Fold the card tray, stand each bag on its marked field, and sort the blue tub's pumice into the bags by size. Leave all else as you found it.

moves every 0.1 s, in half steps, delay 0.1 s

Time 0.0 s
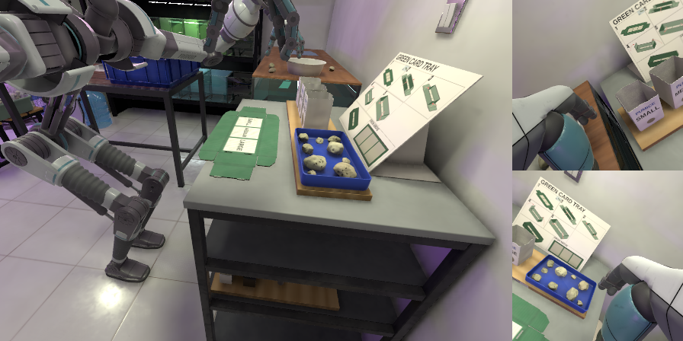C533 R500515372499600500600501490119t521486652i530630654m506630655e413513291 L536534542500600500400500509119t522514652i530370654m506370654e441546608

hold
B505497498
B515492494
B526485489
B530483487
B524486490
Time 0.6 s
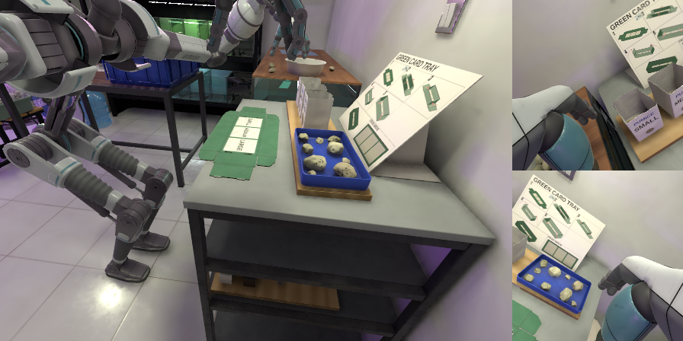C533 R505515363500600500599500488119t521486652i530630654m506630655e417513284 L546534532500600500401500511119t522514652i530370654m506370654e453546600

hold
hold
hold
hold
hold
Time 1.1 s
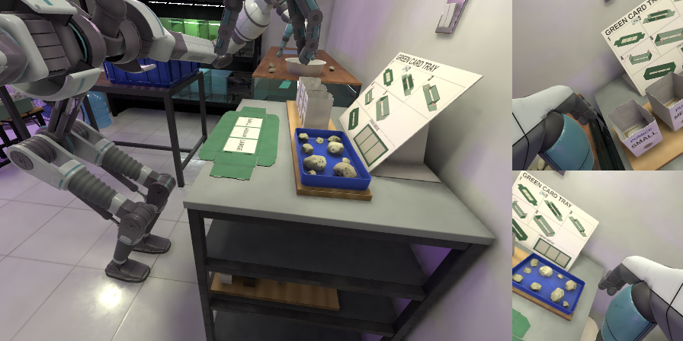C533 R506514361500600500599500487119t521486652i530630654m506630655e418512282 L548534530501600500401501512119t522514652i530370654m506370654e456546598

hold
hold
hold
hold
hold
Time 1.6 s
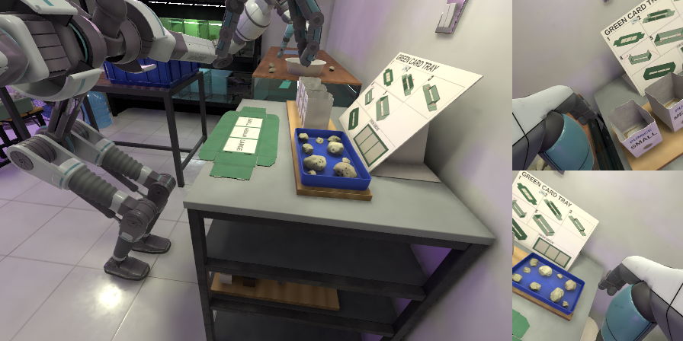C533 R507515360499600500599501487119t521486652i530630654m506630655e418513282 L549534529500600500401500512119t522514652i530370654m506370654e457546598

hold
hold
hold
Re496494498 Le494494502
R500502500 L500502500
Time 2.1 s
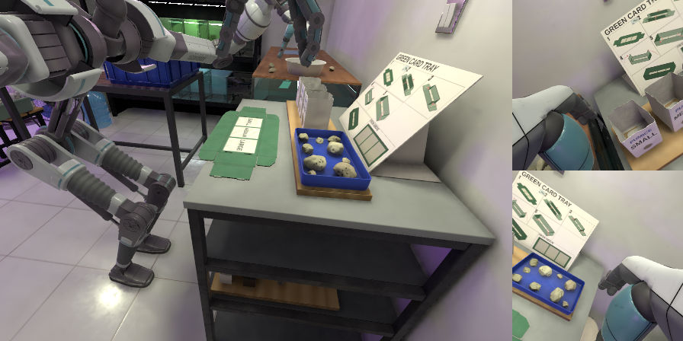C533 R507515360499600500599501487119t521486652i530630654m506630655e418513282 L549534529500600500401500512119t522514652i530370654m506370654e457546598

Re490488498 Le488486504
Re490486498 Le488486504
Re487482497 Le485480504
Re487484497 Le485482504
Re487480497 Le484478505
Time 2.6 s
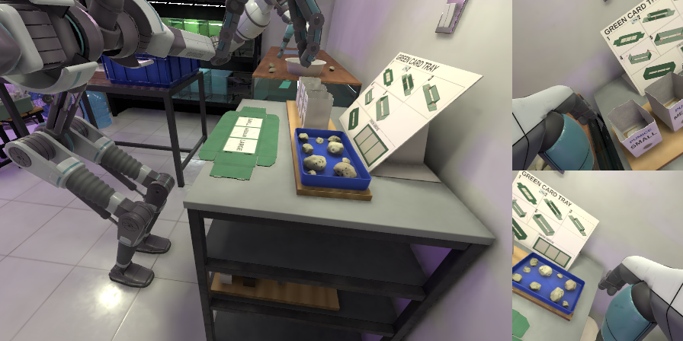C533 R507515360499600500599501487119t521486652i530630654m506630655e416510282 L549534529500600500401500512119t522514652i530370654m506370654e454543599

Re485478497 L500504500e482478507
R502502499e485476497 Le482474507
Re485474497 Le482472507
Re486476499 Le481472505
Re485472497 Le481470505
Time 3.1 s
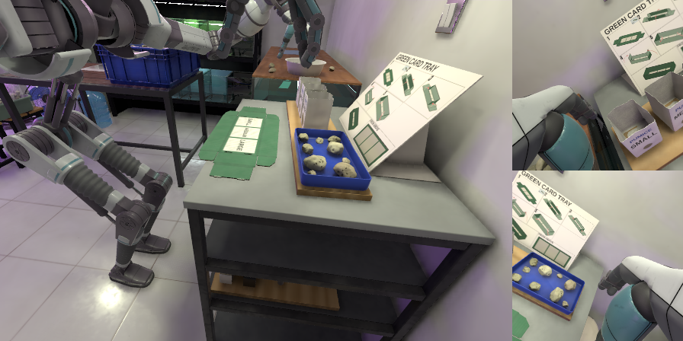C533 R507515360499600500599501487119t521486652i530630654m506630655e412504281 L549534529500600500401500512119t522514652i530370654m506370654e450537600

Re485470497 Le479468506
Re485470497 Le479468506
Re485470497 Le481466505
R500502500e485468497 Le481466505
Re486468499 L500502500e481466505
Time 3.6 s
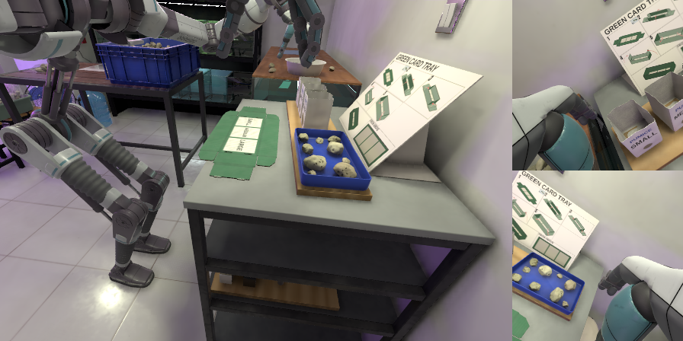C533 R507515360499600500599501487119t521486652i530630654m506630655e409497280 L549534529500600500401500512119t522514652i530370654m506370654e445529601

Re486468499 Le483466504
Re486466499 L500502500e483464504
Re486466499 Le483464504
Re487466500 Le484464503
Re487466500 Le484464503
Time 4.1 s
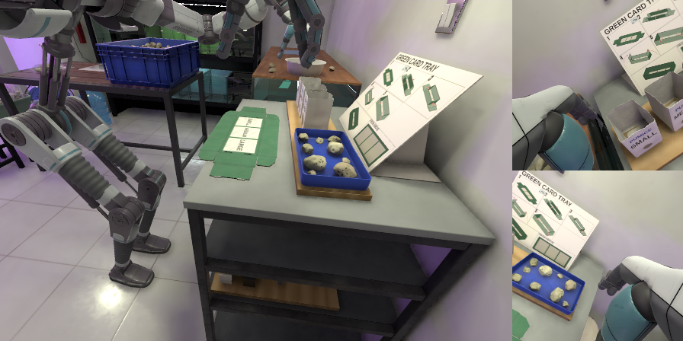C533 R507515360499600500599501487119t521486652i530630654m506630655e405488280 L549535529500600500401500512119t522514652i530370654m506370654e441520602

Re487464500 Le484464503
Re487464500 Le486464501
Re488466502 Le486466499
Re488462502 Le484464500
Re488460502 Le486464499
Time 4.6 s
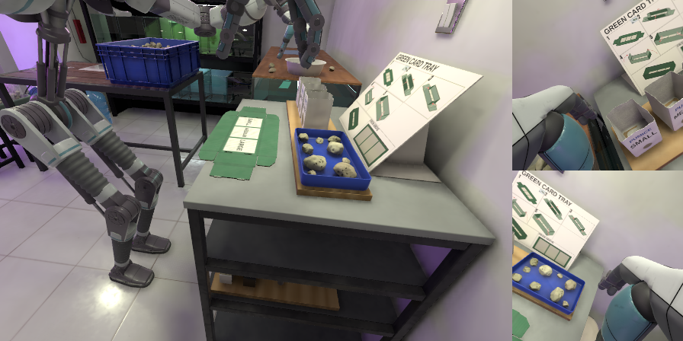C533 R507515360499600500599501487119t521486652i530630654m506630655e402477280 L549534529500600500401500512119t522514652i530370654m506370654e436509603

Re490462503 Le486466499
Re490462503 L499500498e486466496
R500498500e491460505 Le486464496
Re491466505 Le489468496
Re493474503 L498500501e490476498
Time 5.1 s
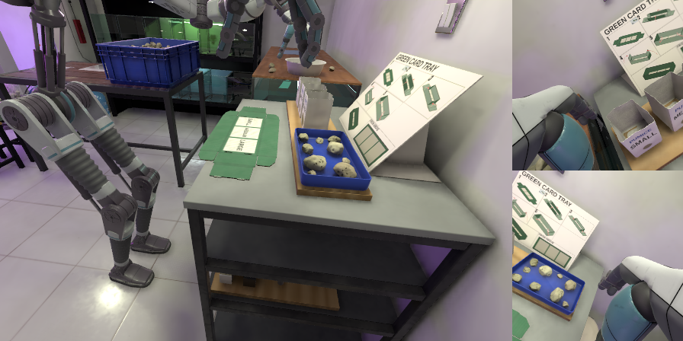C533 R507515360499600500599501487119t521486652i530630654m506630655e400469281 L549534529500600500401500512119t522514652i530370654m506370654e434502602

R500500500e495480504 Le492482496
R500496500e495482504 L500496500
Re498484504 L502494499
R500496500
Re498492501 L500496500e497494500
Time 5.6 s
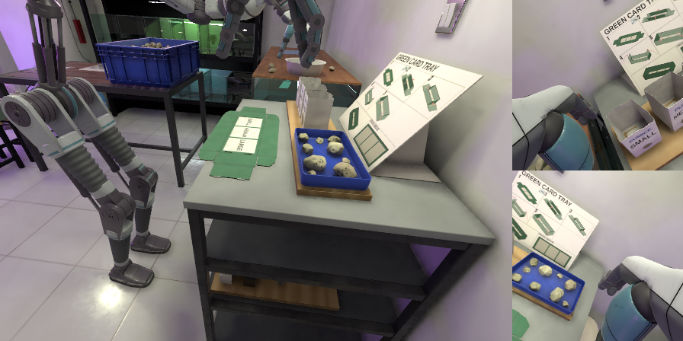C533 R507515360499600500599501487119t521486652i530630654m506630655e398464282 L549535529500600500401500512119t522514652i530370654m506370654e432497601

hold
hold
hold
hold
R502496499
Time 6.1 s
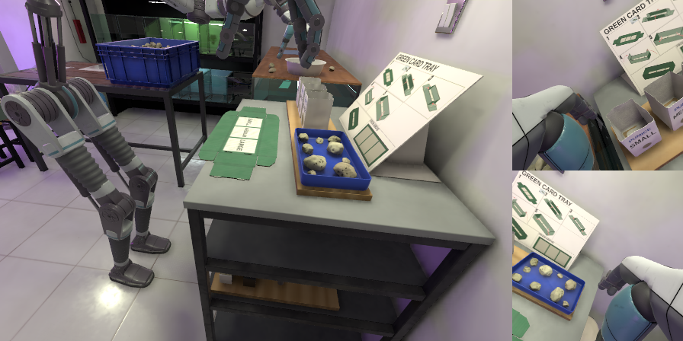C533 R507515360499600500599501487119t521486652i530630654m506630655e398463282 L549534529500600500401500512119t522514652i530370654m506370654e432497601

hold
Lt504498501i500498499
Lt538475503i501488495m500491499
Lt568438489i504470484m500478495
Lt568405464i506462475m500461487
Lt527392444i506466472m501453476
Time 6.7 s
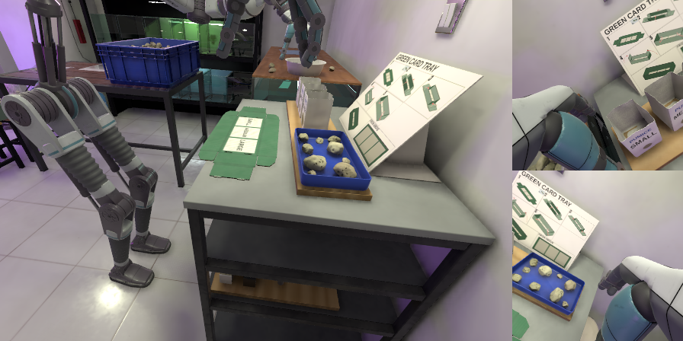C533 R507515360499600501599501487119t521486652i530630654m506630655e398463282 L549534529500600500401500512103t576476650i532350644m506354652e432497601

Lt485414449m501465477
Li502491490m500483486
Lt486487494i500499499m500499498
Lt495506507i493522519m499523516
Lt493525515i489564534m499580525
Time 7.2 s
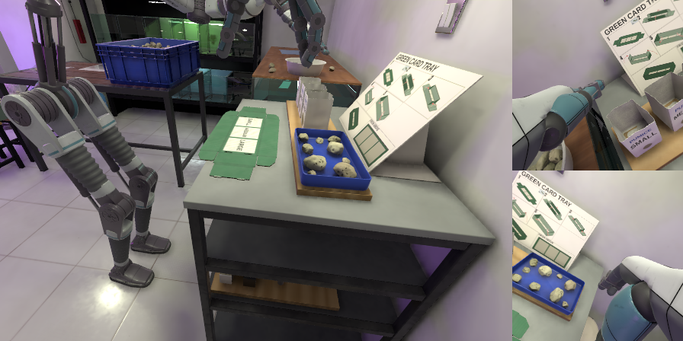C533 R507515360499600501599501487119t521486652i530630654m506630655e398463282 L549534529500600500401500512034t578376594i536327625m506315630e432497601

Lt480540515i490596528m501619488
Lt465552503i495584511m503602447
Lt463547492m502552442
Lt476530492i501518497
Lt489513495i501506499m501502491
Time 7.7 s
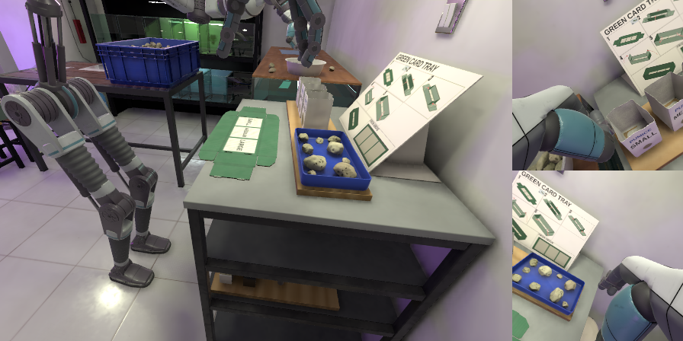C533 R507515360499600501599501487119t521486652i530630654m506630655e398463282 L549534529500600500401500512000t544429606i525430656m508444602e432496601

Lt496504498
Rt504502501i500502499 Lt498502499m500500499
Rt538525503i501512495m500509499 Lt498502499i500504499
Rt569562489i504530484m500522495 L500500500t498501499i500504499
Rt568595464i506538475m500541486 Lt498501499i500504499
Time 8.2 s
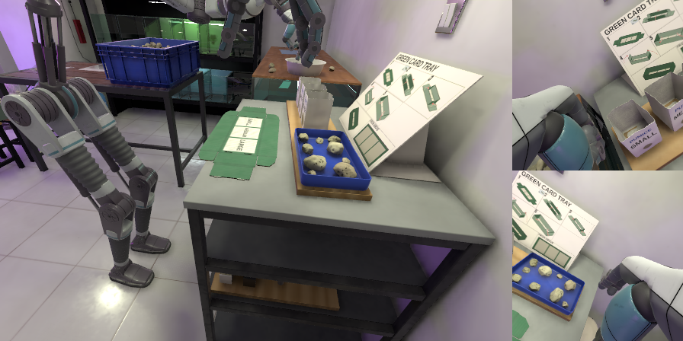C533 R507515360499600500599501487119t532491654i530633652m506632654e398463282 L549534529500600500401500512000t532444601i525436655m509446593e432496601

Rt527608444i506534472m501547475 Li501503499
Rt485586449m501534477
Ri502509490m500516486
Rt486513494i500502498m500502498
Rt495494507i493478518m499476517
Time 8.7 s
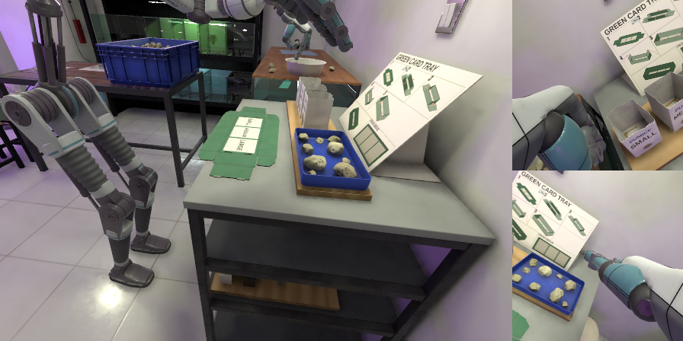C533 R507515360499600501599501487037t582623594i537673625m506687628e398463282 L549534529500600500401500512000t530445600i526440654m508446593e432497601

Rt493475515i489437533m499418525
Rt479460515i490404528m501379487
Rt465448503i495416511m503399453
Rt464453495m502450448
Rt474469491i501481497
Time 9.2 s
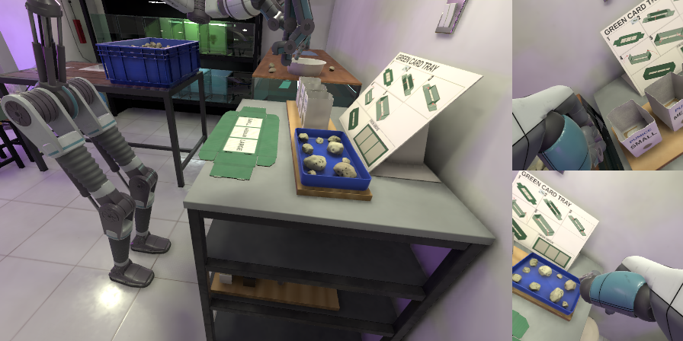C533 R507515360499600500599501487000t557587609i524583658m507566626e398463282 L549534529500600500401500512000t530445600i526440654m508446593e432497601

Rt486485494i501494499m501497491
Rt495497496i501496499m501499493
Rt498498498m500500494
R498502504i500495499
R496504511504498502500i500496499
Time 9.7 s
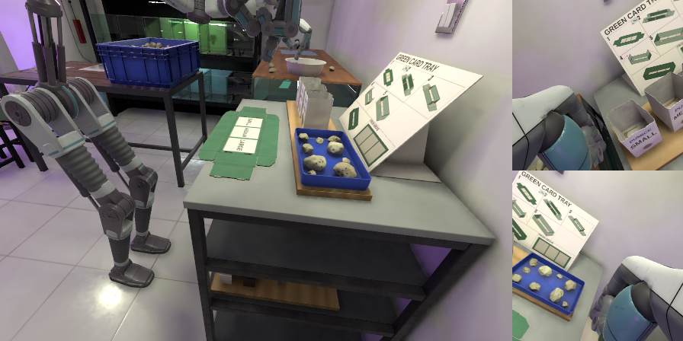C533 R507515360499600501599501487000t531556600i526563655m509554594e398463282 L549534529500600500401500512000t530445600i526440654m508446593e432497601

R494508518510496502500
R490510523514496504500
R487512531517496505500
R483514539522496505500
R479516548526496507500
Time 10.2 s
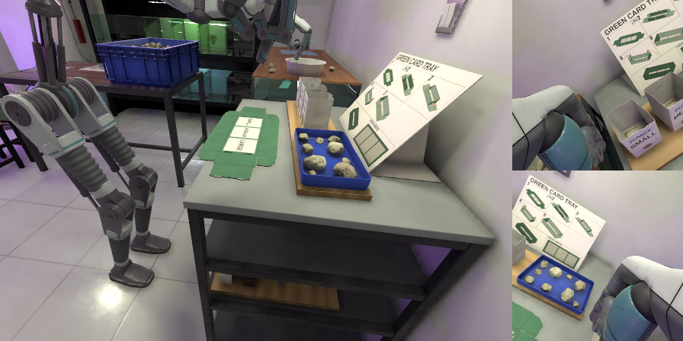C533 R505517365497600509599504490000t530555600i526561654m508554593e397464282 L549534529500600500401500512000t530445600i526440654m508446593e432497601

R477514555529494507500
R472510561535494508500
R471508565540496508500
R469502569544498510500
R467496571547498511500
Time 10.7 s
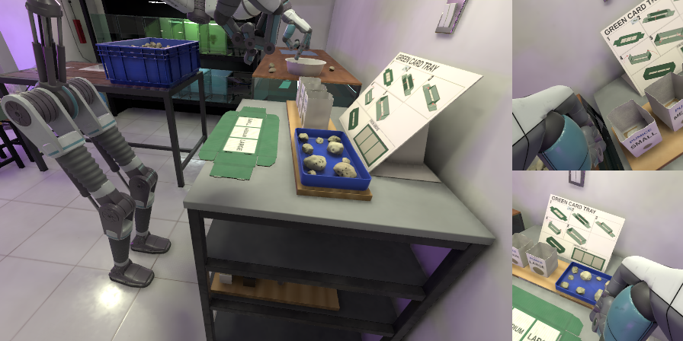C533 R499520380489593535599513496000t530555600i526561654m508554593e395467281 L549534529500600500401500512000t530445600i526440654m508446593e432497601

R466488572551500512500
R467480571555504514500
R470470568558506515500
R476460563561510515500
R482452554564514518500
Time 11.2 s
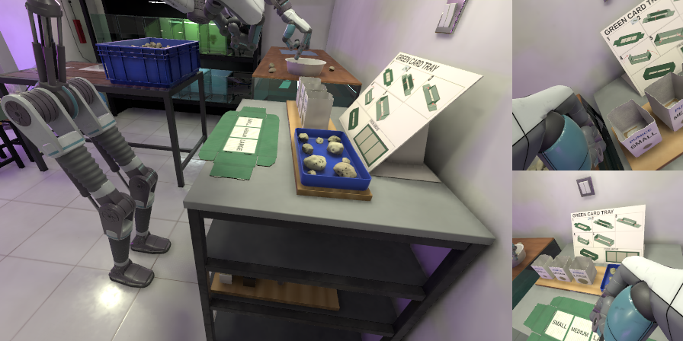C533 R490515400481568571597524503000t530555600i526561654m508554593e391471280 L549534529500600500401500512000t530445600i526440654m508446593e432496601

R488446543566518518500
R498440530568522520500
R509440514567528523500
R520442496569532524500
R530448480567536525500
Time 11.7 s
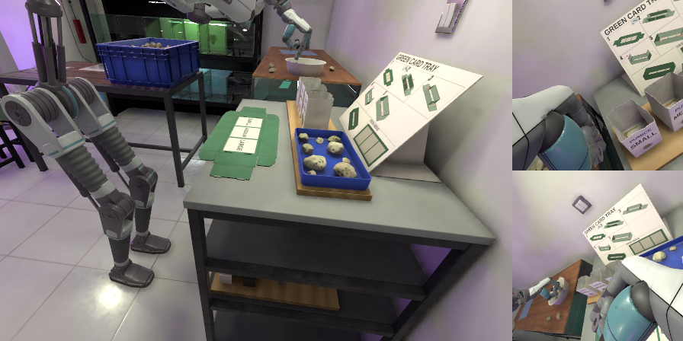C533 R489499411489518598593538503000t530555600i526561654m508554593e385475280 L549534529500600500401500512000t530445600i526440654m508446593e432496601

R540458467565540529500
R551468458565542535500
R563482457564540538500
R573494464564534544500e522538511
R581508473565530548500
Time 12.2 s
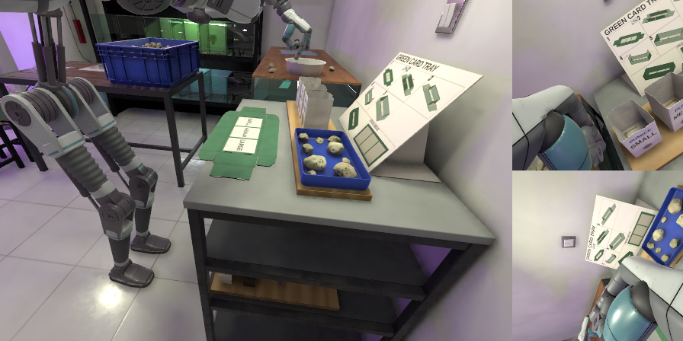C533 R501486403525465591580560501000t530555600i526561654m508554593e381480280 L549534529500600500401500512000t530445600i526440654m508446593e432496601

R585518480564526551500
R584530483563526552500e553548524
R580544487563524555500
R573558492561524556500
R566566498559524557500e552546530
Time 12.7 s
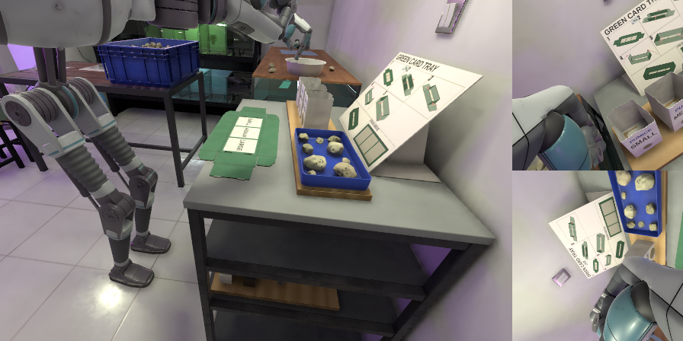C533 R523491395563444554550583526000t530555600i526561654m508554593e392491285 L549534529500600500401500512000t530445600i526440654m508446593e432497601

R559576503558522559500e551548534
R550586511556520560500e546546535
R540590514552522561500e543542534
R525592515552522564500e538540534
R513594516553522565500e531538529
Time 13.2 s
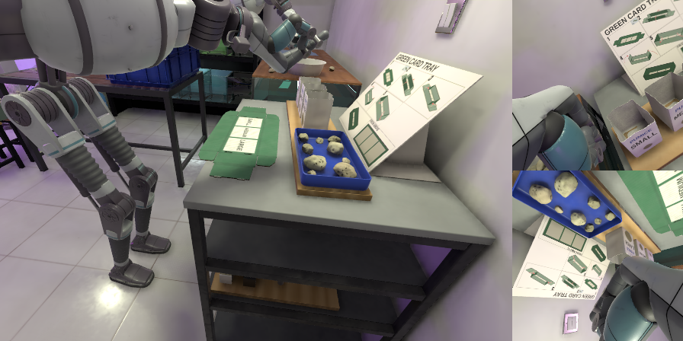C533 R539512395593468516516577561000t530555600i526561654m508554593e404503293 L549534529500600500401500512000t530445600i526440654m508446593e432496601

R501590514553524565500e524536527
R491588515550524565500e519534526
R480582516547524565500e515532524
R471578521545522564500e512532524
R461572529543522563500e512532524
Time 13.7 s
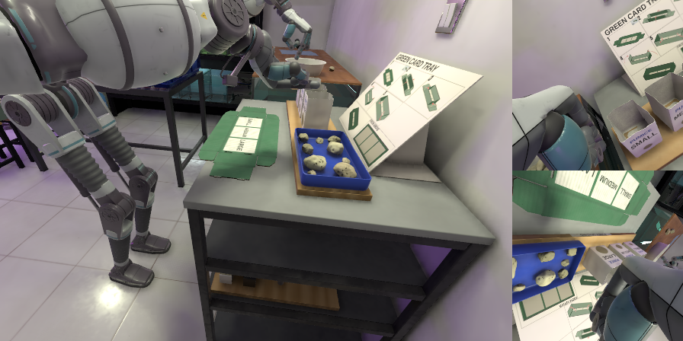C533 R539537398597522493496546589000t530555600i526561654m508554593e409513300 L549534529500600500401500512000t530445600i526440654m508446593e432496601

R458560534542520561500e509530524
R453556538538518559500e509530524
R449544539534514558500e508528522
R446536541533512556500e505528522
R448526540532510552500e504526520
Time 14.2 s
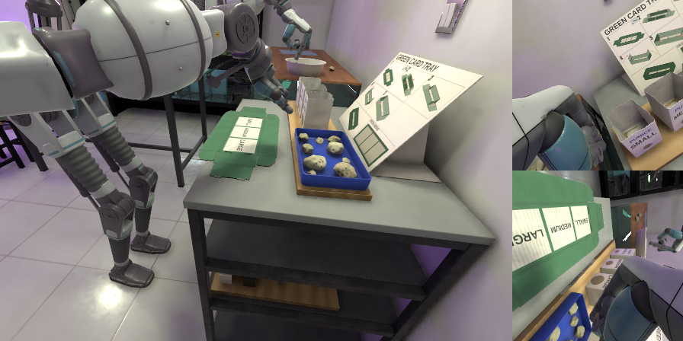C533 R526554407571571495498510599000t530555600i526561654m508554593e411521306 L549534529500600500401500512000t530445600i526440654m508446593e432496601

R449520539528510547500e504524520
R451514538524508545500e504522520
R454506535521506542500e504520517
R457502532522504539500e504518517
R459502528519502536500e501518514
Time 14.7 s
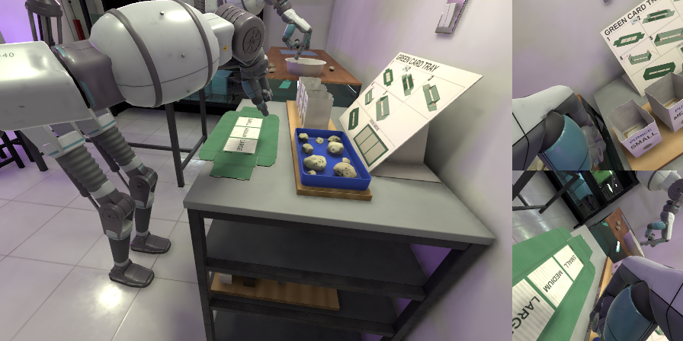C533 R512559417536593510506487599000t530555600i526561654m508554593e412527311 L549534529500600500401500512000t530445600i526440654m508446593e432496601

R465496523515502531500e503514513
R469494522513502526500e502512512
R474494519510502522500e500512510
R479494515510500518500
R483496511507500515500
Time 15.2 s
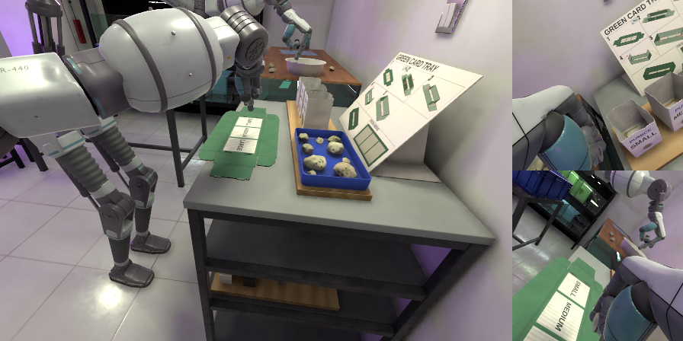C533 R502559424512597522513477596000t530555600i526561654m508554593e412530314 L549534529500600500401500512000t530445600i526440654m508446593e432496601

R489498506505500509500
R495498504502500506500
hold
R498500501
hold
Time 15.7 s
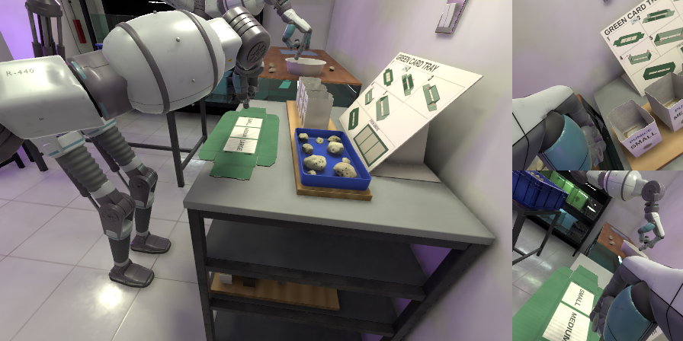C533 R499558426504597525515474595000t530555600i526561654m508554593e413531315 L549534529500600500401500512000t530445600i526440654m508446593e432496601

hold
hold
R500504500504500499500 L487500487495512497500
R500508500509500498500 L474500475491526492500
R500510500512500498500 L465502467490534490500
R500508500513498497500 L461500465487536490500
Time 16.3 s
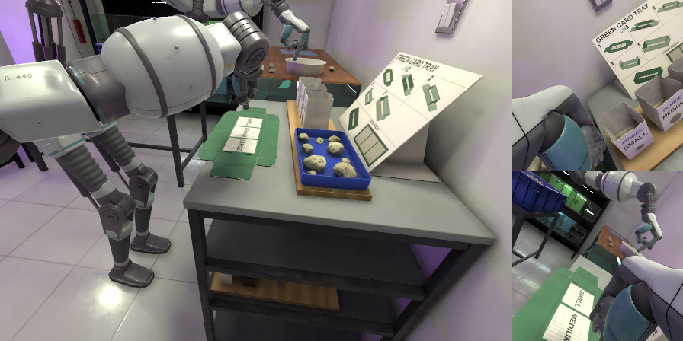C533 R499559426504596529515471594000t530555600i526561654m508554593e411532315 L546534525503600497403504523000t530445600i526440654m508446593e429496603

R500510503512498498500 L461504462485536491500
R501512502512500498500 L463506463485536491500
R503514503512500498500 L464508462487538490500
R500520503514500499500 L465508464487538490500
R500522503513498497500 L464508462485538491500
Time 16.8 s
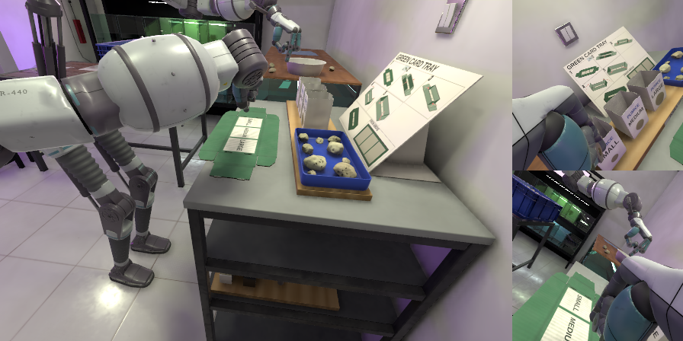C533 R499562427506592539514461591000t530555600i526561654m508554593e407536316 L537536515509598485416515552000t530445600i526440654m508446593e421492607

R500524503513498497500 L464510462485536491500
R501520502513500497500 L464512462485536491500
R500522503513500500500 L466514461485536491500
R500524503510500500500 L466516461487538490500
R499526506507498499500 L464520459487538490500
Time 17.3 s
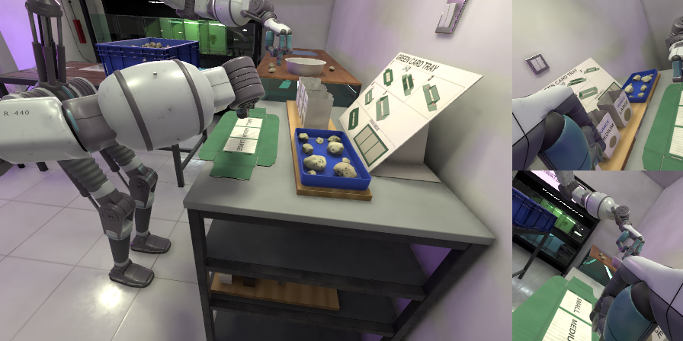C533 R499567428507587550512450586000t530555600i526561654m508554593e402542319 L528538505510595471437528573000t530445600i526440654m508446593e418494609

R499528506504498499500 L466522458487536490500e501538486
R501528504504500499500 L466526458487536493500e505544481
R499528506504500499500 L466528458487536493500
R501526504504500499500 L463532455488538492500
R501524504 L465538454488538492500
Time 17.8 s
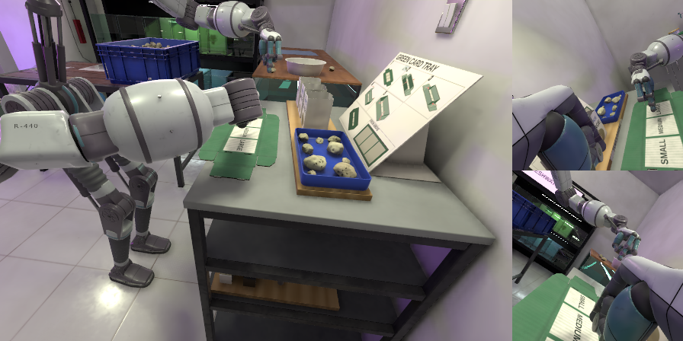C533 R499574429507584554511446583000t530555600i526561654m508554593e399546323 L519544494506591458466541584000t530445600i526440654m508446593e418504605

R501520504 L465546451488538492500
R500516503 L467554450488536492500
R500516503 L466566445488536492500
R500516503 L469580443489532493500e516570446
R501514502 L472590443492526493500e514566445
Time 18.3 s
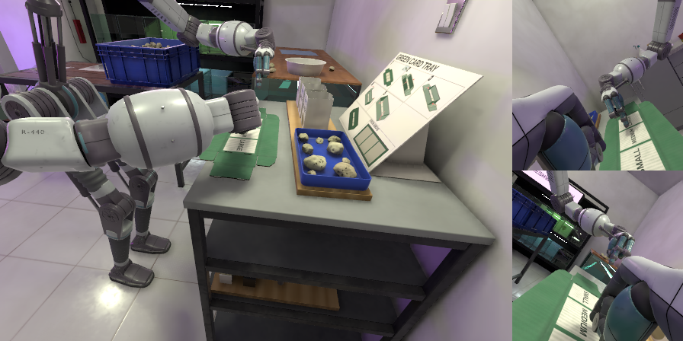C533 R499578430507584554511445583000t530555600i526561654m508554593e399548325 L509558481498585448497552586000t530445600i526440654m508446593e420521594

R501514502 L481590451495518494500e509554451
R501512502 L487580462497510497500
R500514503 L494566477
R500516503 L497556487
R500516503 L499546493
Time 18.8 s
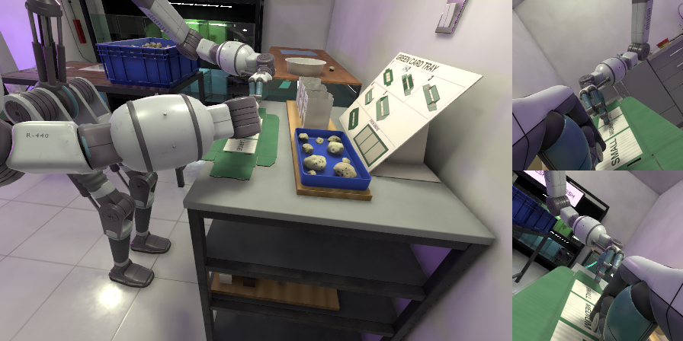C533 R499582431507584554511445583000t530555600i526561654m508554593e398549326 L506578471495584445509555583000t530445600i526440654m508446593e422535582

R500514503 L499540496
L500526497
hold
L500508500i499499500
hold
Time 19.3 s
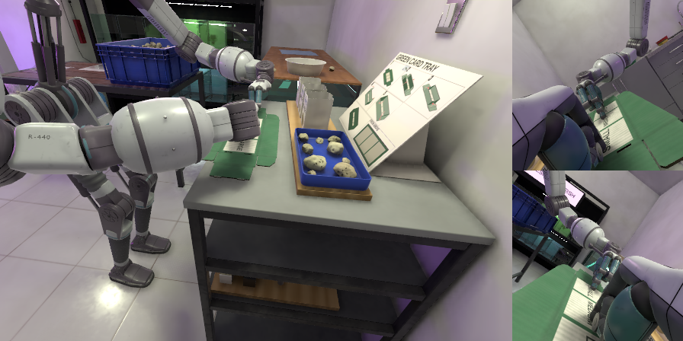C533 R499583431508584554511445583000t530555600i526561654m508554593e398550327 L505584470495584445508555583000t530445600i526439654m508446593e422538579

R500506500
R500510500i500498499 L502512499i499498501
R501516502 L502516499i499497501
R501518502i501497499 L502520499i500499500
R501522502i501496499 L502520499i500503499
R501524502i501493498 L500522497
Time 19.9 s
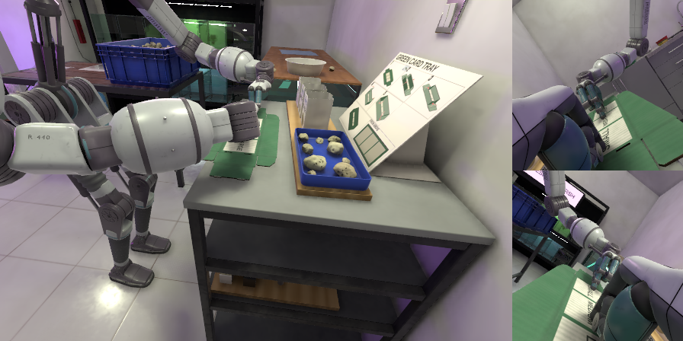C533 R499584431508583555511445583000t530555600i526562654m508554593e398550328 L505584470495584445509555583000t530446600i526439654m508446593e422538579

R500524503i501496499
R494526505i501495498 L496524498
R481526505 L483524498i500504499
R462524507i501494498 L464524501501502502500
R442524511498502501500i501495499 L444522501i501507498
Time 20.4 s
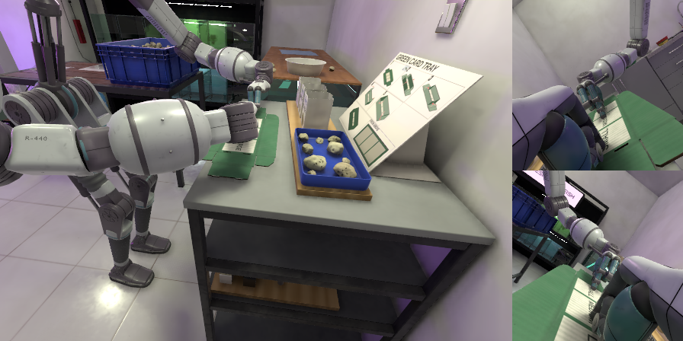C533 R497584431508583555511445582000t530555600i525562654m508554593e395551326 L503584471495583445508555583000t530446600i525435655m508446593e419538580

R436524513 L438520504503504500500i501507498
R442524511i501493498 L444520501i501509497
R465522511 L464522501i502510497
R488522507 L486522499501500502500
R501522504497498503500i502490497 L497522497i502511496
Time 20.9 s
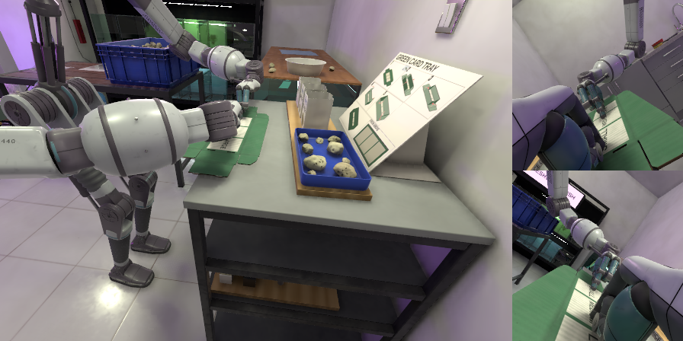C533 R486584432509583555512444582000t530555600i525562654m508554593e387551323 L493584472495583445509555583000t530446600i525436655m508446593e413537585

Ri502490497 Li502511496
hold
Ri502489496
Ri501490496
R501524502i501490496 L499520498
L499508498
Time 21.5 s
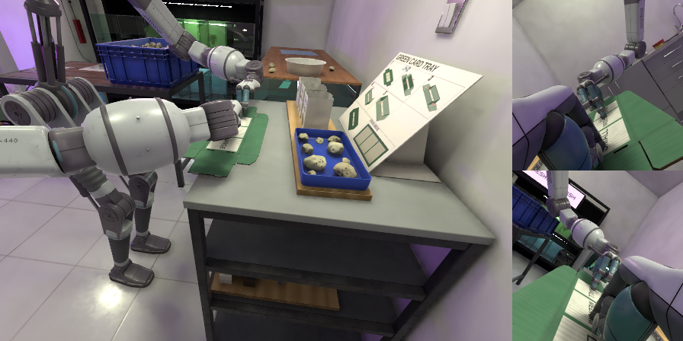C533 R487584432508583555512444582000t530554600i526561654m508554593e388551324 L493584471495583445509555583000t530446600i526438654m508446593e413537584

Ri502490496 L499492498506500501500i501510497
L499478498514500499500
L500464497526498497500i501509497
L501458494534496498500i500502499
L499460493537494498500i499497501
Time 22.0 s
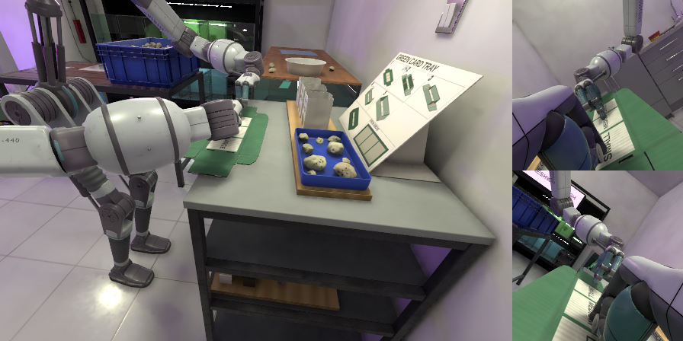C533 R487584433508583555512444582000t530554600i526560653m508554593e388551324 L493579471496590456509545589000t530447600i526444652m508446593e415533588

L495462494536490499500i500498501
R499526498 L489464496533482499500
L480470498528476500500i500498501
Ri501492497 L475476497523472502500
L475482497517472502500e496472521
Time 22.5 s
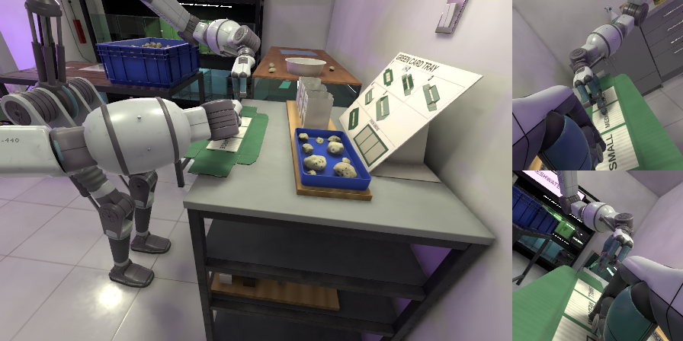C533 R487584433508583555512444582000t530554600i526560654m508554593e388551324 L490570471501599483495517598000t530446600i526440654m508446593e423520593

L476488496514474501500
L486494499508482501500
hold
L500502500
hold
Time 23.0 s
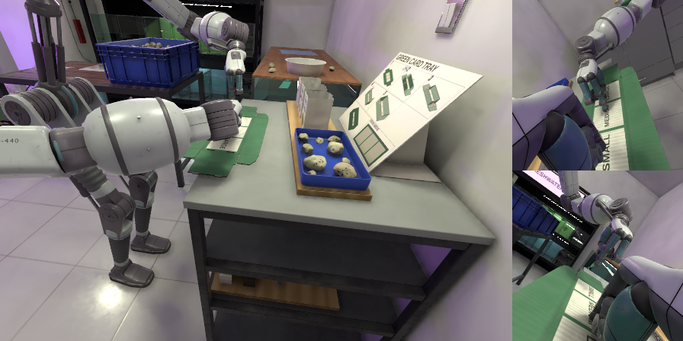C533 R487584433508583555512444582000t530554600i526560654m508554593e388551324 L486567471502600491480509598000t530446600i526440654m508446593e422516597

Ri501492496
hold
L504504499
Ri501493497 L504506499
hold
Ri501494497
R500526500
Ri500495497
hold
Ri500496498 Lt500499502i499497501
Ri500496498 Lt499501520i497480504
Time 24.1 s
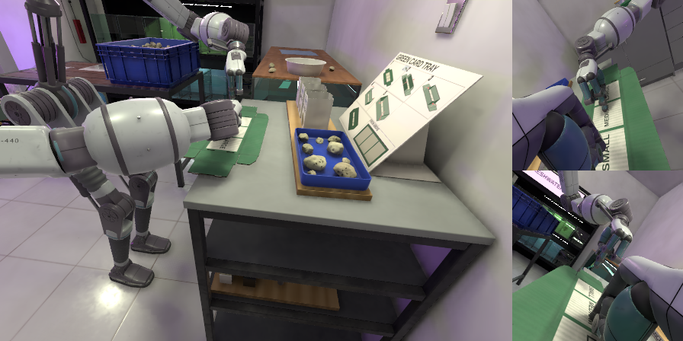C533 R487584433508583555512444582000t530554600i526560654m508554593e388551323 L486568471502600491480509598000t530446600i526440654m508446593e422516597

Ri500497498 Lt496521546i496457505
Lt492556549i496444500
Ri500497498 Lt493561531i498448495
Ri500498499 Lt496545509
Lt499522498i500484496
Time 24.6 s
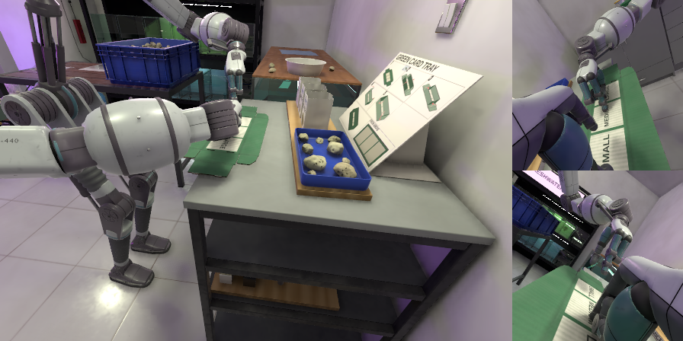C533 R487584432508583555512444582000t530554600i526561654m508554593e388551323 L486568471502600491480509598055t523491654i521386657m508446593e422516597

Lt500509498
Ri499499499
Lt500497501i500501500
L497508493500490500500t500492501i500505501
Ri499499499 L488514482498476501500t500489501i500508502
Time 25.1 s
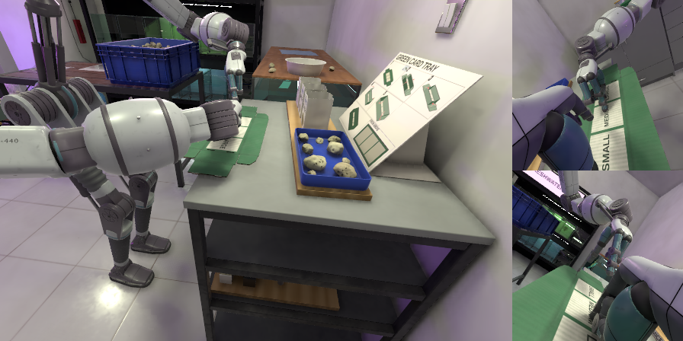C533 R487584432508583555512444582000t530554600i526561654m508554593e388551323 L486568471502600491480509598084t522513652i521371653m508446593e422516597

Ri499499499 L481520474497468500500t500488500i500509501
Ri499500499 L480520472496464498500t500489500i500510501
L479520474499464498500t500489500i500511500
Ri499500499 L477518475499464498500t500490500i500510500
L478516476499464498500t500490495i500511499
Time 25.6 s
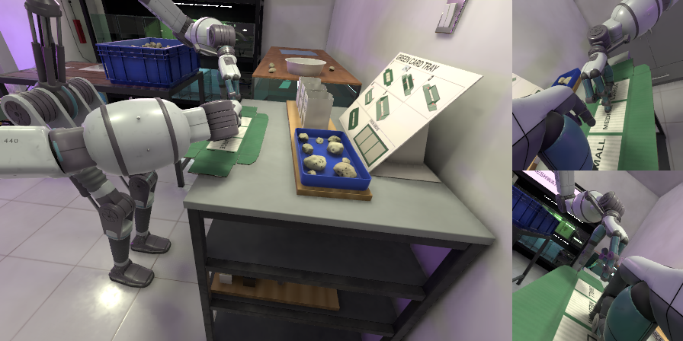C533 R487584432508583555512444582000t530554600i525562654m508554593e388551323 L481572466505599490456511589059t522495653i522386655m508446593e415523595

Ri499500499 L480516478497462497500t501489488i500510493
Ri499501499 L481516480499462498500t501490485i501511488
L479516481499464498500t501494488i502509484
L482512484500464497500t501495490i501503492
L482510484499464496500i501503492
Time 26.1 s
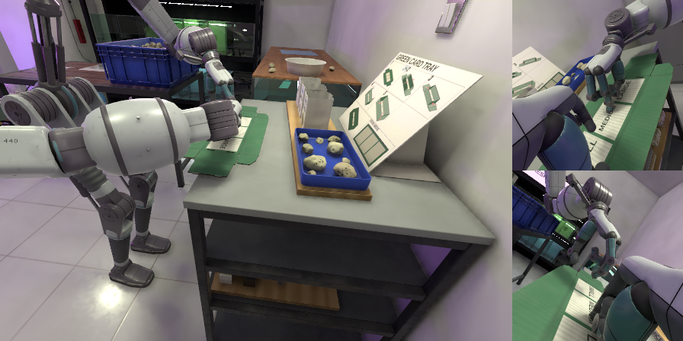C533 R487584432508583555512444582000t530554600i525562654m508554593e388551323 L476575460509599490430513570033t523479639i523405643m508446593e404538587

L483508488498464491500t501496496i500501501
Ri499501500 L484506490497464490500t500501500i500500499
L482504491497466487500t500501502i500501500
L482500491496468483500t500497502i501507497m500500498
L484500493496468480500t500501500i500500499m500500501e414542448
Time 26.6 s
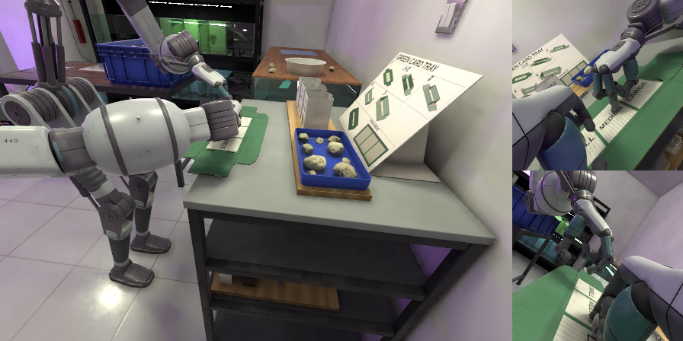C533 R487584432508583555512444582000t530554600i525562654m508554593e388551323 L471576457520598491412522542029t524476634i524407637m508446593e383556572

Ri499501500 L482500494496470480500t500500499i500499500m500500501
L482500494495470478500i500498499m500500501
L482502494495472478500t500500499
Ri499502500 L484504493495474478500
L486506496496476480500
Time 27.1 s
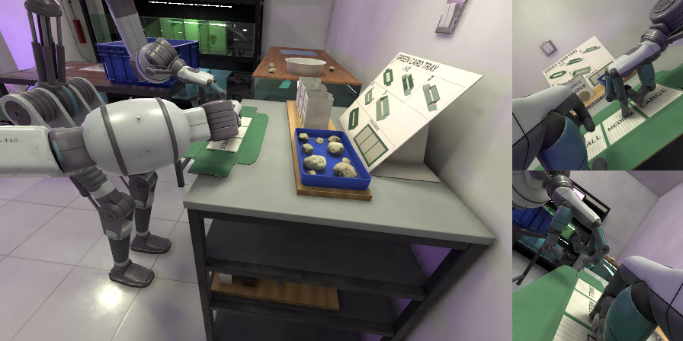C533 R487584432508583555512444582000t530554600i525562654m508554593e388551323 L467575456537593493409538519028t524475634i524408636m508446593e365562562

L489516496496480483500
L493526498498486488500
L497540497499494493500e474500490
R503526503 L502550499500498497500e488498502
L506554501e495498504
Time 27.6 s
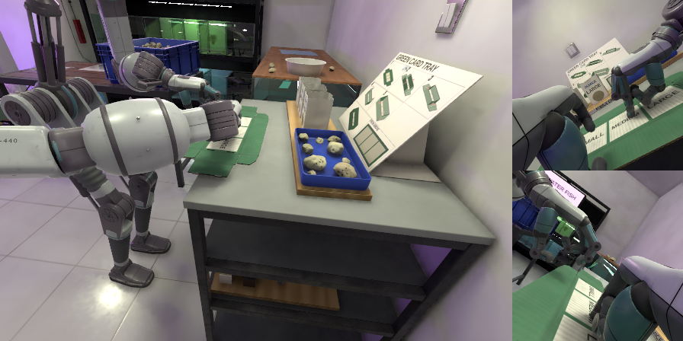C533 R487584432508583555512444582000t530554600i525563654m508554593e388551323 L465579455549587497413549505028t524475633i525408635m508446593e350564552

L508548501e497498500
L516536500
L524520498
L529510497
L527502496
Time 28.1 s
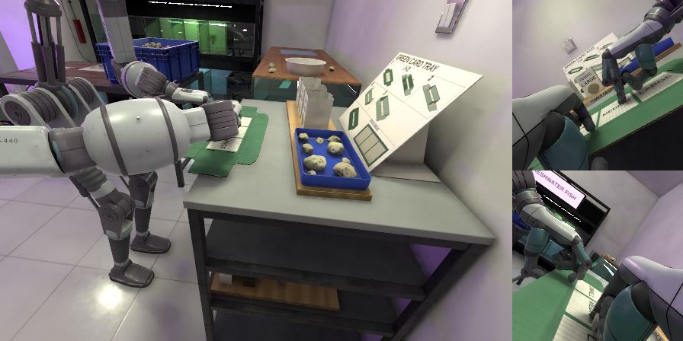C533 R487584432508583555512444582000t530554600i525563654m508554593e388551323 L468589455550587497414550505028t524475633i525408635m508446593e351565552

L520502496
hold
hold
L503500500
hold
hold
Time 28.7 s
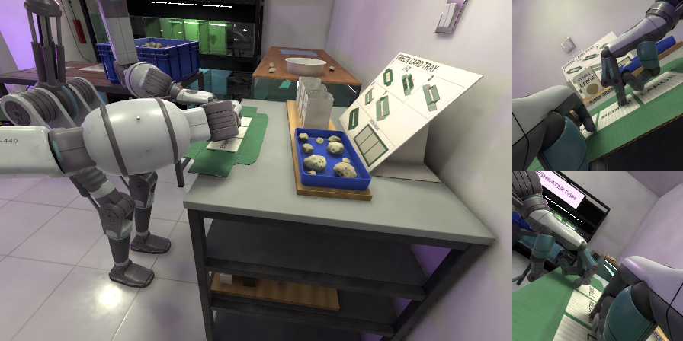C533 R487584432508583555512444582000t530554600i525563654m508554593e388551323 L471589454550587497413550505028t524475633i525408635m508446593e353566551

L503498500
R501522504 L506490501
R503516503 L506474501501500504500
R503508503 L506458501501500507500e523506497
R505500503 L507442499499500508500e532508495
R507496502 L512436498499500508500e537510488
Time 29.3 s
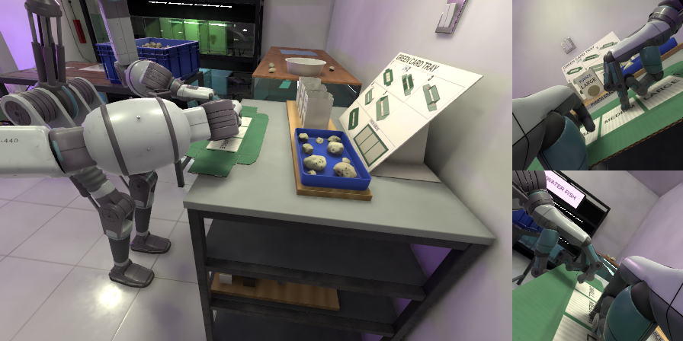C533 R487583432508583555512445582000t530554600i525562654m508554593e388550323 L472583455548588498412548505029t524477634i525408635m508446593e357567551

R508496501i499502500 L516434497500500510500e543514480
R509498498i499502500 L520436496500500510500t500498498e550518472
R510500500 L525440495500500510500t501497498e556518470
R510502500i499502500 L526446494500500510500t501497497e558518466
R510506500i499502500 L525456495500500510500t501496497e553514467
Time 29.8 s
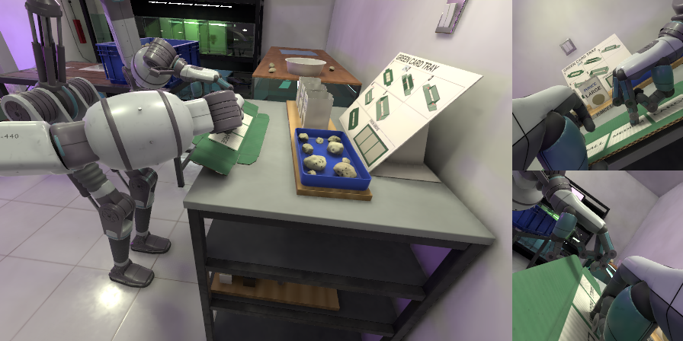C533 R489578432508583555512445582000t530554600i525563654m508554593e391549322 L476569454542591497409542505029t524477635i525408635m508446593e368570545

R506512501 L520472496502500512500e544514469
R498520501 L512488498500498510500t501496497e529508479
R493528503 L504504499500498510500t501496497e516506487
R488538504 L502518499500498510500
R485546504i499500499 L504526499500500510500t501497497
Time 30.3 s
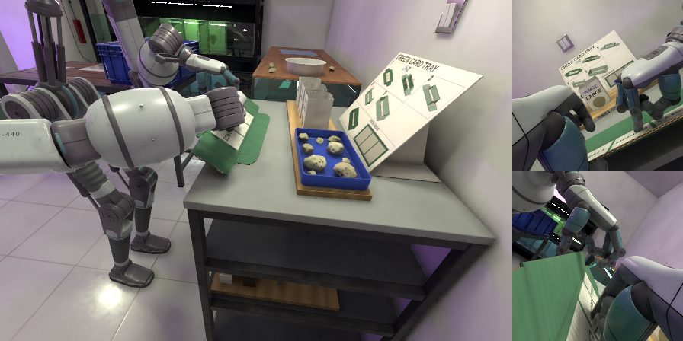C533 R489577432508583555512444582000t530555600i525564655m508554593e390549322 L478565453535594498406535505028t524476634i525408635m508446593e374572542

R487550506 L510534500500500510500t501497497
R488552504 L516536497500500510500
R491552505 L523534497500498510500t501497497
R493550503i500498499 L527528496500498510500
R495538504 L530520496500498510500
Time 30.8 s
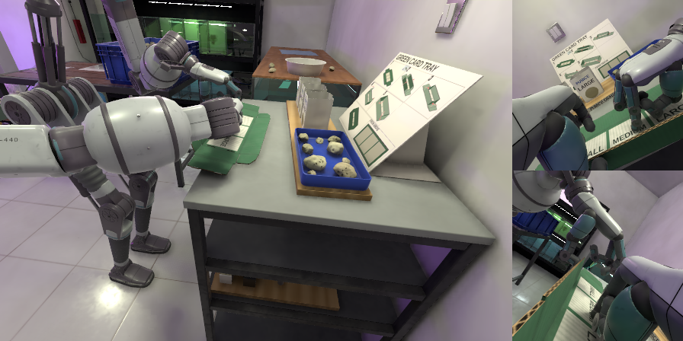C533 R488583432508583555512444582000t530555600i525565655m508554593e388551324 L480573453529596498404529506028t524475633i525408635m508446593e374572541

R495532504 L533512496500500510500
R495532504i500497498 L536512497500500510500
Ri500496498 L533510496502500509500e538504487
Ri500496498 L511490494501498507500t500500501e529504484
Ri500495498 L492468493501498507500
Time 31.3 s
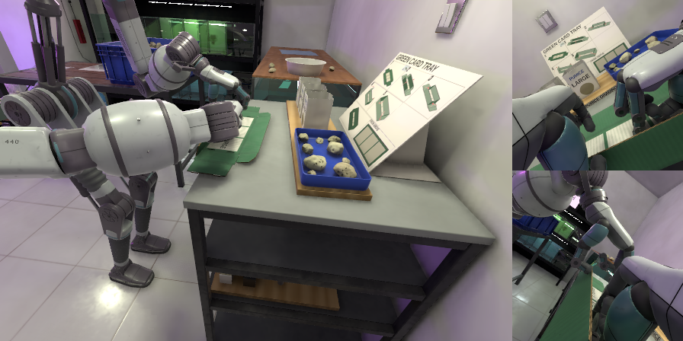C533 R487584432509583555512444582000t530555600i525565655m508554593e388551324 L486576452521598499403521506026t525473631i525408635m508446593e382573537

L504456492500500510500t500500502
Ri500494498 L532464492502500519500t500501501
L566478490503500529500
L585492487503500536500
Ri501493497 L594508488503500542500
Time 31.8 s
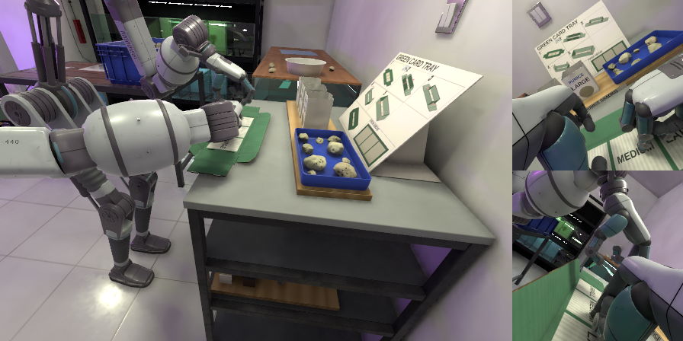C533 R487584432509583555512444582000t530555600i525565655m508554593e388551324 L492567450506600500400506506027t524475633i525408635m508446593e402574524

L588522488503500542500e621472456
Ri501492497 L579536490502500537500e610464486
Ri501492497 L567546494501500530500e582470493
Ri501492497 L547552495500500523500e551478502
Ri501492497 L529552494500500516500e534482516
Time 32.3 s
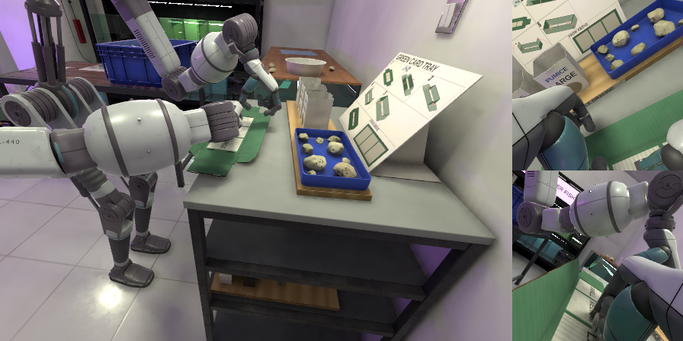C533 R488584432509583555512444582000t530555600i525564655m508554593e388551324 L509573448476597502403476506027t524475633i525408635m508446593e423568517

Ri501492497 L516532500501498507500e519488520
hold
L503502500
Ri501491497
Ri501491496
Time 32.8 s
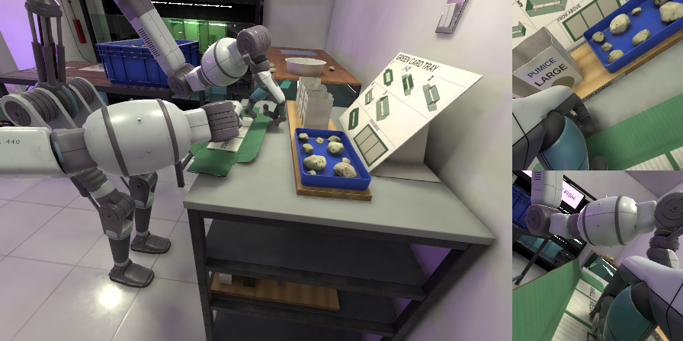C533 R488584432509583555512444582000t530555600i525564655m508554593e388551324 L512580447469595502405469505027t524475633i525408635m508446593e428566519

L506510498500502500500
L512522498500506500500
L507530499
L496524501
Ri501490496 L487512503500500503500
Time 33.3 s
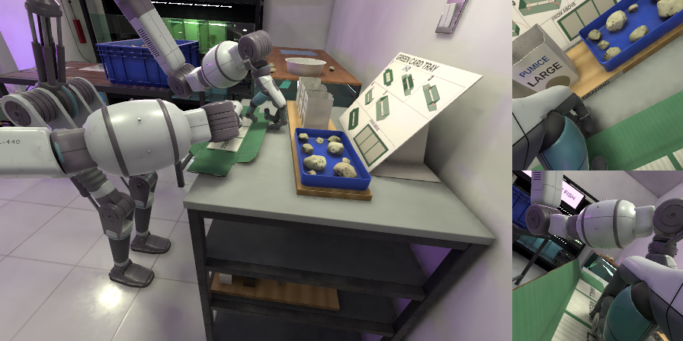C533 R488584432509583556512444582000t530555600i525564655m508554593e388551324 L513584447469595503405468507027t524475633i525408635m508446593e428566520

L484498503501500507500
L484484503501500507500
L481472502
L471466506500500500500
L458468508499500496500i501507499
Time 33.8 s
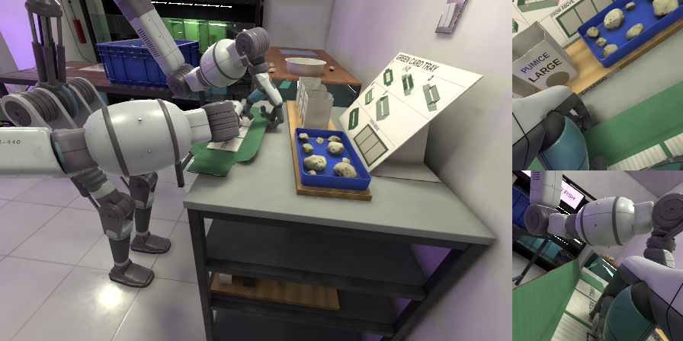C533 R487584432508583556512444582000t530555600i525563655m508554593e388551324 L508580448466594503406466507031t524475633i524402636m508446593e426566520

Ri502490496 L448474509500500490500i501509498
L438484509500502484500i501513498
L434498507499502483500i502516497
Ri501491496 L434514507500502484500i502519497
L450514505500500490500i503520497
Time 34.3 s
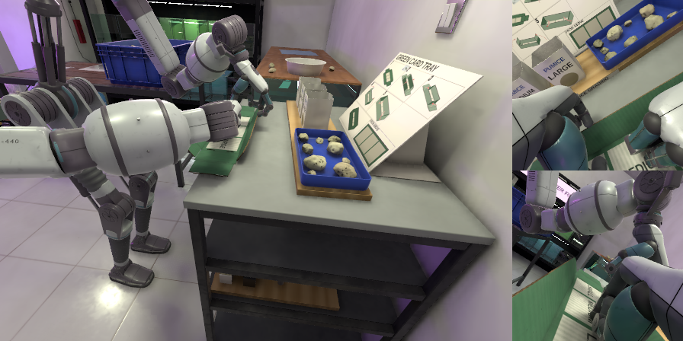C533 R486584433508583556512444582000t530555600i526562654m508554593e388551324 L498574450480598501402480508031t525475633i524401634m508446593e418568527

L484494500501500494500i502514499
L523464500499504493500
L543456509498510488500i501507499e534480519
Ri501491496 L547462523497518487500i500499500
Ri501491496 L544472539497526487500i499492502
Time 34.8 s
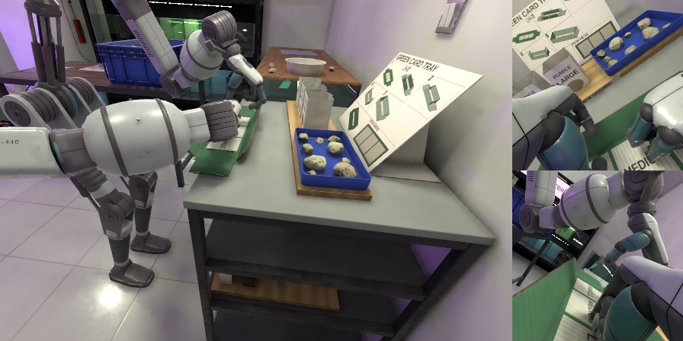C533 R486584433508583556512444582000t530555600i525563654m508554593e388551324 L498568451490599501401490513022t524475633i526419633m508446593e415569531

Ri501492496 L535484546497532490500i499490502
L529492551497534493500i499493501
L524496552496534495500
L521498555497534497500
L520500553497534497500
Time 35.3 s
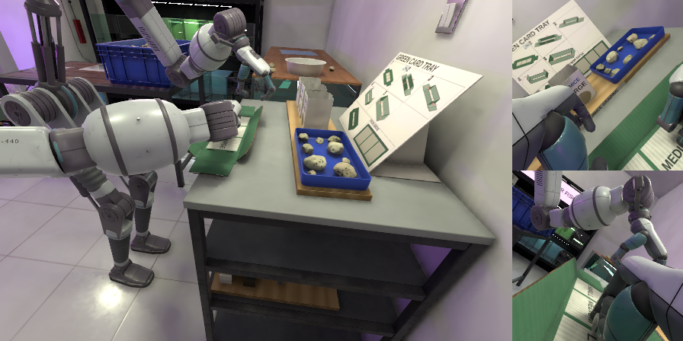C533 R486584433508583556512444582000t530555600i525562654m508554593e388551324 L506564463498600501408497540027t524475633i525409635m508446593e417561549

L518502550497532497500
Ri501492497 L513504536497522497500
L510502518497510500500
L504504502
hold
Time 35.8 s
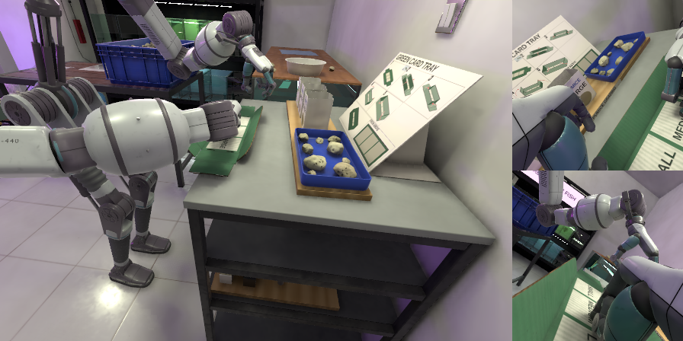C533 R486584433508583556512444582000t530555600i525562654m508554593e388551324 L508564472500600500418500557027t524475633i525409635m508446593e415555563

hold
Ri501493497
Ri501493497
Ri501493497
Ri501493497 L507506499
Ri501493497
Ri501493497
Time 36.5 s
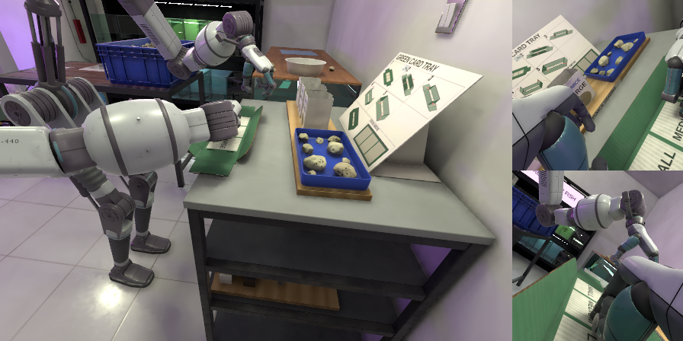C533 R486584433508583556512444582000t530555600i525563654m508554593e388551324 L508564472500600500418500557027t524475633i525409635m508446593e415555563

Ri501493497
hold
Lt500500501i500499501
Ri501493497 Lt516492504i499489505m500500507
Lt545469501i501465510m498486538
Lt560444486i506435498m497433561
Lt546427467i509435485m498380534
Ri501494497 Lt508425457i511452476m500381492
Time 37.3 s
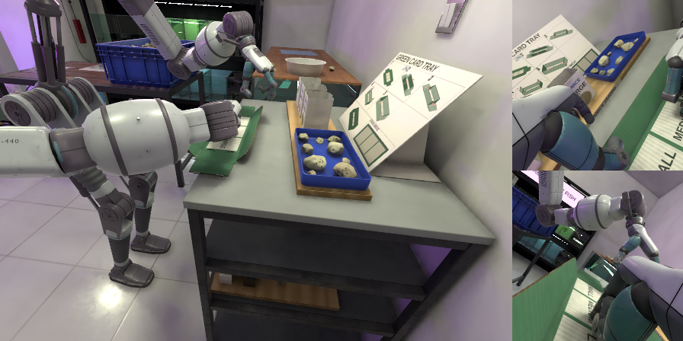C533 R486584433508583556512444582000t530555600i525563654m508554593e388551324 L508564472500600500418500557027t568448636i525372645m506431635e415555563

Lt486448467i508481486
Lt483475484i504493493m501486490
Lt495499501i497510511m500509507
Lt497516511i489547531m499556526
Lt489534517i488586535m500607501
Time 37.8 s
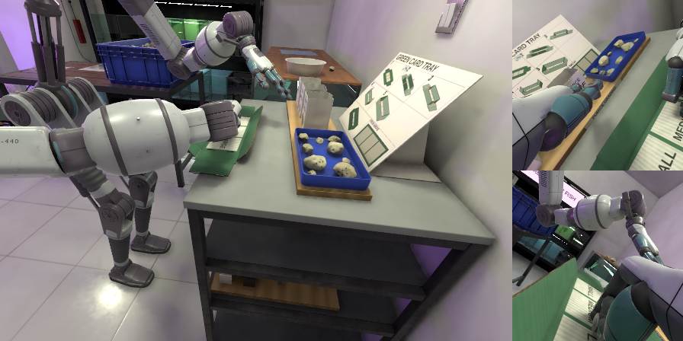C533 R486584433508583556512444582000t530555600i525563654m508554593e388551324 L508564472500600500418500557030t576374592i536327624m506320635e415555563

Lt474548511i494592520m502612457
Lt461554497i500568501m503570444
Lt469539494i501534495m502522462
Lt481523495m501504489
L504504499501500502500t492504495i501505499m500501493
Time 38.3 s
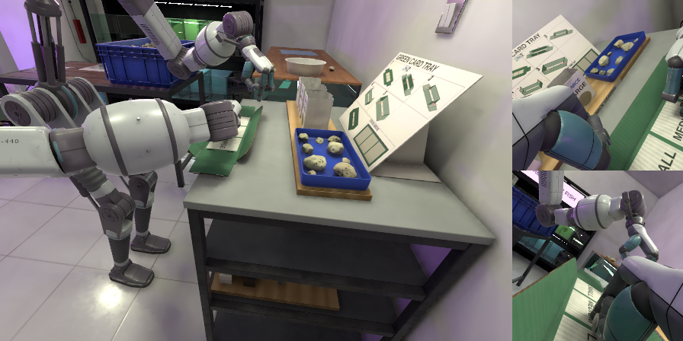C533 R486584433508583556512444582000t530555600i525563654m508554593e388551324 L508564472500600500418500557000t536441604i525435655m508445600e415555563

L504504499500502500500t497502498m500500494
L510504502496514498500t498502498i501503499
Ri501494497 L516504507491526495500i500503499
L523504512488532494500t498501499
L526506513485534494500i500501500
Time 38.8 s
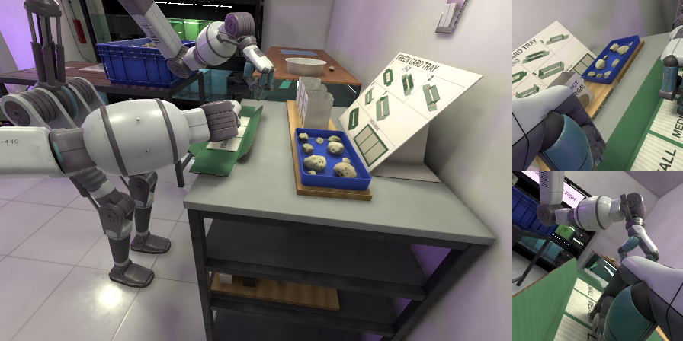C533 R486584433508583556512444582000t530555600i525563654m508554593e388551324 L509564473502600497423503564000t531445601i526439654m508446593e415553565

L526506513485536494500
L524506514484536493500
L524506514484536493500
L524506514485536494500
L525506515487536493500
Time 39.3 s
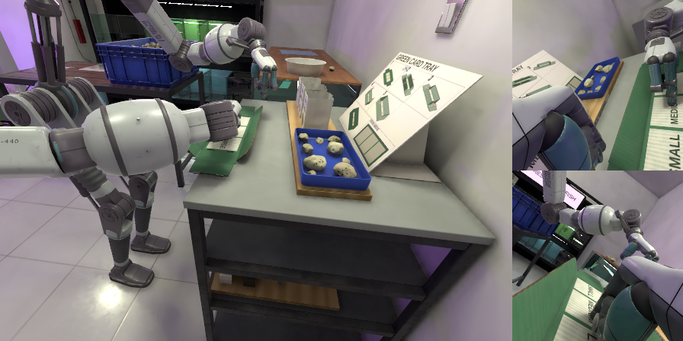C533 R486584433508583556512444582000t530555600i525563654m508554593e388551324 L514564475505599484447516583000t530446600i526440654m508446593e415547573

L525508515487534493500
L524510517485534494500
L524510520485536494500
L525512524487536493500
L523518528487534493500
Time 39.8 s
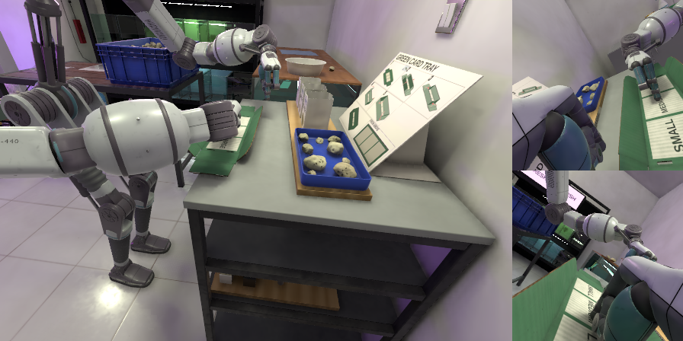C533 R486584433508583556512444582000t530555600i525563654m508554593e388551324 L519565479504595470476530592000t530446600i526440654m508446593e419545573

L517526527491524495500
Ri501494497 L511536527496514498500
L505552519498506501500
L500562513
L482552507
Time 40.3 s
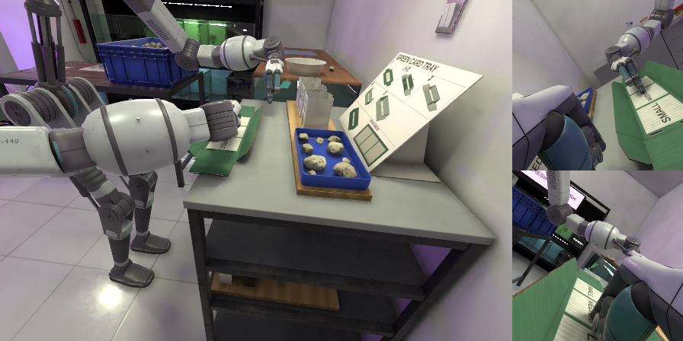C533 R486584433508583556512444582000t530555600i525563654m508554593e388551324 L522572486502593462495538593000t530446600i526440654m508446593e422546570

L464534506502500499500
L449516508
L444506504
L445500493
L447500479
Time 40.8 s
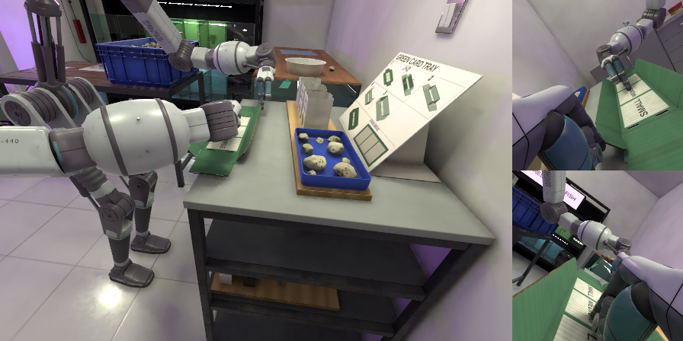C533 R486584433508583556512444582000t530555600i525563654m508554593e388551324 L511578488502593463495537593000t530446600i526440654m508446593e410547575

L463486463
L475482453
L490490444
L500502440
Ri501494498 L513516446
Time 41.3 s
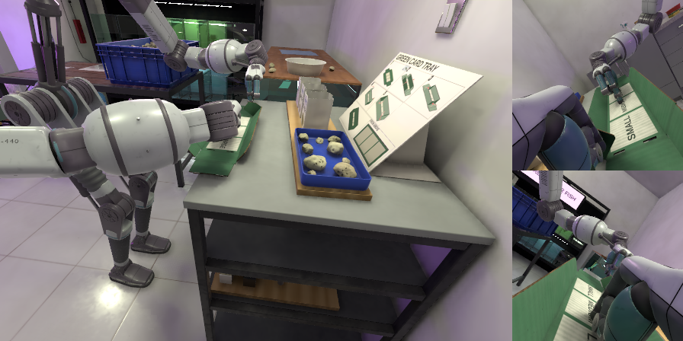C533 R486584433508583556512444582000t530555600i525563654m508554593e388551324 L503576477502593463495537593000t530446600i526441654m508446593e408549573

L516522459
L498516488
L475504520
L460498546
L460500558
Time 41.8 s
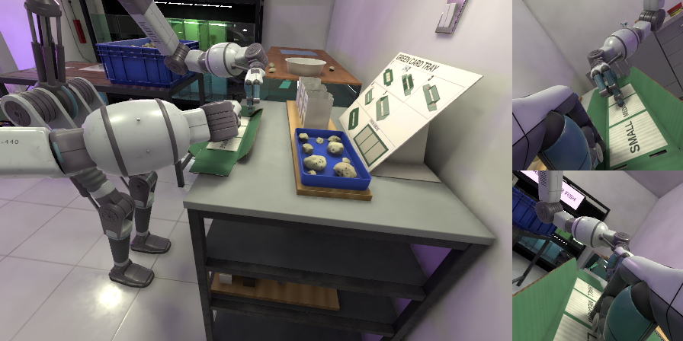C533 R486584433508583556512444582000t530555600i525563655m508554593e388551324 L501578474502593463495537593000t530446600i526440654m508446593e405550574

Ri500493497 L466502569
L469502576
Ri501493497 L462504580
L452506575
L439508558
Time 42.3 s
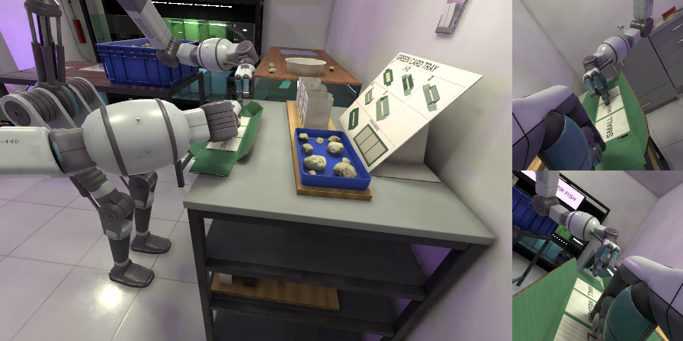C533 R486584433508583556512444582000t530555600i525563655m508554593e388551324 L491577490503593463495537593000t530446600i526440654m508446593e394544584

L430506541
L425506525
L429506511
L445508486
L468508467
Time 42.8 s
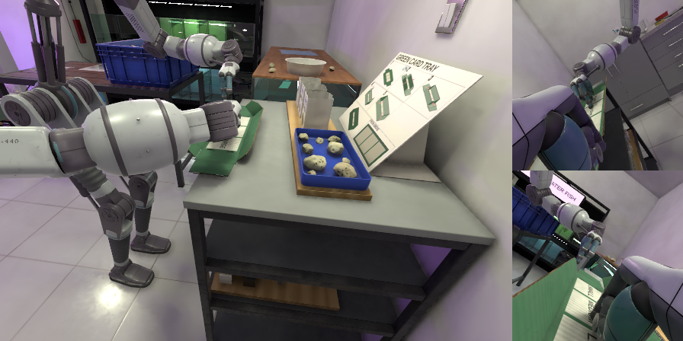C533 R486584433508583556512444582000t530555600i525563654m508554593e388551324 L473578500503593463495537593000t530446600i526440654m508446593e375536593

L501508460
L532506466
L552504476
L560502482
L558500479
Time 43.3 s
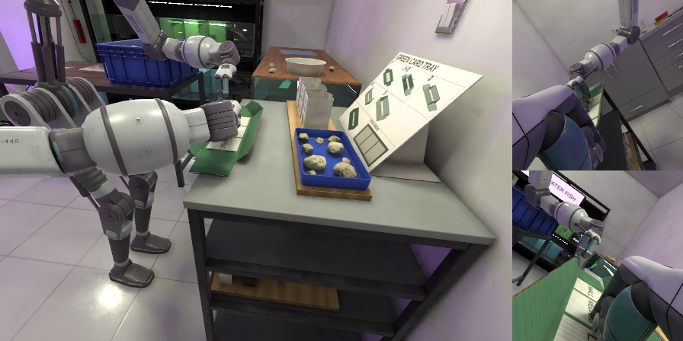C533 R486584433508583556512444582000t530555600i525563654m508554593e388551324 L475579492502593463495537593000t530446600i526441654m508446593e381541589

L552492468
Ri501493497 L536488455
L520486448
L503494443
L493502444
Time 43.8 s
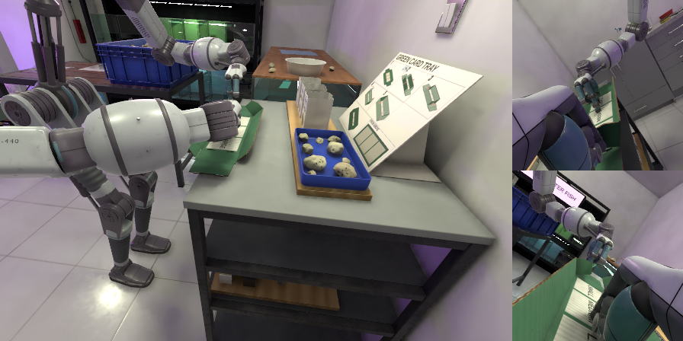C533 R486584433508583556512444582000t530555600i525563654m508554593e388551324 L483576482502593463495537593000t530446600i526441654m508446593e391545584

L480514450i499499500
L477518462
L485516479
L498508491
Li499498501
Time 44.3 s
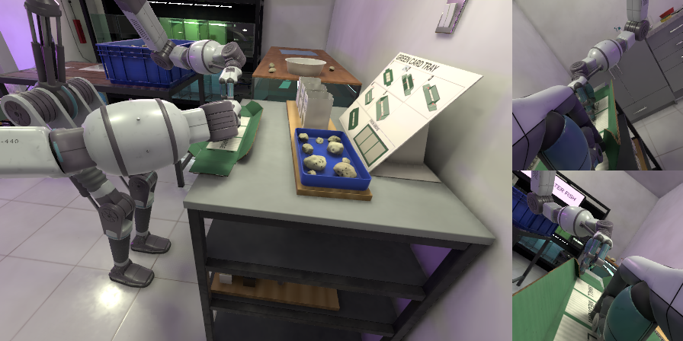C533 R486584433508583556512444582000t530555600i525563654m508554593e388551324 L479578473502593463495537593000t529446600i526441653m508446593e390548581

hold
Li499499500
hold
L512492490501502502500
L526478479i499498501
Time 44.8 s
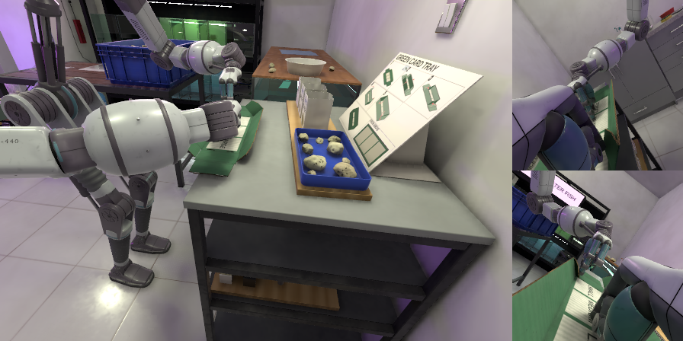C533 R486584433508583556512444582000t530555600i525563654m508554593e388551324 L479579473502593463495537593000t530446600i526439654m508446593e390548581

L538474464503506500500
L540484454504510502500
L540496447504516502500i500503499
L536504443503522500500
R504522499 L531520449502518499500
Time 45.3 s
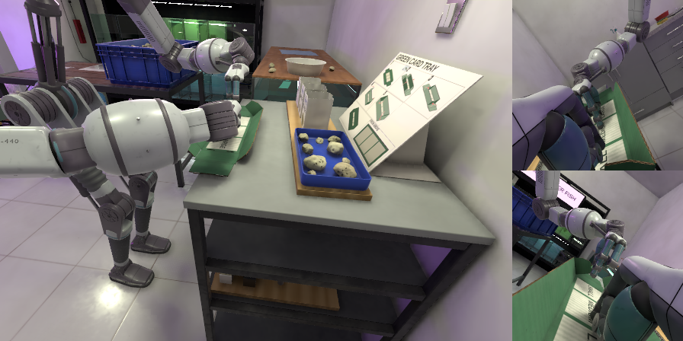C533 R486584433508583556512444582000t530555600i525563654m508554593e388551324 L486574464499594465501535594000t530446600i525437654m508446593e404551574

R504506499 L524534460502510499500i500501500
R506488501488506502500 L515542477
R504470502478514505500 L507538492i500501500
R500456503471520506500i500497498 L502532499
R497450505471522506500i500501500e530452460 L497532500
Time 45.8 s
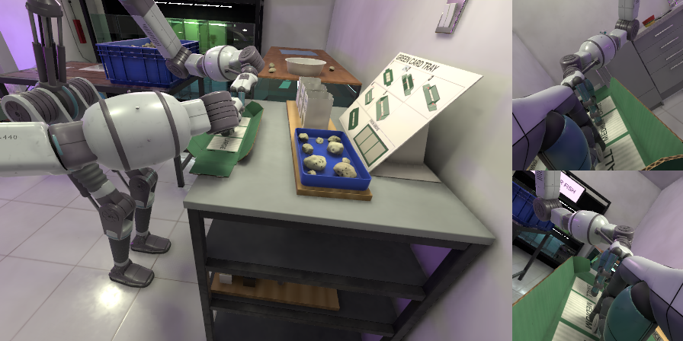C533 R487581433508587549516450585000t530554600i526558653m508554593e389549321 L491581456496594466510534594000t530446600i526440654m508446593e412554565

R497454505474528506500i500502501 L497524500
R500460503481532505500 L496524501501500502500
R501470502488536504500
R501476502495538504500
R500480503497540503500i500499500
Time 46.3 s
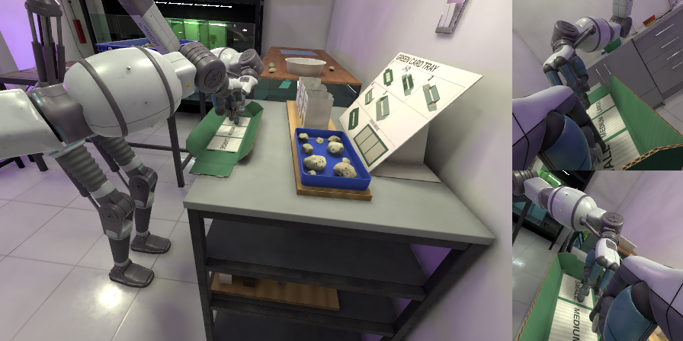C533 R487570433513595527543470585000t530555600i526561654m508554593e392543316 L491583456496594465510535593000t530446600i526440654m508446593e411554565

R498484501498540501500
R500486503498540501500
R501488502498540501500
R501490502498540501500i500499500
R501492502500540500500
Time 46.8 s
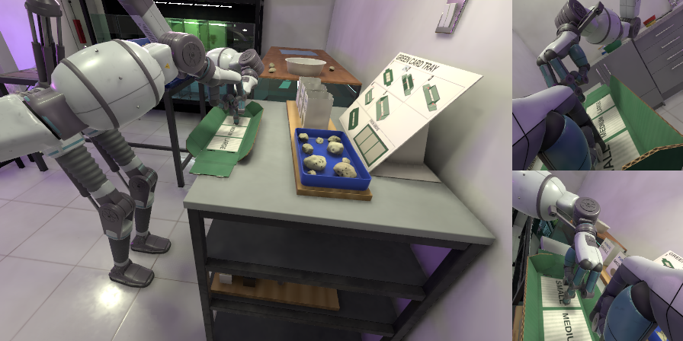C533 R487566433520596520570472566000t530555600i526560654m508554593e384553325 L491583456496594465509535593000t530446600i526440654m508446593e411555565

R501494502498540501500
R500494503497540500500i500499500
R500496503496540501500 Li500502499
R500498503497540503500
R504500505495538507500
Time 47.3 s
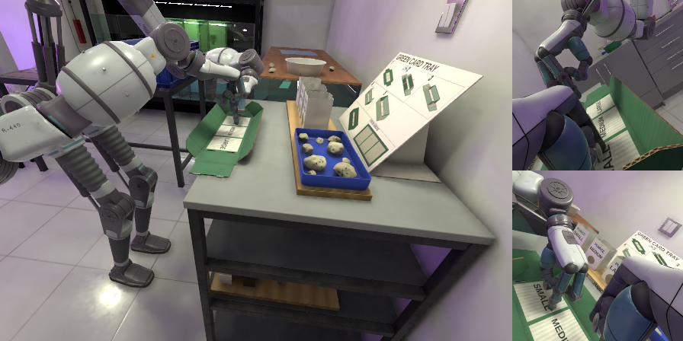C533 R487564433525596512588473538000t530555600i526560654m508554593e377565342 L491583456496594465509535593000t530446600i526440654m508446593e411555565

R507502505496538511500 L496524498i500501500
R509502508495534517500 Li500499500
R508504509496532524500 Li500501500
R512502511496528529500 Li501503499
R512502511498526532500 Li500501500
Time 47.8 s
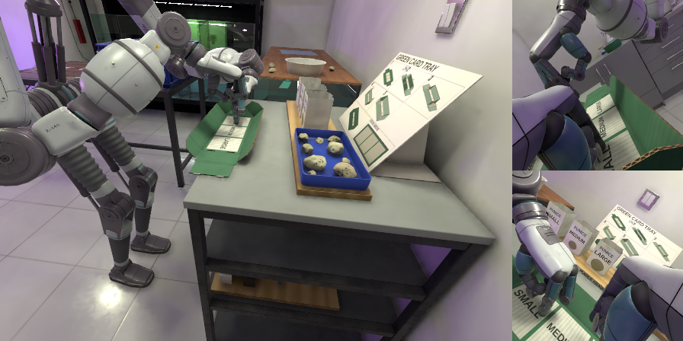C533 R488563434517599504598483513000t530555600i526560654m508554593e381571359 L491583456496594465509535593000t530446600i526439654m508446593e411555565

R514502511497522534500 Li501503499
R514502511498520535500e580492554
R514502511499518534500e587482527
R513502510500516531500e582474508
R509502505499512524500e557480503
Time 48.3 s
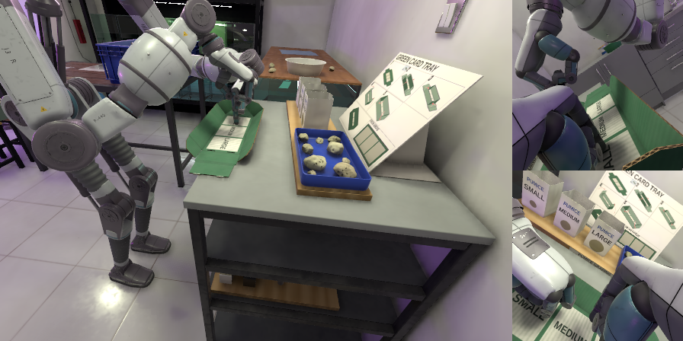C533 R490564436487599503599513491000t530555600i526560654m508554593e403570374 L491583456496594465509535593000t530446600i526440654m508446593e411555565

Re530488502
hold
Li500503498
hold
Li500503498
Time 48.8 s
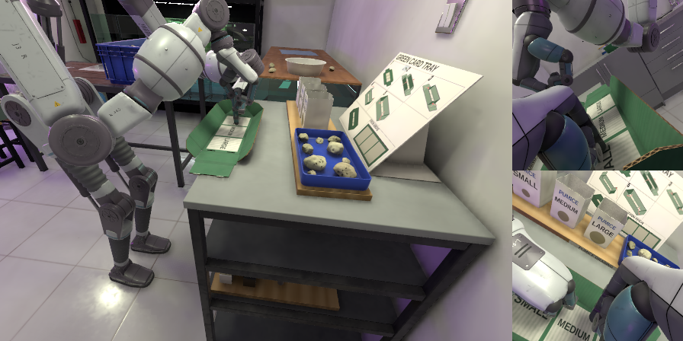C533 R490563437479598503597521488000t530555600i526560654m508554593e406568374 L491583456496594465509535593000t530446600i526440653m508446593e411555565

Li499499500
R504502502 Li501505498
R504504502 Li499500500
Li501509497
R502502499 Li502510496
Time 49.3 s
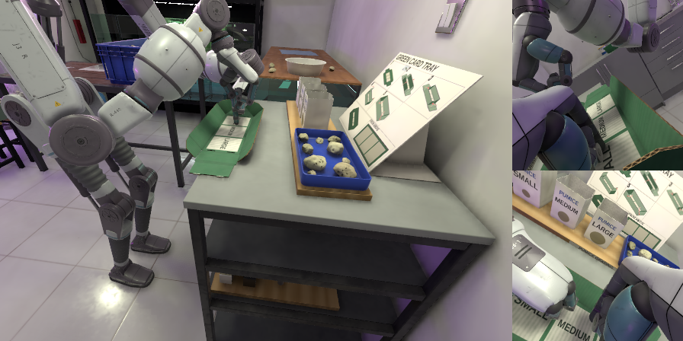C533 R490564437479598503597521488000t530555600i526560654m508554593e406568374 L491583456496594465509535593000t530446600i526439653m508446593e411555565

Li502511496
Li501508497
Rt499500501i500501501 Li502509496
Rt497499516i498521504m500503508 Li502511495
Rt495479542i497556501m498522533 Li502512495
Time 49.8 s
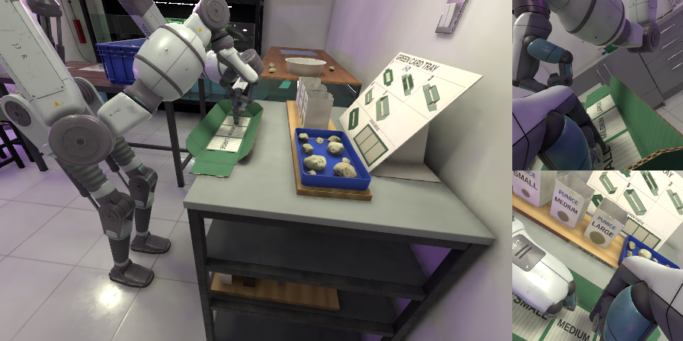C533 R490564437479598503597521488000t529555603i525564655m508555595e406568374 L491583455496594465509535593000t530446600i526441653m508446593e411555564

Rt496445550i498584486m497566546
Rt495412522i505575477m498589530 Li502513494
Rt496420491i507546477m500576507 Li503514493
Rt497453481i506516488m501541494
Rt498481485i502508492m500521493 Li503513494
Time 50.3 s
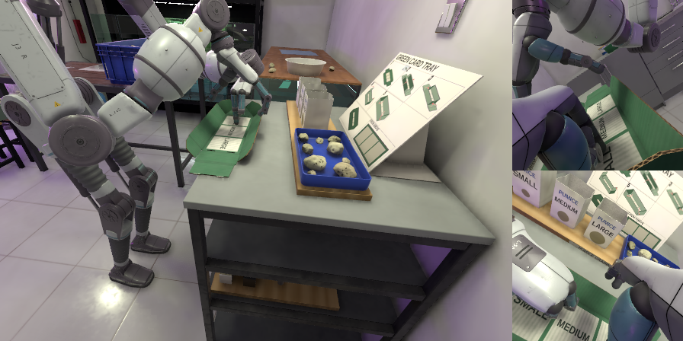C533 R490564437479598503597521488119t522469642i529654636m506646637e406568374 L491583455496594465509535593000t530446600i526443652m508446593e411555564

Li502512494
hold
hold
R509520498t501502501i500499502m500498502e499496480 Li502512495
R512540496t501506504i500495505m500494505e493496472 Li502511495
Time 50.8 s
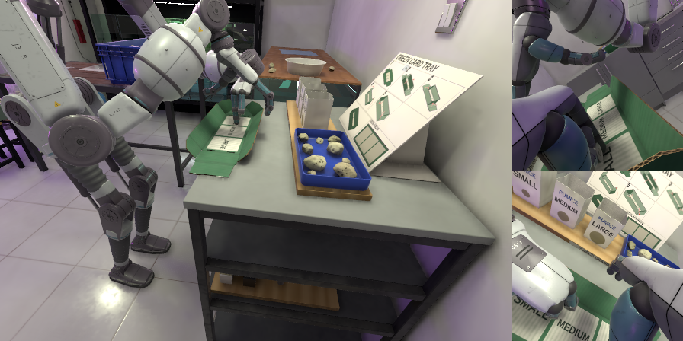C533 R490564437479598503597521488119t521455630i530660630m506660632e406568374 L491583455496593465509535593000t530446600i526442652m508446593e411555564

R512550496 Li502512495
R504546499t500505504i500494505m500495504 Li503514494
R496534501499500498500t500502502i500499501m501500500
R488522502t500506504i500496502m500498500
R475510505t500501501i500499501m500499501 Li503514493
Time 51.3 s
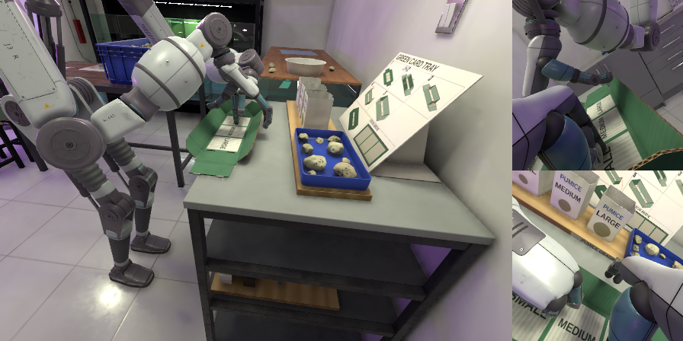C533 R491574436479598502597521488119t521462635i529654636m506654637e403569370 L491583455496594465509535593000t530446600i526443653m508446593e411555564

R465502505t500503502i500497502
R458498506500500497500t500507505i500494504m500497502
R457502507499500493500t500511506i500490505m500494502 Li503513494
R467510506499500486500t500507504i500492504m500496501
R478518505497500477500t500492497i500501500m500502500
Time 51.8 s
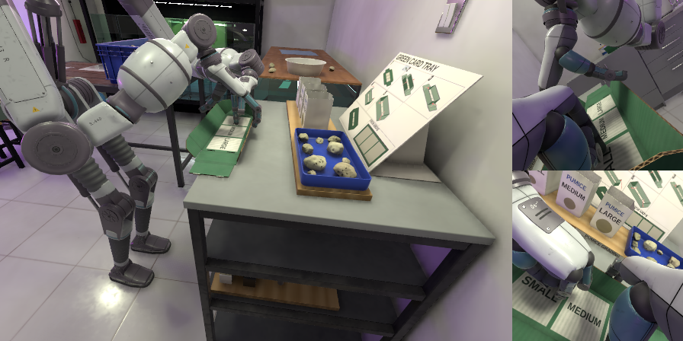C533 R482574437486599502598514487119t522473642i529649639m506650639e393571367 L491583455496593465509535593000t530446600i526443652m508446593e411555564

R487528503496500473500t500490495i501504498m500504499
R494530502494500471500i501504499m500504500e450500461
R506520501496498480500t500497498m500502500e472498471
R516510500m500500501e496498488
R527502499501500504500i500496502m500499500e519498505
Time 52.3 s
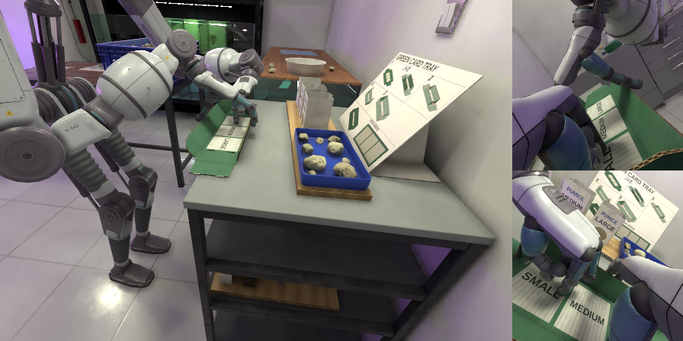C533 R482579437505600499599495487119t522461636i530656636m506654639e384571360 L491583455496594465509535593000t530446600i526443652m508446593e411555564

R533498499502500509500i500495502
R527500499501500507500
Rt500505504i500497502
R506504501500500500500t501506505
Rt501508505
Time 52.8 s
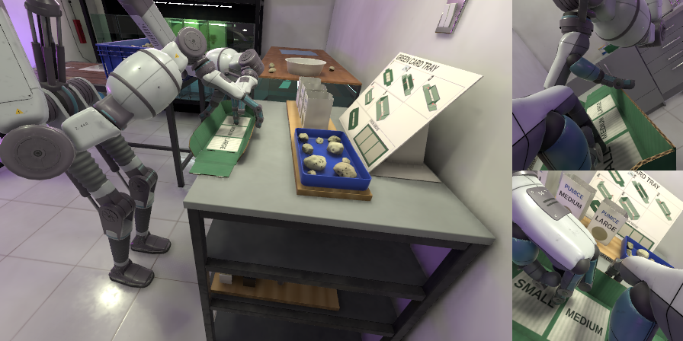C533 R486578437500600500599500487119t521458634i530652638m506653639e389571362 L491583455496594465509535593000t530446600i526443653m508446593e411555564

Rt501508505
Rt501506503m500498501
Rt500504502m500495504
Rt500503502i500499501m500492507
Ri500499500m500490508
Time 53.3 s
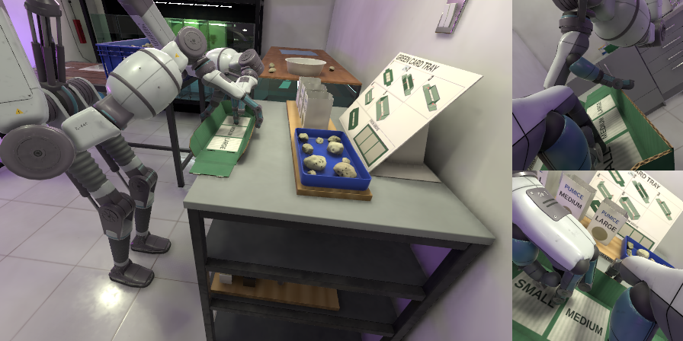C533 R486578437499600500599501487119t521460635i530652638m506650641e389571362 L491583455496594465509535593000t530446600i526443653m508446593e411555564

Rt500505503i500497501m500500499
Rt500508505i500496502
hold
R504504499
R504504499t501506504m500499501
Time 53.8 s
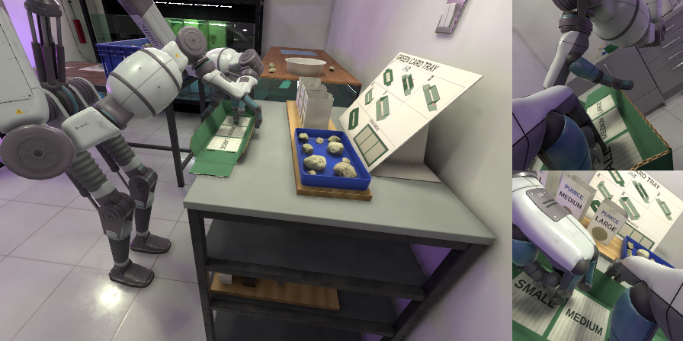C533 R486578437499600500599501487119t521462636i530651639m506649641e389571362 L491583455497594465509535593000t530446600i526443653m508446593e411555564

R504504499t501505503m500499501
R506502501
R504500502t500504502
R503498500
R503496500i500498501
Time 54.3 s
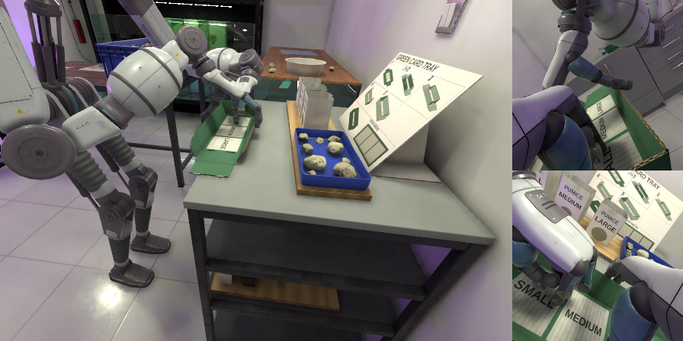C533 R486577437499600500599501487119t521463637i530650639m506648642e390571363 L491583455496594465509535593000t530446600i526443653m508446593e411555564

R503494500 L497522505
R504494502t500502502i500498501m500499500 L497510505
R503494500i500498501 L497494505
R503494500m500498500 L498470504
R500494500t499502501i500498501m500498501 L498446501i501503499
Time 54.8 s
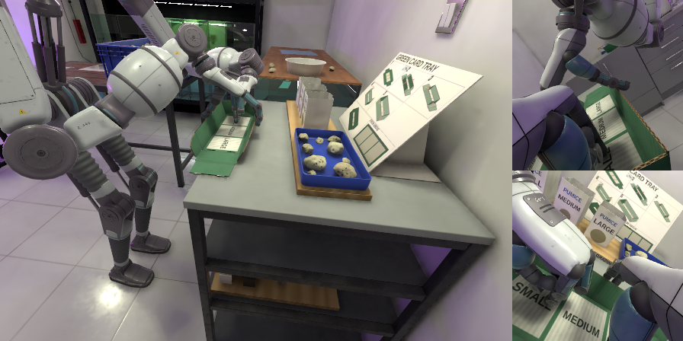C533 R486576437500600500599500487119t522465639i530648640m506648642e390571363 L491582456496594466509534593000t529446600i528451649m508446593e412555565

Rm500498501 L500432500i499492504
R497502500i500498501m500498501 L498430501i498491504
Rt500505503i500498501 L499440514502500499500i499493503
R500504500t501505503i500497501 L496456529499498496500i499498501
Rt500505503i500497501 L491470556501496492500e467482542
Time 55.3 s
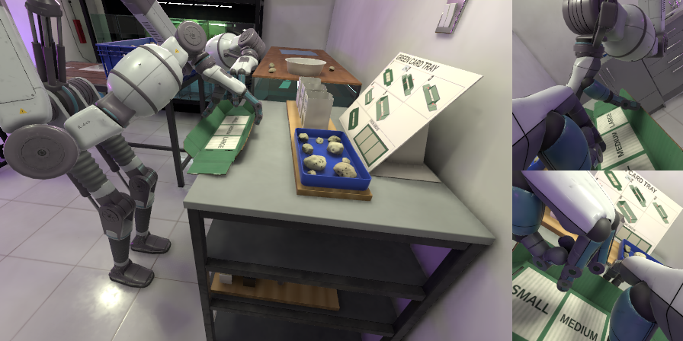C533 R486575437500600500599500487119t521469641i530646641m506646643e391571363 L491566457498594467510533594000t529446600i526441654m508446593e416550568

R500504500t500504503i500497502m500499501 L490482564501496489500e458480547
Rt500506503i500496503m500497502 L493492542
R500502500t500507503i500495503m500496502
Rt500508502i500494503m500495502
R502502499t500508503i500494504m500495503 L502500499500500500500
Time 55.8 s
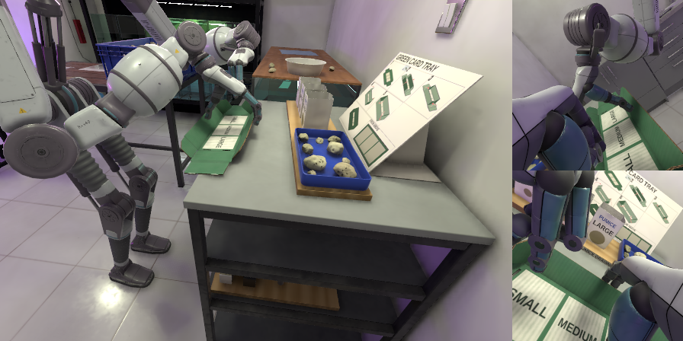C533 R486575437500600500599500487119t522478646i530640644m506642645e391571363 L489562467504594467510533594000t530446600i526441653m508446593e410547576

Rt500507502i500495503
R498500501t500507502i500495503m500496502 L498500501
Rt500507502i500494503m500495502
Rt500507502i500494503m500495502
Rt500507502i500493503m500495503
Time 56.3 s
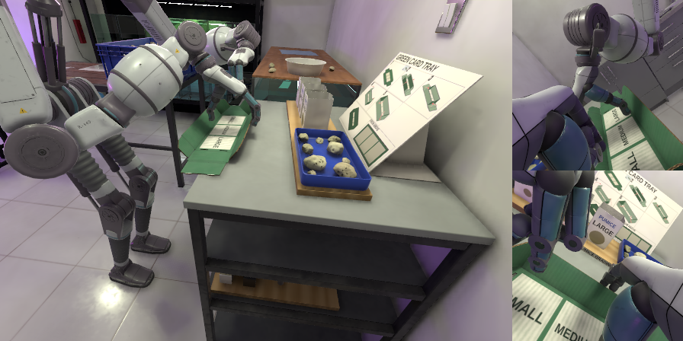C533 R486575437500600500599500487119t521489650i530633649m506635649e391571363 L489561467504594467510533594000t530446600i526441653m508446593e410547576

Rt500507502i500493503m500496503
Rt500507502i500493503m500495503
Rt500512503i500488505m500489504
Rt501514504i500488505m500489504
Rt500487499i500502501m500502501
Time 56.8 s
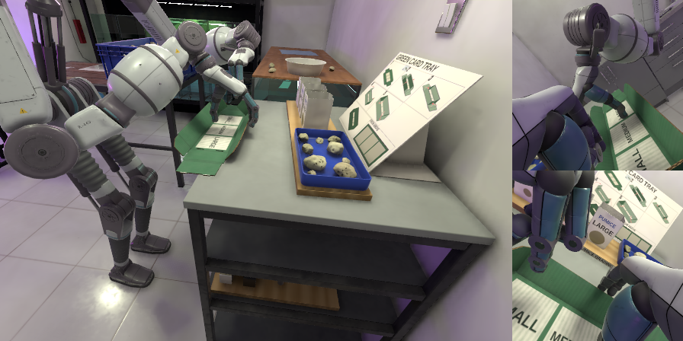C533 R487575437500600500599500487100t521502653i530621655m506625654e391571363 L490562467504594467510533594000t530446600i526441653m508446593e410547576

Rt500482498i500509499m500507500
Ri500511497
hold
hold
hold
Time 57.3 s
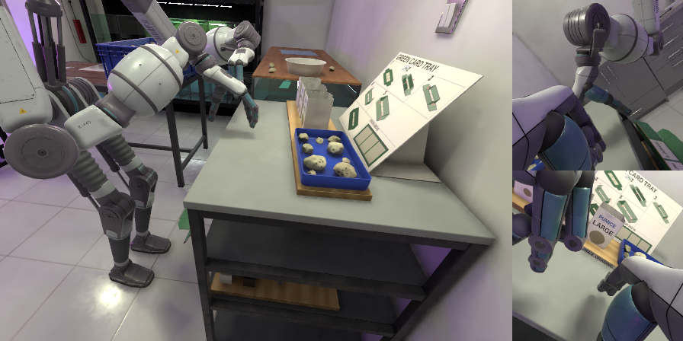C533 R487575437500600500599500487119t521487652i530624655m506629655e391571363 L490562467504594467510533594000t530446600i526441653m508446593e410547576

hold
hold
hold
hold
hold
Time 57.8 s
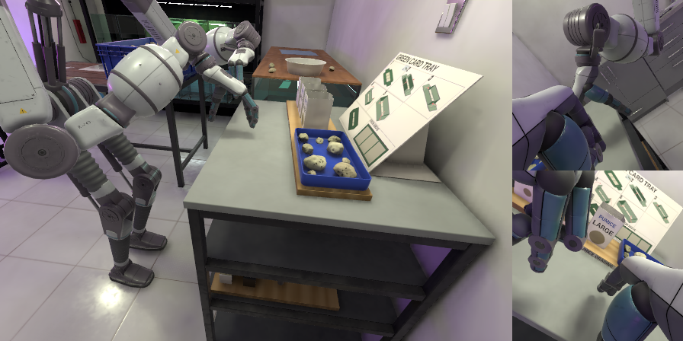C533 R487575437500600500599500487119t521487652i529623655m506629655e391571363 L490562467504594467510533594000t530446600i526441653m508446593e410547576

hold
B494500500
B483500500
B468500500
B454500500
B443500500
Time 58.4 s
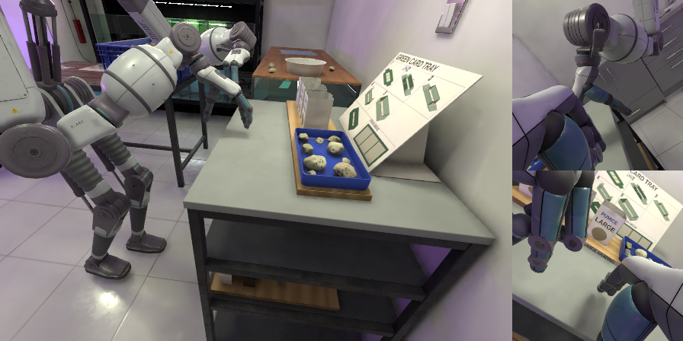C533 R477575438499600500599501487119t521487652i529623655m506629655e380571364 L480562468503594467510533594000t530446600i526441653m508446593e399547578

B437500500
B434500500
B435500501
B440500501
B449500500
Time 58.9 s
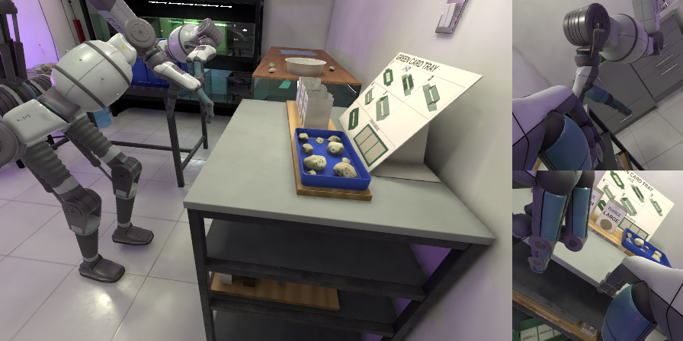C533 R447575442500600500599500488119t521487652i529623655m506629655e354571368 L449562472504594467510533594000t530446600i526441653m508446593e373547581

B461500500
B474500500
hold
hold
hold
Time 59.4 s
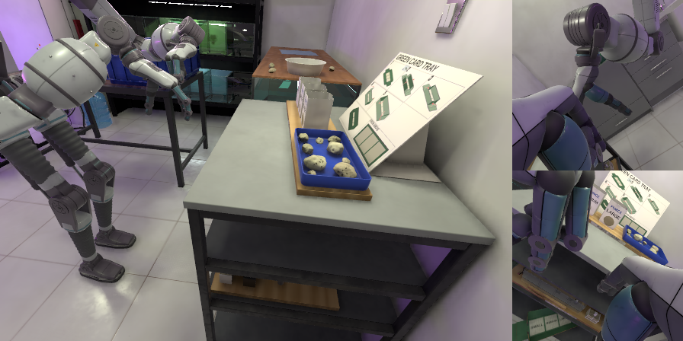C533 R431574444501600500599499488119t521487652i529623655m506629655e336571370 L434561474505594467510533594000t530446600i526441653m508446593e355547583

hold
hold
hold
hold
hold
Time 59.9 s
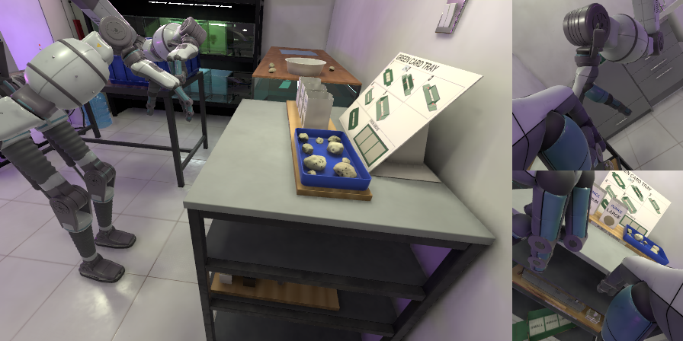C533 R432575444500600500599500488119t521487652i529623655m506629655e337571370 L435561474504594467510533594000t530446600i526441653m508446593e356547583

hold
hold
hold
hold
Ri502506498
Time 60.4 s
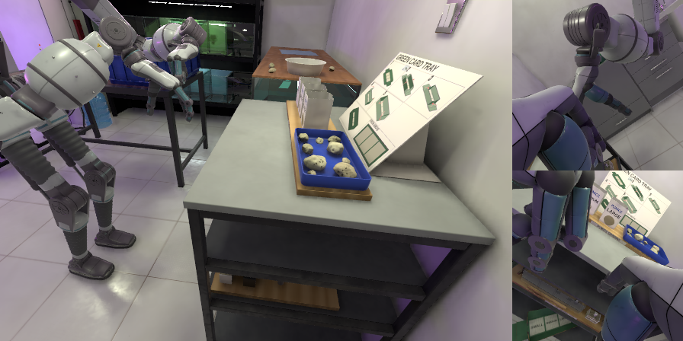C533 R432575444500600500599500488119t521487652i530623655m506629655e337571370 L435562474504594467510533594000t530446600i526441653m508446593e355547583

Ri503506498m501500500
Ri504506498m502501500
Rt500499500m503501500
hold
hold
hold
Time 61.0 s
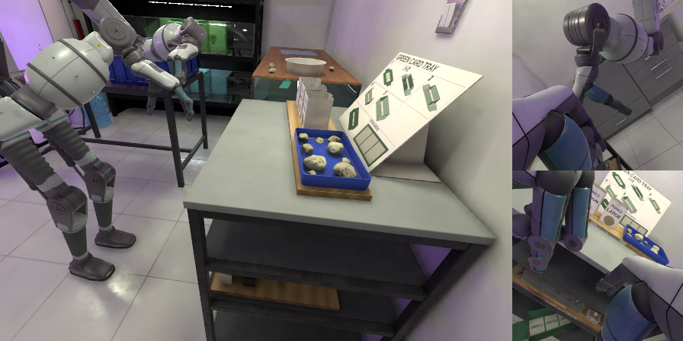C533 R432575444500600500599500488119t521486652i533624655m509630655e337571370 L435562474504594467510533594000t530446600i526441653m508446593e355547583

hold
R500502500 L500502500
R498510501e498508501 L498510501
R497518500e498518501 L497518500e502512506
R496528501500500503500e500530503 L497528500500500503500e505520509
R497530500e501536504 L500530500e508526509
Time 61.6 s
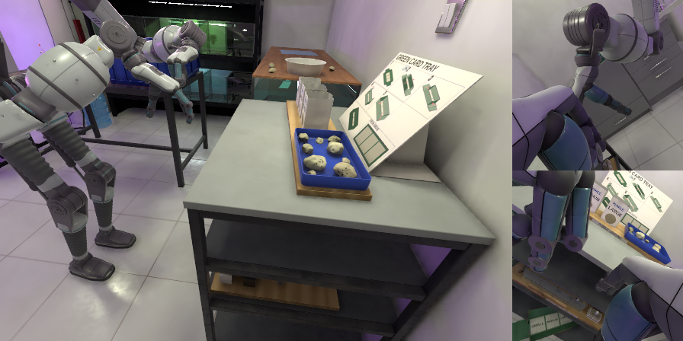C533 R432578444500600500599500488119t521486652i533625655m509630655e336572370 L435565474504594467510533594000t530446600i526441653m508446593e355548584

R500536500e502544506 L500536500e506534508
R500540500e501552504 L498540501e505542509
R500544500e501556504 L500544500e506546508
R500550500e498556504 L500550500500500500500e503546507
R500552500e498554504 L500552500e502546506
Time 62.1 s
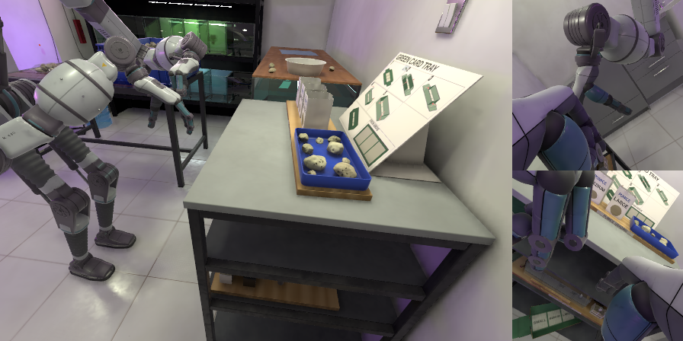C533 R431590444499600500599501488119t521486652i533625655m509630655e336587371 L434577474503594467509533594000t530446600i526441653m508446593e357559586

R500548500e500552503 L500548500e504544505
R500544500e503550503 L500544500e504544505
R501542502e501550504 L500542500e504542505
R501540502e502548506 L502538499e504542505
R500540500e503546503 L500540500e504542505
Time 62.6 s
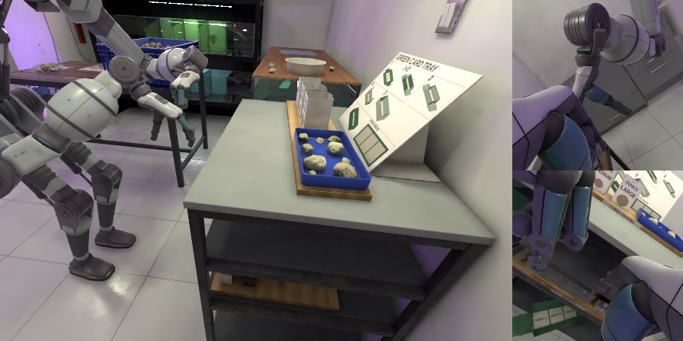C533 R431600444499600500599501487119t521486652i533625655m509630655e336597372 L434587474503594467509533594000t530446600i526441653m508446593e357568587

R502542499e501546502 L500542500e503542503
R500542500e500546503 L500542500e503542503
R501540502e500546503 L502540499e503540503
R500540500e500544503 L503540500e503540503
R502540499e500544500 L501542502e501538504
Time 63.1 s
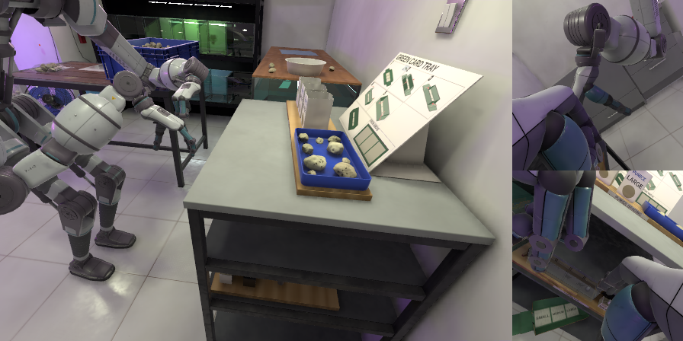C533 R431611444499600500599501488119t521486652i533625655m509630655e336609373 L435598474503594467509533594000t530446600i526441653m508446593e358578588

R502540499e500544500 L500540500e501538504
R500544500e497544500 L500544500e500540503
R500546500e496544501 L500544500e500540503
R501544502e498542501 L500544500e501538504
R501540502e498542501 L500542500e501538504
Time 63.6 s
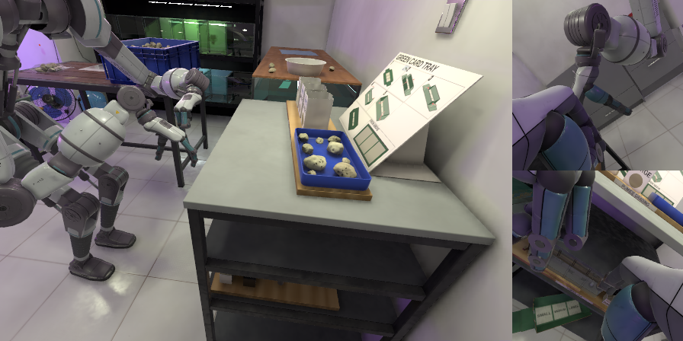C533 R432623444499600500599501487119t521486652i533625655m509630655e336622373 L435609474503594467509533594000t530446600i526441653m508446593e359590589

R500542500e497542500 L500542500e500538503
R500542500e497542500 L502542499e500538503
R500540500e500540500 L502538499e503536503
R500538500e500540500 L500538500e501536504
R502542499e499542498 L500540500e501538504
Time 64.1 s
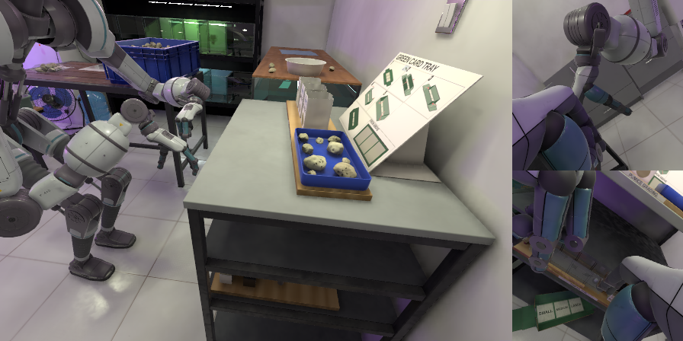C533 R432632444499600500599501488119t521486652i533625655m509630655e336630373 L435619474503594467509533594000t530446600i526441653m508446593e359598589

R502546499e497544500 L500546500e500540503
R500546500e497544500 L502546499e501540504
R500542500e500544500 L501544502e501538504
R500540500e500544500 L501540502e502538506
R500542500e500544500 L500542500e501540504
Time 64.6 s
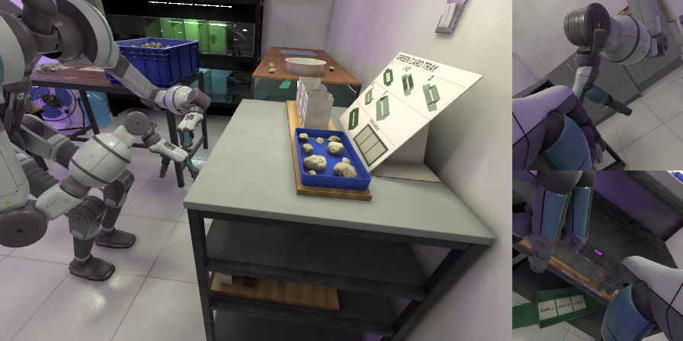C533 R432644444499600500599501487119t521486652i533625655m509630655e335643373 L435631474503594467509533594000t530446600i526441653m508446593e360609591

R501542502e500544500 L500542500e504540505
R501544502e500546500 L500544500e502540506
R500544500e500546500 L500544500e503540507
R500544500e500548500 L500544500e505540506
R502540499e503548500 L502540499e505540506
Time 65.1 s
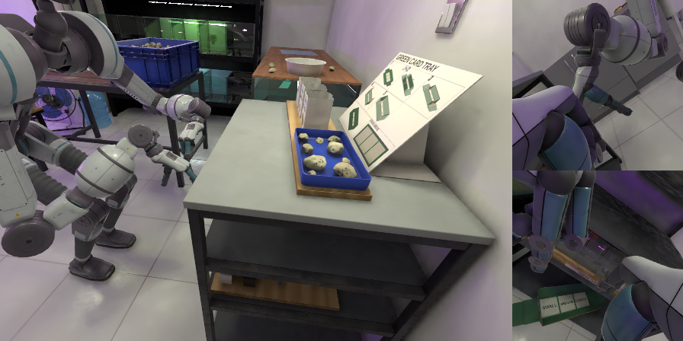C533 R432654444499600500599501488119t521486652i533625655m509630655e336652374 L435641474503594467509533594000t530446600i526441653m508446593e360617591

R502542499e501548502 L502542499e505540506
R500542500e501548502 L500542500e503540507
R500542500e503548500 L500542500e503540507
R500540500e506548501 L500540500499500498500e503540507
R500540500e504550502 L500542500e506540508
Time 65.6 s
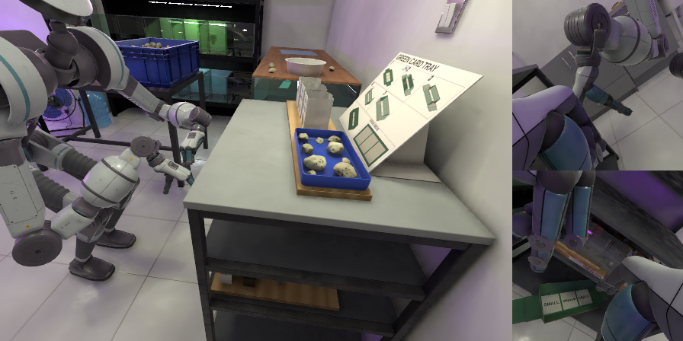C533 R432664444499600500599501488119t521486652i533625655m509630655e336664374 L435651474503594467509533594000t530446600i526441653m508446593e362627593

R500540500e504552502 L500540500e508540509
R501538502499500498500e507552502 L500536500e510538510
R503532500e511552504 L500530500e512536511
R501524502e511540504 L501524502e510528510
R500516500e507526502 L501516502e508516507
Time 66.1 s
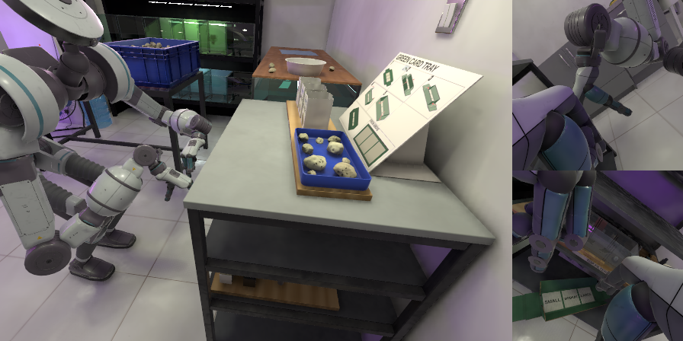C533 R432674444500600500599500488119t521486652i533625655m509630655e339679375 L435661474504594467509533594000t530446600i526441653m508446593e364638596

R500510500e500512500 L500510500502500499500e504504505
R500504500e497504500 L499506498e503500503
Re499500498 L499502498500500500500
hold
hold
hold
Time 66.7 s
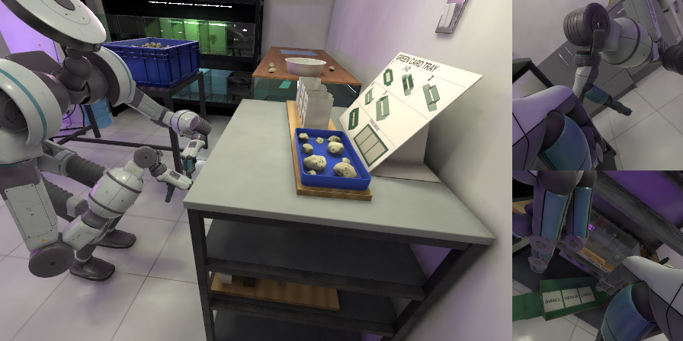C533 R432675444500600500599500488119t521486652i533625655m509630655e339680375 L435661474504594467510533594000t530446600i526441653m508446593e365639596

R502522493497496497500t500504501i500501499m500498500
R507542487495492494500t500508502i500498500m500494500
R512560480492490491500t500511501i500495499m500491500
R516566479490488488500t500511501i501495498m500489500e475484438
R520574476489486486500t500509500m500489500e477482434
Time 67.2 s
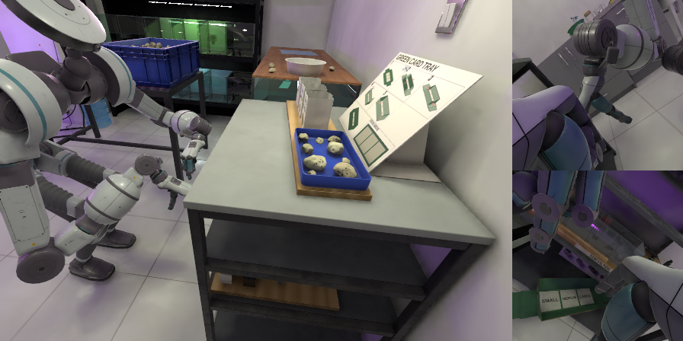C533 R434683441505600496600495493106t521494653i533618657m509623655e336679369 L435662474504594467510533594000t530446600i526441653m508446593e365639596

R521578475489484486500i500496499m500489500e480480437
R522578477489484486500t500503498i500494500m500489500e482478443
R525578477489484486500t500505499i500491500m500489500e487478449
R529576479487484484500t500508500i500489500m500489500e493482457
R532578482487484484500t500510500i500489500m500489500e497484464
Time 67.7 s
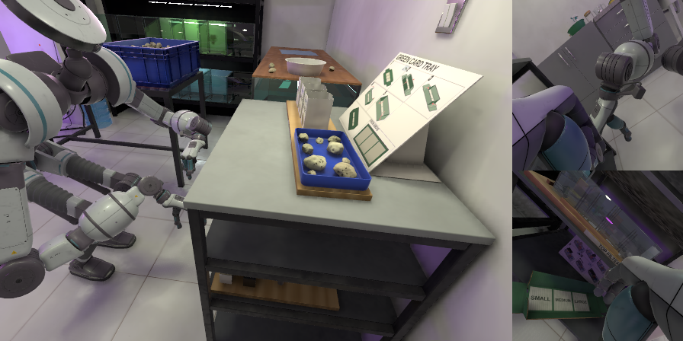C533 R441702435517598486598484507081t521505653i534608655m509606655e331674355 L435661474504594467510533594000t530446600i526441653m508446593e365639596

R533576484487484484500t500511500i500489500m500489500e502486470
R534576485487484484500t500511500i500489500m500489500e505490478
R536574487487484484500t500511500i500489500m500495500e509494482
R538572487487482484500t500510500i500495500m500495500
R538568490489482486500t500504500i500499500m500499500
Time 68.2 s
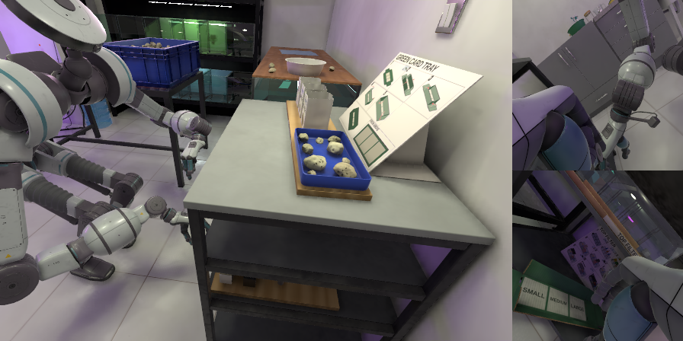C533 R450721431532592478593473523049t521521653i534591655m509591655e333671348 L435662474504594467510533594000t530446600i526441653m508446593e365639596

R539566491489484486500t500504499i500497499m500494499
R542562492489486486500t500499500i500498500m500499500
R544562490489484486500t500503500i500498500m500499500e523502507
R545560492489484486500t500505500i500498500m500498500e529502507
R548558492489484486500t501516498i499493499m500493498e529504513
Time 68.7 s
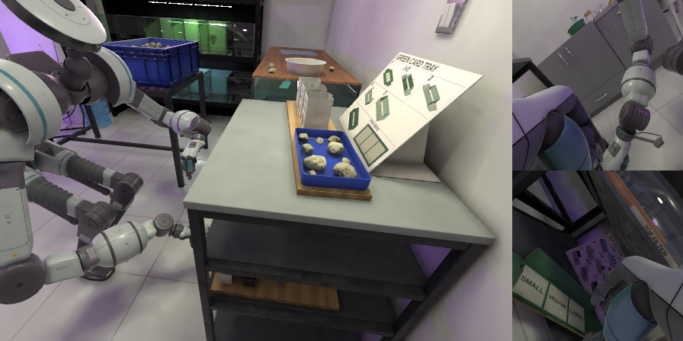C533 R462738428548584474584465540040t521527653i534588654m509587654e338671349 L435662474504594467510533594000t530446600i526441653m508446593e365639596

R545554495489486486500t500501500i500500501m500501500e525508518
R543550493490486488500i500502501
R539544494491488489500
R533536496492490491500
R519520498
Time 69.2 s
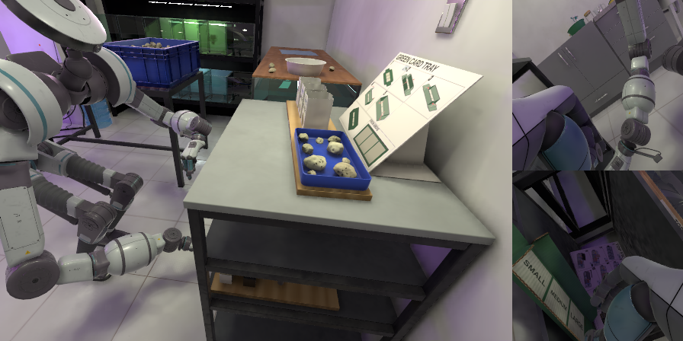C533 R472749426558577472576461552039t521529653i533588655m509588654e343673353 L435662474504594467510533594000t530446600i526441653m508446593e365639596

R507506499499496498500
hold
R500500500
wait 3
R499498498
hold
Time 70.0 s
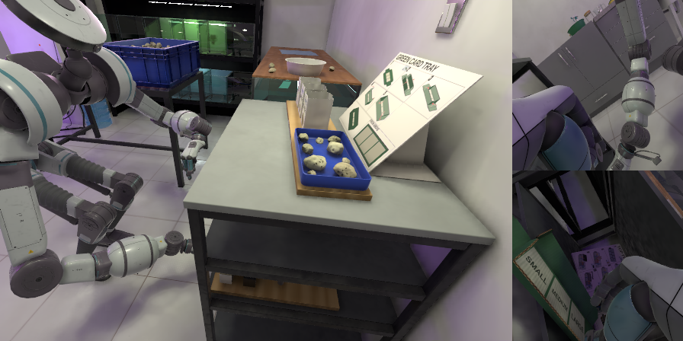C533 R474751426560575473574461554039t521528653i533588655m509588654e345673355 L435662474504594467510533594000t530446600i526441653m508446593e365639596

hold
hold
R504522502503504495500
R508544504507506489500
R509558508507504489500
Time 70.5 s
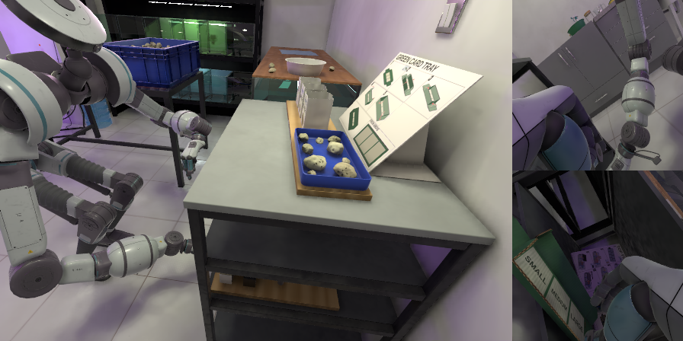C533 R474752426560575473574459553039t521528653i533588655m509588654e344674356 L435662474504594467510533594000t530446600i526441653m508446593e365639596

R513554510504502492500
R513548510
R514542511
R516536510
R514532511
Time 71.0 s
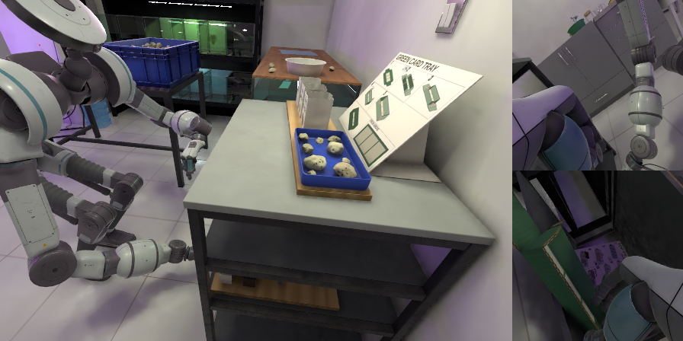C533 R478764428564572474573453550039t521528653i533588655m509588654e348677366 L435662474504594467510533594000t530446600i526441653m508446593e365639596

R509520505
hold
hold
hold
R500500500
Rt500503500i500494499m500497500
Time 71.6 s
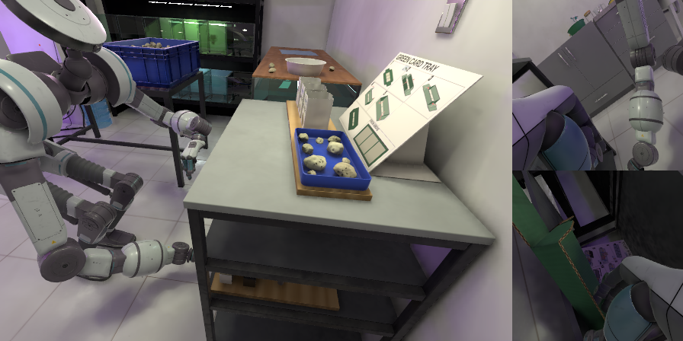C533 R480769430564572474573453550039t521528653i533588655m509588654e352678370 L435662474504594467510533594000t530446600i526441653m508446593e365639596

Rt500505500i500493499m500495500
hold
Rt500504500i500496500m500495500
Rt500503500i500496500m500495500
Rt500503500i500496500m500495500
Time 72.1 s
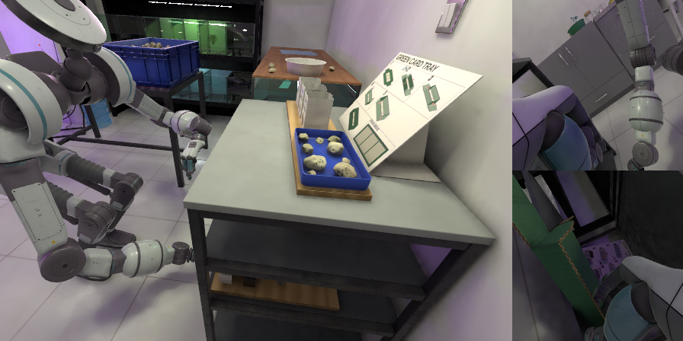C533 R480769430564572474573453550027t522533653i533580654m509582654e352678370 L435662474504594467510533594000t530446600i526441653m508446593e365639596

Rt500503500i500496500m500495500
Rt500504500i500496500m500495500
Rt500504500i500496500m500495500
Rt500504500i500496500m500495500
Rt500504500i500496500m500495500
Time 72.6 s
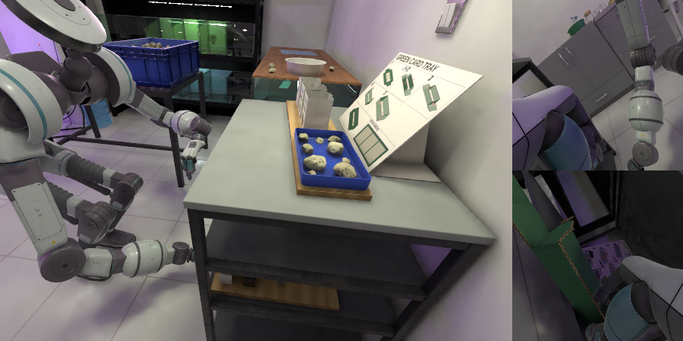C533 R480769430564572474573453550015t522539653i533574654m509574654e352678370 L435662474504594467510533594000t530446600i526441653m508446593e365639596

Rt500504500i500496500m500495500
Rt500504500i500496500m500495500
Rt499504500i500495500m500495500
Rt499504500i500495500m500496500
Rt500504500i500495500m500497500
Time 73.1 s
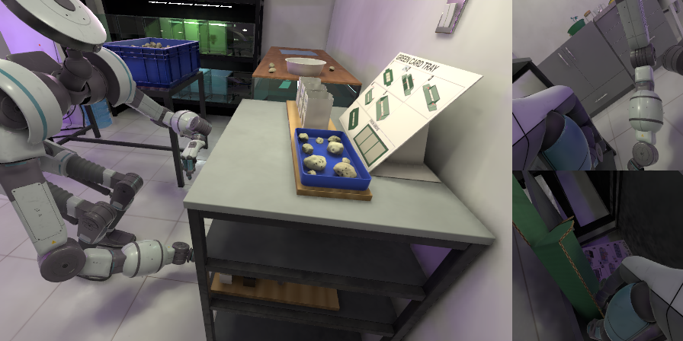C533 R480769430564572474573453550003t522544653i534568655m509567655e352678370 L435662474504594467510533594000t530446600i526441653m508446593e365639596

Rt500504499i499498499m500499499
Rt501509497i499497498m500497498
Rt501514495i498495497m499495497
Ri499494497
Rt501513496i499492497m499494497
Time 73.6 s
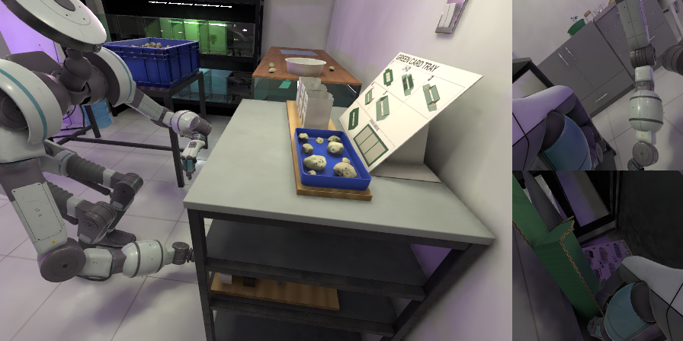C533 R480769430564572474573453550000t522547653i533567654m509565654e352678370 L435662474504594467510533594000t530446600i526441653m508446593e365639596

hold
hold
hold
Re508496494
Re523490481
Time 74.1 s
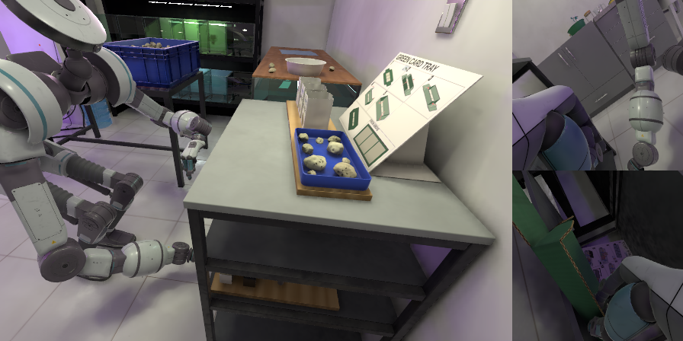C533 R480769430564572474573453550000t522547653i534567654m508564654e352678370 L435662474504594467510533594000t530446600i526441653m508446593e365639596

R501500502e540484470
Re550480467
R501500502e553478467
R500500500500500500500e553476470
Re555476473
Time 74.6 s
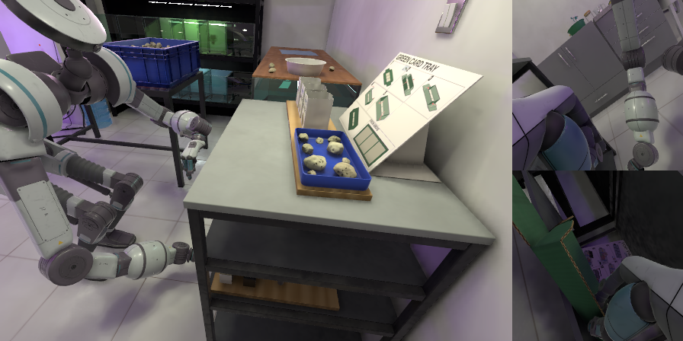C533 R480769430564572474573453550000t522547653i534567654m508565654e361674363 L435662474504594467510533594000t530446600i526441653m508446593e365639596

R500500500e556474477
Re558472479
Re557472485
R501500502e557472487
Re558470492
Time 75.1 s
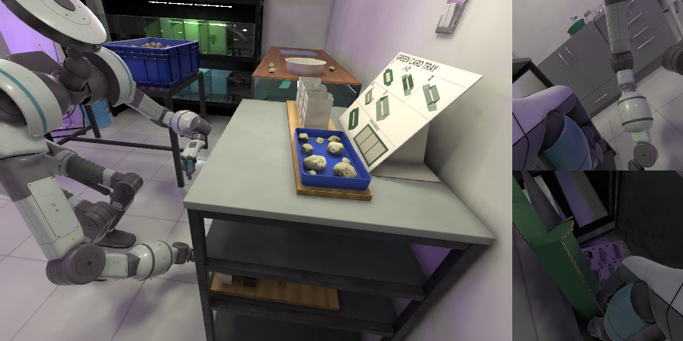C533 R480769430564572474573453550000t522547653i534567654m508565654e375667358 L435662474504594467510533594000t530446600i526441653m508446593e365639596

Re559470493
Re558468499
Re558468502
R500494503500500500500e551472502
R493482511503500497500e529482497
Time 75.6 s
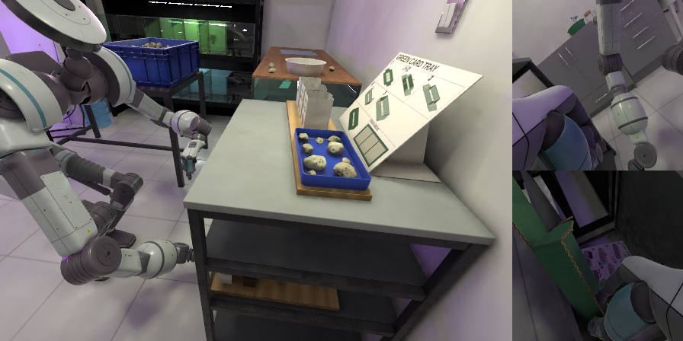C533 R480769430564572474573453550000t522547653i534567654m508565654e390660357 L435662474504594467510533594000t530446600i526441653m508446593e365639596

R487470519505500496500
R482466522503500495500
R477466526503502495500
R465464533503506495500
R452462539502510496500e484512503
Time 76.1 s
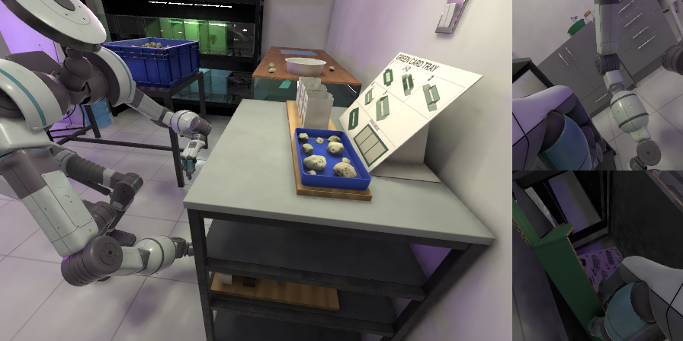C533 R474760436567570475571448547000t521547653i534566654m509565654e391658355 L435662474504594467510533594000t530446600i526441653m508446593e365639596

R442464539500514497500e480518511
R437466536502520499500e473524517
R423470529500526500500e460530520
R414470521498530501500e453534525
R409472518497534503500e448536532
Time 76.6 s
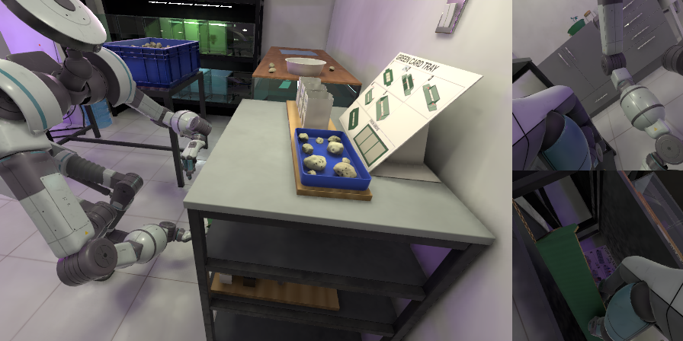C533 R459752443563570466578448535000t521547653i534566654m509566654e386662357 L435662474504594467510533594000t530446600i526441653m508446593e365639596

R410474516498538504500e449538542
R413478514498540504500e448538547
R419482512498540504500e449536552
R425482509497540503500e453532553
R431484507497538503500e474524554
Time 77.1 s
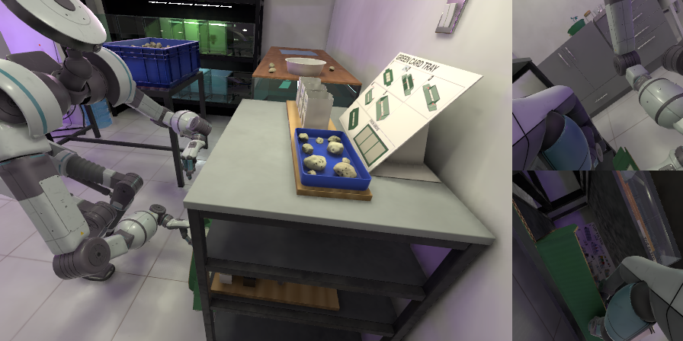C533 R435746446544572446587452506000t521547653i534566654m509566654e371673369 L435662474504594467510533594000t530446600i526441653m508446593e365639596

R441488504498536501500e496514549
R456492503498530501500e508508542
R474496500498520501500e507504528
hold
hold
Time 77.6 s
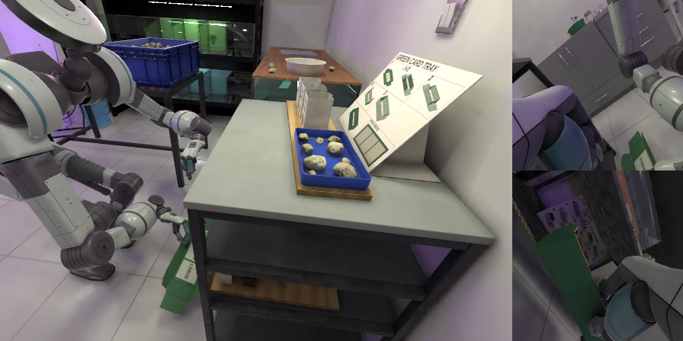C533 R424744446531572438588453488000t521547653i534566654m509566654e371675376 L435662474504594467510533594000t530446600i526441653m508446593e365639596

hold
Rt503512496
hold
R502498499
R503494500 L500496500
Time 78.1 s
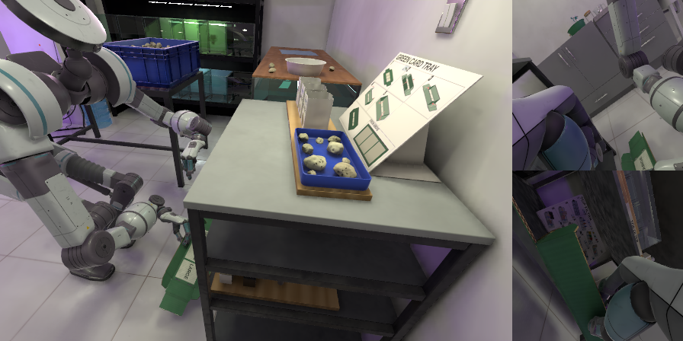C533 R424744446530572438588453488000t522547653i534566654m509566654e371675377 L435662474504594467510533594000t530446600i526441653m508446593e365639596

R503488500e503486500 L500488500e500484503
R501480502e510472502 L501478502e501472504
R500472500e511460504 L501472502e500464503
R500468500e504458505 L500468500e497462500
R502462499e497452503 L499460498e497456500
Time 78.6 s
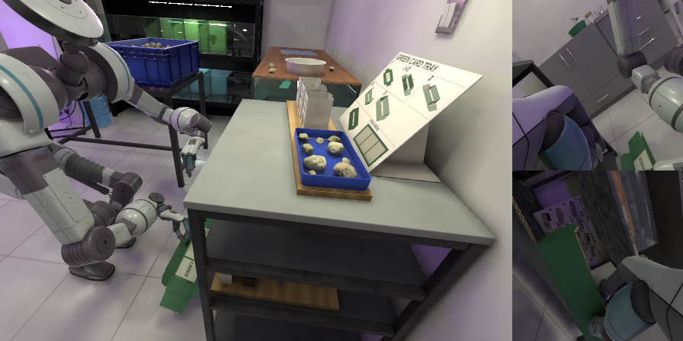C533 R425739446531572438587453488000t522547653i534566654m509566654e373670377 L435657474504594467509533594000t530446600i526441653m508446593e365634597

R500454500e493450503 L499454498499500498500e497452500
R500448500e486450501 L500450500e500450500
R501442502e479452499 L503444500e501448502
R502446499500500497500e477454500 L503446500e502450499
R500454500e478454502 L500454500e499454498
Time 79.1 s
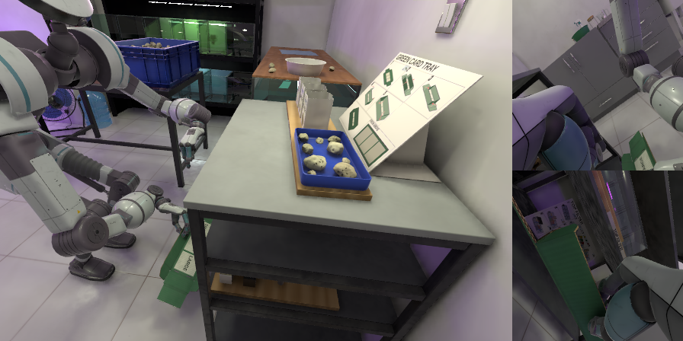C533 R425726446530572438587453488000t522547653i534566654m509566654e370658377 L436644474505594466510533594000t530446600i526441653m508446593e365622597

R500460500e480456504 L499458498e497456497
R500458500e481456502 L500458500e497456497
R500456500e481456502 L500456500502500499500e497456497
R502454499e483456501 L500456500e497454497
R500458500e483456504 L500458500e497454497
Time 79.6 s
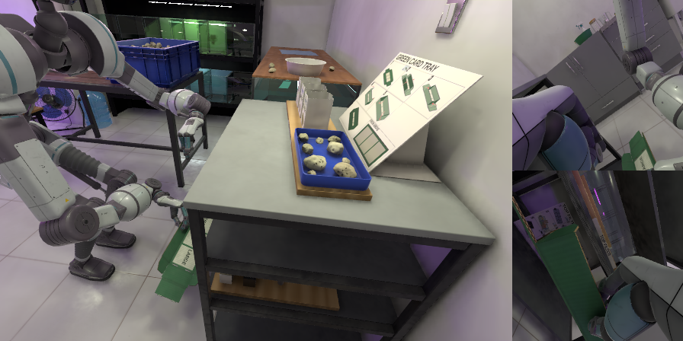C533 R426715446531572438587452488000t522547653i534566654m509566654e365647378 L435633474505594467510533594000t530446600i526441653m508446593e364611596

R498458501e484456503 L500458500e499454498
R500458500e484458503 L500458500e497456497
R500454500e483458501 L500454500e499456498
R500456500e486458501 L500456500e499456498
R500456500e488458502 L500458500e499456498
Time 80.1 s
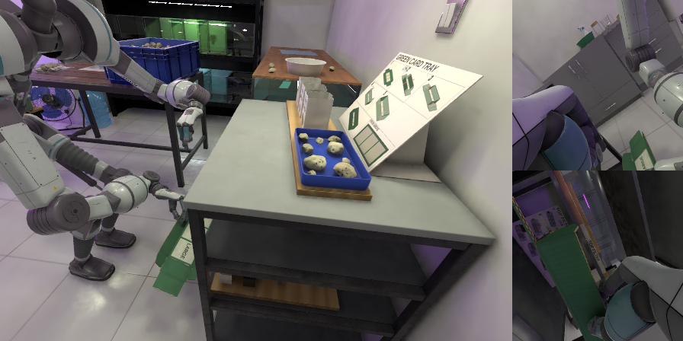C533 R426703446531572438587452488000t522547653i534566654m509566654e360634379 L436620474505594467510532594000t530446600i526441653m508446593e364597596

R500460500e487460503 L501460502e499458498
R500458500e486460501 L500458500e499458498
R500454500e486460501 L500454500e500458500
R500454500e487460500 L500454500e500458500
R500456500m500492496e487460500 L500456500e500458500
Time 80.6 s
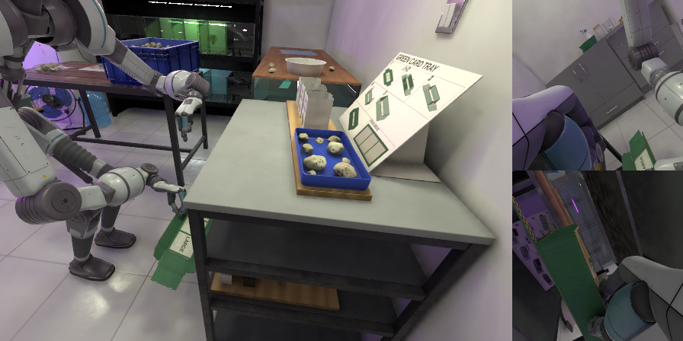C533 R426692446531572438587452488000t522547653i534566654m509566654e357623379 L436610474505594467510532594000t530446600i526441653m508446593e364586596

R502458499e488460502 L500458500e500458500
R500458500e487460503 L500458500e499458498
R500454500e488460502 L500454500e500456500
R500454500e488460502 L500454500e500456500
R500454500e487460500 L500454500e502456499
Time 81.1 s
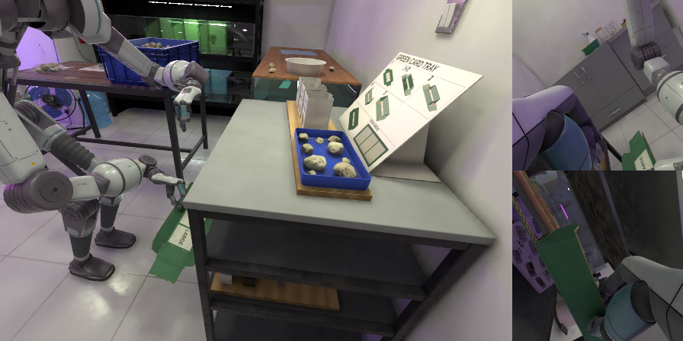C533 R426681446531572438587452488000t522547653i534566654m510566654e354613379 L436598474505594467510532594000t530446600i526441653m508446593e364575595

R502456499e487460503 L500456500e500458500
R500454500e487460503 L500454500e500456500
R500456500e487458503 L501458502e499456498
R501452502e490456503 L503454500e500454500
R500452500e494454502 L502452499e500454500
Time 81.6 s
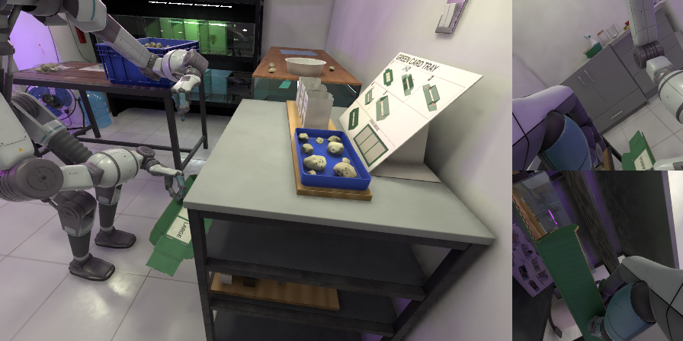C533 R426670446531572438587452488000t522547653i534566654m510566654e351605380 L436588474505594467510532594000t530446600i526441653m508446593e364567595

R500452500e496452501 L500452500e500452500
R502452499e498450501 L500454500e497452500
R501454502e498450504 L500454500e496452498
R501456502e499448506 L500454500e496452498
R500456500e499448506 L500454500e496450498
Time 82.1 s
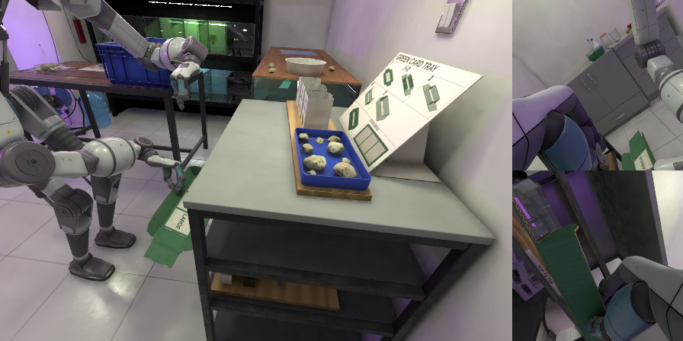C533 R426659446531572438587452488000t522547653i534566654m510566654e350593380 L436576474505594467510533594000t530446600i526441653m508446593e364555595

R500454500e498446504 L500452500e496450498
R500454500e498446504 L499456498e495450497
R500458500e497446505 L500458500e493452495
R497464500e495446509 L500464500e491454495
R496470501e494446512 L497472500e489456493
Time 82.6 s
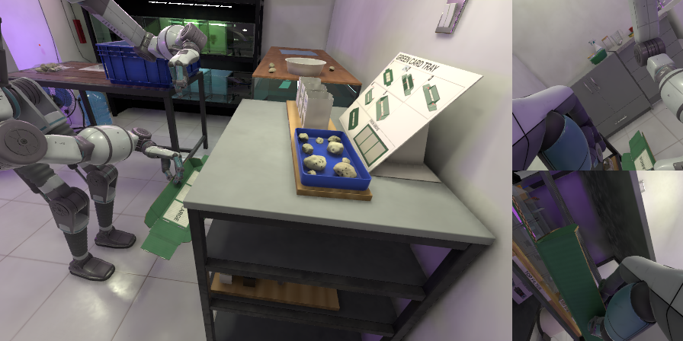C533 R426648446531572438587452488000t522547653i534566654m510566654e350579381 L436565474505594467510532594000t530446600i526441653m508446593e363542594

R496478501e495458509 L497480500e491466495
R496488501500500503500e494474505 L498488501e493480495
R493496501e496490501 L498496501500500503500e496492498
R497496500 L498498501
hold
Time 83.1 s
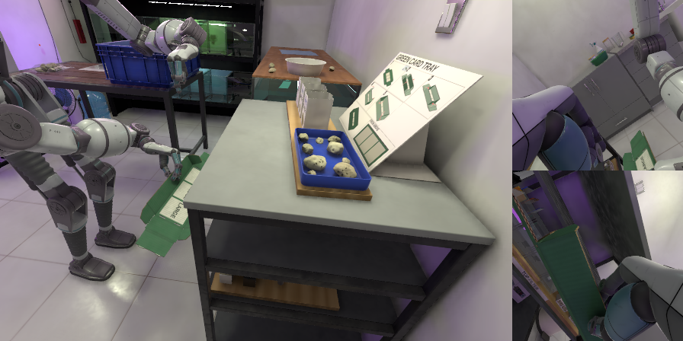C533 R425644446530572438587453488000t522547653i534566654m510566654e348570384 L435562474504594467509533594000t530446600i526441653m508446593e360535593

R500498500
hold
hold
R500466500
R496434501500498497500e489498473
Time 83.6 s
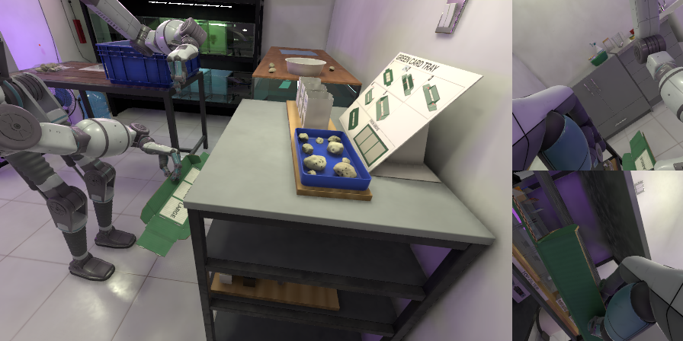C533 R424644446530572438588453488000t522547653i534566654m510566654e348571384 L435562474504594467509533594000t530446600i526441653m508446593e360535593

R494402502499496496500e460506470
R488390502499498496500e434516479 L502496499
R488380502498498494500t503512497m498491496e423520491 L506486498
R491378502498498494500e419520502 L513474497498502501500
R495380504496496495500e417520516 L517468499
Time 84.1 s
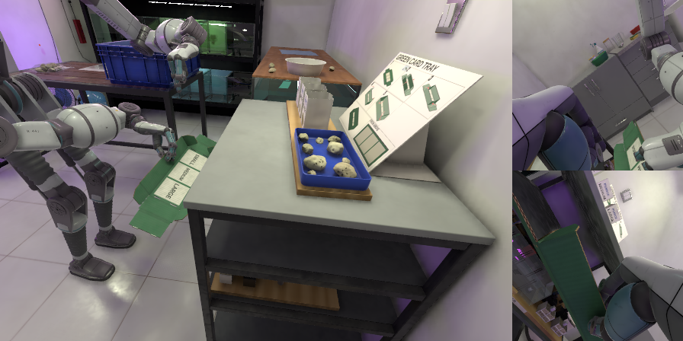C533 R422618447534572439586451490000t522547653i534566654m509565655e337573378 L436560474504594467510533594000t530446600i526441653m508446593e361535593

R495380504496498495500e430518521 L519468498498502504500
R495380504496498495500e439514526 L519464498
R495378504498498494500e466508522 L522462495498502504500
R495378504e496504514 L523460497498502504500
R496380508497496497500e519500510 L523462497497502505500
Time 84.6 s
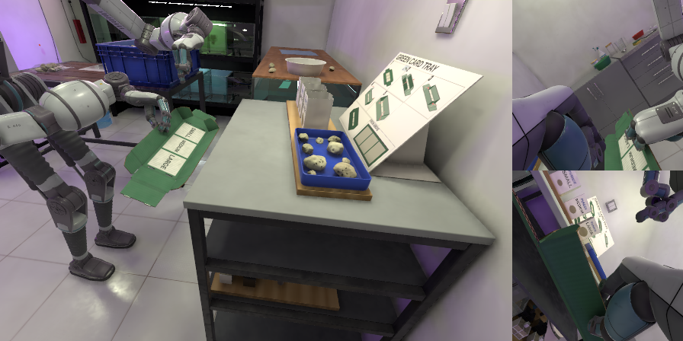C533 R421588447537570439585448492000t522547653i534566654m509565655e322576383 L441552473500594465510535593000t530446600i526441653m508446593e367534591

R498380510e528500516 L522464498
R499382511497498497500e532498523 L519468498498500504500
R498400510e530500524 L514474499
R499424508499498498500e526500523 L514474499498502501500
R500458503e516500513 L509484498498502501500
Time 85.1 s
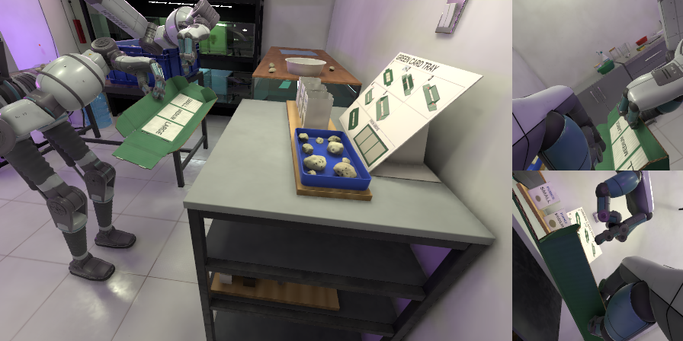C533 R420560450539569440585447495000t522547653i534566654m509565655e328576387 L445544472497593463510537593000t530446600i526441653m508446593e373532588

R500484500
hold
hold
hold
hold
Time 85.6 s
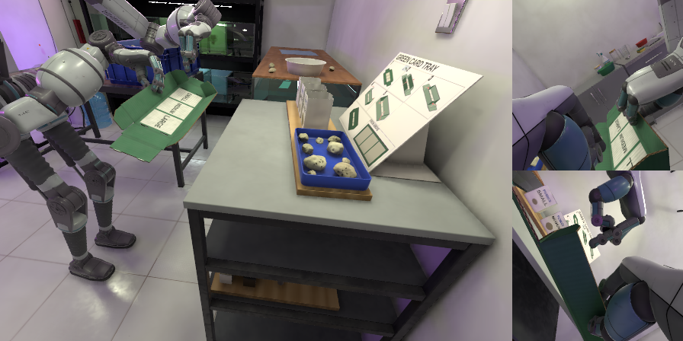C533 R420557450540569440585447495000t522547653i534566654m509565655e330576389 L446542472496593463510537592000t530446600i526441653m508446593e375532587

L500498500
L498496501
L498494501
hold
hold
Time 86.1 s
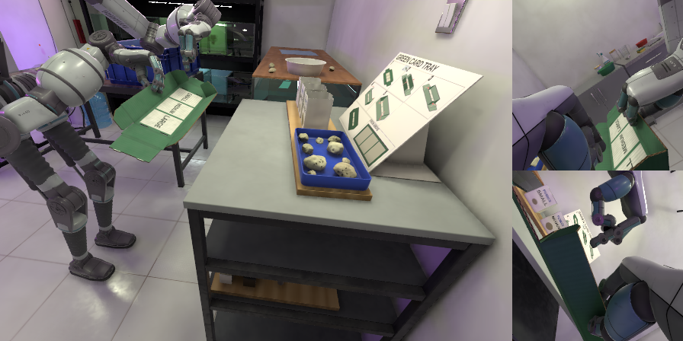C533 R420557450540569440585447495000t522547653i534566654m509565655e330576389 L446542472496593463510537592000t530446600i526441653m508446593e375532587

hold
R501498502497500500500
R501496502493500501500
R501494502490500500500e500500510
R500496500490500500500e490504513
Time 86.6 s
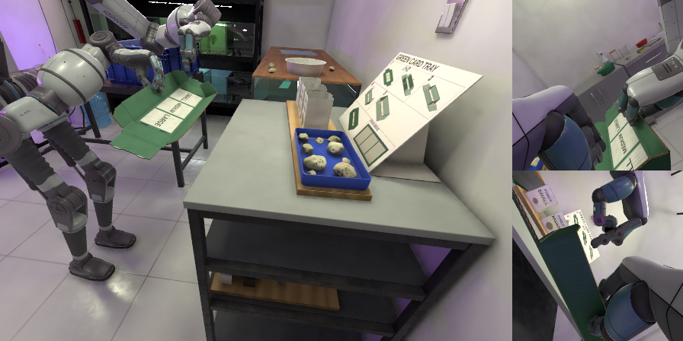C533 R421556450540567437585447498000t522547653i534566654m509565655e330576389 L446541472496593463510537592000t530446600i526441653m508446593e375532587

R498498501
R498500501497500500500
hold
hold
hold
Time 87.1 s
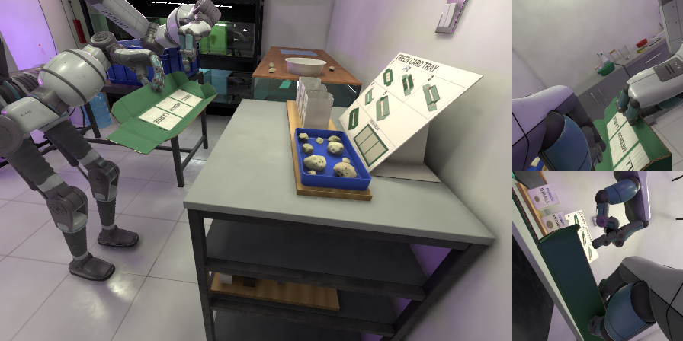C533 R421556450540565435585447499000t522547653i534566654m509565655e329577391 L446541472496593463510537592000t530446600i526441653m508446593e375532587

B503500500
B513500500
B527500500
Rt503512496i498494498m499491495 L507504499 B542500500
B554500500
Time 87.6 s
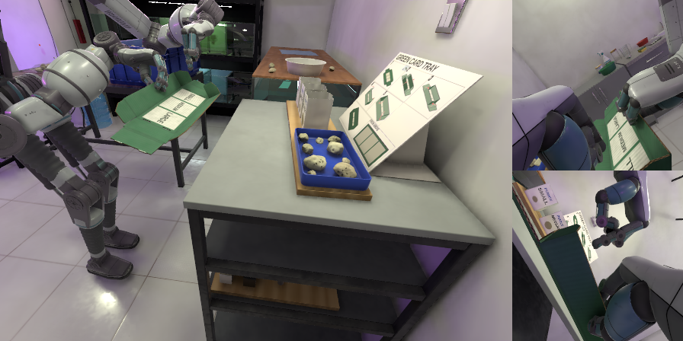C533 R428555449540565435585447499000t522547653i534566654m509565655e338577389 L454541471497593463510537592000t530446600i526441653m508446593e384532586

B562500501
B565500501
B565500501
B561500500
B554500500
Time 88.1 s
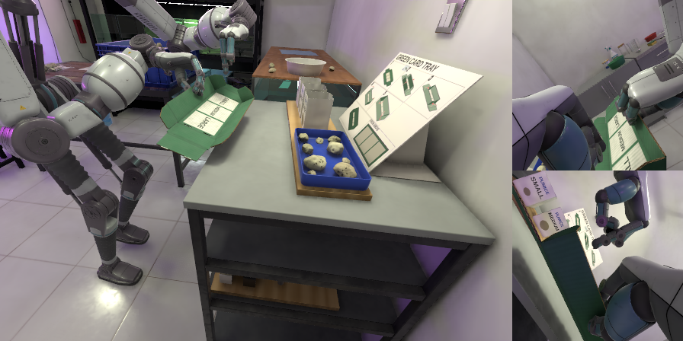C533 R462556445540565435585447499000t522547653i534567655m509565655e370577386 L487542467496593463510537592000t530446600i526441653m508446593e415532583

B543500500
B530500500
B515500500
hold
hold
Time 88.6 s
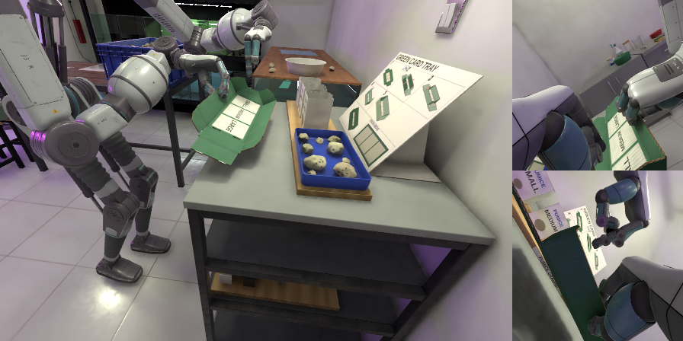C533 R476556443539565435585448499000t522547653i534567655m509565655e383577384 L501542466496593463510537592000t530446600i526441653m508446593e429532581

hold
hold
hold
hold
hold
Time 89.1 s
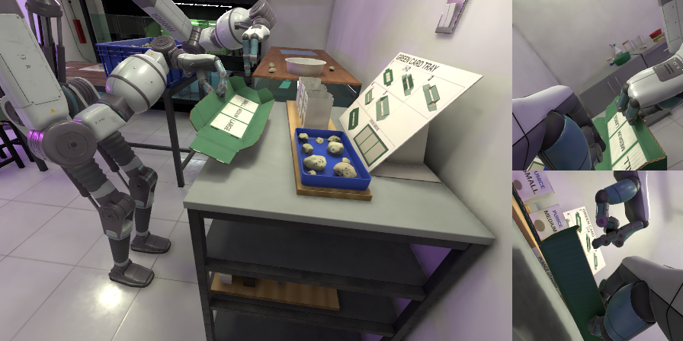C533 R475556443540565435585447499000t522547653i534567655m509565655e383577384 L500542466496593463510537592000t530446600i526441653m508446593e428532581

hold
R498520501499494498500 L498520488
R501542502497490500500 L498542476
R502558499497490503500 L496558467
R502554499498492501500e489498470 L496556470
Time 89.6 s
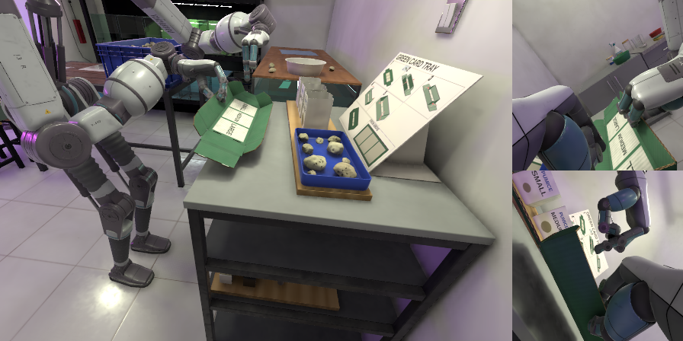C533 R475561444542564436585447504000t522547653i534567655m509565654e381577381 L499547463496593463510538592000t530446600i526441653m508446593e428534579

R500548500e491498476 L495558475
R500540500 L494560477502500499500
R501532502 L496560480
R500534500 L498560481503498500500
R500534500 L497558484
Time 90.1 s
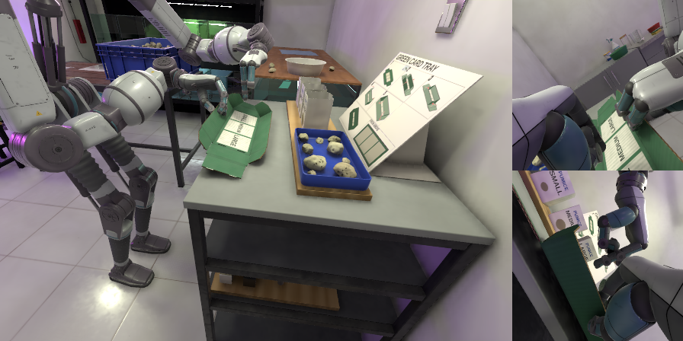C533 R475572444544564437585448506000t522547653i534567655m508564654e378576377 L498562457496593464510537593000t530446600i526441653m508446593e426540574

R500532500t501512496 L496554488
R500518500 L495550491502500499500
L497546493503500497500
L498544494
L497544497503500500500
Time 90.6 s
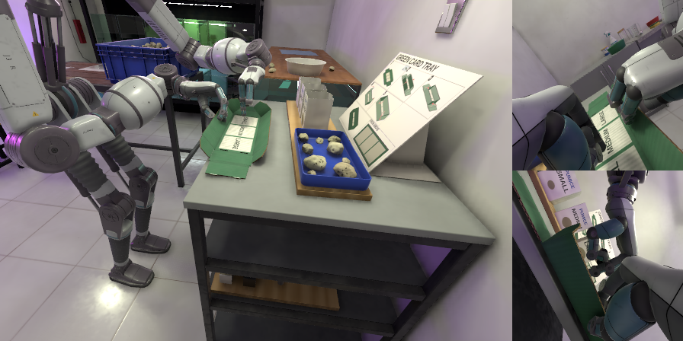C533 R475577444544564437585448506000t522547653i534567655m508563654e377577376 L498576454497594465510535593000t530446600i526441653m508446593e423545570

L499538498
L500530500
L500528500
L499526498
Li500501500
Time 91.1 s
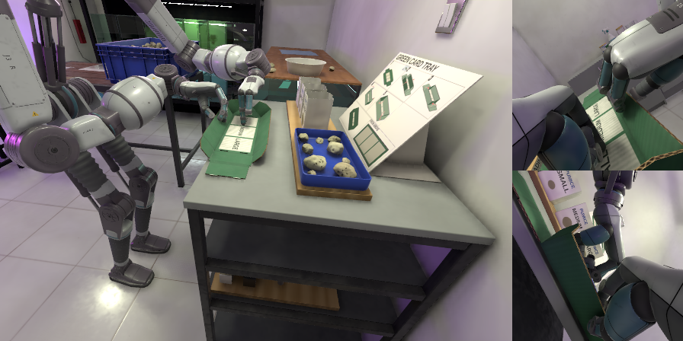C533 R475577444544564437585448506000t523546653i534567655m508563654e377577376 L497582454496594466509535593000t530446600i526441653m508446593e422547569

L500520500
Rt498513495m500494497 Li500499500
hold
hold
R502500499 Li499498501
Li499497501
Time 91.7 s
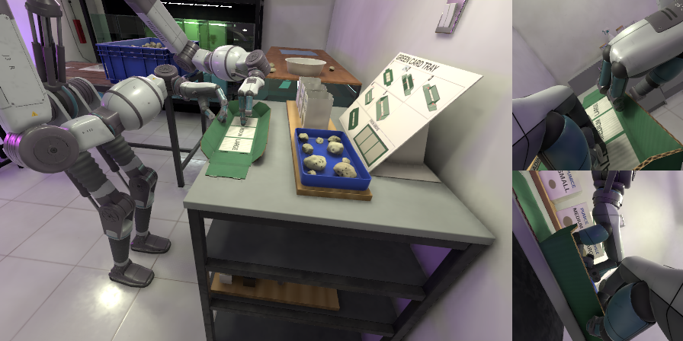C533 R475578444544564437585448506000t524546653i533566654m509563654e376577376 L497583454496594465509535593000t529447600i526441653m508446593e422547569

R500500500
Rt497513496m499496498 Li500499500
hold
R502500499 Li500498501
Li499497501
hold
Li499498501
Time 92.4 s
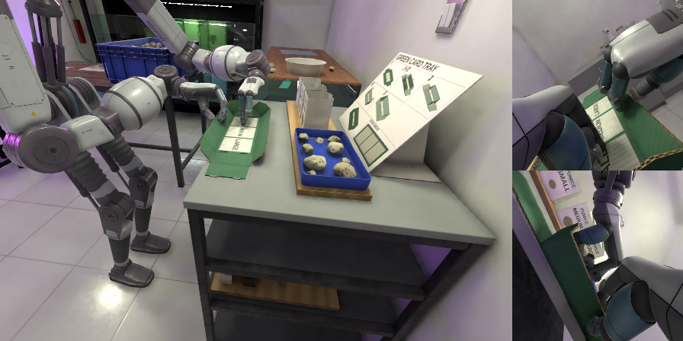C533 R475578444544564437585448506000t523546653i533566654m509563653e376577376 L497583454496594465509535593000t529446600i526440654m508446593e422547569

Rt497511496i499495498
Rt499504498i500498499m500499499
Rt500499500i500501500m500501500 L500518497i500499500
Li500501500
Rt500499500i500501500m500501500
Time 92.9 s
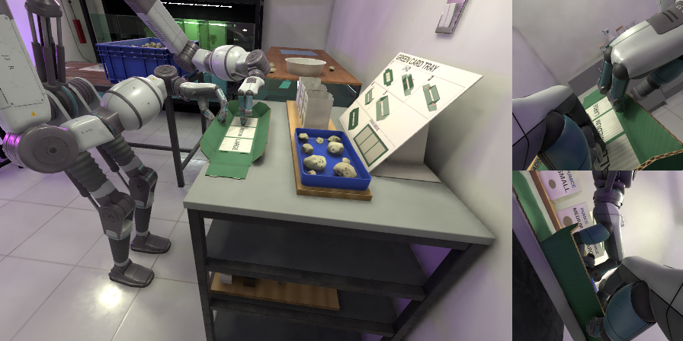C533 R475578444544564437585448506001t524545653i534567654m509564653e376577376 L497583454496594465509535593000t530446600i526440654m508446593e422547569

Ri500501500m500501500
Rt499498500i500503500m500503500
R503502500t499494500i500507500m500508500 Li500499500
Rt498491500i500510500m500513501
Rt498489500i500512500m500515501 Li499500500
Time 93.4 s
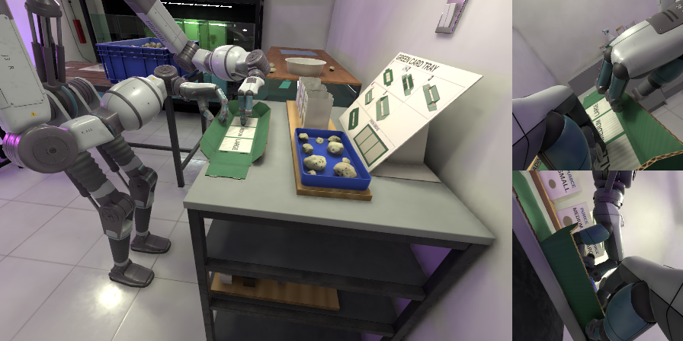C533 R475578443544564437585448506010t523541653i534572654m509570653e376577376 L497583454496594465509535593000t530446600i526440653m508446593e422547569

Rt499489500i500512500m500514501 Li499500500
Rt499489500i500512500m500512500 Li500501500
Rt500489500i500511500m500511500 Li500499500
Rt500489500i500511500m500511500
Rt500488500i500511500m500511500
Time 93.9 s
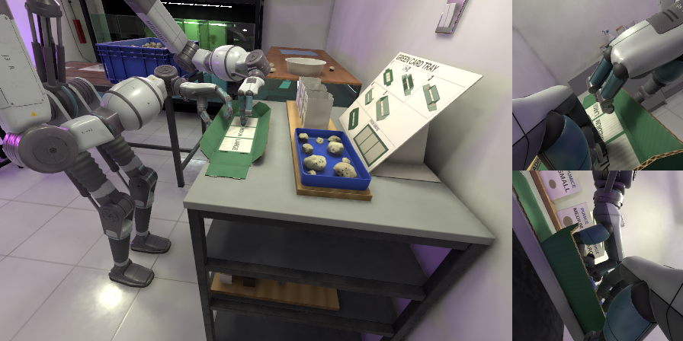C533 R475578444544564437585448506050t521522653i534592654m509592654e376577376 L497583454496594465509535593000t529446600i526441653m508446593e422547569

Rt500488500i500511500m500511500 Li499497501
Rt500488500i500511500m500511500
Rt500489500i500511500m500511500
Rt500492500i500509500m500509500
Rt500496500i500505500
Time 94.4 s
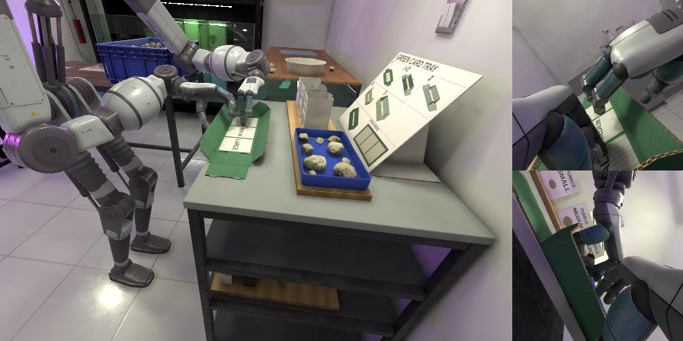C533 R475578444544564437585448506084t521505654i534610655m509609655e376577376 L497583454496594465509535593000t529446600i526440654m508446593e422547569

Rt500499500
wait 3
R502498499
R494478499 Li500498500
R486456499
R485446494504500502500
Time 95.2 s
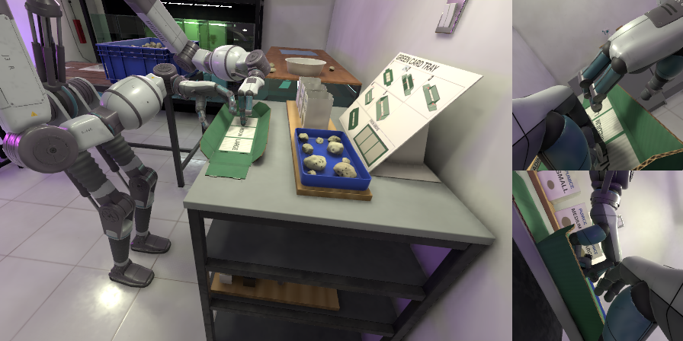C533 R474575444544564437585448506087t521504653i534611655m509611654e376577376 L497583454496594465509535593000t529446600i526441653m508446593e422547569

R490448488508498504500e501498494 Li499497501
R502458483519496508500e501498489 Li499496501
R512470480530496512500e499498486
R519482479537494517500e496498488 Li499497501
R523486481537494517500e497498487 Li499496501
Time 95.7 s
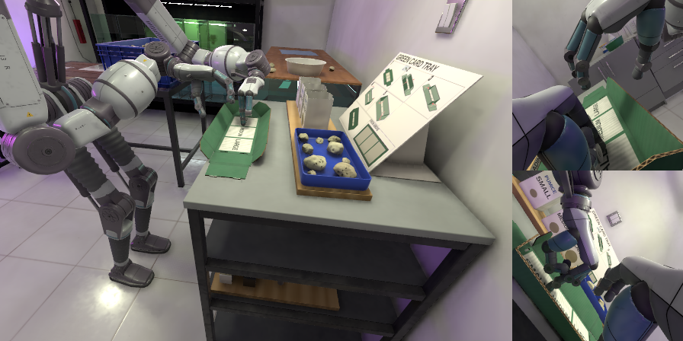C533 R474564440540578452589454499087t521504653i534611655m509611654e375576374 L497583454496594465509535593000t529446600i526441654m508446593e422547569

R527490483538494515500e499498486
R532492482538494515500 Li499497501
R536494481538494515500 Li499496501
R539496481537494514500 Li499497501
R540498483534494513500
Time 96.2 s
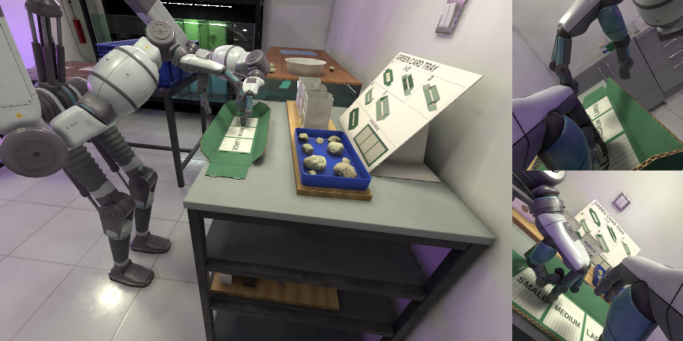C533 R480563438531593479594467492087t521504653i534611655m509611654e376576371 L497583454496594465509535593000t529446600i526440654m508446593e422547569

R539500484531494513500
R527500489522496508500
hold
hold
hold
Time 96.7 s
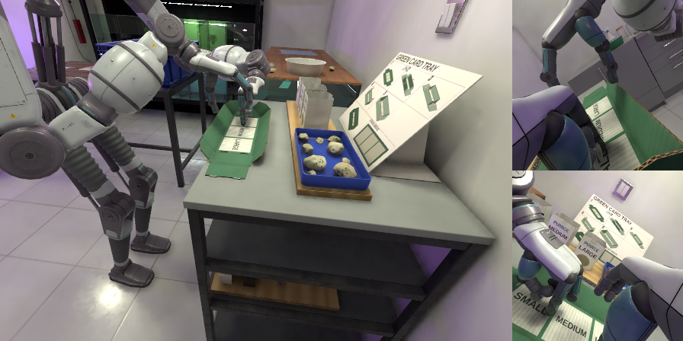C533 R485563436524597498596476490087t521504653i534611655m509611654e377575369 L497583454496594465509535593000t529446600i526440654m508446593e422547569

hold
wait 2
R503504500
hold
R503504497
R503502497e505498493
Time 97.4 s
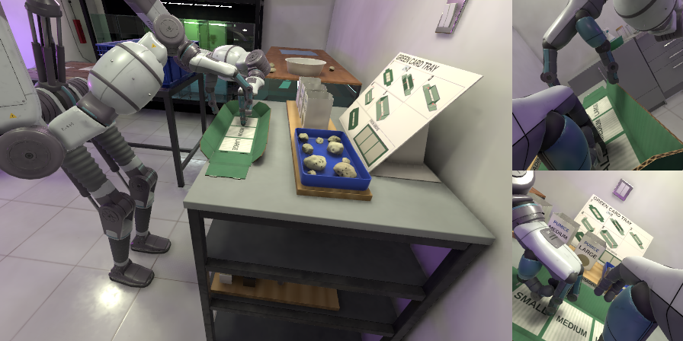C533 R486563436524597498596475490087t521504653i534611655m509611654e377575369 L497583454496594465510535593000t529446600i526440654m508446593e422547569

hold
Li499498500
Rt500499500i500503500
Rt500489499i499514496m500508498
Rt498473494i498531488m499520494 Li499500500
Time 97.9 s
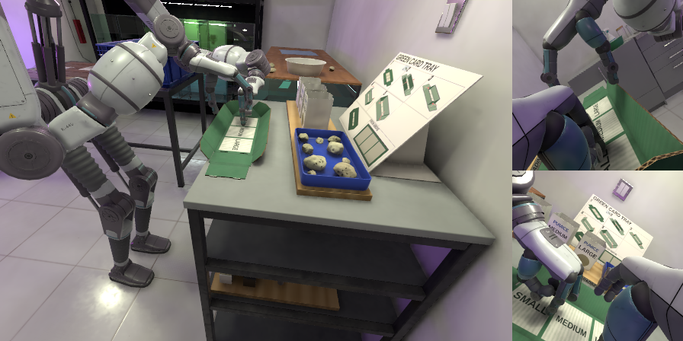C533 R486563436524597498596475490088t521503653i534613654m509612654e377575369 L497583454496594465509535593000t530446600i526439653m508446593e422547569

Rt498462485i497540480m498539484 Li499499501
Rt501466482i497529484m497538481 Li500500501
Rt501477482i498518488m498524486
Rt501490490i499509493m499513491
Ri500505496
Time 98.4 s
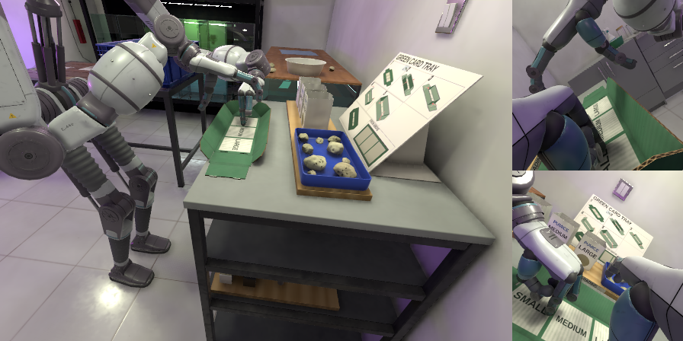C533 R486563436524597498596475490119t521458634i530656633m506656635e377575369 L497583454496594465509535593000t529446600i526440654m508446593e422547569

Rt500498497
hold
R501506502t500506505i500498502m500498502
R501522502500500497500t501505504i500495505m500495505
R501540504498500494500t501505504i500495505m500494505 Li499499500
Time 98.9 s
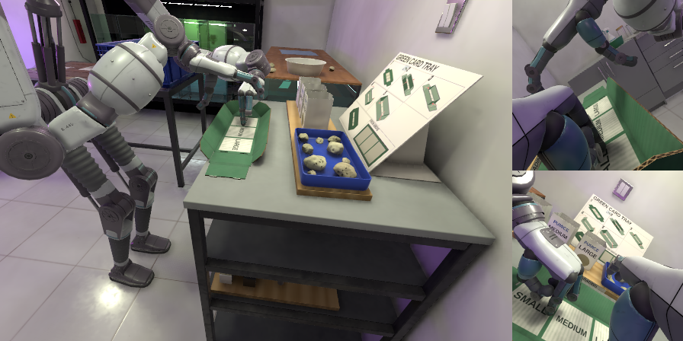C533 R486564436525597498596475490119t521458633i530659632m506659633e377575369 L497583454496594465509535593000t529446600i526441654m508446593e422547569

R503550503498500494500t500503504i500495505m500495505
R507544499t500505503i500497501m500499500 Li499498501
R517530496t500500499i500498501m500499501 Li499497501
R527514496t500499500i500499501e513496494 Li499498501
R540498496501500502500t500499501e534496501
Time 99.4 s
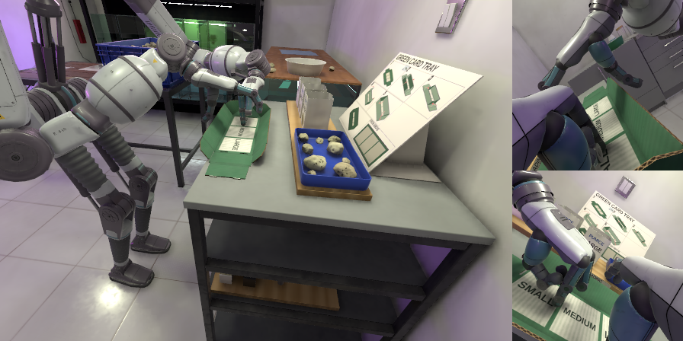C533 R488573436528596497596472490119t522463636i530653637m506654637e371575367 L497583454496594465509535593000t529446600i526440654m508446593e422547569

R547488495501500504500e546496506
R555496494503500513500e562496516 Li499500500
R557508495503500523500e572494522 Li499499500
R546524493504500533500t500503502 Li499500500
R530530496503500536500t500505503 Li499499500
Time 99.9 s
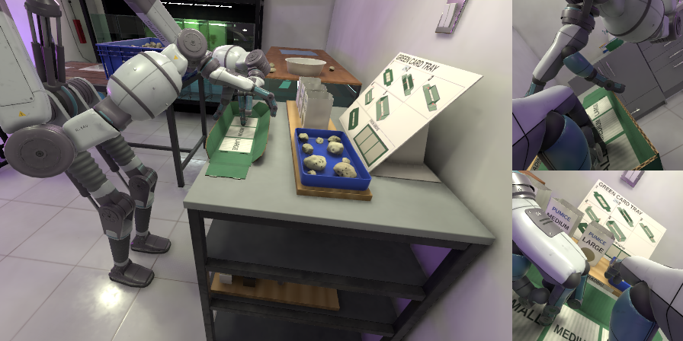C533 R499573435513599499599487490119t521459635i530652638m506653638e388574371 L497583454496594465509535593000t529446600i526441653m508446593e422547569

R516534497504500533500t500506504e556488506
R510530500503500529500t500507505e554482484
R506522498501500517500t501508505e536486478 Li499498501
Rt501509506
R502510499t501510506
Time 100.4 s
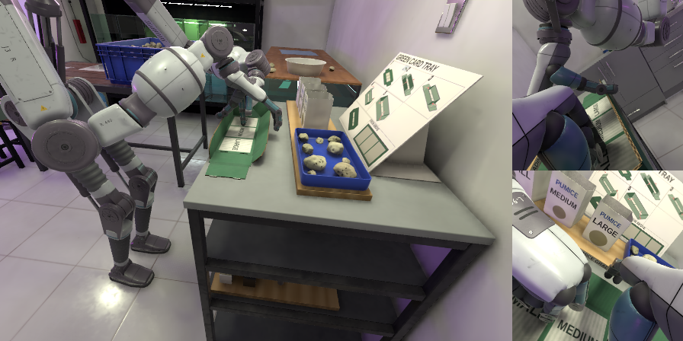C533 R500578435491600501599509490119t521459634i530652638m506653638e399571371 L497583454496594465509535593000t529446600i526441653m508446593e422547569

hold
Rt501510506 Li499500500
Rt501510506
hold
hold
R502510499t500502502i500496503m500496503
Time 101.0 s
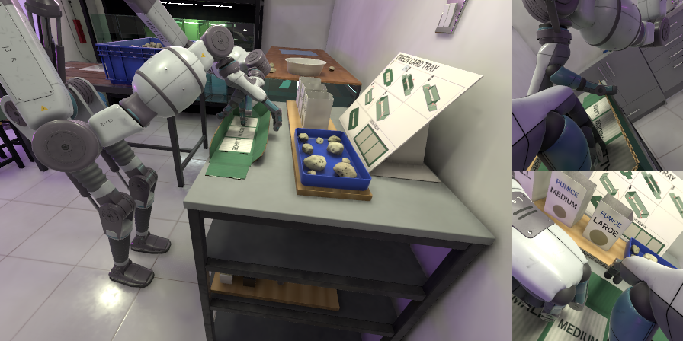C533 R500578435491600501599509490119t521462636i530652638m506653638e399571371 L497583454496594465509535593000t530446600i526440654m508446593e422547569

R500510500t500501500i500493506m500493506
R497510500t500501500i500490508m500490508
R494510499t500501501i500489508m500489508
R492510499i500489508m500489508
R490508500i500499500m500489507
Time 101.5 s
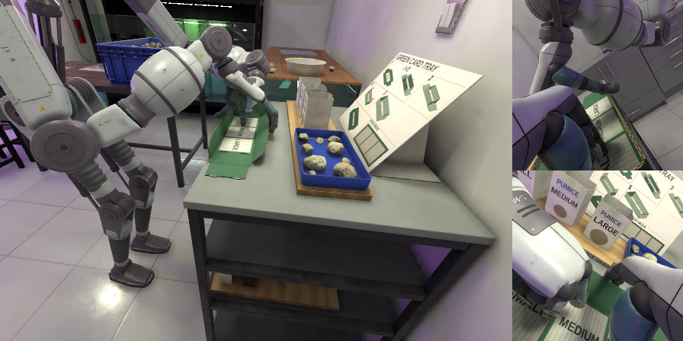C533 R499578435492600501599508490119t521459635i530644646m506640649e398571370 L497583454496594465509535593000t529446600i526440654m508446593e422547569

R486510501t500503502i500497501
R486512501500500500500t500507505i500489504m500501498
R487510500
R488512502t500506504
R490514500
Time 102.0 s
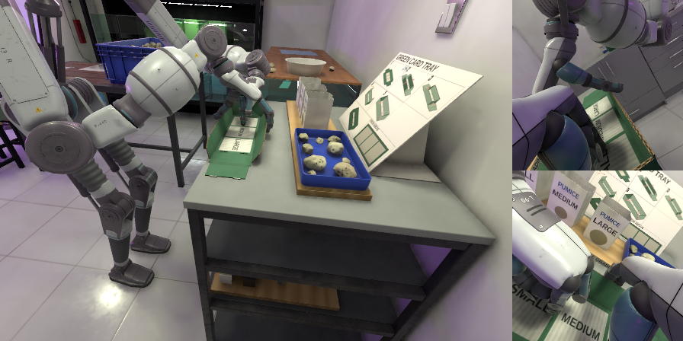C533 R497577435494600501599506489119t521463638i530644645m506638649e396571370 L497583454496594465509535593000t529446600i526440654m508446593e422547569

R490514500t500502501i500489505
hold
hold
hold
R496512501498500501500t500501500i500487505
R494508499499500498500
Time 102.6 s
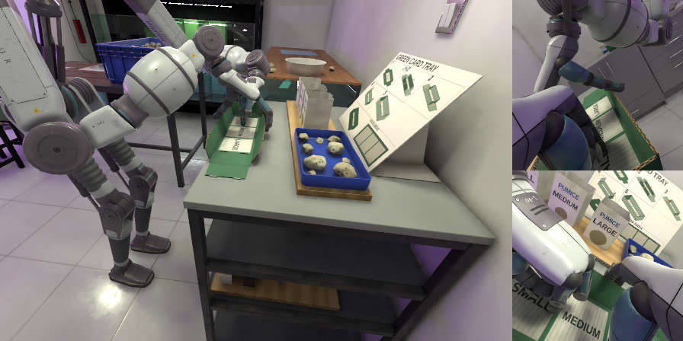C533 R496577435495600501599505489119t521463638i530645645m506638649e395572369 L497583454496594465509535593000t529446600i526440654m508446593e422547569

R493506501499498496500
R493504501498498494500i500492504 Li500499500
R494502499498500494500
R496502501498500494500
R496500501499500496500 Li499497501
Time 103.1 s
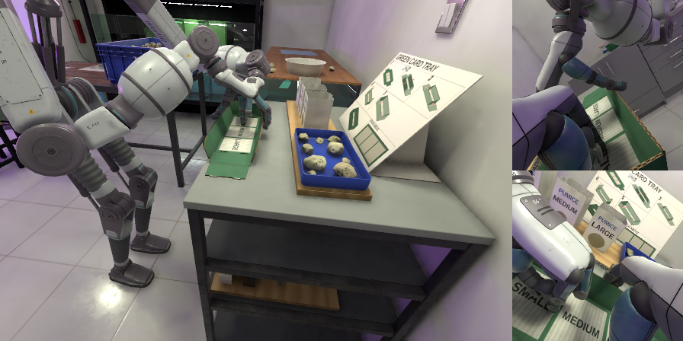C533 R495576435501600500599499489119t521462637i530639648m506638649e392572368 L497583454496594465509535593000t529446600i526441653m508446593e422548569

R496500501t500503502i499497501
R497500500
R498498501t501503502 Li499498500
R498498501501500502500t501503502i500497501m500499500
R499496498500500503500i500496501
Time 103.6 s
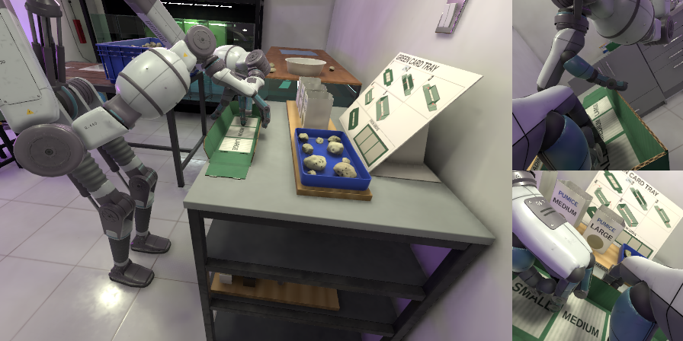C533 R494576436502600500599498489119t521464638i530637649m506638649e391572368 L497583454496594465510535593000t529446600i526440654m508446593e422547569

R499498498500500503500t500503502i500495502 Li499497501
R500498500500498503500t499503502i500495502m500499501 Li499496501
Rt499503502i500495502
Rt500503502i500494502m500498501 Li499497501
Rt500504502i500493502 Li499496501
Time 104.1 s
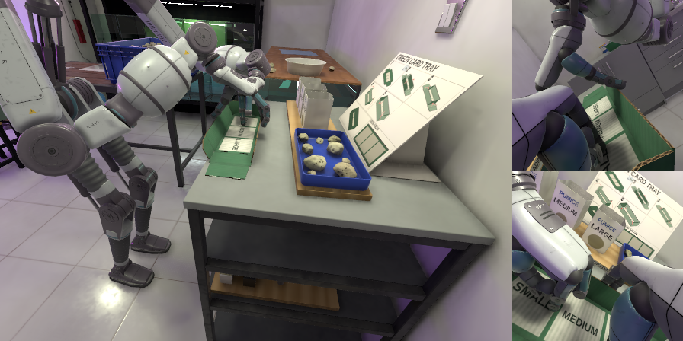C533 R494574436500600500599500490119t521467640i530635650m506637650e392572368 L497583454496594466510535593000t529446600i526441653m508446593e422547569

Rt500505503m500497501 Li499497501
Rt499507503i500491503m500496501
Rt499508504i500490504m500495502
Rt499508503i500489504m500495502
R503506500500500500500t499508503i500489504m500495502
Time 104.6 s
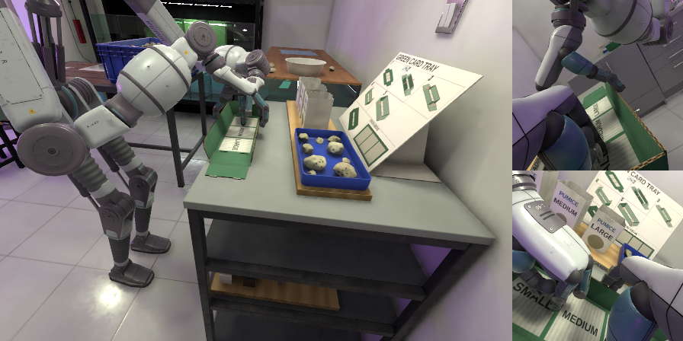C533 R494574436500600500599500490119t522474644i529630652m506632651e392572368 L497583454496594465510535593000t529446600i526440654m508446593e422547569

Rt499509503i500486505m500491503
Rt499514505i500483504m500490502
R502506499t500515505i500483504m500492502
Rt500514504i501484502m500494500
Rt500513503i500485501m499493500
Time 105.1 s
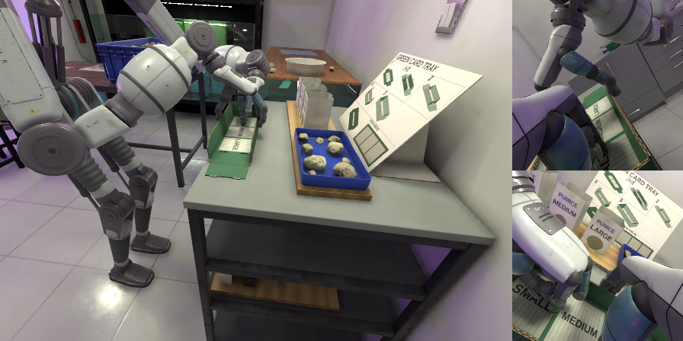C533 R494574436501600500599499490115t520486649i529621656m506622655e393572368 L497583454496594465509535593000t529446600i526440654m508446593e422547569

Ri500486501
Rt500503501i500491501m499497500
Rt501498500i500495501m500499501 Li499498500
Rt501494499i500497501m500500501 L500510497502500499500
R497508500t501493498i500499500m500501500 L500496497i500499500
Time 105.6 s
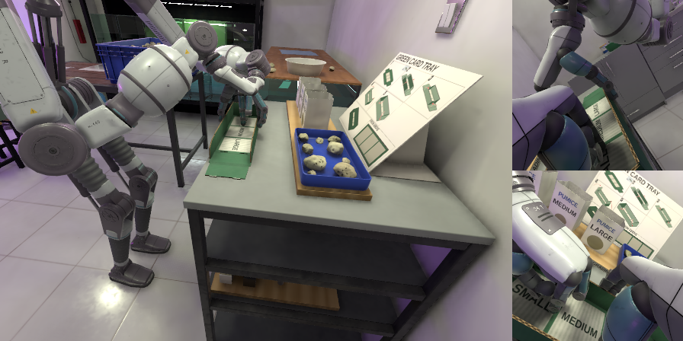C533 R494574436500600500599500490109t521491651i529620655m506621655e393572369 L497583454496594465509535593000t529446600i526440654m508446593e422547569

Rt500494498i500499500 L500476497i500501500
R500508500i500499500m500501500 L500448497i500501500
Rt500499500 L500428500i500503499
R497506500t500502501i500496501m500499500 L498422501i500501500
Rt500504501i500494501m500497500 L496430508500500500500
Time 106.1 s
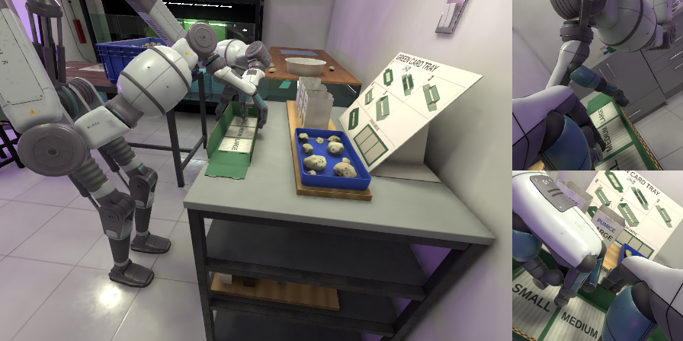C533 R494575436501600500599499490119t521481648i530623654m506624655e392572368 L497572453497594466510534593000t530446600i526441653m508446593e425544571

L494448521500498497500
Ri500495501m500498500 L484468544501498494500i500501500
R493506501t500502501i500497501m500499500 L476480571501496489500
R488506502t500501500i500498501 L468486591501494486500i500501500
R481506502500502500500 L466492597502492483500
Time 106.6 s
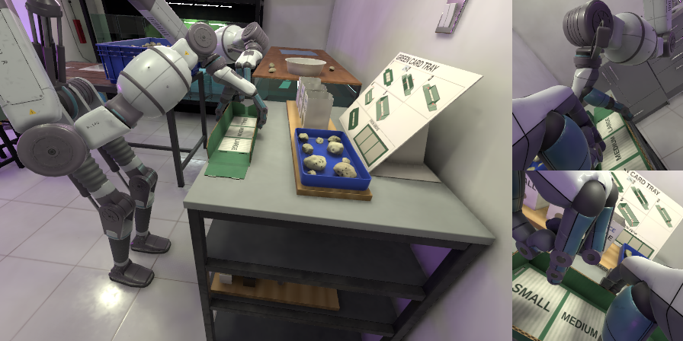C533 R494575435501600500599499490119t521483649i530622654m506623655e392572368 L495561461502594467510533594000t530446600i526440654m508446593e421539580

R478506505t499500500i500497501m500500501 L466496592501494486500
R477506503500502503500t499501501i500495501m500499500e487502497 L474500575503494487500
R478506502500502503500t499504502i500493502m500498501e490500498 L483502552501496492500
R482508500t500506502i500492502m500496500 L492502525
R484508500498502501500t500505501i500494501m500498500
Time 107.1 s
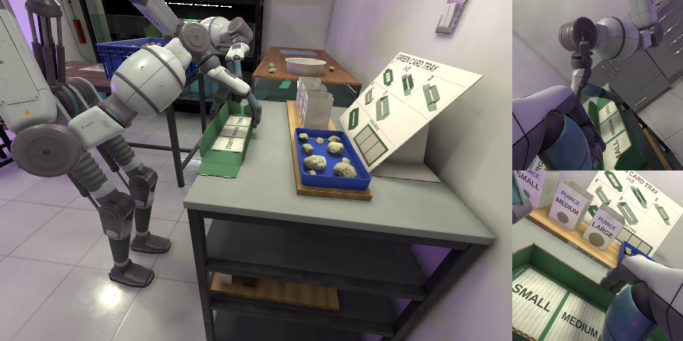C533 R489575436501600500599499488119t521482649i530623655m506623655e389573368 L488560482516594469508531595000t530446600i526441653m508446593e403526598

R489510499t500501500i500496501
R493510501t500499499i500498500m500501500
Rt500498499i500499500 L500502500
Rt500499500
Rt500501501i500496501m500499500
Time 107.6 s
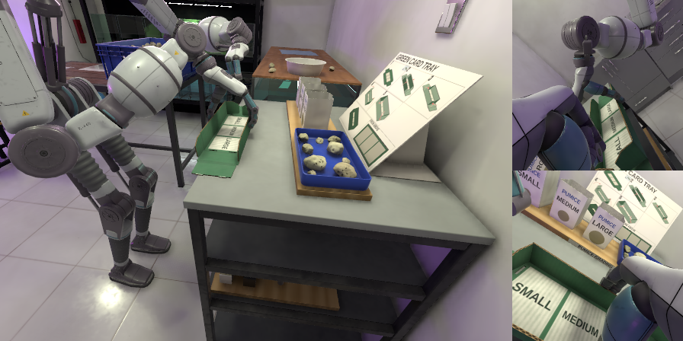C533 R487575437501600500599499487119t521483649i530623655m506623655e387573368 L488560483516594468508531595000t530446600i526441653m508446593e402525598

Rt500505501i500494501m500497500
Rt500504501
Rt500502501i500496501m500498500
Ri500498501m500499500
Rt500499500i500499501m500501500 L498502501
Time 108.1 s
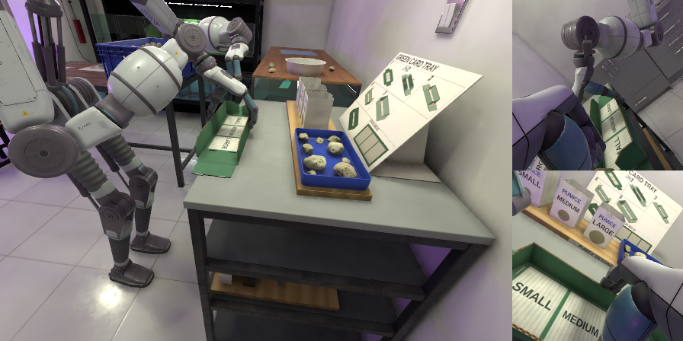C533 R487575437501600500599499487119t521483649i530622654m506622655e387573368 L488560483516594468508531595000t530446600i526441653m508446593e402525598

hold
Rt500499499i500498500
hold
Rt500502501i500496501m500499500
Rt500504501i500495501m500498500
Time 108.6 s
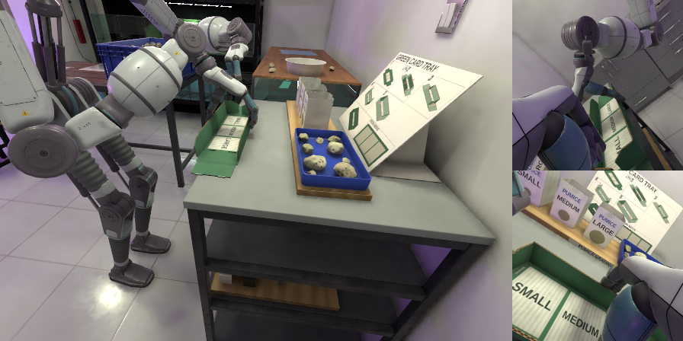C533 R487575437501600500599499487119t521480648i530624654m506624655e387573368 L488560483516594468508531595000t530446600i526441653m508446593e402525598

Rt500505502i500494502
Lt500499505i499495502
Rt500504501 Lt498504526i497475505
Lt495529549i496457505
Lt492557547i497446500
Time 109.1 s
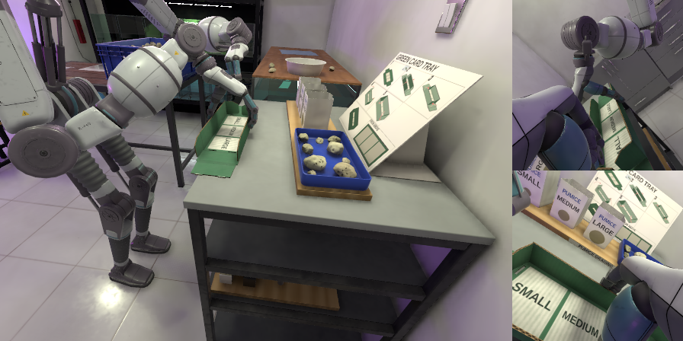C533 R487575437501600500599499487119t521483649i530623655m506622655e387573368 L488560483516594468508531595000t527450627i523419658m508446593e402525598

Lt495559526i499452495
Lt497541504
Lt499519497i500487496
Lt499509498
hold
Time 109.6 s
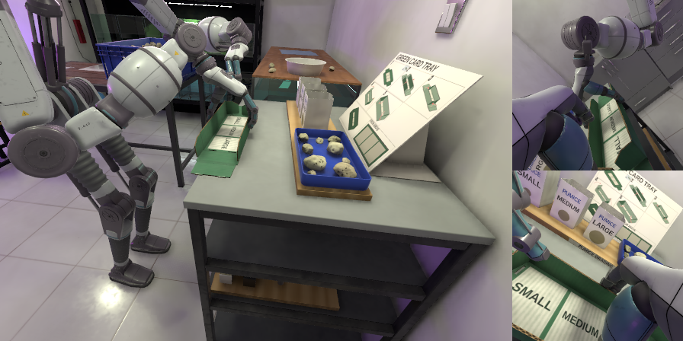C533 R487575437501600500599499487119t521483649i530623655m506622655e387573368 L488560483516594468508531595081t521511652i522373654m508446593e402525598

hold
L496502514498500491500t500492501i499503500
L489506527496502485500t500488501i499506500
L483508537493502482500t500488501i499508500
L483508537490502482500t500490500i500506498
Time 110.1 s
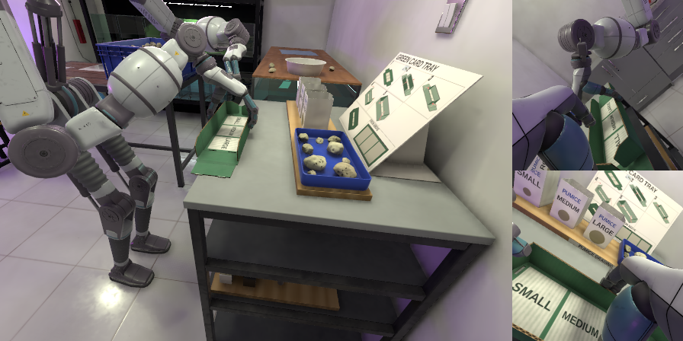C533 R487575437501600500599499487119t521483649i530623655m506622655e387573368 L486561487523591466512532594068t521503653i521384657m508446593e395523601

Ri500495501 L485510535492502481500t500491500i500504498
L483512537494502479500t500490500i500504499
L483514537494500479500t500489500i500506500
L483516537494500479500t500488500i500509500e431500504
L483520537494500479500t500489500i500511500e431508497
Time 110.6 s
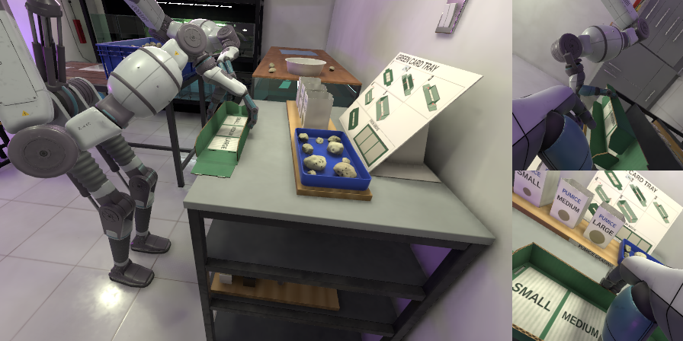C533 R487575437501600500599499487118t521483649i530622655m506622655e387573368 L483563496538583459519536591047t521488653i521394655m508446593e379521604

Rt500501501 L483520537495502478500t500489500i500511500
L483524537495502478500t500492500i500511500
Ri500497501 L482524535497500477500t501496500i501506500m500500499
Rt501501500 L482528535498500478500t500503500i500501500
Rt501500500i500498500m500501500 L481530534498500478500t500501500i500502500
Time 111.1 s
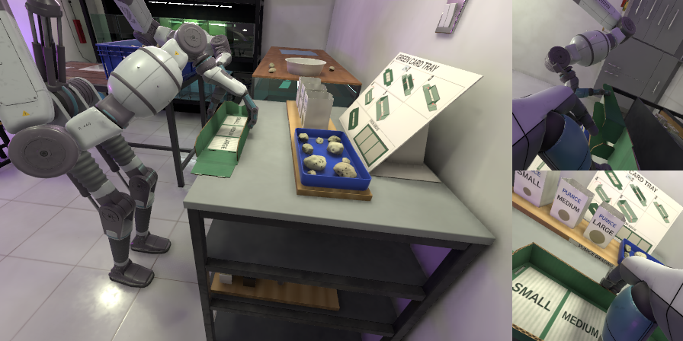C533 R487575437500600500599500487119t521482649i530622655m506622655e387573368 L479568504551574456526536590030t522477653i522406655m508446593e364526601

Rt500499500i500498500 L484532531500498482500t500498500i500504500
L485534525503494482500t501487498i502514498m500500497
L485532523505494483500t500498500i500501500m500500501e447512476
Rt500501500i500498501 L484534518506494485500
Rt500501500 L487530516507492487500m500500502
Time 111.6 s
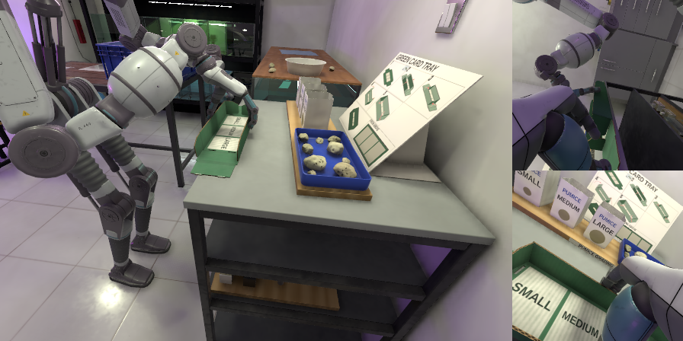C533 R487575437500600500599500487119t521480649i530623654m506623655e387573368 L476576512564565458529530591023t522473653i523413654m508446592e348532593

Ri500498501 L489530512510488490500
L486528509511488491500
Rt500503501i500495501 L489526506509488492500
Rt500504501i500493501m500499500 L493518503506492495500
hold
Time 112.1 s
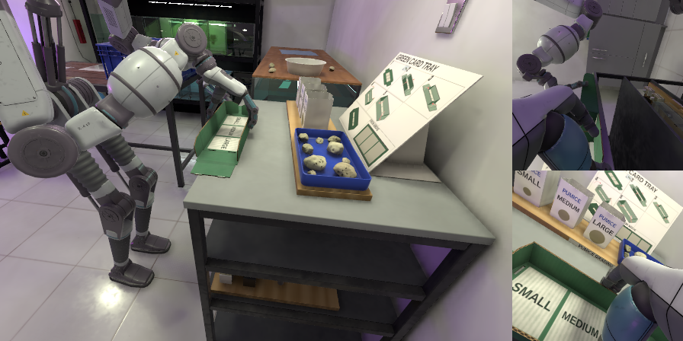C533 R487575437501600500599499487119t521480649i530625654m506623655e387573368 L473583515573561469523521595028t521476653i522409655m508446593e338533588

L501500502
Ri500497501
Rt500501500i500498501
Rt501500500m500501500 L500512497503492500500
L503534495507480502500
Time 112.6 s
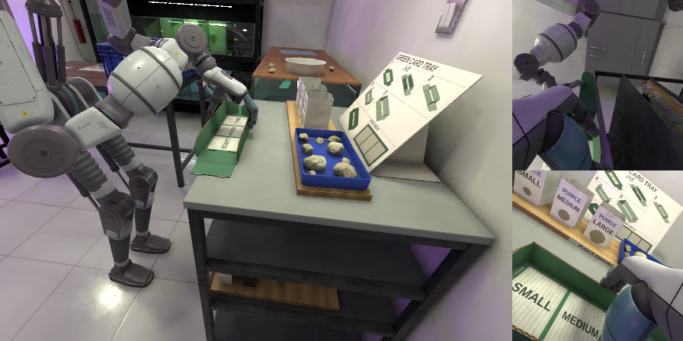C533 R487576437501600500599499487119t521481649i530624655m506622655e387573368 L473583515573561470522520595028t521476653i522409655m508446593e337534587

Rt500503501i500495501m500499500 L510544490507476502500e492508491
Rt500505502i500493501m500498500 L519536492506480501500
Rt500506502i500492502 L528522493504486502500
Rt500504501i500494501 L533512494504490502500
Rt500501500i500496501 L532498495503494500500
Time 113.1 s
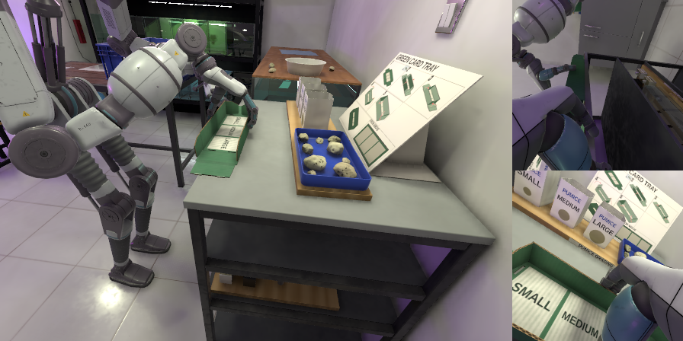C533 R487575437500600500599500487117t521484650i530621655m506622655e387573368 L479591514576564486505515599028t521476653i522409655m508446593e339536586

Rt500499500i500498500m500501500 L523482497503496500500
Ri500499500 L516462500500500500500
Rt500499500i499500500 L510450500497504500500
Ri500499501m500501500 L510446497493512503500i500499500
Rt499499500i500499501 L515446490489524509500
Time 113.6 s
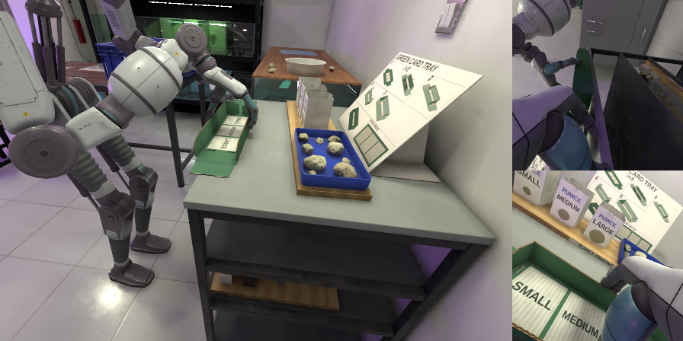C533 R487576437500600500599500487119t522481649i529623654m506623655e387573368 L482584513576564486506515599028t521476653i522409655m508446593e342535588

Rt499500500 L519448485487530516500i499499500
Rt499501500 L521450478488528523500
L519454472488522530500
Ri501494501 L519458466489518534500
Rt498504501i501492502m500499500 L521462462490512539500i499499500
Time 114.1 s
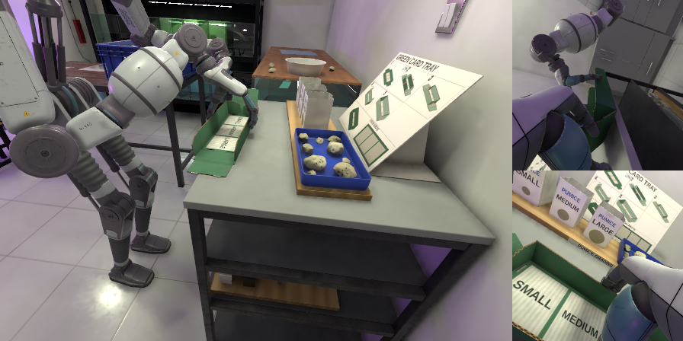C533 R487576436500600500599500487119t523479648i529626654m506623655e387574368 L486571506555575463523529593029t521476653i522409655m508446593e365529599

Rt497505502i501492502m500498500 L526466459494506541500
L529470456500502541500i499498500
Rt498504501m500499500 L529476456506500542500
Rt499502500i501495501m500501500 L528480452510498541500
L526482446513496538500
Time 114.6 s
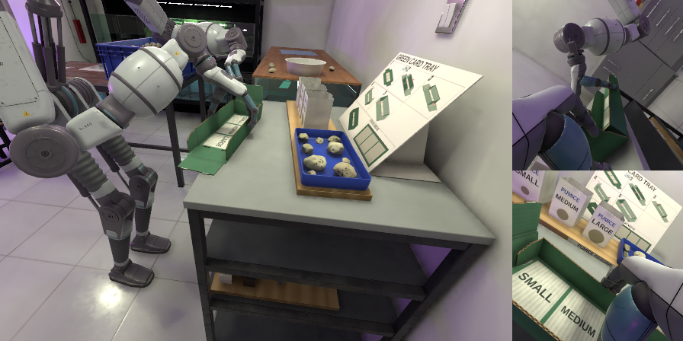C533 R487576436500600500599500486119t522482649i529623655m506622655e387574368 L491565495525590464513534593029t521476653i522408655m508446593e392524601

Rt499499500i501498501 L522490441512498537500
Ri500499500m500501500 L520496442506500539500
L513508446495500532500
R500502500501500502500t501501500 L507522451484500518500i499497500
L496534457482500507500
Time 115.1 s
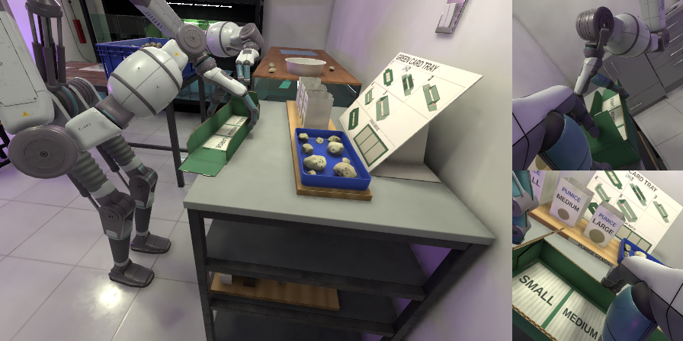C533 R487576436500600500599500487119t520480649i529623654m506623655e387574368 L494564483500594467503533594028t521476653i522411654m508446593e409529593

Rt501501500 L494540464493500501500i499495500
Ri501499501 L494536471510500500500
Ri501498501 L498528478527500499500
Ri501497501 L500520487537500498500
Rt500504501i500494501m500499500 L501516494540500498500i499500500
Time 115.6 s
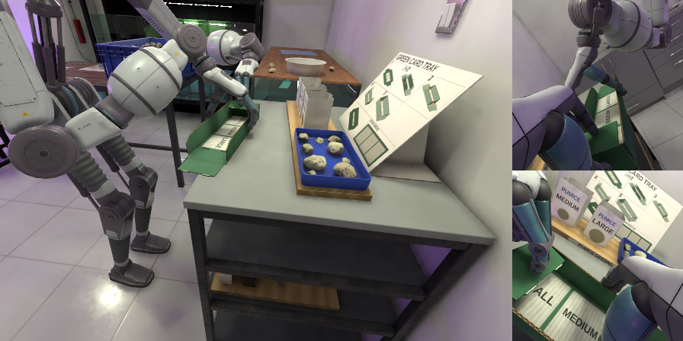C533 R487576436500600500599500487119t521479648i530625654m506623655e387574368 L493572476499596472503528596030t521476653i521406654m508446593e412536587

Rt500505502i500493502 L500518500537504498500i499501500
Ri500494501 L503520503533510496500
Rt500504501 L504518505524510498500i500502500
R501500502t500503501 L503510503513506500500
Rt500501500i500498501 Li500503500
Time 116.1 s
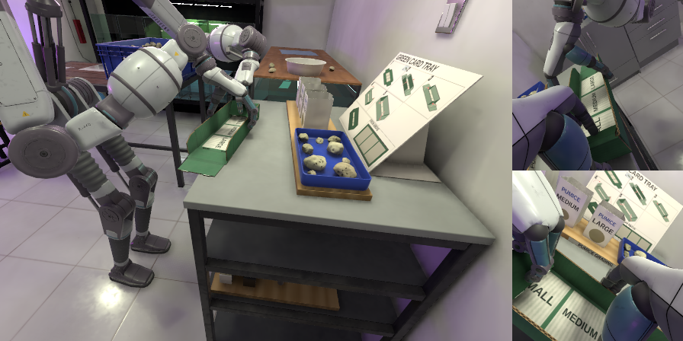C533 R487576436500600500599500487119t521482649i530622655m506622655e387574368 L494577477500600499508501600030t521476653i521406654m508446593e423533584

Rm500501500 Li500503501
Rt500500499i500499501
Ri500498500 Lt501492500i505498499
Rt499502501i500496501 Lt501487501i505497499
Rt499506502i500494501m500498500 Lt503475495i505498499
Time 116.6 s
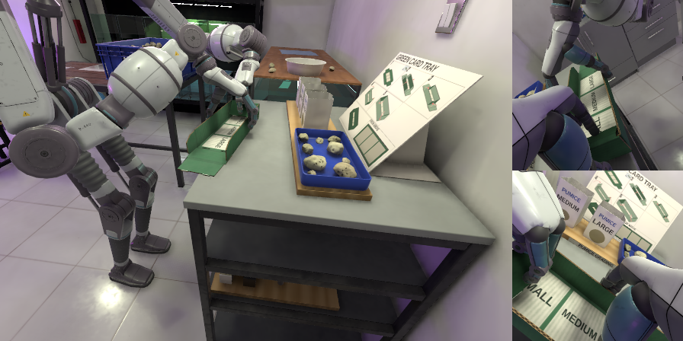C533 R487576437500600500599500487119t522480648i530622655m506623655e387574368 L494577477500600500509500600026t522473653i524406655m508446593e424533584

Rt499511503i500492501m500496500 Lt503475493i504507501
Rt499510503 L500502500t504475492i504507502
Rt501505502 Lt503476490
Rt502501501i500495501m500501500 Lt502476489
Rt503500500i501497501 Lt501475487
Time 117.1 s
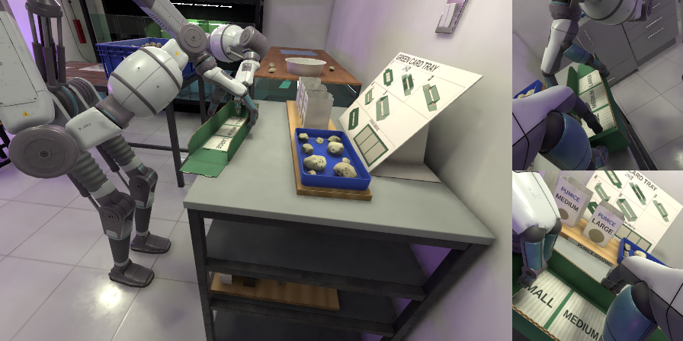C533 R487576436500600500599500486114t519485650i528620655m506619655e387574368 L494577478500600500509500600001t526448648i530407657m508446593e424532584

Rt503499500i501498501m500502500 Lt501476486i500504499
Rt502498500i502498501 Lt500477486
Ri501499500m500502500 Lt500480488
Rt501499500
hold
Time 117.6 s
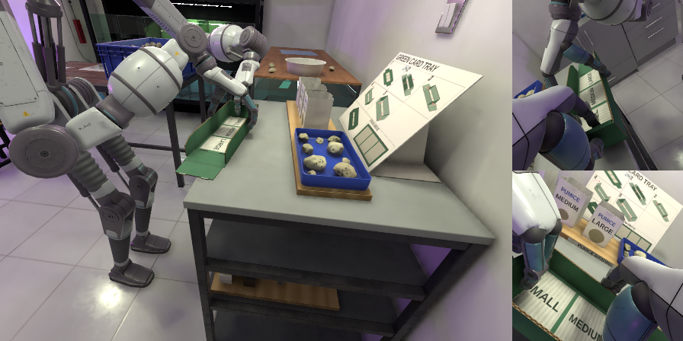C533 R487576436500600500599500487119t520482650i529622655m506622655e387574368 L494577477500600500509500600000t524440644i530403656m508446592e424533584

hold
Rt501500500i501499501 L500496500496500501500t498513507i492504498m500500499
L501496502493500501500t499504505i493514497m500500496
L500494503488498502500t501495500i497522495
Ri500497500 L501494504488498502500t502489496i501519496m500500496
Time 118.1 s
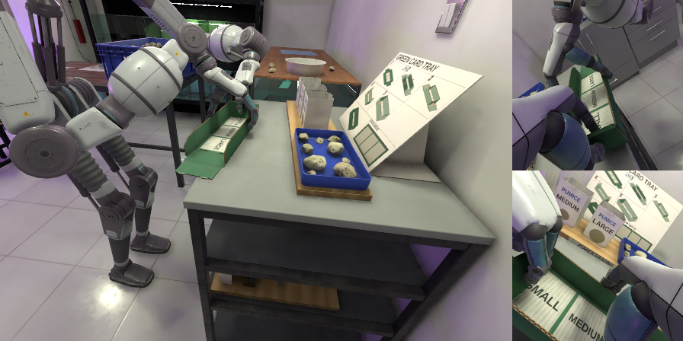C533 R487576437500600500599500487119t522480649i530624655m506622655e387574368 L494577477500600496509504600000t522446649i523408655m508445590e423533584

Rt499501500 L501494507486500501500t502482494i502520495m500500496
Ri500498500 L502496506487500500500m500500496
L501496504488500502500m500500496
L503496503493500501500t502483494i502521495m500500496
L501498502496500501500i502522495m500500496
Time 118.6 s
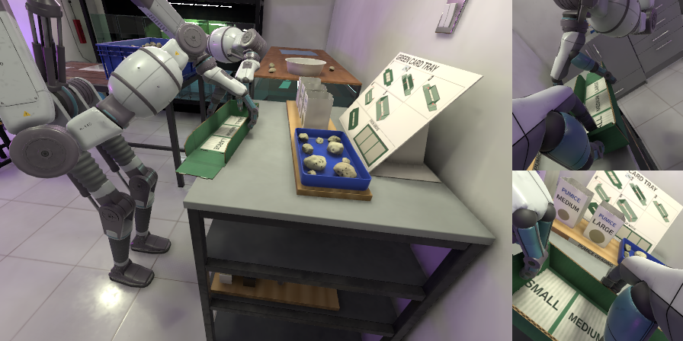C533 R487576437500600500599500487119t522479648i530623654m506622655e387574368 L494575478499599486508514599000t522442649i523411654m508445584e419533586

Lt502483493m500500496
hold
Lt502482492i503520494m500499498
hold
Rt500501500i500499500 L499502498502502499500t501486494i503515496
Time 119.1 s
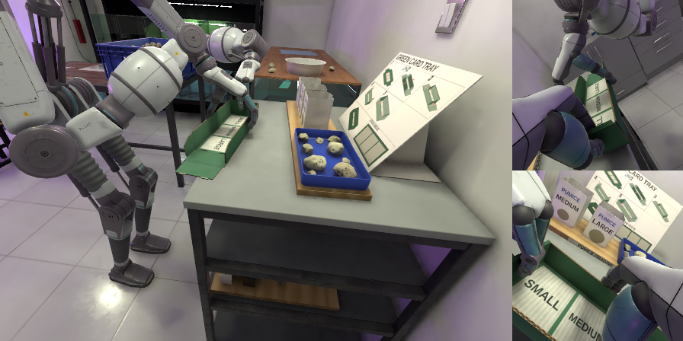C533 R487576436500600500599500487119t521479648i530624654m506622655e387574368 L494575478499599485508515598000t523440649i523416654m508445579e418533586

Rt501500500i500499500 L500506497506506498500t500488495i502513497
Rt500499500i500501500m500501500 L500510497512508498500t500490497i502511498
Rt500499499 L499514496514512499500t499491497i501510498
Rt500499499i500501500m500502500 L499518496516514497500i501509498
R500500500i500500501m500502500 L496524495516514497500t499493497
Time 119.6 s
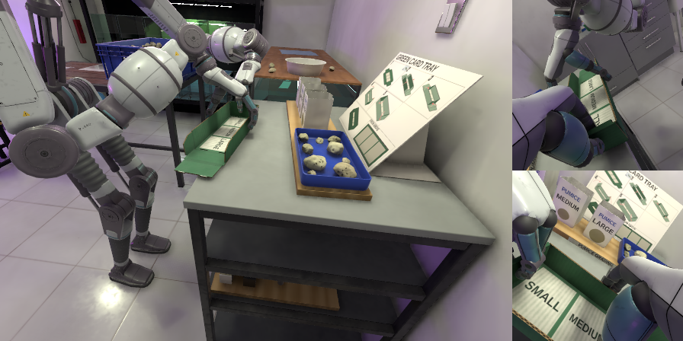C533 R487576436500600500599500487119t522477647i530627653m506623655e387574368 L494577478500600492515508599000t523439650i523415654m508444579e422533585

Rt500498498m500504500 L497528497514510499500i501509498
Ri500500501m500503500 L496526498508506501500
L498526501t502494498
Rt499500500i501498501 L498530501i501508499
Rt500501501 L498530501
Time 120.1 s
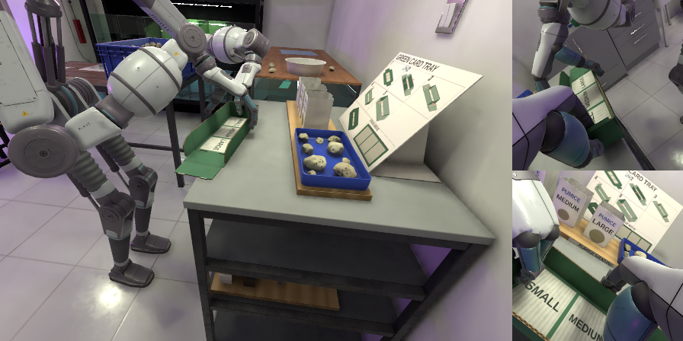C533 R487576436500600500599500487119t522475645i530631653m506627655e387573368 L494579477501600498521502598000t521441651i523416653m508444577e426533582

Rt500502502i500496501 Li501507499
Rt500503502
Rt500503502i500495501
Rt500503502
Rt500503501i500502499m500503499 Lt502494498i501505499
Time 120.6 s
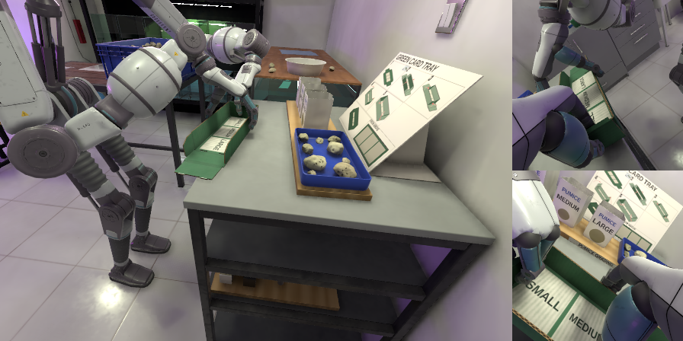C533 R486576436500600500599500487119t521478648i530628654m506627655e387574368 L494579477501600498521502598000t521442651i523417654m509444577e425533582

Ri500496502m500500499 L498530504t501496498i500503499
Rt500505501i499493502m500498500 L498532504t501497499i500502500
Rt500507502i499489503 L498534504t501497499i500501500
Ri499490502m500498501 L498536504t501498499
Ri500494501
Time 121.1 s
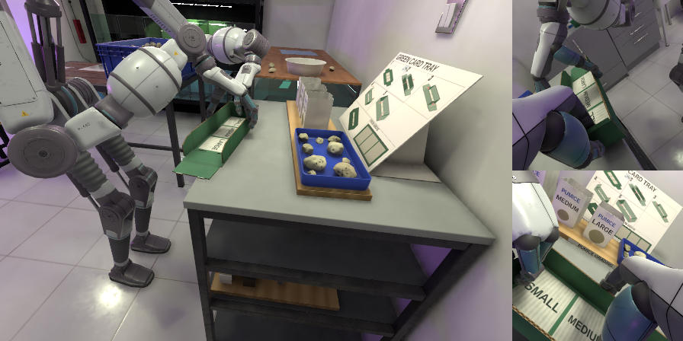C533 R487575436501600500599499487119t522482649i529624655m506626654e387573368 L494579477502600498522502598000t521443651i523417654m509444576e425533582

Rt498504501 L499534506505500503500t501497499i500500499
L499534506t501495500i500501500
hold
hold
R503502500500500500500
hold
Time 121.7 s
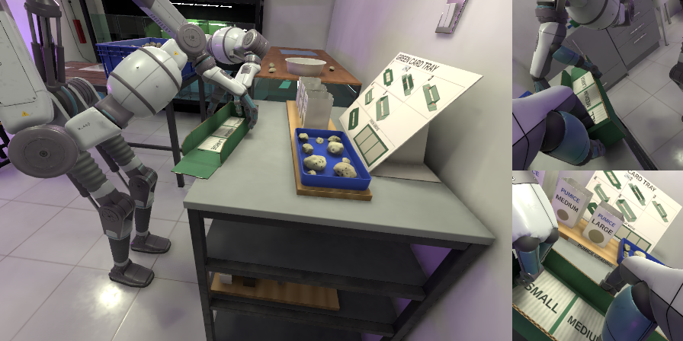C533 R487575436500600500599500486119t522483649i529624655m506625655e387574368 L494579477502600498522502598000t521444653i523417654m509444576e425533582

hold
hold
R503502500500500500500
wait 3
Rt498503501i501498501 L499530506t500497499m500500502
Rt499501500i500499500 L499526506t500499500i500501500m500500501
Rt500500499i500501500 L499522506t500501500i500499500
Rt500499499m500501500 L499518506
R503502500i500502499m500502500 L499514506t500501500i500498500m500500501
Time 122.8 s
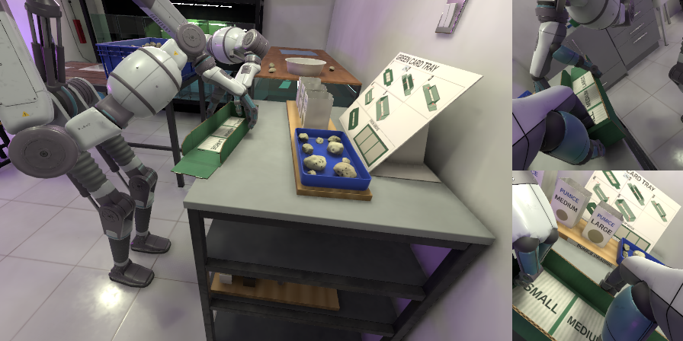C533 R487575436501600500599499486119t522481648i530623656m506625655e387574369 L494579477502600498522501598000t521445653i523416654m509444575e426533582

Rt500499500i500503499 L498508504t500501500
Rt499497499i500506498m500504500 L500490503t500504500i499496500m500501502
R501498502t502493497i500514494m500509497 L500468503t500511500i499492500m500503505
R500476500500498503500t501493495i500517491m500511494 L498448501t500516500i499491500m500502511
R496452495500496503500t498496497i500514493m500509495 L499442498t500517500m500501511
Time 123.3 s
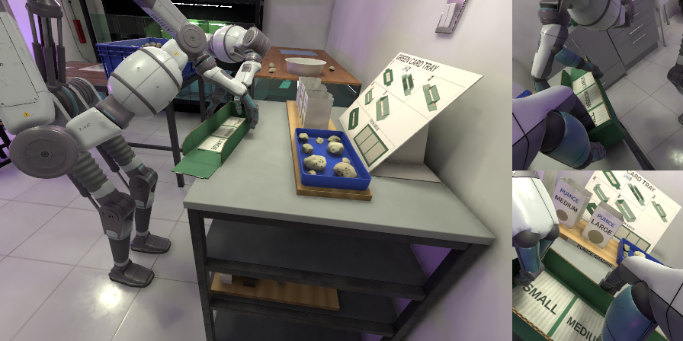C533 R487575437501600500599499486119t522477647i530627654m506630654e387574369 L494577478501600500522500598000t521449653i522411654m509445578e427532583

R494440474500492510500t498500499i500509495 L501448486493500503500t500514500i499498500m500500510
R492442449501488520500t500502501i500500499 L504456473484502505500i500501500
R491452422501480527500t501503502 L507470461477504506500m500499504
R490462408501474530500t501503502 L509482454477504506500i500503500
R487476402500468523500t501502502e513472425 L505494468484502505500
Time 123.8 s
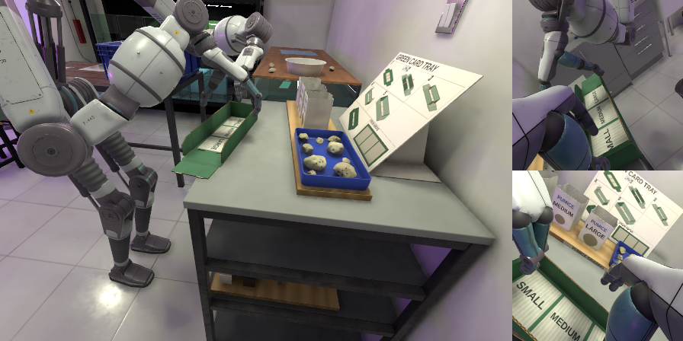C533 R485561425488599500599512497119t522475645i530638648m506639650e397569362 L494563472498599488523512597021t521468653i522406654m509446592e430533580

R487484408500464513500t499502501e495470414 L501500486i500503500
R486492416499462506500 Li500503500
R487496423500460503500 Li500503500
R489498432500460503500 Li500503500
R491500438501460502500 Li500503500
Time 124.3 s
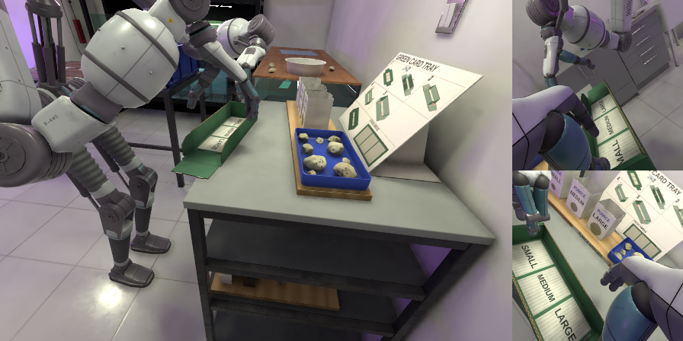C533 R482557405481598494594520526119t522477647i530638648m506639650e394564345 L495562468496599483523517596020t521468653i522410654m509445593e430534579

R493500447500460500500 Li500503500
R492502455500460500500 Li500504500
R494500464500460500500
R494502471500462503500
R498500478501464502500
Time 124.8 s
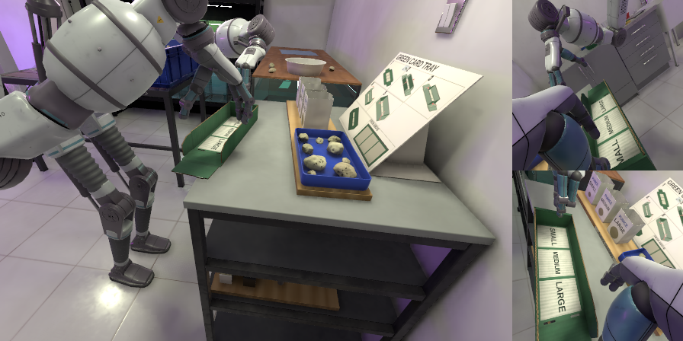C533 R480557392484598488579520557119t522477647i530638648m506639650e389556330 L495562468496599483523517596017t521468653i523415654m509445593e430534579

R499502486501468502500
R499502493500480500500e502494493
hold
hold
R500500500
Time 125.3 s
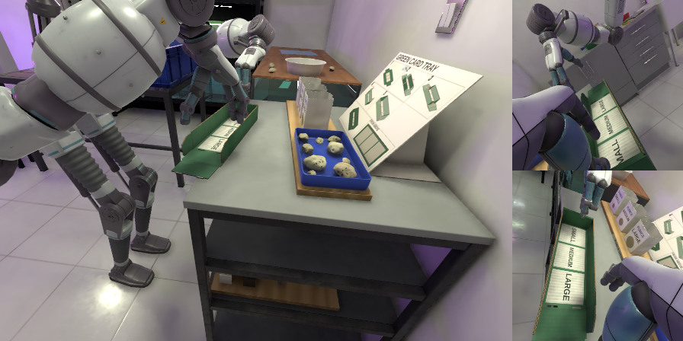C533 R479557389487598484565520574119t522477647i530638648m506639650e389553326 L495563468496599483523517596017t521468653i523415654m509445593e430534579

hold
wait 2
R497500500
L499502498
hold
hold
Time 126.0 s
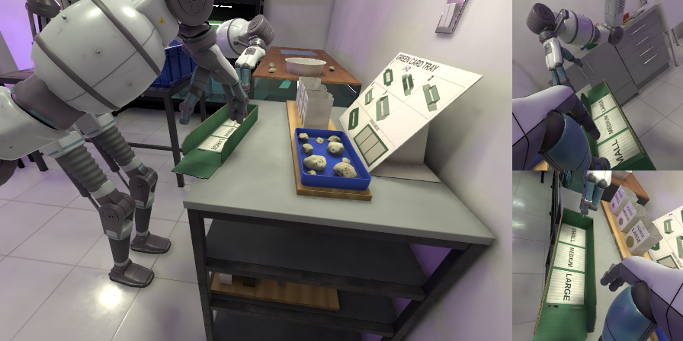C533 R479557389487598484565521573119t522477647i530638648m506639650e389553326 L495563468496599483523517596017t521468653i523415654m509445593e430534579

hold
Lt501500500i500500501
Lt518494501i500489501m500501505
Lt548472491i500458496m498488537
Lt562448473i509425479m496436562
Lt546430453i511428470m498382538
Lt505427445i511450469m500384498
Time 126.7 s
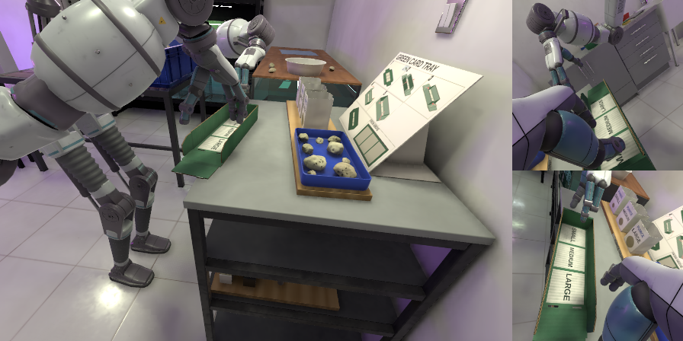C533 R479557389487598484565521573119t522477647i530638648m506639650e389553326 L495563468496599483523517596028t579433639i526357646m505412649e430534579

Lt486450461i508480483
Lt487480485i505495495
Lt498502503i499509510m500499499
Lt497518513i490546531m499551523
Lt486535517i488585534m500609505
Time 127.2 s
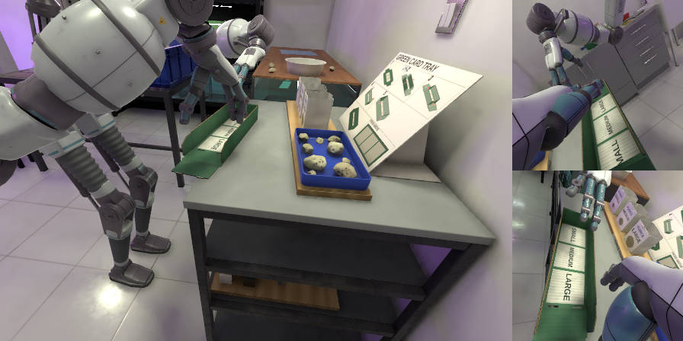C533 R479557389487598484565521573119t522477647i530638648m506639650e389553326 L495563468496599483523517596032t577375593i536327625m506317632e430534579

Lt470549510i492593521m502616460
Lt459554498i499570502m503573444
Lt470536492i502536495
Lt481521492i501513497m501504489
Lt490504494i501505499m500501493
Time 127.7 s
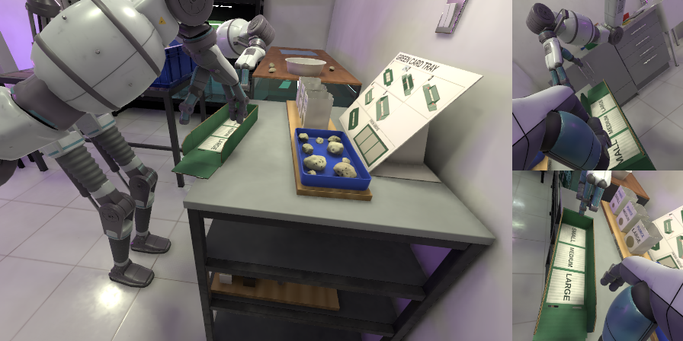C533 R479557389487598484565521573119t522477647i530638648m506639650e389553326 L495563468496599483523517596000t541439607i525434655m508445601e430534579

Lt496501497m500500494
Rt500501501i499499501m500492501 Lt498500498
Rt500503503i496497503m500463497 Lt499501498i500502499
Rt500508504i493492504m501427472 Lt499500498i500501500
Rt500508504i493492504m502430454 Li500501500
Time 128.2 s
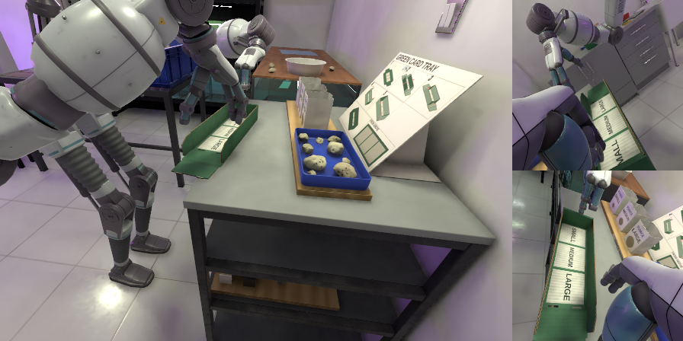C533 R479557389487598484565521573119t521478648i529638649m506626650e389553326 L495563468496599483523517596000t530445601i526440654m508445593e430534579

Rm503457453 Li500501500
Rm502486472
Li500501500
Rm500499493
hold
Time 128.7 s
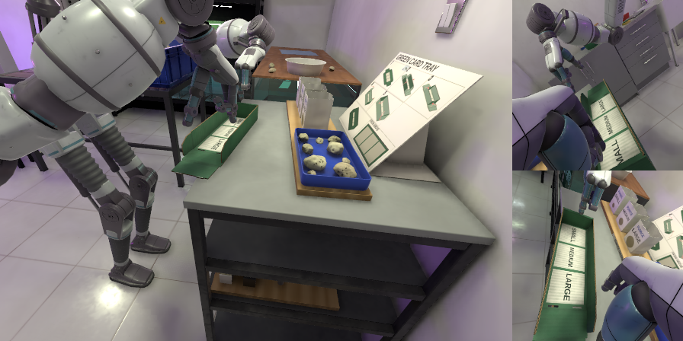C533 R479557389487598484565521573086t521486652i522630653m508555597e389553326 L495563468496599483523517596000t530445600i526440654m508445593e430534579

hold
hold
R500500500500498500500t500504501i500496501 L500500497497500500500
R503504497502496499500t500509502i500490502 L497500477491500502500
R507508492505494496500t500511501i500487501 L492502452483500504500
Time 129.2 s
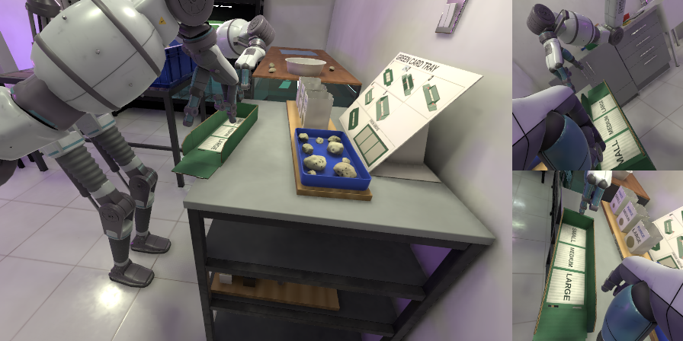C533 R479557389487598484564520574079t522490653i522625654m508555593e389553326 L494563467496598481523519595000t530446600i526440654m508445593e430535578

R507510489506494498500t500512501i500487501 L490506434477502506500
R507510487506492498500t500511500i500489500 L489508426472502507500
R508510488506492495500t500511500i500490500 L489512424469502507500
R507510489506492495500t500510500i500489500 L488518428469502507500
R507510489506492495500t500511500i500489500 L488532440474500506500
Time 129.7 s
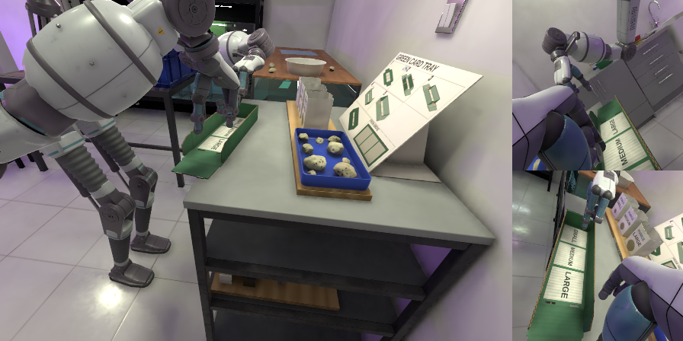C533 R481559386491599489560515579054t522506654i522607654m508555593e386553324 L492564450490592461523540589000t530446600i526440654m508445593e428544569

R508510488505492496500t500510500i500489500 L489542458478500505500
R510512490507492497500t500509500i500490500 L493556472484500505500
R510510490507492497500t500509500i500495500 L495558481488500504500
R508512488506492495500t500498500i499500500 L497554490
R508512488505492496500t500505499i500493499m500500499 L496544495
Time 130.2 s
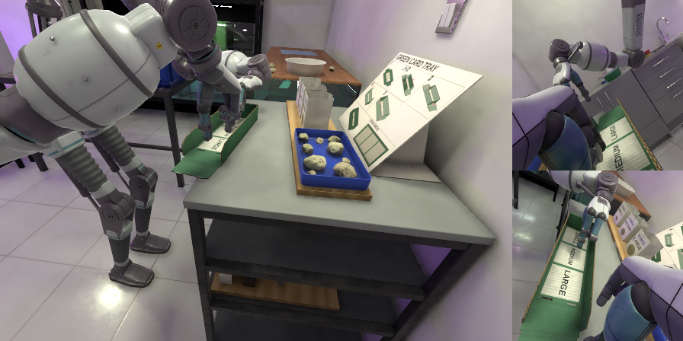C533 R484562384495600494555508583033t522520654i522594655m508555593e383553323 L490576440486584448521554581000t530446600i526440654m508445593e422554559

R508510488506492495500t500500499i500499500m501500500 L500536500
R510510490506492495500t500505500i500498500 L500534500
R508510491505492496500t500506500i500495500m500499500 L500532500
R508510491506494498500t501515498i502485498m500500496 L500530500499500498500
R508510488506494498500t500501500i500501500m499500500 L500526500
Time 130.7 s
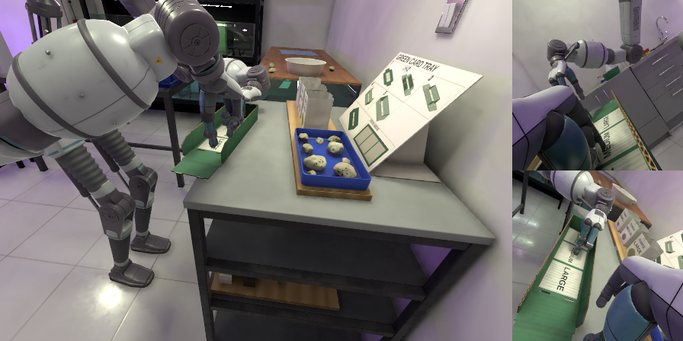C533 R486564381499600499548501587022t522527653i523586654m509554591e381552323 L489584440486584447522555581000t530446600i526439654m508445593e419557557

R508512488506494498500
R511510488505492496500t499493501 Li501503499
R512510490505494496500m500500501
R509506495503496497500 Li501504499
hold
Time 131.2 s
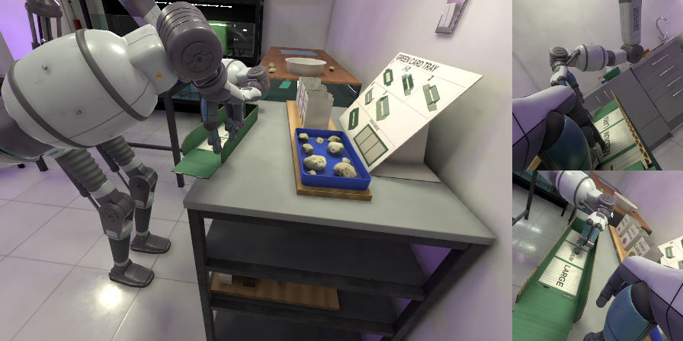C533 R488567379501600503544496590028t521524653i522591654m508554593e379553323 L490584440486583446522556580000t530445600i526438654m508445593e419557557

Li500505498
hold
Li501507498
R503500497 Li500504499
Li501505499
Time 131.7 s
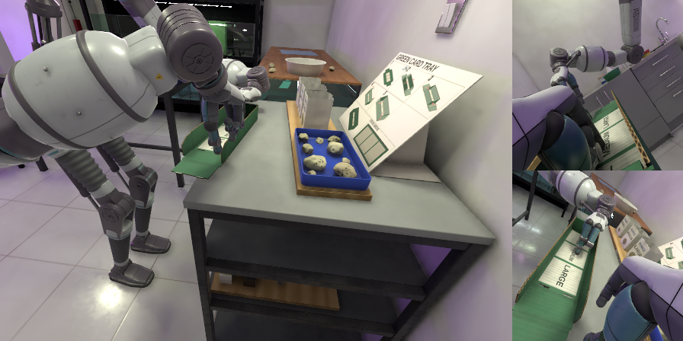C533 R488567379502600503544496590028t521524653i522591654m508554593e379553323 L489584440486583446522556580000t530445600i525437655m508445593e419557557

R506498498 Li501508497
hold
R506500498
Li501507498
hold
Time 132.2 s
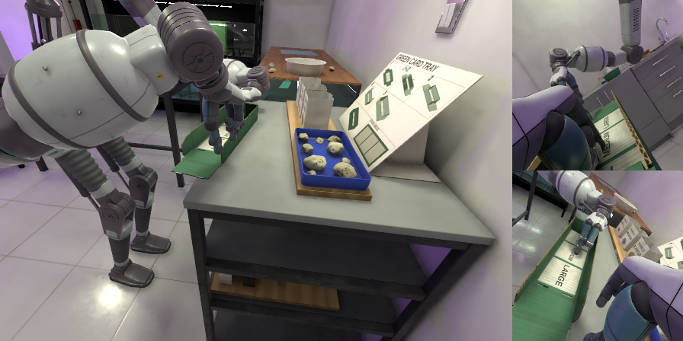C533 R488567379502600503544496590028t521524653i522591654m508554593e380552323 L489584440486583446522556580000t530445600i525438654m508445593e419557556

Li501507498
R504500499 L502524496i502510497
R509502498 L507522497
R516502497 L515524496i502510496
R523502497 L525524495
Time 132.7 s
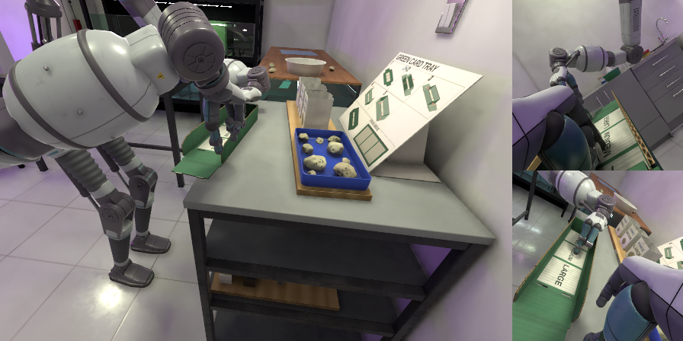C533 R489567379502600503544496590028t521524653i522591654m508554593e380552323 L490584440486583446522556580000t530445600i526438654m508445593e420557556

R526500497 L532524495i501511496
R527502496 L535524495i501509497
R523502497 L527524496i501511496
L512522498i501512495
Li502513495
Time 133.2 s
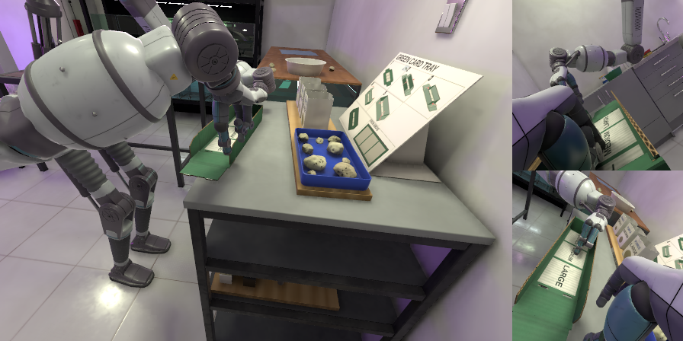C533 R494566378502600503544496590028t521524653i522591654m508554593e385552323 L495584439485583446522556580000t530445600i526438654m508445593e423557553

L500524500
Li502513495
hold
Li502514495
R504502499
Li503515494
Li503515494
R504504502 Li503516494
hold
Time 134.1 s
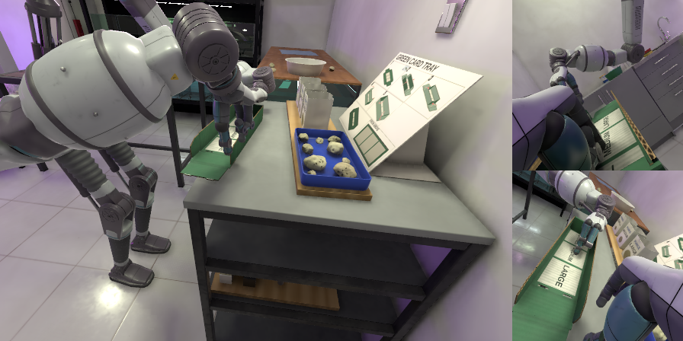C533 R494566378502600503544496590028t521524653i522591654m508554593e385552323 L495584439486583446522556580000t530445600i527438654m508445593e423557553

L498524501i502517493
hold
hold
R502530499509498495500e476516515 Li499517493
R496556498518496490500e455528524
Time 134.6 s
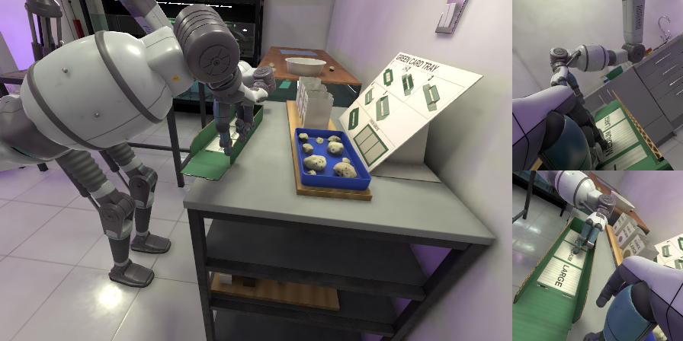C533 R494567378502600503544496590028t521524653i522591654m508554593e384553324 L496584439486583446521556580000t530445600i530439655m508445593e423557553

R483562495518498493500e444526520 Li499517492
R472542494e448512506
R458520503502500499500e450504499 L497524503504500499500i501517493
R451510516 Li504518492
R456506531 Li504518492
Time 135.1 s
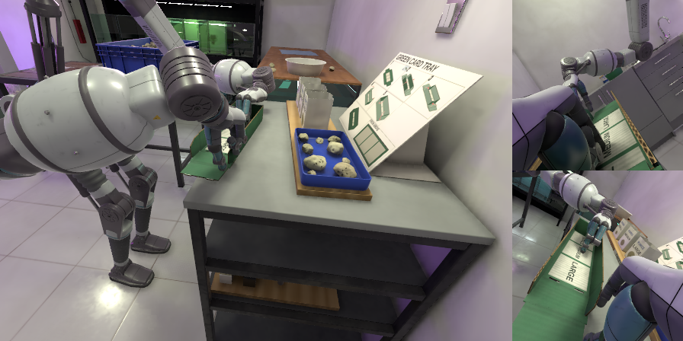C533 R487577379506599513542486590029t521524653i522592654m508554593e370557327 L495584439486583446521556580000t530445600i526440654m508445593e423557553

R468502546 L501524502i504518493
R488502558
R508502561
R527502553
R535500536
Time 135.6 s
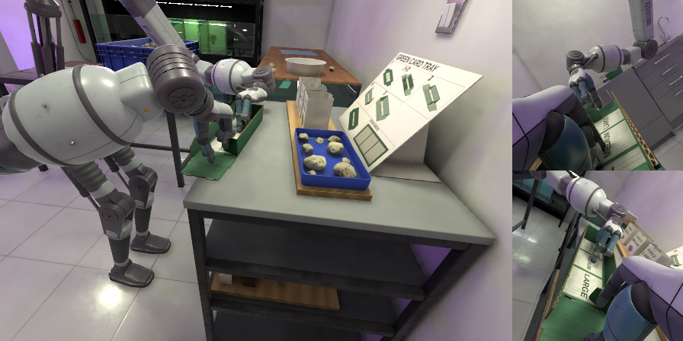C533 R482578389506599513542486590028t521524653i522591654m508554593e369559330 L495584439486583446521556580000t530445600i526440654m508445593e423557553

R509500505e509504508
R477500475e468496490
R450502451e439486472 Li504518492
R444500440e430478464
R437502438e423474465
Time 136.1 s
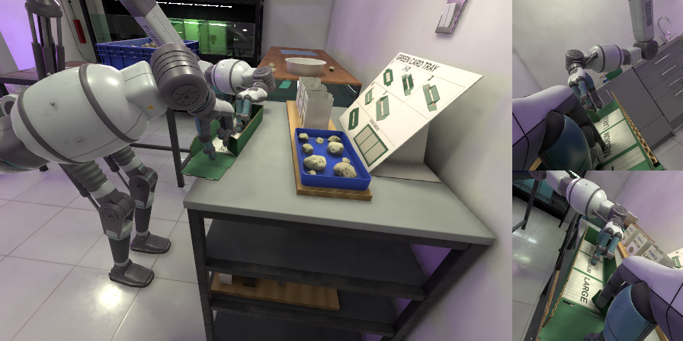C533 R479577387506599513542486590028t521524653i522592654m508554593e363558328 L495584439486583446521556580000t530445600i526440654m508445593e423557553

R433502443e418472469 Li504518492
R425504458e413474475
R421502476e413476485
R428504500
R444502520
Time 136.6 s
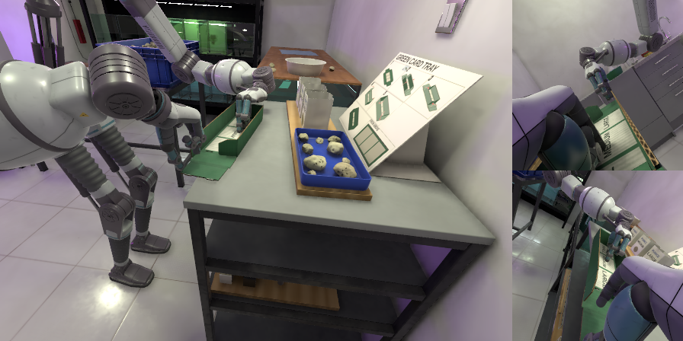C533 R462577377507599513542485590028t521524653i522592654m508554593e346552323 L495584439486583446521556580000t530445600i526440654m508445593e423557553

R466504541
R489502550
R519502539
R545502520e549520512
R559504503e559520509
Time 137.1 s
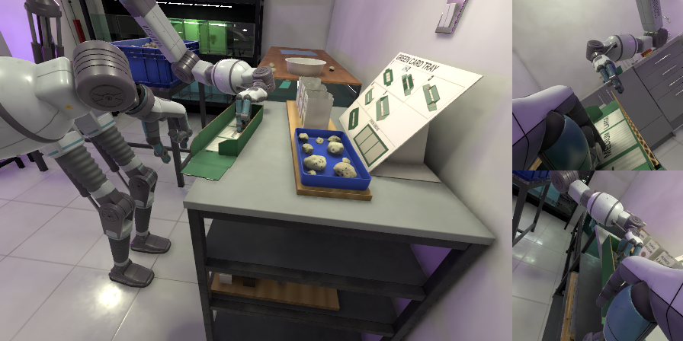C533 R456577386506599513542486590028t521524653i522592654m508554593e342554325 L495584439486583446521556580000t530445600i526440654m508445593e423557553

R561502499e559516506
R558502507e559514506
R555500523e558516515
R541502541e547520523
R526502554i499502500
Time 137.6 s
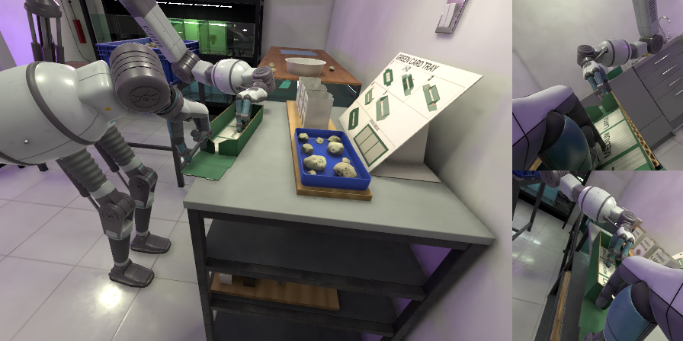C533 R468577387506599513542486590028t521524653i522591654m508554593e355557327 L495584439486583446521556580000t530445600i526440654m508445593e423557553

R505502557
R492500550
R491502530
R496502511i499501501
hold
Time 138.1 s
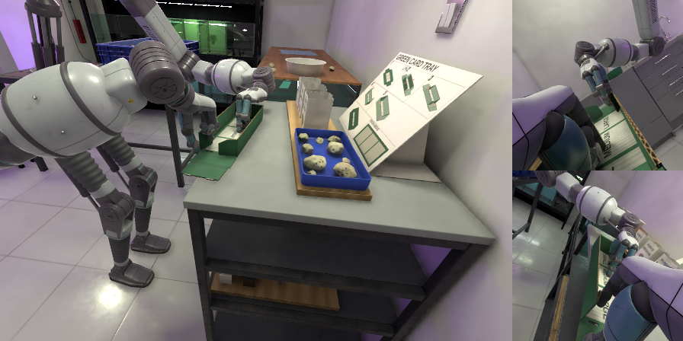C533 R469577399506599513542486590029t521524653i522592654m508554593e359561332 L495584439486583446521556580000t530445600i526440654m508445593e423557553

Li504517492
hold
Ri500499499
Li504518492
R501504502i500499499
Ri500499500
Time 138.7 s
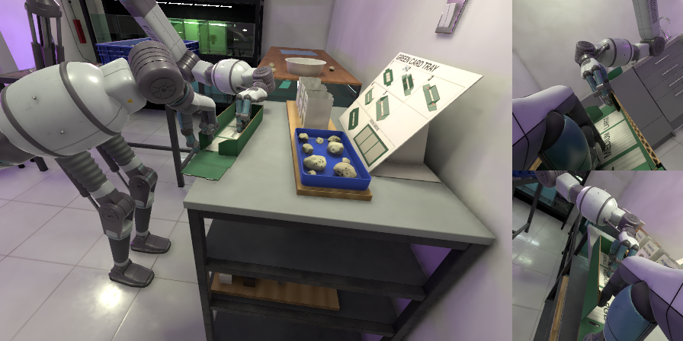C533 R469577399506599513542486590029t521524653i522592654m508554593e358561332 L495584439486583446521556580000t530445600i526440654m508445593e423557553

hold
hold
R504482486
R502462470
R492452449509500495500e477482475 Li504518492
R478460441519500492500i500499500e442484483
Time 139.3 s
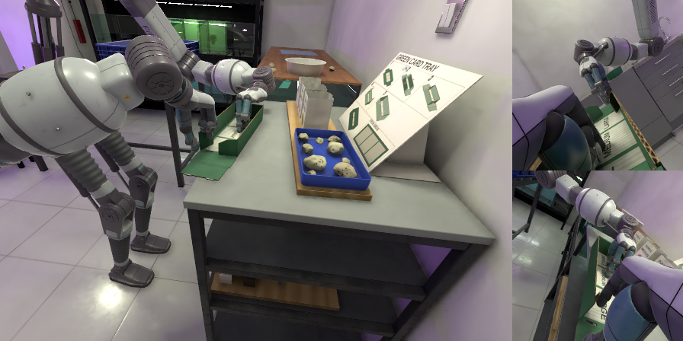C533 R469572396506599513542485590029t521524653i522592655m508554593e357558329 L495584439486583446521556580000t530445600i526440654m508445593e423557553

R465476438517498483500e414484490
R463492445508496475500e405484497
R466506458500494469500e405488510
R472510469495494465500e411492521
R477510475494494464500
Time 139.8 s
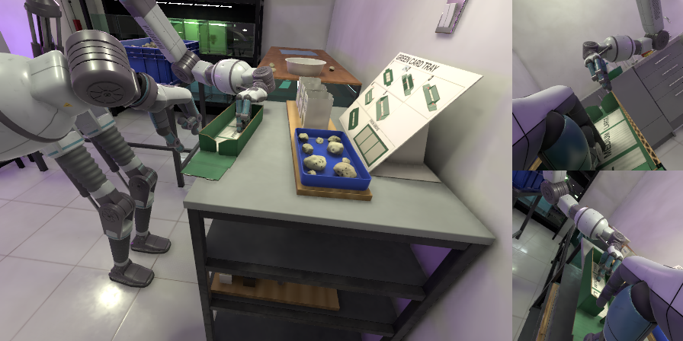C533 R462568383522595523536470589029t521524653i522592655m508554593e339555328 L495584439486583446521556580000t530445600i526440654m508445593e423557553

R480512478494494464500
R482514481494492464500
R485514484494492464500
R485516484493492462500
R482518484493494462500
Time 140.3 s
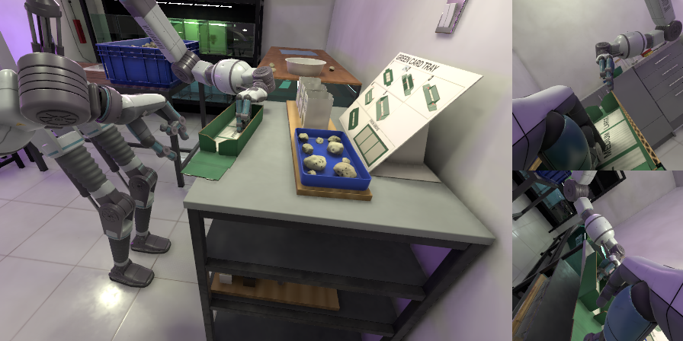C533 R457570378550584521520465592029t521524653i522592655m508554593e320554336 L495584439486583446521556580000t530445600i526440654m508445593e423557553

R479520481493494462500e438502560
R475522479492496465500e441502566
R472534481487504472500e439498568
R472546484482512481500e437494569
R474552490479518486500
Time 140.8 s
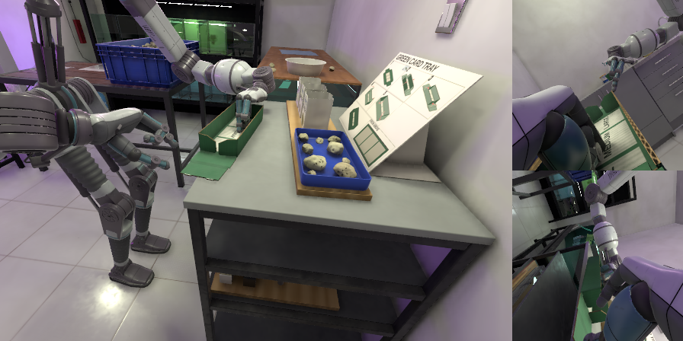C533 R452574373573566517506468595029t521524653i522592655m508554593e305554351 L495584439486583446521556580000t530445600i526440654m508445593e423557553

R478544492480518491500
R486530496486512496500
hold
hold
R503502500500500503500
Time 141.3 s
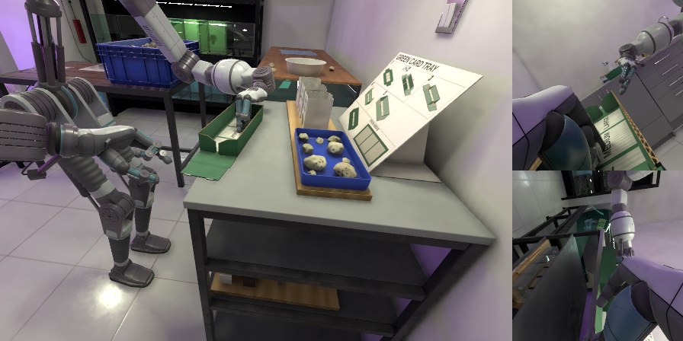C533 R447582370580561500515480597029t521524653i522592655m508554593e295552364 L495584439486583446521556580000t530445600i526440654m508445593e423557553

Li504517492
hold
hold
R510524502497512503500 Li503515493
R517544505495524504500
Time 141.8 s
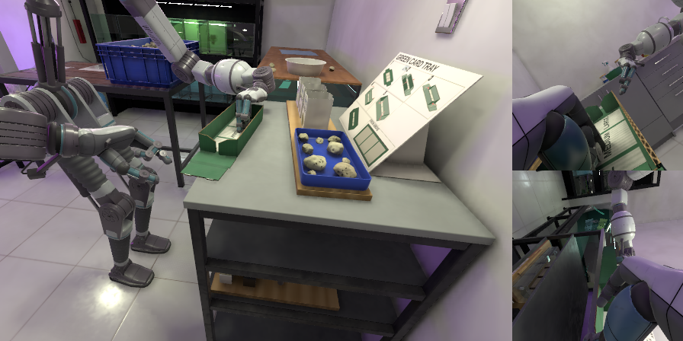C533 R447583370579562500516481597029t521524653i522592655m508554593e295553365 L495584439486583446521556580000t530445600i526440654m508445593e423557553

R524546504494524505500 Li503514494
R528530500495518504500 Li502513494
R533518494495512504500e527526524 Li501514494
R533512494497508503500e529524517 Li503520491
R529494492497506503500e526518507 Li505521491
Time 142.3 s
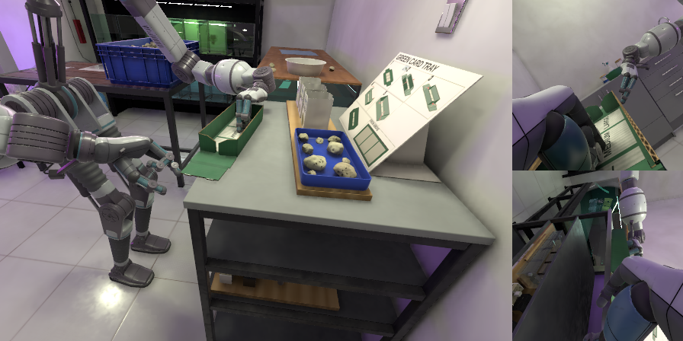C533 R454591369576564484532485594029t521524653i522592655m508554593e299559374 L495584439486583446521556580000t530445600i525439654m508445593e423557553

R523474494e519510498
R516458497500498500500e513506484 Li504518492
R513450500506492498500 Li504516492
R517446502511482501500 Li503516493
R524446504515474509500i500501500
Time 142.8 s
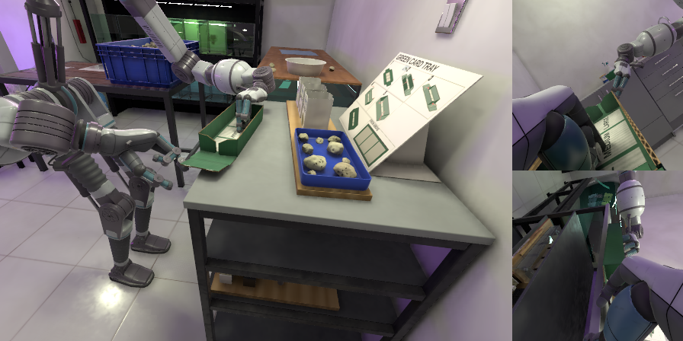C533 R457584368576564485531485594028t521524653i522591655m508554593e302560371 L495584439486583446521556580000t530445600i526440654m508445593e423557553

R528450509517472515500 Li503515493
R531454513522474521500i499501500e579504410 Li503517492
R535458521524480527500
R537460527524486529500
R540466530522494534500
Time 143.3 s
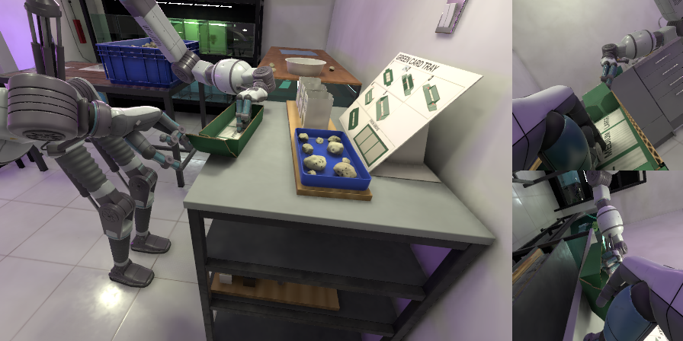C533 R463572372567573511514473595029t521524653i522592655m508554593e318560348 L495584439486583446521556580000t530445600i526440654m508445593e423557553

R541468528517498537500 Li503517493
R545474530514500540500
R546480532510500541500 Li504518492
R547484539504502540500 Li503516492
R545486543502502540500e612500476
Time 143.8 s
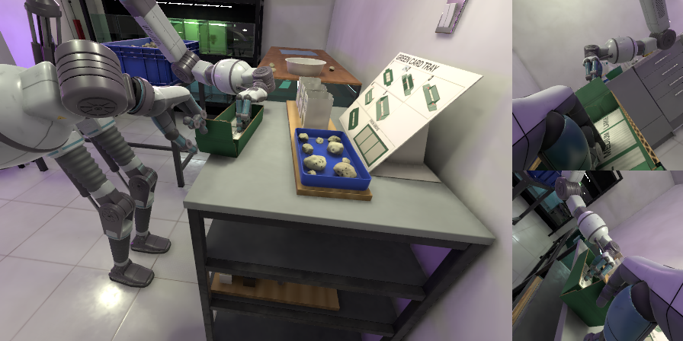C533 R472565381537590524523466591029t521524653i522592655m508554593e349560332 L495584439486583446521556580000t530445600i526440654m508445593e423557553

R539492548504502540500 Li504517492
R532500549511500535500 Li501517493
R523516548519500520500 Li503519492
R518530545524500504500i500501500 Li504518492
R513540538514500499500 Li503516493
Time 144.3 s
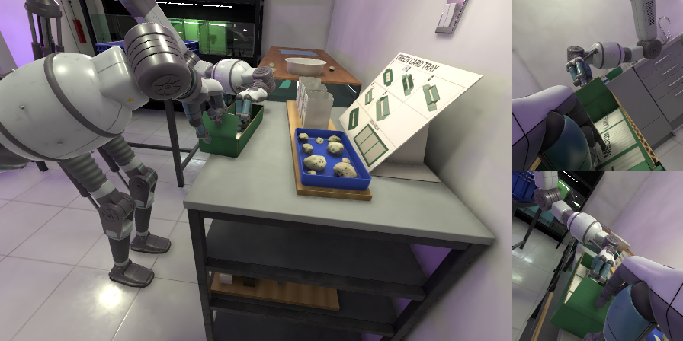C533 R478564392513595530532468589027t521524653i522588654m508554593e365561333 L495584439486583446521556580000t530445600i526441654m508445593e423557553

R511540532500500500500i499505500 Li503515493
R510534525484500505500
R508526516470500511500i499503500e534492491
R506518508462500513500e547486482
R505518503462500513500
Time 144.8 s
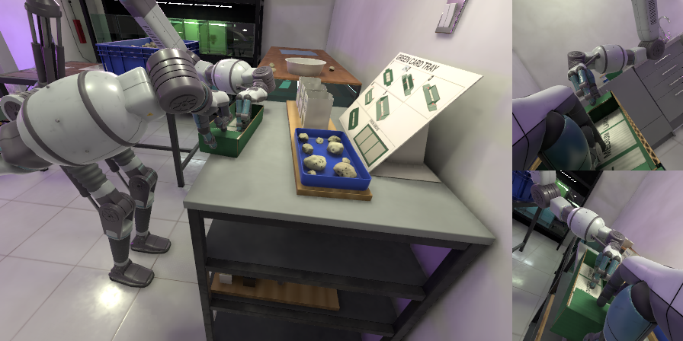C533 R480572399509596527533472590029t521524653i522593654m508554593e368563337 L495584439486583446521556580000t530445600i526440653m508445593e423557553

R506520498466494512500
R506520495472490510500
R505516493482492507500i500499501
hold
hold
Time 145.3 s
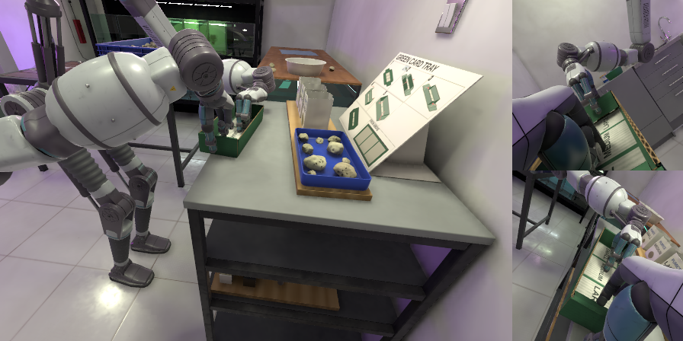C533 R480576398500600501530499595030t521524653i521594655m508554593e379559332 L495584439486583446521556580000t530445600i526441653m508445593e423557553

Ri500498500
Ri500497500
Rt501513500i505503499
Rt502519498i505503499
Rt503525494i505496499
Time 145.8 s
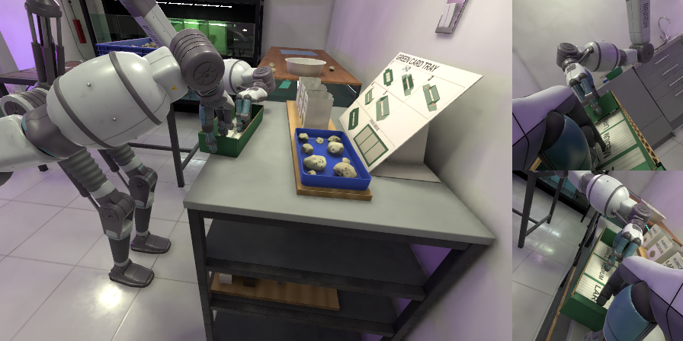C533 R480576398500600500530500596025t522530653i524596655m508554593e380559332 L495584439486583446521556580000t530445600i526441653m508445593e423557553

Rt504525493i505494502
Rt504523492i504494502
Rt504522491
Rt503522490
Ri500495499
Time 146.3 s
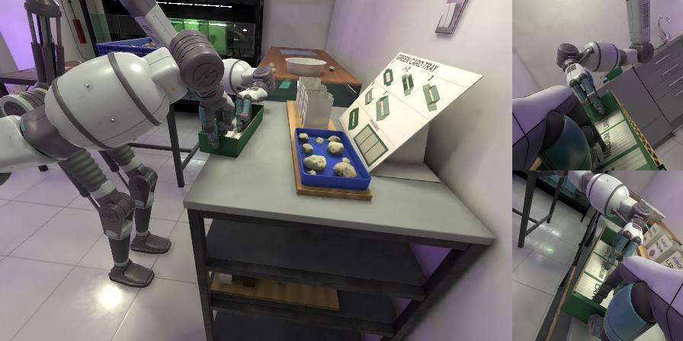C533 R480577397500600500530500595002t525552649i530595657m508554593e379559332 L495584439486583446521556580000t530445600i526442653m508445593e423557553

Ri500494499
Ri500493499
Rt502514493
hold
hold
R504496505504500499500t497491504i494487497m500500499
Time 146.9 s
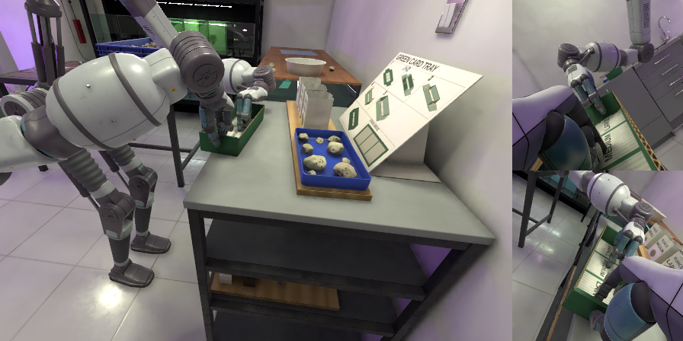C533 R480577397500600500530500595000t525557647i530594656m508554593e379559332 L495583439486583446521556580000t530445600i527445652m508445593e423557554

R504494502509500498500t498500501i495477494m500500496
R503494497512500496500t499510497i498470492
R502496493512500496500t501517493i502478494m500500496
R502496490512500496500t501519492i503480494m500500496
R502494490513500497500t501519492i503479494m500500496
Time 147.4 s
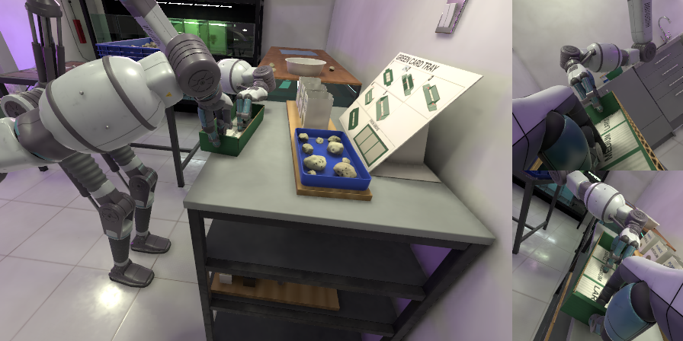C533 R480576398503600508529492595000t524553650i524585654m508554588e376560333 L495583439486583446521556580000t530445600i527445652m508445593e423557554

R502494493510500497500m500500496
R503492495509500498500m500500496
R503492495506500498500t500517492i502477493m501500496
hold
Rt500518492i503477494m500501497
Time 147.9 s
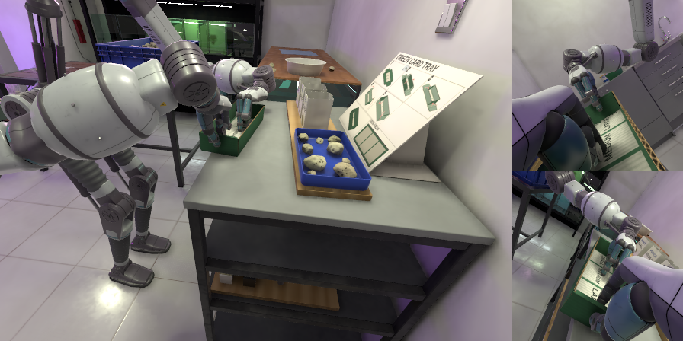C533 R480576397504599515529485594000t523554649i523585654m509554582e373561333 L495583439486583446521556580000t530445600i527444652m508445593e423557554

hold
hold
R503492497503500500500t501520491i504476493
R502492496506500498500
R502492496507500497500
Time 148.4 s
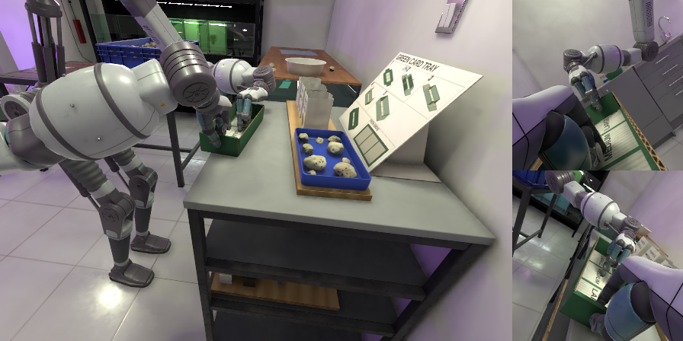C533 R480576397504599516529484594000t523554650i524585655m509555579e373561333 L495583439486583446521556580000t530445600i526444652m508445593e423557553

R502490496507500497500
R502488496509500498500t500521490
R502488496509500498500
R502490496507500497500
R503490497506500498500
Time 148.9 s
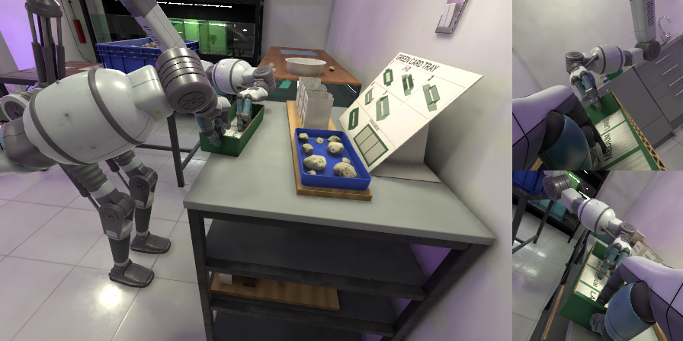C533 R480576397507597522529477593000t522554650i524584655m509555579e370561334 L495583439486583446521556580000t530445600i526444652m508445593e423557553

hold
R503490497
Rt500522490
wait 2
R503496500494498502500t500517492i502481495
R504502502487498503500t499515494i501483496
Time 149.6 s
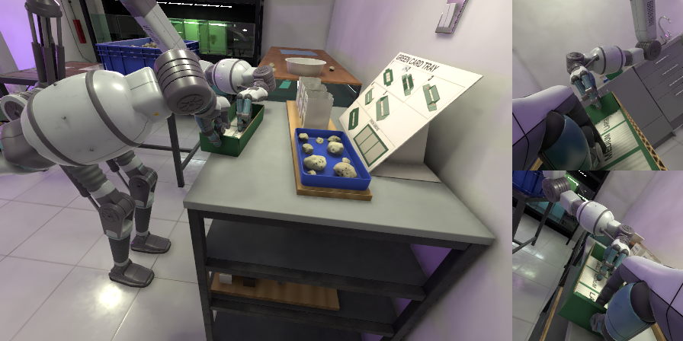C533 R480575397507597523529475593000t521554650i525583655m509555579e370562334 L495583439486583446521556580000t530445600i526444652m508445593e423557553

R504510502479500506500t499513494i501485496
R505518503476500509500t499512495i501486497e530496496
R505528503474500509500t500511496i502486497
R505536503474500509500t503507498i502484496
R504540502t502507498
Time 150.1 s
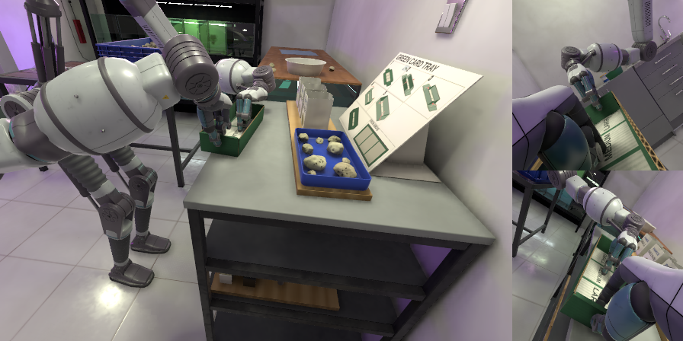C533 R480576397503600506529493596000t521553651i523584655m509555579e377559332 L495583439486583446521556580000t530445600i526444652m508445593e423556553

R504544499491500505500i501485496
R503542495t502509497
R502542493
hold
R502534493i502485498
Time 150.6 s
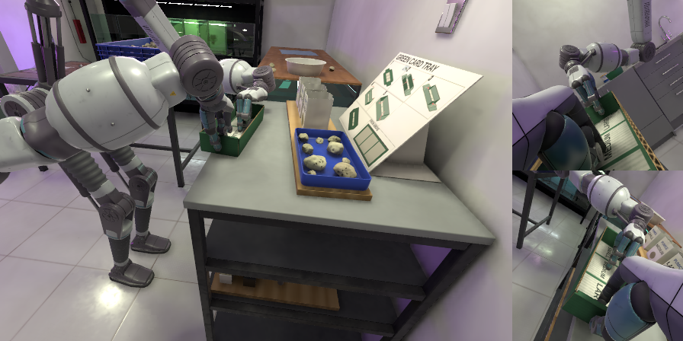C533 R480578398502600502529498596000t521550652i523584654m509555579e378560332 L495583439486583446521556580000t530445600i526443652m508445593e423557553

hold
hold
hold
R501528492t502508497i502485497
R501530492t502506498i502487498
R502532493t501505498i501488498
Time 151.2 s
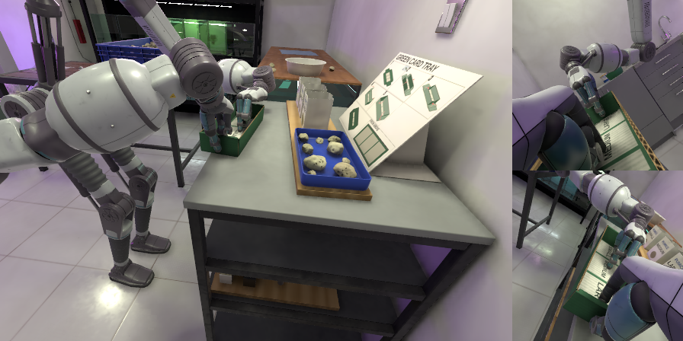C533 R480579398502600502529497596001t521550652i522586654m509555579e378560333 L495583439486583446521556580000t530445600i526443652m508445593e423557553

R502534493t501505499
Rt501504499i502489498
R501528492
hold
Ri501490499
Rt501504499
R501530492
R501532492
R501534492m500500501
R500536490
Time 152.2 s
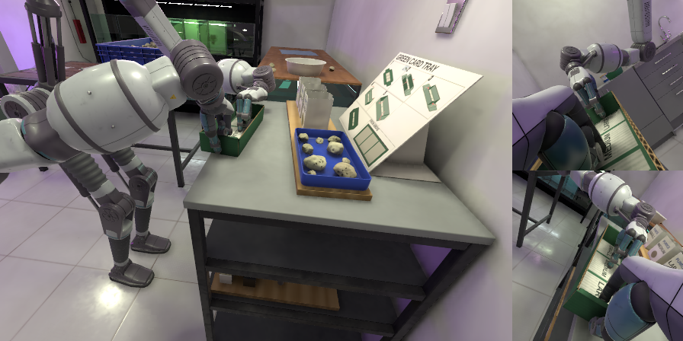C533 R481580398502600501529498596003t521548652i522587655m509556577e378560333 L495583439487583446521556580000t530445600i526443652m508445593e423557553

R500536490
hold
hold
R500538490
R500540490
R500542490
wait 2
R500532490t501511496i502484497m500498504
R500522490t502520493i504475494m500498505
R500512490t503524491i505471492m500499504
R500504490m500500502
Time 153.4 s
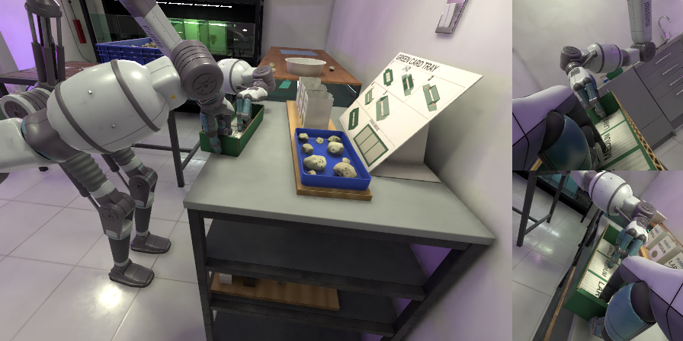C533 R481580398502600501529498596002t521549652i522587655m509556577e378560332 L495583439486583446521556580000t530445600i526443652m508445593e423557553

R500498490i505470491
R501496492
R501496494t502522490
Rt502522490i503478493
Rt502522490i502482494 L498528501
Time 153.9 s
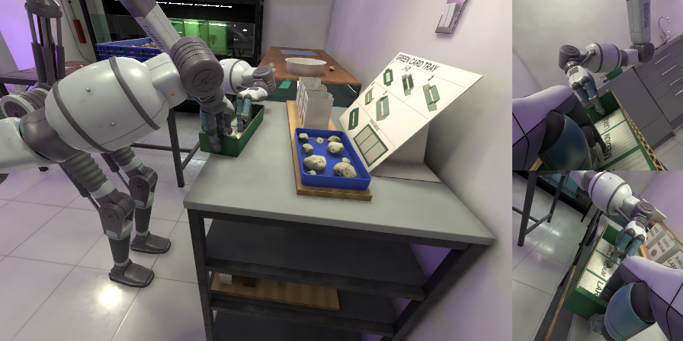C533 R480579397501600500529500596000t523552652i525576653m509556578e378559332 L495583439486583446521556580000t530445600i526443653m508445593e423557553

hold
hold
R500504500t502519492i502484495
R500506500t502517493i502486496
R500508500t502516494i502487496
R503512500i502488496
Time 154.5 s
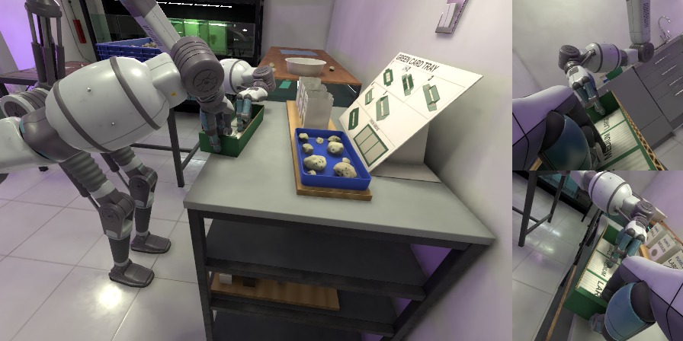C533 R480579397501600500529500596000t522552652i524576653m509556578e378559332 L495583439486583446521556580000t530445600i526443653m508445593e423557553

R503514500i502489497
R502516499t502515494
R502518499t502514494i501490497
R501522502t502515494e495508509
Rt502514495
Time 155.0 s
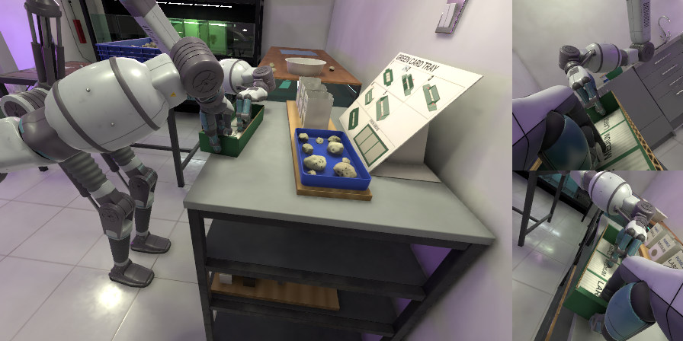C533 R480580397501600500529500596000t522552652i524576654m509556578e378559332 L495583439486583446521556580000t530445600i526443653m508445593e423557553

R502524499t501513495i502488496
hold
hold
R509520498500498503500 L504524499
R517516496 L512520498503498500500
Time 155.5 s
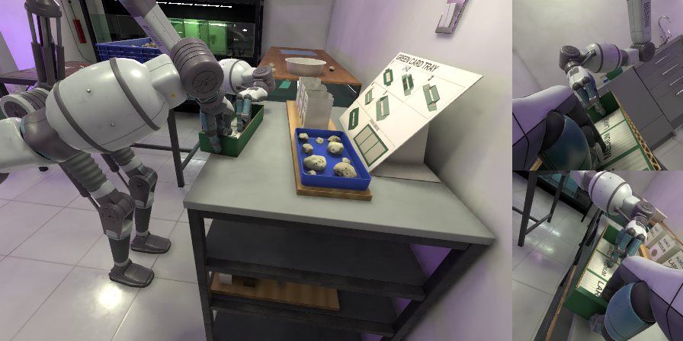C533 R480580397501600500529499596000t522552652i524576653m509557578e379560332 L495583439486583446521556580000t530445600i526442653m508445593e423557553

R535516495500496503500 L523520497503494500500
R552516491500492503500 L537520498504490499500e510496497
R568516489500490503500 L550520498503488497500
R575516488500488503500 L556520499502488499500
R574516489500488503500 L553522496502488499500
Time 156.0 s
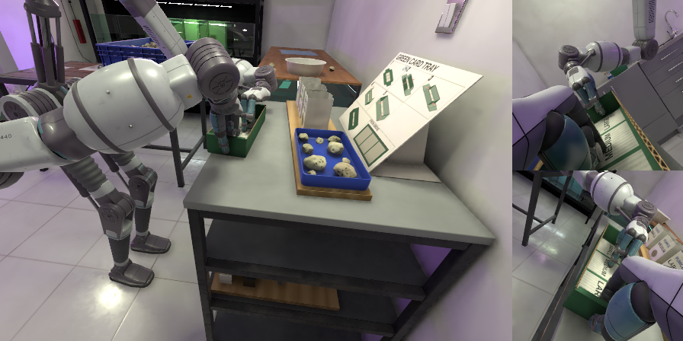C533 R490580396501600500522500597000t522552652i524576653m509556578e391558333 L502583438490583446516555582000t530445600i527444652m508445593e426556551

R569516490501490502500 L549522497503488500500
R556516490500492500500e548494518 L540522498504490499500
R543516493500494500500 L530522499503492500500
R522516495
R507516497500502503500 L504522499502498499500
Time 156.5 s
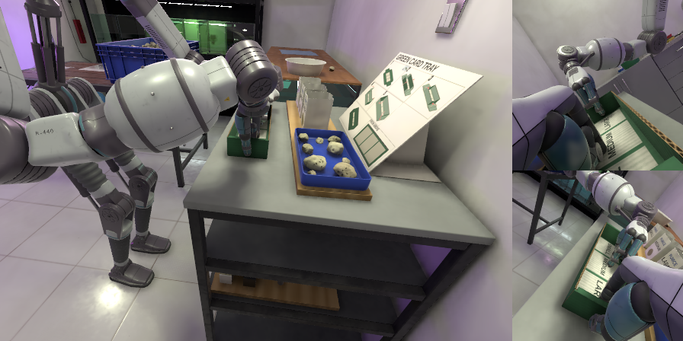C533 R502580394501600500514500599000t522552652i524576653m509557578e401556336 L511583438493583445510555583000t530445600i527445652m508445593e429556549

hold
R499516498
hold
hold
R504502499500500500500
hold
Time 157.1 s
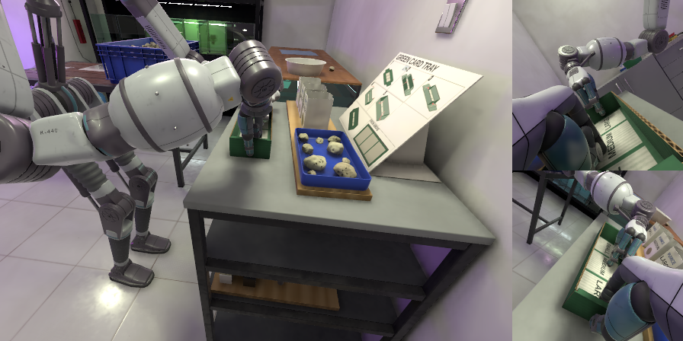C533 R503580394501600500515500599000t522552652i524576653m509557578e402556336 L511583438494583445509556583000t530445600i527445652m508445593e429556549

hold
hold
R503502500
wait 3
R502504499t502509497i501492498
R500510497t500503499i500498499
R499514498t500499500i500501500 L498520501
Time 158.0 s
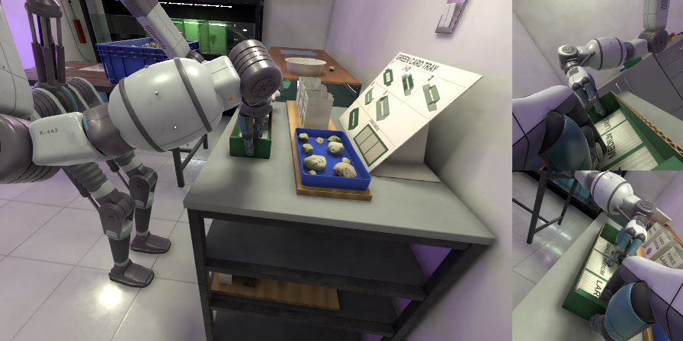C533 R503580394501600500515500599000t522551652i524576653m509556579e402556336 L511583438494583445509556583000t530445600i527446651m508445593e429556549

R499514498500500503500
Rt500499500
R500514497t500499500i500501500 L500520500
Rt500497500i499503500
Rt500488500i498510500m500498505
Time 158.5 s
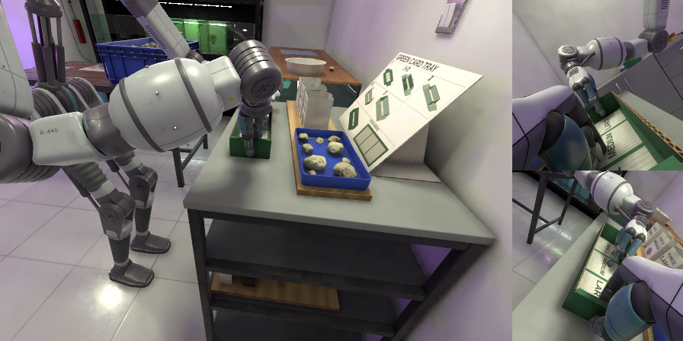C533 R503580394501600500515500599000t521549652i524579653m509556578e402555336 L511583438494583445509556583000t530445600i527446651m508445593e429556549

Rt500481501i498514501m500499506
Ri499510501m500499510
Ri499504501m500500516
Ri500499500m500500516
Ri500498500m499501515
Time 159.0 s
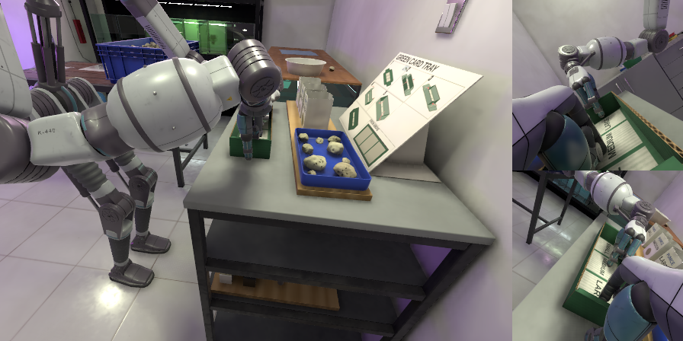C533 R503579394501600500515499599021t521530653i522591655m509553586e402555336 L511583438494583445509556583000t530445600i527446651m508445593e429556549

R501516502t500499500i500498500m499504514
R501508504i500498500m499503512 L500516500
R501484504i500497500m499505511 L500508500
R501456504m499504509 L500494500
R503424503m500503507 L498466501
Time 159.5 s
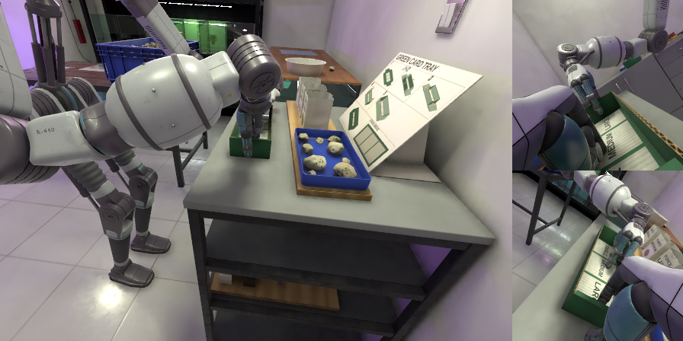C533 R503576394501600501515499599022t521529653i522588655m508555600e402555335 L511583437494583445509555583000t530445600i527446651m508445593e429556549

R501410502500504500500m501498497 L498436501
R500418503503518500500m501497495 L498412501502500499500i498494503
R498440504504530499500m500497494e497504505 L499410506503496500500i498490504
R499460506504536499500m500499497 L500418516507484502500i498491504
R501476507504538499500m500499497 L498434530511472504500
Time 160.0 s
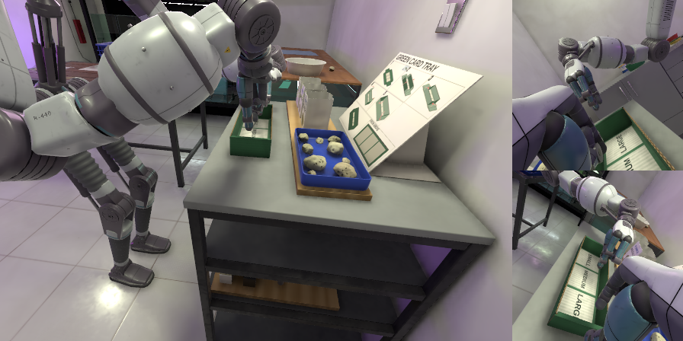C533 R503556395502600502532498595020t521529653i522587655m508553598e405553334 L512563439496585448505552585000t530445600i526442653m508445593e432551556

R502484509506540498500 L499452537512464506500i500499501
R499488508505540496500m500500498 L500468538514462504500i500501500
R499494508505540496500 L499482537514462504500i500501500
R501496507503538497500m500501499 L501484536514464504500
R502500506504536499500m500501499 L501490536514464504500
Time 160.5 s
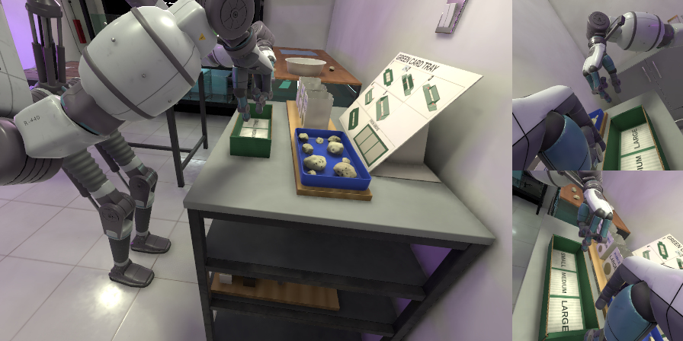C533 R504553397504600505560493580020t521529653i522587655m509553595e400557336 L512554448507590458478543588000t530445600i526440654m508445593e428546567

R502502506503530497500m500501499 L501492536515462506500
R501504504502518499500m500501499 L501496536517462505500
L502496534515464503500
R500502500m500500499 L502500532514466504500
L501500527513470503500
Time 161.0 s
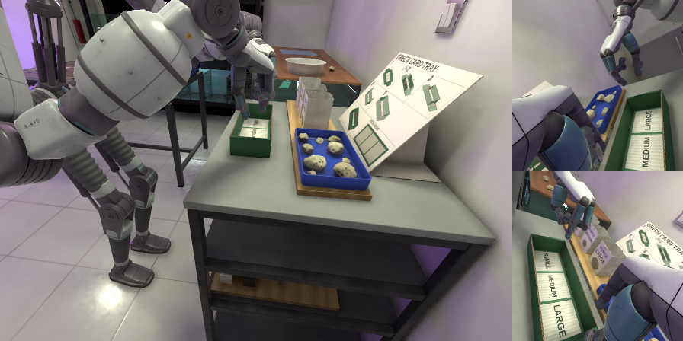C533 R504552398506600506573492568021t521529653i522587655m509554593e396560340 L513553458515596475447529580000t530446600i526440654m508445593e422543575

L500500516508482501500
L499502506
L501504502501498502500
hold
hold
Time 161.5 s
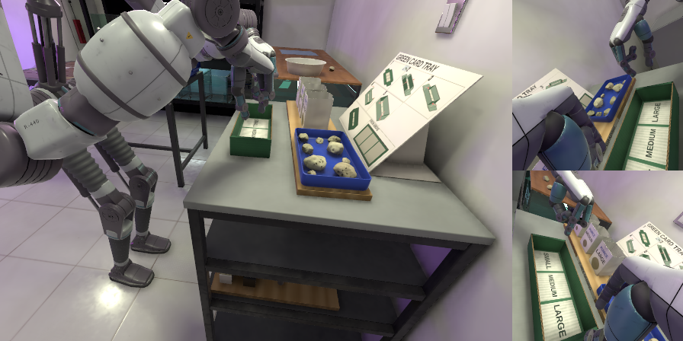C533 R504552398506600506573492568021t521529653i522587655m509554593e396560340 L513553461516597480440526576000t530446600i526440654m508445593e421544575

hold
hold
hold
R497500500
R496500501e495506507
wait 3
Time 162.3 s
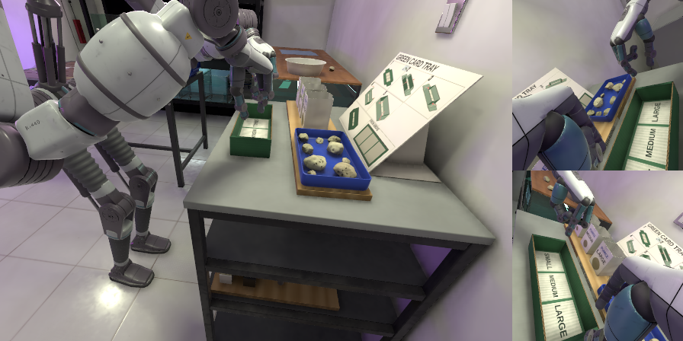C533 R504552398506600506573491568021t521529653i522587655m509554593e396561341 L513553461516597480440526576000t530446600i526440654m508445593e421544574

Li500499500
Lt500499508i499488503m500500506
Lt497512538i500465506m499496527
Lt494542553i504443503m499468552
Lt493564541i505444498m500438553
Li506466496m502431532
Lt498531500i505481496m502461511
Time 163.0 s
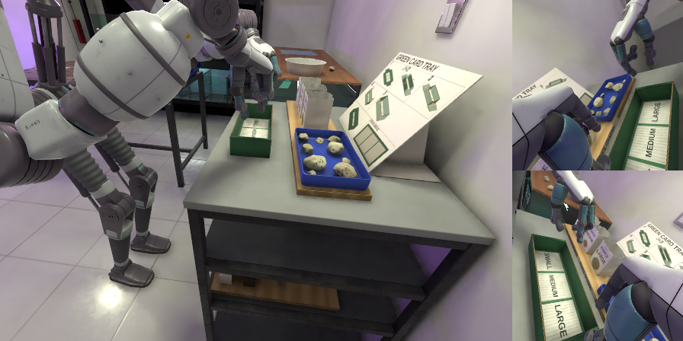C533 R504552398506600506573492568021t521529653i522587655m509554593e396561341 L513553461516597480440526576081t523493655i529382657m507403652e421544574

Lt499512498m501479500
hold
hold
Rt500499501i500502501m500500501 Lm500498499
Rt500490502i501510502m499501514 Lt500501500
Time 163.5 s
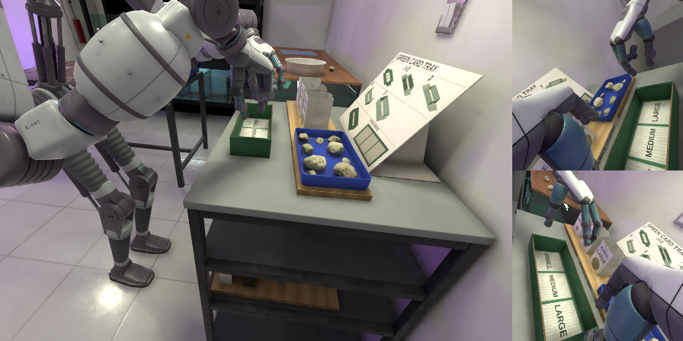C533 R504552398506600506573492568021t521529653i522587655m509554593e396561341 L513553461516597480440526576119t522513652i533372654m509370655e421544574

Rt500475502i505527502m498512538
Rt501468500i509535499m497552556
Rt501468497i507528497m500569545
Rt500479497i507514498m502556522
Ri504507498m503531503
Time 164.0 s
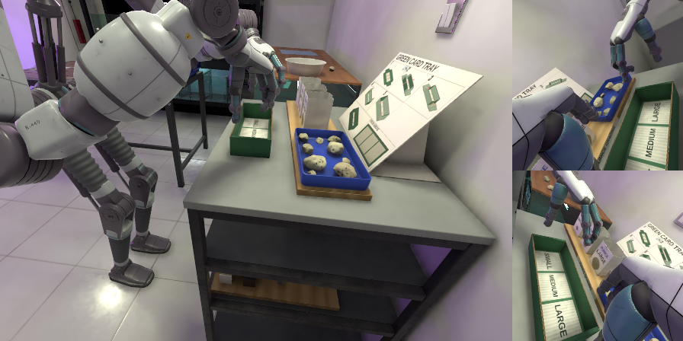C533 R504552398506600506573492568103t522493654i530624655m507610654e396561341 L513553461516597480440526576119t521514652i533372654m509370654e421544574

Rt500496499i503504499m502513499
hold
Ri500504499m500503500
R501498502500502500500t500503501i500501500m500498500 L501498502t500497501i501501500m500502500
R515488519502508499500t500506501i500496500m500493500 L514488517500494500500t500493501i501505500m500505500
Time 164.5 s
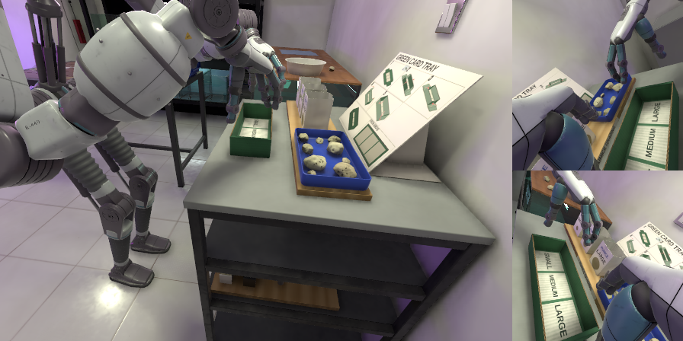C533 R504552398506600506573492568119t522486652i534627655m509630654e396561341 L513553461516597480440526576119t521514652i533372654m509370654e421544574

R533476540502516496500t500510501i500491500m500490500 L530476540500484500500t500490501i500508500m500508500
R552472564501524494500t500511500i500491499m500489500 L548470562500474500500t500490500i500507499m500510500
R564476579502532493500t500511500m500489500 L557474577500466500500t500490500m500511500
R569482585501536492500t500510500i500495499m500489500 L562482583500462500500t500490500i500505499m500511500
R571488587502538490500t500510500i500493500m500489500e552516599 L562490583500462500500t500489500i500507500m500511500
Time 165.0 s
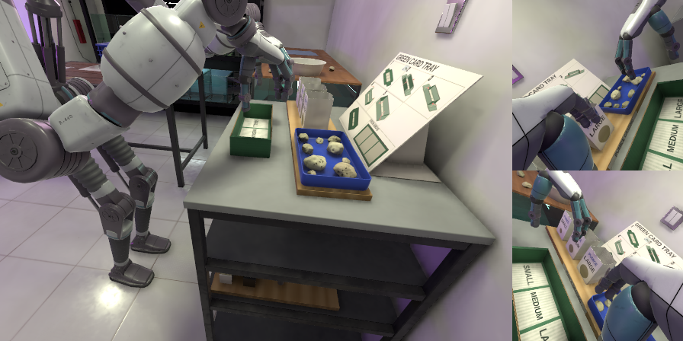C533 R515547411511599506584488553094t522501653i533616654m509615654e408563355 L523547474519597483426526563095t522499653i533384655m509383654e421541578

R568492587502538490500t500511500i500490500m500489500e547512599 L562494579502462499500t500489500i500510500m500511500
R567494585502538490500t500512500i500489500m500489500e550496565 L560496577502460499500t500489500i500511500m500511500
R567494582501538489500t500511500i500489500m500489500e560474520 L559494576502460499500t500489500i500511500m500511500
R566496578501538489500t500510500i500489500m500489500e570458497 L556496573502460499500t500490500i500511500m500511500
R562498576502538490500t500509500i500489500m500489500e577452497 L557498570502462499500t500491500i500511500m500511500
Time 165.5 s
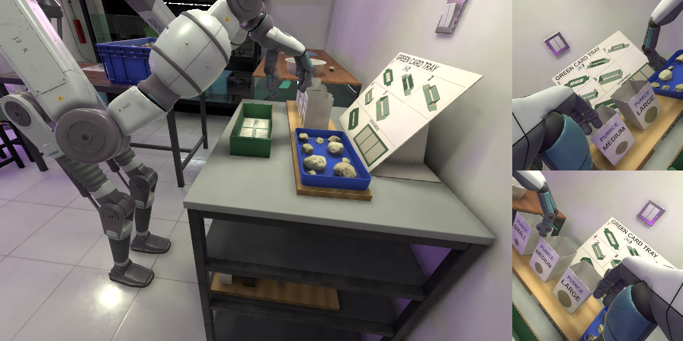C533 R531545430518598503595482526064t522516653i533603654m509599654e419562368 L537545492523597489411525538066t522484653i533398655m509399654e420542577

R561498575502538490500t500509500i500489500m500495500e581446504 L554498567502462499500t500491500i500511500m500511500
R553500568502534490500t500507500i500495500m500495500e574448509 L549500563502464499500t500492500i500505500m500505500
R545498556502530490500t500502500i500496500e559460522 L540498552502468499500t500498500i500505500m500504500
R526502533502518496500t500502500i500497500e530480522 L524500529502480499500t500498500
Rt500504500m500498500e510496512 L509500511t500497499i500504499m500503499
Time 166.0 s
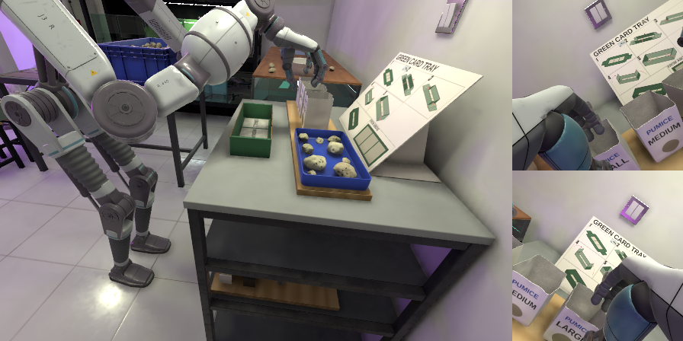C533 R545545447525597498597475495041t522527653i533590654m509588654e438549370 L550545509525597497404525508041t522472653i533411655m509411654e423544573

Rt499500500i501500500m500499500 Lt499500500i500501500m500501500
R497500497502500499500t500501500i500499500 L499500498t500499500i500501500
Lt500494499i500503499m500503499
Lt500499500i500501500m501500500
Li500499500m500499500
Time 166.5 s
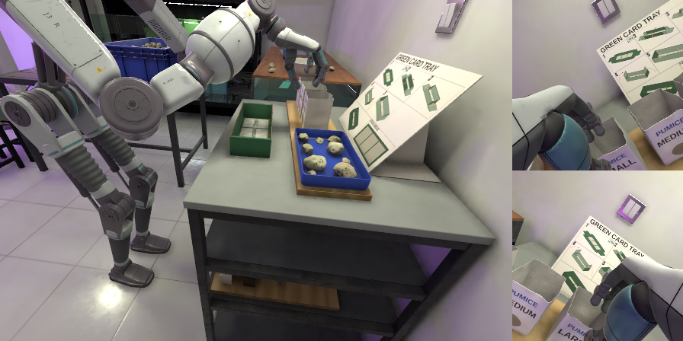C533 R546545448526597498596474492037t522529653i534587654m509587654e439549372 L551545510526597498404526505035t521470653i533414654m509414654e424544572

R501502502t500501500m500499500 L502502499t500502501i500499501m500500501
R506518501t500504500i500496500m500496500 L506518498t500497500i500504500m500504500
R511540501500498500500t500505500m500496500 L513540497t500496500
R510554500t500505500i500496500m500496500 L512554498t500495500i500505500m500505500
R507554499t500504500i500496500m500495500 L507554499t500496500i500505500m500504500
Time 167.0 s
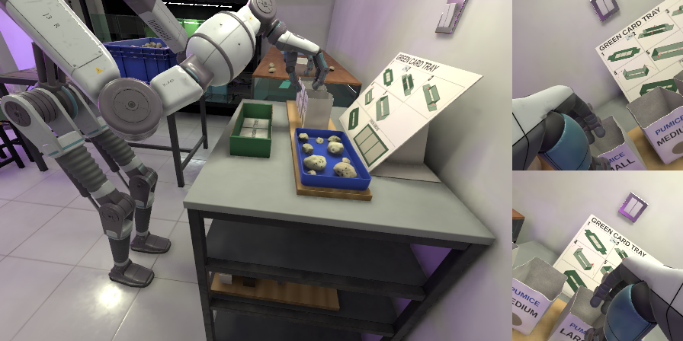C533 R548550449526597498596474493030t522533653i533583654m509583654e437551372 L553550510526597498403526505029t521467653i533418654m509418654e423546570

R500550500t500504500i500496500e482512494 L500550500t500497500i500505500m500504500
R498546501t500504500i500496500m500495500 L498548501t500497500i500505500m500505500
R500530500t500504500i500496500m500495500 L498530501t500496500i500505500m500504500
Rt499504500i500496500m500495500 Lt500496500i500505500m500505500
Rt499504500i500496500m500495500 Lt500496500i500505500m500505500
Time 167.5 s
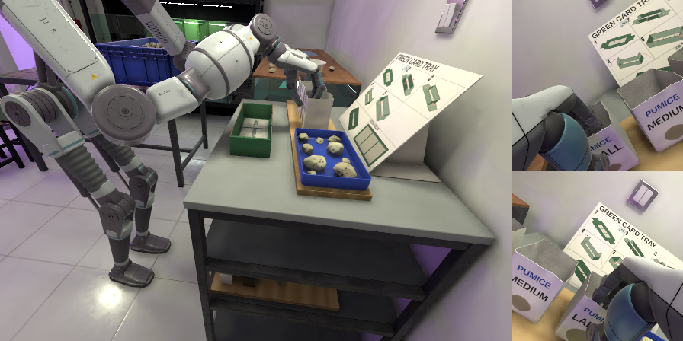C533 R548560449526597498596474493019t522538653i533578654m509577654e434553372 L553560510526597498404526505018t522462653i533425655m509424654e419549569

Rt500504500i500495500m500495500 Lt500496500i500505500m500505500
Rt500504500i500495500m500495500 Lt500496500i500505500m500505500
Rt500505500i500495500m500495500 Lt500496500i500506500m500505500
Rt500505500i500495500m500495500 Lt499496500i500506500m500505500
Rt500505500i500495500m500495500 Lt499496500i500506500m500505500
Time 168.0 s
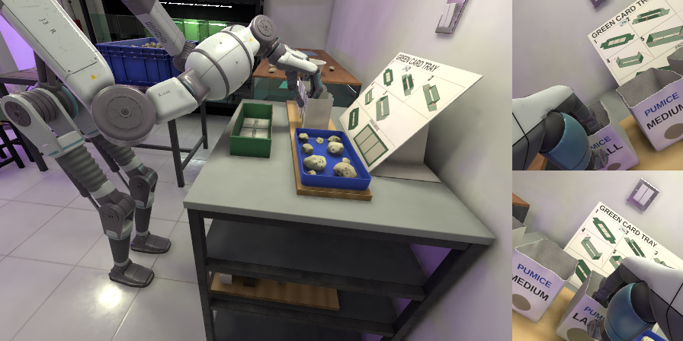C533 R548560449526597498596474493005t521544653i533571655m509569654e434553372 L553560510526597498404526505004t522456653i534432655m509431654e419549569

Rt500505500i500495500m500495500 Lt500496500i500506499m500505500
Rt500505500i500495500m500495500 Lt500495500m500505500
Rt500506500i500494500m500495500 Lt500494500m500504500
Rt500508499i500494499m500496499 Lt500493499
R500498500t500508498i499497499m500496498 Lt501494498i499503499m499504498
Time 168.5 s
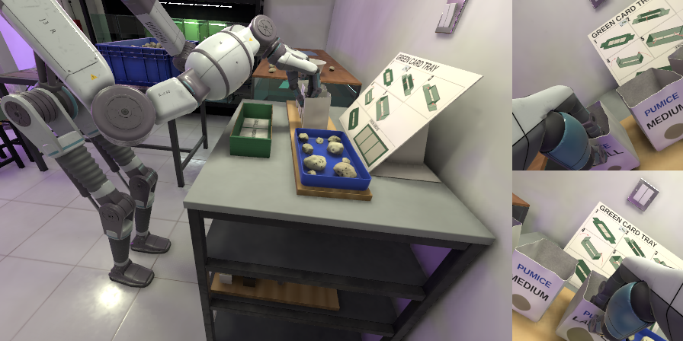C533 R548560449526597498596474493000t521548654i534565655m509564656e434553372 L553560510526597498404526505000t521453654i534438655m509437656e419549569

Rt501512496i498495498m499493496 Lt501490497i498505498m499506497
Rt501515495i498494498m499492496 Lt501487496i498507498m499508496
hold
Rm499492496
hold
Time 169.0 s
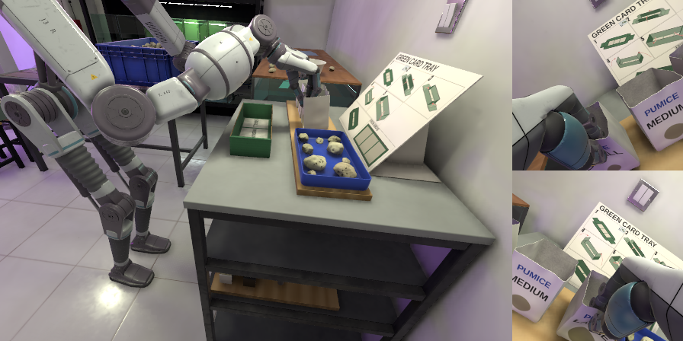C533 R548560449526597498596474493000t521549654i534563655m510564656e434553372 L553560510526597498404526505000t521453654i534440654m509437655e419549569

R500496500 L500496500
R500476500 L500476500
R497456497 L497454500
R483448488 L478446502
R461458475 L454456504
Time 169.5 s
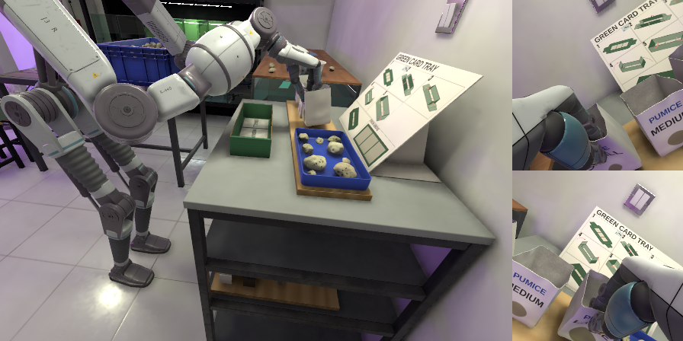C533 R548554448526597499596474493000t521549654i534563655m510564656e435552372 L553554510526597498404526505000t521453654i534440654m509437655e421548570

R436470456e474506452 L421466507
R419476445e458512436 L398470508
R410484439e446514433 L389482503
R411490441e441514437 L390490494
R415496440498502501500e440512438 L400496475501502502500
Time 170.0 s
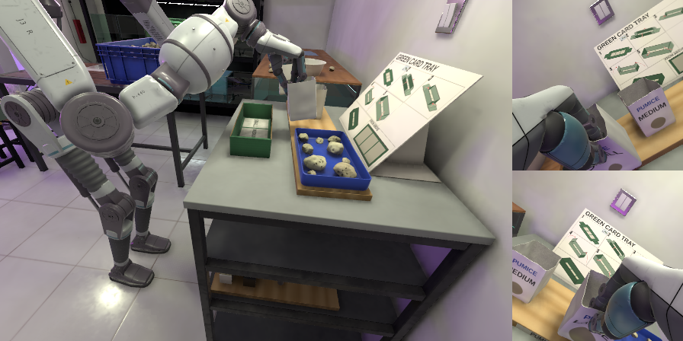C533 R528547435527596499596473493000t521549654i534563655m510564656e424555357 L528547511527596498404527505000t521453654i534440654m509437655e405546580

R415500440e437510438 L409502455
R415500440e434508438 L423502434
R415498440e433502436 L433500421
R415500440 L442500410
R416500442 L450500407
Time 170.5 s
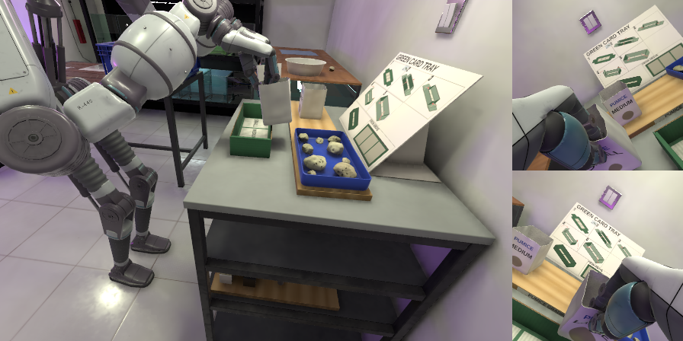C533 R509547422527596498596473492000t521549654i534563655m510564656e411556344 L510547497526596498404526506000t521453654i534440654m509437655e398550577

R426502450 L457500403
R442502460 L466500401500502500500
R467502478 L472500399
R488500492 L478502400
L485500412
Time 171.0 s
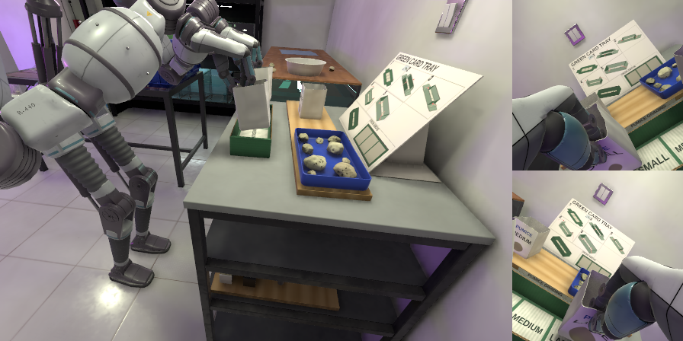C533 R494547412526596498596474492000t521549654i534563655m510564656e395555332 L500547470527596498404527507000t521453654i534440654m509437655e406563554

L491500432e530520439
L495500463e519508469
R500500500 L497500487
hold
hold
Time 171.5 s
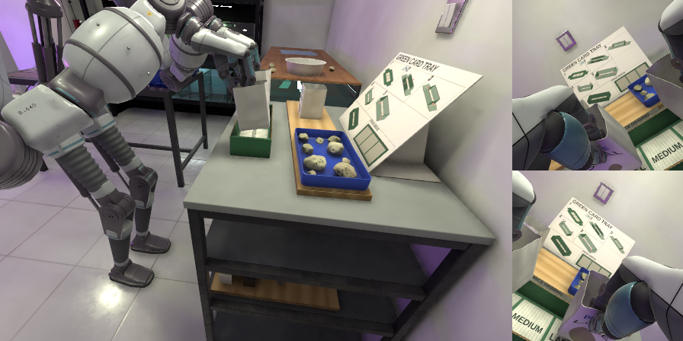C533 R494547412526597498596474492000t521549654i534563655m510564656e396555332 L499547461526596498404526507000t521453654i534440654m509437655e410566546

hold
hold
R494518502e488500494 L500520497
R487538506e474504493 L499540498
R487552506e464508493 L497554500
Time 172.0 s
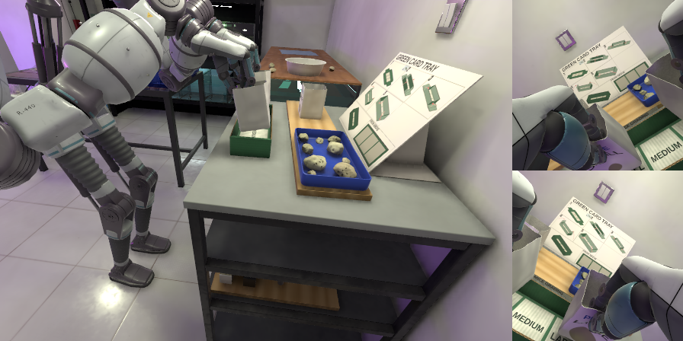C533 R493551413526597498596474492000t521549654i534563655m510564656e393555331 L499551461526597498404526507000t521453654i534440654m509437655e407566547

R493552503e465508495 L496552501
R497550500 L497548500
R497546500 L497544500
R497538500 L497536500
R497532500 L496532501
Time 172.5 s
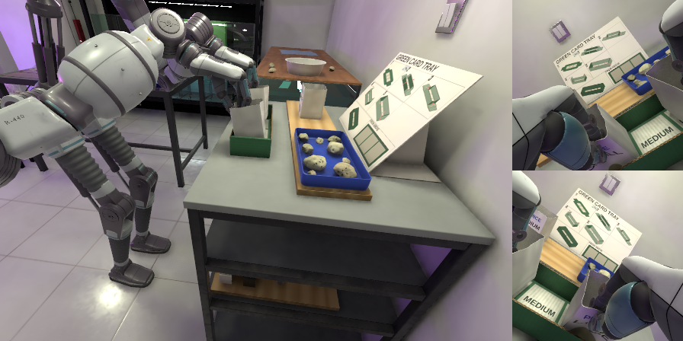C533 R492561413526597498596474492000t521549654i534563655m510564656e387557330 L498561461526596498404526507000t521453654i534440654m509437655e401567549

R498518501 L497520500
R500506500
R500500500
hold
hold
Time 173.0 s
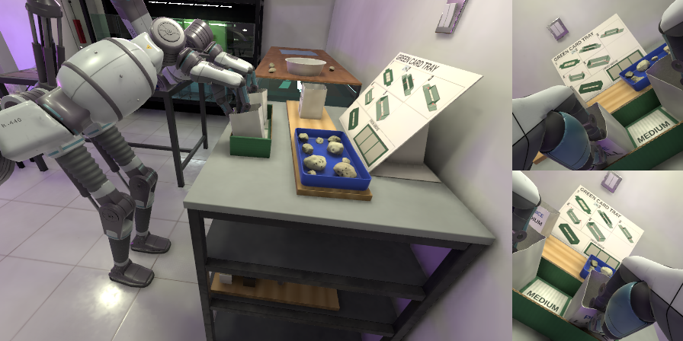C533 R492565413526597498596474492000t521549654i534563655m510564656e384557330 L498565461526596498404526507000t521453654i534440654m509437655e398567550

Rt501511496i499497498m499495497 Lt502490496i499502499m499504497
Rt500499499i500507501m500506499 Lt501501498i501490502m500493499
Rt500485499i500519500m500519500 Lt501513499i501480502m500482500
Rt500481500i500521500m499516500 Lt501517500i501478501m500476501
Rt500481499i499516499m499516499 Lt500516501i500480499m500484500
Rt500490499i500509499 Lm500492499
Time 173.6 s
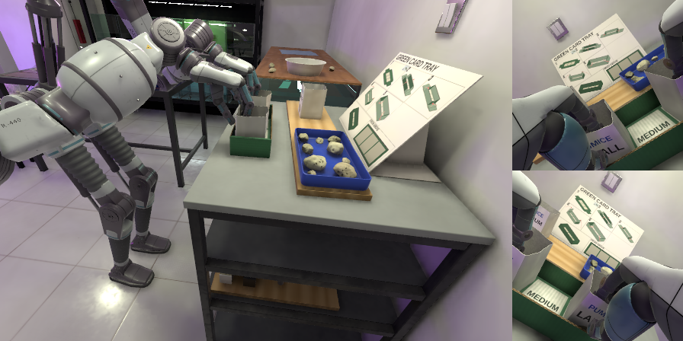C533 R492565413526597498596474492019t521539654i534578655m510579655e384557330 L498565461526596498404526507019t521463653i534425656m509421655e398567550

Rt500496500 Lt500503500i499494499
Rm500502500
hold
hold
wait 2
R500490500 L500490500
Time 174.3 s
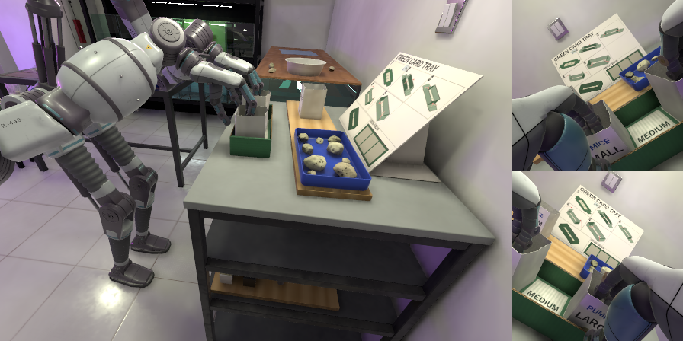C533 R492565413526597498596474492038t521529654i534587654m509586654e384557330 L498565461526596498404526507037t521471653i533414654m509414654e398567550

R500474500 L500474500
R500458500 L500458500
R500450500e528492500 L500452500e532496492
R500452500e531492500 L500452500e535494492
R501456502e530492502 L501454502
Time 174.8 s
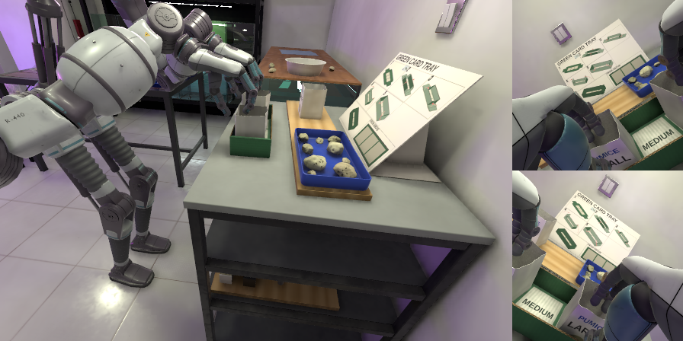C533 R492556413526597498596474492038t521529654i534587654m509586654e388557331 L498557461526596498404526507037t521471653i533414654m509414654e402567549

R501470502 L500468500
R500484500
hold
hold
hold
L522486508
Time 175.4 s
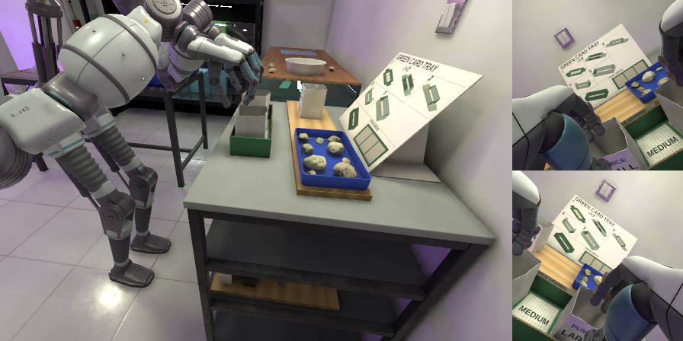C533 R492551413526597498596474492038t521529654i534587654m509586654e392556331 L498551461526596498404526507037t521471653i533414654m509414654e406566547

L548474518
L575470526
R501500502 L591480532
L600486535
L603492538e551474512
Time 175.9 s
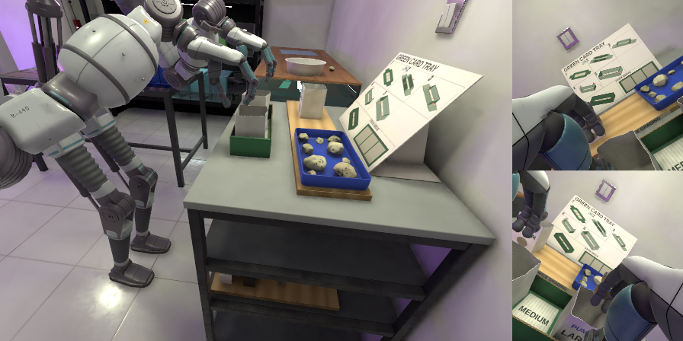C533 R492551413526597498596474492038t521529654i534587654m509586654e392556331 L513546466526597498404526507037t521471653i533414654m509414654e418562548

L603496538e550472514
L603496538
L603496535
L600498535
L584500530
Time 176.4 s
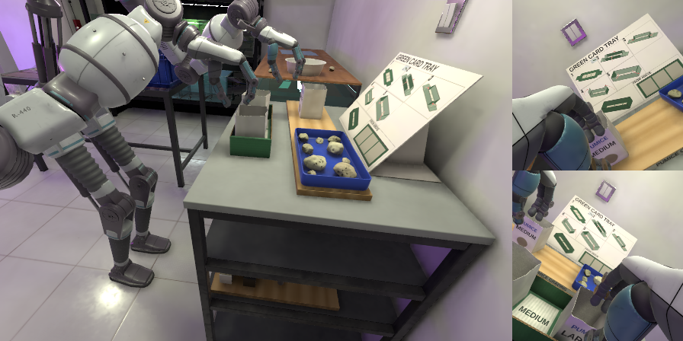C533 R492551413526597498596474492038t521529654i534587654m509586654e392556331 L537545475525597498404525507037t521471653i533414654m509414654e428557549

L563500524
L536502512
hold
hold
hold
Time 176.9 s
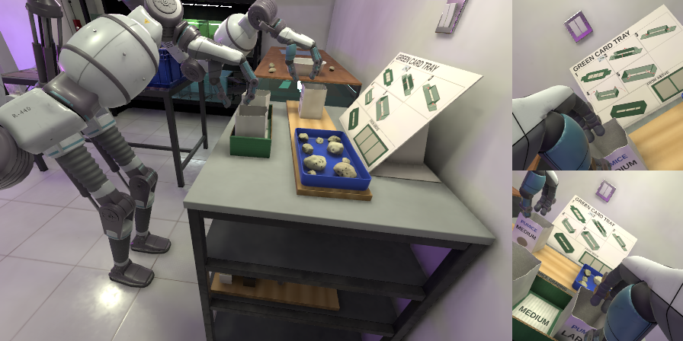C533 R492551413526597498596474492038t521529654i534587654m509586654e392556331 L551545479526597498404526507037t521471653i533414654m509414654e434553549

hold
L507520499t500496500i500501500m500501500
L514542499t500493500i500504500m500505500
L512556498
L504552499t500495500i500504500m500505500
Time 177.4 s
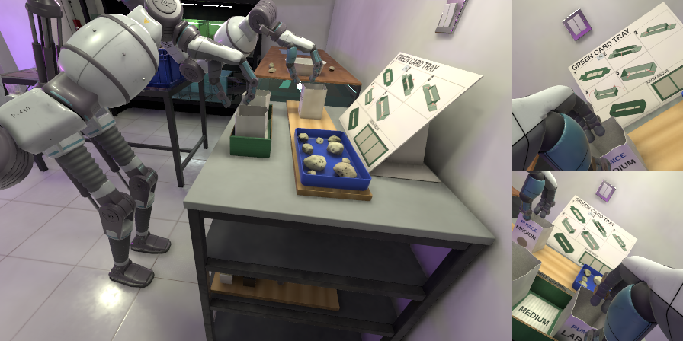C533 R492551413526597498596474492038t521529654i534587654m509586654e392556331 L552550479526597498404526507030t521466653i533416654m509416654e432555548

L500550500t500495500i500504500m500505500e478510505
L499546498i500504500m500505500e481508505
L500528500t500495500i500504500m500505500
Lt500495500i500504500m500505500
Lt500495500i500504500m500505500
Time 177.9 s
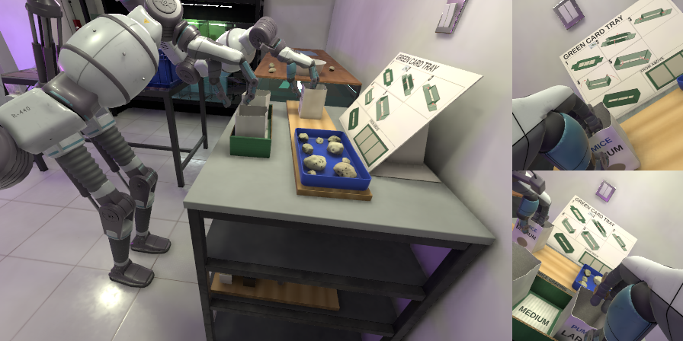C533 R492551413526597498596474492038t521529654i534587654m509586654e392556331 L552560479526597498404526507016t522459654i533422654m509424654e428557548

Lt500495500i500504500m500505500
Lt500495500i500504500m500505500
Lt500495500i500504500m500505500
Lt500495500i500505500m500505500
Lt500495500i500505500m500505500
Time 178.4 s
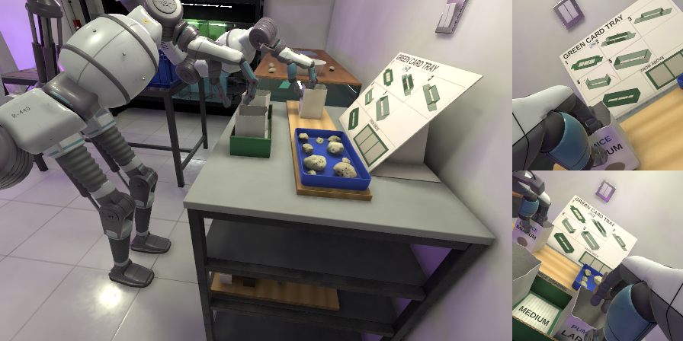C533 R492551413526597498596474492038t521529654i534587654m509586654e392556331 L552560479526596498404526507002t522452654i533428655m509432654e428557548

Lt500495500i500505500m500505500
Lt500494499i500505500m500506500
Li500506500
Lt500497499i500506500m499503499
Lt500495498i500504499m499504498
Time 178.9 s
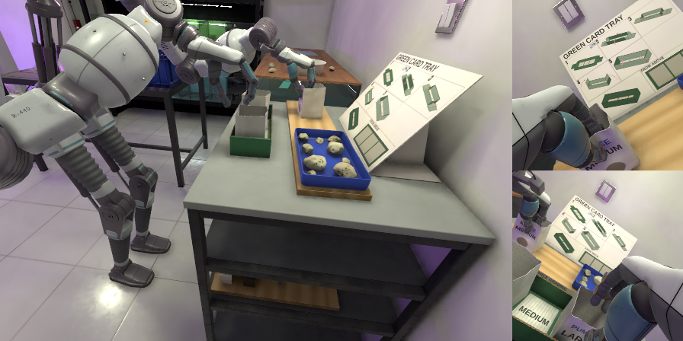C533 R492551413526597498596474492038t521529654i534587654m509586654e392556331 L552560479526596498404526507000t522451655i534433655m510435656e428557549

Lt500490497i499503498m499506497
Lt501486496i498504498m499508497
R508498494500498500500t500498499i500502500m500503500 L500494500t501485496i498505498
R532494479498488501500t500495499i500505500m500506500 L500472500m499508496
R559490462497478505500t500492500i500508500m500509500 L498454494
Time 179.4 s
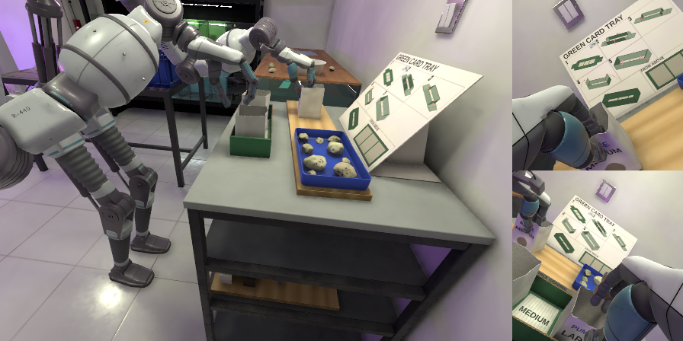C533 R492551413526597498596474493038t521529653i534587654m509587654e392556331 L552560479526596498404526507000t521450654i534435655m509436656e429557549

R584488445496468508500 L491456476
R598488436496464508500 L481470451
R599488432496460508500m500501500e541422433 L467478421
R595492436498460510500e541424443 L455482403
R592496438498460510500 L447488394
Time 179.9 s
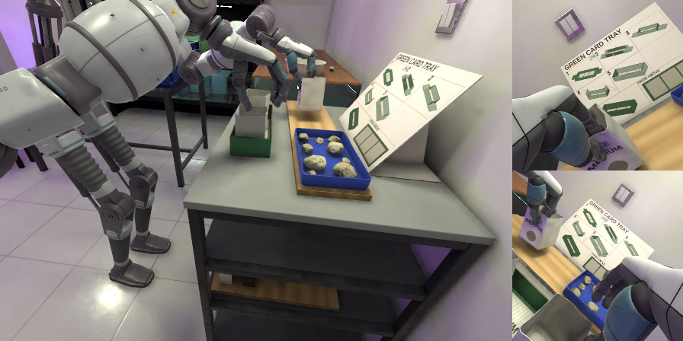C533 R514548399519598500596482523054t521521653i534595654m509596654e403537314 L547550468526596498404526507000t521450655i534435655m510436656e433558540

R590498440498460507500 L444490393
R589500441498460507500 L440494397e504518432
R588500444496460508500 L433492405e500516440
R587502445496460508500 L427490423
R582506449496460508500 L421492441
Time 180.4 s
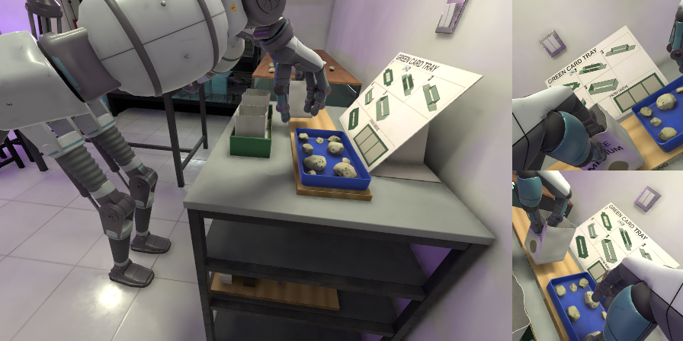C533 R533548386511599502585489552055t521520653i534595654m509596654e414526311 L534548445527596498404527507000t521450655i534435655m510436656e434562526

R579508451496462508500 L413496463
R577508453495462509500 L404496477
R574512455495462509500 L400498494e455520505
R568514457493462508500 L400500504e454518514
R562518462495464507500 L412502509e459516516
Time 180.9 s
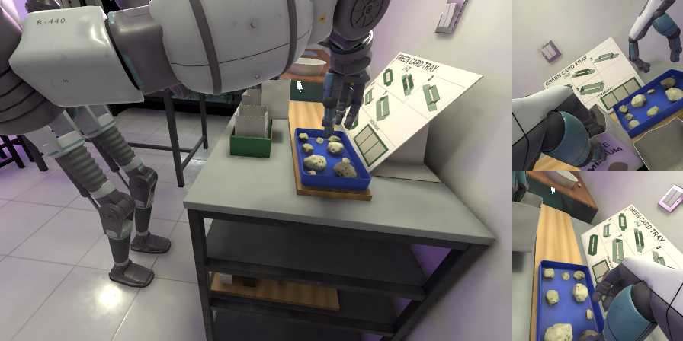C533 R553551373503600501563498578055t521520653i534595654m509596654e433517318 L511547435527596498404527507000t521450655i534435655m510436656e425567521

R550516470495470507500 L431502507e466512509
R529510482497484503500 L464500503
R509502492497494500500
hold
hold
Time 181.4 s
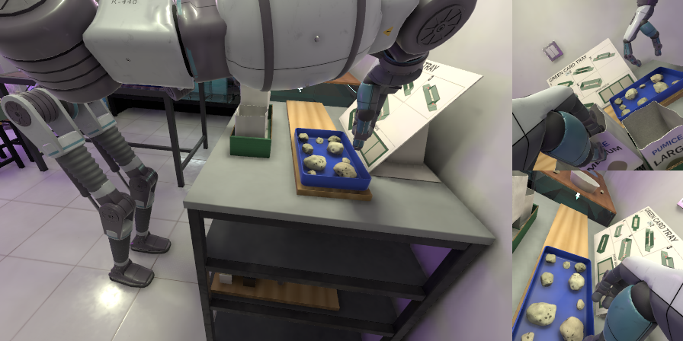C533 R563554367499600499545502589055t521520653i534595654m509596654e446511327 L497547436527596498404527507000t521450655i534435655m510436656e418570523

hold
hold
L501520502
L500540500
L497554500
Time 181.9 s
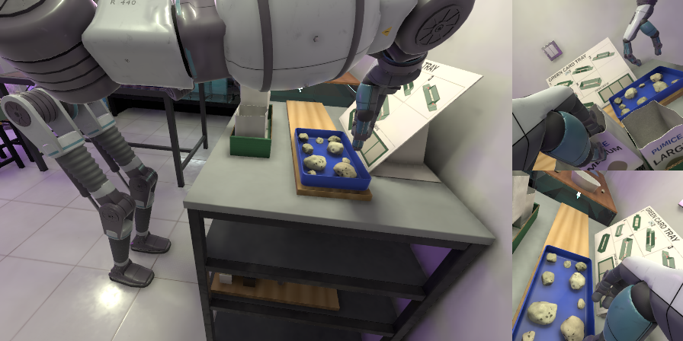C533 R563554367499600498545502589055t521520653i534595654m509596654e446511327 L498549436526597498404526507000t521450655i534435655m510436656e416570525

L497552500
L497550500e475502523
L497544503
L497536503
L496532501
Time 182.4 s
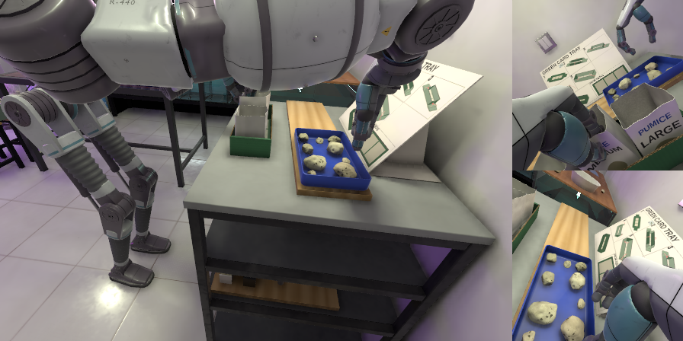C533 R563554367499600498545502589055t521520653i534595654m509596654e446511327 L497561436526596498404526507000t521450655i534435655m510436656e411571529

L497518500
L499506498
hold
hold
hold
Lt501489496i499503498m499506496
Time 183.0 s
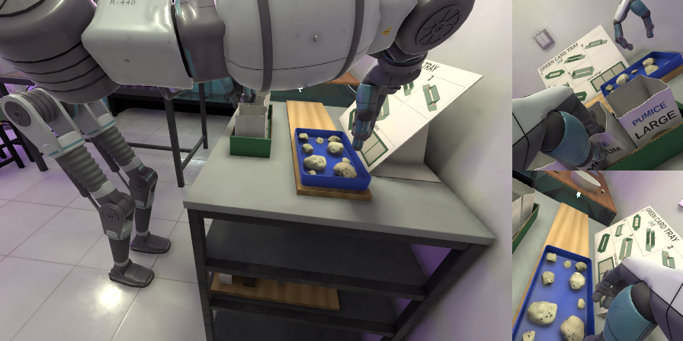C533 R563554367499600498545502589055t521520653i534595654m509596654e446511327 L496565436526596498404526507000t521450655i534435655m510436656e408572530

Lt500502498i500492500m500494498
Lt500515499i500483501m499487498
Lt500521499i500483500m499483499
Lt500520500i500486499m499483500
Lt500510500m500489500
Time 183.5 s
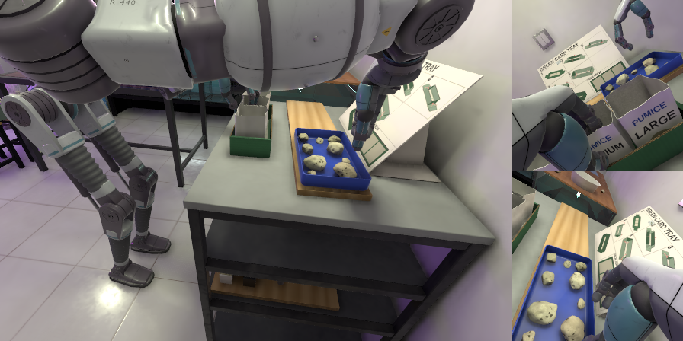C533 R563554367499600498545502589055t521520653i534595654m509596654e446511327 L496565436526596498404526507024t522465653i534419655m509421654e408572530

Li500496500
hold
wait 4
L500490500
L500474500
L500458500
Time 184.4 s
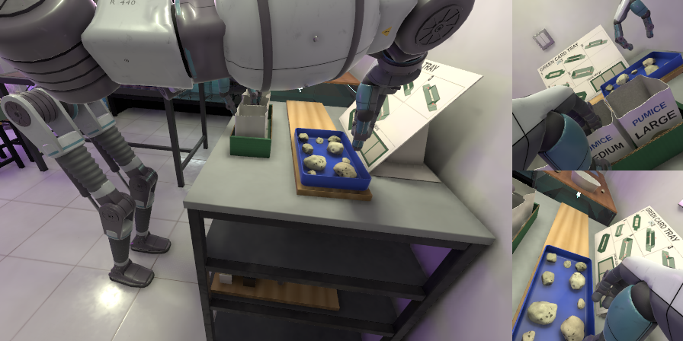C533 R563554367499600498545502589055t521520653i534595654m509596654e446511327 L496564436526596498404526507037t522471653i534413655m509413654e409572529

L500452500
L502452499e532494482
L500456500e531494485
L501468502
L500484500
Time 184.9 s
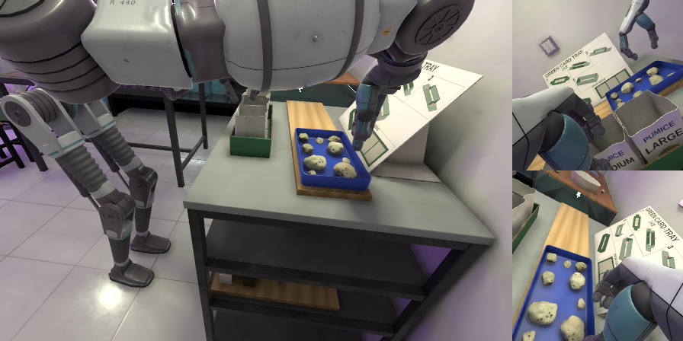C533 R563554367499600498545502589055t521520653i534595654m509596654e446511327 L496553436526596498404526507037t522471653i534413655m509413654e414571526

L500494500
hold
hold
R488500523t500502500i500499500m500499500
R474502547i499500500m500500501
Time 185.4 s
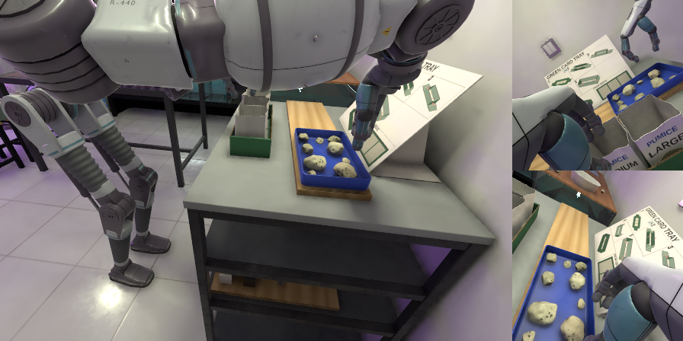C533 R563554367499600498545502589055t521520653i534595654m509596654e446511327 L496551436526596498404526507037t522471653i534413655m509413654e415571525

R460502574t500505499i499498500m500498500
R453500585t500501500i500499500m500499500
R448502591i500500501
R450502587t500503500i500499500m500498500
R457502574t500501500m500499500
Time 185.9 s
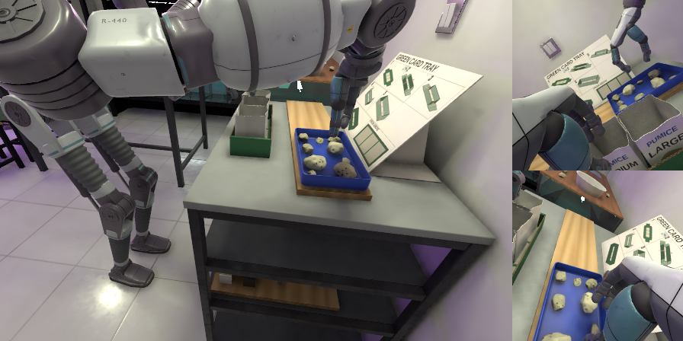C533 R553554384499600498545502589051t521523653i534594655m509595654e441517326 L496551436526596498404526507037t522471653i534413655m509413654e415571525

R467502555t500501500
R483502529t500499500i500499500m500499500
hold
hold
hold
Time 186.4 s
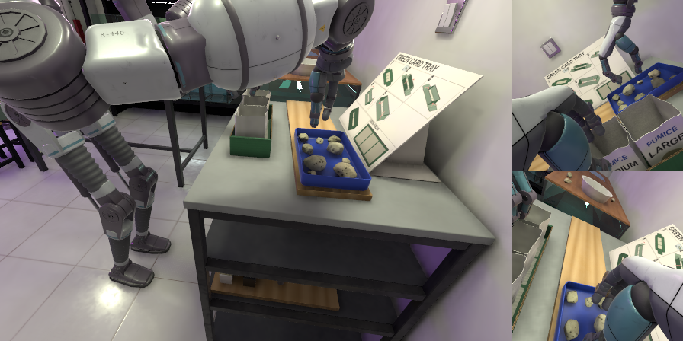C533 R546554396499600498545502589048t521524653i533593654m509593654e439521326 L496551436526596498404526507037t522471653i534413655m509413654e415571525

hold
R495528504500508500500t500499500 L505486522
R494556505500514500500 L509472546
R492576506500514500500 L515468573
R495570504500510500500 L517474587e500480570
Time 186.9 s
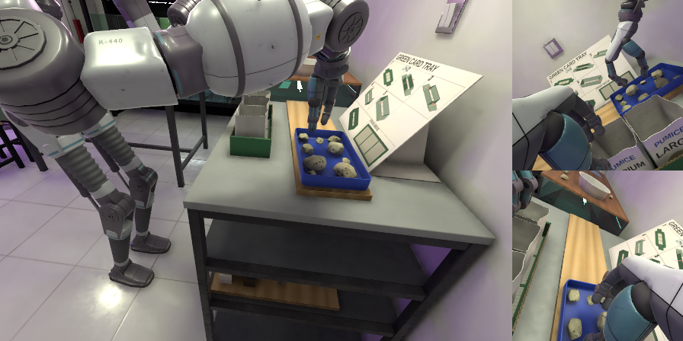C533 R546560396499600498549502587048t521524653i533593654m509592654e437523327 L497548440526596498404526507037t522471653i534413655m509413654e416570528

R495560504 L518482599500500503500e491476584
R496546501 L519488603501500504500e484474588
R496536501 L519492606501500504500e478472587
R496534498 L519494606501500504500e477470586
R497524500 L519496606501500507500e476468584
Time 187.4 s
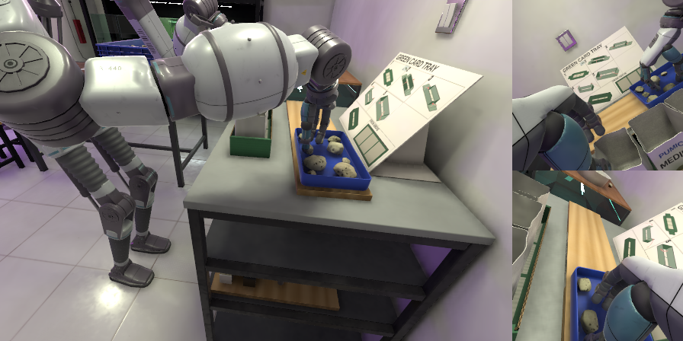C533 R545573397498600498553502585049t521523653i533593654m509592654e433529328 L502544465524597498403524507037t522471653i534413655m509413654e413564547

L520496607500498510500e477464580
L520496607500498510500
L519498606502500512500
L518496604502500512500
R500500500 L518498601502500512500
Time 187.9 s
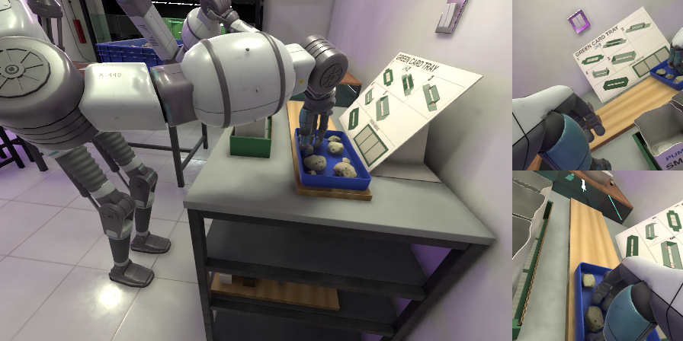C533 R544576397499600498553502585049t521523653i533593654m509592654e432530328 L507543494515599498401515507037t522471653i534413655m509413654e406553571

L515500585502500509500
L512500565501500507500
L506498536
hold
hold
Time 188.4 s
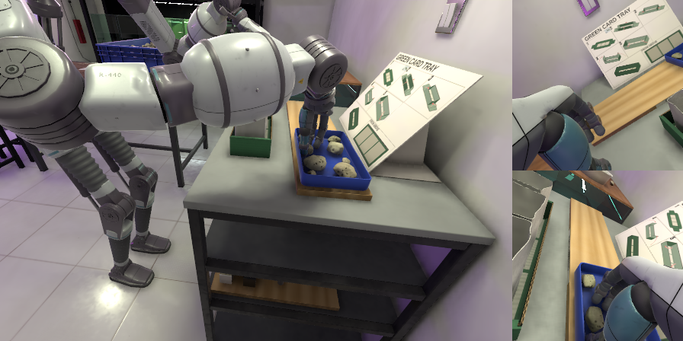C533 R544576397499600498553502585049t521523653i533593654m509592654e432530328 L509542511509600499401509508037t521471653i534413655m509413654e403547579

hold
Rt500503500i500497500m500497500
Rt500505500i500495500m500495500
hold
Rt500504500i500495500m500495500
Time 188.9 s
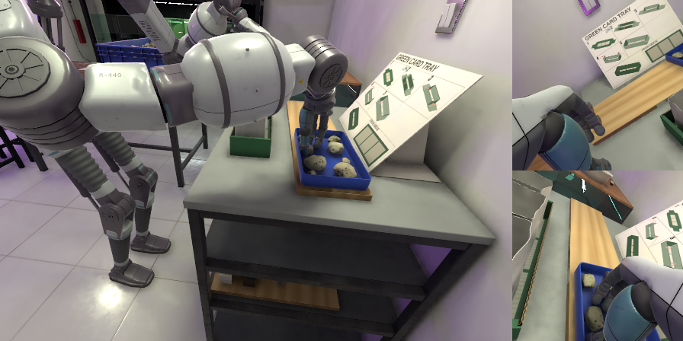C533 R544577397499600498553502585044t521525653i533590654m509590654e432530328 L509542511509600499401509507037t521471653i534413655m509413654e403547579

Rt500504500i500495500m500495500
Rm500495500
Rt500504500i500495500m500495500
Rt500504500i500495500m500495500
Rt500504500i500495500m500495500
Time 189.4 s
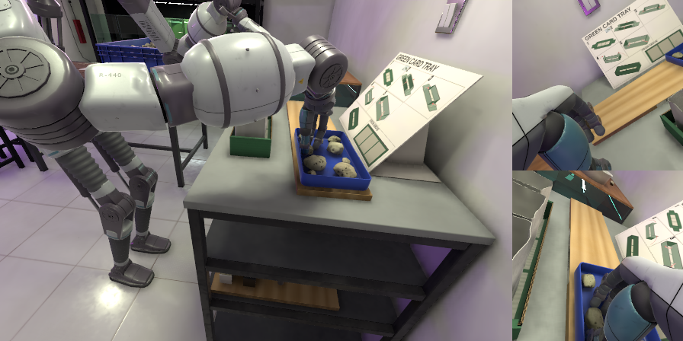C533 R544576397499600498553502585031t521531653i533583655m509582654e432530328 L509542511509600499401509507037t521471653i534413655m509413654e403547579

Rt500499500i500501500m500495500
Rm500495500
Rm500498500
Rt500506499i500496499m500500499
Rt500508499i500495499
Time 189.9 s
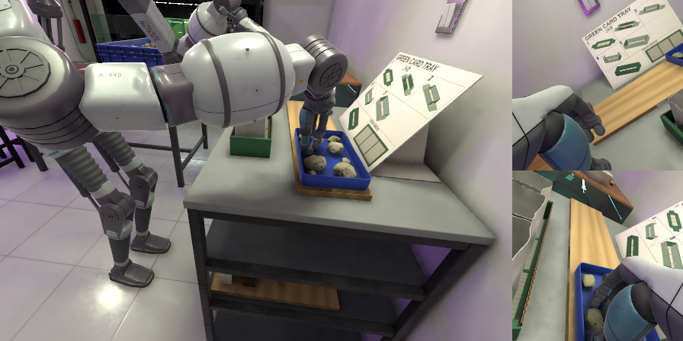C533 R544576397499600498553502585029t521530653i534583655m509576655e432530328 L509542511509600499401509507037t521471653i534413655m509413654e403547579

Rt500506499
Rm500499500
Rt501505499
Rt502506499i499496499m500498499
Rm500498499
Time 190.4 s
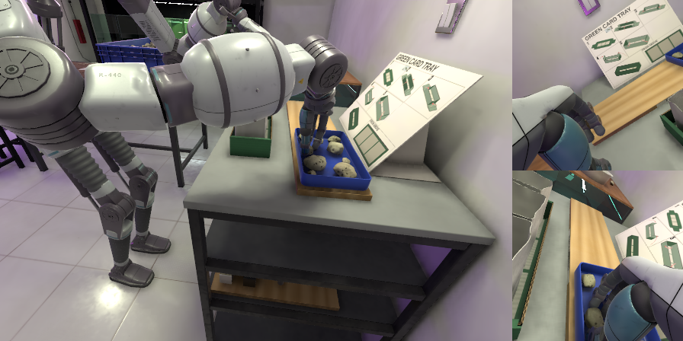C533 R544577397499600498553502585026t521533653i534582655m509577654e432530328 L509542511509600499401509507037t521471653i534413655m509413654e403547579

R500494500
R500472500
R498444501
R493424508500502500500
R482418519500506500500e504474479
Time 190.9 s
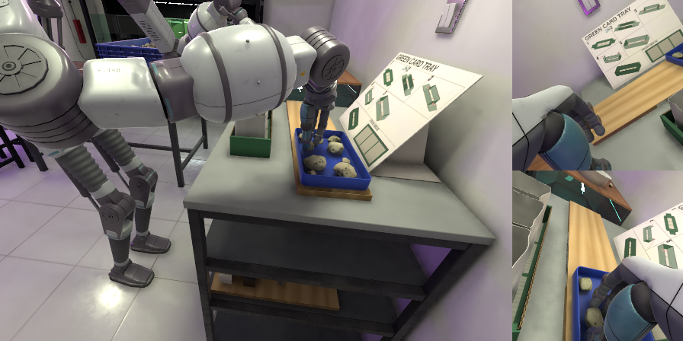C533 R544571397499600498553502585026t521533653i534582655m509576654e433528327 L509542511509600499401509507037t521471653i534413655m509413654e403547579

R465422539502514499500
R447430558502522499500i499495499m500499500
R433446573502524499500t501507499
R428454576502524499500t501508499m500498500
R425470579502522499500t501508498i499494499
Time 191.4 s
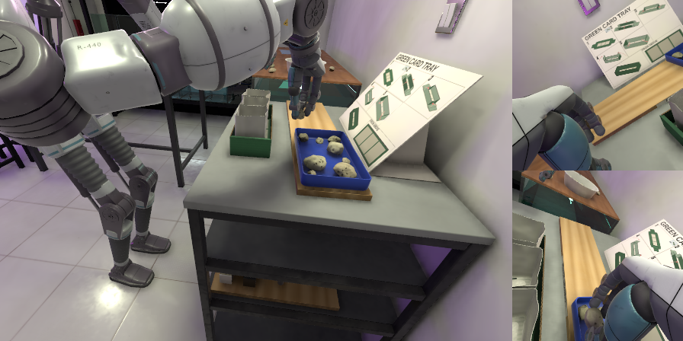C533 R534553408500600499564501577026t521533653i534581655m509576654e431526323 L509542511509600499401509507037t521471653i534413655m509413654e403547579

R422480579503518500500m500498499
R415492577501514502500
R414496572500510500500
R424510565
R438524553
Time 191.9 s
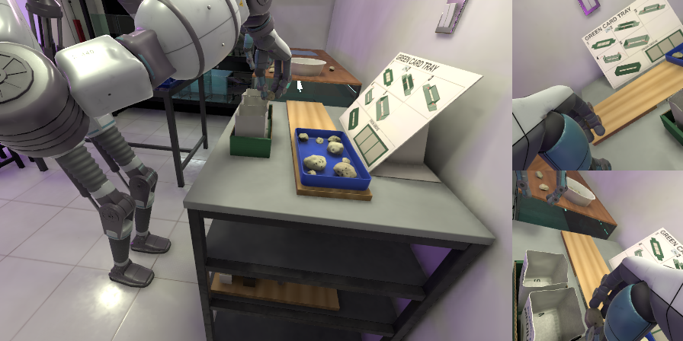C533 R514548427500600500575500566025t521533653i534581655m509576654e428532326 L509542511509600499401509507037t521471653i534413655m509413654e403547579

R461542534501500502500
R481556518
R495562504t502507499
R500556500t501505499i500496499m500499500
R500534500t501506499
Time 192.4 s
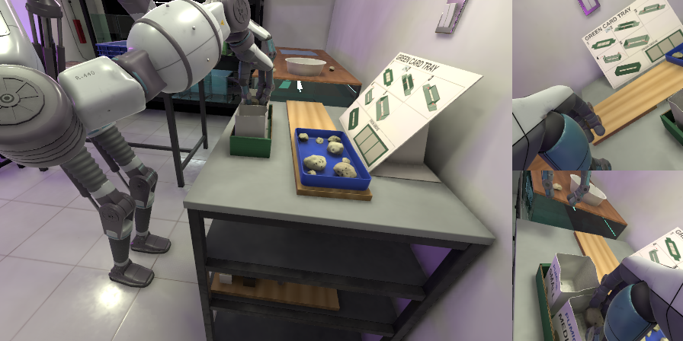C533 R505559435500600500575500566025t521533653i534581655m509576654e423539329 L509542511509600499401509507037t521471653i534413655m509413654e403547579

R500514500
R500500500i499495499m500498499
hold
hold
hold
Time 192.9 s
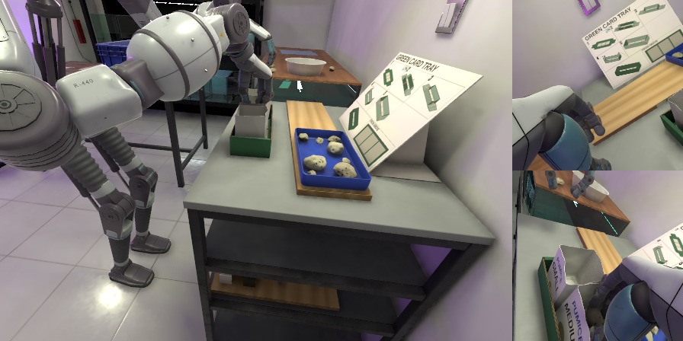C533 R504563435500600500575500566025t521533653i534581655m509576654e421540329 L509542511509600499401509507037t521471653i534413655m509413654e403547579

Rt501504499i499498499m500501500
Rt501500500i500502500m500506501
Rt500497500i500504499m500509500
Ri500504499m500509500
Ri500503500m500505500
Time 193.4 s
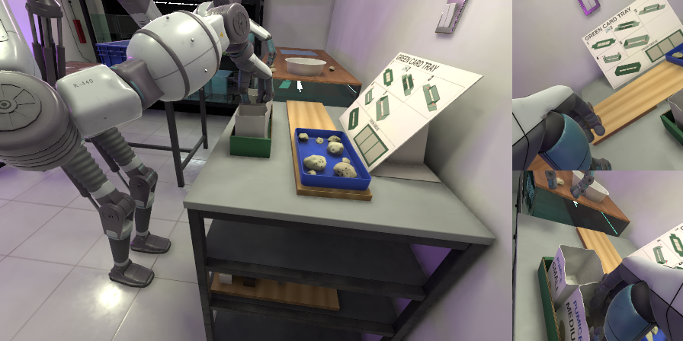C533 R504563435500600500575500566031t521532653i534583654m509583654e421540329 L509542511509600499401509507037t521471653i534413655m509413654e403547579

hold
hold
R500496500
R500474500
R502446499
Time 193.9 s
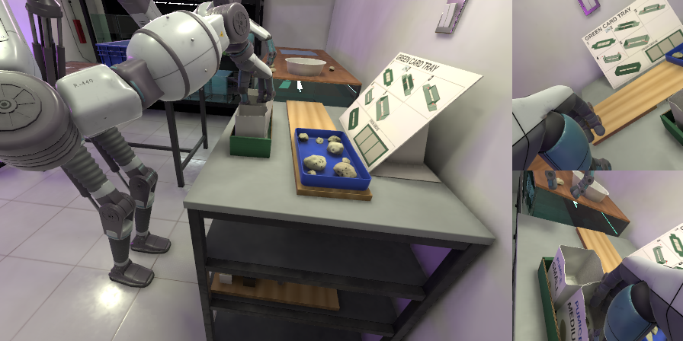C533 R504562435500600500575500566035t521530653i534586655m509586654e421540329 L509542511509600499401509507037t521471653i534413655m509413654e403547579

R506434495500498500500
R513440487
R531456462498494501500
R552470437498490501500
R568486416500486500500
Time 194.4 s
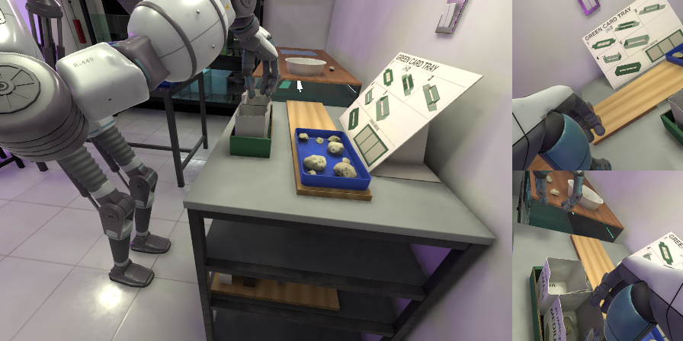C533 R510548429500600499573501569035t521530653i534586655m509586654e427533326 L509542511509600499401509507037t521471653i534413655m509413654e403547579

R575496411501486502500
R576502407500486500500
R576502410500486500500
R576502410498486501500
R576504410498486501500
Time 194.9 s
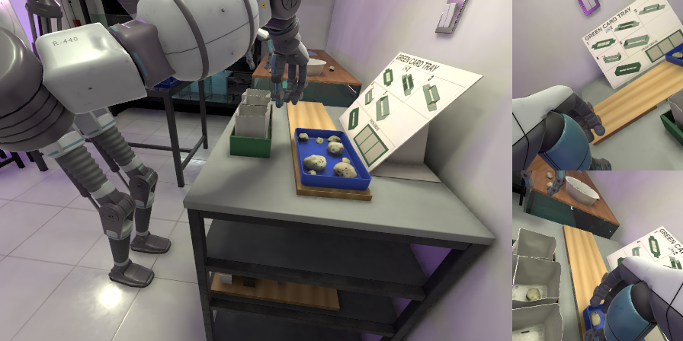C533 R527548408500600500564501577035t521530653i534586655m509586654e428526320 L509542511509600499401509507037t521471653i534413655m509413654e403547579

R576506410500486500500
R576508410499486498500
R575510411497488500500
R575512411497488500500
R575514411498486501500
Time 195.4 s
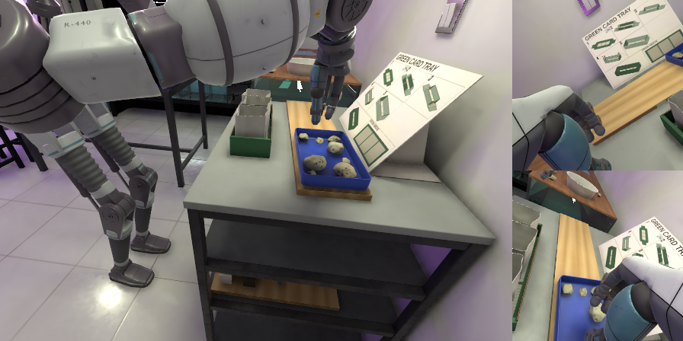C533 R549550383499600499553502585035t521530653i534586655m509586654e436518321 L509542511509600499401509507037t521471653i534413655m509413654e403547579

R573514412500486500500
R563514425499488498500
R549514440497492500500
R528508467
L498500501
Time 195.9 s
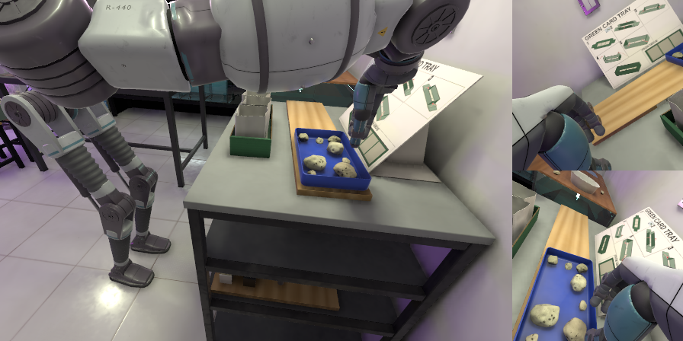C533 R563554366498600499546502589035t521530653i534586655m509586654e446512327 L509542511509600499401509507037t521471653i534413655m509413654e403547579

R500500500
R498500501499500498500
R500500500
R498512504t500497500i500503500m500503500
R490536510t500494500i500506500m500506500
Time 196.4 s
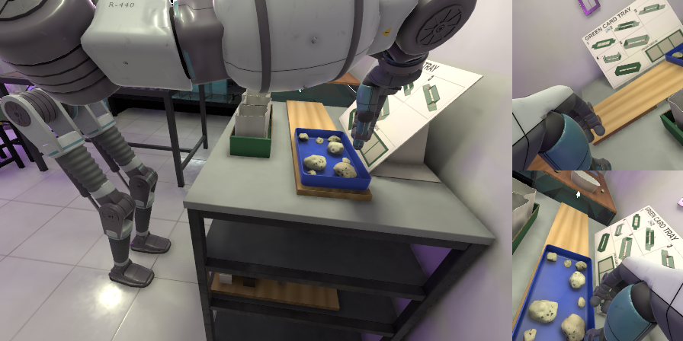C533 R563554366499600498546502589035t521530653i534586655m509586654e446512327 L509542511509600499401509507037t521471653i534413655m509413654e403547579

R485562517t500491500i500509500m500509500
R487574513e483528504
R493570508
R498556501
R499546498
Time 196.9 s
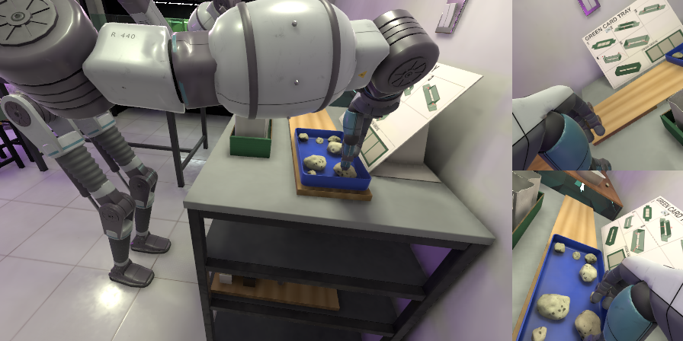C533 R560570368499600498546502589054t521521653i534595655m509596654e443518329 L509542511509600499401509507037t521471653i534413655m509413654e402547579

R502534493
R502526493
R500516497
hold
hold
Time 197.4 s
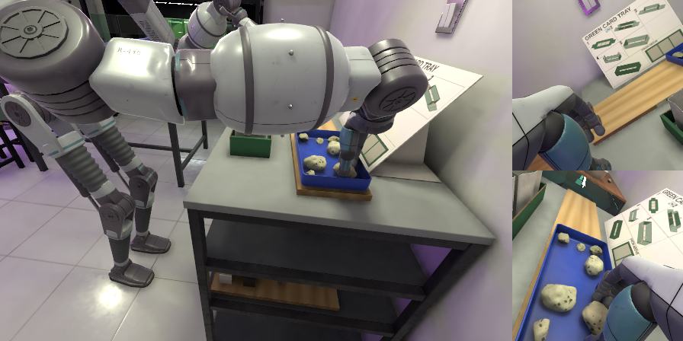C533 R561576368499600498546502589054t521521653i534595655m509596654e443520330 L509542511509600499401509507037t521471653i534413655m509413654e402547579

hold
Rt500501500i500499500m500499500
Rt500505500i500495500m500496500
Rt500506500m500495500
Ri500495500m500495500
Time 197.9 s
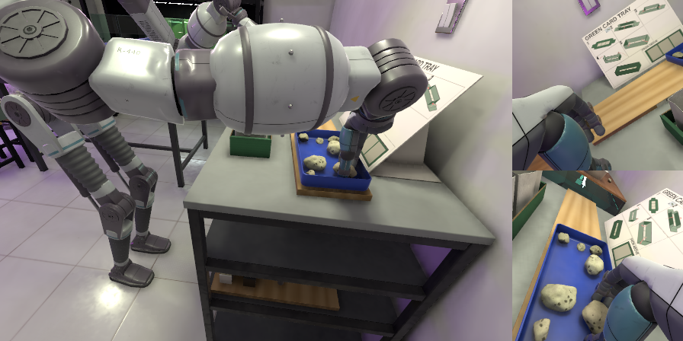C533 R561576367499600498546502589046t521525653i534591655m509592654e443520330 L509542511509600499401509507037t521471653i534413655m509413654e402547579

Rt500504500i500495500m500495500
Rt500503500i500495500m500495500
Rt500503500i500495500m500495500
Rt500501500i500499500m500499500
Rt501504499i500498499m500499499
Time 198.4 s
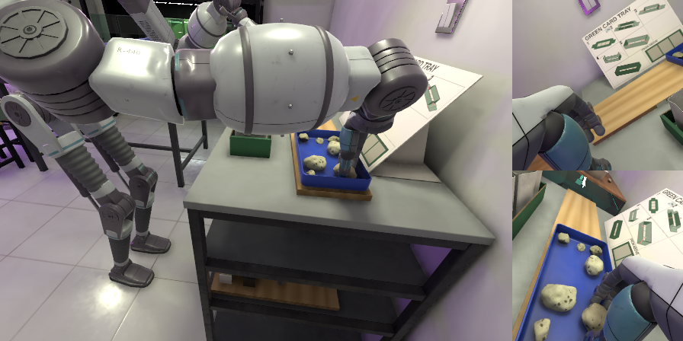C533 R561576368499600498546502589039t521527653i534586655m509587655e443520330 L509542511509600499401509507037t521471653i534413655m509413654e402547579

R500502500t501508499i499497499m500498499
Rt501509498i499496499m500497499
Rt501510498i499495499m500496499
hold
hold
R500474500m500496499
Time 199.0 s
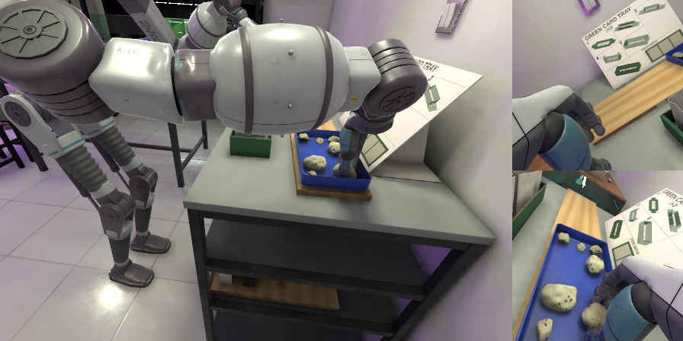C533 R561576367499600498546502589037t522529653i533586654m509587654e443520330 L509542511509600499401509507037t521471653i534413655m509413654e402547579

R498446501
R495430504
R485438510500504500500
R461448529500510500500
R438456548502516499500e447510453
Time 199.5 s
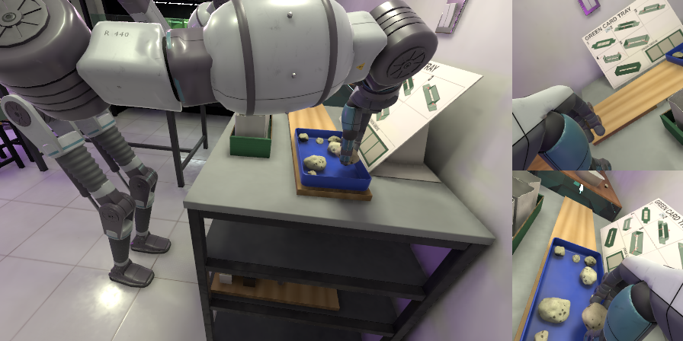C533 R559563369499600498547502588037t522529653i533586654m509587654e442517327 L509543511509600499401509507037t521471653i534413655m509413654e402547579

R420466560502520499500e436516449
R415472564502520499500
R413476568503520500500
R415472567503520500500
R418462564503518500500
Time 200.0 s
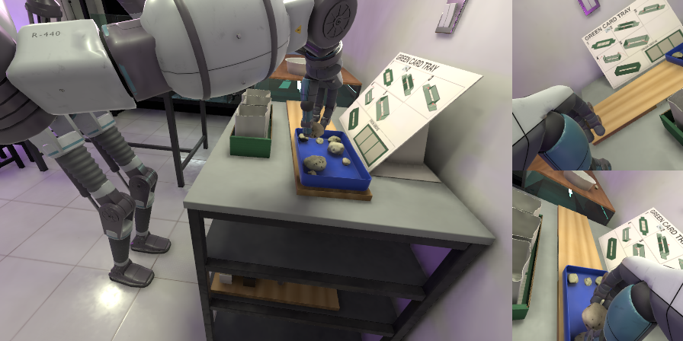C533 R539555385500600498562501579037t522529653i533586654m509587654e427521316 L509542511509600499401509507037t521471653i534413655m509413654e402547579

R420460563503516500500
R417466562503514500500
R414478562501514502500
R411490562501512502500
R415496561501510502500t500509498
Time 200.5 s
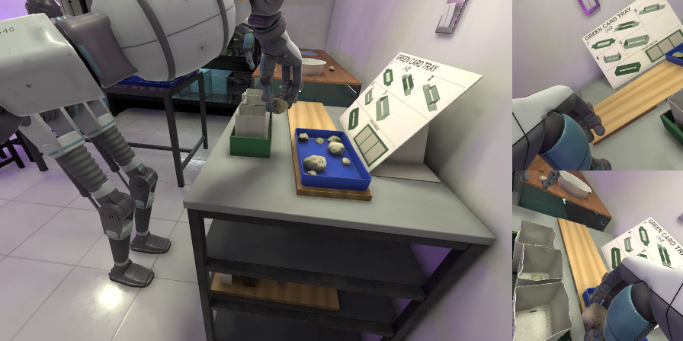C533 R515547402500600499573500569037t522529653i533586654m509587654e416524311 L509542511509600499401509507037t521471653i534413655m509413654e402547579

R426512552501506502500
R442526542
R465546526
R483556514
R497560503
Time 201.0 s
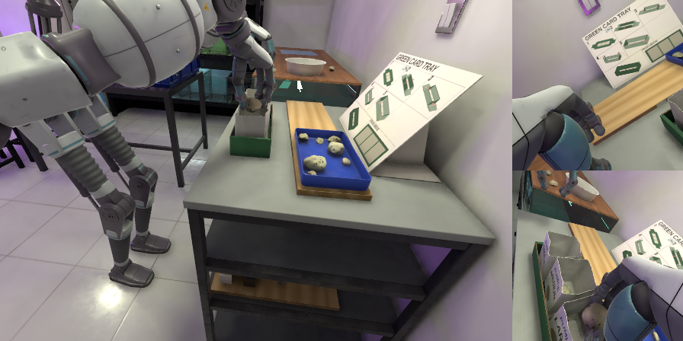C533 R502553411500600500575500567037t521529653i533586654m509587654e411529312 L509542511509600499401509507037t521471653i534413655m509413654e402547579

R500554500
R500534500
hold
hold
hold
hold
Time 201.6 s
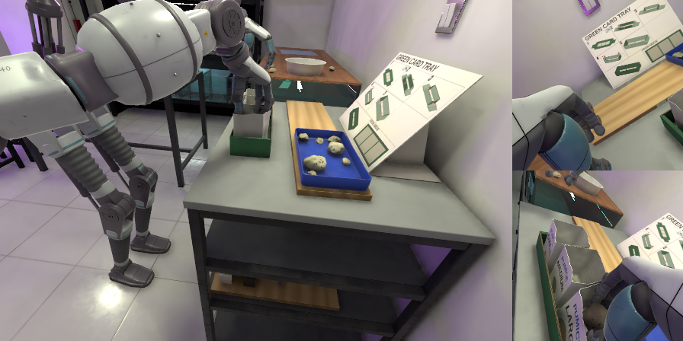C533 R502562412500600500574500567037t521529653i533586654m509587654e408532312 L509542511509600499401509507037t521471653i534413655m509413654e402547579

Rt501508499i500496499
Rt500503500i500500499m500500499
Rt500497500i500504500m500504500
Rt500495500i500506500m500505500
Ri500506501m500505501
Ri500503500m500503500
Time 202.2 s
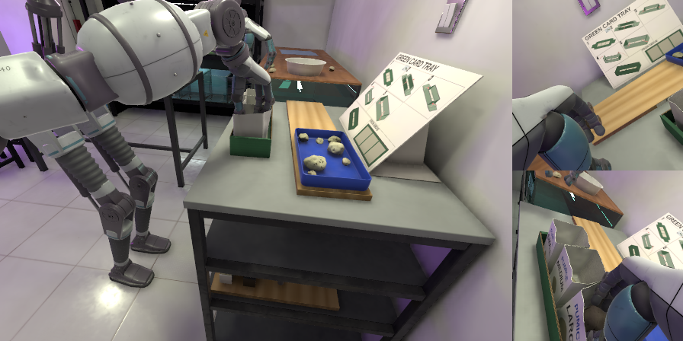C533 R502562412500600500574500567043t521527653i534589654m509590654e408532312 L509542511509600499401509507037t521471653i534413655m509413654e402547579

R500486500m500501500
R500458500
R503438497500502500500
R506436495500506500500
R517448483500514500500
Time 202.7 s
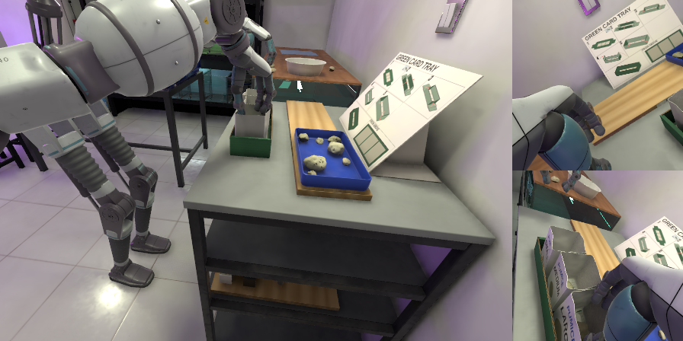C533 R502555411500600500575500566048t521524653i534592654m509593654e410530312 L509542511509600499401509507037t521471653i534413655m509413654e402547579

R533462468500526500500
R541478459500536500500
R542490460500540500500e508496501
R539498463500540500500e507500505
R536500465500538500500
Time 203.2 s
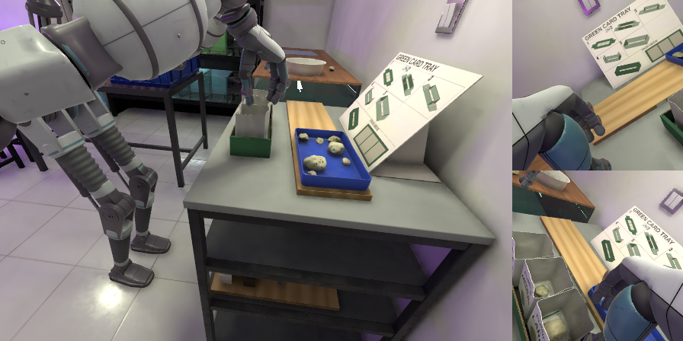C533 R511547403499600500590500544048t521524653i534592654m509593654e414528312 L509542511509600499401509507037t521471653i534413655m509413654e402547579

R535500467500538500500
R535502467500540500500
R536502465499540498500
R536502465499540498500
R536502468498540501500
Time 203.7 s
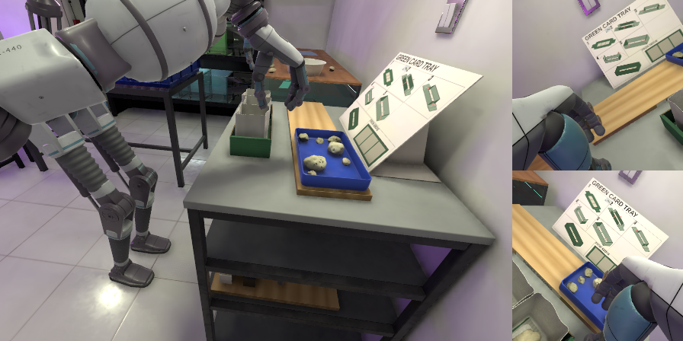C533 R519547395499600501599501515048t521524653i534592654m509593654e415530315 L509542511509600499401509507037t521471653i534413655m509413654e402547579

R533502471498540501500
R531504472497538500500
R530506470499538498500
R530504470500540500500
R529504472498540501500
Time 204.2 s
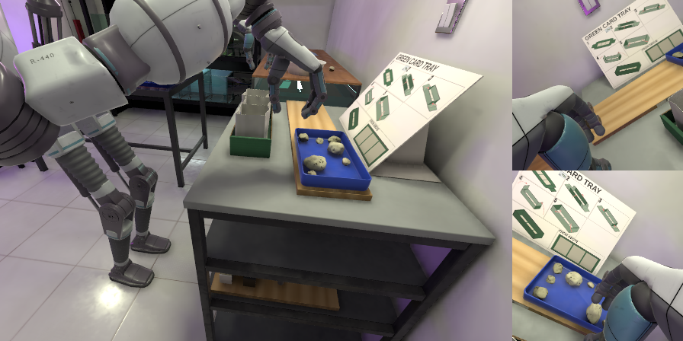C533 R528547387499600501598501481048t521524653i534592654m509593654e420532320 L509542511509600499401509507037t521471653i534413655m509413654e402547579

R528504474497540500500e529504526
R528508477497540500500e527504524
R525508477498538501500
R524508478498538501500
R522508480500540500500
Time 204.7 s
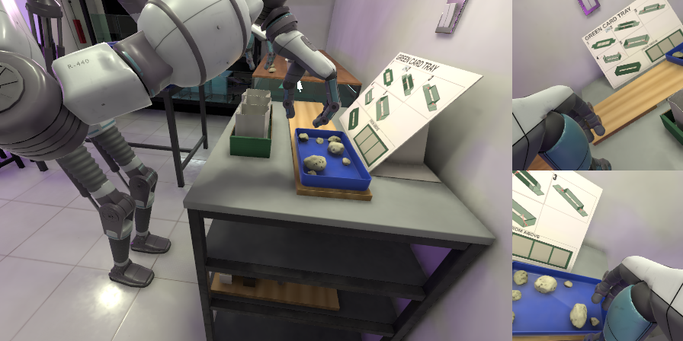C533 R535549380498600502584502445048t521524653i534592654m509593654e428534329 L509542511509600499401509507037t521471653i534413655m509413654e403547579

R520512481500540500500
R517514483498538501500
R517514486497538500500
R516514487497538500500
R512514490498536501500
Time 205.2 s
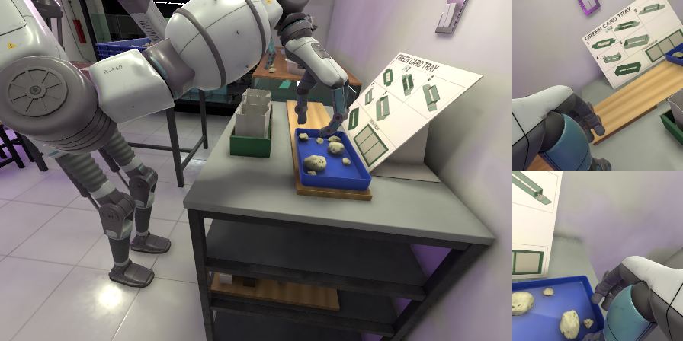C533 R540551376499600502563502422049t521523653i534592654m509593654e433536336 L509542511509600499401509507037t521471653i534413655m509413654e403547579

R508512494498526501500e518500522
R503506497500514500500
hold
hold
hold
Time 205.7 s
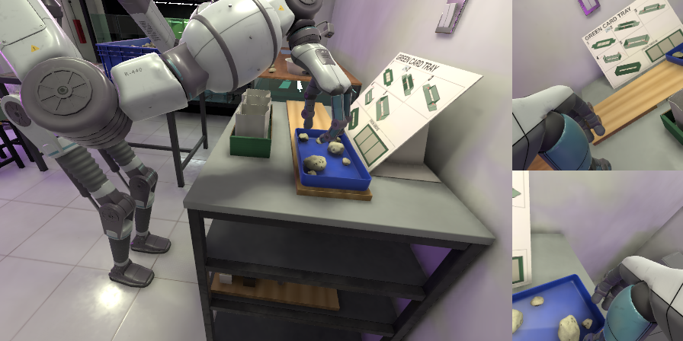C533 R542554374499600502546503411049t521523653i534592654m509593654e436537341 L509542511509600499401509507037t521471653i534413655m509413654e403547579

R512526508t500498500i500502500m500502500
R523552515t500494500i500506500m500506500
R522574518t500492500i500507500m500508500
R516574513
R506564508499500498500e489514509
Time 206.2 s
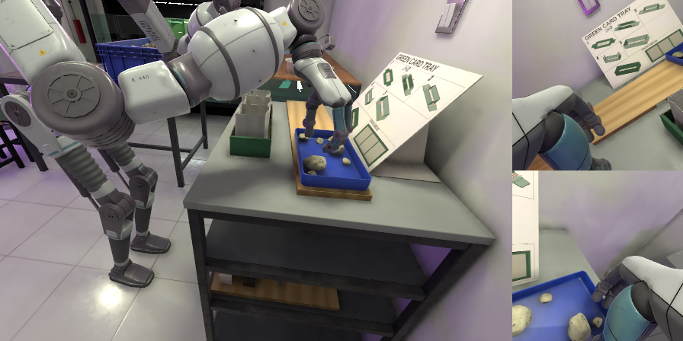C533 R545564376499600502547503412061t521517653i534598654m509599654e436540345 L509543511509600499401509507037t521471653i534413655m509413654e403547579

R500550503
R496536498
R494534499
R496522501
hold
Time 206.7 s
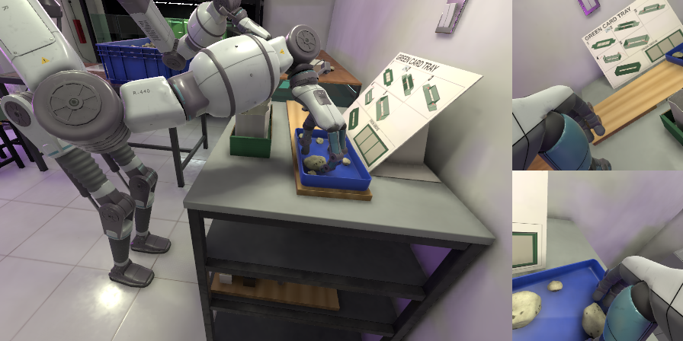C533 R545575377499600502547502412064t521516653i534600654m509601654e433543346 L509542511509600499401509507037t521471653i534413655m509413654e402547579

hold
hold
hold
Rt500506500i500497500m500497500
Rt500507500i500495500m500495500
hold
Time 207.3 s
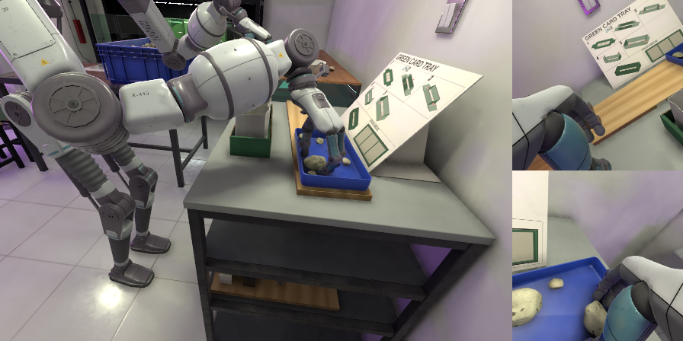C533 R545576377499600502547502412060t521518653i534598654m509599654e433543346 L509542511509600499401509507037t521471653i534413655m509413654e402547579

Rt500504500i500496500m500495500
Rt500503500i500496500m500495500
Rt500503500i500496500m500495500
Rt500503500i500496500m500495500
Rt500503500i500496500m500495500
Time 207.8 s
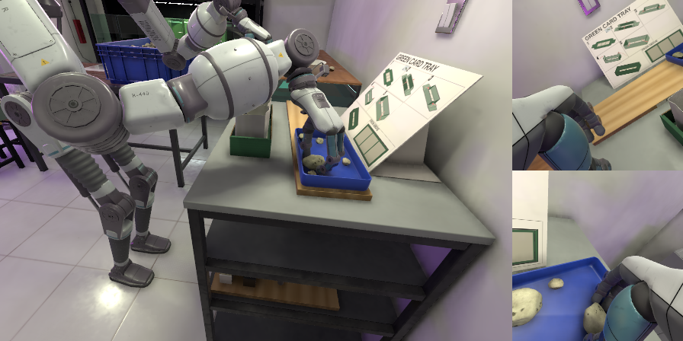C533 R545576377499600502547502412047t521524653i534592654m509591654e433543346 L509542511509600499401509507037t521471653i534413655m509413654e402547579

Rt500504500i500496500m500495500
Ri500496500m500495500
Rt500499500i500501500m500495500
Rm500495500
Rm500495500
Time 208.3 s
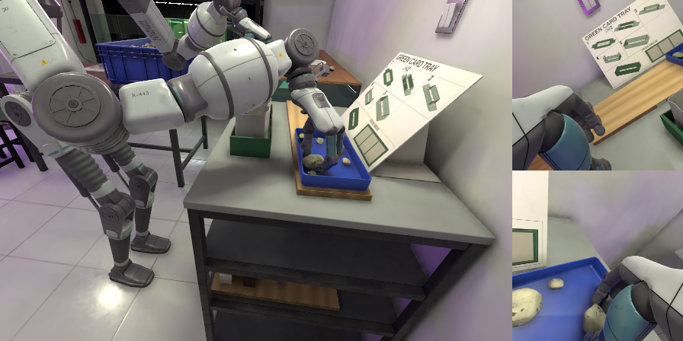C533 R545576377499600502547502412040t521526653i534589654m509584654e433543346 L509542511509600499401509507037t521471653i534413655m509413654e402547579

Rt500503500i500499500m500500499
Rt501508499i500497500m500500499
Rt501511499i499496500m500499499
Rt500505499i500498500m500499500
Rt500504499i500497499m500498499
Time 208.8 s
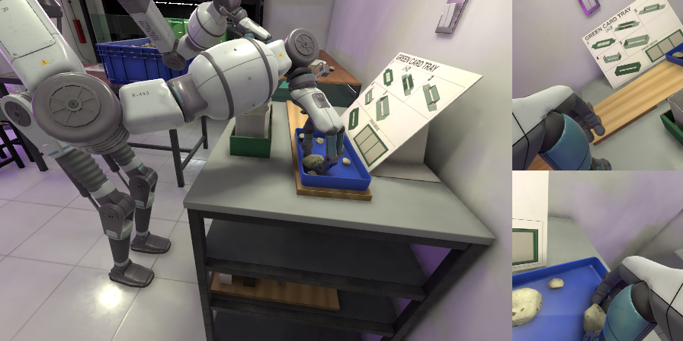C533 R545576377499600502547502412037t521528653i534589655m509583654e433543346 L509542511509600499401509507037t521471653i534413655m509413654e402547579

Rt500504499m500497499
Rt500506499i499496499m500496499
hold
Rt501507499
hold
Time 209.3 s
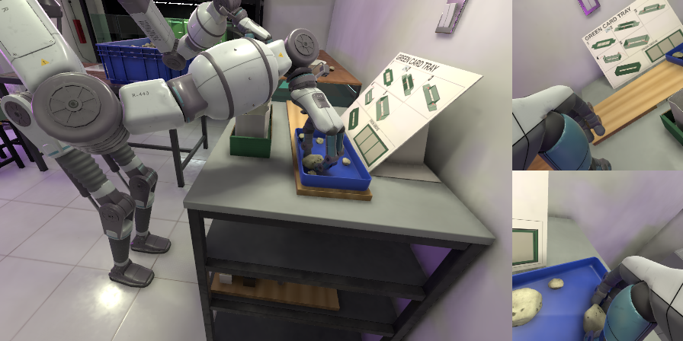C533 R545576377499600502547502412037t521528653i534588654m509582654e433543346 L509542511509600499401509507037t521471653i534413655m509413654e402547579

hold
hold
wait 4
R500472500
R498442501
R493418508500498500500t500506499i500497500
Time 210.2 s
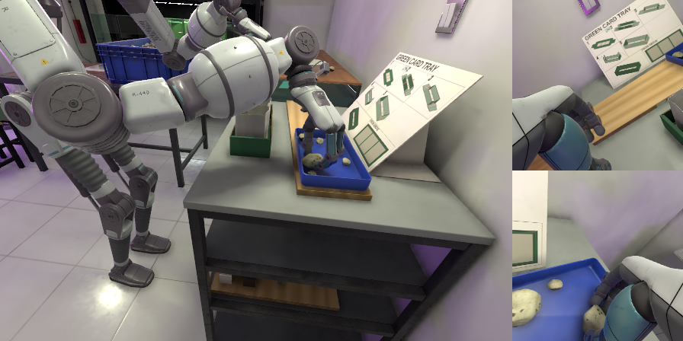C533 R545570377500600502547502412035t522530653i533587654m509582654e434542345 L509542511509600499401509507037t521471653i534413655m509413654e402547579

R481420515t500504499i500498500e517478489
R472434523498496501500
R466452528498494501500t500506499i500497500
R465464533500494500500t500507499m499496499e506476472
R463462537500494500500e525416423
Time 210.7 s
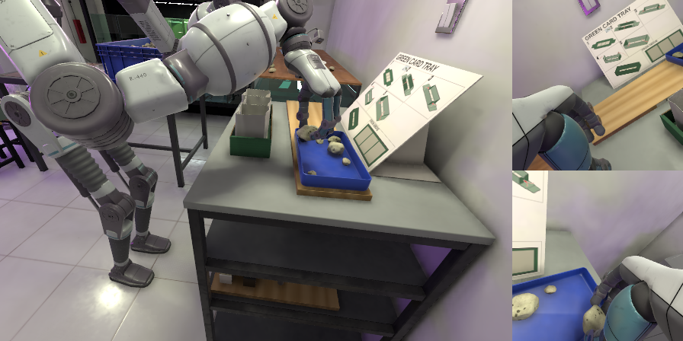C533 R539556382499600501550501413034t521530653i534587654m509582654e436539344 L509543511509600499401509507037t521471653i534413655m509413654e402547579

R447458549499492498500t500508499i499496499m500495499e539362393
R427460559500490500500i499495499m500494499e543348403
R415470569501490502500e539366434
R411480575503492503500e541384464
R411490578501494504500e544398487
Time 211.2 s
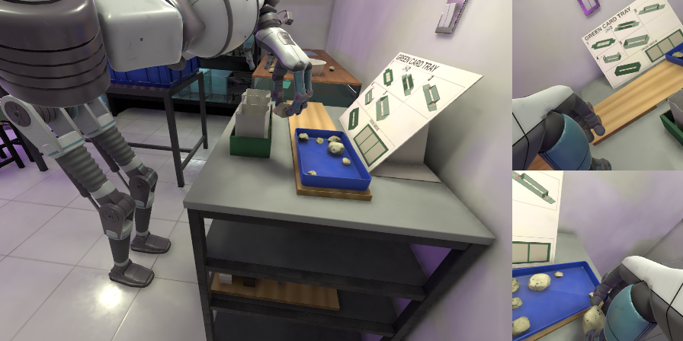C533 R522548396502600499556499417033t521530653i534585654m509581655e444511325 L509542511509600499401509507037t521471653i534413655m509413654e402547579

R416498574501496504500e545412505
R426512565e538438515
R441524551e531460519
R462542533e525468515
R483556517e522466511
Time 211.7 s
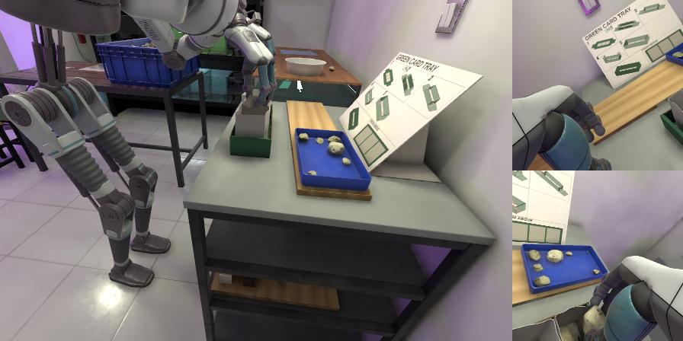C533 R503552413501600500558499419033t521529653i534585654m509581655e455491326 L509543511509600499401509507037t521471653i534413655m509413654e402547579

R497562505501500502500e516468507
R500554500e512476506
R499534498t501510498e505488503
hold
hold
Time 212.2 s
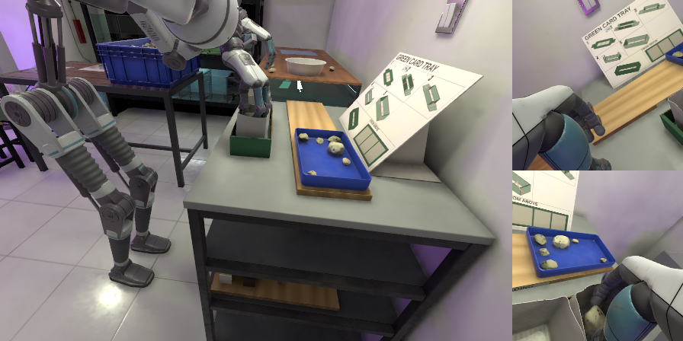C533 R503562413500600500558500418033t521530653i534585654m509581655e457487328 L509543511509600499401509507037t521471653i534413655m509413654e403547579

R500500500
hold
hold
Rt501507499i500498500m500498499
Rt501501500i500502500m500505499
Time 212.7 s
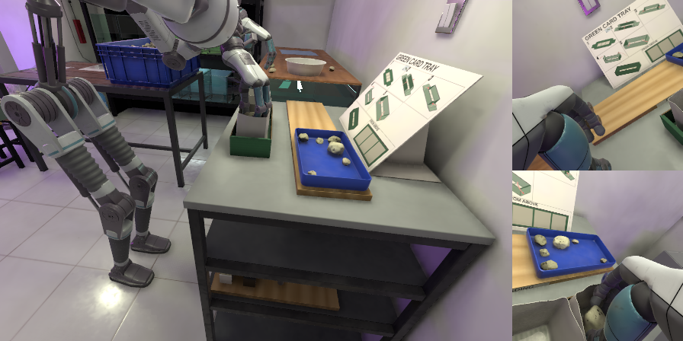C533 R503562413500600500558500419033t521530653i534586655m509581655e457486328 L509542511509600499401509507037t521471653i534413655m509413654e402547579

Rt500496500i500504500m500509499
Ri500504500m500509500
hold
Ri500501500m500502500
hold
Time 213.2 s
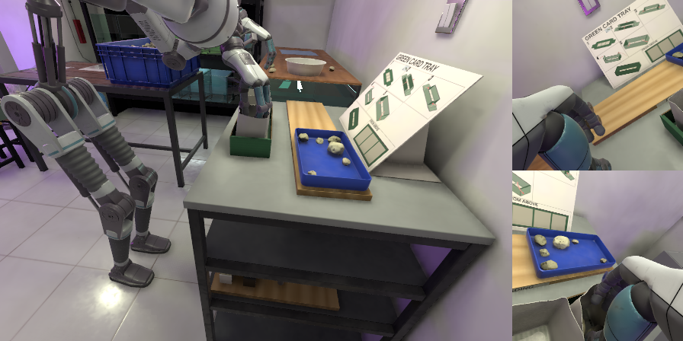C533 R503562413500600500558500419044t521526653i534590655m509591654e457486327 L509542511509600499401509507037t521471653i534413655m509413654e402547579

R500496500
R500474500e511458501
R501448502e521418504
R506434501e521402504
R512442498e517412505
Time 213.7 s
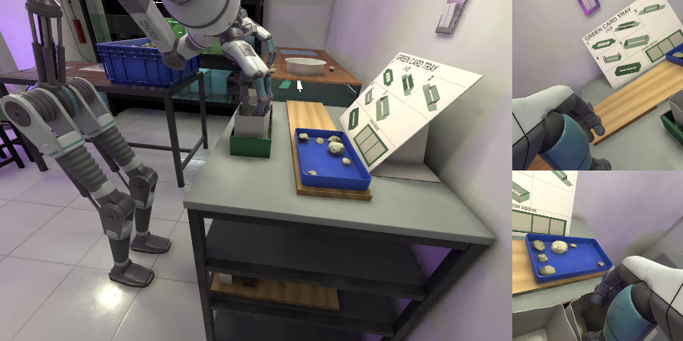C533 R503555413501600500558500419044t521526653i534590655m509591654e459479328 L509542511509600499401509507037t521471653i534413655m509413654e402547579

R536454491501506502500e513424507
R566464483501510502500e512448511
R592480477501514502500e511476517
R602496474500516500500e512496518
R607502473500518500500e516502526
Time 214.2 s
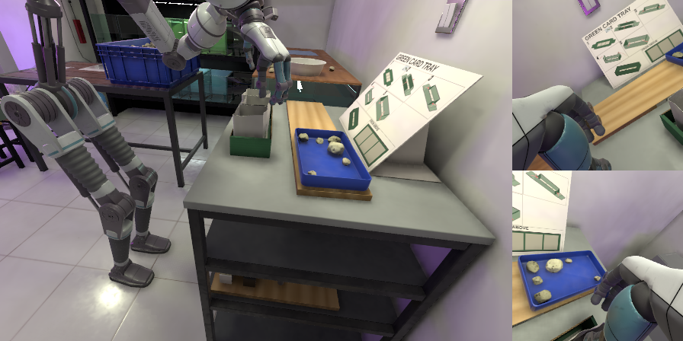C533 R520547409500600501550501414044t521526653i534590655m509591654e463463331 L509542511509600499401509507037t521471653i534413655m509413654e403547579

R605506474500520500500e520508530
R607510473502522499500e522512536
R605516474502522499500e524516542
R605520474502522499500e525518549
R601524475500522497500e527522555
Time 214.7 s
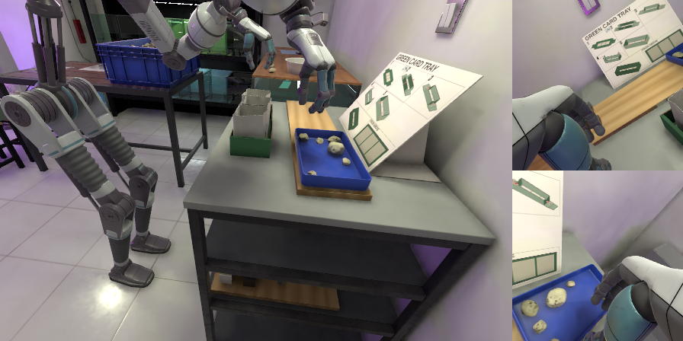C533 R544549403498600502535502406044t521526653i534590655m509591654e467465338 L509542511509600499401509507037t521471653i534413655m509413654e403547579

R583526479500520497500e523522551
R561524484499516498500
R534512491
hold
R499502498500500497500
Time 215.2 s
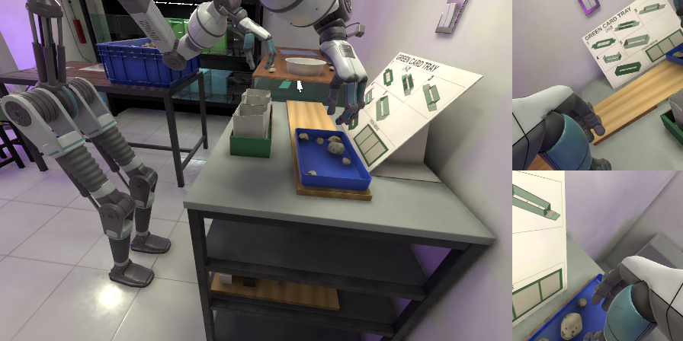C533 R560553399499600502523502403044t521526653i534590655m509591654e473469349 L509543511509600499401509507037t521471653i534413655m509413654e402547579

hold
hold
hold
hold
R501502502
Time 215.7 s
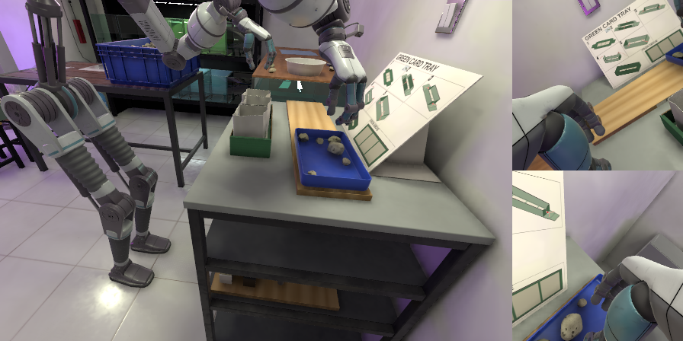C533 R560554399500600502523502403044t521526653i534590655m509591654e473470349 L509542511509600499401509507037t521471653i534413655m509413654e402547579

hold
hold
hold
R507526499t500498500i500502500m500502500
R514552499t500494500i500506500m500505500
R516576500t501491500i500509500m500508500e507540525
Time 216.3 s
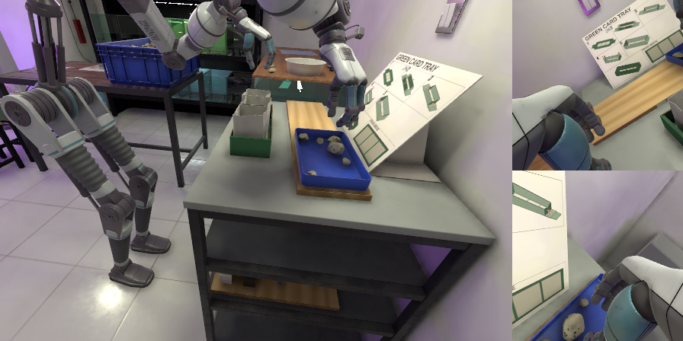C533 R561559399499600502523503403048t521524653i534592655m509593654e473473351 L509542511509600499401509507037t521471653i534413655m509413654e402547579

R513572500t501490500i500509500m500509500e506536523
R507562499e502530519
R503546500
R501536502t500499500
R502534499
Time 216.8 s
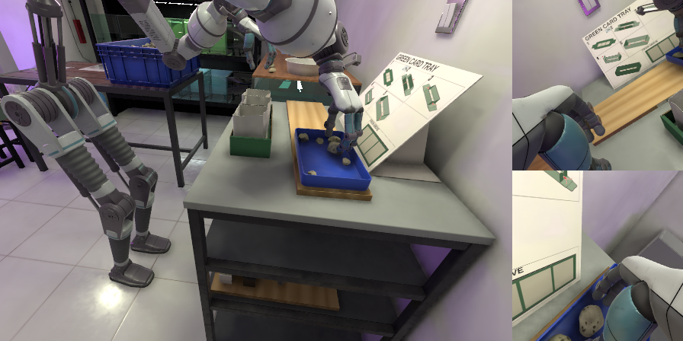C533 R563572399499600502523502403066t522515653i534601655m509602654e474479355 L509542511509600499401509507037t521471653i534413655m509413654e403547579

R503520497
R502508499
hold
hold
hold
hold
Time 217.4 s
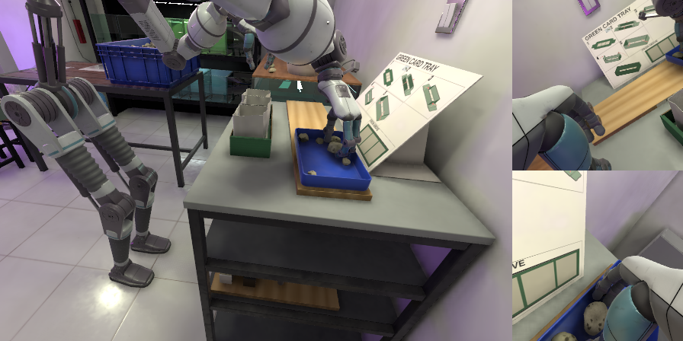C533 R564576399500600502523502403066t522514653i534601655m509602654e474482356 L509542511509600499401509507037t521471653i534413655m509413654e402547579

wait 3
Rt500504500i500496500m500497500
Rt500506500i500495500m500495500
Ri500495500
Rt500504500i500495500m500495500
Rt500504500i500495500m500495500
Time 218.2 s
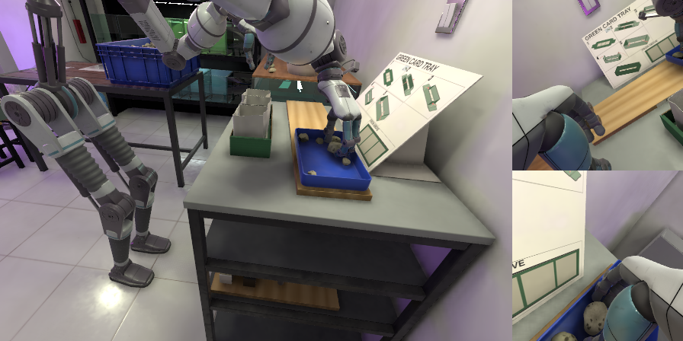C533 R564576399500600502523502403057t522519653i534597655m509597654e474482356 L509542511509600499401509507037t521471653i534413655m509413654e402547579

Ri500495500
Rt500503500i500495500m500495500
Rt500503500i500495500m500496500
Rt500499500i500495500m500501500
Ri500495500m500501500
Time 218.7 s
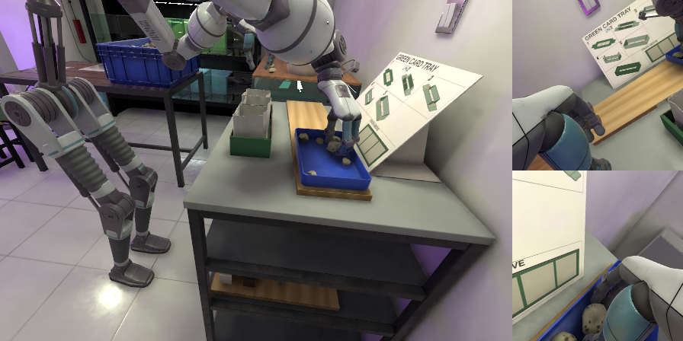C533 R564576399500600502523502403047t522523653i534589655m509592654e474482356 L509542511509600499401509507037t521471653i534413655m509413654e402547579

Rt500501500i500499500m500499500
Rt500506499i500499499m500496499
Rt500511499i499498499m500495499
Rt500511499i499496499
Rm500495499
Ri500495499
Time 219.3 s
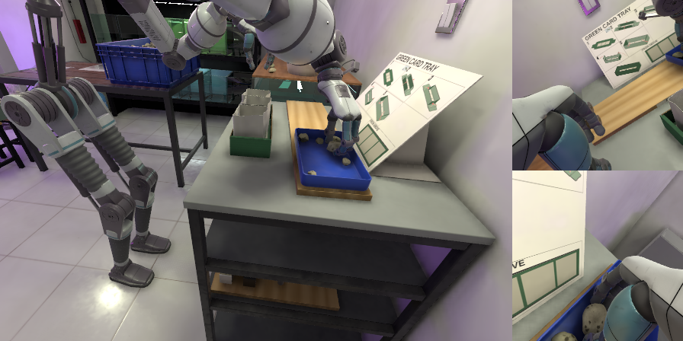C533 R564576399500600502523502403045t522524653i534587654m509591654e474482356 L509542511509600499401509507037t521471653i534413655m509413654e402547579

hold
Rt501509499
hold
R499494498
R500472500
R498446501
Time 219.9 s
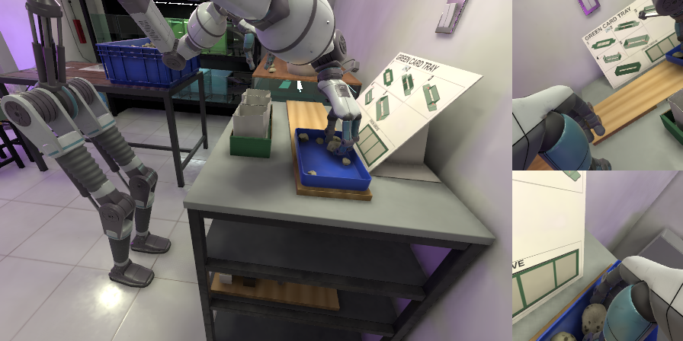C533 R563574399500600502523502403044t522524653i534587654m509590654e473481355 L509543511509600499401509507037t521471653i534413655m509413654e402547579

R493432503500498500500e500458482
R478436505500496500500e496458473
R450446512500488500500e486460454
R421456517498480501500e478466438
R401464521498474501500e473470435
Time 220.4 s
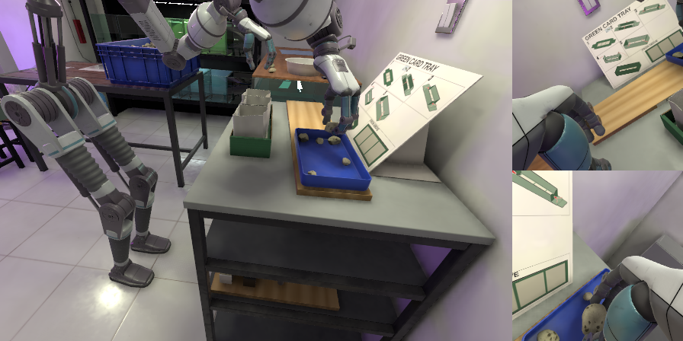C533 R557560400500600502528502404044t522524653i534587654m509590654e472473349 L509543511509600499401509507037t521471653i534413655m509413654e402547579

R395468523498474501500e471474439
R395462523498476501500e471470446
R396462525498478501500e475472453
R399460525498478501500e477474459
R399464525500480503500e479478465
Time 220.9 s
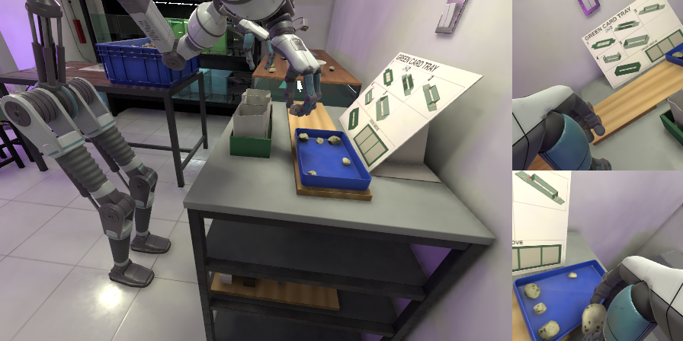C533 R531551406501600500548500412044t522524653i534587654m509590654e465466334 L509543511509600499401509507037t521471653i534413655m509413654e402547579

R396478528500484503500e484488474
R398494526500486503500e489498483
R411512523e495510494
R431526517500496503500e500518500
R458546511e502528506
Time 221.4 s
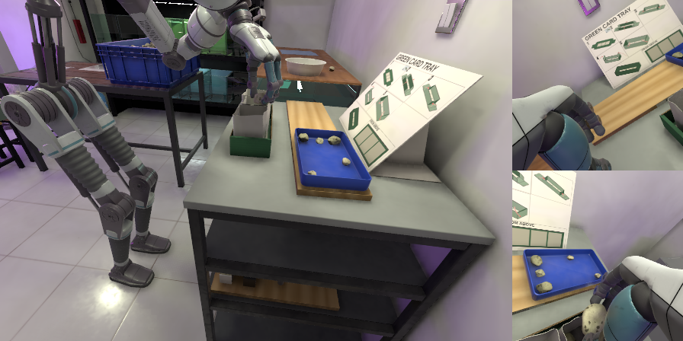C533 R507548412501600500558499418044t522524653i534587654m509590654e462463328 L509542511509600499401509507037t521471653i534413655m509413654e402547579

R479560506e503534507
R494562502e502534509
R498558501e502532509
R500534500
hold
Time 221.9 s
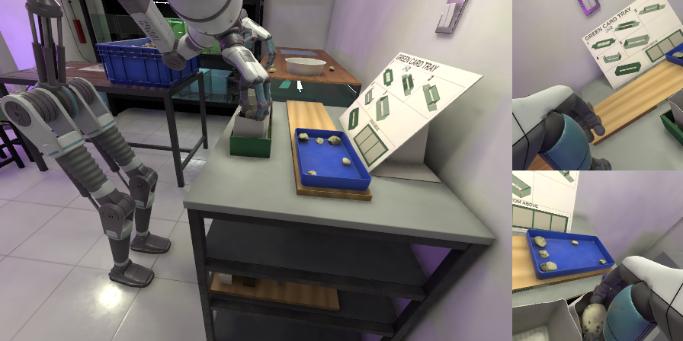C533 R502562413500600500558500419044t522524653i534587654m509590654e462472330 L509542511509600499401509507037t521471653i534413655m509413654e402547579

hold
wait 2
Rt500510498m500495499
Rt500507499i499498500m500497500
Rt500501500i499504500m500502500
Rt499497500i500508500m500504500
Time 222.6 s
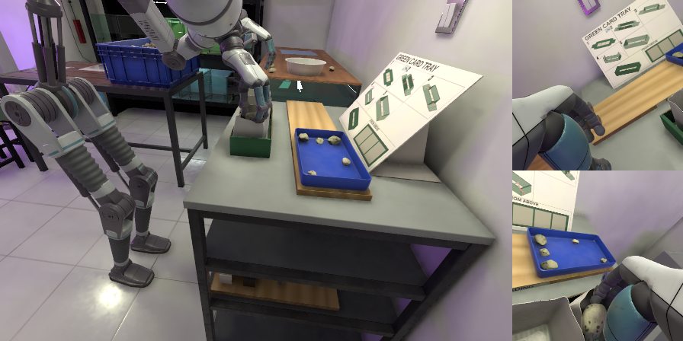C533 R502562413500600500558500419045t522524653i534588655m509591655e462472330 L509542511509600499401509507037t521471653i534413655m509413654e402547579

Ri500508500m500504500
Rt499496500m500503500
Ri500502500
Rt500498500
R500496500
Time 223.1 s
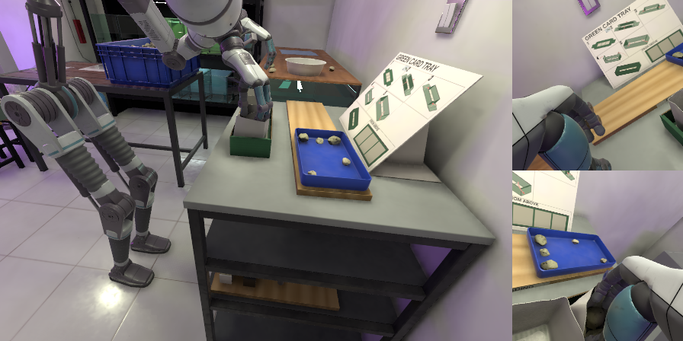C533 R502562413500600500558500419055t521520653i534595654m509596654e462472330 L509542511509600499401509507037t521471653i534413655m509413654e402547579

R500472500
R503444500
R506432498500494500500t500501500e496458488
R511442494500488500500e492454484
R526458487500478500500
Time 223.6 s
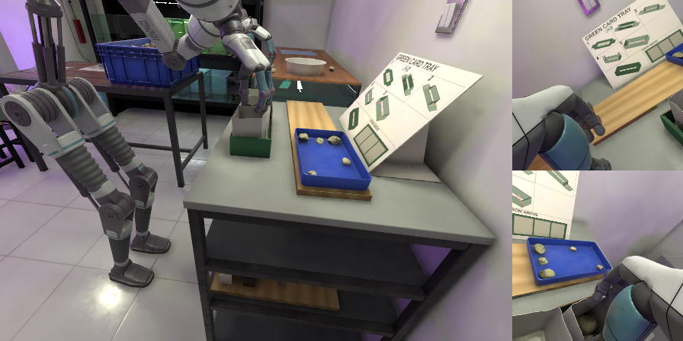C533 R503552413500600500560500420055t521520653i534596654m509596654e462467329 L509542511509600499401509507037t521471653i534413655m509413654e402547579

R537472483500468500500
R543488480498460501500
R543494480500458500500
R542498482500460500500e471480464
R540500480500460500500e471482464
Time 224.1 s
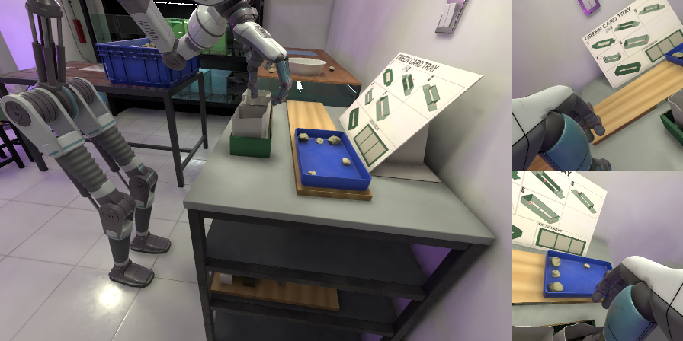C533 R513547409499600499581500442055t521520653i534596654m509596654e456459321 L509542511509600499401509507037t521471653i534413655m509413654e402547579

R540498483500460500500e472484469
R539502481502460499500e469490466
R542500482502460499500
R540502480502460499500
R542500482500460500500
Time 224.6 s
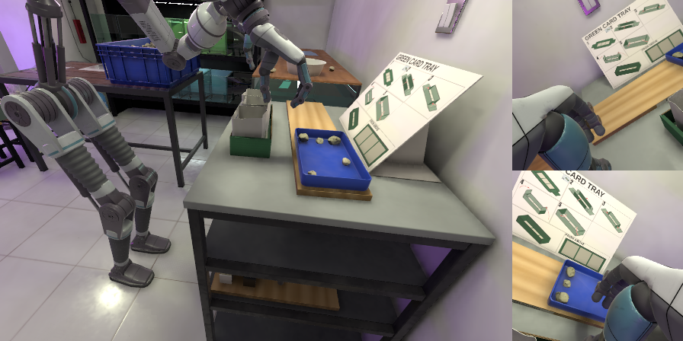C533 R523547405499600499596500473055t521520653i534596654m509596654e450456314 L509543511509600499401509507037t521471653i534413655m509413654e402547579

R539502481500458500500
R539504481501458502500e479490481
R539502481503460500500e482488484
R539500484502460499500e487488490
R537502483502460499500e491490492
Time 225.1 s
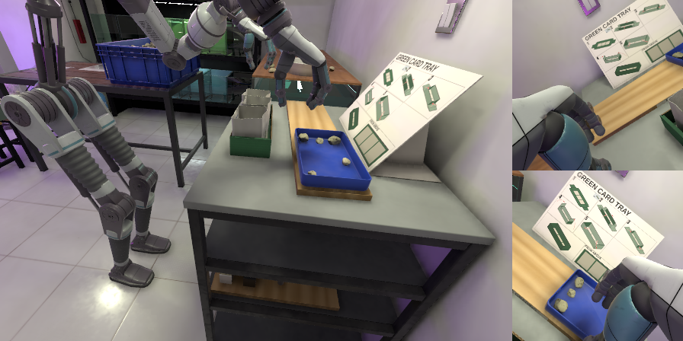C533 R533547400499600499600501508055t521520653i534596654m509596654e445453309 L509542511509600499401509507037t521471653i534413655m509413654e403547579

R537504483501460502500
R537506483501460502500
R539502484500460500500
R537504483500460500500
R536506484500460500500
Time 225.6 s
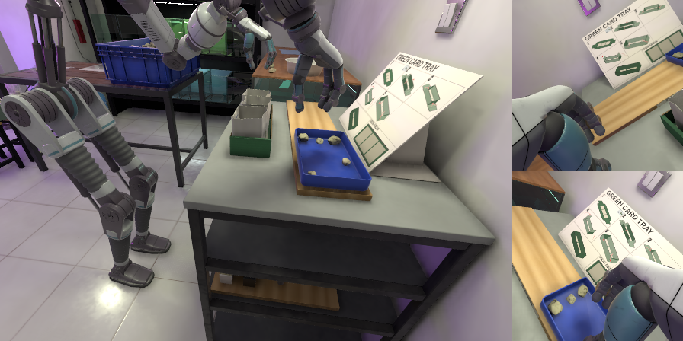C533 R542548396499600498590502543055t521520653i534596654m509596654e444450309 L509542511509600499401509507037t521471653i534413655m509413654e403548579

R537504483500460500500
R536504484500460500500
R536506484501460502500
R534508485501460502500
R534508485500460500500
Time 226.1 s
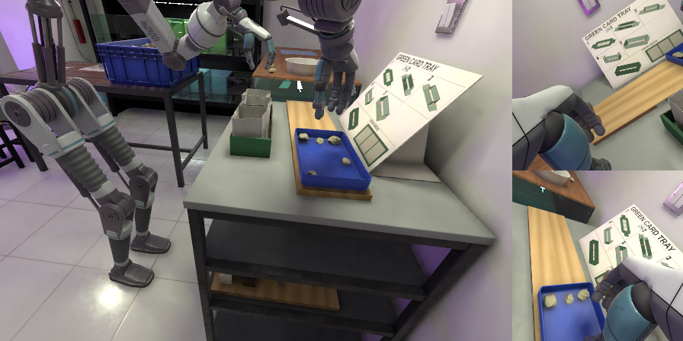C533 R551549392499600498570502571055t521520653i534596654m509596654e447455311 L509542511509600499401509507037t521471653i534413655m509413654e403548579

R534510485500460500500
R534508485500460500500e526544533
R533510486500458500500
R533508486499458498500
R530516486498460501500
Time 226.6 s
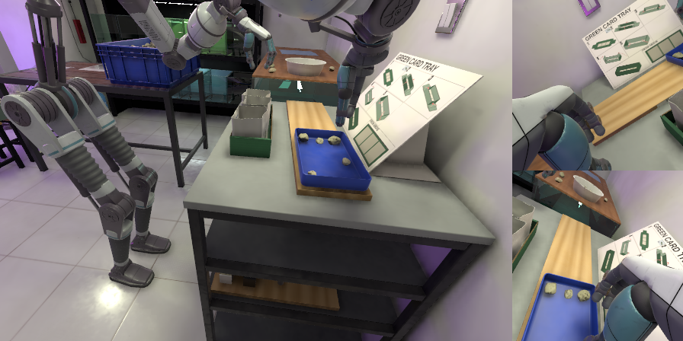C533 R560550388500600499541501591055t521520653i534596654m509596654e453467318 L509542511509600499401509507037t521471653i534413655m509413654e403547579

R533512486498460501500
R533510486498460501500
R531514488497460500500
R530516489497464500500e547512580
R525512490497468500500e544508580
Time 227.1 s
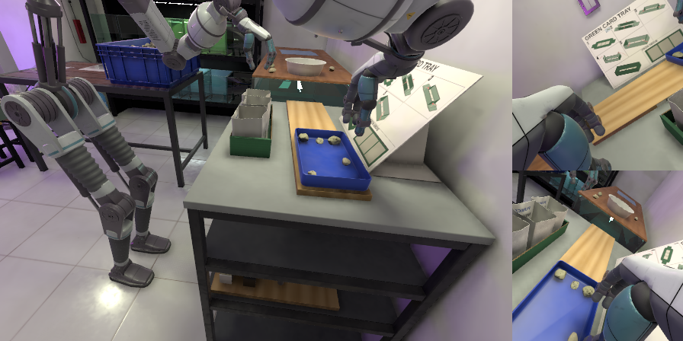C533 R568554385500600499507501600055t521520653i534596654m509596654e463476333 L509542511509600499401509507037t521471653i534413655m509413654e402547579

R515506493497480500500e530504553
Re513502526
hold
R500498500498500501500
hold
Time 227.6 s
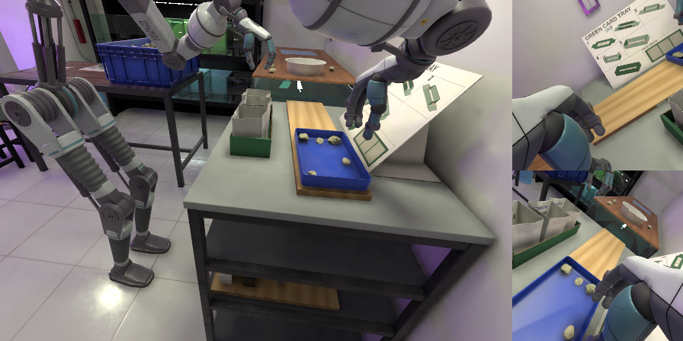C533 R570555384500600498495502600055t521520653i534596654m509596654e469478344 L509542511509600499401509507037t521471653i534413655m509413654e402547579

R501500502
hold
R495510497t500504500i500497500m500496500
R482528494t500505500i500495500m500495500
R475548492t500505500m500495500
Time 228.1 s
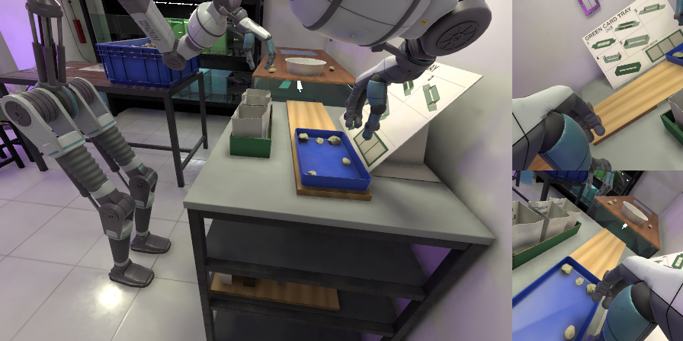C533 R569557383500600498495502600049t521523653i534593654m509593654e469479343 L509542511509600499401509507037t521471653i534413655m509413654e402547579

R477560490t500504500i500495500m500496500
R484560493t500502500i500499500m500499500
R492554499t500505499i500498500m500497499e496522501
R501540502t500501500m500499500e503516513
R508530501t500502500m500499500e509514524
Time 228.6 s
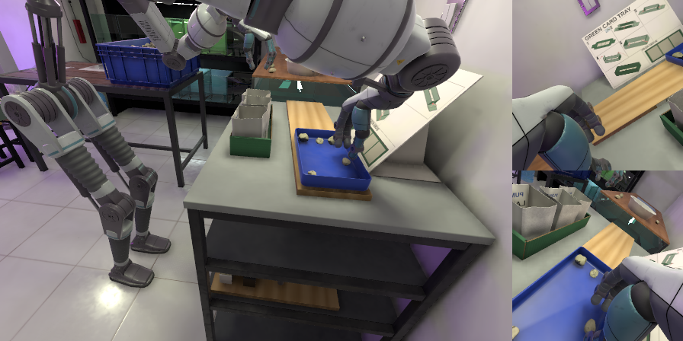C533 R566571382500600498495502600040t521529653i534589654m509588654e467485342 L509543511509600499401509507037t521471653i534413655m509413654e403548579

R510526500t500499500e509516526
R506532498e506518523
R502528499t500499500e503516516
R502514499e501508507
Re498500501
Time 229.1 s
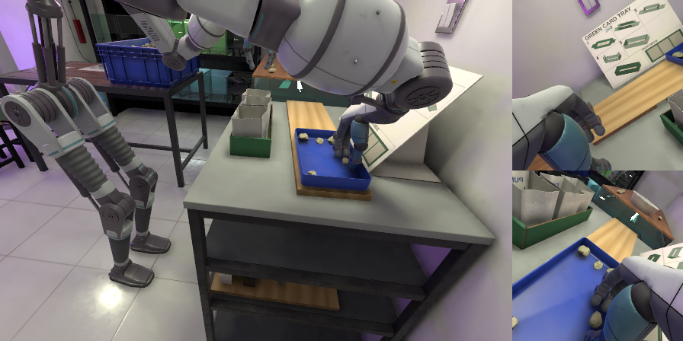C533 R567577382500600498495502600040t521528653i534588654m509588654e468489347 L509543511509600499401509507037t521471653i534413655m509413654e403548579

hold
hold
R500502500
R500504500
R500504500
hold
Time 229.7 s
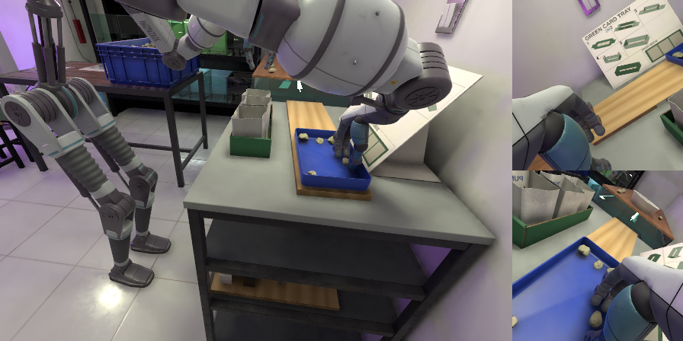C533 R567577382500600498495502600040t521527653i534588654m509588654e468489347 L509542511509600499401509507037t521471653i534413655m509413654e403547579

hold
Rt500503500i500497500m500497500
Rt500504500i500496500m500495500
Rt500504500i500496500
Rt500504500i500496500m500495500
Rt500503500i500496500m500495500
Rt500503500i500495500
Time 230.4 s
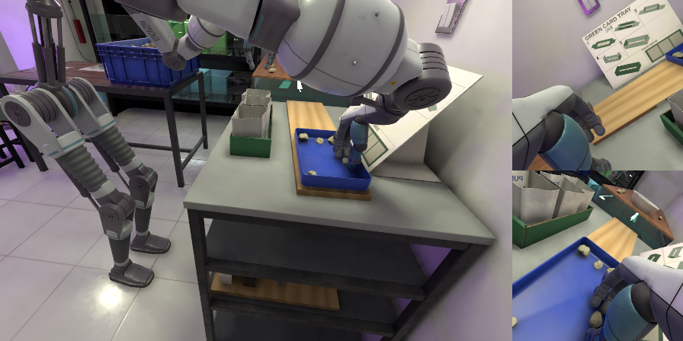C533 R567577382500600498495502600030t522532653i534584654m509582654e468489347 L509542511509600499401509507037t521471653i534413655m509413654e403548579

Rt500503500i500495500m500495500
Rt500504500i500495500m500495500
Ri500495500m500495500
Rt500504500i500495500m500495500
Rt500499500i500495500m500501500
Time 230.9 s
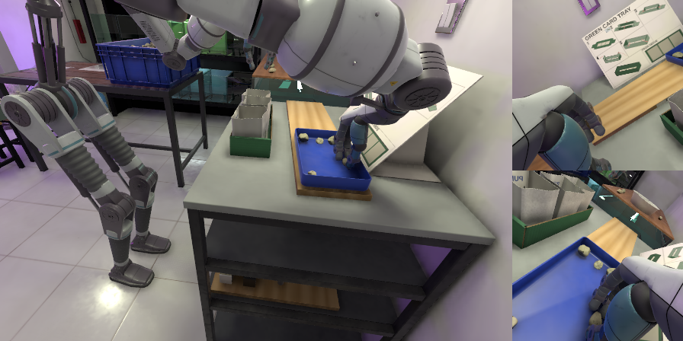C533 R567577382500600498495502600020t522536653i534578655m509576654e468489347 L509542511509600499401509507037t521471653i534413655m509413654e403548579

Ri500495500m500501500
Ri500495500
Ri500494500
Ri500494500
Rt500502500i499499500m500499500
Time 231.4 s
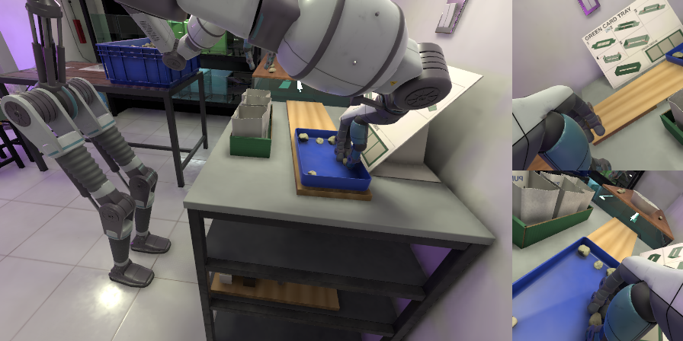C533 R567577382500600498495502600018t522535653i534571655m509576655e468489347 L509542511509600499401509507037t521471653i534413655m509413654e403547579

Rt500506499i499499499m500498499
hold
Rt500506499i500498499m500497499
Rt500505499
hold
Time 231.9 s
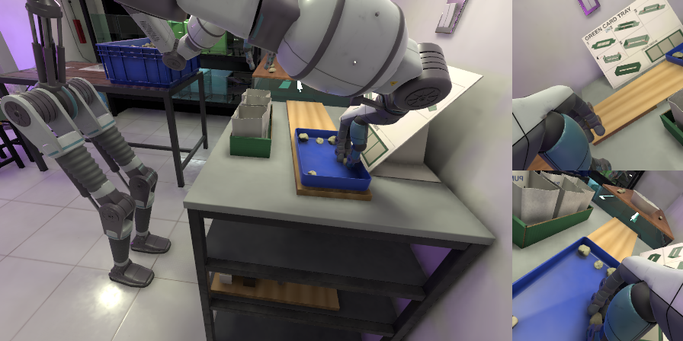C533 R567577382500600498495502600015t521537653i534569655m509576654e468489347 L509542511509600499401509507037t521471653i534413655m509413654e403548579

hold
R500496500
R500492500
R500488500
R500484500
R500466500
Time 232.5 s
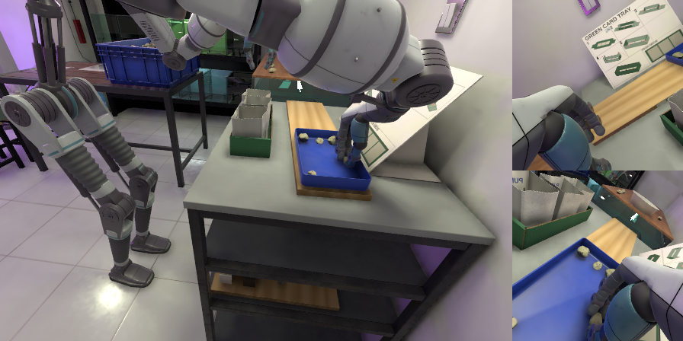C533 R567576382500600498495502600015t521537653i534569655m509576655e468489346 L509542511509600499401509507037t521471653i534413655m509413654e403548579

R498446501
R493440511500504500500
R481450528502510499500e480464450
R463462553502520499500e467462431
R447466574502526499500
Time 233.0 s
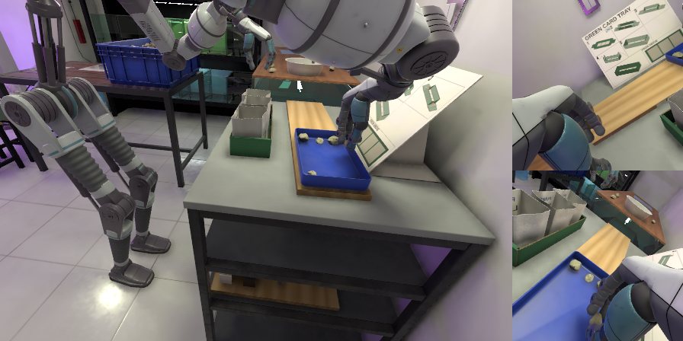C533 R565564386500600498499502600015t521537653i534569655m509576655e466482338 L509542511509600499401509507037t521471653i534413655m509413654e402547579

R434478587503530500500
R432482591503532500500
R434484593503534500500e475460456
R435484594504534499500e483450470
R435486594504534499500
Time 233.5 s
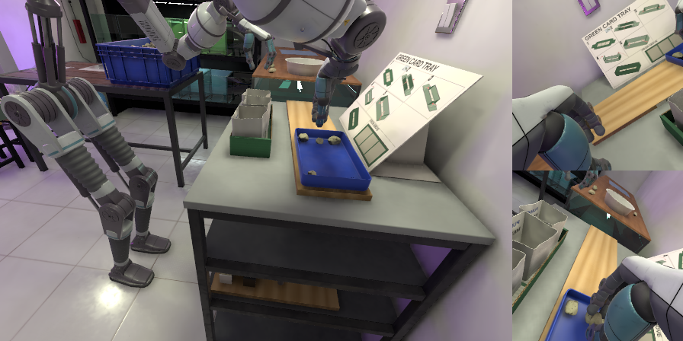C533 R549559407500600498527502596015t521537653i534569655m509576655e457473323 L509542511509600499401509507037t521471653i534413655m509413654e402547579

R435482591502534499500
R437480587502532499500
R442476584503530500500e515420519
R445472578503530500500e512442518
R445470575503530500500e506488508
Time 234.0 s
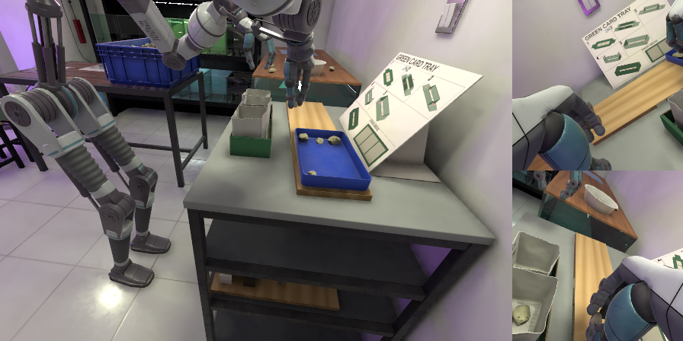C533 R533554429500600499553501585015t521537653i534569655m509576655e458456323 L509542511509600499401509507037t521471653i534413655m509413654e402547579

R444470574503530500500e503528500
R434480574503532500500e509538511
R428486576502532499500
R424492577502530499500
R426506571500522500500
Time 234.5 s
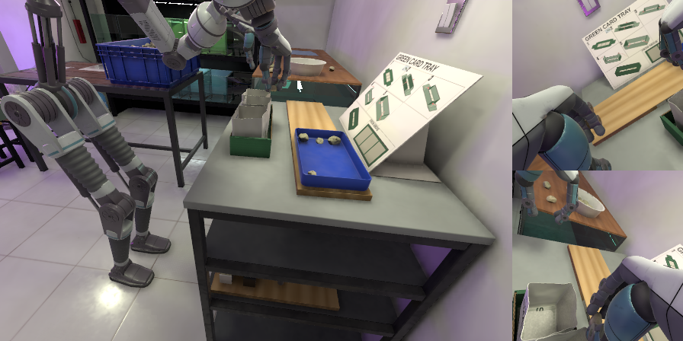C533 R517548448500600500573500568015t521537653i534569655m509576655e460458326 L509542510509600499401509507037t521471653i534413655m509413654e403547579

R438522560500512500500e523534535
R457536542e520532530
R476556522e511540520
R491562508e503544510
R498560501e498540507
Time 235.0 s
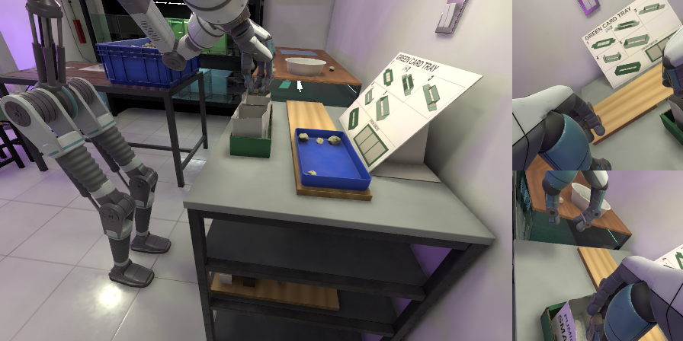C533 R505556459500600500578500562015t521537653i534569655m509576655e465468333 L509543511509600499401509507037t521471653i534413655m509413654e403548579

R500548500e498532504
R500528500
hold
hold
hold
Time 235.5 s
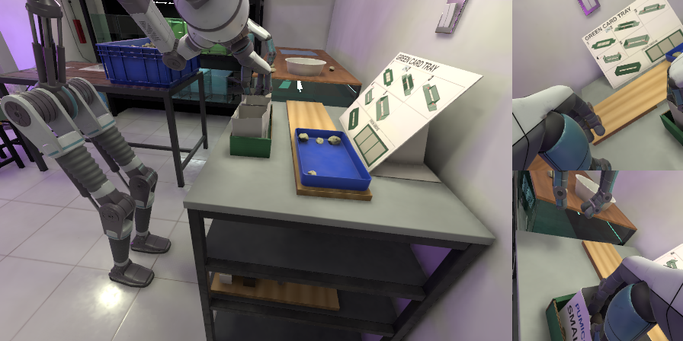C533 R505564460500600500578500562015t521537653i534569655m509576655e465475334 L509542511509600499401509507037t521471653i534413655m509413654e403547579

Ri499498499
Rt500503499i500500499m500498499
Rt500501500i500506500m500502500
Rt500498500i500509500m500505500
Ri501510500m500505500
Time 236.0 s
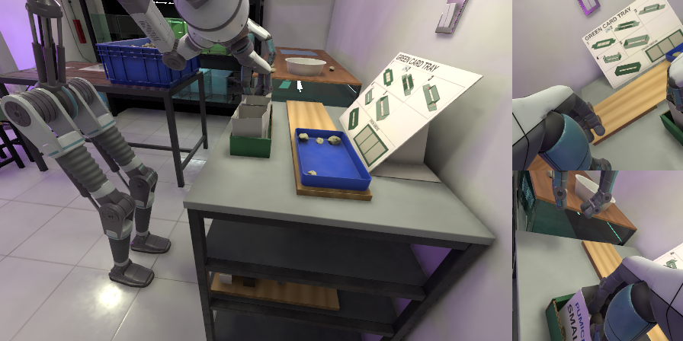C533 R505564460500600500578500562019t521537653i534574654m509578655e464475334 L509542511509600499401509507037t521471653i534413655m509413654e403547579

Ri500508500m500504500
hold
hold
R500498500
R500478500
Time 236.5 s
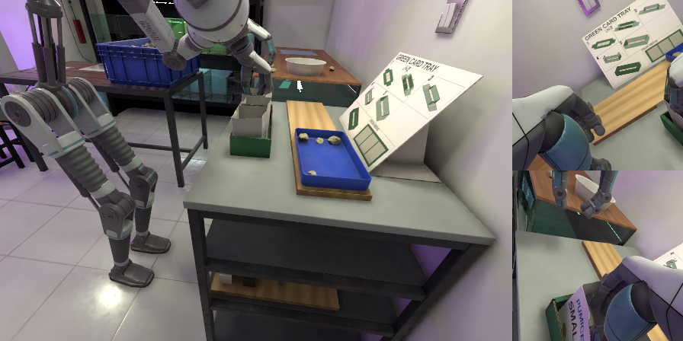C533 R505564460500600500578500562026t521535653i534582654m509582655e464475334 L509542511509600499401509507037t521471653i534413655m509413654e403547579

R500452500
R502434499e499454493
R504434492e498450491
R514446470498504501500e490454478
R527462445498510504500e478464464
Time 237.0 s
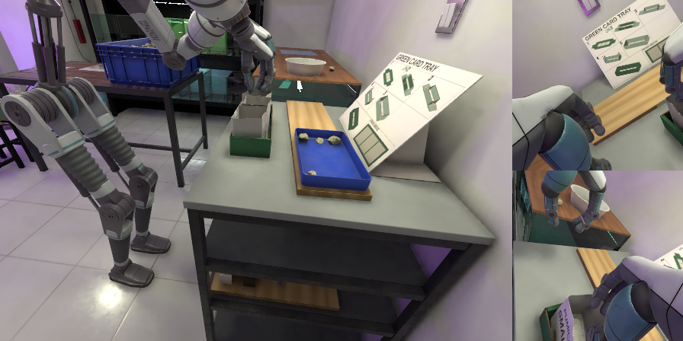C533 R506551457500600500579500562026t521535653i534582654m509582655e464465332 L509543511509600499401509507037t521471653i534413655m509413654e402547579

R541478418498514507500e468470451
R548490404498514507500e463476448
R548502397498514507500e461484449
R550500397497516505500e461484452
R550500397497516505500e462486456
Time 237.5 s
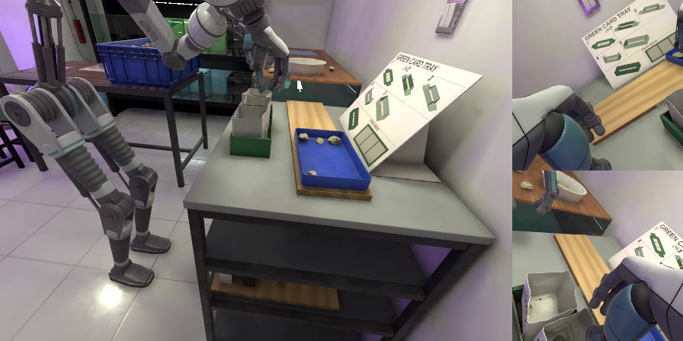C533 R517548434495600498586505551026t521535653i534582654m509582655e454459319 L509542511509600499401509507037t521471653i534413655m509413654e402547579

R550504397497514505500e466488461
R550504397497514505500e468490464
R549504398497514505500e469492468
R549504396497514505500e472494471
R549506398497514505500e474496475
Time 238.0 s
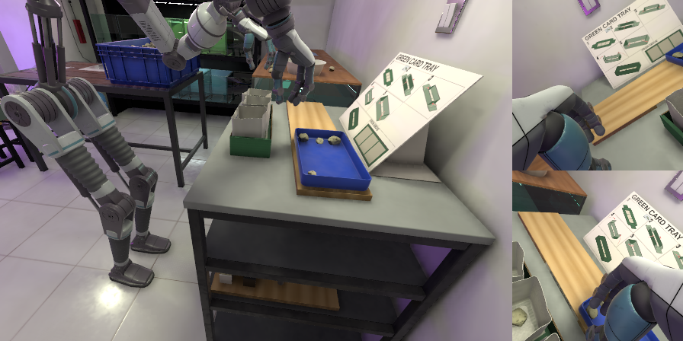C533 R528549411490599497591510541026t521535653i534582654m509582655e448457312 L509542511509600499401509507037t521471653i534413655m509413654e402547579

R548512397497514505500e478500479
R550508397497512503500e481498482
R550512397497512503500e483500485
R547518400497512505500e490508490
R549514398497512503500e492508493
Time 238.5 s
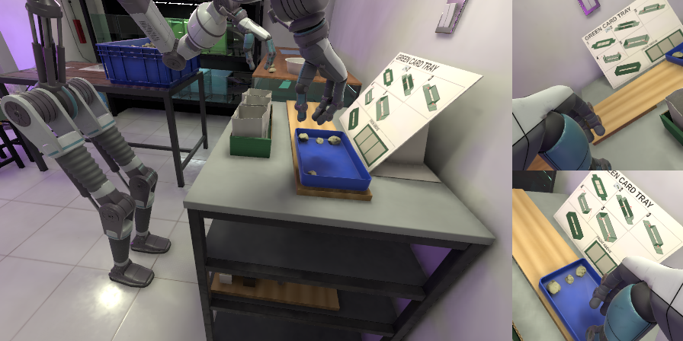C533 R540552385485599496594515531026t521535653i534582654m509582655e442457306 L509543511509600499401509507037t521471653i534413655m509413654e402548579

R547518400497512503500e493510495
R540520413497510503500e499512498
R533514432497508503500e501510502
R520508461498504501500e501504502
R509502485
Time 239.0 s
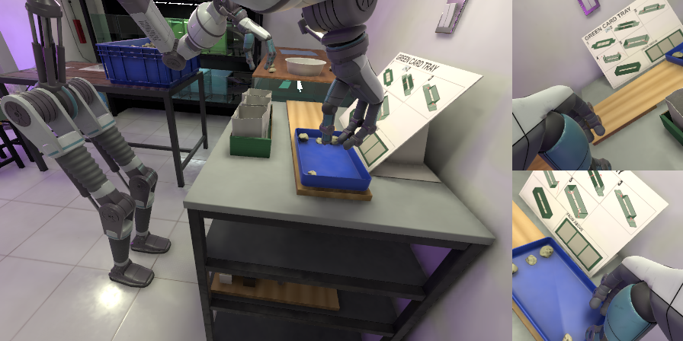C533 R550556363482598496596519522026t521535653i534582654m509582655e441460306 L509542511509600499401509507037t521471653i534413655m509413654e402547579

R500502500
hold
hold
R499516506t500497500i500503500m500503500
R497532513t500493500i500506500m500506500
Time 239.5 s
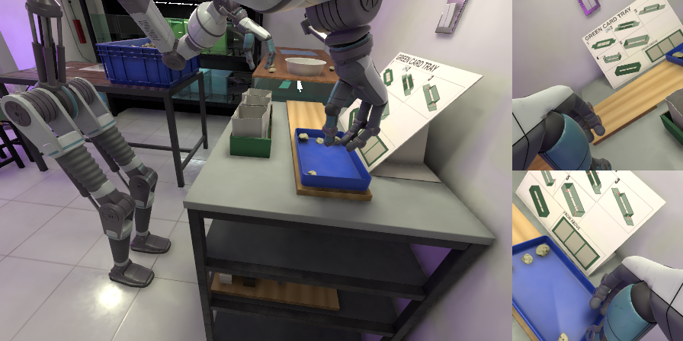C533 R551556363482598496596518522026t521535653i534582654m509582655e441460306 L509542511509600499401509507037t521471653i534413655m509413654e402547579

R495544517t500490500i500509500m500509500
R497542515500500497500t500489500i500510500m500510500
R500540513t500489500i500511500m500511500
R498542510t500489500i500510500m500510500
R499542506t500493500e510514510
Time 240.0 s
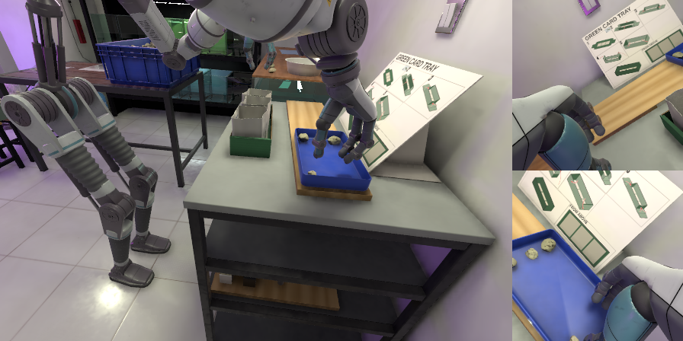C533 R550566366483598496596518522055t521521653i534596654m509596655e443465307 L509542511509600499401509507037t521471653i534413655m509413654e402547579

R500542503
R500538500
R500534500
R500528500
R498522501
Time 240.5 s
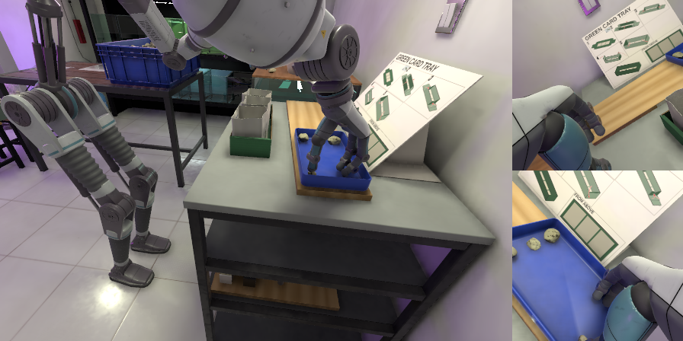C533 R550575367483598496596518522064t521516653i534600654m509601655e445469309 L509542511509600499401509507037t521471653i534413655m509413654e402547579

R498514501
R497514500
Rt501501500i500501501
Rt501502500
hold
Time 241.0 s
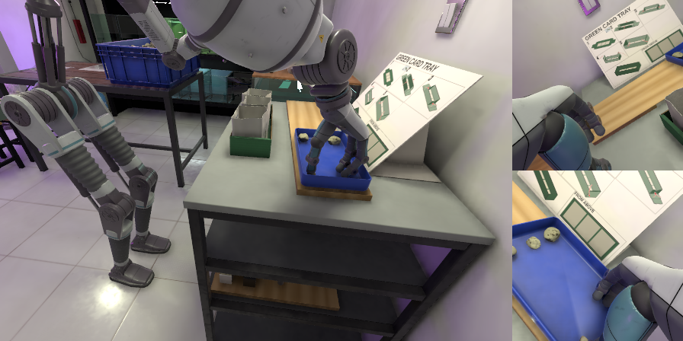C533 R550576367484599497596517522066t521513653i533600654m509600655e445470310 L509542511509600499401509507037t521471653i534413655m509413654e402547579

Ri500502501
R499516498498500504500t501503501
R499518498
Rt501504501i500503500
Rt501504500
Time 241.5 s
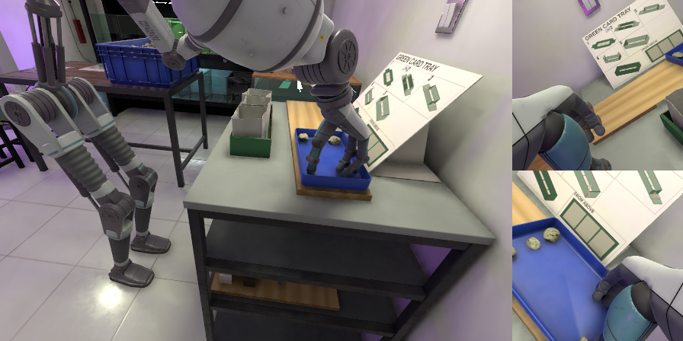C533 R551576367484599497596517522066t521513654i533599655m509601655e445470310 L509542511509600499401509507037t521471653i534413655m509413654e402547579

Ri501504500
Ri501504500
Rt501504500
R499518498498500504500i500501500m500499500
R501518502498502507500t500505500i500496500m500495500
R508520504496506508500t500508500i500492500m500492500
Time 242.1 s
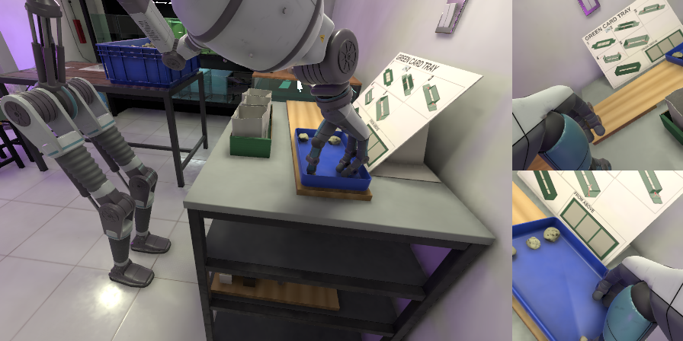C533 R551576367483598497596518522065t521514654i534599654m509600654e446470310 L509542511509600499401509507037t521471653i534413655m509413654e402547579

R509520505498508510500t501511500i500489500m500489500
R508520504498508510500t501500500i500489501m500489500
R505520503498508510500t502502500i500497501m500497500
R505518503496510508500t503507499i500503500m500501499
R505520503498512510500i500505500
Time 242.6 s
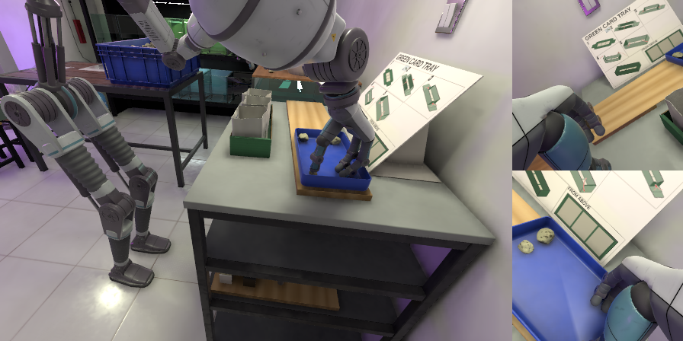C533 R553576368477597497596523516054t518513654i533586654m509587655e449470314 L509542511509600499401509507037t521471653i534413655m509413654e402547579

R507518502498512510500e522500524
R510518502499514511500
R510518502499516511500
R508510501498512510500
R503498500t503509500i500500501m499498500
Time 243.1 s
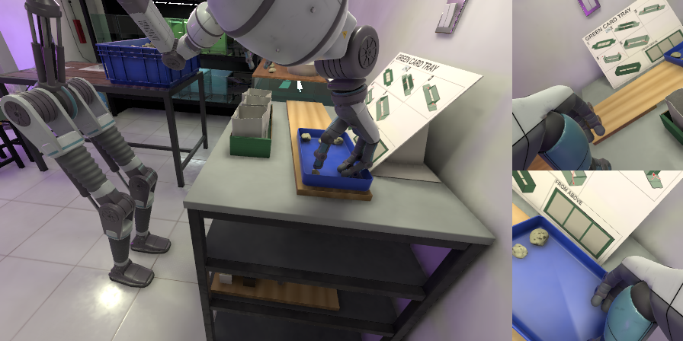C533 R555576369470595499595530505049t519517653i533587653m510588653e453470319 L508542511509600499401509507037t521471653i534413655m509413654e402547579

R500478497t503509500m499497501
R499456498501500502500t502509500i500498500m500496500
R492442496502496490500t501508499i500495499m500495499e476466471
R481446492502488480500t500508499i500494499m500495499e458468452
R470464486504482473500t499499501i501500501m500500501e440480438
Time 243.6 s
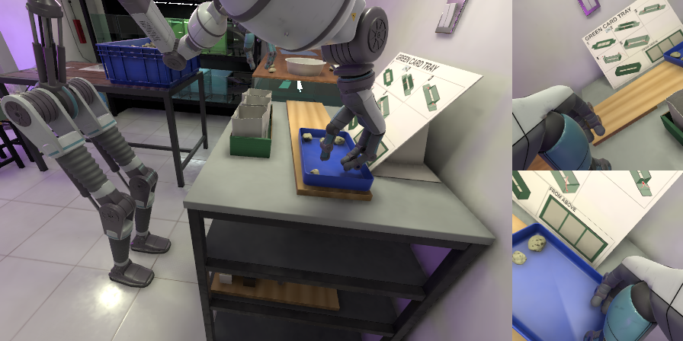C533 R555569369470596499595530504035t522529653i533585654m509584653e452466316 L509542511509600499401509507037t521471653i534413655m509413654e403547579

R470480486504480471500t499500501i501500501m500501501e435494439
R475492485504480471500t500498501i500503501m500502501
R477500488504482473500t501511498i499495499m500495499
R484502493505488483500t500501500i500499500m500500501
Rt500503500i500499500m500499500
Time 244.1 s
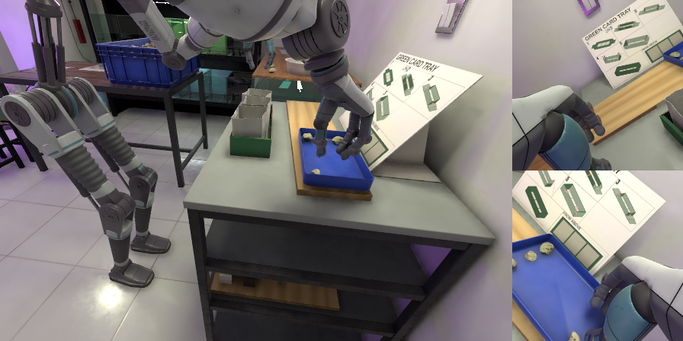C533 R549563365497600499598503521026t522535652i533582654m509581654e435464301 L509542511509600499401509507037t521471653i534413655m509413654e402547579

R498502501t499497501m500503501
hold
R500504500500500500500
hold
hold
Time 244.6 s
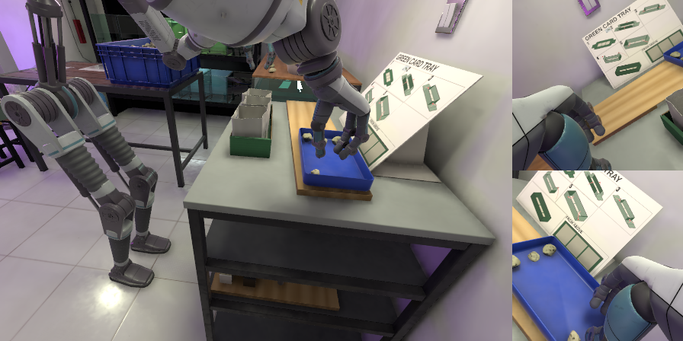C533 R549563365498600500597502523029t521533653i533582654m509583655e435465301 L509542511509600499401509507037t521471653i534413655m509413654e402547579

hold
hold
hold
hold
hold
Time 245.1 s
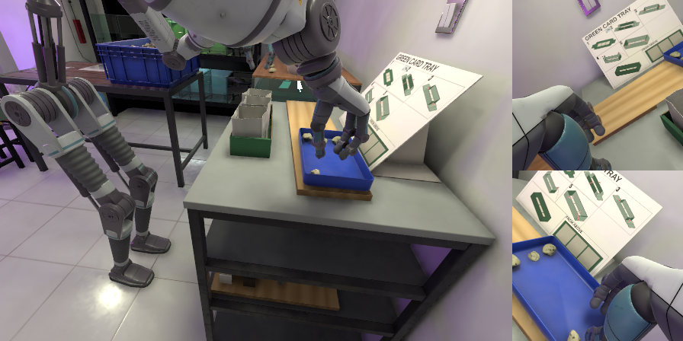C533 R548563365498600500597502522029t521533653i533582654m509583655e435465301 L509542511509600499401509507037t521471653i534413655m509413654e402547579

R497500503500488500500t500499500i500502500m500501500
R494502505500474500500
R494502505498466501500
R492504506500464500500
R494506505500464500500e504500502
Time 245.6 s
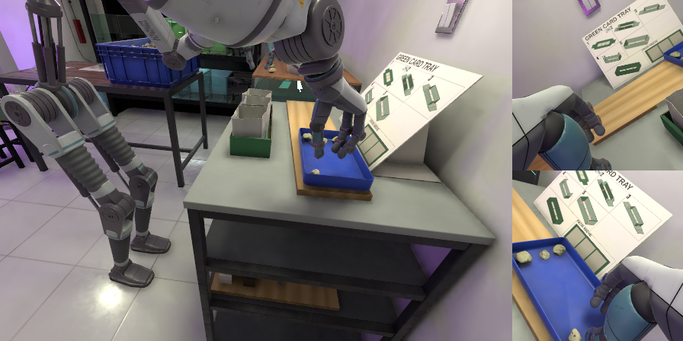C533 R547563366498600499592502539031t521532653i533584654m509584655e435464301 L509542511509600499401509507037t521471653i534413655m509413654e402547579

R491510505501464502500
R493514508501464502500
R494520505500466500500
R495532504500476500500
R496542501500486500500
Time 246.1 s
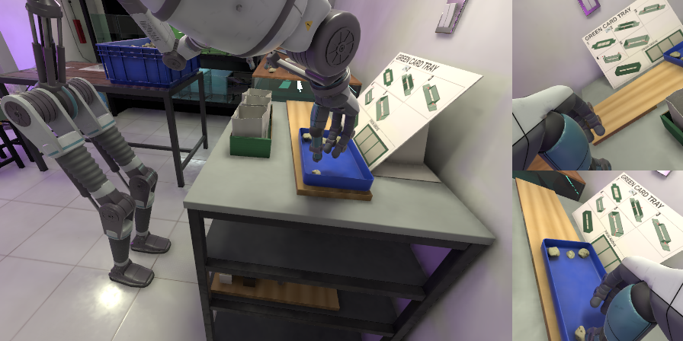C533 R546566368499600499578502563032t521532653i533584654m509584655e435468301 L509542511509600499401509507037t521471653i534413655m509413654e403547579

R492540499
R489534496500498500500e498512501
R492530496e500508503
R496532498
R497526500
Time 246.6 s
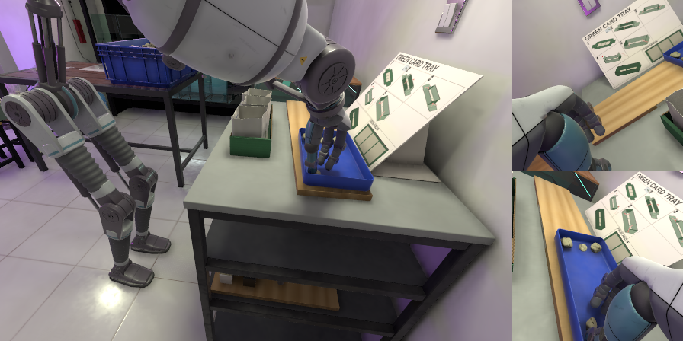C533 R544575367499600499573502568032t521532653i533584654m509584655e436473302 L509542511509600499401509507037t521471653i534413655m509413654e403547579

hold
hold
hold
Rt500502500i501500501m500498500
Rt500505500i500497500m500495500
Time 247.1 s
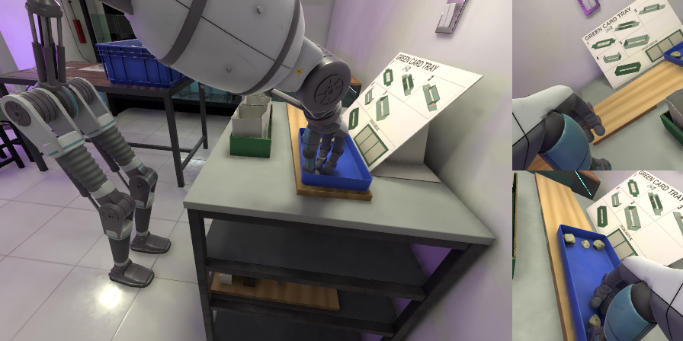C533 R544578367499600499573502568031t521532653i533584654m509584655e436475303 L509542511509600499401509507037t521471653i534413655m509413654e402547579

R500500500i500496500m500495500
Rt500504500i500495500m500495500
Rt500504500i500495500m500495500
Rt500504500i500495500m500495500
Rt500504500i500495500m500495500
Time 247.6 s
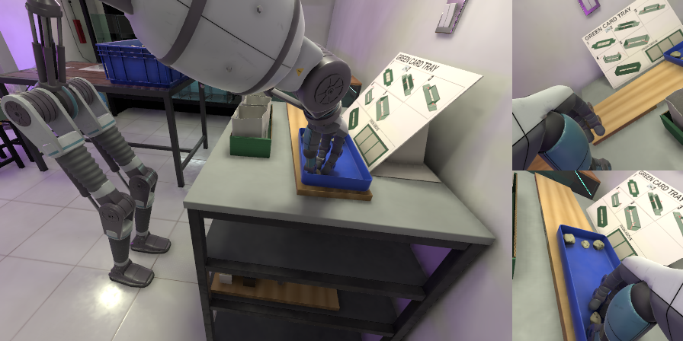C533 R544577367499600499573502568020t521538653i534579655m509577655e436475303 L509542511509600499401509507037t521471653i534413655m509413654e402547579

Rt500504500i500495500m500495500
Rt500499500i500499500m500495500
Rt500499500m500494500
Rt500503499i500497499m500499499
Rt501506499
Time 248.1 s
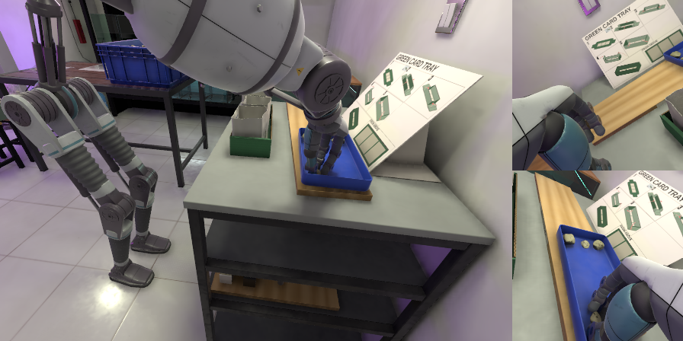C533 R544577367499600499573502568013t521539654i534575655m509570655e436474303 L509542511509600499401509507037t521471653i534413655m509413654e402547579

hold
hold
R500496500m500498499
R500492500t500504499
R500490500
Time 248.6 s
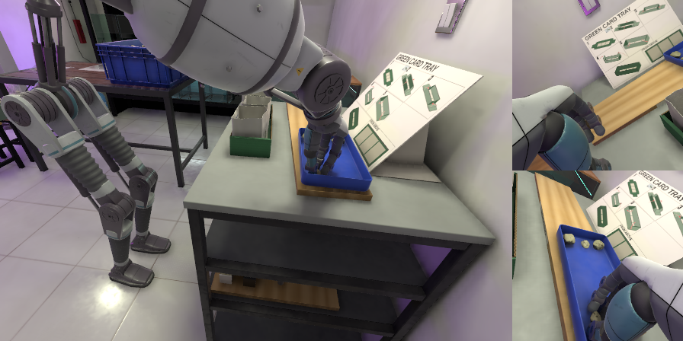C533 R544577367499600499573502568011t521541653i534574655m509571654e436474302 L509542511509600499401509507037t521471653i534413655m509413654e402547579

R500486500
R500466500
R500444503
R497438515e497464493
R493446536e506462501
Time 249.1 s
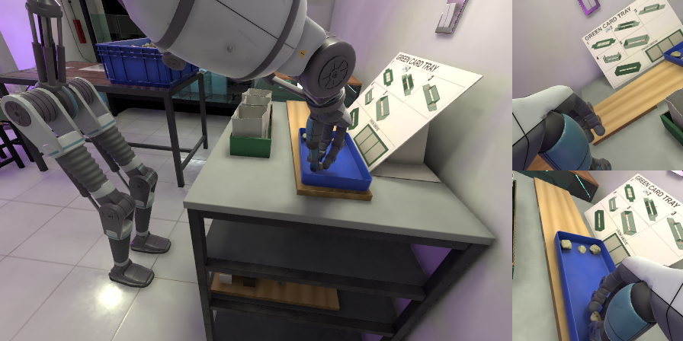C533 R544570367499600499573502568011t521541653i534574655m509571654e434471301 L509542511509600499401509507037t521471653i534413655m509413654e402547579

R490460570500502500500e519466510
R486468597e528468519
R483478612500502500500e534472526
R481478613500502500500t501505499i499497499e538476531
R478480613m500499500e539480535
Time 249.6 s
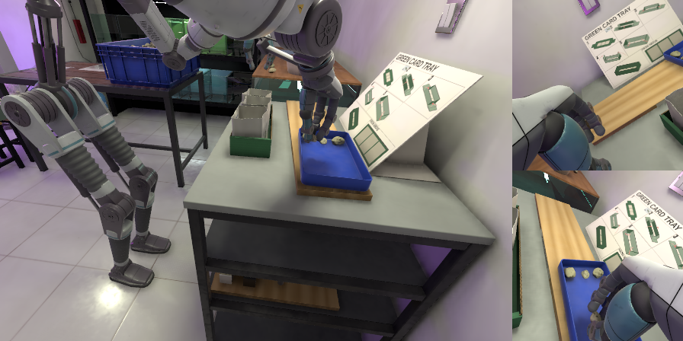C533 R540560388499600499574502567011t521541653i534574655m509571654e441461306 L509542511509600499401509507037t521471653i534413655m509413654e403547579

R476488613503502500500e540488537
R476484613502504499500
R473482612502504499500
R470476612e537498539
R466470607502502499500e537494539
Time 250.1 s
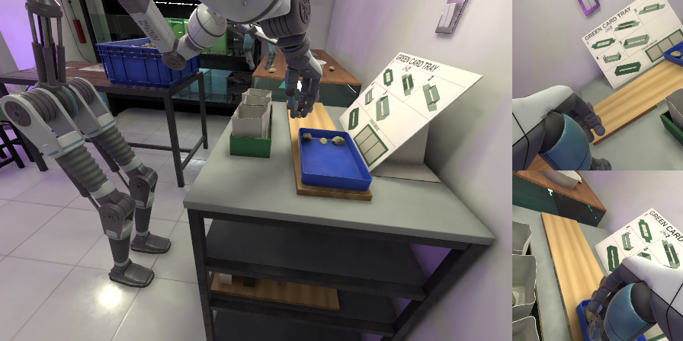C533 R535556414499600499576501565011t521542653i534575655m509571655e449460313 L509543511509600499401509507037t521471653i534413655m509413654e402547579

R461470604e536494541
R454474602502502499500e535500543
R447476600502502499500
R435488594
R424496585501502502500
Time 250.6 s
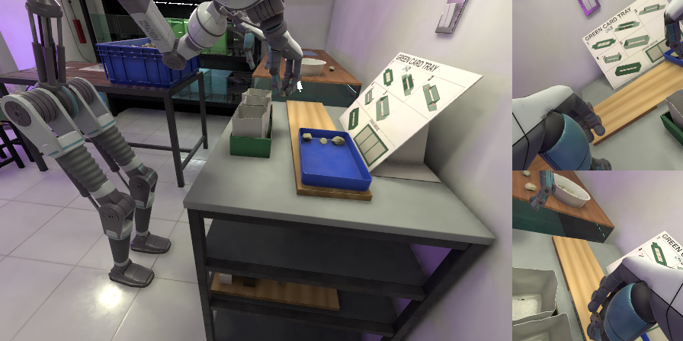C533 R524549440500600500577500564011t521542653i534575655m509571655e458459324 L509542511509600499401509507037t521471653i534413655m509413654e403547579

R420500576e524518532
R430514562502502499500e521522532
R445530550
R468548531
R486560514
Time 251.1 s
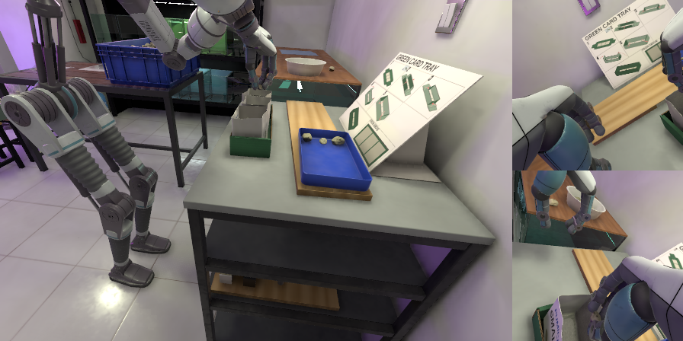C533 R506552459501600500578499562011t521542653i534575655m509571655e464467333 L509542511509600499401509507037t521471653i534413655m509413654e402547579

R497564503
R500556500e501534507
R500534500500500500500e502516506
R500512500e500506503
hold
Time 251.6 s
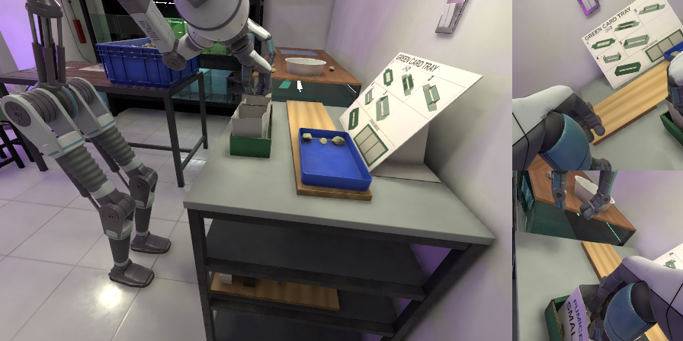C533 R505564460500600500578500562011t521542653i534575655m509571655e464475334 L509542511509600499401509507037t521471653i534413655m509413654e403547579

Rm500497499
hold
Rt501504499m500499499
R500500500t500501500i499500500m500502500
Rt500497500i500503500m500506500
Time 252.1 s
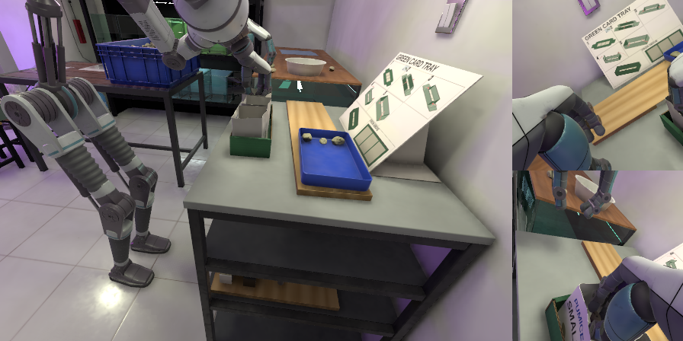C533 R505564460500600500578500562011t521541653i534574655m509571655e464475334 L509542511509600499401509507037t521471653i534413655m509413654e402547579

Rt500496500i500504500m500507500
Rt500496500m500506500
Rt500498500
hold
hold
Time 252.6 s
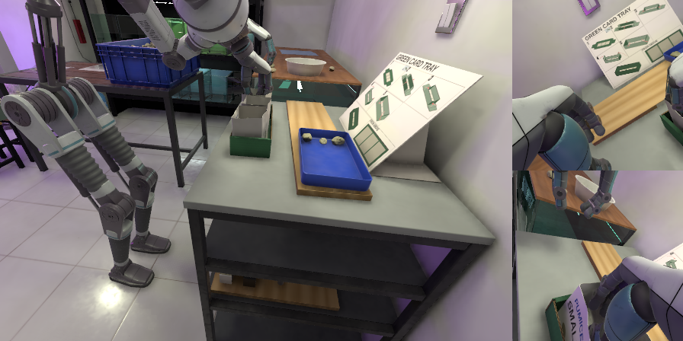C533 R505564460500600500578500562021t521537653i534579655m509579654e464475334 L509542511509600499401509507037t521471653i534413655m509413654e402547579

R500484500
R500456500
R503434497e502452493
R506432495500498500500
R522444480500492500500
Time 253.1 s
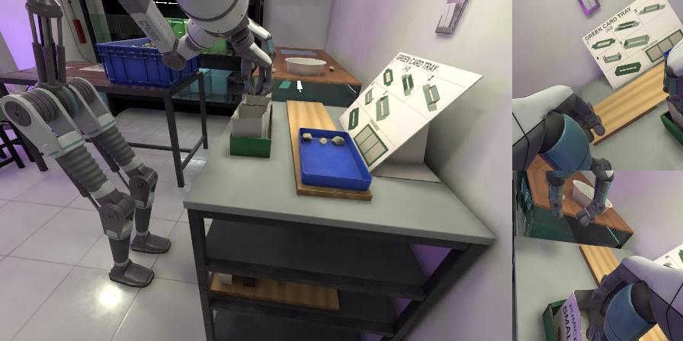C533 R505555459501600500578499562021t521537653i534579655m509579654e464467333 L509542511509600499401509507037t521471653i534413655m509413654e403547579

R544458456502484499500
R565476431504476499500
R577492417504470499500e469450458
R578500416504470499500
R575502424504472499500
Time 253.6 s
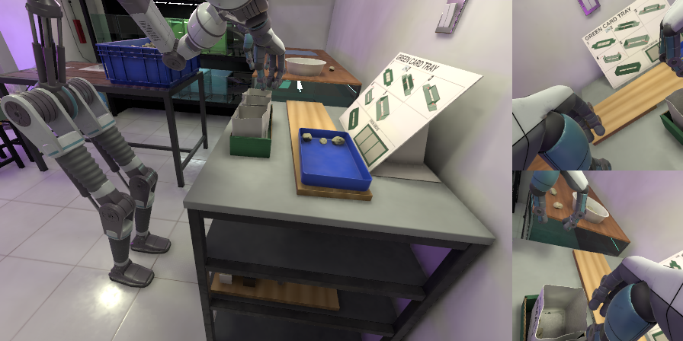C533 R519548445501600502565497576021t521537653i534579655m509579655e458456324 L509542511509600499401509507037t521471653i534413655m509413654e402547579

R568506432506474498500
R568504435505474496500e480546472
R565506431503474497500e476590471
R564512427504472499500e479608481
R574514419506468498500
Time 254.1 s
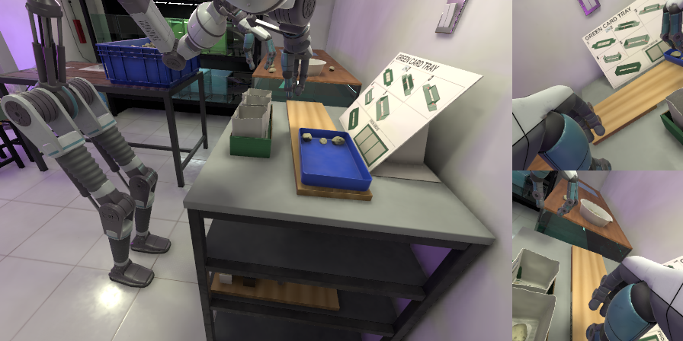C533 R536549428502600507546493588021t521537653i534579655m509579655e453469318 L509543511509600499401509507037t521471653i534413655m509413654e402547579

R580518417505466496500
R582526418505464496500
R576526425505466496500
R562526437503472497500
R543518455500480497500e526516541
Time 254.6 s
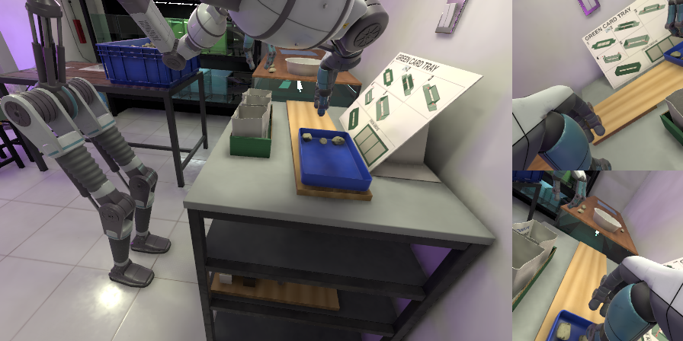C533 R554553410502599513521487597021t521537653i534579655m509579655e455483323 L509542511509600499401509507037t521471653i534413655m509413654e402547579

R522508477e519500523
R508502494499496498500
hold
hold
hold
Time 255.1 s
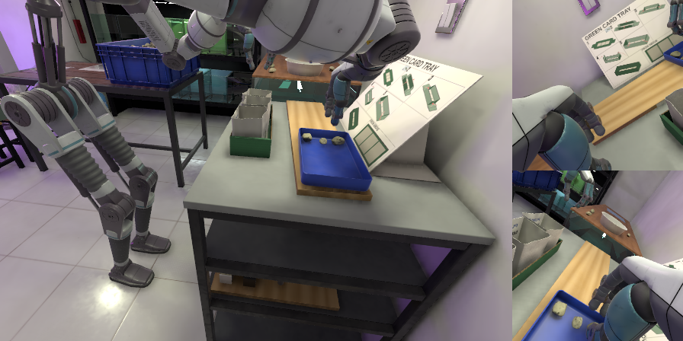C533 R560556404501599514512486598021t521537653i534579655m509579655e459486329 L509543511509600499401509507037t521471653i534413655m509413654e402547579

hold
hold
hold
hold
R494514499
R489526499t500496500i500504500m500503500
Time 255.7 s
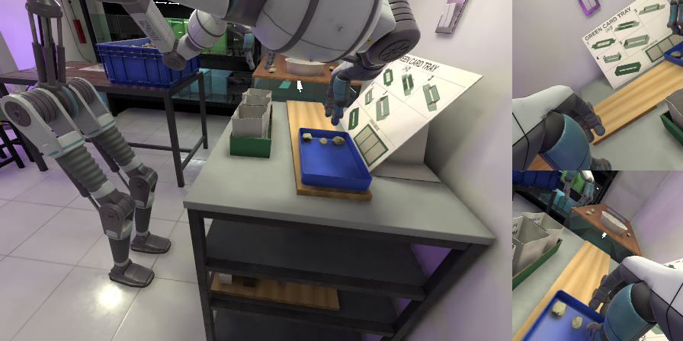C533 R559556404502599514512486598021t521537653i534579655m509579655e458486329 L509542511509600499401509507037t521471653i534413655m509413654e402547579

R484534500t500492500i500507500m500507500
R486530499t500490500i500510500m500510500
R489530499t500489500i500511500m500511500
R490534500t500489500i500511500m500511500
R491536502t500488500i500511500m500511500e496514501
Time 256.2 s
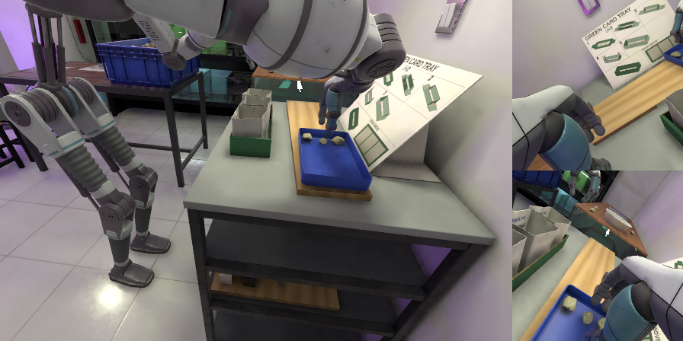C533 R556565404502599514512486598048t521524653i534592655m509593655e456491328 L509542511509600499401509507037t521471653i534413655m509413654e402547579

R494534499t500490500i500509500m500509500e497512503
R497534500e498514504
R497536500e498518507
R498536501e499518508
R502530499e499514508
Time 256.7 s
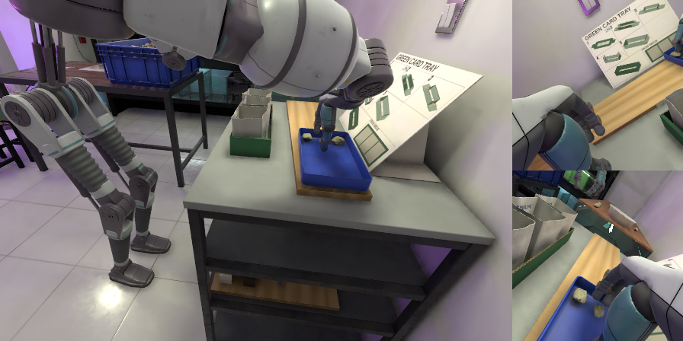C533 R555574404502599514512486598066t521515653i534601655m509601655e456495329 L509542511509600499401509507037t521471653i534413655m509413654e403547579

R500528500e501514507
R499524498e499512506
R497524497m499500501e499510506
Re501504504
Rt501499500
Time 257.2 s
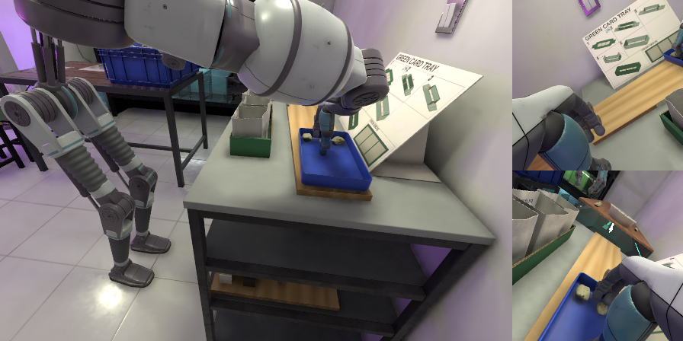C533 R555576404503599516512484598067t521515653i534601655m509602653e456497330 L508542511509600499401509507037t521471653i534413655m509413654e402547579

Rm499499502
hold
R500520497501500502500
R501520494506502501500
R501520494506502501500t502499500m499499502
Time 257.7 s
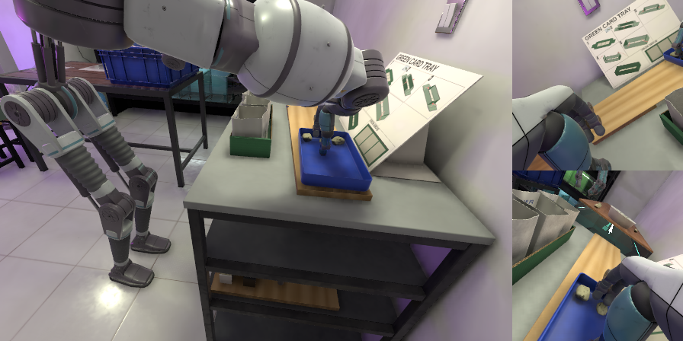C533 R555576404503598517511483598066t521515653i534601655m509602654e456497330 L508542511509600499401509507037t521471653i534413655m509413654e402547579

hold
Rm500499501
hold
Rt502497501
R500520497503500500500t501501501i500498500m500497500
R499522493506500501500t500505501i500495500m500494500
R497522490508498501500t500508500i500491500m500491499
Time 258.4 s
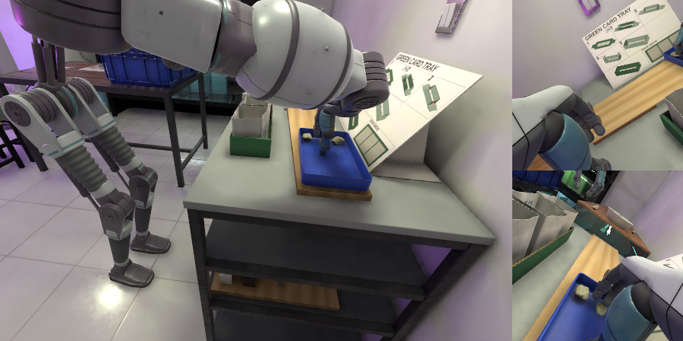C533 R555575403503598519512481597062t522517653i534599655m509600655e455498329 L509542511509600499401509507037t521471653i534413655m509413654e402547579

R497524490508498501500t500510500i500490500m500489499
R498524491510498500500t500510500i500489500m500488499
R497524493510498500500t500510500i500494500m500489500
R497524493510498500500t500508500i500494500m500495500
R498524491510498500500t500502500m500495500
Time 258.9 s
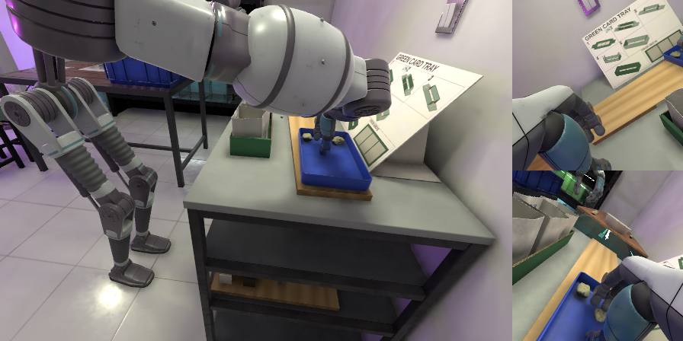C533 R555575401503597524510475596039t521529653i534587655m509590655e453500329 L509542511509600499401509507037t521471653i534413655m509413654e402547579

R498522488508498501500t500502500m500494500
R497522490508498501500
R496522488508498501500
R496522488511498501500t500499500i500498499m500496498
R497520487511498501500t501504499i499495499m500493497
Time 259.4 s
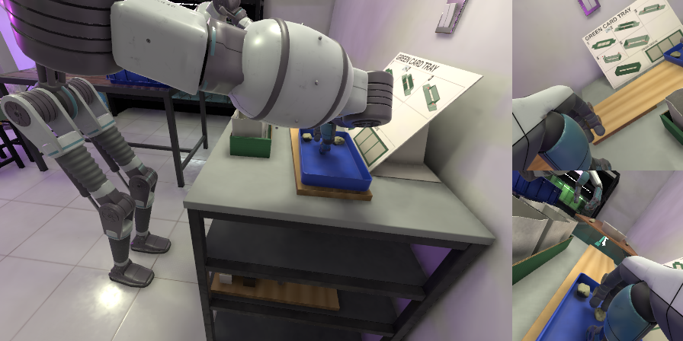C533 R555576400504595532508467594031t521536652i534584655m509591656e452503329 L509542511509600499401509507037t521471653i534413655m509413654e402547579

R498510491t502510498i499492498m500490497
R499494496t502513497i499491498m499487496
R500468497498500501500t502512497m499487497e501476486
R503446500496500501500t499488503i501507502m500499501e505460483
R510440512484500503500e515446490
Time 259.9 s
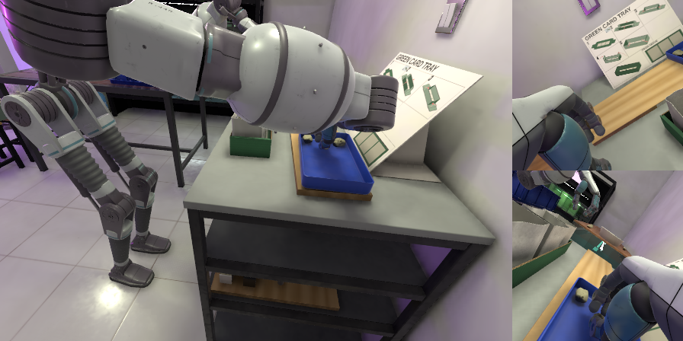C533 R555570398503593536508464593009t523548649i533575653m509579652e451502327 L509542510509600499401509507037t521471653i534413655m509413654e403547579

R515458521470502504500e528440503
R523474528463504505500e538436518
R527482527461504503500e541436528
R524492527464504503500
R519500523467504504500
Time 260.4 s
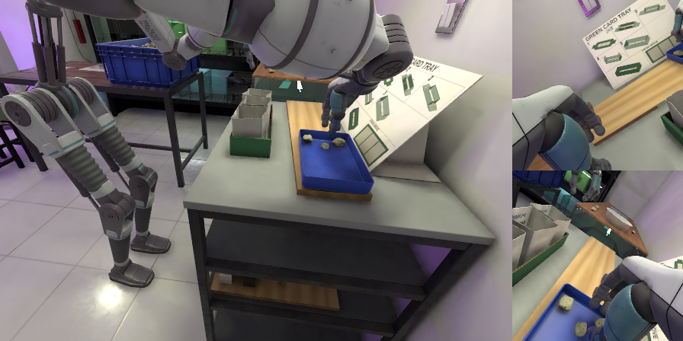C533 R559563403501599510511490599029t521533653i534583655m509583654e458489330 L509542511509600499401509507037t521471653i534413655m509413654e403547579

R511498514
R504498505493502501500
R499504498
R500500500500500500500
R500500500
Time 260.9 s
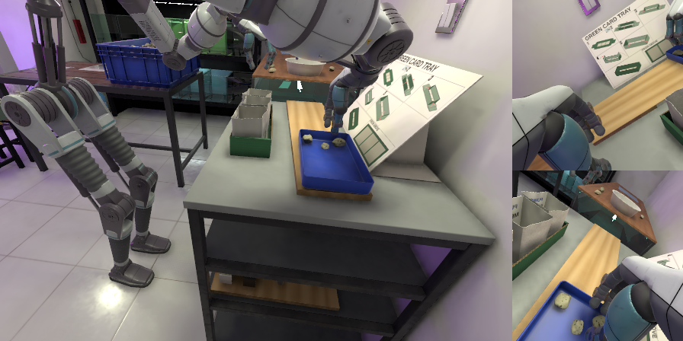C533 R561563405500600498513502599030t521533653i534583655m509583654e463484335 L509542511509600499401509507037t521471653i534413655m509413654e403547579

hold
hold
R498502501
hold
hold
R500502500
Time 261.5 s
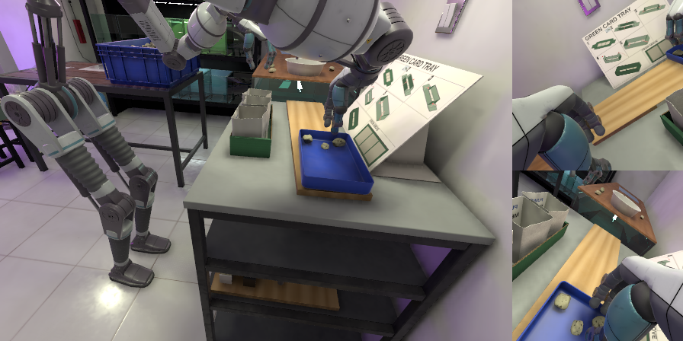C533 R561563405500600498513502599030t521533653i534583655m509583654e463484335 L509542511509600499401509507037t521471653i534413655m509413654e403547579

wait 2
R489522496t500498500i500502500m500502500
R479544494
R479556494e489522493
R493548498
R500542500
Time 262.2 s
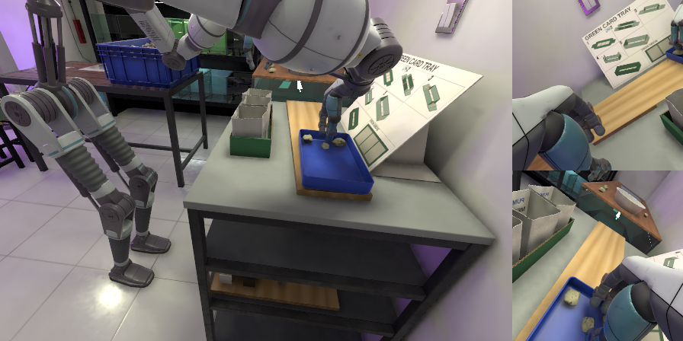C533 R558571404500600498512502599033t521531653i534585655m509585654e461487334 L509542511509600499401509507037t521471653i534413655m509413654e402547579

R498546501
R500528500
hold
hold
hold
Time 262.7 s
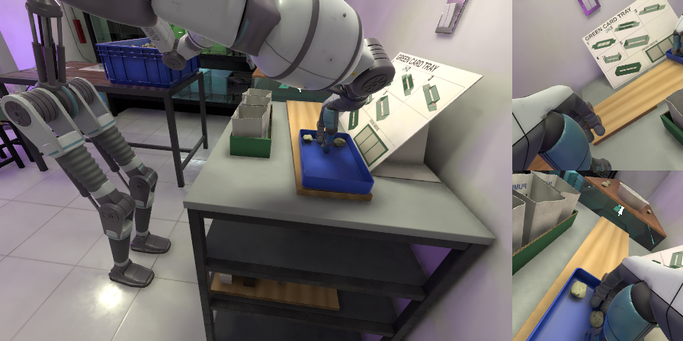C533 R558577404500600499512501599033t521531653i534585655m509585654e461491336 L509542511509600499401509507037t521471653i534413655m509413654e402547579

hold
Rt500504500i500496500m500497500
R499502498t500505500i500495500m500496500
Rt500505500i500494500m500496500
R500502497t500504500i500494500m500496500
Rt500504500i500494500m500496500
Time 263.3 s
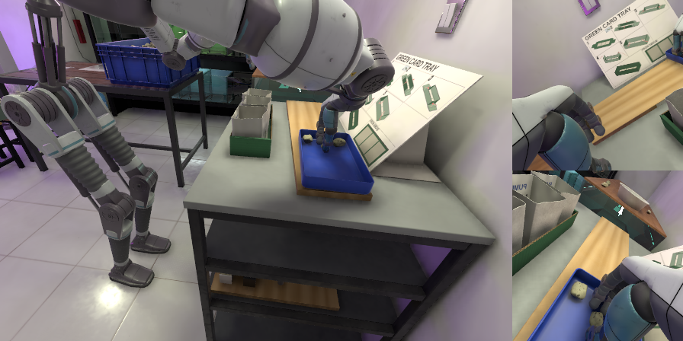C533 R558577404500600499512501599024t521536653i534580655m509581654e461491336 L509542511509600499401509507037t521471653i534413655m509413654e402547579

Ri500494499m500496500
Rt500504500i500494499m500496500
Rt500501500i500494500m500501500
Rt500499500i499498500m500501500
R500500500t500503499i499500499m500498499
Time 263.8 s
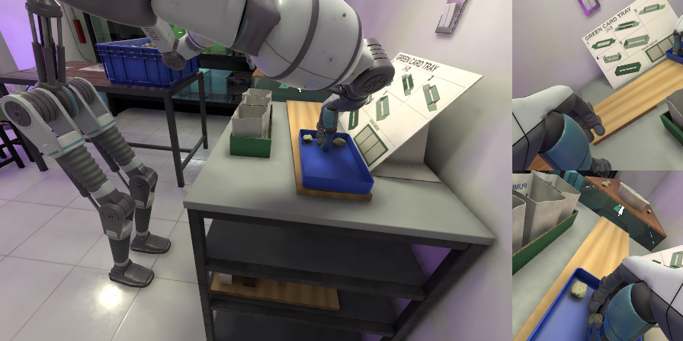C533 R558577404500600498512502599016t521539653i534572655m509578654e461491336 L509542511509600499401509507037t521471653i534413655m509413654e402547579

R500500500t500505499
hold
Rt500503499i500499500m500499500
R500500500
hold
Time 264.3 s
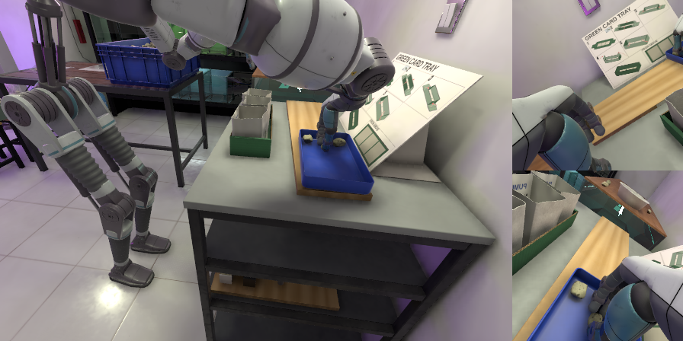C533 R558577404500600498513502599014t522540653i534574654m509577654e461491335 L509542511509600499401509507037t521471653i534413655m509413654e402547579

hold
Rt500502500
hold
R502498499
Rm500498500
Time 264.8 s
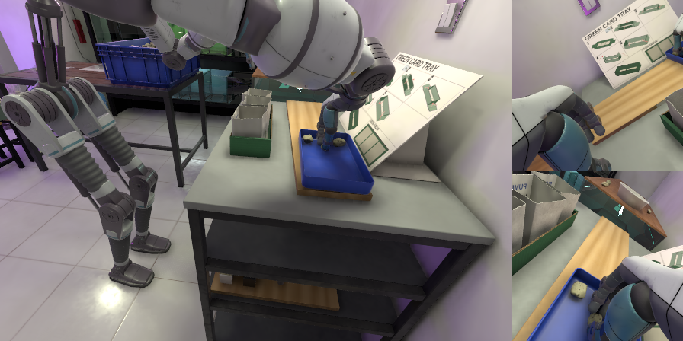C533 R558577404500600498512502599014t522540653i534573654m509577654e461491336 L509542511509600499401509507037t521471653i534413655m509413654e402547579

hold
Ri500498500
Rt500503500
Rt500503499
Rm500498499
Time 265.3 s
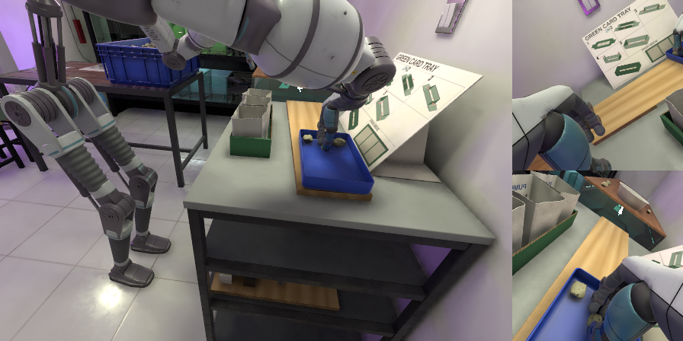C533 R558577404500600498513502599013t522541653i534572655m509576655e461491336 L509542511509600499401509507037t521471653i534413655m509413654e402547579

Rt500503499m500497499
Ri499498499
hold
hold
hold
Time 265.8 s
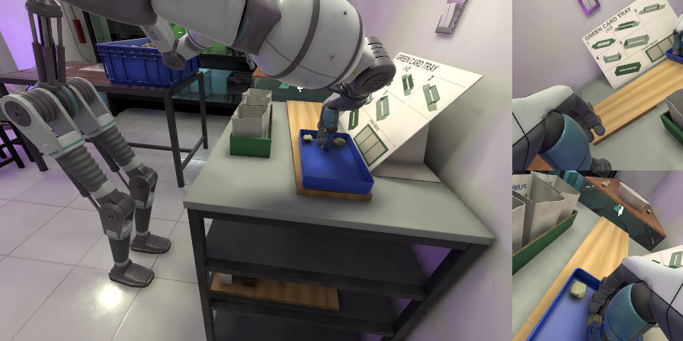C533 R558577404500600498512502599013t522541653i533572654m509575654e461491336 L509542511509600499401509507037t521471653i534413655m509413654e402547579

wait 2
R499496498
R499492498
R500488500
R501484502
R500466500e502476490
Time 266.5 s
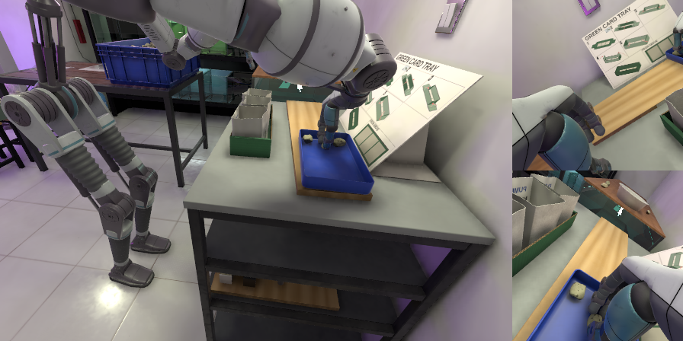C533 R558575404500600498513502599013t522541653i533572654m509575654e461490335 L509542511509600499401509507037t521471653i534413655m509413654e402547579

R498444501
R489436514500506500500
R474444529500516500500
R457458548500526500500
R444466564502534499500e477454456
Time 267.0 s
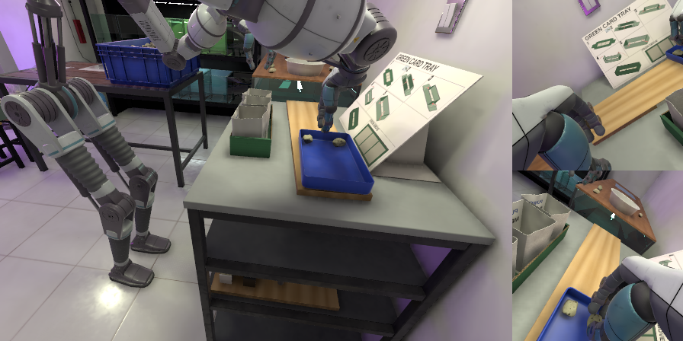C533 R555563407500600498520502598012t522541653i533572654m509575654e460483330 L509543511509600499401509507037t521471653i534413655m509413654e402547579

R434474574502538499500e483446463
R434476574502540499500t499504499i500499500e489440473
R434478577503538500500e496442485
R435474576504536499500e501440494
R431468577504534499500t500503500i500499500
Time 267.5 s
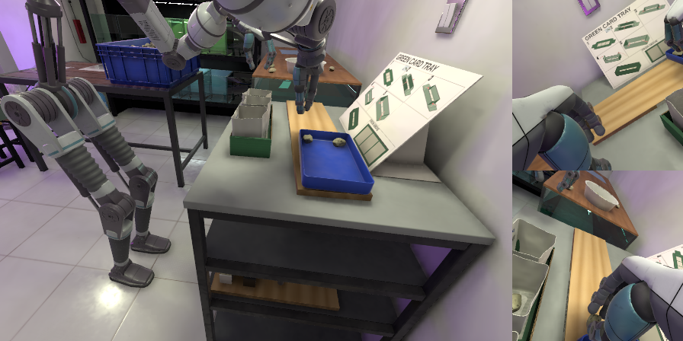C533 R539556426500600498550502586011t521542653i533571654m509575654e456469322 L509542511509600499401509507037t521471653i534413655m509413654e402547579

R428462579503534500500
R425464582503532500500
R422476581503530500500t501504499i500498500m500497499
R419488578501528502500
R418494577500524500500e524524532
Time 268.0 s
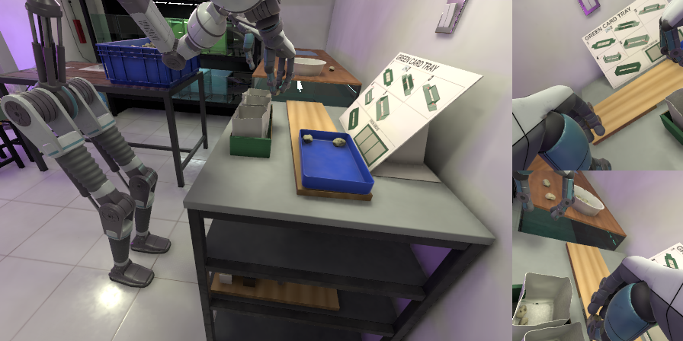C533 R518548448500600500574500568010t521542653i534571655m509575654e459463325 L509542511509600499401509507037t521471653i534413655m509413654e402547579

R427510569500516500500e525528537
R441526558e522532534
R465546536e513538526
R483560517e505542516
R497562503e499542508
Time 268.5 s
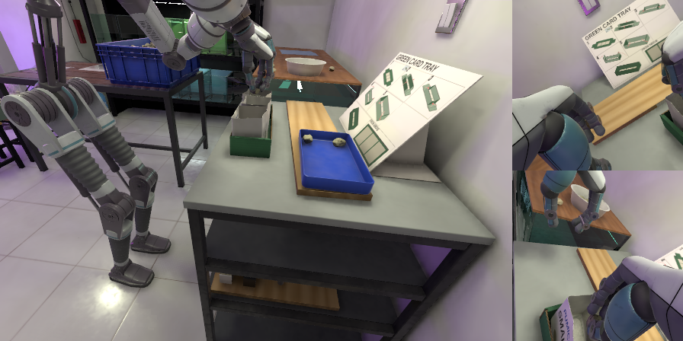C533 R505556460500600500578500562010t522542653i534570655m509575654e464472333 L509542511509600499401509507037t521471653i534413655m509413654e402547579

R499560498e498540504
R500540500e498528501
Re498512501
R500502500
hold
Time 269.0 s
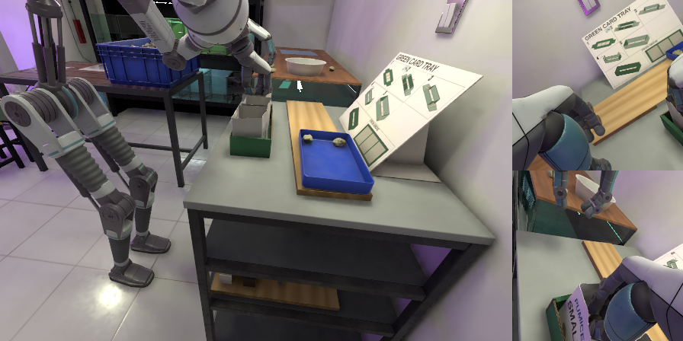C533 R505564460500600500578500562010t522542653i534570655m509575654e464478334 L509542511509600499401509507037t521471653i534413655m509413654e403547579

hold
hold
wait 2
R501498502
hold
hold
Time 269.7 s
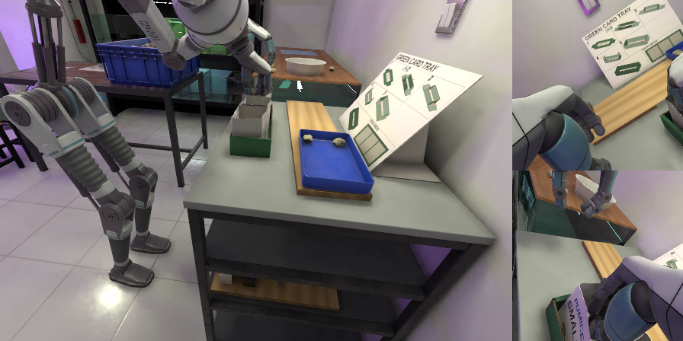C533 R505564460500600500578500562010t522542653i534570655m509575654e463478334 L509542511509600499401509507037t521471653i534413655m509413654e402547579

hold
Rt500502500m500499500
Rt500501500i500499500
Rt500499500i500501500m500501500
hold
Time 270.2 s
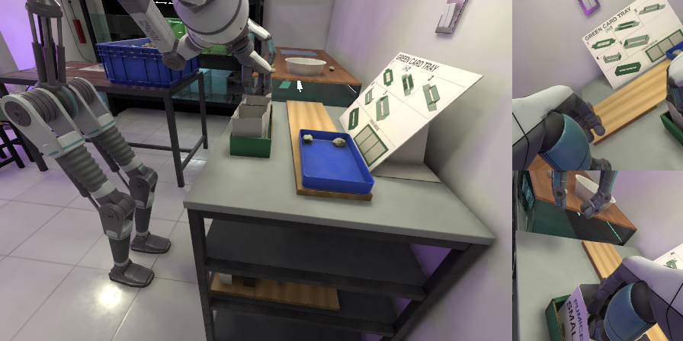C533 R505564460500600500578500562011t522541654i534570655m509575655e463478334 L509542511509600499401509507037t521471653i534413655m509413654e402547579

Rt500499500i500502500m500501500
Rt500499500i500502500m500502500
Rt500496500i500506500m500504500
Rt500497500i500506500m500503500
Rm500501500
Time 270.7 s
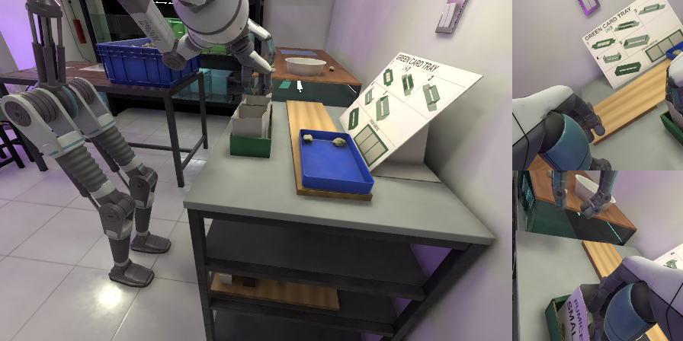C533 R505564460500600500578500562017t521539653i534575655m509578654e463478334 L509542511509600499401509507037t521471653i534413655m509413654e402547579

hold
R500490500
R500464500
R502440499e502458493
R503432495500504500500e501452492
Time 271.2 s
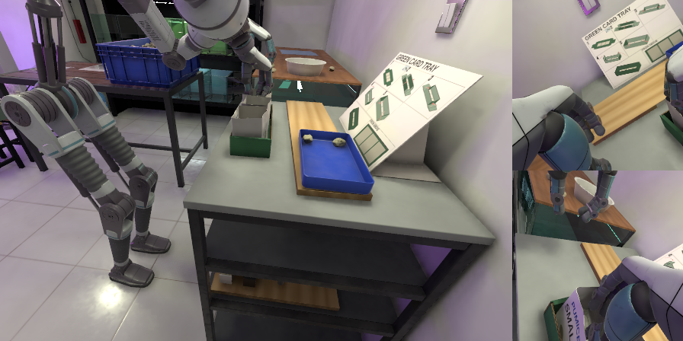C533 R505560460500600500578500562020t521538653i534578655m509578654e463476333 L509542511509600499401509507037t521471653i534413655m509413654e402547579

R511440486501510502500e498458488
R526454466501520504500
R541472449499530506500
R549486442501538507500
R549496442501540507500
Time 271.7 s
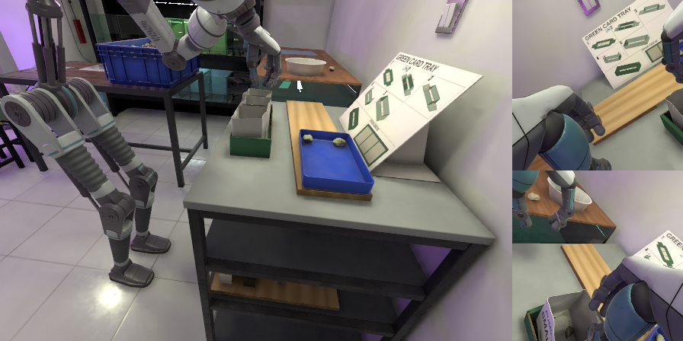C533 R511548452497600501587502549020t521538653i534578655m509578654e462467329 L509542511509600499401509507037t521471653i534413655m509413654e403548579

R547500441501538507500e489498486
R546500442499538506500e491494489
R547500444499538506500
R544504443501538507500
R544502443501538507500
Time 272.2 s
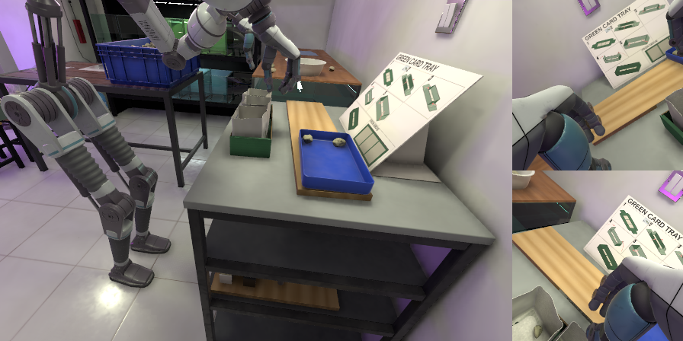C533 R523548438491600503598508517020t521538653i534578655m509578654e459467326 L509543511509600499401509507037t521471653i534413655m509413654e402547579

R543502445498540507500
R542504448498540507500e503496503
R544504449499538506500e503496503
R542506448499538506500e503498503
R541508449499538506500e504504505
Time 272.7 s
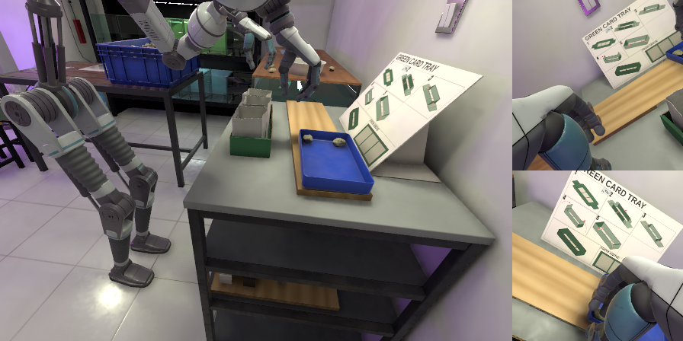C533 R534549423486599508597515480020t521538653i534578655m509578654e459468325 L509542511509600499401509507037t521471653i534413655m509413654e402547579

R541508449499538506500e506504508
R541508449501538507500e506504508
R539510450501538507500
R538512451499538506500
R536514453498538507500
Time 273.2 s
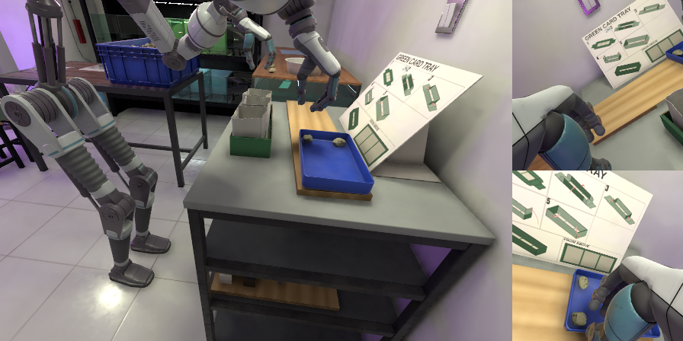C533 R544551410484598514584521449020t521538653i534578655m509578654e460470327 L509542511509600499401509507037t521471653i534413655m509413654e403547579

R535516454498538507500
R534514459499536506500e512506518
R526514466500528503500e510504515
R513508481500516503500
hold
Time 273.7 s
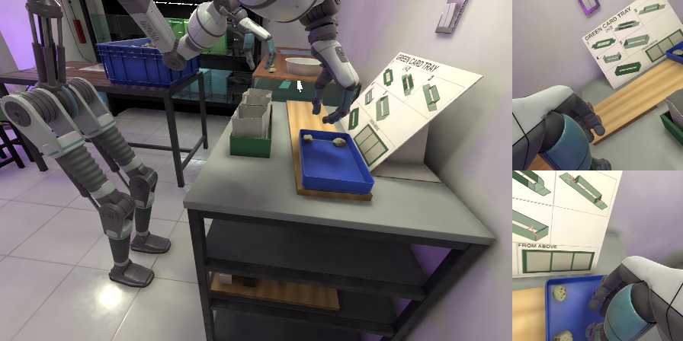C533 R552555401483597518566525429020t521538653i534578655m509578654e462472330 L509542511509600499401509507037t521471653i534413655m509413654e403547579

hold
hold
R504510505
R506520508499500498500t500496500i500504500m500504500
R508526509t500492500i500507500m500507500
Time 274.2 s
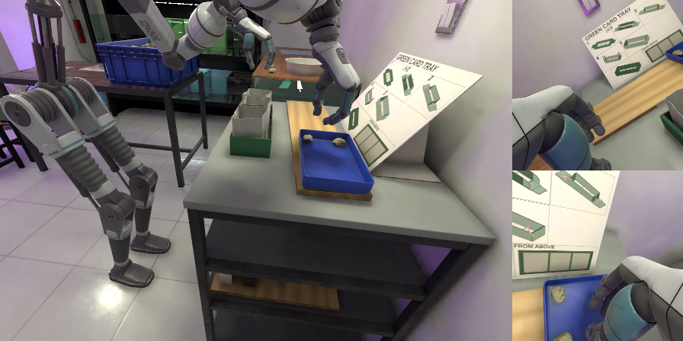C533 R552557402483597518566524429021t521537653i534579655m509579654e463473332 L509542511509600499401509507037t521471653i534413655m509413654e402547579

R508524509t500490500i500510500m500510500
R508524507t500489500i500511500m500511500
R505526506t500489500i500511500m500511500
R505526506t500488500i500511500m500511500
R505528506t500488500i500511500m500511500
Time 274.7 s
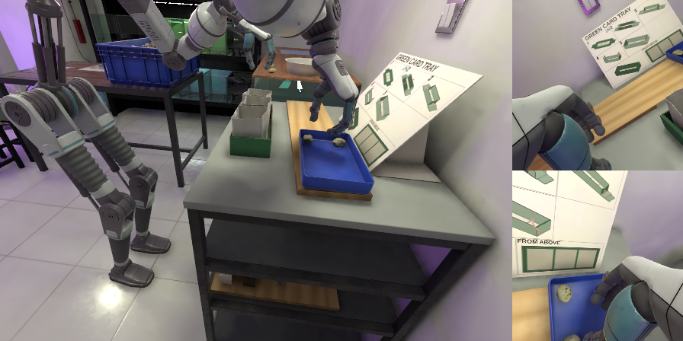C533 R553562404484597517566524429050t521523653i534594655m510594654e464476334 L509542511509600499401509507037t521471653i534413655m509413654e402547579

R504528505t500488500i500511500m500511500e505508509
R503528503t500491500i500509500m500509500
R501526502
R500530500
R500532500
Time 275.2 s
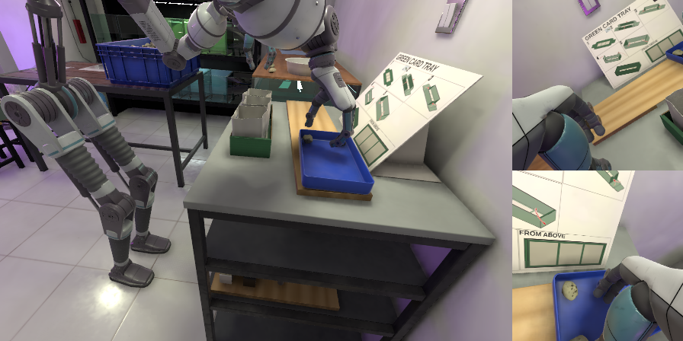C533 R554569405484597517566524429078t521509653i534607655m510608654e465479336 L509542511509600499401509507037t521471653i534413655m509413654e403547579

R500536500
R500530500
R500524500
R498516501
hold
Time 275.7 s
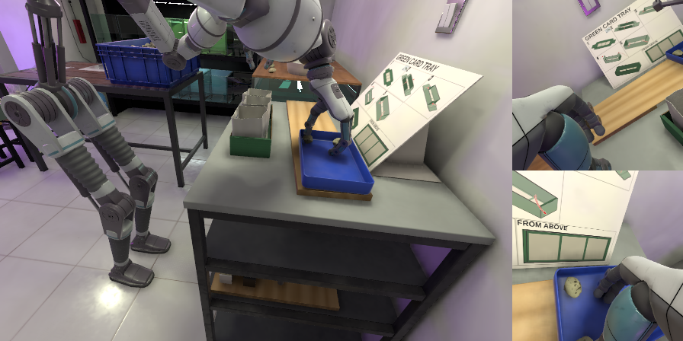C533 R555575404485597517566523429078t521509653i533606655m509607654e465483337 L509542511509600499401509507037t521471653i534413655m509413654e403547579

Ri500502500m499500500
Rm499500500
hold
R499514498t500504500i501497500m500497500
R503514495505500506500t500507500i501493500m500493500
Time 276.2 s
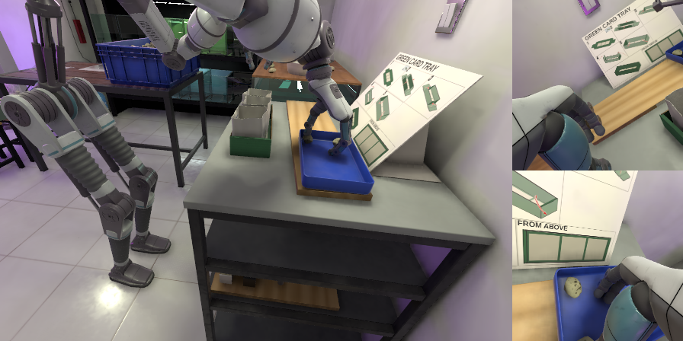C533 R555575405486598517566522428078t521508653i533606654m509607654e465483338 L509543511509600499401509507037t521471653i534413655m509413654e402547579

R505514493506502508500t500510500i500490500m500490500
R506514495506502508500t500511500i500488500m500489500
R505514496506502508500t500511500i500488501m500489501
R505514493506500508500i500496501m500496501e501500504
R507512492505502506500t501511500i500496500m500496500e501500504
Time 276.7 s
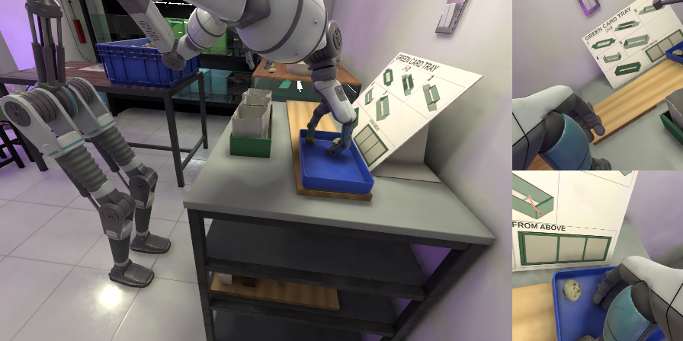C533 R556576404482596521564528428059t521512654i533591655m509593655e465484338 L509542511509600499401509507037t521471653i534413655m509413654e402547579

R505514491504502505500t500512500m500497500
R505514491504502505500t500512500
R505512491505502506500t501505499i500499500m500498499
R505512491505504506500t501514498i500496500m500495499
R505512491504504505500t501522496i499492499m500491497
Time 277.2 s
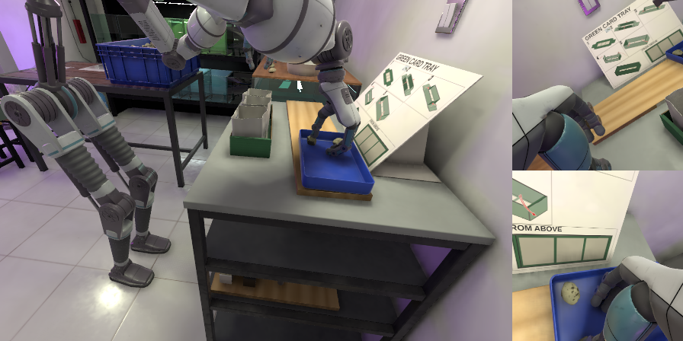C533 R557576402478594526561534429046t522520653i533585654m509588654e465484338 L509542511509600499401509507037t521471653i534413655m509413654e402547579

R502504493504502505500t501524495i499493498m500491497
R500490497t499498501i501509502m500506502
R500468500i502514503
R500448500t499487503i501510502
R491446505495500494500i500502500e500466487
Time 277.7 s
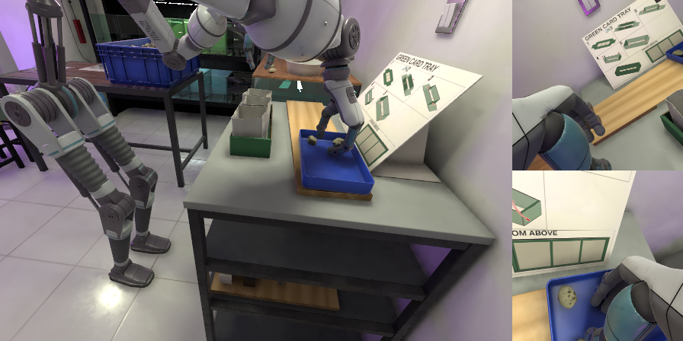C533 R558573401476593528560537429039t521530653i534589655m509588655e465484338 L509542511509600499401509507037t521471653i534413655m509413654e403547579

R482452512486498486500
R471464518476496480500
R468476521472494479500
R468490521472494479500
R471496518475494479500
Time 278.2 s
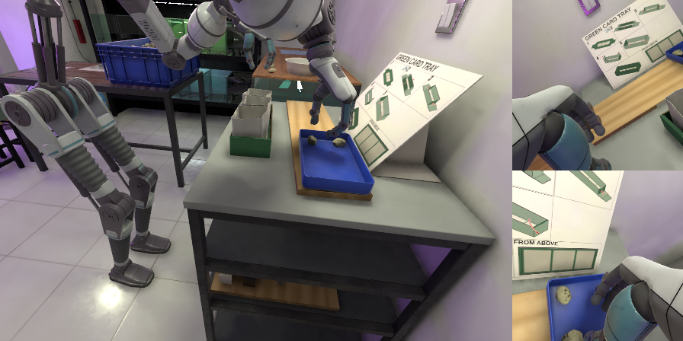C533 R553563404490599512566516426042t521527653i534589655m509589655e464476335 L509542511509600499401509507037t521471653i534413655m509413654e402547579

R479500512482496484500
R489500506
hold
hold
hold
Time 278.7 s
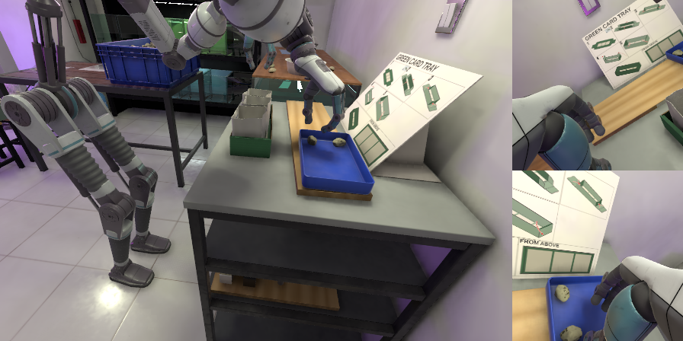C533 R550562405499600502568502427042t521527653i534589655m509589655e465475336 L509542511509600499401509507037t521471653i534413655m509413654e402547579

hold
hold
R497504500
hold
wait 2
R504516515500492500500i500499500m500499500e507500512
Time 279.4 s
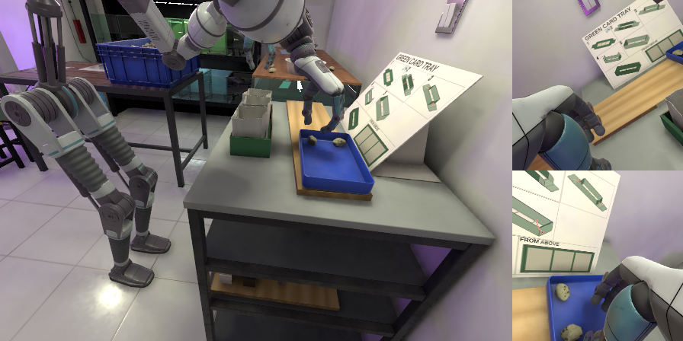C533 R550563405499600502568502427042t521527653i534589655m509589655e465475336 L509542511509600499401509507037t521471653i534413655m509413654e402547579

R510532528500484500500
R510542528500486500500
R505542516499492498500
R498540507
R494534505
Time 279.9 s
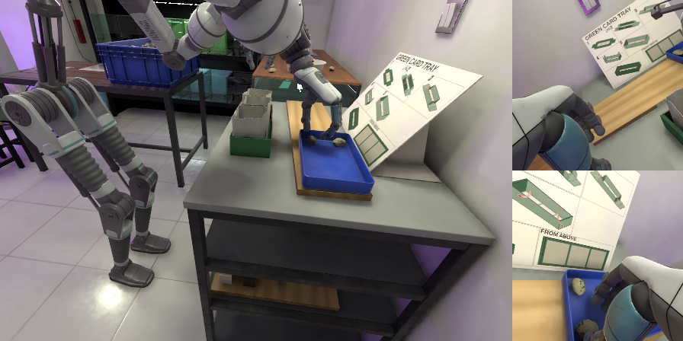C533 R551571410498600501574502433041t521527653i533589655m509589655e467478339 L509542511509600499401509507037t521471653i534413655m509413654e402547579

R495528504e502512506
R497528503e503510507
R500520503
hold
hold
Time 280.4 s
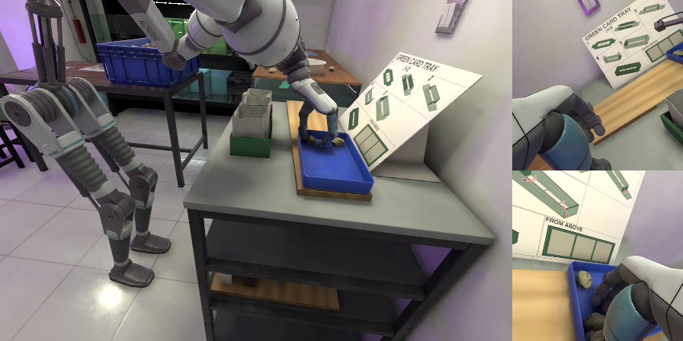C533 R550577411499600501574502433041t521527653i533589655m509589655e467481341 L509542511509600499401509507037t521471653i534413655m509413654e403547579

hold
Rt500501500i500498500m500498500
Rt500505500i500495500m500494500
hold
Rt500504500i500495500m500494500
Rt500504500i500495500m500494500
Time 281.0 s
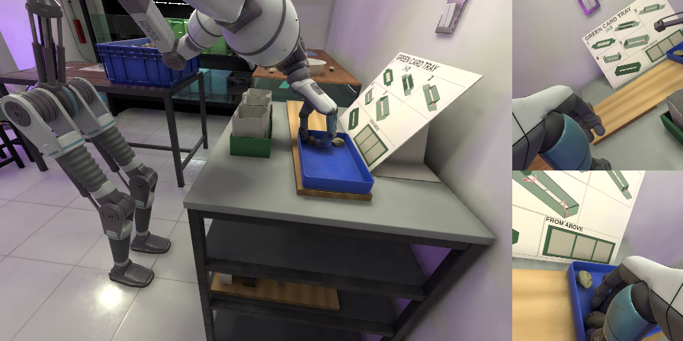C533 R550577411499600501574502433032t521531653i533584655m509583655e467481341 L509542511509600499401509507037t521471653i534413655m509413654e402547579

Rt499500500i500495500m500494500
Rt500499500i500495500m500500499
Ri500495500
Ri500495500
Ri500495500
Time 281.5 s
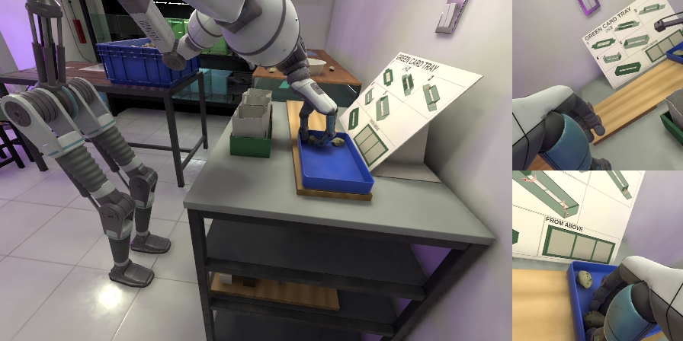C533 R550577411499600501574502433027t521531653i534576655m509581654e467481341 L509542511509600499401509507037t521471653i534413655m509413654e402547579

Ri500495500
Ri500494500
Rt500504499i500499499
Rt501508499i499498499m500498500
Rt501511498i499498498m500497499
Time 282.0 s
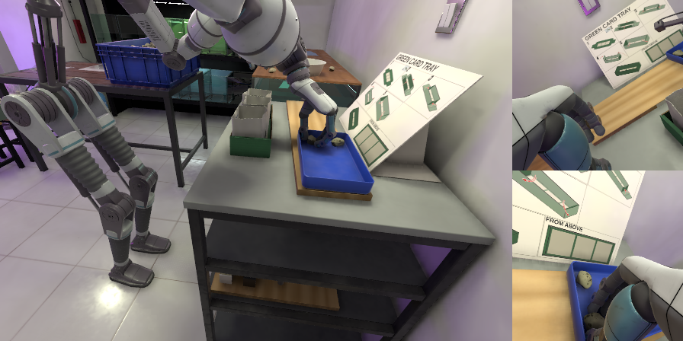C533 R550577411499600501574502433026t521531653i534572655m509581654e467481341 L509542511509600499401509507037t521471653i534413655m509413654e402547579

Rt501508499
Rt501507499i499494498m500497499
hold
Ri499493498
Rt501506499
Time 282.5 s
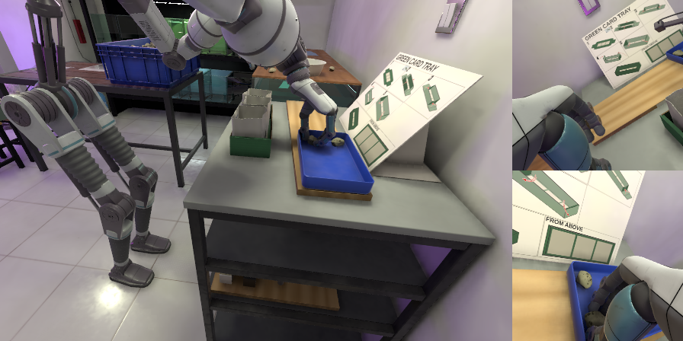C533 R550577411499600501574502433022t521534653i534574655m509578653e467481341 L509542511509600499401509507037t521471653i534413655m509413654e402547579

Rt501505499i499495499m500501500
hold
hold
Rt501503500
hold
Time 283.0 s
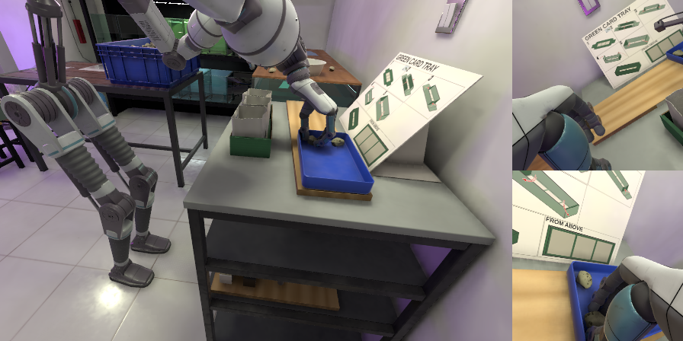C533 R550577411499600501574502433022t521533653i534574655m509579653e467481341 L509542511509600499401509507037t521471653i534413655m509413654e402547579

hold
R500472500i500496499
R498444501
R494418505500502500500t501506499e500456487
R479420512500506500500e502456490
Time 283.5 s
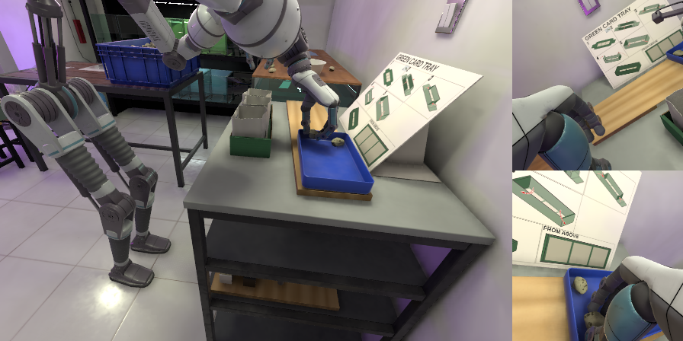C533 R550568411499600501574502433023t521533654i534573655m509579653e467477339 L509542511509600499401509507037t521471653i534413655m509413654e402547579

R458420524500510500500e503460495
R435430537498514501500i499495498m500499500e504472502
R421440549498518501500t502507498e507478512
R412452553498518501500i498494498e512486521
R406468556498516501500t502507498m500499500e515498524
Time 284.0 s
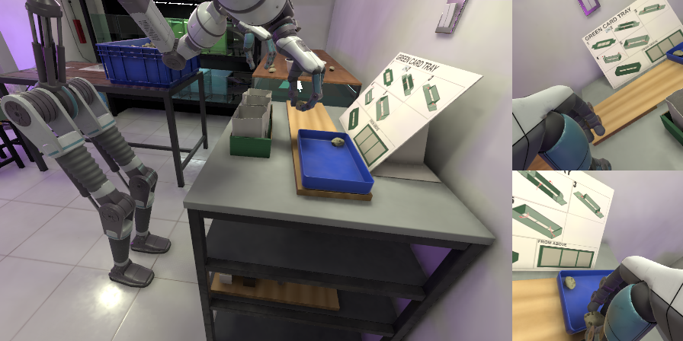C533 R536552419500600501566501425022t521534653i534573655m509578653e467470339 L509542511509600499401509507037t521471653i534413655m509413654e402547579

R406478558498514501500e518498532
R406490561498512501500e525472544
R410496560498508501500e529444554
R419510553e523460551
R435524540e516496539
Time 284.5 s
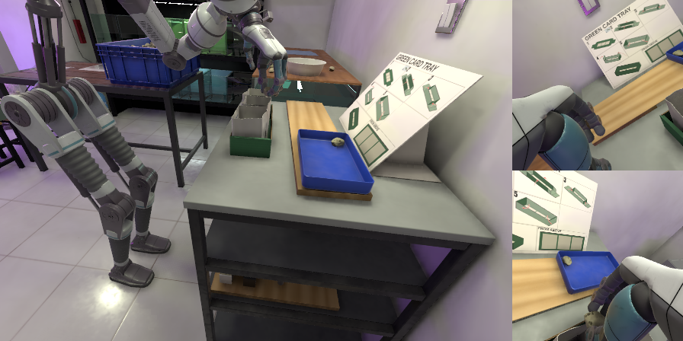C533 R513548433501600500559500419021t521534653i534573655m509578653e472465347 L509542511509600499401509507037t521471653i534413655m509413654e403547579

R458546524500502503500e510526525
R480558511e507536518
R495560504e502534512
R498556501
R498534501
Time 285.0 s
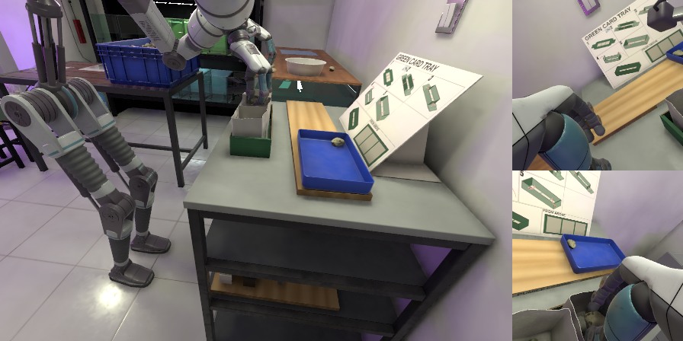C533 R506560438500600500558500418021t521534653i534573655m509578653e475469354 L509542511509600499401509507037t521471653i534413655m509413654e403547579

Rt501508499m500499500
R500500500
hold
hold
Ri500495499
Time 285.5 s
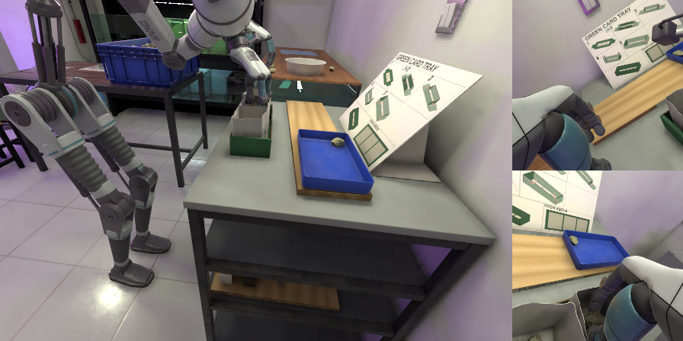C533 R505563438500600500558500418021t521534653i534574655m509577654e474472354 L509542511509600499401509507037t521471653i534413655m509413654e402547579

Rt500504499i500501499m500502500
Rt500499500i500508500m500505501
Rt500498500i500508499m500506501
Rt500497500i500509499
Rt500498500i500504500
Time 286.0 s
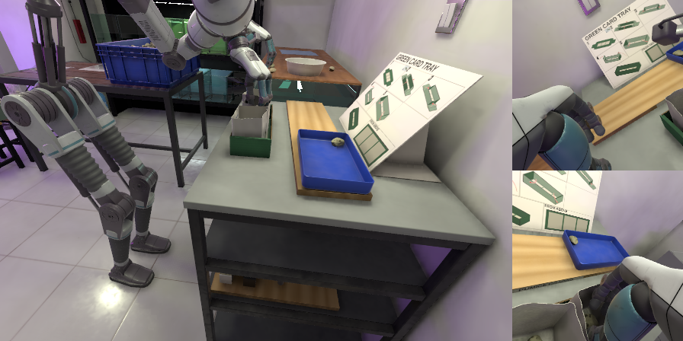C533 R505563438500600500558500419028t521533653i534581655m509583655e474472354 L509542511509600499401509507037t521471653i534413655m509413654e402547579

hold
hold
R500484500
R500458500
R503438497500496500500e498460488
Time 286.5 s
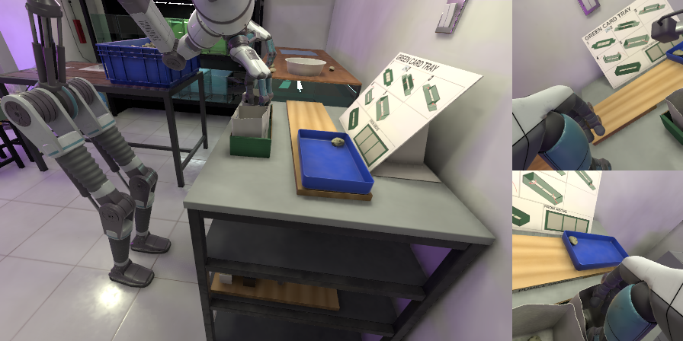C533 R506560438500600500558500418031t521532653i534584655m509584655e474470353 L509542511509600499401509507037t521471653i534413655m509413654e402547579

R508436494500492500500e497454484
R518448488499484498500e493454475
R530466480500472497500e484462461
R539480476502464496500e478464451
R541492472502460496500
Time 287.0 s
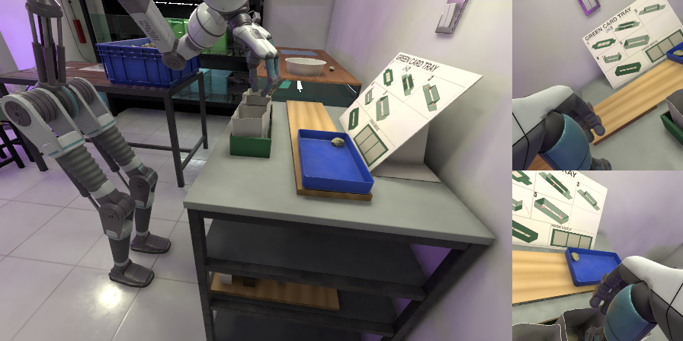C533 R511548434502600500572499430031t521532653i534584655m509584655e472459346 L509542511509600499401509507037t521471653i534413655m509413654e402547579

R540498473502460496500
R540498473501460494500
R538500474501460494500e470482447
R538502474502460496500e468484448
R538500474502460496500e467488447
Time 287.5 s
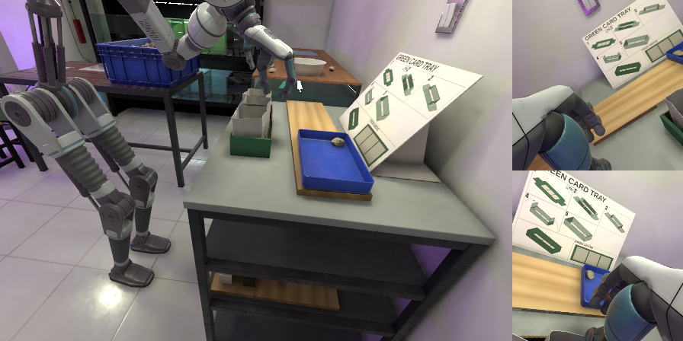C533 R520548429504600502590497456031t521532653i534584655m509584655e466456336 L509542511509600499401509507037t521471653i534413655m509413654e402547579

R540500473503460495500e466492448
R538502474503460495500
R538500474503460495500
R538502474502460496500
R540502473502460496500e470492463
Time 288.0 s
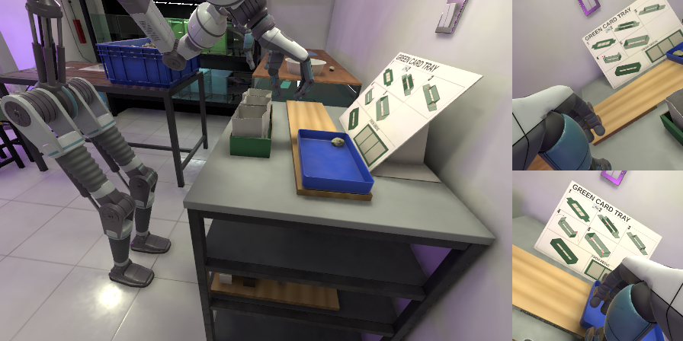C533 R530548423507600505599494489031t521532653i534584655m509584655e458453324 L509542511509600499401509507037t521471653i534413655m509413654e403547579

R538502474502460496500e472490469
R538502474503460495500e476490473
R537504475503460495500e481488480
R537508475502460496500
R538502477502460496500
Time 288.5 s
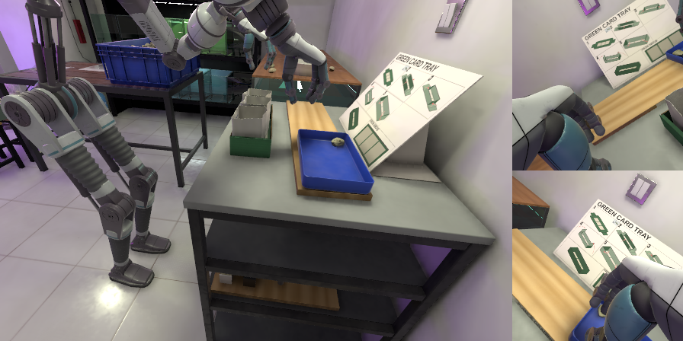C533 R539549417508599508597490524031t521532653i534584655m509584655e452450317 L509543511509600499401509507037t521471653i534413655m509413654e402547579

R535504477502460496500
R534504478502464496500e502476506
R529504482503468497500e510468518
R526506484502470499500e523442541
R528502490500476497500e515476524
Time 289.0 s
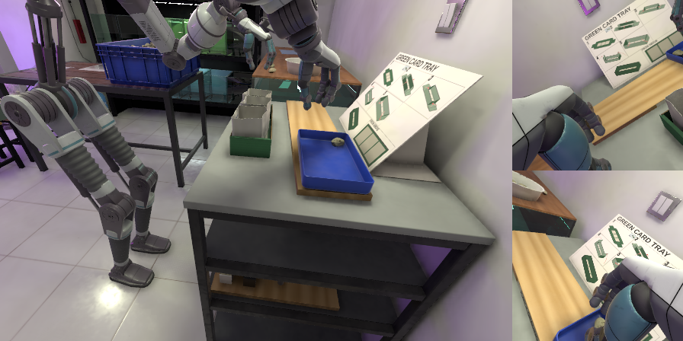C533 R548550411507599513583487555031t521532653i534584655m509584655e454440321 L509542510509600499401509507037t521471653i534413655m509413654e403547579

R524504491499482496500e494558479
R514506486502484499500e475606451
R512504477502482499500e476592461
R515498483502480499500e485570479
R523502487500474497500e490582488
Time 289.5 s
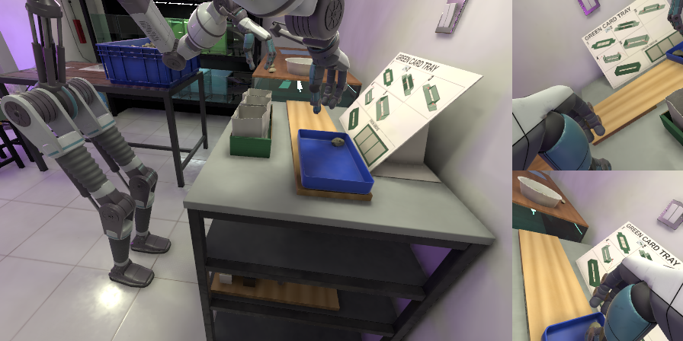C533 R552550408507599514574485566031t521532653i534584655m509584655e451453316 L509542510509600499401509507037t521471653i534413655m509413654e402548579

R524514485500466497500
R532510479502462496500
R532506476502460496500
R531512478502460496500
R529512482501460494500
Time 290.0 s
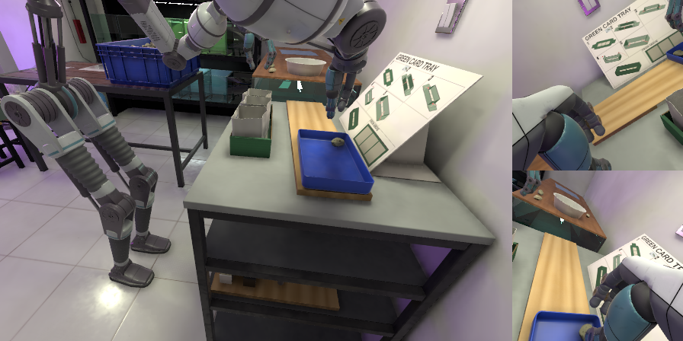C533 R559551404505598517550483585031t521532653i534584655m509584655e451474316 L509542511509600499401509507037t521471653i534413655m509413654e403548579

R532512482501460494500e534536552
R531512485499460496500
R530512483499462496500
R524514485499468498500
R515510490499480498500
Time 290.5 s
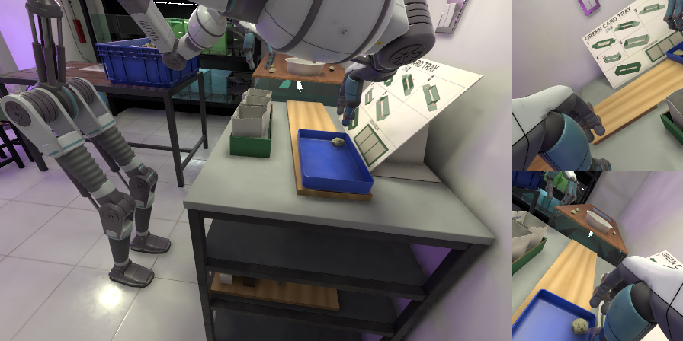C533 R567555399503598520515480597031t521532653i534584655m509584655e461486332 L509543511509600499401509507037t521471653i534413655m509413654e403547579

hold
hold
hold
hold
R497514500t500497500i500503500m500503500
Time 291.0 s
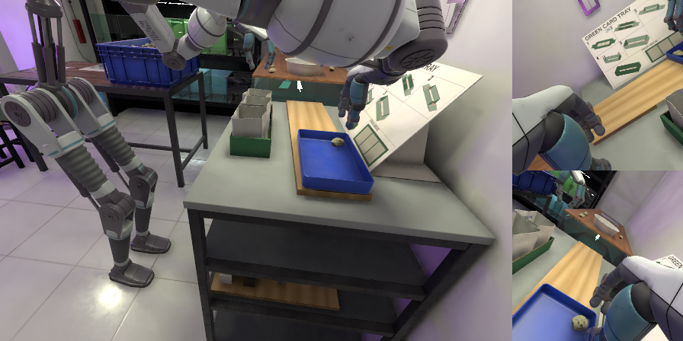C533 R568555399503598520512480597031t521532653i534584655m509584655e462486335 L509542511509600499401509507037t521471653i534413655m509413654e403547579

R493530501t500494500i500506500m500506500
R490540500501500502500t500491500i500509500m500509500
R491540502503500500500t500489500i500510500m500511500
R493538501t500488500i500511500m500511500e497516503
R494540502t500488500i500511500m500511500
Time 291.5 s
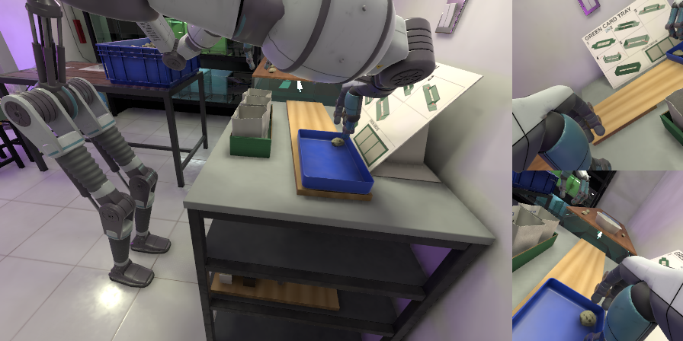C533 R566563399502598521512479597053t521522653i534595655m509595655e461490335 L509542511509600499401509507037t521471653i534413655m509413654e402547579

R496538501t500488500i500511500m500511500
R497542503
R499540498
R500538500
R500534500
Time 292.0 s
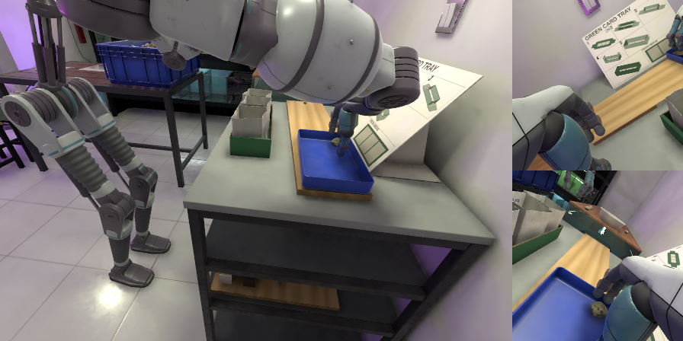C533 R565573399502598521512479597078t521508653i534607655m509607655e461495337 L509542511509600499401509507037t521471653i534413655m509413654e403547579

R500526500
R499522498
hold
R502520499t501500500
Rm500498501
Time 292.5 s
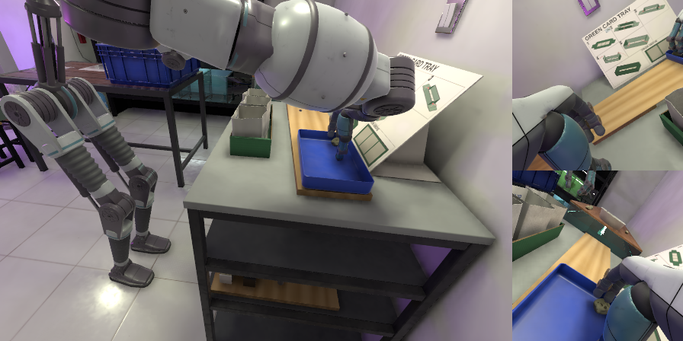C533 R565575399503597522512478597080t521508653i534607655m509609654e461497339 L508542511509600499401509507037t521471653i534413655m509413654e402547579

hold
Rm499497501
R502520499501500502500
R500520497504500502500m499496502
R500520497504500502500t501501501
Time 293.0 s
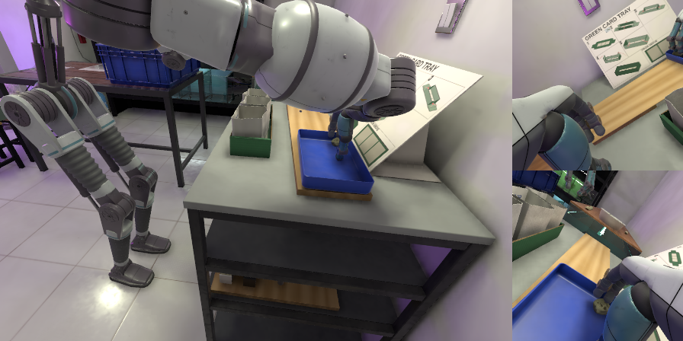C533 R565575399503597523512477597079t521508653i534607655m509608654e461498339 L508542511509600499401509507037t521471653i534413655m509413654e402547579

hold
hold
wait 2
R499522496506500501500t500501500i500498500m500496500
R498524491507498499500t500505500i500494500m500493500e497512503
R497524490510498500500t500508500i500491500m500490499e495514504
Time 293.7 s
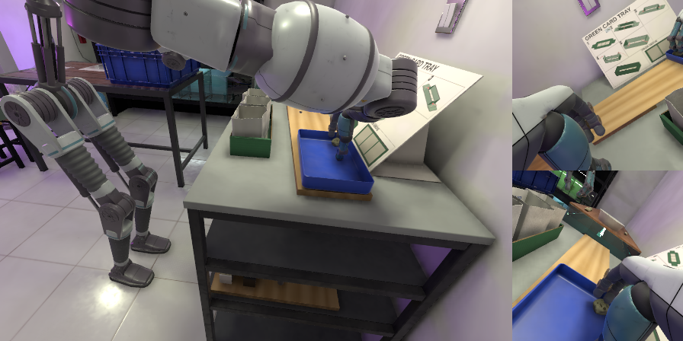C533 R565574399503597524511476596077t522509654i534607655m509607655e461498339 L508542511509600499401509507037t521471653i534413655m509413654e402547579

R497524490510498500500t500510500i500489500m500488499
R497524490511498501500t500511500i500489500m500488499
R497524493510496500500t500510500i500495500m500488500
R497524493510496500500t500508500i500495500
R498524491510496500500t500503499i499496499m500495499
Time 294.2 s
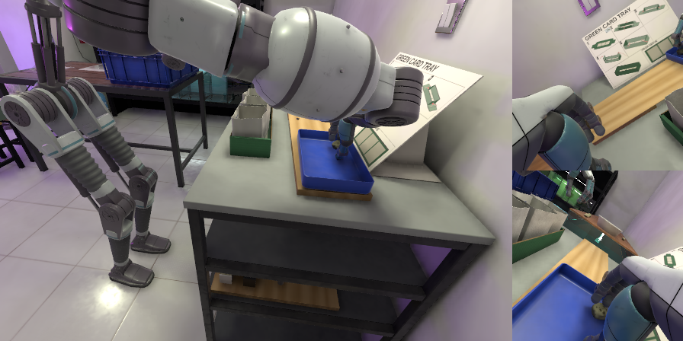C533 R565575397503595530509470595053t521522653i534592655m509599655e461499339 L509542511509600499401509507037t521471653i534413655m509413654e402547579

R496524488510496502500t501511498i499490498m500490497
R497522490508496501500t502520495i499487497m500484496
R495520491508496501500t502520496i499488498m500484497
R497516490508496501500t501510498i499494499m500487498
R497506490t498483504i501511502m500496501
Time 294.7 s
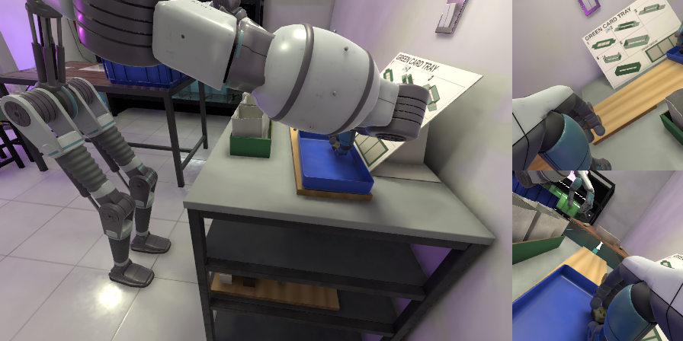C533 R565575395503592540505460591019t523546649i533577652m509592653e461503343 L509542511509600499401509507037t521471653i534413655m509413654e403547579

R499492493m500498502
R499472496
R502454499496500501500
R506448508488502502500e501458473
R511454517478504502500
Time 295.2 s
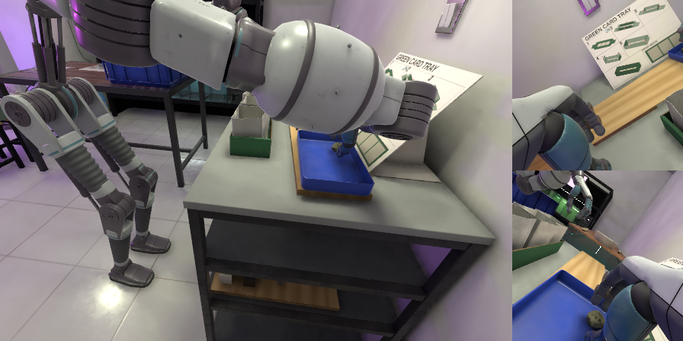C533 R564571394503592540505460591042t521527653i534589654m509589655e460501340 L509542510509600499401509507037t521471653i534413655m509413654e403547579

R515468524470504504500
R517482527467504504500
R520492528467504504500
R519496526466506502500
R518496522468506502500
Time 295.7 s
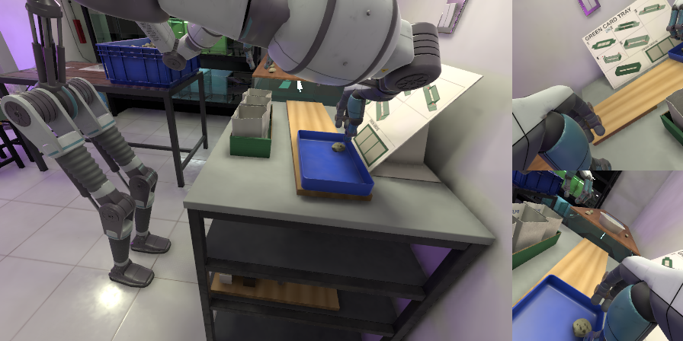C533 R568563398501599517509483598043t521526653i534590654m509589655e464489339 L509542511509600499401509507037t521471653i534413655m509413654e403547579

R514496520473504501500
R510500512483502501500
hold
hold
hold
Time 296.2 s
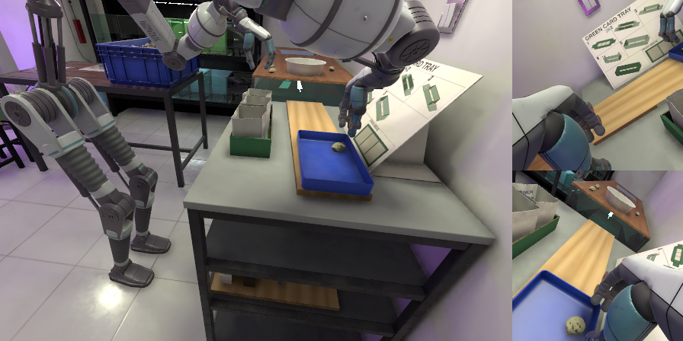C533 R571563402500600498512502599043t521526653i534590654m509589655e469482345 L509542511509600499401509507037t521471653i534413655m509413654e403547579

hold
hold
hold
R498504501e501494502
R498504501
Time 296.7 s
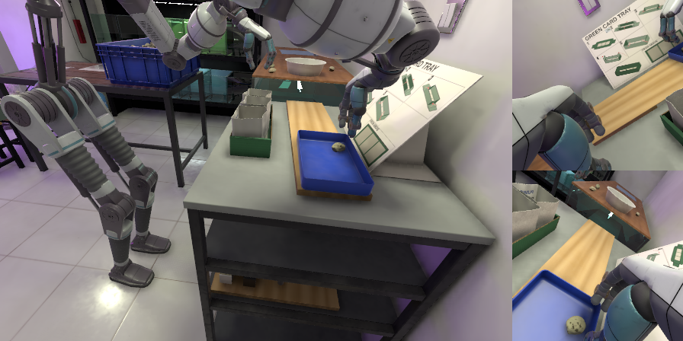C533 R571563402500600498512502599043t521526653i534590654m509589655e469482345 L509542511509600499401509507037t521471653i534413655m509413654e403547579

hold
hold
R486518499t500501500i500499500
R476532496
R475544495
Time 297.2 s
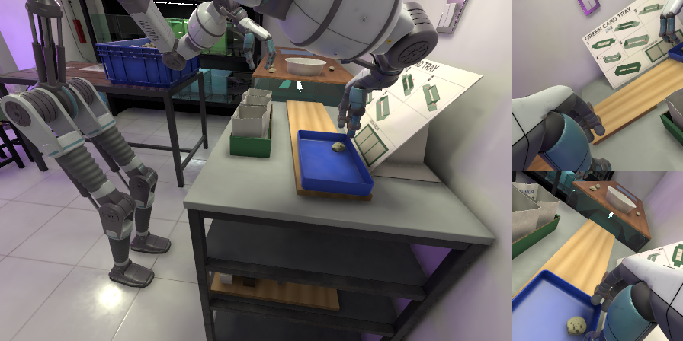C533 R570564402500600498512502599042t521526653i534589654m509589655e468482344 L509542511509600499401509507037t521471653i534413655m509413654e402547579

R487542497
R496536498
R498536501
R503532500
R503528500
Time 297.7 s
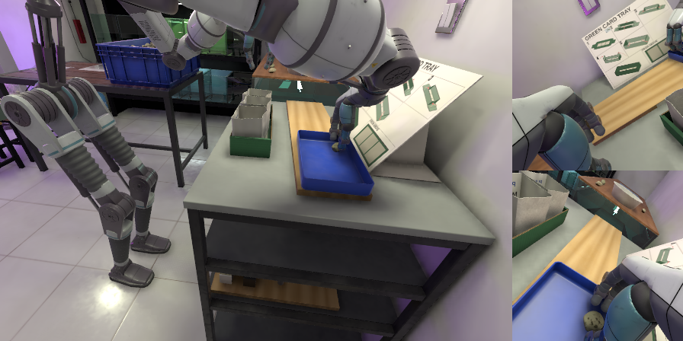C533 R567574401500600498512502599041t521527653i534589654m509589655e467489344 L509542511509600499401509507037t521471653i534413655m509413654e402547579

R500520500e503504507
hold
hold
hold
Rt500503500i500498500m500496499
Rt500505500i500496500m500494500
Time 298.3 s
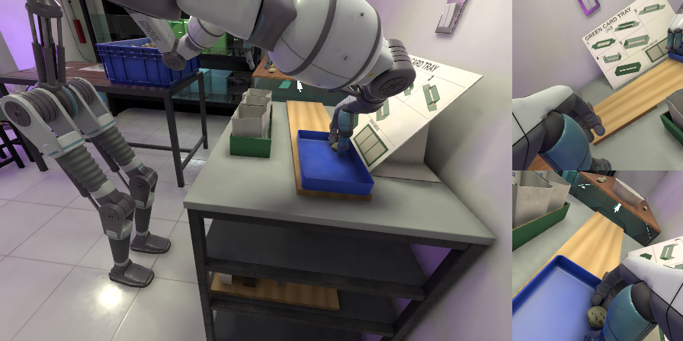C533 R567577401500600498512502599041t521527653i534588654m509589655e467489344 L509542511509600499401509507037t521471653i534413655m509413654e403547579

hold
Rt500504500i500496500m500495500
Rt500504500i500496500m500495500
Rm500495500
Rt500504500i500496500m500495500
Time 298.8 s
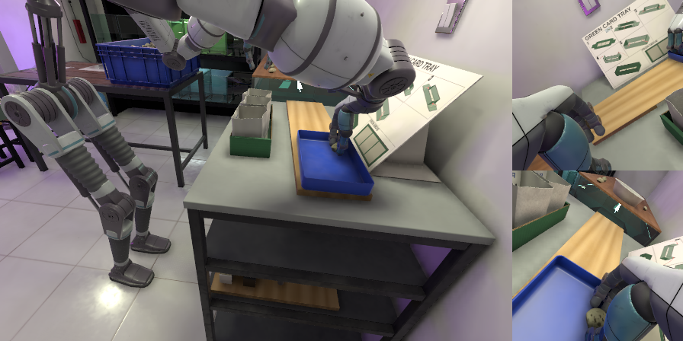C533 R567577401500600498512502599029t521533653i534584654m509581654e467489345 L509542511509600499401509507037t521471653i534413655m509413654e402547579

Rt500499500i500496500m500500499
Rm500501500
Ri500496500
Ri500496500
Ri500499500
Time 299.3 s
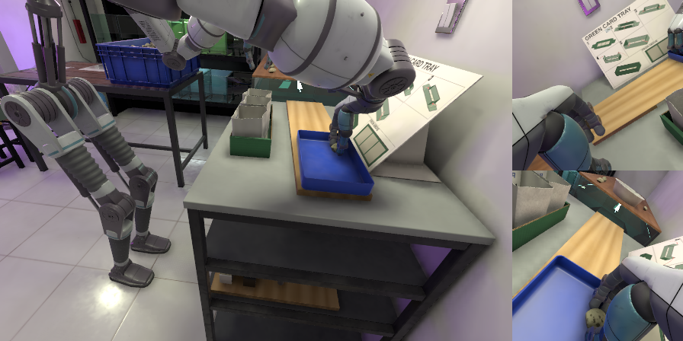C533 R567577401500600498512502599026t521533653i534579654m509580655e467489345 L509542511509600499401509507037t521471653i534413655m509413654e402547579

Rt500505499m500498499
Rt501509498i499499499m500496498
Rt501509498i499498499
Ri499497499
hold
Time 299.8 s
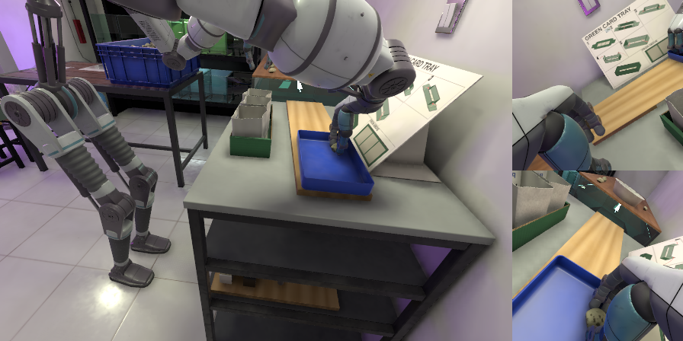C533 R567577401500600498512502599023t521535653i534579654m509579654e467489345 L509542511509600499401509507037t521471653i534413655m509413654e402547579

Ri500496499
hold
R500496500
R500474500
R500448500
R495432504500504500500t500505500i499497500
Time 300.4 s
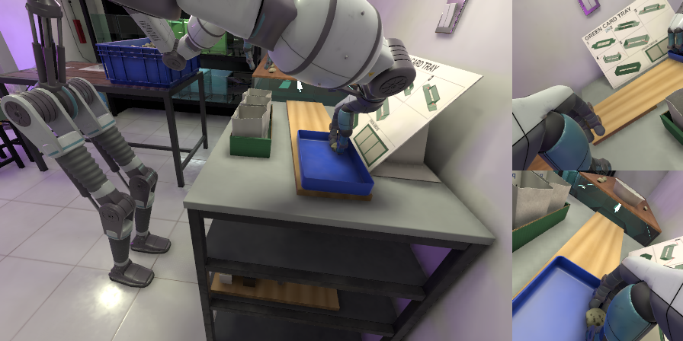C533 R567575401500600498512502599023t522535653i534579654m509579654e467487343 L509543511509600499401509507037t521471653i534413655m509413654e403547579

R482436510500508500500t500504500i499498500m500498500e487458459
R459450523500518500500e472454437
R438458538502528499500t500505499e461450421
R420470547503536500500t500506498i500497499e456450420
R414476549503538500500t500507498m500497499e459444430
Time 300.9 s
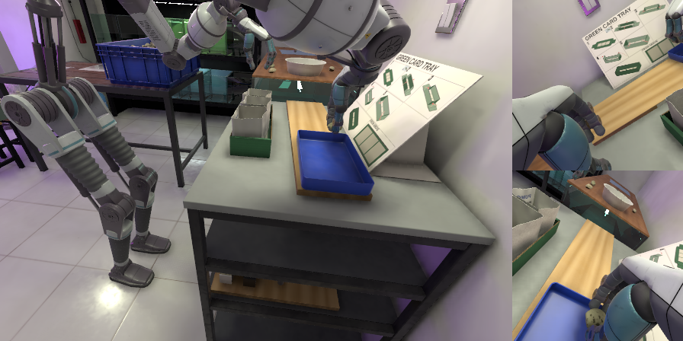C533 R560562405500600497524503597024t521535653i533579655m509579654e462477331 L509542511509600499401509507037t521471653i534413655m509413654e402547579

R414474552503538500500i500496499e463434445
R412476553503536500500e474426462
R418470551503534500500
R421466549503534500500e484432480
R418464548503534500500e480468478
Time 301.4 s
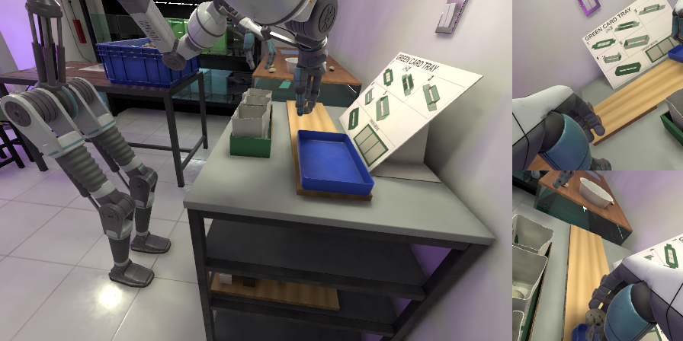C533 R538555418500600498553501585023t521535653i534579654m509579654e454460319 L509542511509600499401509507037t521471653i534413655m509413654e402547579

R412468551503532500500e480494478
R408478549503530500500
R407488550501528502500
R416504545500520500500
R432520540500510500500e504530505
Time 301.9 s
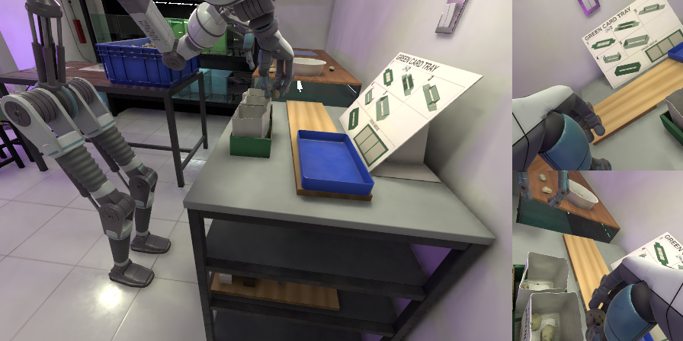C533 R516549430500600500574500567023t521535653i534579654m509579654e450458314 L509542511509600499401509507037t521471653i534413655m509413654e402547579

R455540527e506532508
R476554515e508536509
R491562505t501506499i499497499e505542506
R498558501t501504499i499498499m499498499e502538506
R500540500e501526504
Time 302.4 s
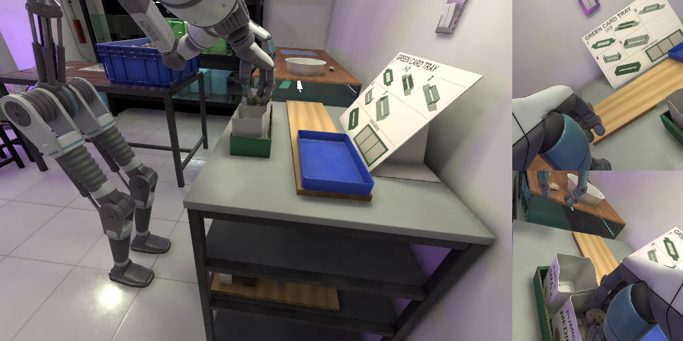C533 R505559437500600500577500564023t521535653i534579654m509579654e451467315 L509543511509600499401509507037t521471653i534413655m509413654e402548579

Rt500505499m500497499e500512503
Rt500506499
hold
hold
hold
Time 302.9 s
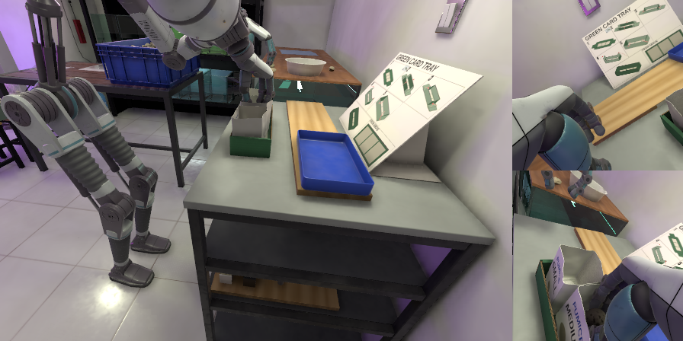C533 R505563437500600500577500564023t522535653i533579654m509578654e451470316 L509542511509600499401509507037t521471653i534413655m509413654e402547579

hold
R502498499
R503498497
hold
hold
hold
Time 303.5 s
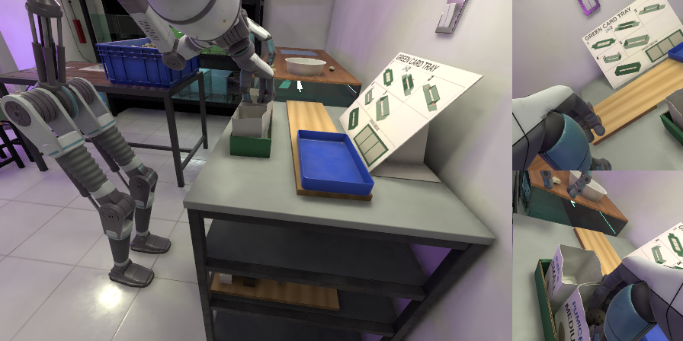C533 R506563436500600500577500564023t522535653i533579654m509578654e451470316 L509542511509600499401509507037t521471653i534413655m509413654e402547579

Rt500505499m500498500
Rt500503499i500500501m500501500
Rt500499500i500504500m500504500
Rt500496500i500505500m500506500
Ri500505500m500506500
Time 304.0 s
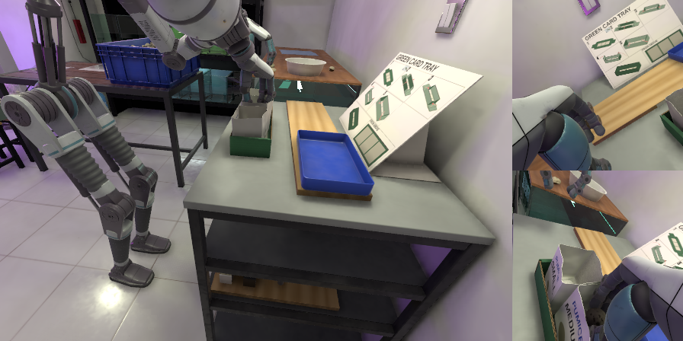C533 R505563436500600500577500564026t522534653i534581655m509581654e451470316 L509542511509600499401509507037t521471653i534413655m509413654e402547579

Ri500503500
R500492500m500501500
R500468500
R502442499e497462493
R499430493e494450489
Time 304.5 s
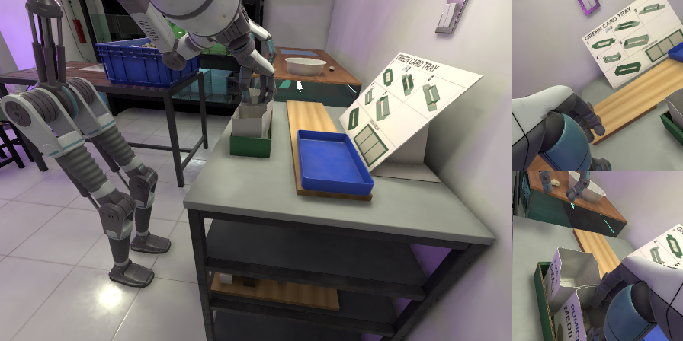C533 R506559436500600500577500564034t522531653i533585654m509585654e451469316 L509542511509600499401509507037t521471653i534413655m509413654e402547579

R499430480e484448480
R499440452e464452462
R502448423e443456446
R500464402e428466437
R501472393e423472437
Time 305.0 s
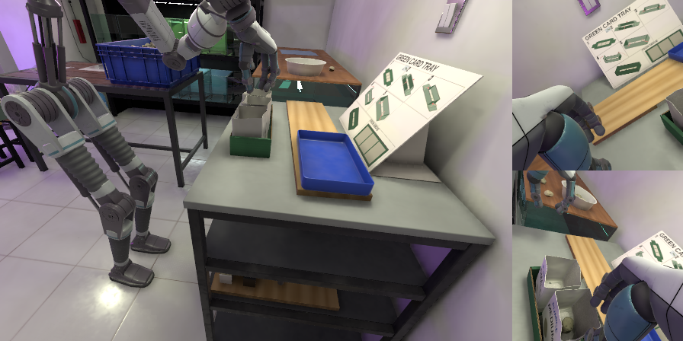C533 R506544425500600500577500564034t522531653i533585654m509585654e444457308 L509543511509600499401509507037t521471653i534413655m509413654e402547579

R501480391e418478440
R500486392e419484445
R500486392e417486449
R499494390e418494453
R499490390e420494459
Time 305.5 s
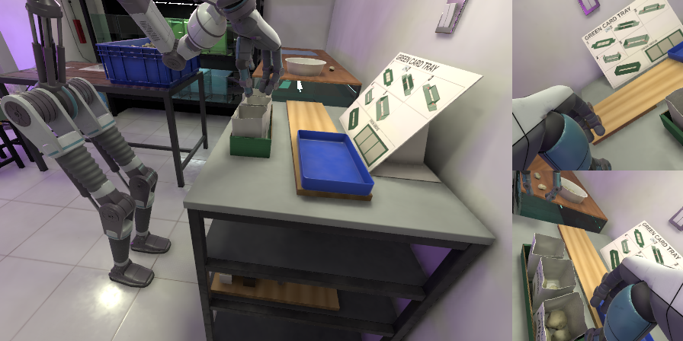C533 R505540395500600500577500564034t522531653i533585654m509585654e419452291 L509543511509600499401509507037t521471653i534413655m509413654e402547579

R499494398e428498466
R497502414e443504474
R502496439
R500500469
hold
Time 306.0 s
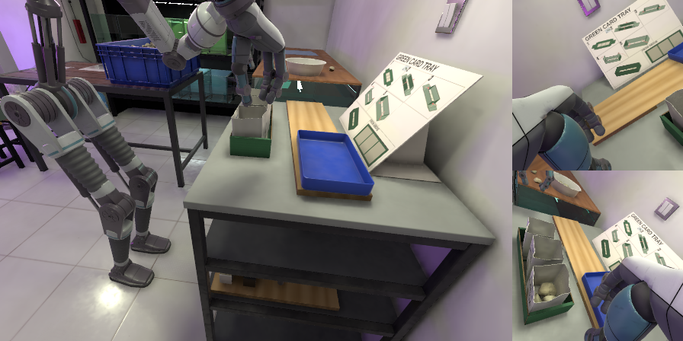C533 R505538377500600501577499564034t522531653i533585654m509585654e406452285 L509542511509600499401509507037t521471653i534413655m509413654e403547579

hold
hold
hold
hold
hold
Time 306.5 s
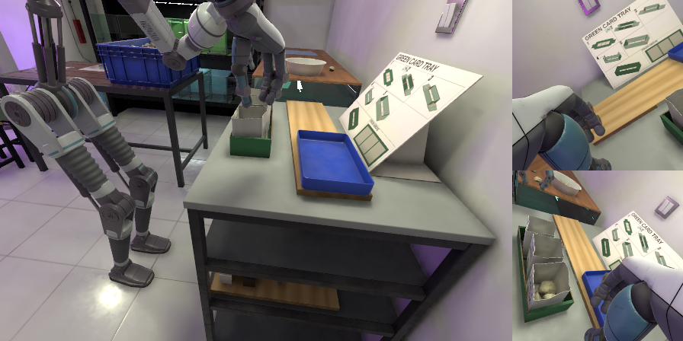C533 R505539376500600500577500564034t522531653i533585654m509585654e406452285 L509542511509600499401509507037t521471653i534413655m509413654e403547579

hold
hold
hold
hold
hold
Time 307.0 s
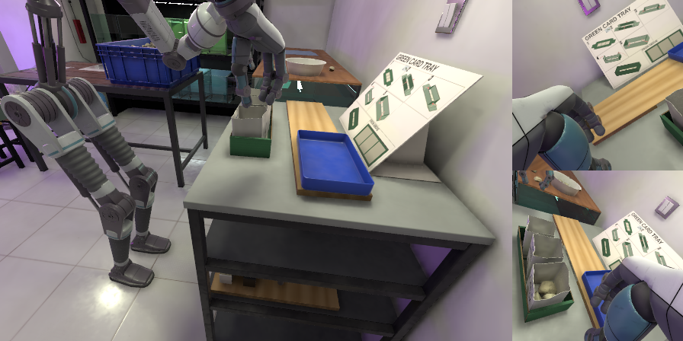C533 R505539376500600500577500564034t522531653i533585654m509585654e406452285 L509542511509600499401509507037t521471653i534413655m509413654e403547579

done
